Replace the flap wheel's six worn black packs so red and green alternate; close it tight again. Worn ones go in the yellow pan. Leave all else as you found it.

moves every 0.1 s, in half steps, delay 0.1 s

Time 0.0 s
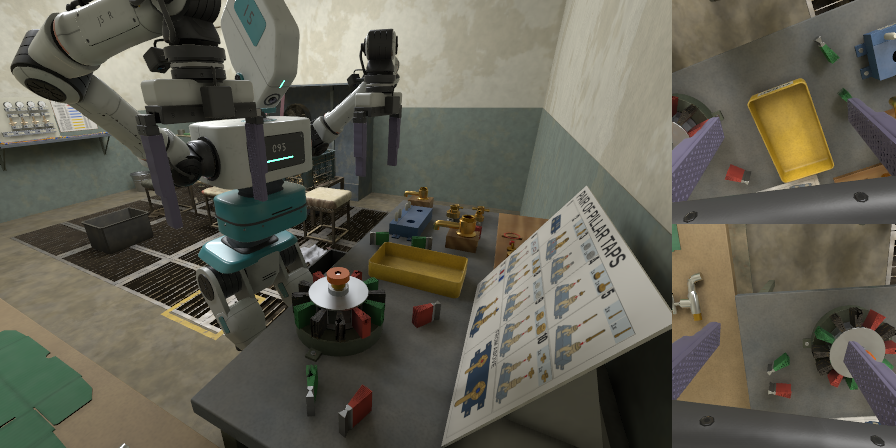C523 R463540361500600500565500576128e396488390 L531545445500600500565500576128e542490518

hold
R500494500 L500494500
R500480500e500482500 L500482500e500482500
R500464500e500464500 L500464500e500464500
R500454500e502454501 L500452500e498456499
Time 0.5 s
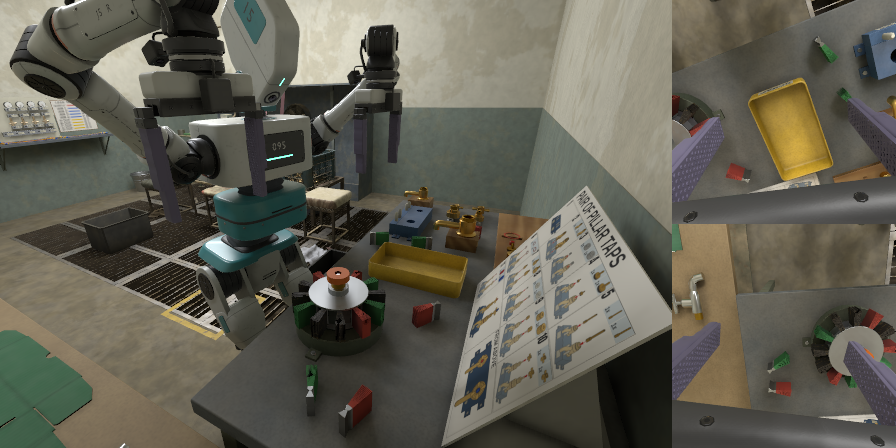C523 R463536361500600500565500576128e396487390 L531542444500600500565500576128e542489518

R500452500e502456501 L500452500e498456499
R500452500e502456501 L500454500e498456499
R500458500e500458500 L500458500e500458500
R500468500e497462497 L500466500e502462501
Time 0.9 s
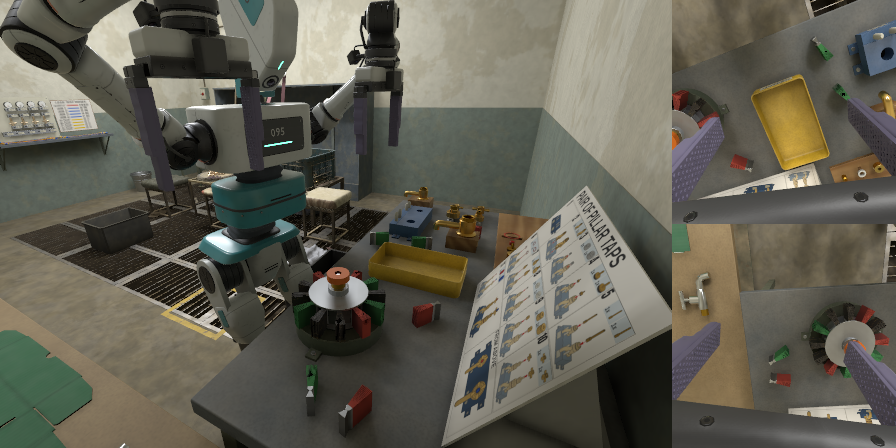C523 R463526361500600500565500576128e396477391 L531531445500600500565500576128e542479518

R500482500e495472496 L500482500e504472501
hold
hold
L500500500
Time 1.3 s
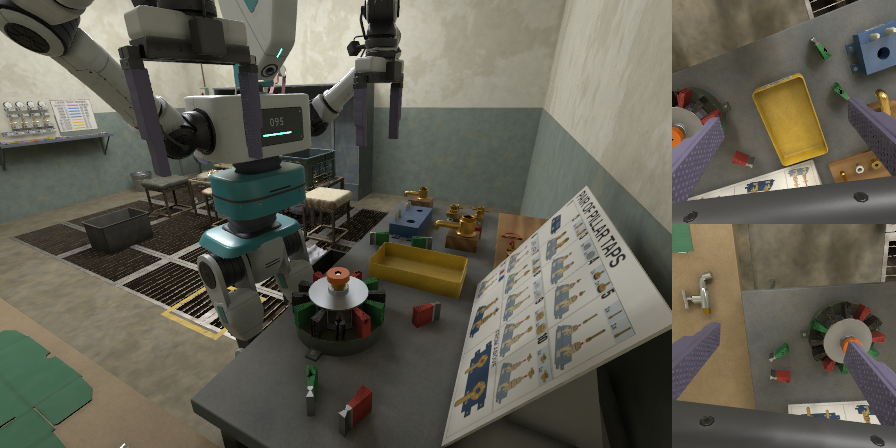C523 R463523361500600500565500576128e395471390 L531528445500600500565500576128e542473518

hold
hold
L501498508
L502500523
L505500545
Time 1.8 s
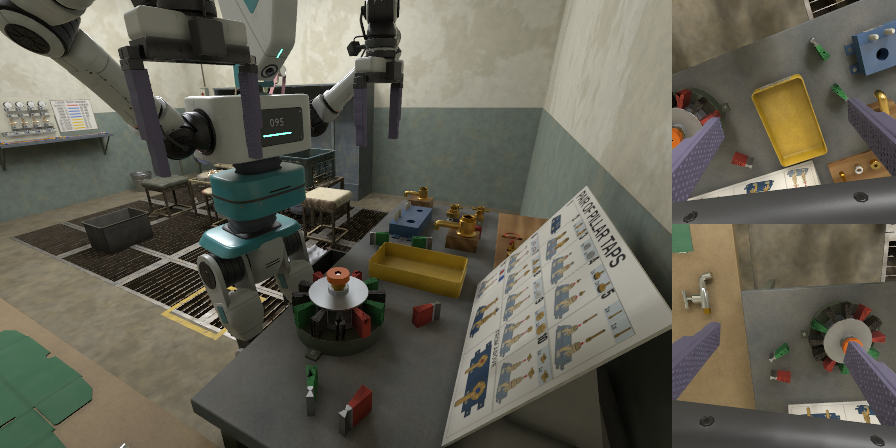C523 R463523361500600500565500576128e396471390 L531528446500600500565500576128e542473518

L508500566
L510498580
L510498586e514506581
L509500572e509504569
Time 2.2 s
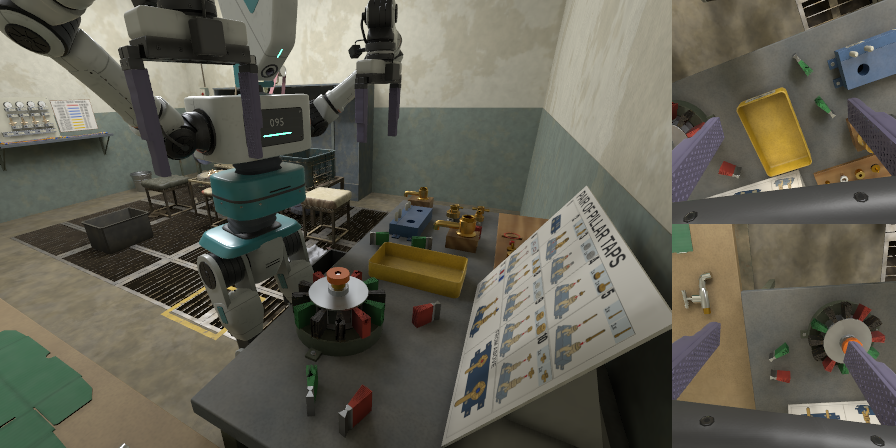C523 R463522361500600500565500576128e396471390 L533528461500600499565500576128e546474531

L505500548
L503500525
hold
hold
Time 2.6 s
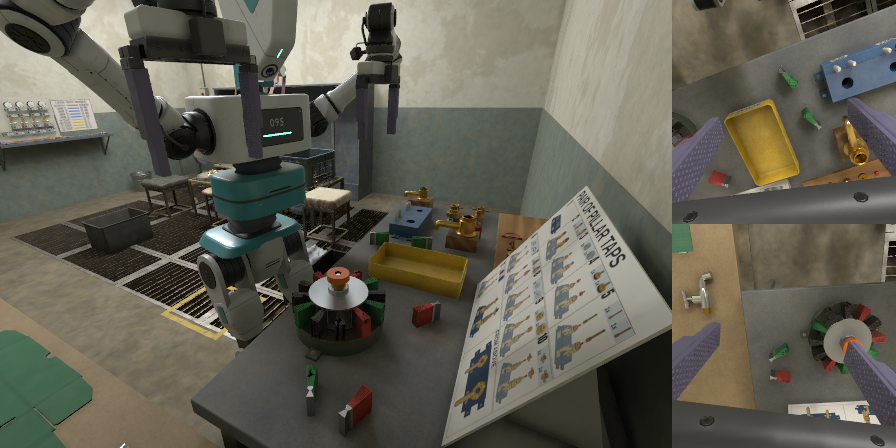C523 R463522361500600500565500576128e396471390 L534528470500600500565500576128e548475542

hold
R498500499
R492498494498502499500
R479496485498506499500
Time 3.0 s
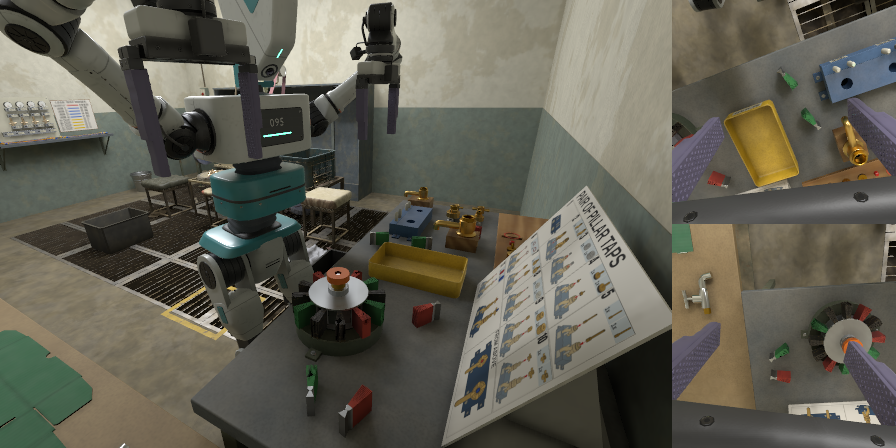C523 R463523361500600500565500576128e395471390 L534528470500600500565500576128e548475542

R465494477496510499500
R451496465496512499500e465506505
R438496460497516497500e457508509
R426498455495520496500e447514508
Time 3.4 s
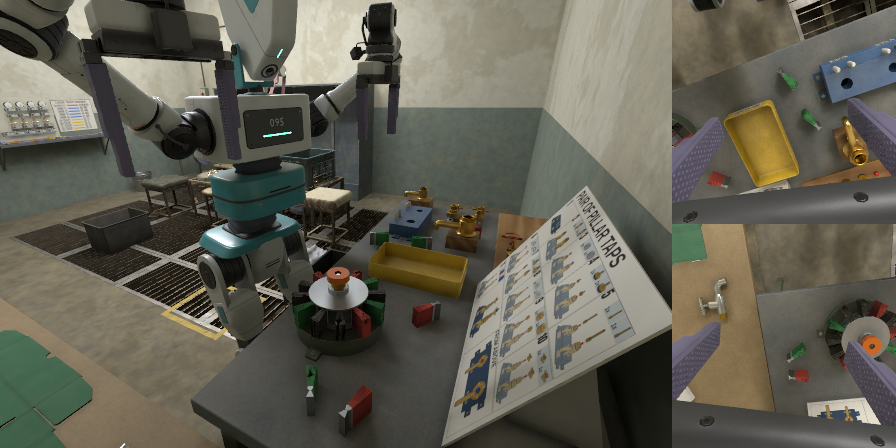C523 R454521355501600497571501571128e390473391 L534528470500600500565500576128e548475542

R416502455495520496500e440522508
R407512456497522497500e438528506
R400522458498522499500e435536507
R399532462500522497500e435546507
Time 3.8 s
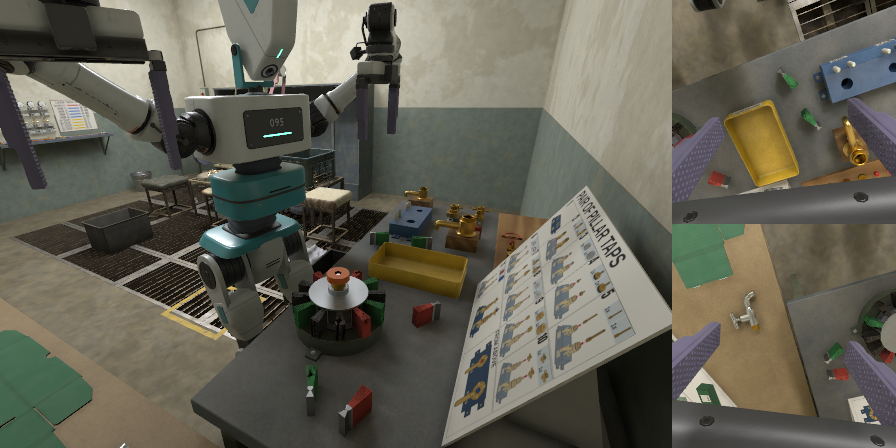C523 R435523345504600494581500558128e377477392 L534528470500600500565500576128e548475542

R406544467503522497500e439556505
R413558473505518497500e445562501
R425570481508516496500e452568499
R443580487510512498500e463576495
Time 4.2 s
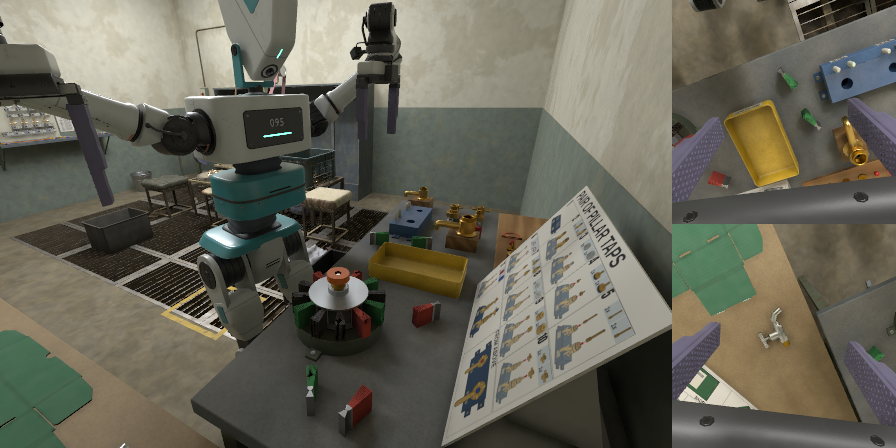C523 R415534339507600497589495545128e363490393 L534528470500600500565500576128e548475542

R462588493510506498500e475578490
R483590496508502499500e486580486
R503588500510498500500e502576478
R523582503510494500500e513574474
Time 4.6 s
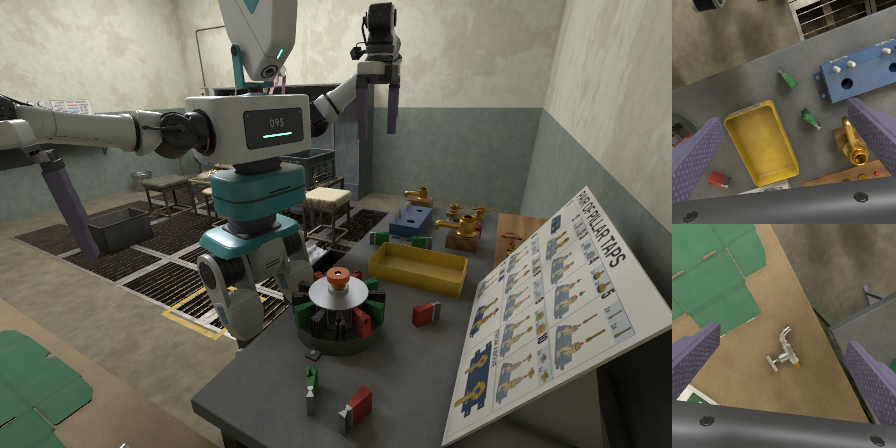C523 R409553337510599503591489541128e357507391 L534528470500600500565500576128e548476542

R539574506506490502500e523570475
R552564506503486503500e533564472 Le500500500
R560554505502484501500e540554470
R569538504497482503500e548542469
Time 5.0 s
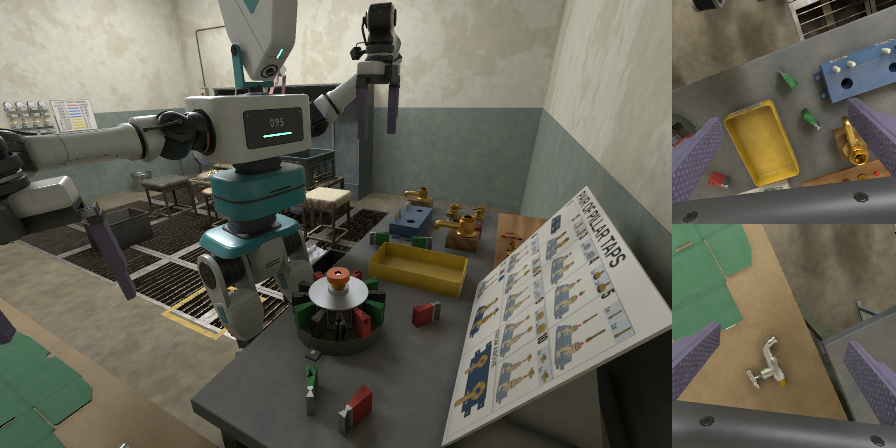C523 R418568338508599509587488548128e362522385 L534528470500600500565500576128e548475542

R570530506496482505500e547532474
R569520504495482503500e549522475
R564512503493482505500e549518478
R557504503492484504500e544510481
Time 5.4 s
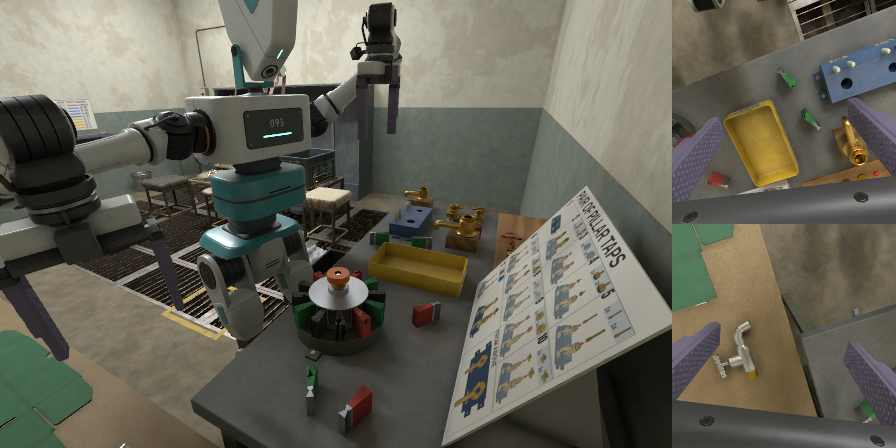C523 R433574339504600507580493560128e373530379 L534528470500600500565500576128e548475542

R550500502492486504500e538504485
R542498503493490502500e530500488
R533496501494492501500e526500490
R521496499496494502500e518500494
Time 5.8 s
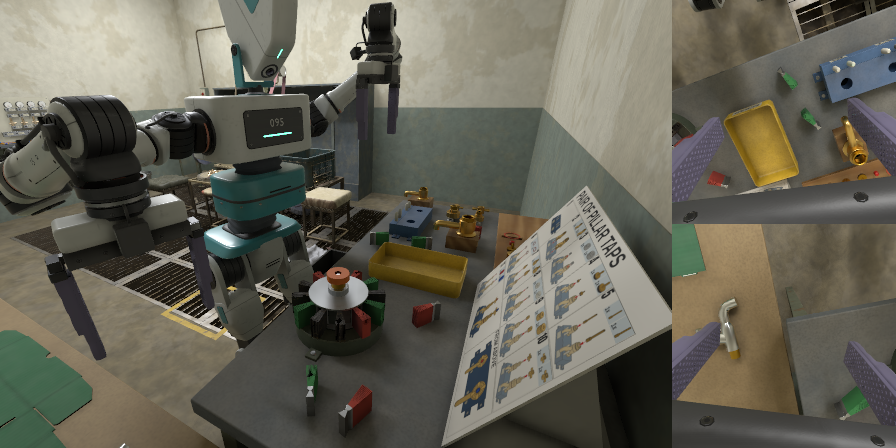C523 R443574340501600502574498568128e382531375 L534528470500600500565500576128e548475542

R513498500e511498496
hold
hold
hold
R508492506500506500500
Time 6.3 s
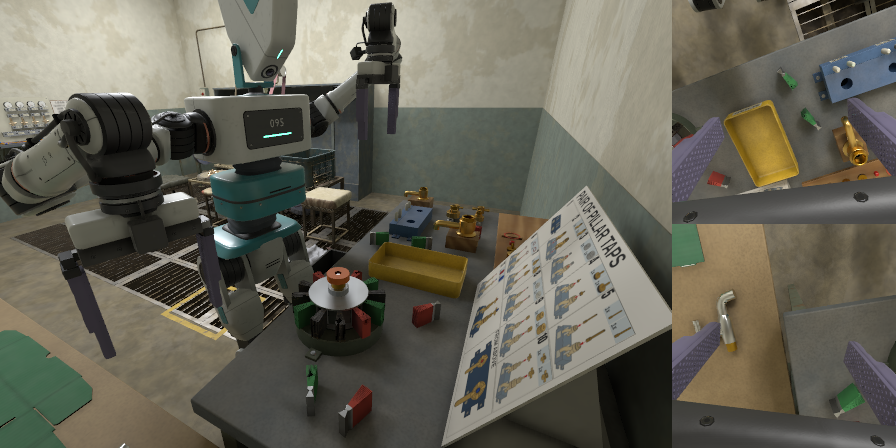C523 R446574340500600500572500569128e384531374 L534528470500600500565500576128e548475542

R520484514500516500487e511492496
R544486531500540500500e525488492
R567494547500562500476e537488489
R580500554500574500500e546488488
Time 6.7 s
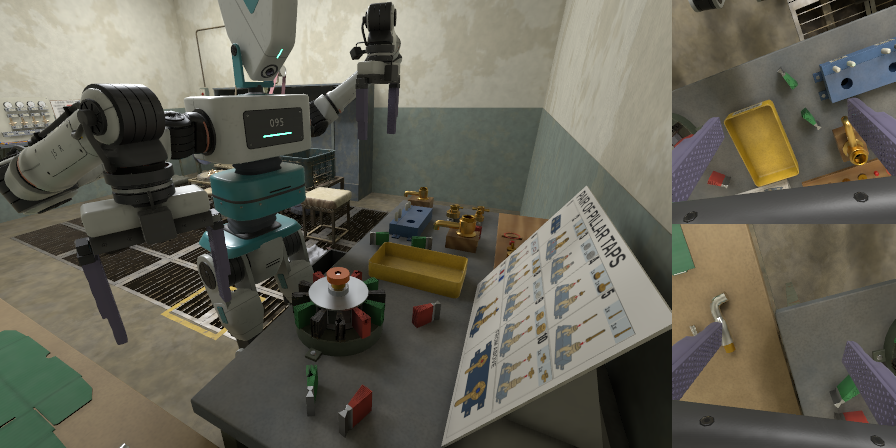C523 R451571343500600500582500557115e387530373 L533528470500600500565500576128e548475542

R584500555500576500489e553488489
R585500557500578500500e557482490
R584500558501578498489e563484492
R583500557500578497500e563482495
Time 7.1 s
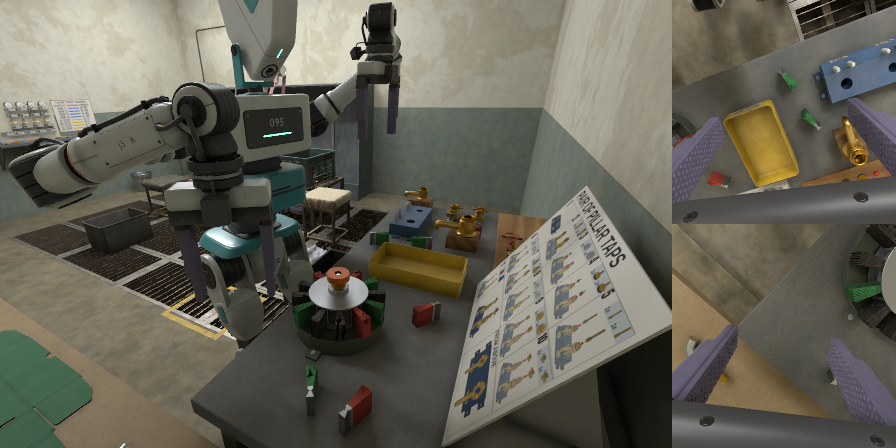C523 R469571355499600500600501504093e399527371 L534528470500600500565500576128e548475542

R583500557501578498489e565486499
R584500555501578498500e577494503
R584500555501578498489e577490506
R581502556498576499500e575490512
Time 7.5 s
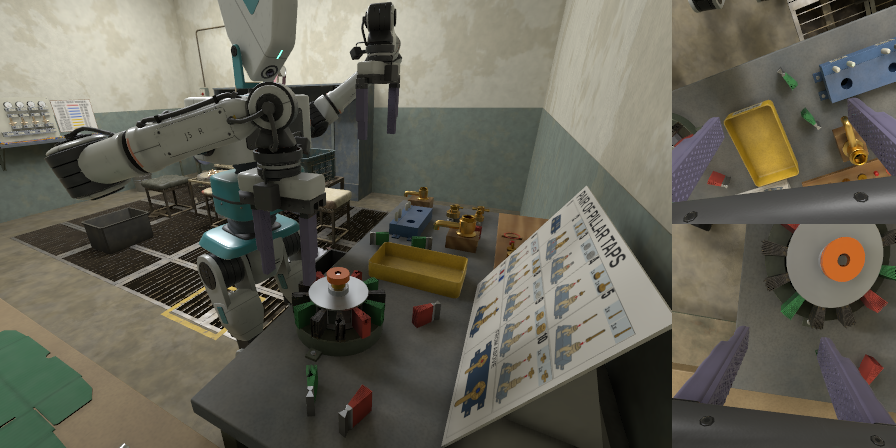C523 R487571368500600500586500448071e415524371 L534528470500600500565500576128e548475542

R575500553498572499496e573496515
R560500541501556498500e555498514
R538500526501536498500
R518500512500518497500
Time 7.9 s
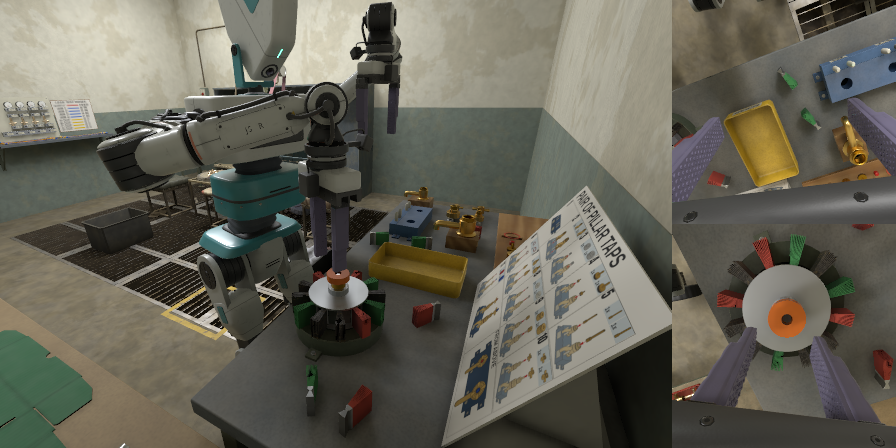C523 R503572379499600500549500413056e430522374 L534528470500600500565500576128e548475542

hold
R500500500500500500500
hold
R500500500500500500500
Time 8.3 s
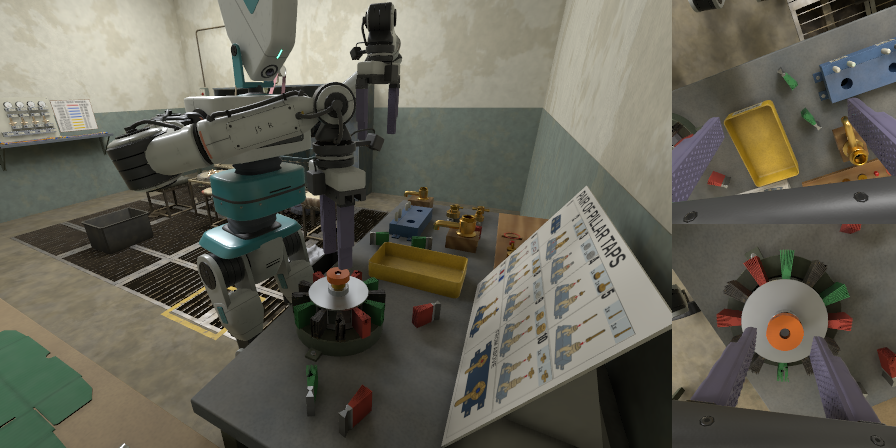C523 R505571381500600500542500409056e432522375 L534528470500600500565500576128e548475542

hold
R500502500
R501512498500506500500
R501526498500510500500
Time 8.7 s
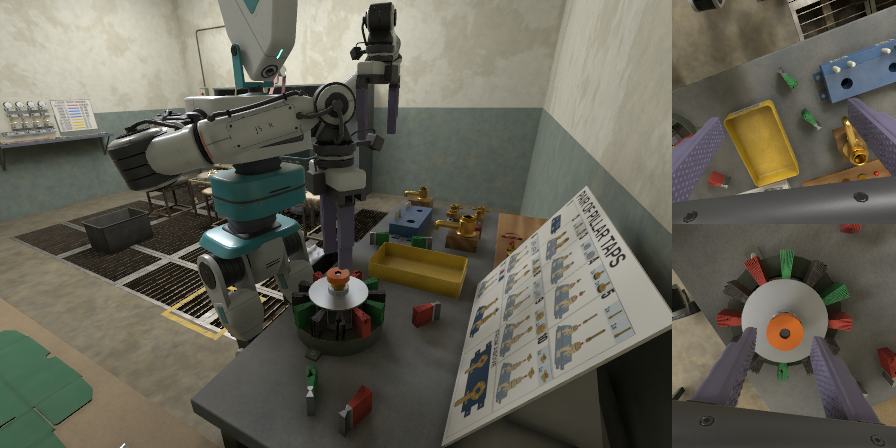C523 R505572381500600500542500409056e432522375 L534528470500600500565500576128e548475542

R500540497500510500500
R500544500500506500500
R500534500500504500500
R500518500500502500476
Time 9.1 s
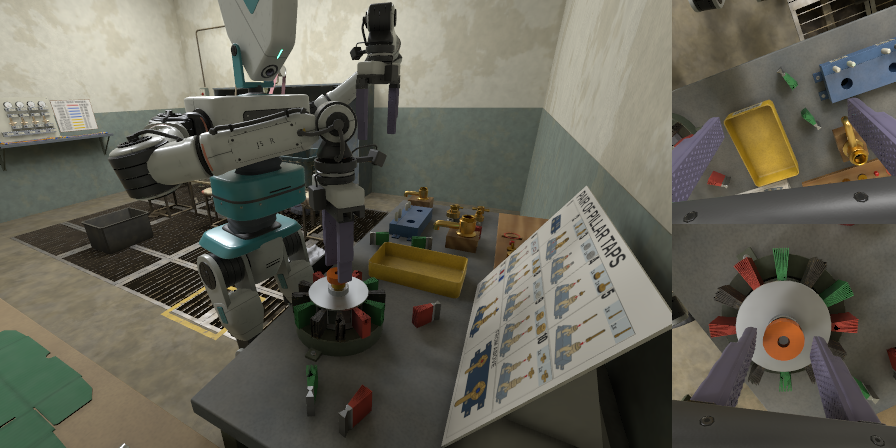C523 R505579380500600500536500407056e432526375 L534528470500600500565500576128e548475542

R500508500
R500504500
hold
hold
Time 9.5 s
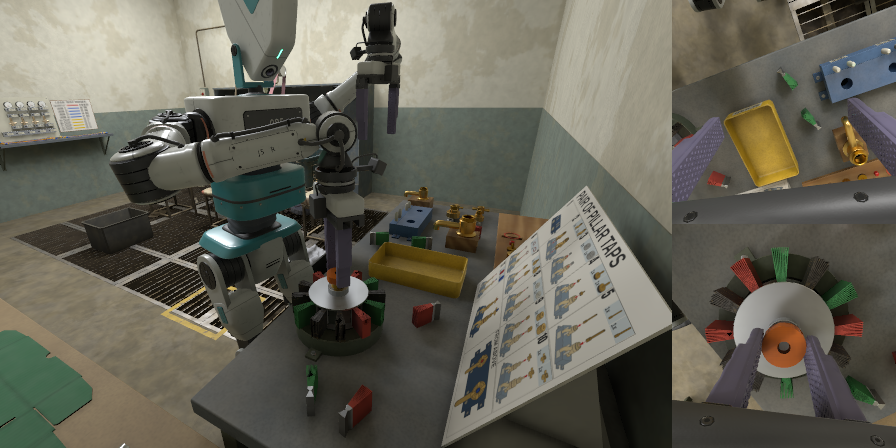C523 R505582380500600500535500406042e432527375 L534528470500600500565500576128e548475542

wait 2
R500502500500456500500
R500502500500412500500
R500502500500398500500e498490499
R500502500500396500500
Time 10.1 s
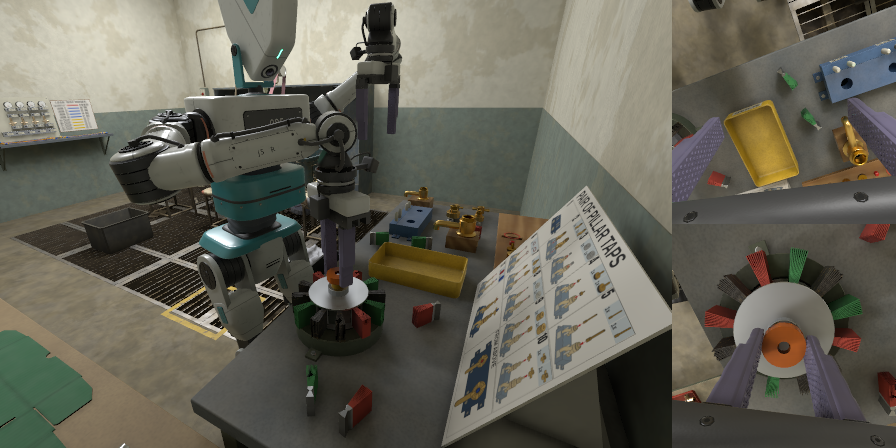C523 R505582380500600500563500422042e432527375 L534528470500600500565500576128e548475542

R500502500500396500500
R500502500500396500500
R500502500500396500500
R500502500500396500500
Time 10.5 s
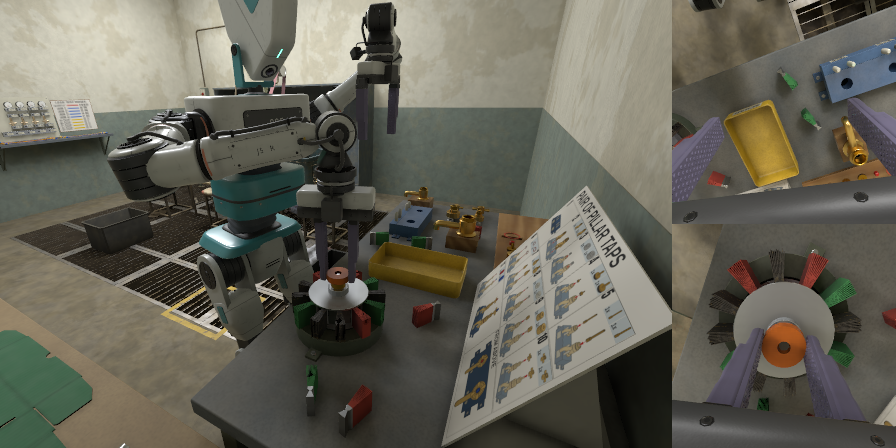C523 R505582380500600500599500489042e431526374 L534528470500600500565500576128e548475542

R500502500500396500500e498494499
R500502500500398500500
R500502500500398500500
R500502500500396500500
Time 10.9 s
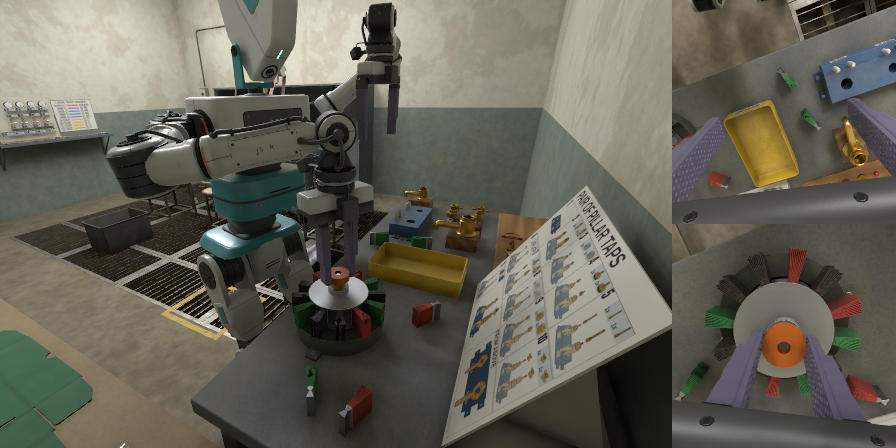C523 R505582380500600500579500562042e431526374 L534528470500600500565500576128e548476542

R500502500500396500500e500496500
R500502500500396500500
R500502500500396500500
R500502500500396500500
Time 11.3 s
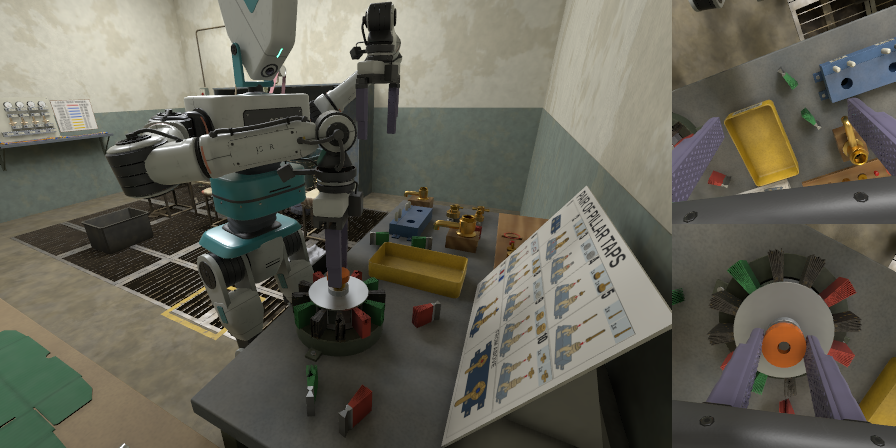C523 R505582380500600500512500599042e431525374 L534528470500600500565500576128e548475542

R500502500500396500500e498492499
R500502500500396500500
R500502500500396500500
R500502500498396499500
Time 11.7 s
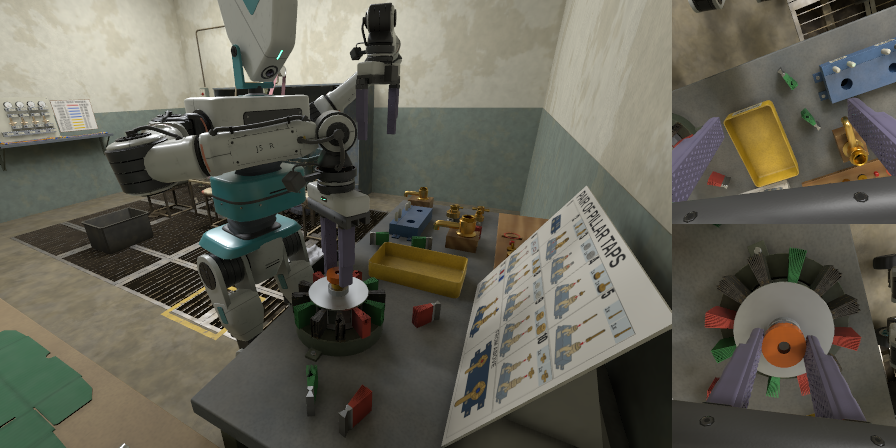C523 R505581380500600500438500579042e431524374 L534528470500600500565500576128e548476542

R500502500498398499500
R500502500500398500500e500496500
R500502500500396500500
R500502500500396500500
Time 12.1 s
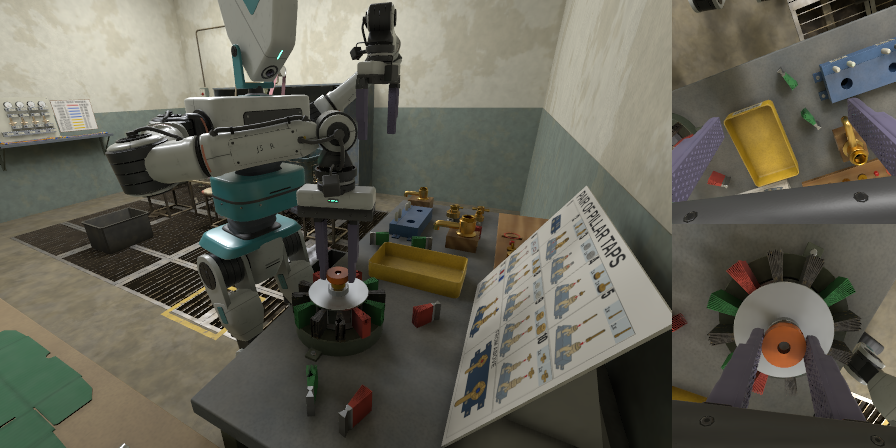C523 R505581380500600500401500513042e431524374 L534528470500600500565500576128e548475542

R500502500500396500500
R500502500500396500500e496496499
R500502500500396500500
R500502500500396500500
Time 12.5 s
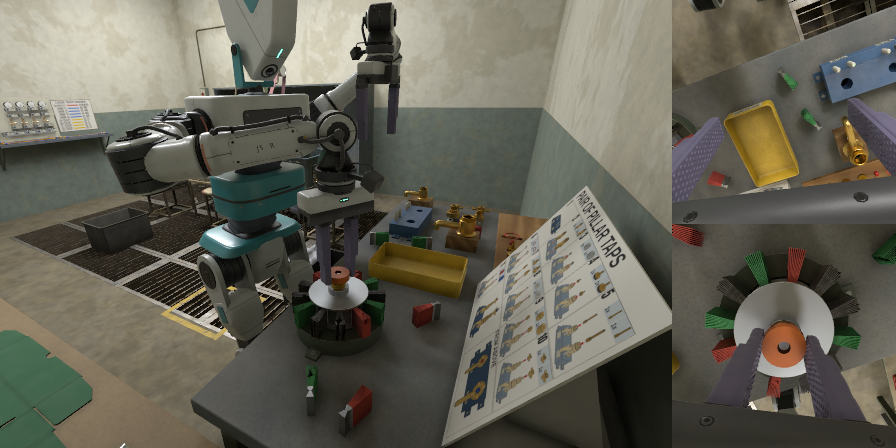C523 R505581380500600500421500439042e431524374 L534528470500600500565500576128e548475542

R500502500500396500500
R500502500500404500511
R500502500500440500500
R500502500500478500500
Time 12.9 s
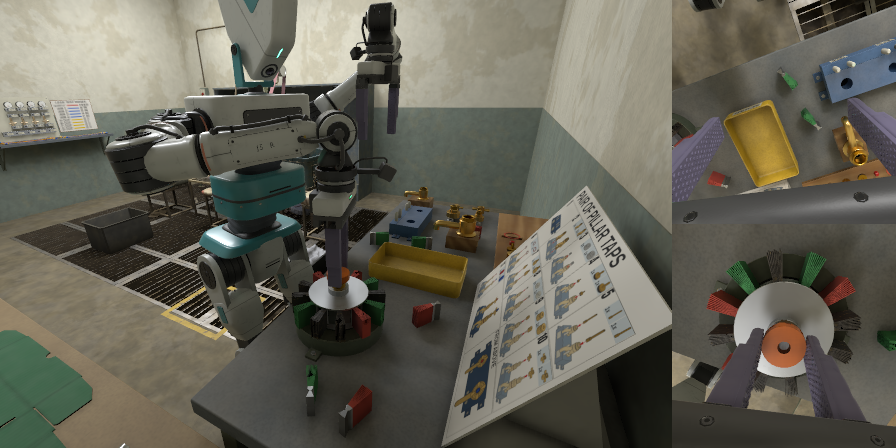C523 R505581380500600500484500401042e431524374 L534528470500600500565500576128e548475542

hold
hold
hold
hold
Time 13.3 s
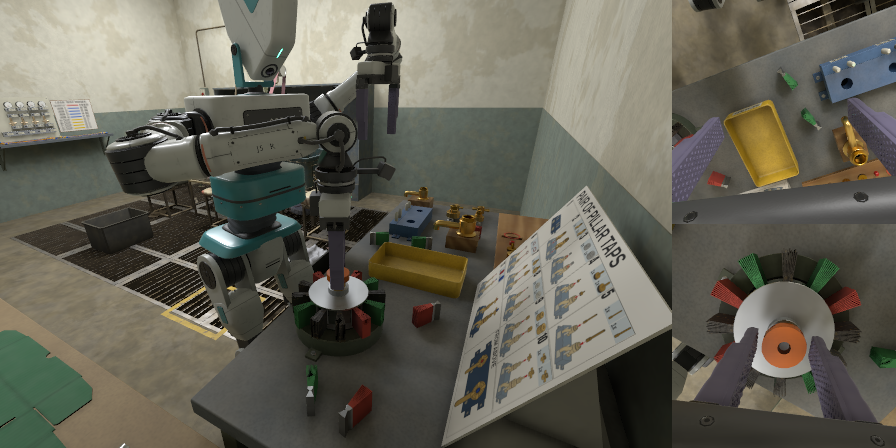C523 R505582380500600500494500400053e431524374 L534528470500600500565500576128e548475542

hold
R501500498500544500500e496494499
R500500500500586500500
R500498500500602500500
R500500500500602500500
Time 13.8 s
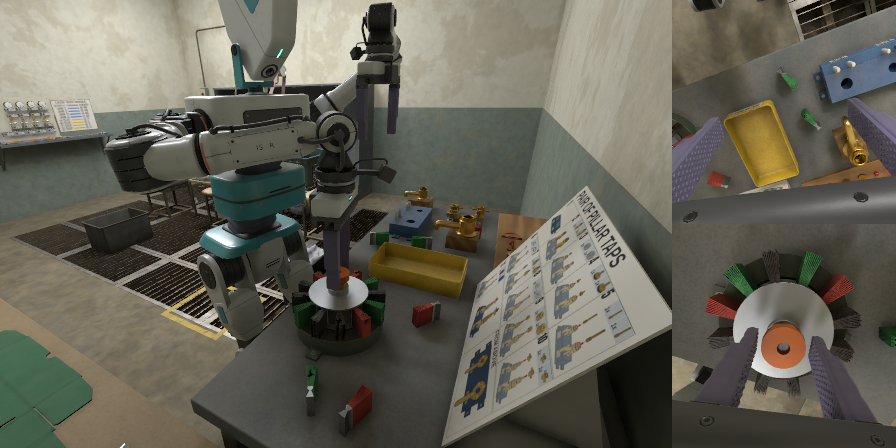C523 R505582380500600500463500407053e431523374 L534528470500600500565500576128e548475542

R500500500500604500500e496498499
R500500500500604500500
R500500500500602500500
R500500500500602500500
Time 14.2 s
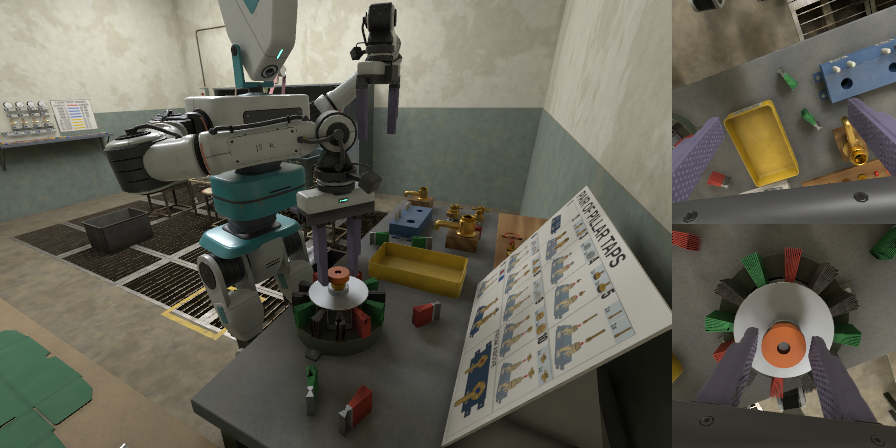C523 R505581380500600500408500460053e431523374 L534528470500600500565500576128e548475542

R500500500500602500500
R500500500500602500500e500500500
R500500500500604500500
R500500500500604500500
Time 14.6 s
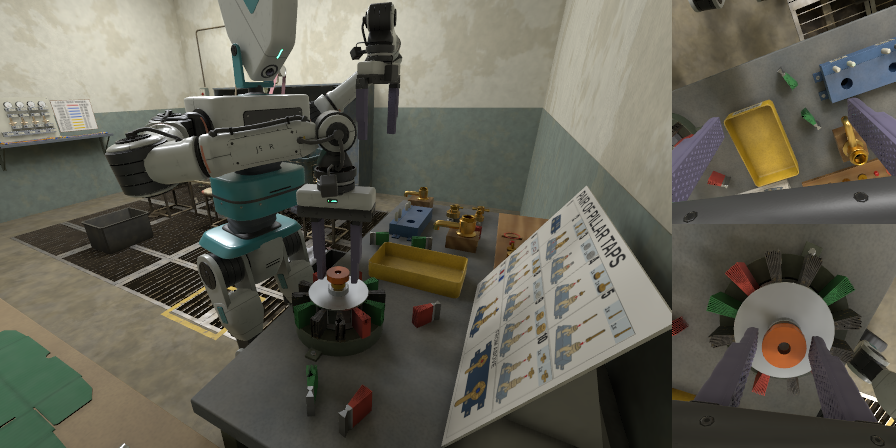C523 R505581380500600500406500535053e431524374 L534528470500600500565500576128e548475542

R500502500500602500500e500500500
R500500500500602500500
R500498500500604500500
R499500502502604501500
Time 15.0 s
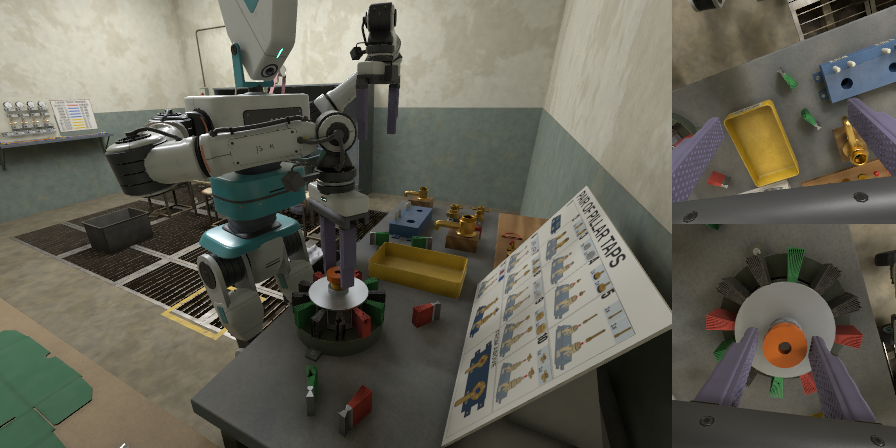C523 R506581380500600500458501591053e431525374 L534528470500600500565500576128e548475542

R500500500500602500500e500498500
R501500498500602500500
R500500500500602500500
R500502500500602500500
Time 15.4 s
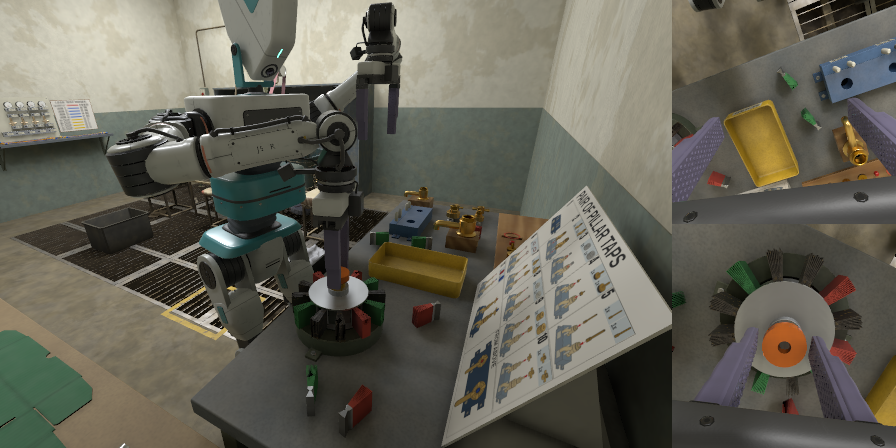C523 R506581380500600500534500594053e431525374 L534528470500600500565500576128e548475542

R500500500501602498500e498496499
R500500500501604498500
R500498500500604500500
R500500500500602500500
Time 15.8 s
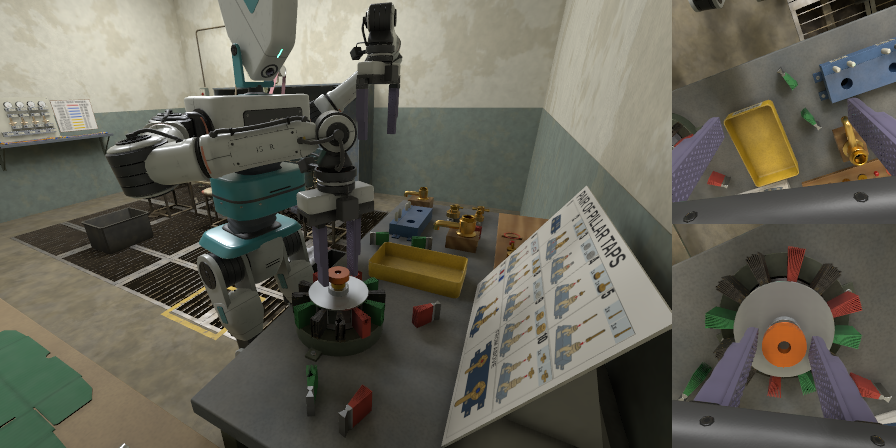C523 R505581380500600500590500543053e431525374 L534528470500600500565500576128e548475542

R500500500500602500500
R500500500500604500500
R500500500500604500500e500498500
R500500500500602500500
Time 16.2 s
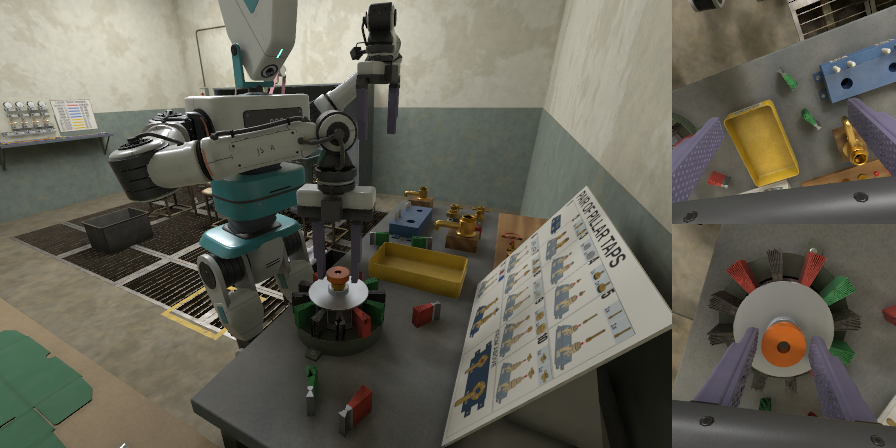C523 R506581380500600500595500467053e432527375 L534528470500600500565500576128e548475542

R500500500500602500500
R500502500501596498479
R500500500501564498500
R500500500500528500500
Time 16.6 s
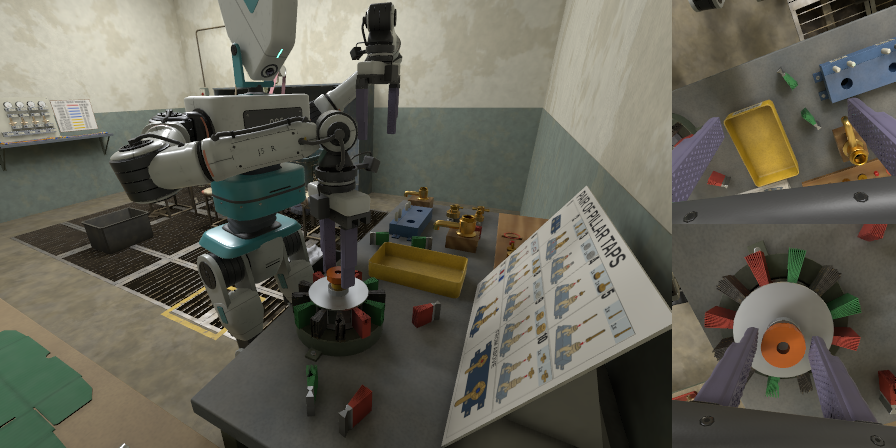C523 R506582380500600500546500411053e432527375 L534528470500600500565500576128e548475542

hold
hold
hold
hold
R500498500498456499500e498494499
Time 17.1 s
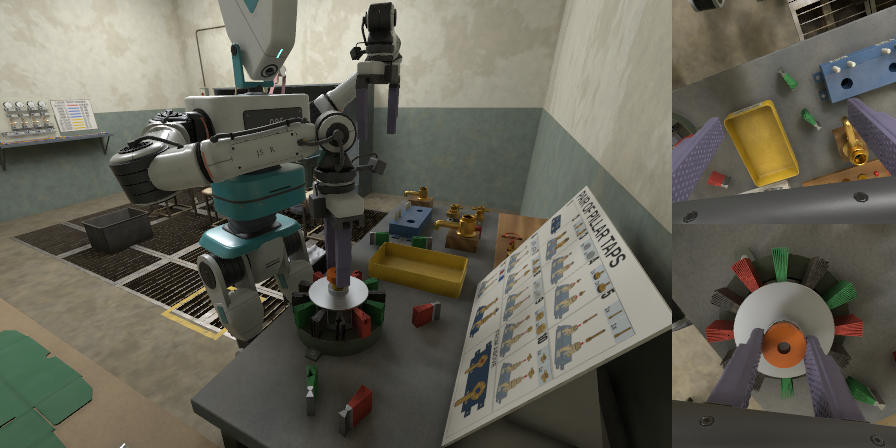C523 R505582380500600500535500406042e432528375 L534528470500600500565500576128e548475542

R500498500498414499500
R500498500498398499500
R500498500498396499500e498494499
R500498500498396499500
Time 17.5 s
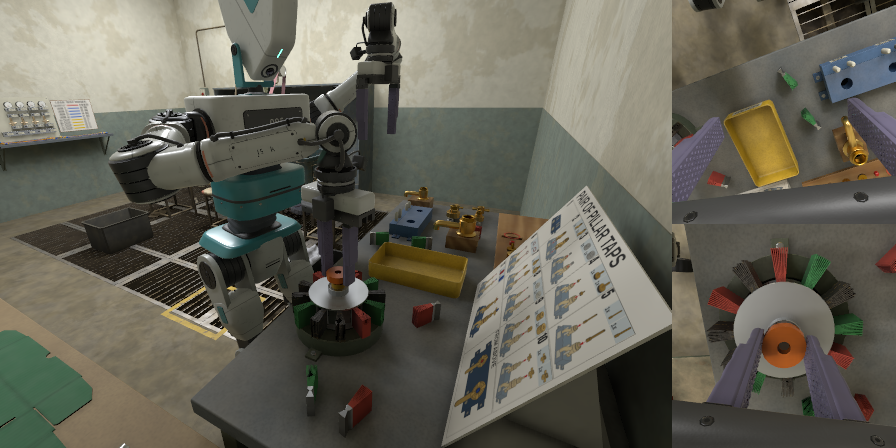C523 R505582380500600500582500443042e431527374 L534528470500600500565500576128e548475542

R500498500498398499500
R500498500498398499500e498490499
R500498500498396499500
R500498500498396499500
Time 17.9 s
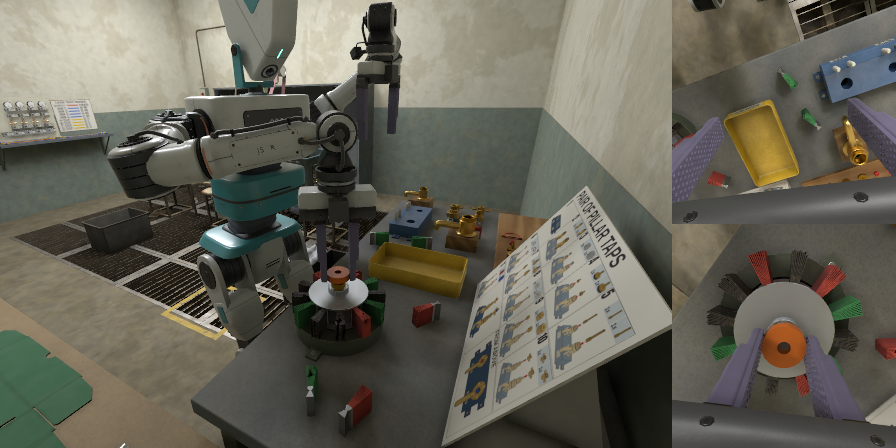C523 R505582380500600500599500517042e431526374 L534528470500600500565500576128e548475542

R500498500498396499500
R500498500498396499500
R500498500498396499500
R500498500500396500500e496494499
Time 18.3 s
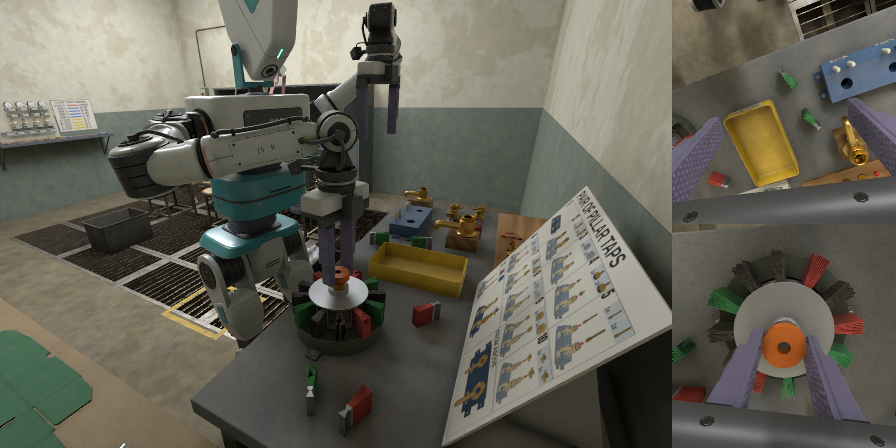C523 R505581380500600500558500582042e432525374 L534528470500600500565500576128e548475542

R500498500500396500500
R500498500501396498500
R500498500500396500500
R500498500500398500500e498492499
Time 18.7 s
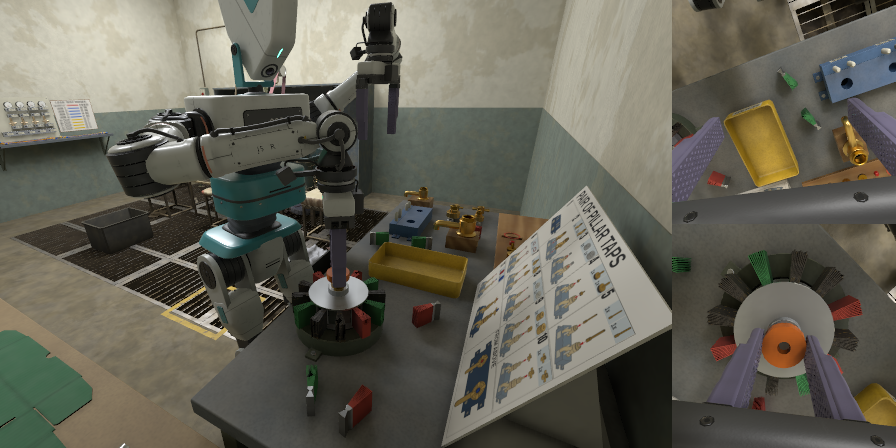C523 R505581380500600500483500599042e431525374 L534528470500600500565500576128e548475542

R500498500500398500500
R500498500500396500500
R500498500500396500500
R500498500500396500500 L500500500
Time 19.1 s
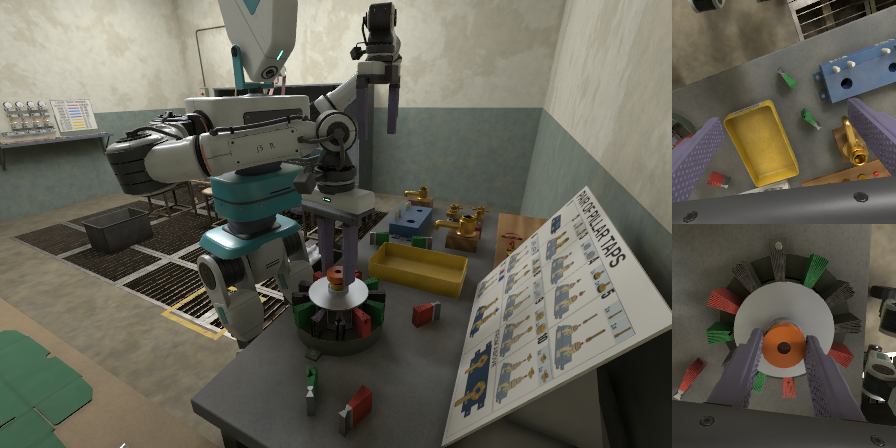C523 R505581380500600500419500558042e431524374 L534528470500600500565500576128e548476542

R500498500500396500500e496494499
R500498500500396500500
R500498500500396500500
R500498500500396500500
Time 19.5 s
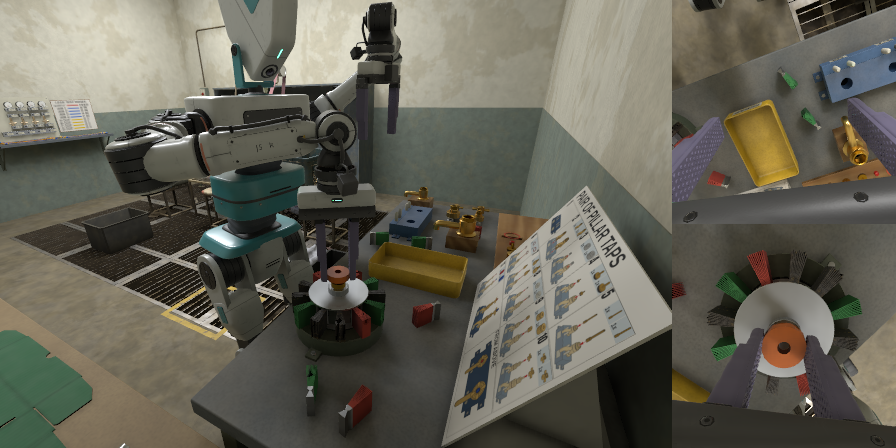C523 R505581380500600500401500484042e431524374 L534528470500600500565500576128e548475542

R500498500500398500500e500496500
R500498500500398500500
R500498500500396500500
R500498500500396500500
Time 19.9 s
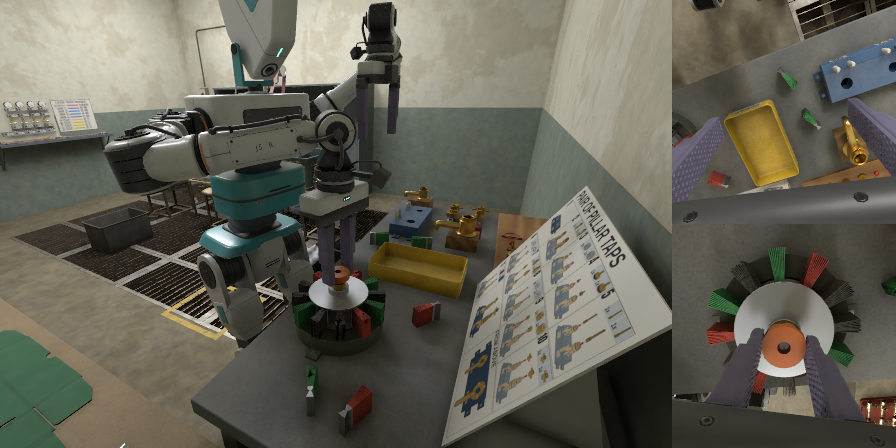C523 R505581380500600500441500419042e431524374 L534528470500600500565500576128e548475542

R500498500500404500511e503492500
R500498500500440500500
R500498500500478500500
hold
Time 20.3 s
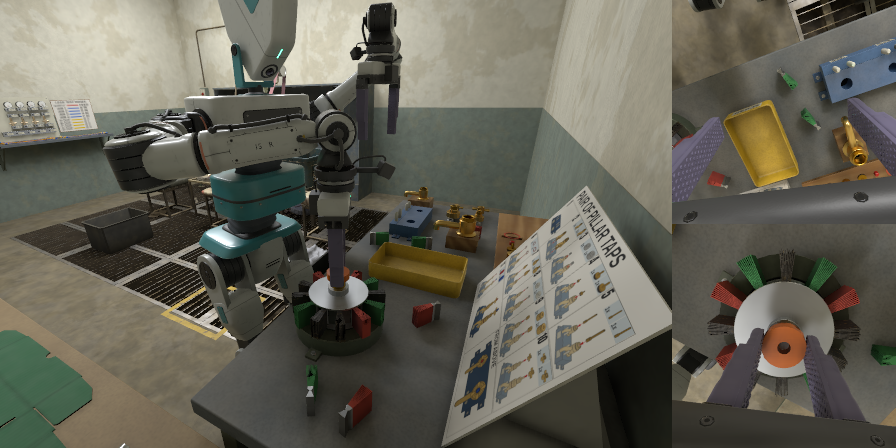C523 R505581380500600500493500400042e431523374 L534528470500600500565500576128e548475542

R500500500
hold
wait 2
R500500500500546500500
R500500500500592500500
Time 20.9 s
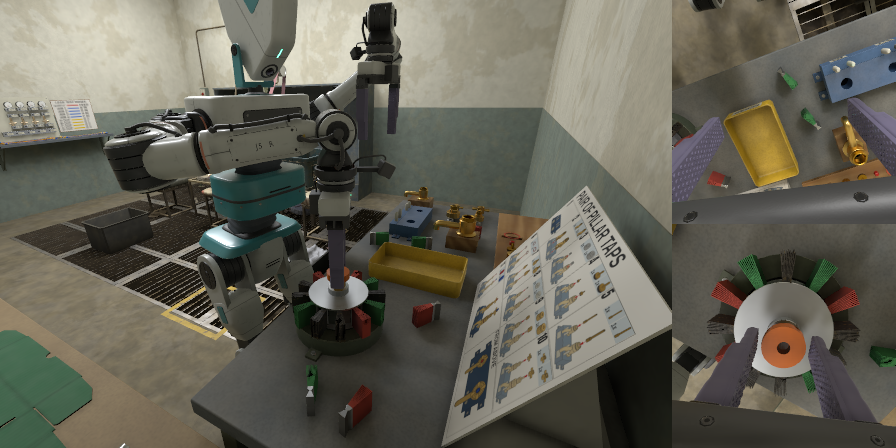C523 R505581380500600500493500400053e431523374 L534528470500600500565500576128e548475542

R500500500500608500500
R500500500500610500500e500500500
R500500500500610500500
R500500500500610500500
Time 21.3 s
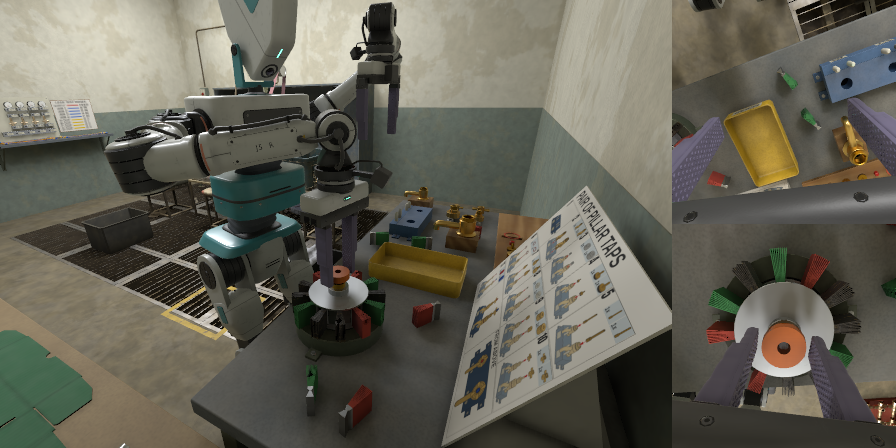C523 R505581380500600500427500432053e431524374 L534528470500600500565500576128e548475542

R500500500500610500500e503498500
R500500500500610500500
R500498500500612500500
R500500500500610500500
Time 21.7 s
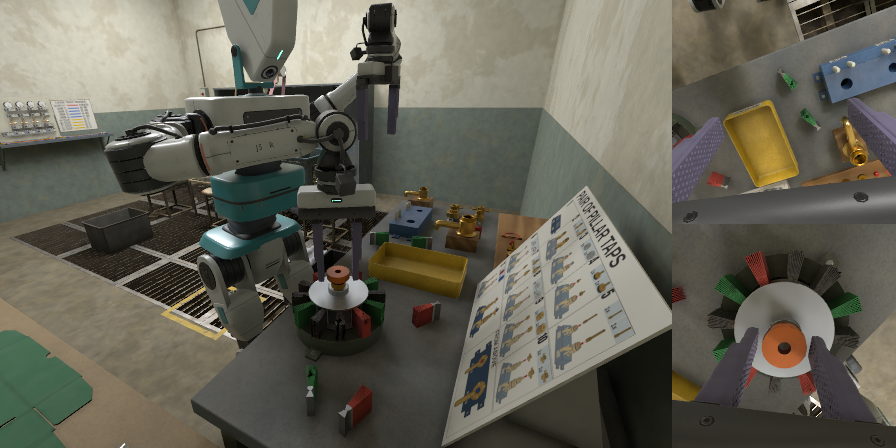C523 R506581380500600500400500508053e431524374 L534528470500600500565500576128e548476542

R500500500500610500500e500496500
R500500500500610500500
R500500500500610500500
R500502500502610501500
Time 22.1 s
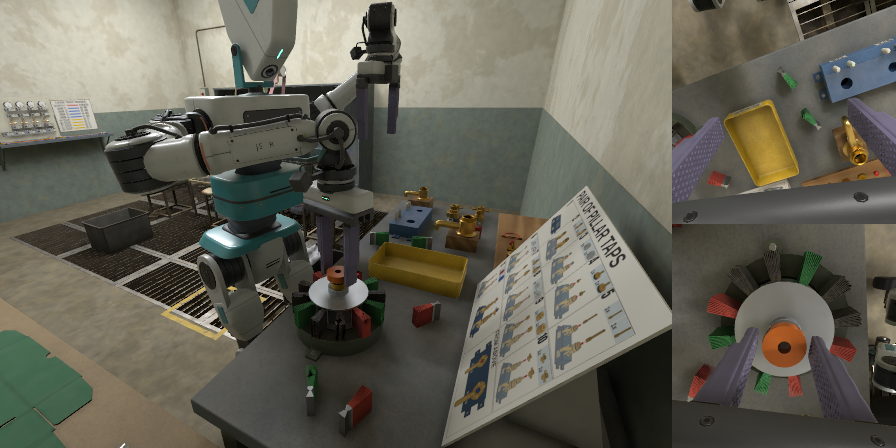C523 R505581380500600499439501579053e431524374 L534528470500600500565500576128e548475542

R500500500500610500500
R500500500500610500500e500498500
R500500500501610498500
R498500499501610498500
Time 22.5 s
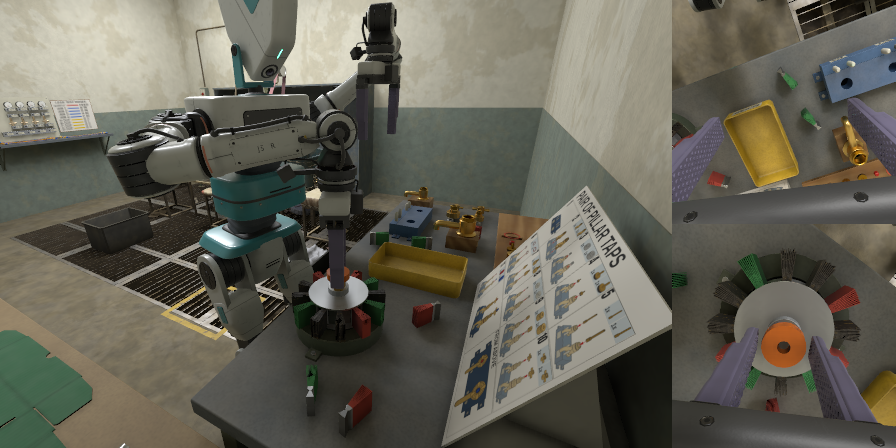C523 R506581380500600499517501598053e431525374 L534528470500600500565500576128e548475542

R497500500500610500500
R500500500500610500500e500500500
R502500501500610500500
R501500498500610500500
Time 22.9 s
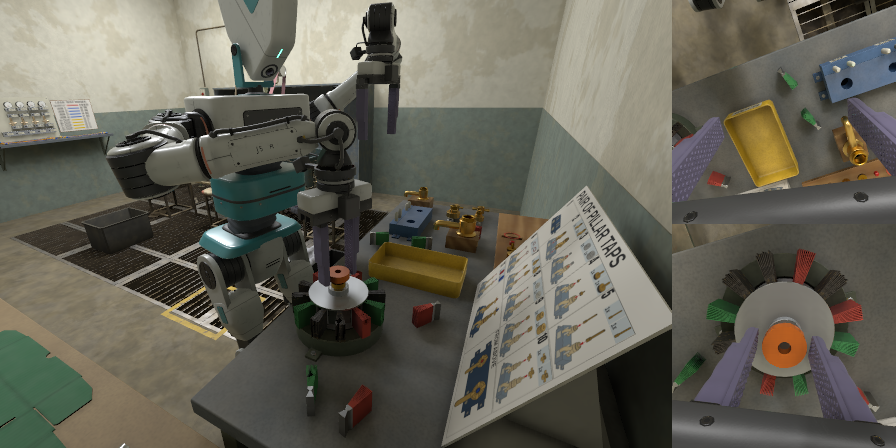C523 R505581380500600500584500554053e431525374 L534528470500600500565500576128e548475542

R500500500501610498500
R500500500501610498500e496500499
R500500500500610500500
R500500500500610500500
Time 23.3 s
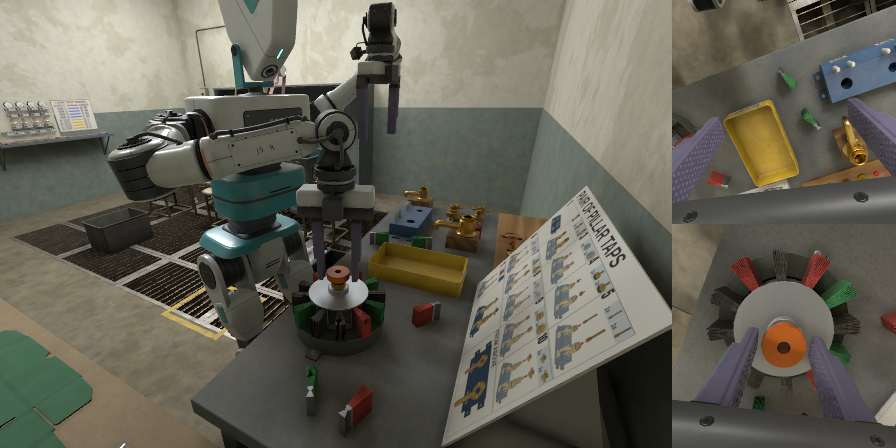C523 R505581380500600500596500474053e431526374 L534528470500600500565500576128e548475542

R500500500500610500500
R500500500500604500479e500500500
R500500500500568500500
R500500500500530500500
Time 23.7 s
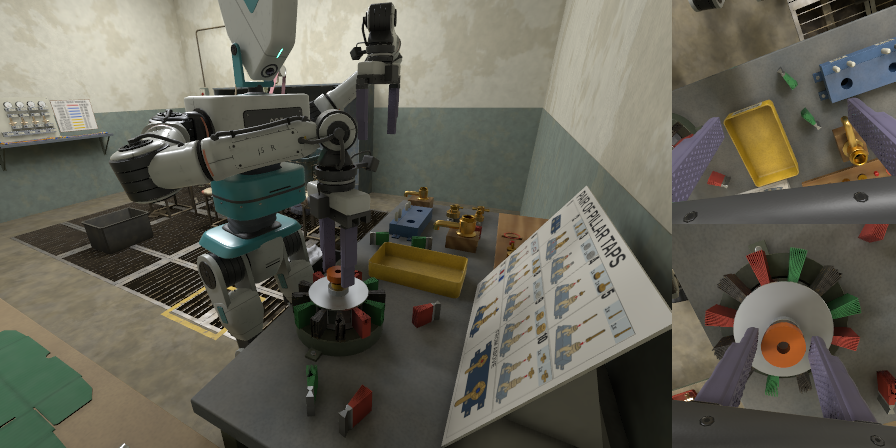C523 R505581380500600500547500412053e432527375 L534528470500600500565500576128e548475542

hold
hold
hold
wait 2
R500500500500456500500
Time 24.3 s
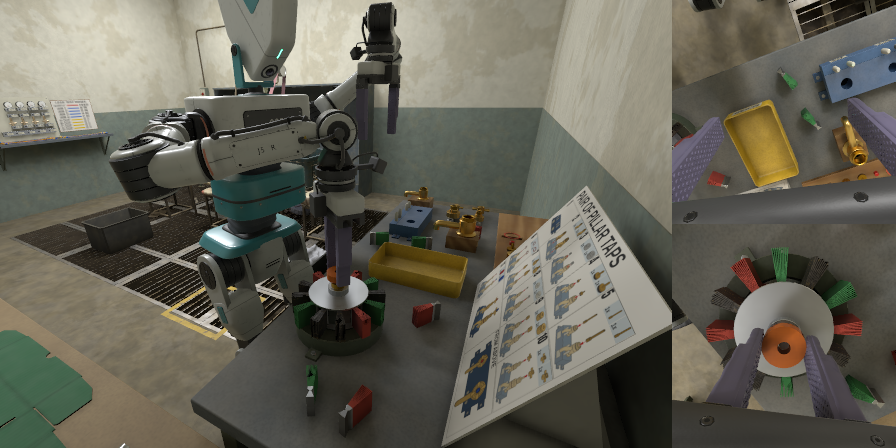C523 R505581380500600500535500406042e432527375 L534528470500600500565500576128e548475542

R500500500500414500500
R500500500500398500500
R500500500500396500500e498490499
R500500500500396500500
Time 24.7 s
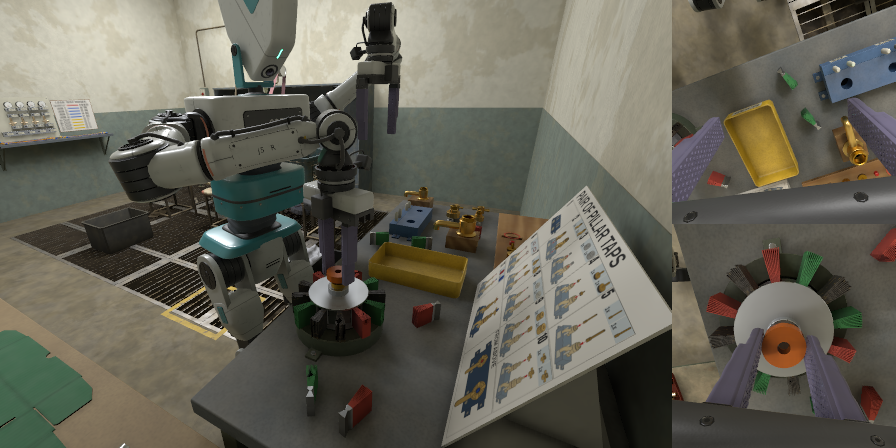C523 R505581380500600500576500435042e432527374 L534528470500600500565500576128e548475542

R500500500500396500500
R501500498500396500500
R501500498500396500500
R501500498500398500500
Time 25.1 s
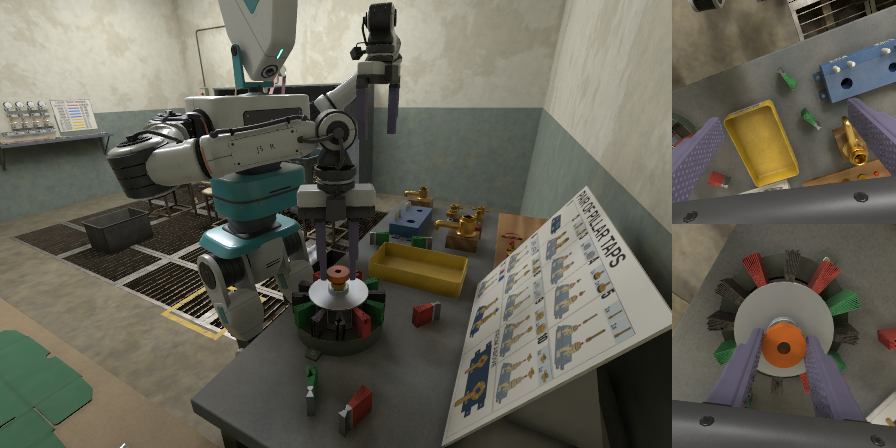C523 R505581380500600500600500508042e431526374 L534528470500600500565500576128e548475542

R501500498500398500500e496492499
R501500498500396500500
R501500498500396500500
R501500498500396500500
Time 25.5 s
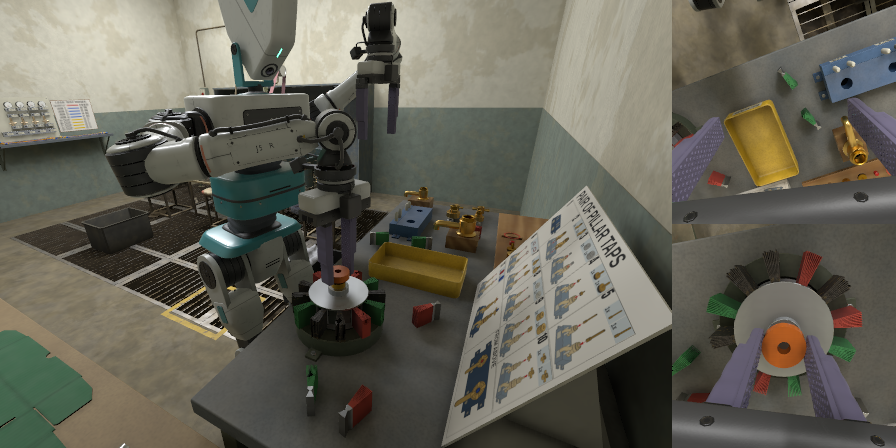C523 R505581380500600500565500576042e431525374 L534528470500600500565500576128e548475542

R501500498500396500500
R501500498500396500500e500496500
R501500498500396500500
R501500498500396500500
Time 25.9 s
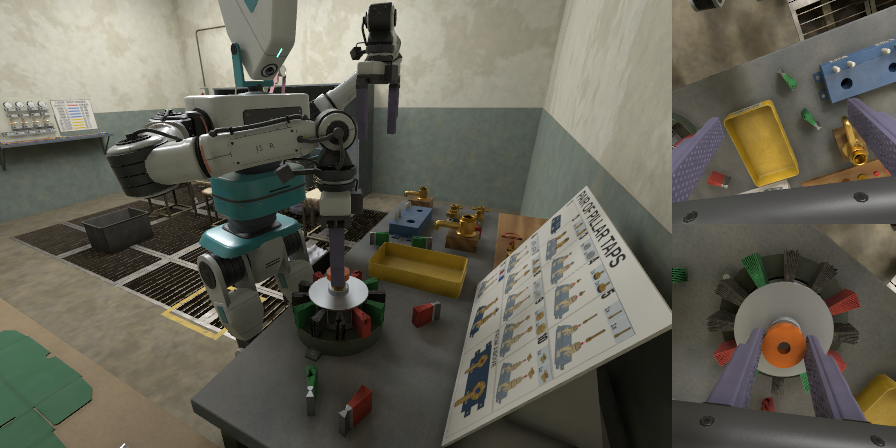C523 R505581380500600500493500600042e431525374 L534528470500600500565500576128e548475542

R500500500498398499500
R500500500498398499500e498494499
R500500500500396500500
R500500500500396500500
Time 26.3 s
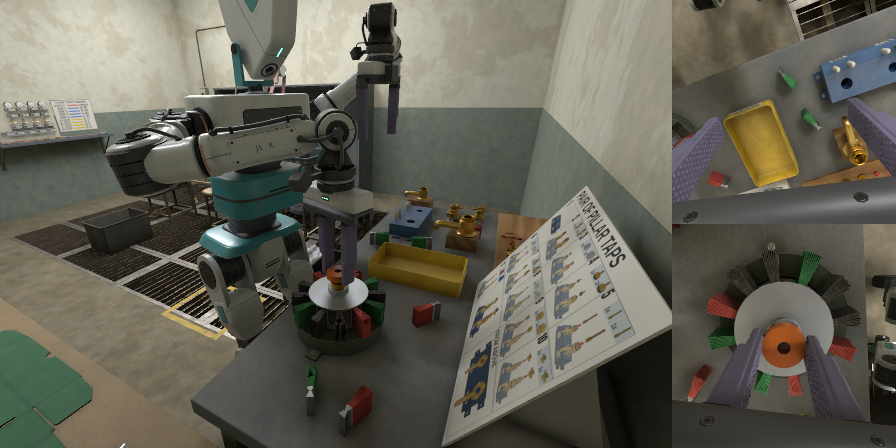C523 R505581380500600500425500566042e431524374 L534528470500600500565500576128e548475542

R500500500498396499500
R500500500498396499500e498494499
R500500500500396500500
R500500500500396500500
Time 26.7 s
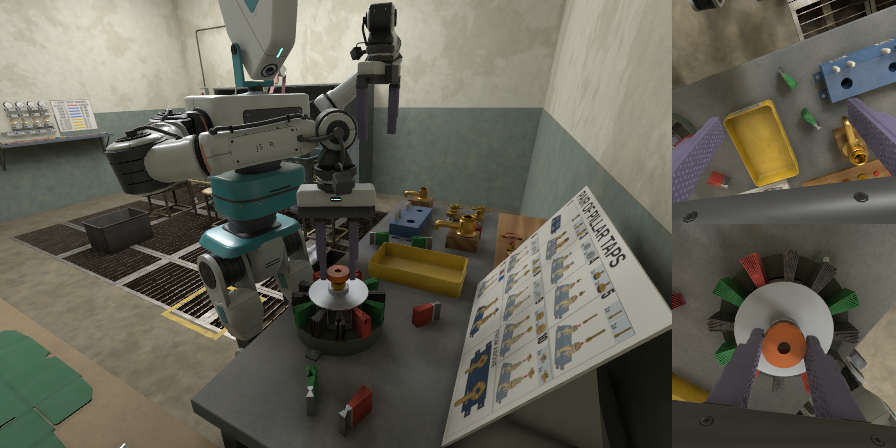C523 R505581380500600500400500494042e431524374 L534528470500600500565500576128e548475542

R500500500498396499500
R500500500500396500500
R500500500500396500500e498492499
R500500500500396500500
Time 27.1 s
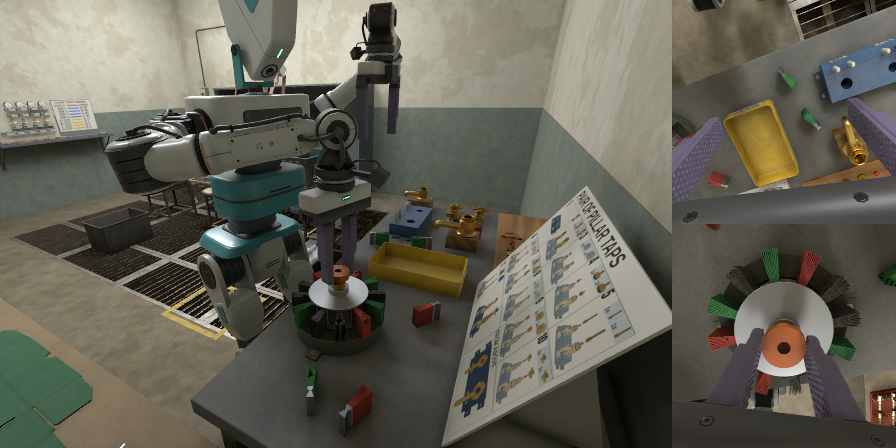C523 R505581380500600500434500425042e431524374 L534528470500600500565500576128e548475542

R500500500500404500511
R500500500500440500500
R500500500500478500500
hold
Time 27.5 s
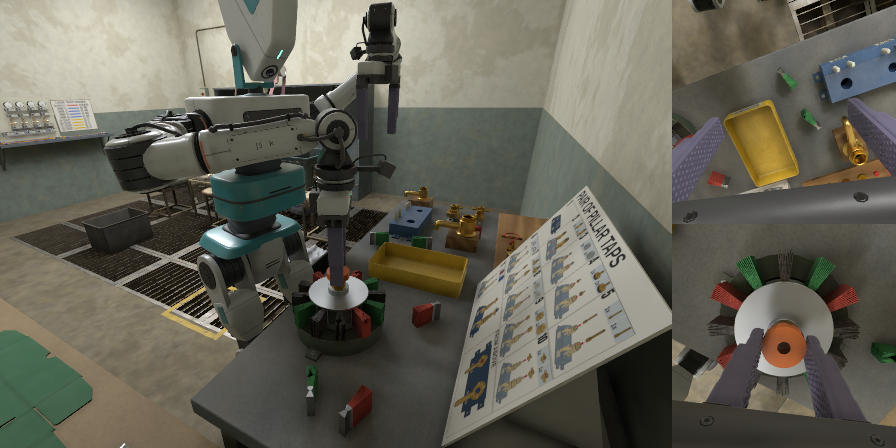C523 R505581380500600500492500400042e431523374 L534528470500600500565500576128e548476542

hold
hold
hold
hold
R500500500500544500500
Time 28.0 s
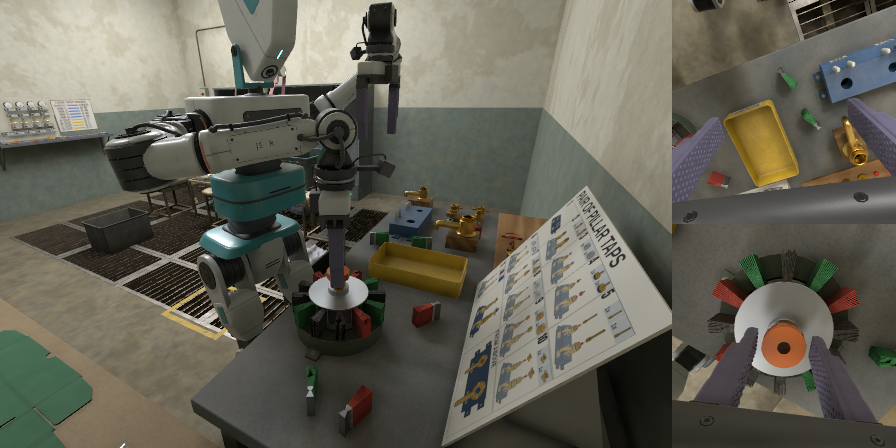C523 R505581380500600500494500400053e431523374 L534528470500600500565500576128e548476542

R500500500500586500500
R500500500500602500500e500500500
R500500500500604500500
R500500500500602500500
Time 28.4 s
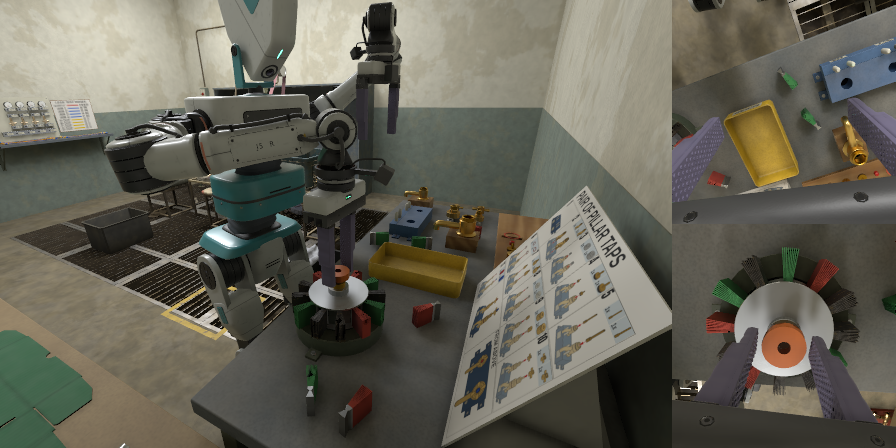C523 R505581380500600500438500422053e431523374 L534528470500600500565500576128e548476542

R500500500500602500500e500500500
R501498498500604500500
R500500500500604500500
R500502500500602500500e503498500
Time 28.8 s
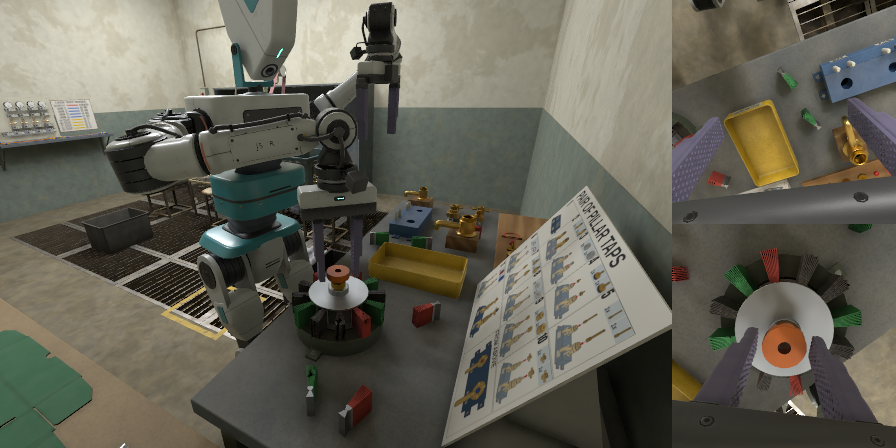C523 R506581380500600500401500488053e431524374 L534528470500600500565500576128e548475542

R500500500500602500500
R500498500500602500500
R500500500500602500500
R500500500500604500500
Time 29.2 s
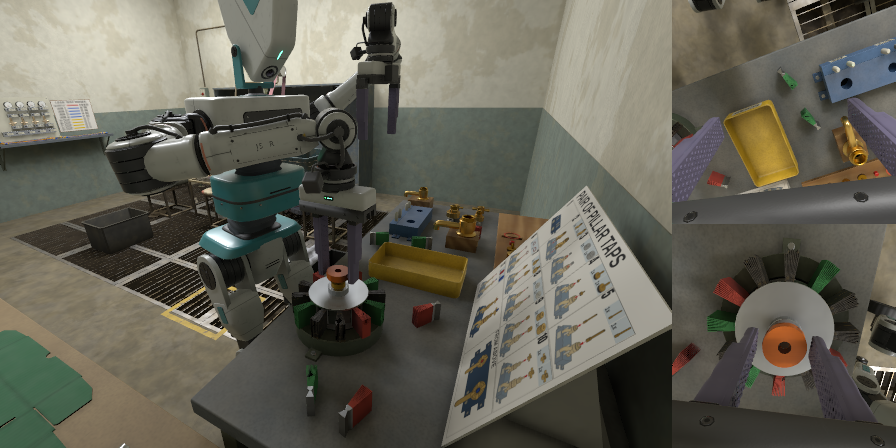C523 R506581380500600500420500561053e431524374 L534528470500600500565500576128e548476542

R500500500500604500500e500498500
R500500500500602500500
R500500500500602500500
R499502502500602500500
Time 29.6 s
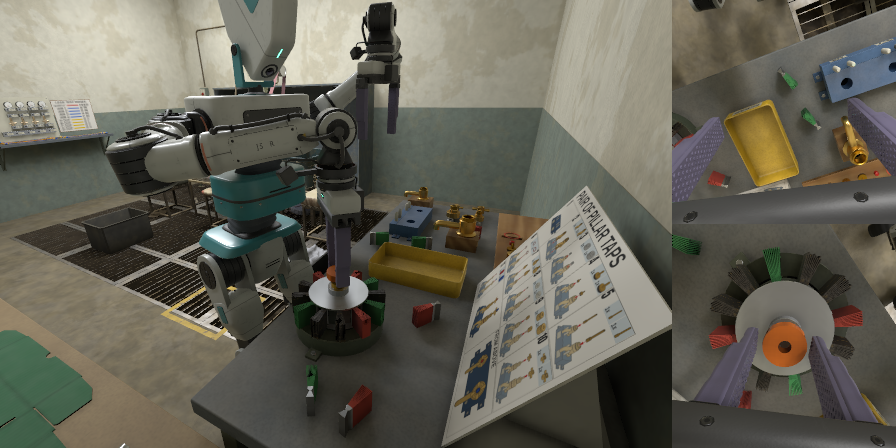C523 R506581380500600499486501599053e431524374 L534528470500600500565500576128e548475542

R500500500500602500500e500498500
R500500500501604498500
R500500500501604498500
R500500500500602500500
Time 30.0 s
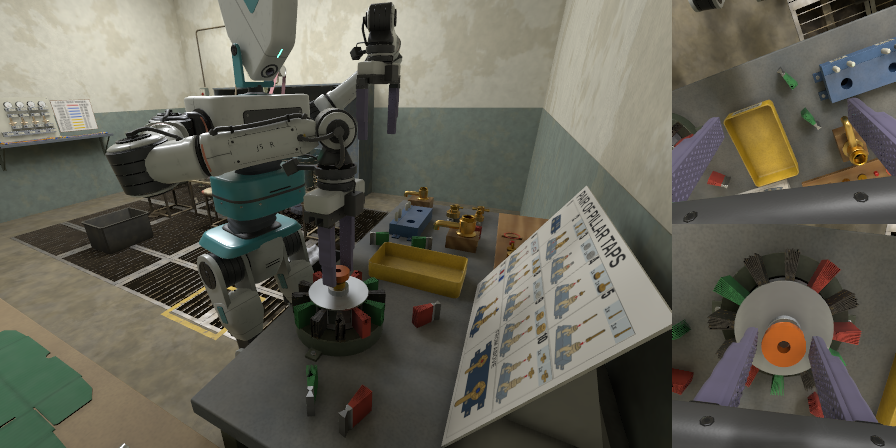C523 R505581380500600500560500580053e431525374 L534528470500600500565500576128e548475542

R500500500500602500500e500498500
R500500500500602500500
R500500500501604498500
R500500500501604498500
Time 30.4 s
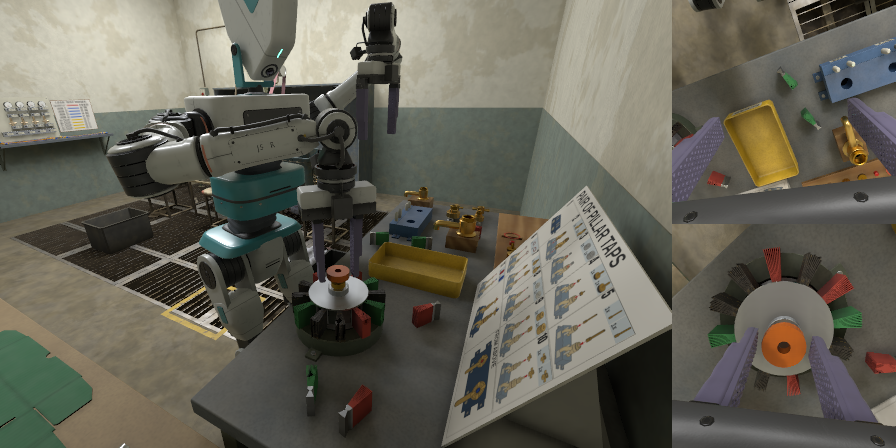C523 R505581380500600499599500516053e431525374 L534528470500600500565500576128e548475542

R498500499500602500500e500502500
R500500500500602500500
R502500501500602500500
R500500500500602500500e500498500
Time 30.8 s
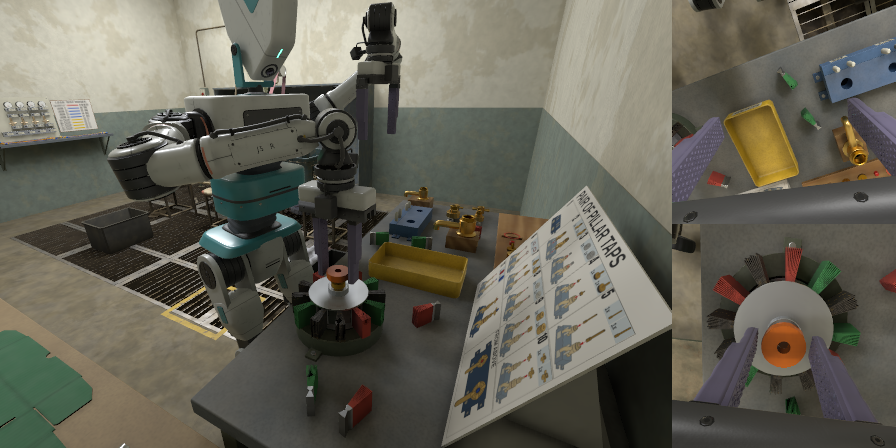C523 R505581380500600499581500442053e431526374 L534528470500600500565500576128e548475542

R500500500501596498479
R500500500501564498500
R500500500500528500500
R500500500500508500500
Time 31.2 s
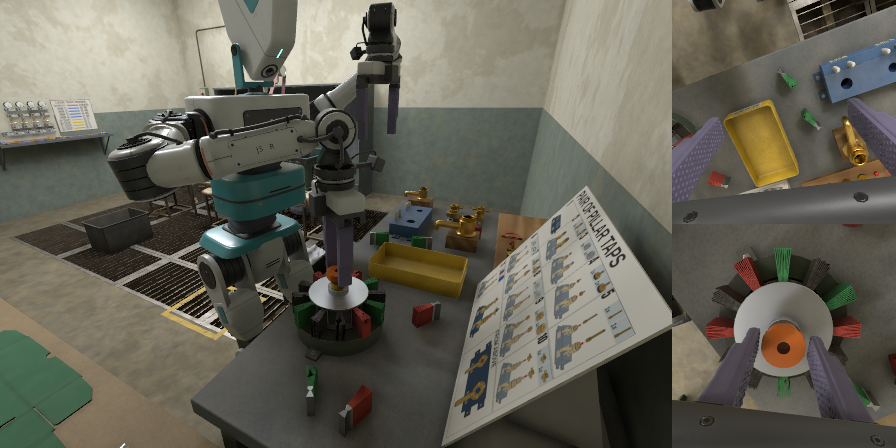C523 R505581380500600500537500407043e431526374 L534528470500600500565500576128e548475542

R500500500500502500500
hold
hold
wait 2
R500500500500456500500
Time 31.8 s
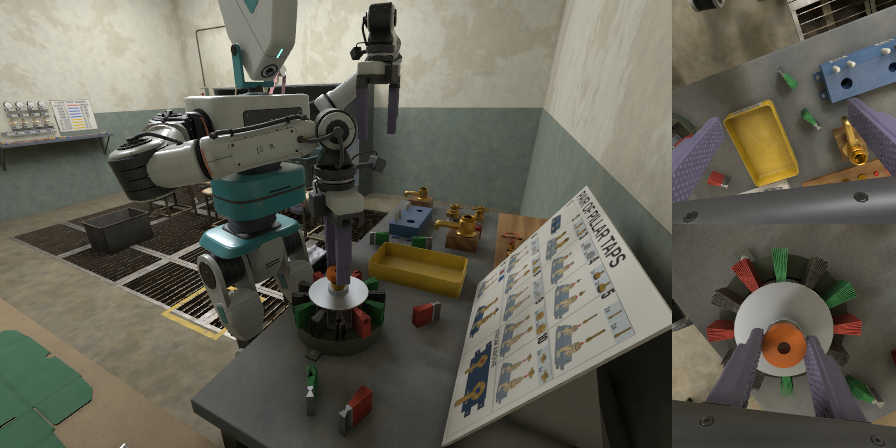C523 R505581380500600500535500406043e431526374 L534528470500600500565500576128e548475542

R500500500500412500500
R500500500500398500500
R500500500499398502500e500494500
R500500500499396502500
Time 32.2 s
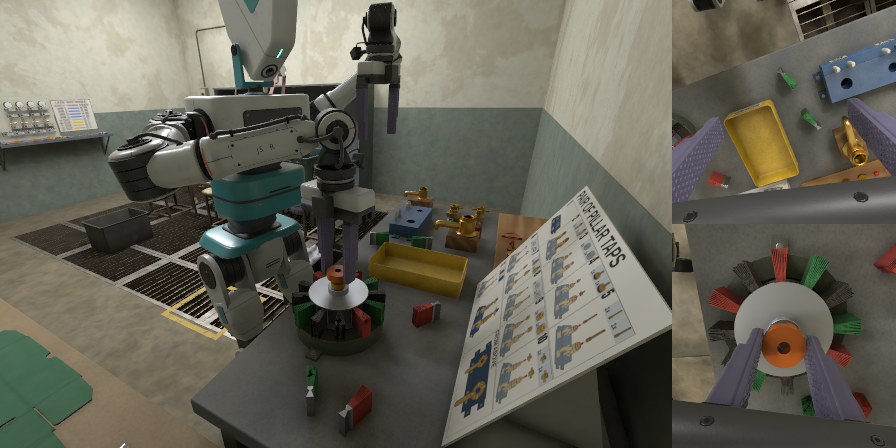C523 R505581380500600500582500443043e431527374 L534528470500600500565500576128e548475542

R500500500500396500500
R501500498500396500500e496494499
R501500498500396500500
R501500498500396500500
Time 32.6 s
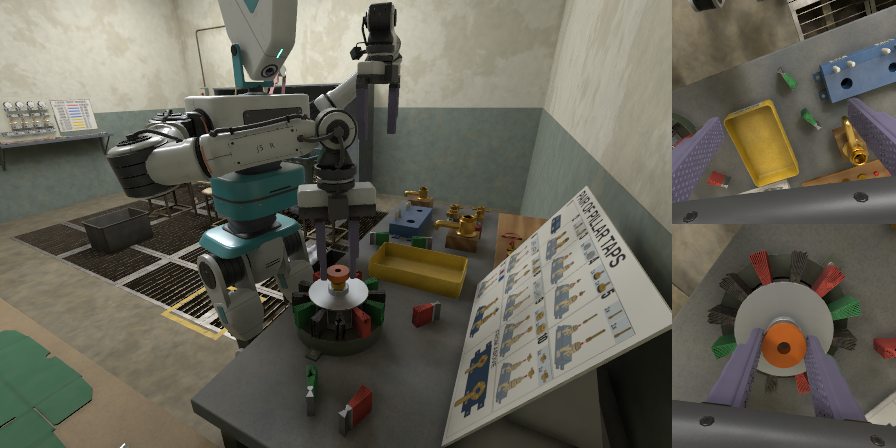C523 R505581380500600500598500518043e431525374 L534528470500600500565500576128e548475542

R501500498500396500500
R501500498500396500500
R501500498498396499500e498492499
R501500498498398499500
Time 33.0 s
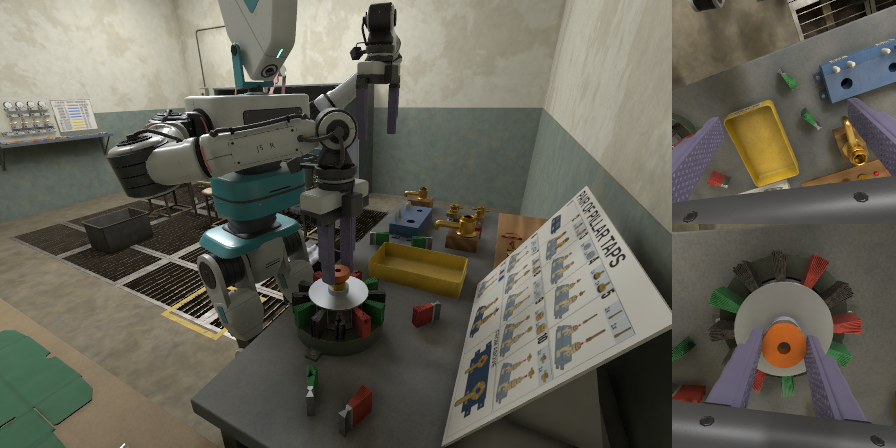C523 R505581380500600500557500582043e431525374 L534528470500600500565500576128e548475542

R501500498500398500500
R501500498500396500500
R501500498498396499500
R501500498498396499500e498492499
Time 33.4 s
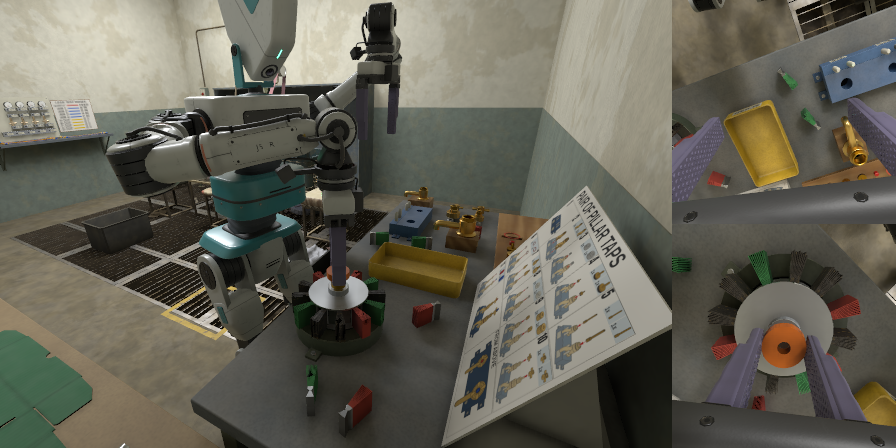C523 R505580380500600500483500599043e431525374 L534528470500600500565500576128e548475542

R500500500500396500500
R500500500500396500500
R500500500500396500500
R500500500498396499500
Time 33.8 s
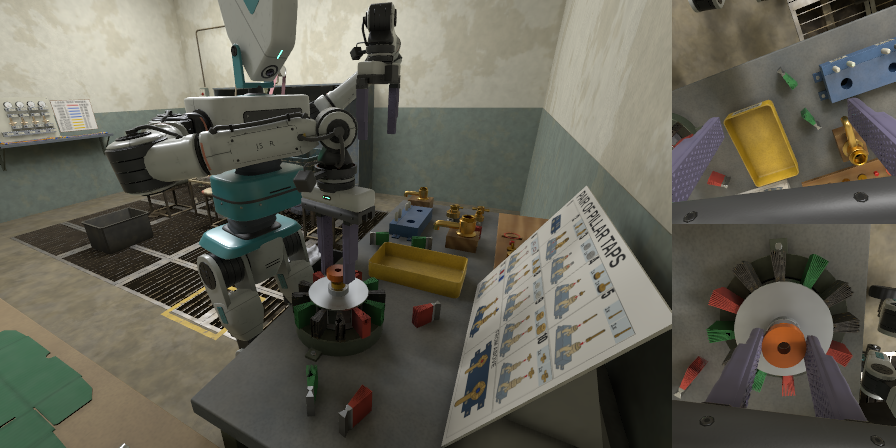C523 R505580380500600500418500558043e431524374 L534528470500600500565500576128e548476542

R500500500500396500500e496494499
R500500500500396500500
R500500500500396500500
R500500500500396500500
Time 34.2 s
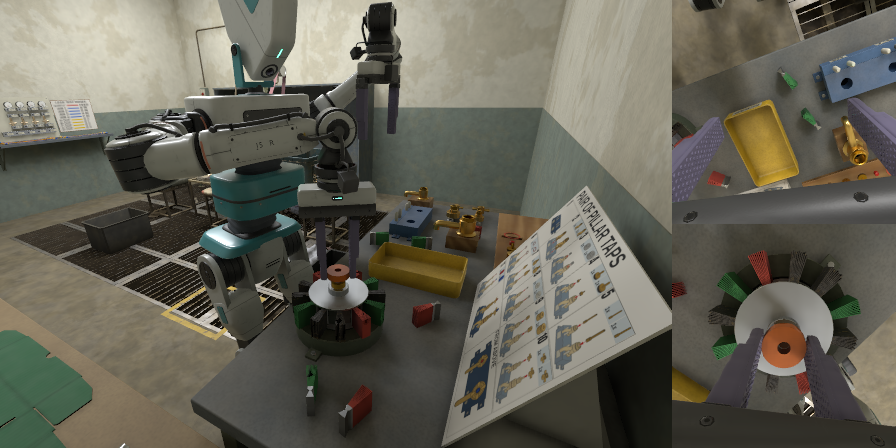C523 R505580380500600500401500483043e431523374 L534528470500600500565500576128e548475542

R500500500500396500500
R500500500500396500500e498492499
R500500500500396500500
R500500500500398500500
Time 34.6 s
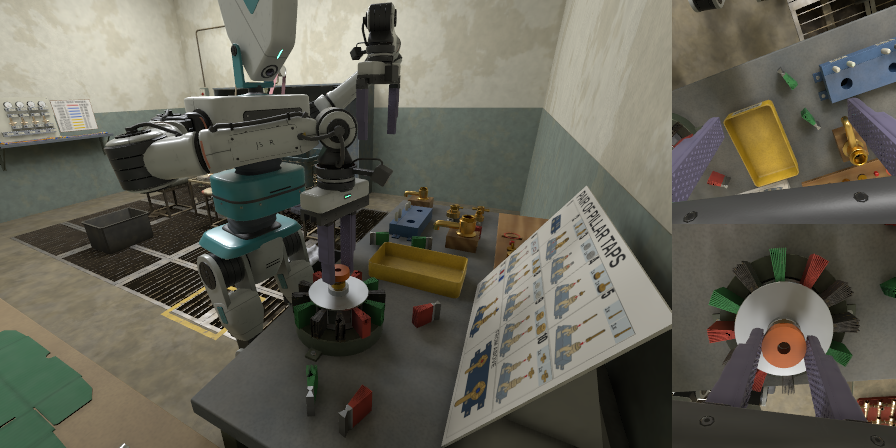C523 R505580380500600500442500419043e431523374 L534528470500600500565500576128e548476542

R500500500500404500510
R500500500500440500500
R500500500500478500500
hold
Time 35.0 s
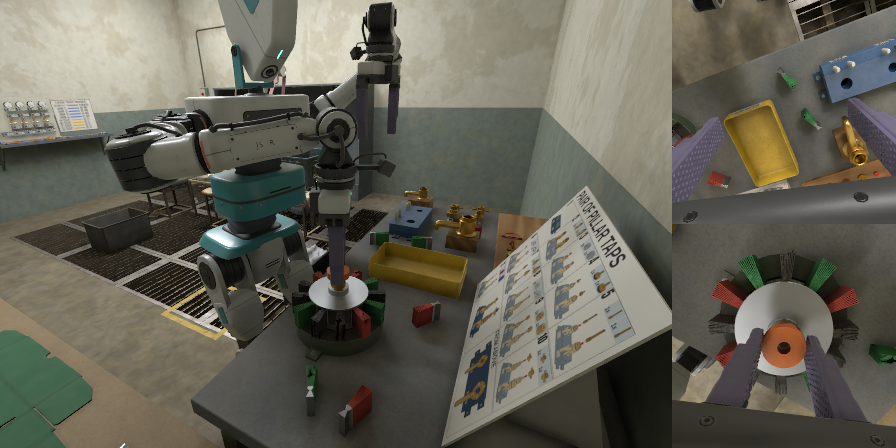C523 R505580380500600500494500400043e431523374 L534528470500600500565500576128e548476542

hold
hold
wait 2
R500500500500544500500
R500500500500586500500e496496499
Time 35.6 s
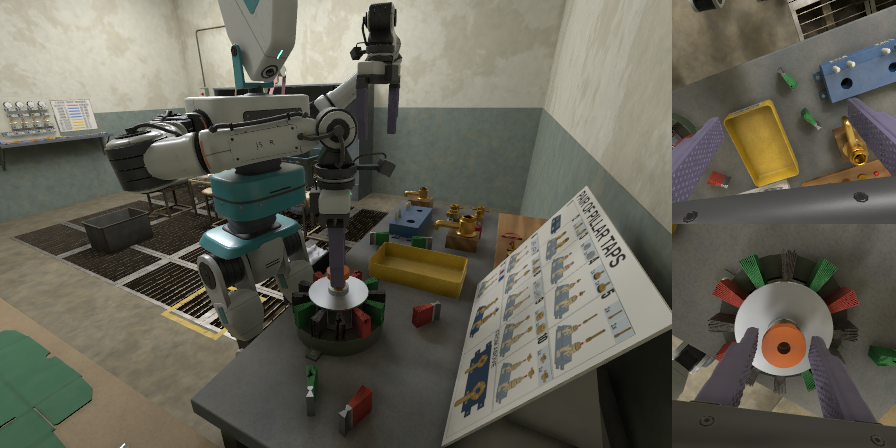C523 R505580380500600500494500400053e431523374 L534528470500600500565500576128e548476542

R500500500500602500500
R500500500500602500500
R500500500500602500500
R500500500500604500500
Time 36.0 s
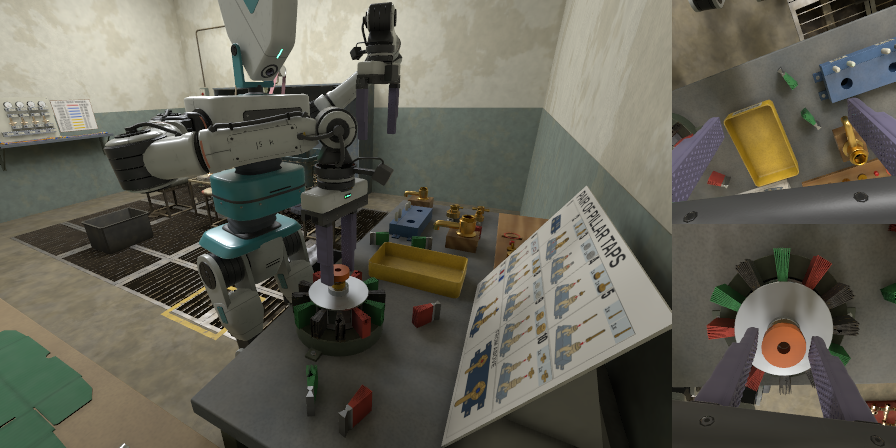C523 R505580380500600500431500428053e431523374 L534528470500600500565500576128e548475542

R500500500500604500500e500500500
R500500500500602500500
R500500500500602500500
R500500500500602500500e498496499
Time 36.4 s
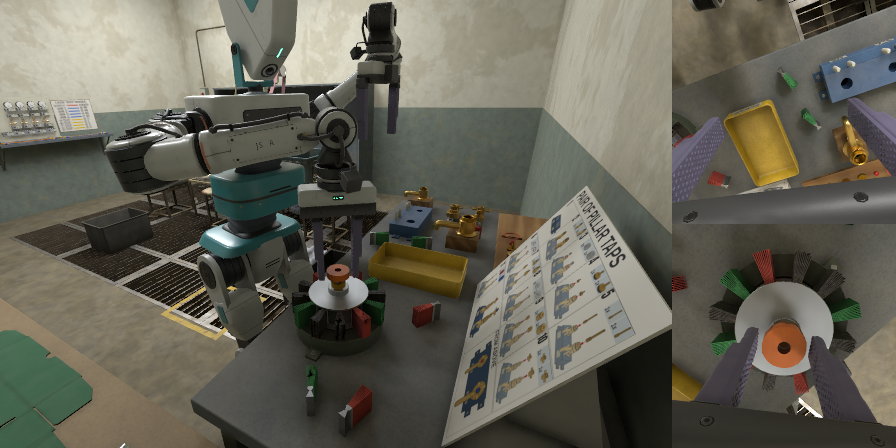C523 R505580380500600500400500497053e431524374 L534528470500600500565500576128e548475542

R500500500500602500500
R500498500500604500500
R500500500500604500500
R500502500500602500500
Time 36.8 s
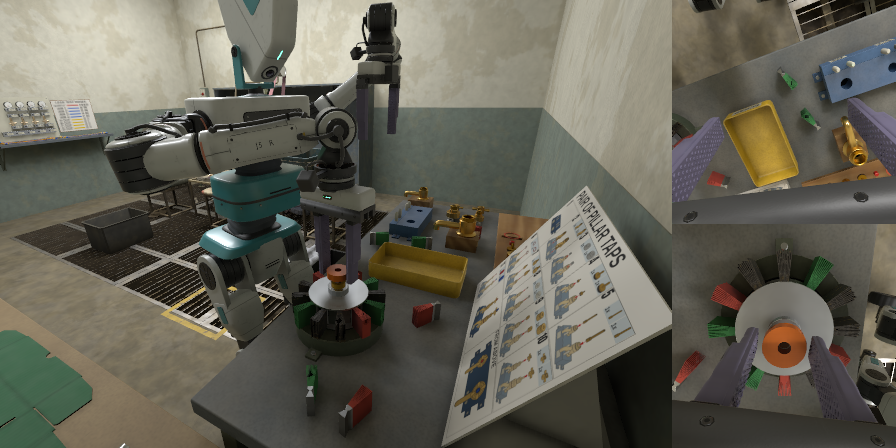C523 R505580380500600500427500568053e431524374 L534528470500600500565500576128e548476542

R500500500500602500500e500496500
R500500500500604500500
R500500500500604500500
R500502500500602500500
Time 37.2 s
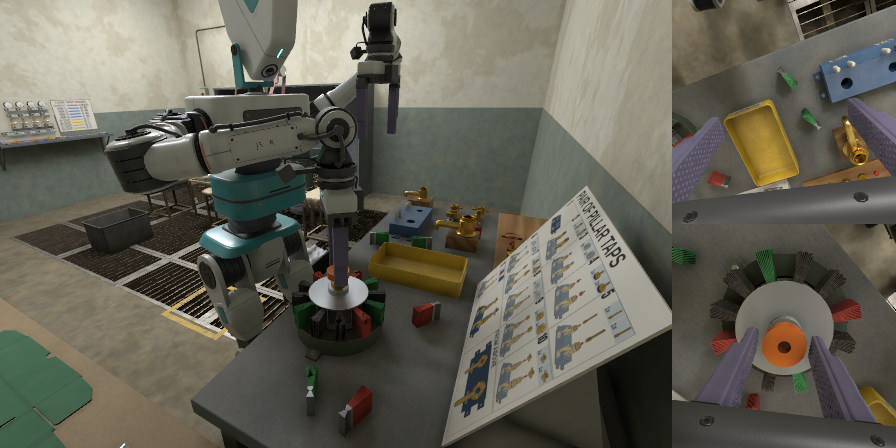C523 R505580380500600499496501600053e431524374 L534528470500600500565500576128e548475542

R500500500501602498500
R500500500501602498500e496500499
R500500500500602500500
R500498500500604500500
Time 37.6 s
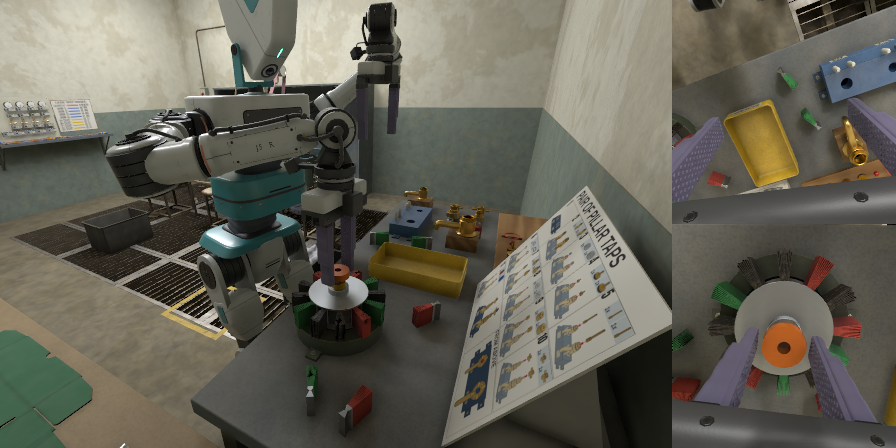C523 R505580380500600500567500574053e431525374 L534528470500600500565500576128e548475542

R500500500500604500500
R500500500500602500500e500500500
R500500500501602498500
R500500500501604498500
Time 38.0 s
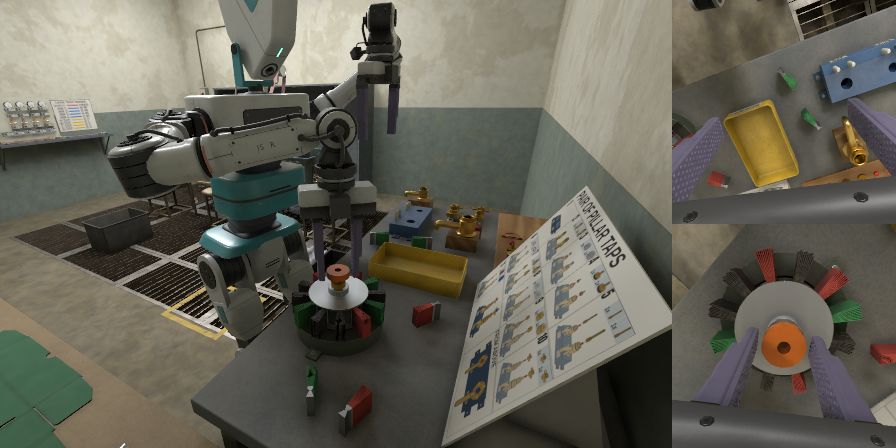C523 R505580380500600499600500506053e432525374 L534528470500600500565500576128e548475542

R500500500500604500500e500498500
R500500500500602500500
R500498500500602500500
R500500500500596500479
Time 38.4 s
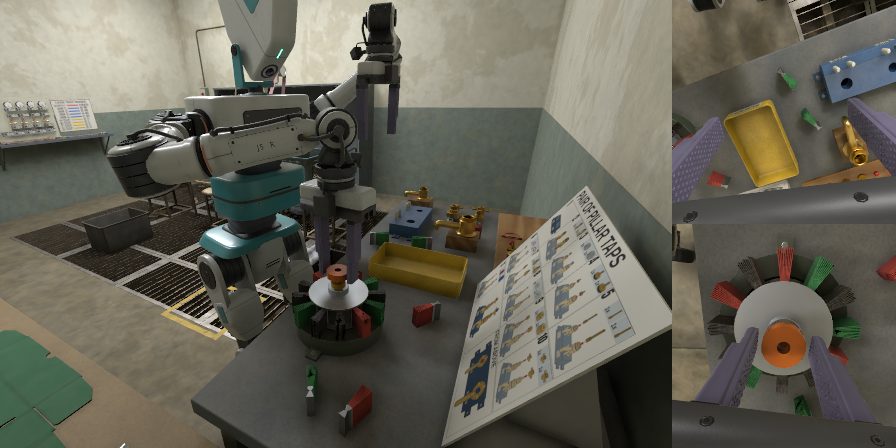C523 R506580380500600500575500434053e432525374 L534528470500600500565500576128e548475542

R500500500500564500500
R500500500501528498500
hold
hold
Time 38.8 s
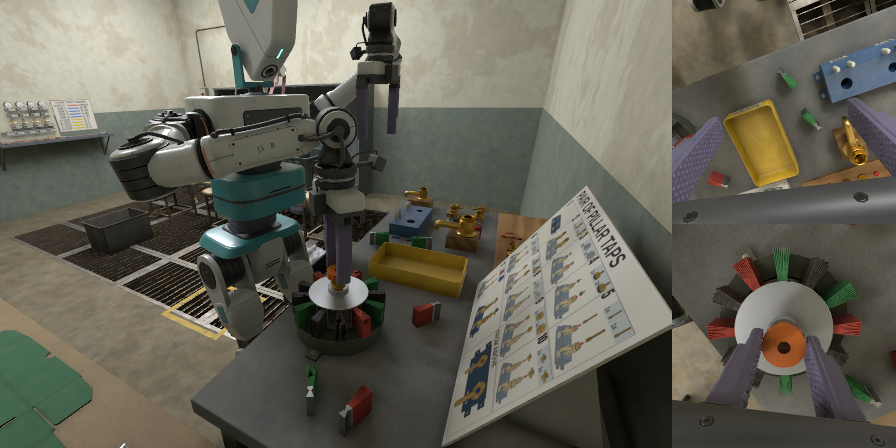C523 R505580380500600500535500406043e432526374 L534528470500600500565500576128e548475542

R500500500500500500500
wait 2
R500500500500456500500
R500500500500414500500e503492500
R500500500500398500500
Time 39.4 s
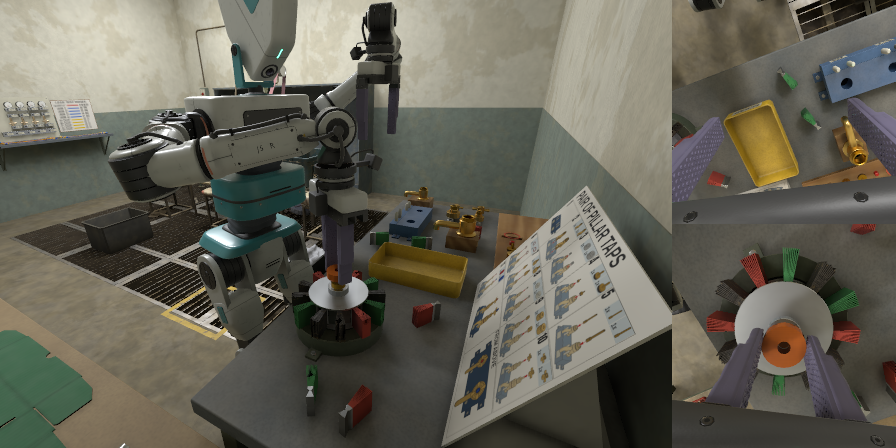C523 R505580380500600500555500416043e432526374 L534528470500600500565500576128e548475542

R500500500500396500500
R500500500500396500500
R500500500500396500500e503494500
R500500500500396500500
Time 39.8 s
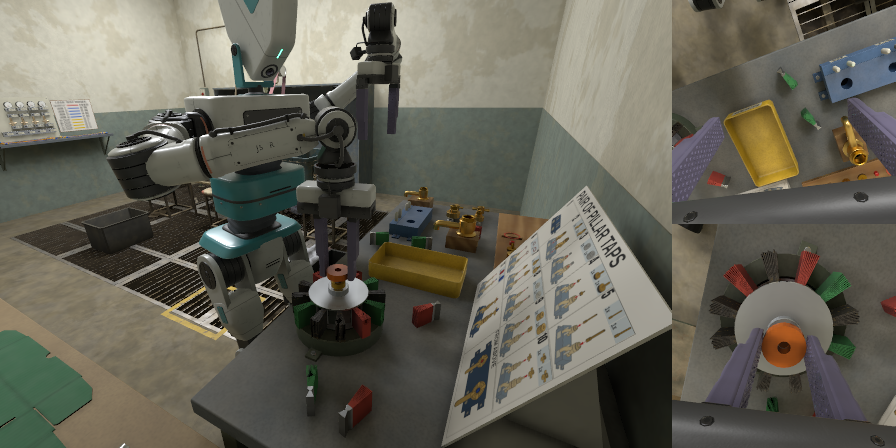C523 R505580380500600500598500479043e431526374 L534528470500600500565500576128e548475542

R500500500500396500500
R500500500500396500500
R500500500500396500500e500494500
R500500500500398500500
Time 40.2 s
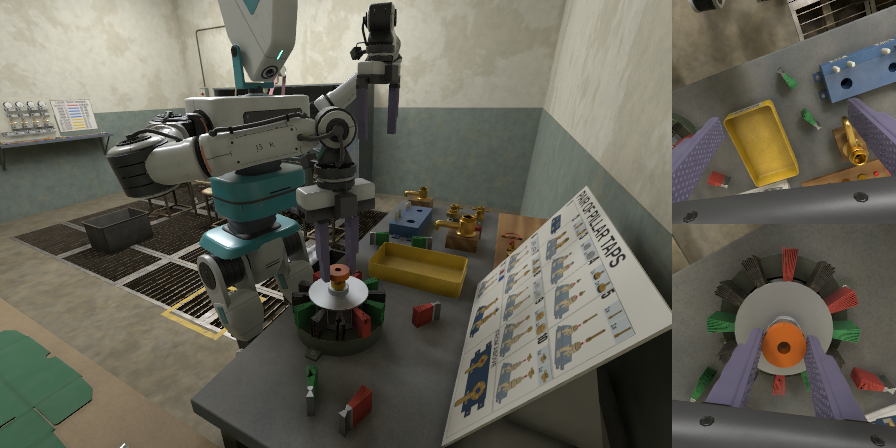C523 R505580380500600500584500554043e431525374 L534528470500600500565500576128e548476542

R500500500500398500500
R500500500498396499500
R500500500498396499500e498494499
R500500500500396500500
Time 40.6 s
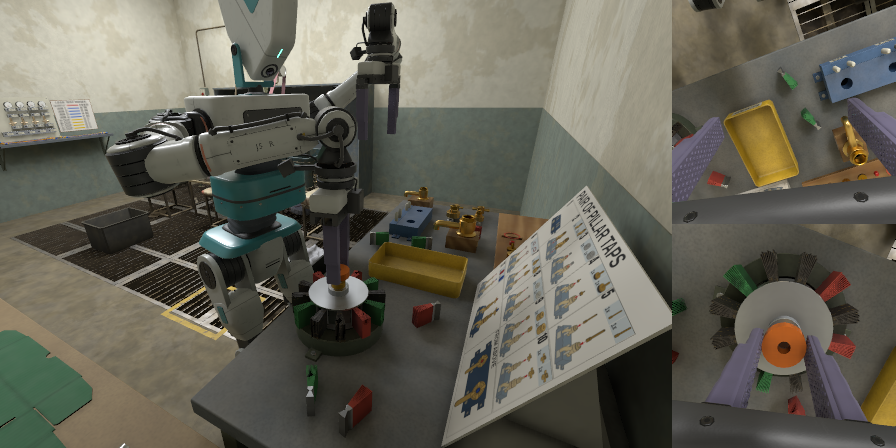C523 R505580380500600500522500598043e431525374 L534528470500600500565500576128e548475542

R500500500500396500500
R500500500498396499500
R500500500500396500500
R500500500500396500500e500494500
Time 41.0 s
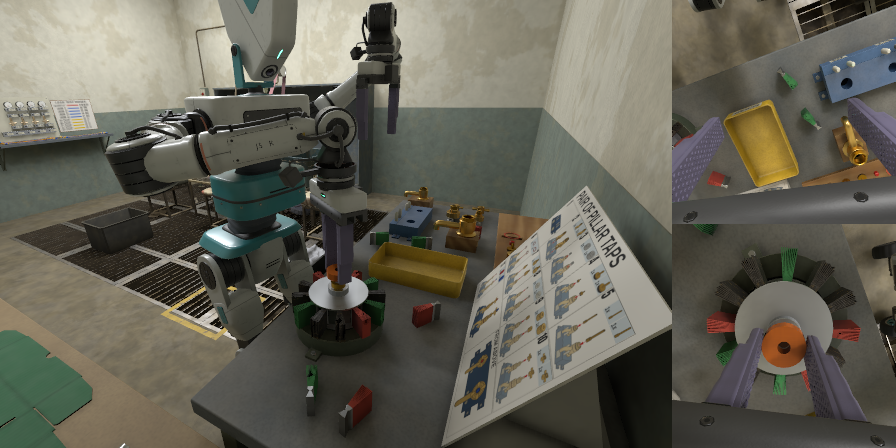C523 R505580380500600500447500585043e431524374 L534528470500600500565500576128e548475542

R500500500498396499500
R500500500498396499500
R500500500498396499500
R500500500498396499500
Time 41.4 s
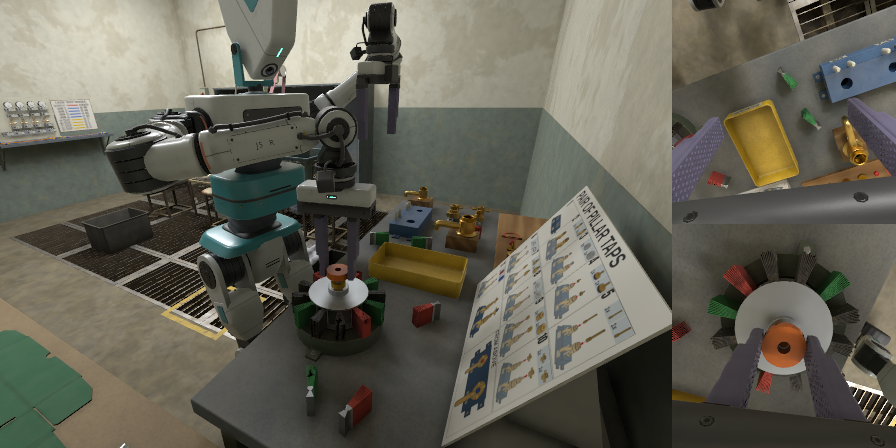C523 R505580380500600500402500522043e431524374 L534528470500600500565500576128e548475542

R500500500498398499500e498494499
R500500500500398500500
R500500500500396500500
R500500500500396500500
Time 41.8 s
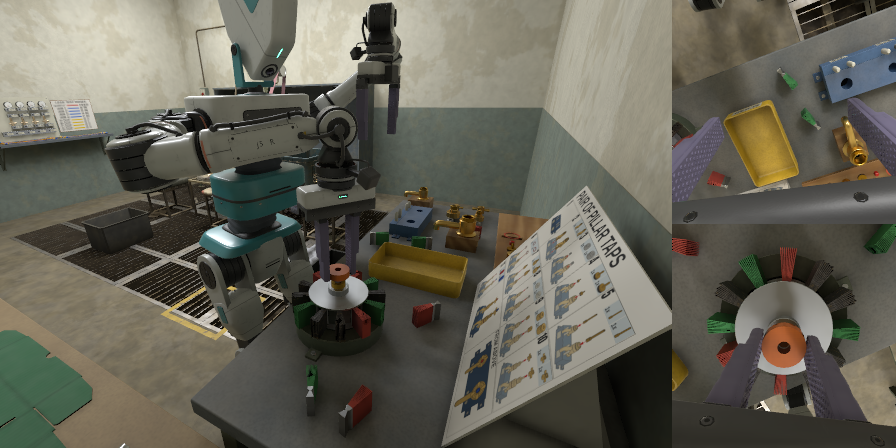C523 R505580380500600500415500447043e431523374 L534528470500600500565500576128e548475542

R500500500500396500500e498492499
R500500500500396500500
R500500500500404500510
R500500500500440500500
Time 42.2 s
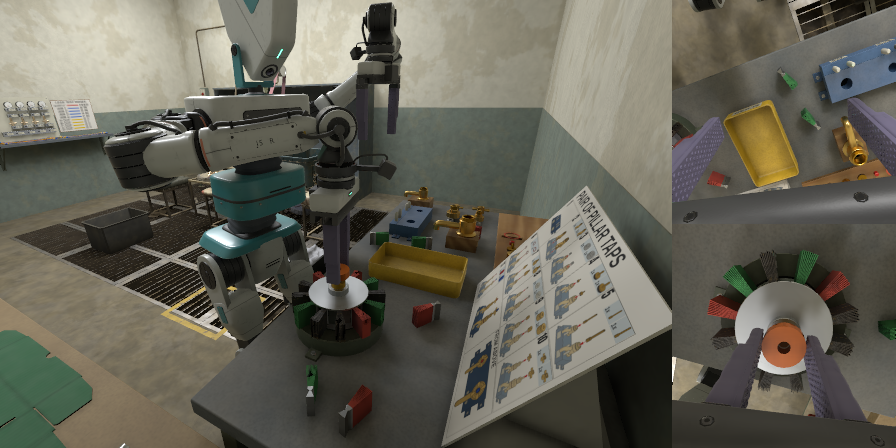C523 R505580380500600500476500403043e431522374 L534528470500600500565500576128e548475542

R500500500500478500500
hold
hold
hold
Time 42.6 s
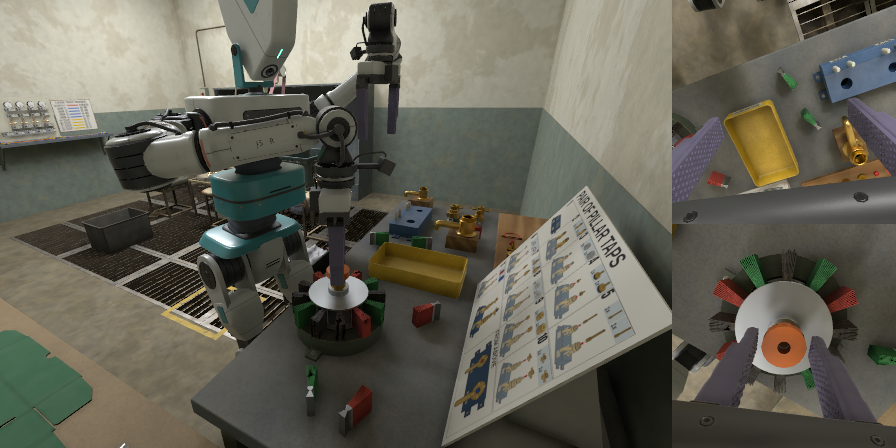C523 R505580380500600500494500400053e431522374 L534528470500600500565500576128e548475542

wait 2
R500500500500546500500
R500500500500592500500
R500502500500608500500e498496499
R501500498500610500500
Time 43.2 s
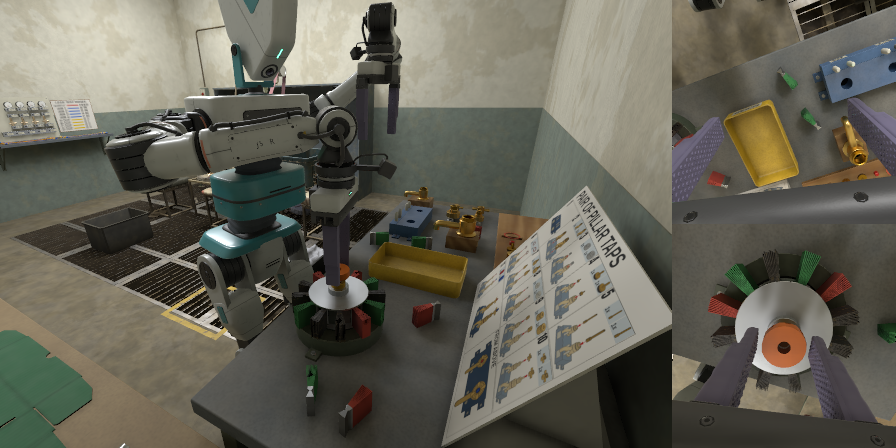C523 R505580380500600500461500408053e431523374 L534528470500600500565500576128e548475542

R501498498500612500500
R500500500500610500500
R499502502500610500500
R500500500498610499500
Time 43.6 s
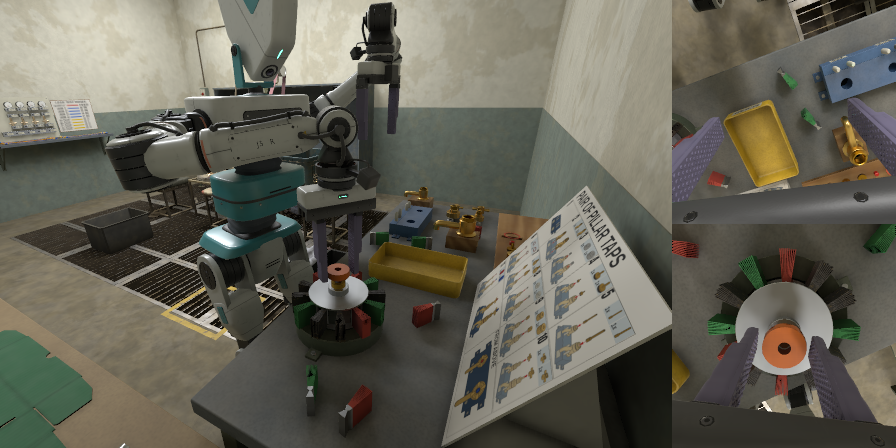C523 R506580380500600500406500467053e431523374 L534528470500600500565500576128e548475542

R500500500500610500500e496496499
R500500500500610500500
R500500500500610500500
R500500500500610500500
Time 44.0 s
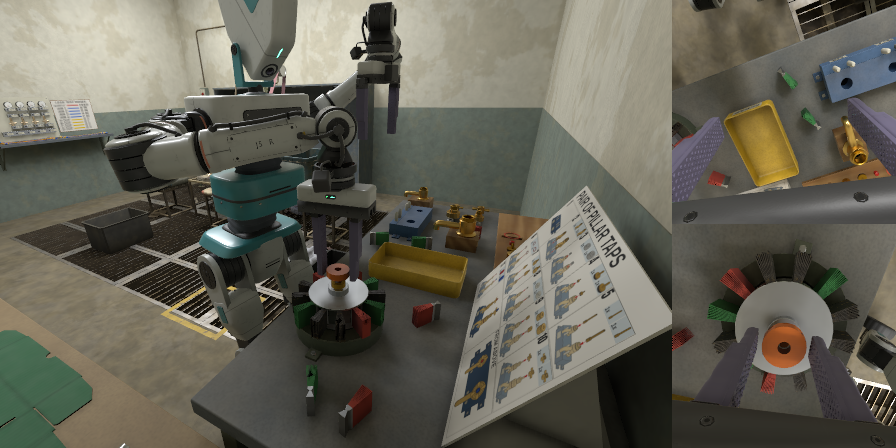C523 R505580380500600500412500547053e431523374 L534528470500600500565500576128e548475542

R500500500500610500500
R500500500500602500479e500500500
R500500500500568500500
R500500500500530500500
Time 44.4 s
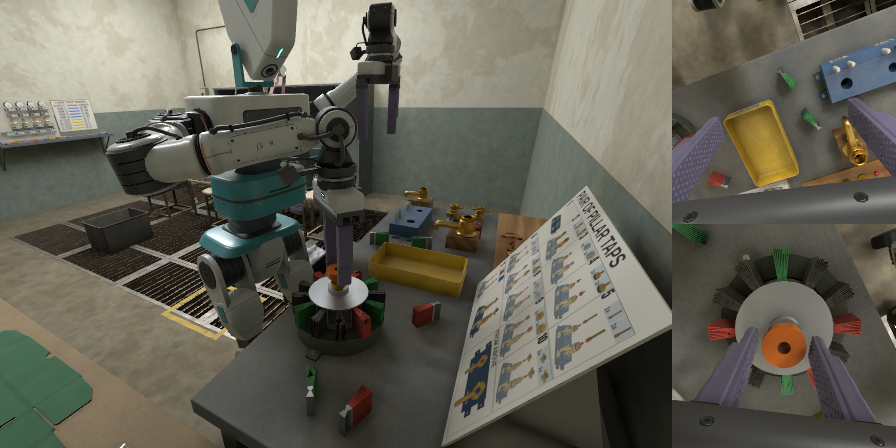C523 R505580380500600500473500596053e431524374 L534528470500600500565500576128e548475542

R500500500
hold
R500500500500500500500
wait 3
R500500500500454500500
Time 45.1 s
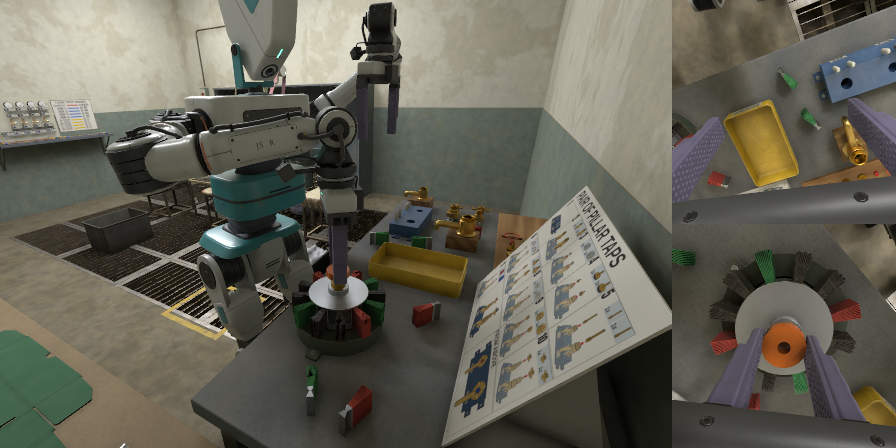C523 R505580380500600500486500599042e431524374 L534528470500600500565500576128e548475542

R500500500500410500500
R500500500500394500500e498492499
R500500500500392500500
R500500500500390500500
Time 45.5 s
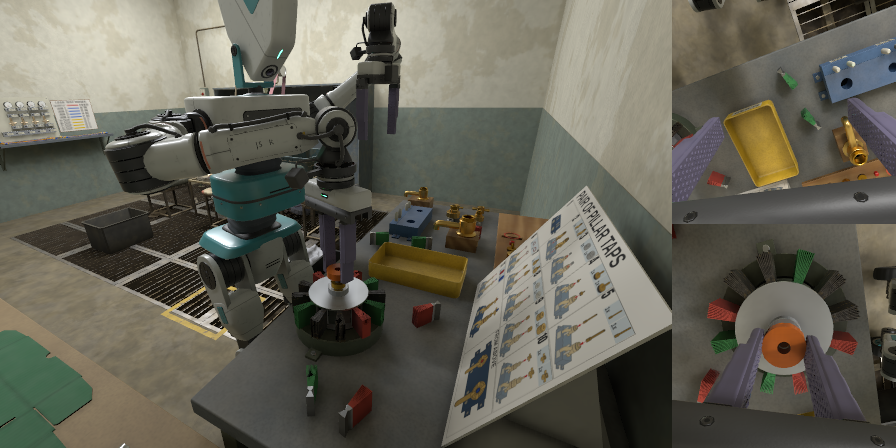C523 R505580380500600500430500572042e431523374 L534528470500600500565500576128e548476542

R500500500500390500500
R500500500500390500500
R500500500500392500500e500496500
R500500500499392502500
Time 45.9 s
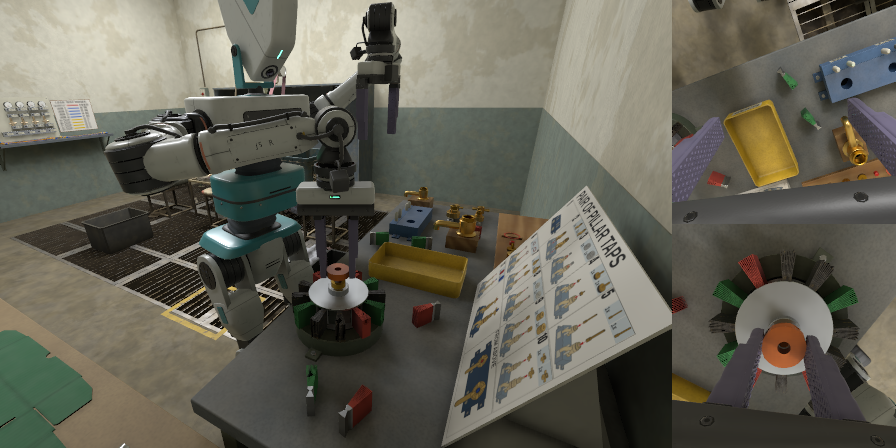C523 R505580380500600500400500497042e431524374 L534528470500600500565500576128e548476542

R500500500499390502500
R500500500500390500500
R500500500500392500500e498492499
R500500500499392502500
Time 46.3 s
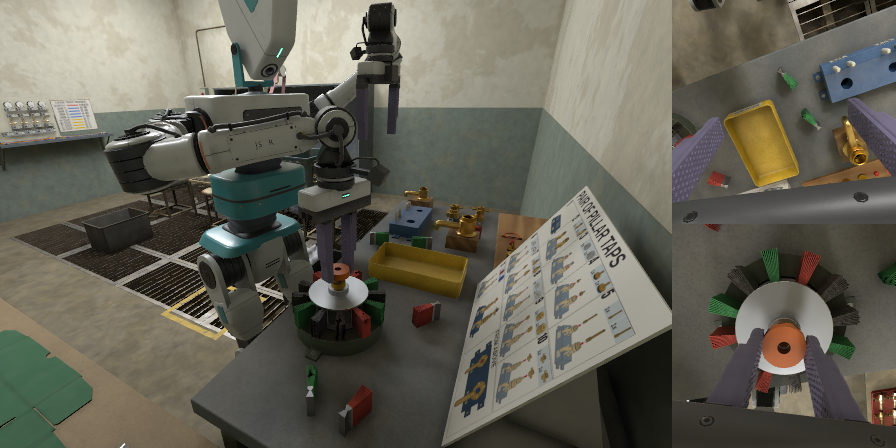C523 R505580380500600500434500425042e431523374 L534528470500600500565500576128e548475542

R500498500500398500500
R500496500500436500500
R500494500500478500500
hold
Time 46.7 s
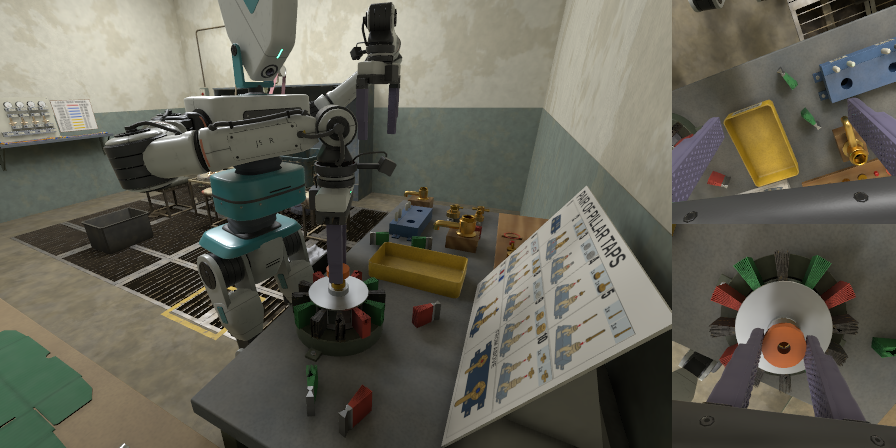C523 R505579380500600500487500401042e431522374 L534528470500600500565500576128e548475542

hold
hold
R500492500
R500482503
R501472524
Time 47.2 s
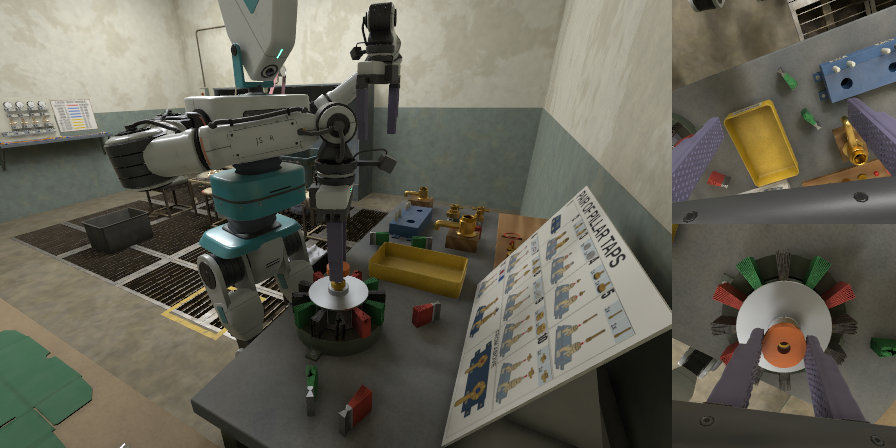C523 R505578380500600500487500401042e431522374 L534528470500600500565500576128e548475542

R502470551
R505482576
R506496595
R506502600e531496512
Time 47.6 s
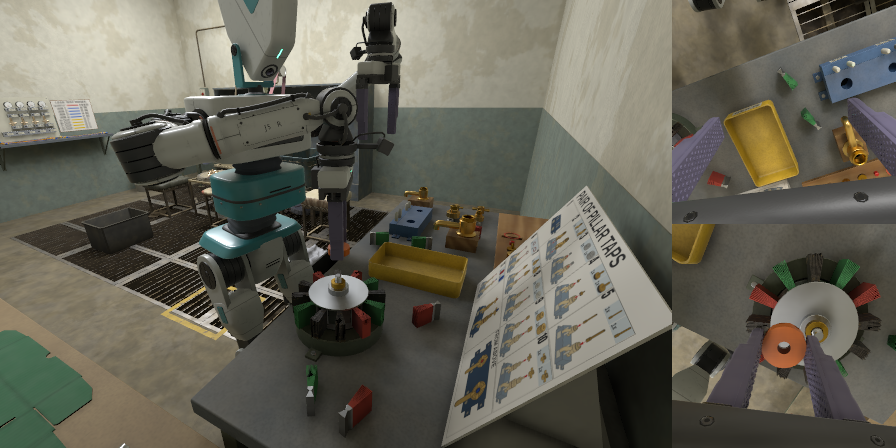C523 R506573393500600499487499401042e434520375 L534528470500600500565500576128e548475542

R507504599e533496514
R507512593e536502516
R503528585
R502548561
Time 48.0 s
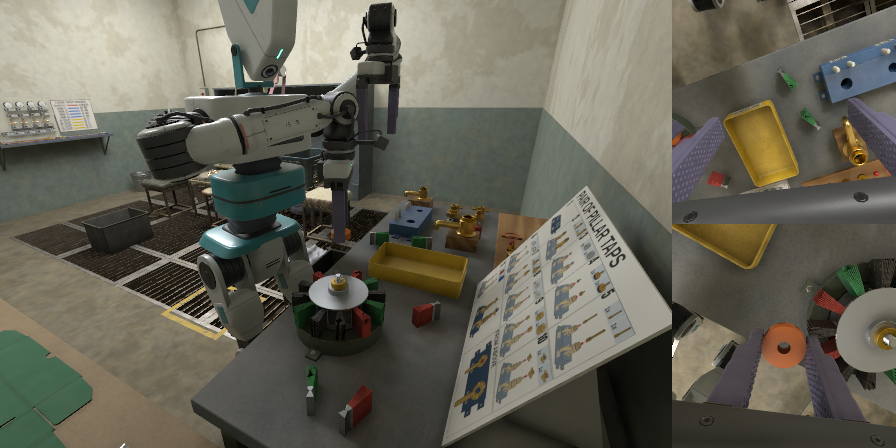C523 R507575414500600499487499401042e441520378 L534528470500600500565500576128e548475542

R502564535
R500574516
R501576506
R500574500
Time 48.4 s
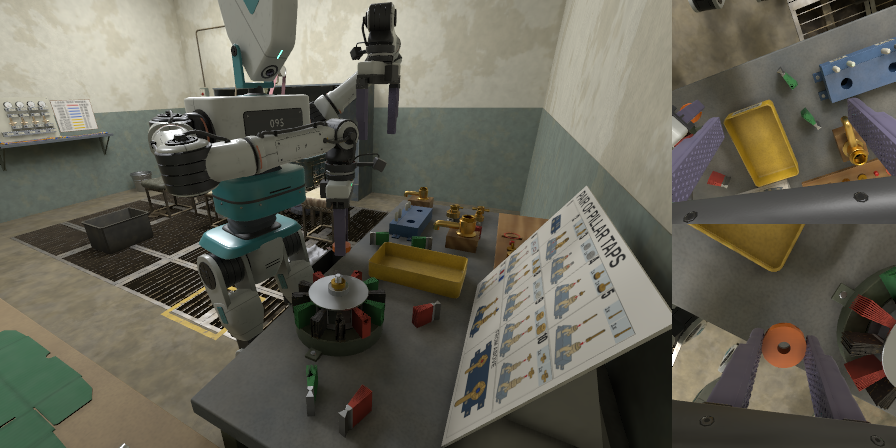C523 R508590421500600500487500401042e445527380 L534528470500600500565500576128e548476542

R501568498
R501556498
R500542500
R500530500
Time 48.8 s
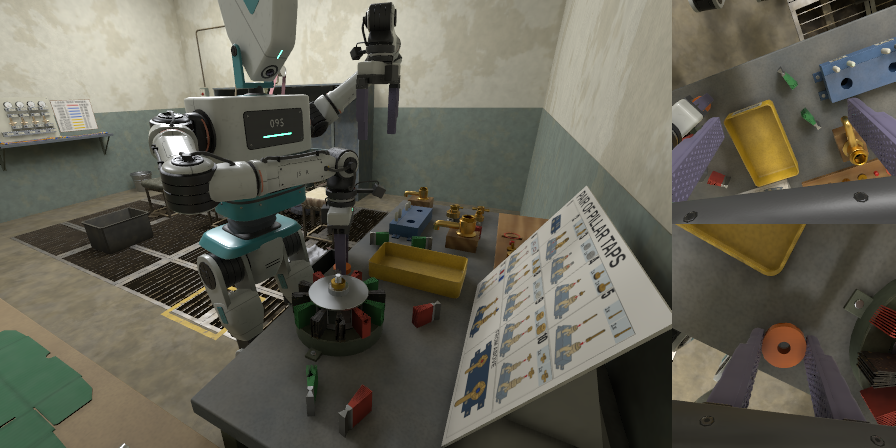C523 R508603421500600500487500401042e444534381 L534528470500600500565500576128e548476542

R500520500500500500511
R500510500
hold
hold
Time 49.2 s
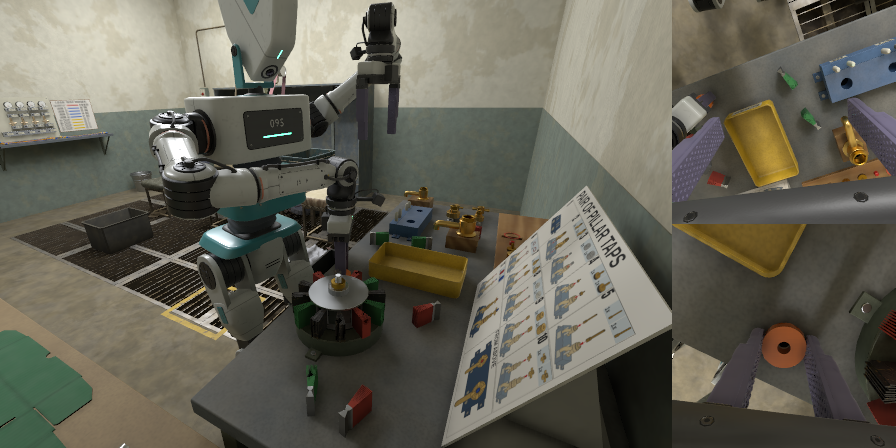C523 R508607421500600500487500401043e444537381 L534528470500600500565500576128e548476542

hold
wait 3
R500484500
R500464500
R498438499e498464493
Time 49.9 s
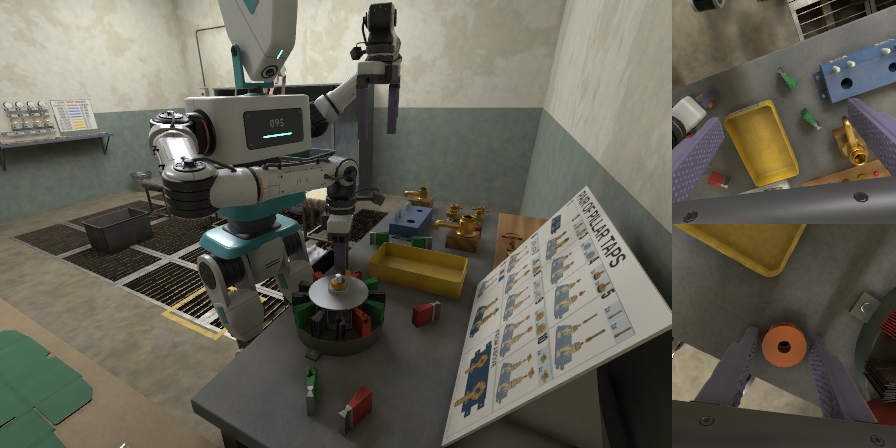C523 R508606421500600500487500401053e444536381 L534528470500600500565500576128e548476542

R500416497e502450494
R499406486
R498410470
R497426446500502500500
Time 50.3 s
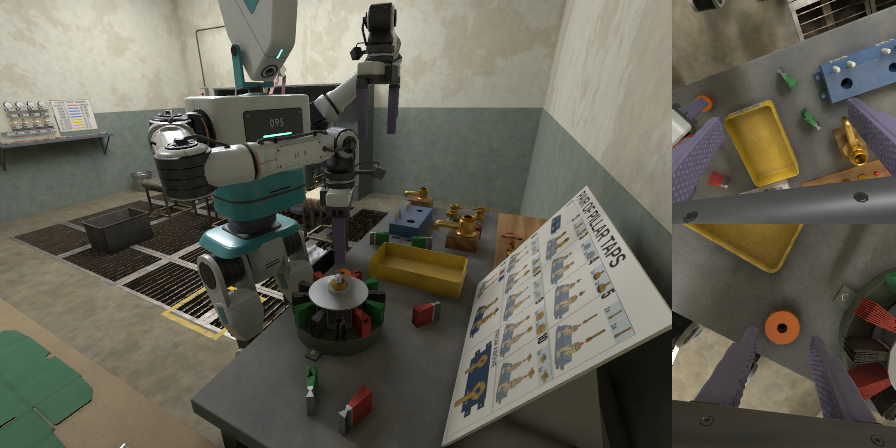C523 R508589420500600500487500401053e444527380 L534528470500600500565500576128e548476542

R495446427500504500500
R495470411500506500500
R496488404
R495496401500504500500
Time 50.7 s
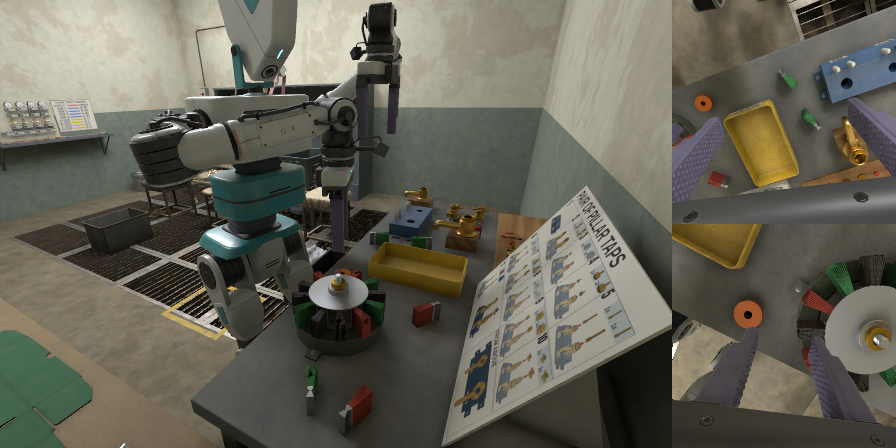C523 R507577405500600500484500401053e438521377 L534528470500600500565500576128e548476542

R493502404500506500500
R494516418
R496532438497502500500
R499546466497502500500e494512498
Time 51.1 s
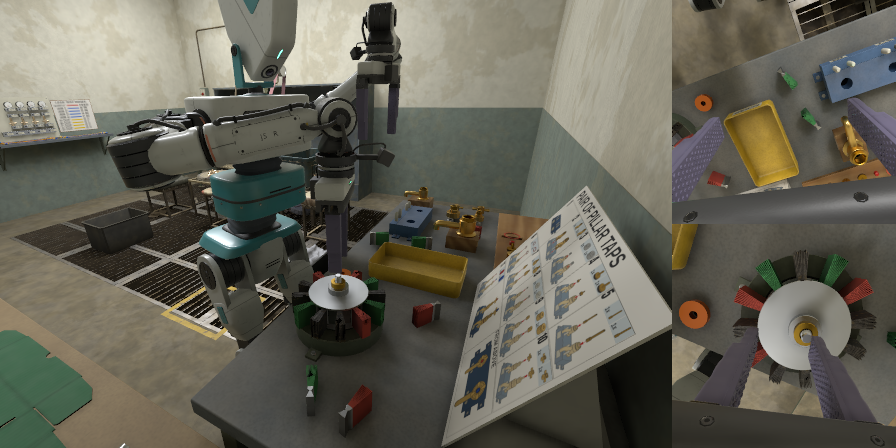C523 R506577385500600501481501402053e432522374 L534528470500600500565500576128e548475542

R499550489
R501536498
R500518500500500500460
R499508502500500500460
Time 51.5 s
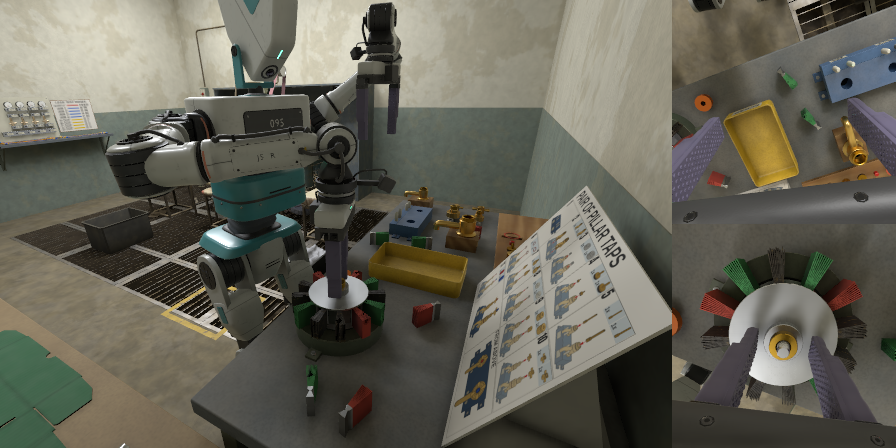C523 R505587380500600500480500402053e431525374 L534528470500600500565500576128e548476542

R500504500500500500460
hold
hold
hold
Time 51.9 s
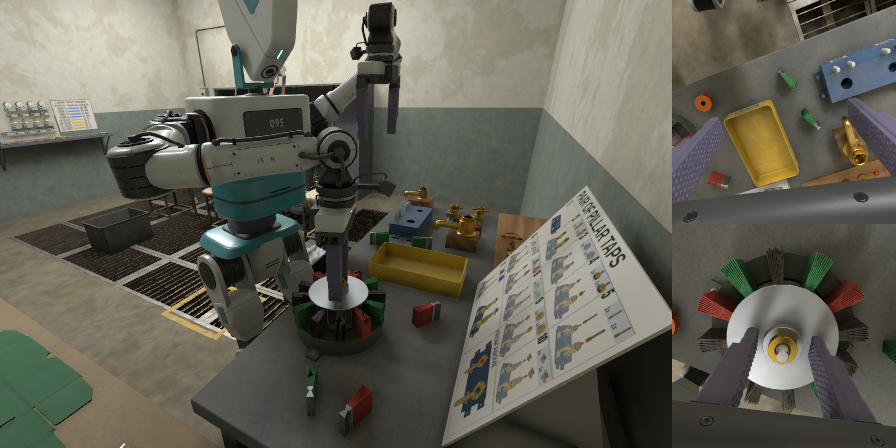C523 R505588380500600500480500402053e431526374 L534528470500600500565500576128e548476542

R499500502500500500460
R499500502500500500490
R500500500500500500490
R500500500500500500490
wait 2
R500488500
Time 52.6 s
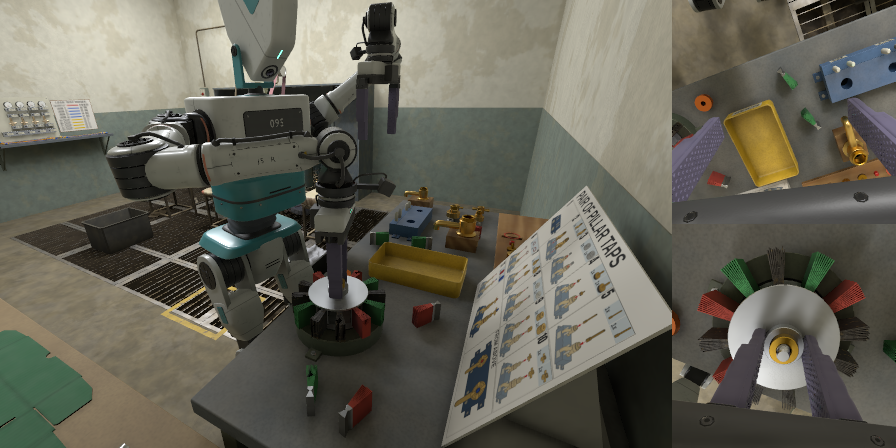C523 R505588380500600500480500402038e431526374 L534528470500600500565500576128e548476542

R500476500
R502464501
R502458501
R500454500
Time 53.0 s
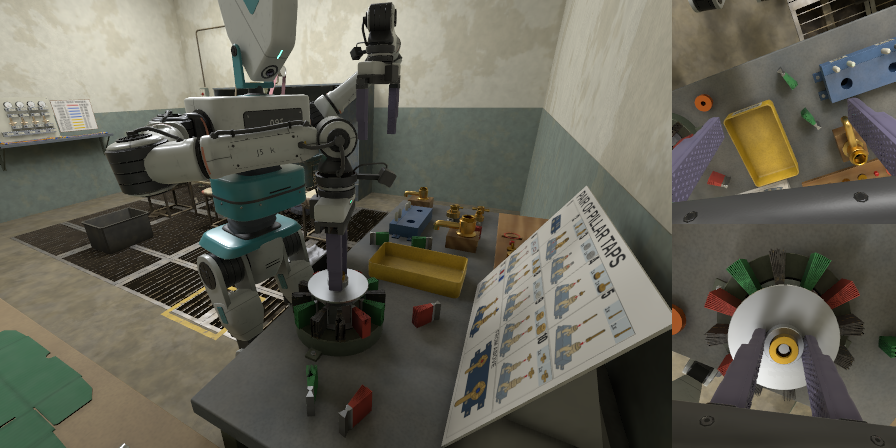C523 R505582380500600500480500402038e431524374 L534528470500600500565500576128e548476542

R495456496
R478460480500508500500
R457466458500516500500
R437482441500520500500e437492485
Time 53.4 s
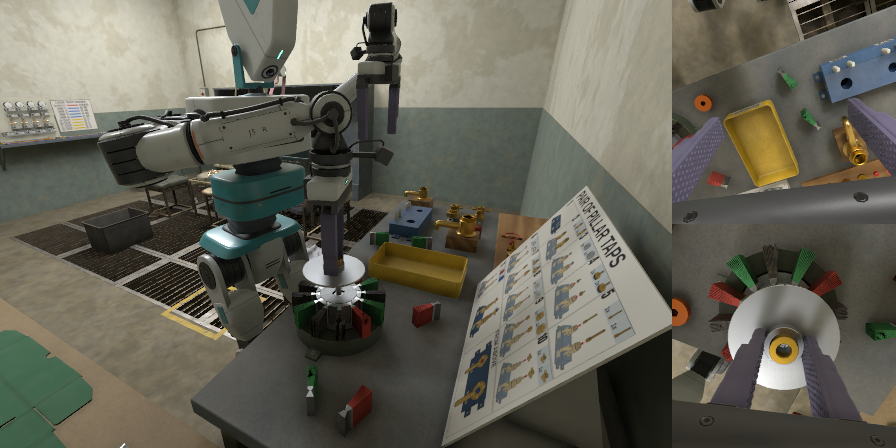C523 R502573377500600500476500403038e430521374 L534528470500600500565500576128e548476542

R425494431500524500500e422494485
R418500426500526500500
R420502424500526500500
R423510427499524502500
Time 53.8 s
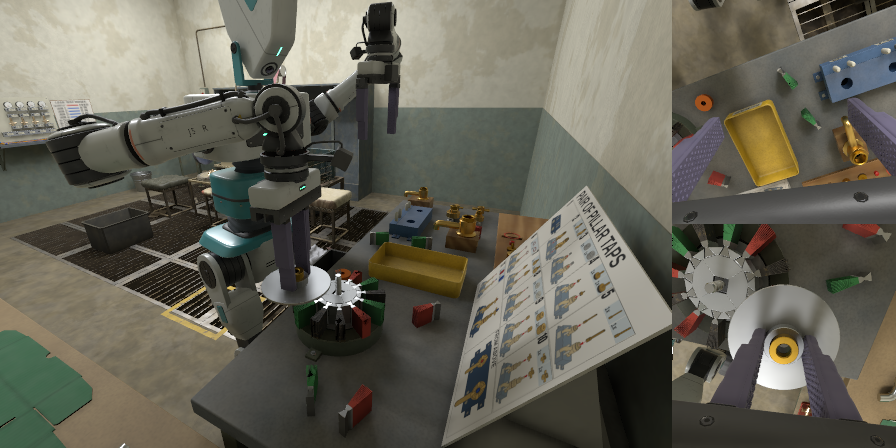C523 R486572362501600500459500409038e414519371 L534528470500600500565500576128e548474542

R429522435499524502500
R447546451500518500500
R467568468500510500500
R484580485499504502500
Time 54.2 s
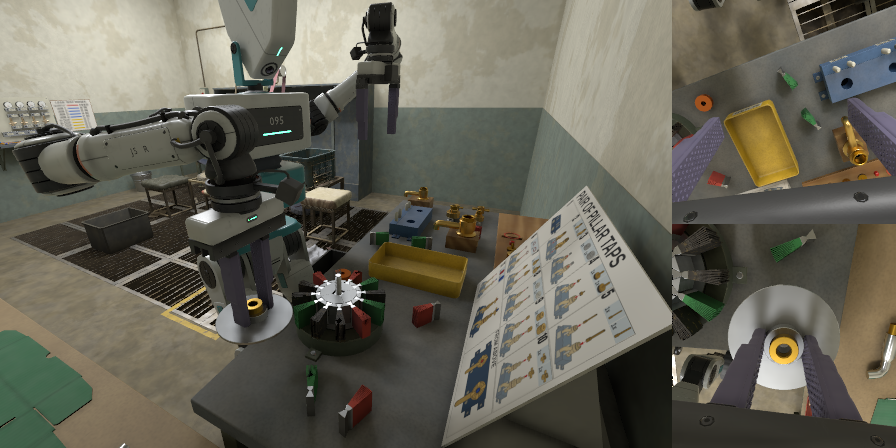C523 R472580349501600500446501416038e402522371 L534528470500600500565500576128e548475542

R495582496
R500576500e500518500
R500568500
R500552500
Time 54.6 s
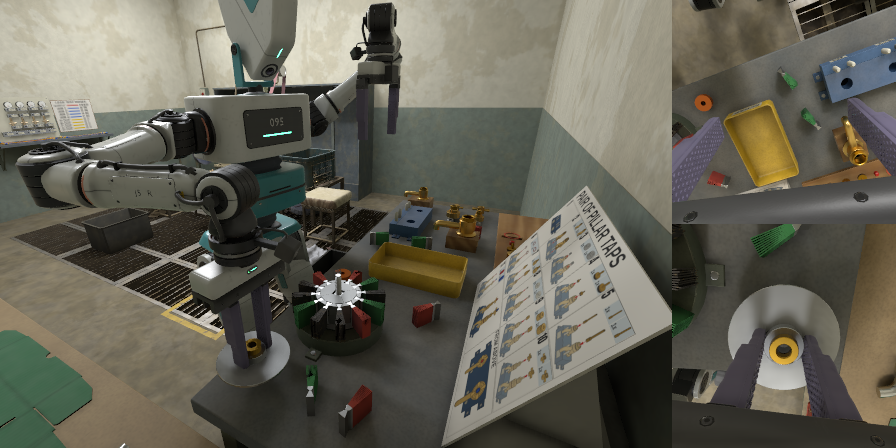C523 R471598348500600500445500417038e400528371 L534528470500600500565500576128e548475542

R502540501
R502528501
R500520500500500500514
hold
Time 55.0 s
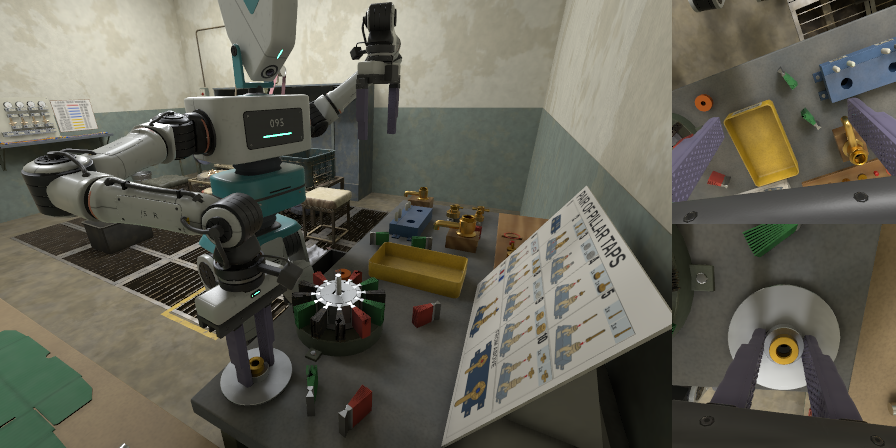C523 R471606348500600500445500417038e400531371 L534528470500600500565500576128e548476542

R500502500
hold
hold
hold
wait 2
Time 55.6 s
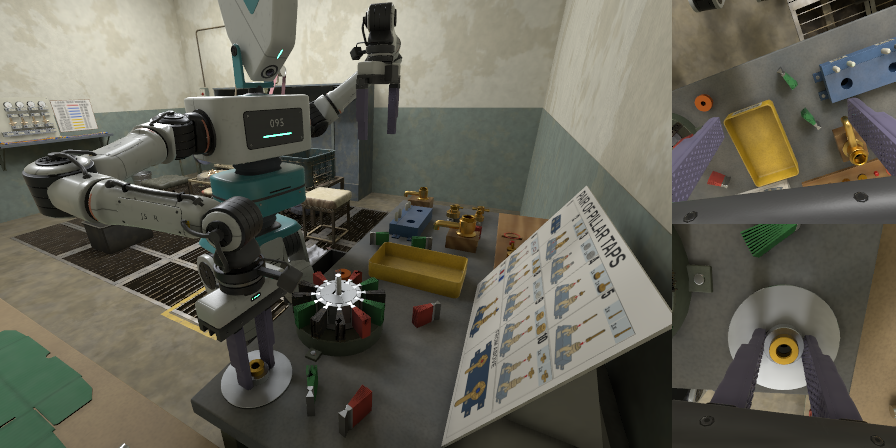C523 R471607348500600500445500417046e400531371 L534528470500600500565500576128e548476542

hold
hold
R500484500
R500464500
R502436501
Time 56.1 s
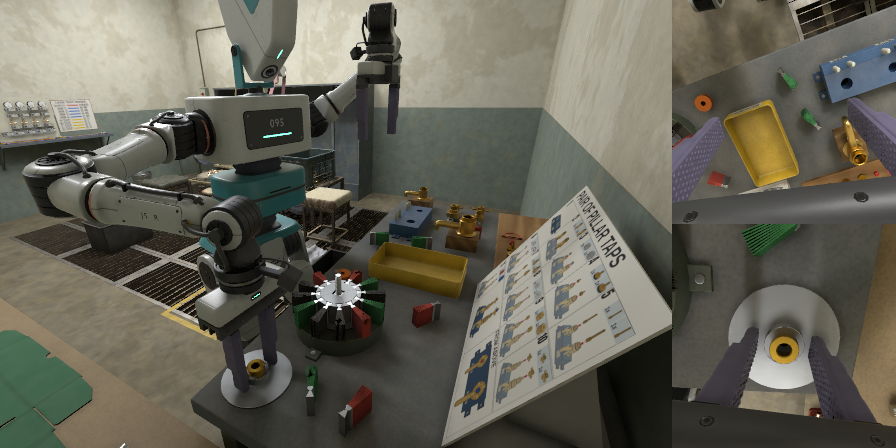C523 R471605348500600500445500417052e400531371 L534528470500600500565500576128e548476542

R502414504500502500497
R507406513500508500500
R517410527502516501500e515466497
R532428549502526501500
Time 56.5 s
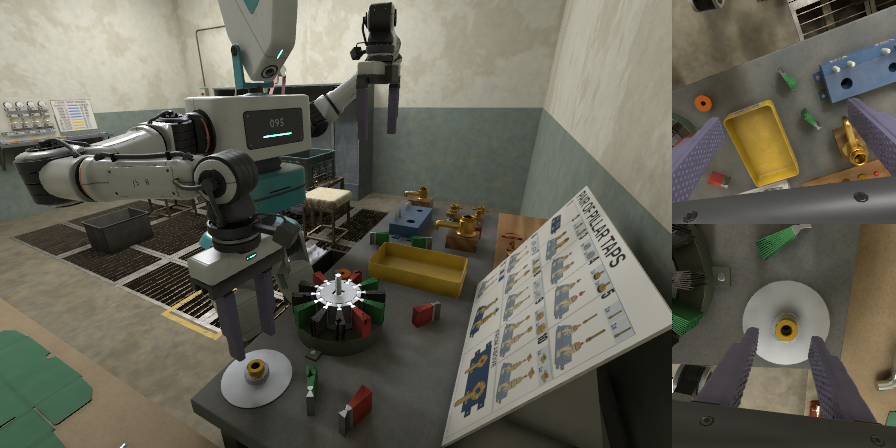C523 R472588349501600499442500418052e400526371 L534528470500600500565500576128e548476542

R545448565500536500492
R553472577500540500500
R555490581502544501496
R556500584502546501500
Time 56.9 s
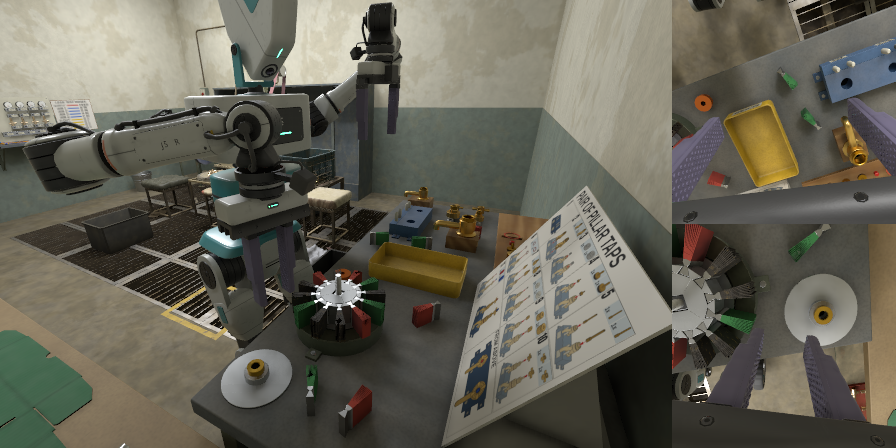C523 R481576362500600499424500435042e407522370 L534528470500600500565500576128e548475542

R557500585501546498495e556496504
R557500585501546498500e557494505
R556502584500546500495e564498510
R556506584500546500500e570502513
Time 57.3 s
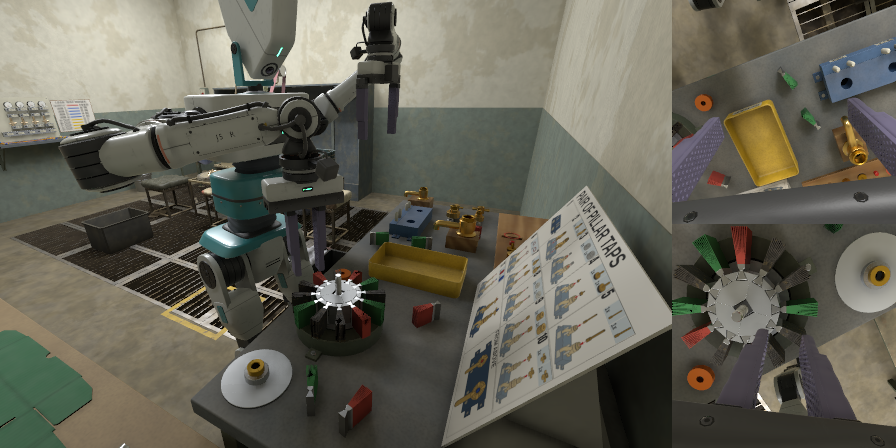C523 R493576381500600500407500464033e420521371 L534528470500600500565500576128e548475542

R553512577501544498500e564502516
R539540557501532498500
R520568532501518498500
R508574512501508498500
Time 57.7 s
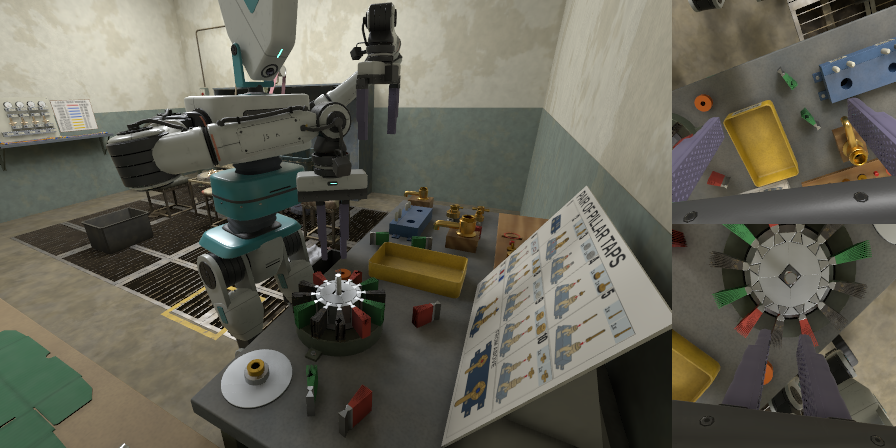C523 R504580397500600499400500494028e433523375 L534528470500600500565500576128e548475542

R503564503
R500546500500500500500
R500532500500500500472
R500518500
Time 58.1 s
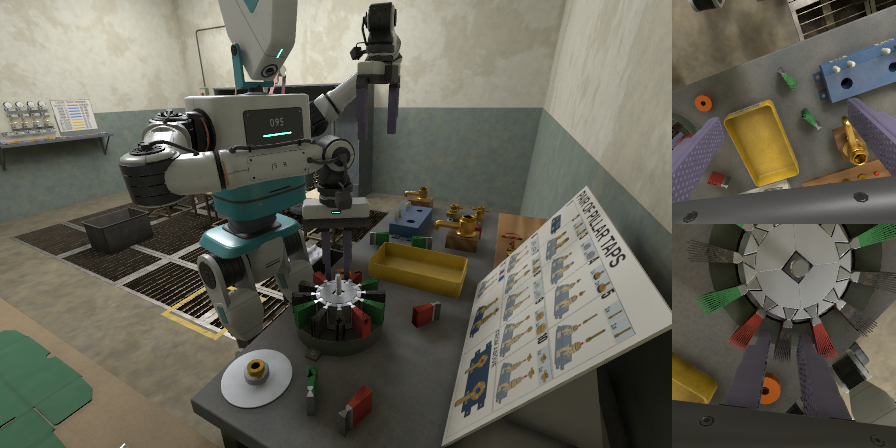C523 R505594399500600500400500497028e434530375 L534528470500600500565500576128e548475542

hold
hold
hold
hold
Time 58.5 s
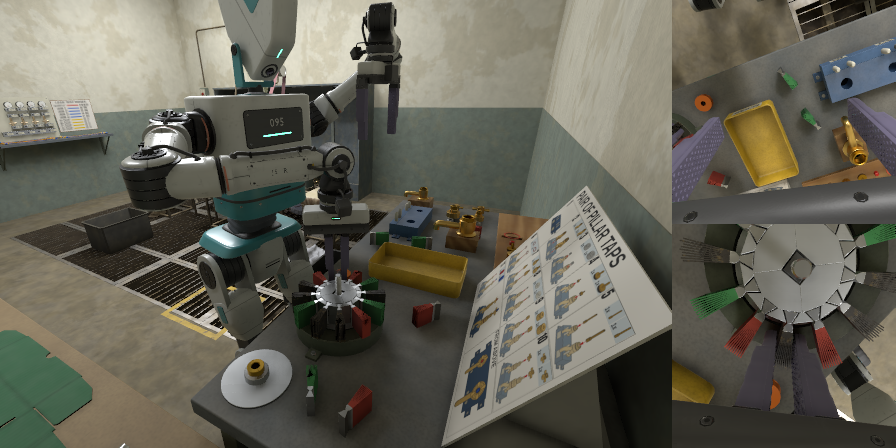C523 R505597399500600500400500498015e433531375 L534528470500600500565500576128e548475542

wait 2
R500490500 L507500516
R500478500 L515500535
R500464500 L528500561
R500454500 L537500581
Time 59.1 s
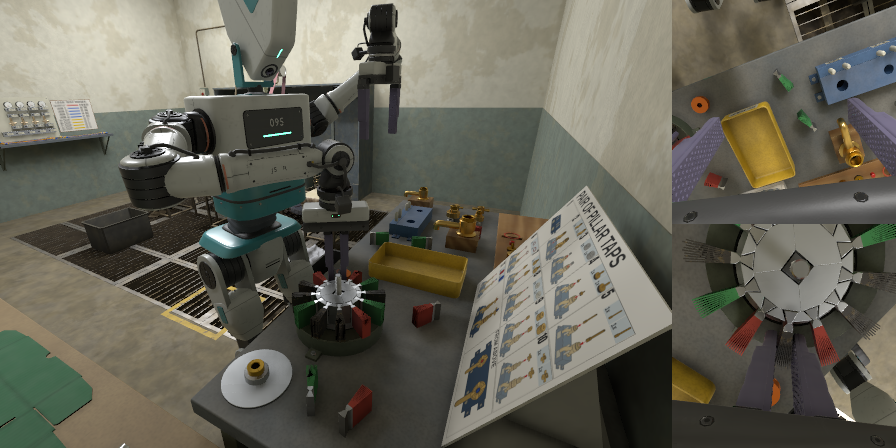C523 R505594399500600500400500498015e433530375 L535528473500600500565500576128e549477546

R500448500 L542500594e501536588
R503446503500498500500e507468501 L543498597e495536586
R511436512500492500500 L541498595
R521430525499482502500 L539500588
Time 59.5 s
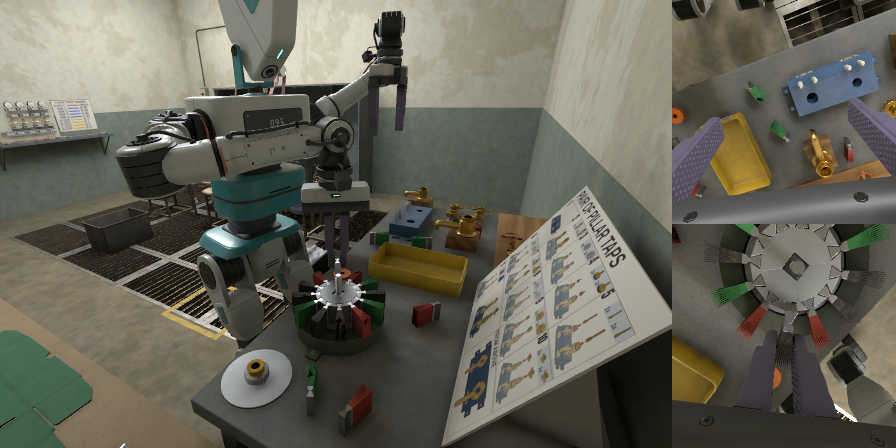C523 R505584399501600500400501497015e434525375 L544528493500600499565501576128e549485564

R542452550500464503500 L531502569
R563482569500448500500 L522500546
R571498578500440500500 L511500522
R572500579500440500500
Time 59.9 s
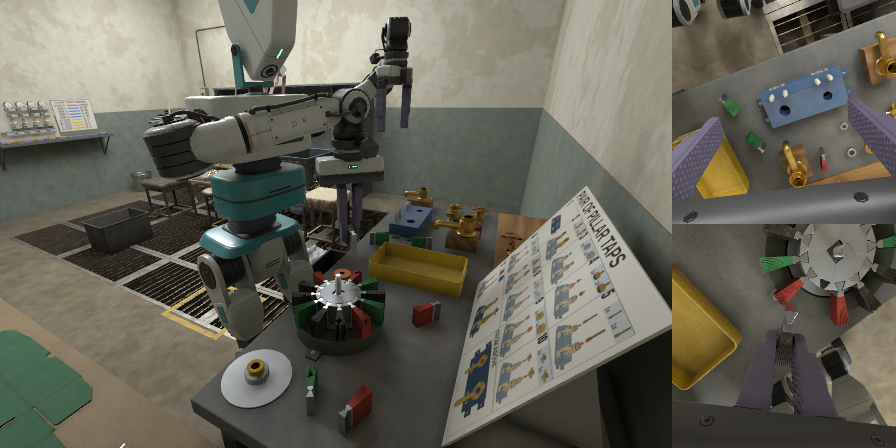C523 R514573409500600500404500472015e446519381 L551528508500600499565501576128e548493576

R572500579500440497500e577488560
R572502579500440497500
R566514574501444498500
R561532568501450498500
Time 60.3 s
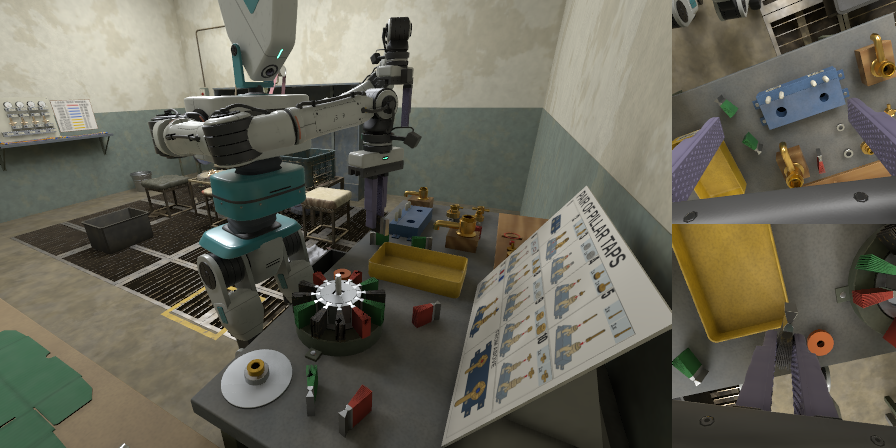C523 R529573426499600500427499432015e463518394 L551528509500600500565500576128e548493576

R548554552500460497500
R532568534500474497500
R516562518501486498500
R507546508
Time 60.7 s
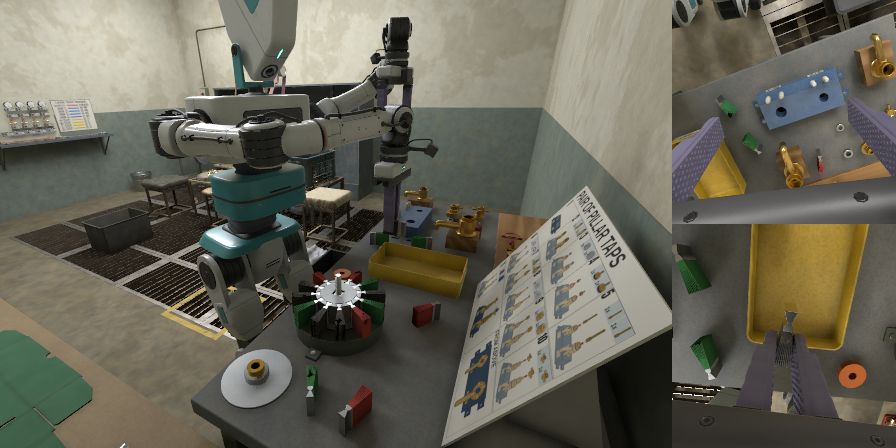C523 R540584438499600499450499413015e473523406 L551528509500600500565500576128e548493576

R502526501
hold
hold
hold
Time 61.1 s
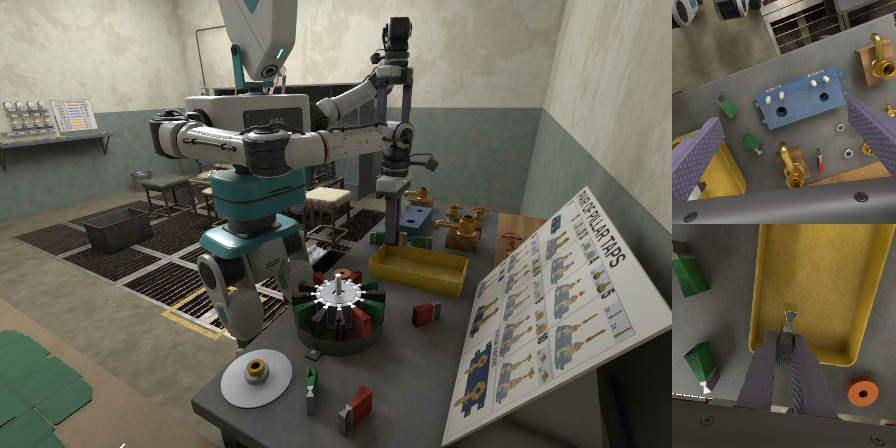C523 R541590439500600500452500412015e473526407 L551528509500600500565500576128e548493576

R501514498
R501532498e500508500
R500550500 Le496496505
R501554498
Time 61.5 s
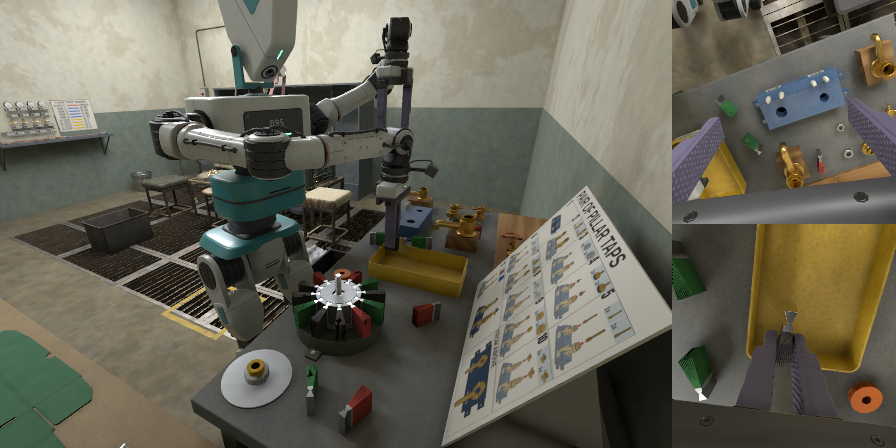C523 R541595439500600500452500412015e473527407 L551528509500600500565500576128e548494576

R500546500
R500530500500502500512
R500514500
hold
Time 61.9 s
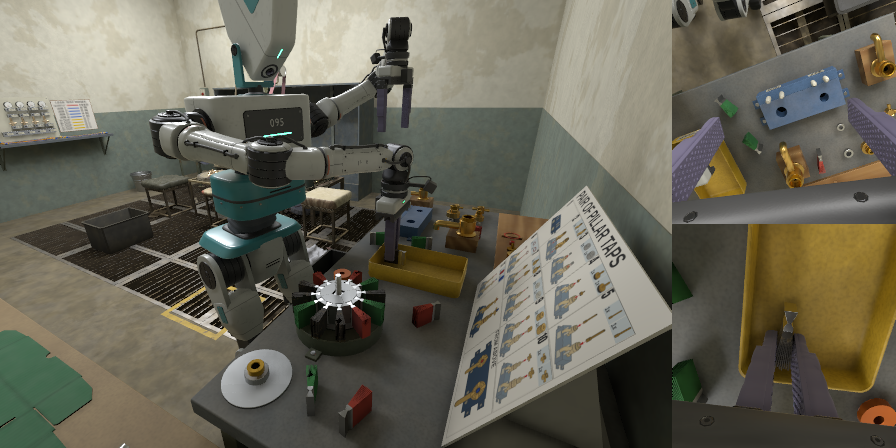C523 R541604439500600500452500412015e473532408 L551528509500600500565500576128e548493576

hold
hold
hold
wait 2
R500482500
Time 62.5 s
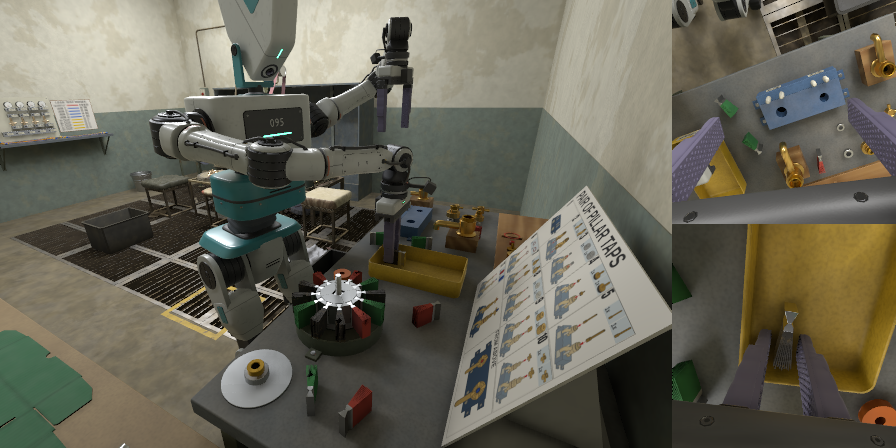C523 R541604439500600500452500412027e473532408 L551528509500600500565500576128e548493576

R501460498
R500432497
R497412495
R489406478500506500500
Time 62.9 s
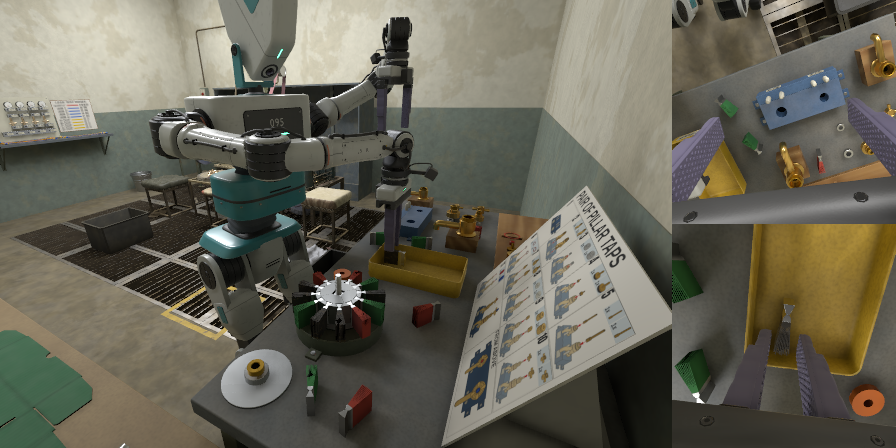C523 R541593439500600500452500412027e473528407 L551528509500600500565500576128e548493576

R480414458500514500500
R468440435500522500500
R459468418500526500500
R454488408502528501500e444492439
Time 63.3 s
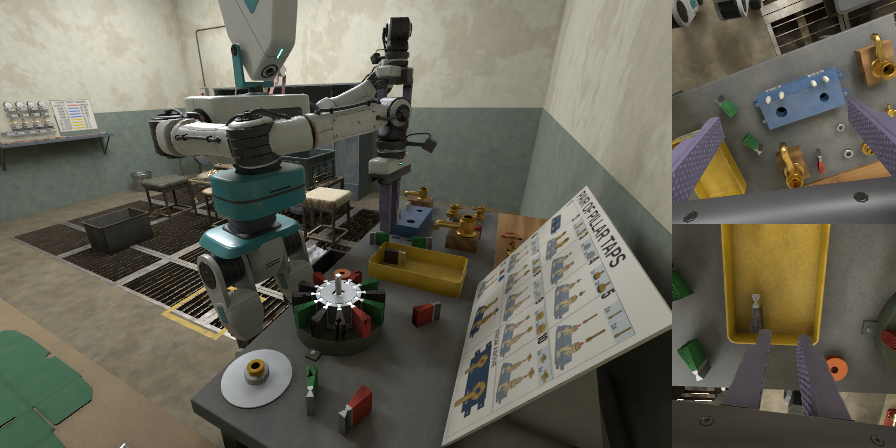C523 R535577428501600500441500419027e468520400 L551528509500600500565500576128e548493576

R453496405502528501500
R453500405500528500500
R454502408499530502500
R454500408499530502500
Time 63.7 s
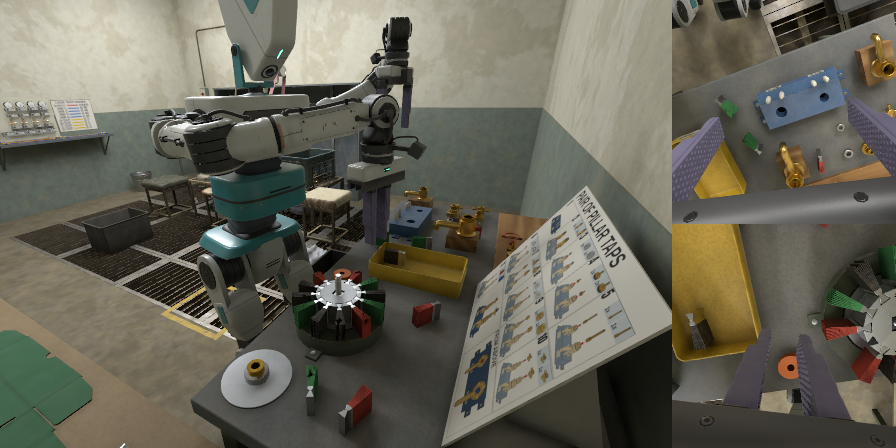C523 R525576407501600500425501434027e455520387 L551528509500600500565500576128e548493576

R453500405499530502500
R453500405500528500500e441496468
R453500405500528500500
R453500405500530500500
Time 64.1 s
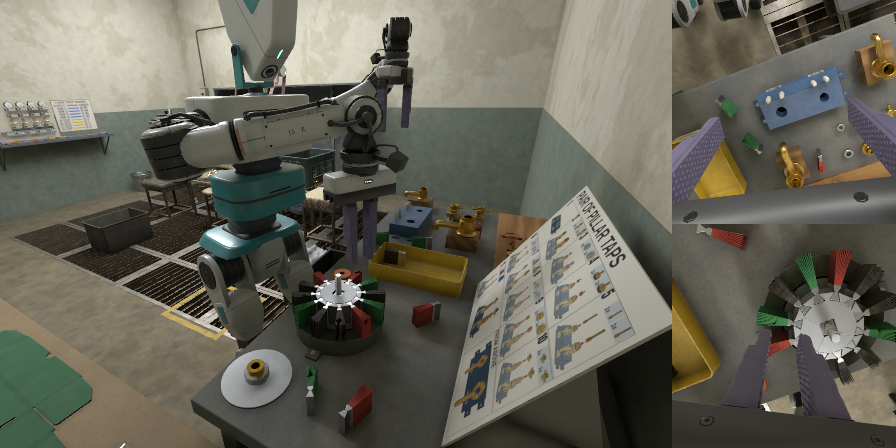C523 R515576386501600500412501452027e442520379 L551528509500600500565500576128e548493576

R455500407499530502500
R455500407499528502500
R454500408500528500500
R452502407500530500500e465494489
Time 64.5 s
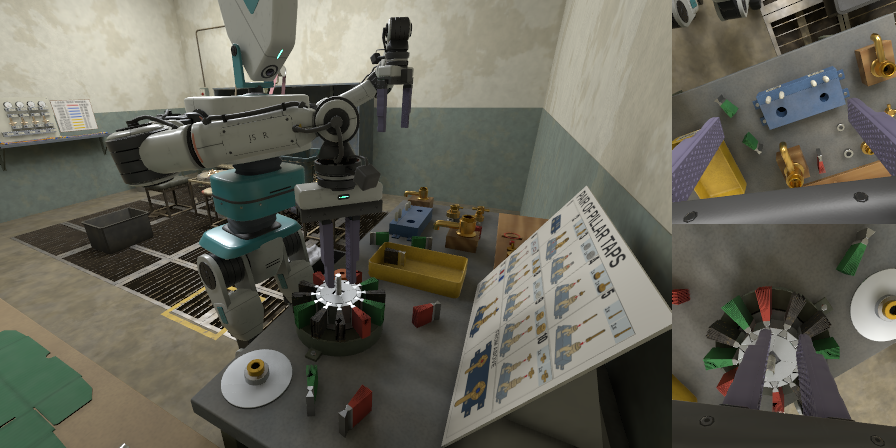C523 R505576366500600500404500473027e432520375 L551528509500600500565500576128e548493576

R455506409500528500500
R462524420499524502500
R469544436499520502500
R482550462497512500500
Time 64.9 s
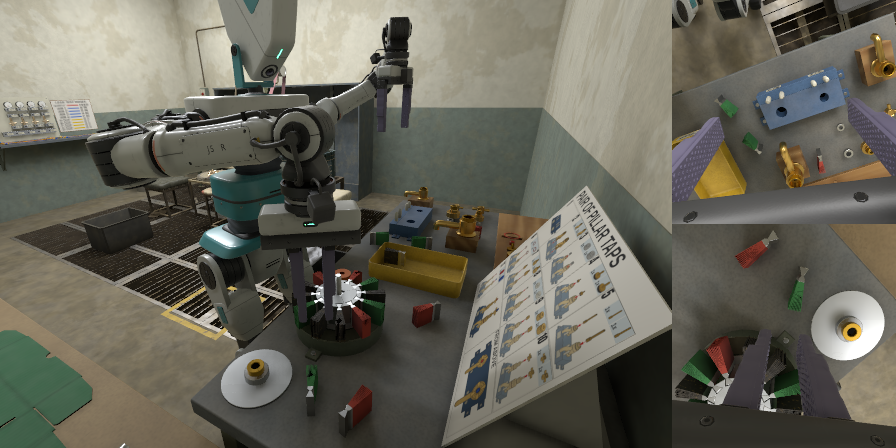C523 R496580347500600501400500492027e426521373 L551528509500600500565500576128e548493576

R493542487498504499500
R500522497
R501506498
hold
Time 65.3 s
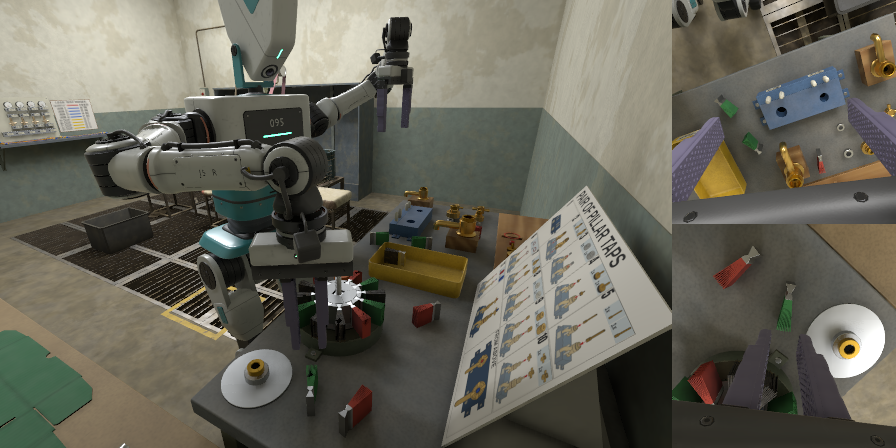C523 R494587344500600500400500496027e425525372 L551528509500600500565500576128e548493576

hold
R501510496
R500524487500502500500
R501542483
R501556483500502500500
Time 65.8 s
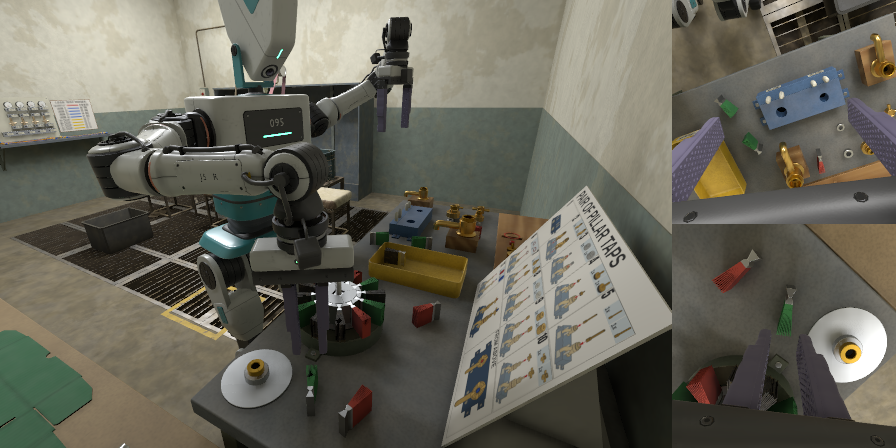C523 R494589343500600500400500496027e425526373 L551528509500600500565500576128e548493576

R502558488
R499550494
R501538498
R502526501500500500473
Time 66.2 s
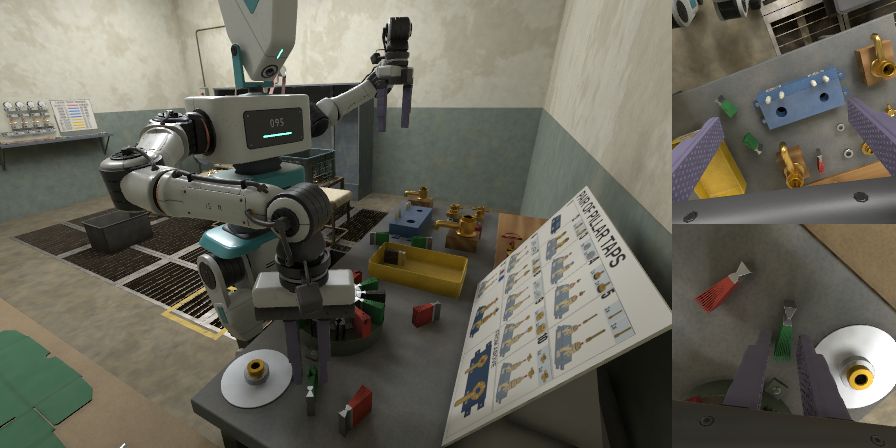C523 R494601340500600500400500497027e427531374 L551528509500600500565500576128e548493576

R500514500e499498502
hold
R500500500
hold
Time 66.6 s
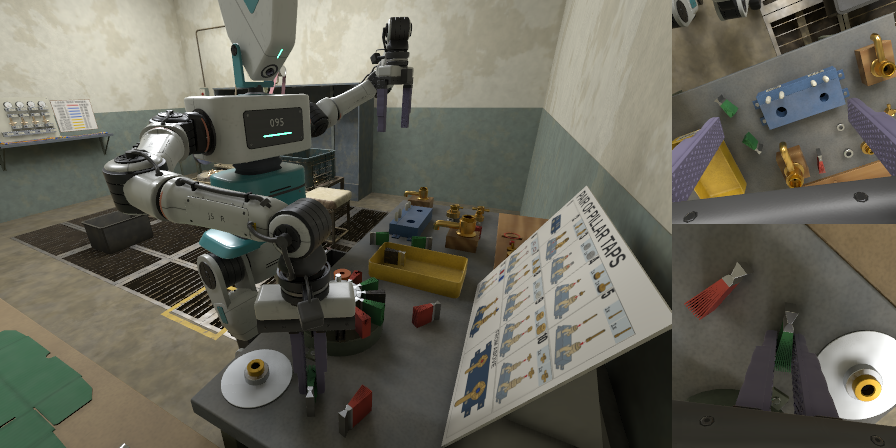C523 R495605340500600500400500497015e428531374 L551528509500600500565500576128e548493576

R500500500
hold
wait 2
R500486500
R500468500
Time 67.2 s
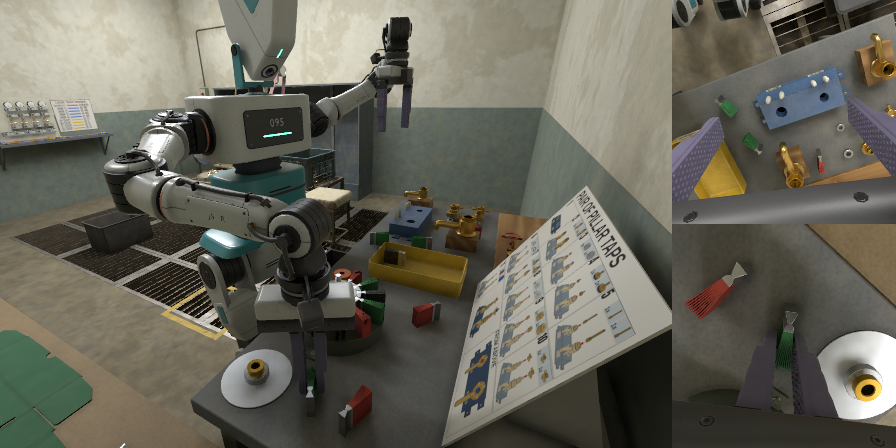C523 R495605340500600500400500497015e428532374 L551528509500600500565500576128e548493576

R500444500
R500426500
R502408501
R501400508
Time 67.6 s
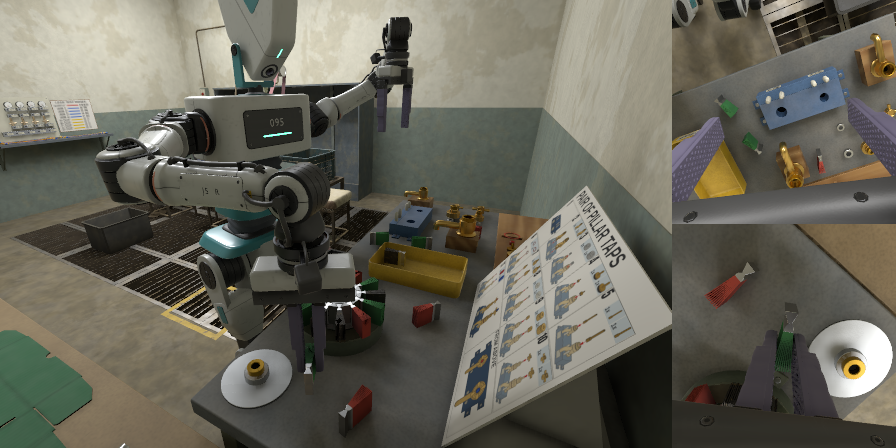C523 R495591340500600500400500497015e427527373 L551528509500600500565500576128e548493576

R505412538
R511434568e488472498
R516462591e491482498
R519484603e493494499
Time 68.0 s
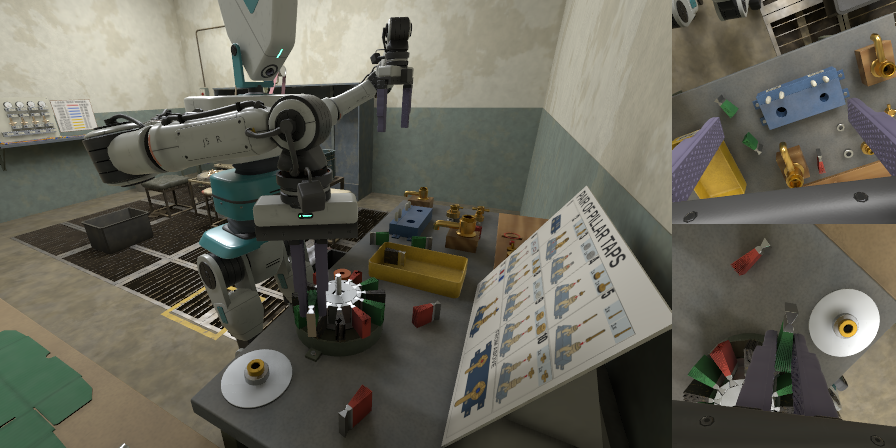C523 R496574350500600499400500497015e426520373 L551528509500600500565500576128e548493576

R518498608
R520502609
R520502609
R520500609
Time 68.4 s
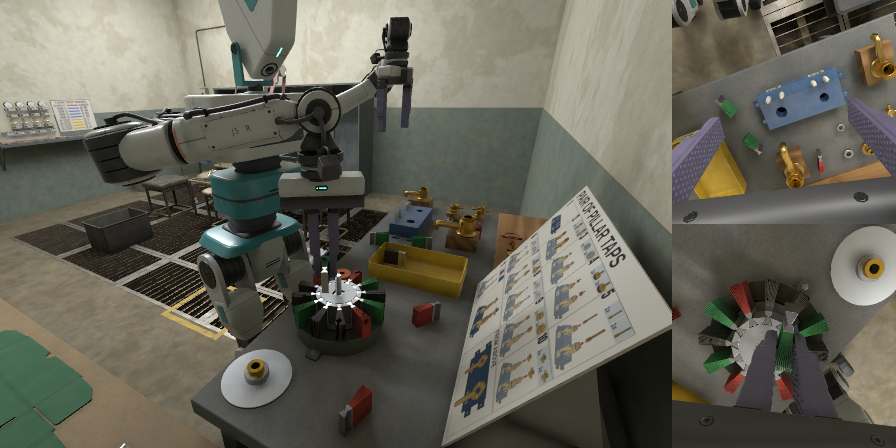C523 R501573374500600499400500497015e426519373 L551528509500600500565500576128e548492577

R520504606e531498510
R519510600
R513530570
R508552538
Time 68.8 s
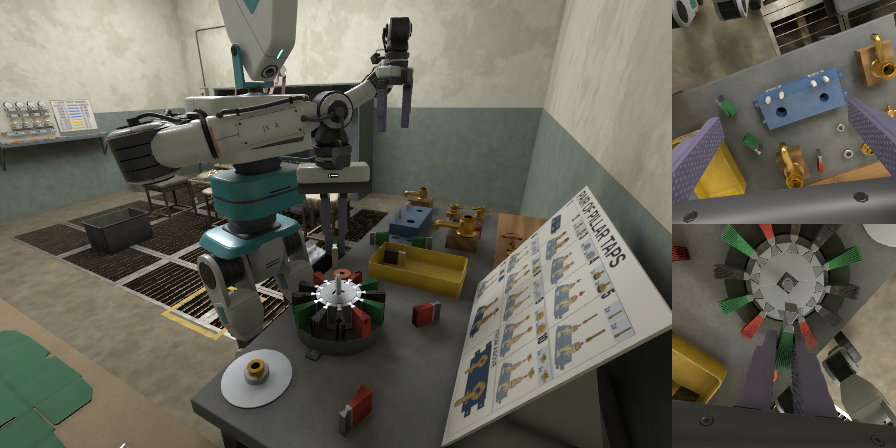C523 R505575396500600500400500497015e433520375 L551528509500600500565500576128e548493576

R501552514
R500538503
R501518498
hold
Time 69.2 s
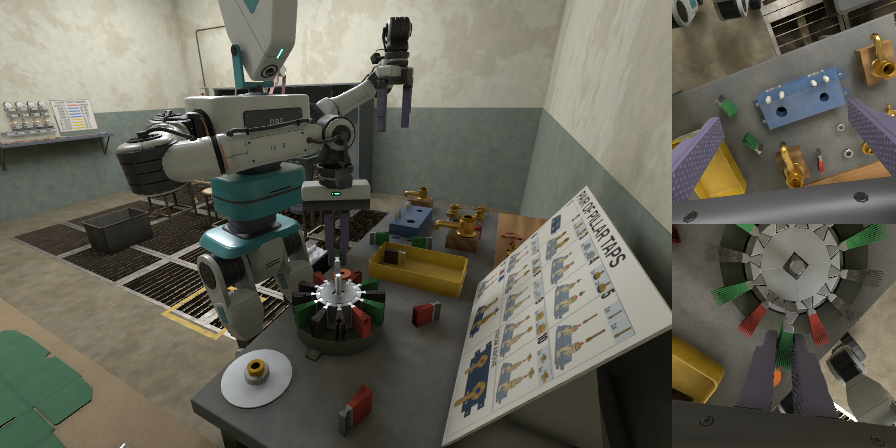C523 R505585399500600500400500497015e434525375 L551528509500600500565500576128e548493576

R500500500
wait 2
R500506500
R499512502500498500500
R500514500
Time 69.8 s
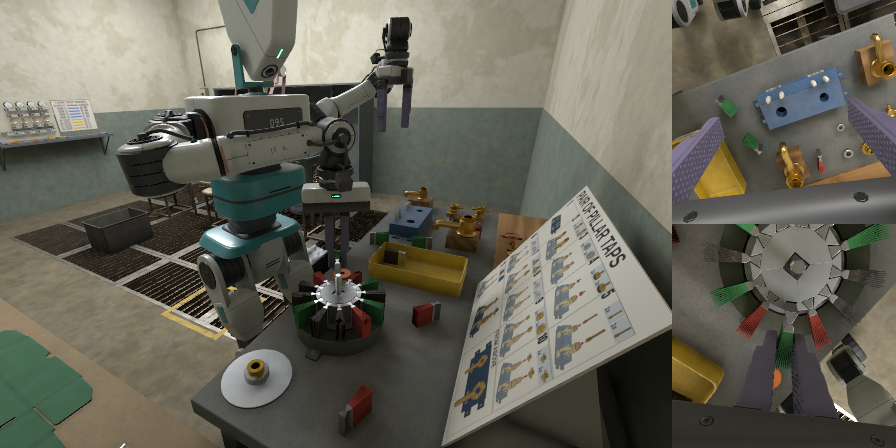C523 R505586399500600500400500497015e434525375 L551528509500600500565500576128e548493576

R500514500
hold
hold
hold
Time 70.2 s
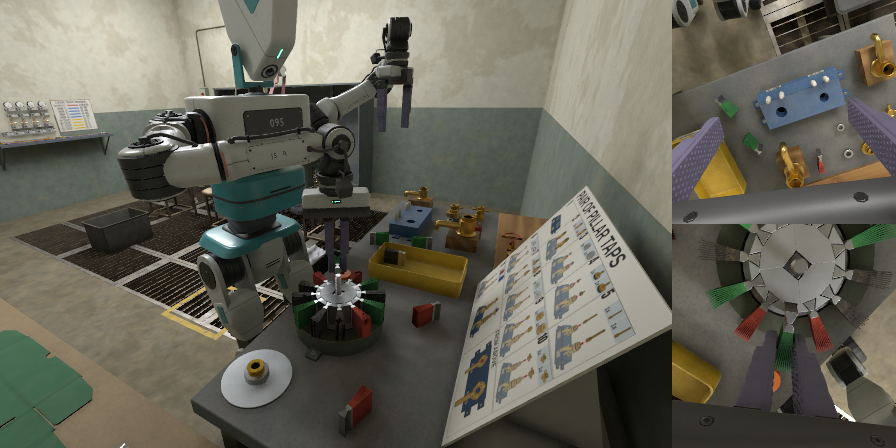C523 R505588399500600500400500497015e434527375 L551528509500600500565500576128e548493576

R500510500
R500522500
R498530499
R500534500
R500528500
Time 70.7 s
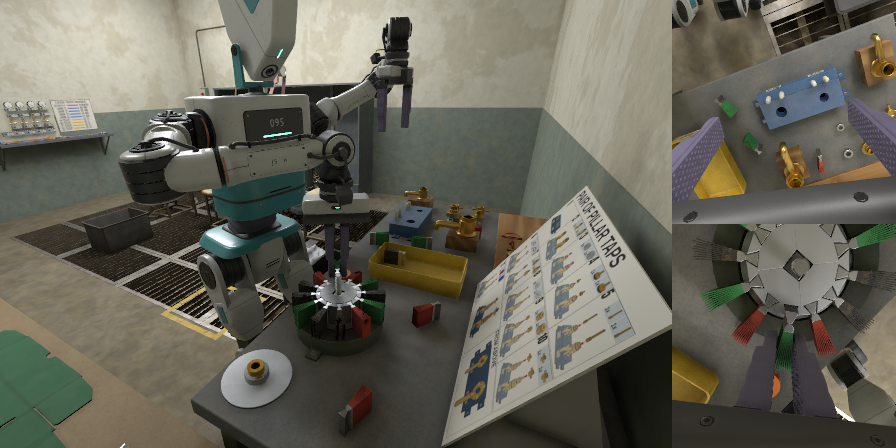C523 R505592399500600500400500496015e434529375 L551528509500600500565500576128e548493576

R500520500500500500512
R500510500
hold
hold
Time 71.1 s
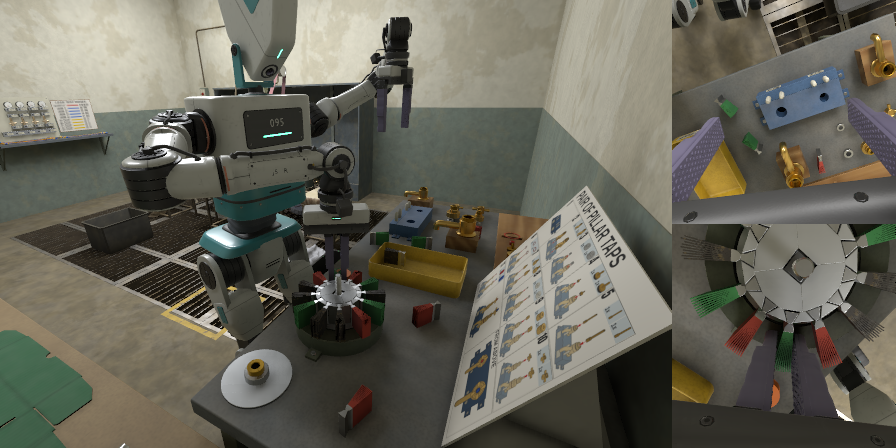C523 R505597399500600500400500496015e433531375 L551528509500600500565500576128e548493576

hold
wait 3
R500492500
R500480500
R500464500
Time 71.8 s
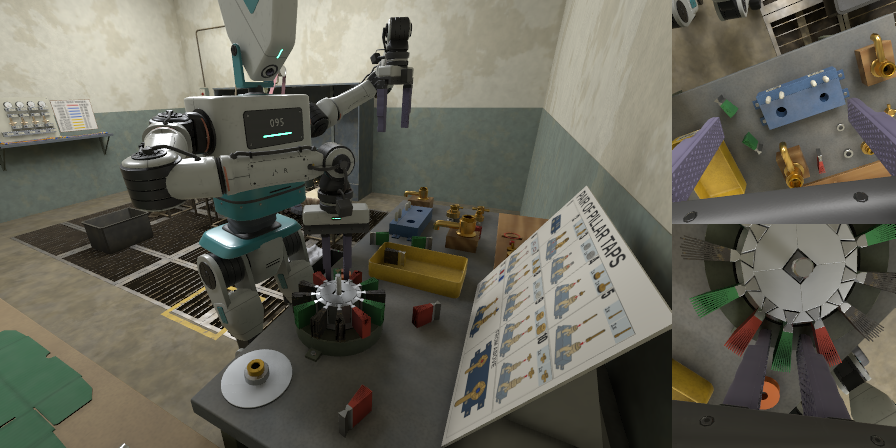C523 R505596399500600500400500496027e433531375 L551528509500600500565500576128e548493576

R501450498500504500500e506470499
R510446490500526500500
R522452479500552500500
R532472470500574500500
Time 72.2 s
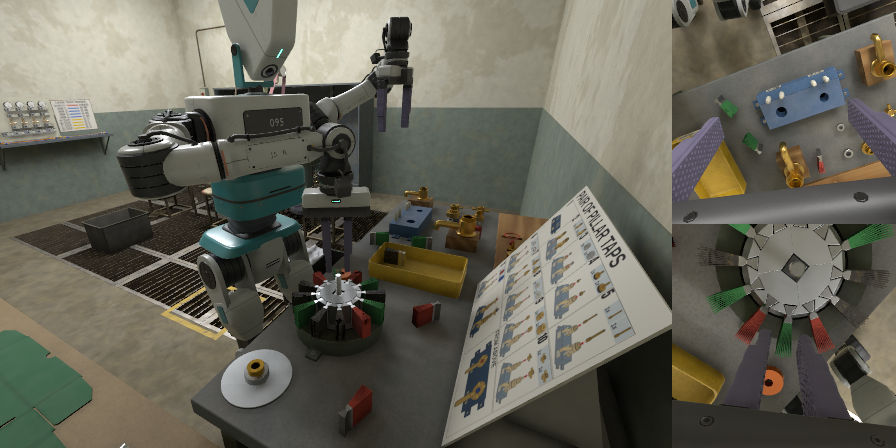C523 R506586398500600500400500505027e434525375 L551528509500600500565500576128e548493576

R539492465500588500500
R539500462500594500500
R539500462500596500500e528490513
R539500462500596500500
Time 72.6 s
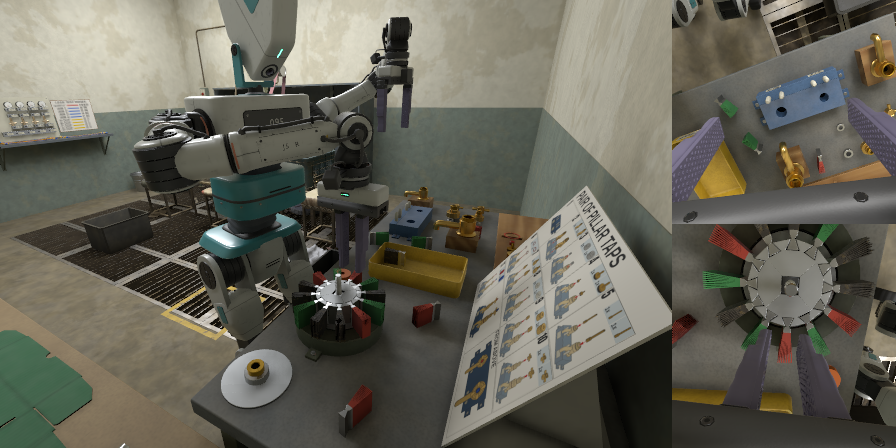C523 R514583391500600500422500563027e440524378 L551528509500600500565500576128e548493576

R539502462498592499500
R535516467498584499500
R528530471500570500500
R517546483500540500500
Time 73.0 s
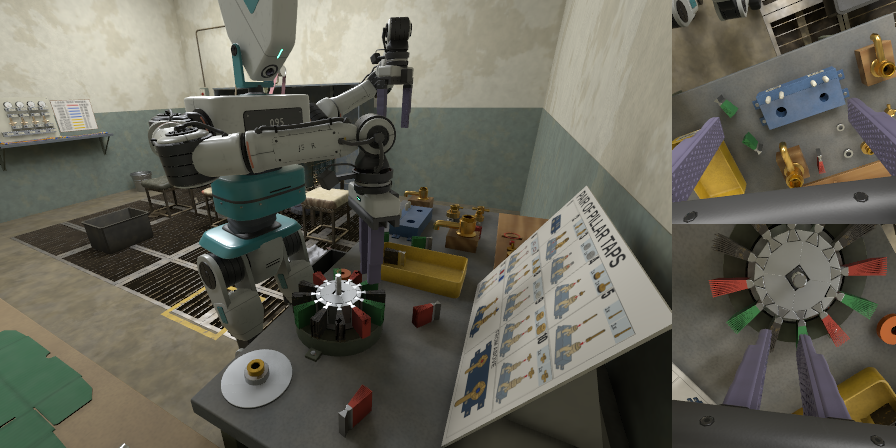C523 R522584383500600500480500598027e447524381 L551528509500600500565500576128e548493576

R507554495
R500546500
R500530500498500499473
R500518500
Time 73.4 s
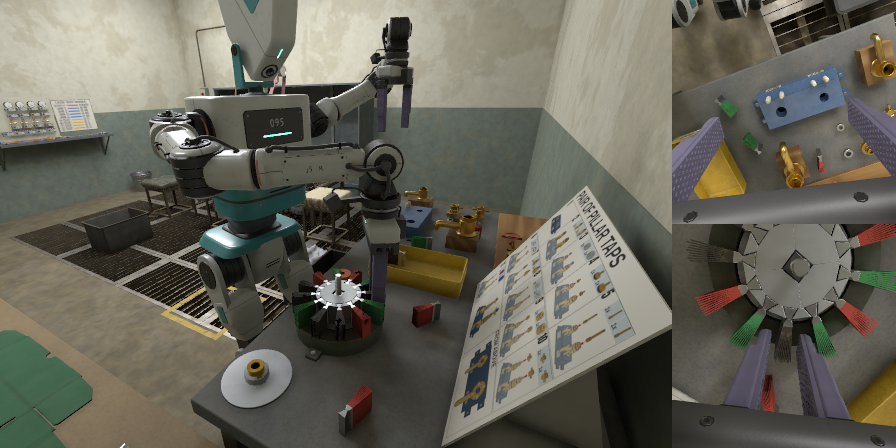C523 R524594381500600500498500600027e449529383 L551528509500600500565500576128e548493576

hold
hold
hold
hold
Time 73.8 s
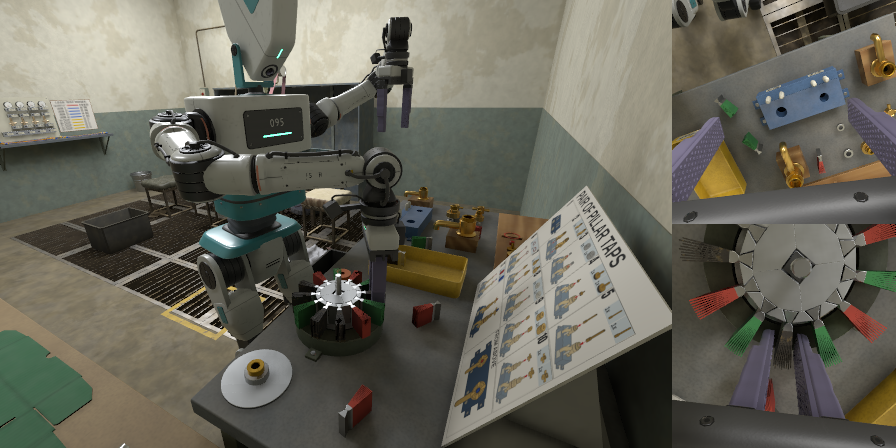C523 R524597381500600500498500600016e449530383 L551528509500600500565500576128e548493576

hold
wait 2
R500490500
R500478500
R500464500
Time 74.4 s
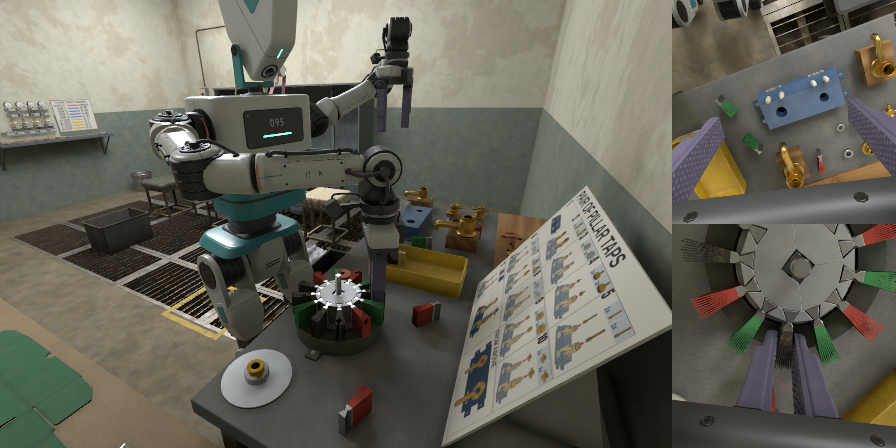C523 R524595381500600500498500600015e449530383 L551528509500600500565500576128e548493576

R500454500e501474498
R500448500e501466498
R502446501
R504438511500504500500
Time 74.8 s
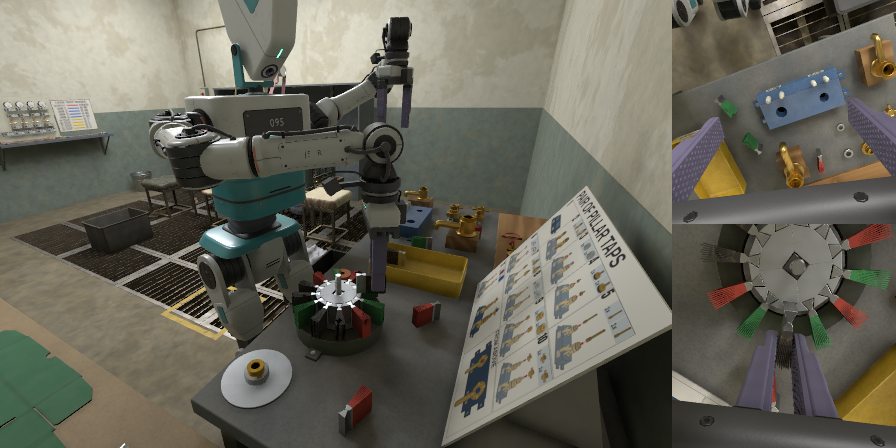C523 R524585381500600500498500600015e449524383 L551528509500600500565500576128e548493576

R509432528500508500500
R519450556500516500500
R528478580502526501500
R532496591502532501500
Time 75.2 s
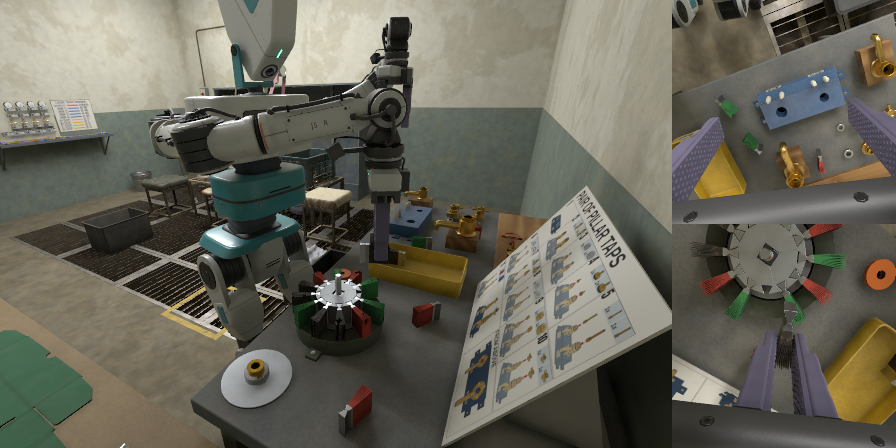C523 R527573389500600500508500600015e452519384 L551528509500600500565500576128e548493576

R532500593500532500500
R532502593500530500500e542494537
R532506591500530500500
R530520584500528500500
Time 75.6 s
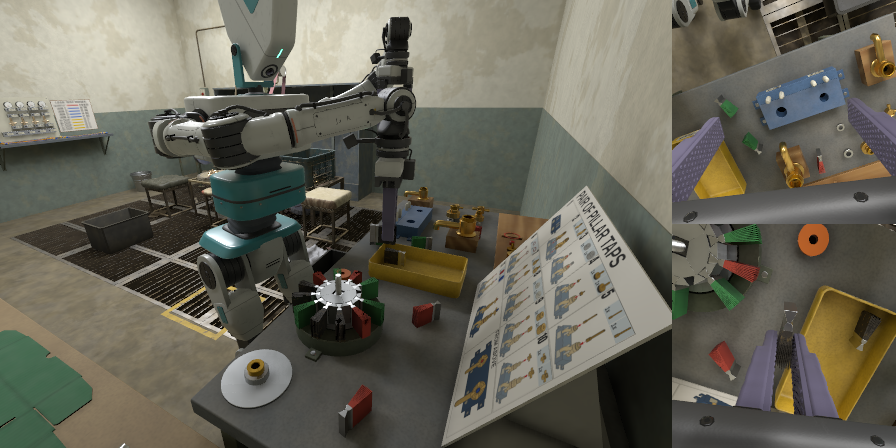C523 R534573410500600500531501595015e461518392 L551528509500600500565500576128e548493576

R528538574501526498500
R520554555501520498500
R512564536500512500500
R506558518
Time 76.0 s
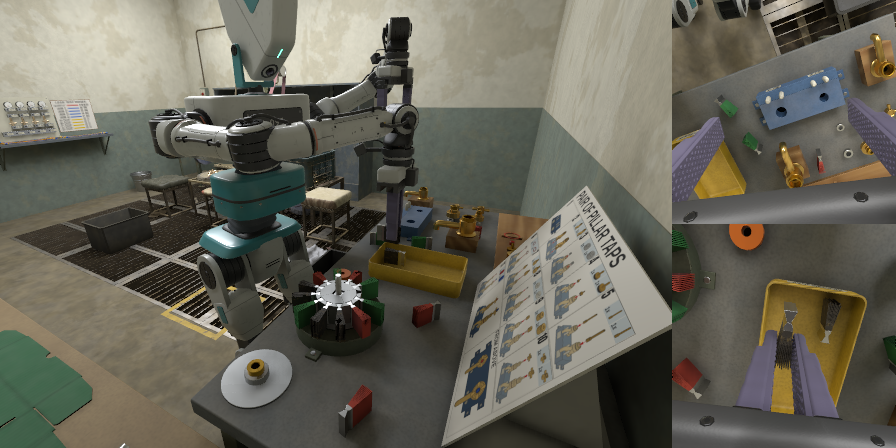C523 R539583424500600500547501588015e468522400 L551528509500600500565500576128e548493576

R503542505501502498500
R500520500
R498506499
R500500500
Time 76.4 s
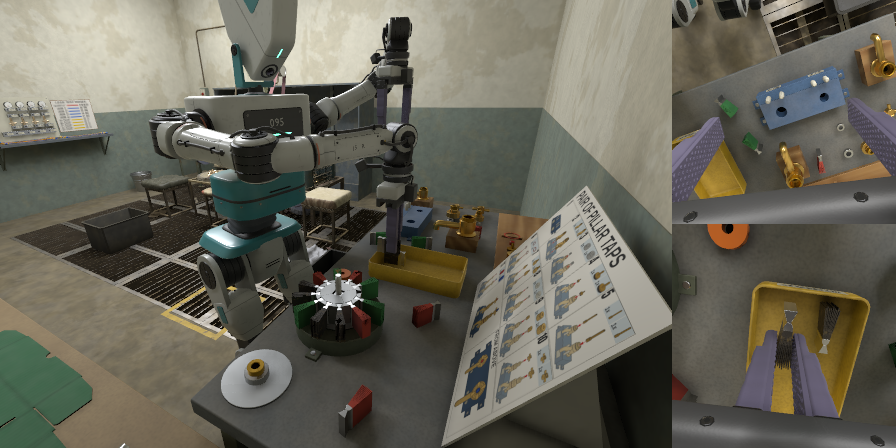C523 R540590426500600500548500588015e469527401 L551528509500600500565500576128e548493576

hold
R500502500
R500514500
R500532500
R500548500e499520502
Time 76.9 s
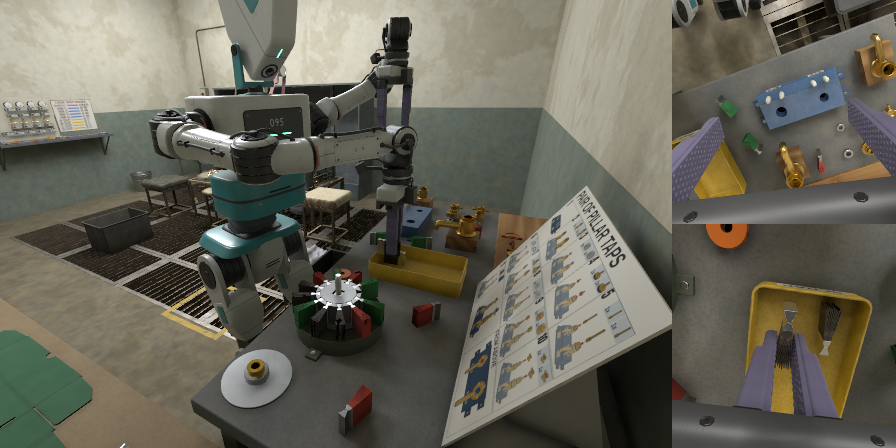C523 R540593426500600500548500588015e469528401 L551528509500600500565500576128e548493576

R500556500e500520503
R500546500
R500530500500500500512
R501512498
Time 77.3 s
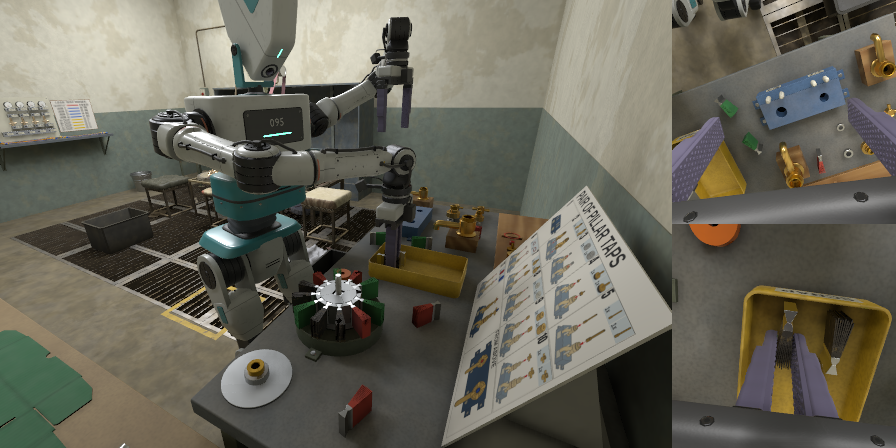C523 R540603426500600500548500588015e468532401 L551528509500600500565500576128e548493576

hold
hold
hold
hold
R500482500
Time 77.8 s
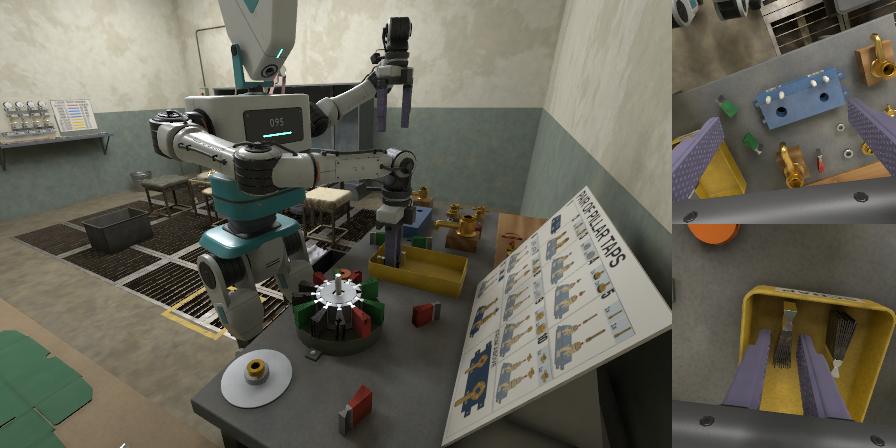C523 R540604425500600500548500588027e469533402 L551528509500600500565500576128e548493576

R500462500
R500434500
R498410499
R491398492
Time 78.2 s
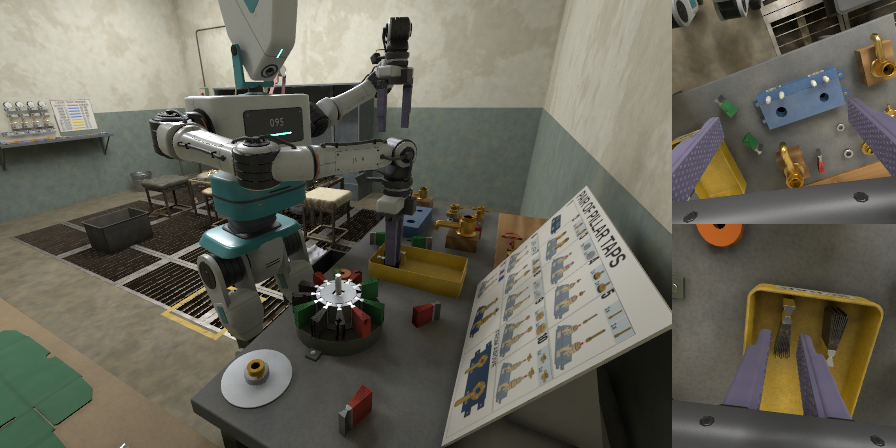C523 R540596426500600500548500588027e469530401 L551528509500600500565500576128e548493576

R480402486e487448481 Le499500502
R460418470e468454464
R441438455
R429464442
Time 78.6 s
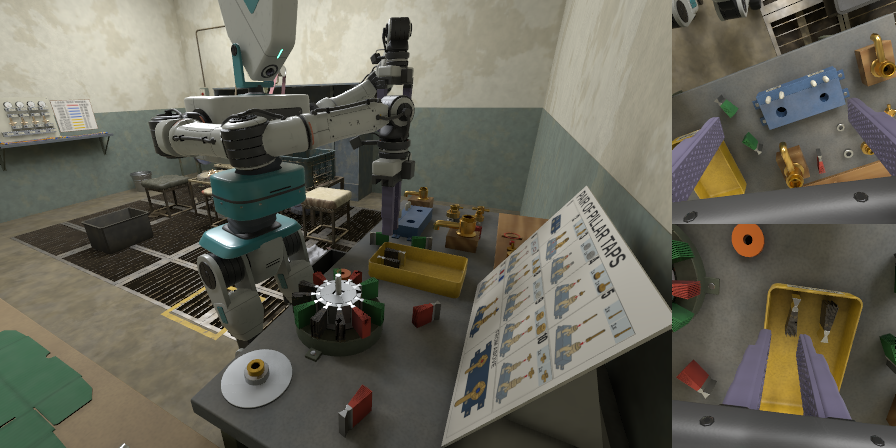C523 R535575422500600500548500588027e465519396 L551528509500600500565500576128e547493577

R421484438
R418496436
R416500435
R416502435
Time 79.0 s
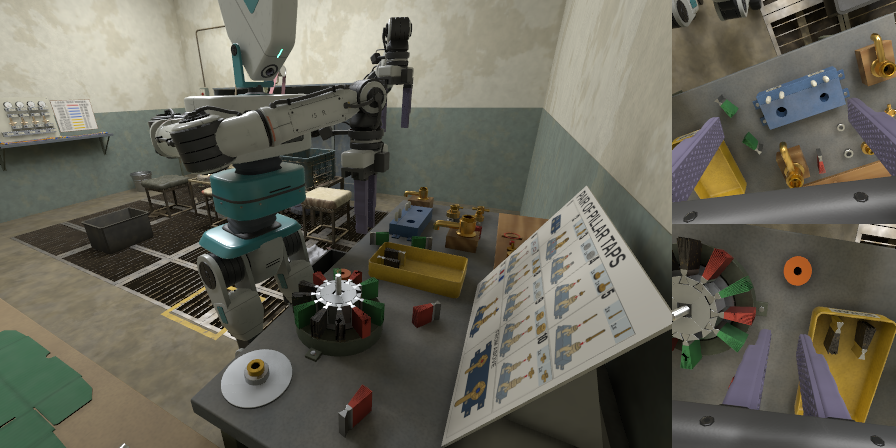C523 R519570409501600500548500588027e449519383 L551528509500600500565500576128e547493577

R418502436e415500462
R418500436
R418498436
R418500436
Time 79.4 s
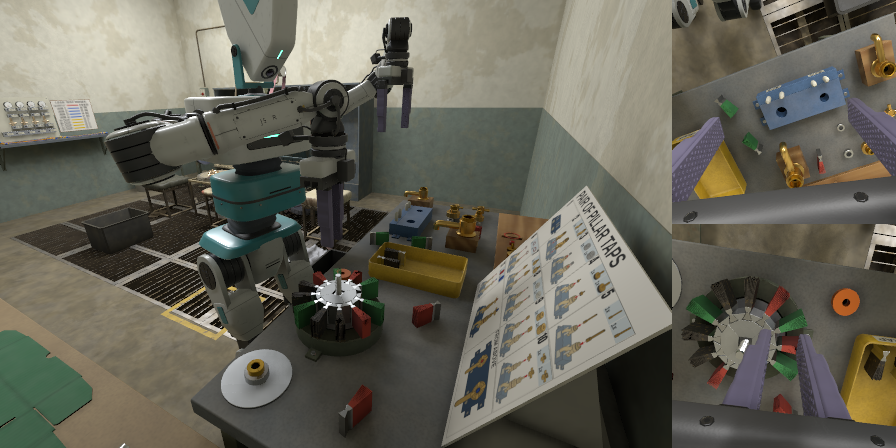C523 R500570394501600500548500588027e430520374 L551528509500600500565500576128e547493576

R418500436
R418500436
R418500436
R419500434e415498503
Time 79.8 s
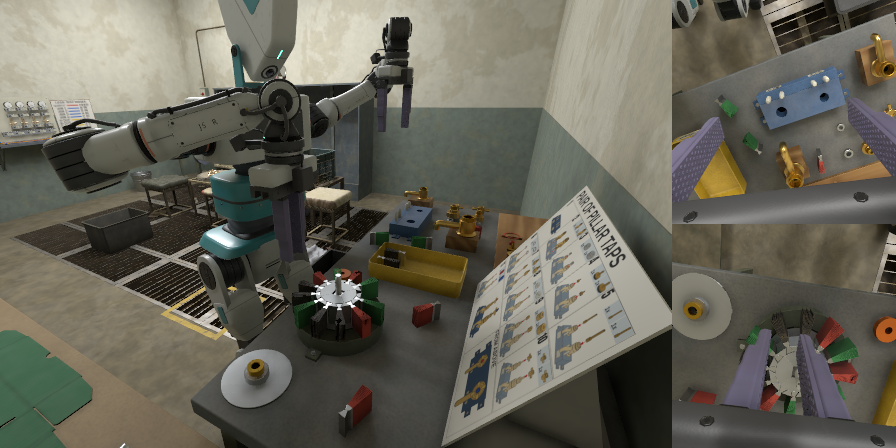C523 R482570380500600500548500588027e410521370 L551528509500600500565500576128e547493576

R424500438e425496506
R441500455e444496509
R461502471
R481500485
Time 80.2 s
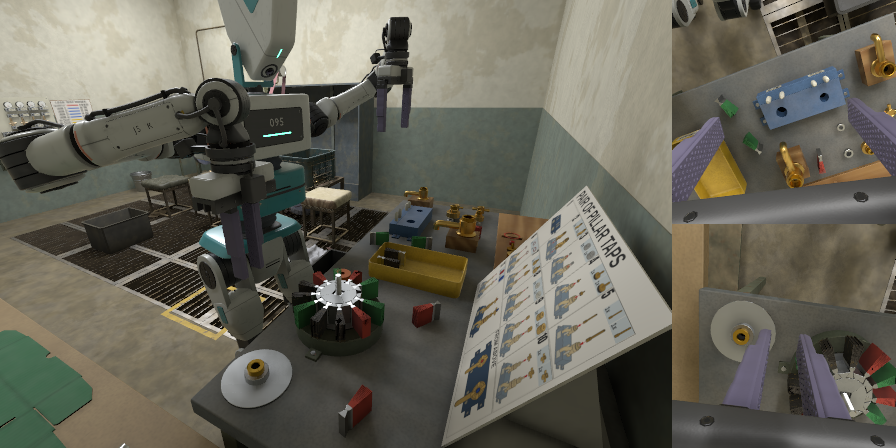C523 R466570368500600500548499588027e394521372 L551528509500600500565500576128e547493577

hold
hold
hold
hold
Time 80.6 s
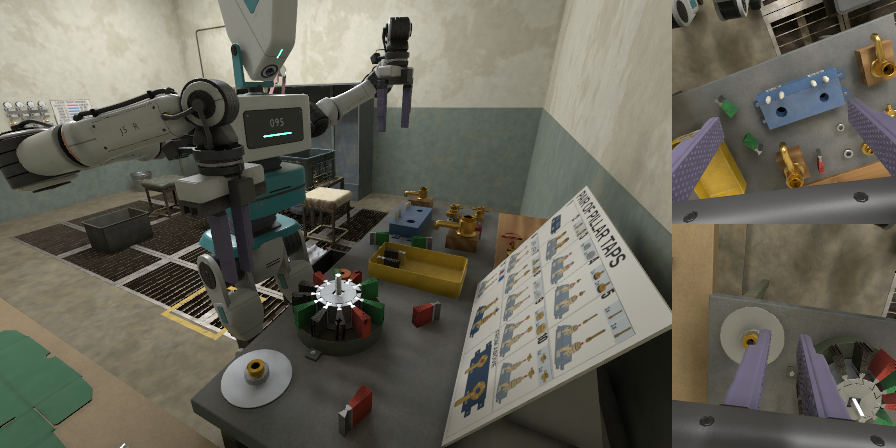C523 R464570366500600500548500588027e391521372 L551528509500600500565500576128e547493577

B500500499
B504500491
B510500476
R500502497 B516499459
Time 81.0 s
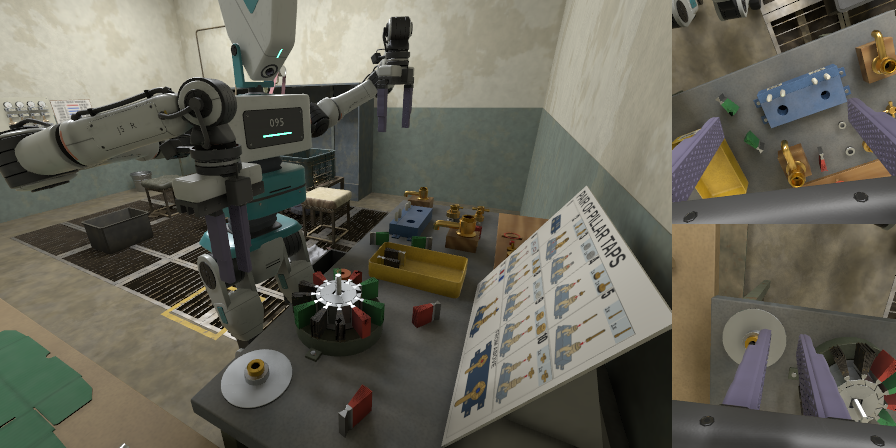C523 R462570365500600500550500587027e391521372 L552528506500600500566500575128e549493575

L502500494 B521499446
R497502497 B524499437
B526499434
B525498436
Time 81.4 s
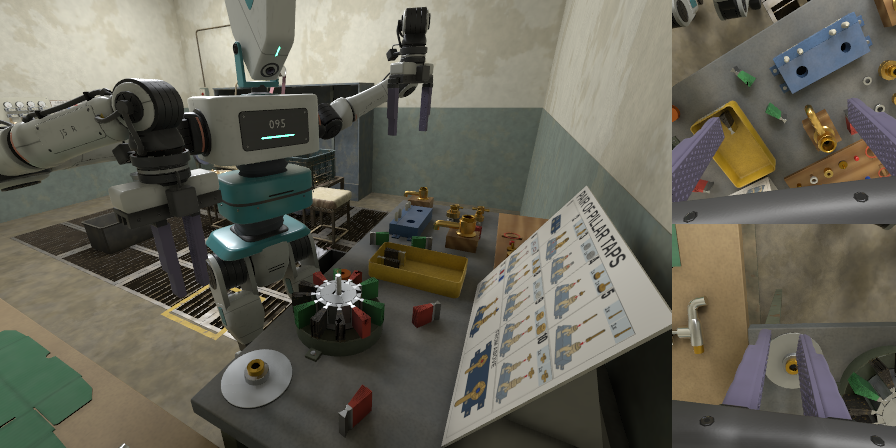C523 R445570356500600500564500577027e377521375 L558528479500600500578500563128e564492551

B522498443
B517499455
B511500470
R503498503 B505500487
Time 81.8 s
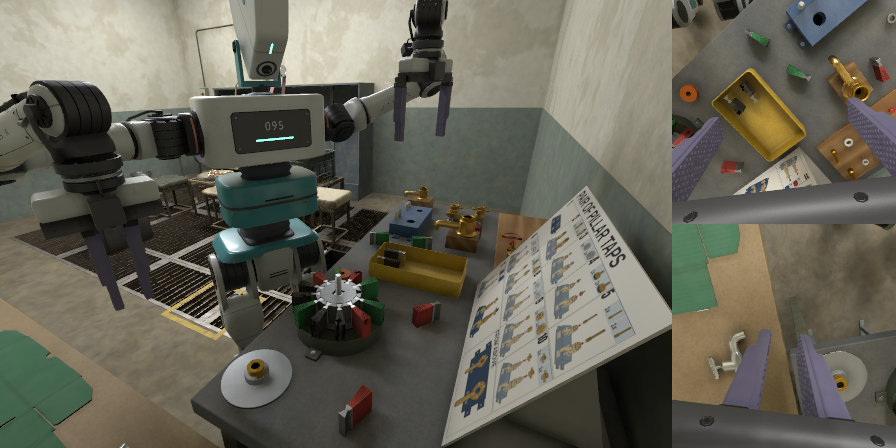C523 R428570349500600500575500566027e363521380 L559528454500600501587500549128e578492521

L501500506
hold
hold
hold
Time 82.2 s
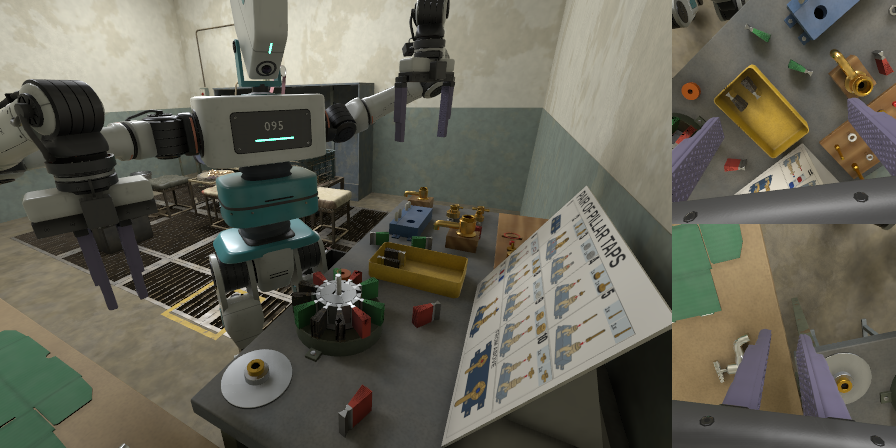C523 R427570350500600500576500565027e361521381 L559528453500600500587500548128e579493517

hold
L491508485500502500496
L481518466500506500485
L467530442500508500500
L455540425500510500475
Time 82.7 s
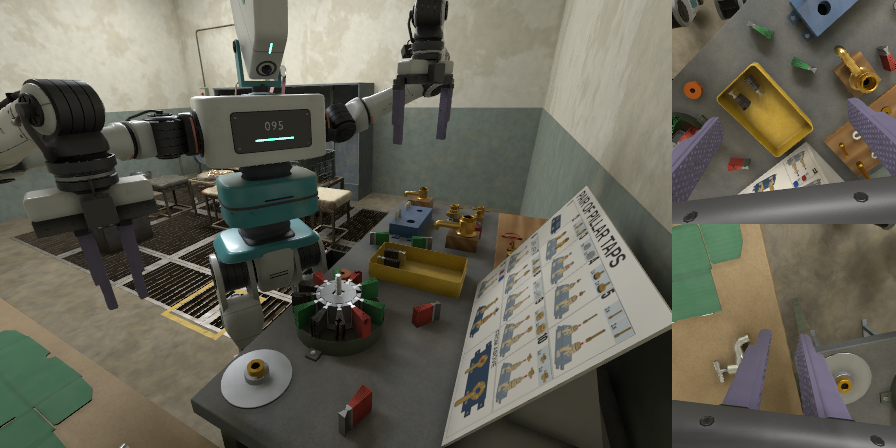C523 R427570350500600500576500565027e361521381 L557530449500600500588500547128e579491515

L450544416500514500500e489474424
L450546413499514502489e485476421
L450546413497514500500e483484416
L450546413497514500490e478490413
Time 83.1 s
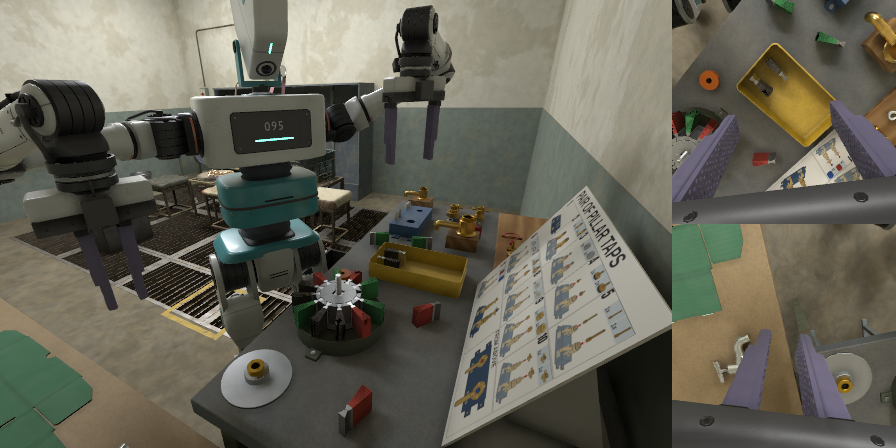C523 R427570349500600500576500565027e361521381 L546539432500600501592500538092e577486498

L448546412497512500500e474494412
L450546413499512502489e469500411
L450546413499514502500
L450546413497514500490
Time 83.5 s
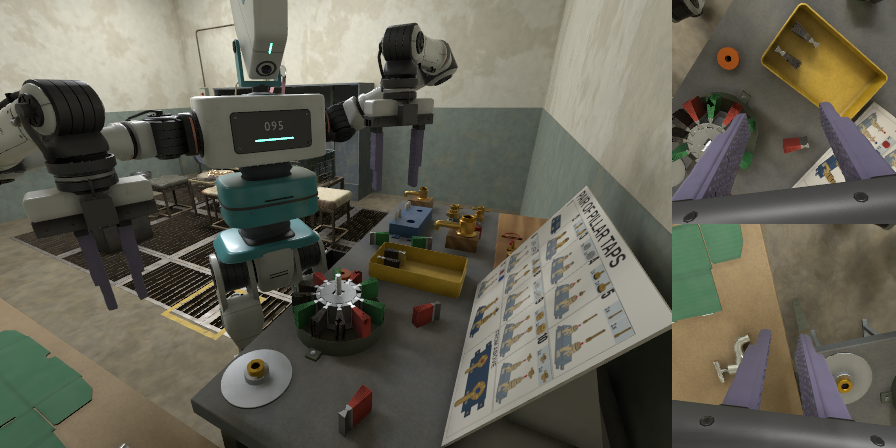C523 R427570349500600500576500565027e361521381 L535549413500600501596500529071e571485478

L450544413497512500500
L451544411497512500489
L449546410497514500500
L449546410497514500490e437526423
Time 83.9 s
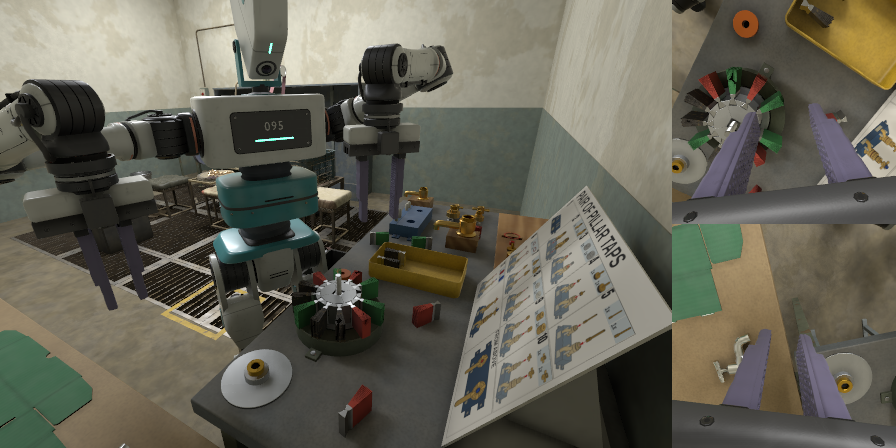C523 R427570349500600500576500565027e361521381 L524559394500600501598500520050e562489459

L450546413497514500500
L450546413498514499490
L453548412498512499500
L456554418497512500497
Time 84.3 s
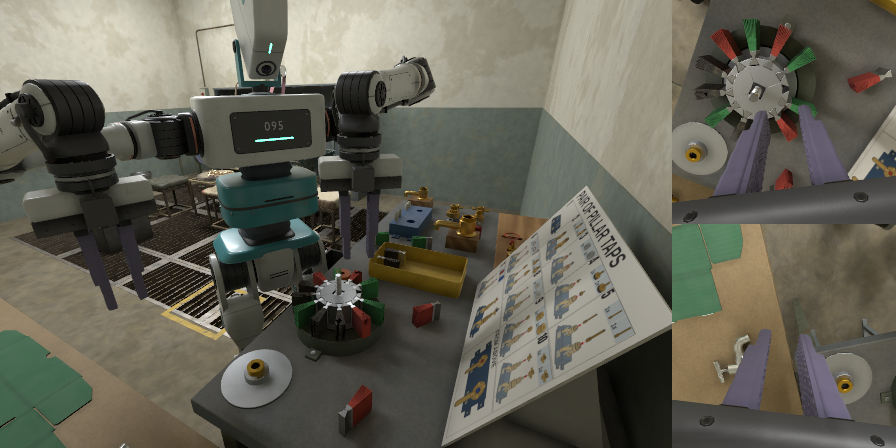C523 R427570349500600500576500565027e361521381 L513569375500600501600500509030e546497442

L468570441497508500500
L482584465497504500500
L494580482497502500500
L499566494
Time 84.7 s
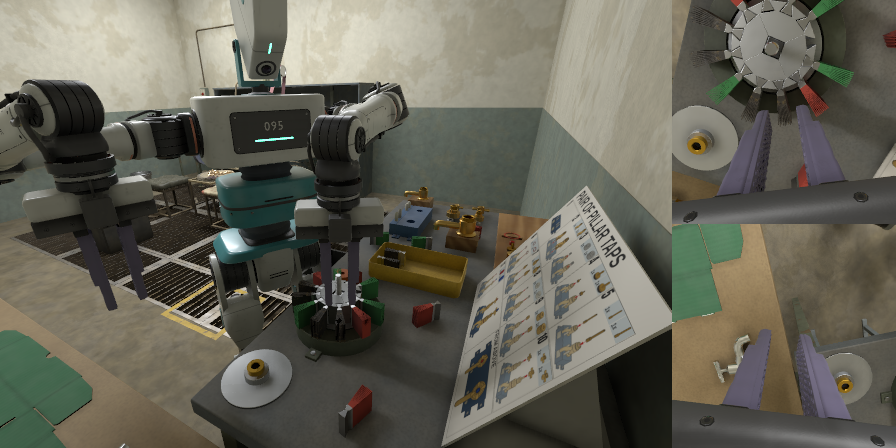C523 R427570349500600500576500565027e361521381 L506584363500600501600500503027e532509432

L501548498
L502532501498500499473
L501516498
hold
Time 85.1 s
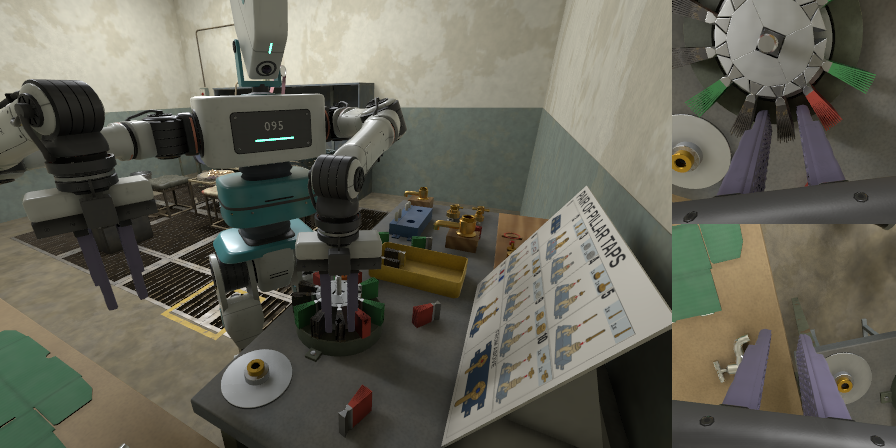C523 R427570349500600500576500565027e361521381 L506596362500600500600500502027e532515431

L500502500
hold
hold
hold
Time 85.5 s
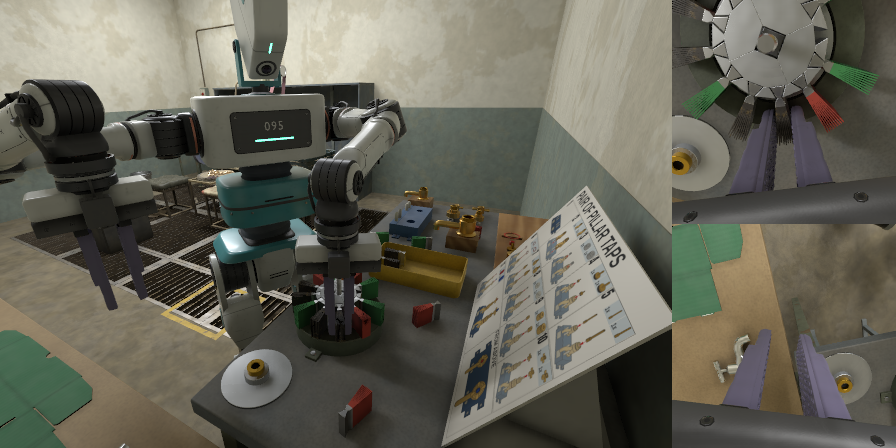C523 R427570349500600500576500565027e361521381 L506597362500600500600500502015e532516431

hold
L502492501
L502480501
L500462500
L500452500
L500448500
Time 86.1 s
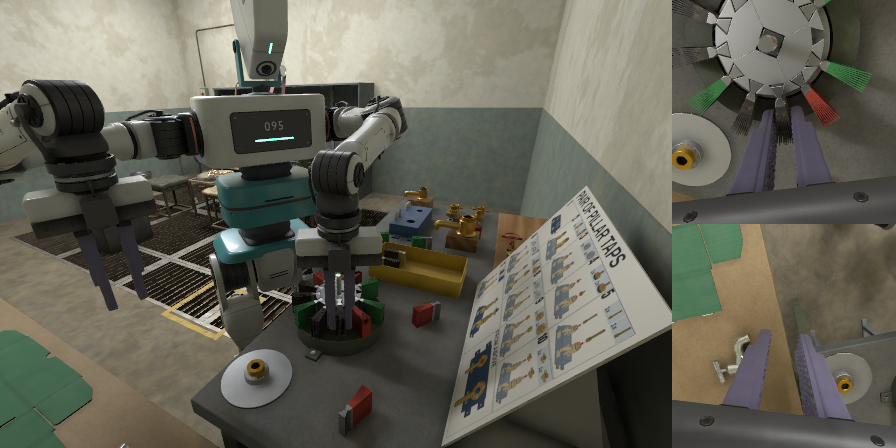C523 R427570349500600500576500565027e361521381 L506592362500600500600500502015e532514431

L502446501
L511434509500494500500e511458512
L526428521500486500500e529450521
L555452540500474500500e561456536
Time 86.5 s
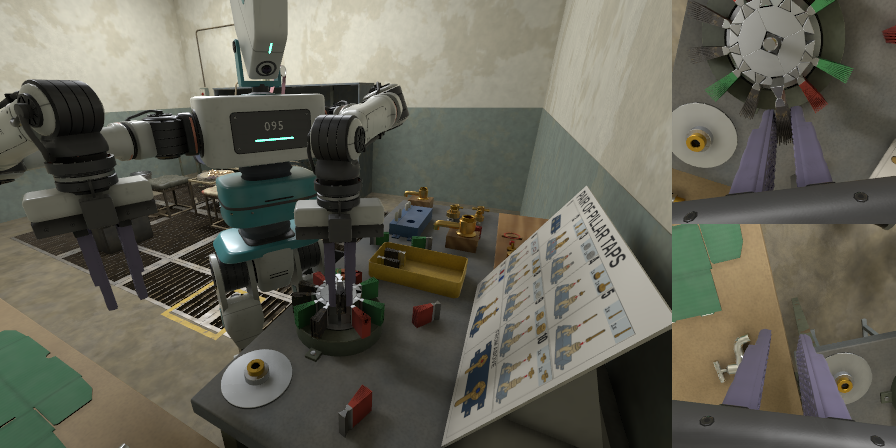C523 R427570349500600500576500565027e361521381 L507580362500600500600500504015e533506433

L577482557502464501500
L589496565502460501500
L588500566502460501500
L586500565502458501500
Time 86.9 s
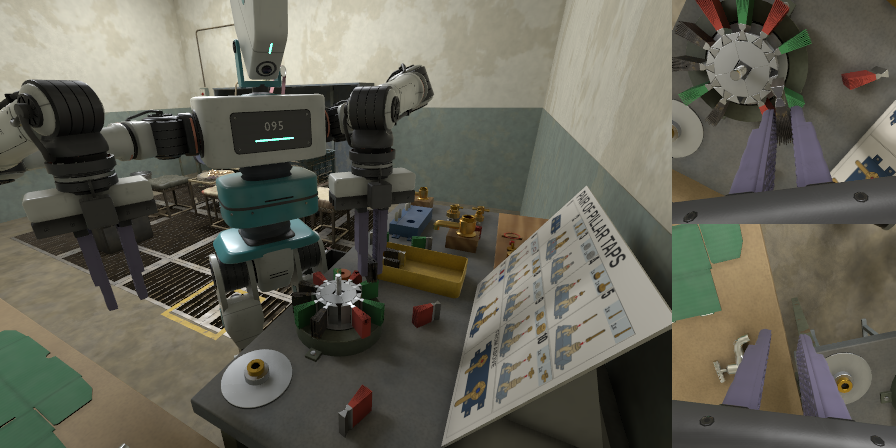C523 R427570349500600500576500565027e361521381 L522573374500600499596500528015e550499443

L588500563503458500500e564484567
L589500565503460500500e557484569
L586500565501460498500
L586500565500458500500
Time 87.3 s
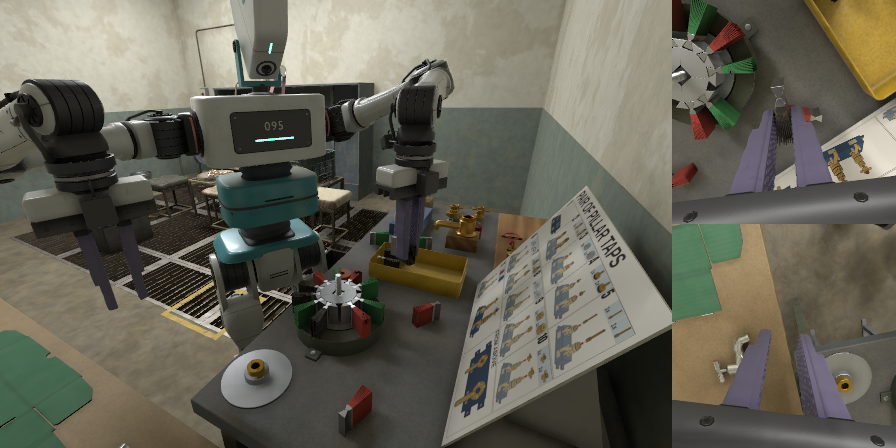C523 R427570349500600500576500565027e361521381 L541573388500600500583500556015e565495459

L585502564500460500500
L582514561503462500500
L577528555503464500500e529510557
L558552542500472500500
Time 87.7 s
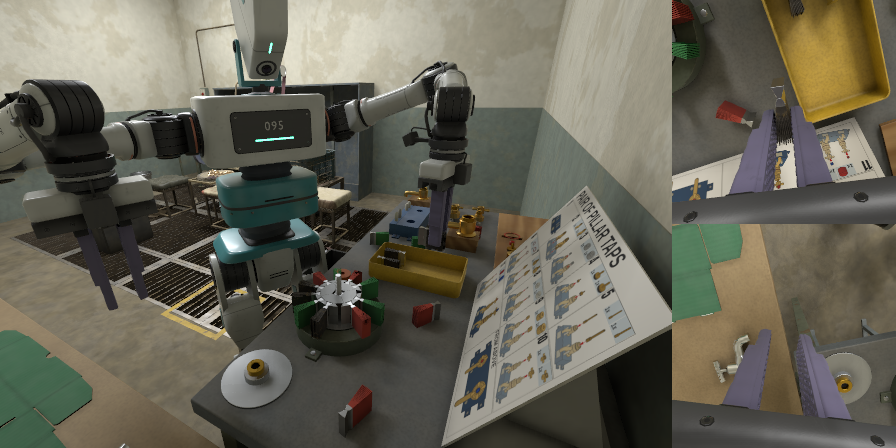C523 R427570349500600500576500565027e361521381 L560574402500600500562500579015e575496475

L540566530500482500500
L520564516501490498500
L509548505
L502524501
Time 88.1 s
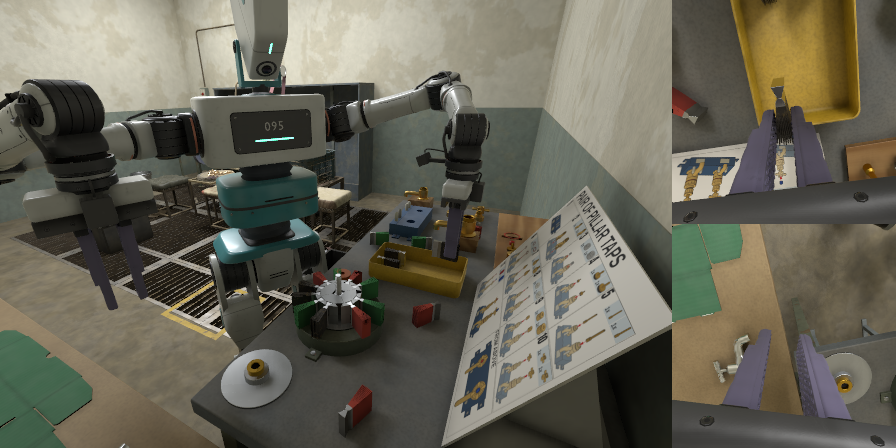C523 R427570349500600500576500565027e361521381 L569587409500600500548500588015e579501481

L500506500
L500500500
hold
L500502500
L500514500
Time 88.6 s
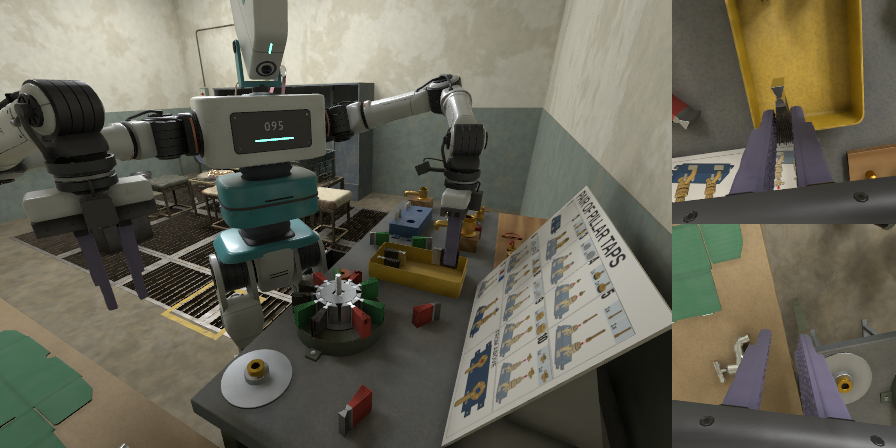C523 R427570349500600500576500565027e361521381 L569590409500600500548500588015e580503481

L500532500
L501548498
L500556500e500518487
L500546500
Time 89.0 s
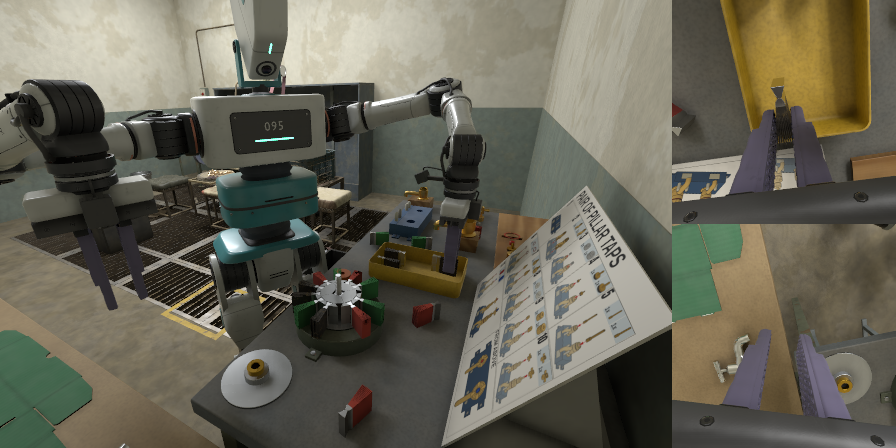C523 R427570349500600500576500565027e361521381 L569597409500600500548500588015e580506479

L498528499500500500512
L500514500
L500504500
hold
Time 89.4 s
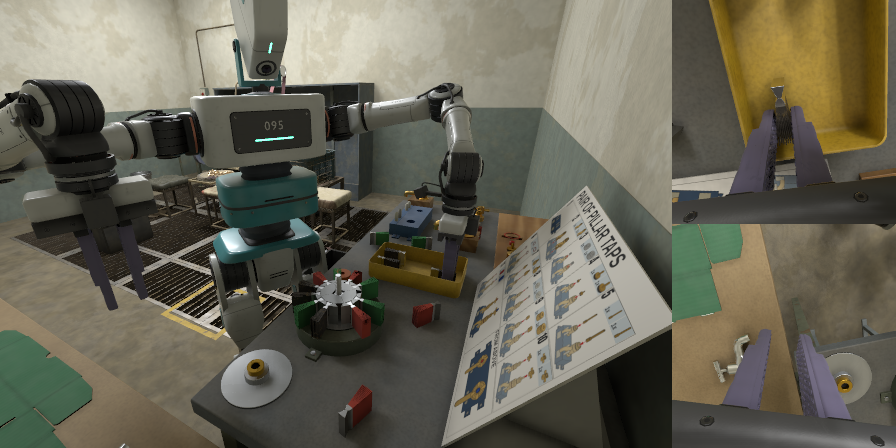C523 R427570349500600500576500565027e361521381 L569604409500600501548499588024e580508477

hold
hold
L500482500
L500460500
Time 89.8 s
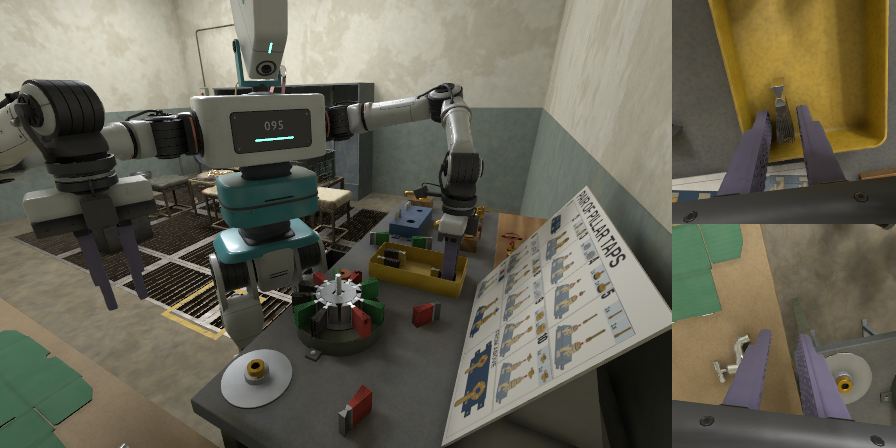C523 R427570349500600500576500565027e361521381 L569604409500600501548499588027e580508478

L502430501
L503410505
L515406523500502500500e501460540
L528416541
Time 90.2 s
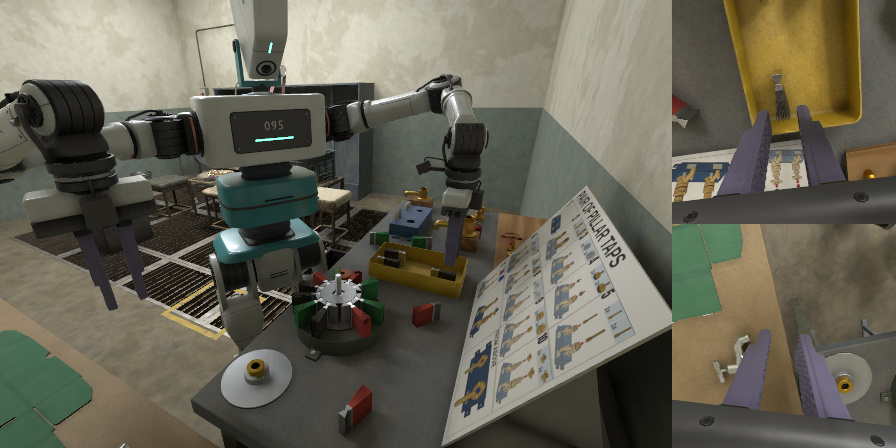C523 R427570349500600500576500565027e361521381 L570587410500600500548500588027e580503481

L542442562500504500500
L555468578500506500500
L562488586502506501500
L562498586502506501500
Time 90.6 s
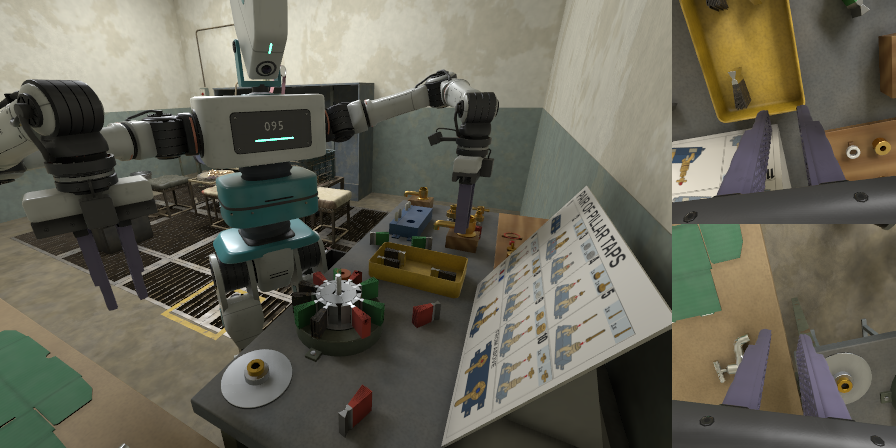C523 R427570349500600500576500565027e361521381 L580576425500600499551501586027e582500497

L562502586503506500500
L562502586501506498500
L560500588501506498500
L560500588501506498500
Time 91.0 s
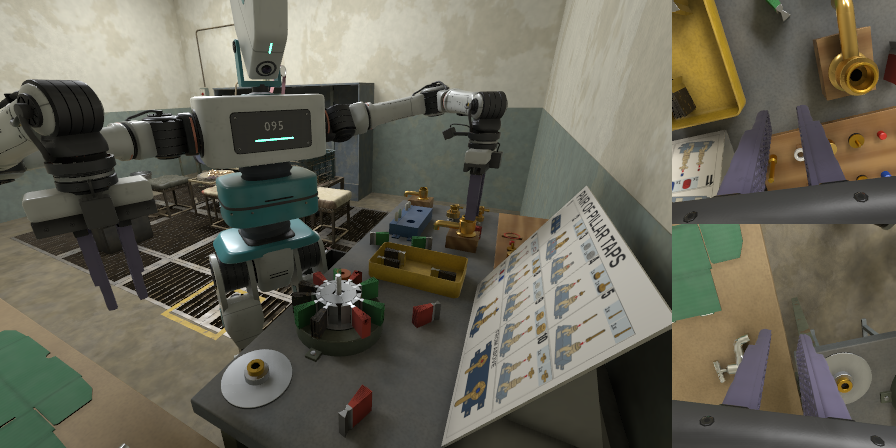C523 R427570349500600500576500565027e361521381 L594576444500600499555501583027e584507516

L563500587503504500500
L563500584503504500500
L560500585501506498500
L557500582500506500500
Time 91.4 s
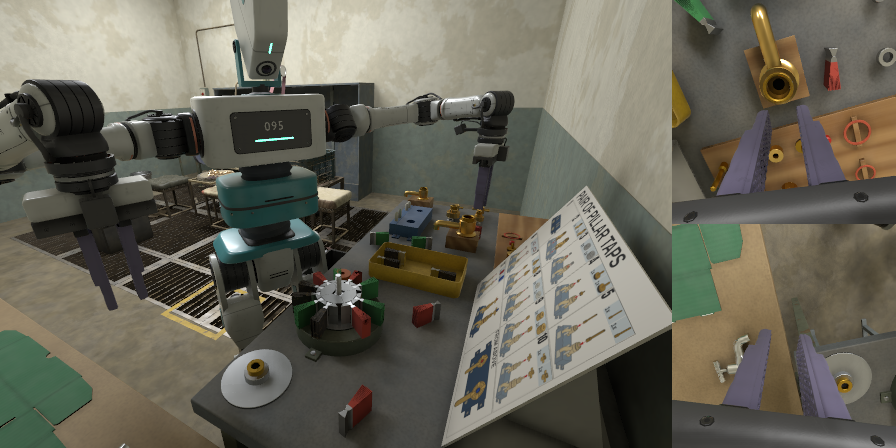C523 R427570349500600500576500565027e361521381 L607576463500600500559500581027e581516531

L543502561500504500500
L528506538
L515504517
L505502504
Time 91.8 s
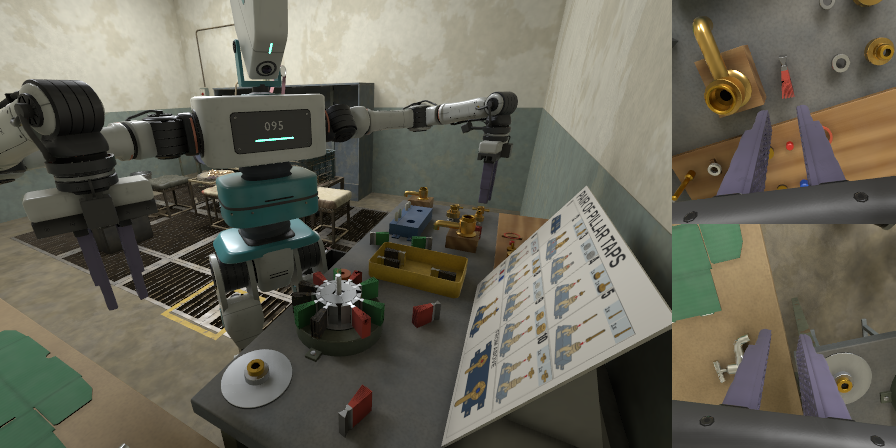C523 R427570349500600500576500565027e361521381 L615577475499600499561501579027e578522539

hold
hold
L495512503501502498500
L490528510
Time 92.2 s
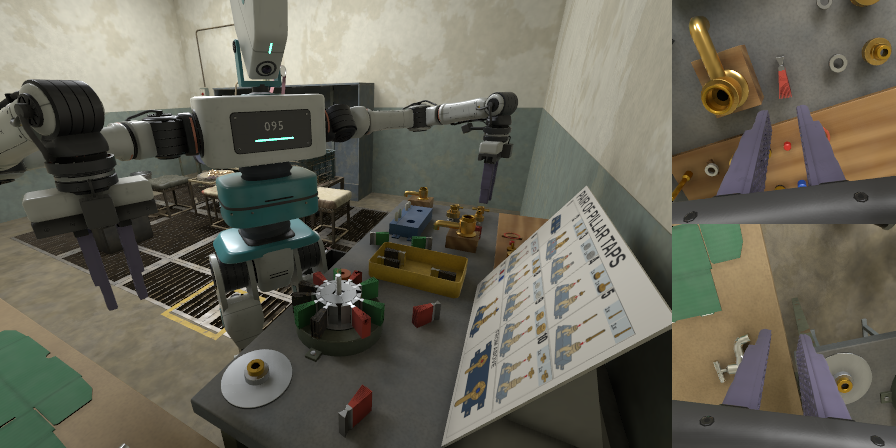C523 R427570349500600500576500565027e361521381 L615577475500600500561500579027e578522539

L487548513500502500500
L488564511
L492570507
L497566500
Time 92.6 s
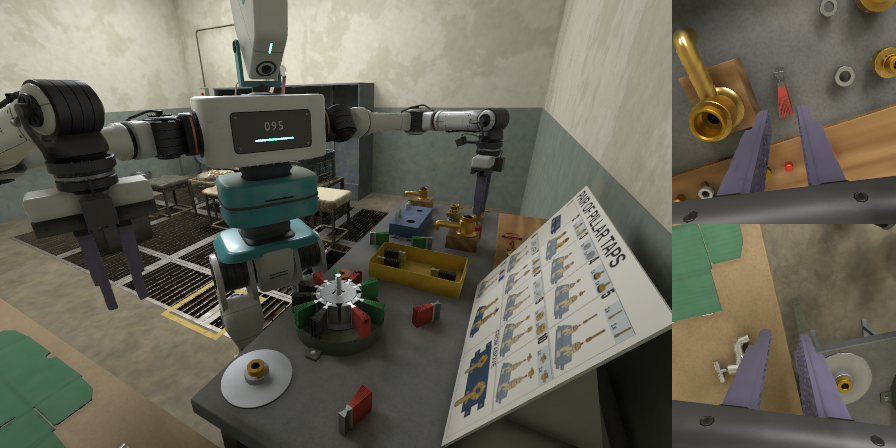C523 R427570349500600500576500565027e361521381 L613589477500600500562500579027e576525542

L500562500500502500500
L500556500
L500544500
L500530500500500500473
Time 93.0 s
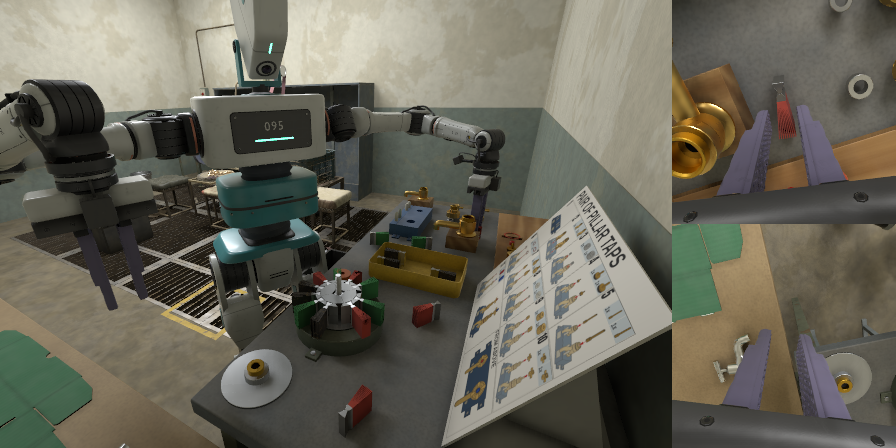C523 R427570349500600500576500565027e361521381 L613602477500600501563500578027e576525542

L500516500
L500506500
hold
L500500500
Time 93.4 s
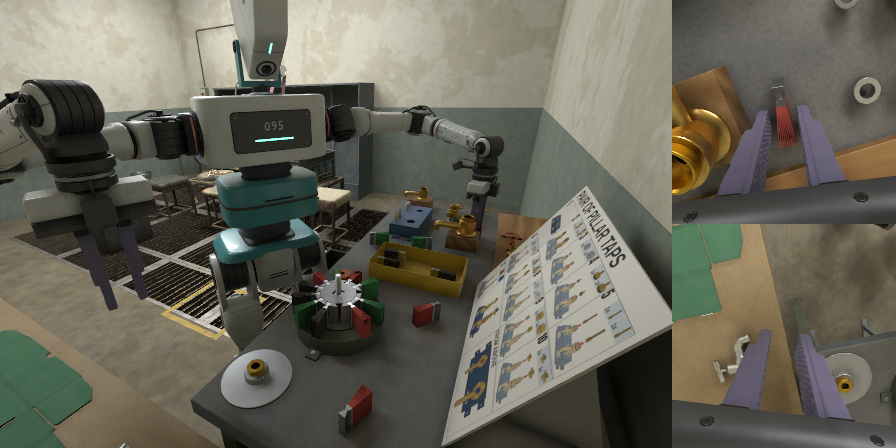C523 R427570349500600500576500565027e361521381 L613605477500600501563500578018e577525542

hold
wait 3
L500484500
L500464500
L500442500
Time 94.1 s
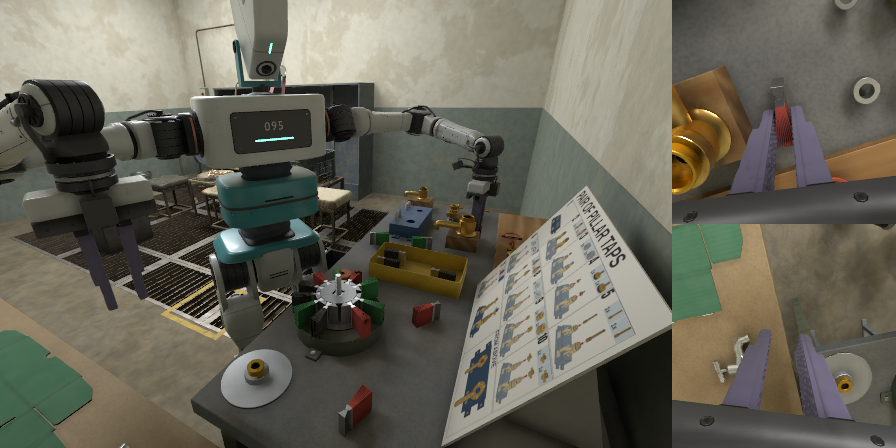C523 R427570349500600500576500565027e361521381 L613604477500600500563500578015e577525542

L500424500
L500416500
L497416497
L487418487500496500500
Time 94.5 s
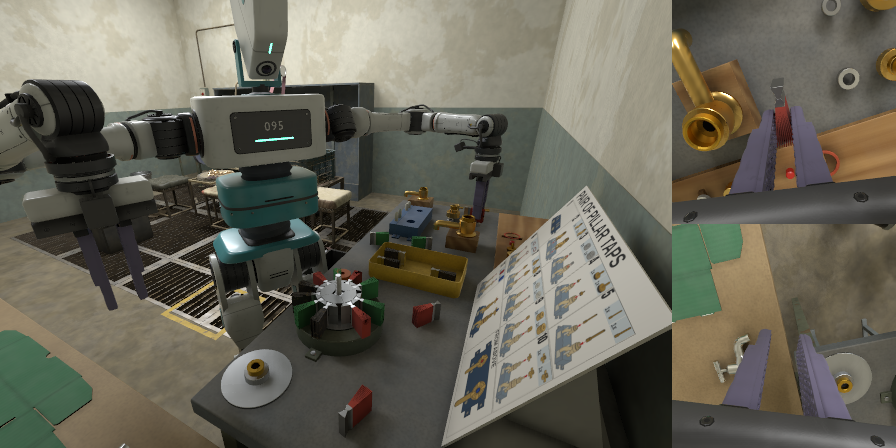C523 R427570349500600500576500565027e361521381 L613589477500600500563500578015e576525543

L476426473500494500500
L455454451500490500500
L438484434502486501500
L431498423502484501500
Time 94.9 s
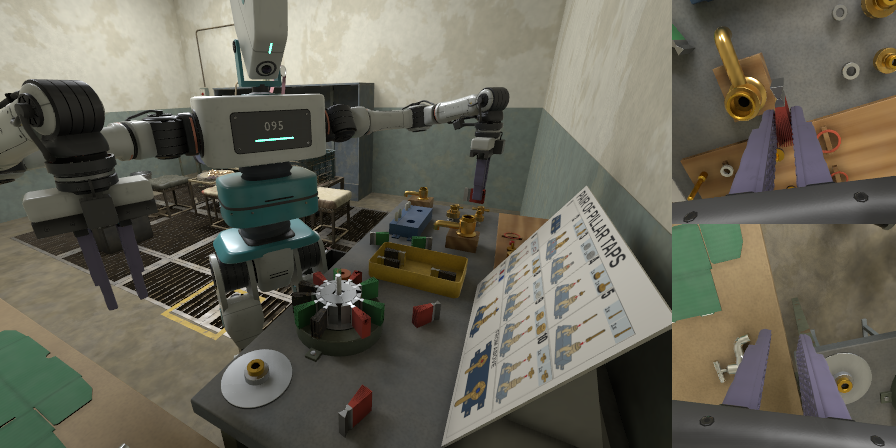C523 R427570349500600500576500565027e361521381 L607574471501600500559500581015e578521539

L429500422499484502500
L430500425499484502500
L430500425499484502500e514464442
L428500424499484502500
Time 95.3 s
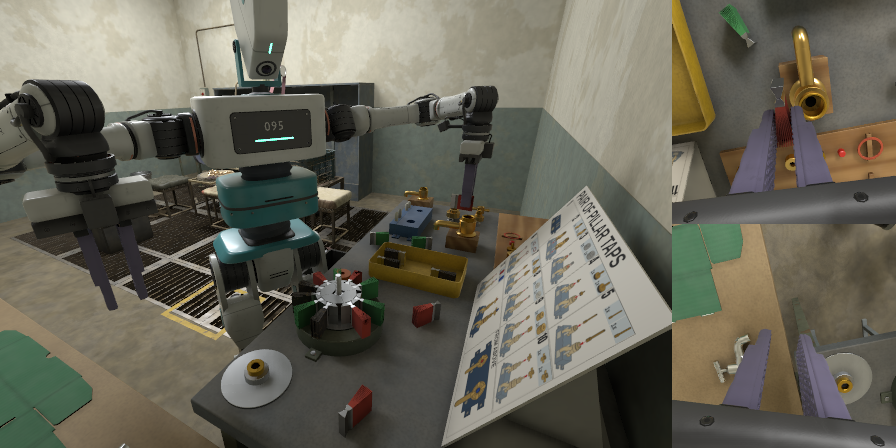C523 R427570349500600500576500565027e361521381 L592573455501600501549499587015e582516528

L431498423497484500500
L430500425497484500500
L430502425499484502500
L431500423499484502500
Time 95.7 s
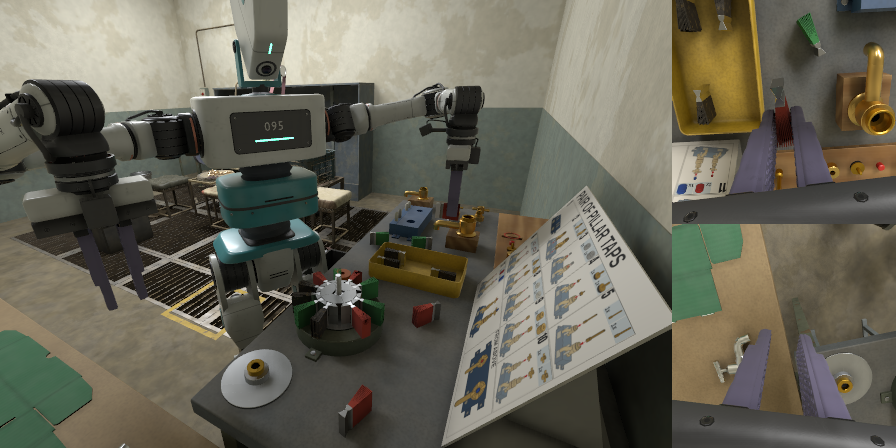C523 R427570349500600500576500565027e361521381 L577573438501600501538499593015e584508512

L429498422499486502500e491474413
L430500425499486502500e484472412
L430500425498484499500
L431500423498484499500
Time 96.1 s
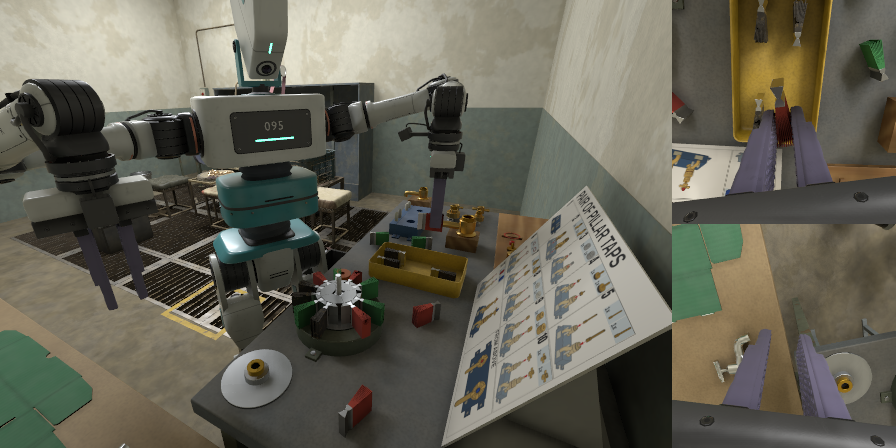C523 R427570349500600500576500565027e361521381 L561573421500600501527499596015e582502492

L430500425499484502500
L430500425499484502500
L431500423497484500500e454488417
L431500423497484500500e448488419
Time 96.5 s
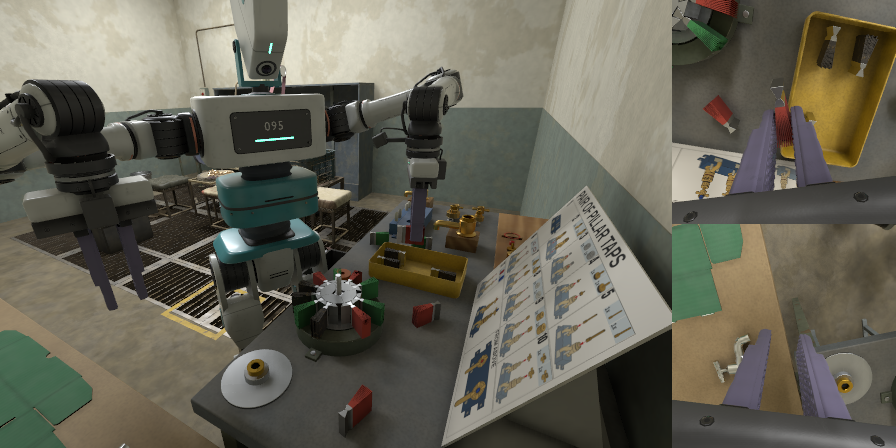C523 R427570349500600500576500565027e361521381 L546574404500600501514499599015e575500472

L432498425497484500500
L431502426499486502500
L435510431500486500500
L455532453498490499500
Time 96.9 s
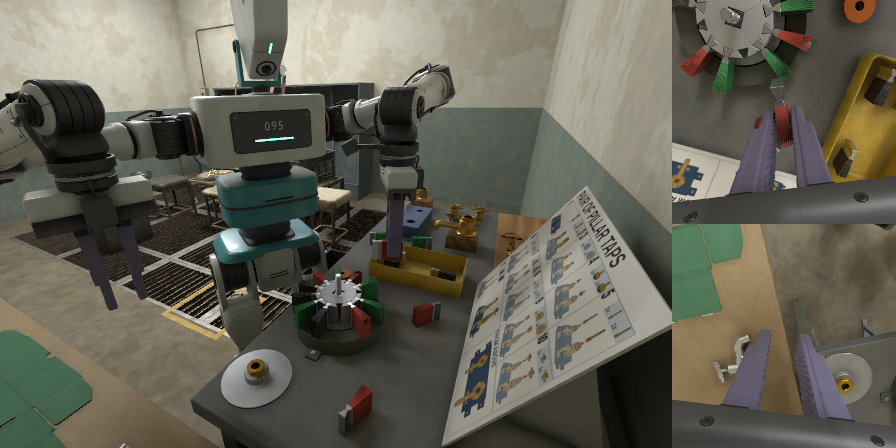C523 R427570349500600500576500565027e361521381 L530574388500600501503499600015e563499455

L479552475
L495550491
L500536497499500502500
L500518500
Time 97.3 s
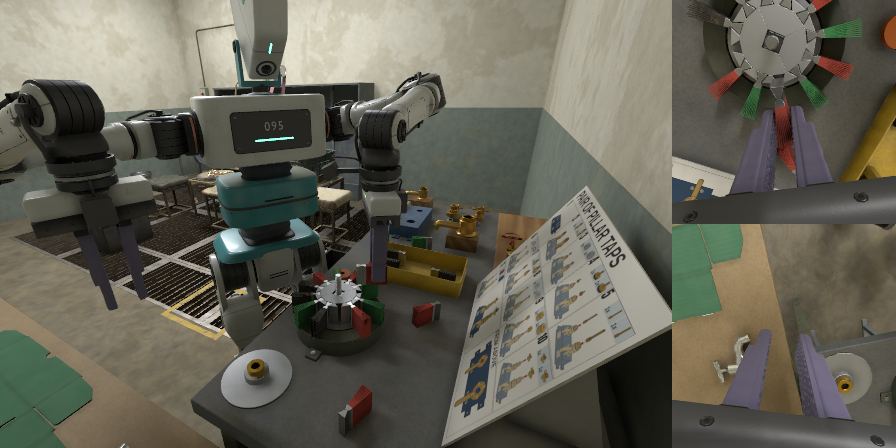C523 R427570349500600500576500565027e361521381 L524583381500600501498499600015e557504447

L502506501
L502500501
hold
hold
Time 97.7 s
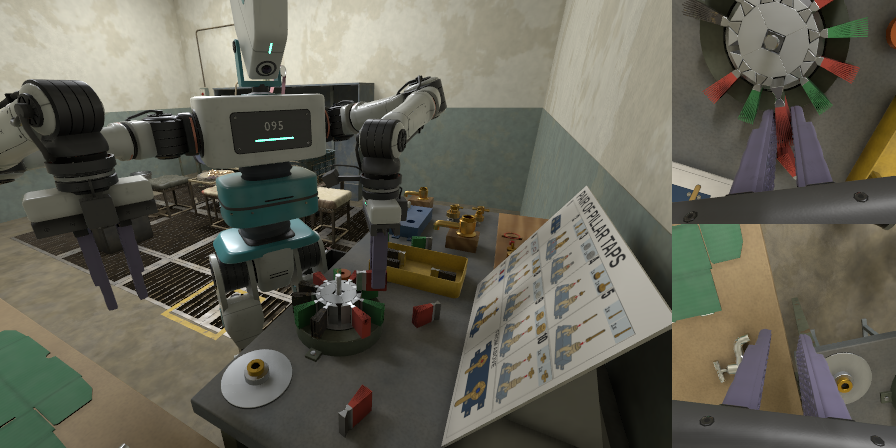C523 R427570349500600500576500565027e361521381 L524585381500600500498500600015e557505447

L500502500
L502506501
L500510503
L499512502
L500510500
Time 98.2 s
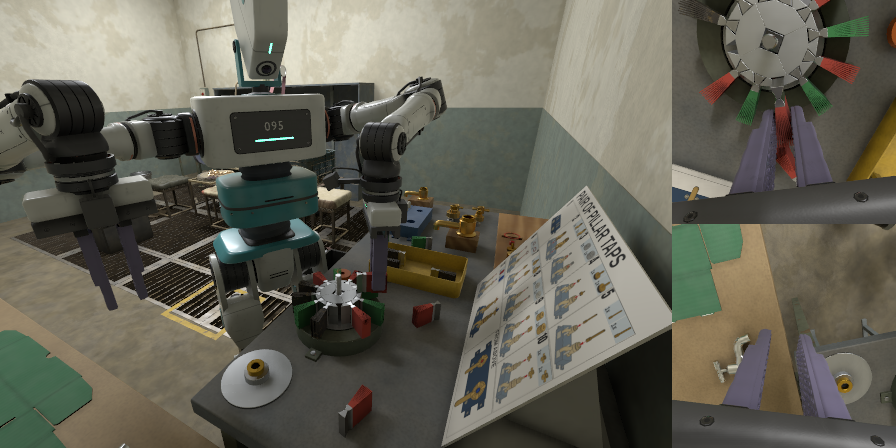C523 R427570349500600500576500565027e361521381 L524587381500600500498500600015e557505447

L500510500
L500506500
hold
hold
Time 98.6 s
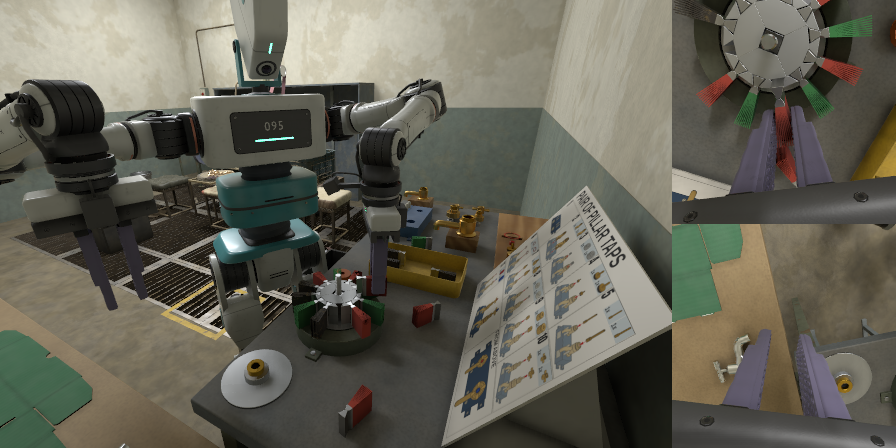C523 R427570349500600500576500565027e361521381 L524588381500600500498500600015e557506447

L500510500
L500522500
L500530500
L500532500
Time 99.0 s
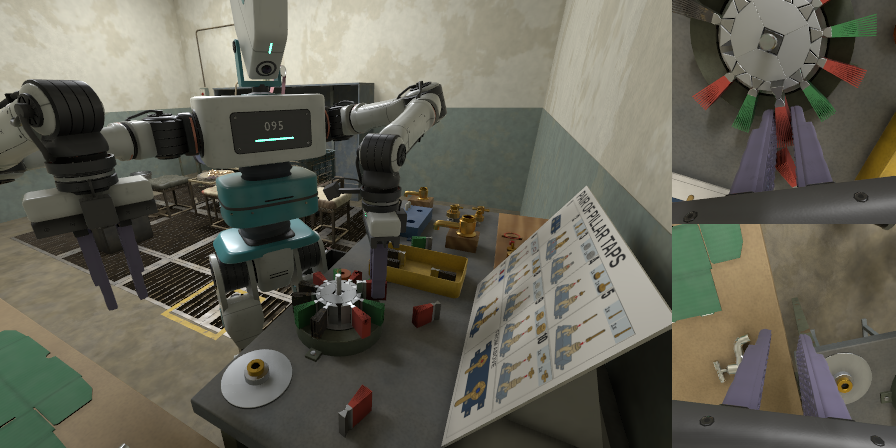C523 R427570349500600500576500565027e361521381 L524591381500600500498500600015e558508446

L500528500
L500520500500500500512
L500510500
hold
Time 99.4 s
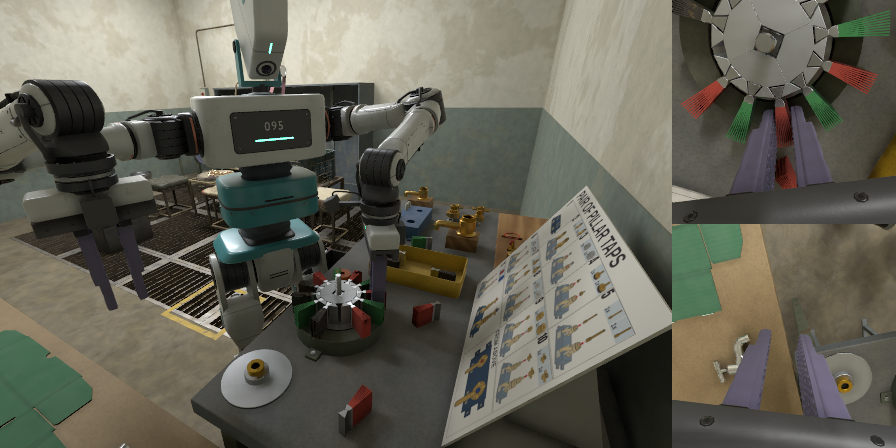C523 R427570349500600500576500565027e361521381 L524597381500600500498500600016e557511446

hold
hold
hold
L500484500
L500464500e497474503
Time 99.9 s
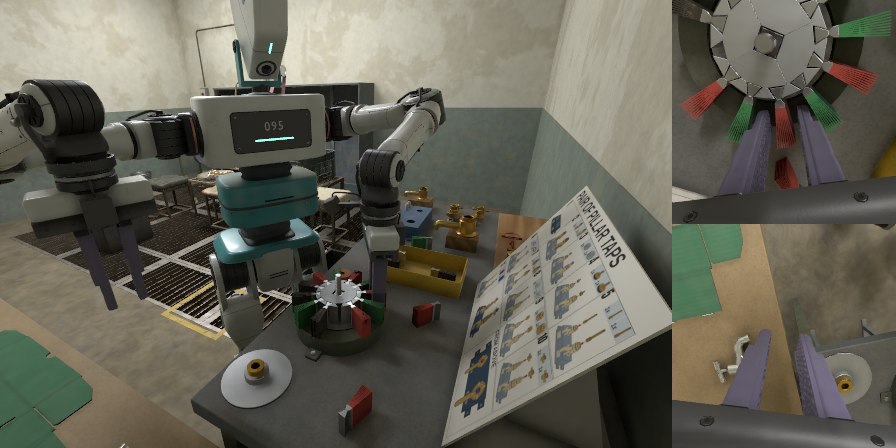C523 R427570349500600500576500565027e361521381 L524597381500600500498500600027e557511446

L498436499500498500500
L491418495500492500500
L470422480500466500500
L445442466500440500500
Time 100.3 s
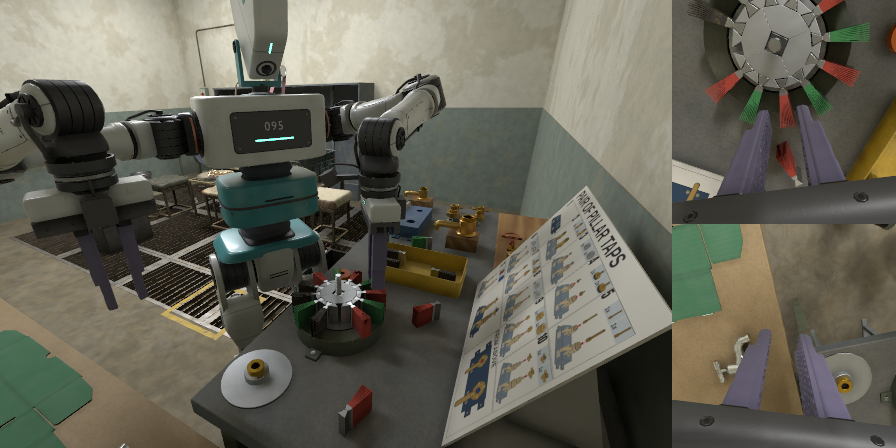C523 R427570349500600500576500565027e361521381 L523582380500600500492500600027e557504447

L429470458500424500500
L421492454500416500500
L420504453500412500500
L424514454500416500500
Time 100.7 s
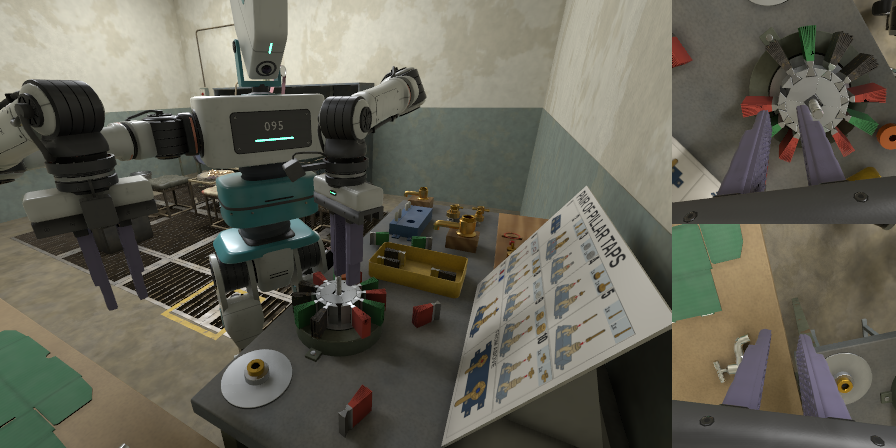C523 R427570349500600500576500565027e361521381 L507576371500600500438500579027e543501438

L445542466500440500500
L470568480498466499500
L489574491497484500500
L498564496
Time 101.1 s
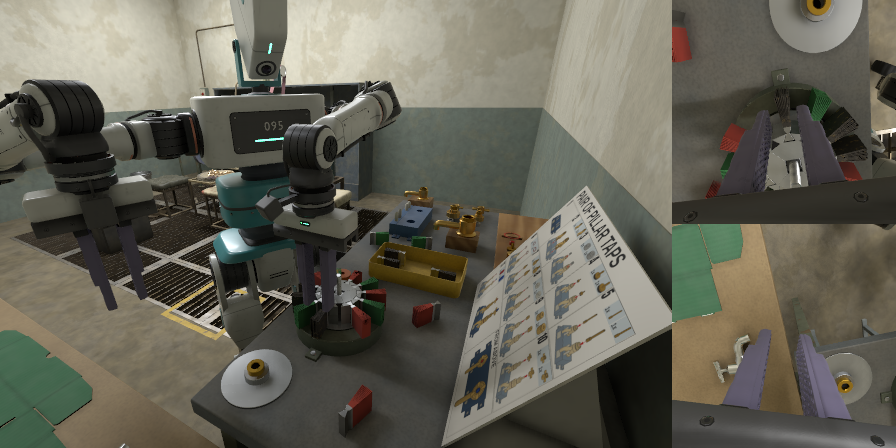C523 R427570349500600500576500565027e361521381 L497587364500600501413500549027e528507431

L500548500
L500532500500500500473
L500516500500500500500
L500506500
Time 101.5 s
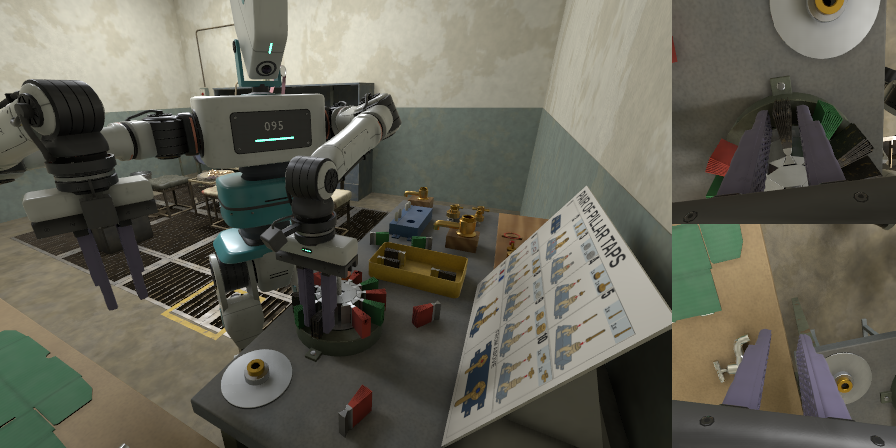C523 R427570349500600500576500565027e361521381 L497596364500600501412500547027e528513430

L500502500
hold
hold
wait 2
L500490500
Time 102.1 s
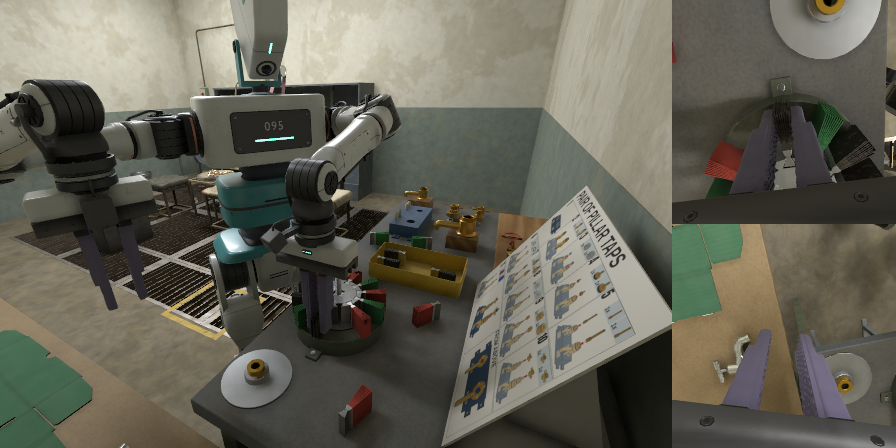C523 R427570349500600500576500565027e361521381 L497597364500600500412500548015e528513430

L500478500
L500464500e497474503
L500454500
L500448500
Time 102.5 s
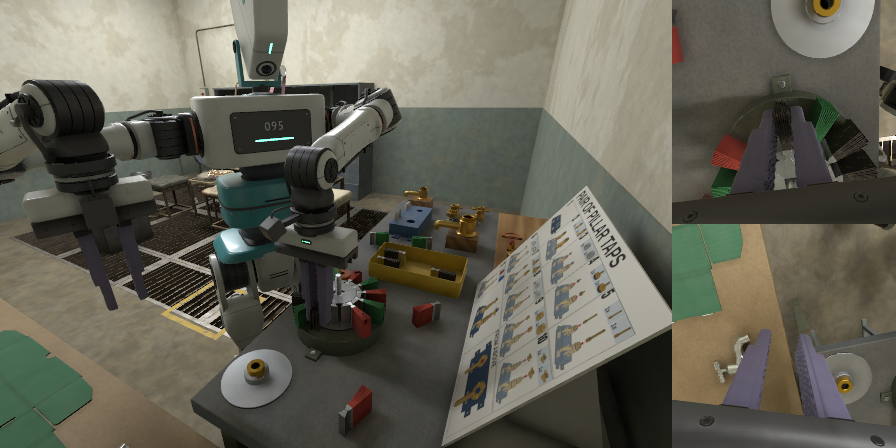C523 R427570349500600500576500565027e361521381 L497591364500600500412500548015e528510431

L502446501
L511436509500494500500
L526432519500484500500
L552452537500470500500
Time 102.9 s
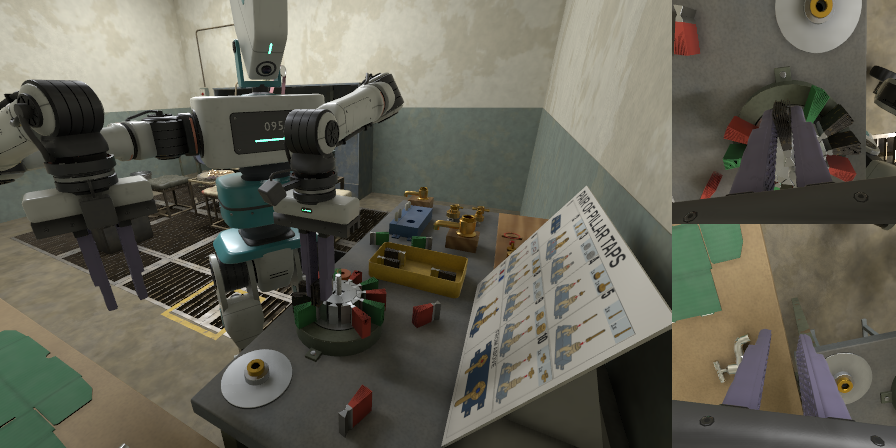C523 R427570349500600500576500565027e361521381 L498578365500600500411500545015e529503432

L574480552502458501500
L584496558502454501500
L586500559503452500500
L585500561501452498500e567472560
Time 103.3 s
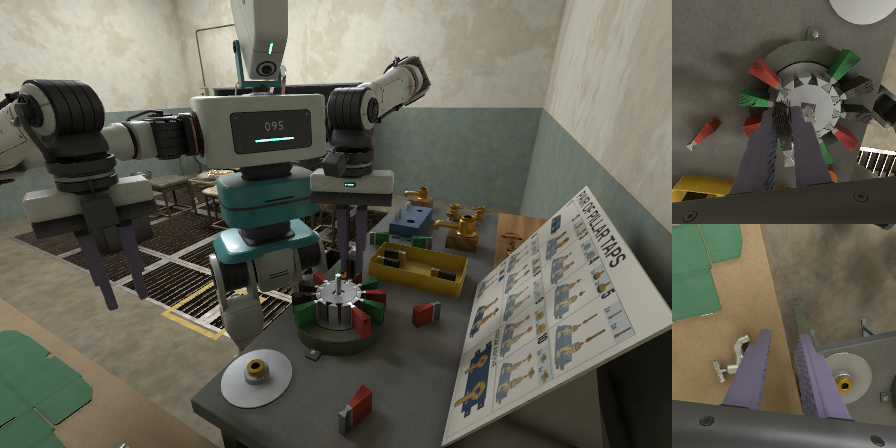C523 R427570349500600500576500565027e361521381 L514574376500600500401500515015e545495442

L585500561501452498500e562474563
L585500561502452501500e559482564
L584500558502452501500
L584500558501452498500
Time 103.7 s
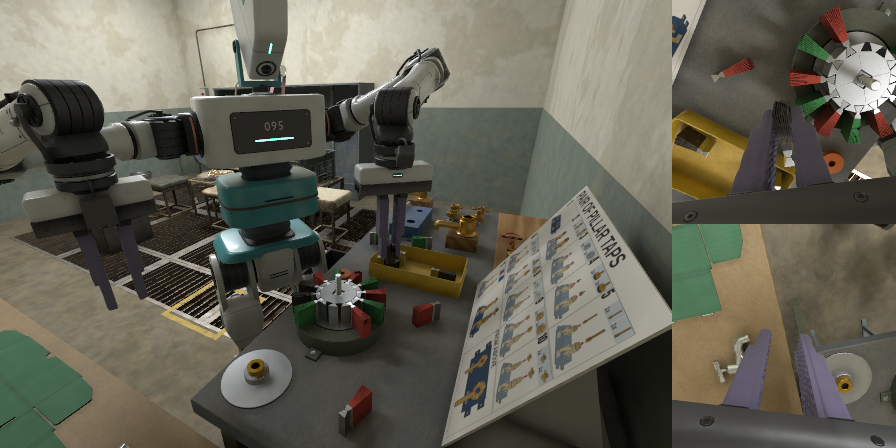C523 R427570349500600500576500565027e361521381 L533574390499600500402499478015e560490456

L585500561501452498500
L583500560501452498500
L584500558501454498500
L584500558503454500500e540516571
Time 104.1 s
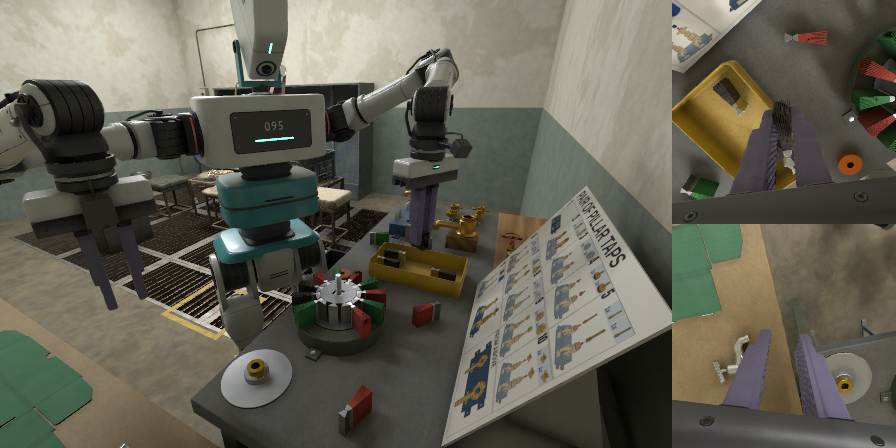C523 R427570349500600500576500565027e361521381 L551574403500600500417500445015e570489471

L583502560502454501500e540526571
L578516556500456500500e537536566
L571534550501460498500e530540555
L552554537501470498500e521538535
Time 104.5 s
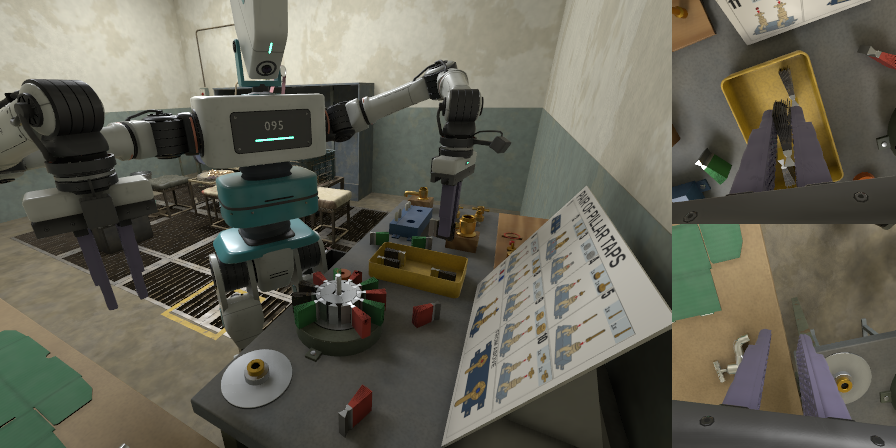C523 R427570349500600500576500565027e361521381 L569576415499600500440499420015e579494487

L535566523501480498500e518544522
L518560512501490498500
L509544505500496500500
L502522501
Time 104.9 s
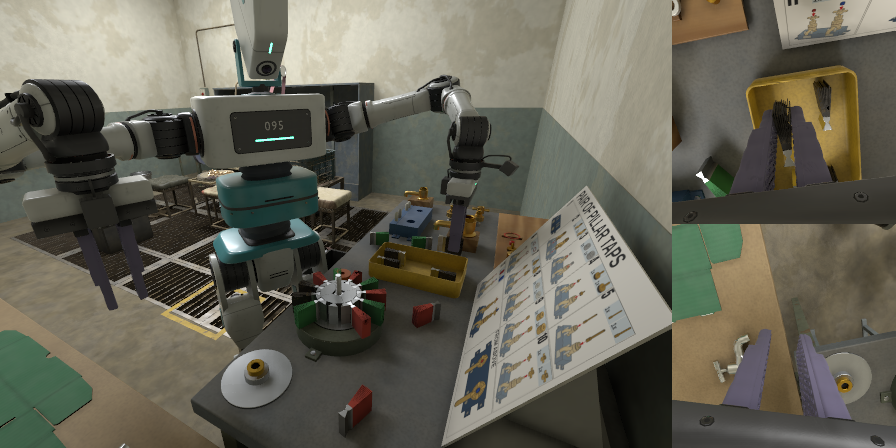C523 R427570349500600500576500565027e361521381 L575589420500600501451501413015e583503492

hold
L498500499
hold
L500502500
L500516500
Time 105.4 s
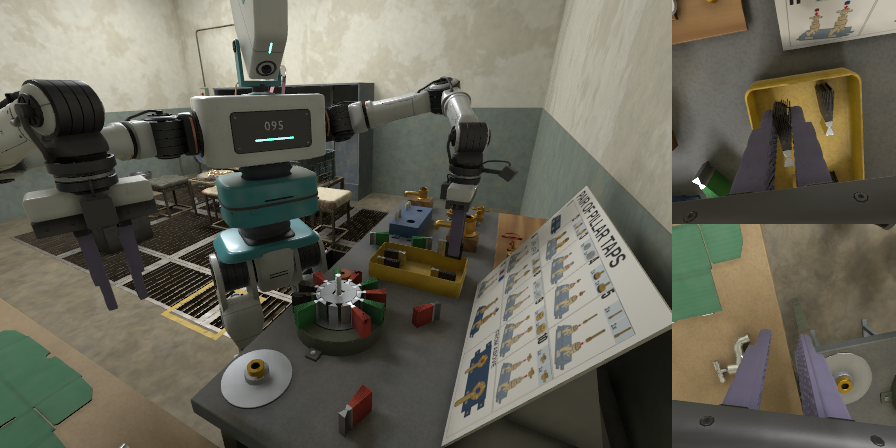C523 R427570349500600500576500565027e361521381 L575591420500600500452500412015e583504492

L500532500
L500548500
L500556500
L500546500
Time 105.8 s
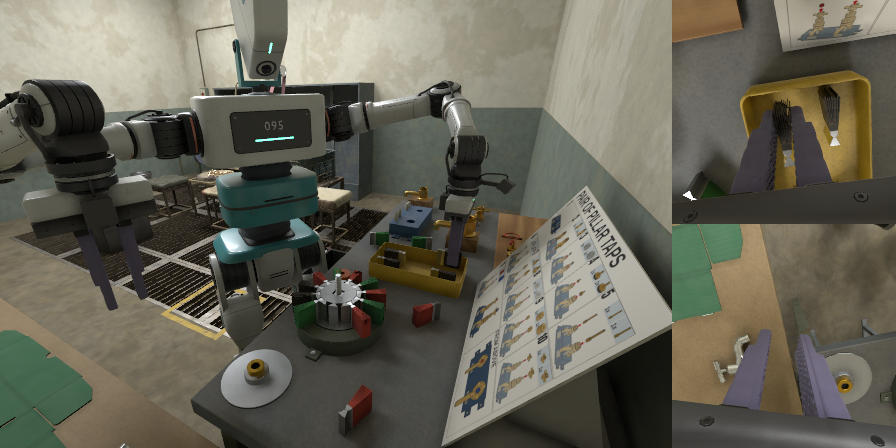C523 R427570349500600500576500565027e361521381 L575599420500600501452500413015e583506491

L501528498498500499512
L500512500
hold
hold
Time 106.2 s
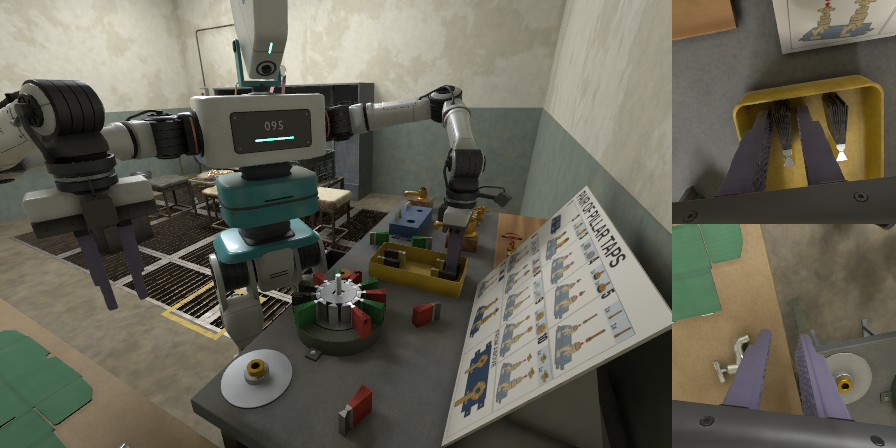C523 R427570349500600500576500565027e361521381 L575604420500600500451500413027e583509490

hold
hold
L500484500
L500466500
L500440500
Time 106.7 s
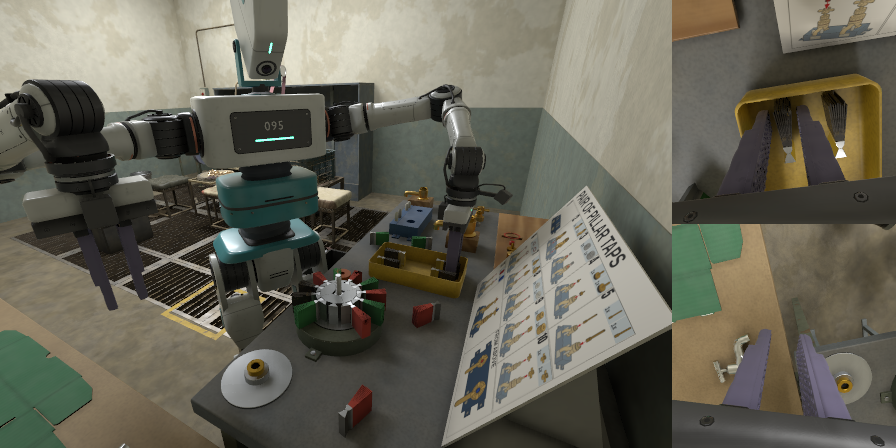C523 R427570349500600500576500565027e361521381 L575602420500600500452500413027e584509490

L497420503502498501500e496468517
L493410515500494500500e496464527
L486414533500488500500e497470542
L477434556502480501500
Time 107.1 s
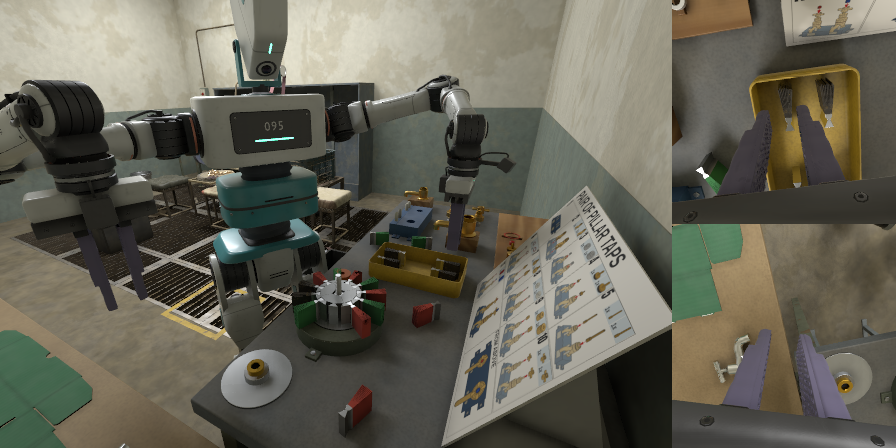C523 R427570349500600500576500565027e361521381 L574584422500600500454500411027e583503495

L471458574502474501500
L466480586502470501500
L465494590502470501500
L462502591502470501500
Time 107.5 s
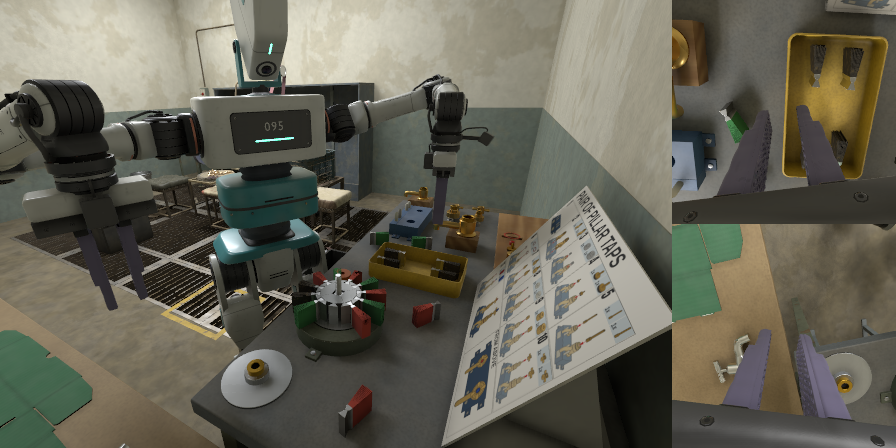C523 R427570349500600500576500565027e361521381 L568576439500600499473499404027e583502510

L464510589502468501500
L471530574503472500500
L477548556503480500500
L486550533502490501500
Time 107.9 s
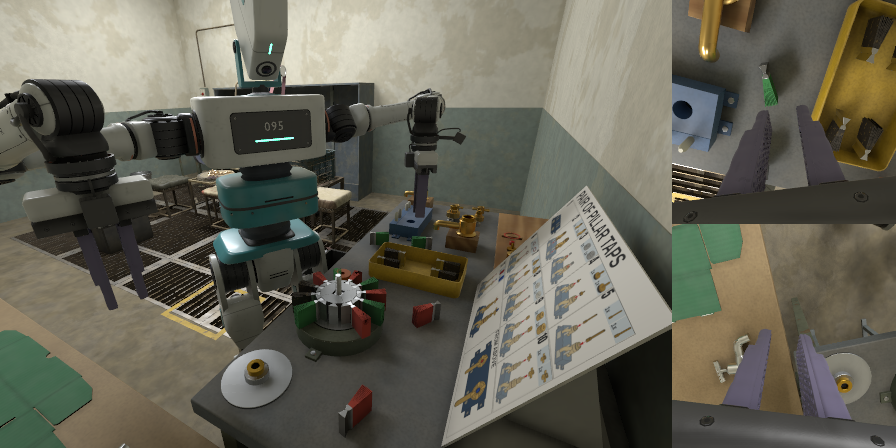C523 R427570350500600500576500565027e361521381 L561580456500600500494500400027e582512527

L494538513502496501500
L499522504
hold
hold
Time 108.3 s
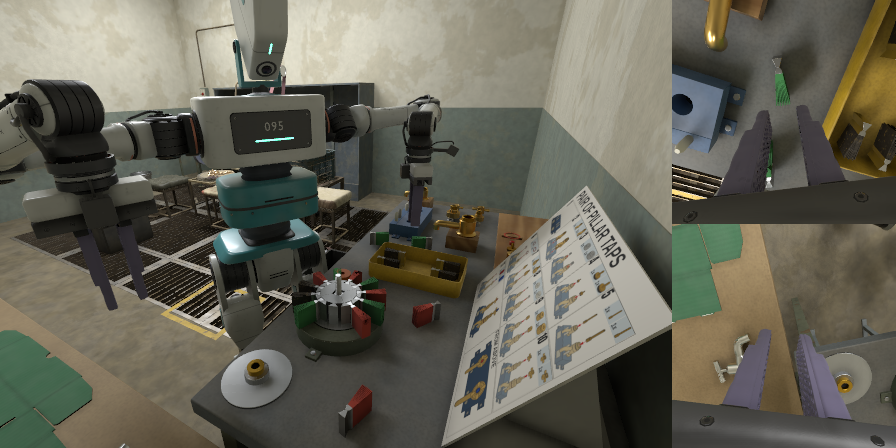C523 R427570349500600500576500565027e361521381 L560587459500600500497500400027e581516531

hold
L506510499
L514522499
L521542499
L521556499
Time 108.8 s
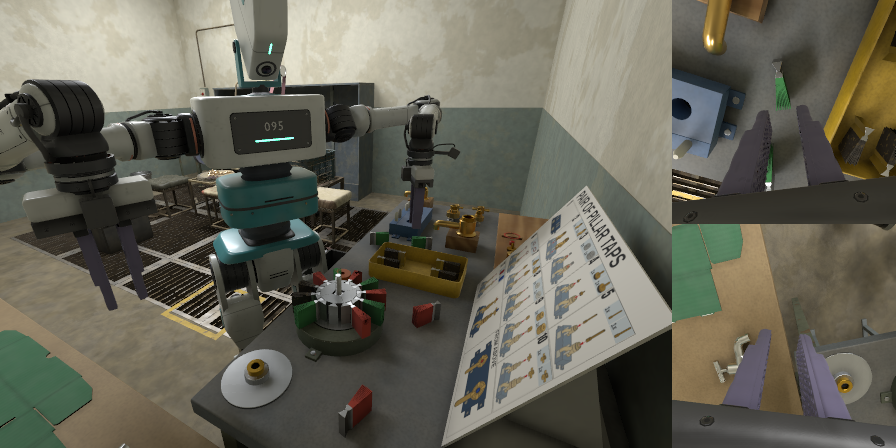C523 R427570349500600500576500565027e361521381 L561589459500600500497500400027e581517531

L513556500
L506550499
L501538498
L500526500498500499473e503510500
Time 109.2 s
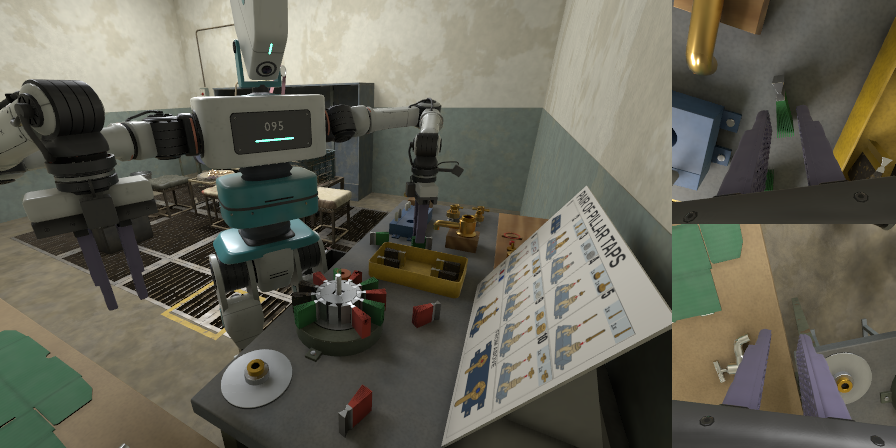C523 R427570349500600500576500565027e361521381 L564601459500600501497501400027e582519530

L500514500e502512504
L499506502
hold
hold
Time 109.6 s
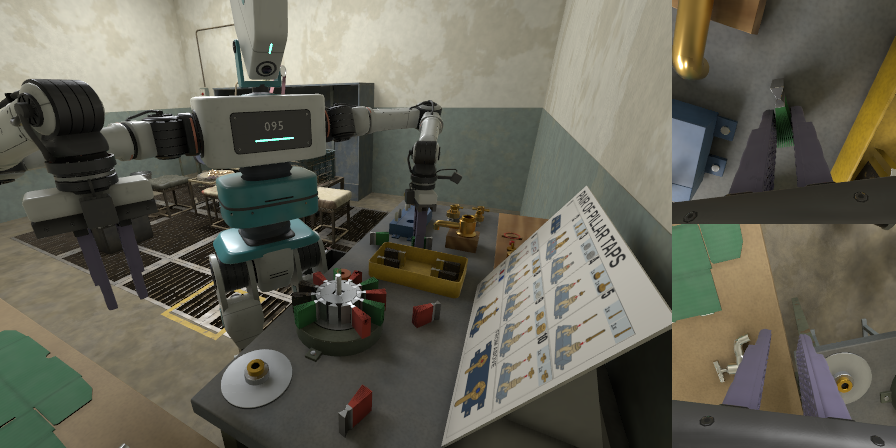C523 R427570349500600500576500565027e361521381 L564605459500600500497500400015e582520530

hold
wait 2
L500486500
L500468500
L501444498
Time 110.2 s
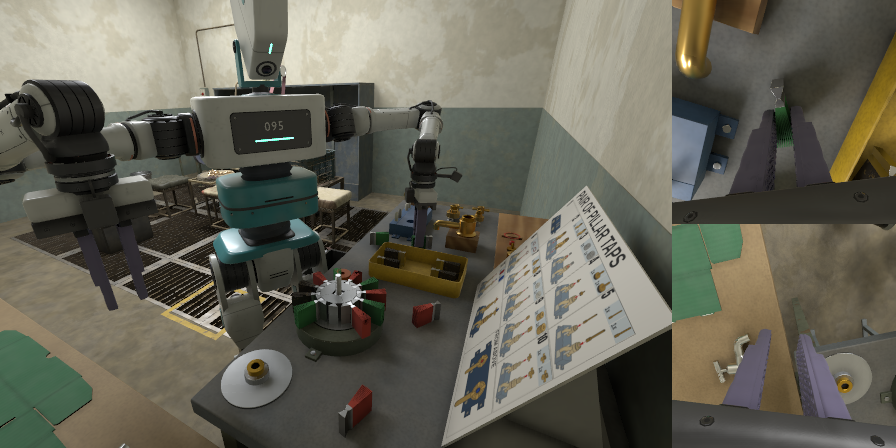C523 R427570349500600500576500565027e361521381 L564603459500600500497500400015e582520530

L500426500
L500410500
L497404495502508501500
L485416475502536501500
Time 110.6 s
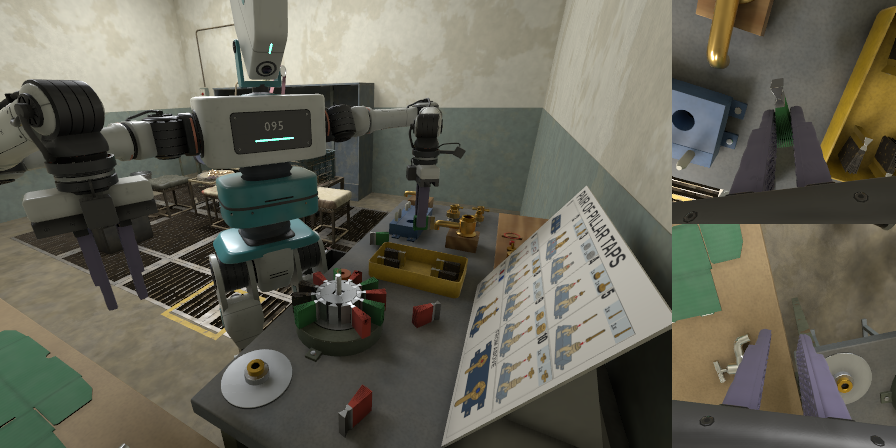C523 R427570349500600500576500565027e361521381 L564586459500600499496499400015e581519532

L472436452500566500500
L462462438500584500500e513448423
L461482434500590500500
L460492432500592500500
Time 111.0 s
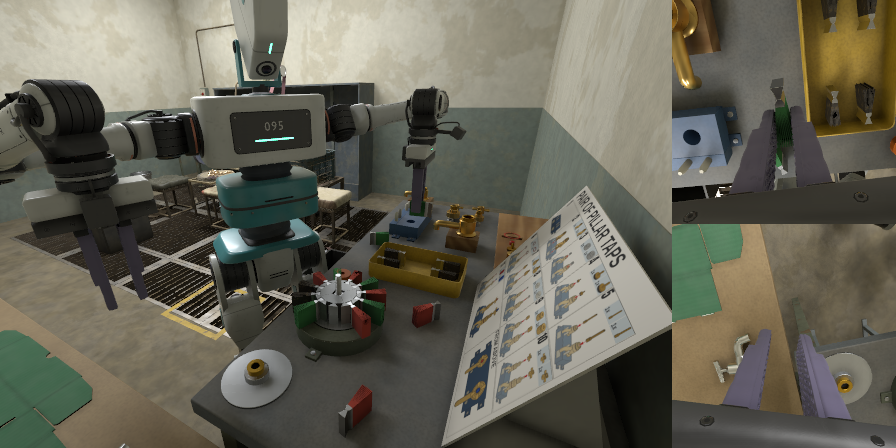C523 R427570349500600500576500565027e361521381 L558574448500600501448501415015e584511521

L459498433499592502500
L459500433499592502500
L460500432497592500500e492480421
L460500432497592500500e486480422
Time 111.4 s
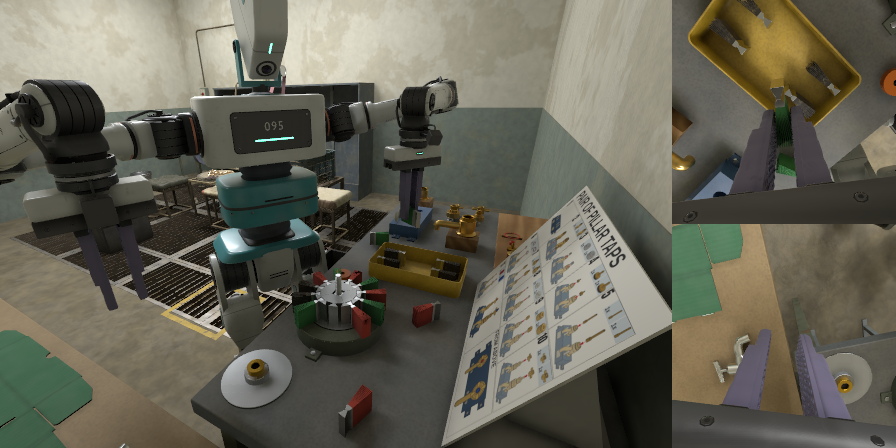C523 R427570349500600500576500565027e361521381 L549573433500600501405500469015e584504502

L459500433500594500500
L459500433500594500500
L459500433499592502500
L461500434499592502500
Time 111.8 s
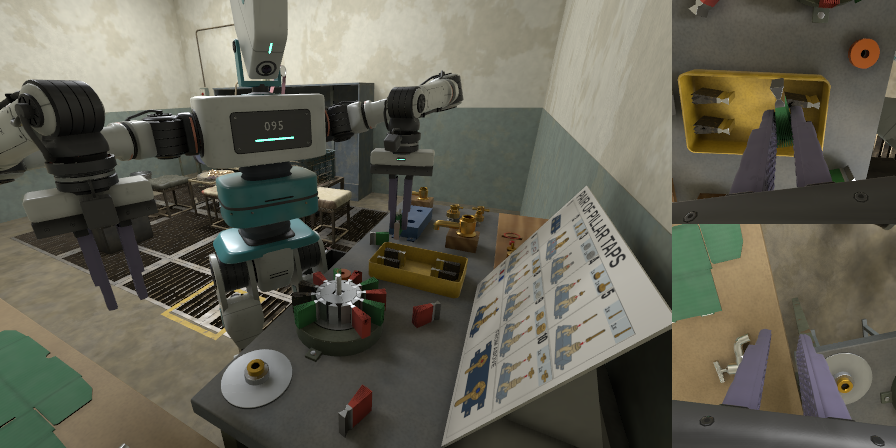C523 R427570349500600500576500565027e361521381 L540573419500600501407500538015e580502484

L462500433497594500500e470500432
L460500432497594500500e466500434
L459500433500594500500e463506434
L461500434500594500500e461510434
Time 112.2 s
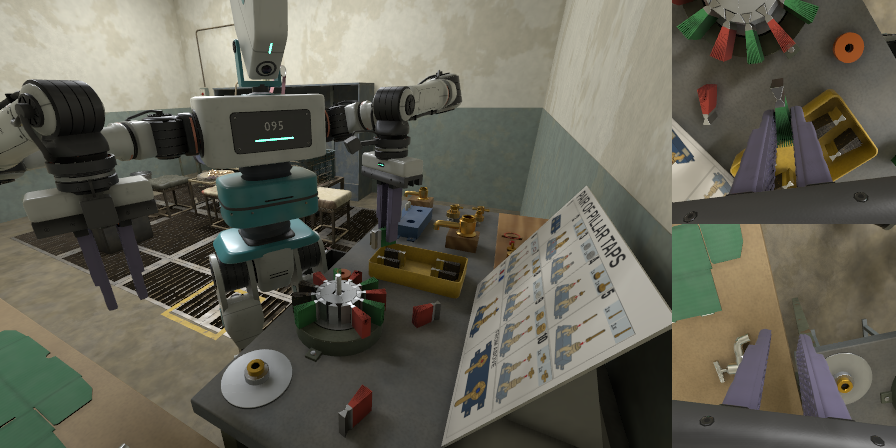C523 R427570349500600500576500565027e361521381 L531573404500600501454500589015e574502468

L460498432497592500500e460510442
L459500433497592500500e456510443
L459500433498594499500
L462500433498594499500
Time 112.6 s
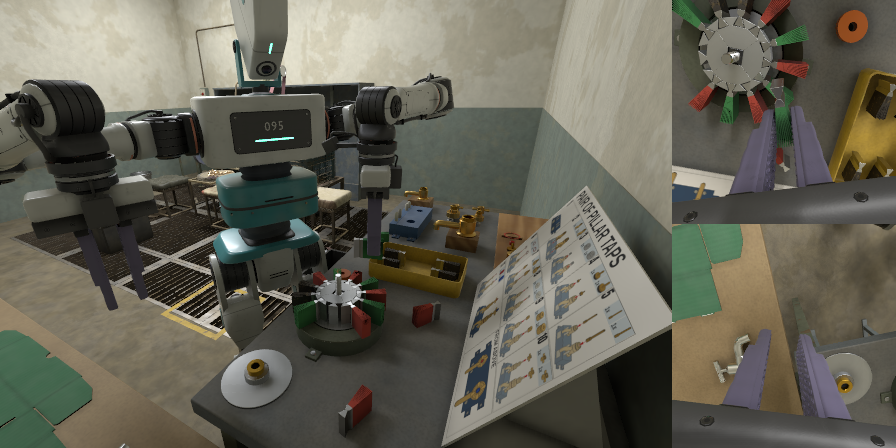C523 R427570349500600500576500565027e361521381 L522573389500600500523500597015e564504454

L462500433500594500500
L459500433500594500500
L459500433497594500500
L460502432497594500500
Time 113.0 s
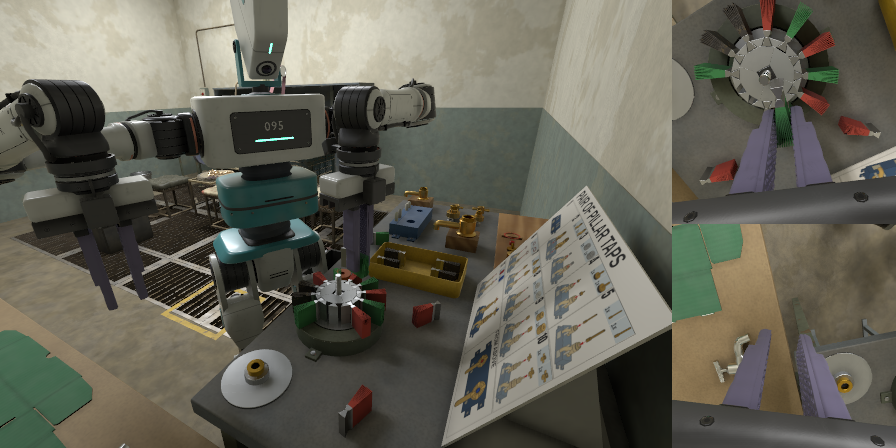C523 R427570349500600500576500565027e361521381 L513573374500600501581499559015e551508441

L462510436498588499500
L472532452498566499500
L484552472497540500500
L497550487497518500500
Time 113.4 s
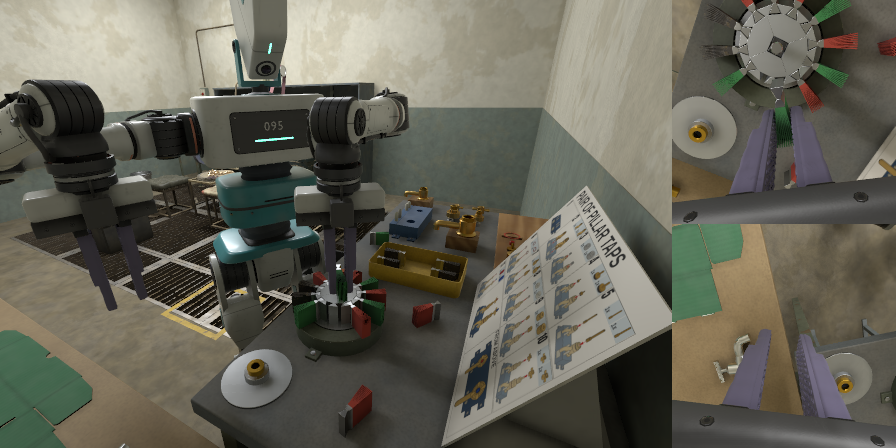C523 R427570349500600500576500565027e361521381 L506578362500600501600500507015e534512432

L501536496
L500518500
hold
hold
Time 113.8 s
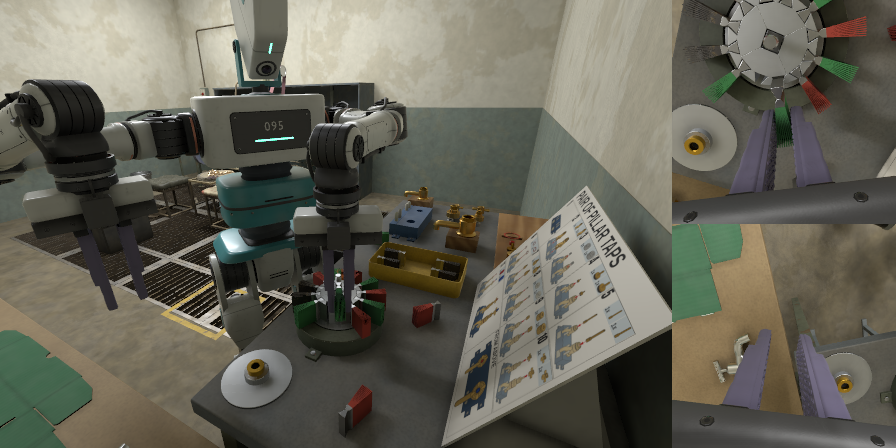C523 R427570349500600500576500565027e361521381 L506585362500600500600500502015e534516432

L500506500
L500512500500502500500
L500516500
L500514500
L500508500
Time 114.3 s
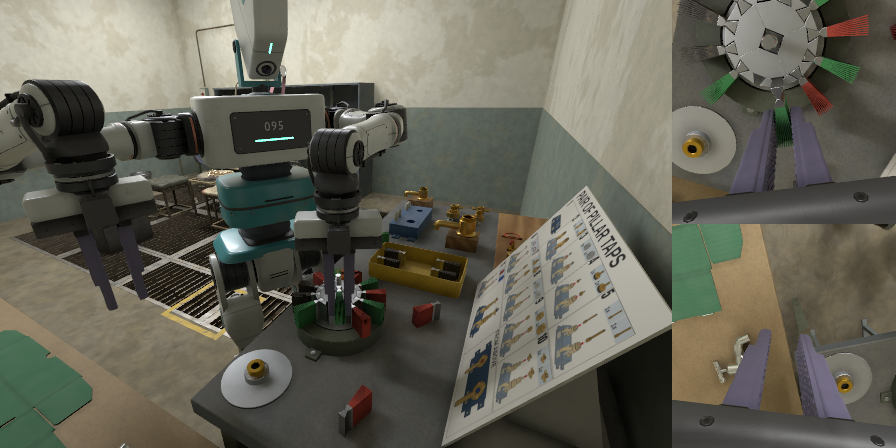C523 R427570349500600500576500565027e361521381 L506587362500600500600500501015e534517432

hold
hold
L499510502
L499520502
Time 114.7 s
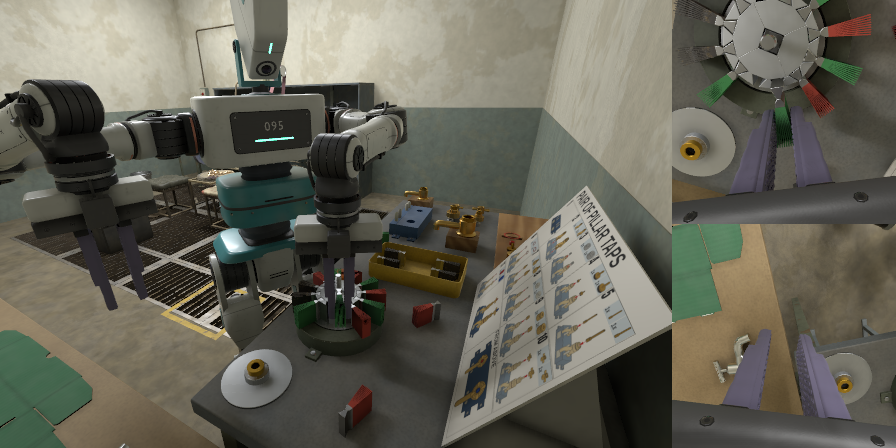C523 R427570349500600500576500565027e361521381 L506588362500600500600500501015e534518431

L500530500
L500534500
L500528500
L501518498500500500512
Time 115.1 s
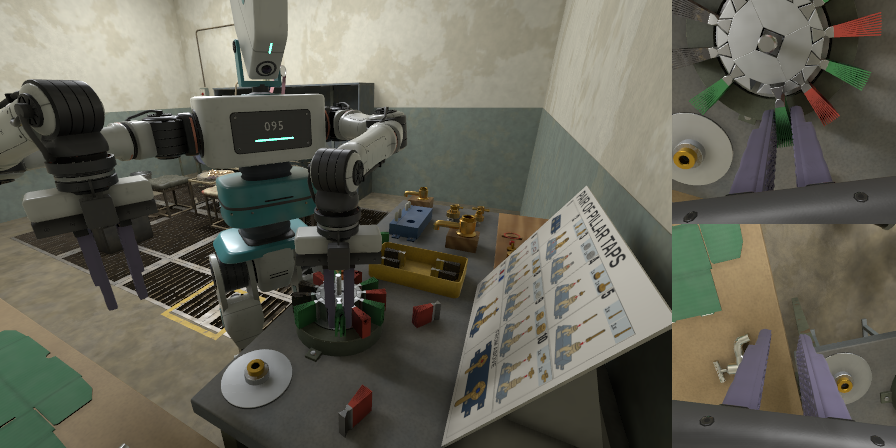C523 R427570349500600500576500565027e361521381 L506594362500600500600500501015e534521431

L500510500
hold
hold
hold
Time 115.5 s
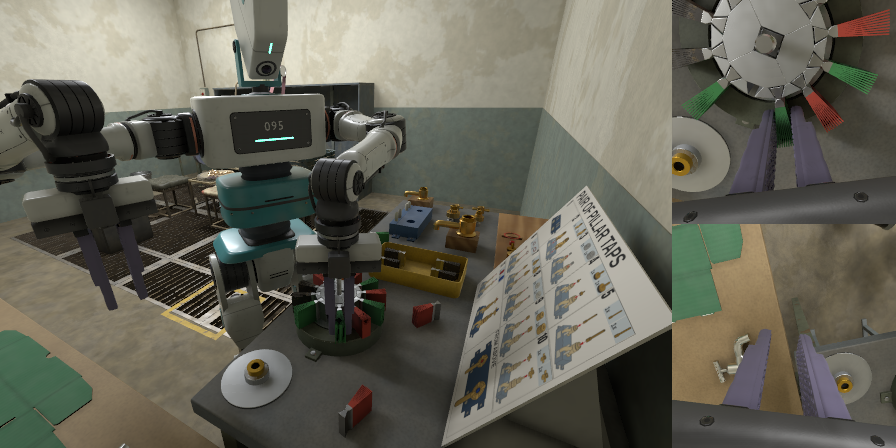C523 R427570349500600500576500565027e361521381 L506596362500600500600500501019e533522431

hold
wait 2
L500492500
L500482500
L500464500
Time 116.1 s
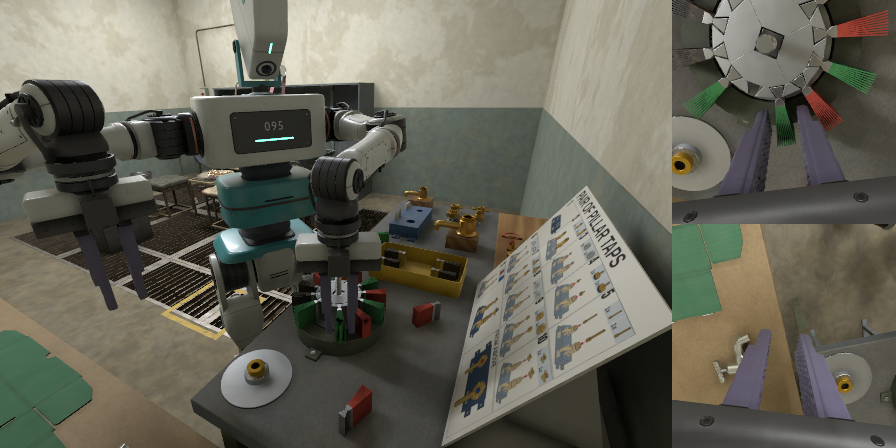C523 R427570349500600500576500565027e361521381 L506595362500600500600500501027e533522431

L499450502500496500500
L490446510500474500500
L478454521500450500500
L469472529500426500500
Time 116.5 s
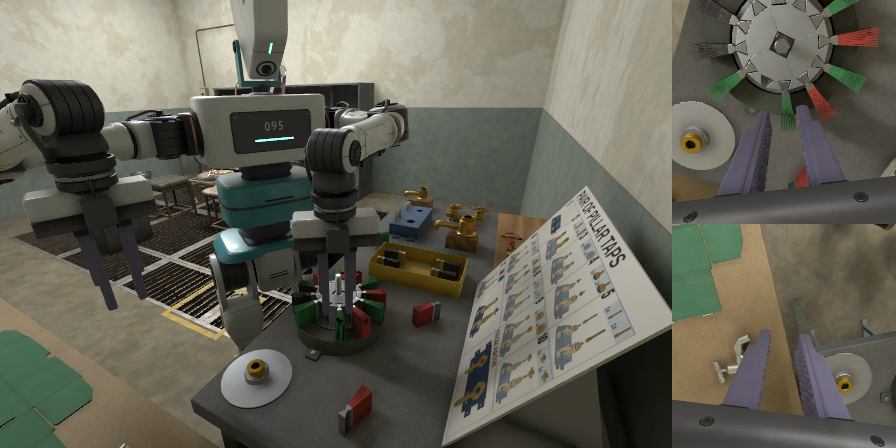C523 R427570349500600500576500565027e361521381 L504585363500600500599500515027e534517432

L463490537500410500500
L461500538502404501500e512484507
L461500538502404501500
L461500538500404500500
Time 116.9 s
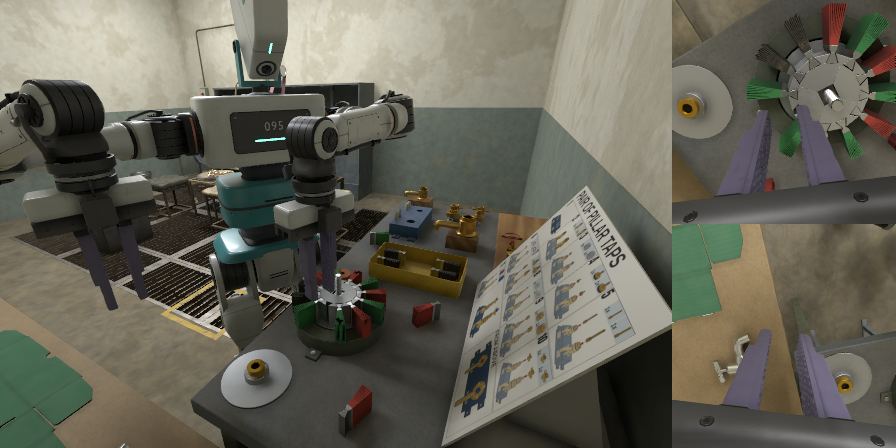C523 R427570349500600500576500565027e361521381 L496583371500600500569500573027e537513433

L460504537499406502500
L465514533500414503500
L473528527502428501500
L485546516502458501500
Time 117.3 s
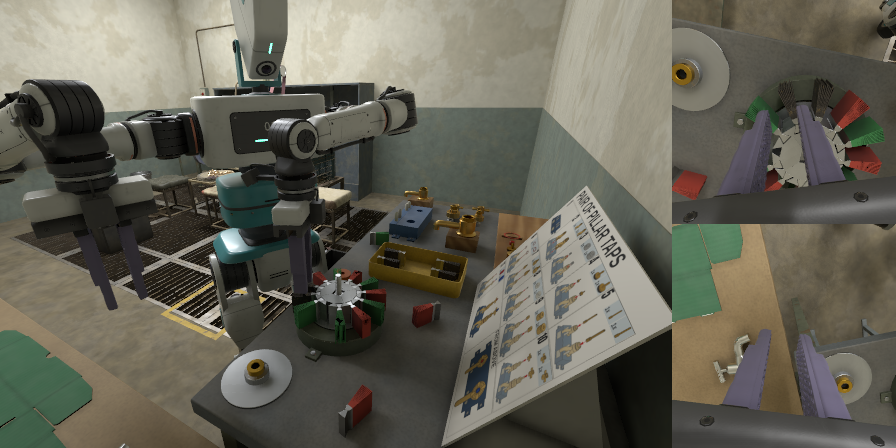C523 R427570349500600500576500565027e361521381 L488585379500600500509500600027e539511434

L493556505
L500548500500498500500
L500532500500500500473
L500516500
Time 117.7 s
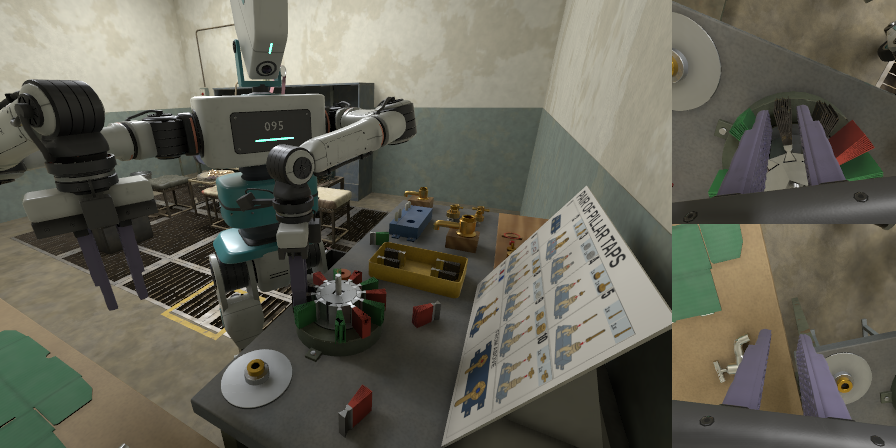C523 R427570349500600500576500565027e361521381 L487595380500600500497500600027e538516433

L500506500
L500502500
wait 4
L500492500
L500480500
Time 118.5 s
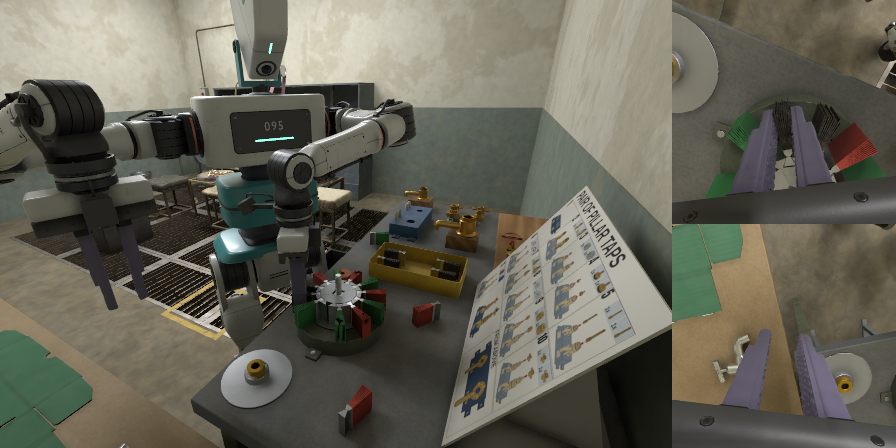C523 R427570349500600500576500565027e361521381 L487596380500600500497500600015e538517433

L500464500
L500452500
L500448500
L503446503500498500500
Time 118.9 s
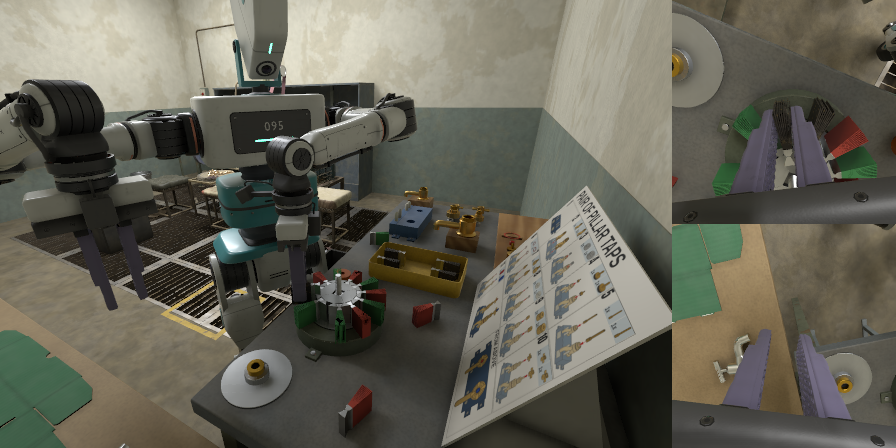C523 R427570349500600500576500565027e361521381 L487589380500600500497500600015e539513434

L511436506500488500500
L526430513500474500500
L548450526500446500500
L571478540502422501500e562474540
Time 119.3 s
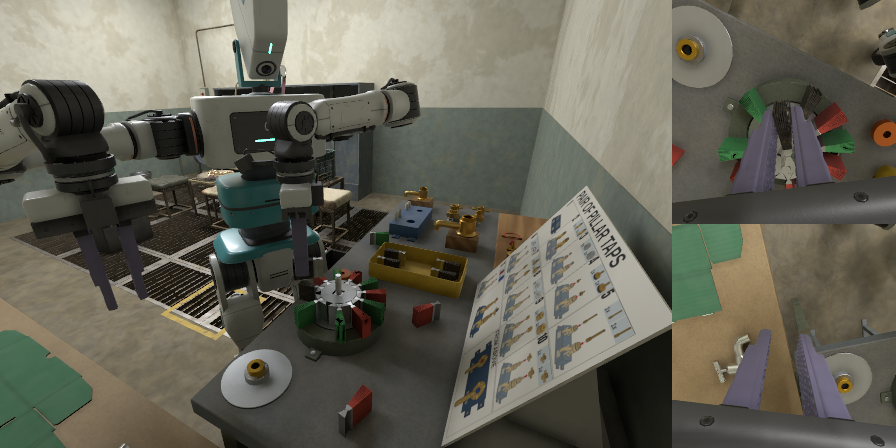C523 R427570349500600500576500565027e361521381 L490576381500600499487501599015e541506436

L580496544502412501500e569476551
L580500544503410500500
L580500544501410498500
L580500544501410498500
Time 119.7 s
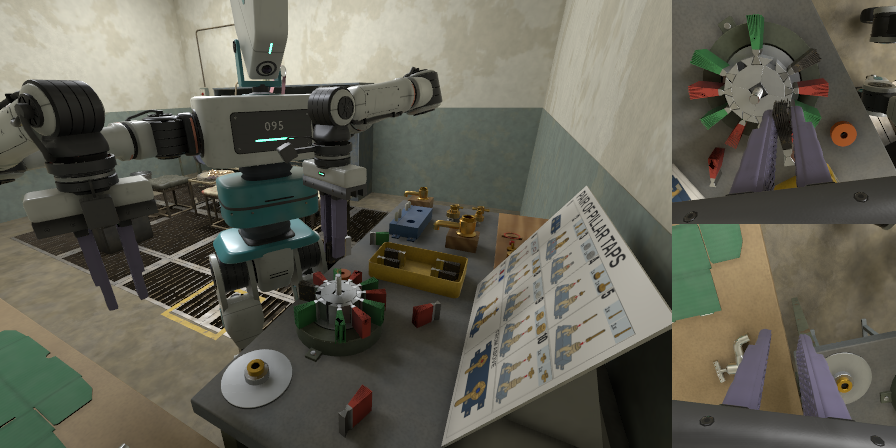C523 R427570349500600500576500565027e361521381 L506573390500600500431500573015e556501447

L581500546500410500500
L581500546502410501500
L580500544502410501500
L580500544501410498500
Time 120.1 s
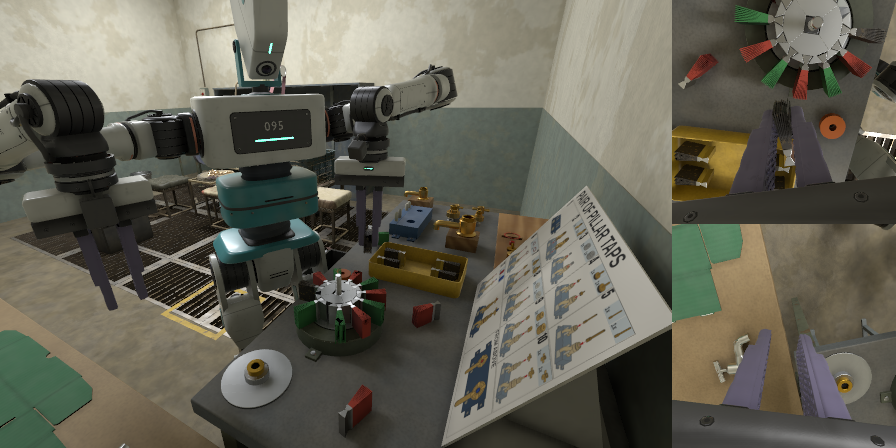C523 R427570349500600500576500565027e361521381 L524573400499600499401500513015e568499461

L580500544501412498500e534490566
L580504544501412498500e531496566
L577516542501414498500e529506565
L572534538500420500500e524514556
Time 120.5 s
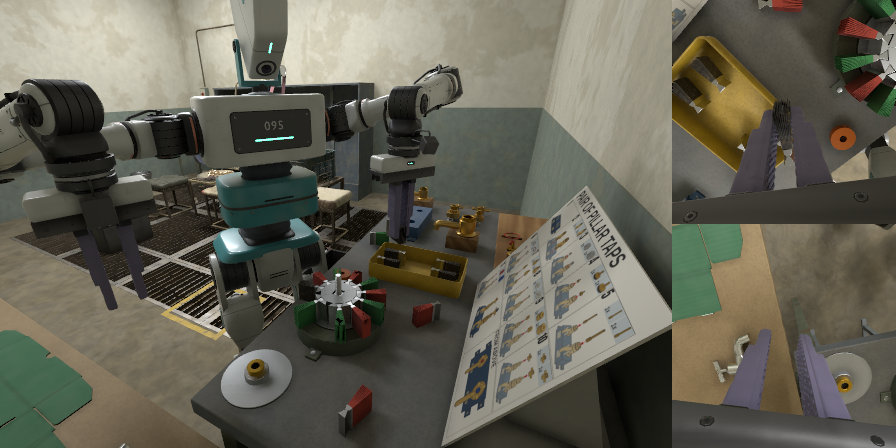C523 R427570349500600500576500565027e361521381 L541573410500600499415500448015e577498476

L556554530500438500500
L538566520501458498500
L520560511501478498500
L507542503500492500500
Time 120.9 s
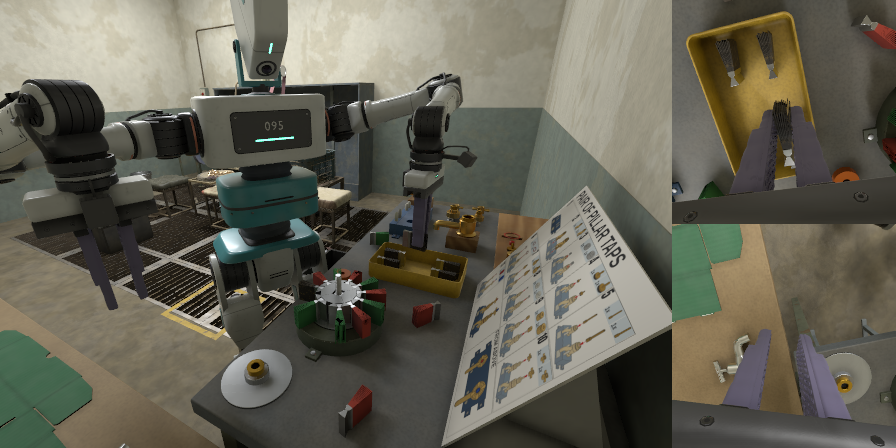C523 R427570349500600500576500565027e361521381 L553584417500600500448500414015e581503485

L502522501
L500508500500500500500
hold
hold
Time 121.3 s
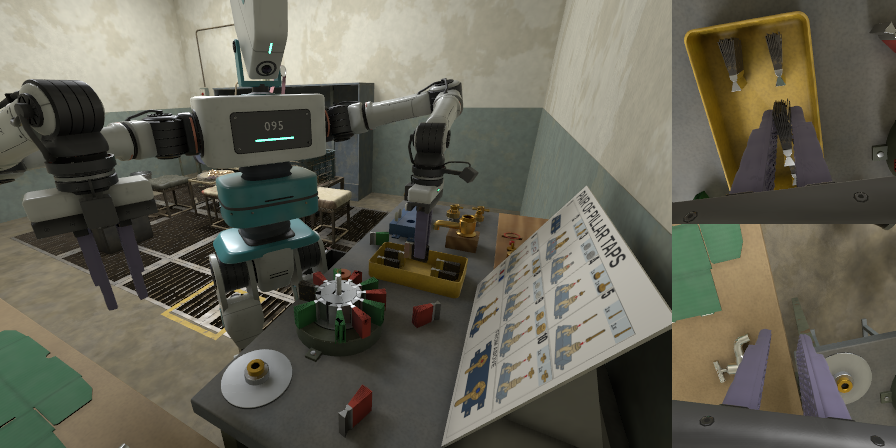C523 R427570349500600500576500565027e361521381 L555590417500600500452500412015e582505485

L500514500
L500532500
L500548500
L500556500
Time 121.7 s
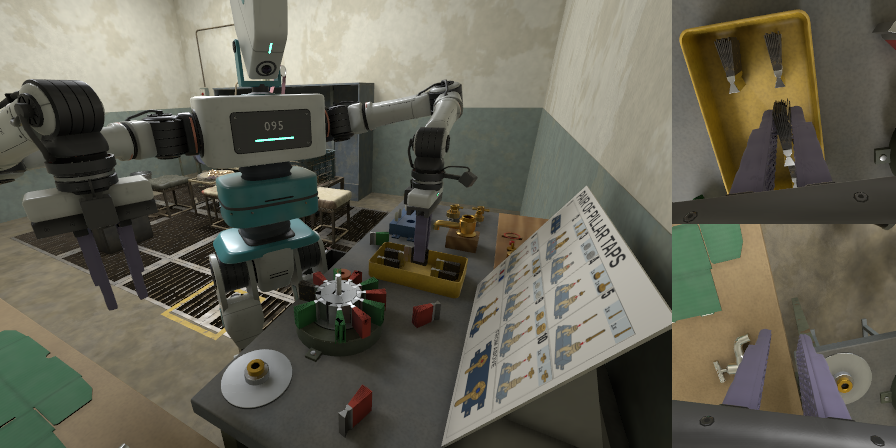C523 R427570349500600500576500565027e361521381 L554594417500600500452500412015e582507485

L500546500
L500528500500500500512
L500512500
hold
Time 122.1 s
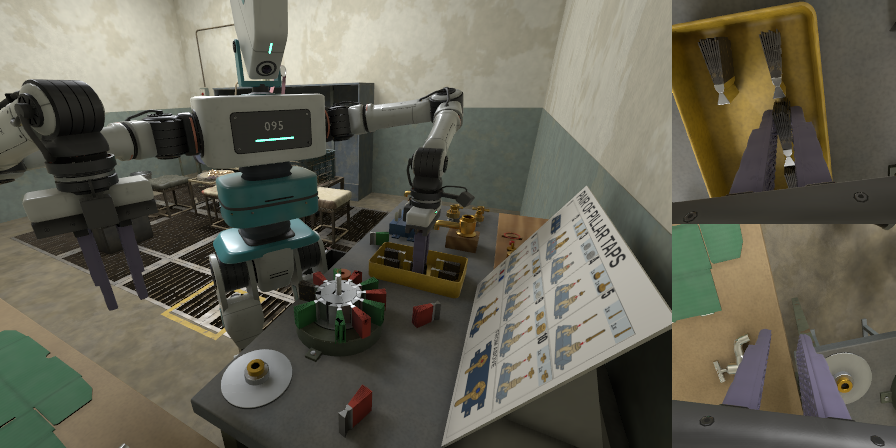C523 R427570349500600500576500565027e361521381 L554603418500600501452501413015e582511483

hold
L500500500
Le498492499
hold
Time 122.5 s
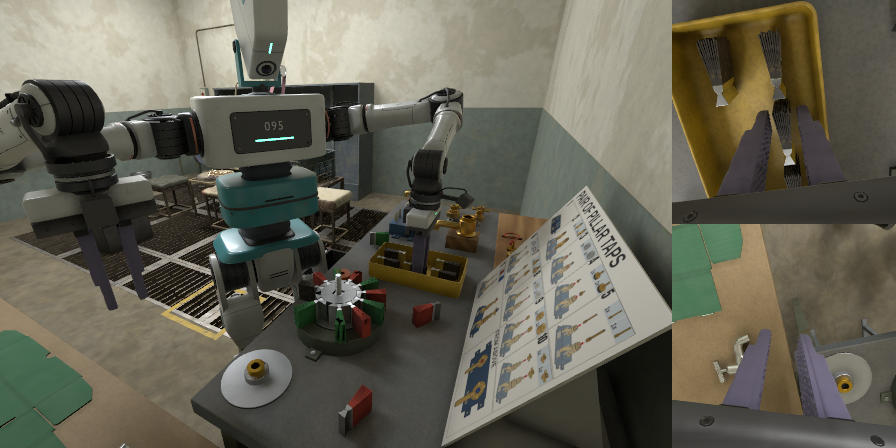C523 R427570349500600500576500565027e361521381 L554604417500600501452500413027e582511483

hold
hold
L500482500
L500458500
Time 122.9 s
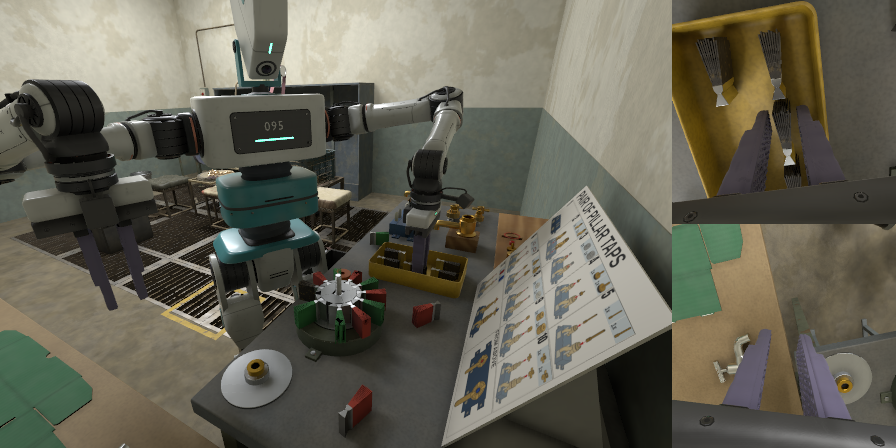C523 R427570349500600500576500565027e361521381 L554604417500600500452500413027e582510482

L500426497500498500500
L498404490500494500500
L490404468500480500500
L483418442500462500500
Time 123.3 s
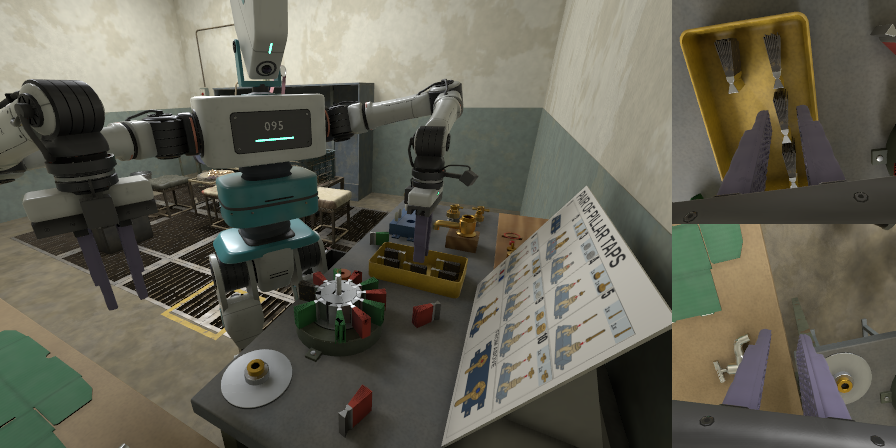C523 R427570349500600500576500565027e361521381 L554589417500600500453500412027e581505485

L476448419500448500500e463466429
L473474403500438500500
L471492396500432500500
L469504395500432500500
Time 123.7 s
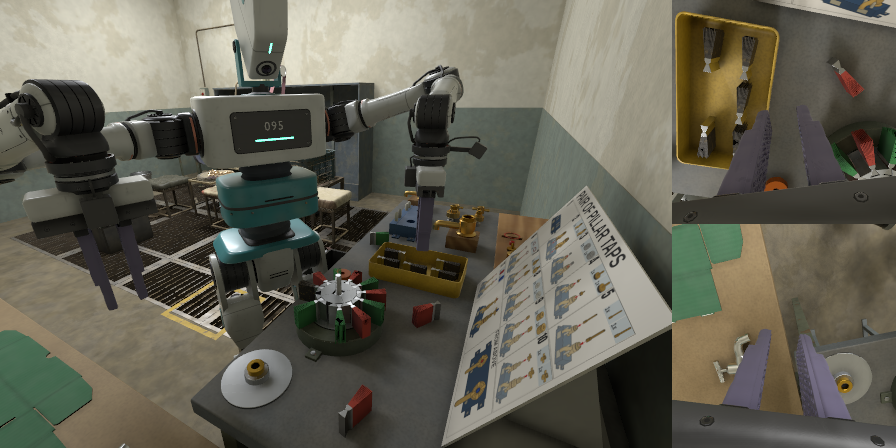C523 R427570349500600500576500565027e361521381 L550576400500600500489500401027e574498470

L473524406498440499500
L479544424498450499500
L488552454497470500500
L497546482497488500500
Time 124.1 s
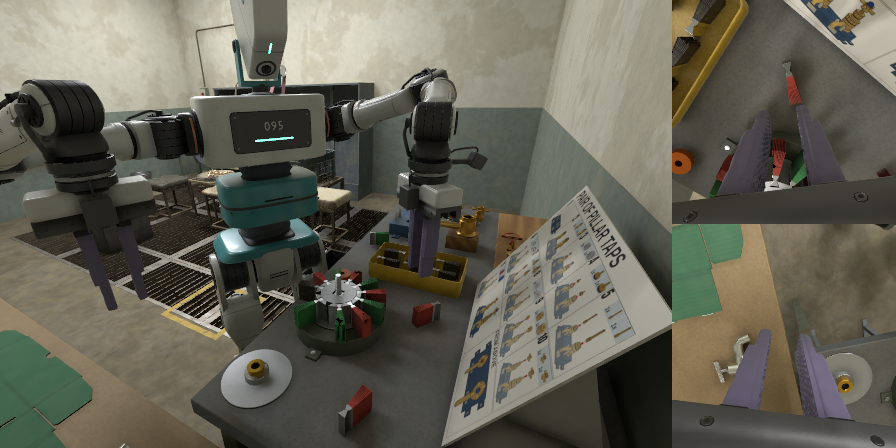C523 R427570349500600500576500565027e361521381 L544581380500600501534501406027e561502452

L503528497
hold
hold
hold
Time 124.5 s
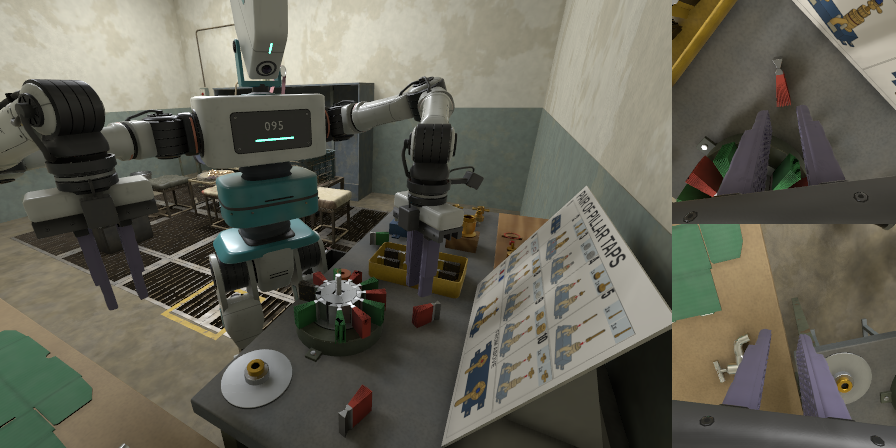C523 R427570349500600500576500565027e361521381 L543587378500600500539500408027e560505449

L506510502
L512524504
L518542507500502500500
L518556507
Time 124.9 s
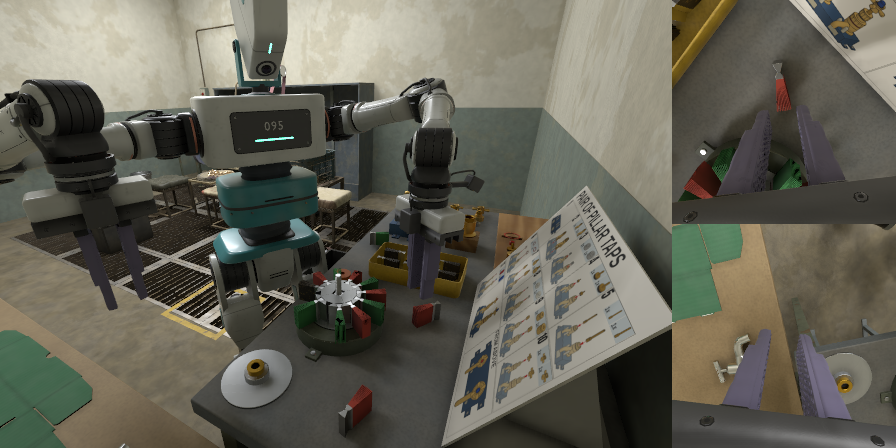C523 R427570349500600500576500565027e361521381 L545589378500600500539500408027e561506450

L511558506
L504550501
L501538498
L500528500500500500473
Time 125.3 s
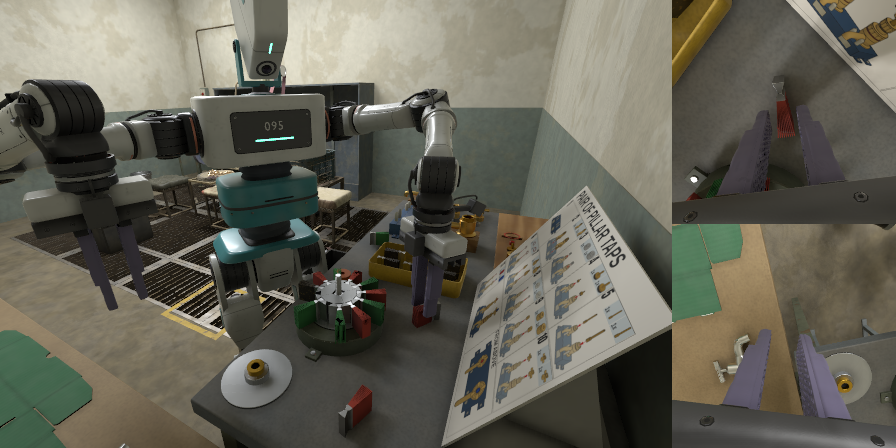C523 R427570349500600500576500565027e361521381 L547601379500600500538500407027e562512450

L500514500
L500506500
hold
hold
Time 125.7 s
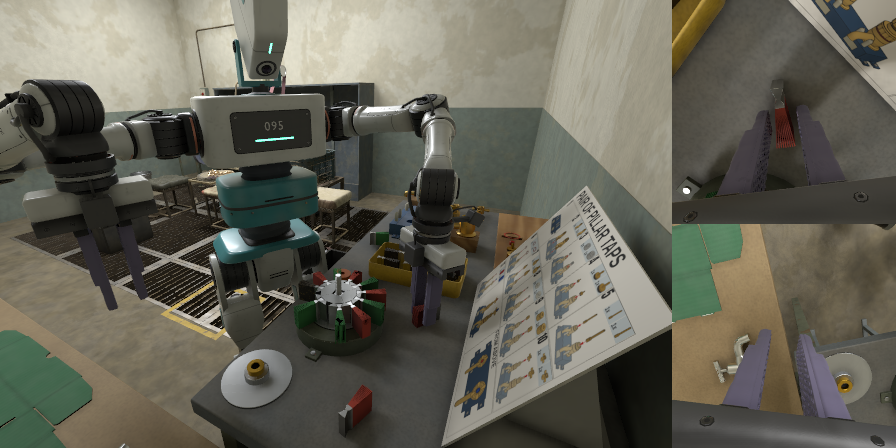C523 R427570349500600500576500565027e361521381 L547605379500600500538500407027e562514449

hold
hold
hold
hold
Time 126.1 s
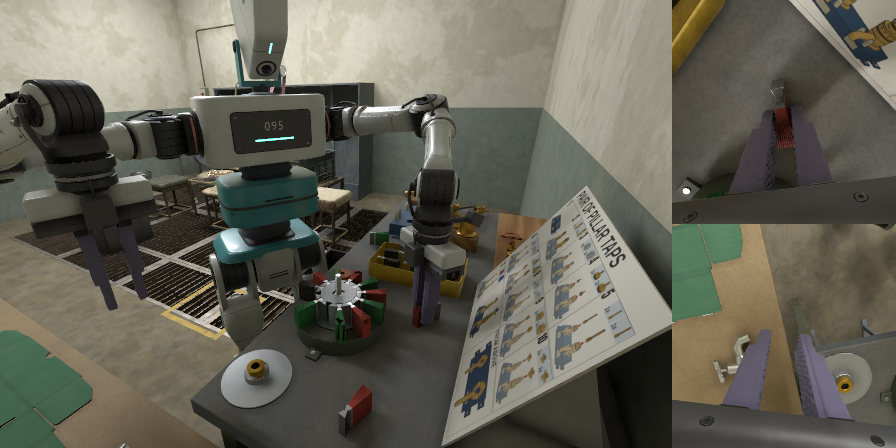C523 R427570349500600500576500565027e361521381 L547605379500600500538500407015e562514449

hold
L500484500
L500466500
L500444500
L500426500
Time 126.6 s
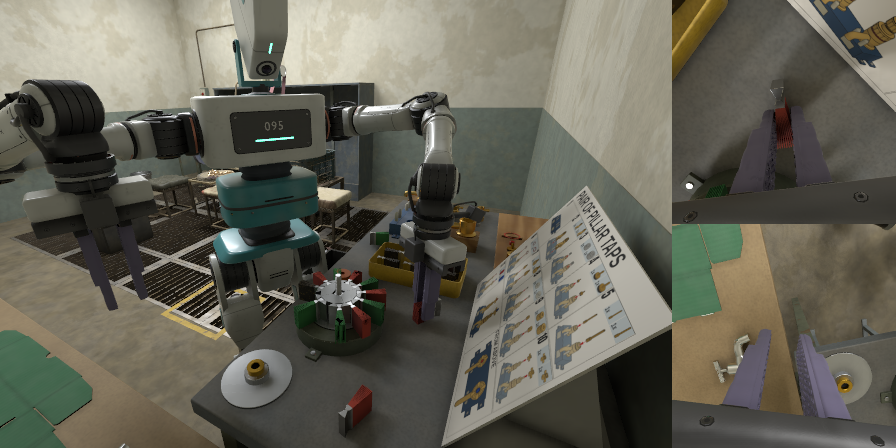C523 R427570349500600500576500565027e361521381 L547602379500600500538500407015e562512450

L499410502
L492402501500502500500e492446509
L462412500500508500500
L428434500501512498500
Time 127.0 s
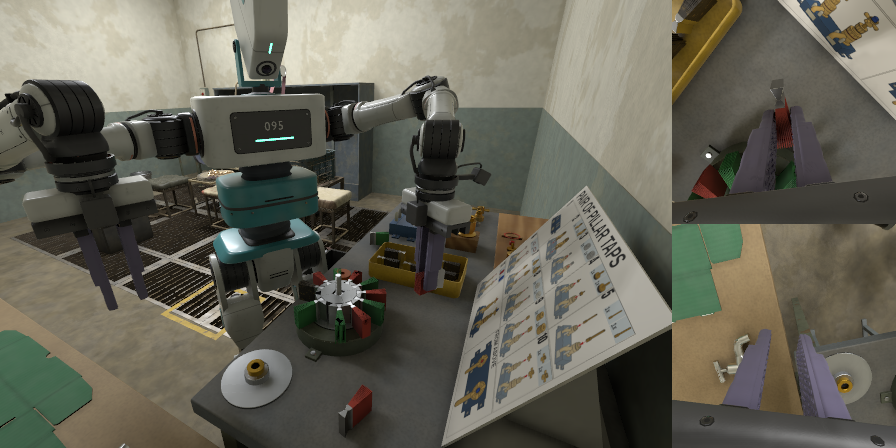C523 R427570349500600500576500565027e361521381 L546583379500600499537499407015e562503452

L406462501501516498500
L395484502502518501500
L391498501502518501500
L389500500500518500500
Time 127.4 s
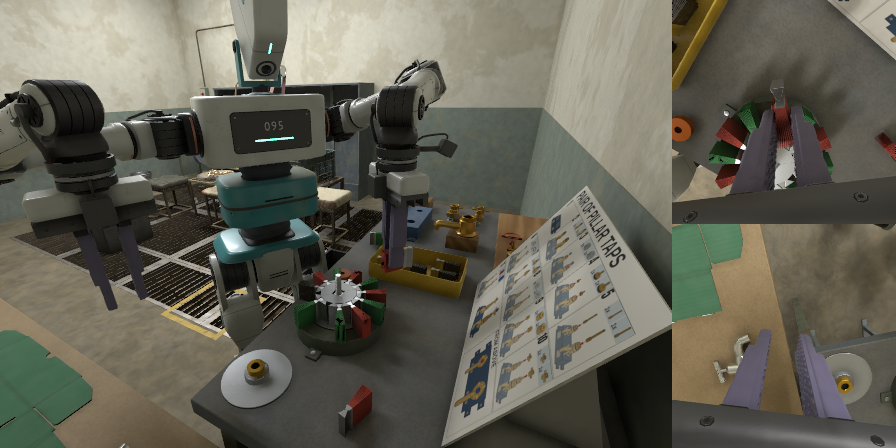C523 R427570349500600500576500565027e361521381 L528573379500600500526500404015e555496449

L388500502499520502500
L391500501499520502500
L392502503500518500500
L399508500502516501500
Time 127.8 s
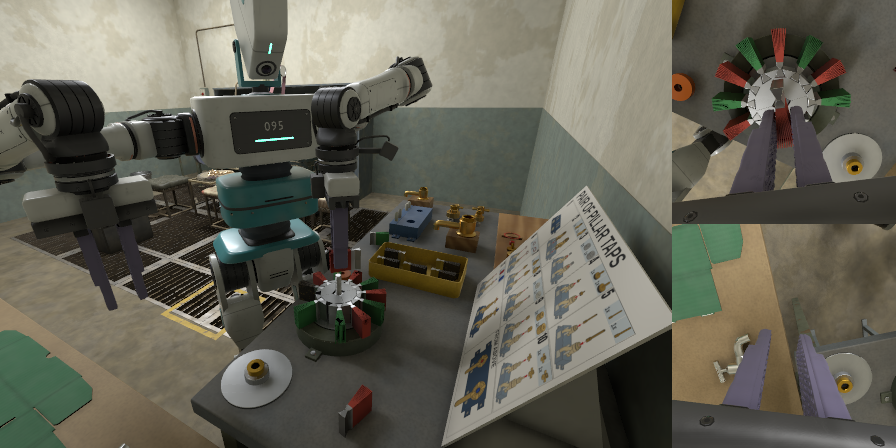C523 R427570349500600500576500565027e361521381 L503573380500600500512500401015e545495442

L428532500500512503500
L462554500499506502500
L487552500
L496536499
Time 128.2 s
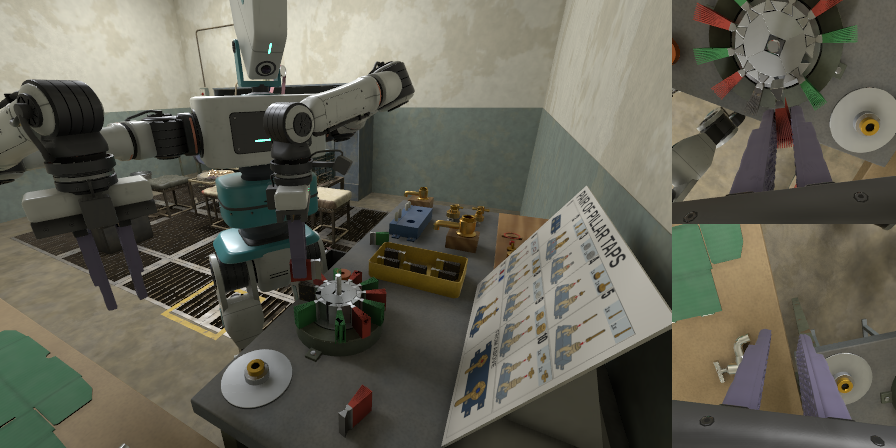C523 R427570349500600500576500565027e361521381 L487580380500600500503500400015e535499436

L500518500
L502506501500502500500
hold
L500500500500500500500
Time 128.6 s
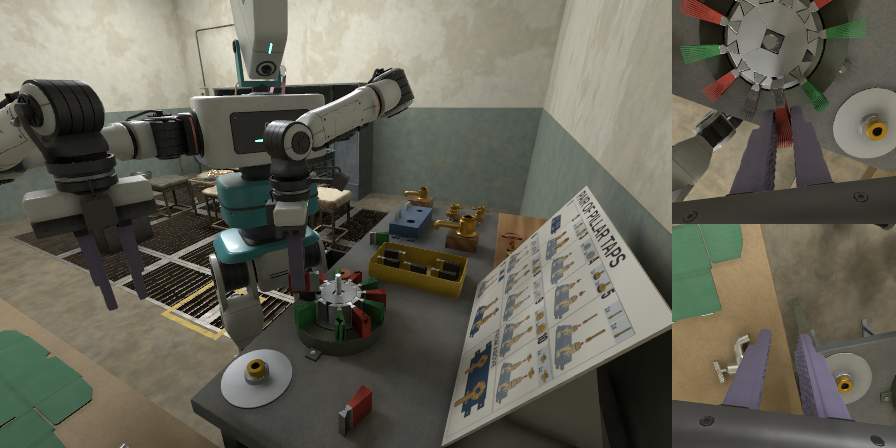C523 R427570349500600500576500565027e361521381 L487585380500600500503500400015e535501435

hold
L500506500
L502512501500502500500
L502514501
L500512500500502500500
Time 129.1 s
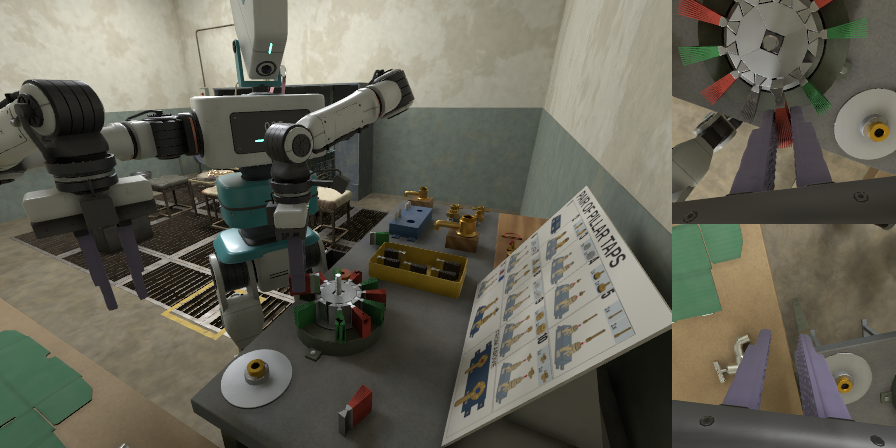C523 R427570349500600500576500565027e361521381 L487586380500600500502500400015e535502435

L500508500
hold
hold
hold
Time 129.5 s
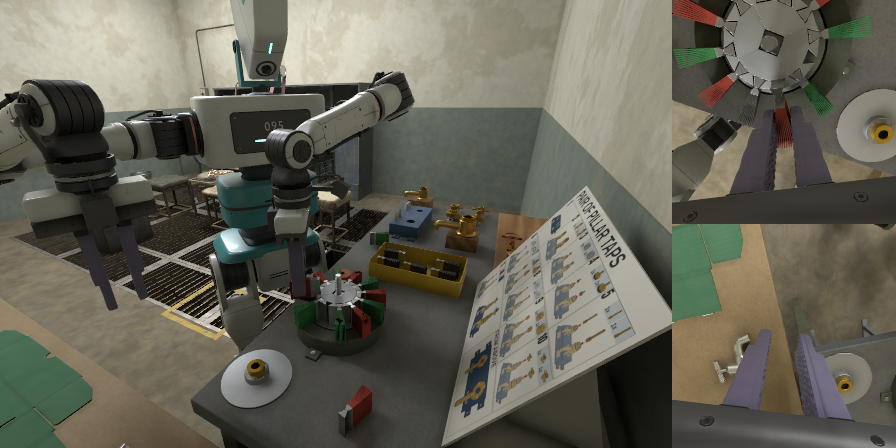C523 R427570349500600500576500565027e361521381 L487588380500600500501500400015e535503435

L500510500
L500520500
L500530500
L500534500
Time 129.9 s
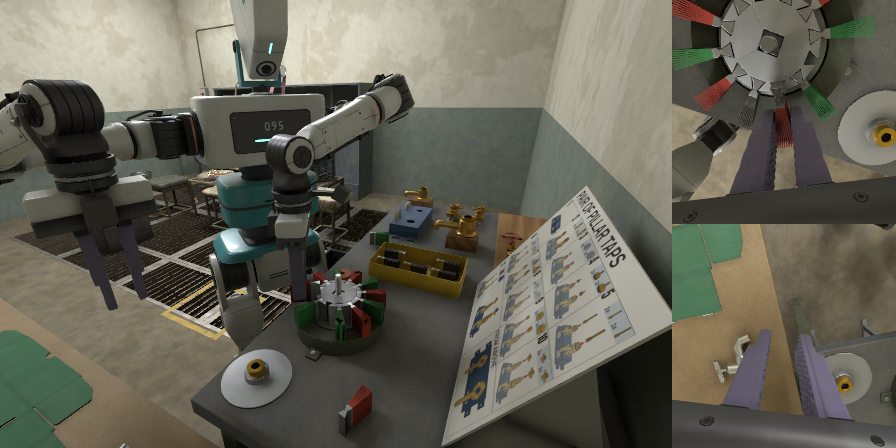C523 R427570349500600500576500565027e361521381 L487591380500600500501500400015e535504434

L500528500
L500520500500500500512
L500510500
hold
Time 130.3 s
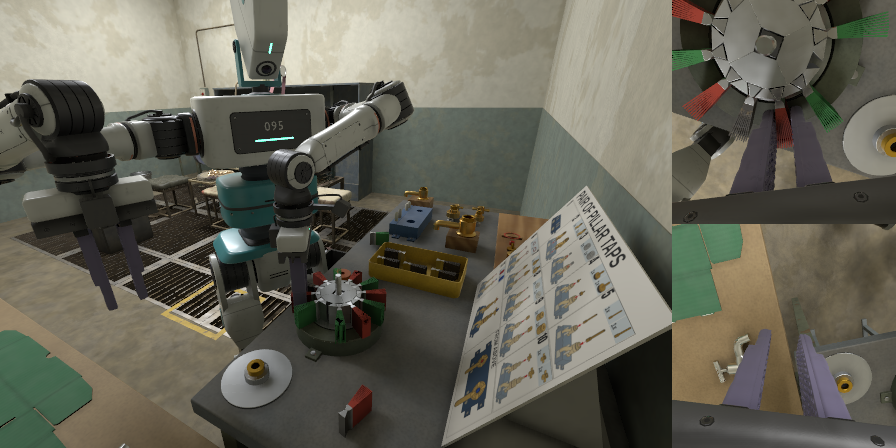C523 R427570349500600500576500565027e361521381 L487597380500600500501500400015e535507433

hold
L500500500
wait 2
L500492500
L500482500
L500464500
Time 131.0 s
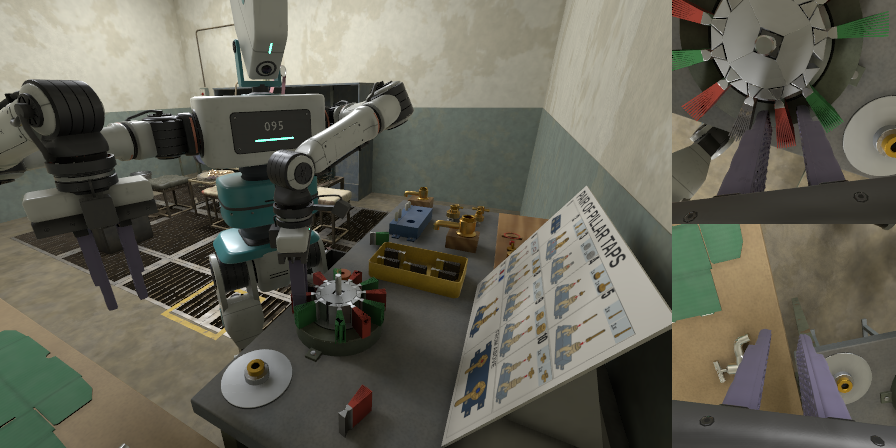C523 R427570349500600500576500565027e361521381 L487596380500600500501500400027e535507433

L500450503500504500500
L505446517500526500500
L509454533500552500500
L511486540500564500500
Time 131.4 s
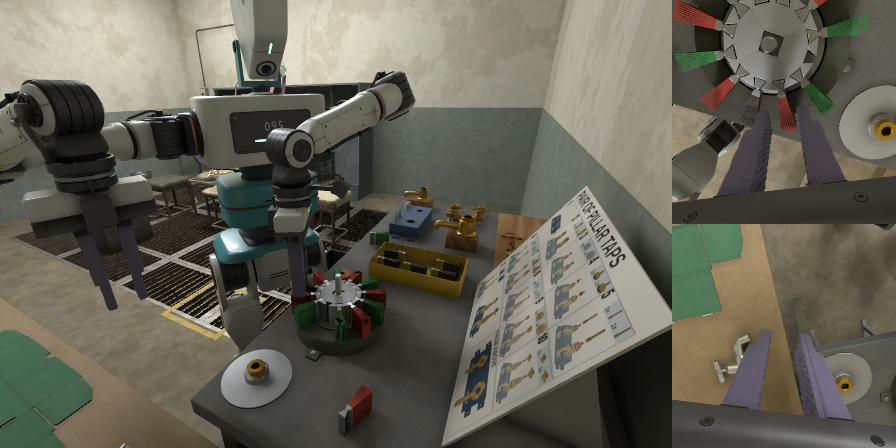C523 R427570349500600500576500565027e361521381 L487586381500600500493500400027e537502435

L511520540500564500500
L505546525500540500500
L502556510503514500500
L499548502
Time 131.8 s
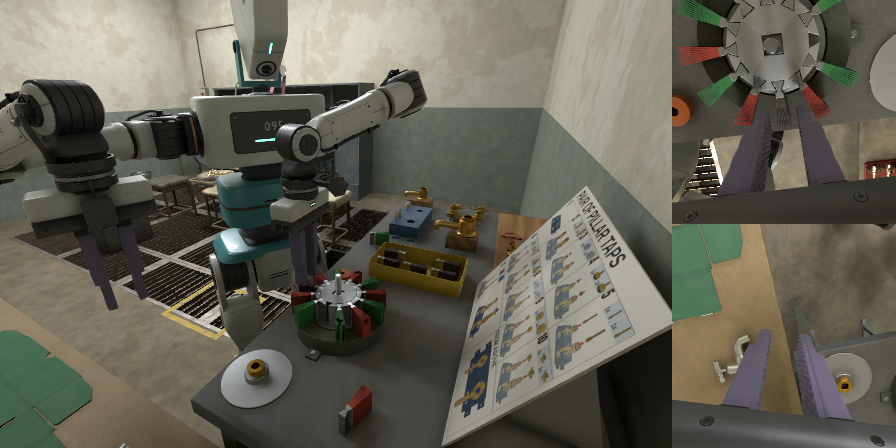C523 R427570349500600500576500565027e361521381 L489589389500600499453499412027e543502438

L500532500500500500473
L500516500
L500508500
hold
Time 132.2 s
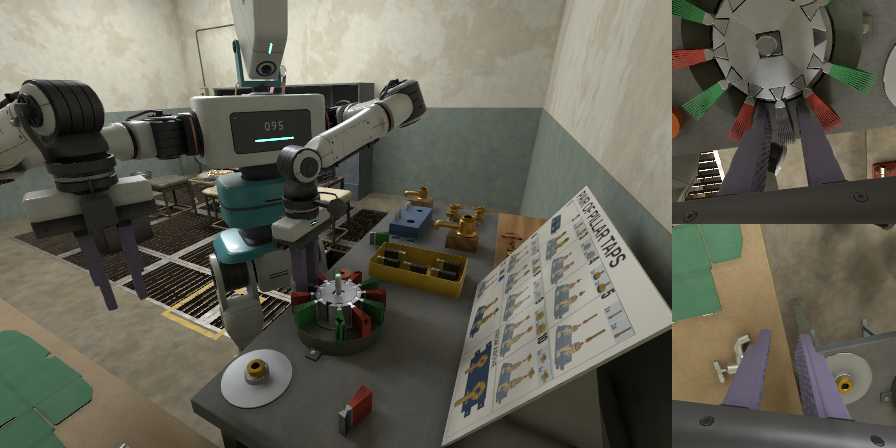C523 R427570349500600500576500565027e361521381 L489596389500600500452500412027e543506437

hold
hold
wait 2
L500490500
L500478500
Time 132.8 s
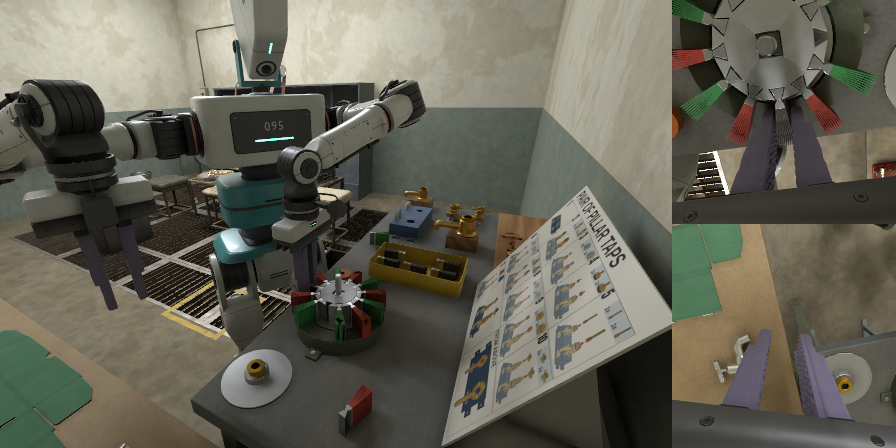C523 R427570349500600500576500565027e361521381 L489596389500600500452500412015e543507437

L500464500
L500454500
L500448500
L502446501
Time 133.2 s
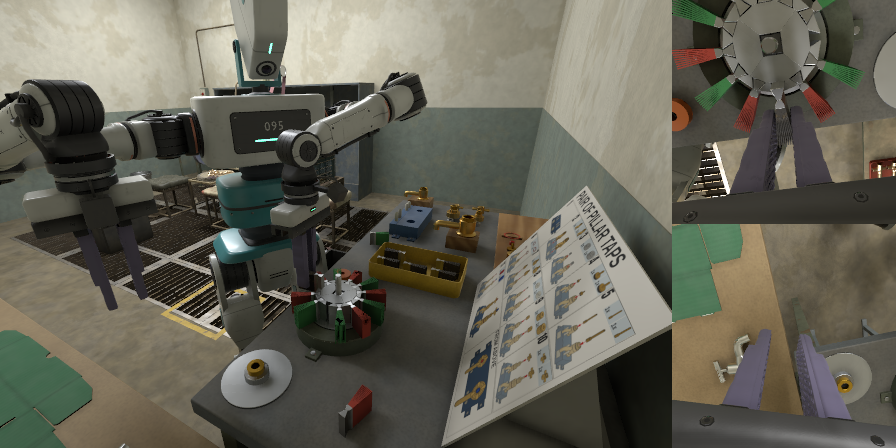C523 R427570349500600500576500565027e361521381 L489588389500600500452500412015e543503438

L514436509e510460519
L529430518
L556450535
L581482550
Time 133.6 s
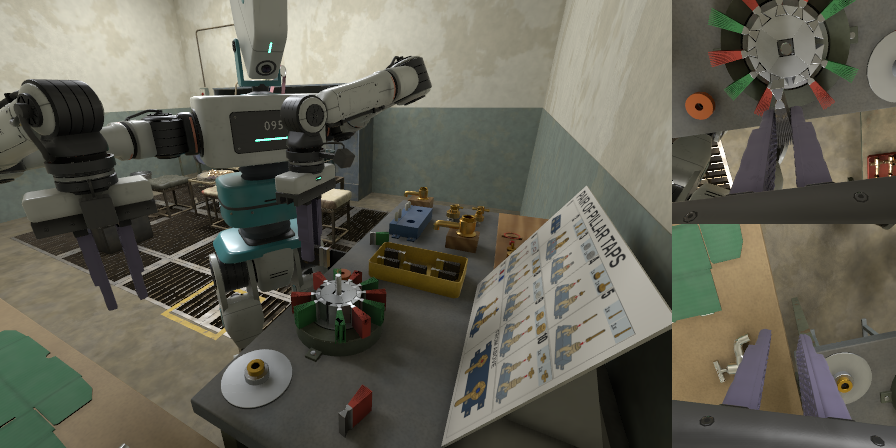C523 R427570349500600500576500565027e361521381 L494574392500600499452499412015e546495442

L593498557
L593500557
L591500556
L591500556
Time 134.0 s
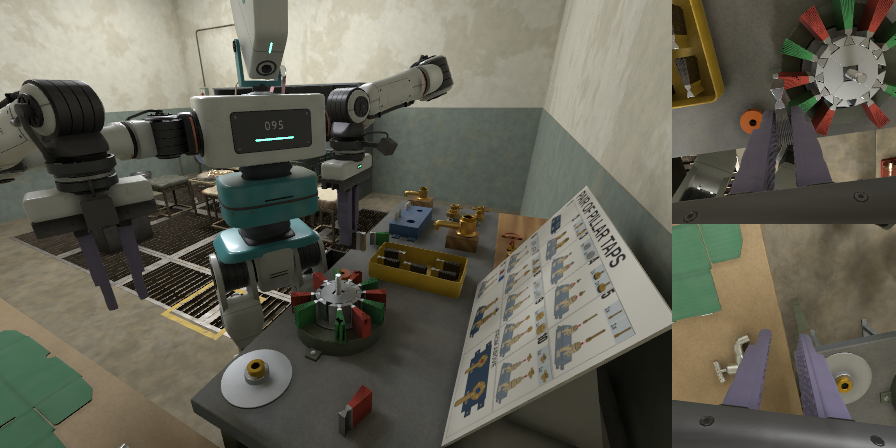C523 R427570349500600500576500565027e361521381 L514573404499600499452499412015e563494457

L593500557
L593500557
L591500559e542512591
L590502558e535514590
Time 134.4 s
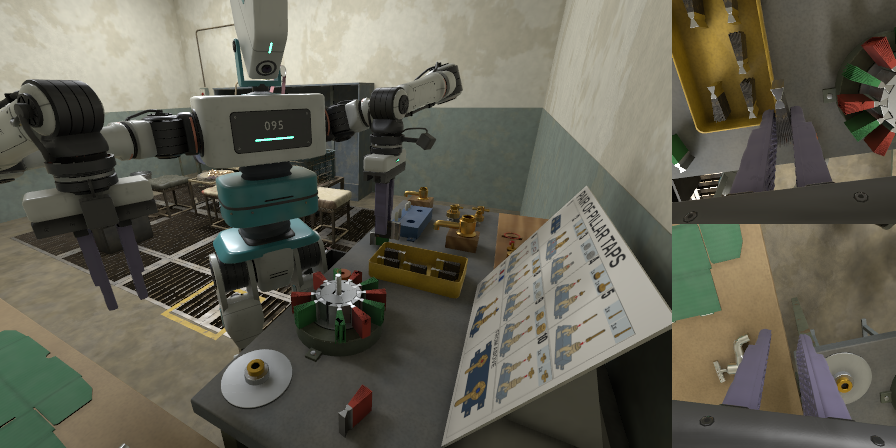C523 R427570349500600500576500565027e361521381 L534573417499600500452499412015e576496476

L585514554e530524584
L579530549e523530573
L562552538
L542568524
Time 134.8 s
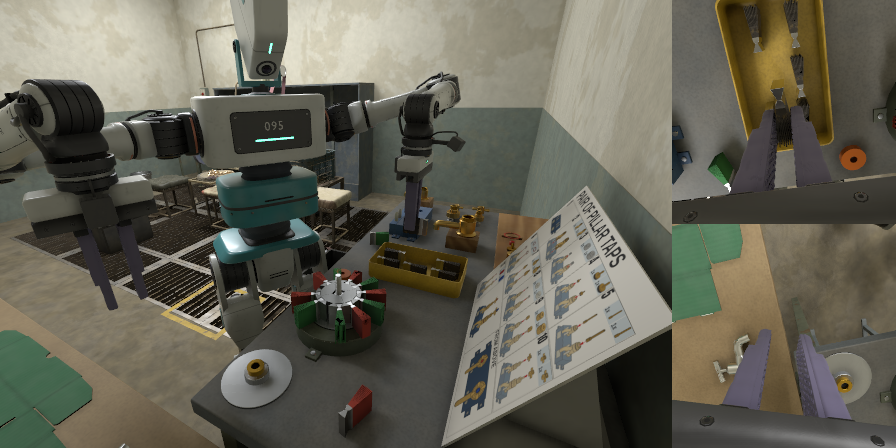C523 R427570349500600500576500565027e361521381 L552578428499600500452499412015e583501495

L521562512
L509546505
L502524501
hold
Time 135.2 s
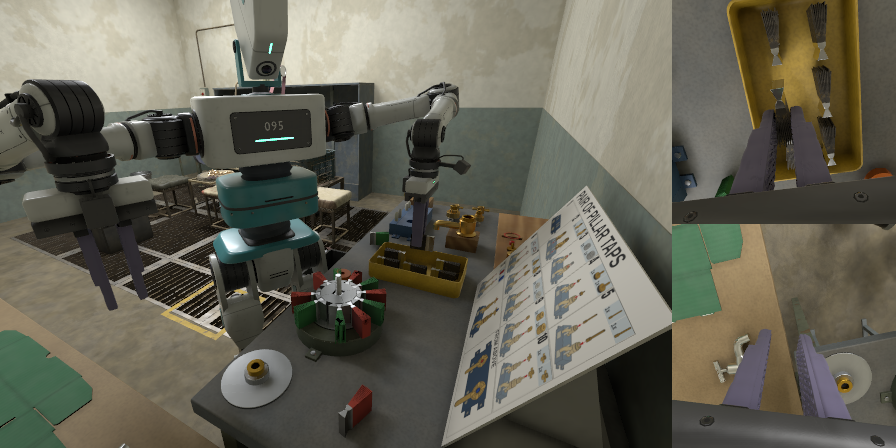C523 R427570349500600500576500565027e361521381 L556590431500600500452500412015e584508499

hold
hold
hold
L500516500
L501534498
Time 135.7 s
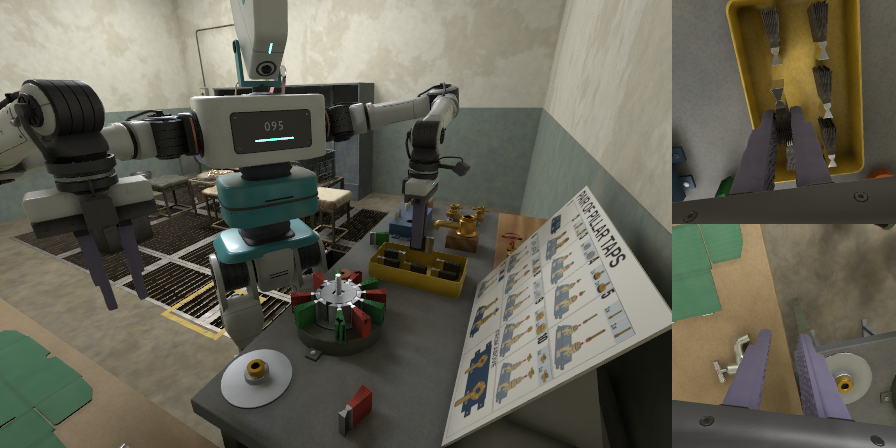C523 R427570349500600500576500565027e361521381 L556590431500600500452500412015e584508499

L500550500
L500556500
L500546500e500510490
L500528500500500500512
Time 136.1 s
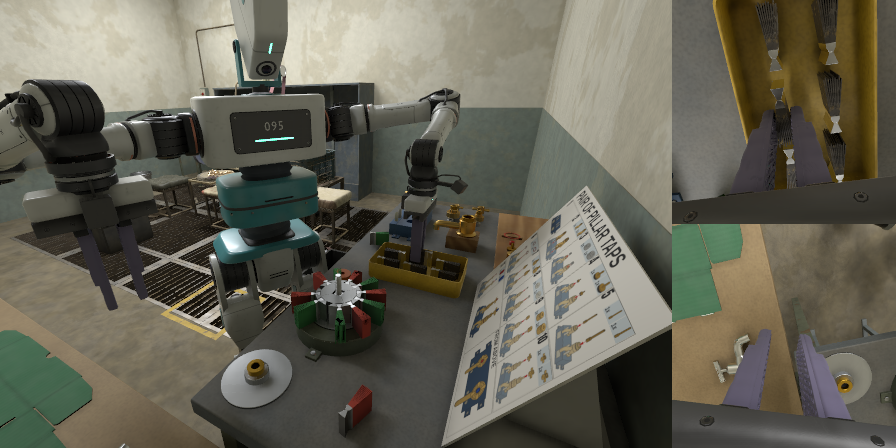C523 R427570349500600500576500565027e361521381 L556601431500600500452500412015e585512497

L500512500
L500504500
hold
hold
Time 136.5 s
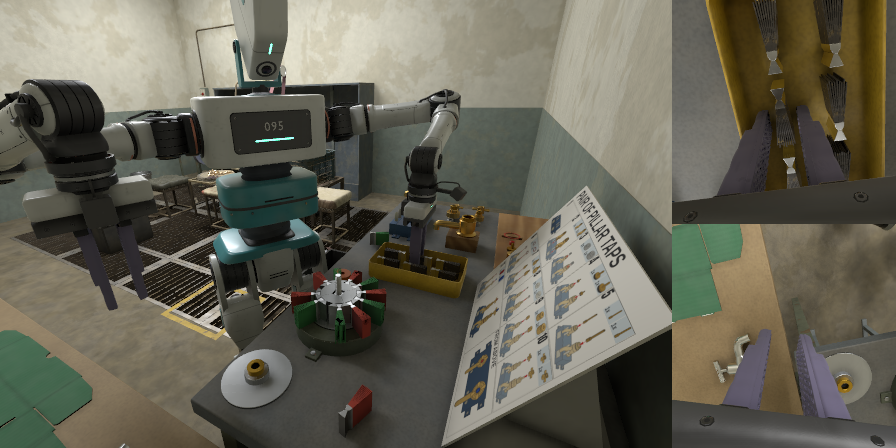C523 R427570349500600500576500565027e361521381 L556604431500600500452500412027e585512496

hold
L500484500
L500466500
L500442500
L500422503
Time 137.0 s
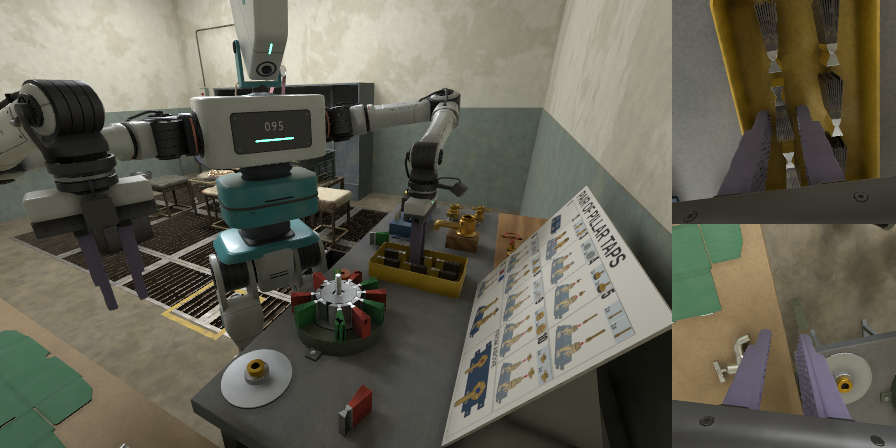C523 R427570349500600500576500565027e361521381 L556600431500600500452500412027e585511497

L505408504
L510408510e495468525
L521418525
L534430541
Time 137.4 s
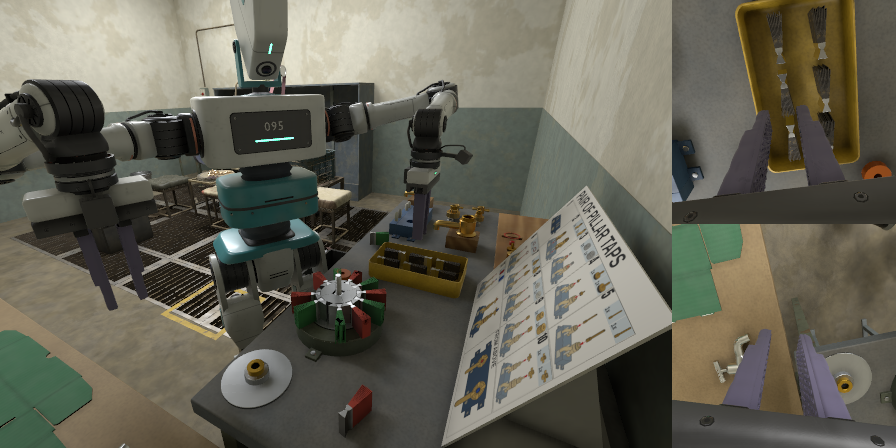C523 R427570349500600500576500565027e361521381 L557582432500600500452500412027e584505502

L549452558
L558472565
L561488568
L558498565
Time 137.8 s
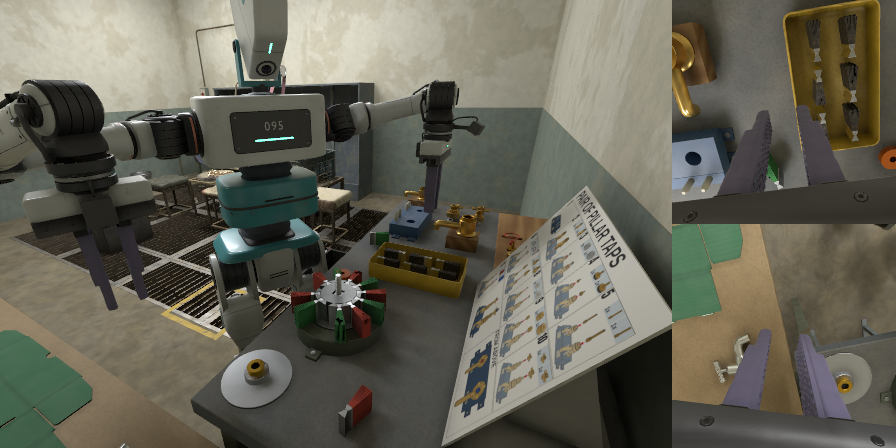C523 R427570349500600500576500565027e361521381 L567570443500600500452500412027e584508517

L544502551
L529502531
L514500514
hold
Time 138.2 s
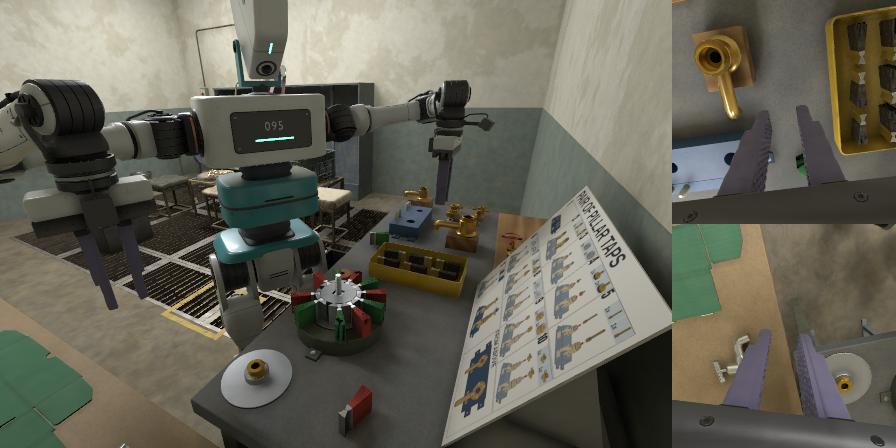C523 R427570349500600500576500565027e361521381 L576570454499600500452500412027e582514529

hold
hold
B499500504
B497500514
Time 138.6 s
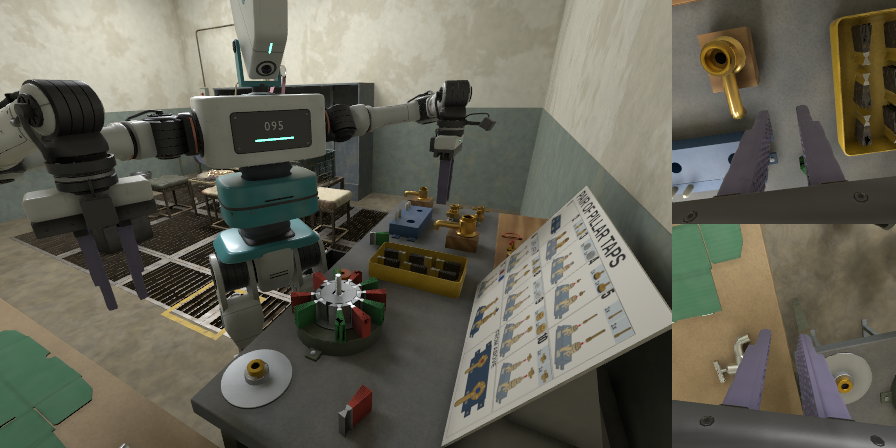C523 R427570349500600500576500565027e361521381 L577570455500600500452500412027e582514529

B495500528
R502498501 L500500503 B492500543
B490499555
R502500501 L500500503 B488499564
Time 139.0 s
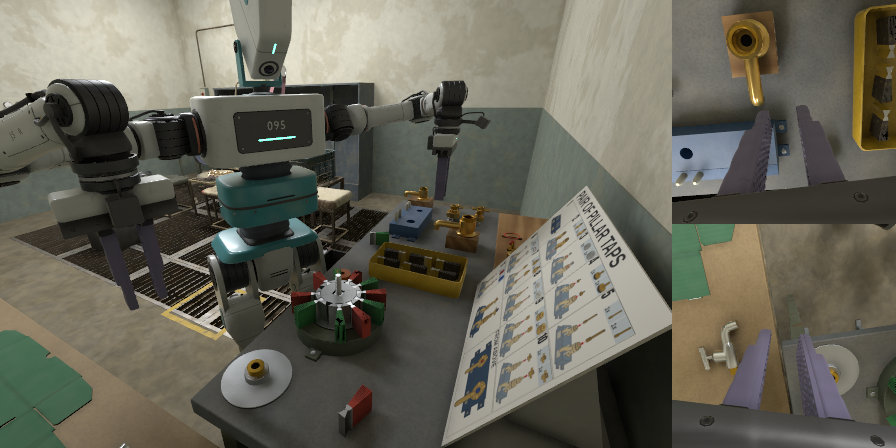C523 R437570350500600500571500571027e369521376 L578570467500600500459500409027e577514541

R502500501 B488499569
B487499571
L502500501 B487499570
B488500566
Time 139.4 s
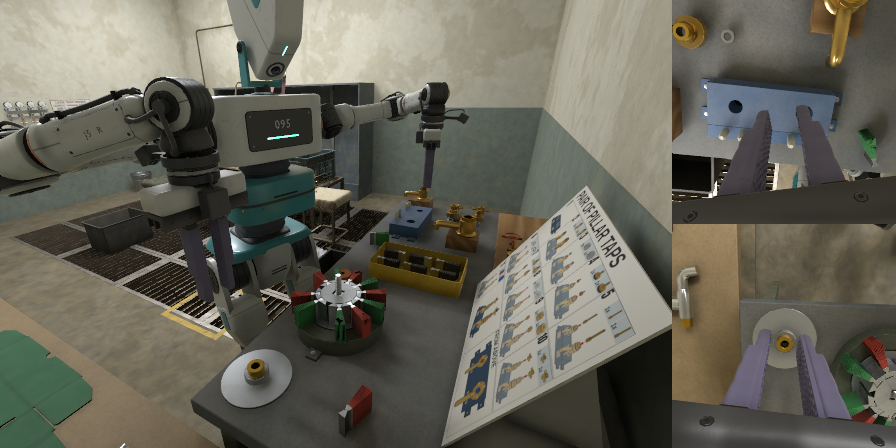C523 R462570355500600500555500584027e390521366 L576570498500600500479500402027e560515571

B490500558
B492499547
R500502497 L500500497 B494499534
B496500520
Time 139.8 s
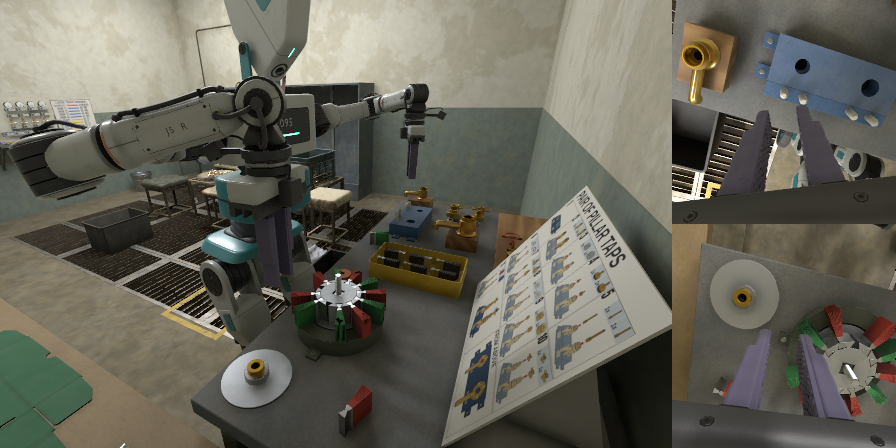C523 R483570363500600500539500592027e410521361 L570570525500600500496500400027e540515593

R498500499 L500500497
R498500499 L501500498500500500500
hold
hold
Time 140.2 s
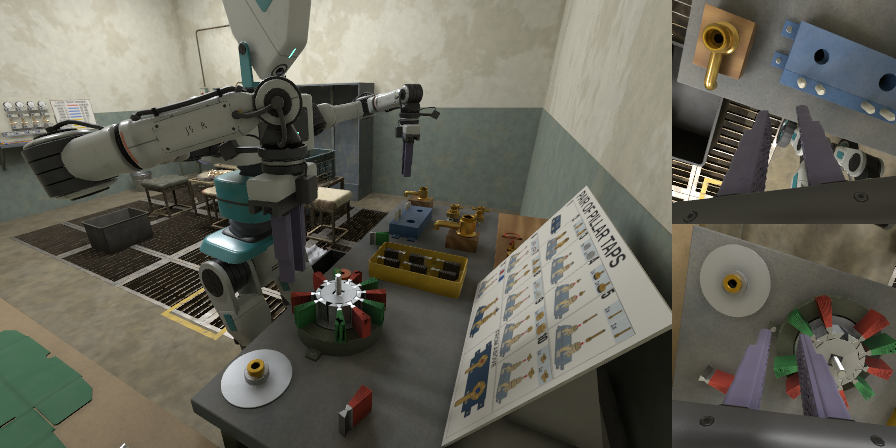C523 R487570365500600500535500593027e414521361 L568570530500600500500500400027e536515597

L500500500
hold
hold
R509502515
R519502536500498500500
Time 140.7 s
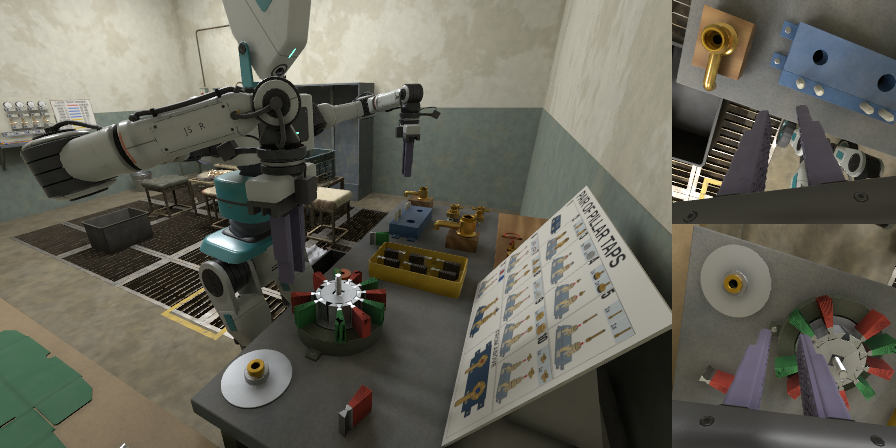C523 R487570365500600500536500593027e414521361 L568570529500600500500500400027e536514597

R535504562500494500500
R545504581500494500500
R551506590500494500500
R551506593500494500500
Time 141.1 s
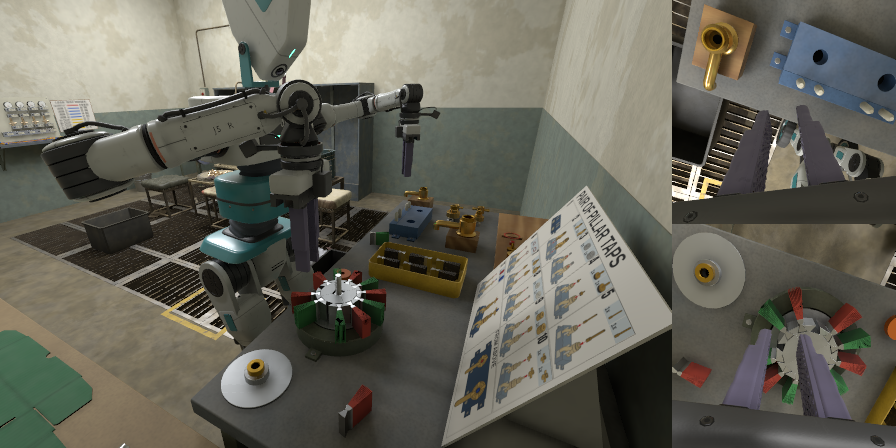C523 R493571377500600500533500595027e422522361 L568570529500600500500500400027e536514597

R552506594500494500500e579498510
R552506594501494498500e581496517
R551506593503492500500e582498523
R552506591503492500500e584500530
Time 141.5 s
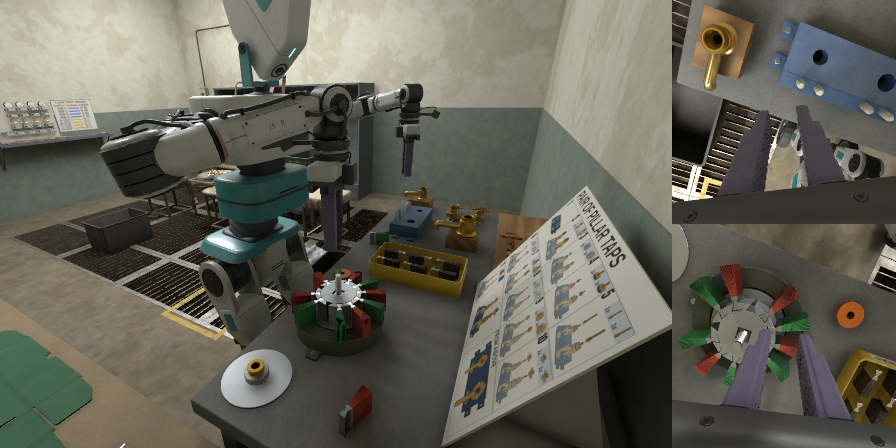C523 R505572398500600499528501596027e440522364 L568570529500600500500500400027e536514597

R554504593501494498500e585496538
R552504594500494500500
R551506593500494500500
R552506591501494498500
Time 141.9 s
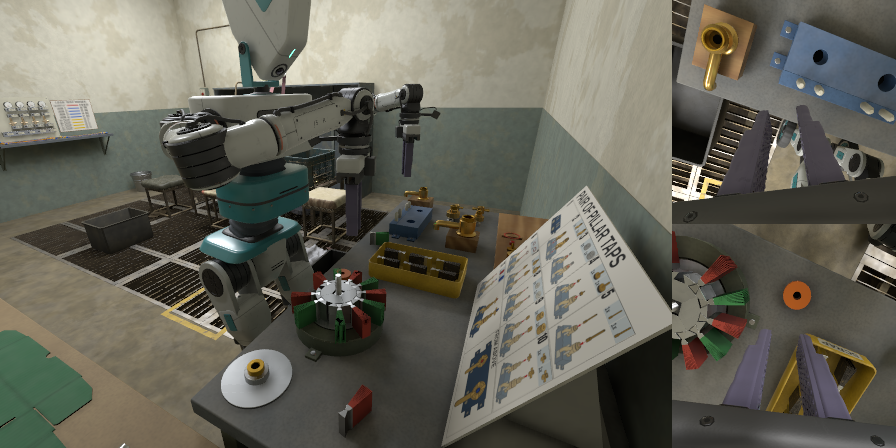C523 R516573418499600500523500597027e459521372 L568570529500600500500500400027e536514597

R552506591501494498500
R552506594501492498500
R552506594501492498500
R552506591500494497500e561488578
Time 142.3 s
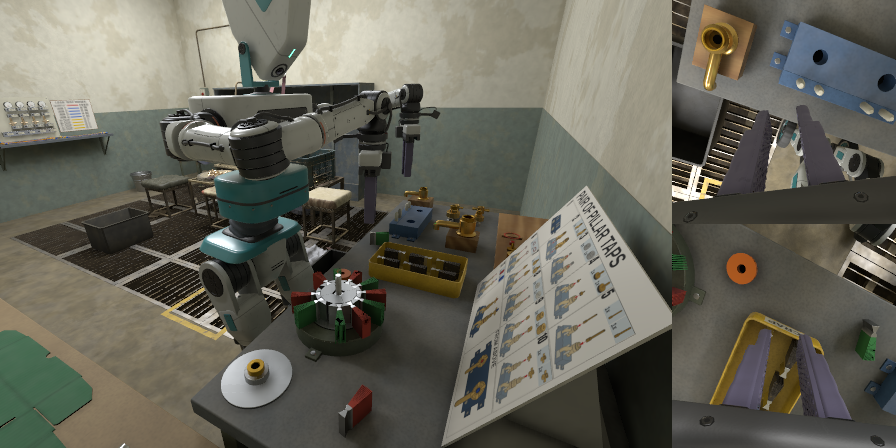C523 R527575439499600500518500598027e476521386 L568570529500600500500500400027e536514597

R552506591500494497500
R551510590501494498500
R544528579501494498500
R535548562501496498500
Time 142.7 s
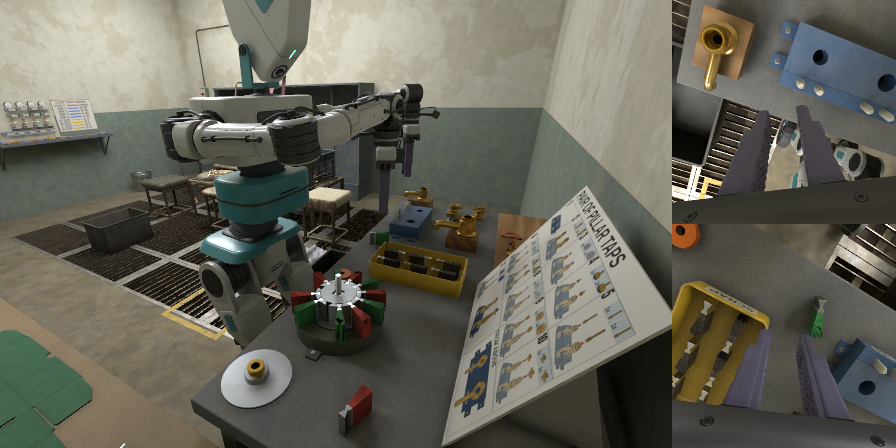C523 R539576459499600500513500599027e489520404 L568570529500600500500500400027e536515597

R521550535
R508544512501498498500
R503524503
R500508500
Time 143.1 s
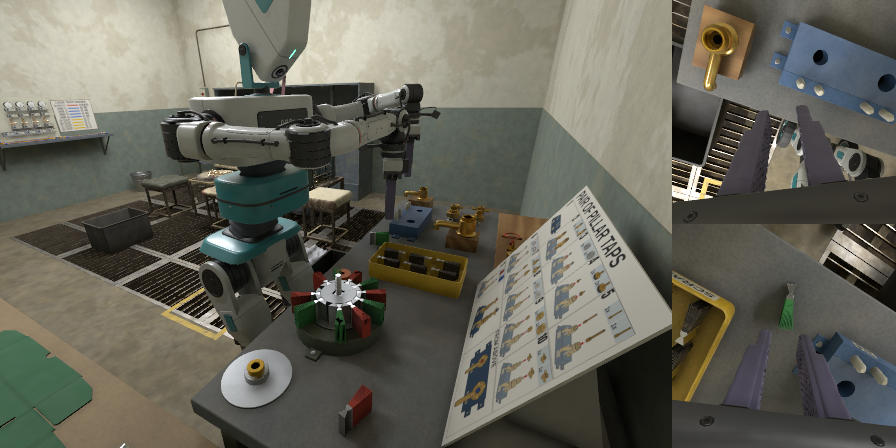C523 R543586468499600500511500599027e492525413 L568570529500600500500500400027e536515597

hold
hold
R494510501
R489524501
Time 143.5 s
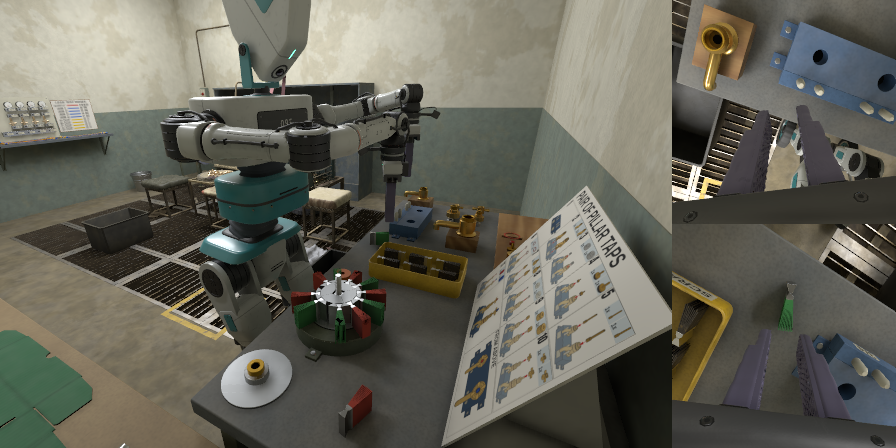C523 R543587468500600500511500599027e492525413 L568570529500600500500500400027e536515597

R483542502
R482556503e493524489
R487558503
R496550499
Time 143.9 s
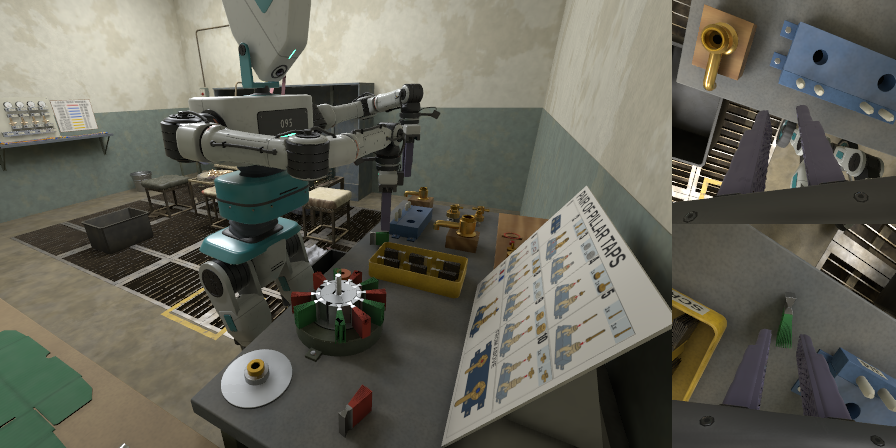C523 R540596468500600500511500599027e491530411 L568570529500600500500500400027e536515597

R498538499
R501526498500500500473
R500514500
R499506502
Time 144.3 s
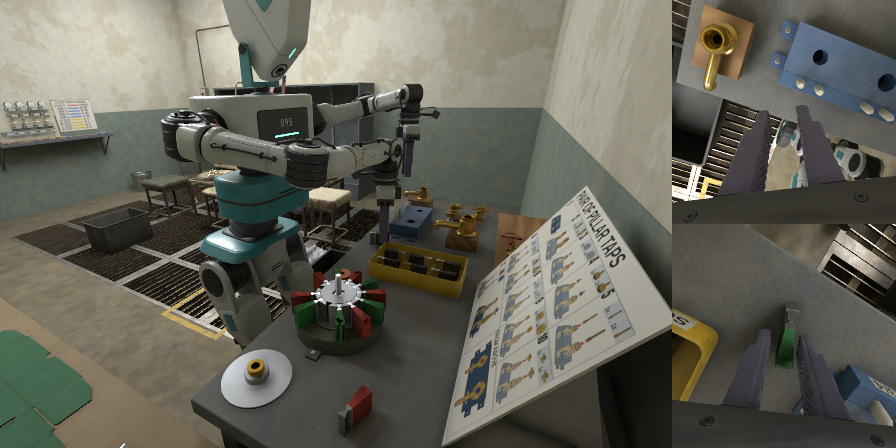C523 R540604468500600500511500599027e491534411 L568570529500600500500500400027e536514597

hold
hold
hold
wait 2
R501484498
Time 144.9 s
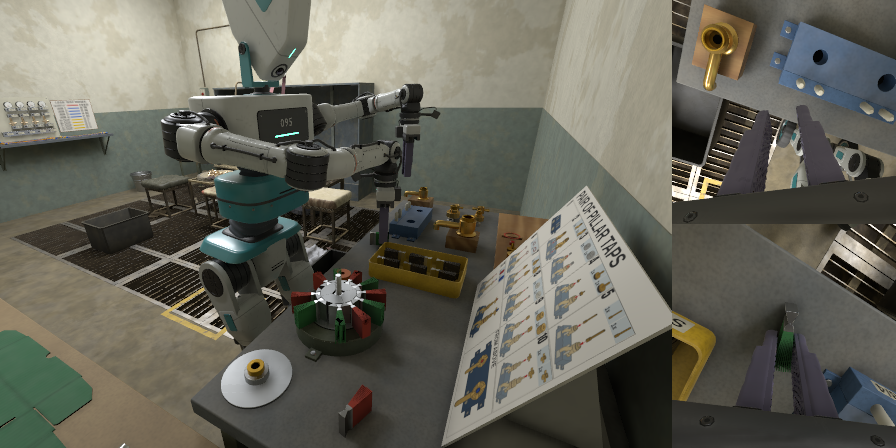C523 R540605468500600500511500599015e491534411 L568570529500600500500500400027e536514597

R500466500
R502444501
R500428500
R500410500
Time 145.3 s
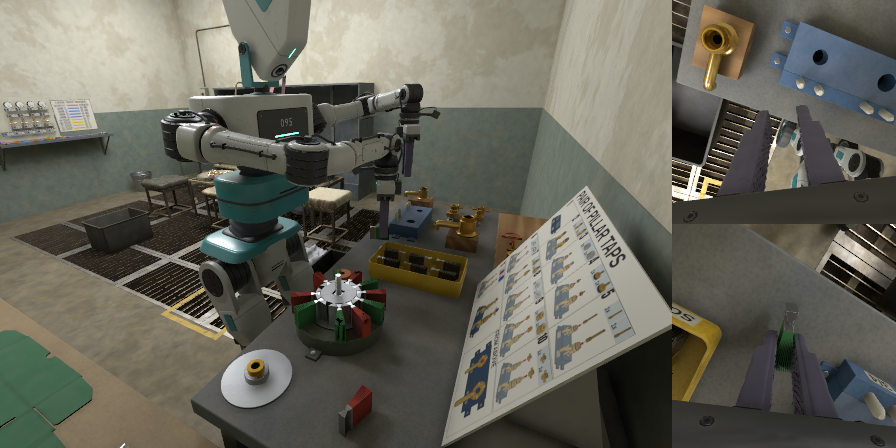C523 R540598468500600500511500599015e491531411 L568570529500600500500500400027e536514597

R497402495500494500500e502444494
R480414471500470500500
R461434443499442502500
R451462421499424502500
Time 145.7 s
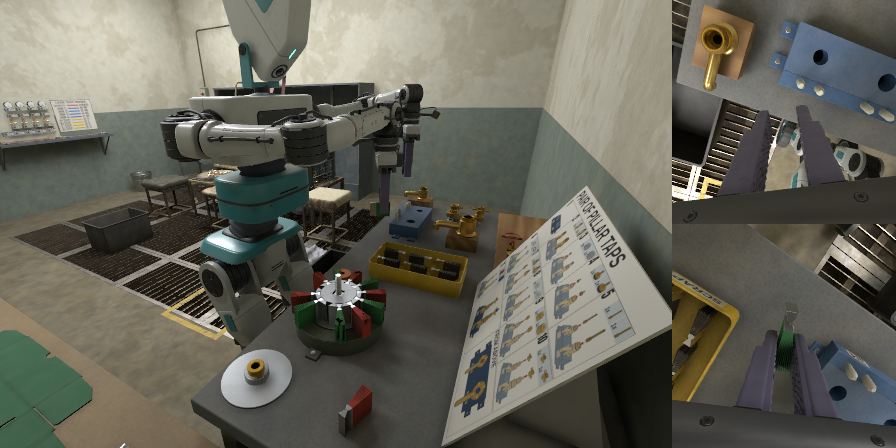C523 R538579466501600500501500600015e490521408 L568570529500600500500500400027e536515597

R445484412499414502500
R442498409499410502500
R441502408499408502500e432502416
R439502410500408503500e424482423
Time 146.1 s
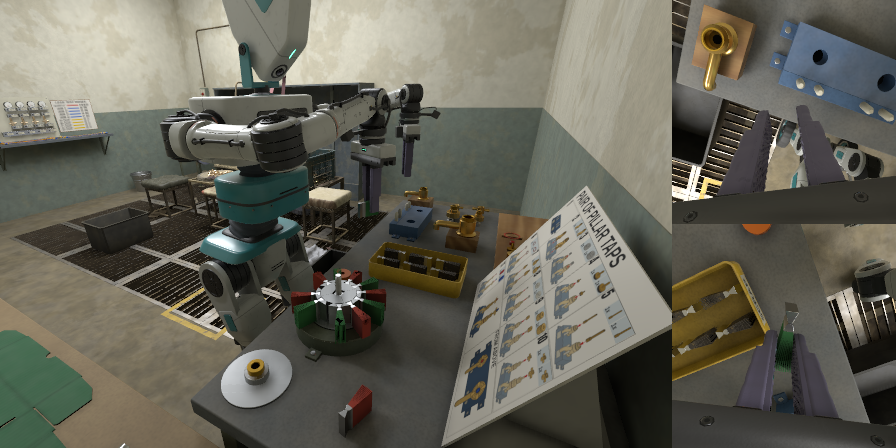C523 R527573447501600500443501582015e480520390 L568570529500600500500500400027e536515597

R439502410500410503500e420484430 Le500500500
R441500411499410502500e416504435
R442498409499408502500e415506443 Le500494500
R442502409499408502500
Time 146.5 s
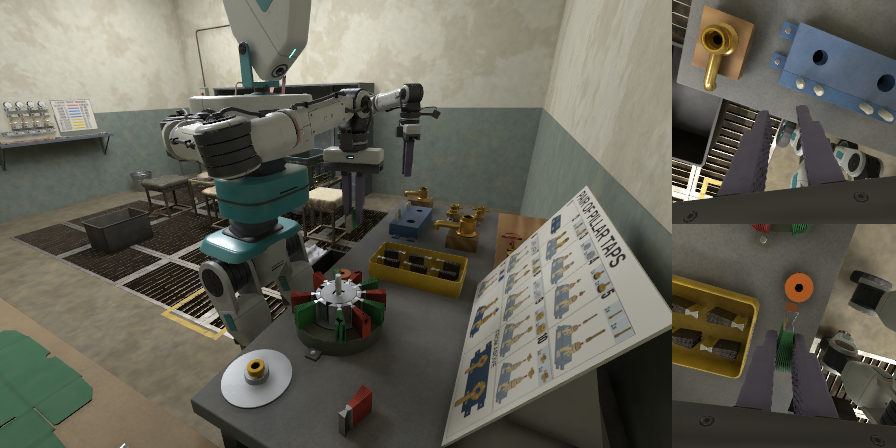C523 R514573427501600500404500527015e462519374 L568569529500600500500500400027e536514597

R442500409499408502500
R441498411499408502500
R441500411499410502500
R444502411500410500500
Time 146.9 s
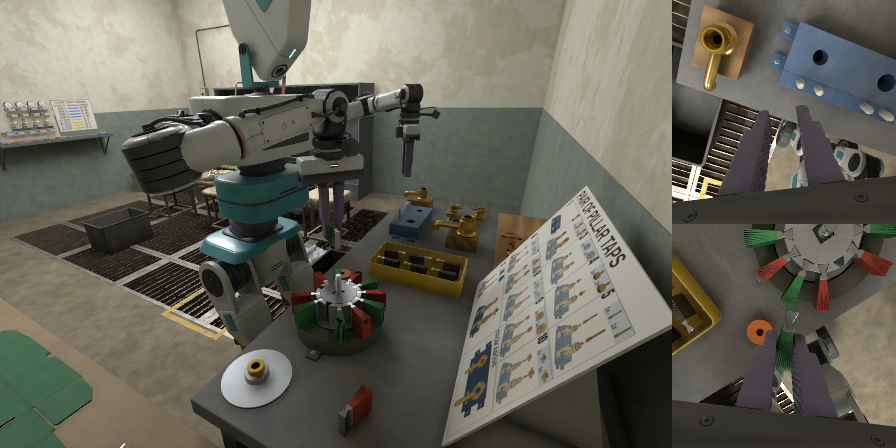C523 R501573407500600500409500459015e441521364 L568570529500600500500500400027e536514597

R447510416500414500500
R463532441499440502500e435508494
R480552468497466500500
R493552489
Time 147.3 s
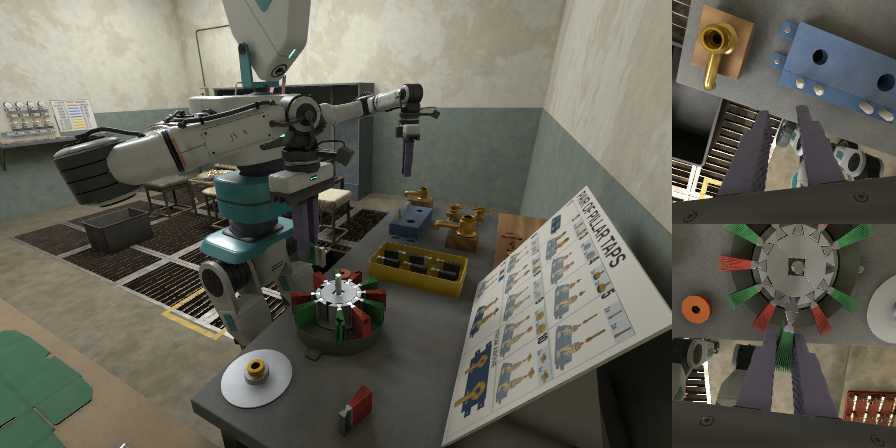C523 R490577390500600501446500416015e422524361 L567570529500600500500500400027e536514597

R498538499500496500500
R500518500
hold
hold
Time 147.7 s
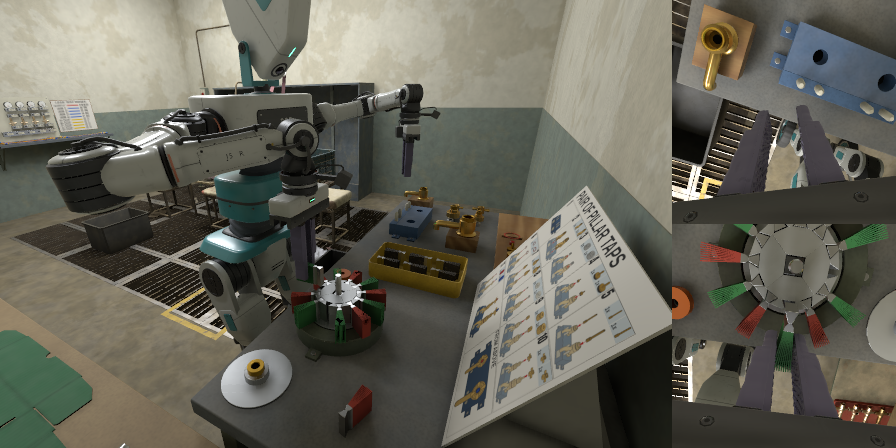C523 R489585389500600500452500412015e420526361 L568570529500600500500500400027e536514597

R500502500500496500500
R499506502500494500500
R499510502500496500500
R500510500
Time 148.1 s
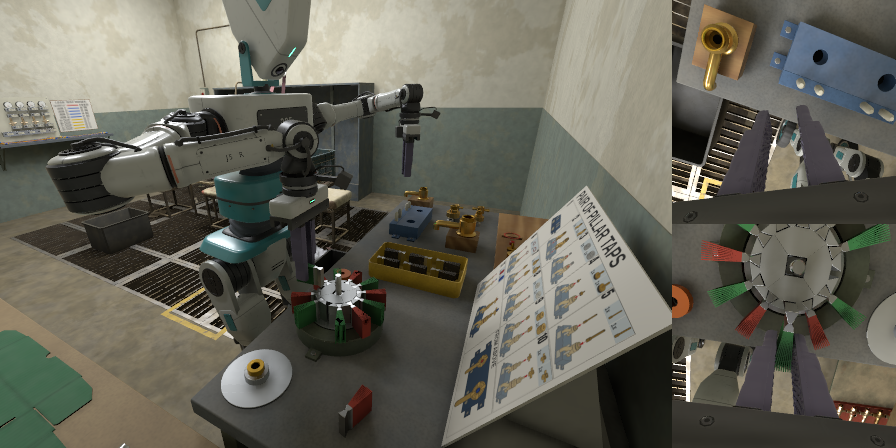C523 R489586389500600500454500411015e420527361 L568570529500600500500500400027e536514597

R500510500
R500510500
hold
R500502500
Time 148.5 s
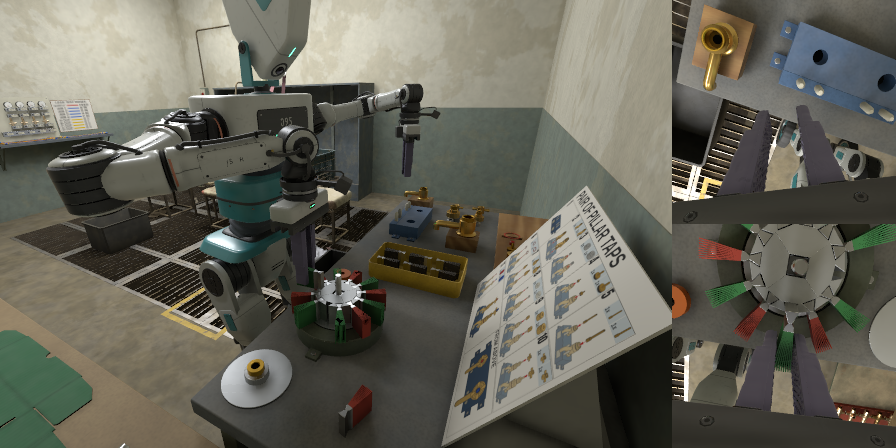C523 R489588389500600500455500411015e420527361 L568570529500600500500500400027e536514597

hold
hold
R500510500
R500520500
R500530500
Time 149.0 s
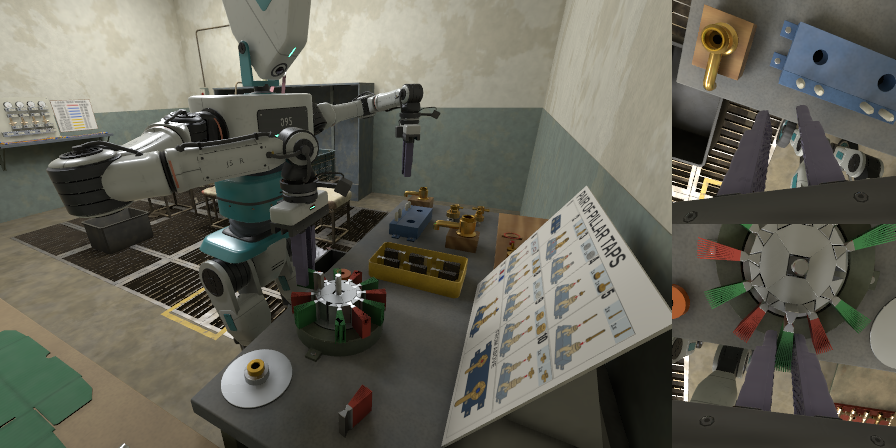C523 R489589389500600500455500411015e420528361 L568570529500600500500500400027e536514597

R500534500
R500528500
R499518502500500500512
R500510500
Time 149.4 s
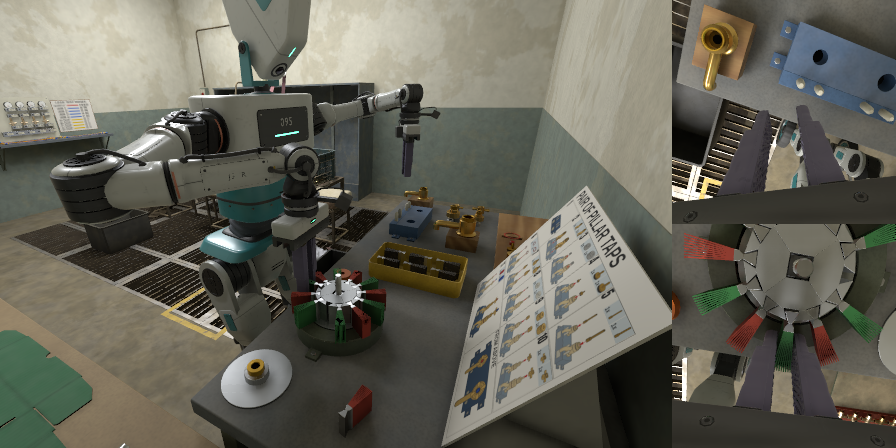C523 R489596389500600500455500411015e419530361 L568570529500600500500500400027e536514597

hold
hold
hold
hold
R500482500
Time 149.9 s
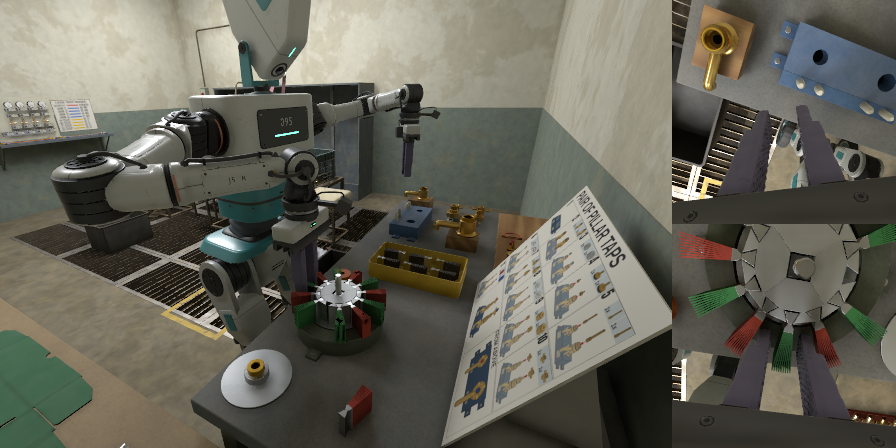C523 R489597389500600500455500411027e419531361 L568570529500600500500500400027e536514597

R500462500
R503436497500502500500
R505418491500510500500
R515422466500534500500e510466498
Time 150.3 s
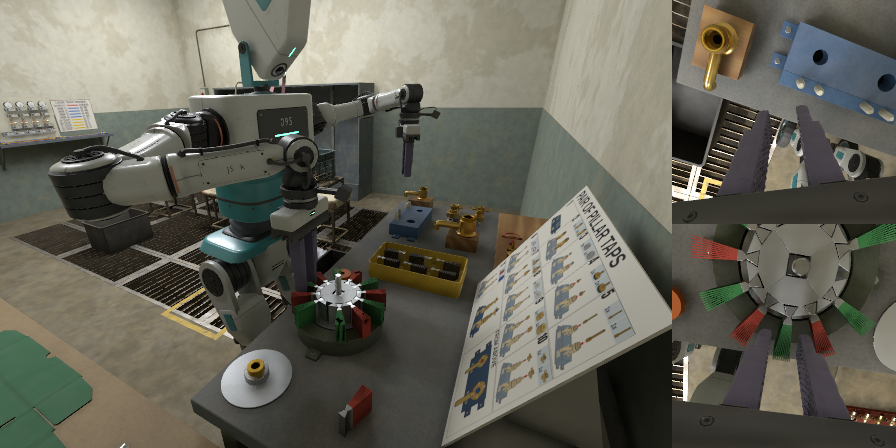C523 R489589389500600500454500411027e420528361 L568570529500600500500500400027e536514597

R528444437500558500500
R538470418500576500500
R543490412500584500500
R543500409500588500500
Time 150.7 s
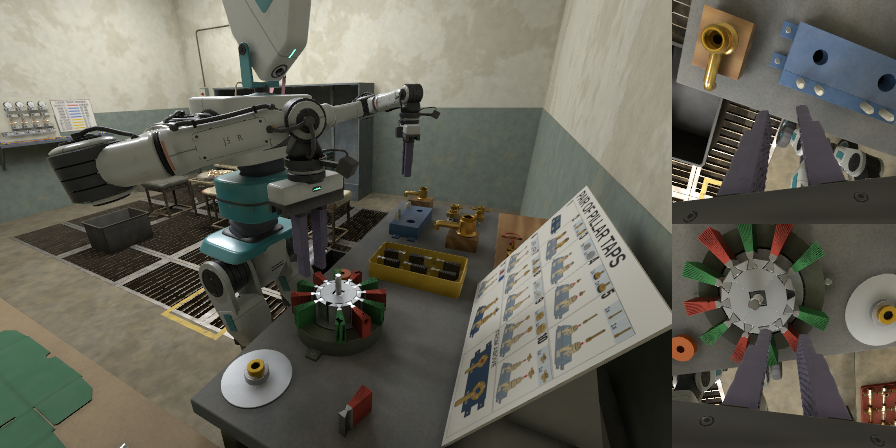C523 R495576377500600500423500436027e422523361 L568570529500600500500500400027e536515597

R543502406500588500500
R544502404497588500500
R544502404497588500500e546490507
R543502406497588500500
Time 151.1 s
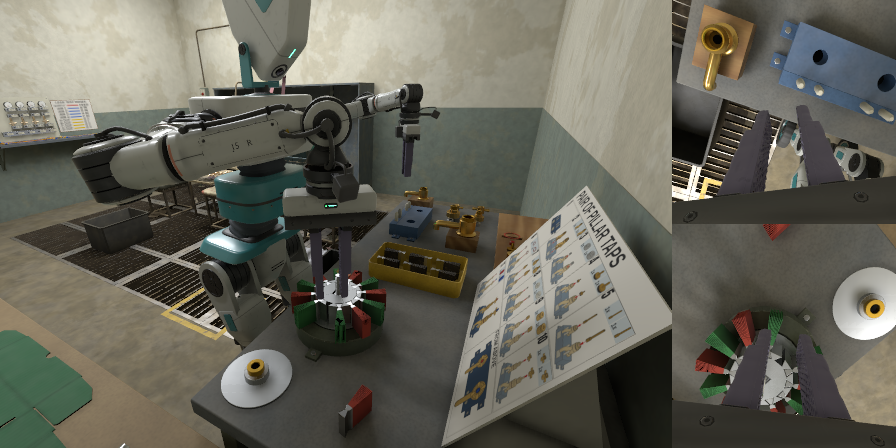C523 R504576357500600501400500497027e431523362 L568570529500600500500500400027e536515597

R543506409496586499500
R537528422496574499500
R529548436498558499500
R516552461498534499500
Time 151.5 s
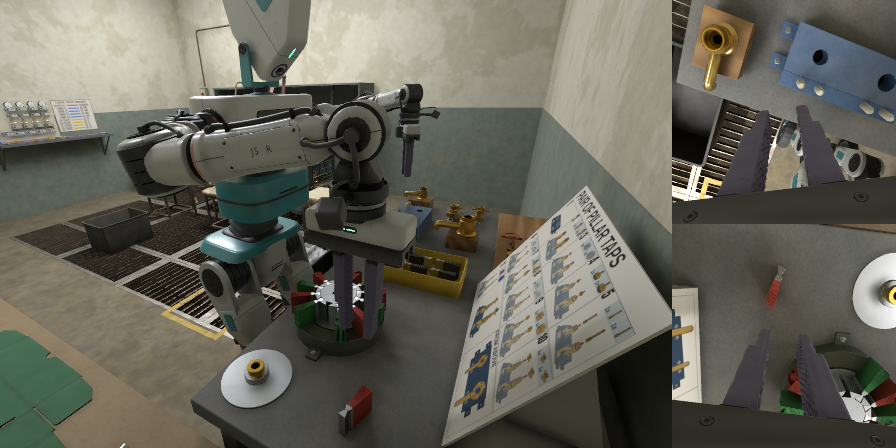C523 R513578338500600501417499556027e444522365 L568570529500600500500500400027e536514597

R507544485497512500500
R504524495496502499500
hold
hold
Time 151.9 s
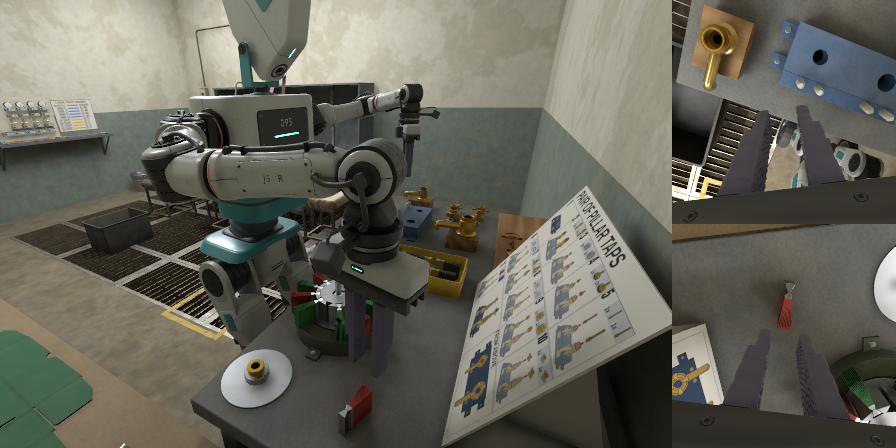C523 R515587333500600500427500568027e448525367 L568570529500600500500500400027e536514597

hold
R495512496
R491524492
R487542487500498500500
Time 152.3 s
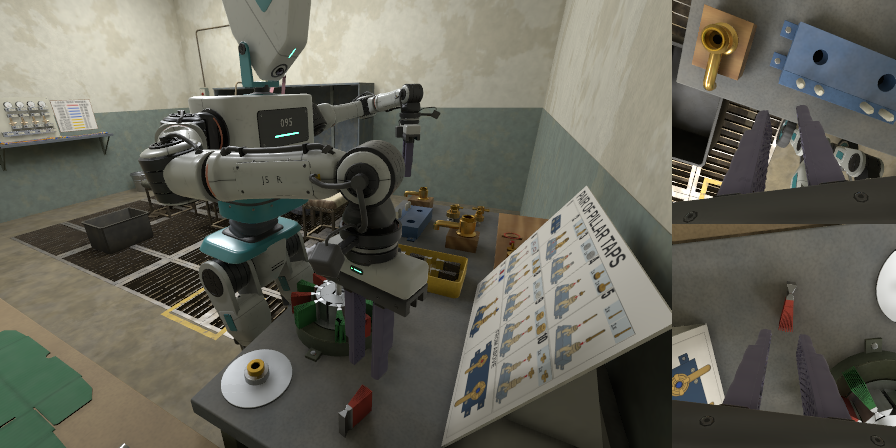C523 R515588333500600500427500568027e447526366 L568570529500600500500500400027e536514597

R487556484500496500500
R490560490
R497552497
R500538500
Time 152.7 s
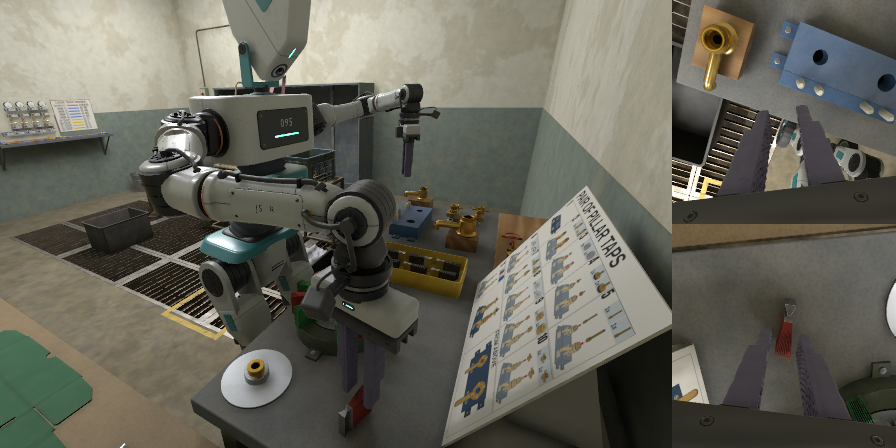C523 R512599330500600500426500567027e446531366 L568570529500600500500500400027e536514597

R500524500500500500473
R500514500
R500506500
hold
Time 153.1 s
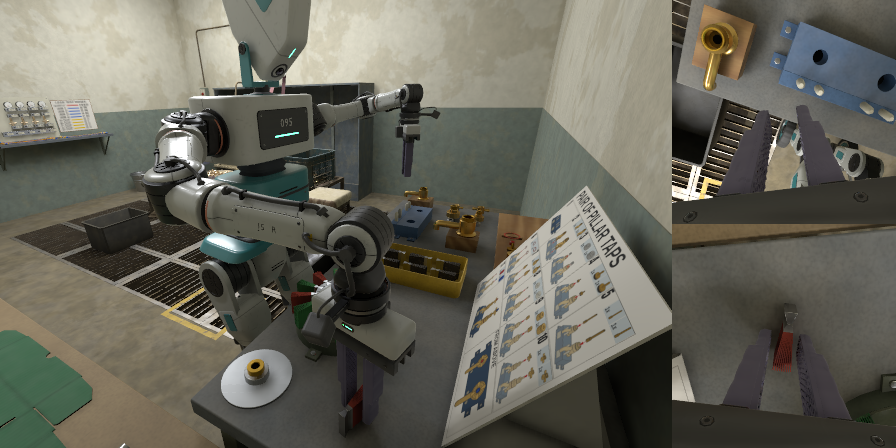C523 R512605330500600500426500567027e447533367 L568570529500600500500500400027e536514597

hold
R500500500
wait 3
R500486500e500486497
R500468500
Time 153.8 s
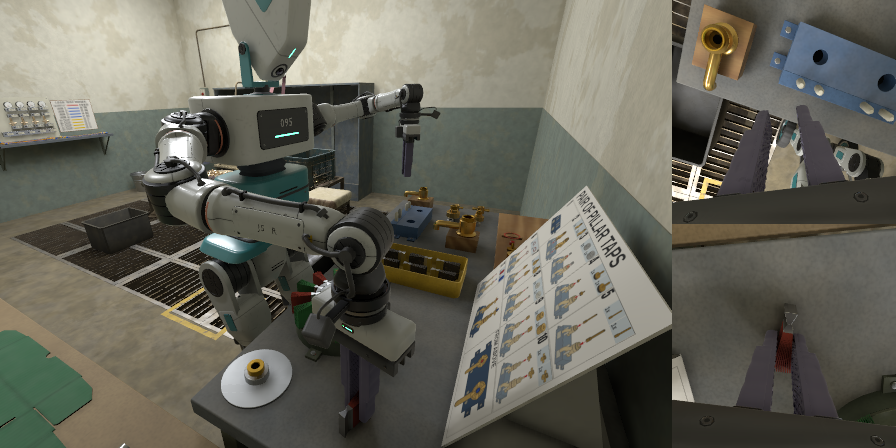C523 R512605330500600500426500567015e447533367 L568570529500600500500500400027e536514597

R502444501
R500426500
R500410500500502500500
R497404503500510500500
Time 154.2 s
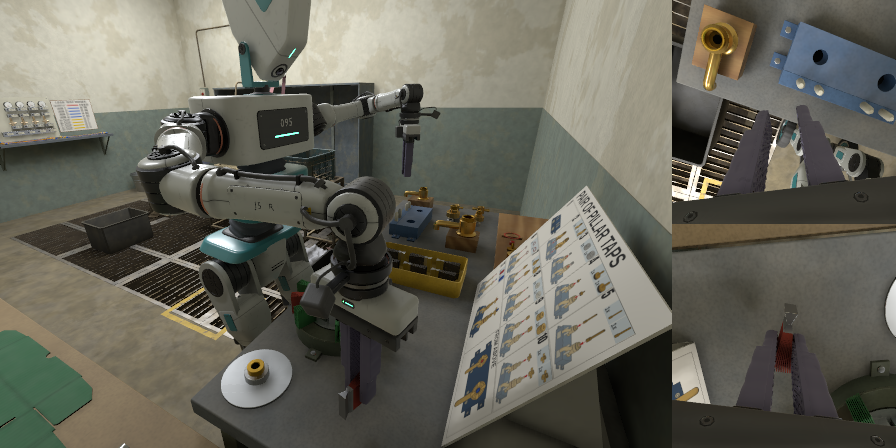C523 R512594330500600500426500567015e446528366 L568570529500600500500500400027e536514597

R492420516502538501500
R487444528502568501500
R485466534500584500500e469488490 Le500500500
R481480536502590501500e466494491
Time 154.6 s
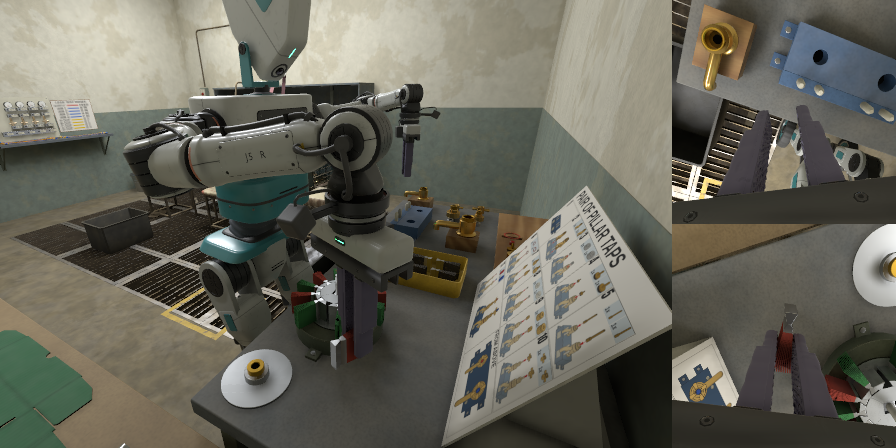C523 R511577334500600500447500585015e443522365 L568570529500600500500500400027e536514597

R481488536502592501500e469500493
R483494537503594500500e471506492
R483496537503594500500e474504494
R483498537502594501500
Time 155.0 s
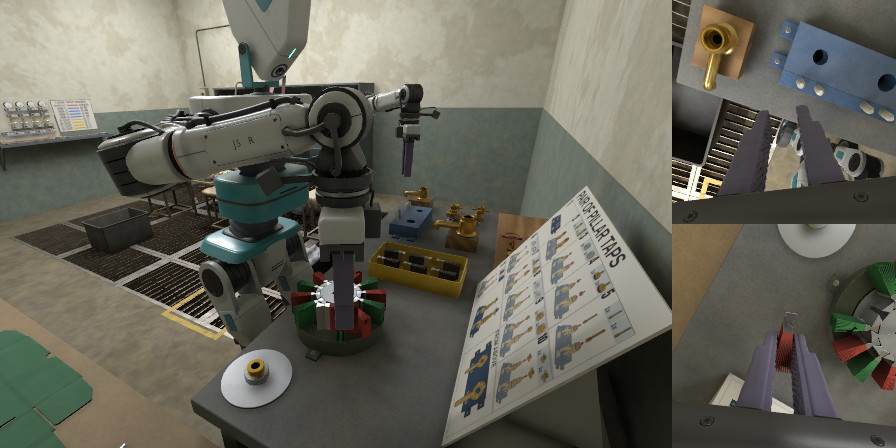C523 R507574341500600499513501599015e436522363 L568570529500600500500500400027e536514597

R484500539502594501500
R483500537500594500500
R483500537500592500500
R483500537501592498500e480502496
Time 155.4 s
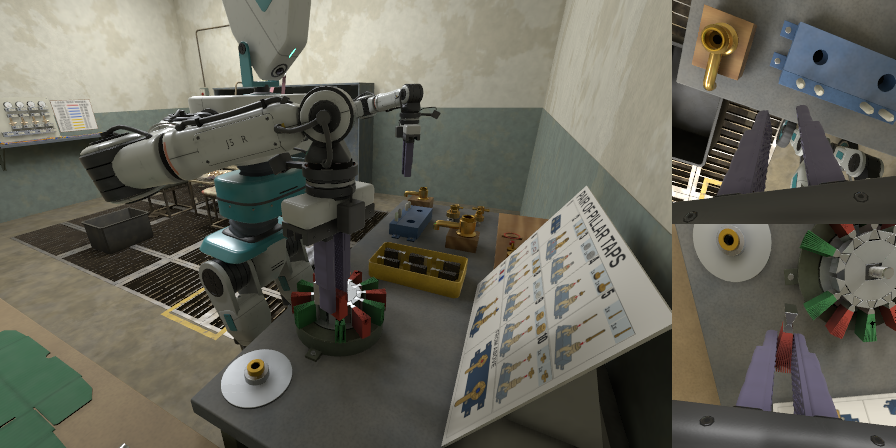C523 R503573350500600499574501567015e431523362 L568570529500600500500500400027e536514597

R483500537503594500500e477496497
R484500536503594500500
R482504535502594501500
R482512535500588500500
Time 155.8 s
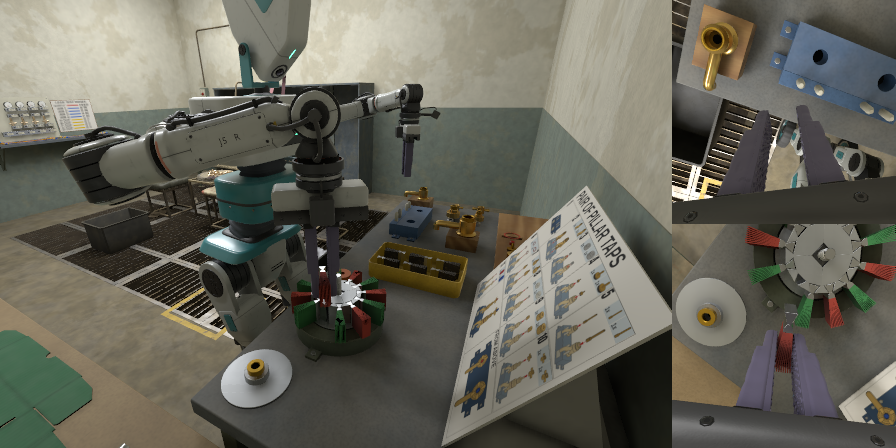C523 R499573358500600500600500503015e426523361 L568570529500600500500500400027e536515597

R487534528500566500500
R493550518500542500500
R498548506503520500500
R500534500
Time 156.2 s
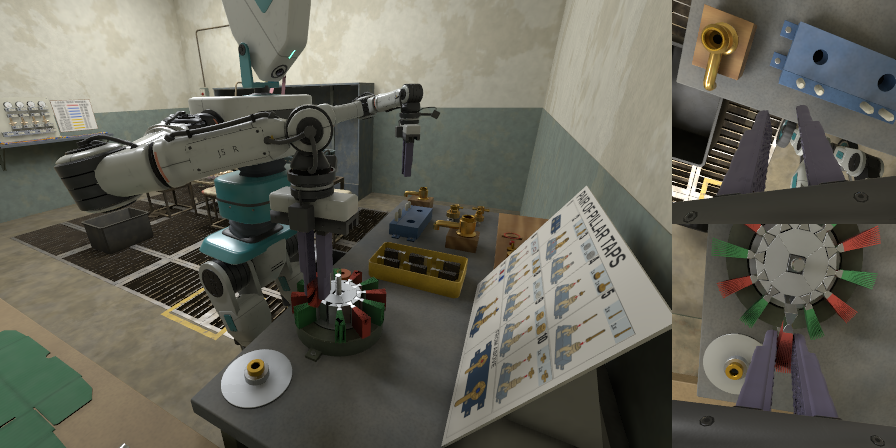C523 R496580364500600499589500454015e423526361 L568570529500600500500500400027e536515597

R498518499500500500500
hold
hold
hold
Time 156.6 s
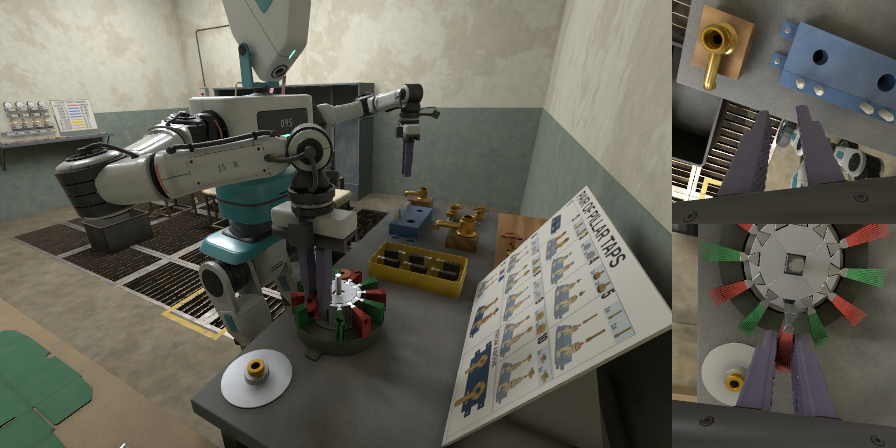C523 R496585364500600500588500452015e422528361 L568570529500600500500500400027e536515597

R502502501
R502506504500498500500
R500510503
R500512500
R500512500
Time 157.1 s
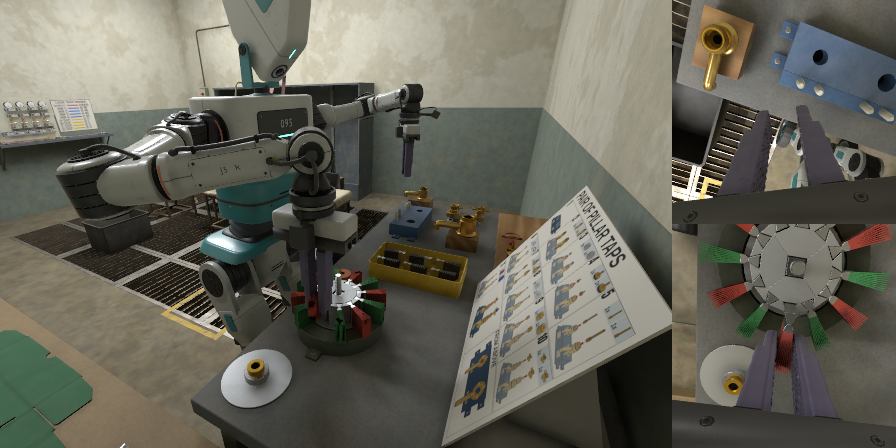C523 R497586364500600500588500453015e422528361 L568570529500600500500500400027e536515597

R500510500
hold
hold
hold
R500510500
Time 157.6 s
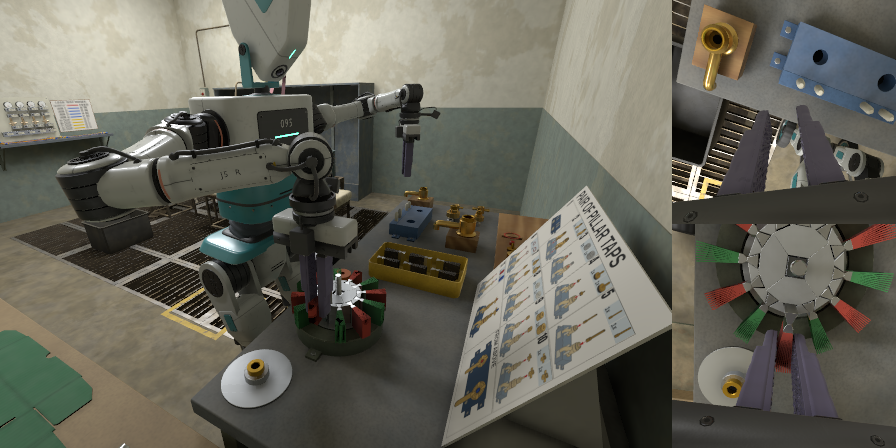C523 R497588364500600500588500453015e422529361 L568570529500600500500500400027e536515597

R500520500
R500530500
R500532500
R500528500
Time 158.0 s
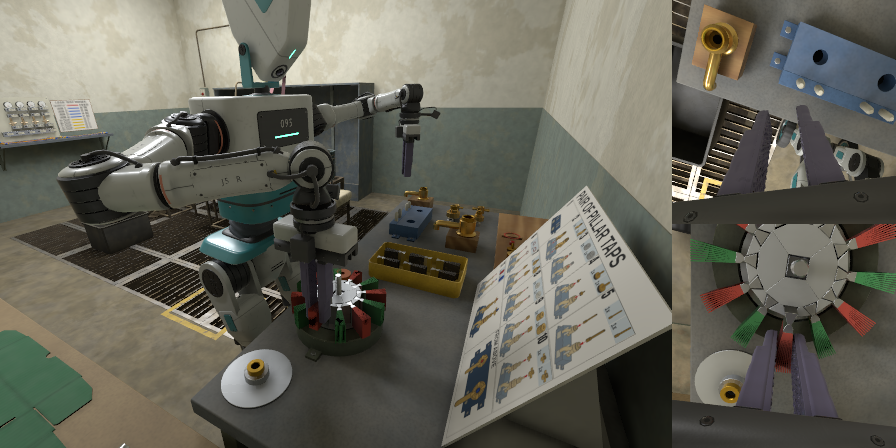C523 R496592364500600500588500453015e422531361 L568570529500600500500500400027e536515597

R500520500500500500512
R500510500
hold
R500500500
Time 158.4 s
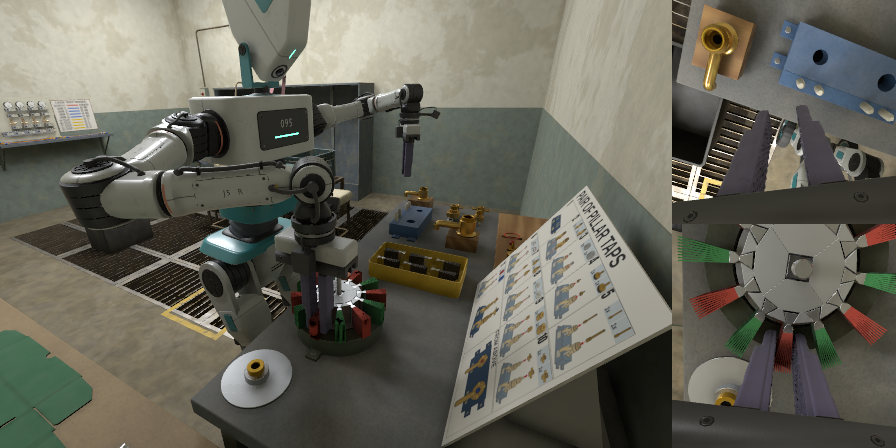C523 R496597364500600500588500453026e422532361 L568570529500600500500500400027e536515597

hold
hold
R500486500
R500466500
R498438499e497474497
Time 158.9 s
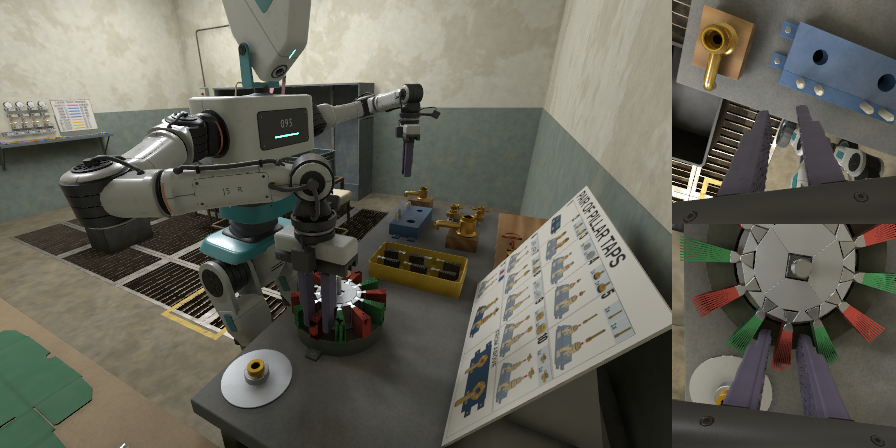C523 R496594364500600500588500453027e422532361 L568570529500600500500500400027e536515597

R493420497500500500508e500466497
R473424483
R451442468500500500518
R433468456
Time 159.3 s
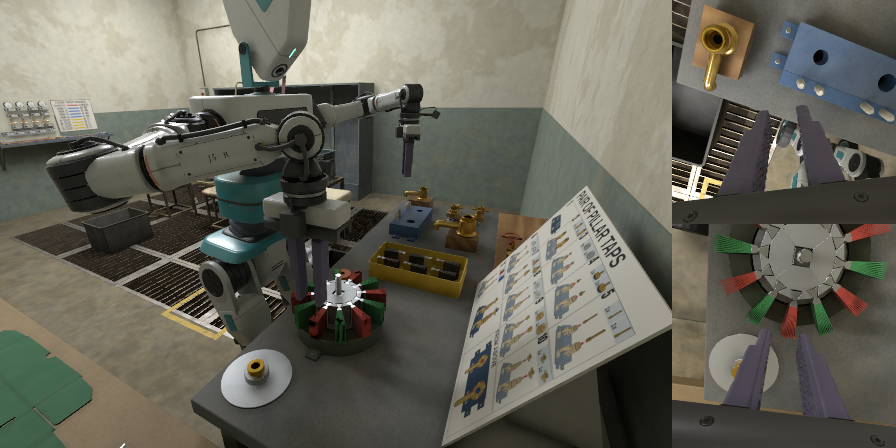C523 R492579361500600500588500453037e420526361 L568570529500600500500500400027e536514597

R423494453500500500507
R424520454
R436538458500500500503
R456556469
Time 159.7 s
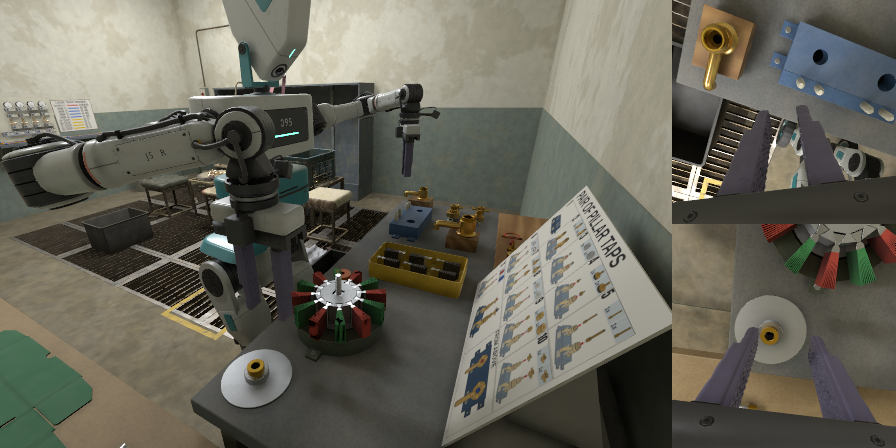C523 R477579351501600500588499453055e405525362 L568570529500600500500500400027e536514597

R474566481
R486558491
R494542498
R498520499
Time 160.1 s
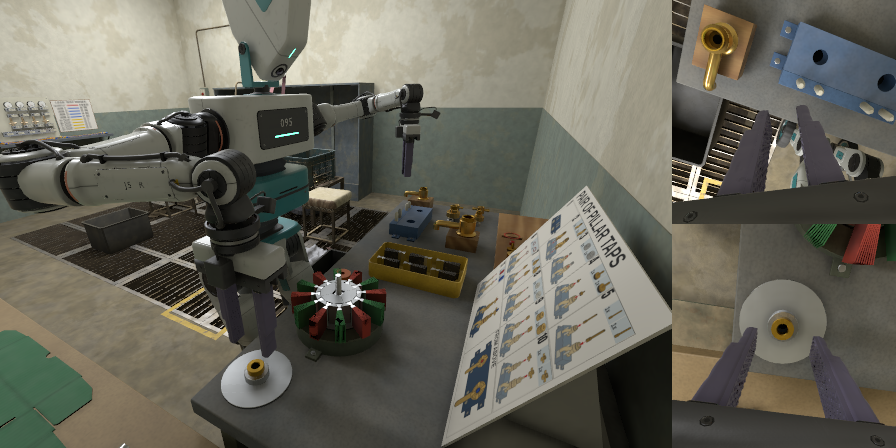C523 R471592348500600500588500453055e398526364 L568570529500600500500500400027e536514597

R500506500
hold
hold
R500516500
R500534500
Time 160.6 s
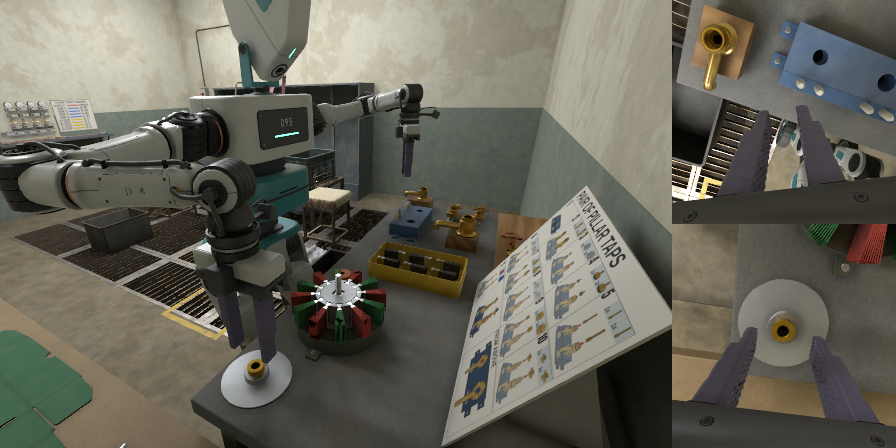C523 R471594348500600500588500453055e397527364 L568570529500600500500500400027e536514597

R500550500
R500558500
R500542500
R500520500500500500460
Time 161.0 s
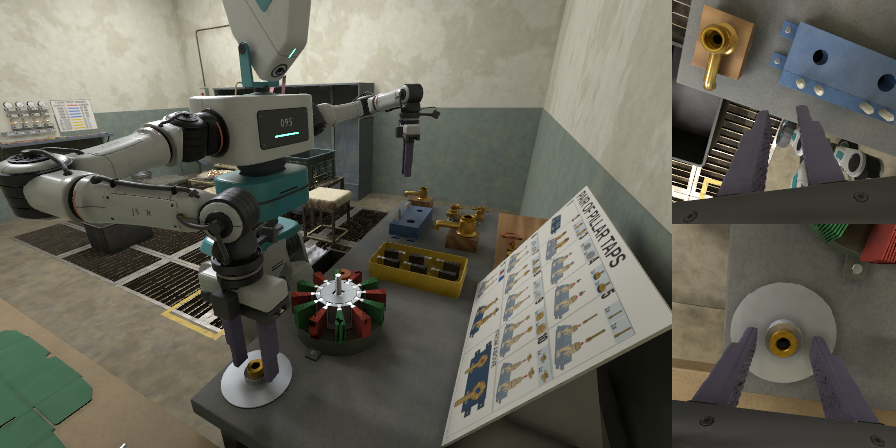C523 R471605348500600500588500453055e398529364 L568570529500600500500500400027e536514597

R500508500500500500460
R500504500500500500460
R500502500
R500500500500500500460
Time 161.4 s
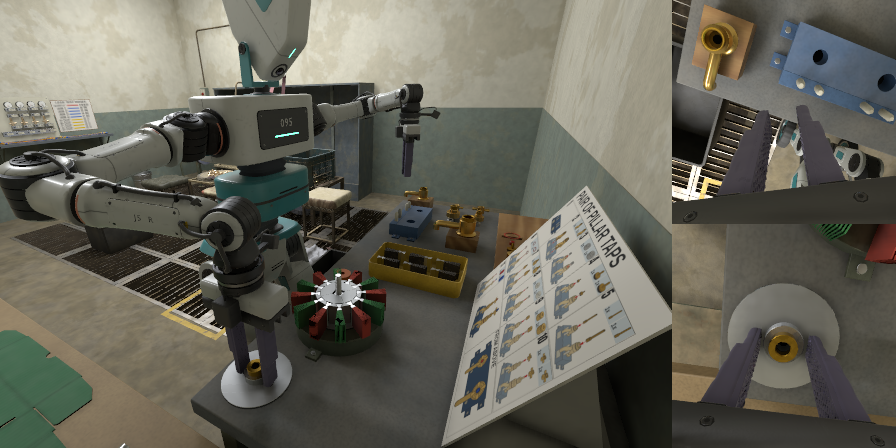C523 R471607348500600500588500453039e398530364 L568570529500600500500500400027e536514597

R500500500500500500490
R500500500500500500490
R500500500500500500490
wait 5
R500494500
R500488500
R500474500
R500460500
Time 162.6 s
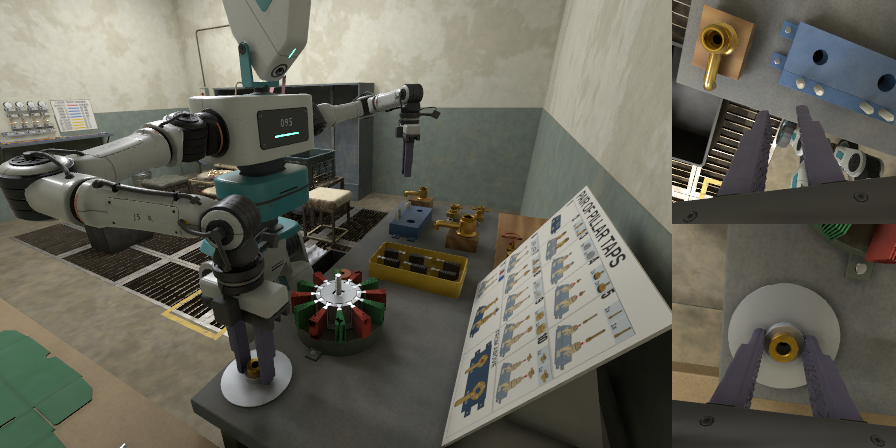C523 R471606348500600500588500453039e398529364 L568570529500600500500500400027e536514597

R500434500
R502412501e503476497
R508402506
R516406515
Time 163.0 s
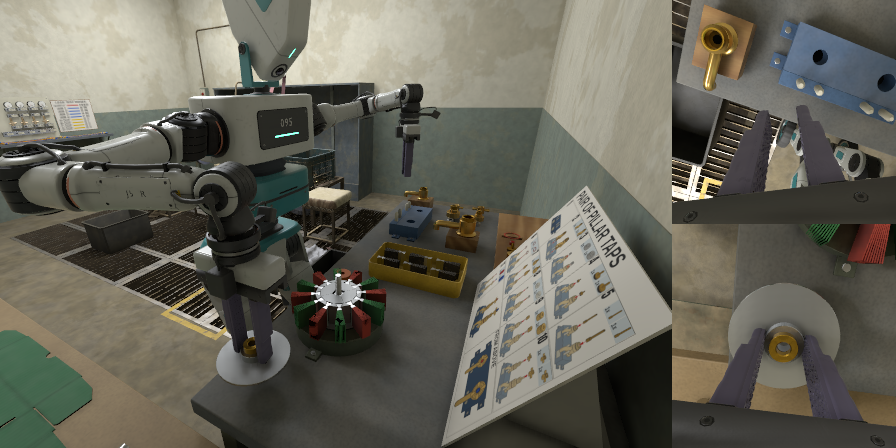C523 R471592348500600500588500453039e398526364 L568570529500600500500500400027e536514597

R536426535
R555446553
R568470563
R572488566
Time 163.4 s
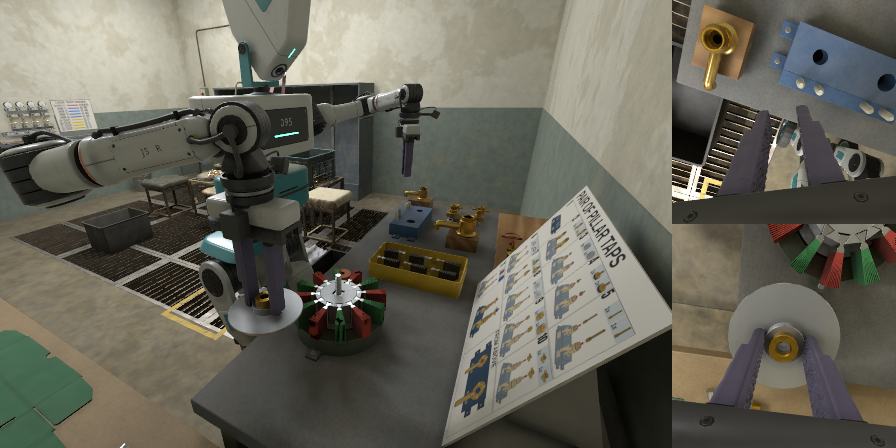C523 R479575355500600500588500453039e405524362 L568570529500600500500500400027e536514597

R574498568
R573498569e578496499
R573498569
R568500563
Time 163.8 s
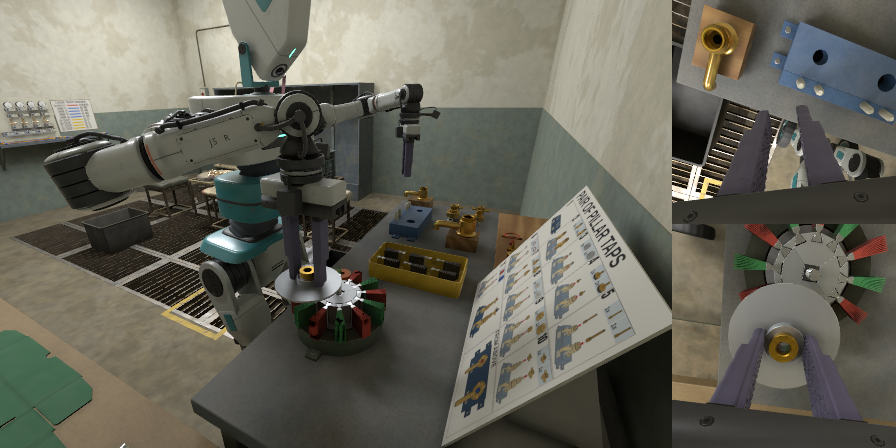C523 R494574370499600500588500453039e422524361 L568570529500600500500500400027e536514597

R547510543
R527516524
R510512510
hold
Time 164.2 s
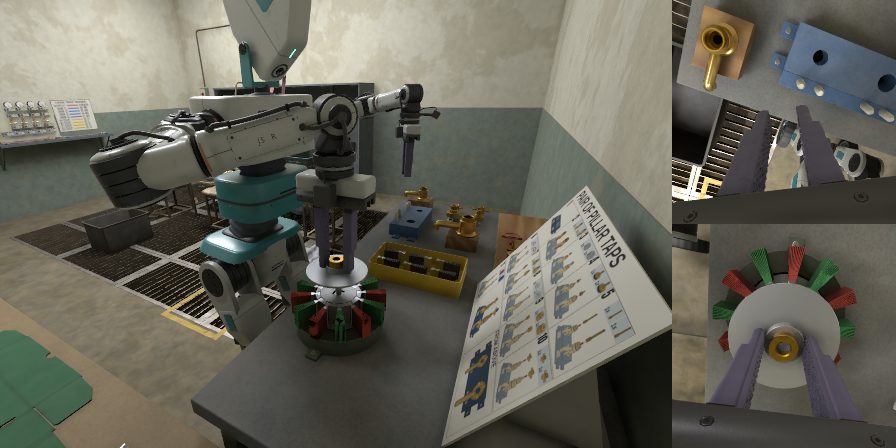C523 R505576380500600500588500453039e434525362 L568570529500600500500500400027e536514597

R500500500
hold
hold
R498504499
R498510499
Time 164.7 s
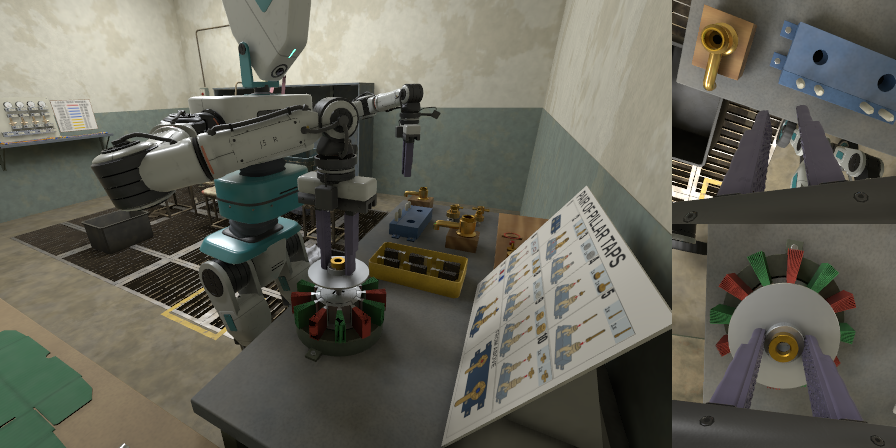C523 R505577380500600500588500453039e434526362 L568570529500600500500500400027e536514597

R498512499
R500512500
hold
hold
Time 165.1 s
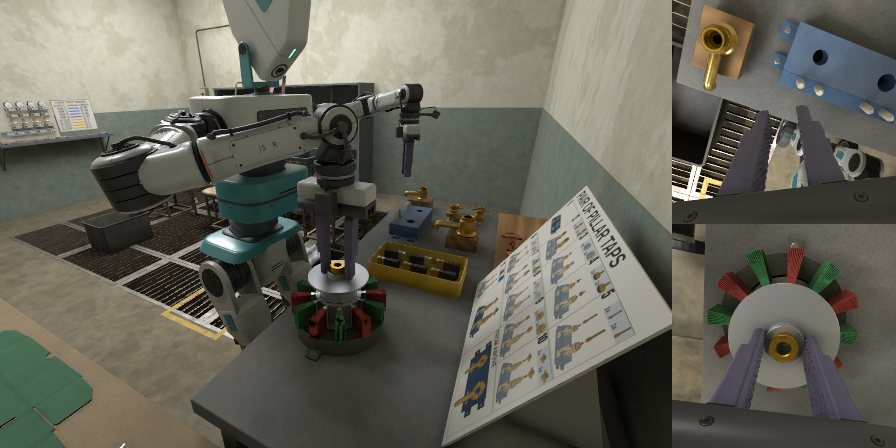C523 R505579380500600500588500453039e434527362 L568570529500600500500500400027e536514597

hold
R500510500
R500520500
R500528500
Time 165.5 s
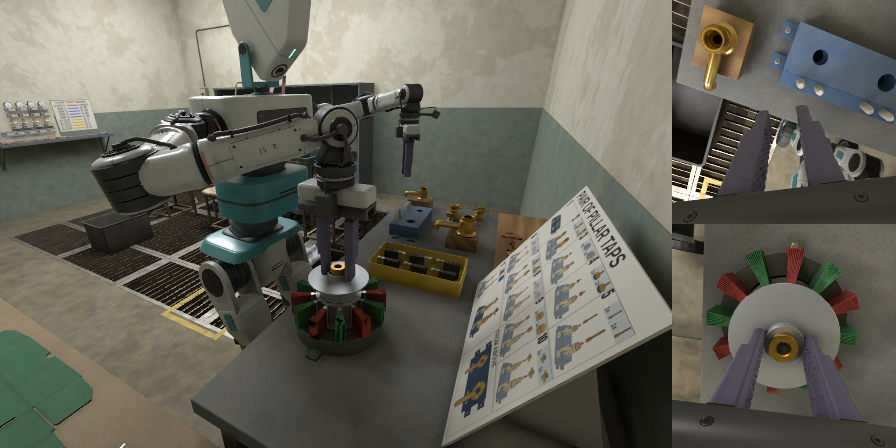C523 R505580380500600500588500453039e434527362 L568570529500600500500500400027e536514597

R500530500
R499526502
R500520500500500500513
hold
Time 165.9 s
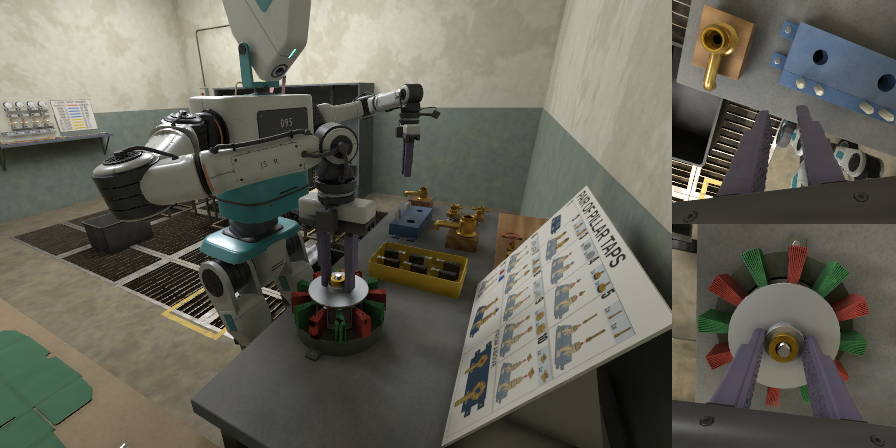C523 R505587380500600500588500453039e433530362 L568570529500600500500500400027e536514597

R500502500
hold
hold
hold
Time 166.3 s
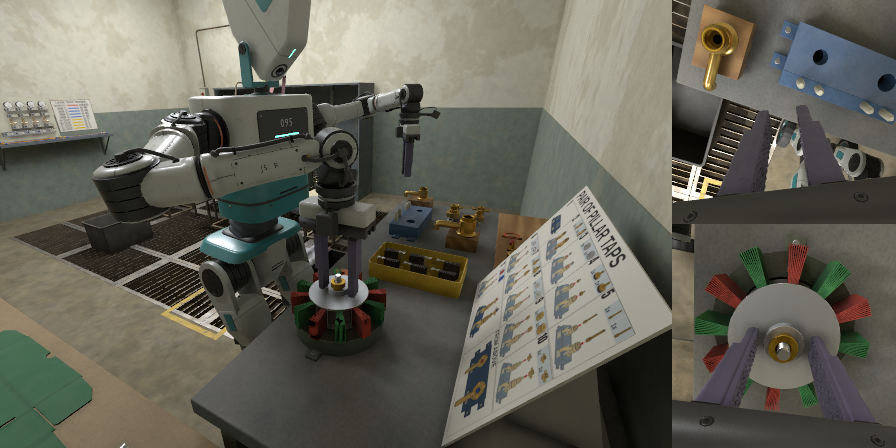C523 R505588380500600500588500453052e433530363 L568570529500600500500500400027e536514597

R500490500
R500480500
R500462500
R500448503500494500500
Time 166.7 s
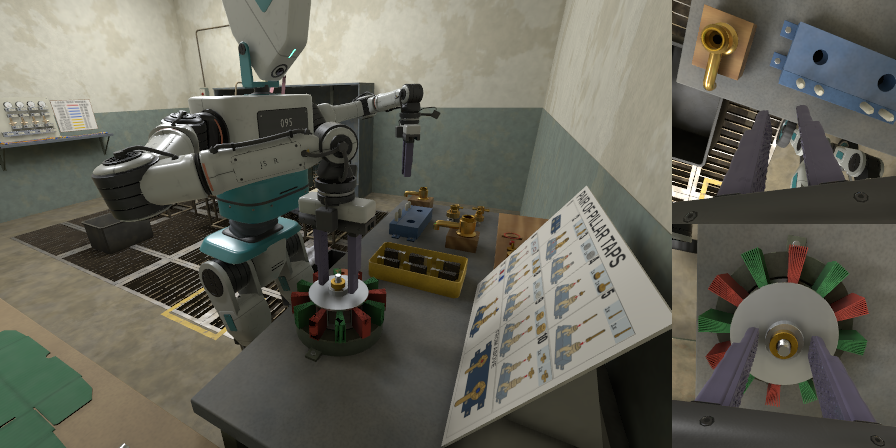C523 R505585380500600500588500453052e433530362 L568570529500600500500500400027e536514597

R500452513500472500500
R502466523500448500500e510478500
R502482532499430502500
R503494538500418500500
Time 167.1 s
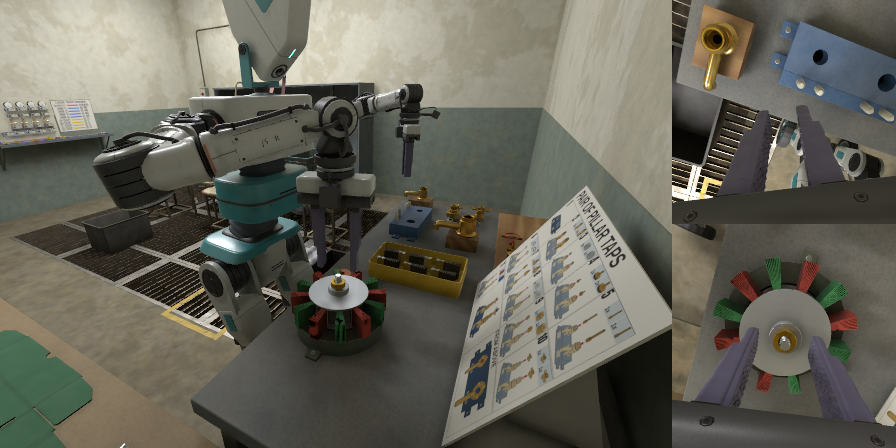C523 R506576383500600500598500479052e435525363 L568570529500600500500500400027e536515597

R503500541500412500500
R504500539500412500500
R504500539500412500500
R501500540502412501500
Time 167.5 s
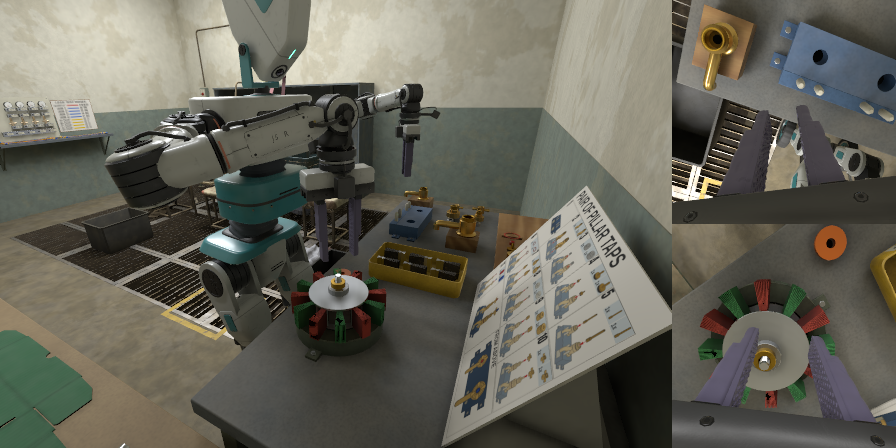C523 R506575392500600500590500543052e438525363 L568570529500600500500500400027e536515597

R501500540500412500500
R503500541500412500503e521496506
R503502541500412500500e522494508
R503502538500412500500e521478506
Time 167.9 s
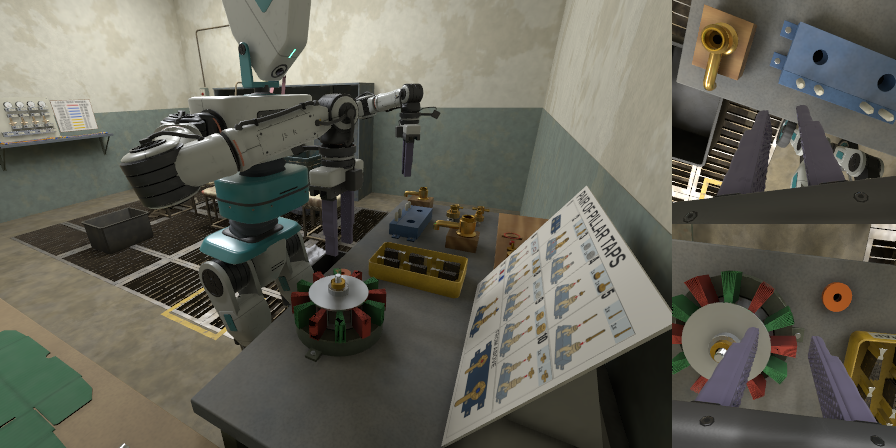C523 R507575401500600500544500590052e443526365 L568570529500600500500500400027e536514597

R503504538500412500500e516480505
R503502538500412500500e524492509
R503508541500412500500e527504511
R501516540500412500500e521510509
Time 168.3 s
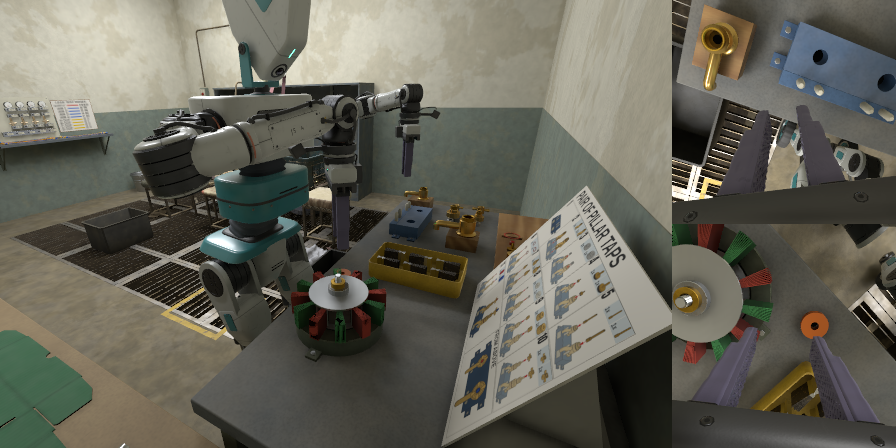C523 R507576410500600500479500598055e447523366 L568570529500600500500500400027e536514597

R504524539500412500500 Le500498500
R503536538502416501500e524516512
R502552532502426501500
R503560525500442500500
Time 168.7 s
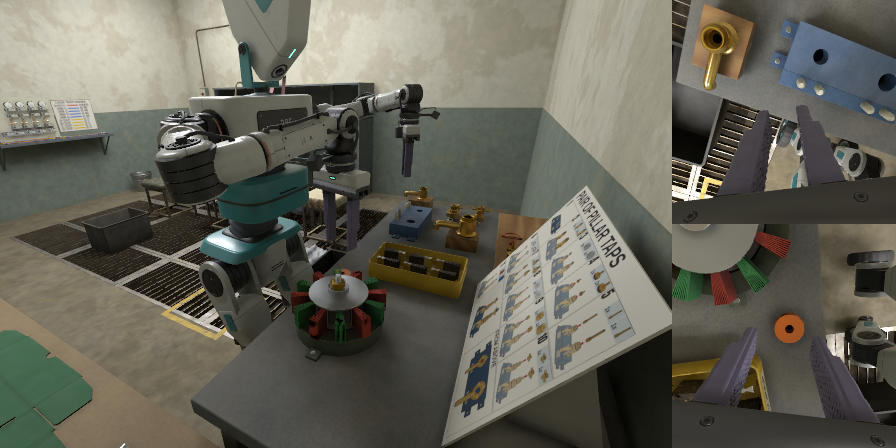C523 R508583418500600500424500565055e452526368 L568570529500600500500500400027e536515597

R499560514500466500500
R501544506
R500522500501498498500
hold
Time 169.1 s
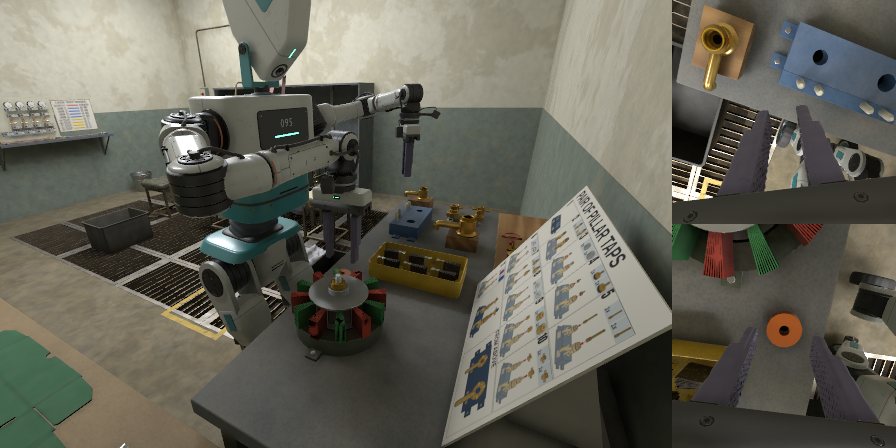C523 R508594421499600500412499547055e454532370 L568570529500600500500500400027e536514597

R500500500
hold
R500502500
R500516500
R500534500
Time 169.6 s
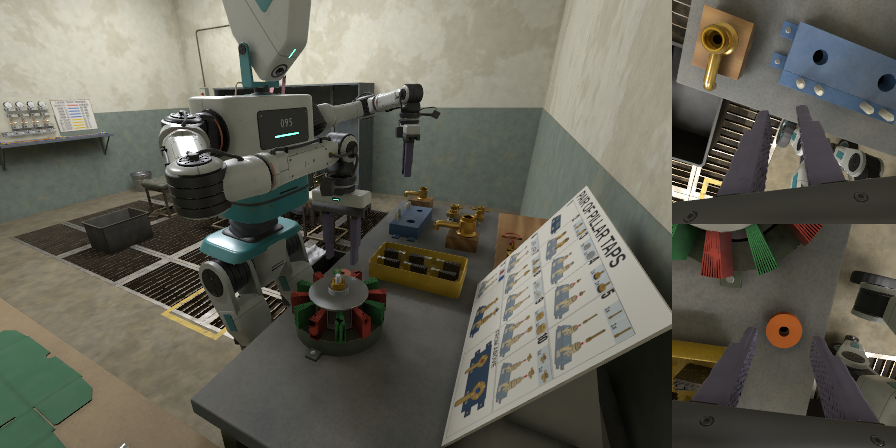C523 R508595421500600500412500547055e453532369 L568570529500600500500500400027e536514597

R500550500
R500556500
R500542500
R500520500498500499460
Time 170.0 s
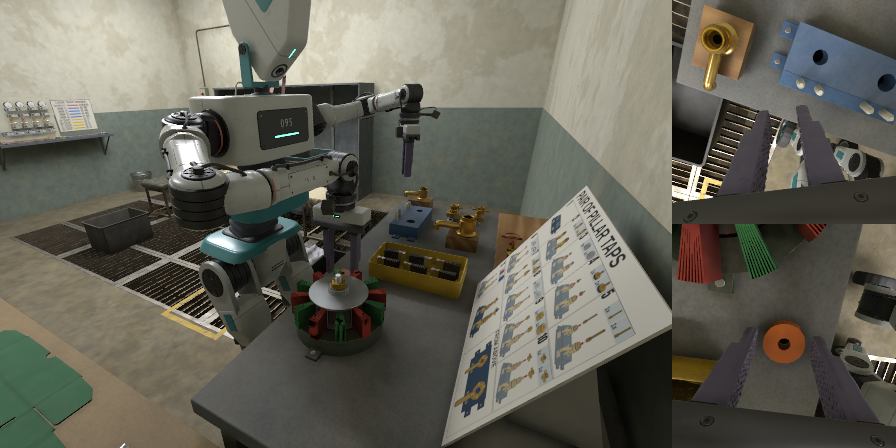C523 R508605421499600500412499547055e452537370 L568570529500600500500500400027e536514597

R502508501498500499460
R502504501500500500460
R500502500500500500460
R500502500500500500490
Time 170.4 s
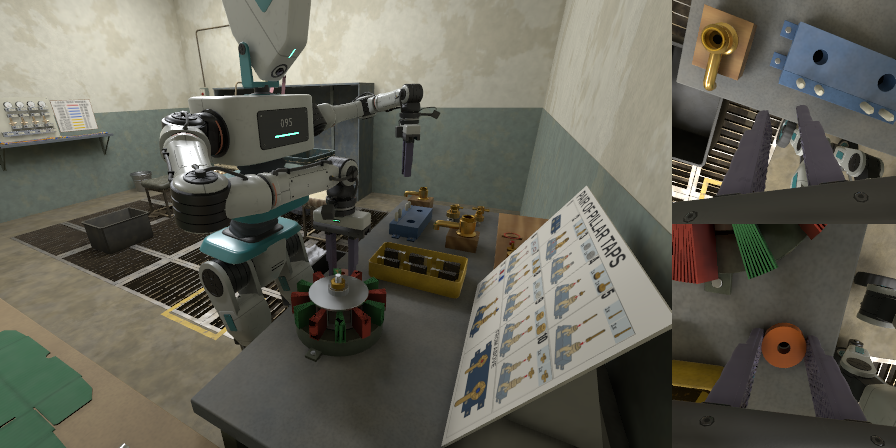C523 R508607421500600500412500547043e452538370 L568570529500600500500500400027e536514597

R500502500500500500490
R500502500500500500490
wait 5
R500496500
R500488500
R500476500
R500462500
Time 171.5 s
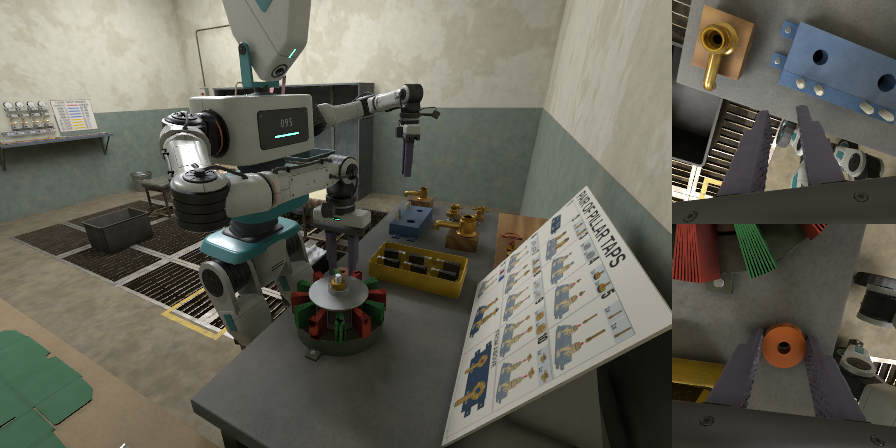C523 R508605421500600500412500547043e453538370 L568570529500600500500500400027e536514597

R500432500
R500406497500496500500e507448495
R497400487500482500500
R497406475500464503500
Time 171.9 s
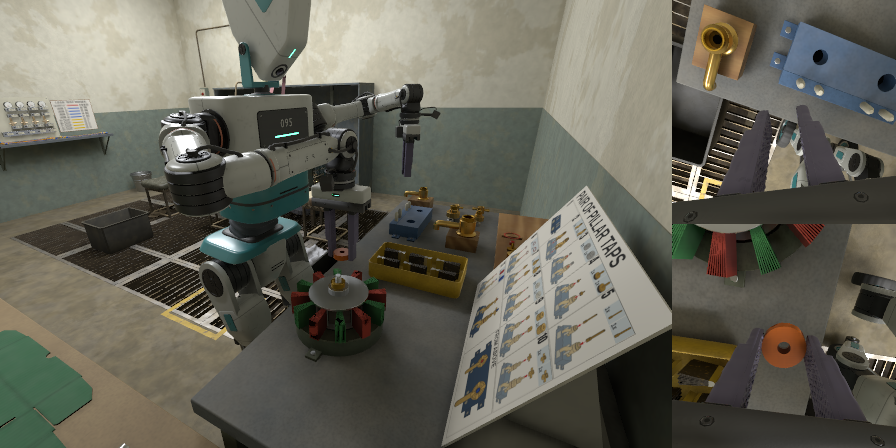C523 R508589420501600500410501545043e453531369 L568570529500600500500500400027e536515597

R498430458500438503500
R497456443500418500500
R495476437500408500500
R496486435500406500500
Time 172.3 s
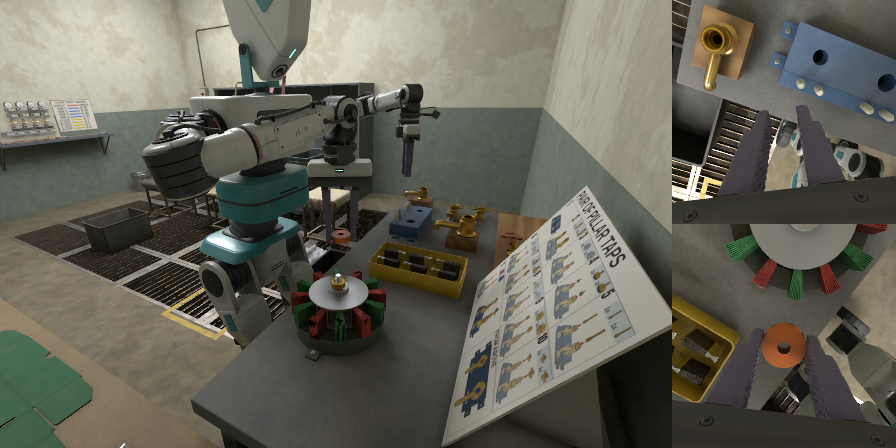C523 R507576411500600500400500496043e449524367 L568570529500600500500500400027e536515597

R498496436498406499500
R498500436498404499500e469498490
R496500435497404500500e469494490
R495500437500404500500e471494492
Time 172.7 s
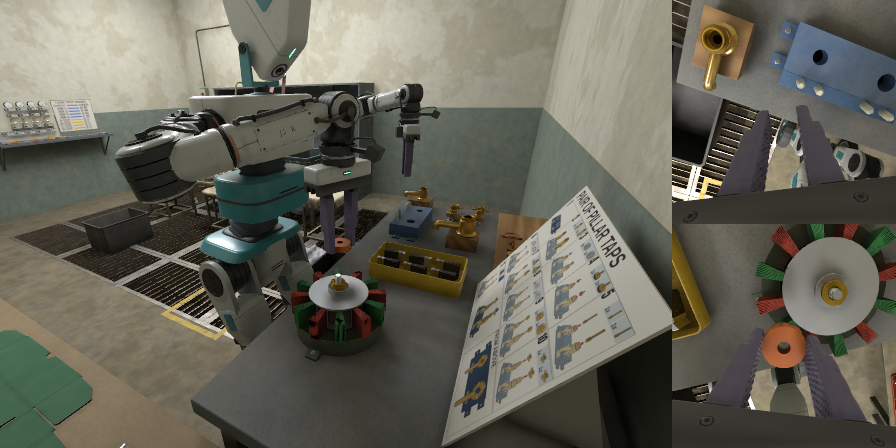C523 R507574396500600500428500431043e442524364 L568570529500600500500500400027e536514597

R496500438500406500500
R498500439498410499500
R498510452498428499500
R497518469499450502500
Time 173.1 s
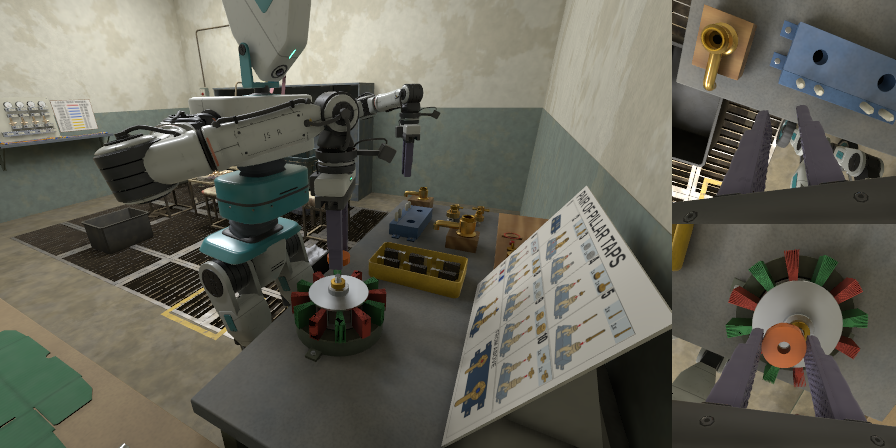C523 R506575383500600500487500401043e436523363 L568570529500600500500500400027e536515597

R497512485499474502500
R499504494
hold
hold
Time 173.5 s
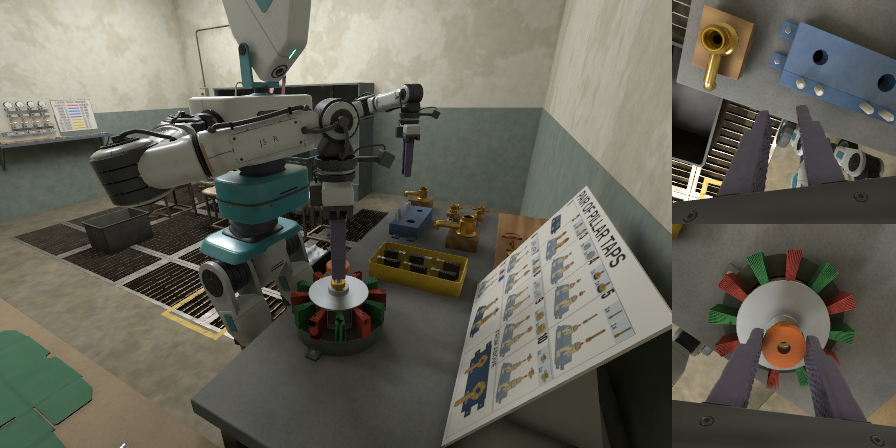C523 R505577380500600500503500400043e434524362 L568570529500600500500500400027e536515597

R500506503
R500510503
R499512502
R500512500
hold
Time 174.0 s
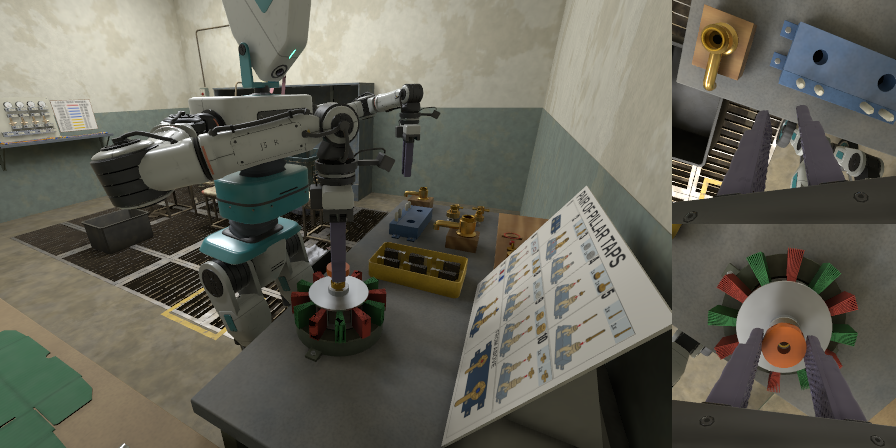C523 R505579380500600500503500400043e434525362 L568570529500600500500500400027e536515597

R500502500
hold
hold
R500502500500546500500
R500502500500592500500
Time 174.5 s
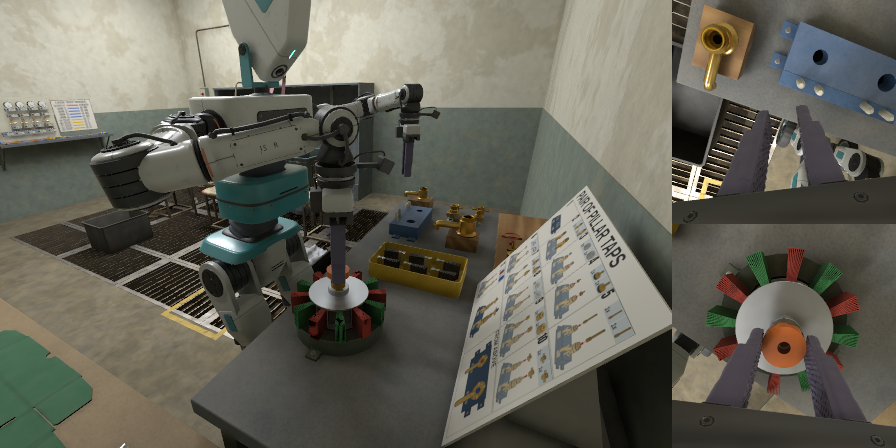C523 R505580380500600500503500400043e434526362 L568570529500600500500500400027e536515597

R500502500500608500500e500496500
R500502500500608500500
R500502500498610499500
R500502500498610499500
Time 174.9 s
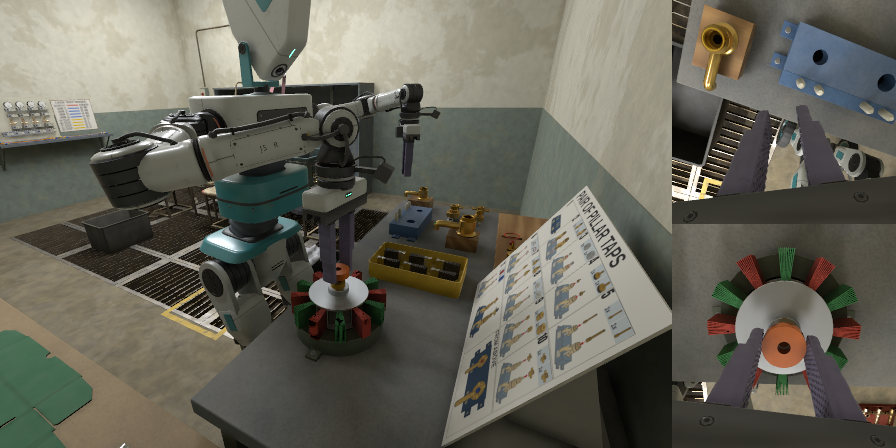C523 R505580380500600500434500424043e434525362 L568570529500600500500500400027e536514597

R500502500500610500500
R500502500500610500500e500500500
R500502500500610500500
R500502500500610500500
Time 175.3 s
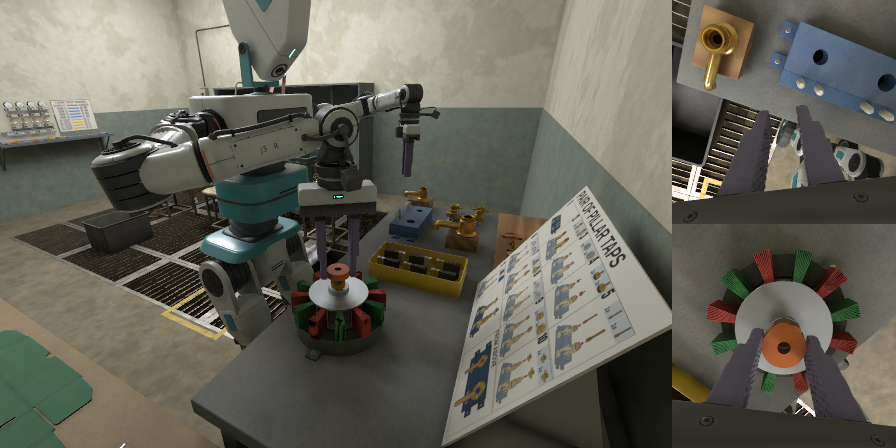C523 R505580380500600500400500498042e434526362 L568570529500600500500500400027e536514597

R500502500500610500500e500498500
R500502500500608500500
R500502500498608499500
R500502500498610499500
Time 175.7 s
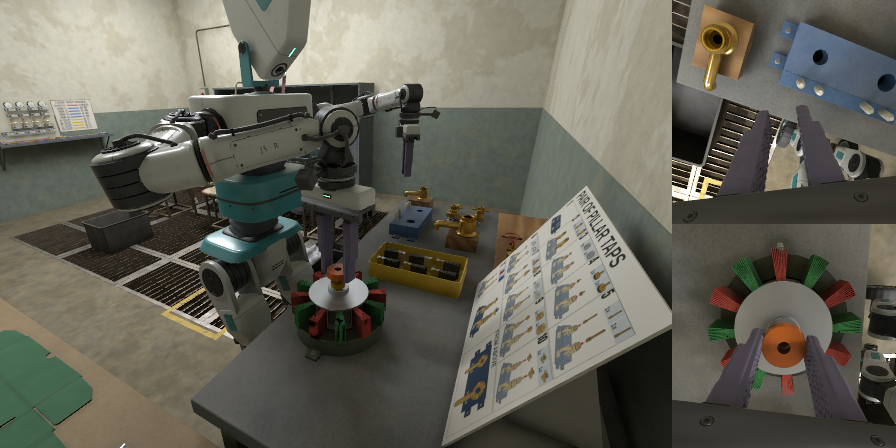C523 R505580380500600500430500572042e434526362 L568570529500600500500500400027e536514597

R500502500498610499500
R500502500498610499500e500500500
R500502500498610499500
R500502500498610499500
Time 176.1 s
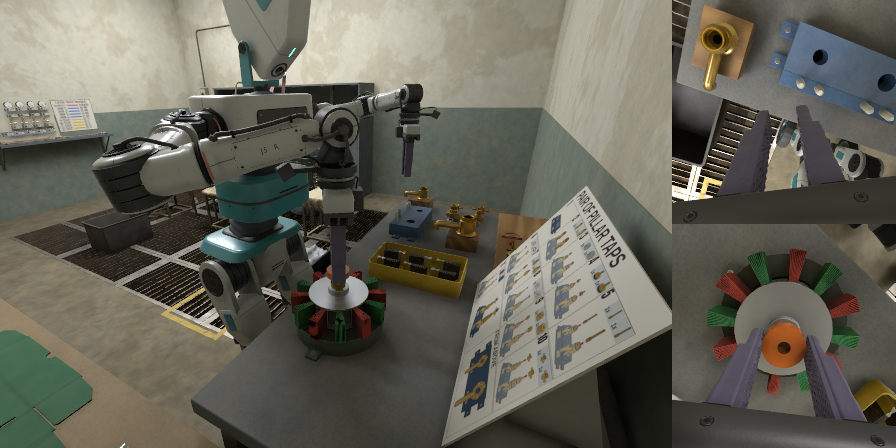C523 R505580380500600500506500600042e434527362 L568570529500600500500500400027e536514597

R500502500498610499500e500500500
R500502500500610500500
R500502500500608500500
R500502500500608500500e500500500
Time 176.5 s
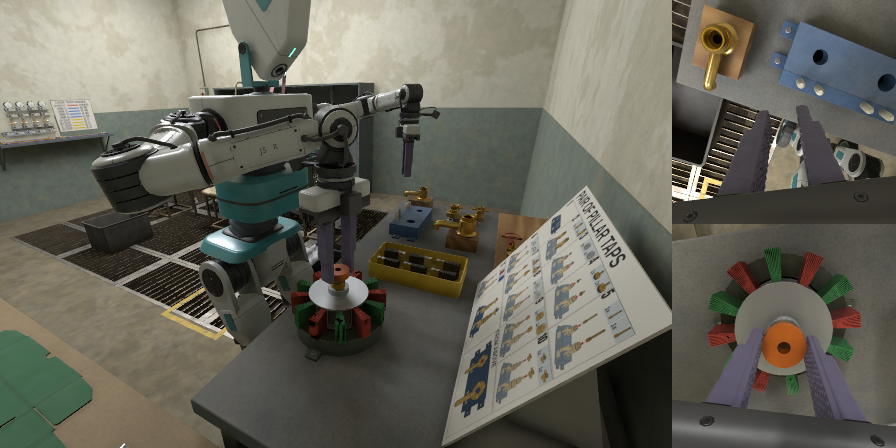C523 R505580380500600500578500563042e434527362 L568570529500600500500500400027e536514597

R500502500500610500500
R500502500500610500500
R500502500500610500500
R500502500500610500500e500498500
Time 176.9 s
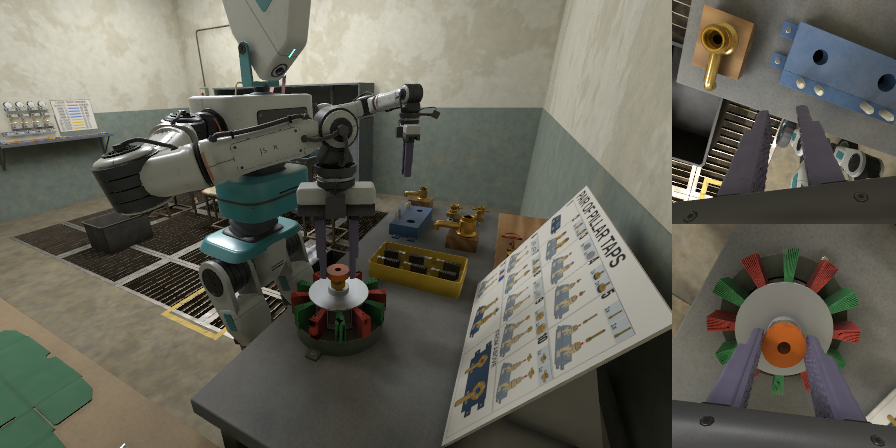C523 R505580380500600500599500486042e434527362 L568570529500600500500500400027e536514597

R500502500500610500500
R500502500500602500511
R500502500500564500500
hold
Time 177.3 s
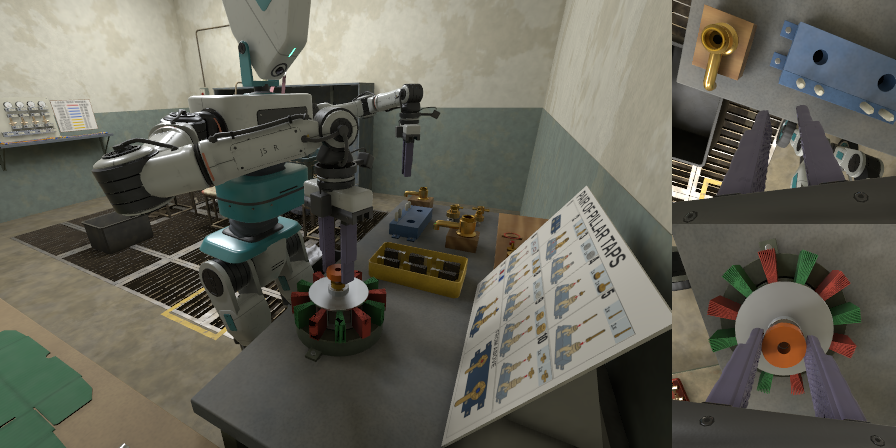C523 R505580380500600500559500419042e434528363 L568570529500600500500500400027e536514597

R500502500500504500500
hold
hold
R500498500500456500500
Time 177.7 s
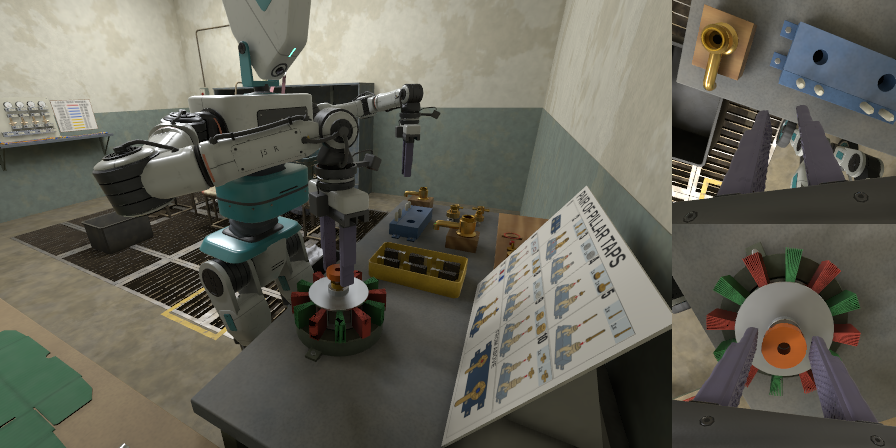C523 R505580380500600500550500413053e434528363 L568570529500600500500500400027e536514597

R501498498500412500500
R501500498500398500500e498492499
R500502500500398500500
R500498500500398500500
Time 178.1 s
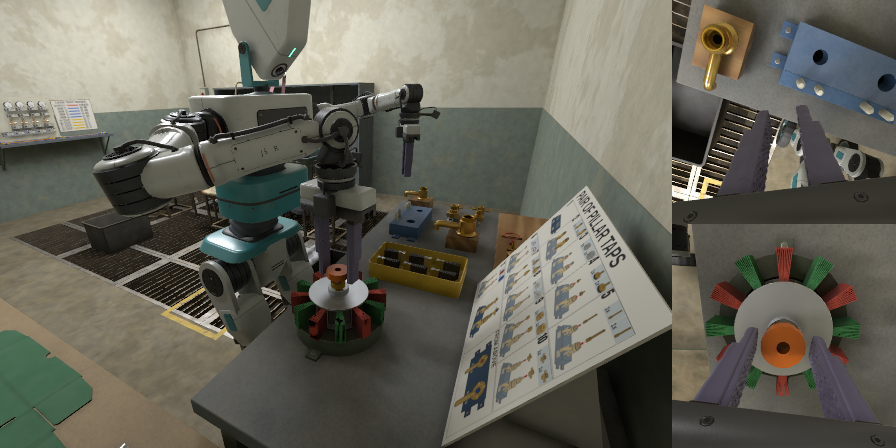C523 R505580380500600500586500449053e434527362 L568570529500600500500500400027e536514597

R500500500500396500500
R500500500500396500500
R500500500500398500500
R500500500499398502500e498490499
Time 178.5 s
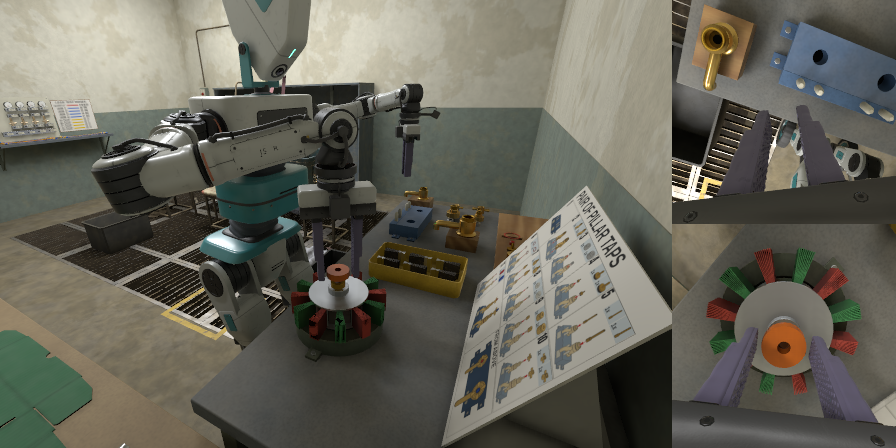C523 R505580380500600500597500524053e434527362 L568570529500600500500500400027e536514597

R500500500499398502500
R500498500500398500500
R500500500500396500500
R500500500500396500500
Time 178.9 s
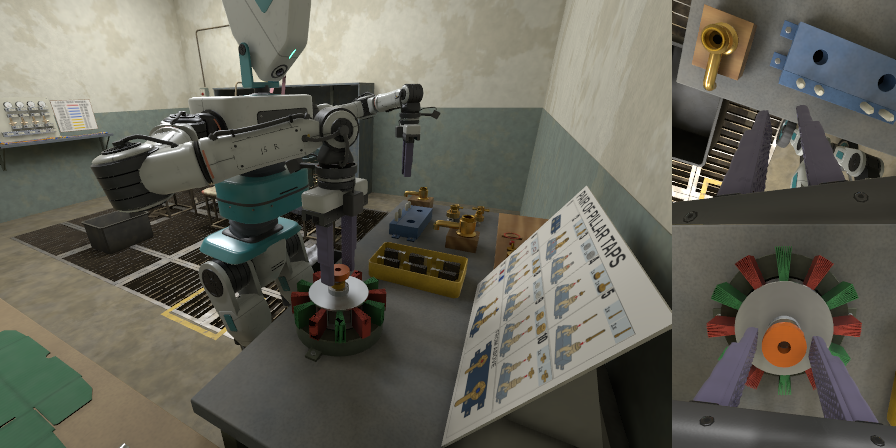C523 R505580380500600500553500585053e434526362 L568570529500600500500500400027e536515597

R502500501500398500500
R500500500500398500500
R500500500500396500500e500496500
R500500500500396500500
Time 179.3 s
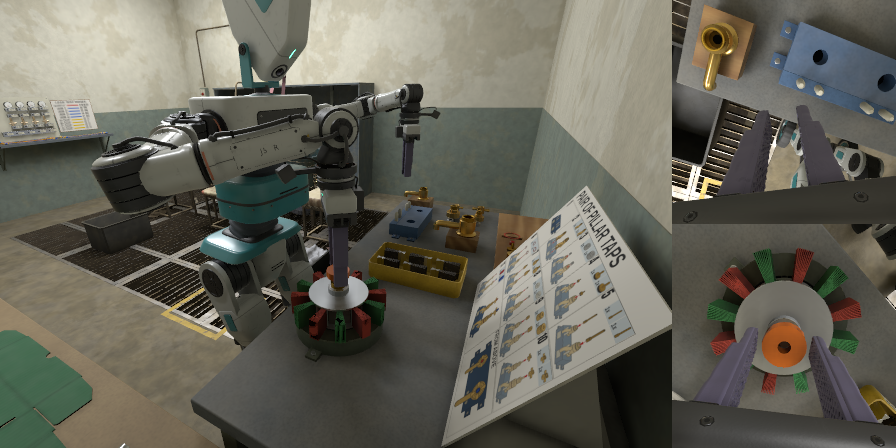C523 R506580380500600500478500597053e434527362 L568570529500600500500500400027e536515597

R500500500500398500500
R500500500499398502500
R500500500500398500500e500496500
R500500500500398500500
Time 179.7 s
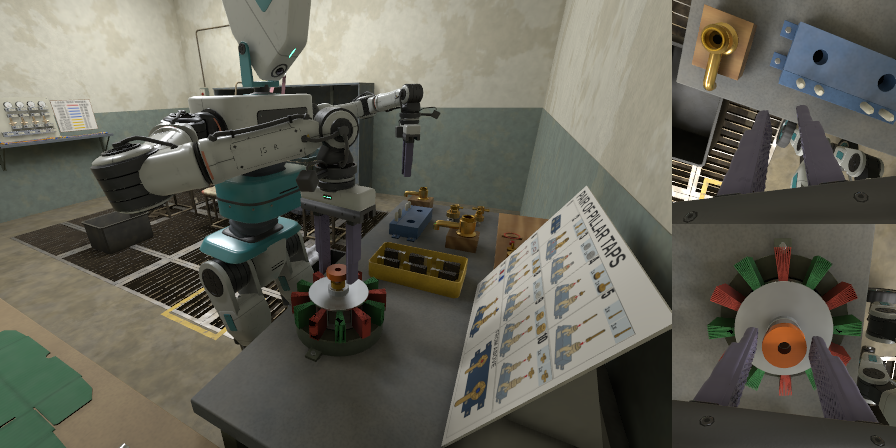C523 R505580380500600500416500554053e434527362 L568570529500600500500500400027e536514597

R498500499498398499500
R500500500500396500500
R501500498500396500500e498492499
R500500500500398500500
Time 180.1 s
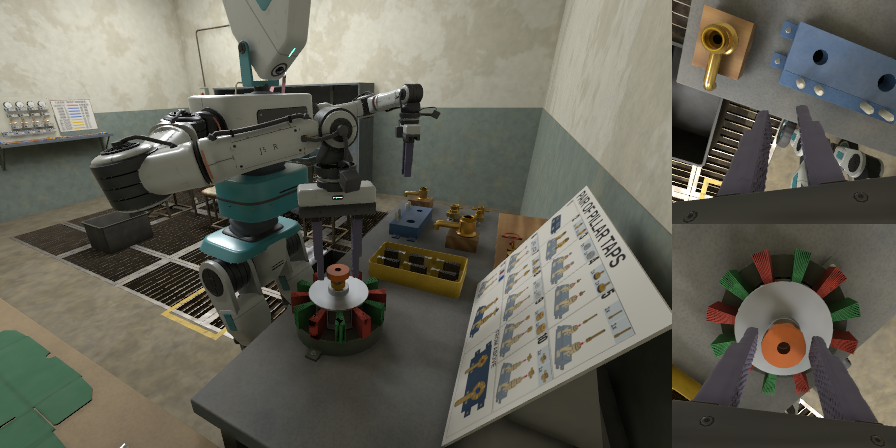C523 R505580380500600500402500479053e434526362 L568570529500600500500500400027e536514597

R500498500500398500500
R500498500500396500500
R500500500500396500500
R500502500500398500500
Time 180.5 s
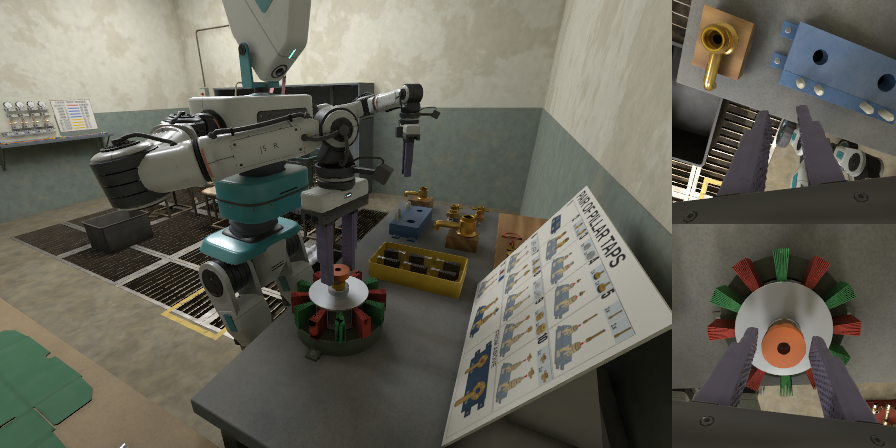C523 R506580380500600500445500416053e434526362 L568570529500600500500500400027e536515597

R500502500500404500479
R500500500500436500500e500496500
R500500500500472500500
hold
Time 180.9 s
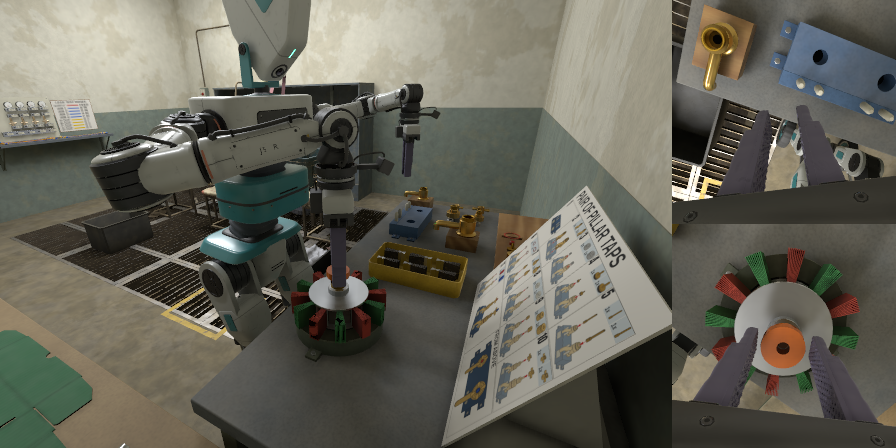C523 R506580380500600500508500400053e434526362 L568570529500600500500500400027e536514597

hold
hold
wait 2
R498500499500544500500
R498500499500586500500
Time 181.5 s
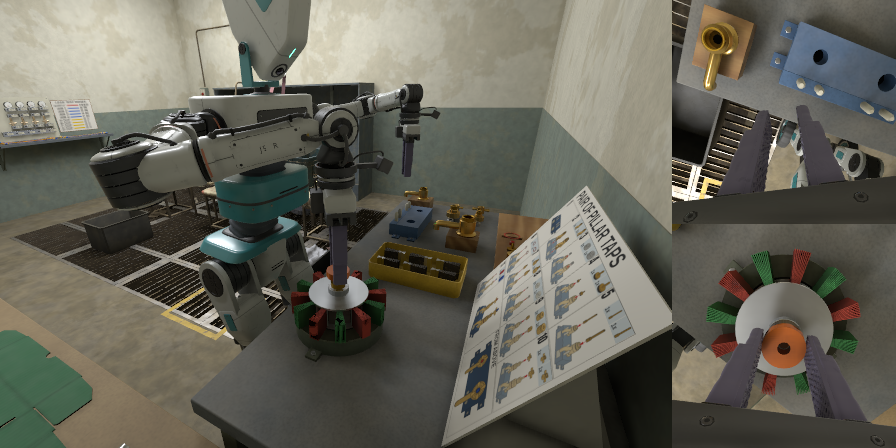C523 R506580380500600500511500401043e434526362 L568570529500600500500500400027e536514597

R500500500500602500500
R500500500500604500500e500498500
R500500500500604500500
R500500500500604500500
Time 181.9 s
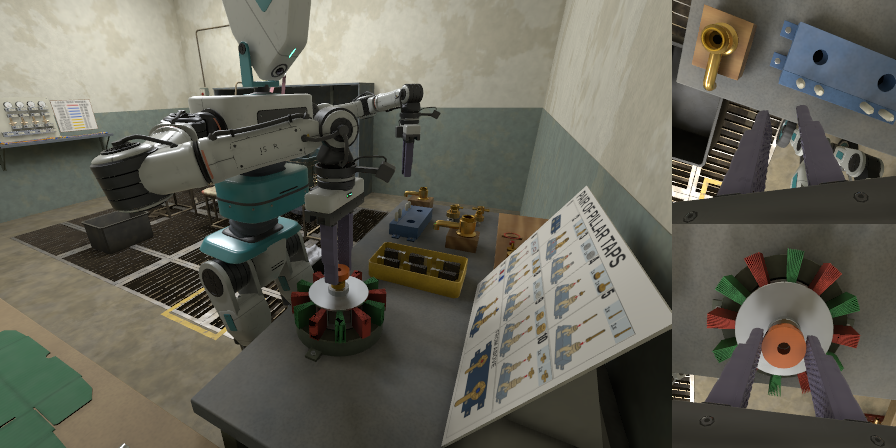C523 R506580380500600500444500417043e434526362 L568570529500600500500500400027e536514597

R500500500500604500500e500500500
R500500500500604500500
R500500500500604500500
R500500500500604500500e500500500
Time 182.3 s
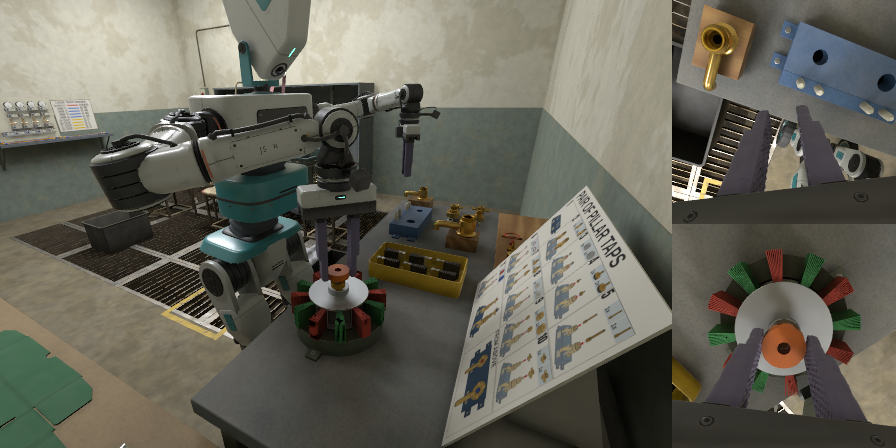C523 R505580380500600500402500482043e434526362 L568570529500600500500500400027e536514597

R502500501500604500500
R502500501500602500500
R502500501500602500500e498496499
R502500501500604500500
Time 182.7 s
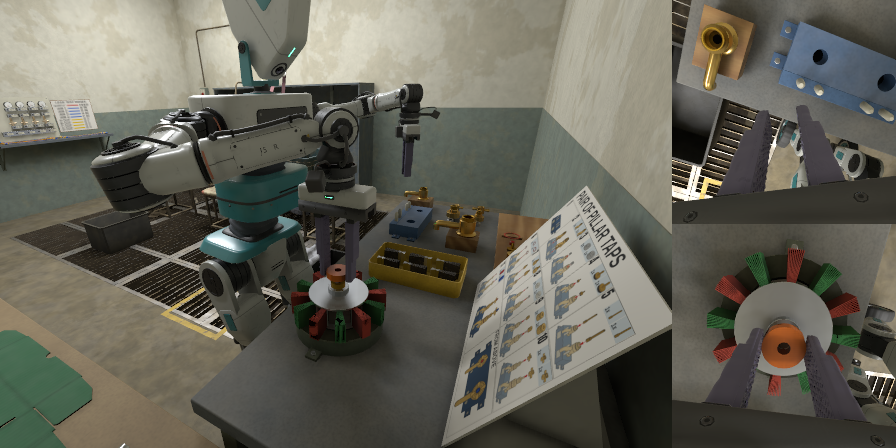C523 R505580380500600500417500556043e434526362 L568570529500600500500500400027e536514597

R503500500500604500500
R503500500498604499500
R503500500498604499500
R503500500498604499500
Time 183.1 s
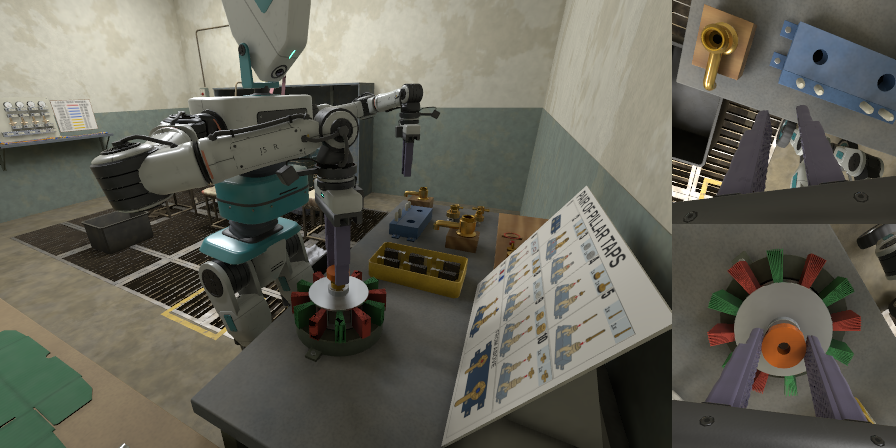C523 R505580380500600500481500598043e434526362 L568570529500600500500500400027e536515597

R503500500498604499500e500498500
R503500500498604499500
R501500498498604499500
R501500498498604499500
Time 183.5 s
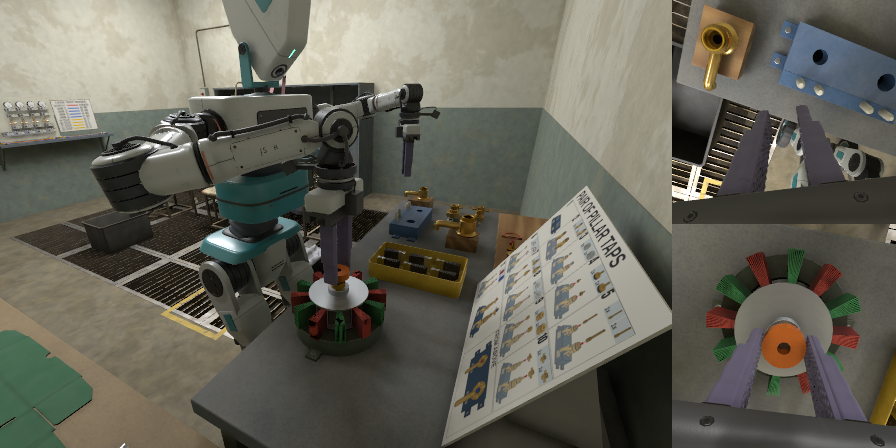C523 R505580380500600500556500583043e434527362 L568570529500600500500500400027e536514597

R501500498498604499500e500498500
R501500498498604499500
R501500498500604500500
R501500498500604500500
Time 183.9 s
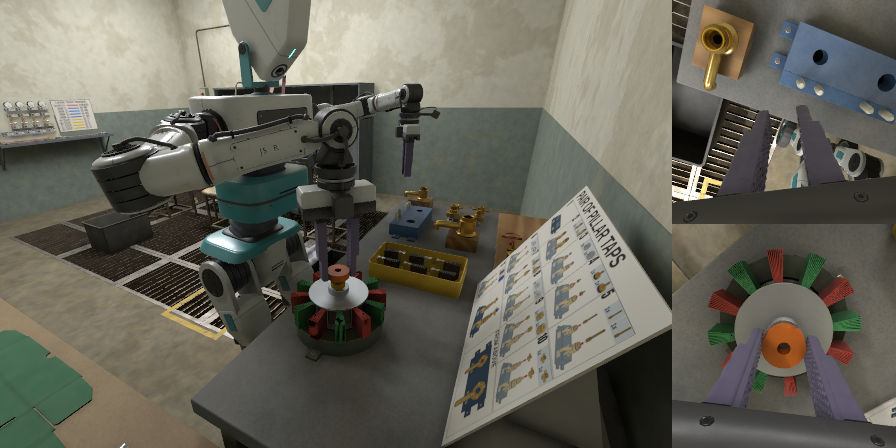C523 R505580381500600500598500520043e434527362 L568570529500600500500500400027e536514597

R501500498498604499500
R500500497500604500500e500498500
R500500497500604500500
R500500497500596500510
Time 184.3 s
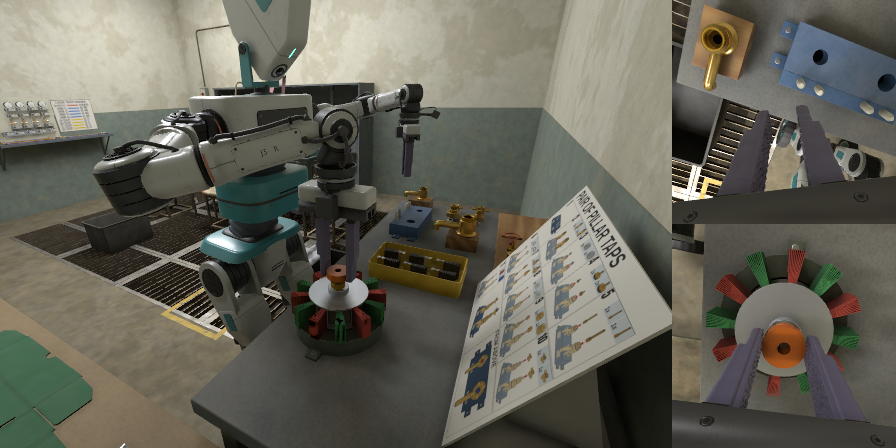C523 R505580380500600500583500445043e434528362 L568570529500600500500500400027e536514597

R500500497500560500500
hold
hold
R499502502500500500500
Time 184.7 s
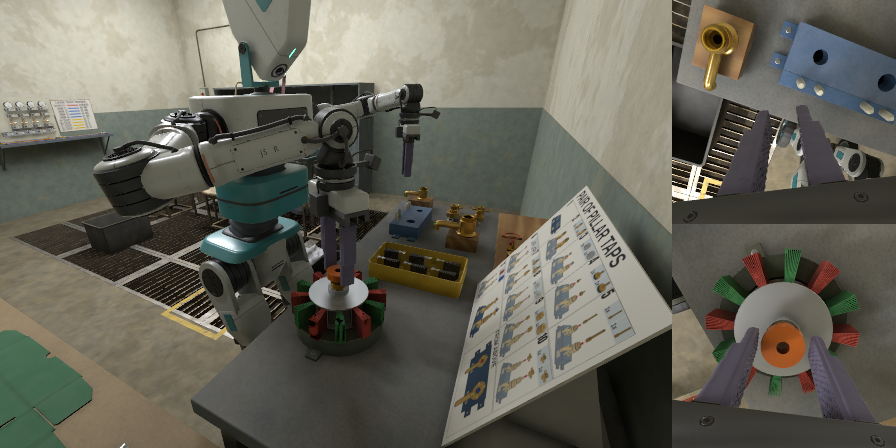C523 R506580380500600500550500413053e434528363 L568570529500600500500500400027e536514597

hold
hold
R500500500
hold
R500500500500492500500
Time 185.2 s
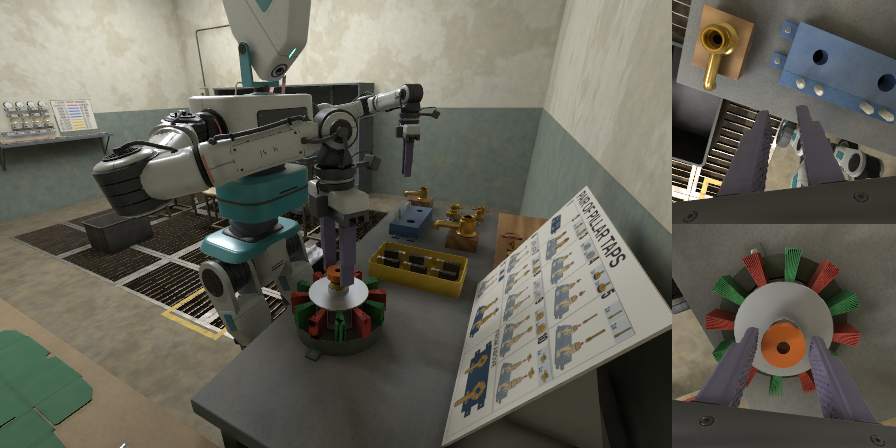C523 R505581380500600500550500413053e434528362 L568570529500600500500500400027e536514597

R500500500499456502500
R500500500499418502500e498490499
R500500500500402500500
R500498500500398500500
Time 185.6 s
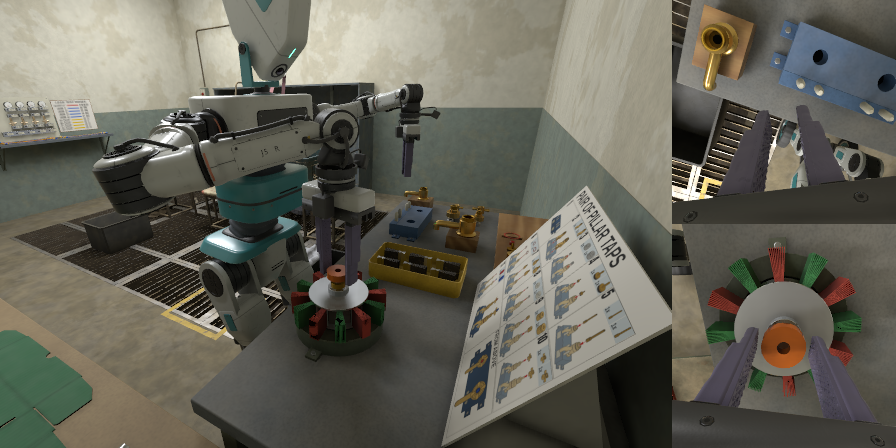C523 R505581380500600499581500441053e434527362 L568570529500600500500500400027e536514597

R500500500500396500500
R500500500500398500500
R500500500500398500500
R500500500500398500500
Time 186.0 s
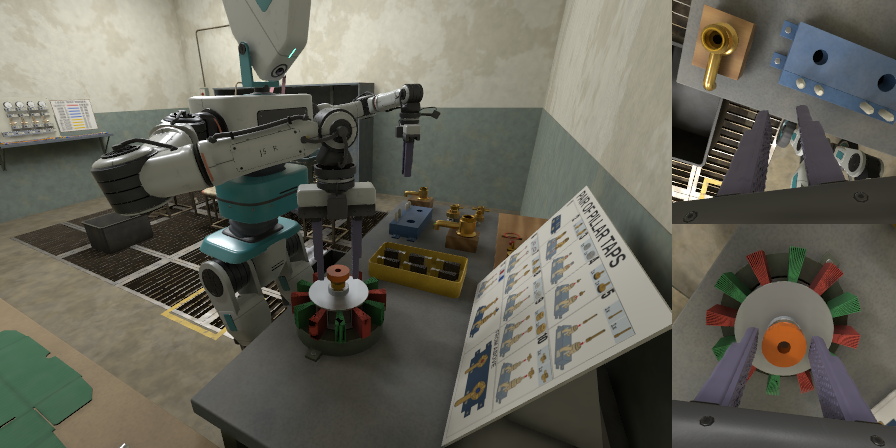C523 R505580380500600500599500514053e434527362 L568570529500600500500500400027e536514597

R500500500499398502500e503492500
R500500500499396502500
R502500501500396500500
R500500500502398501500
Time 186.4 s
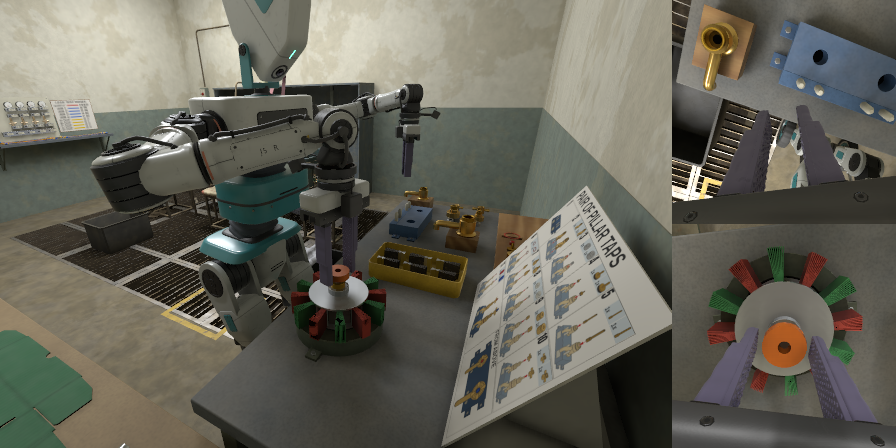C523 R505580380500600499560500580053e434527362 L568570529500600500500500400027e536515597

R500500500500398500500
R500500500500396500500e500494500
R500500500500396500500
R500500500500398500500
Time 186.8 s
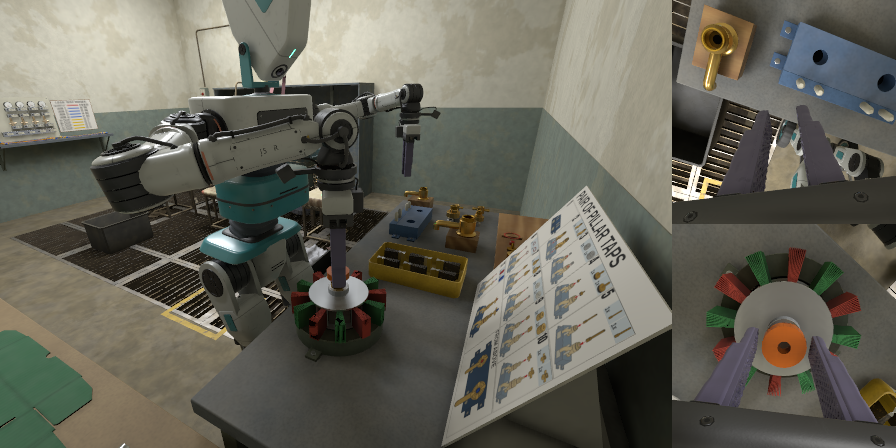C523 R505580380500600500487500599053e434527362 L568570529500600500500500400027e536515597

R500500500500398500500
R500500500500398500500
R500500500500398500500e500496500
R500500500498398499500
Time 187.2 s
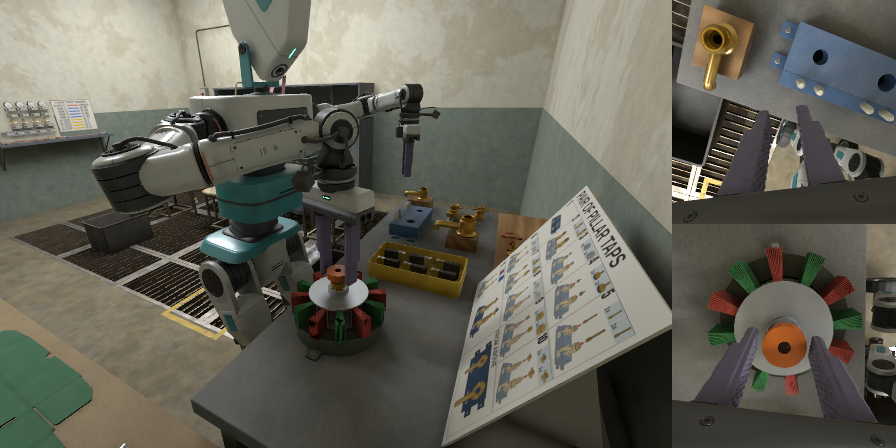C523 R505581380500600500422500562053e434527362 L568570529500600500500500400027e536514597

R500500500498396499500
R500500500499396502500
R500500500499398502500
R500500500500398500500e498492499
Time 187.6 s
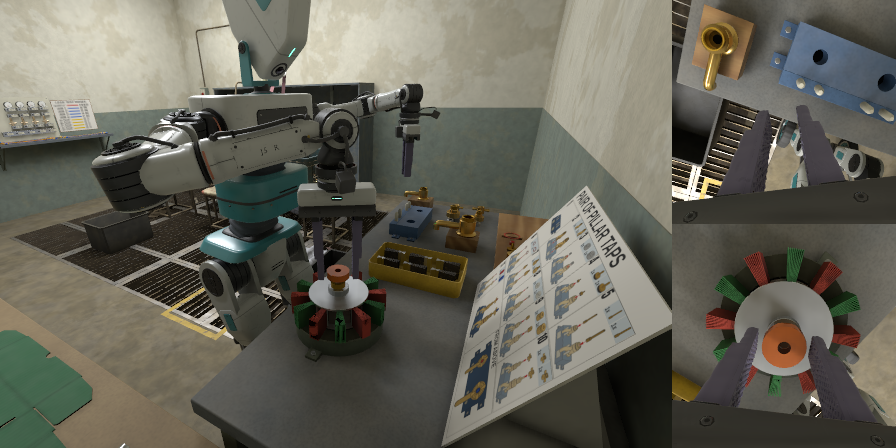C523 R505580380500600500401500489053e434526362 L568570529500600500500500400027e536514597

R500500500500398500500
R501498498500398500500
R500500500500396500500
R500500500500396500500
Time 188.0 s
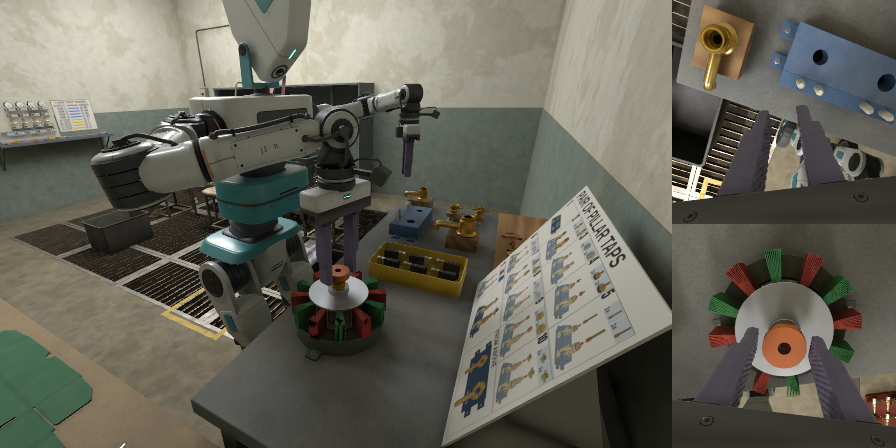C523 R506580380500600499437500423053e434526362 L568570529500600500500500400027e536515597

R500500500500398500500
R500500500502404501479e500496500
R500500500502436501500
R500500500500472500500
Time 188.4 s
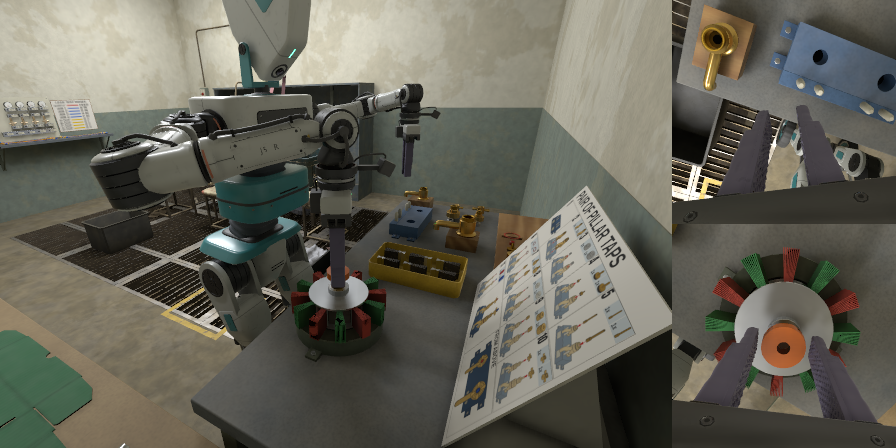C523 R506580380500600500504500400052e434526362 L568570529500600500500500400027e536515597

hold
hold
hold
hold
R498502499500544500500
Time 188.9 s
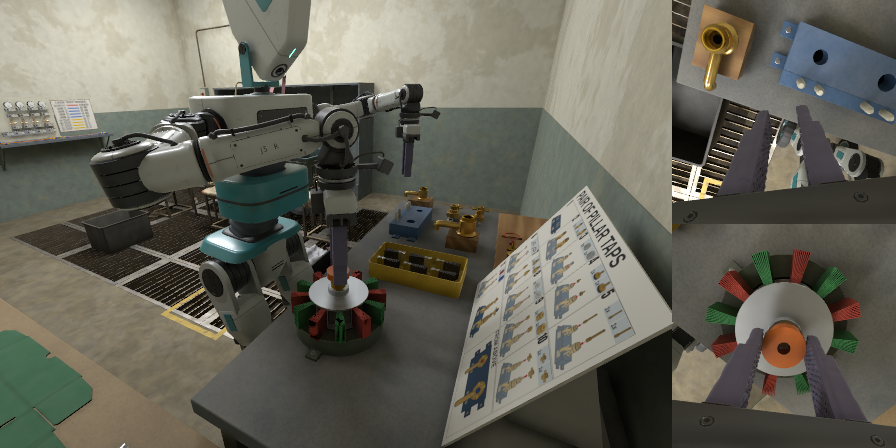C523 R506580380500600500510500401043e434526362 L568570529500600500500500400027e536514597

R498502499500586500500
R498502499500602500500
R500502500500604500500e500498500
R500502500500604500500
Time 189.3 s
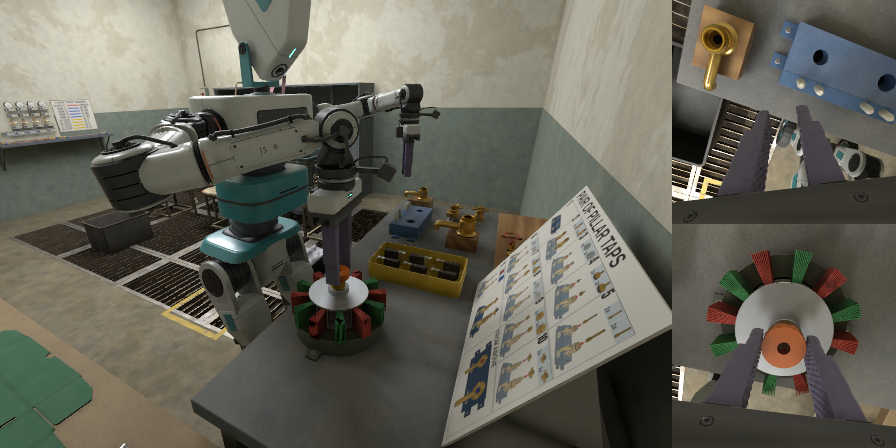C523 R506580380500600500451500413043e434526362 L568570529500600500500500400027e536514597

R500502500500604500500
R500502500500604500500
R500502500500602500500e500500500
R500502500500602500500
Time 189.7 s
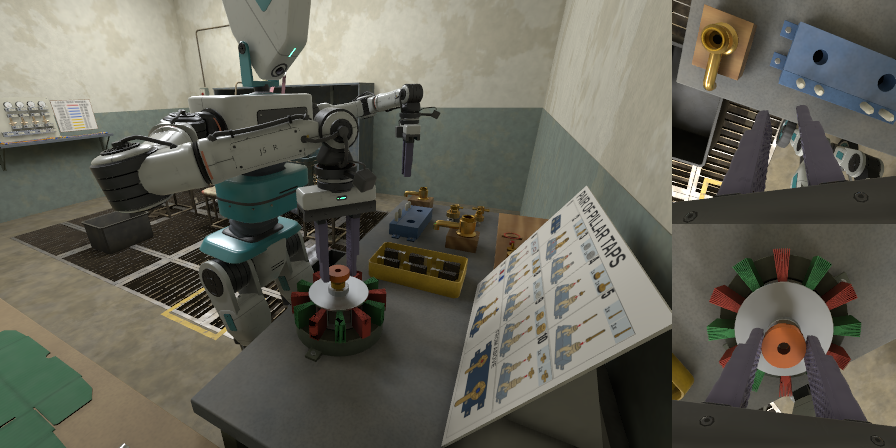C523 R505580380500600500404500472043e434526362 L568570529500600500500500400027e536514597

R500502500500604500500
R502502501500604500500e500500500
R502502501500604500500
R502502501500604500500
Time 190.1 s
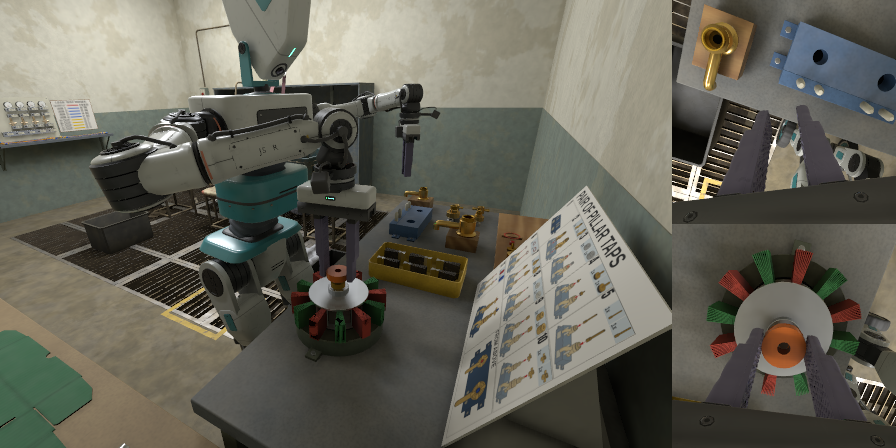C523 R505580380500600500412500548043e433526362 L568570529500600500500500400027e536514597

R502502501500604500500
R502502501500602500500e498494499
R503502500500602500500
R503502500500604500500
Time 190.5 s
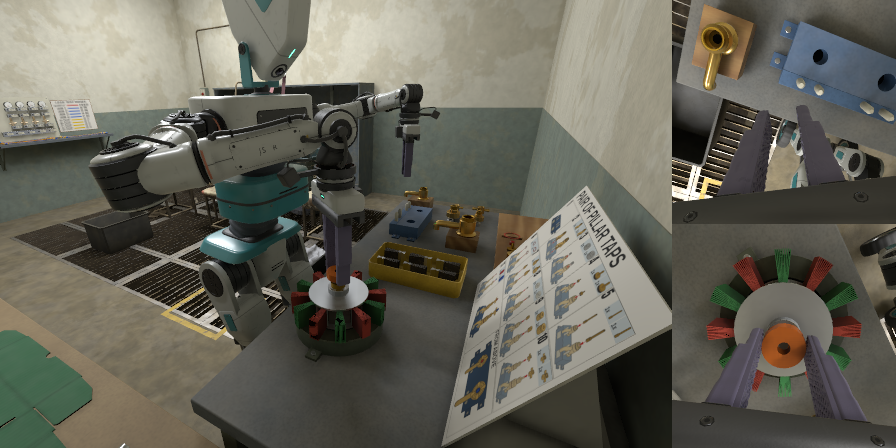C523 R505580380500600500471500596043e433526362 L567570529500600500500500400027e536514597

R503502500500604500500
R503502500500604500500
R503502500500604500500
R503502500500604500500
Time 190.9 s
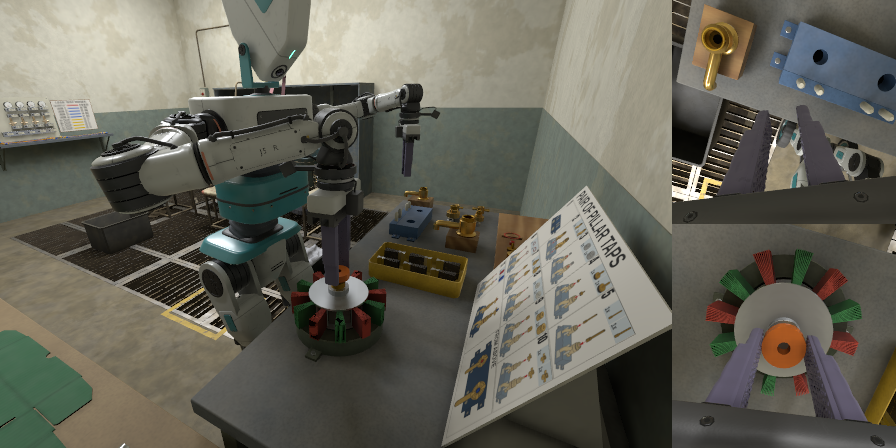C523 R505581380500600500547500588043e434527362 L568570529500600500500500400027e536515597

R503502497500604500500e500498500
R503502497500604500500
R503502497498604499500
R503502497498604499500
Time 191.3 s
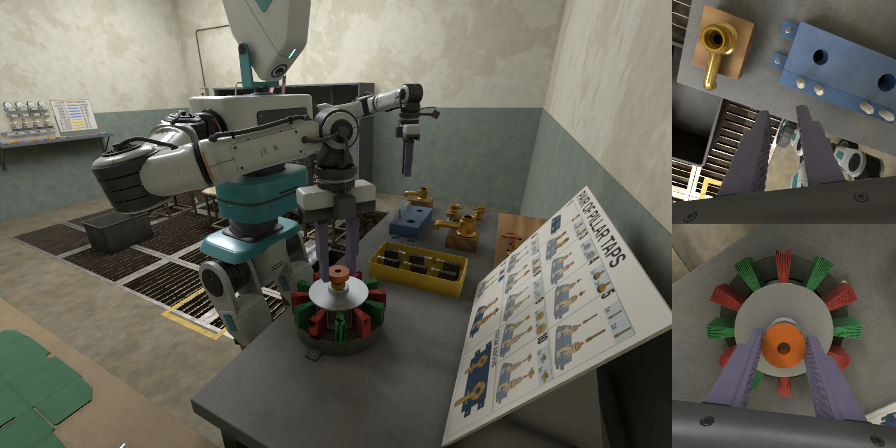C523 R505581381500600500596500529043e434527362 L568570529500600500500500400027e536514597

R501502498500604500500
R501502498500604500500e500500500
R500502497498604499500
R500502497498604499500
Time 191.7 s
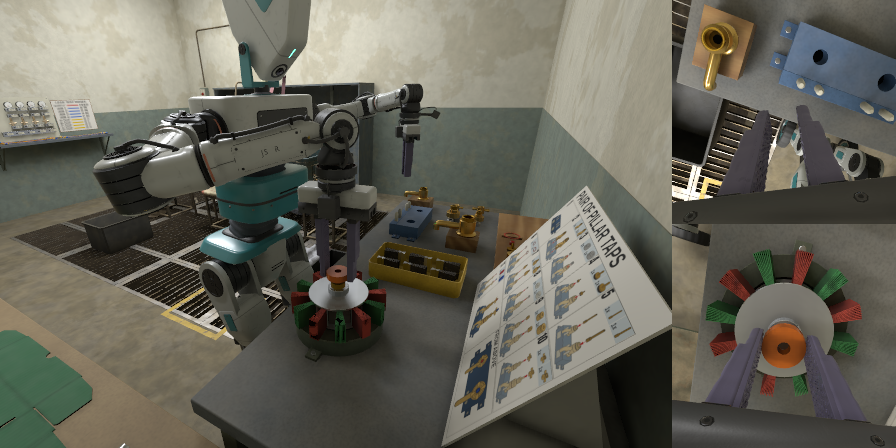C523 R505581381500600500588500453043e434528362 L568570529500600500500500400027e536514597

R500502497500596500510
R500502497500560500500
Re500496500
hold
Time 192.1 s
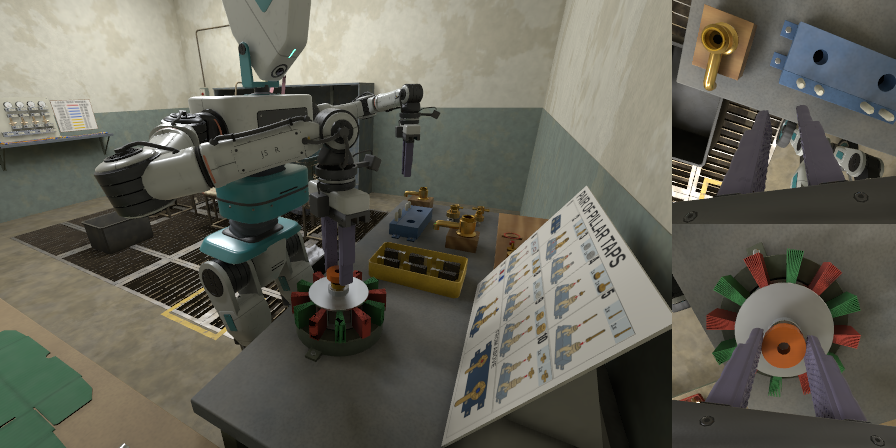C523 R505581380500600500550500413052e434528363 L568570529500600500500500400027e536514597

R500500500500500500500
hold
hold
R502500501500454500500
R500498500500408500500
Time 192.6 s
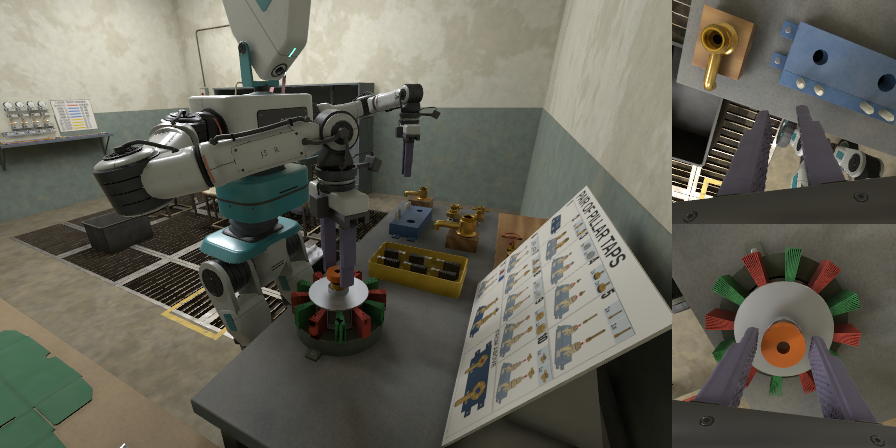C523 R505581380500600500550500413053e434528363 L568570529500600500500500400027e536514597

R500500500500390500500
R500500500500390500500e498492499
R500500500500390500500
R500498500500390500500
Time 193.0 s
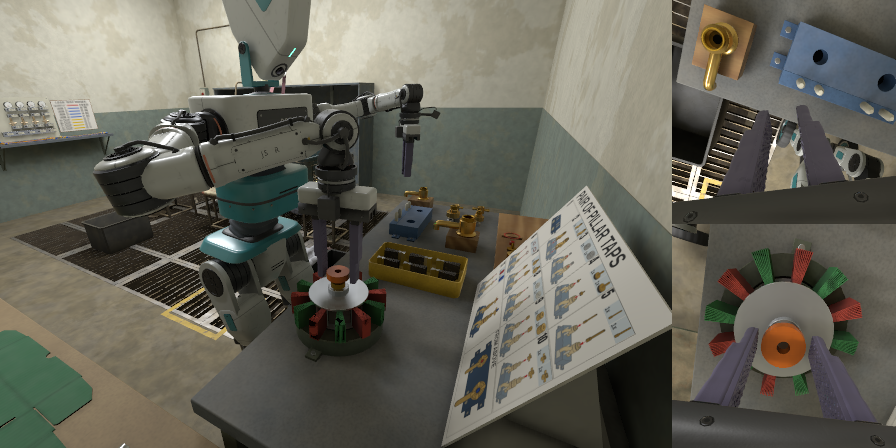C523 R505581380500600500596500471053e434527362 L568570529500600500500500400027e536514597

R500500500500390500500
R500502500500390500500
R500500500500390500500e498492499
R500500500500390500500
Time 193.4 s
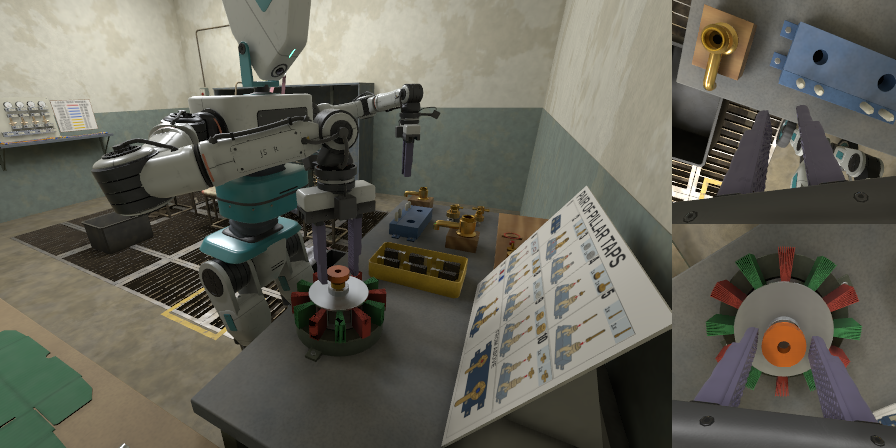C523 R505581380500600500586500551053e434528362 L568570529500600500500500400027e536514597

R500500500500390500500
R500500500499390502500
R500500500499390502500
R500500500500390500500
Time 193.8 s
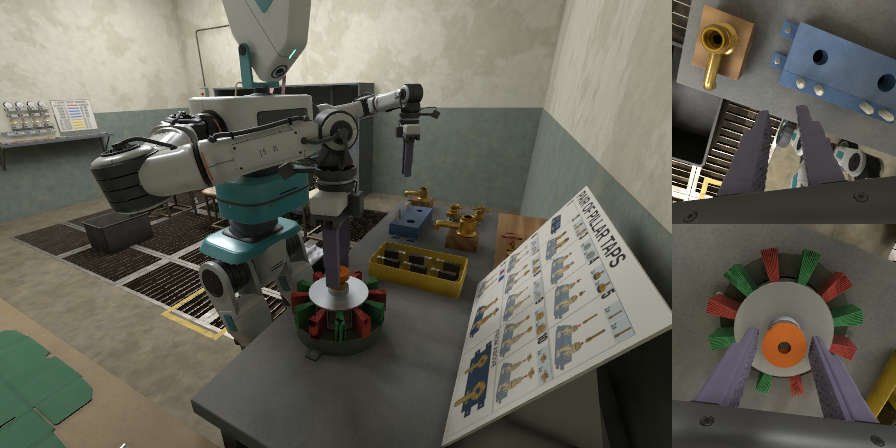C523 R505581380500600500520500598053e434527362 L568570529500600500500500400027e536515597

R500500500500390500500e500494500
R500500500500390500500
R500500500500390500500
R500500500500390500500
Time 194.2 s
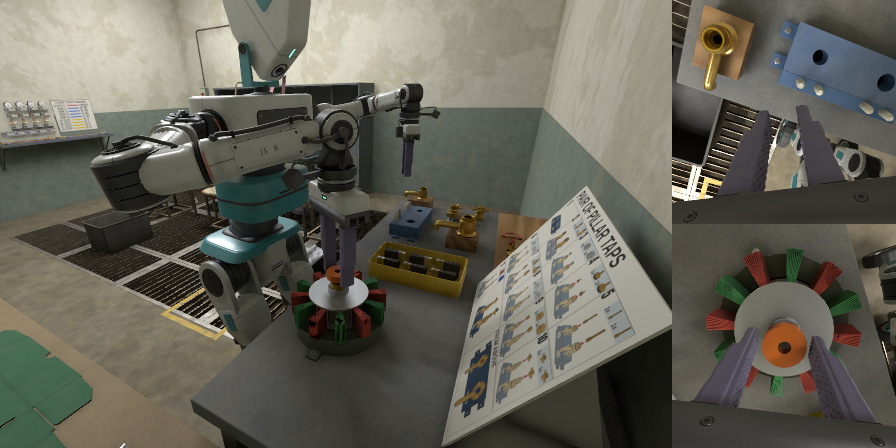C523 R505581380500600500441500581053e434526362 L568570529500600500500500400027e536514597

R500500500500390500500
R500500500500390500500e500496500
R500500500500390500500
R500500500500390500500
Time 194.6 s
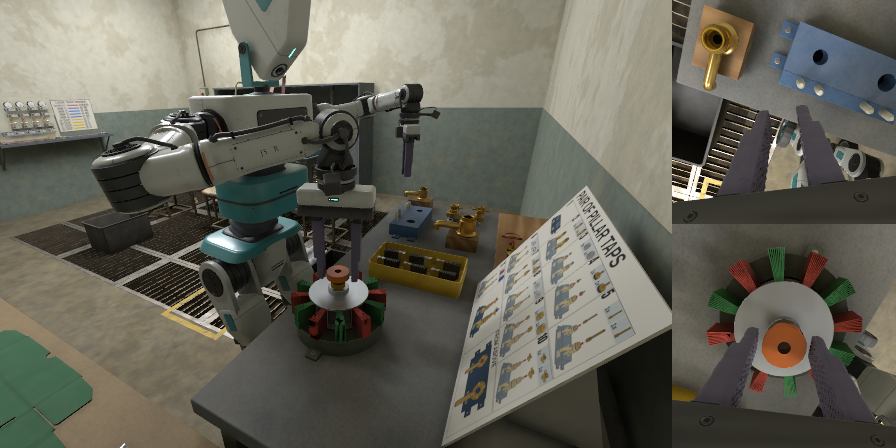C523 R505581380500600500401500511053e434526362 L568570529500600500500500400027e536514597

R500500500500390500500
R500500500500388500500e498492499
R500500500500388500500
R500500500500390500500
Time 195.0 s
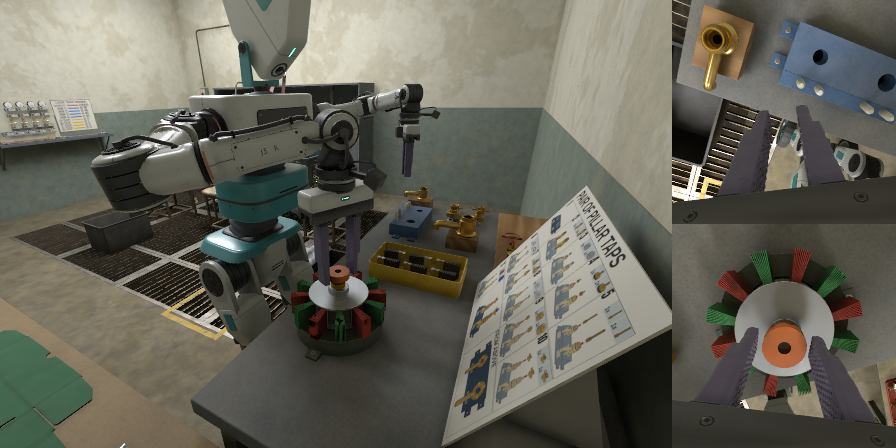C523 R505581380500600500425500434053e434526362 L568570529500600500500500400027e536514597

R500500500500390500500
R500500500500398500479
R500500500500432500500
R500500500500470500500
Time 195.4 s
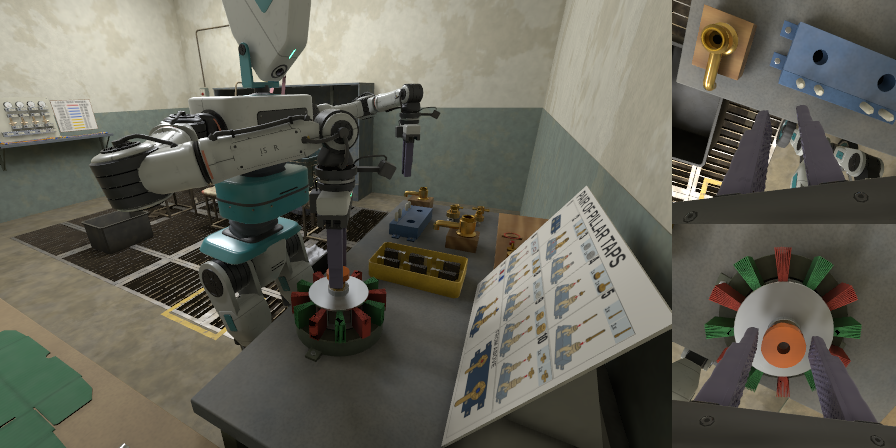C523 R505581380500600500497500400053e434526362 L568570529500600500500500400027e536515597

hold
hold
hold
hold
hold
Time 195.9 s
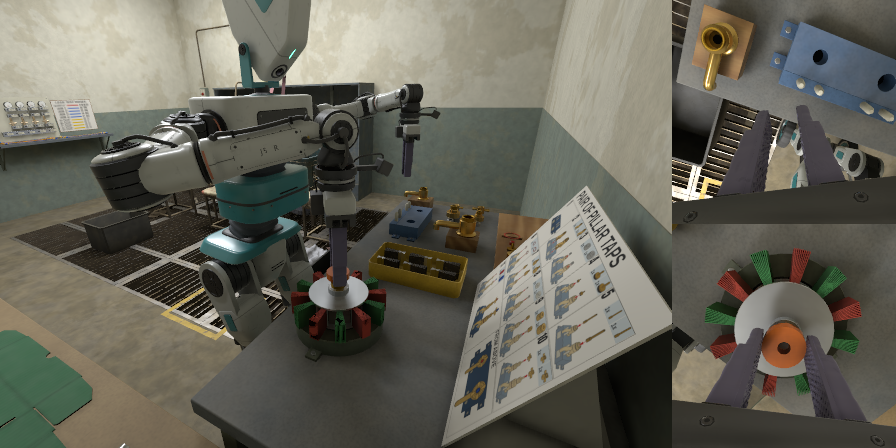C523 R505581380500600500510500400043e434526362 L568570529500600500500500400027e536515597

R500500500500544500500
R500500500500586500500e500496500
R500500500500602500500
R500500500500604500500
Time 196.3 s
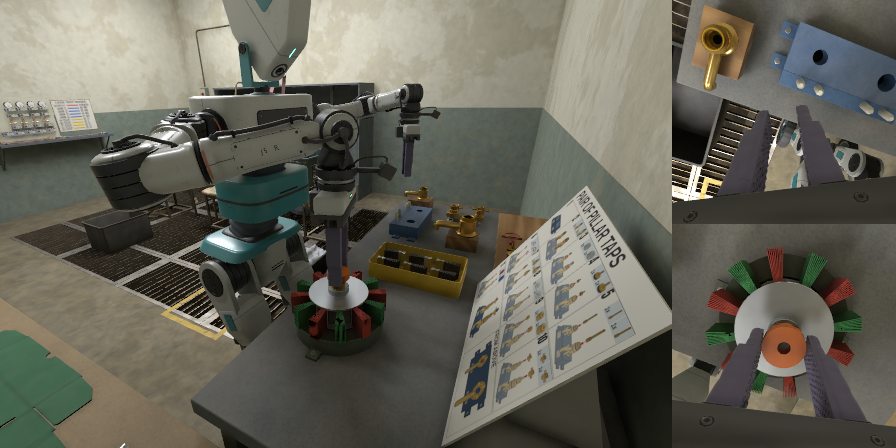C523 R505581380500600500469500405043e434526362 L568570529500600500500500400027e536514597

R500500500500604500500
R500500500500602500500e500500500
R500500500500602500500
R500500500498604499500
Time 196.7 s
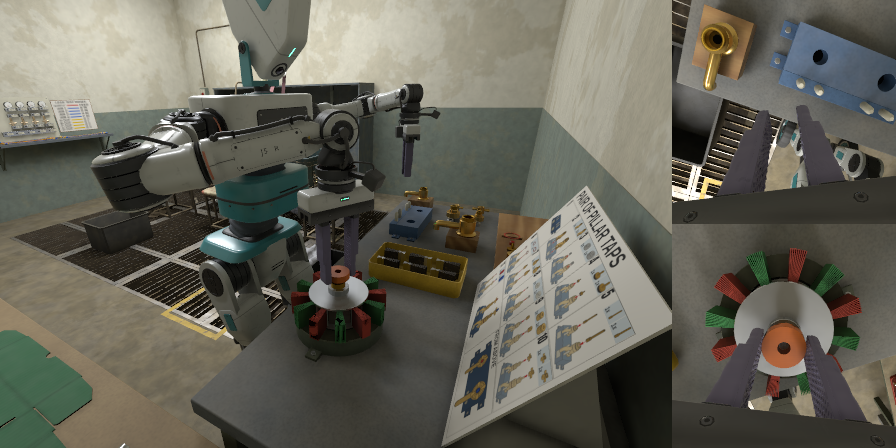C523 R505581380500600500411500454043e434526362 L568570529500600500500500400027e536514597

R500500500498604499500e500500500
R500500500500604500500
R500500500501604498500
R500500500498604499500e500500500
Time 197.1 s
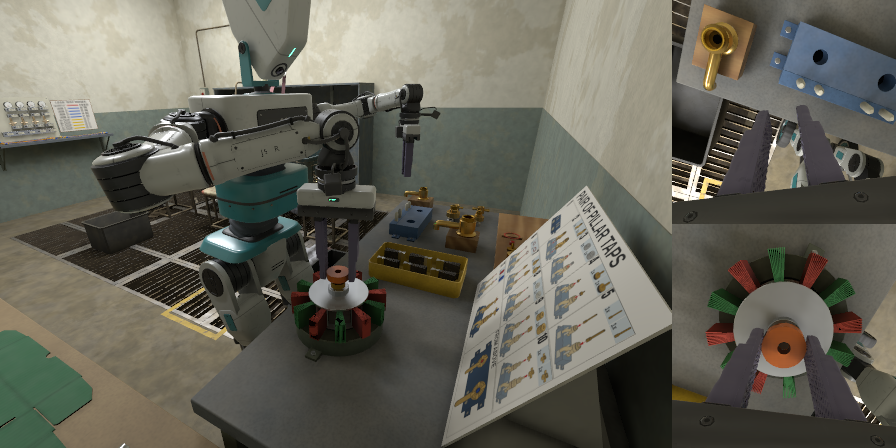C523 R505581380499600500405500530043e434527362 L568570529500600500500500400027e536514597

R500500500498604499500
R501500498498602499500
R501500498498602499500e500498500
R501500498498604499500
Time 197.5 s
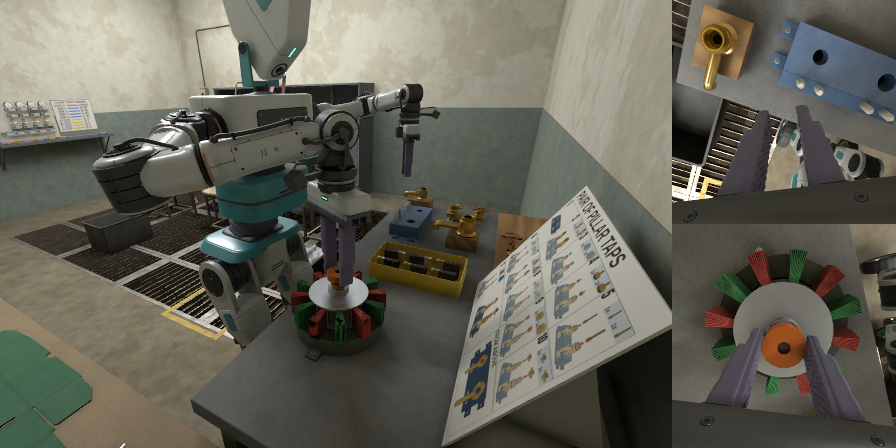C523 R505581380499600500453500588043e434527362 L568570529500600500500500400027e536514597

R501500498498604499500
R501500498498604499500
R501500498498604499500e498496499
R501500498498604499500
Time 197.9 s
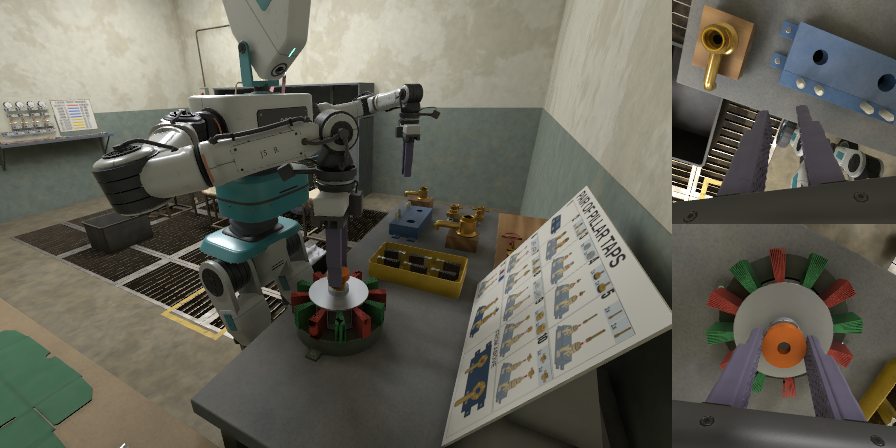C523 R505581380500600500529500596043e434527362 L568570529500600500500500400027e536514597

R501500498498604499500
R501500498498604499500
R501500498498602499500
R501500498500602500500e500498500
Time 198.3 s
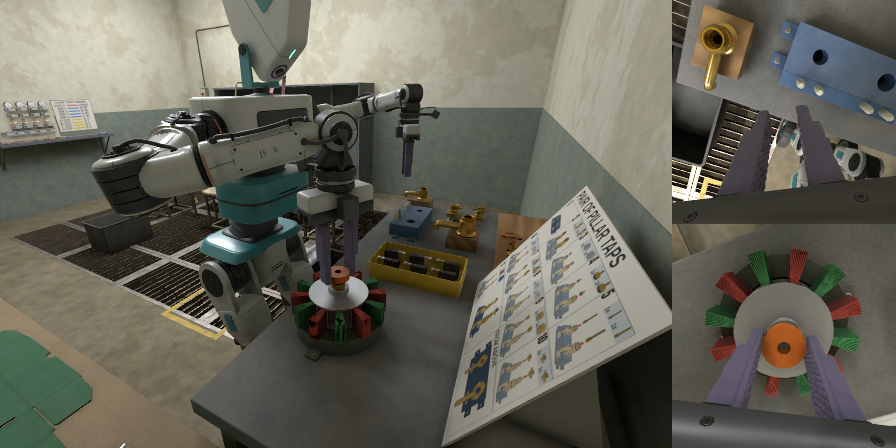C523 R505581380500600500588500547043e434527362 L568570529500600500500500400027e536515597

R501500498499604502500
R501500498499604502500
R501500498500604500500
R501500498500604500500
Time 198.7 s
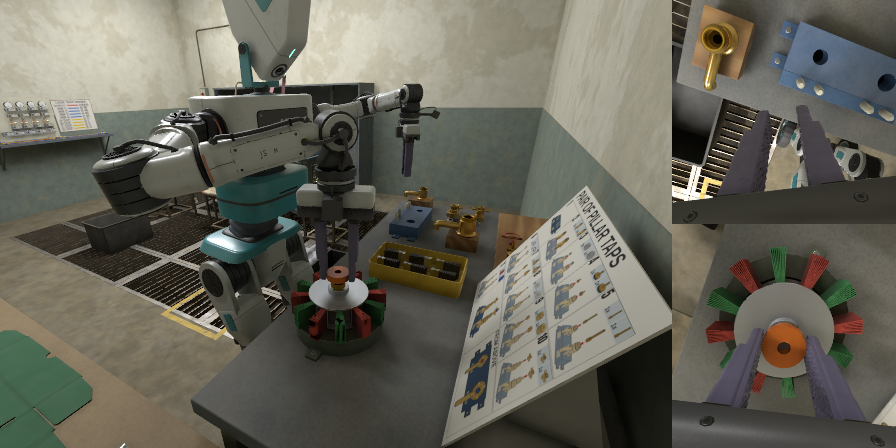C523 R505581380500600500596500472043e434528362 L568570529500600500500500400027e536514597

R501500498500604500500e500498500
R501500498500596500510
R501500498500560500500
R501500498500522500500
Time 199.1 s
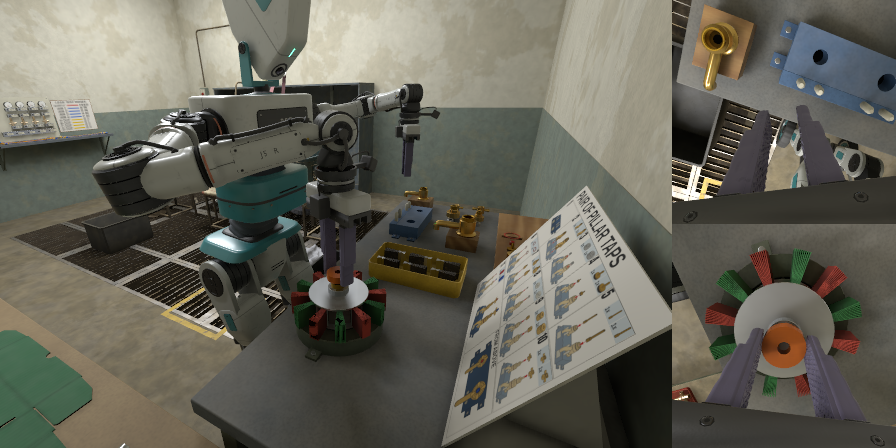C523 R505581380500600500554500416043e434528363 L568570529500600500500500400027e536514597

hold
hold
R499500502
hold
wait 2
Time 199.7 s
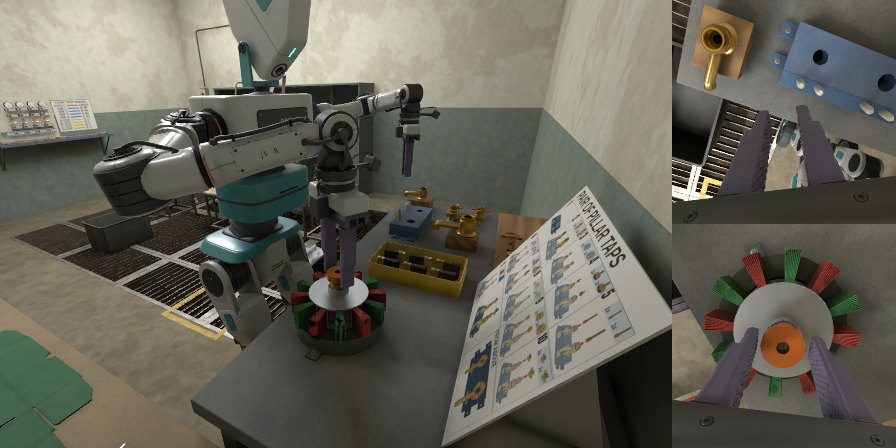C523 R506581380500600500550500413053e434528363 L568570529500600500500500400027e536514597

R500500500500454500500
R500500500500408500500
R500500500500390500500e498492499
R500500500499390502500
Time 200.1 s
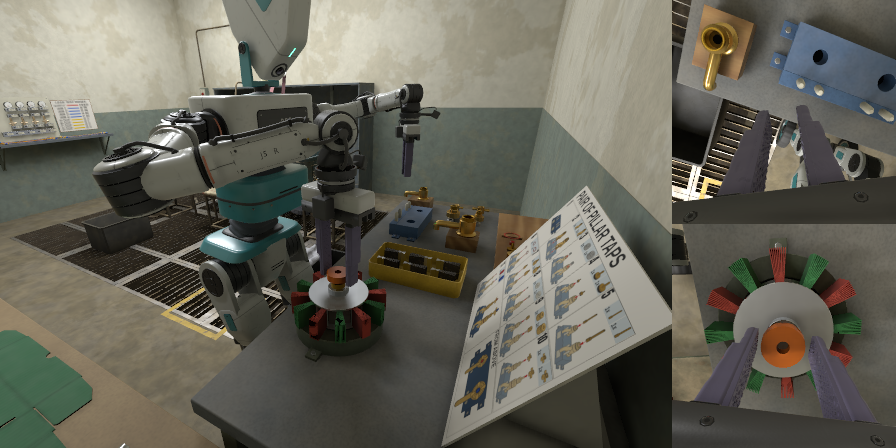C523 R506581380500600500582500443053e434528363 L568570529500600500500500400027e536514597

R500500500499390502500
R500500500500390500500
R500500500500390500500
R500500500500390500500
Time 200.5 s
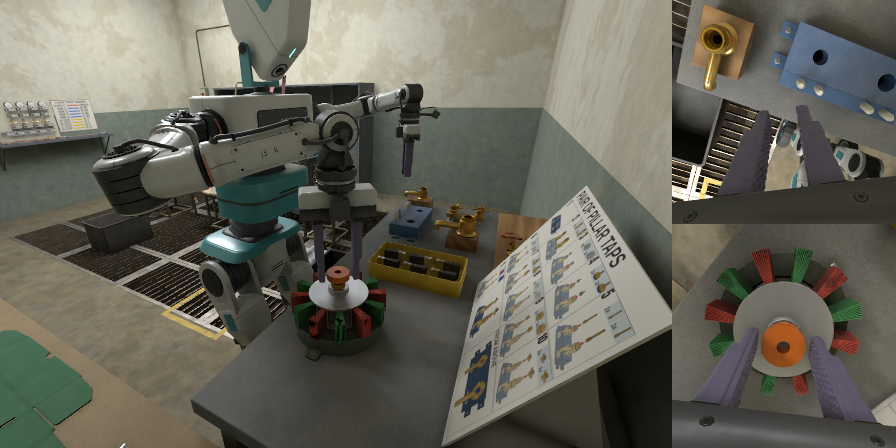C523 R506581380500600500597500523053e434528362 L568570529500600500500500400027e536514597

R500500500500390500500e500496500
R500500500500390500500
R500500500499390502500
R500500500499390502500
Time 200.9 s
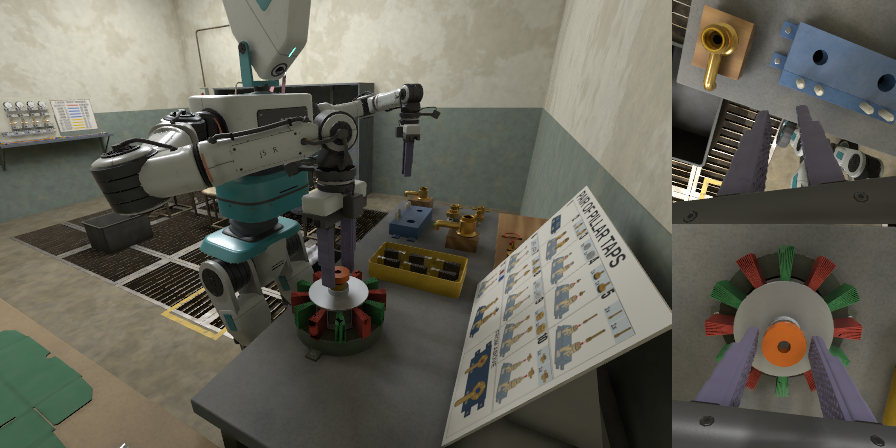C523 R505581380500600500549500587053e433527362 L568570529500600500500500400027e536514597

R500500500500390500500e498492499
R500500500500390500500
R500498500500390500500
R500500500500390500500
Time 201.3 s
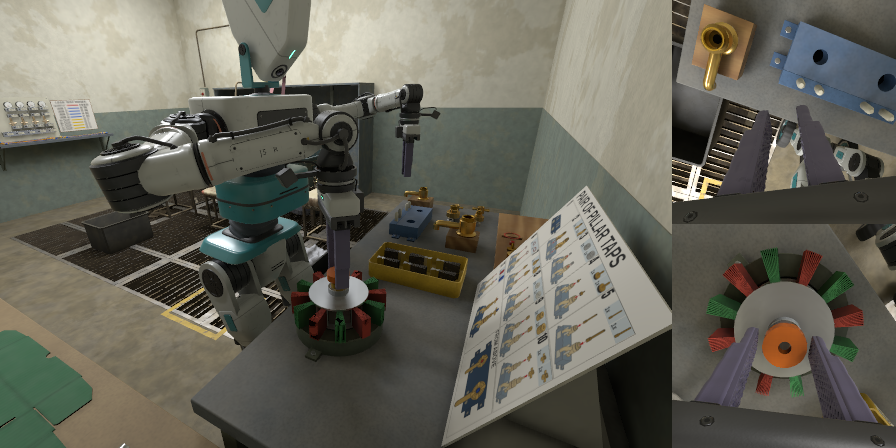C523 R506581380500600500468500595053e433527362 L568570529500600500500500400027e536515597

R500502500499390502500
R500500500499390502500
R500500500500390500500e500496500
R500500500500390500500
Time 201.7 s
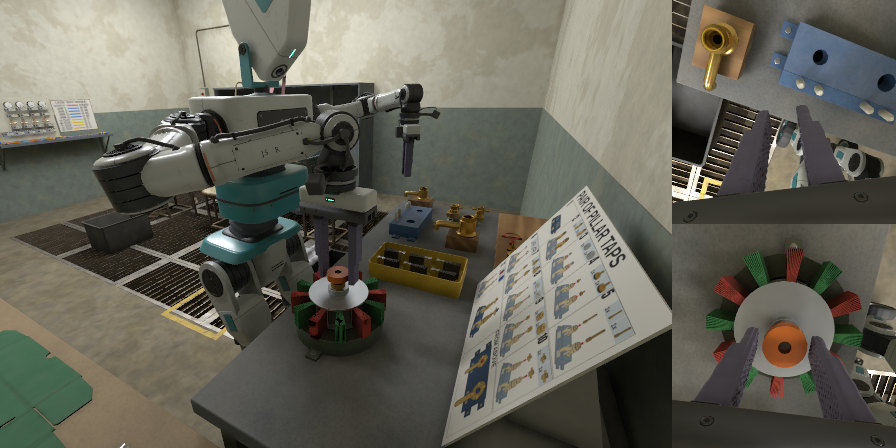C523 R506581380500600500409500541053e434527362 L568570529500600500500500400027e536515597

R498500499500390500500
R500500500500390500500
R500500500500390500500e500496500
R500500500500388500500
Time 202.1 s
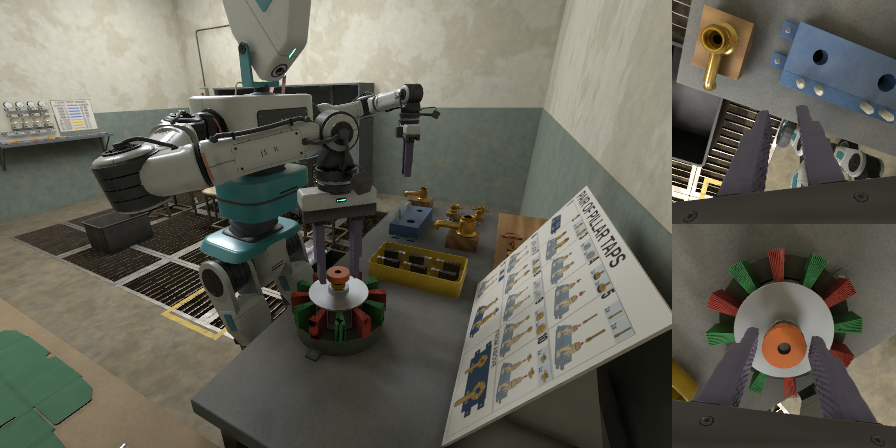C523 R505581380500600500408500460053e434527362 L568570529500600500500500400027e536514597

R500500500500390500500
R500500500500390500500
R500500500500390500500e498492499
R500500500500396500479
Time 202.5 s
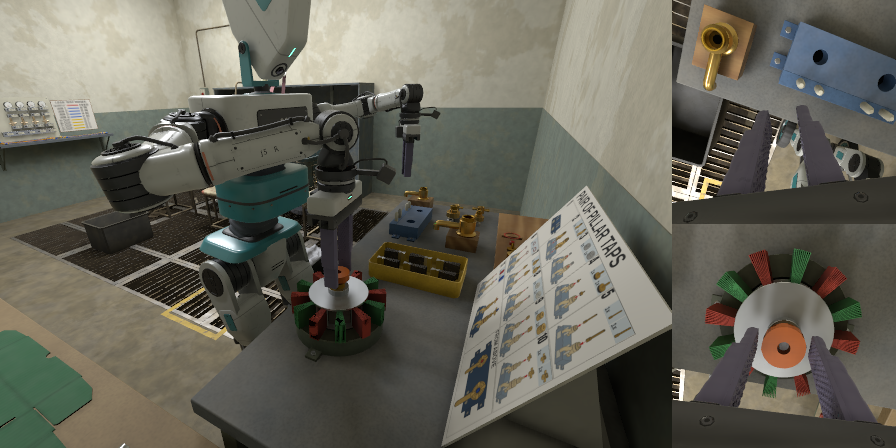C523 R505581380500600500468500405053e434526362 L568570529500600500500500400027e536514597

R500498500500432500500
R500498500500470500500
hold
hold
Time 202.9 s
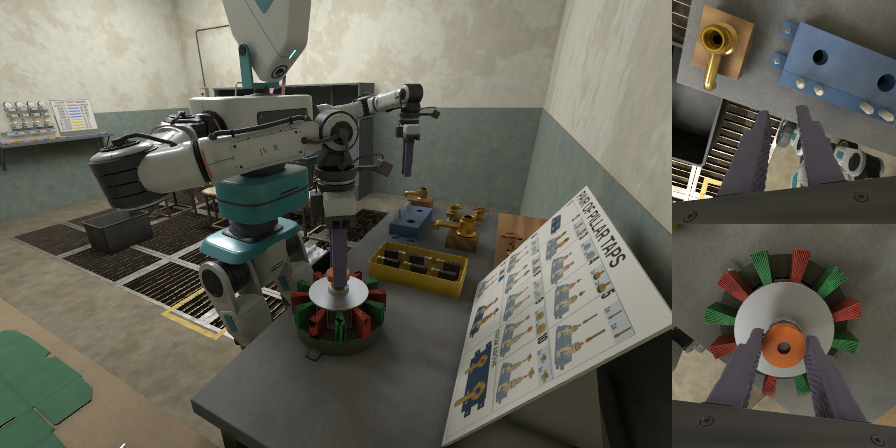C523 R505581380500600500511500401042e433526362 L568570529500600500500500400027e536515597

hold
hold
R500500500500544500500
R500500500500588500500
R500500500500602500500
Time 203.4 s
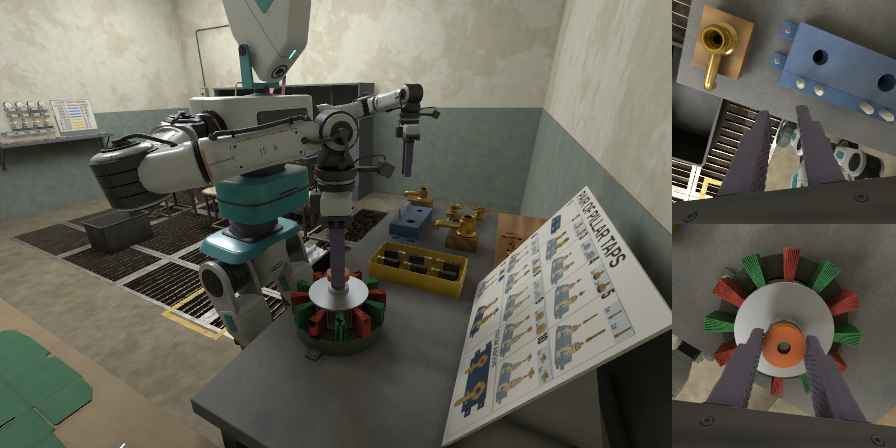C523 R505581380500600500488500401042e433526362 L568570529500600500500500400027e536515597

R500500500500602500500
R500500500500604500500e496496499
R500500500500604500500
R500500500500604500500
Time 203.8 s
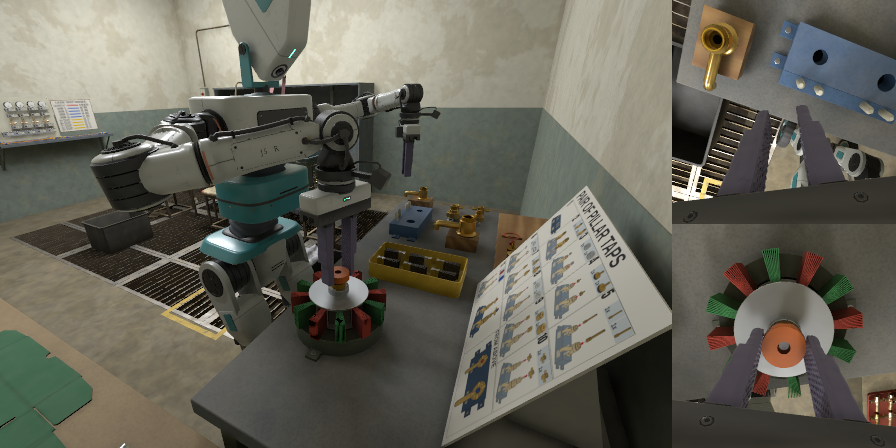C523 R505581380500600500422500438042e434526362 L568570529500600500500500400027e536515597

R500500500500604500500
R500500500500604500500
R500500500498604499500e500500500
R500500500498604499500
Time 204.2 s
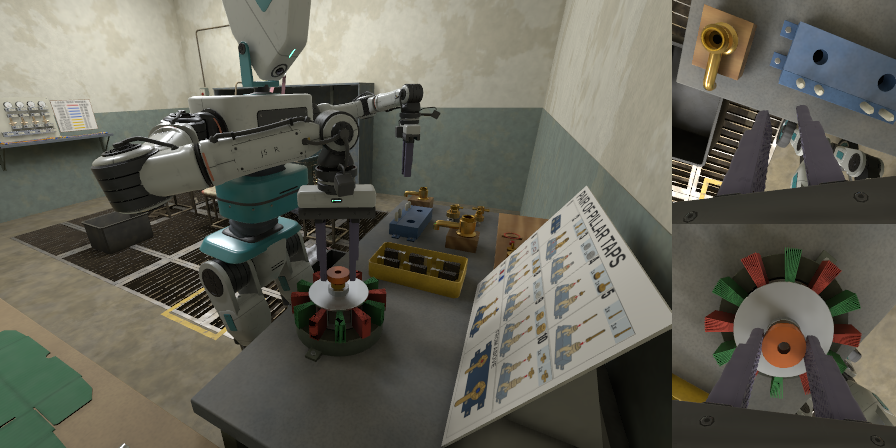C523 R505581380500600500401500511042e434527362 L568570529500600500500500400027e536514597

R500502500498602499500
R500502500498602499500e500500500
R503502500498604499500
R501502498498604499500
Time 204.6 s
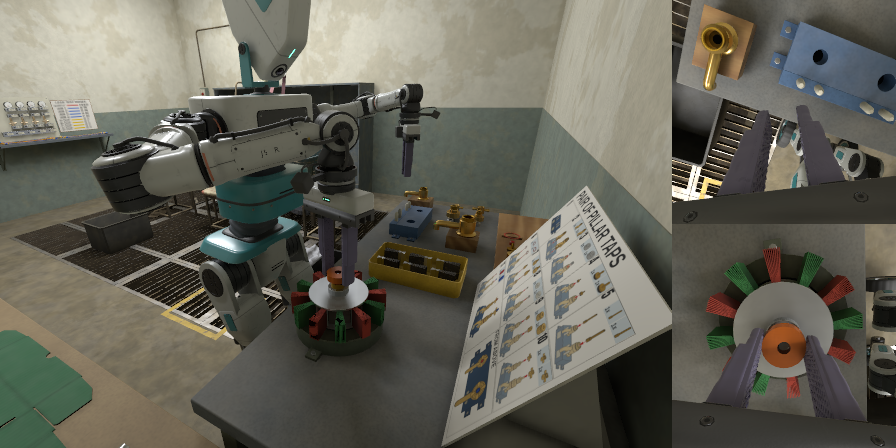C523 R505581380499600500437500578042e434527362 L568570529500600500500500400027e536514597

R501502498498604499500e500498500
R501502498498604499500
R501502498498604499500
R501502498498604499500
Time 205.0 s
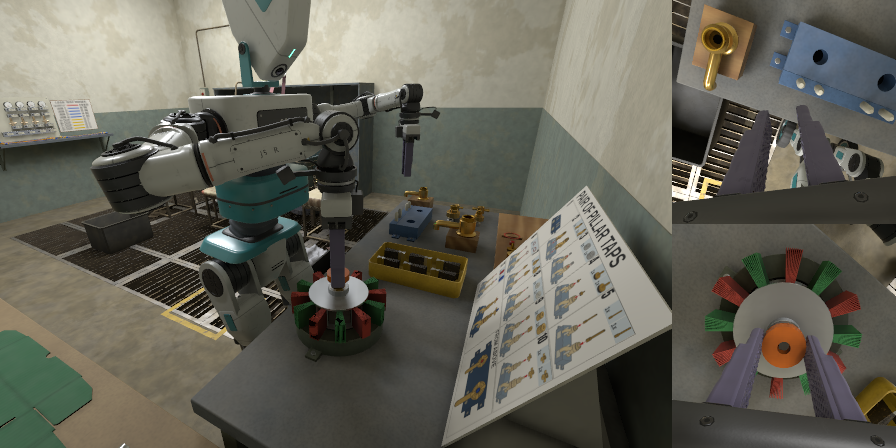C523 R505581380500600500510500599042e434527362 L568570529500600500500500400027e536514597

R501502498498604499500
R501500498498604499500e500498500
R501500498498604499500
R501500498499604502500
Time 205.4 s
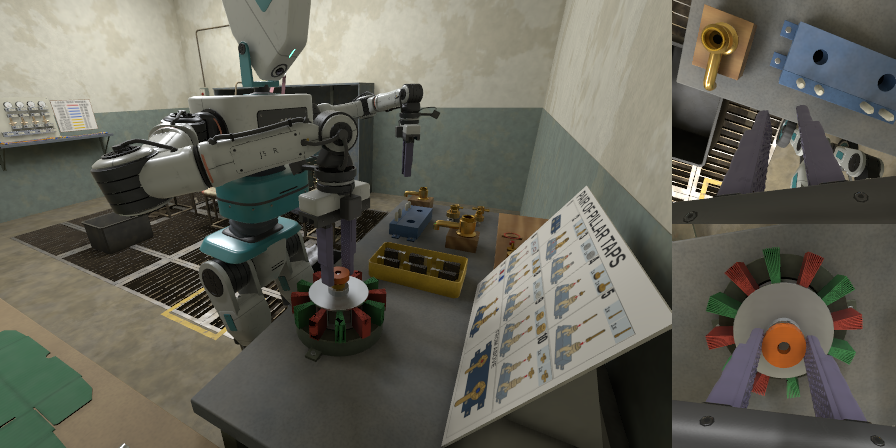C523 R505581380500600500577500563042e434528362 L568570529500600500500500400027e536514597

R501500498500604500500
R501500498500604500500e500496500
R501500498500604500500
R501500498500604500500
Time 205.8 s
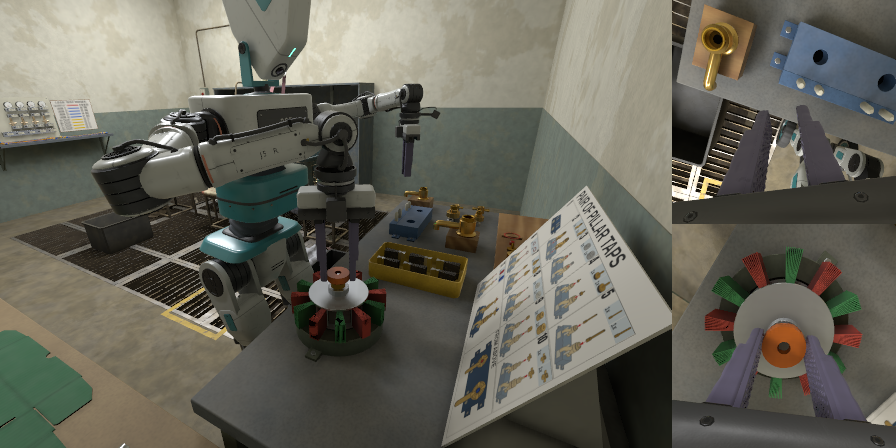C523 R505582380500600500600500490042e433528362 L568570529500600500500500400027e536514597

R501500498500604500500
R501500498500602500500
R501500498500596500511e503496500
R501500498500560500500
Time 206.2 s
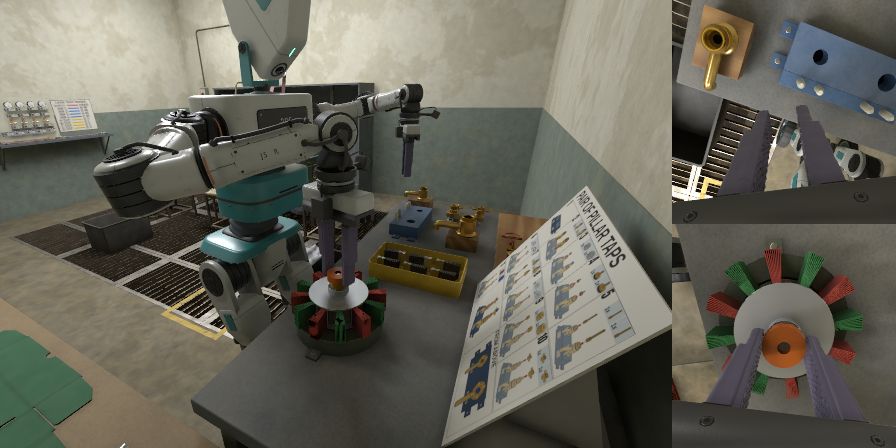C523 R505582380500600500565500424042e434529363 L568570529500600500500500400027e536514597

R501500498500522500500
hold
hold
R499500502
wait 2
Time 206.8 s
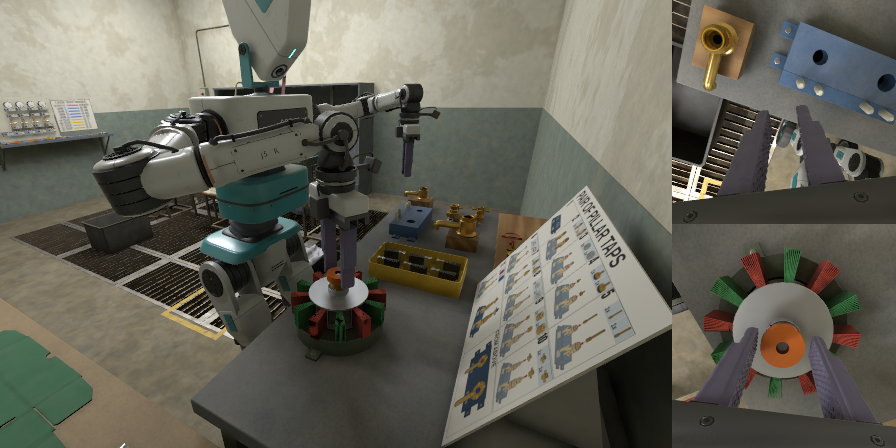C523 R506582380500600500550500413053e434528362 L568570529500600500500500400027e536515597

hold
R500500500500454500500
R500500500500408500500
R500500500500392500500
R500500500500392500500
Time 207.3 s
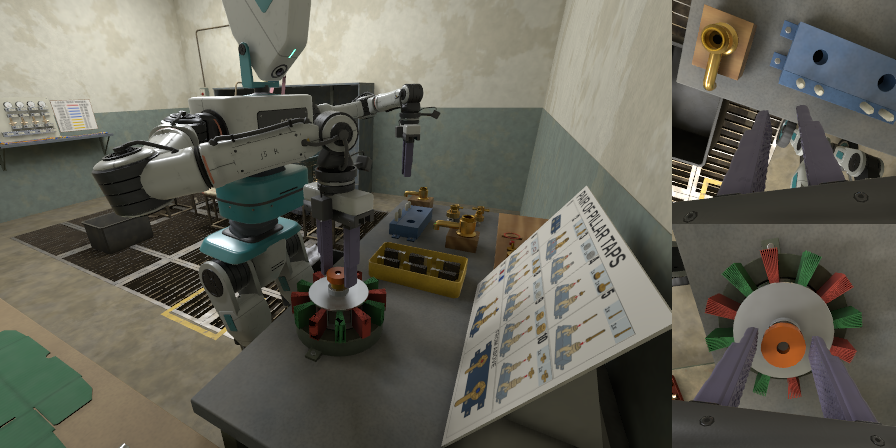C523 R506582380500600500576500435053e434528362 L568570529500600500500500400027e536515597

R500500500499392502500e500496500
R500500500499392502500
R500500500500390500500
R500502500500390500500
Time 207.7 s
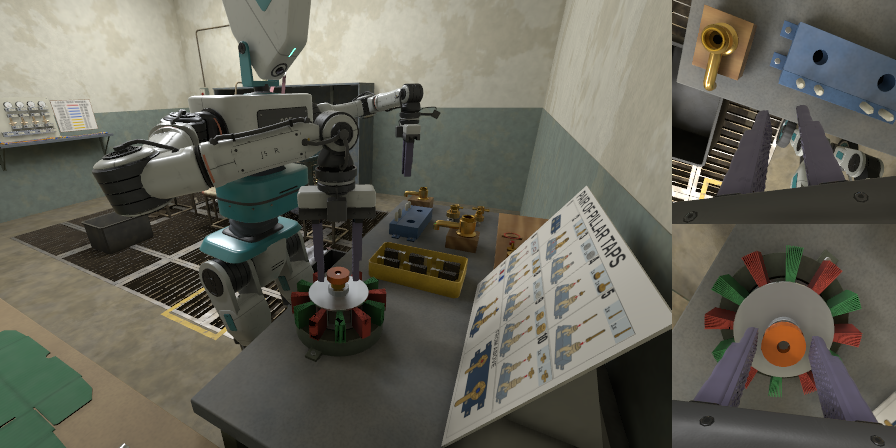C523 R506581380500600499599500510053e434528363 L568570529500600500500500400027e536514597

R500500500500392500500e498492499
R500500500500392500500
R500500500499392502500
R500500500499390502500
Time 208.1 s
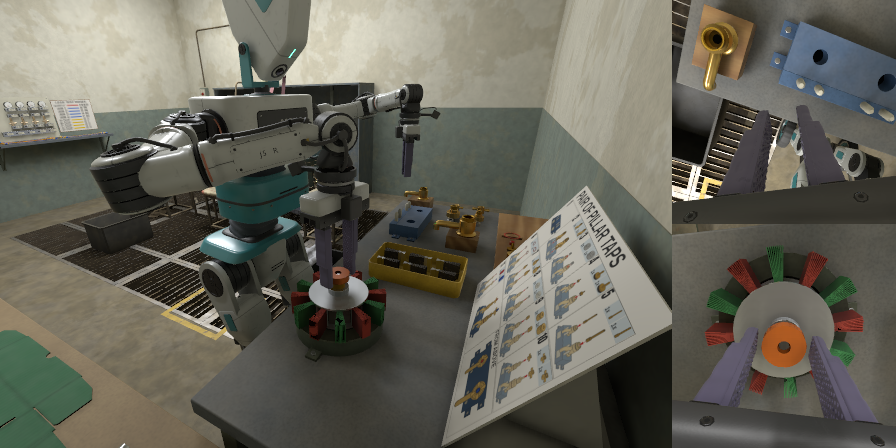C523 R506582380501600500560500580053e433527362 L568570529500600500500500400027e536515597

R500500500500390500500
R500500500500392500500
R500500500499392502500e498490499
R500500500499392502500
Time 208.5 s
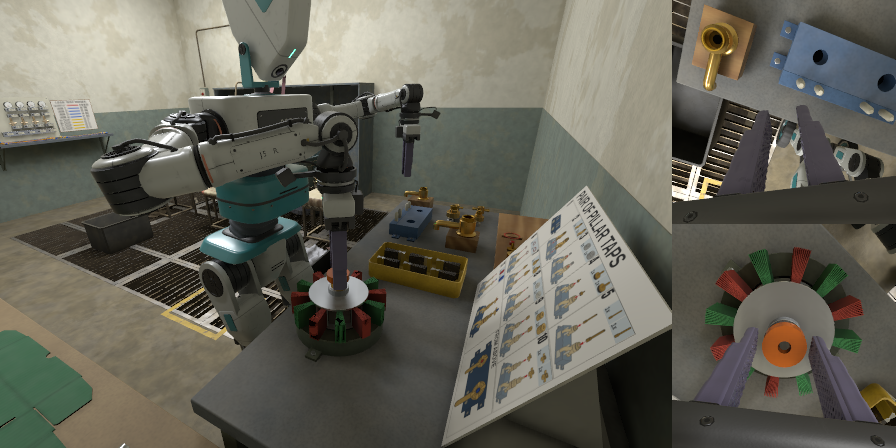C523 R506582380500600500482500598053e433528362 L568570529500600500500500400027e536515597

R500500500500392500500
R500500500500390500500
R500500500500390500500
R500500500500392500500
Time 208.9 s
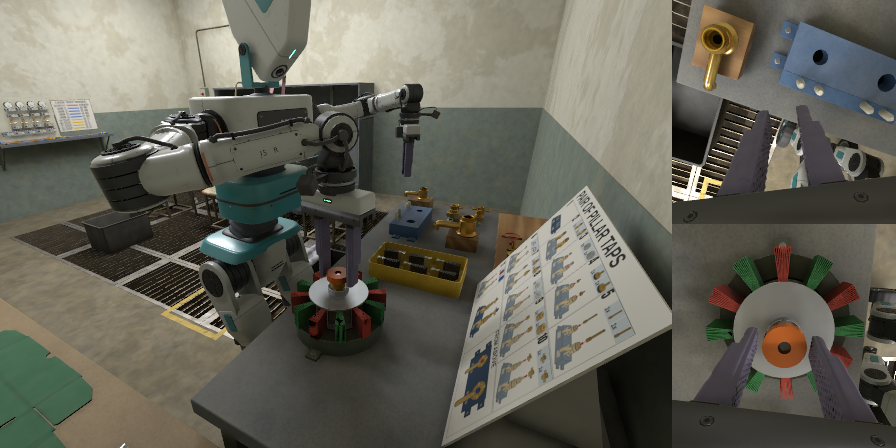C523 R505582380500600500416500554053e433527362 L568570529500600500500500400027e536515597

R500500500500392500500e500494500
R500500500500398500479
R500500500500432500500
R500500500500470500500
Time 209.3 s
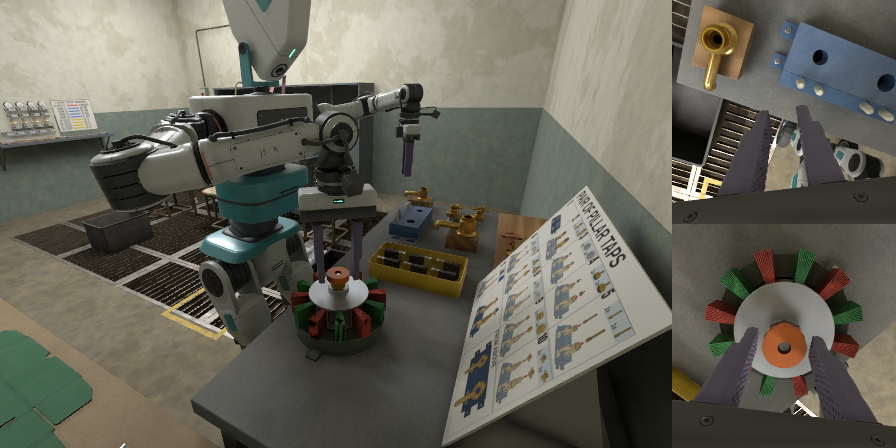C523 R505582380500600500403500477053e433526362 L568570529500600500500500400027e536514597

hold
hold
hold
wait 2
R500500500500542500500
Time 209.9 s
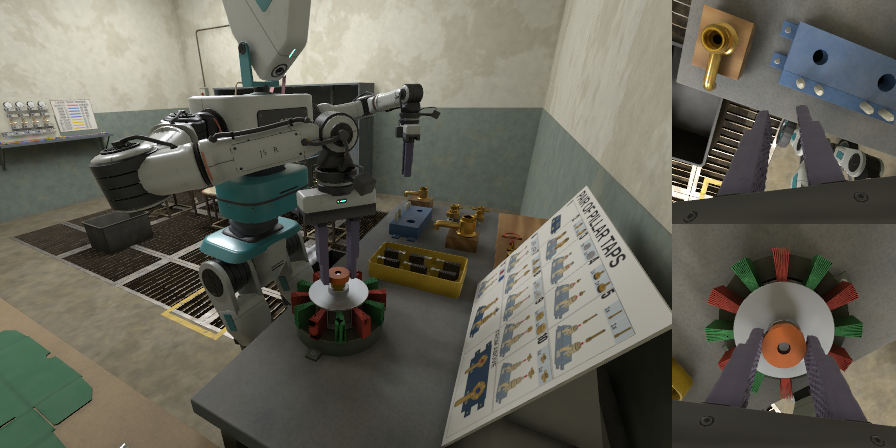C523 R505582380500600500407500464043e433526362 L568570529500600500500500400027e536514597

R500500500500584500500
R500500500500598500500
R500500500500598500500e500498500
R500500500500600500500
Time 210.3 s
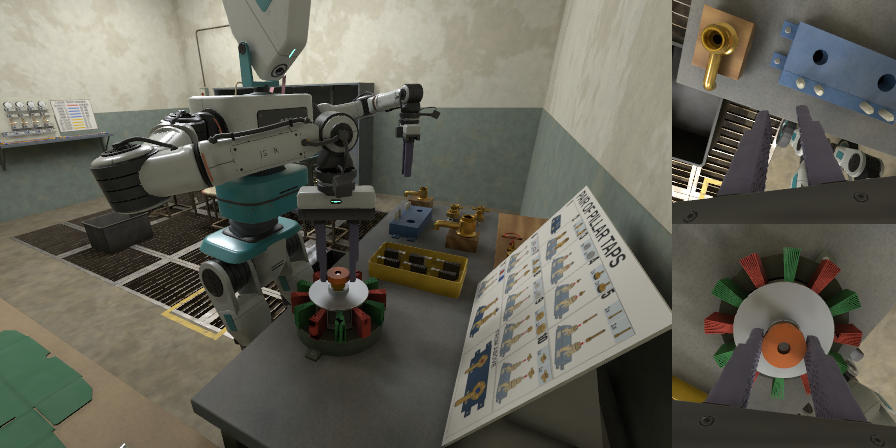C523 R505582380500600500401500512043e434527362 L568570529500600500500500400027e536514597

R500500500500600500500
R500500500500600500500
R501500498500600500500e500500500
R503500500500600500500
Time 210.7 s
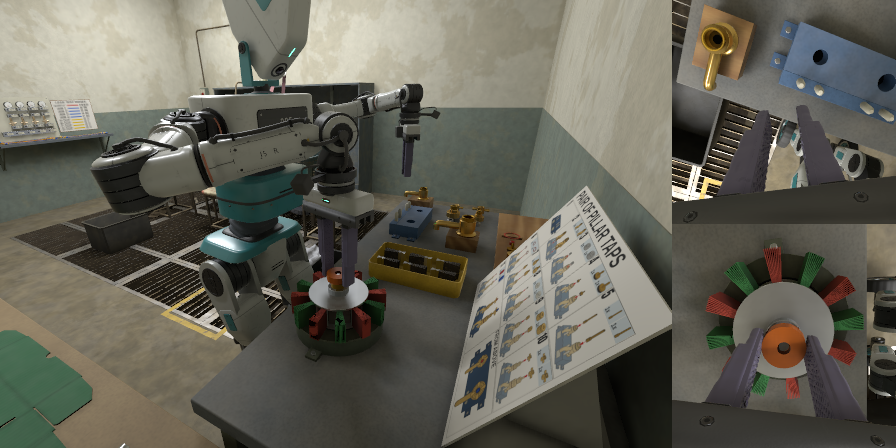C523 R505582380500600500436500577043e434527362 L568570529500600500500500400027e536514597

R501500498500600500500
R501500498500600500500e498496499
R501500498500600500500
R501500498498600499500
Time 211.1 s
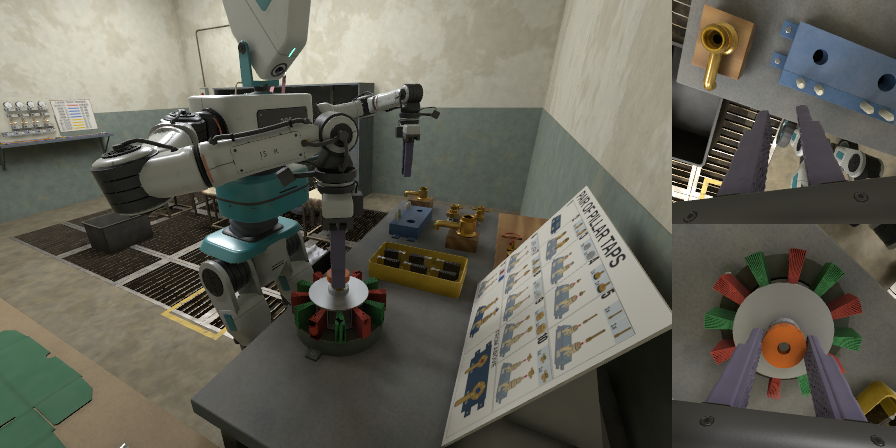C523 R505582380500600500506500600043e434527362 L568570529500600500500500400027e536514597

R501500498498594499500
R501500498500560500500
hold
hold
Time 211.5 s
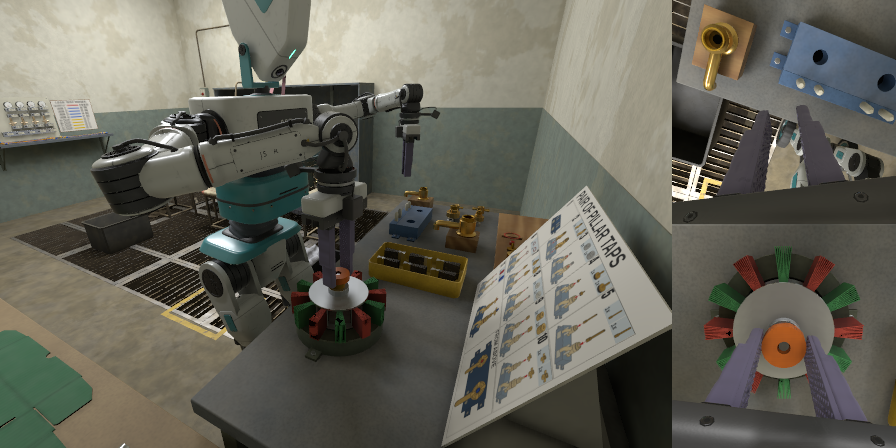C523 R505582380500600500562500578043e434527362 L568570529500600500500500400027e536515597

hold
R500500500500524500500
R500500500500540500500
R500500500500528500500
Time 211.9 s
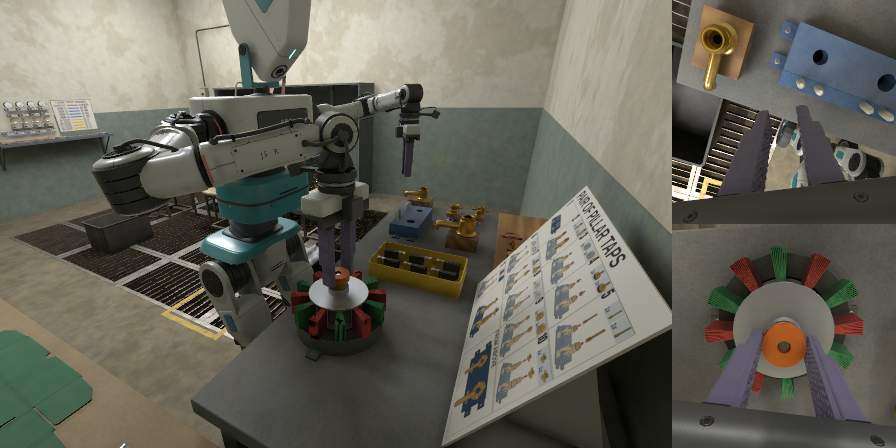C523 R505582380500600500568500573043e434528362 L568570529500600500500500400027e536515597

R500500500500510500500
hold
hold
R500500500500504500520
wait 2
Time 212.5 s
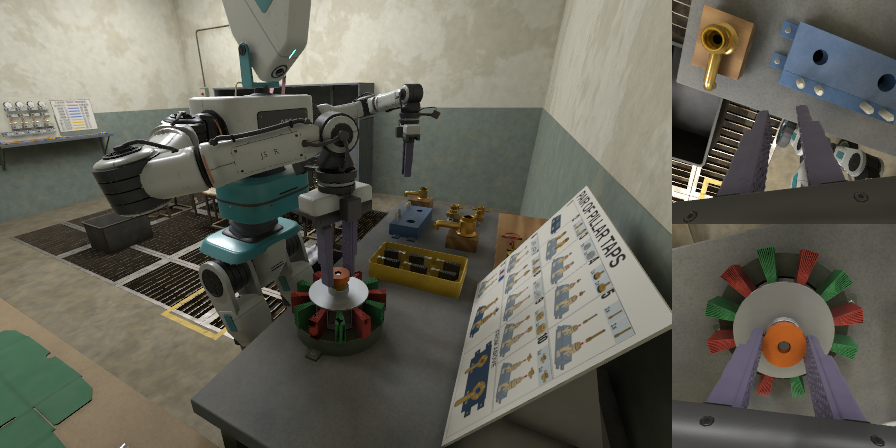C523 R505582380500600500576500565042e434528362 L568570529500600500500500400027e536515597

hold
hold
hold
R500492500500500500512
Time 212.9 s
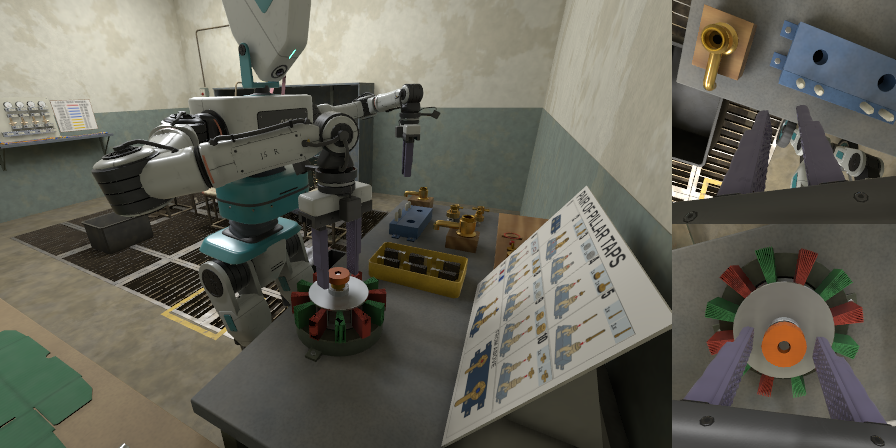C523 R505582380500600500577500564062e434528362 L568570529500600500500500400027e536515597

R500480500
R499458502500500500529
R496434505e506466499
R487422513500500500517e497452500
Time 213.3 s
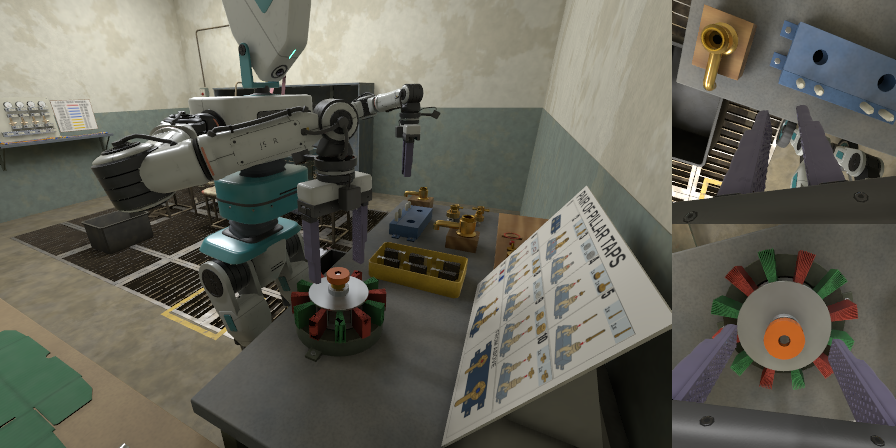C523 R505575380500600500577500564103e434526362 L568570529500600500500500400027e536515597

R470426524e481444498
R455436536e470438499
R449444541e467456499
R454454537e476470501
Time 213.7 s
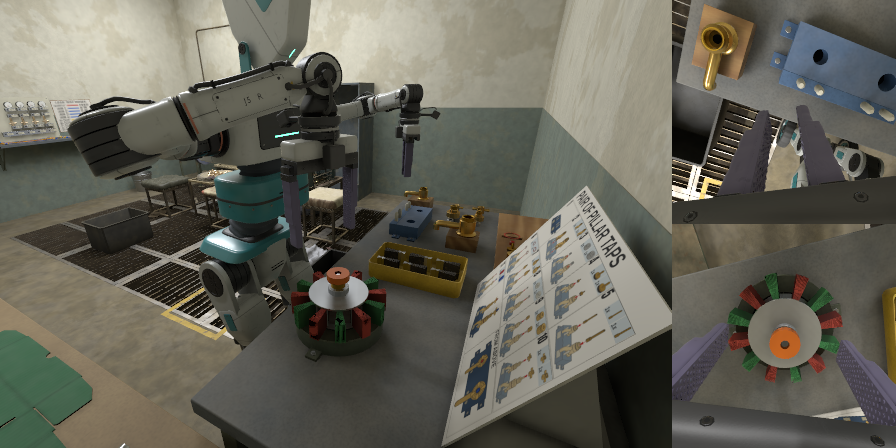C523 R498560386500600500577500564112e431514362 L568570529500600500500500400027e536514597

R467470528e480472502
R483484515e487476503
R495494506
R499500502
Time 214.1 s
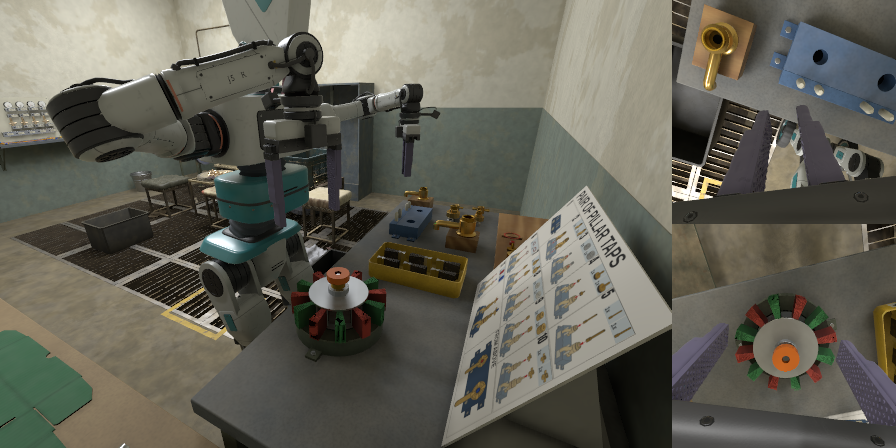C523 R492554391500600500577500564112e426508362 L568570529500600500500500400027e536514597

hold
hold
hold
hold
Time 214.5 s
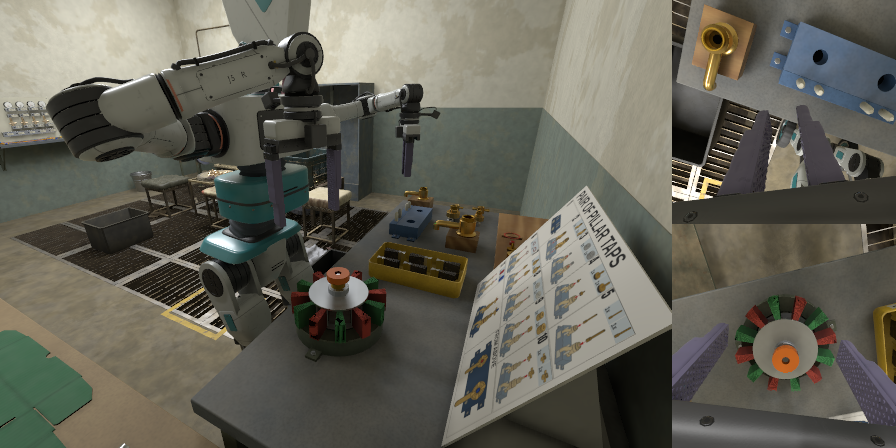C523 R492554391500600500577500564112e426508362 L568570529500600500500500400027e536514597

hold
hold
hold
hold
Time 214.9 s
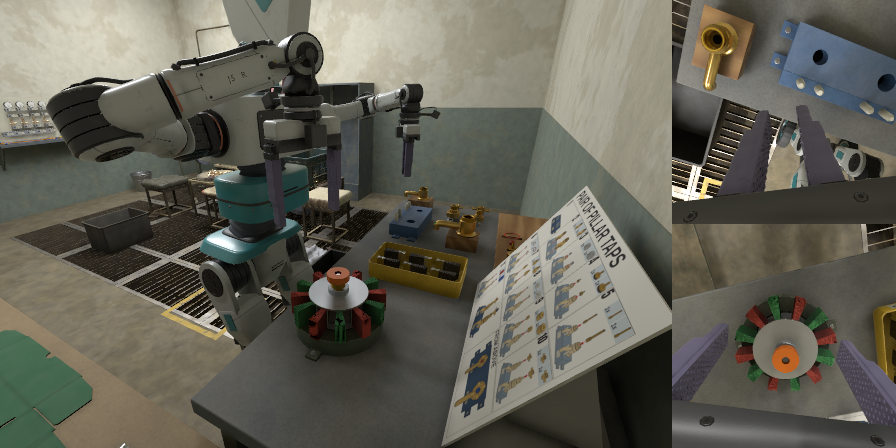C523 R492554391500600500577500564112e426508362 L568570529500600500500500400027e536514597

done
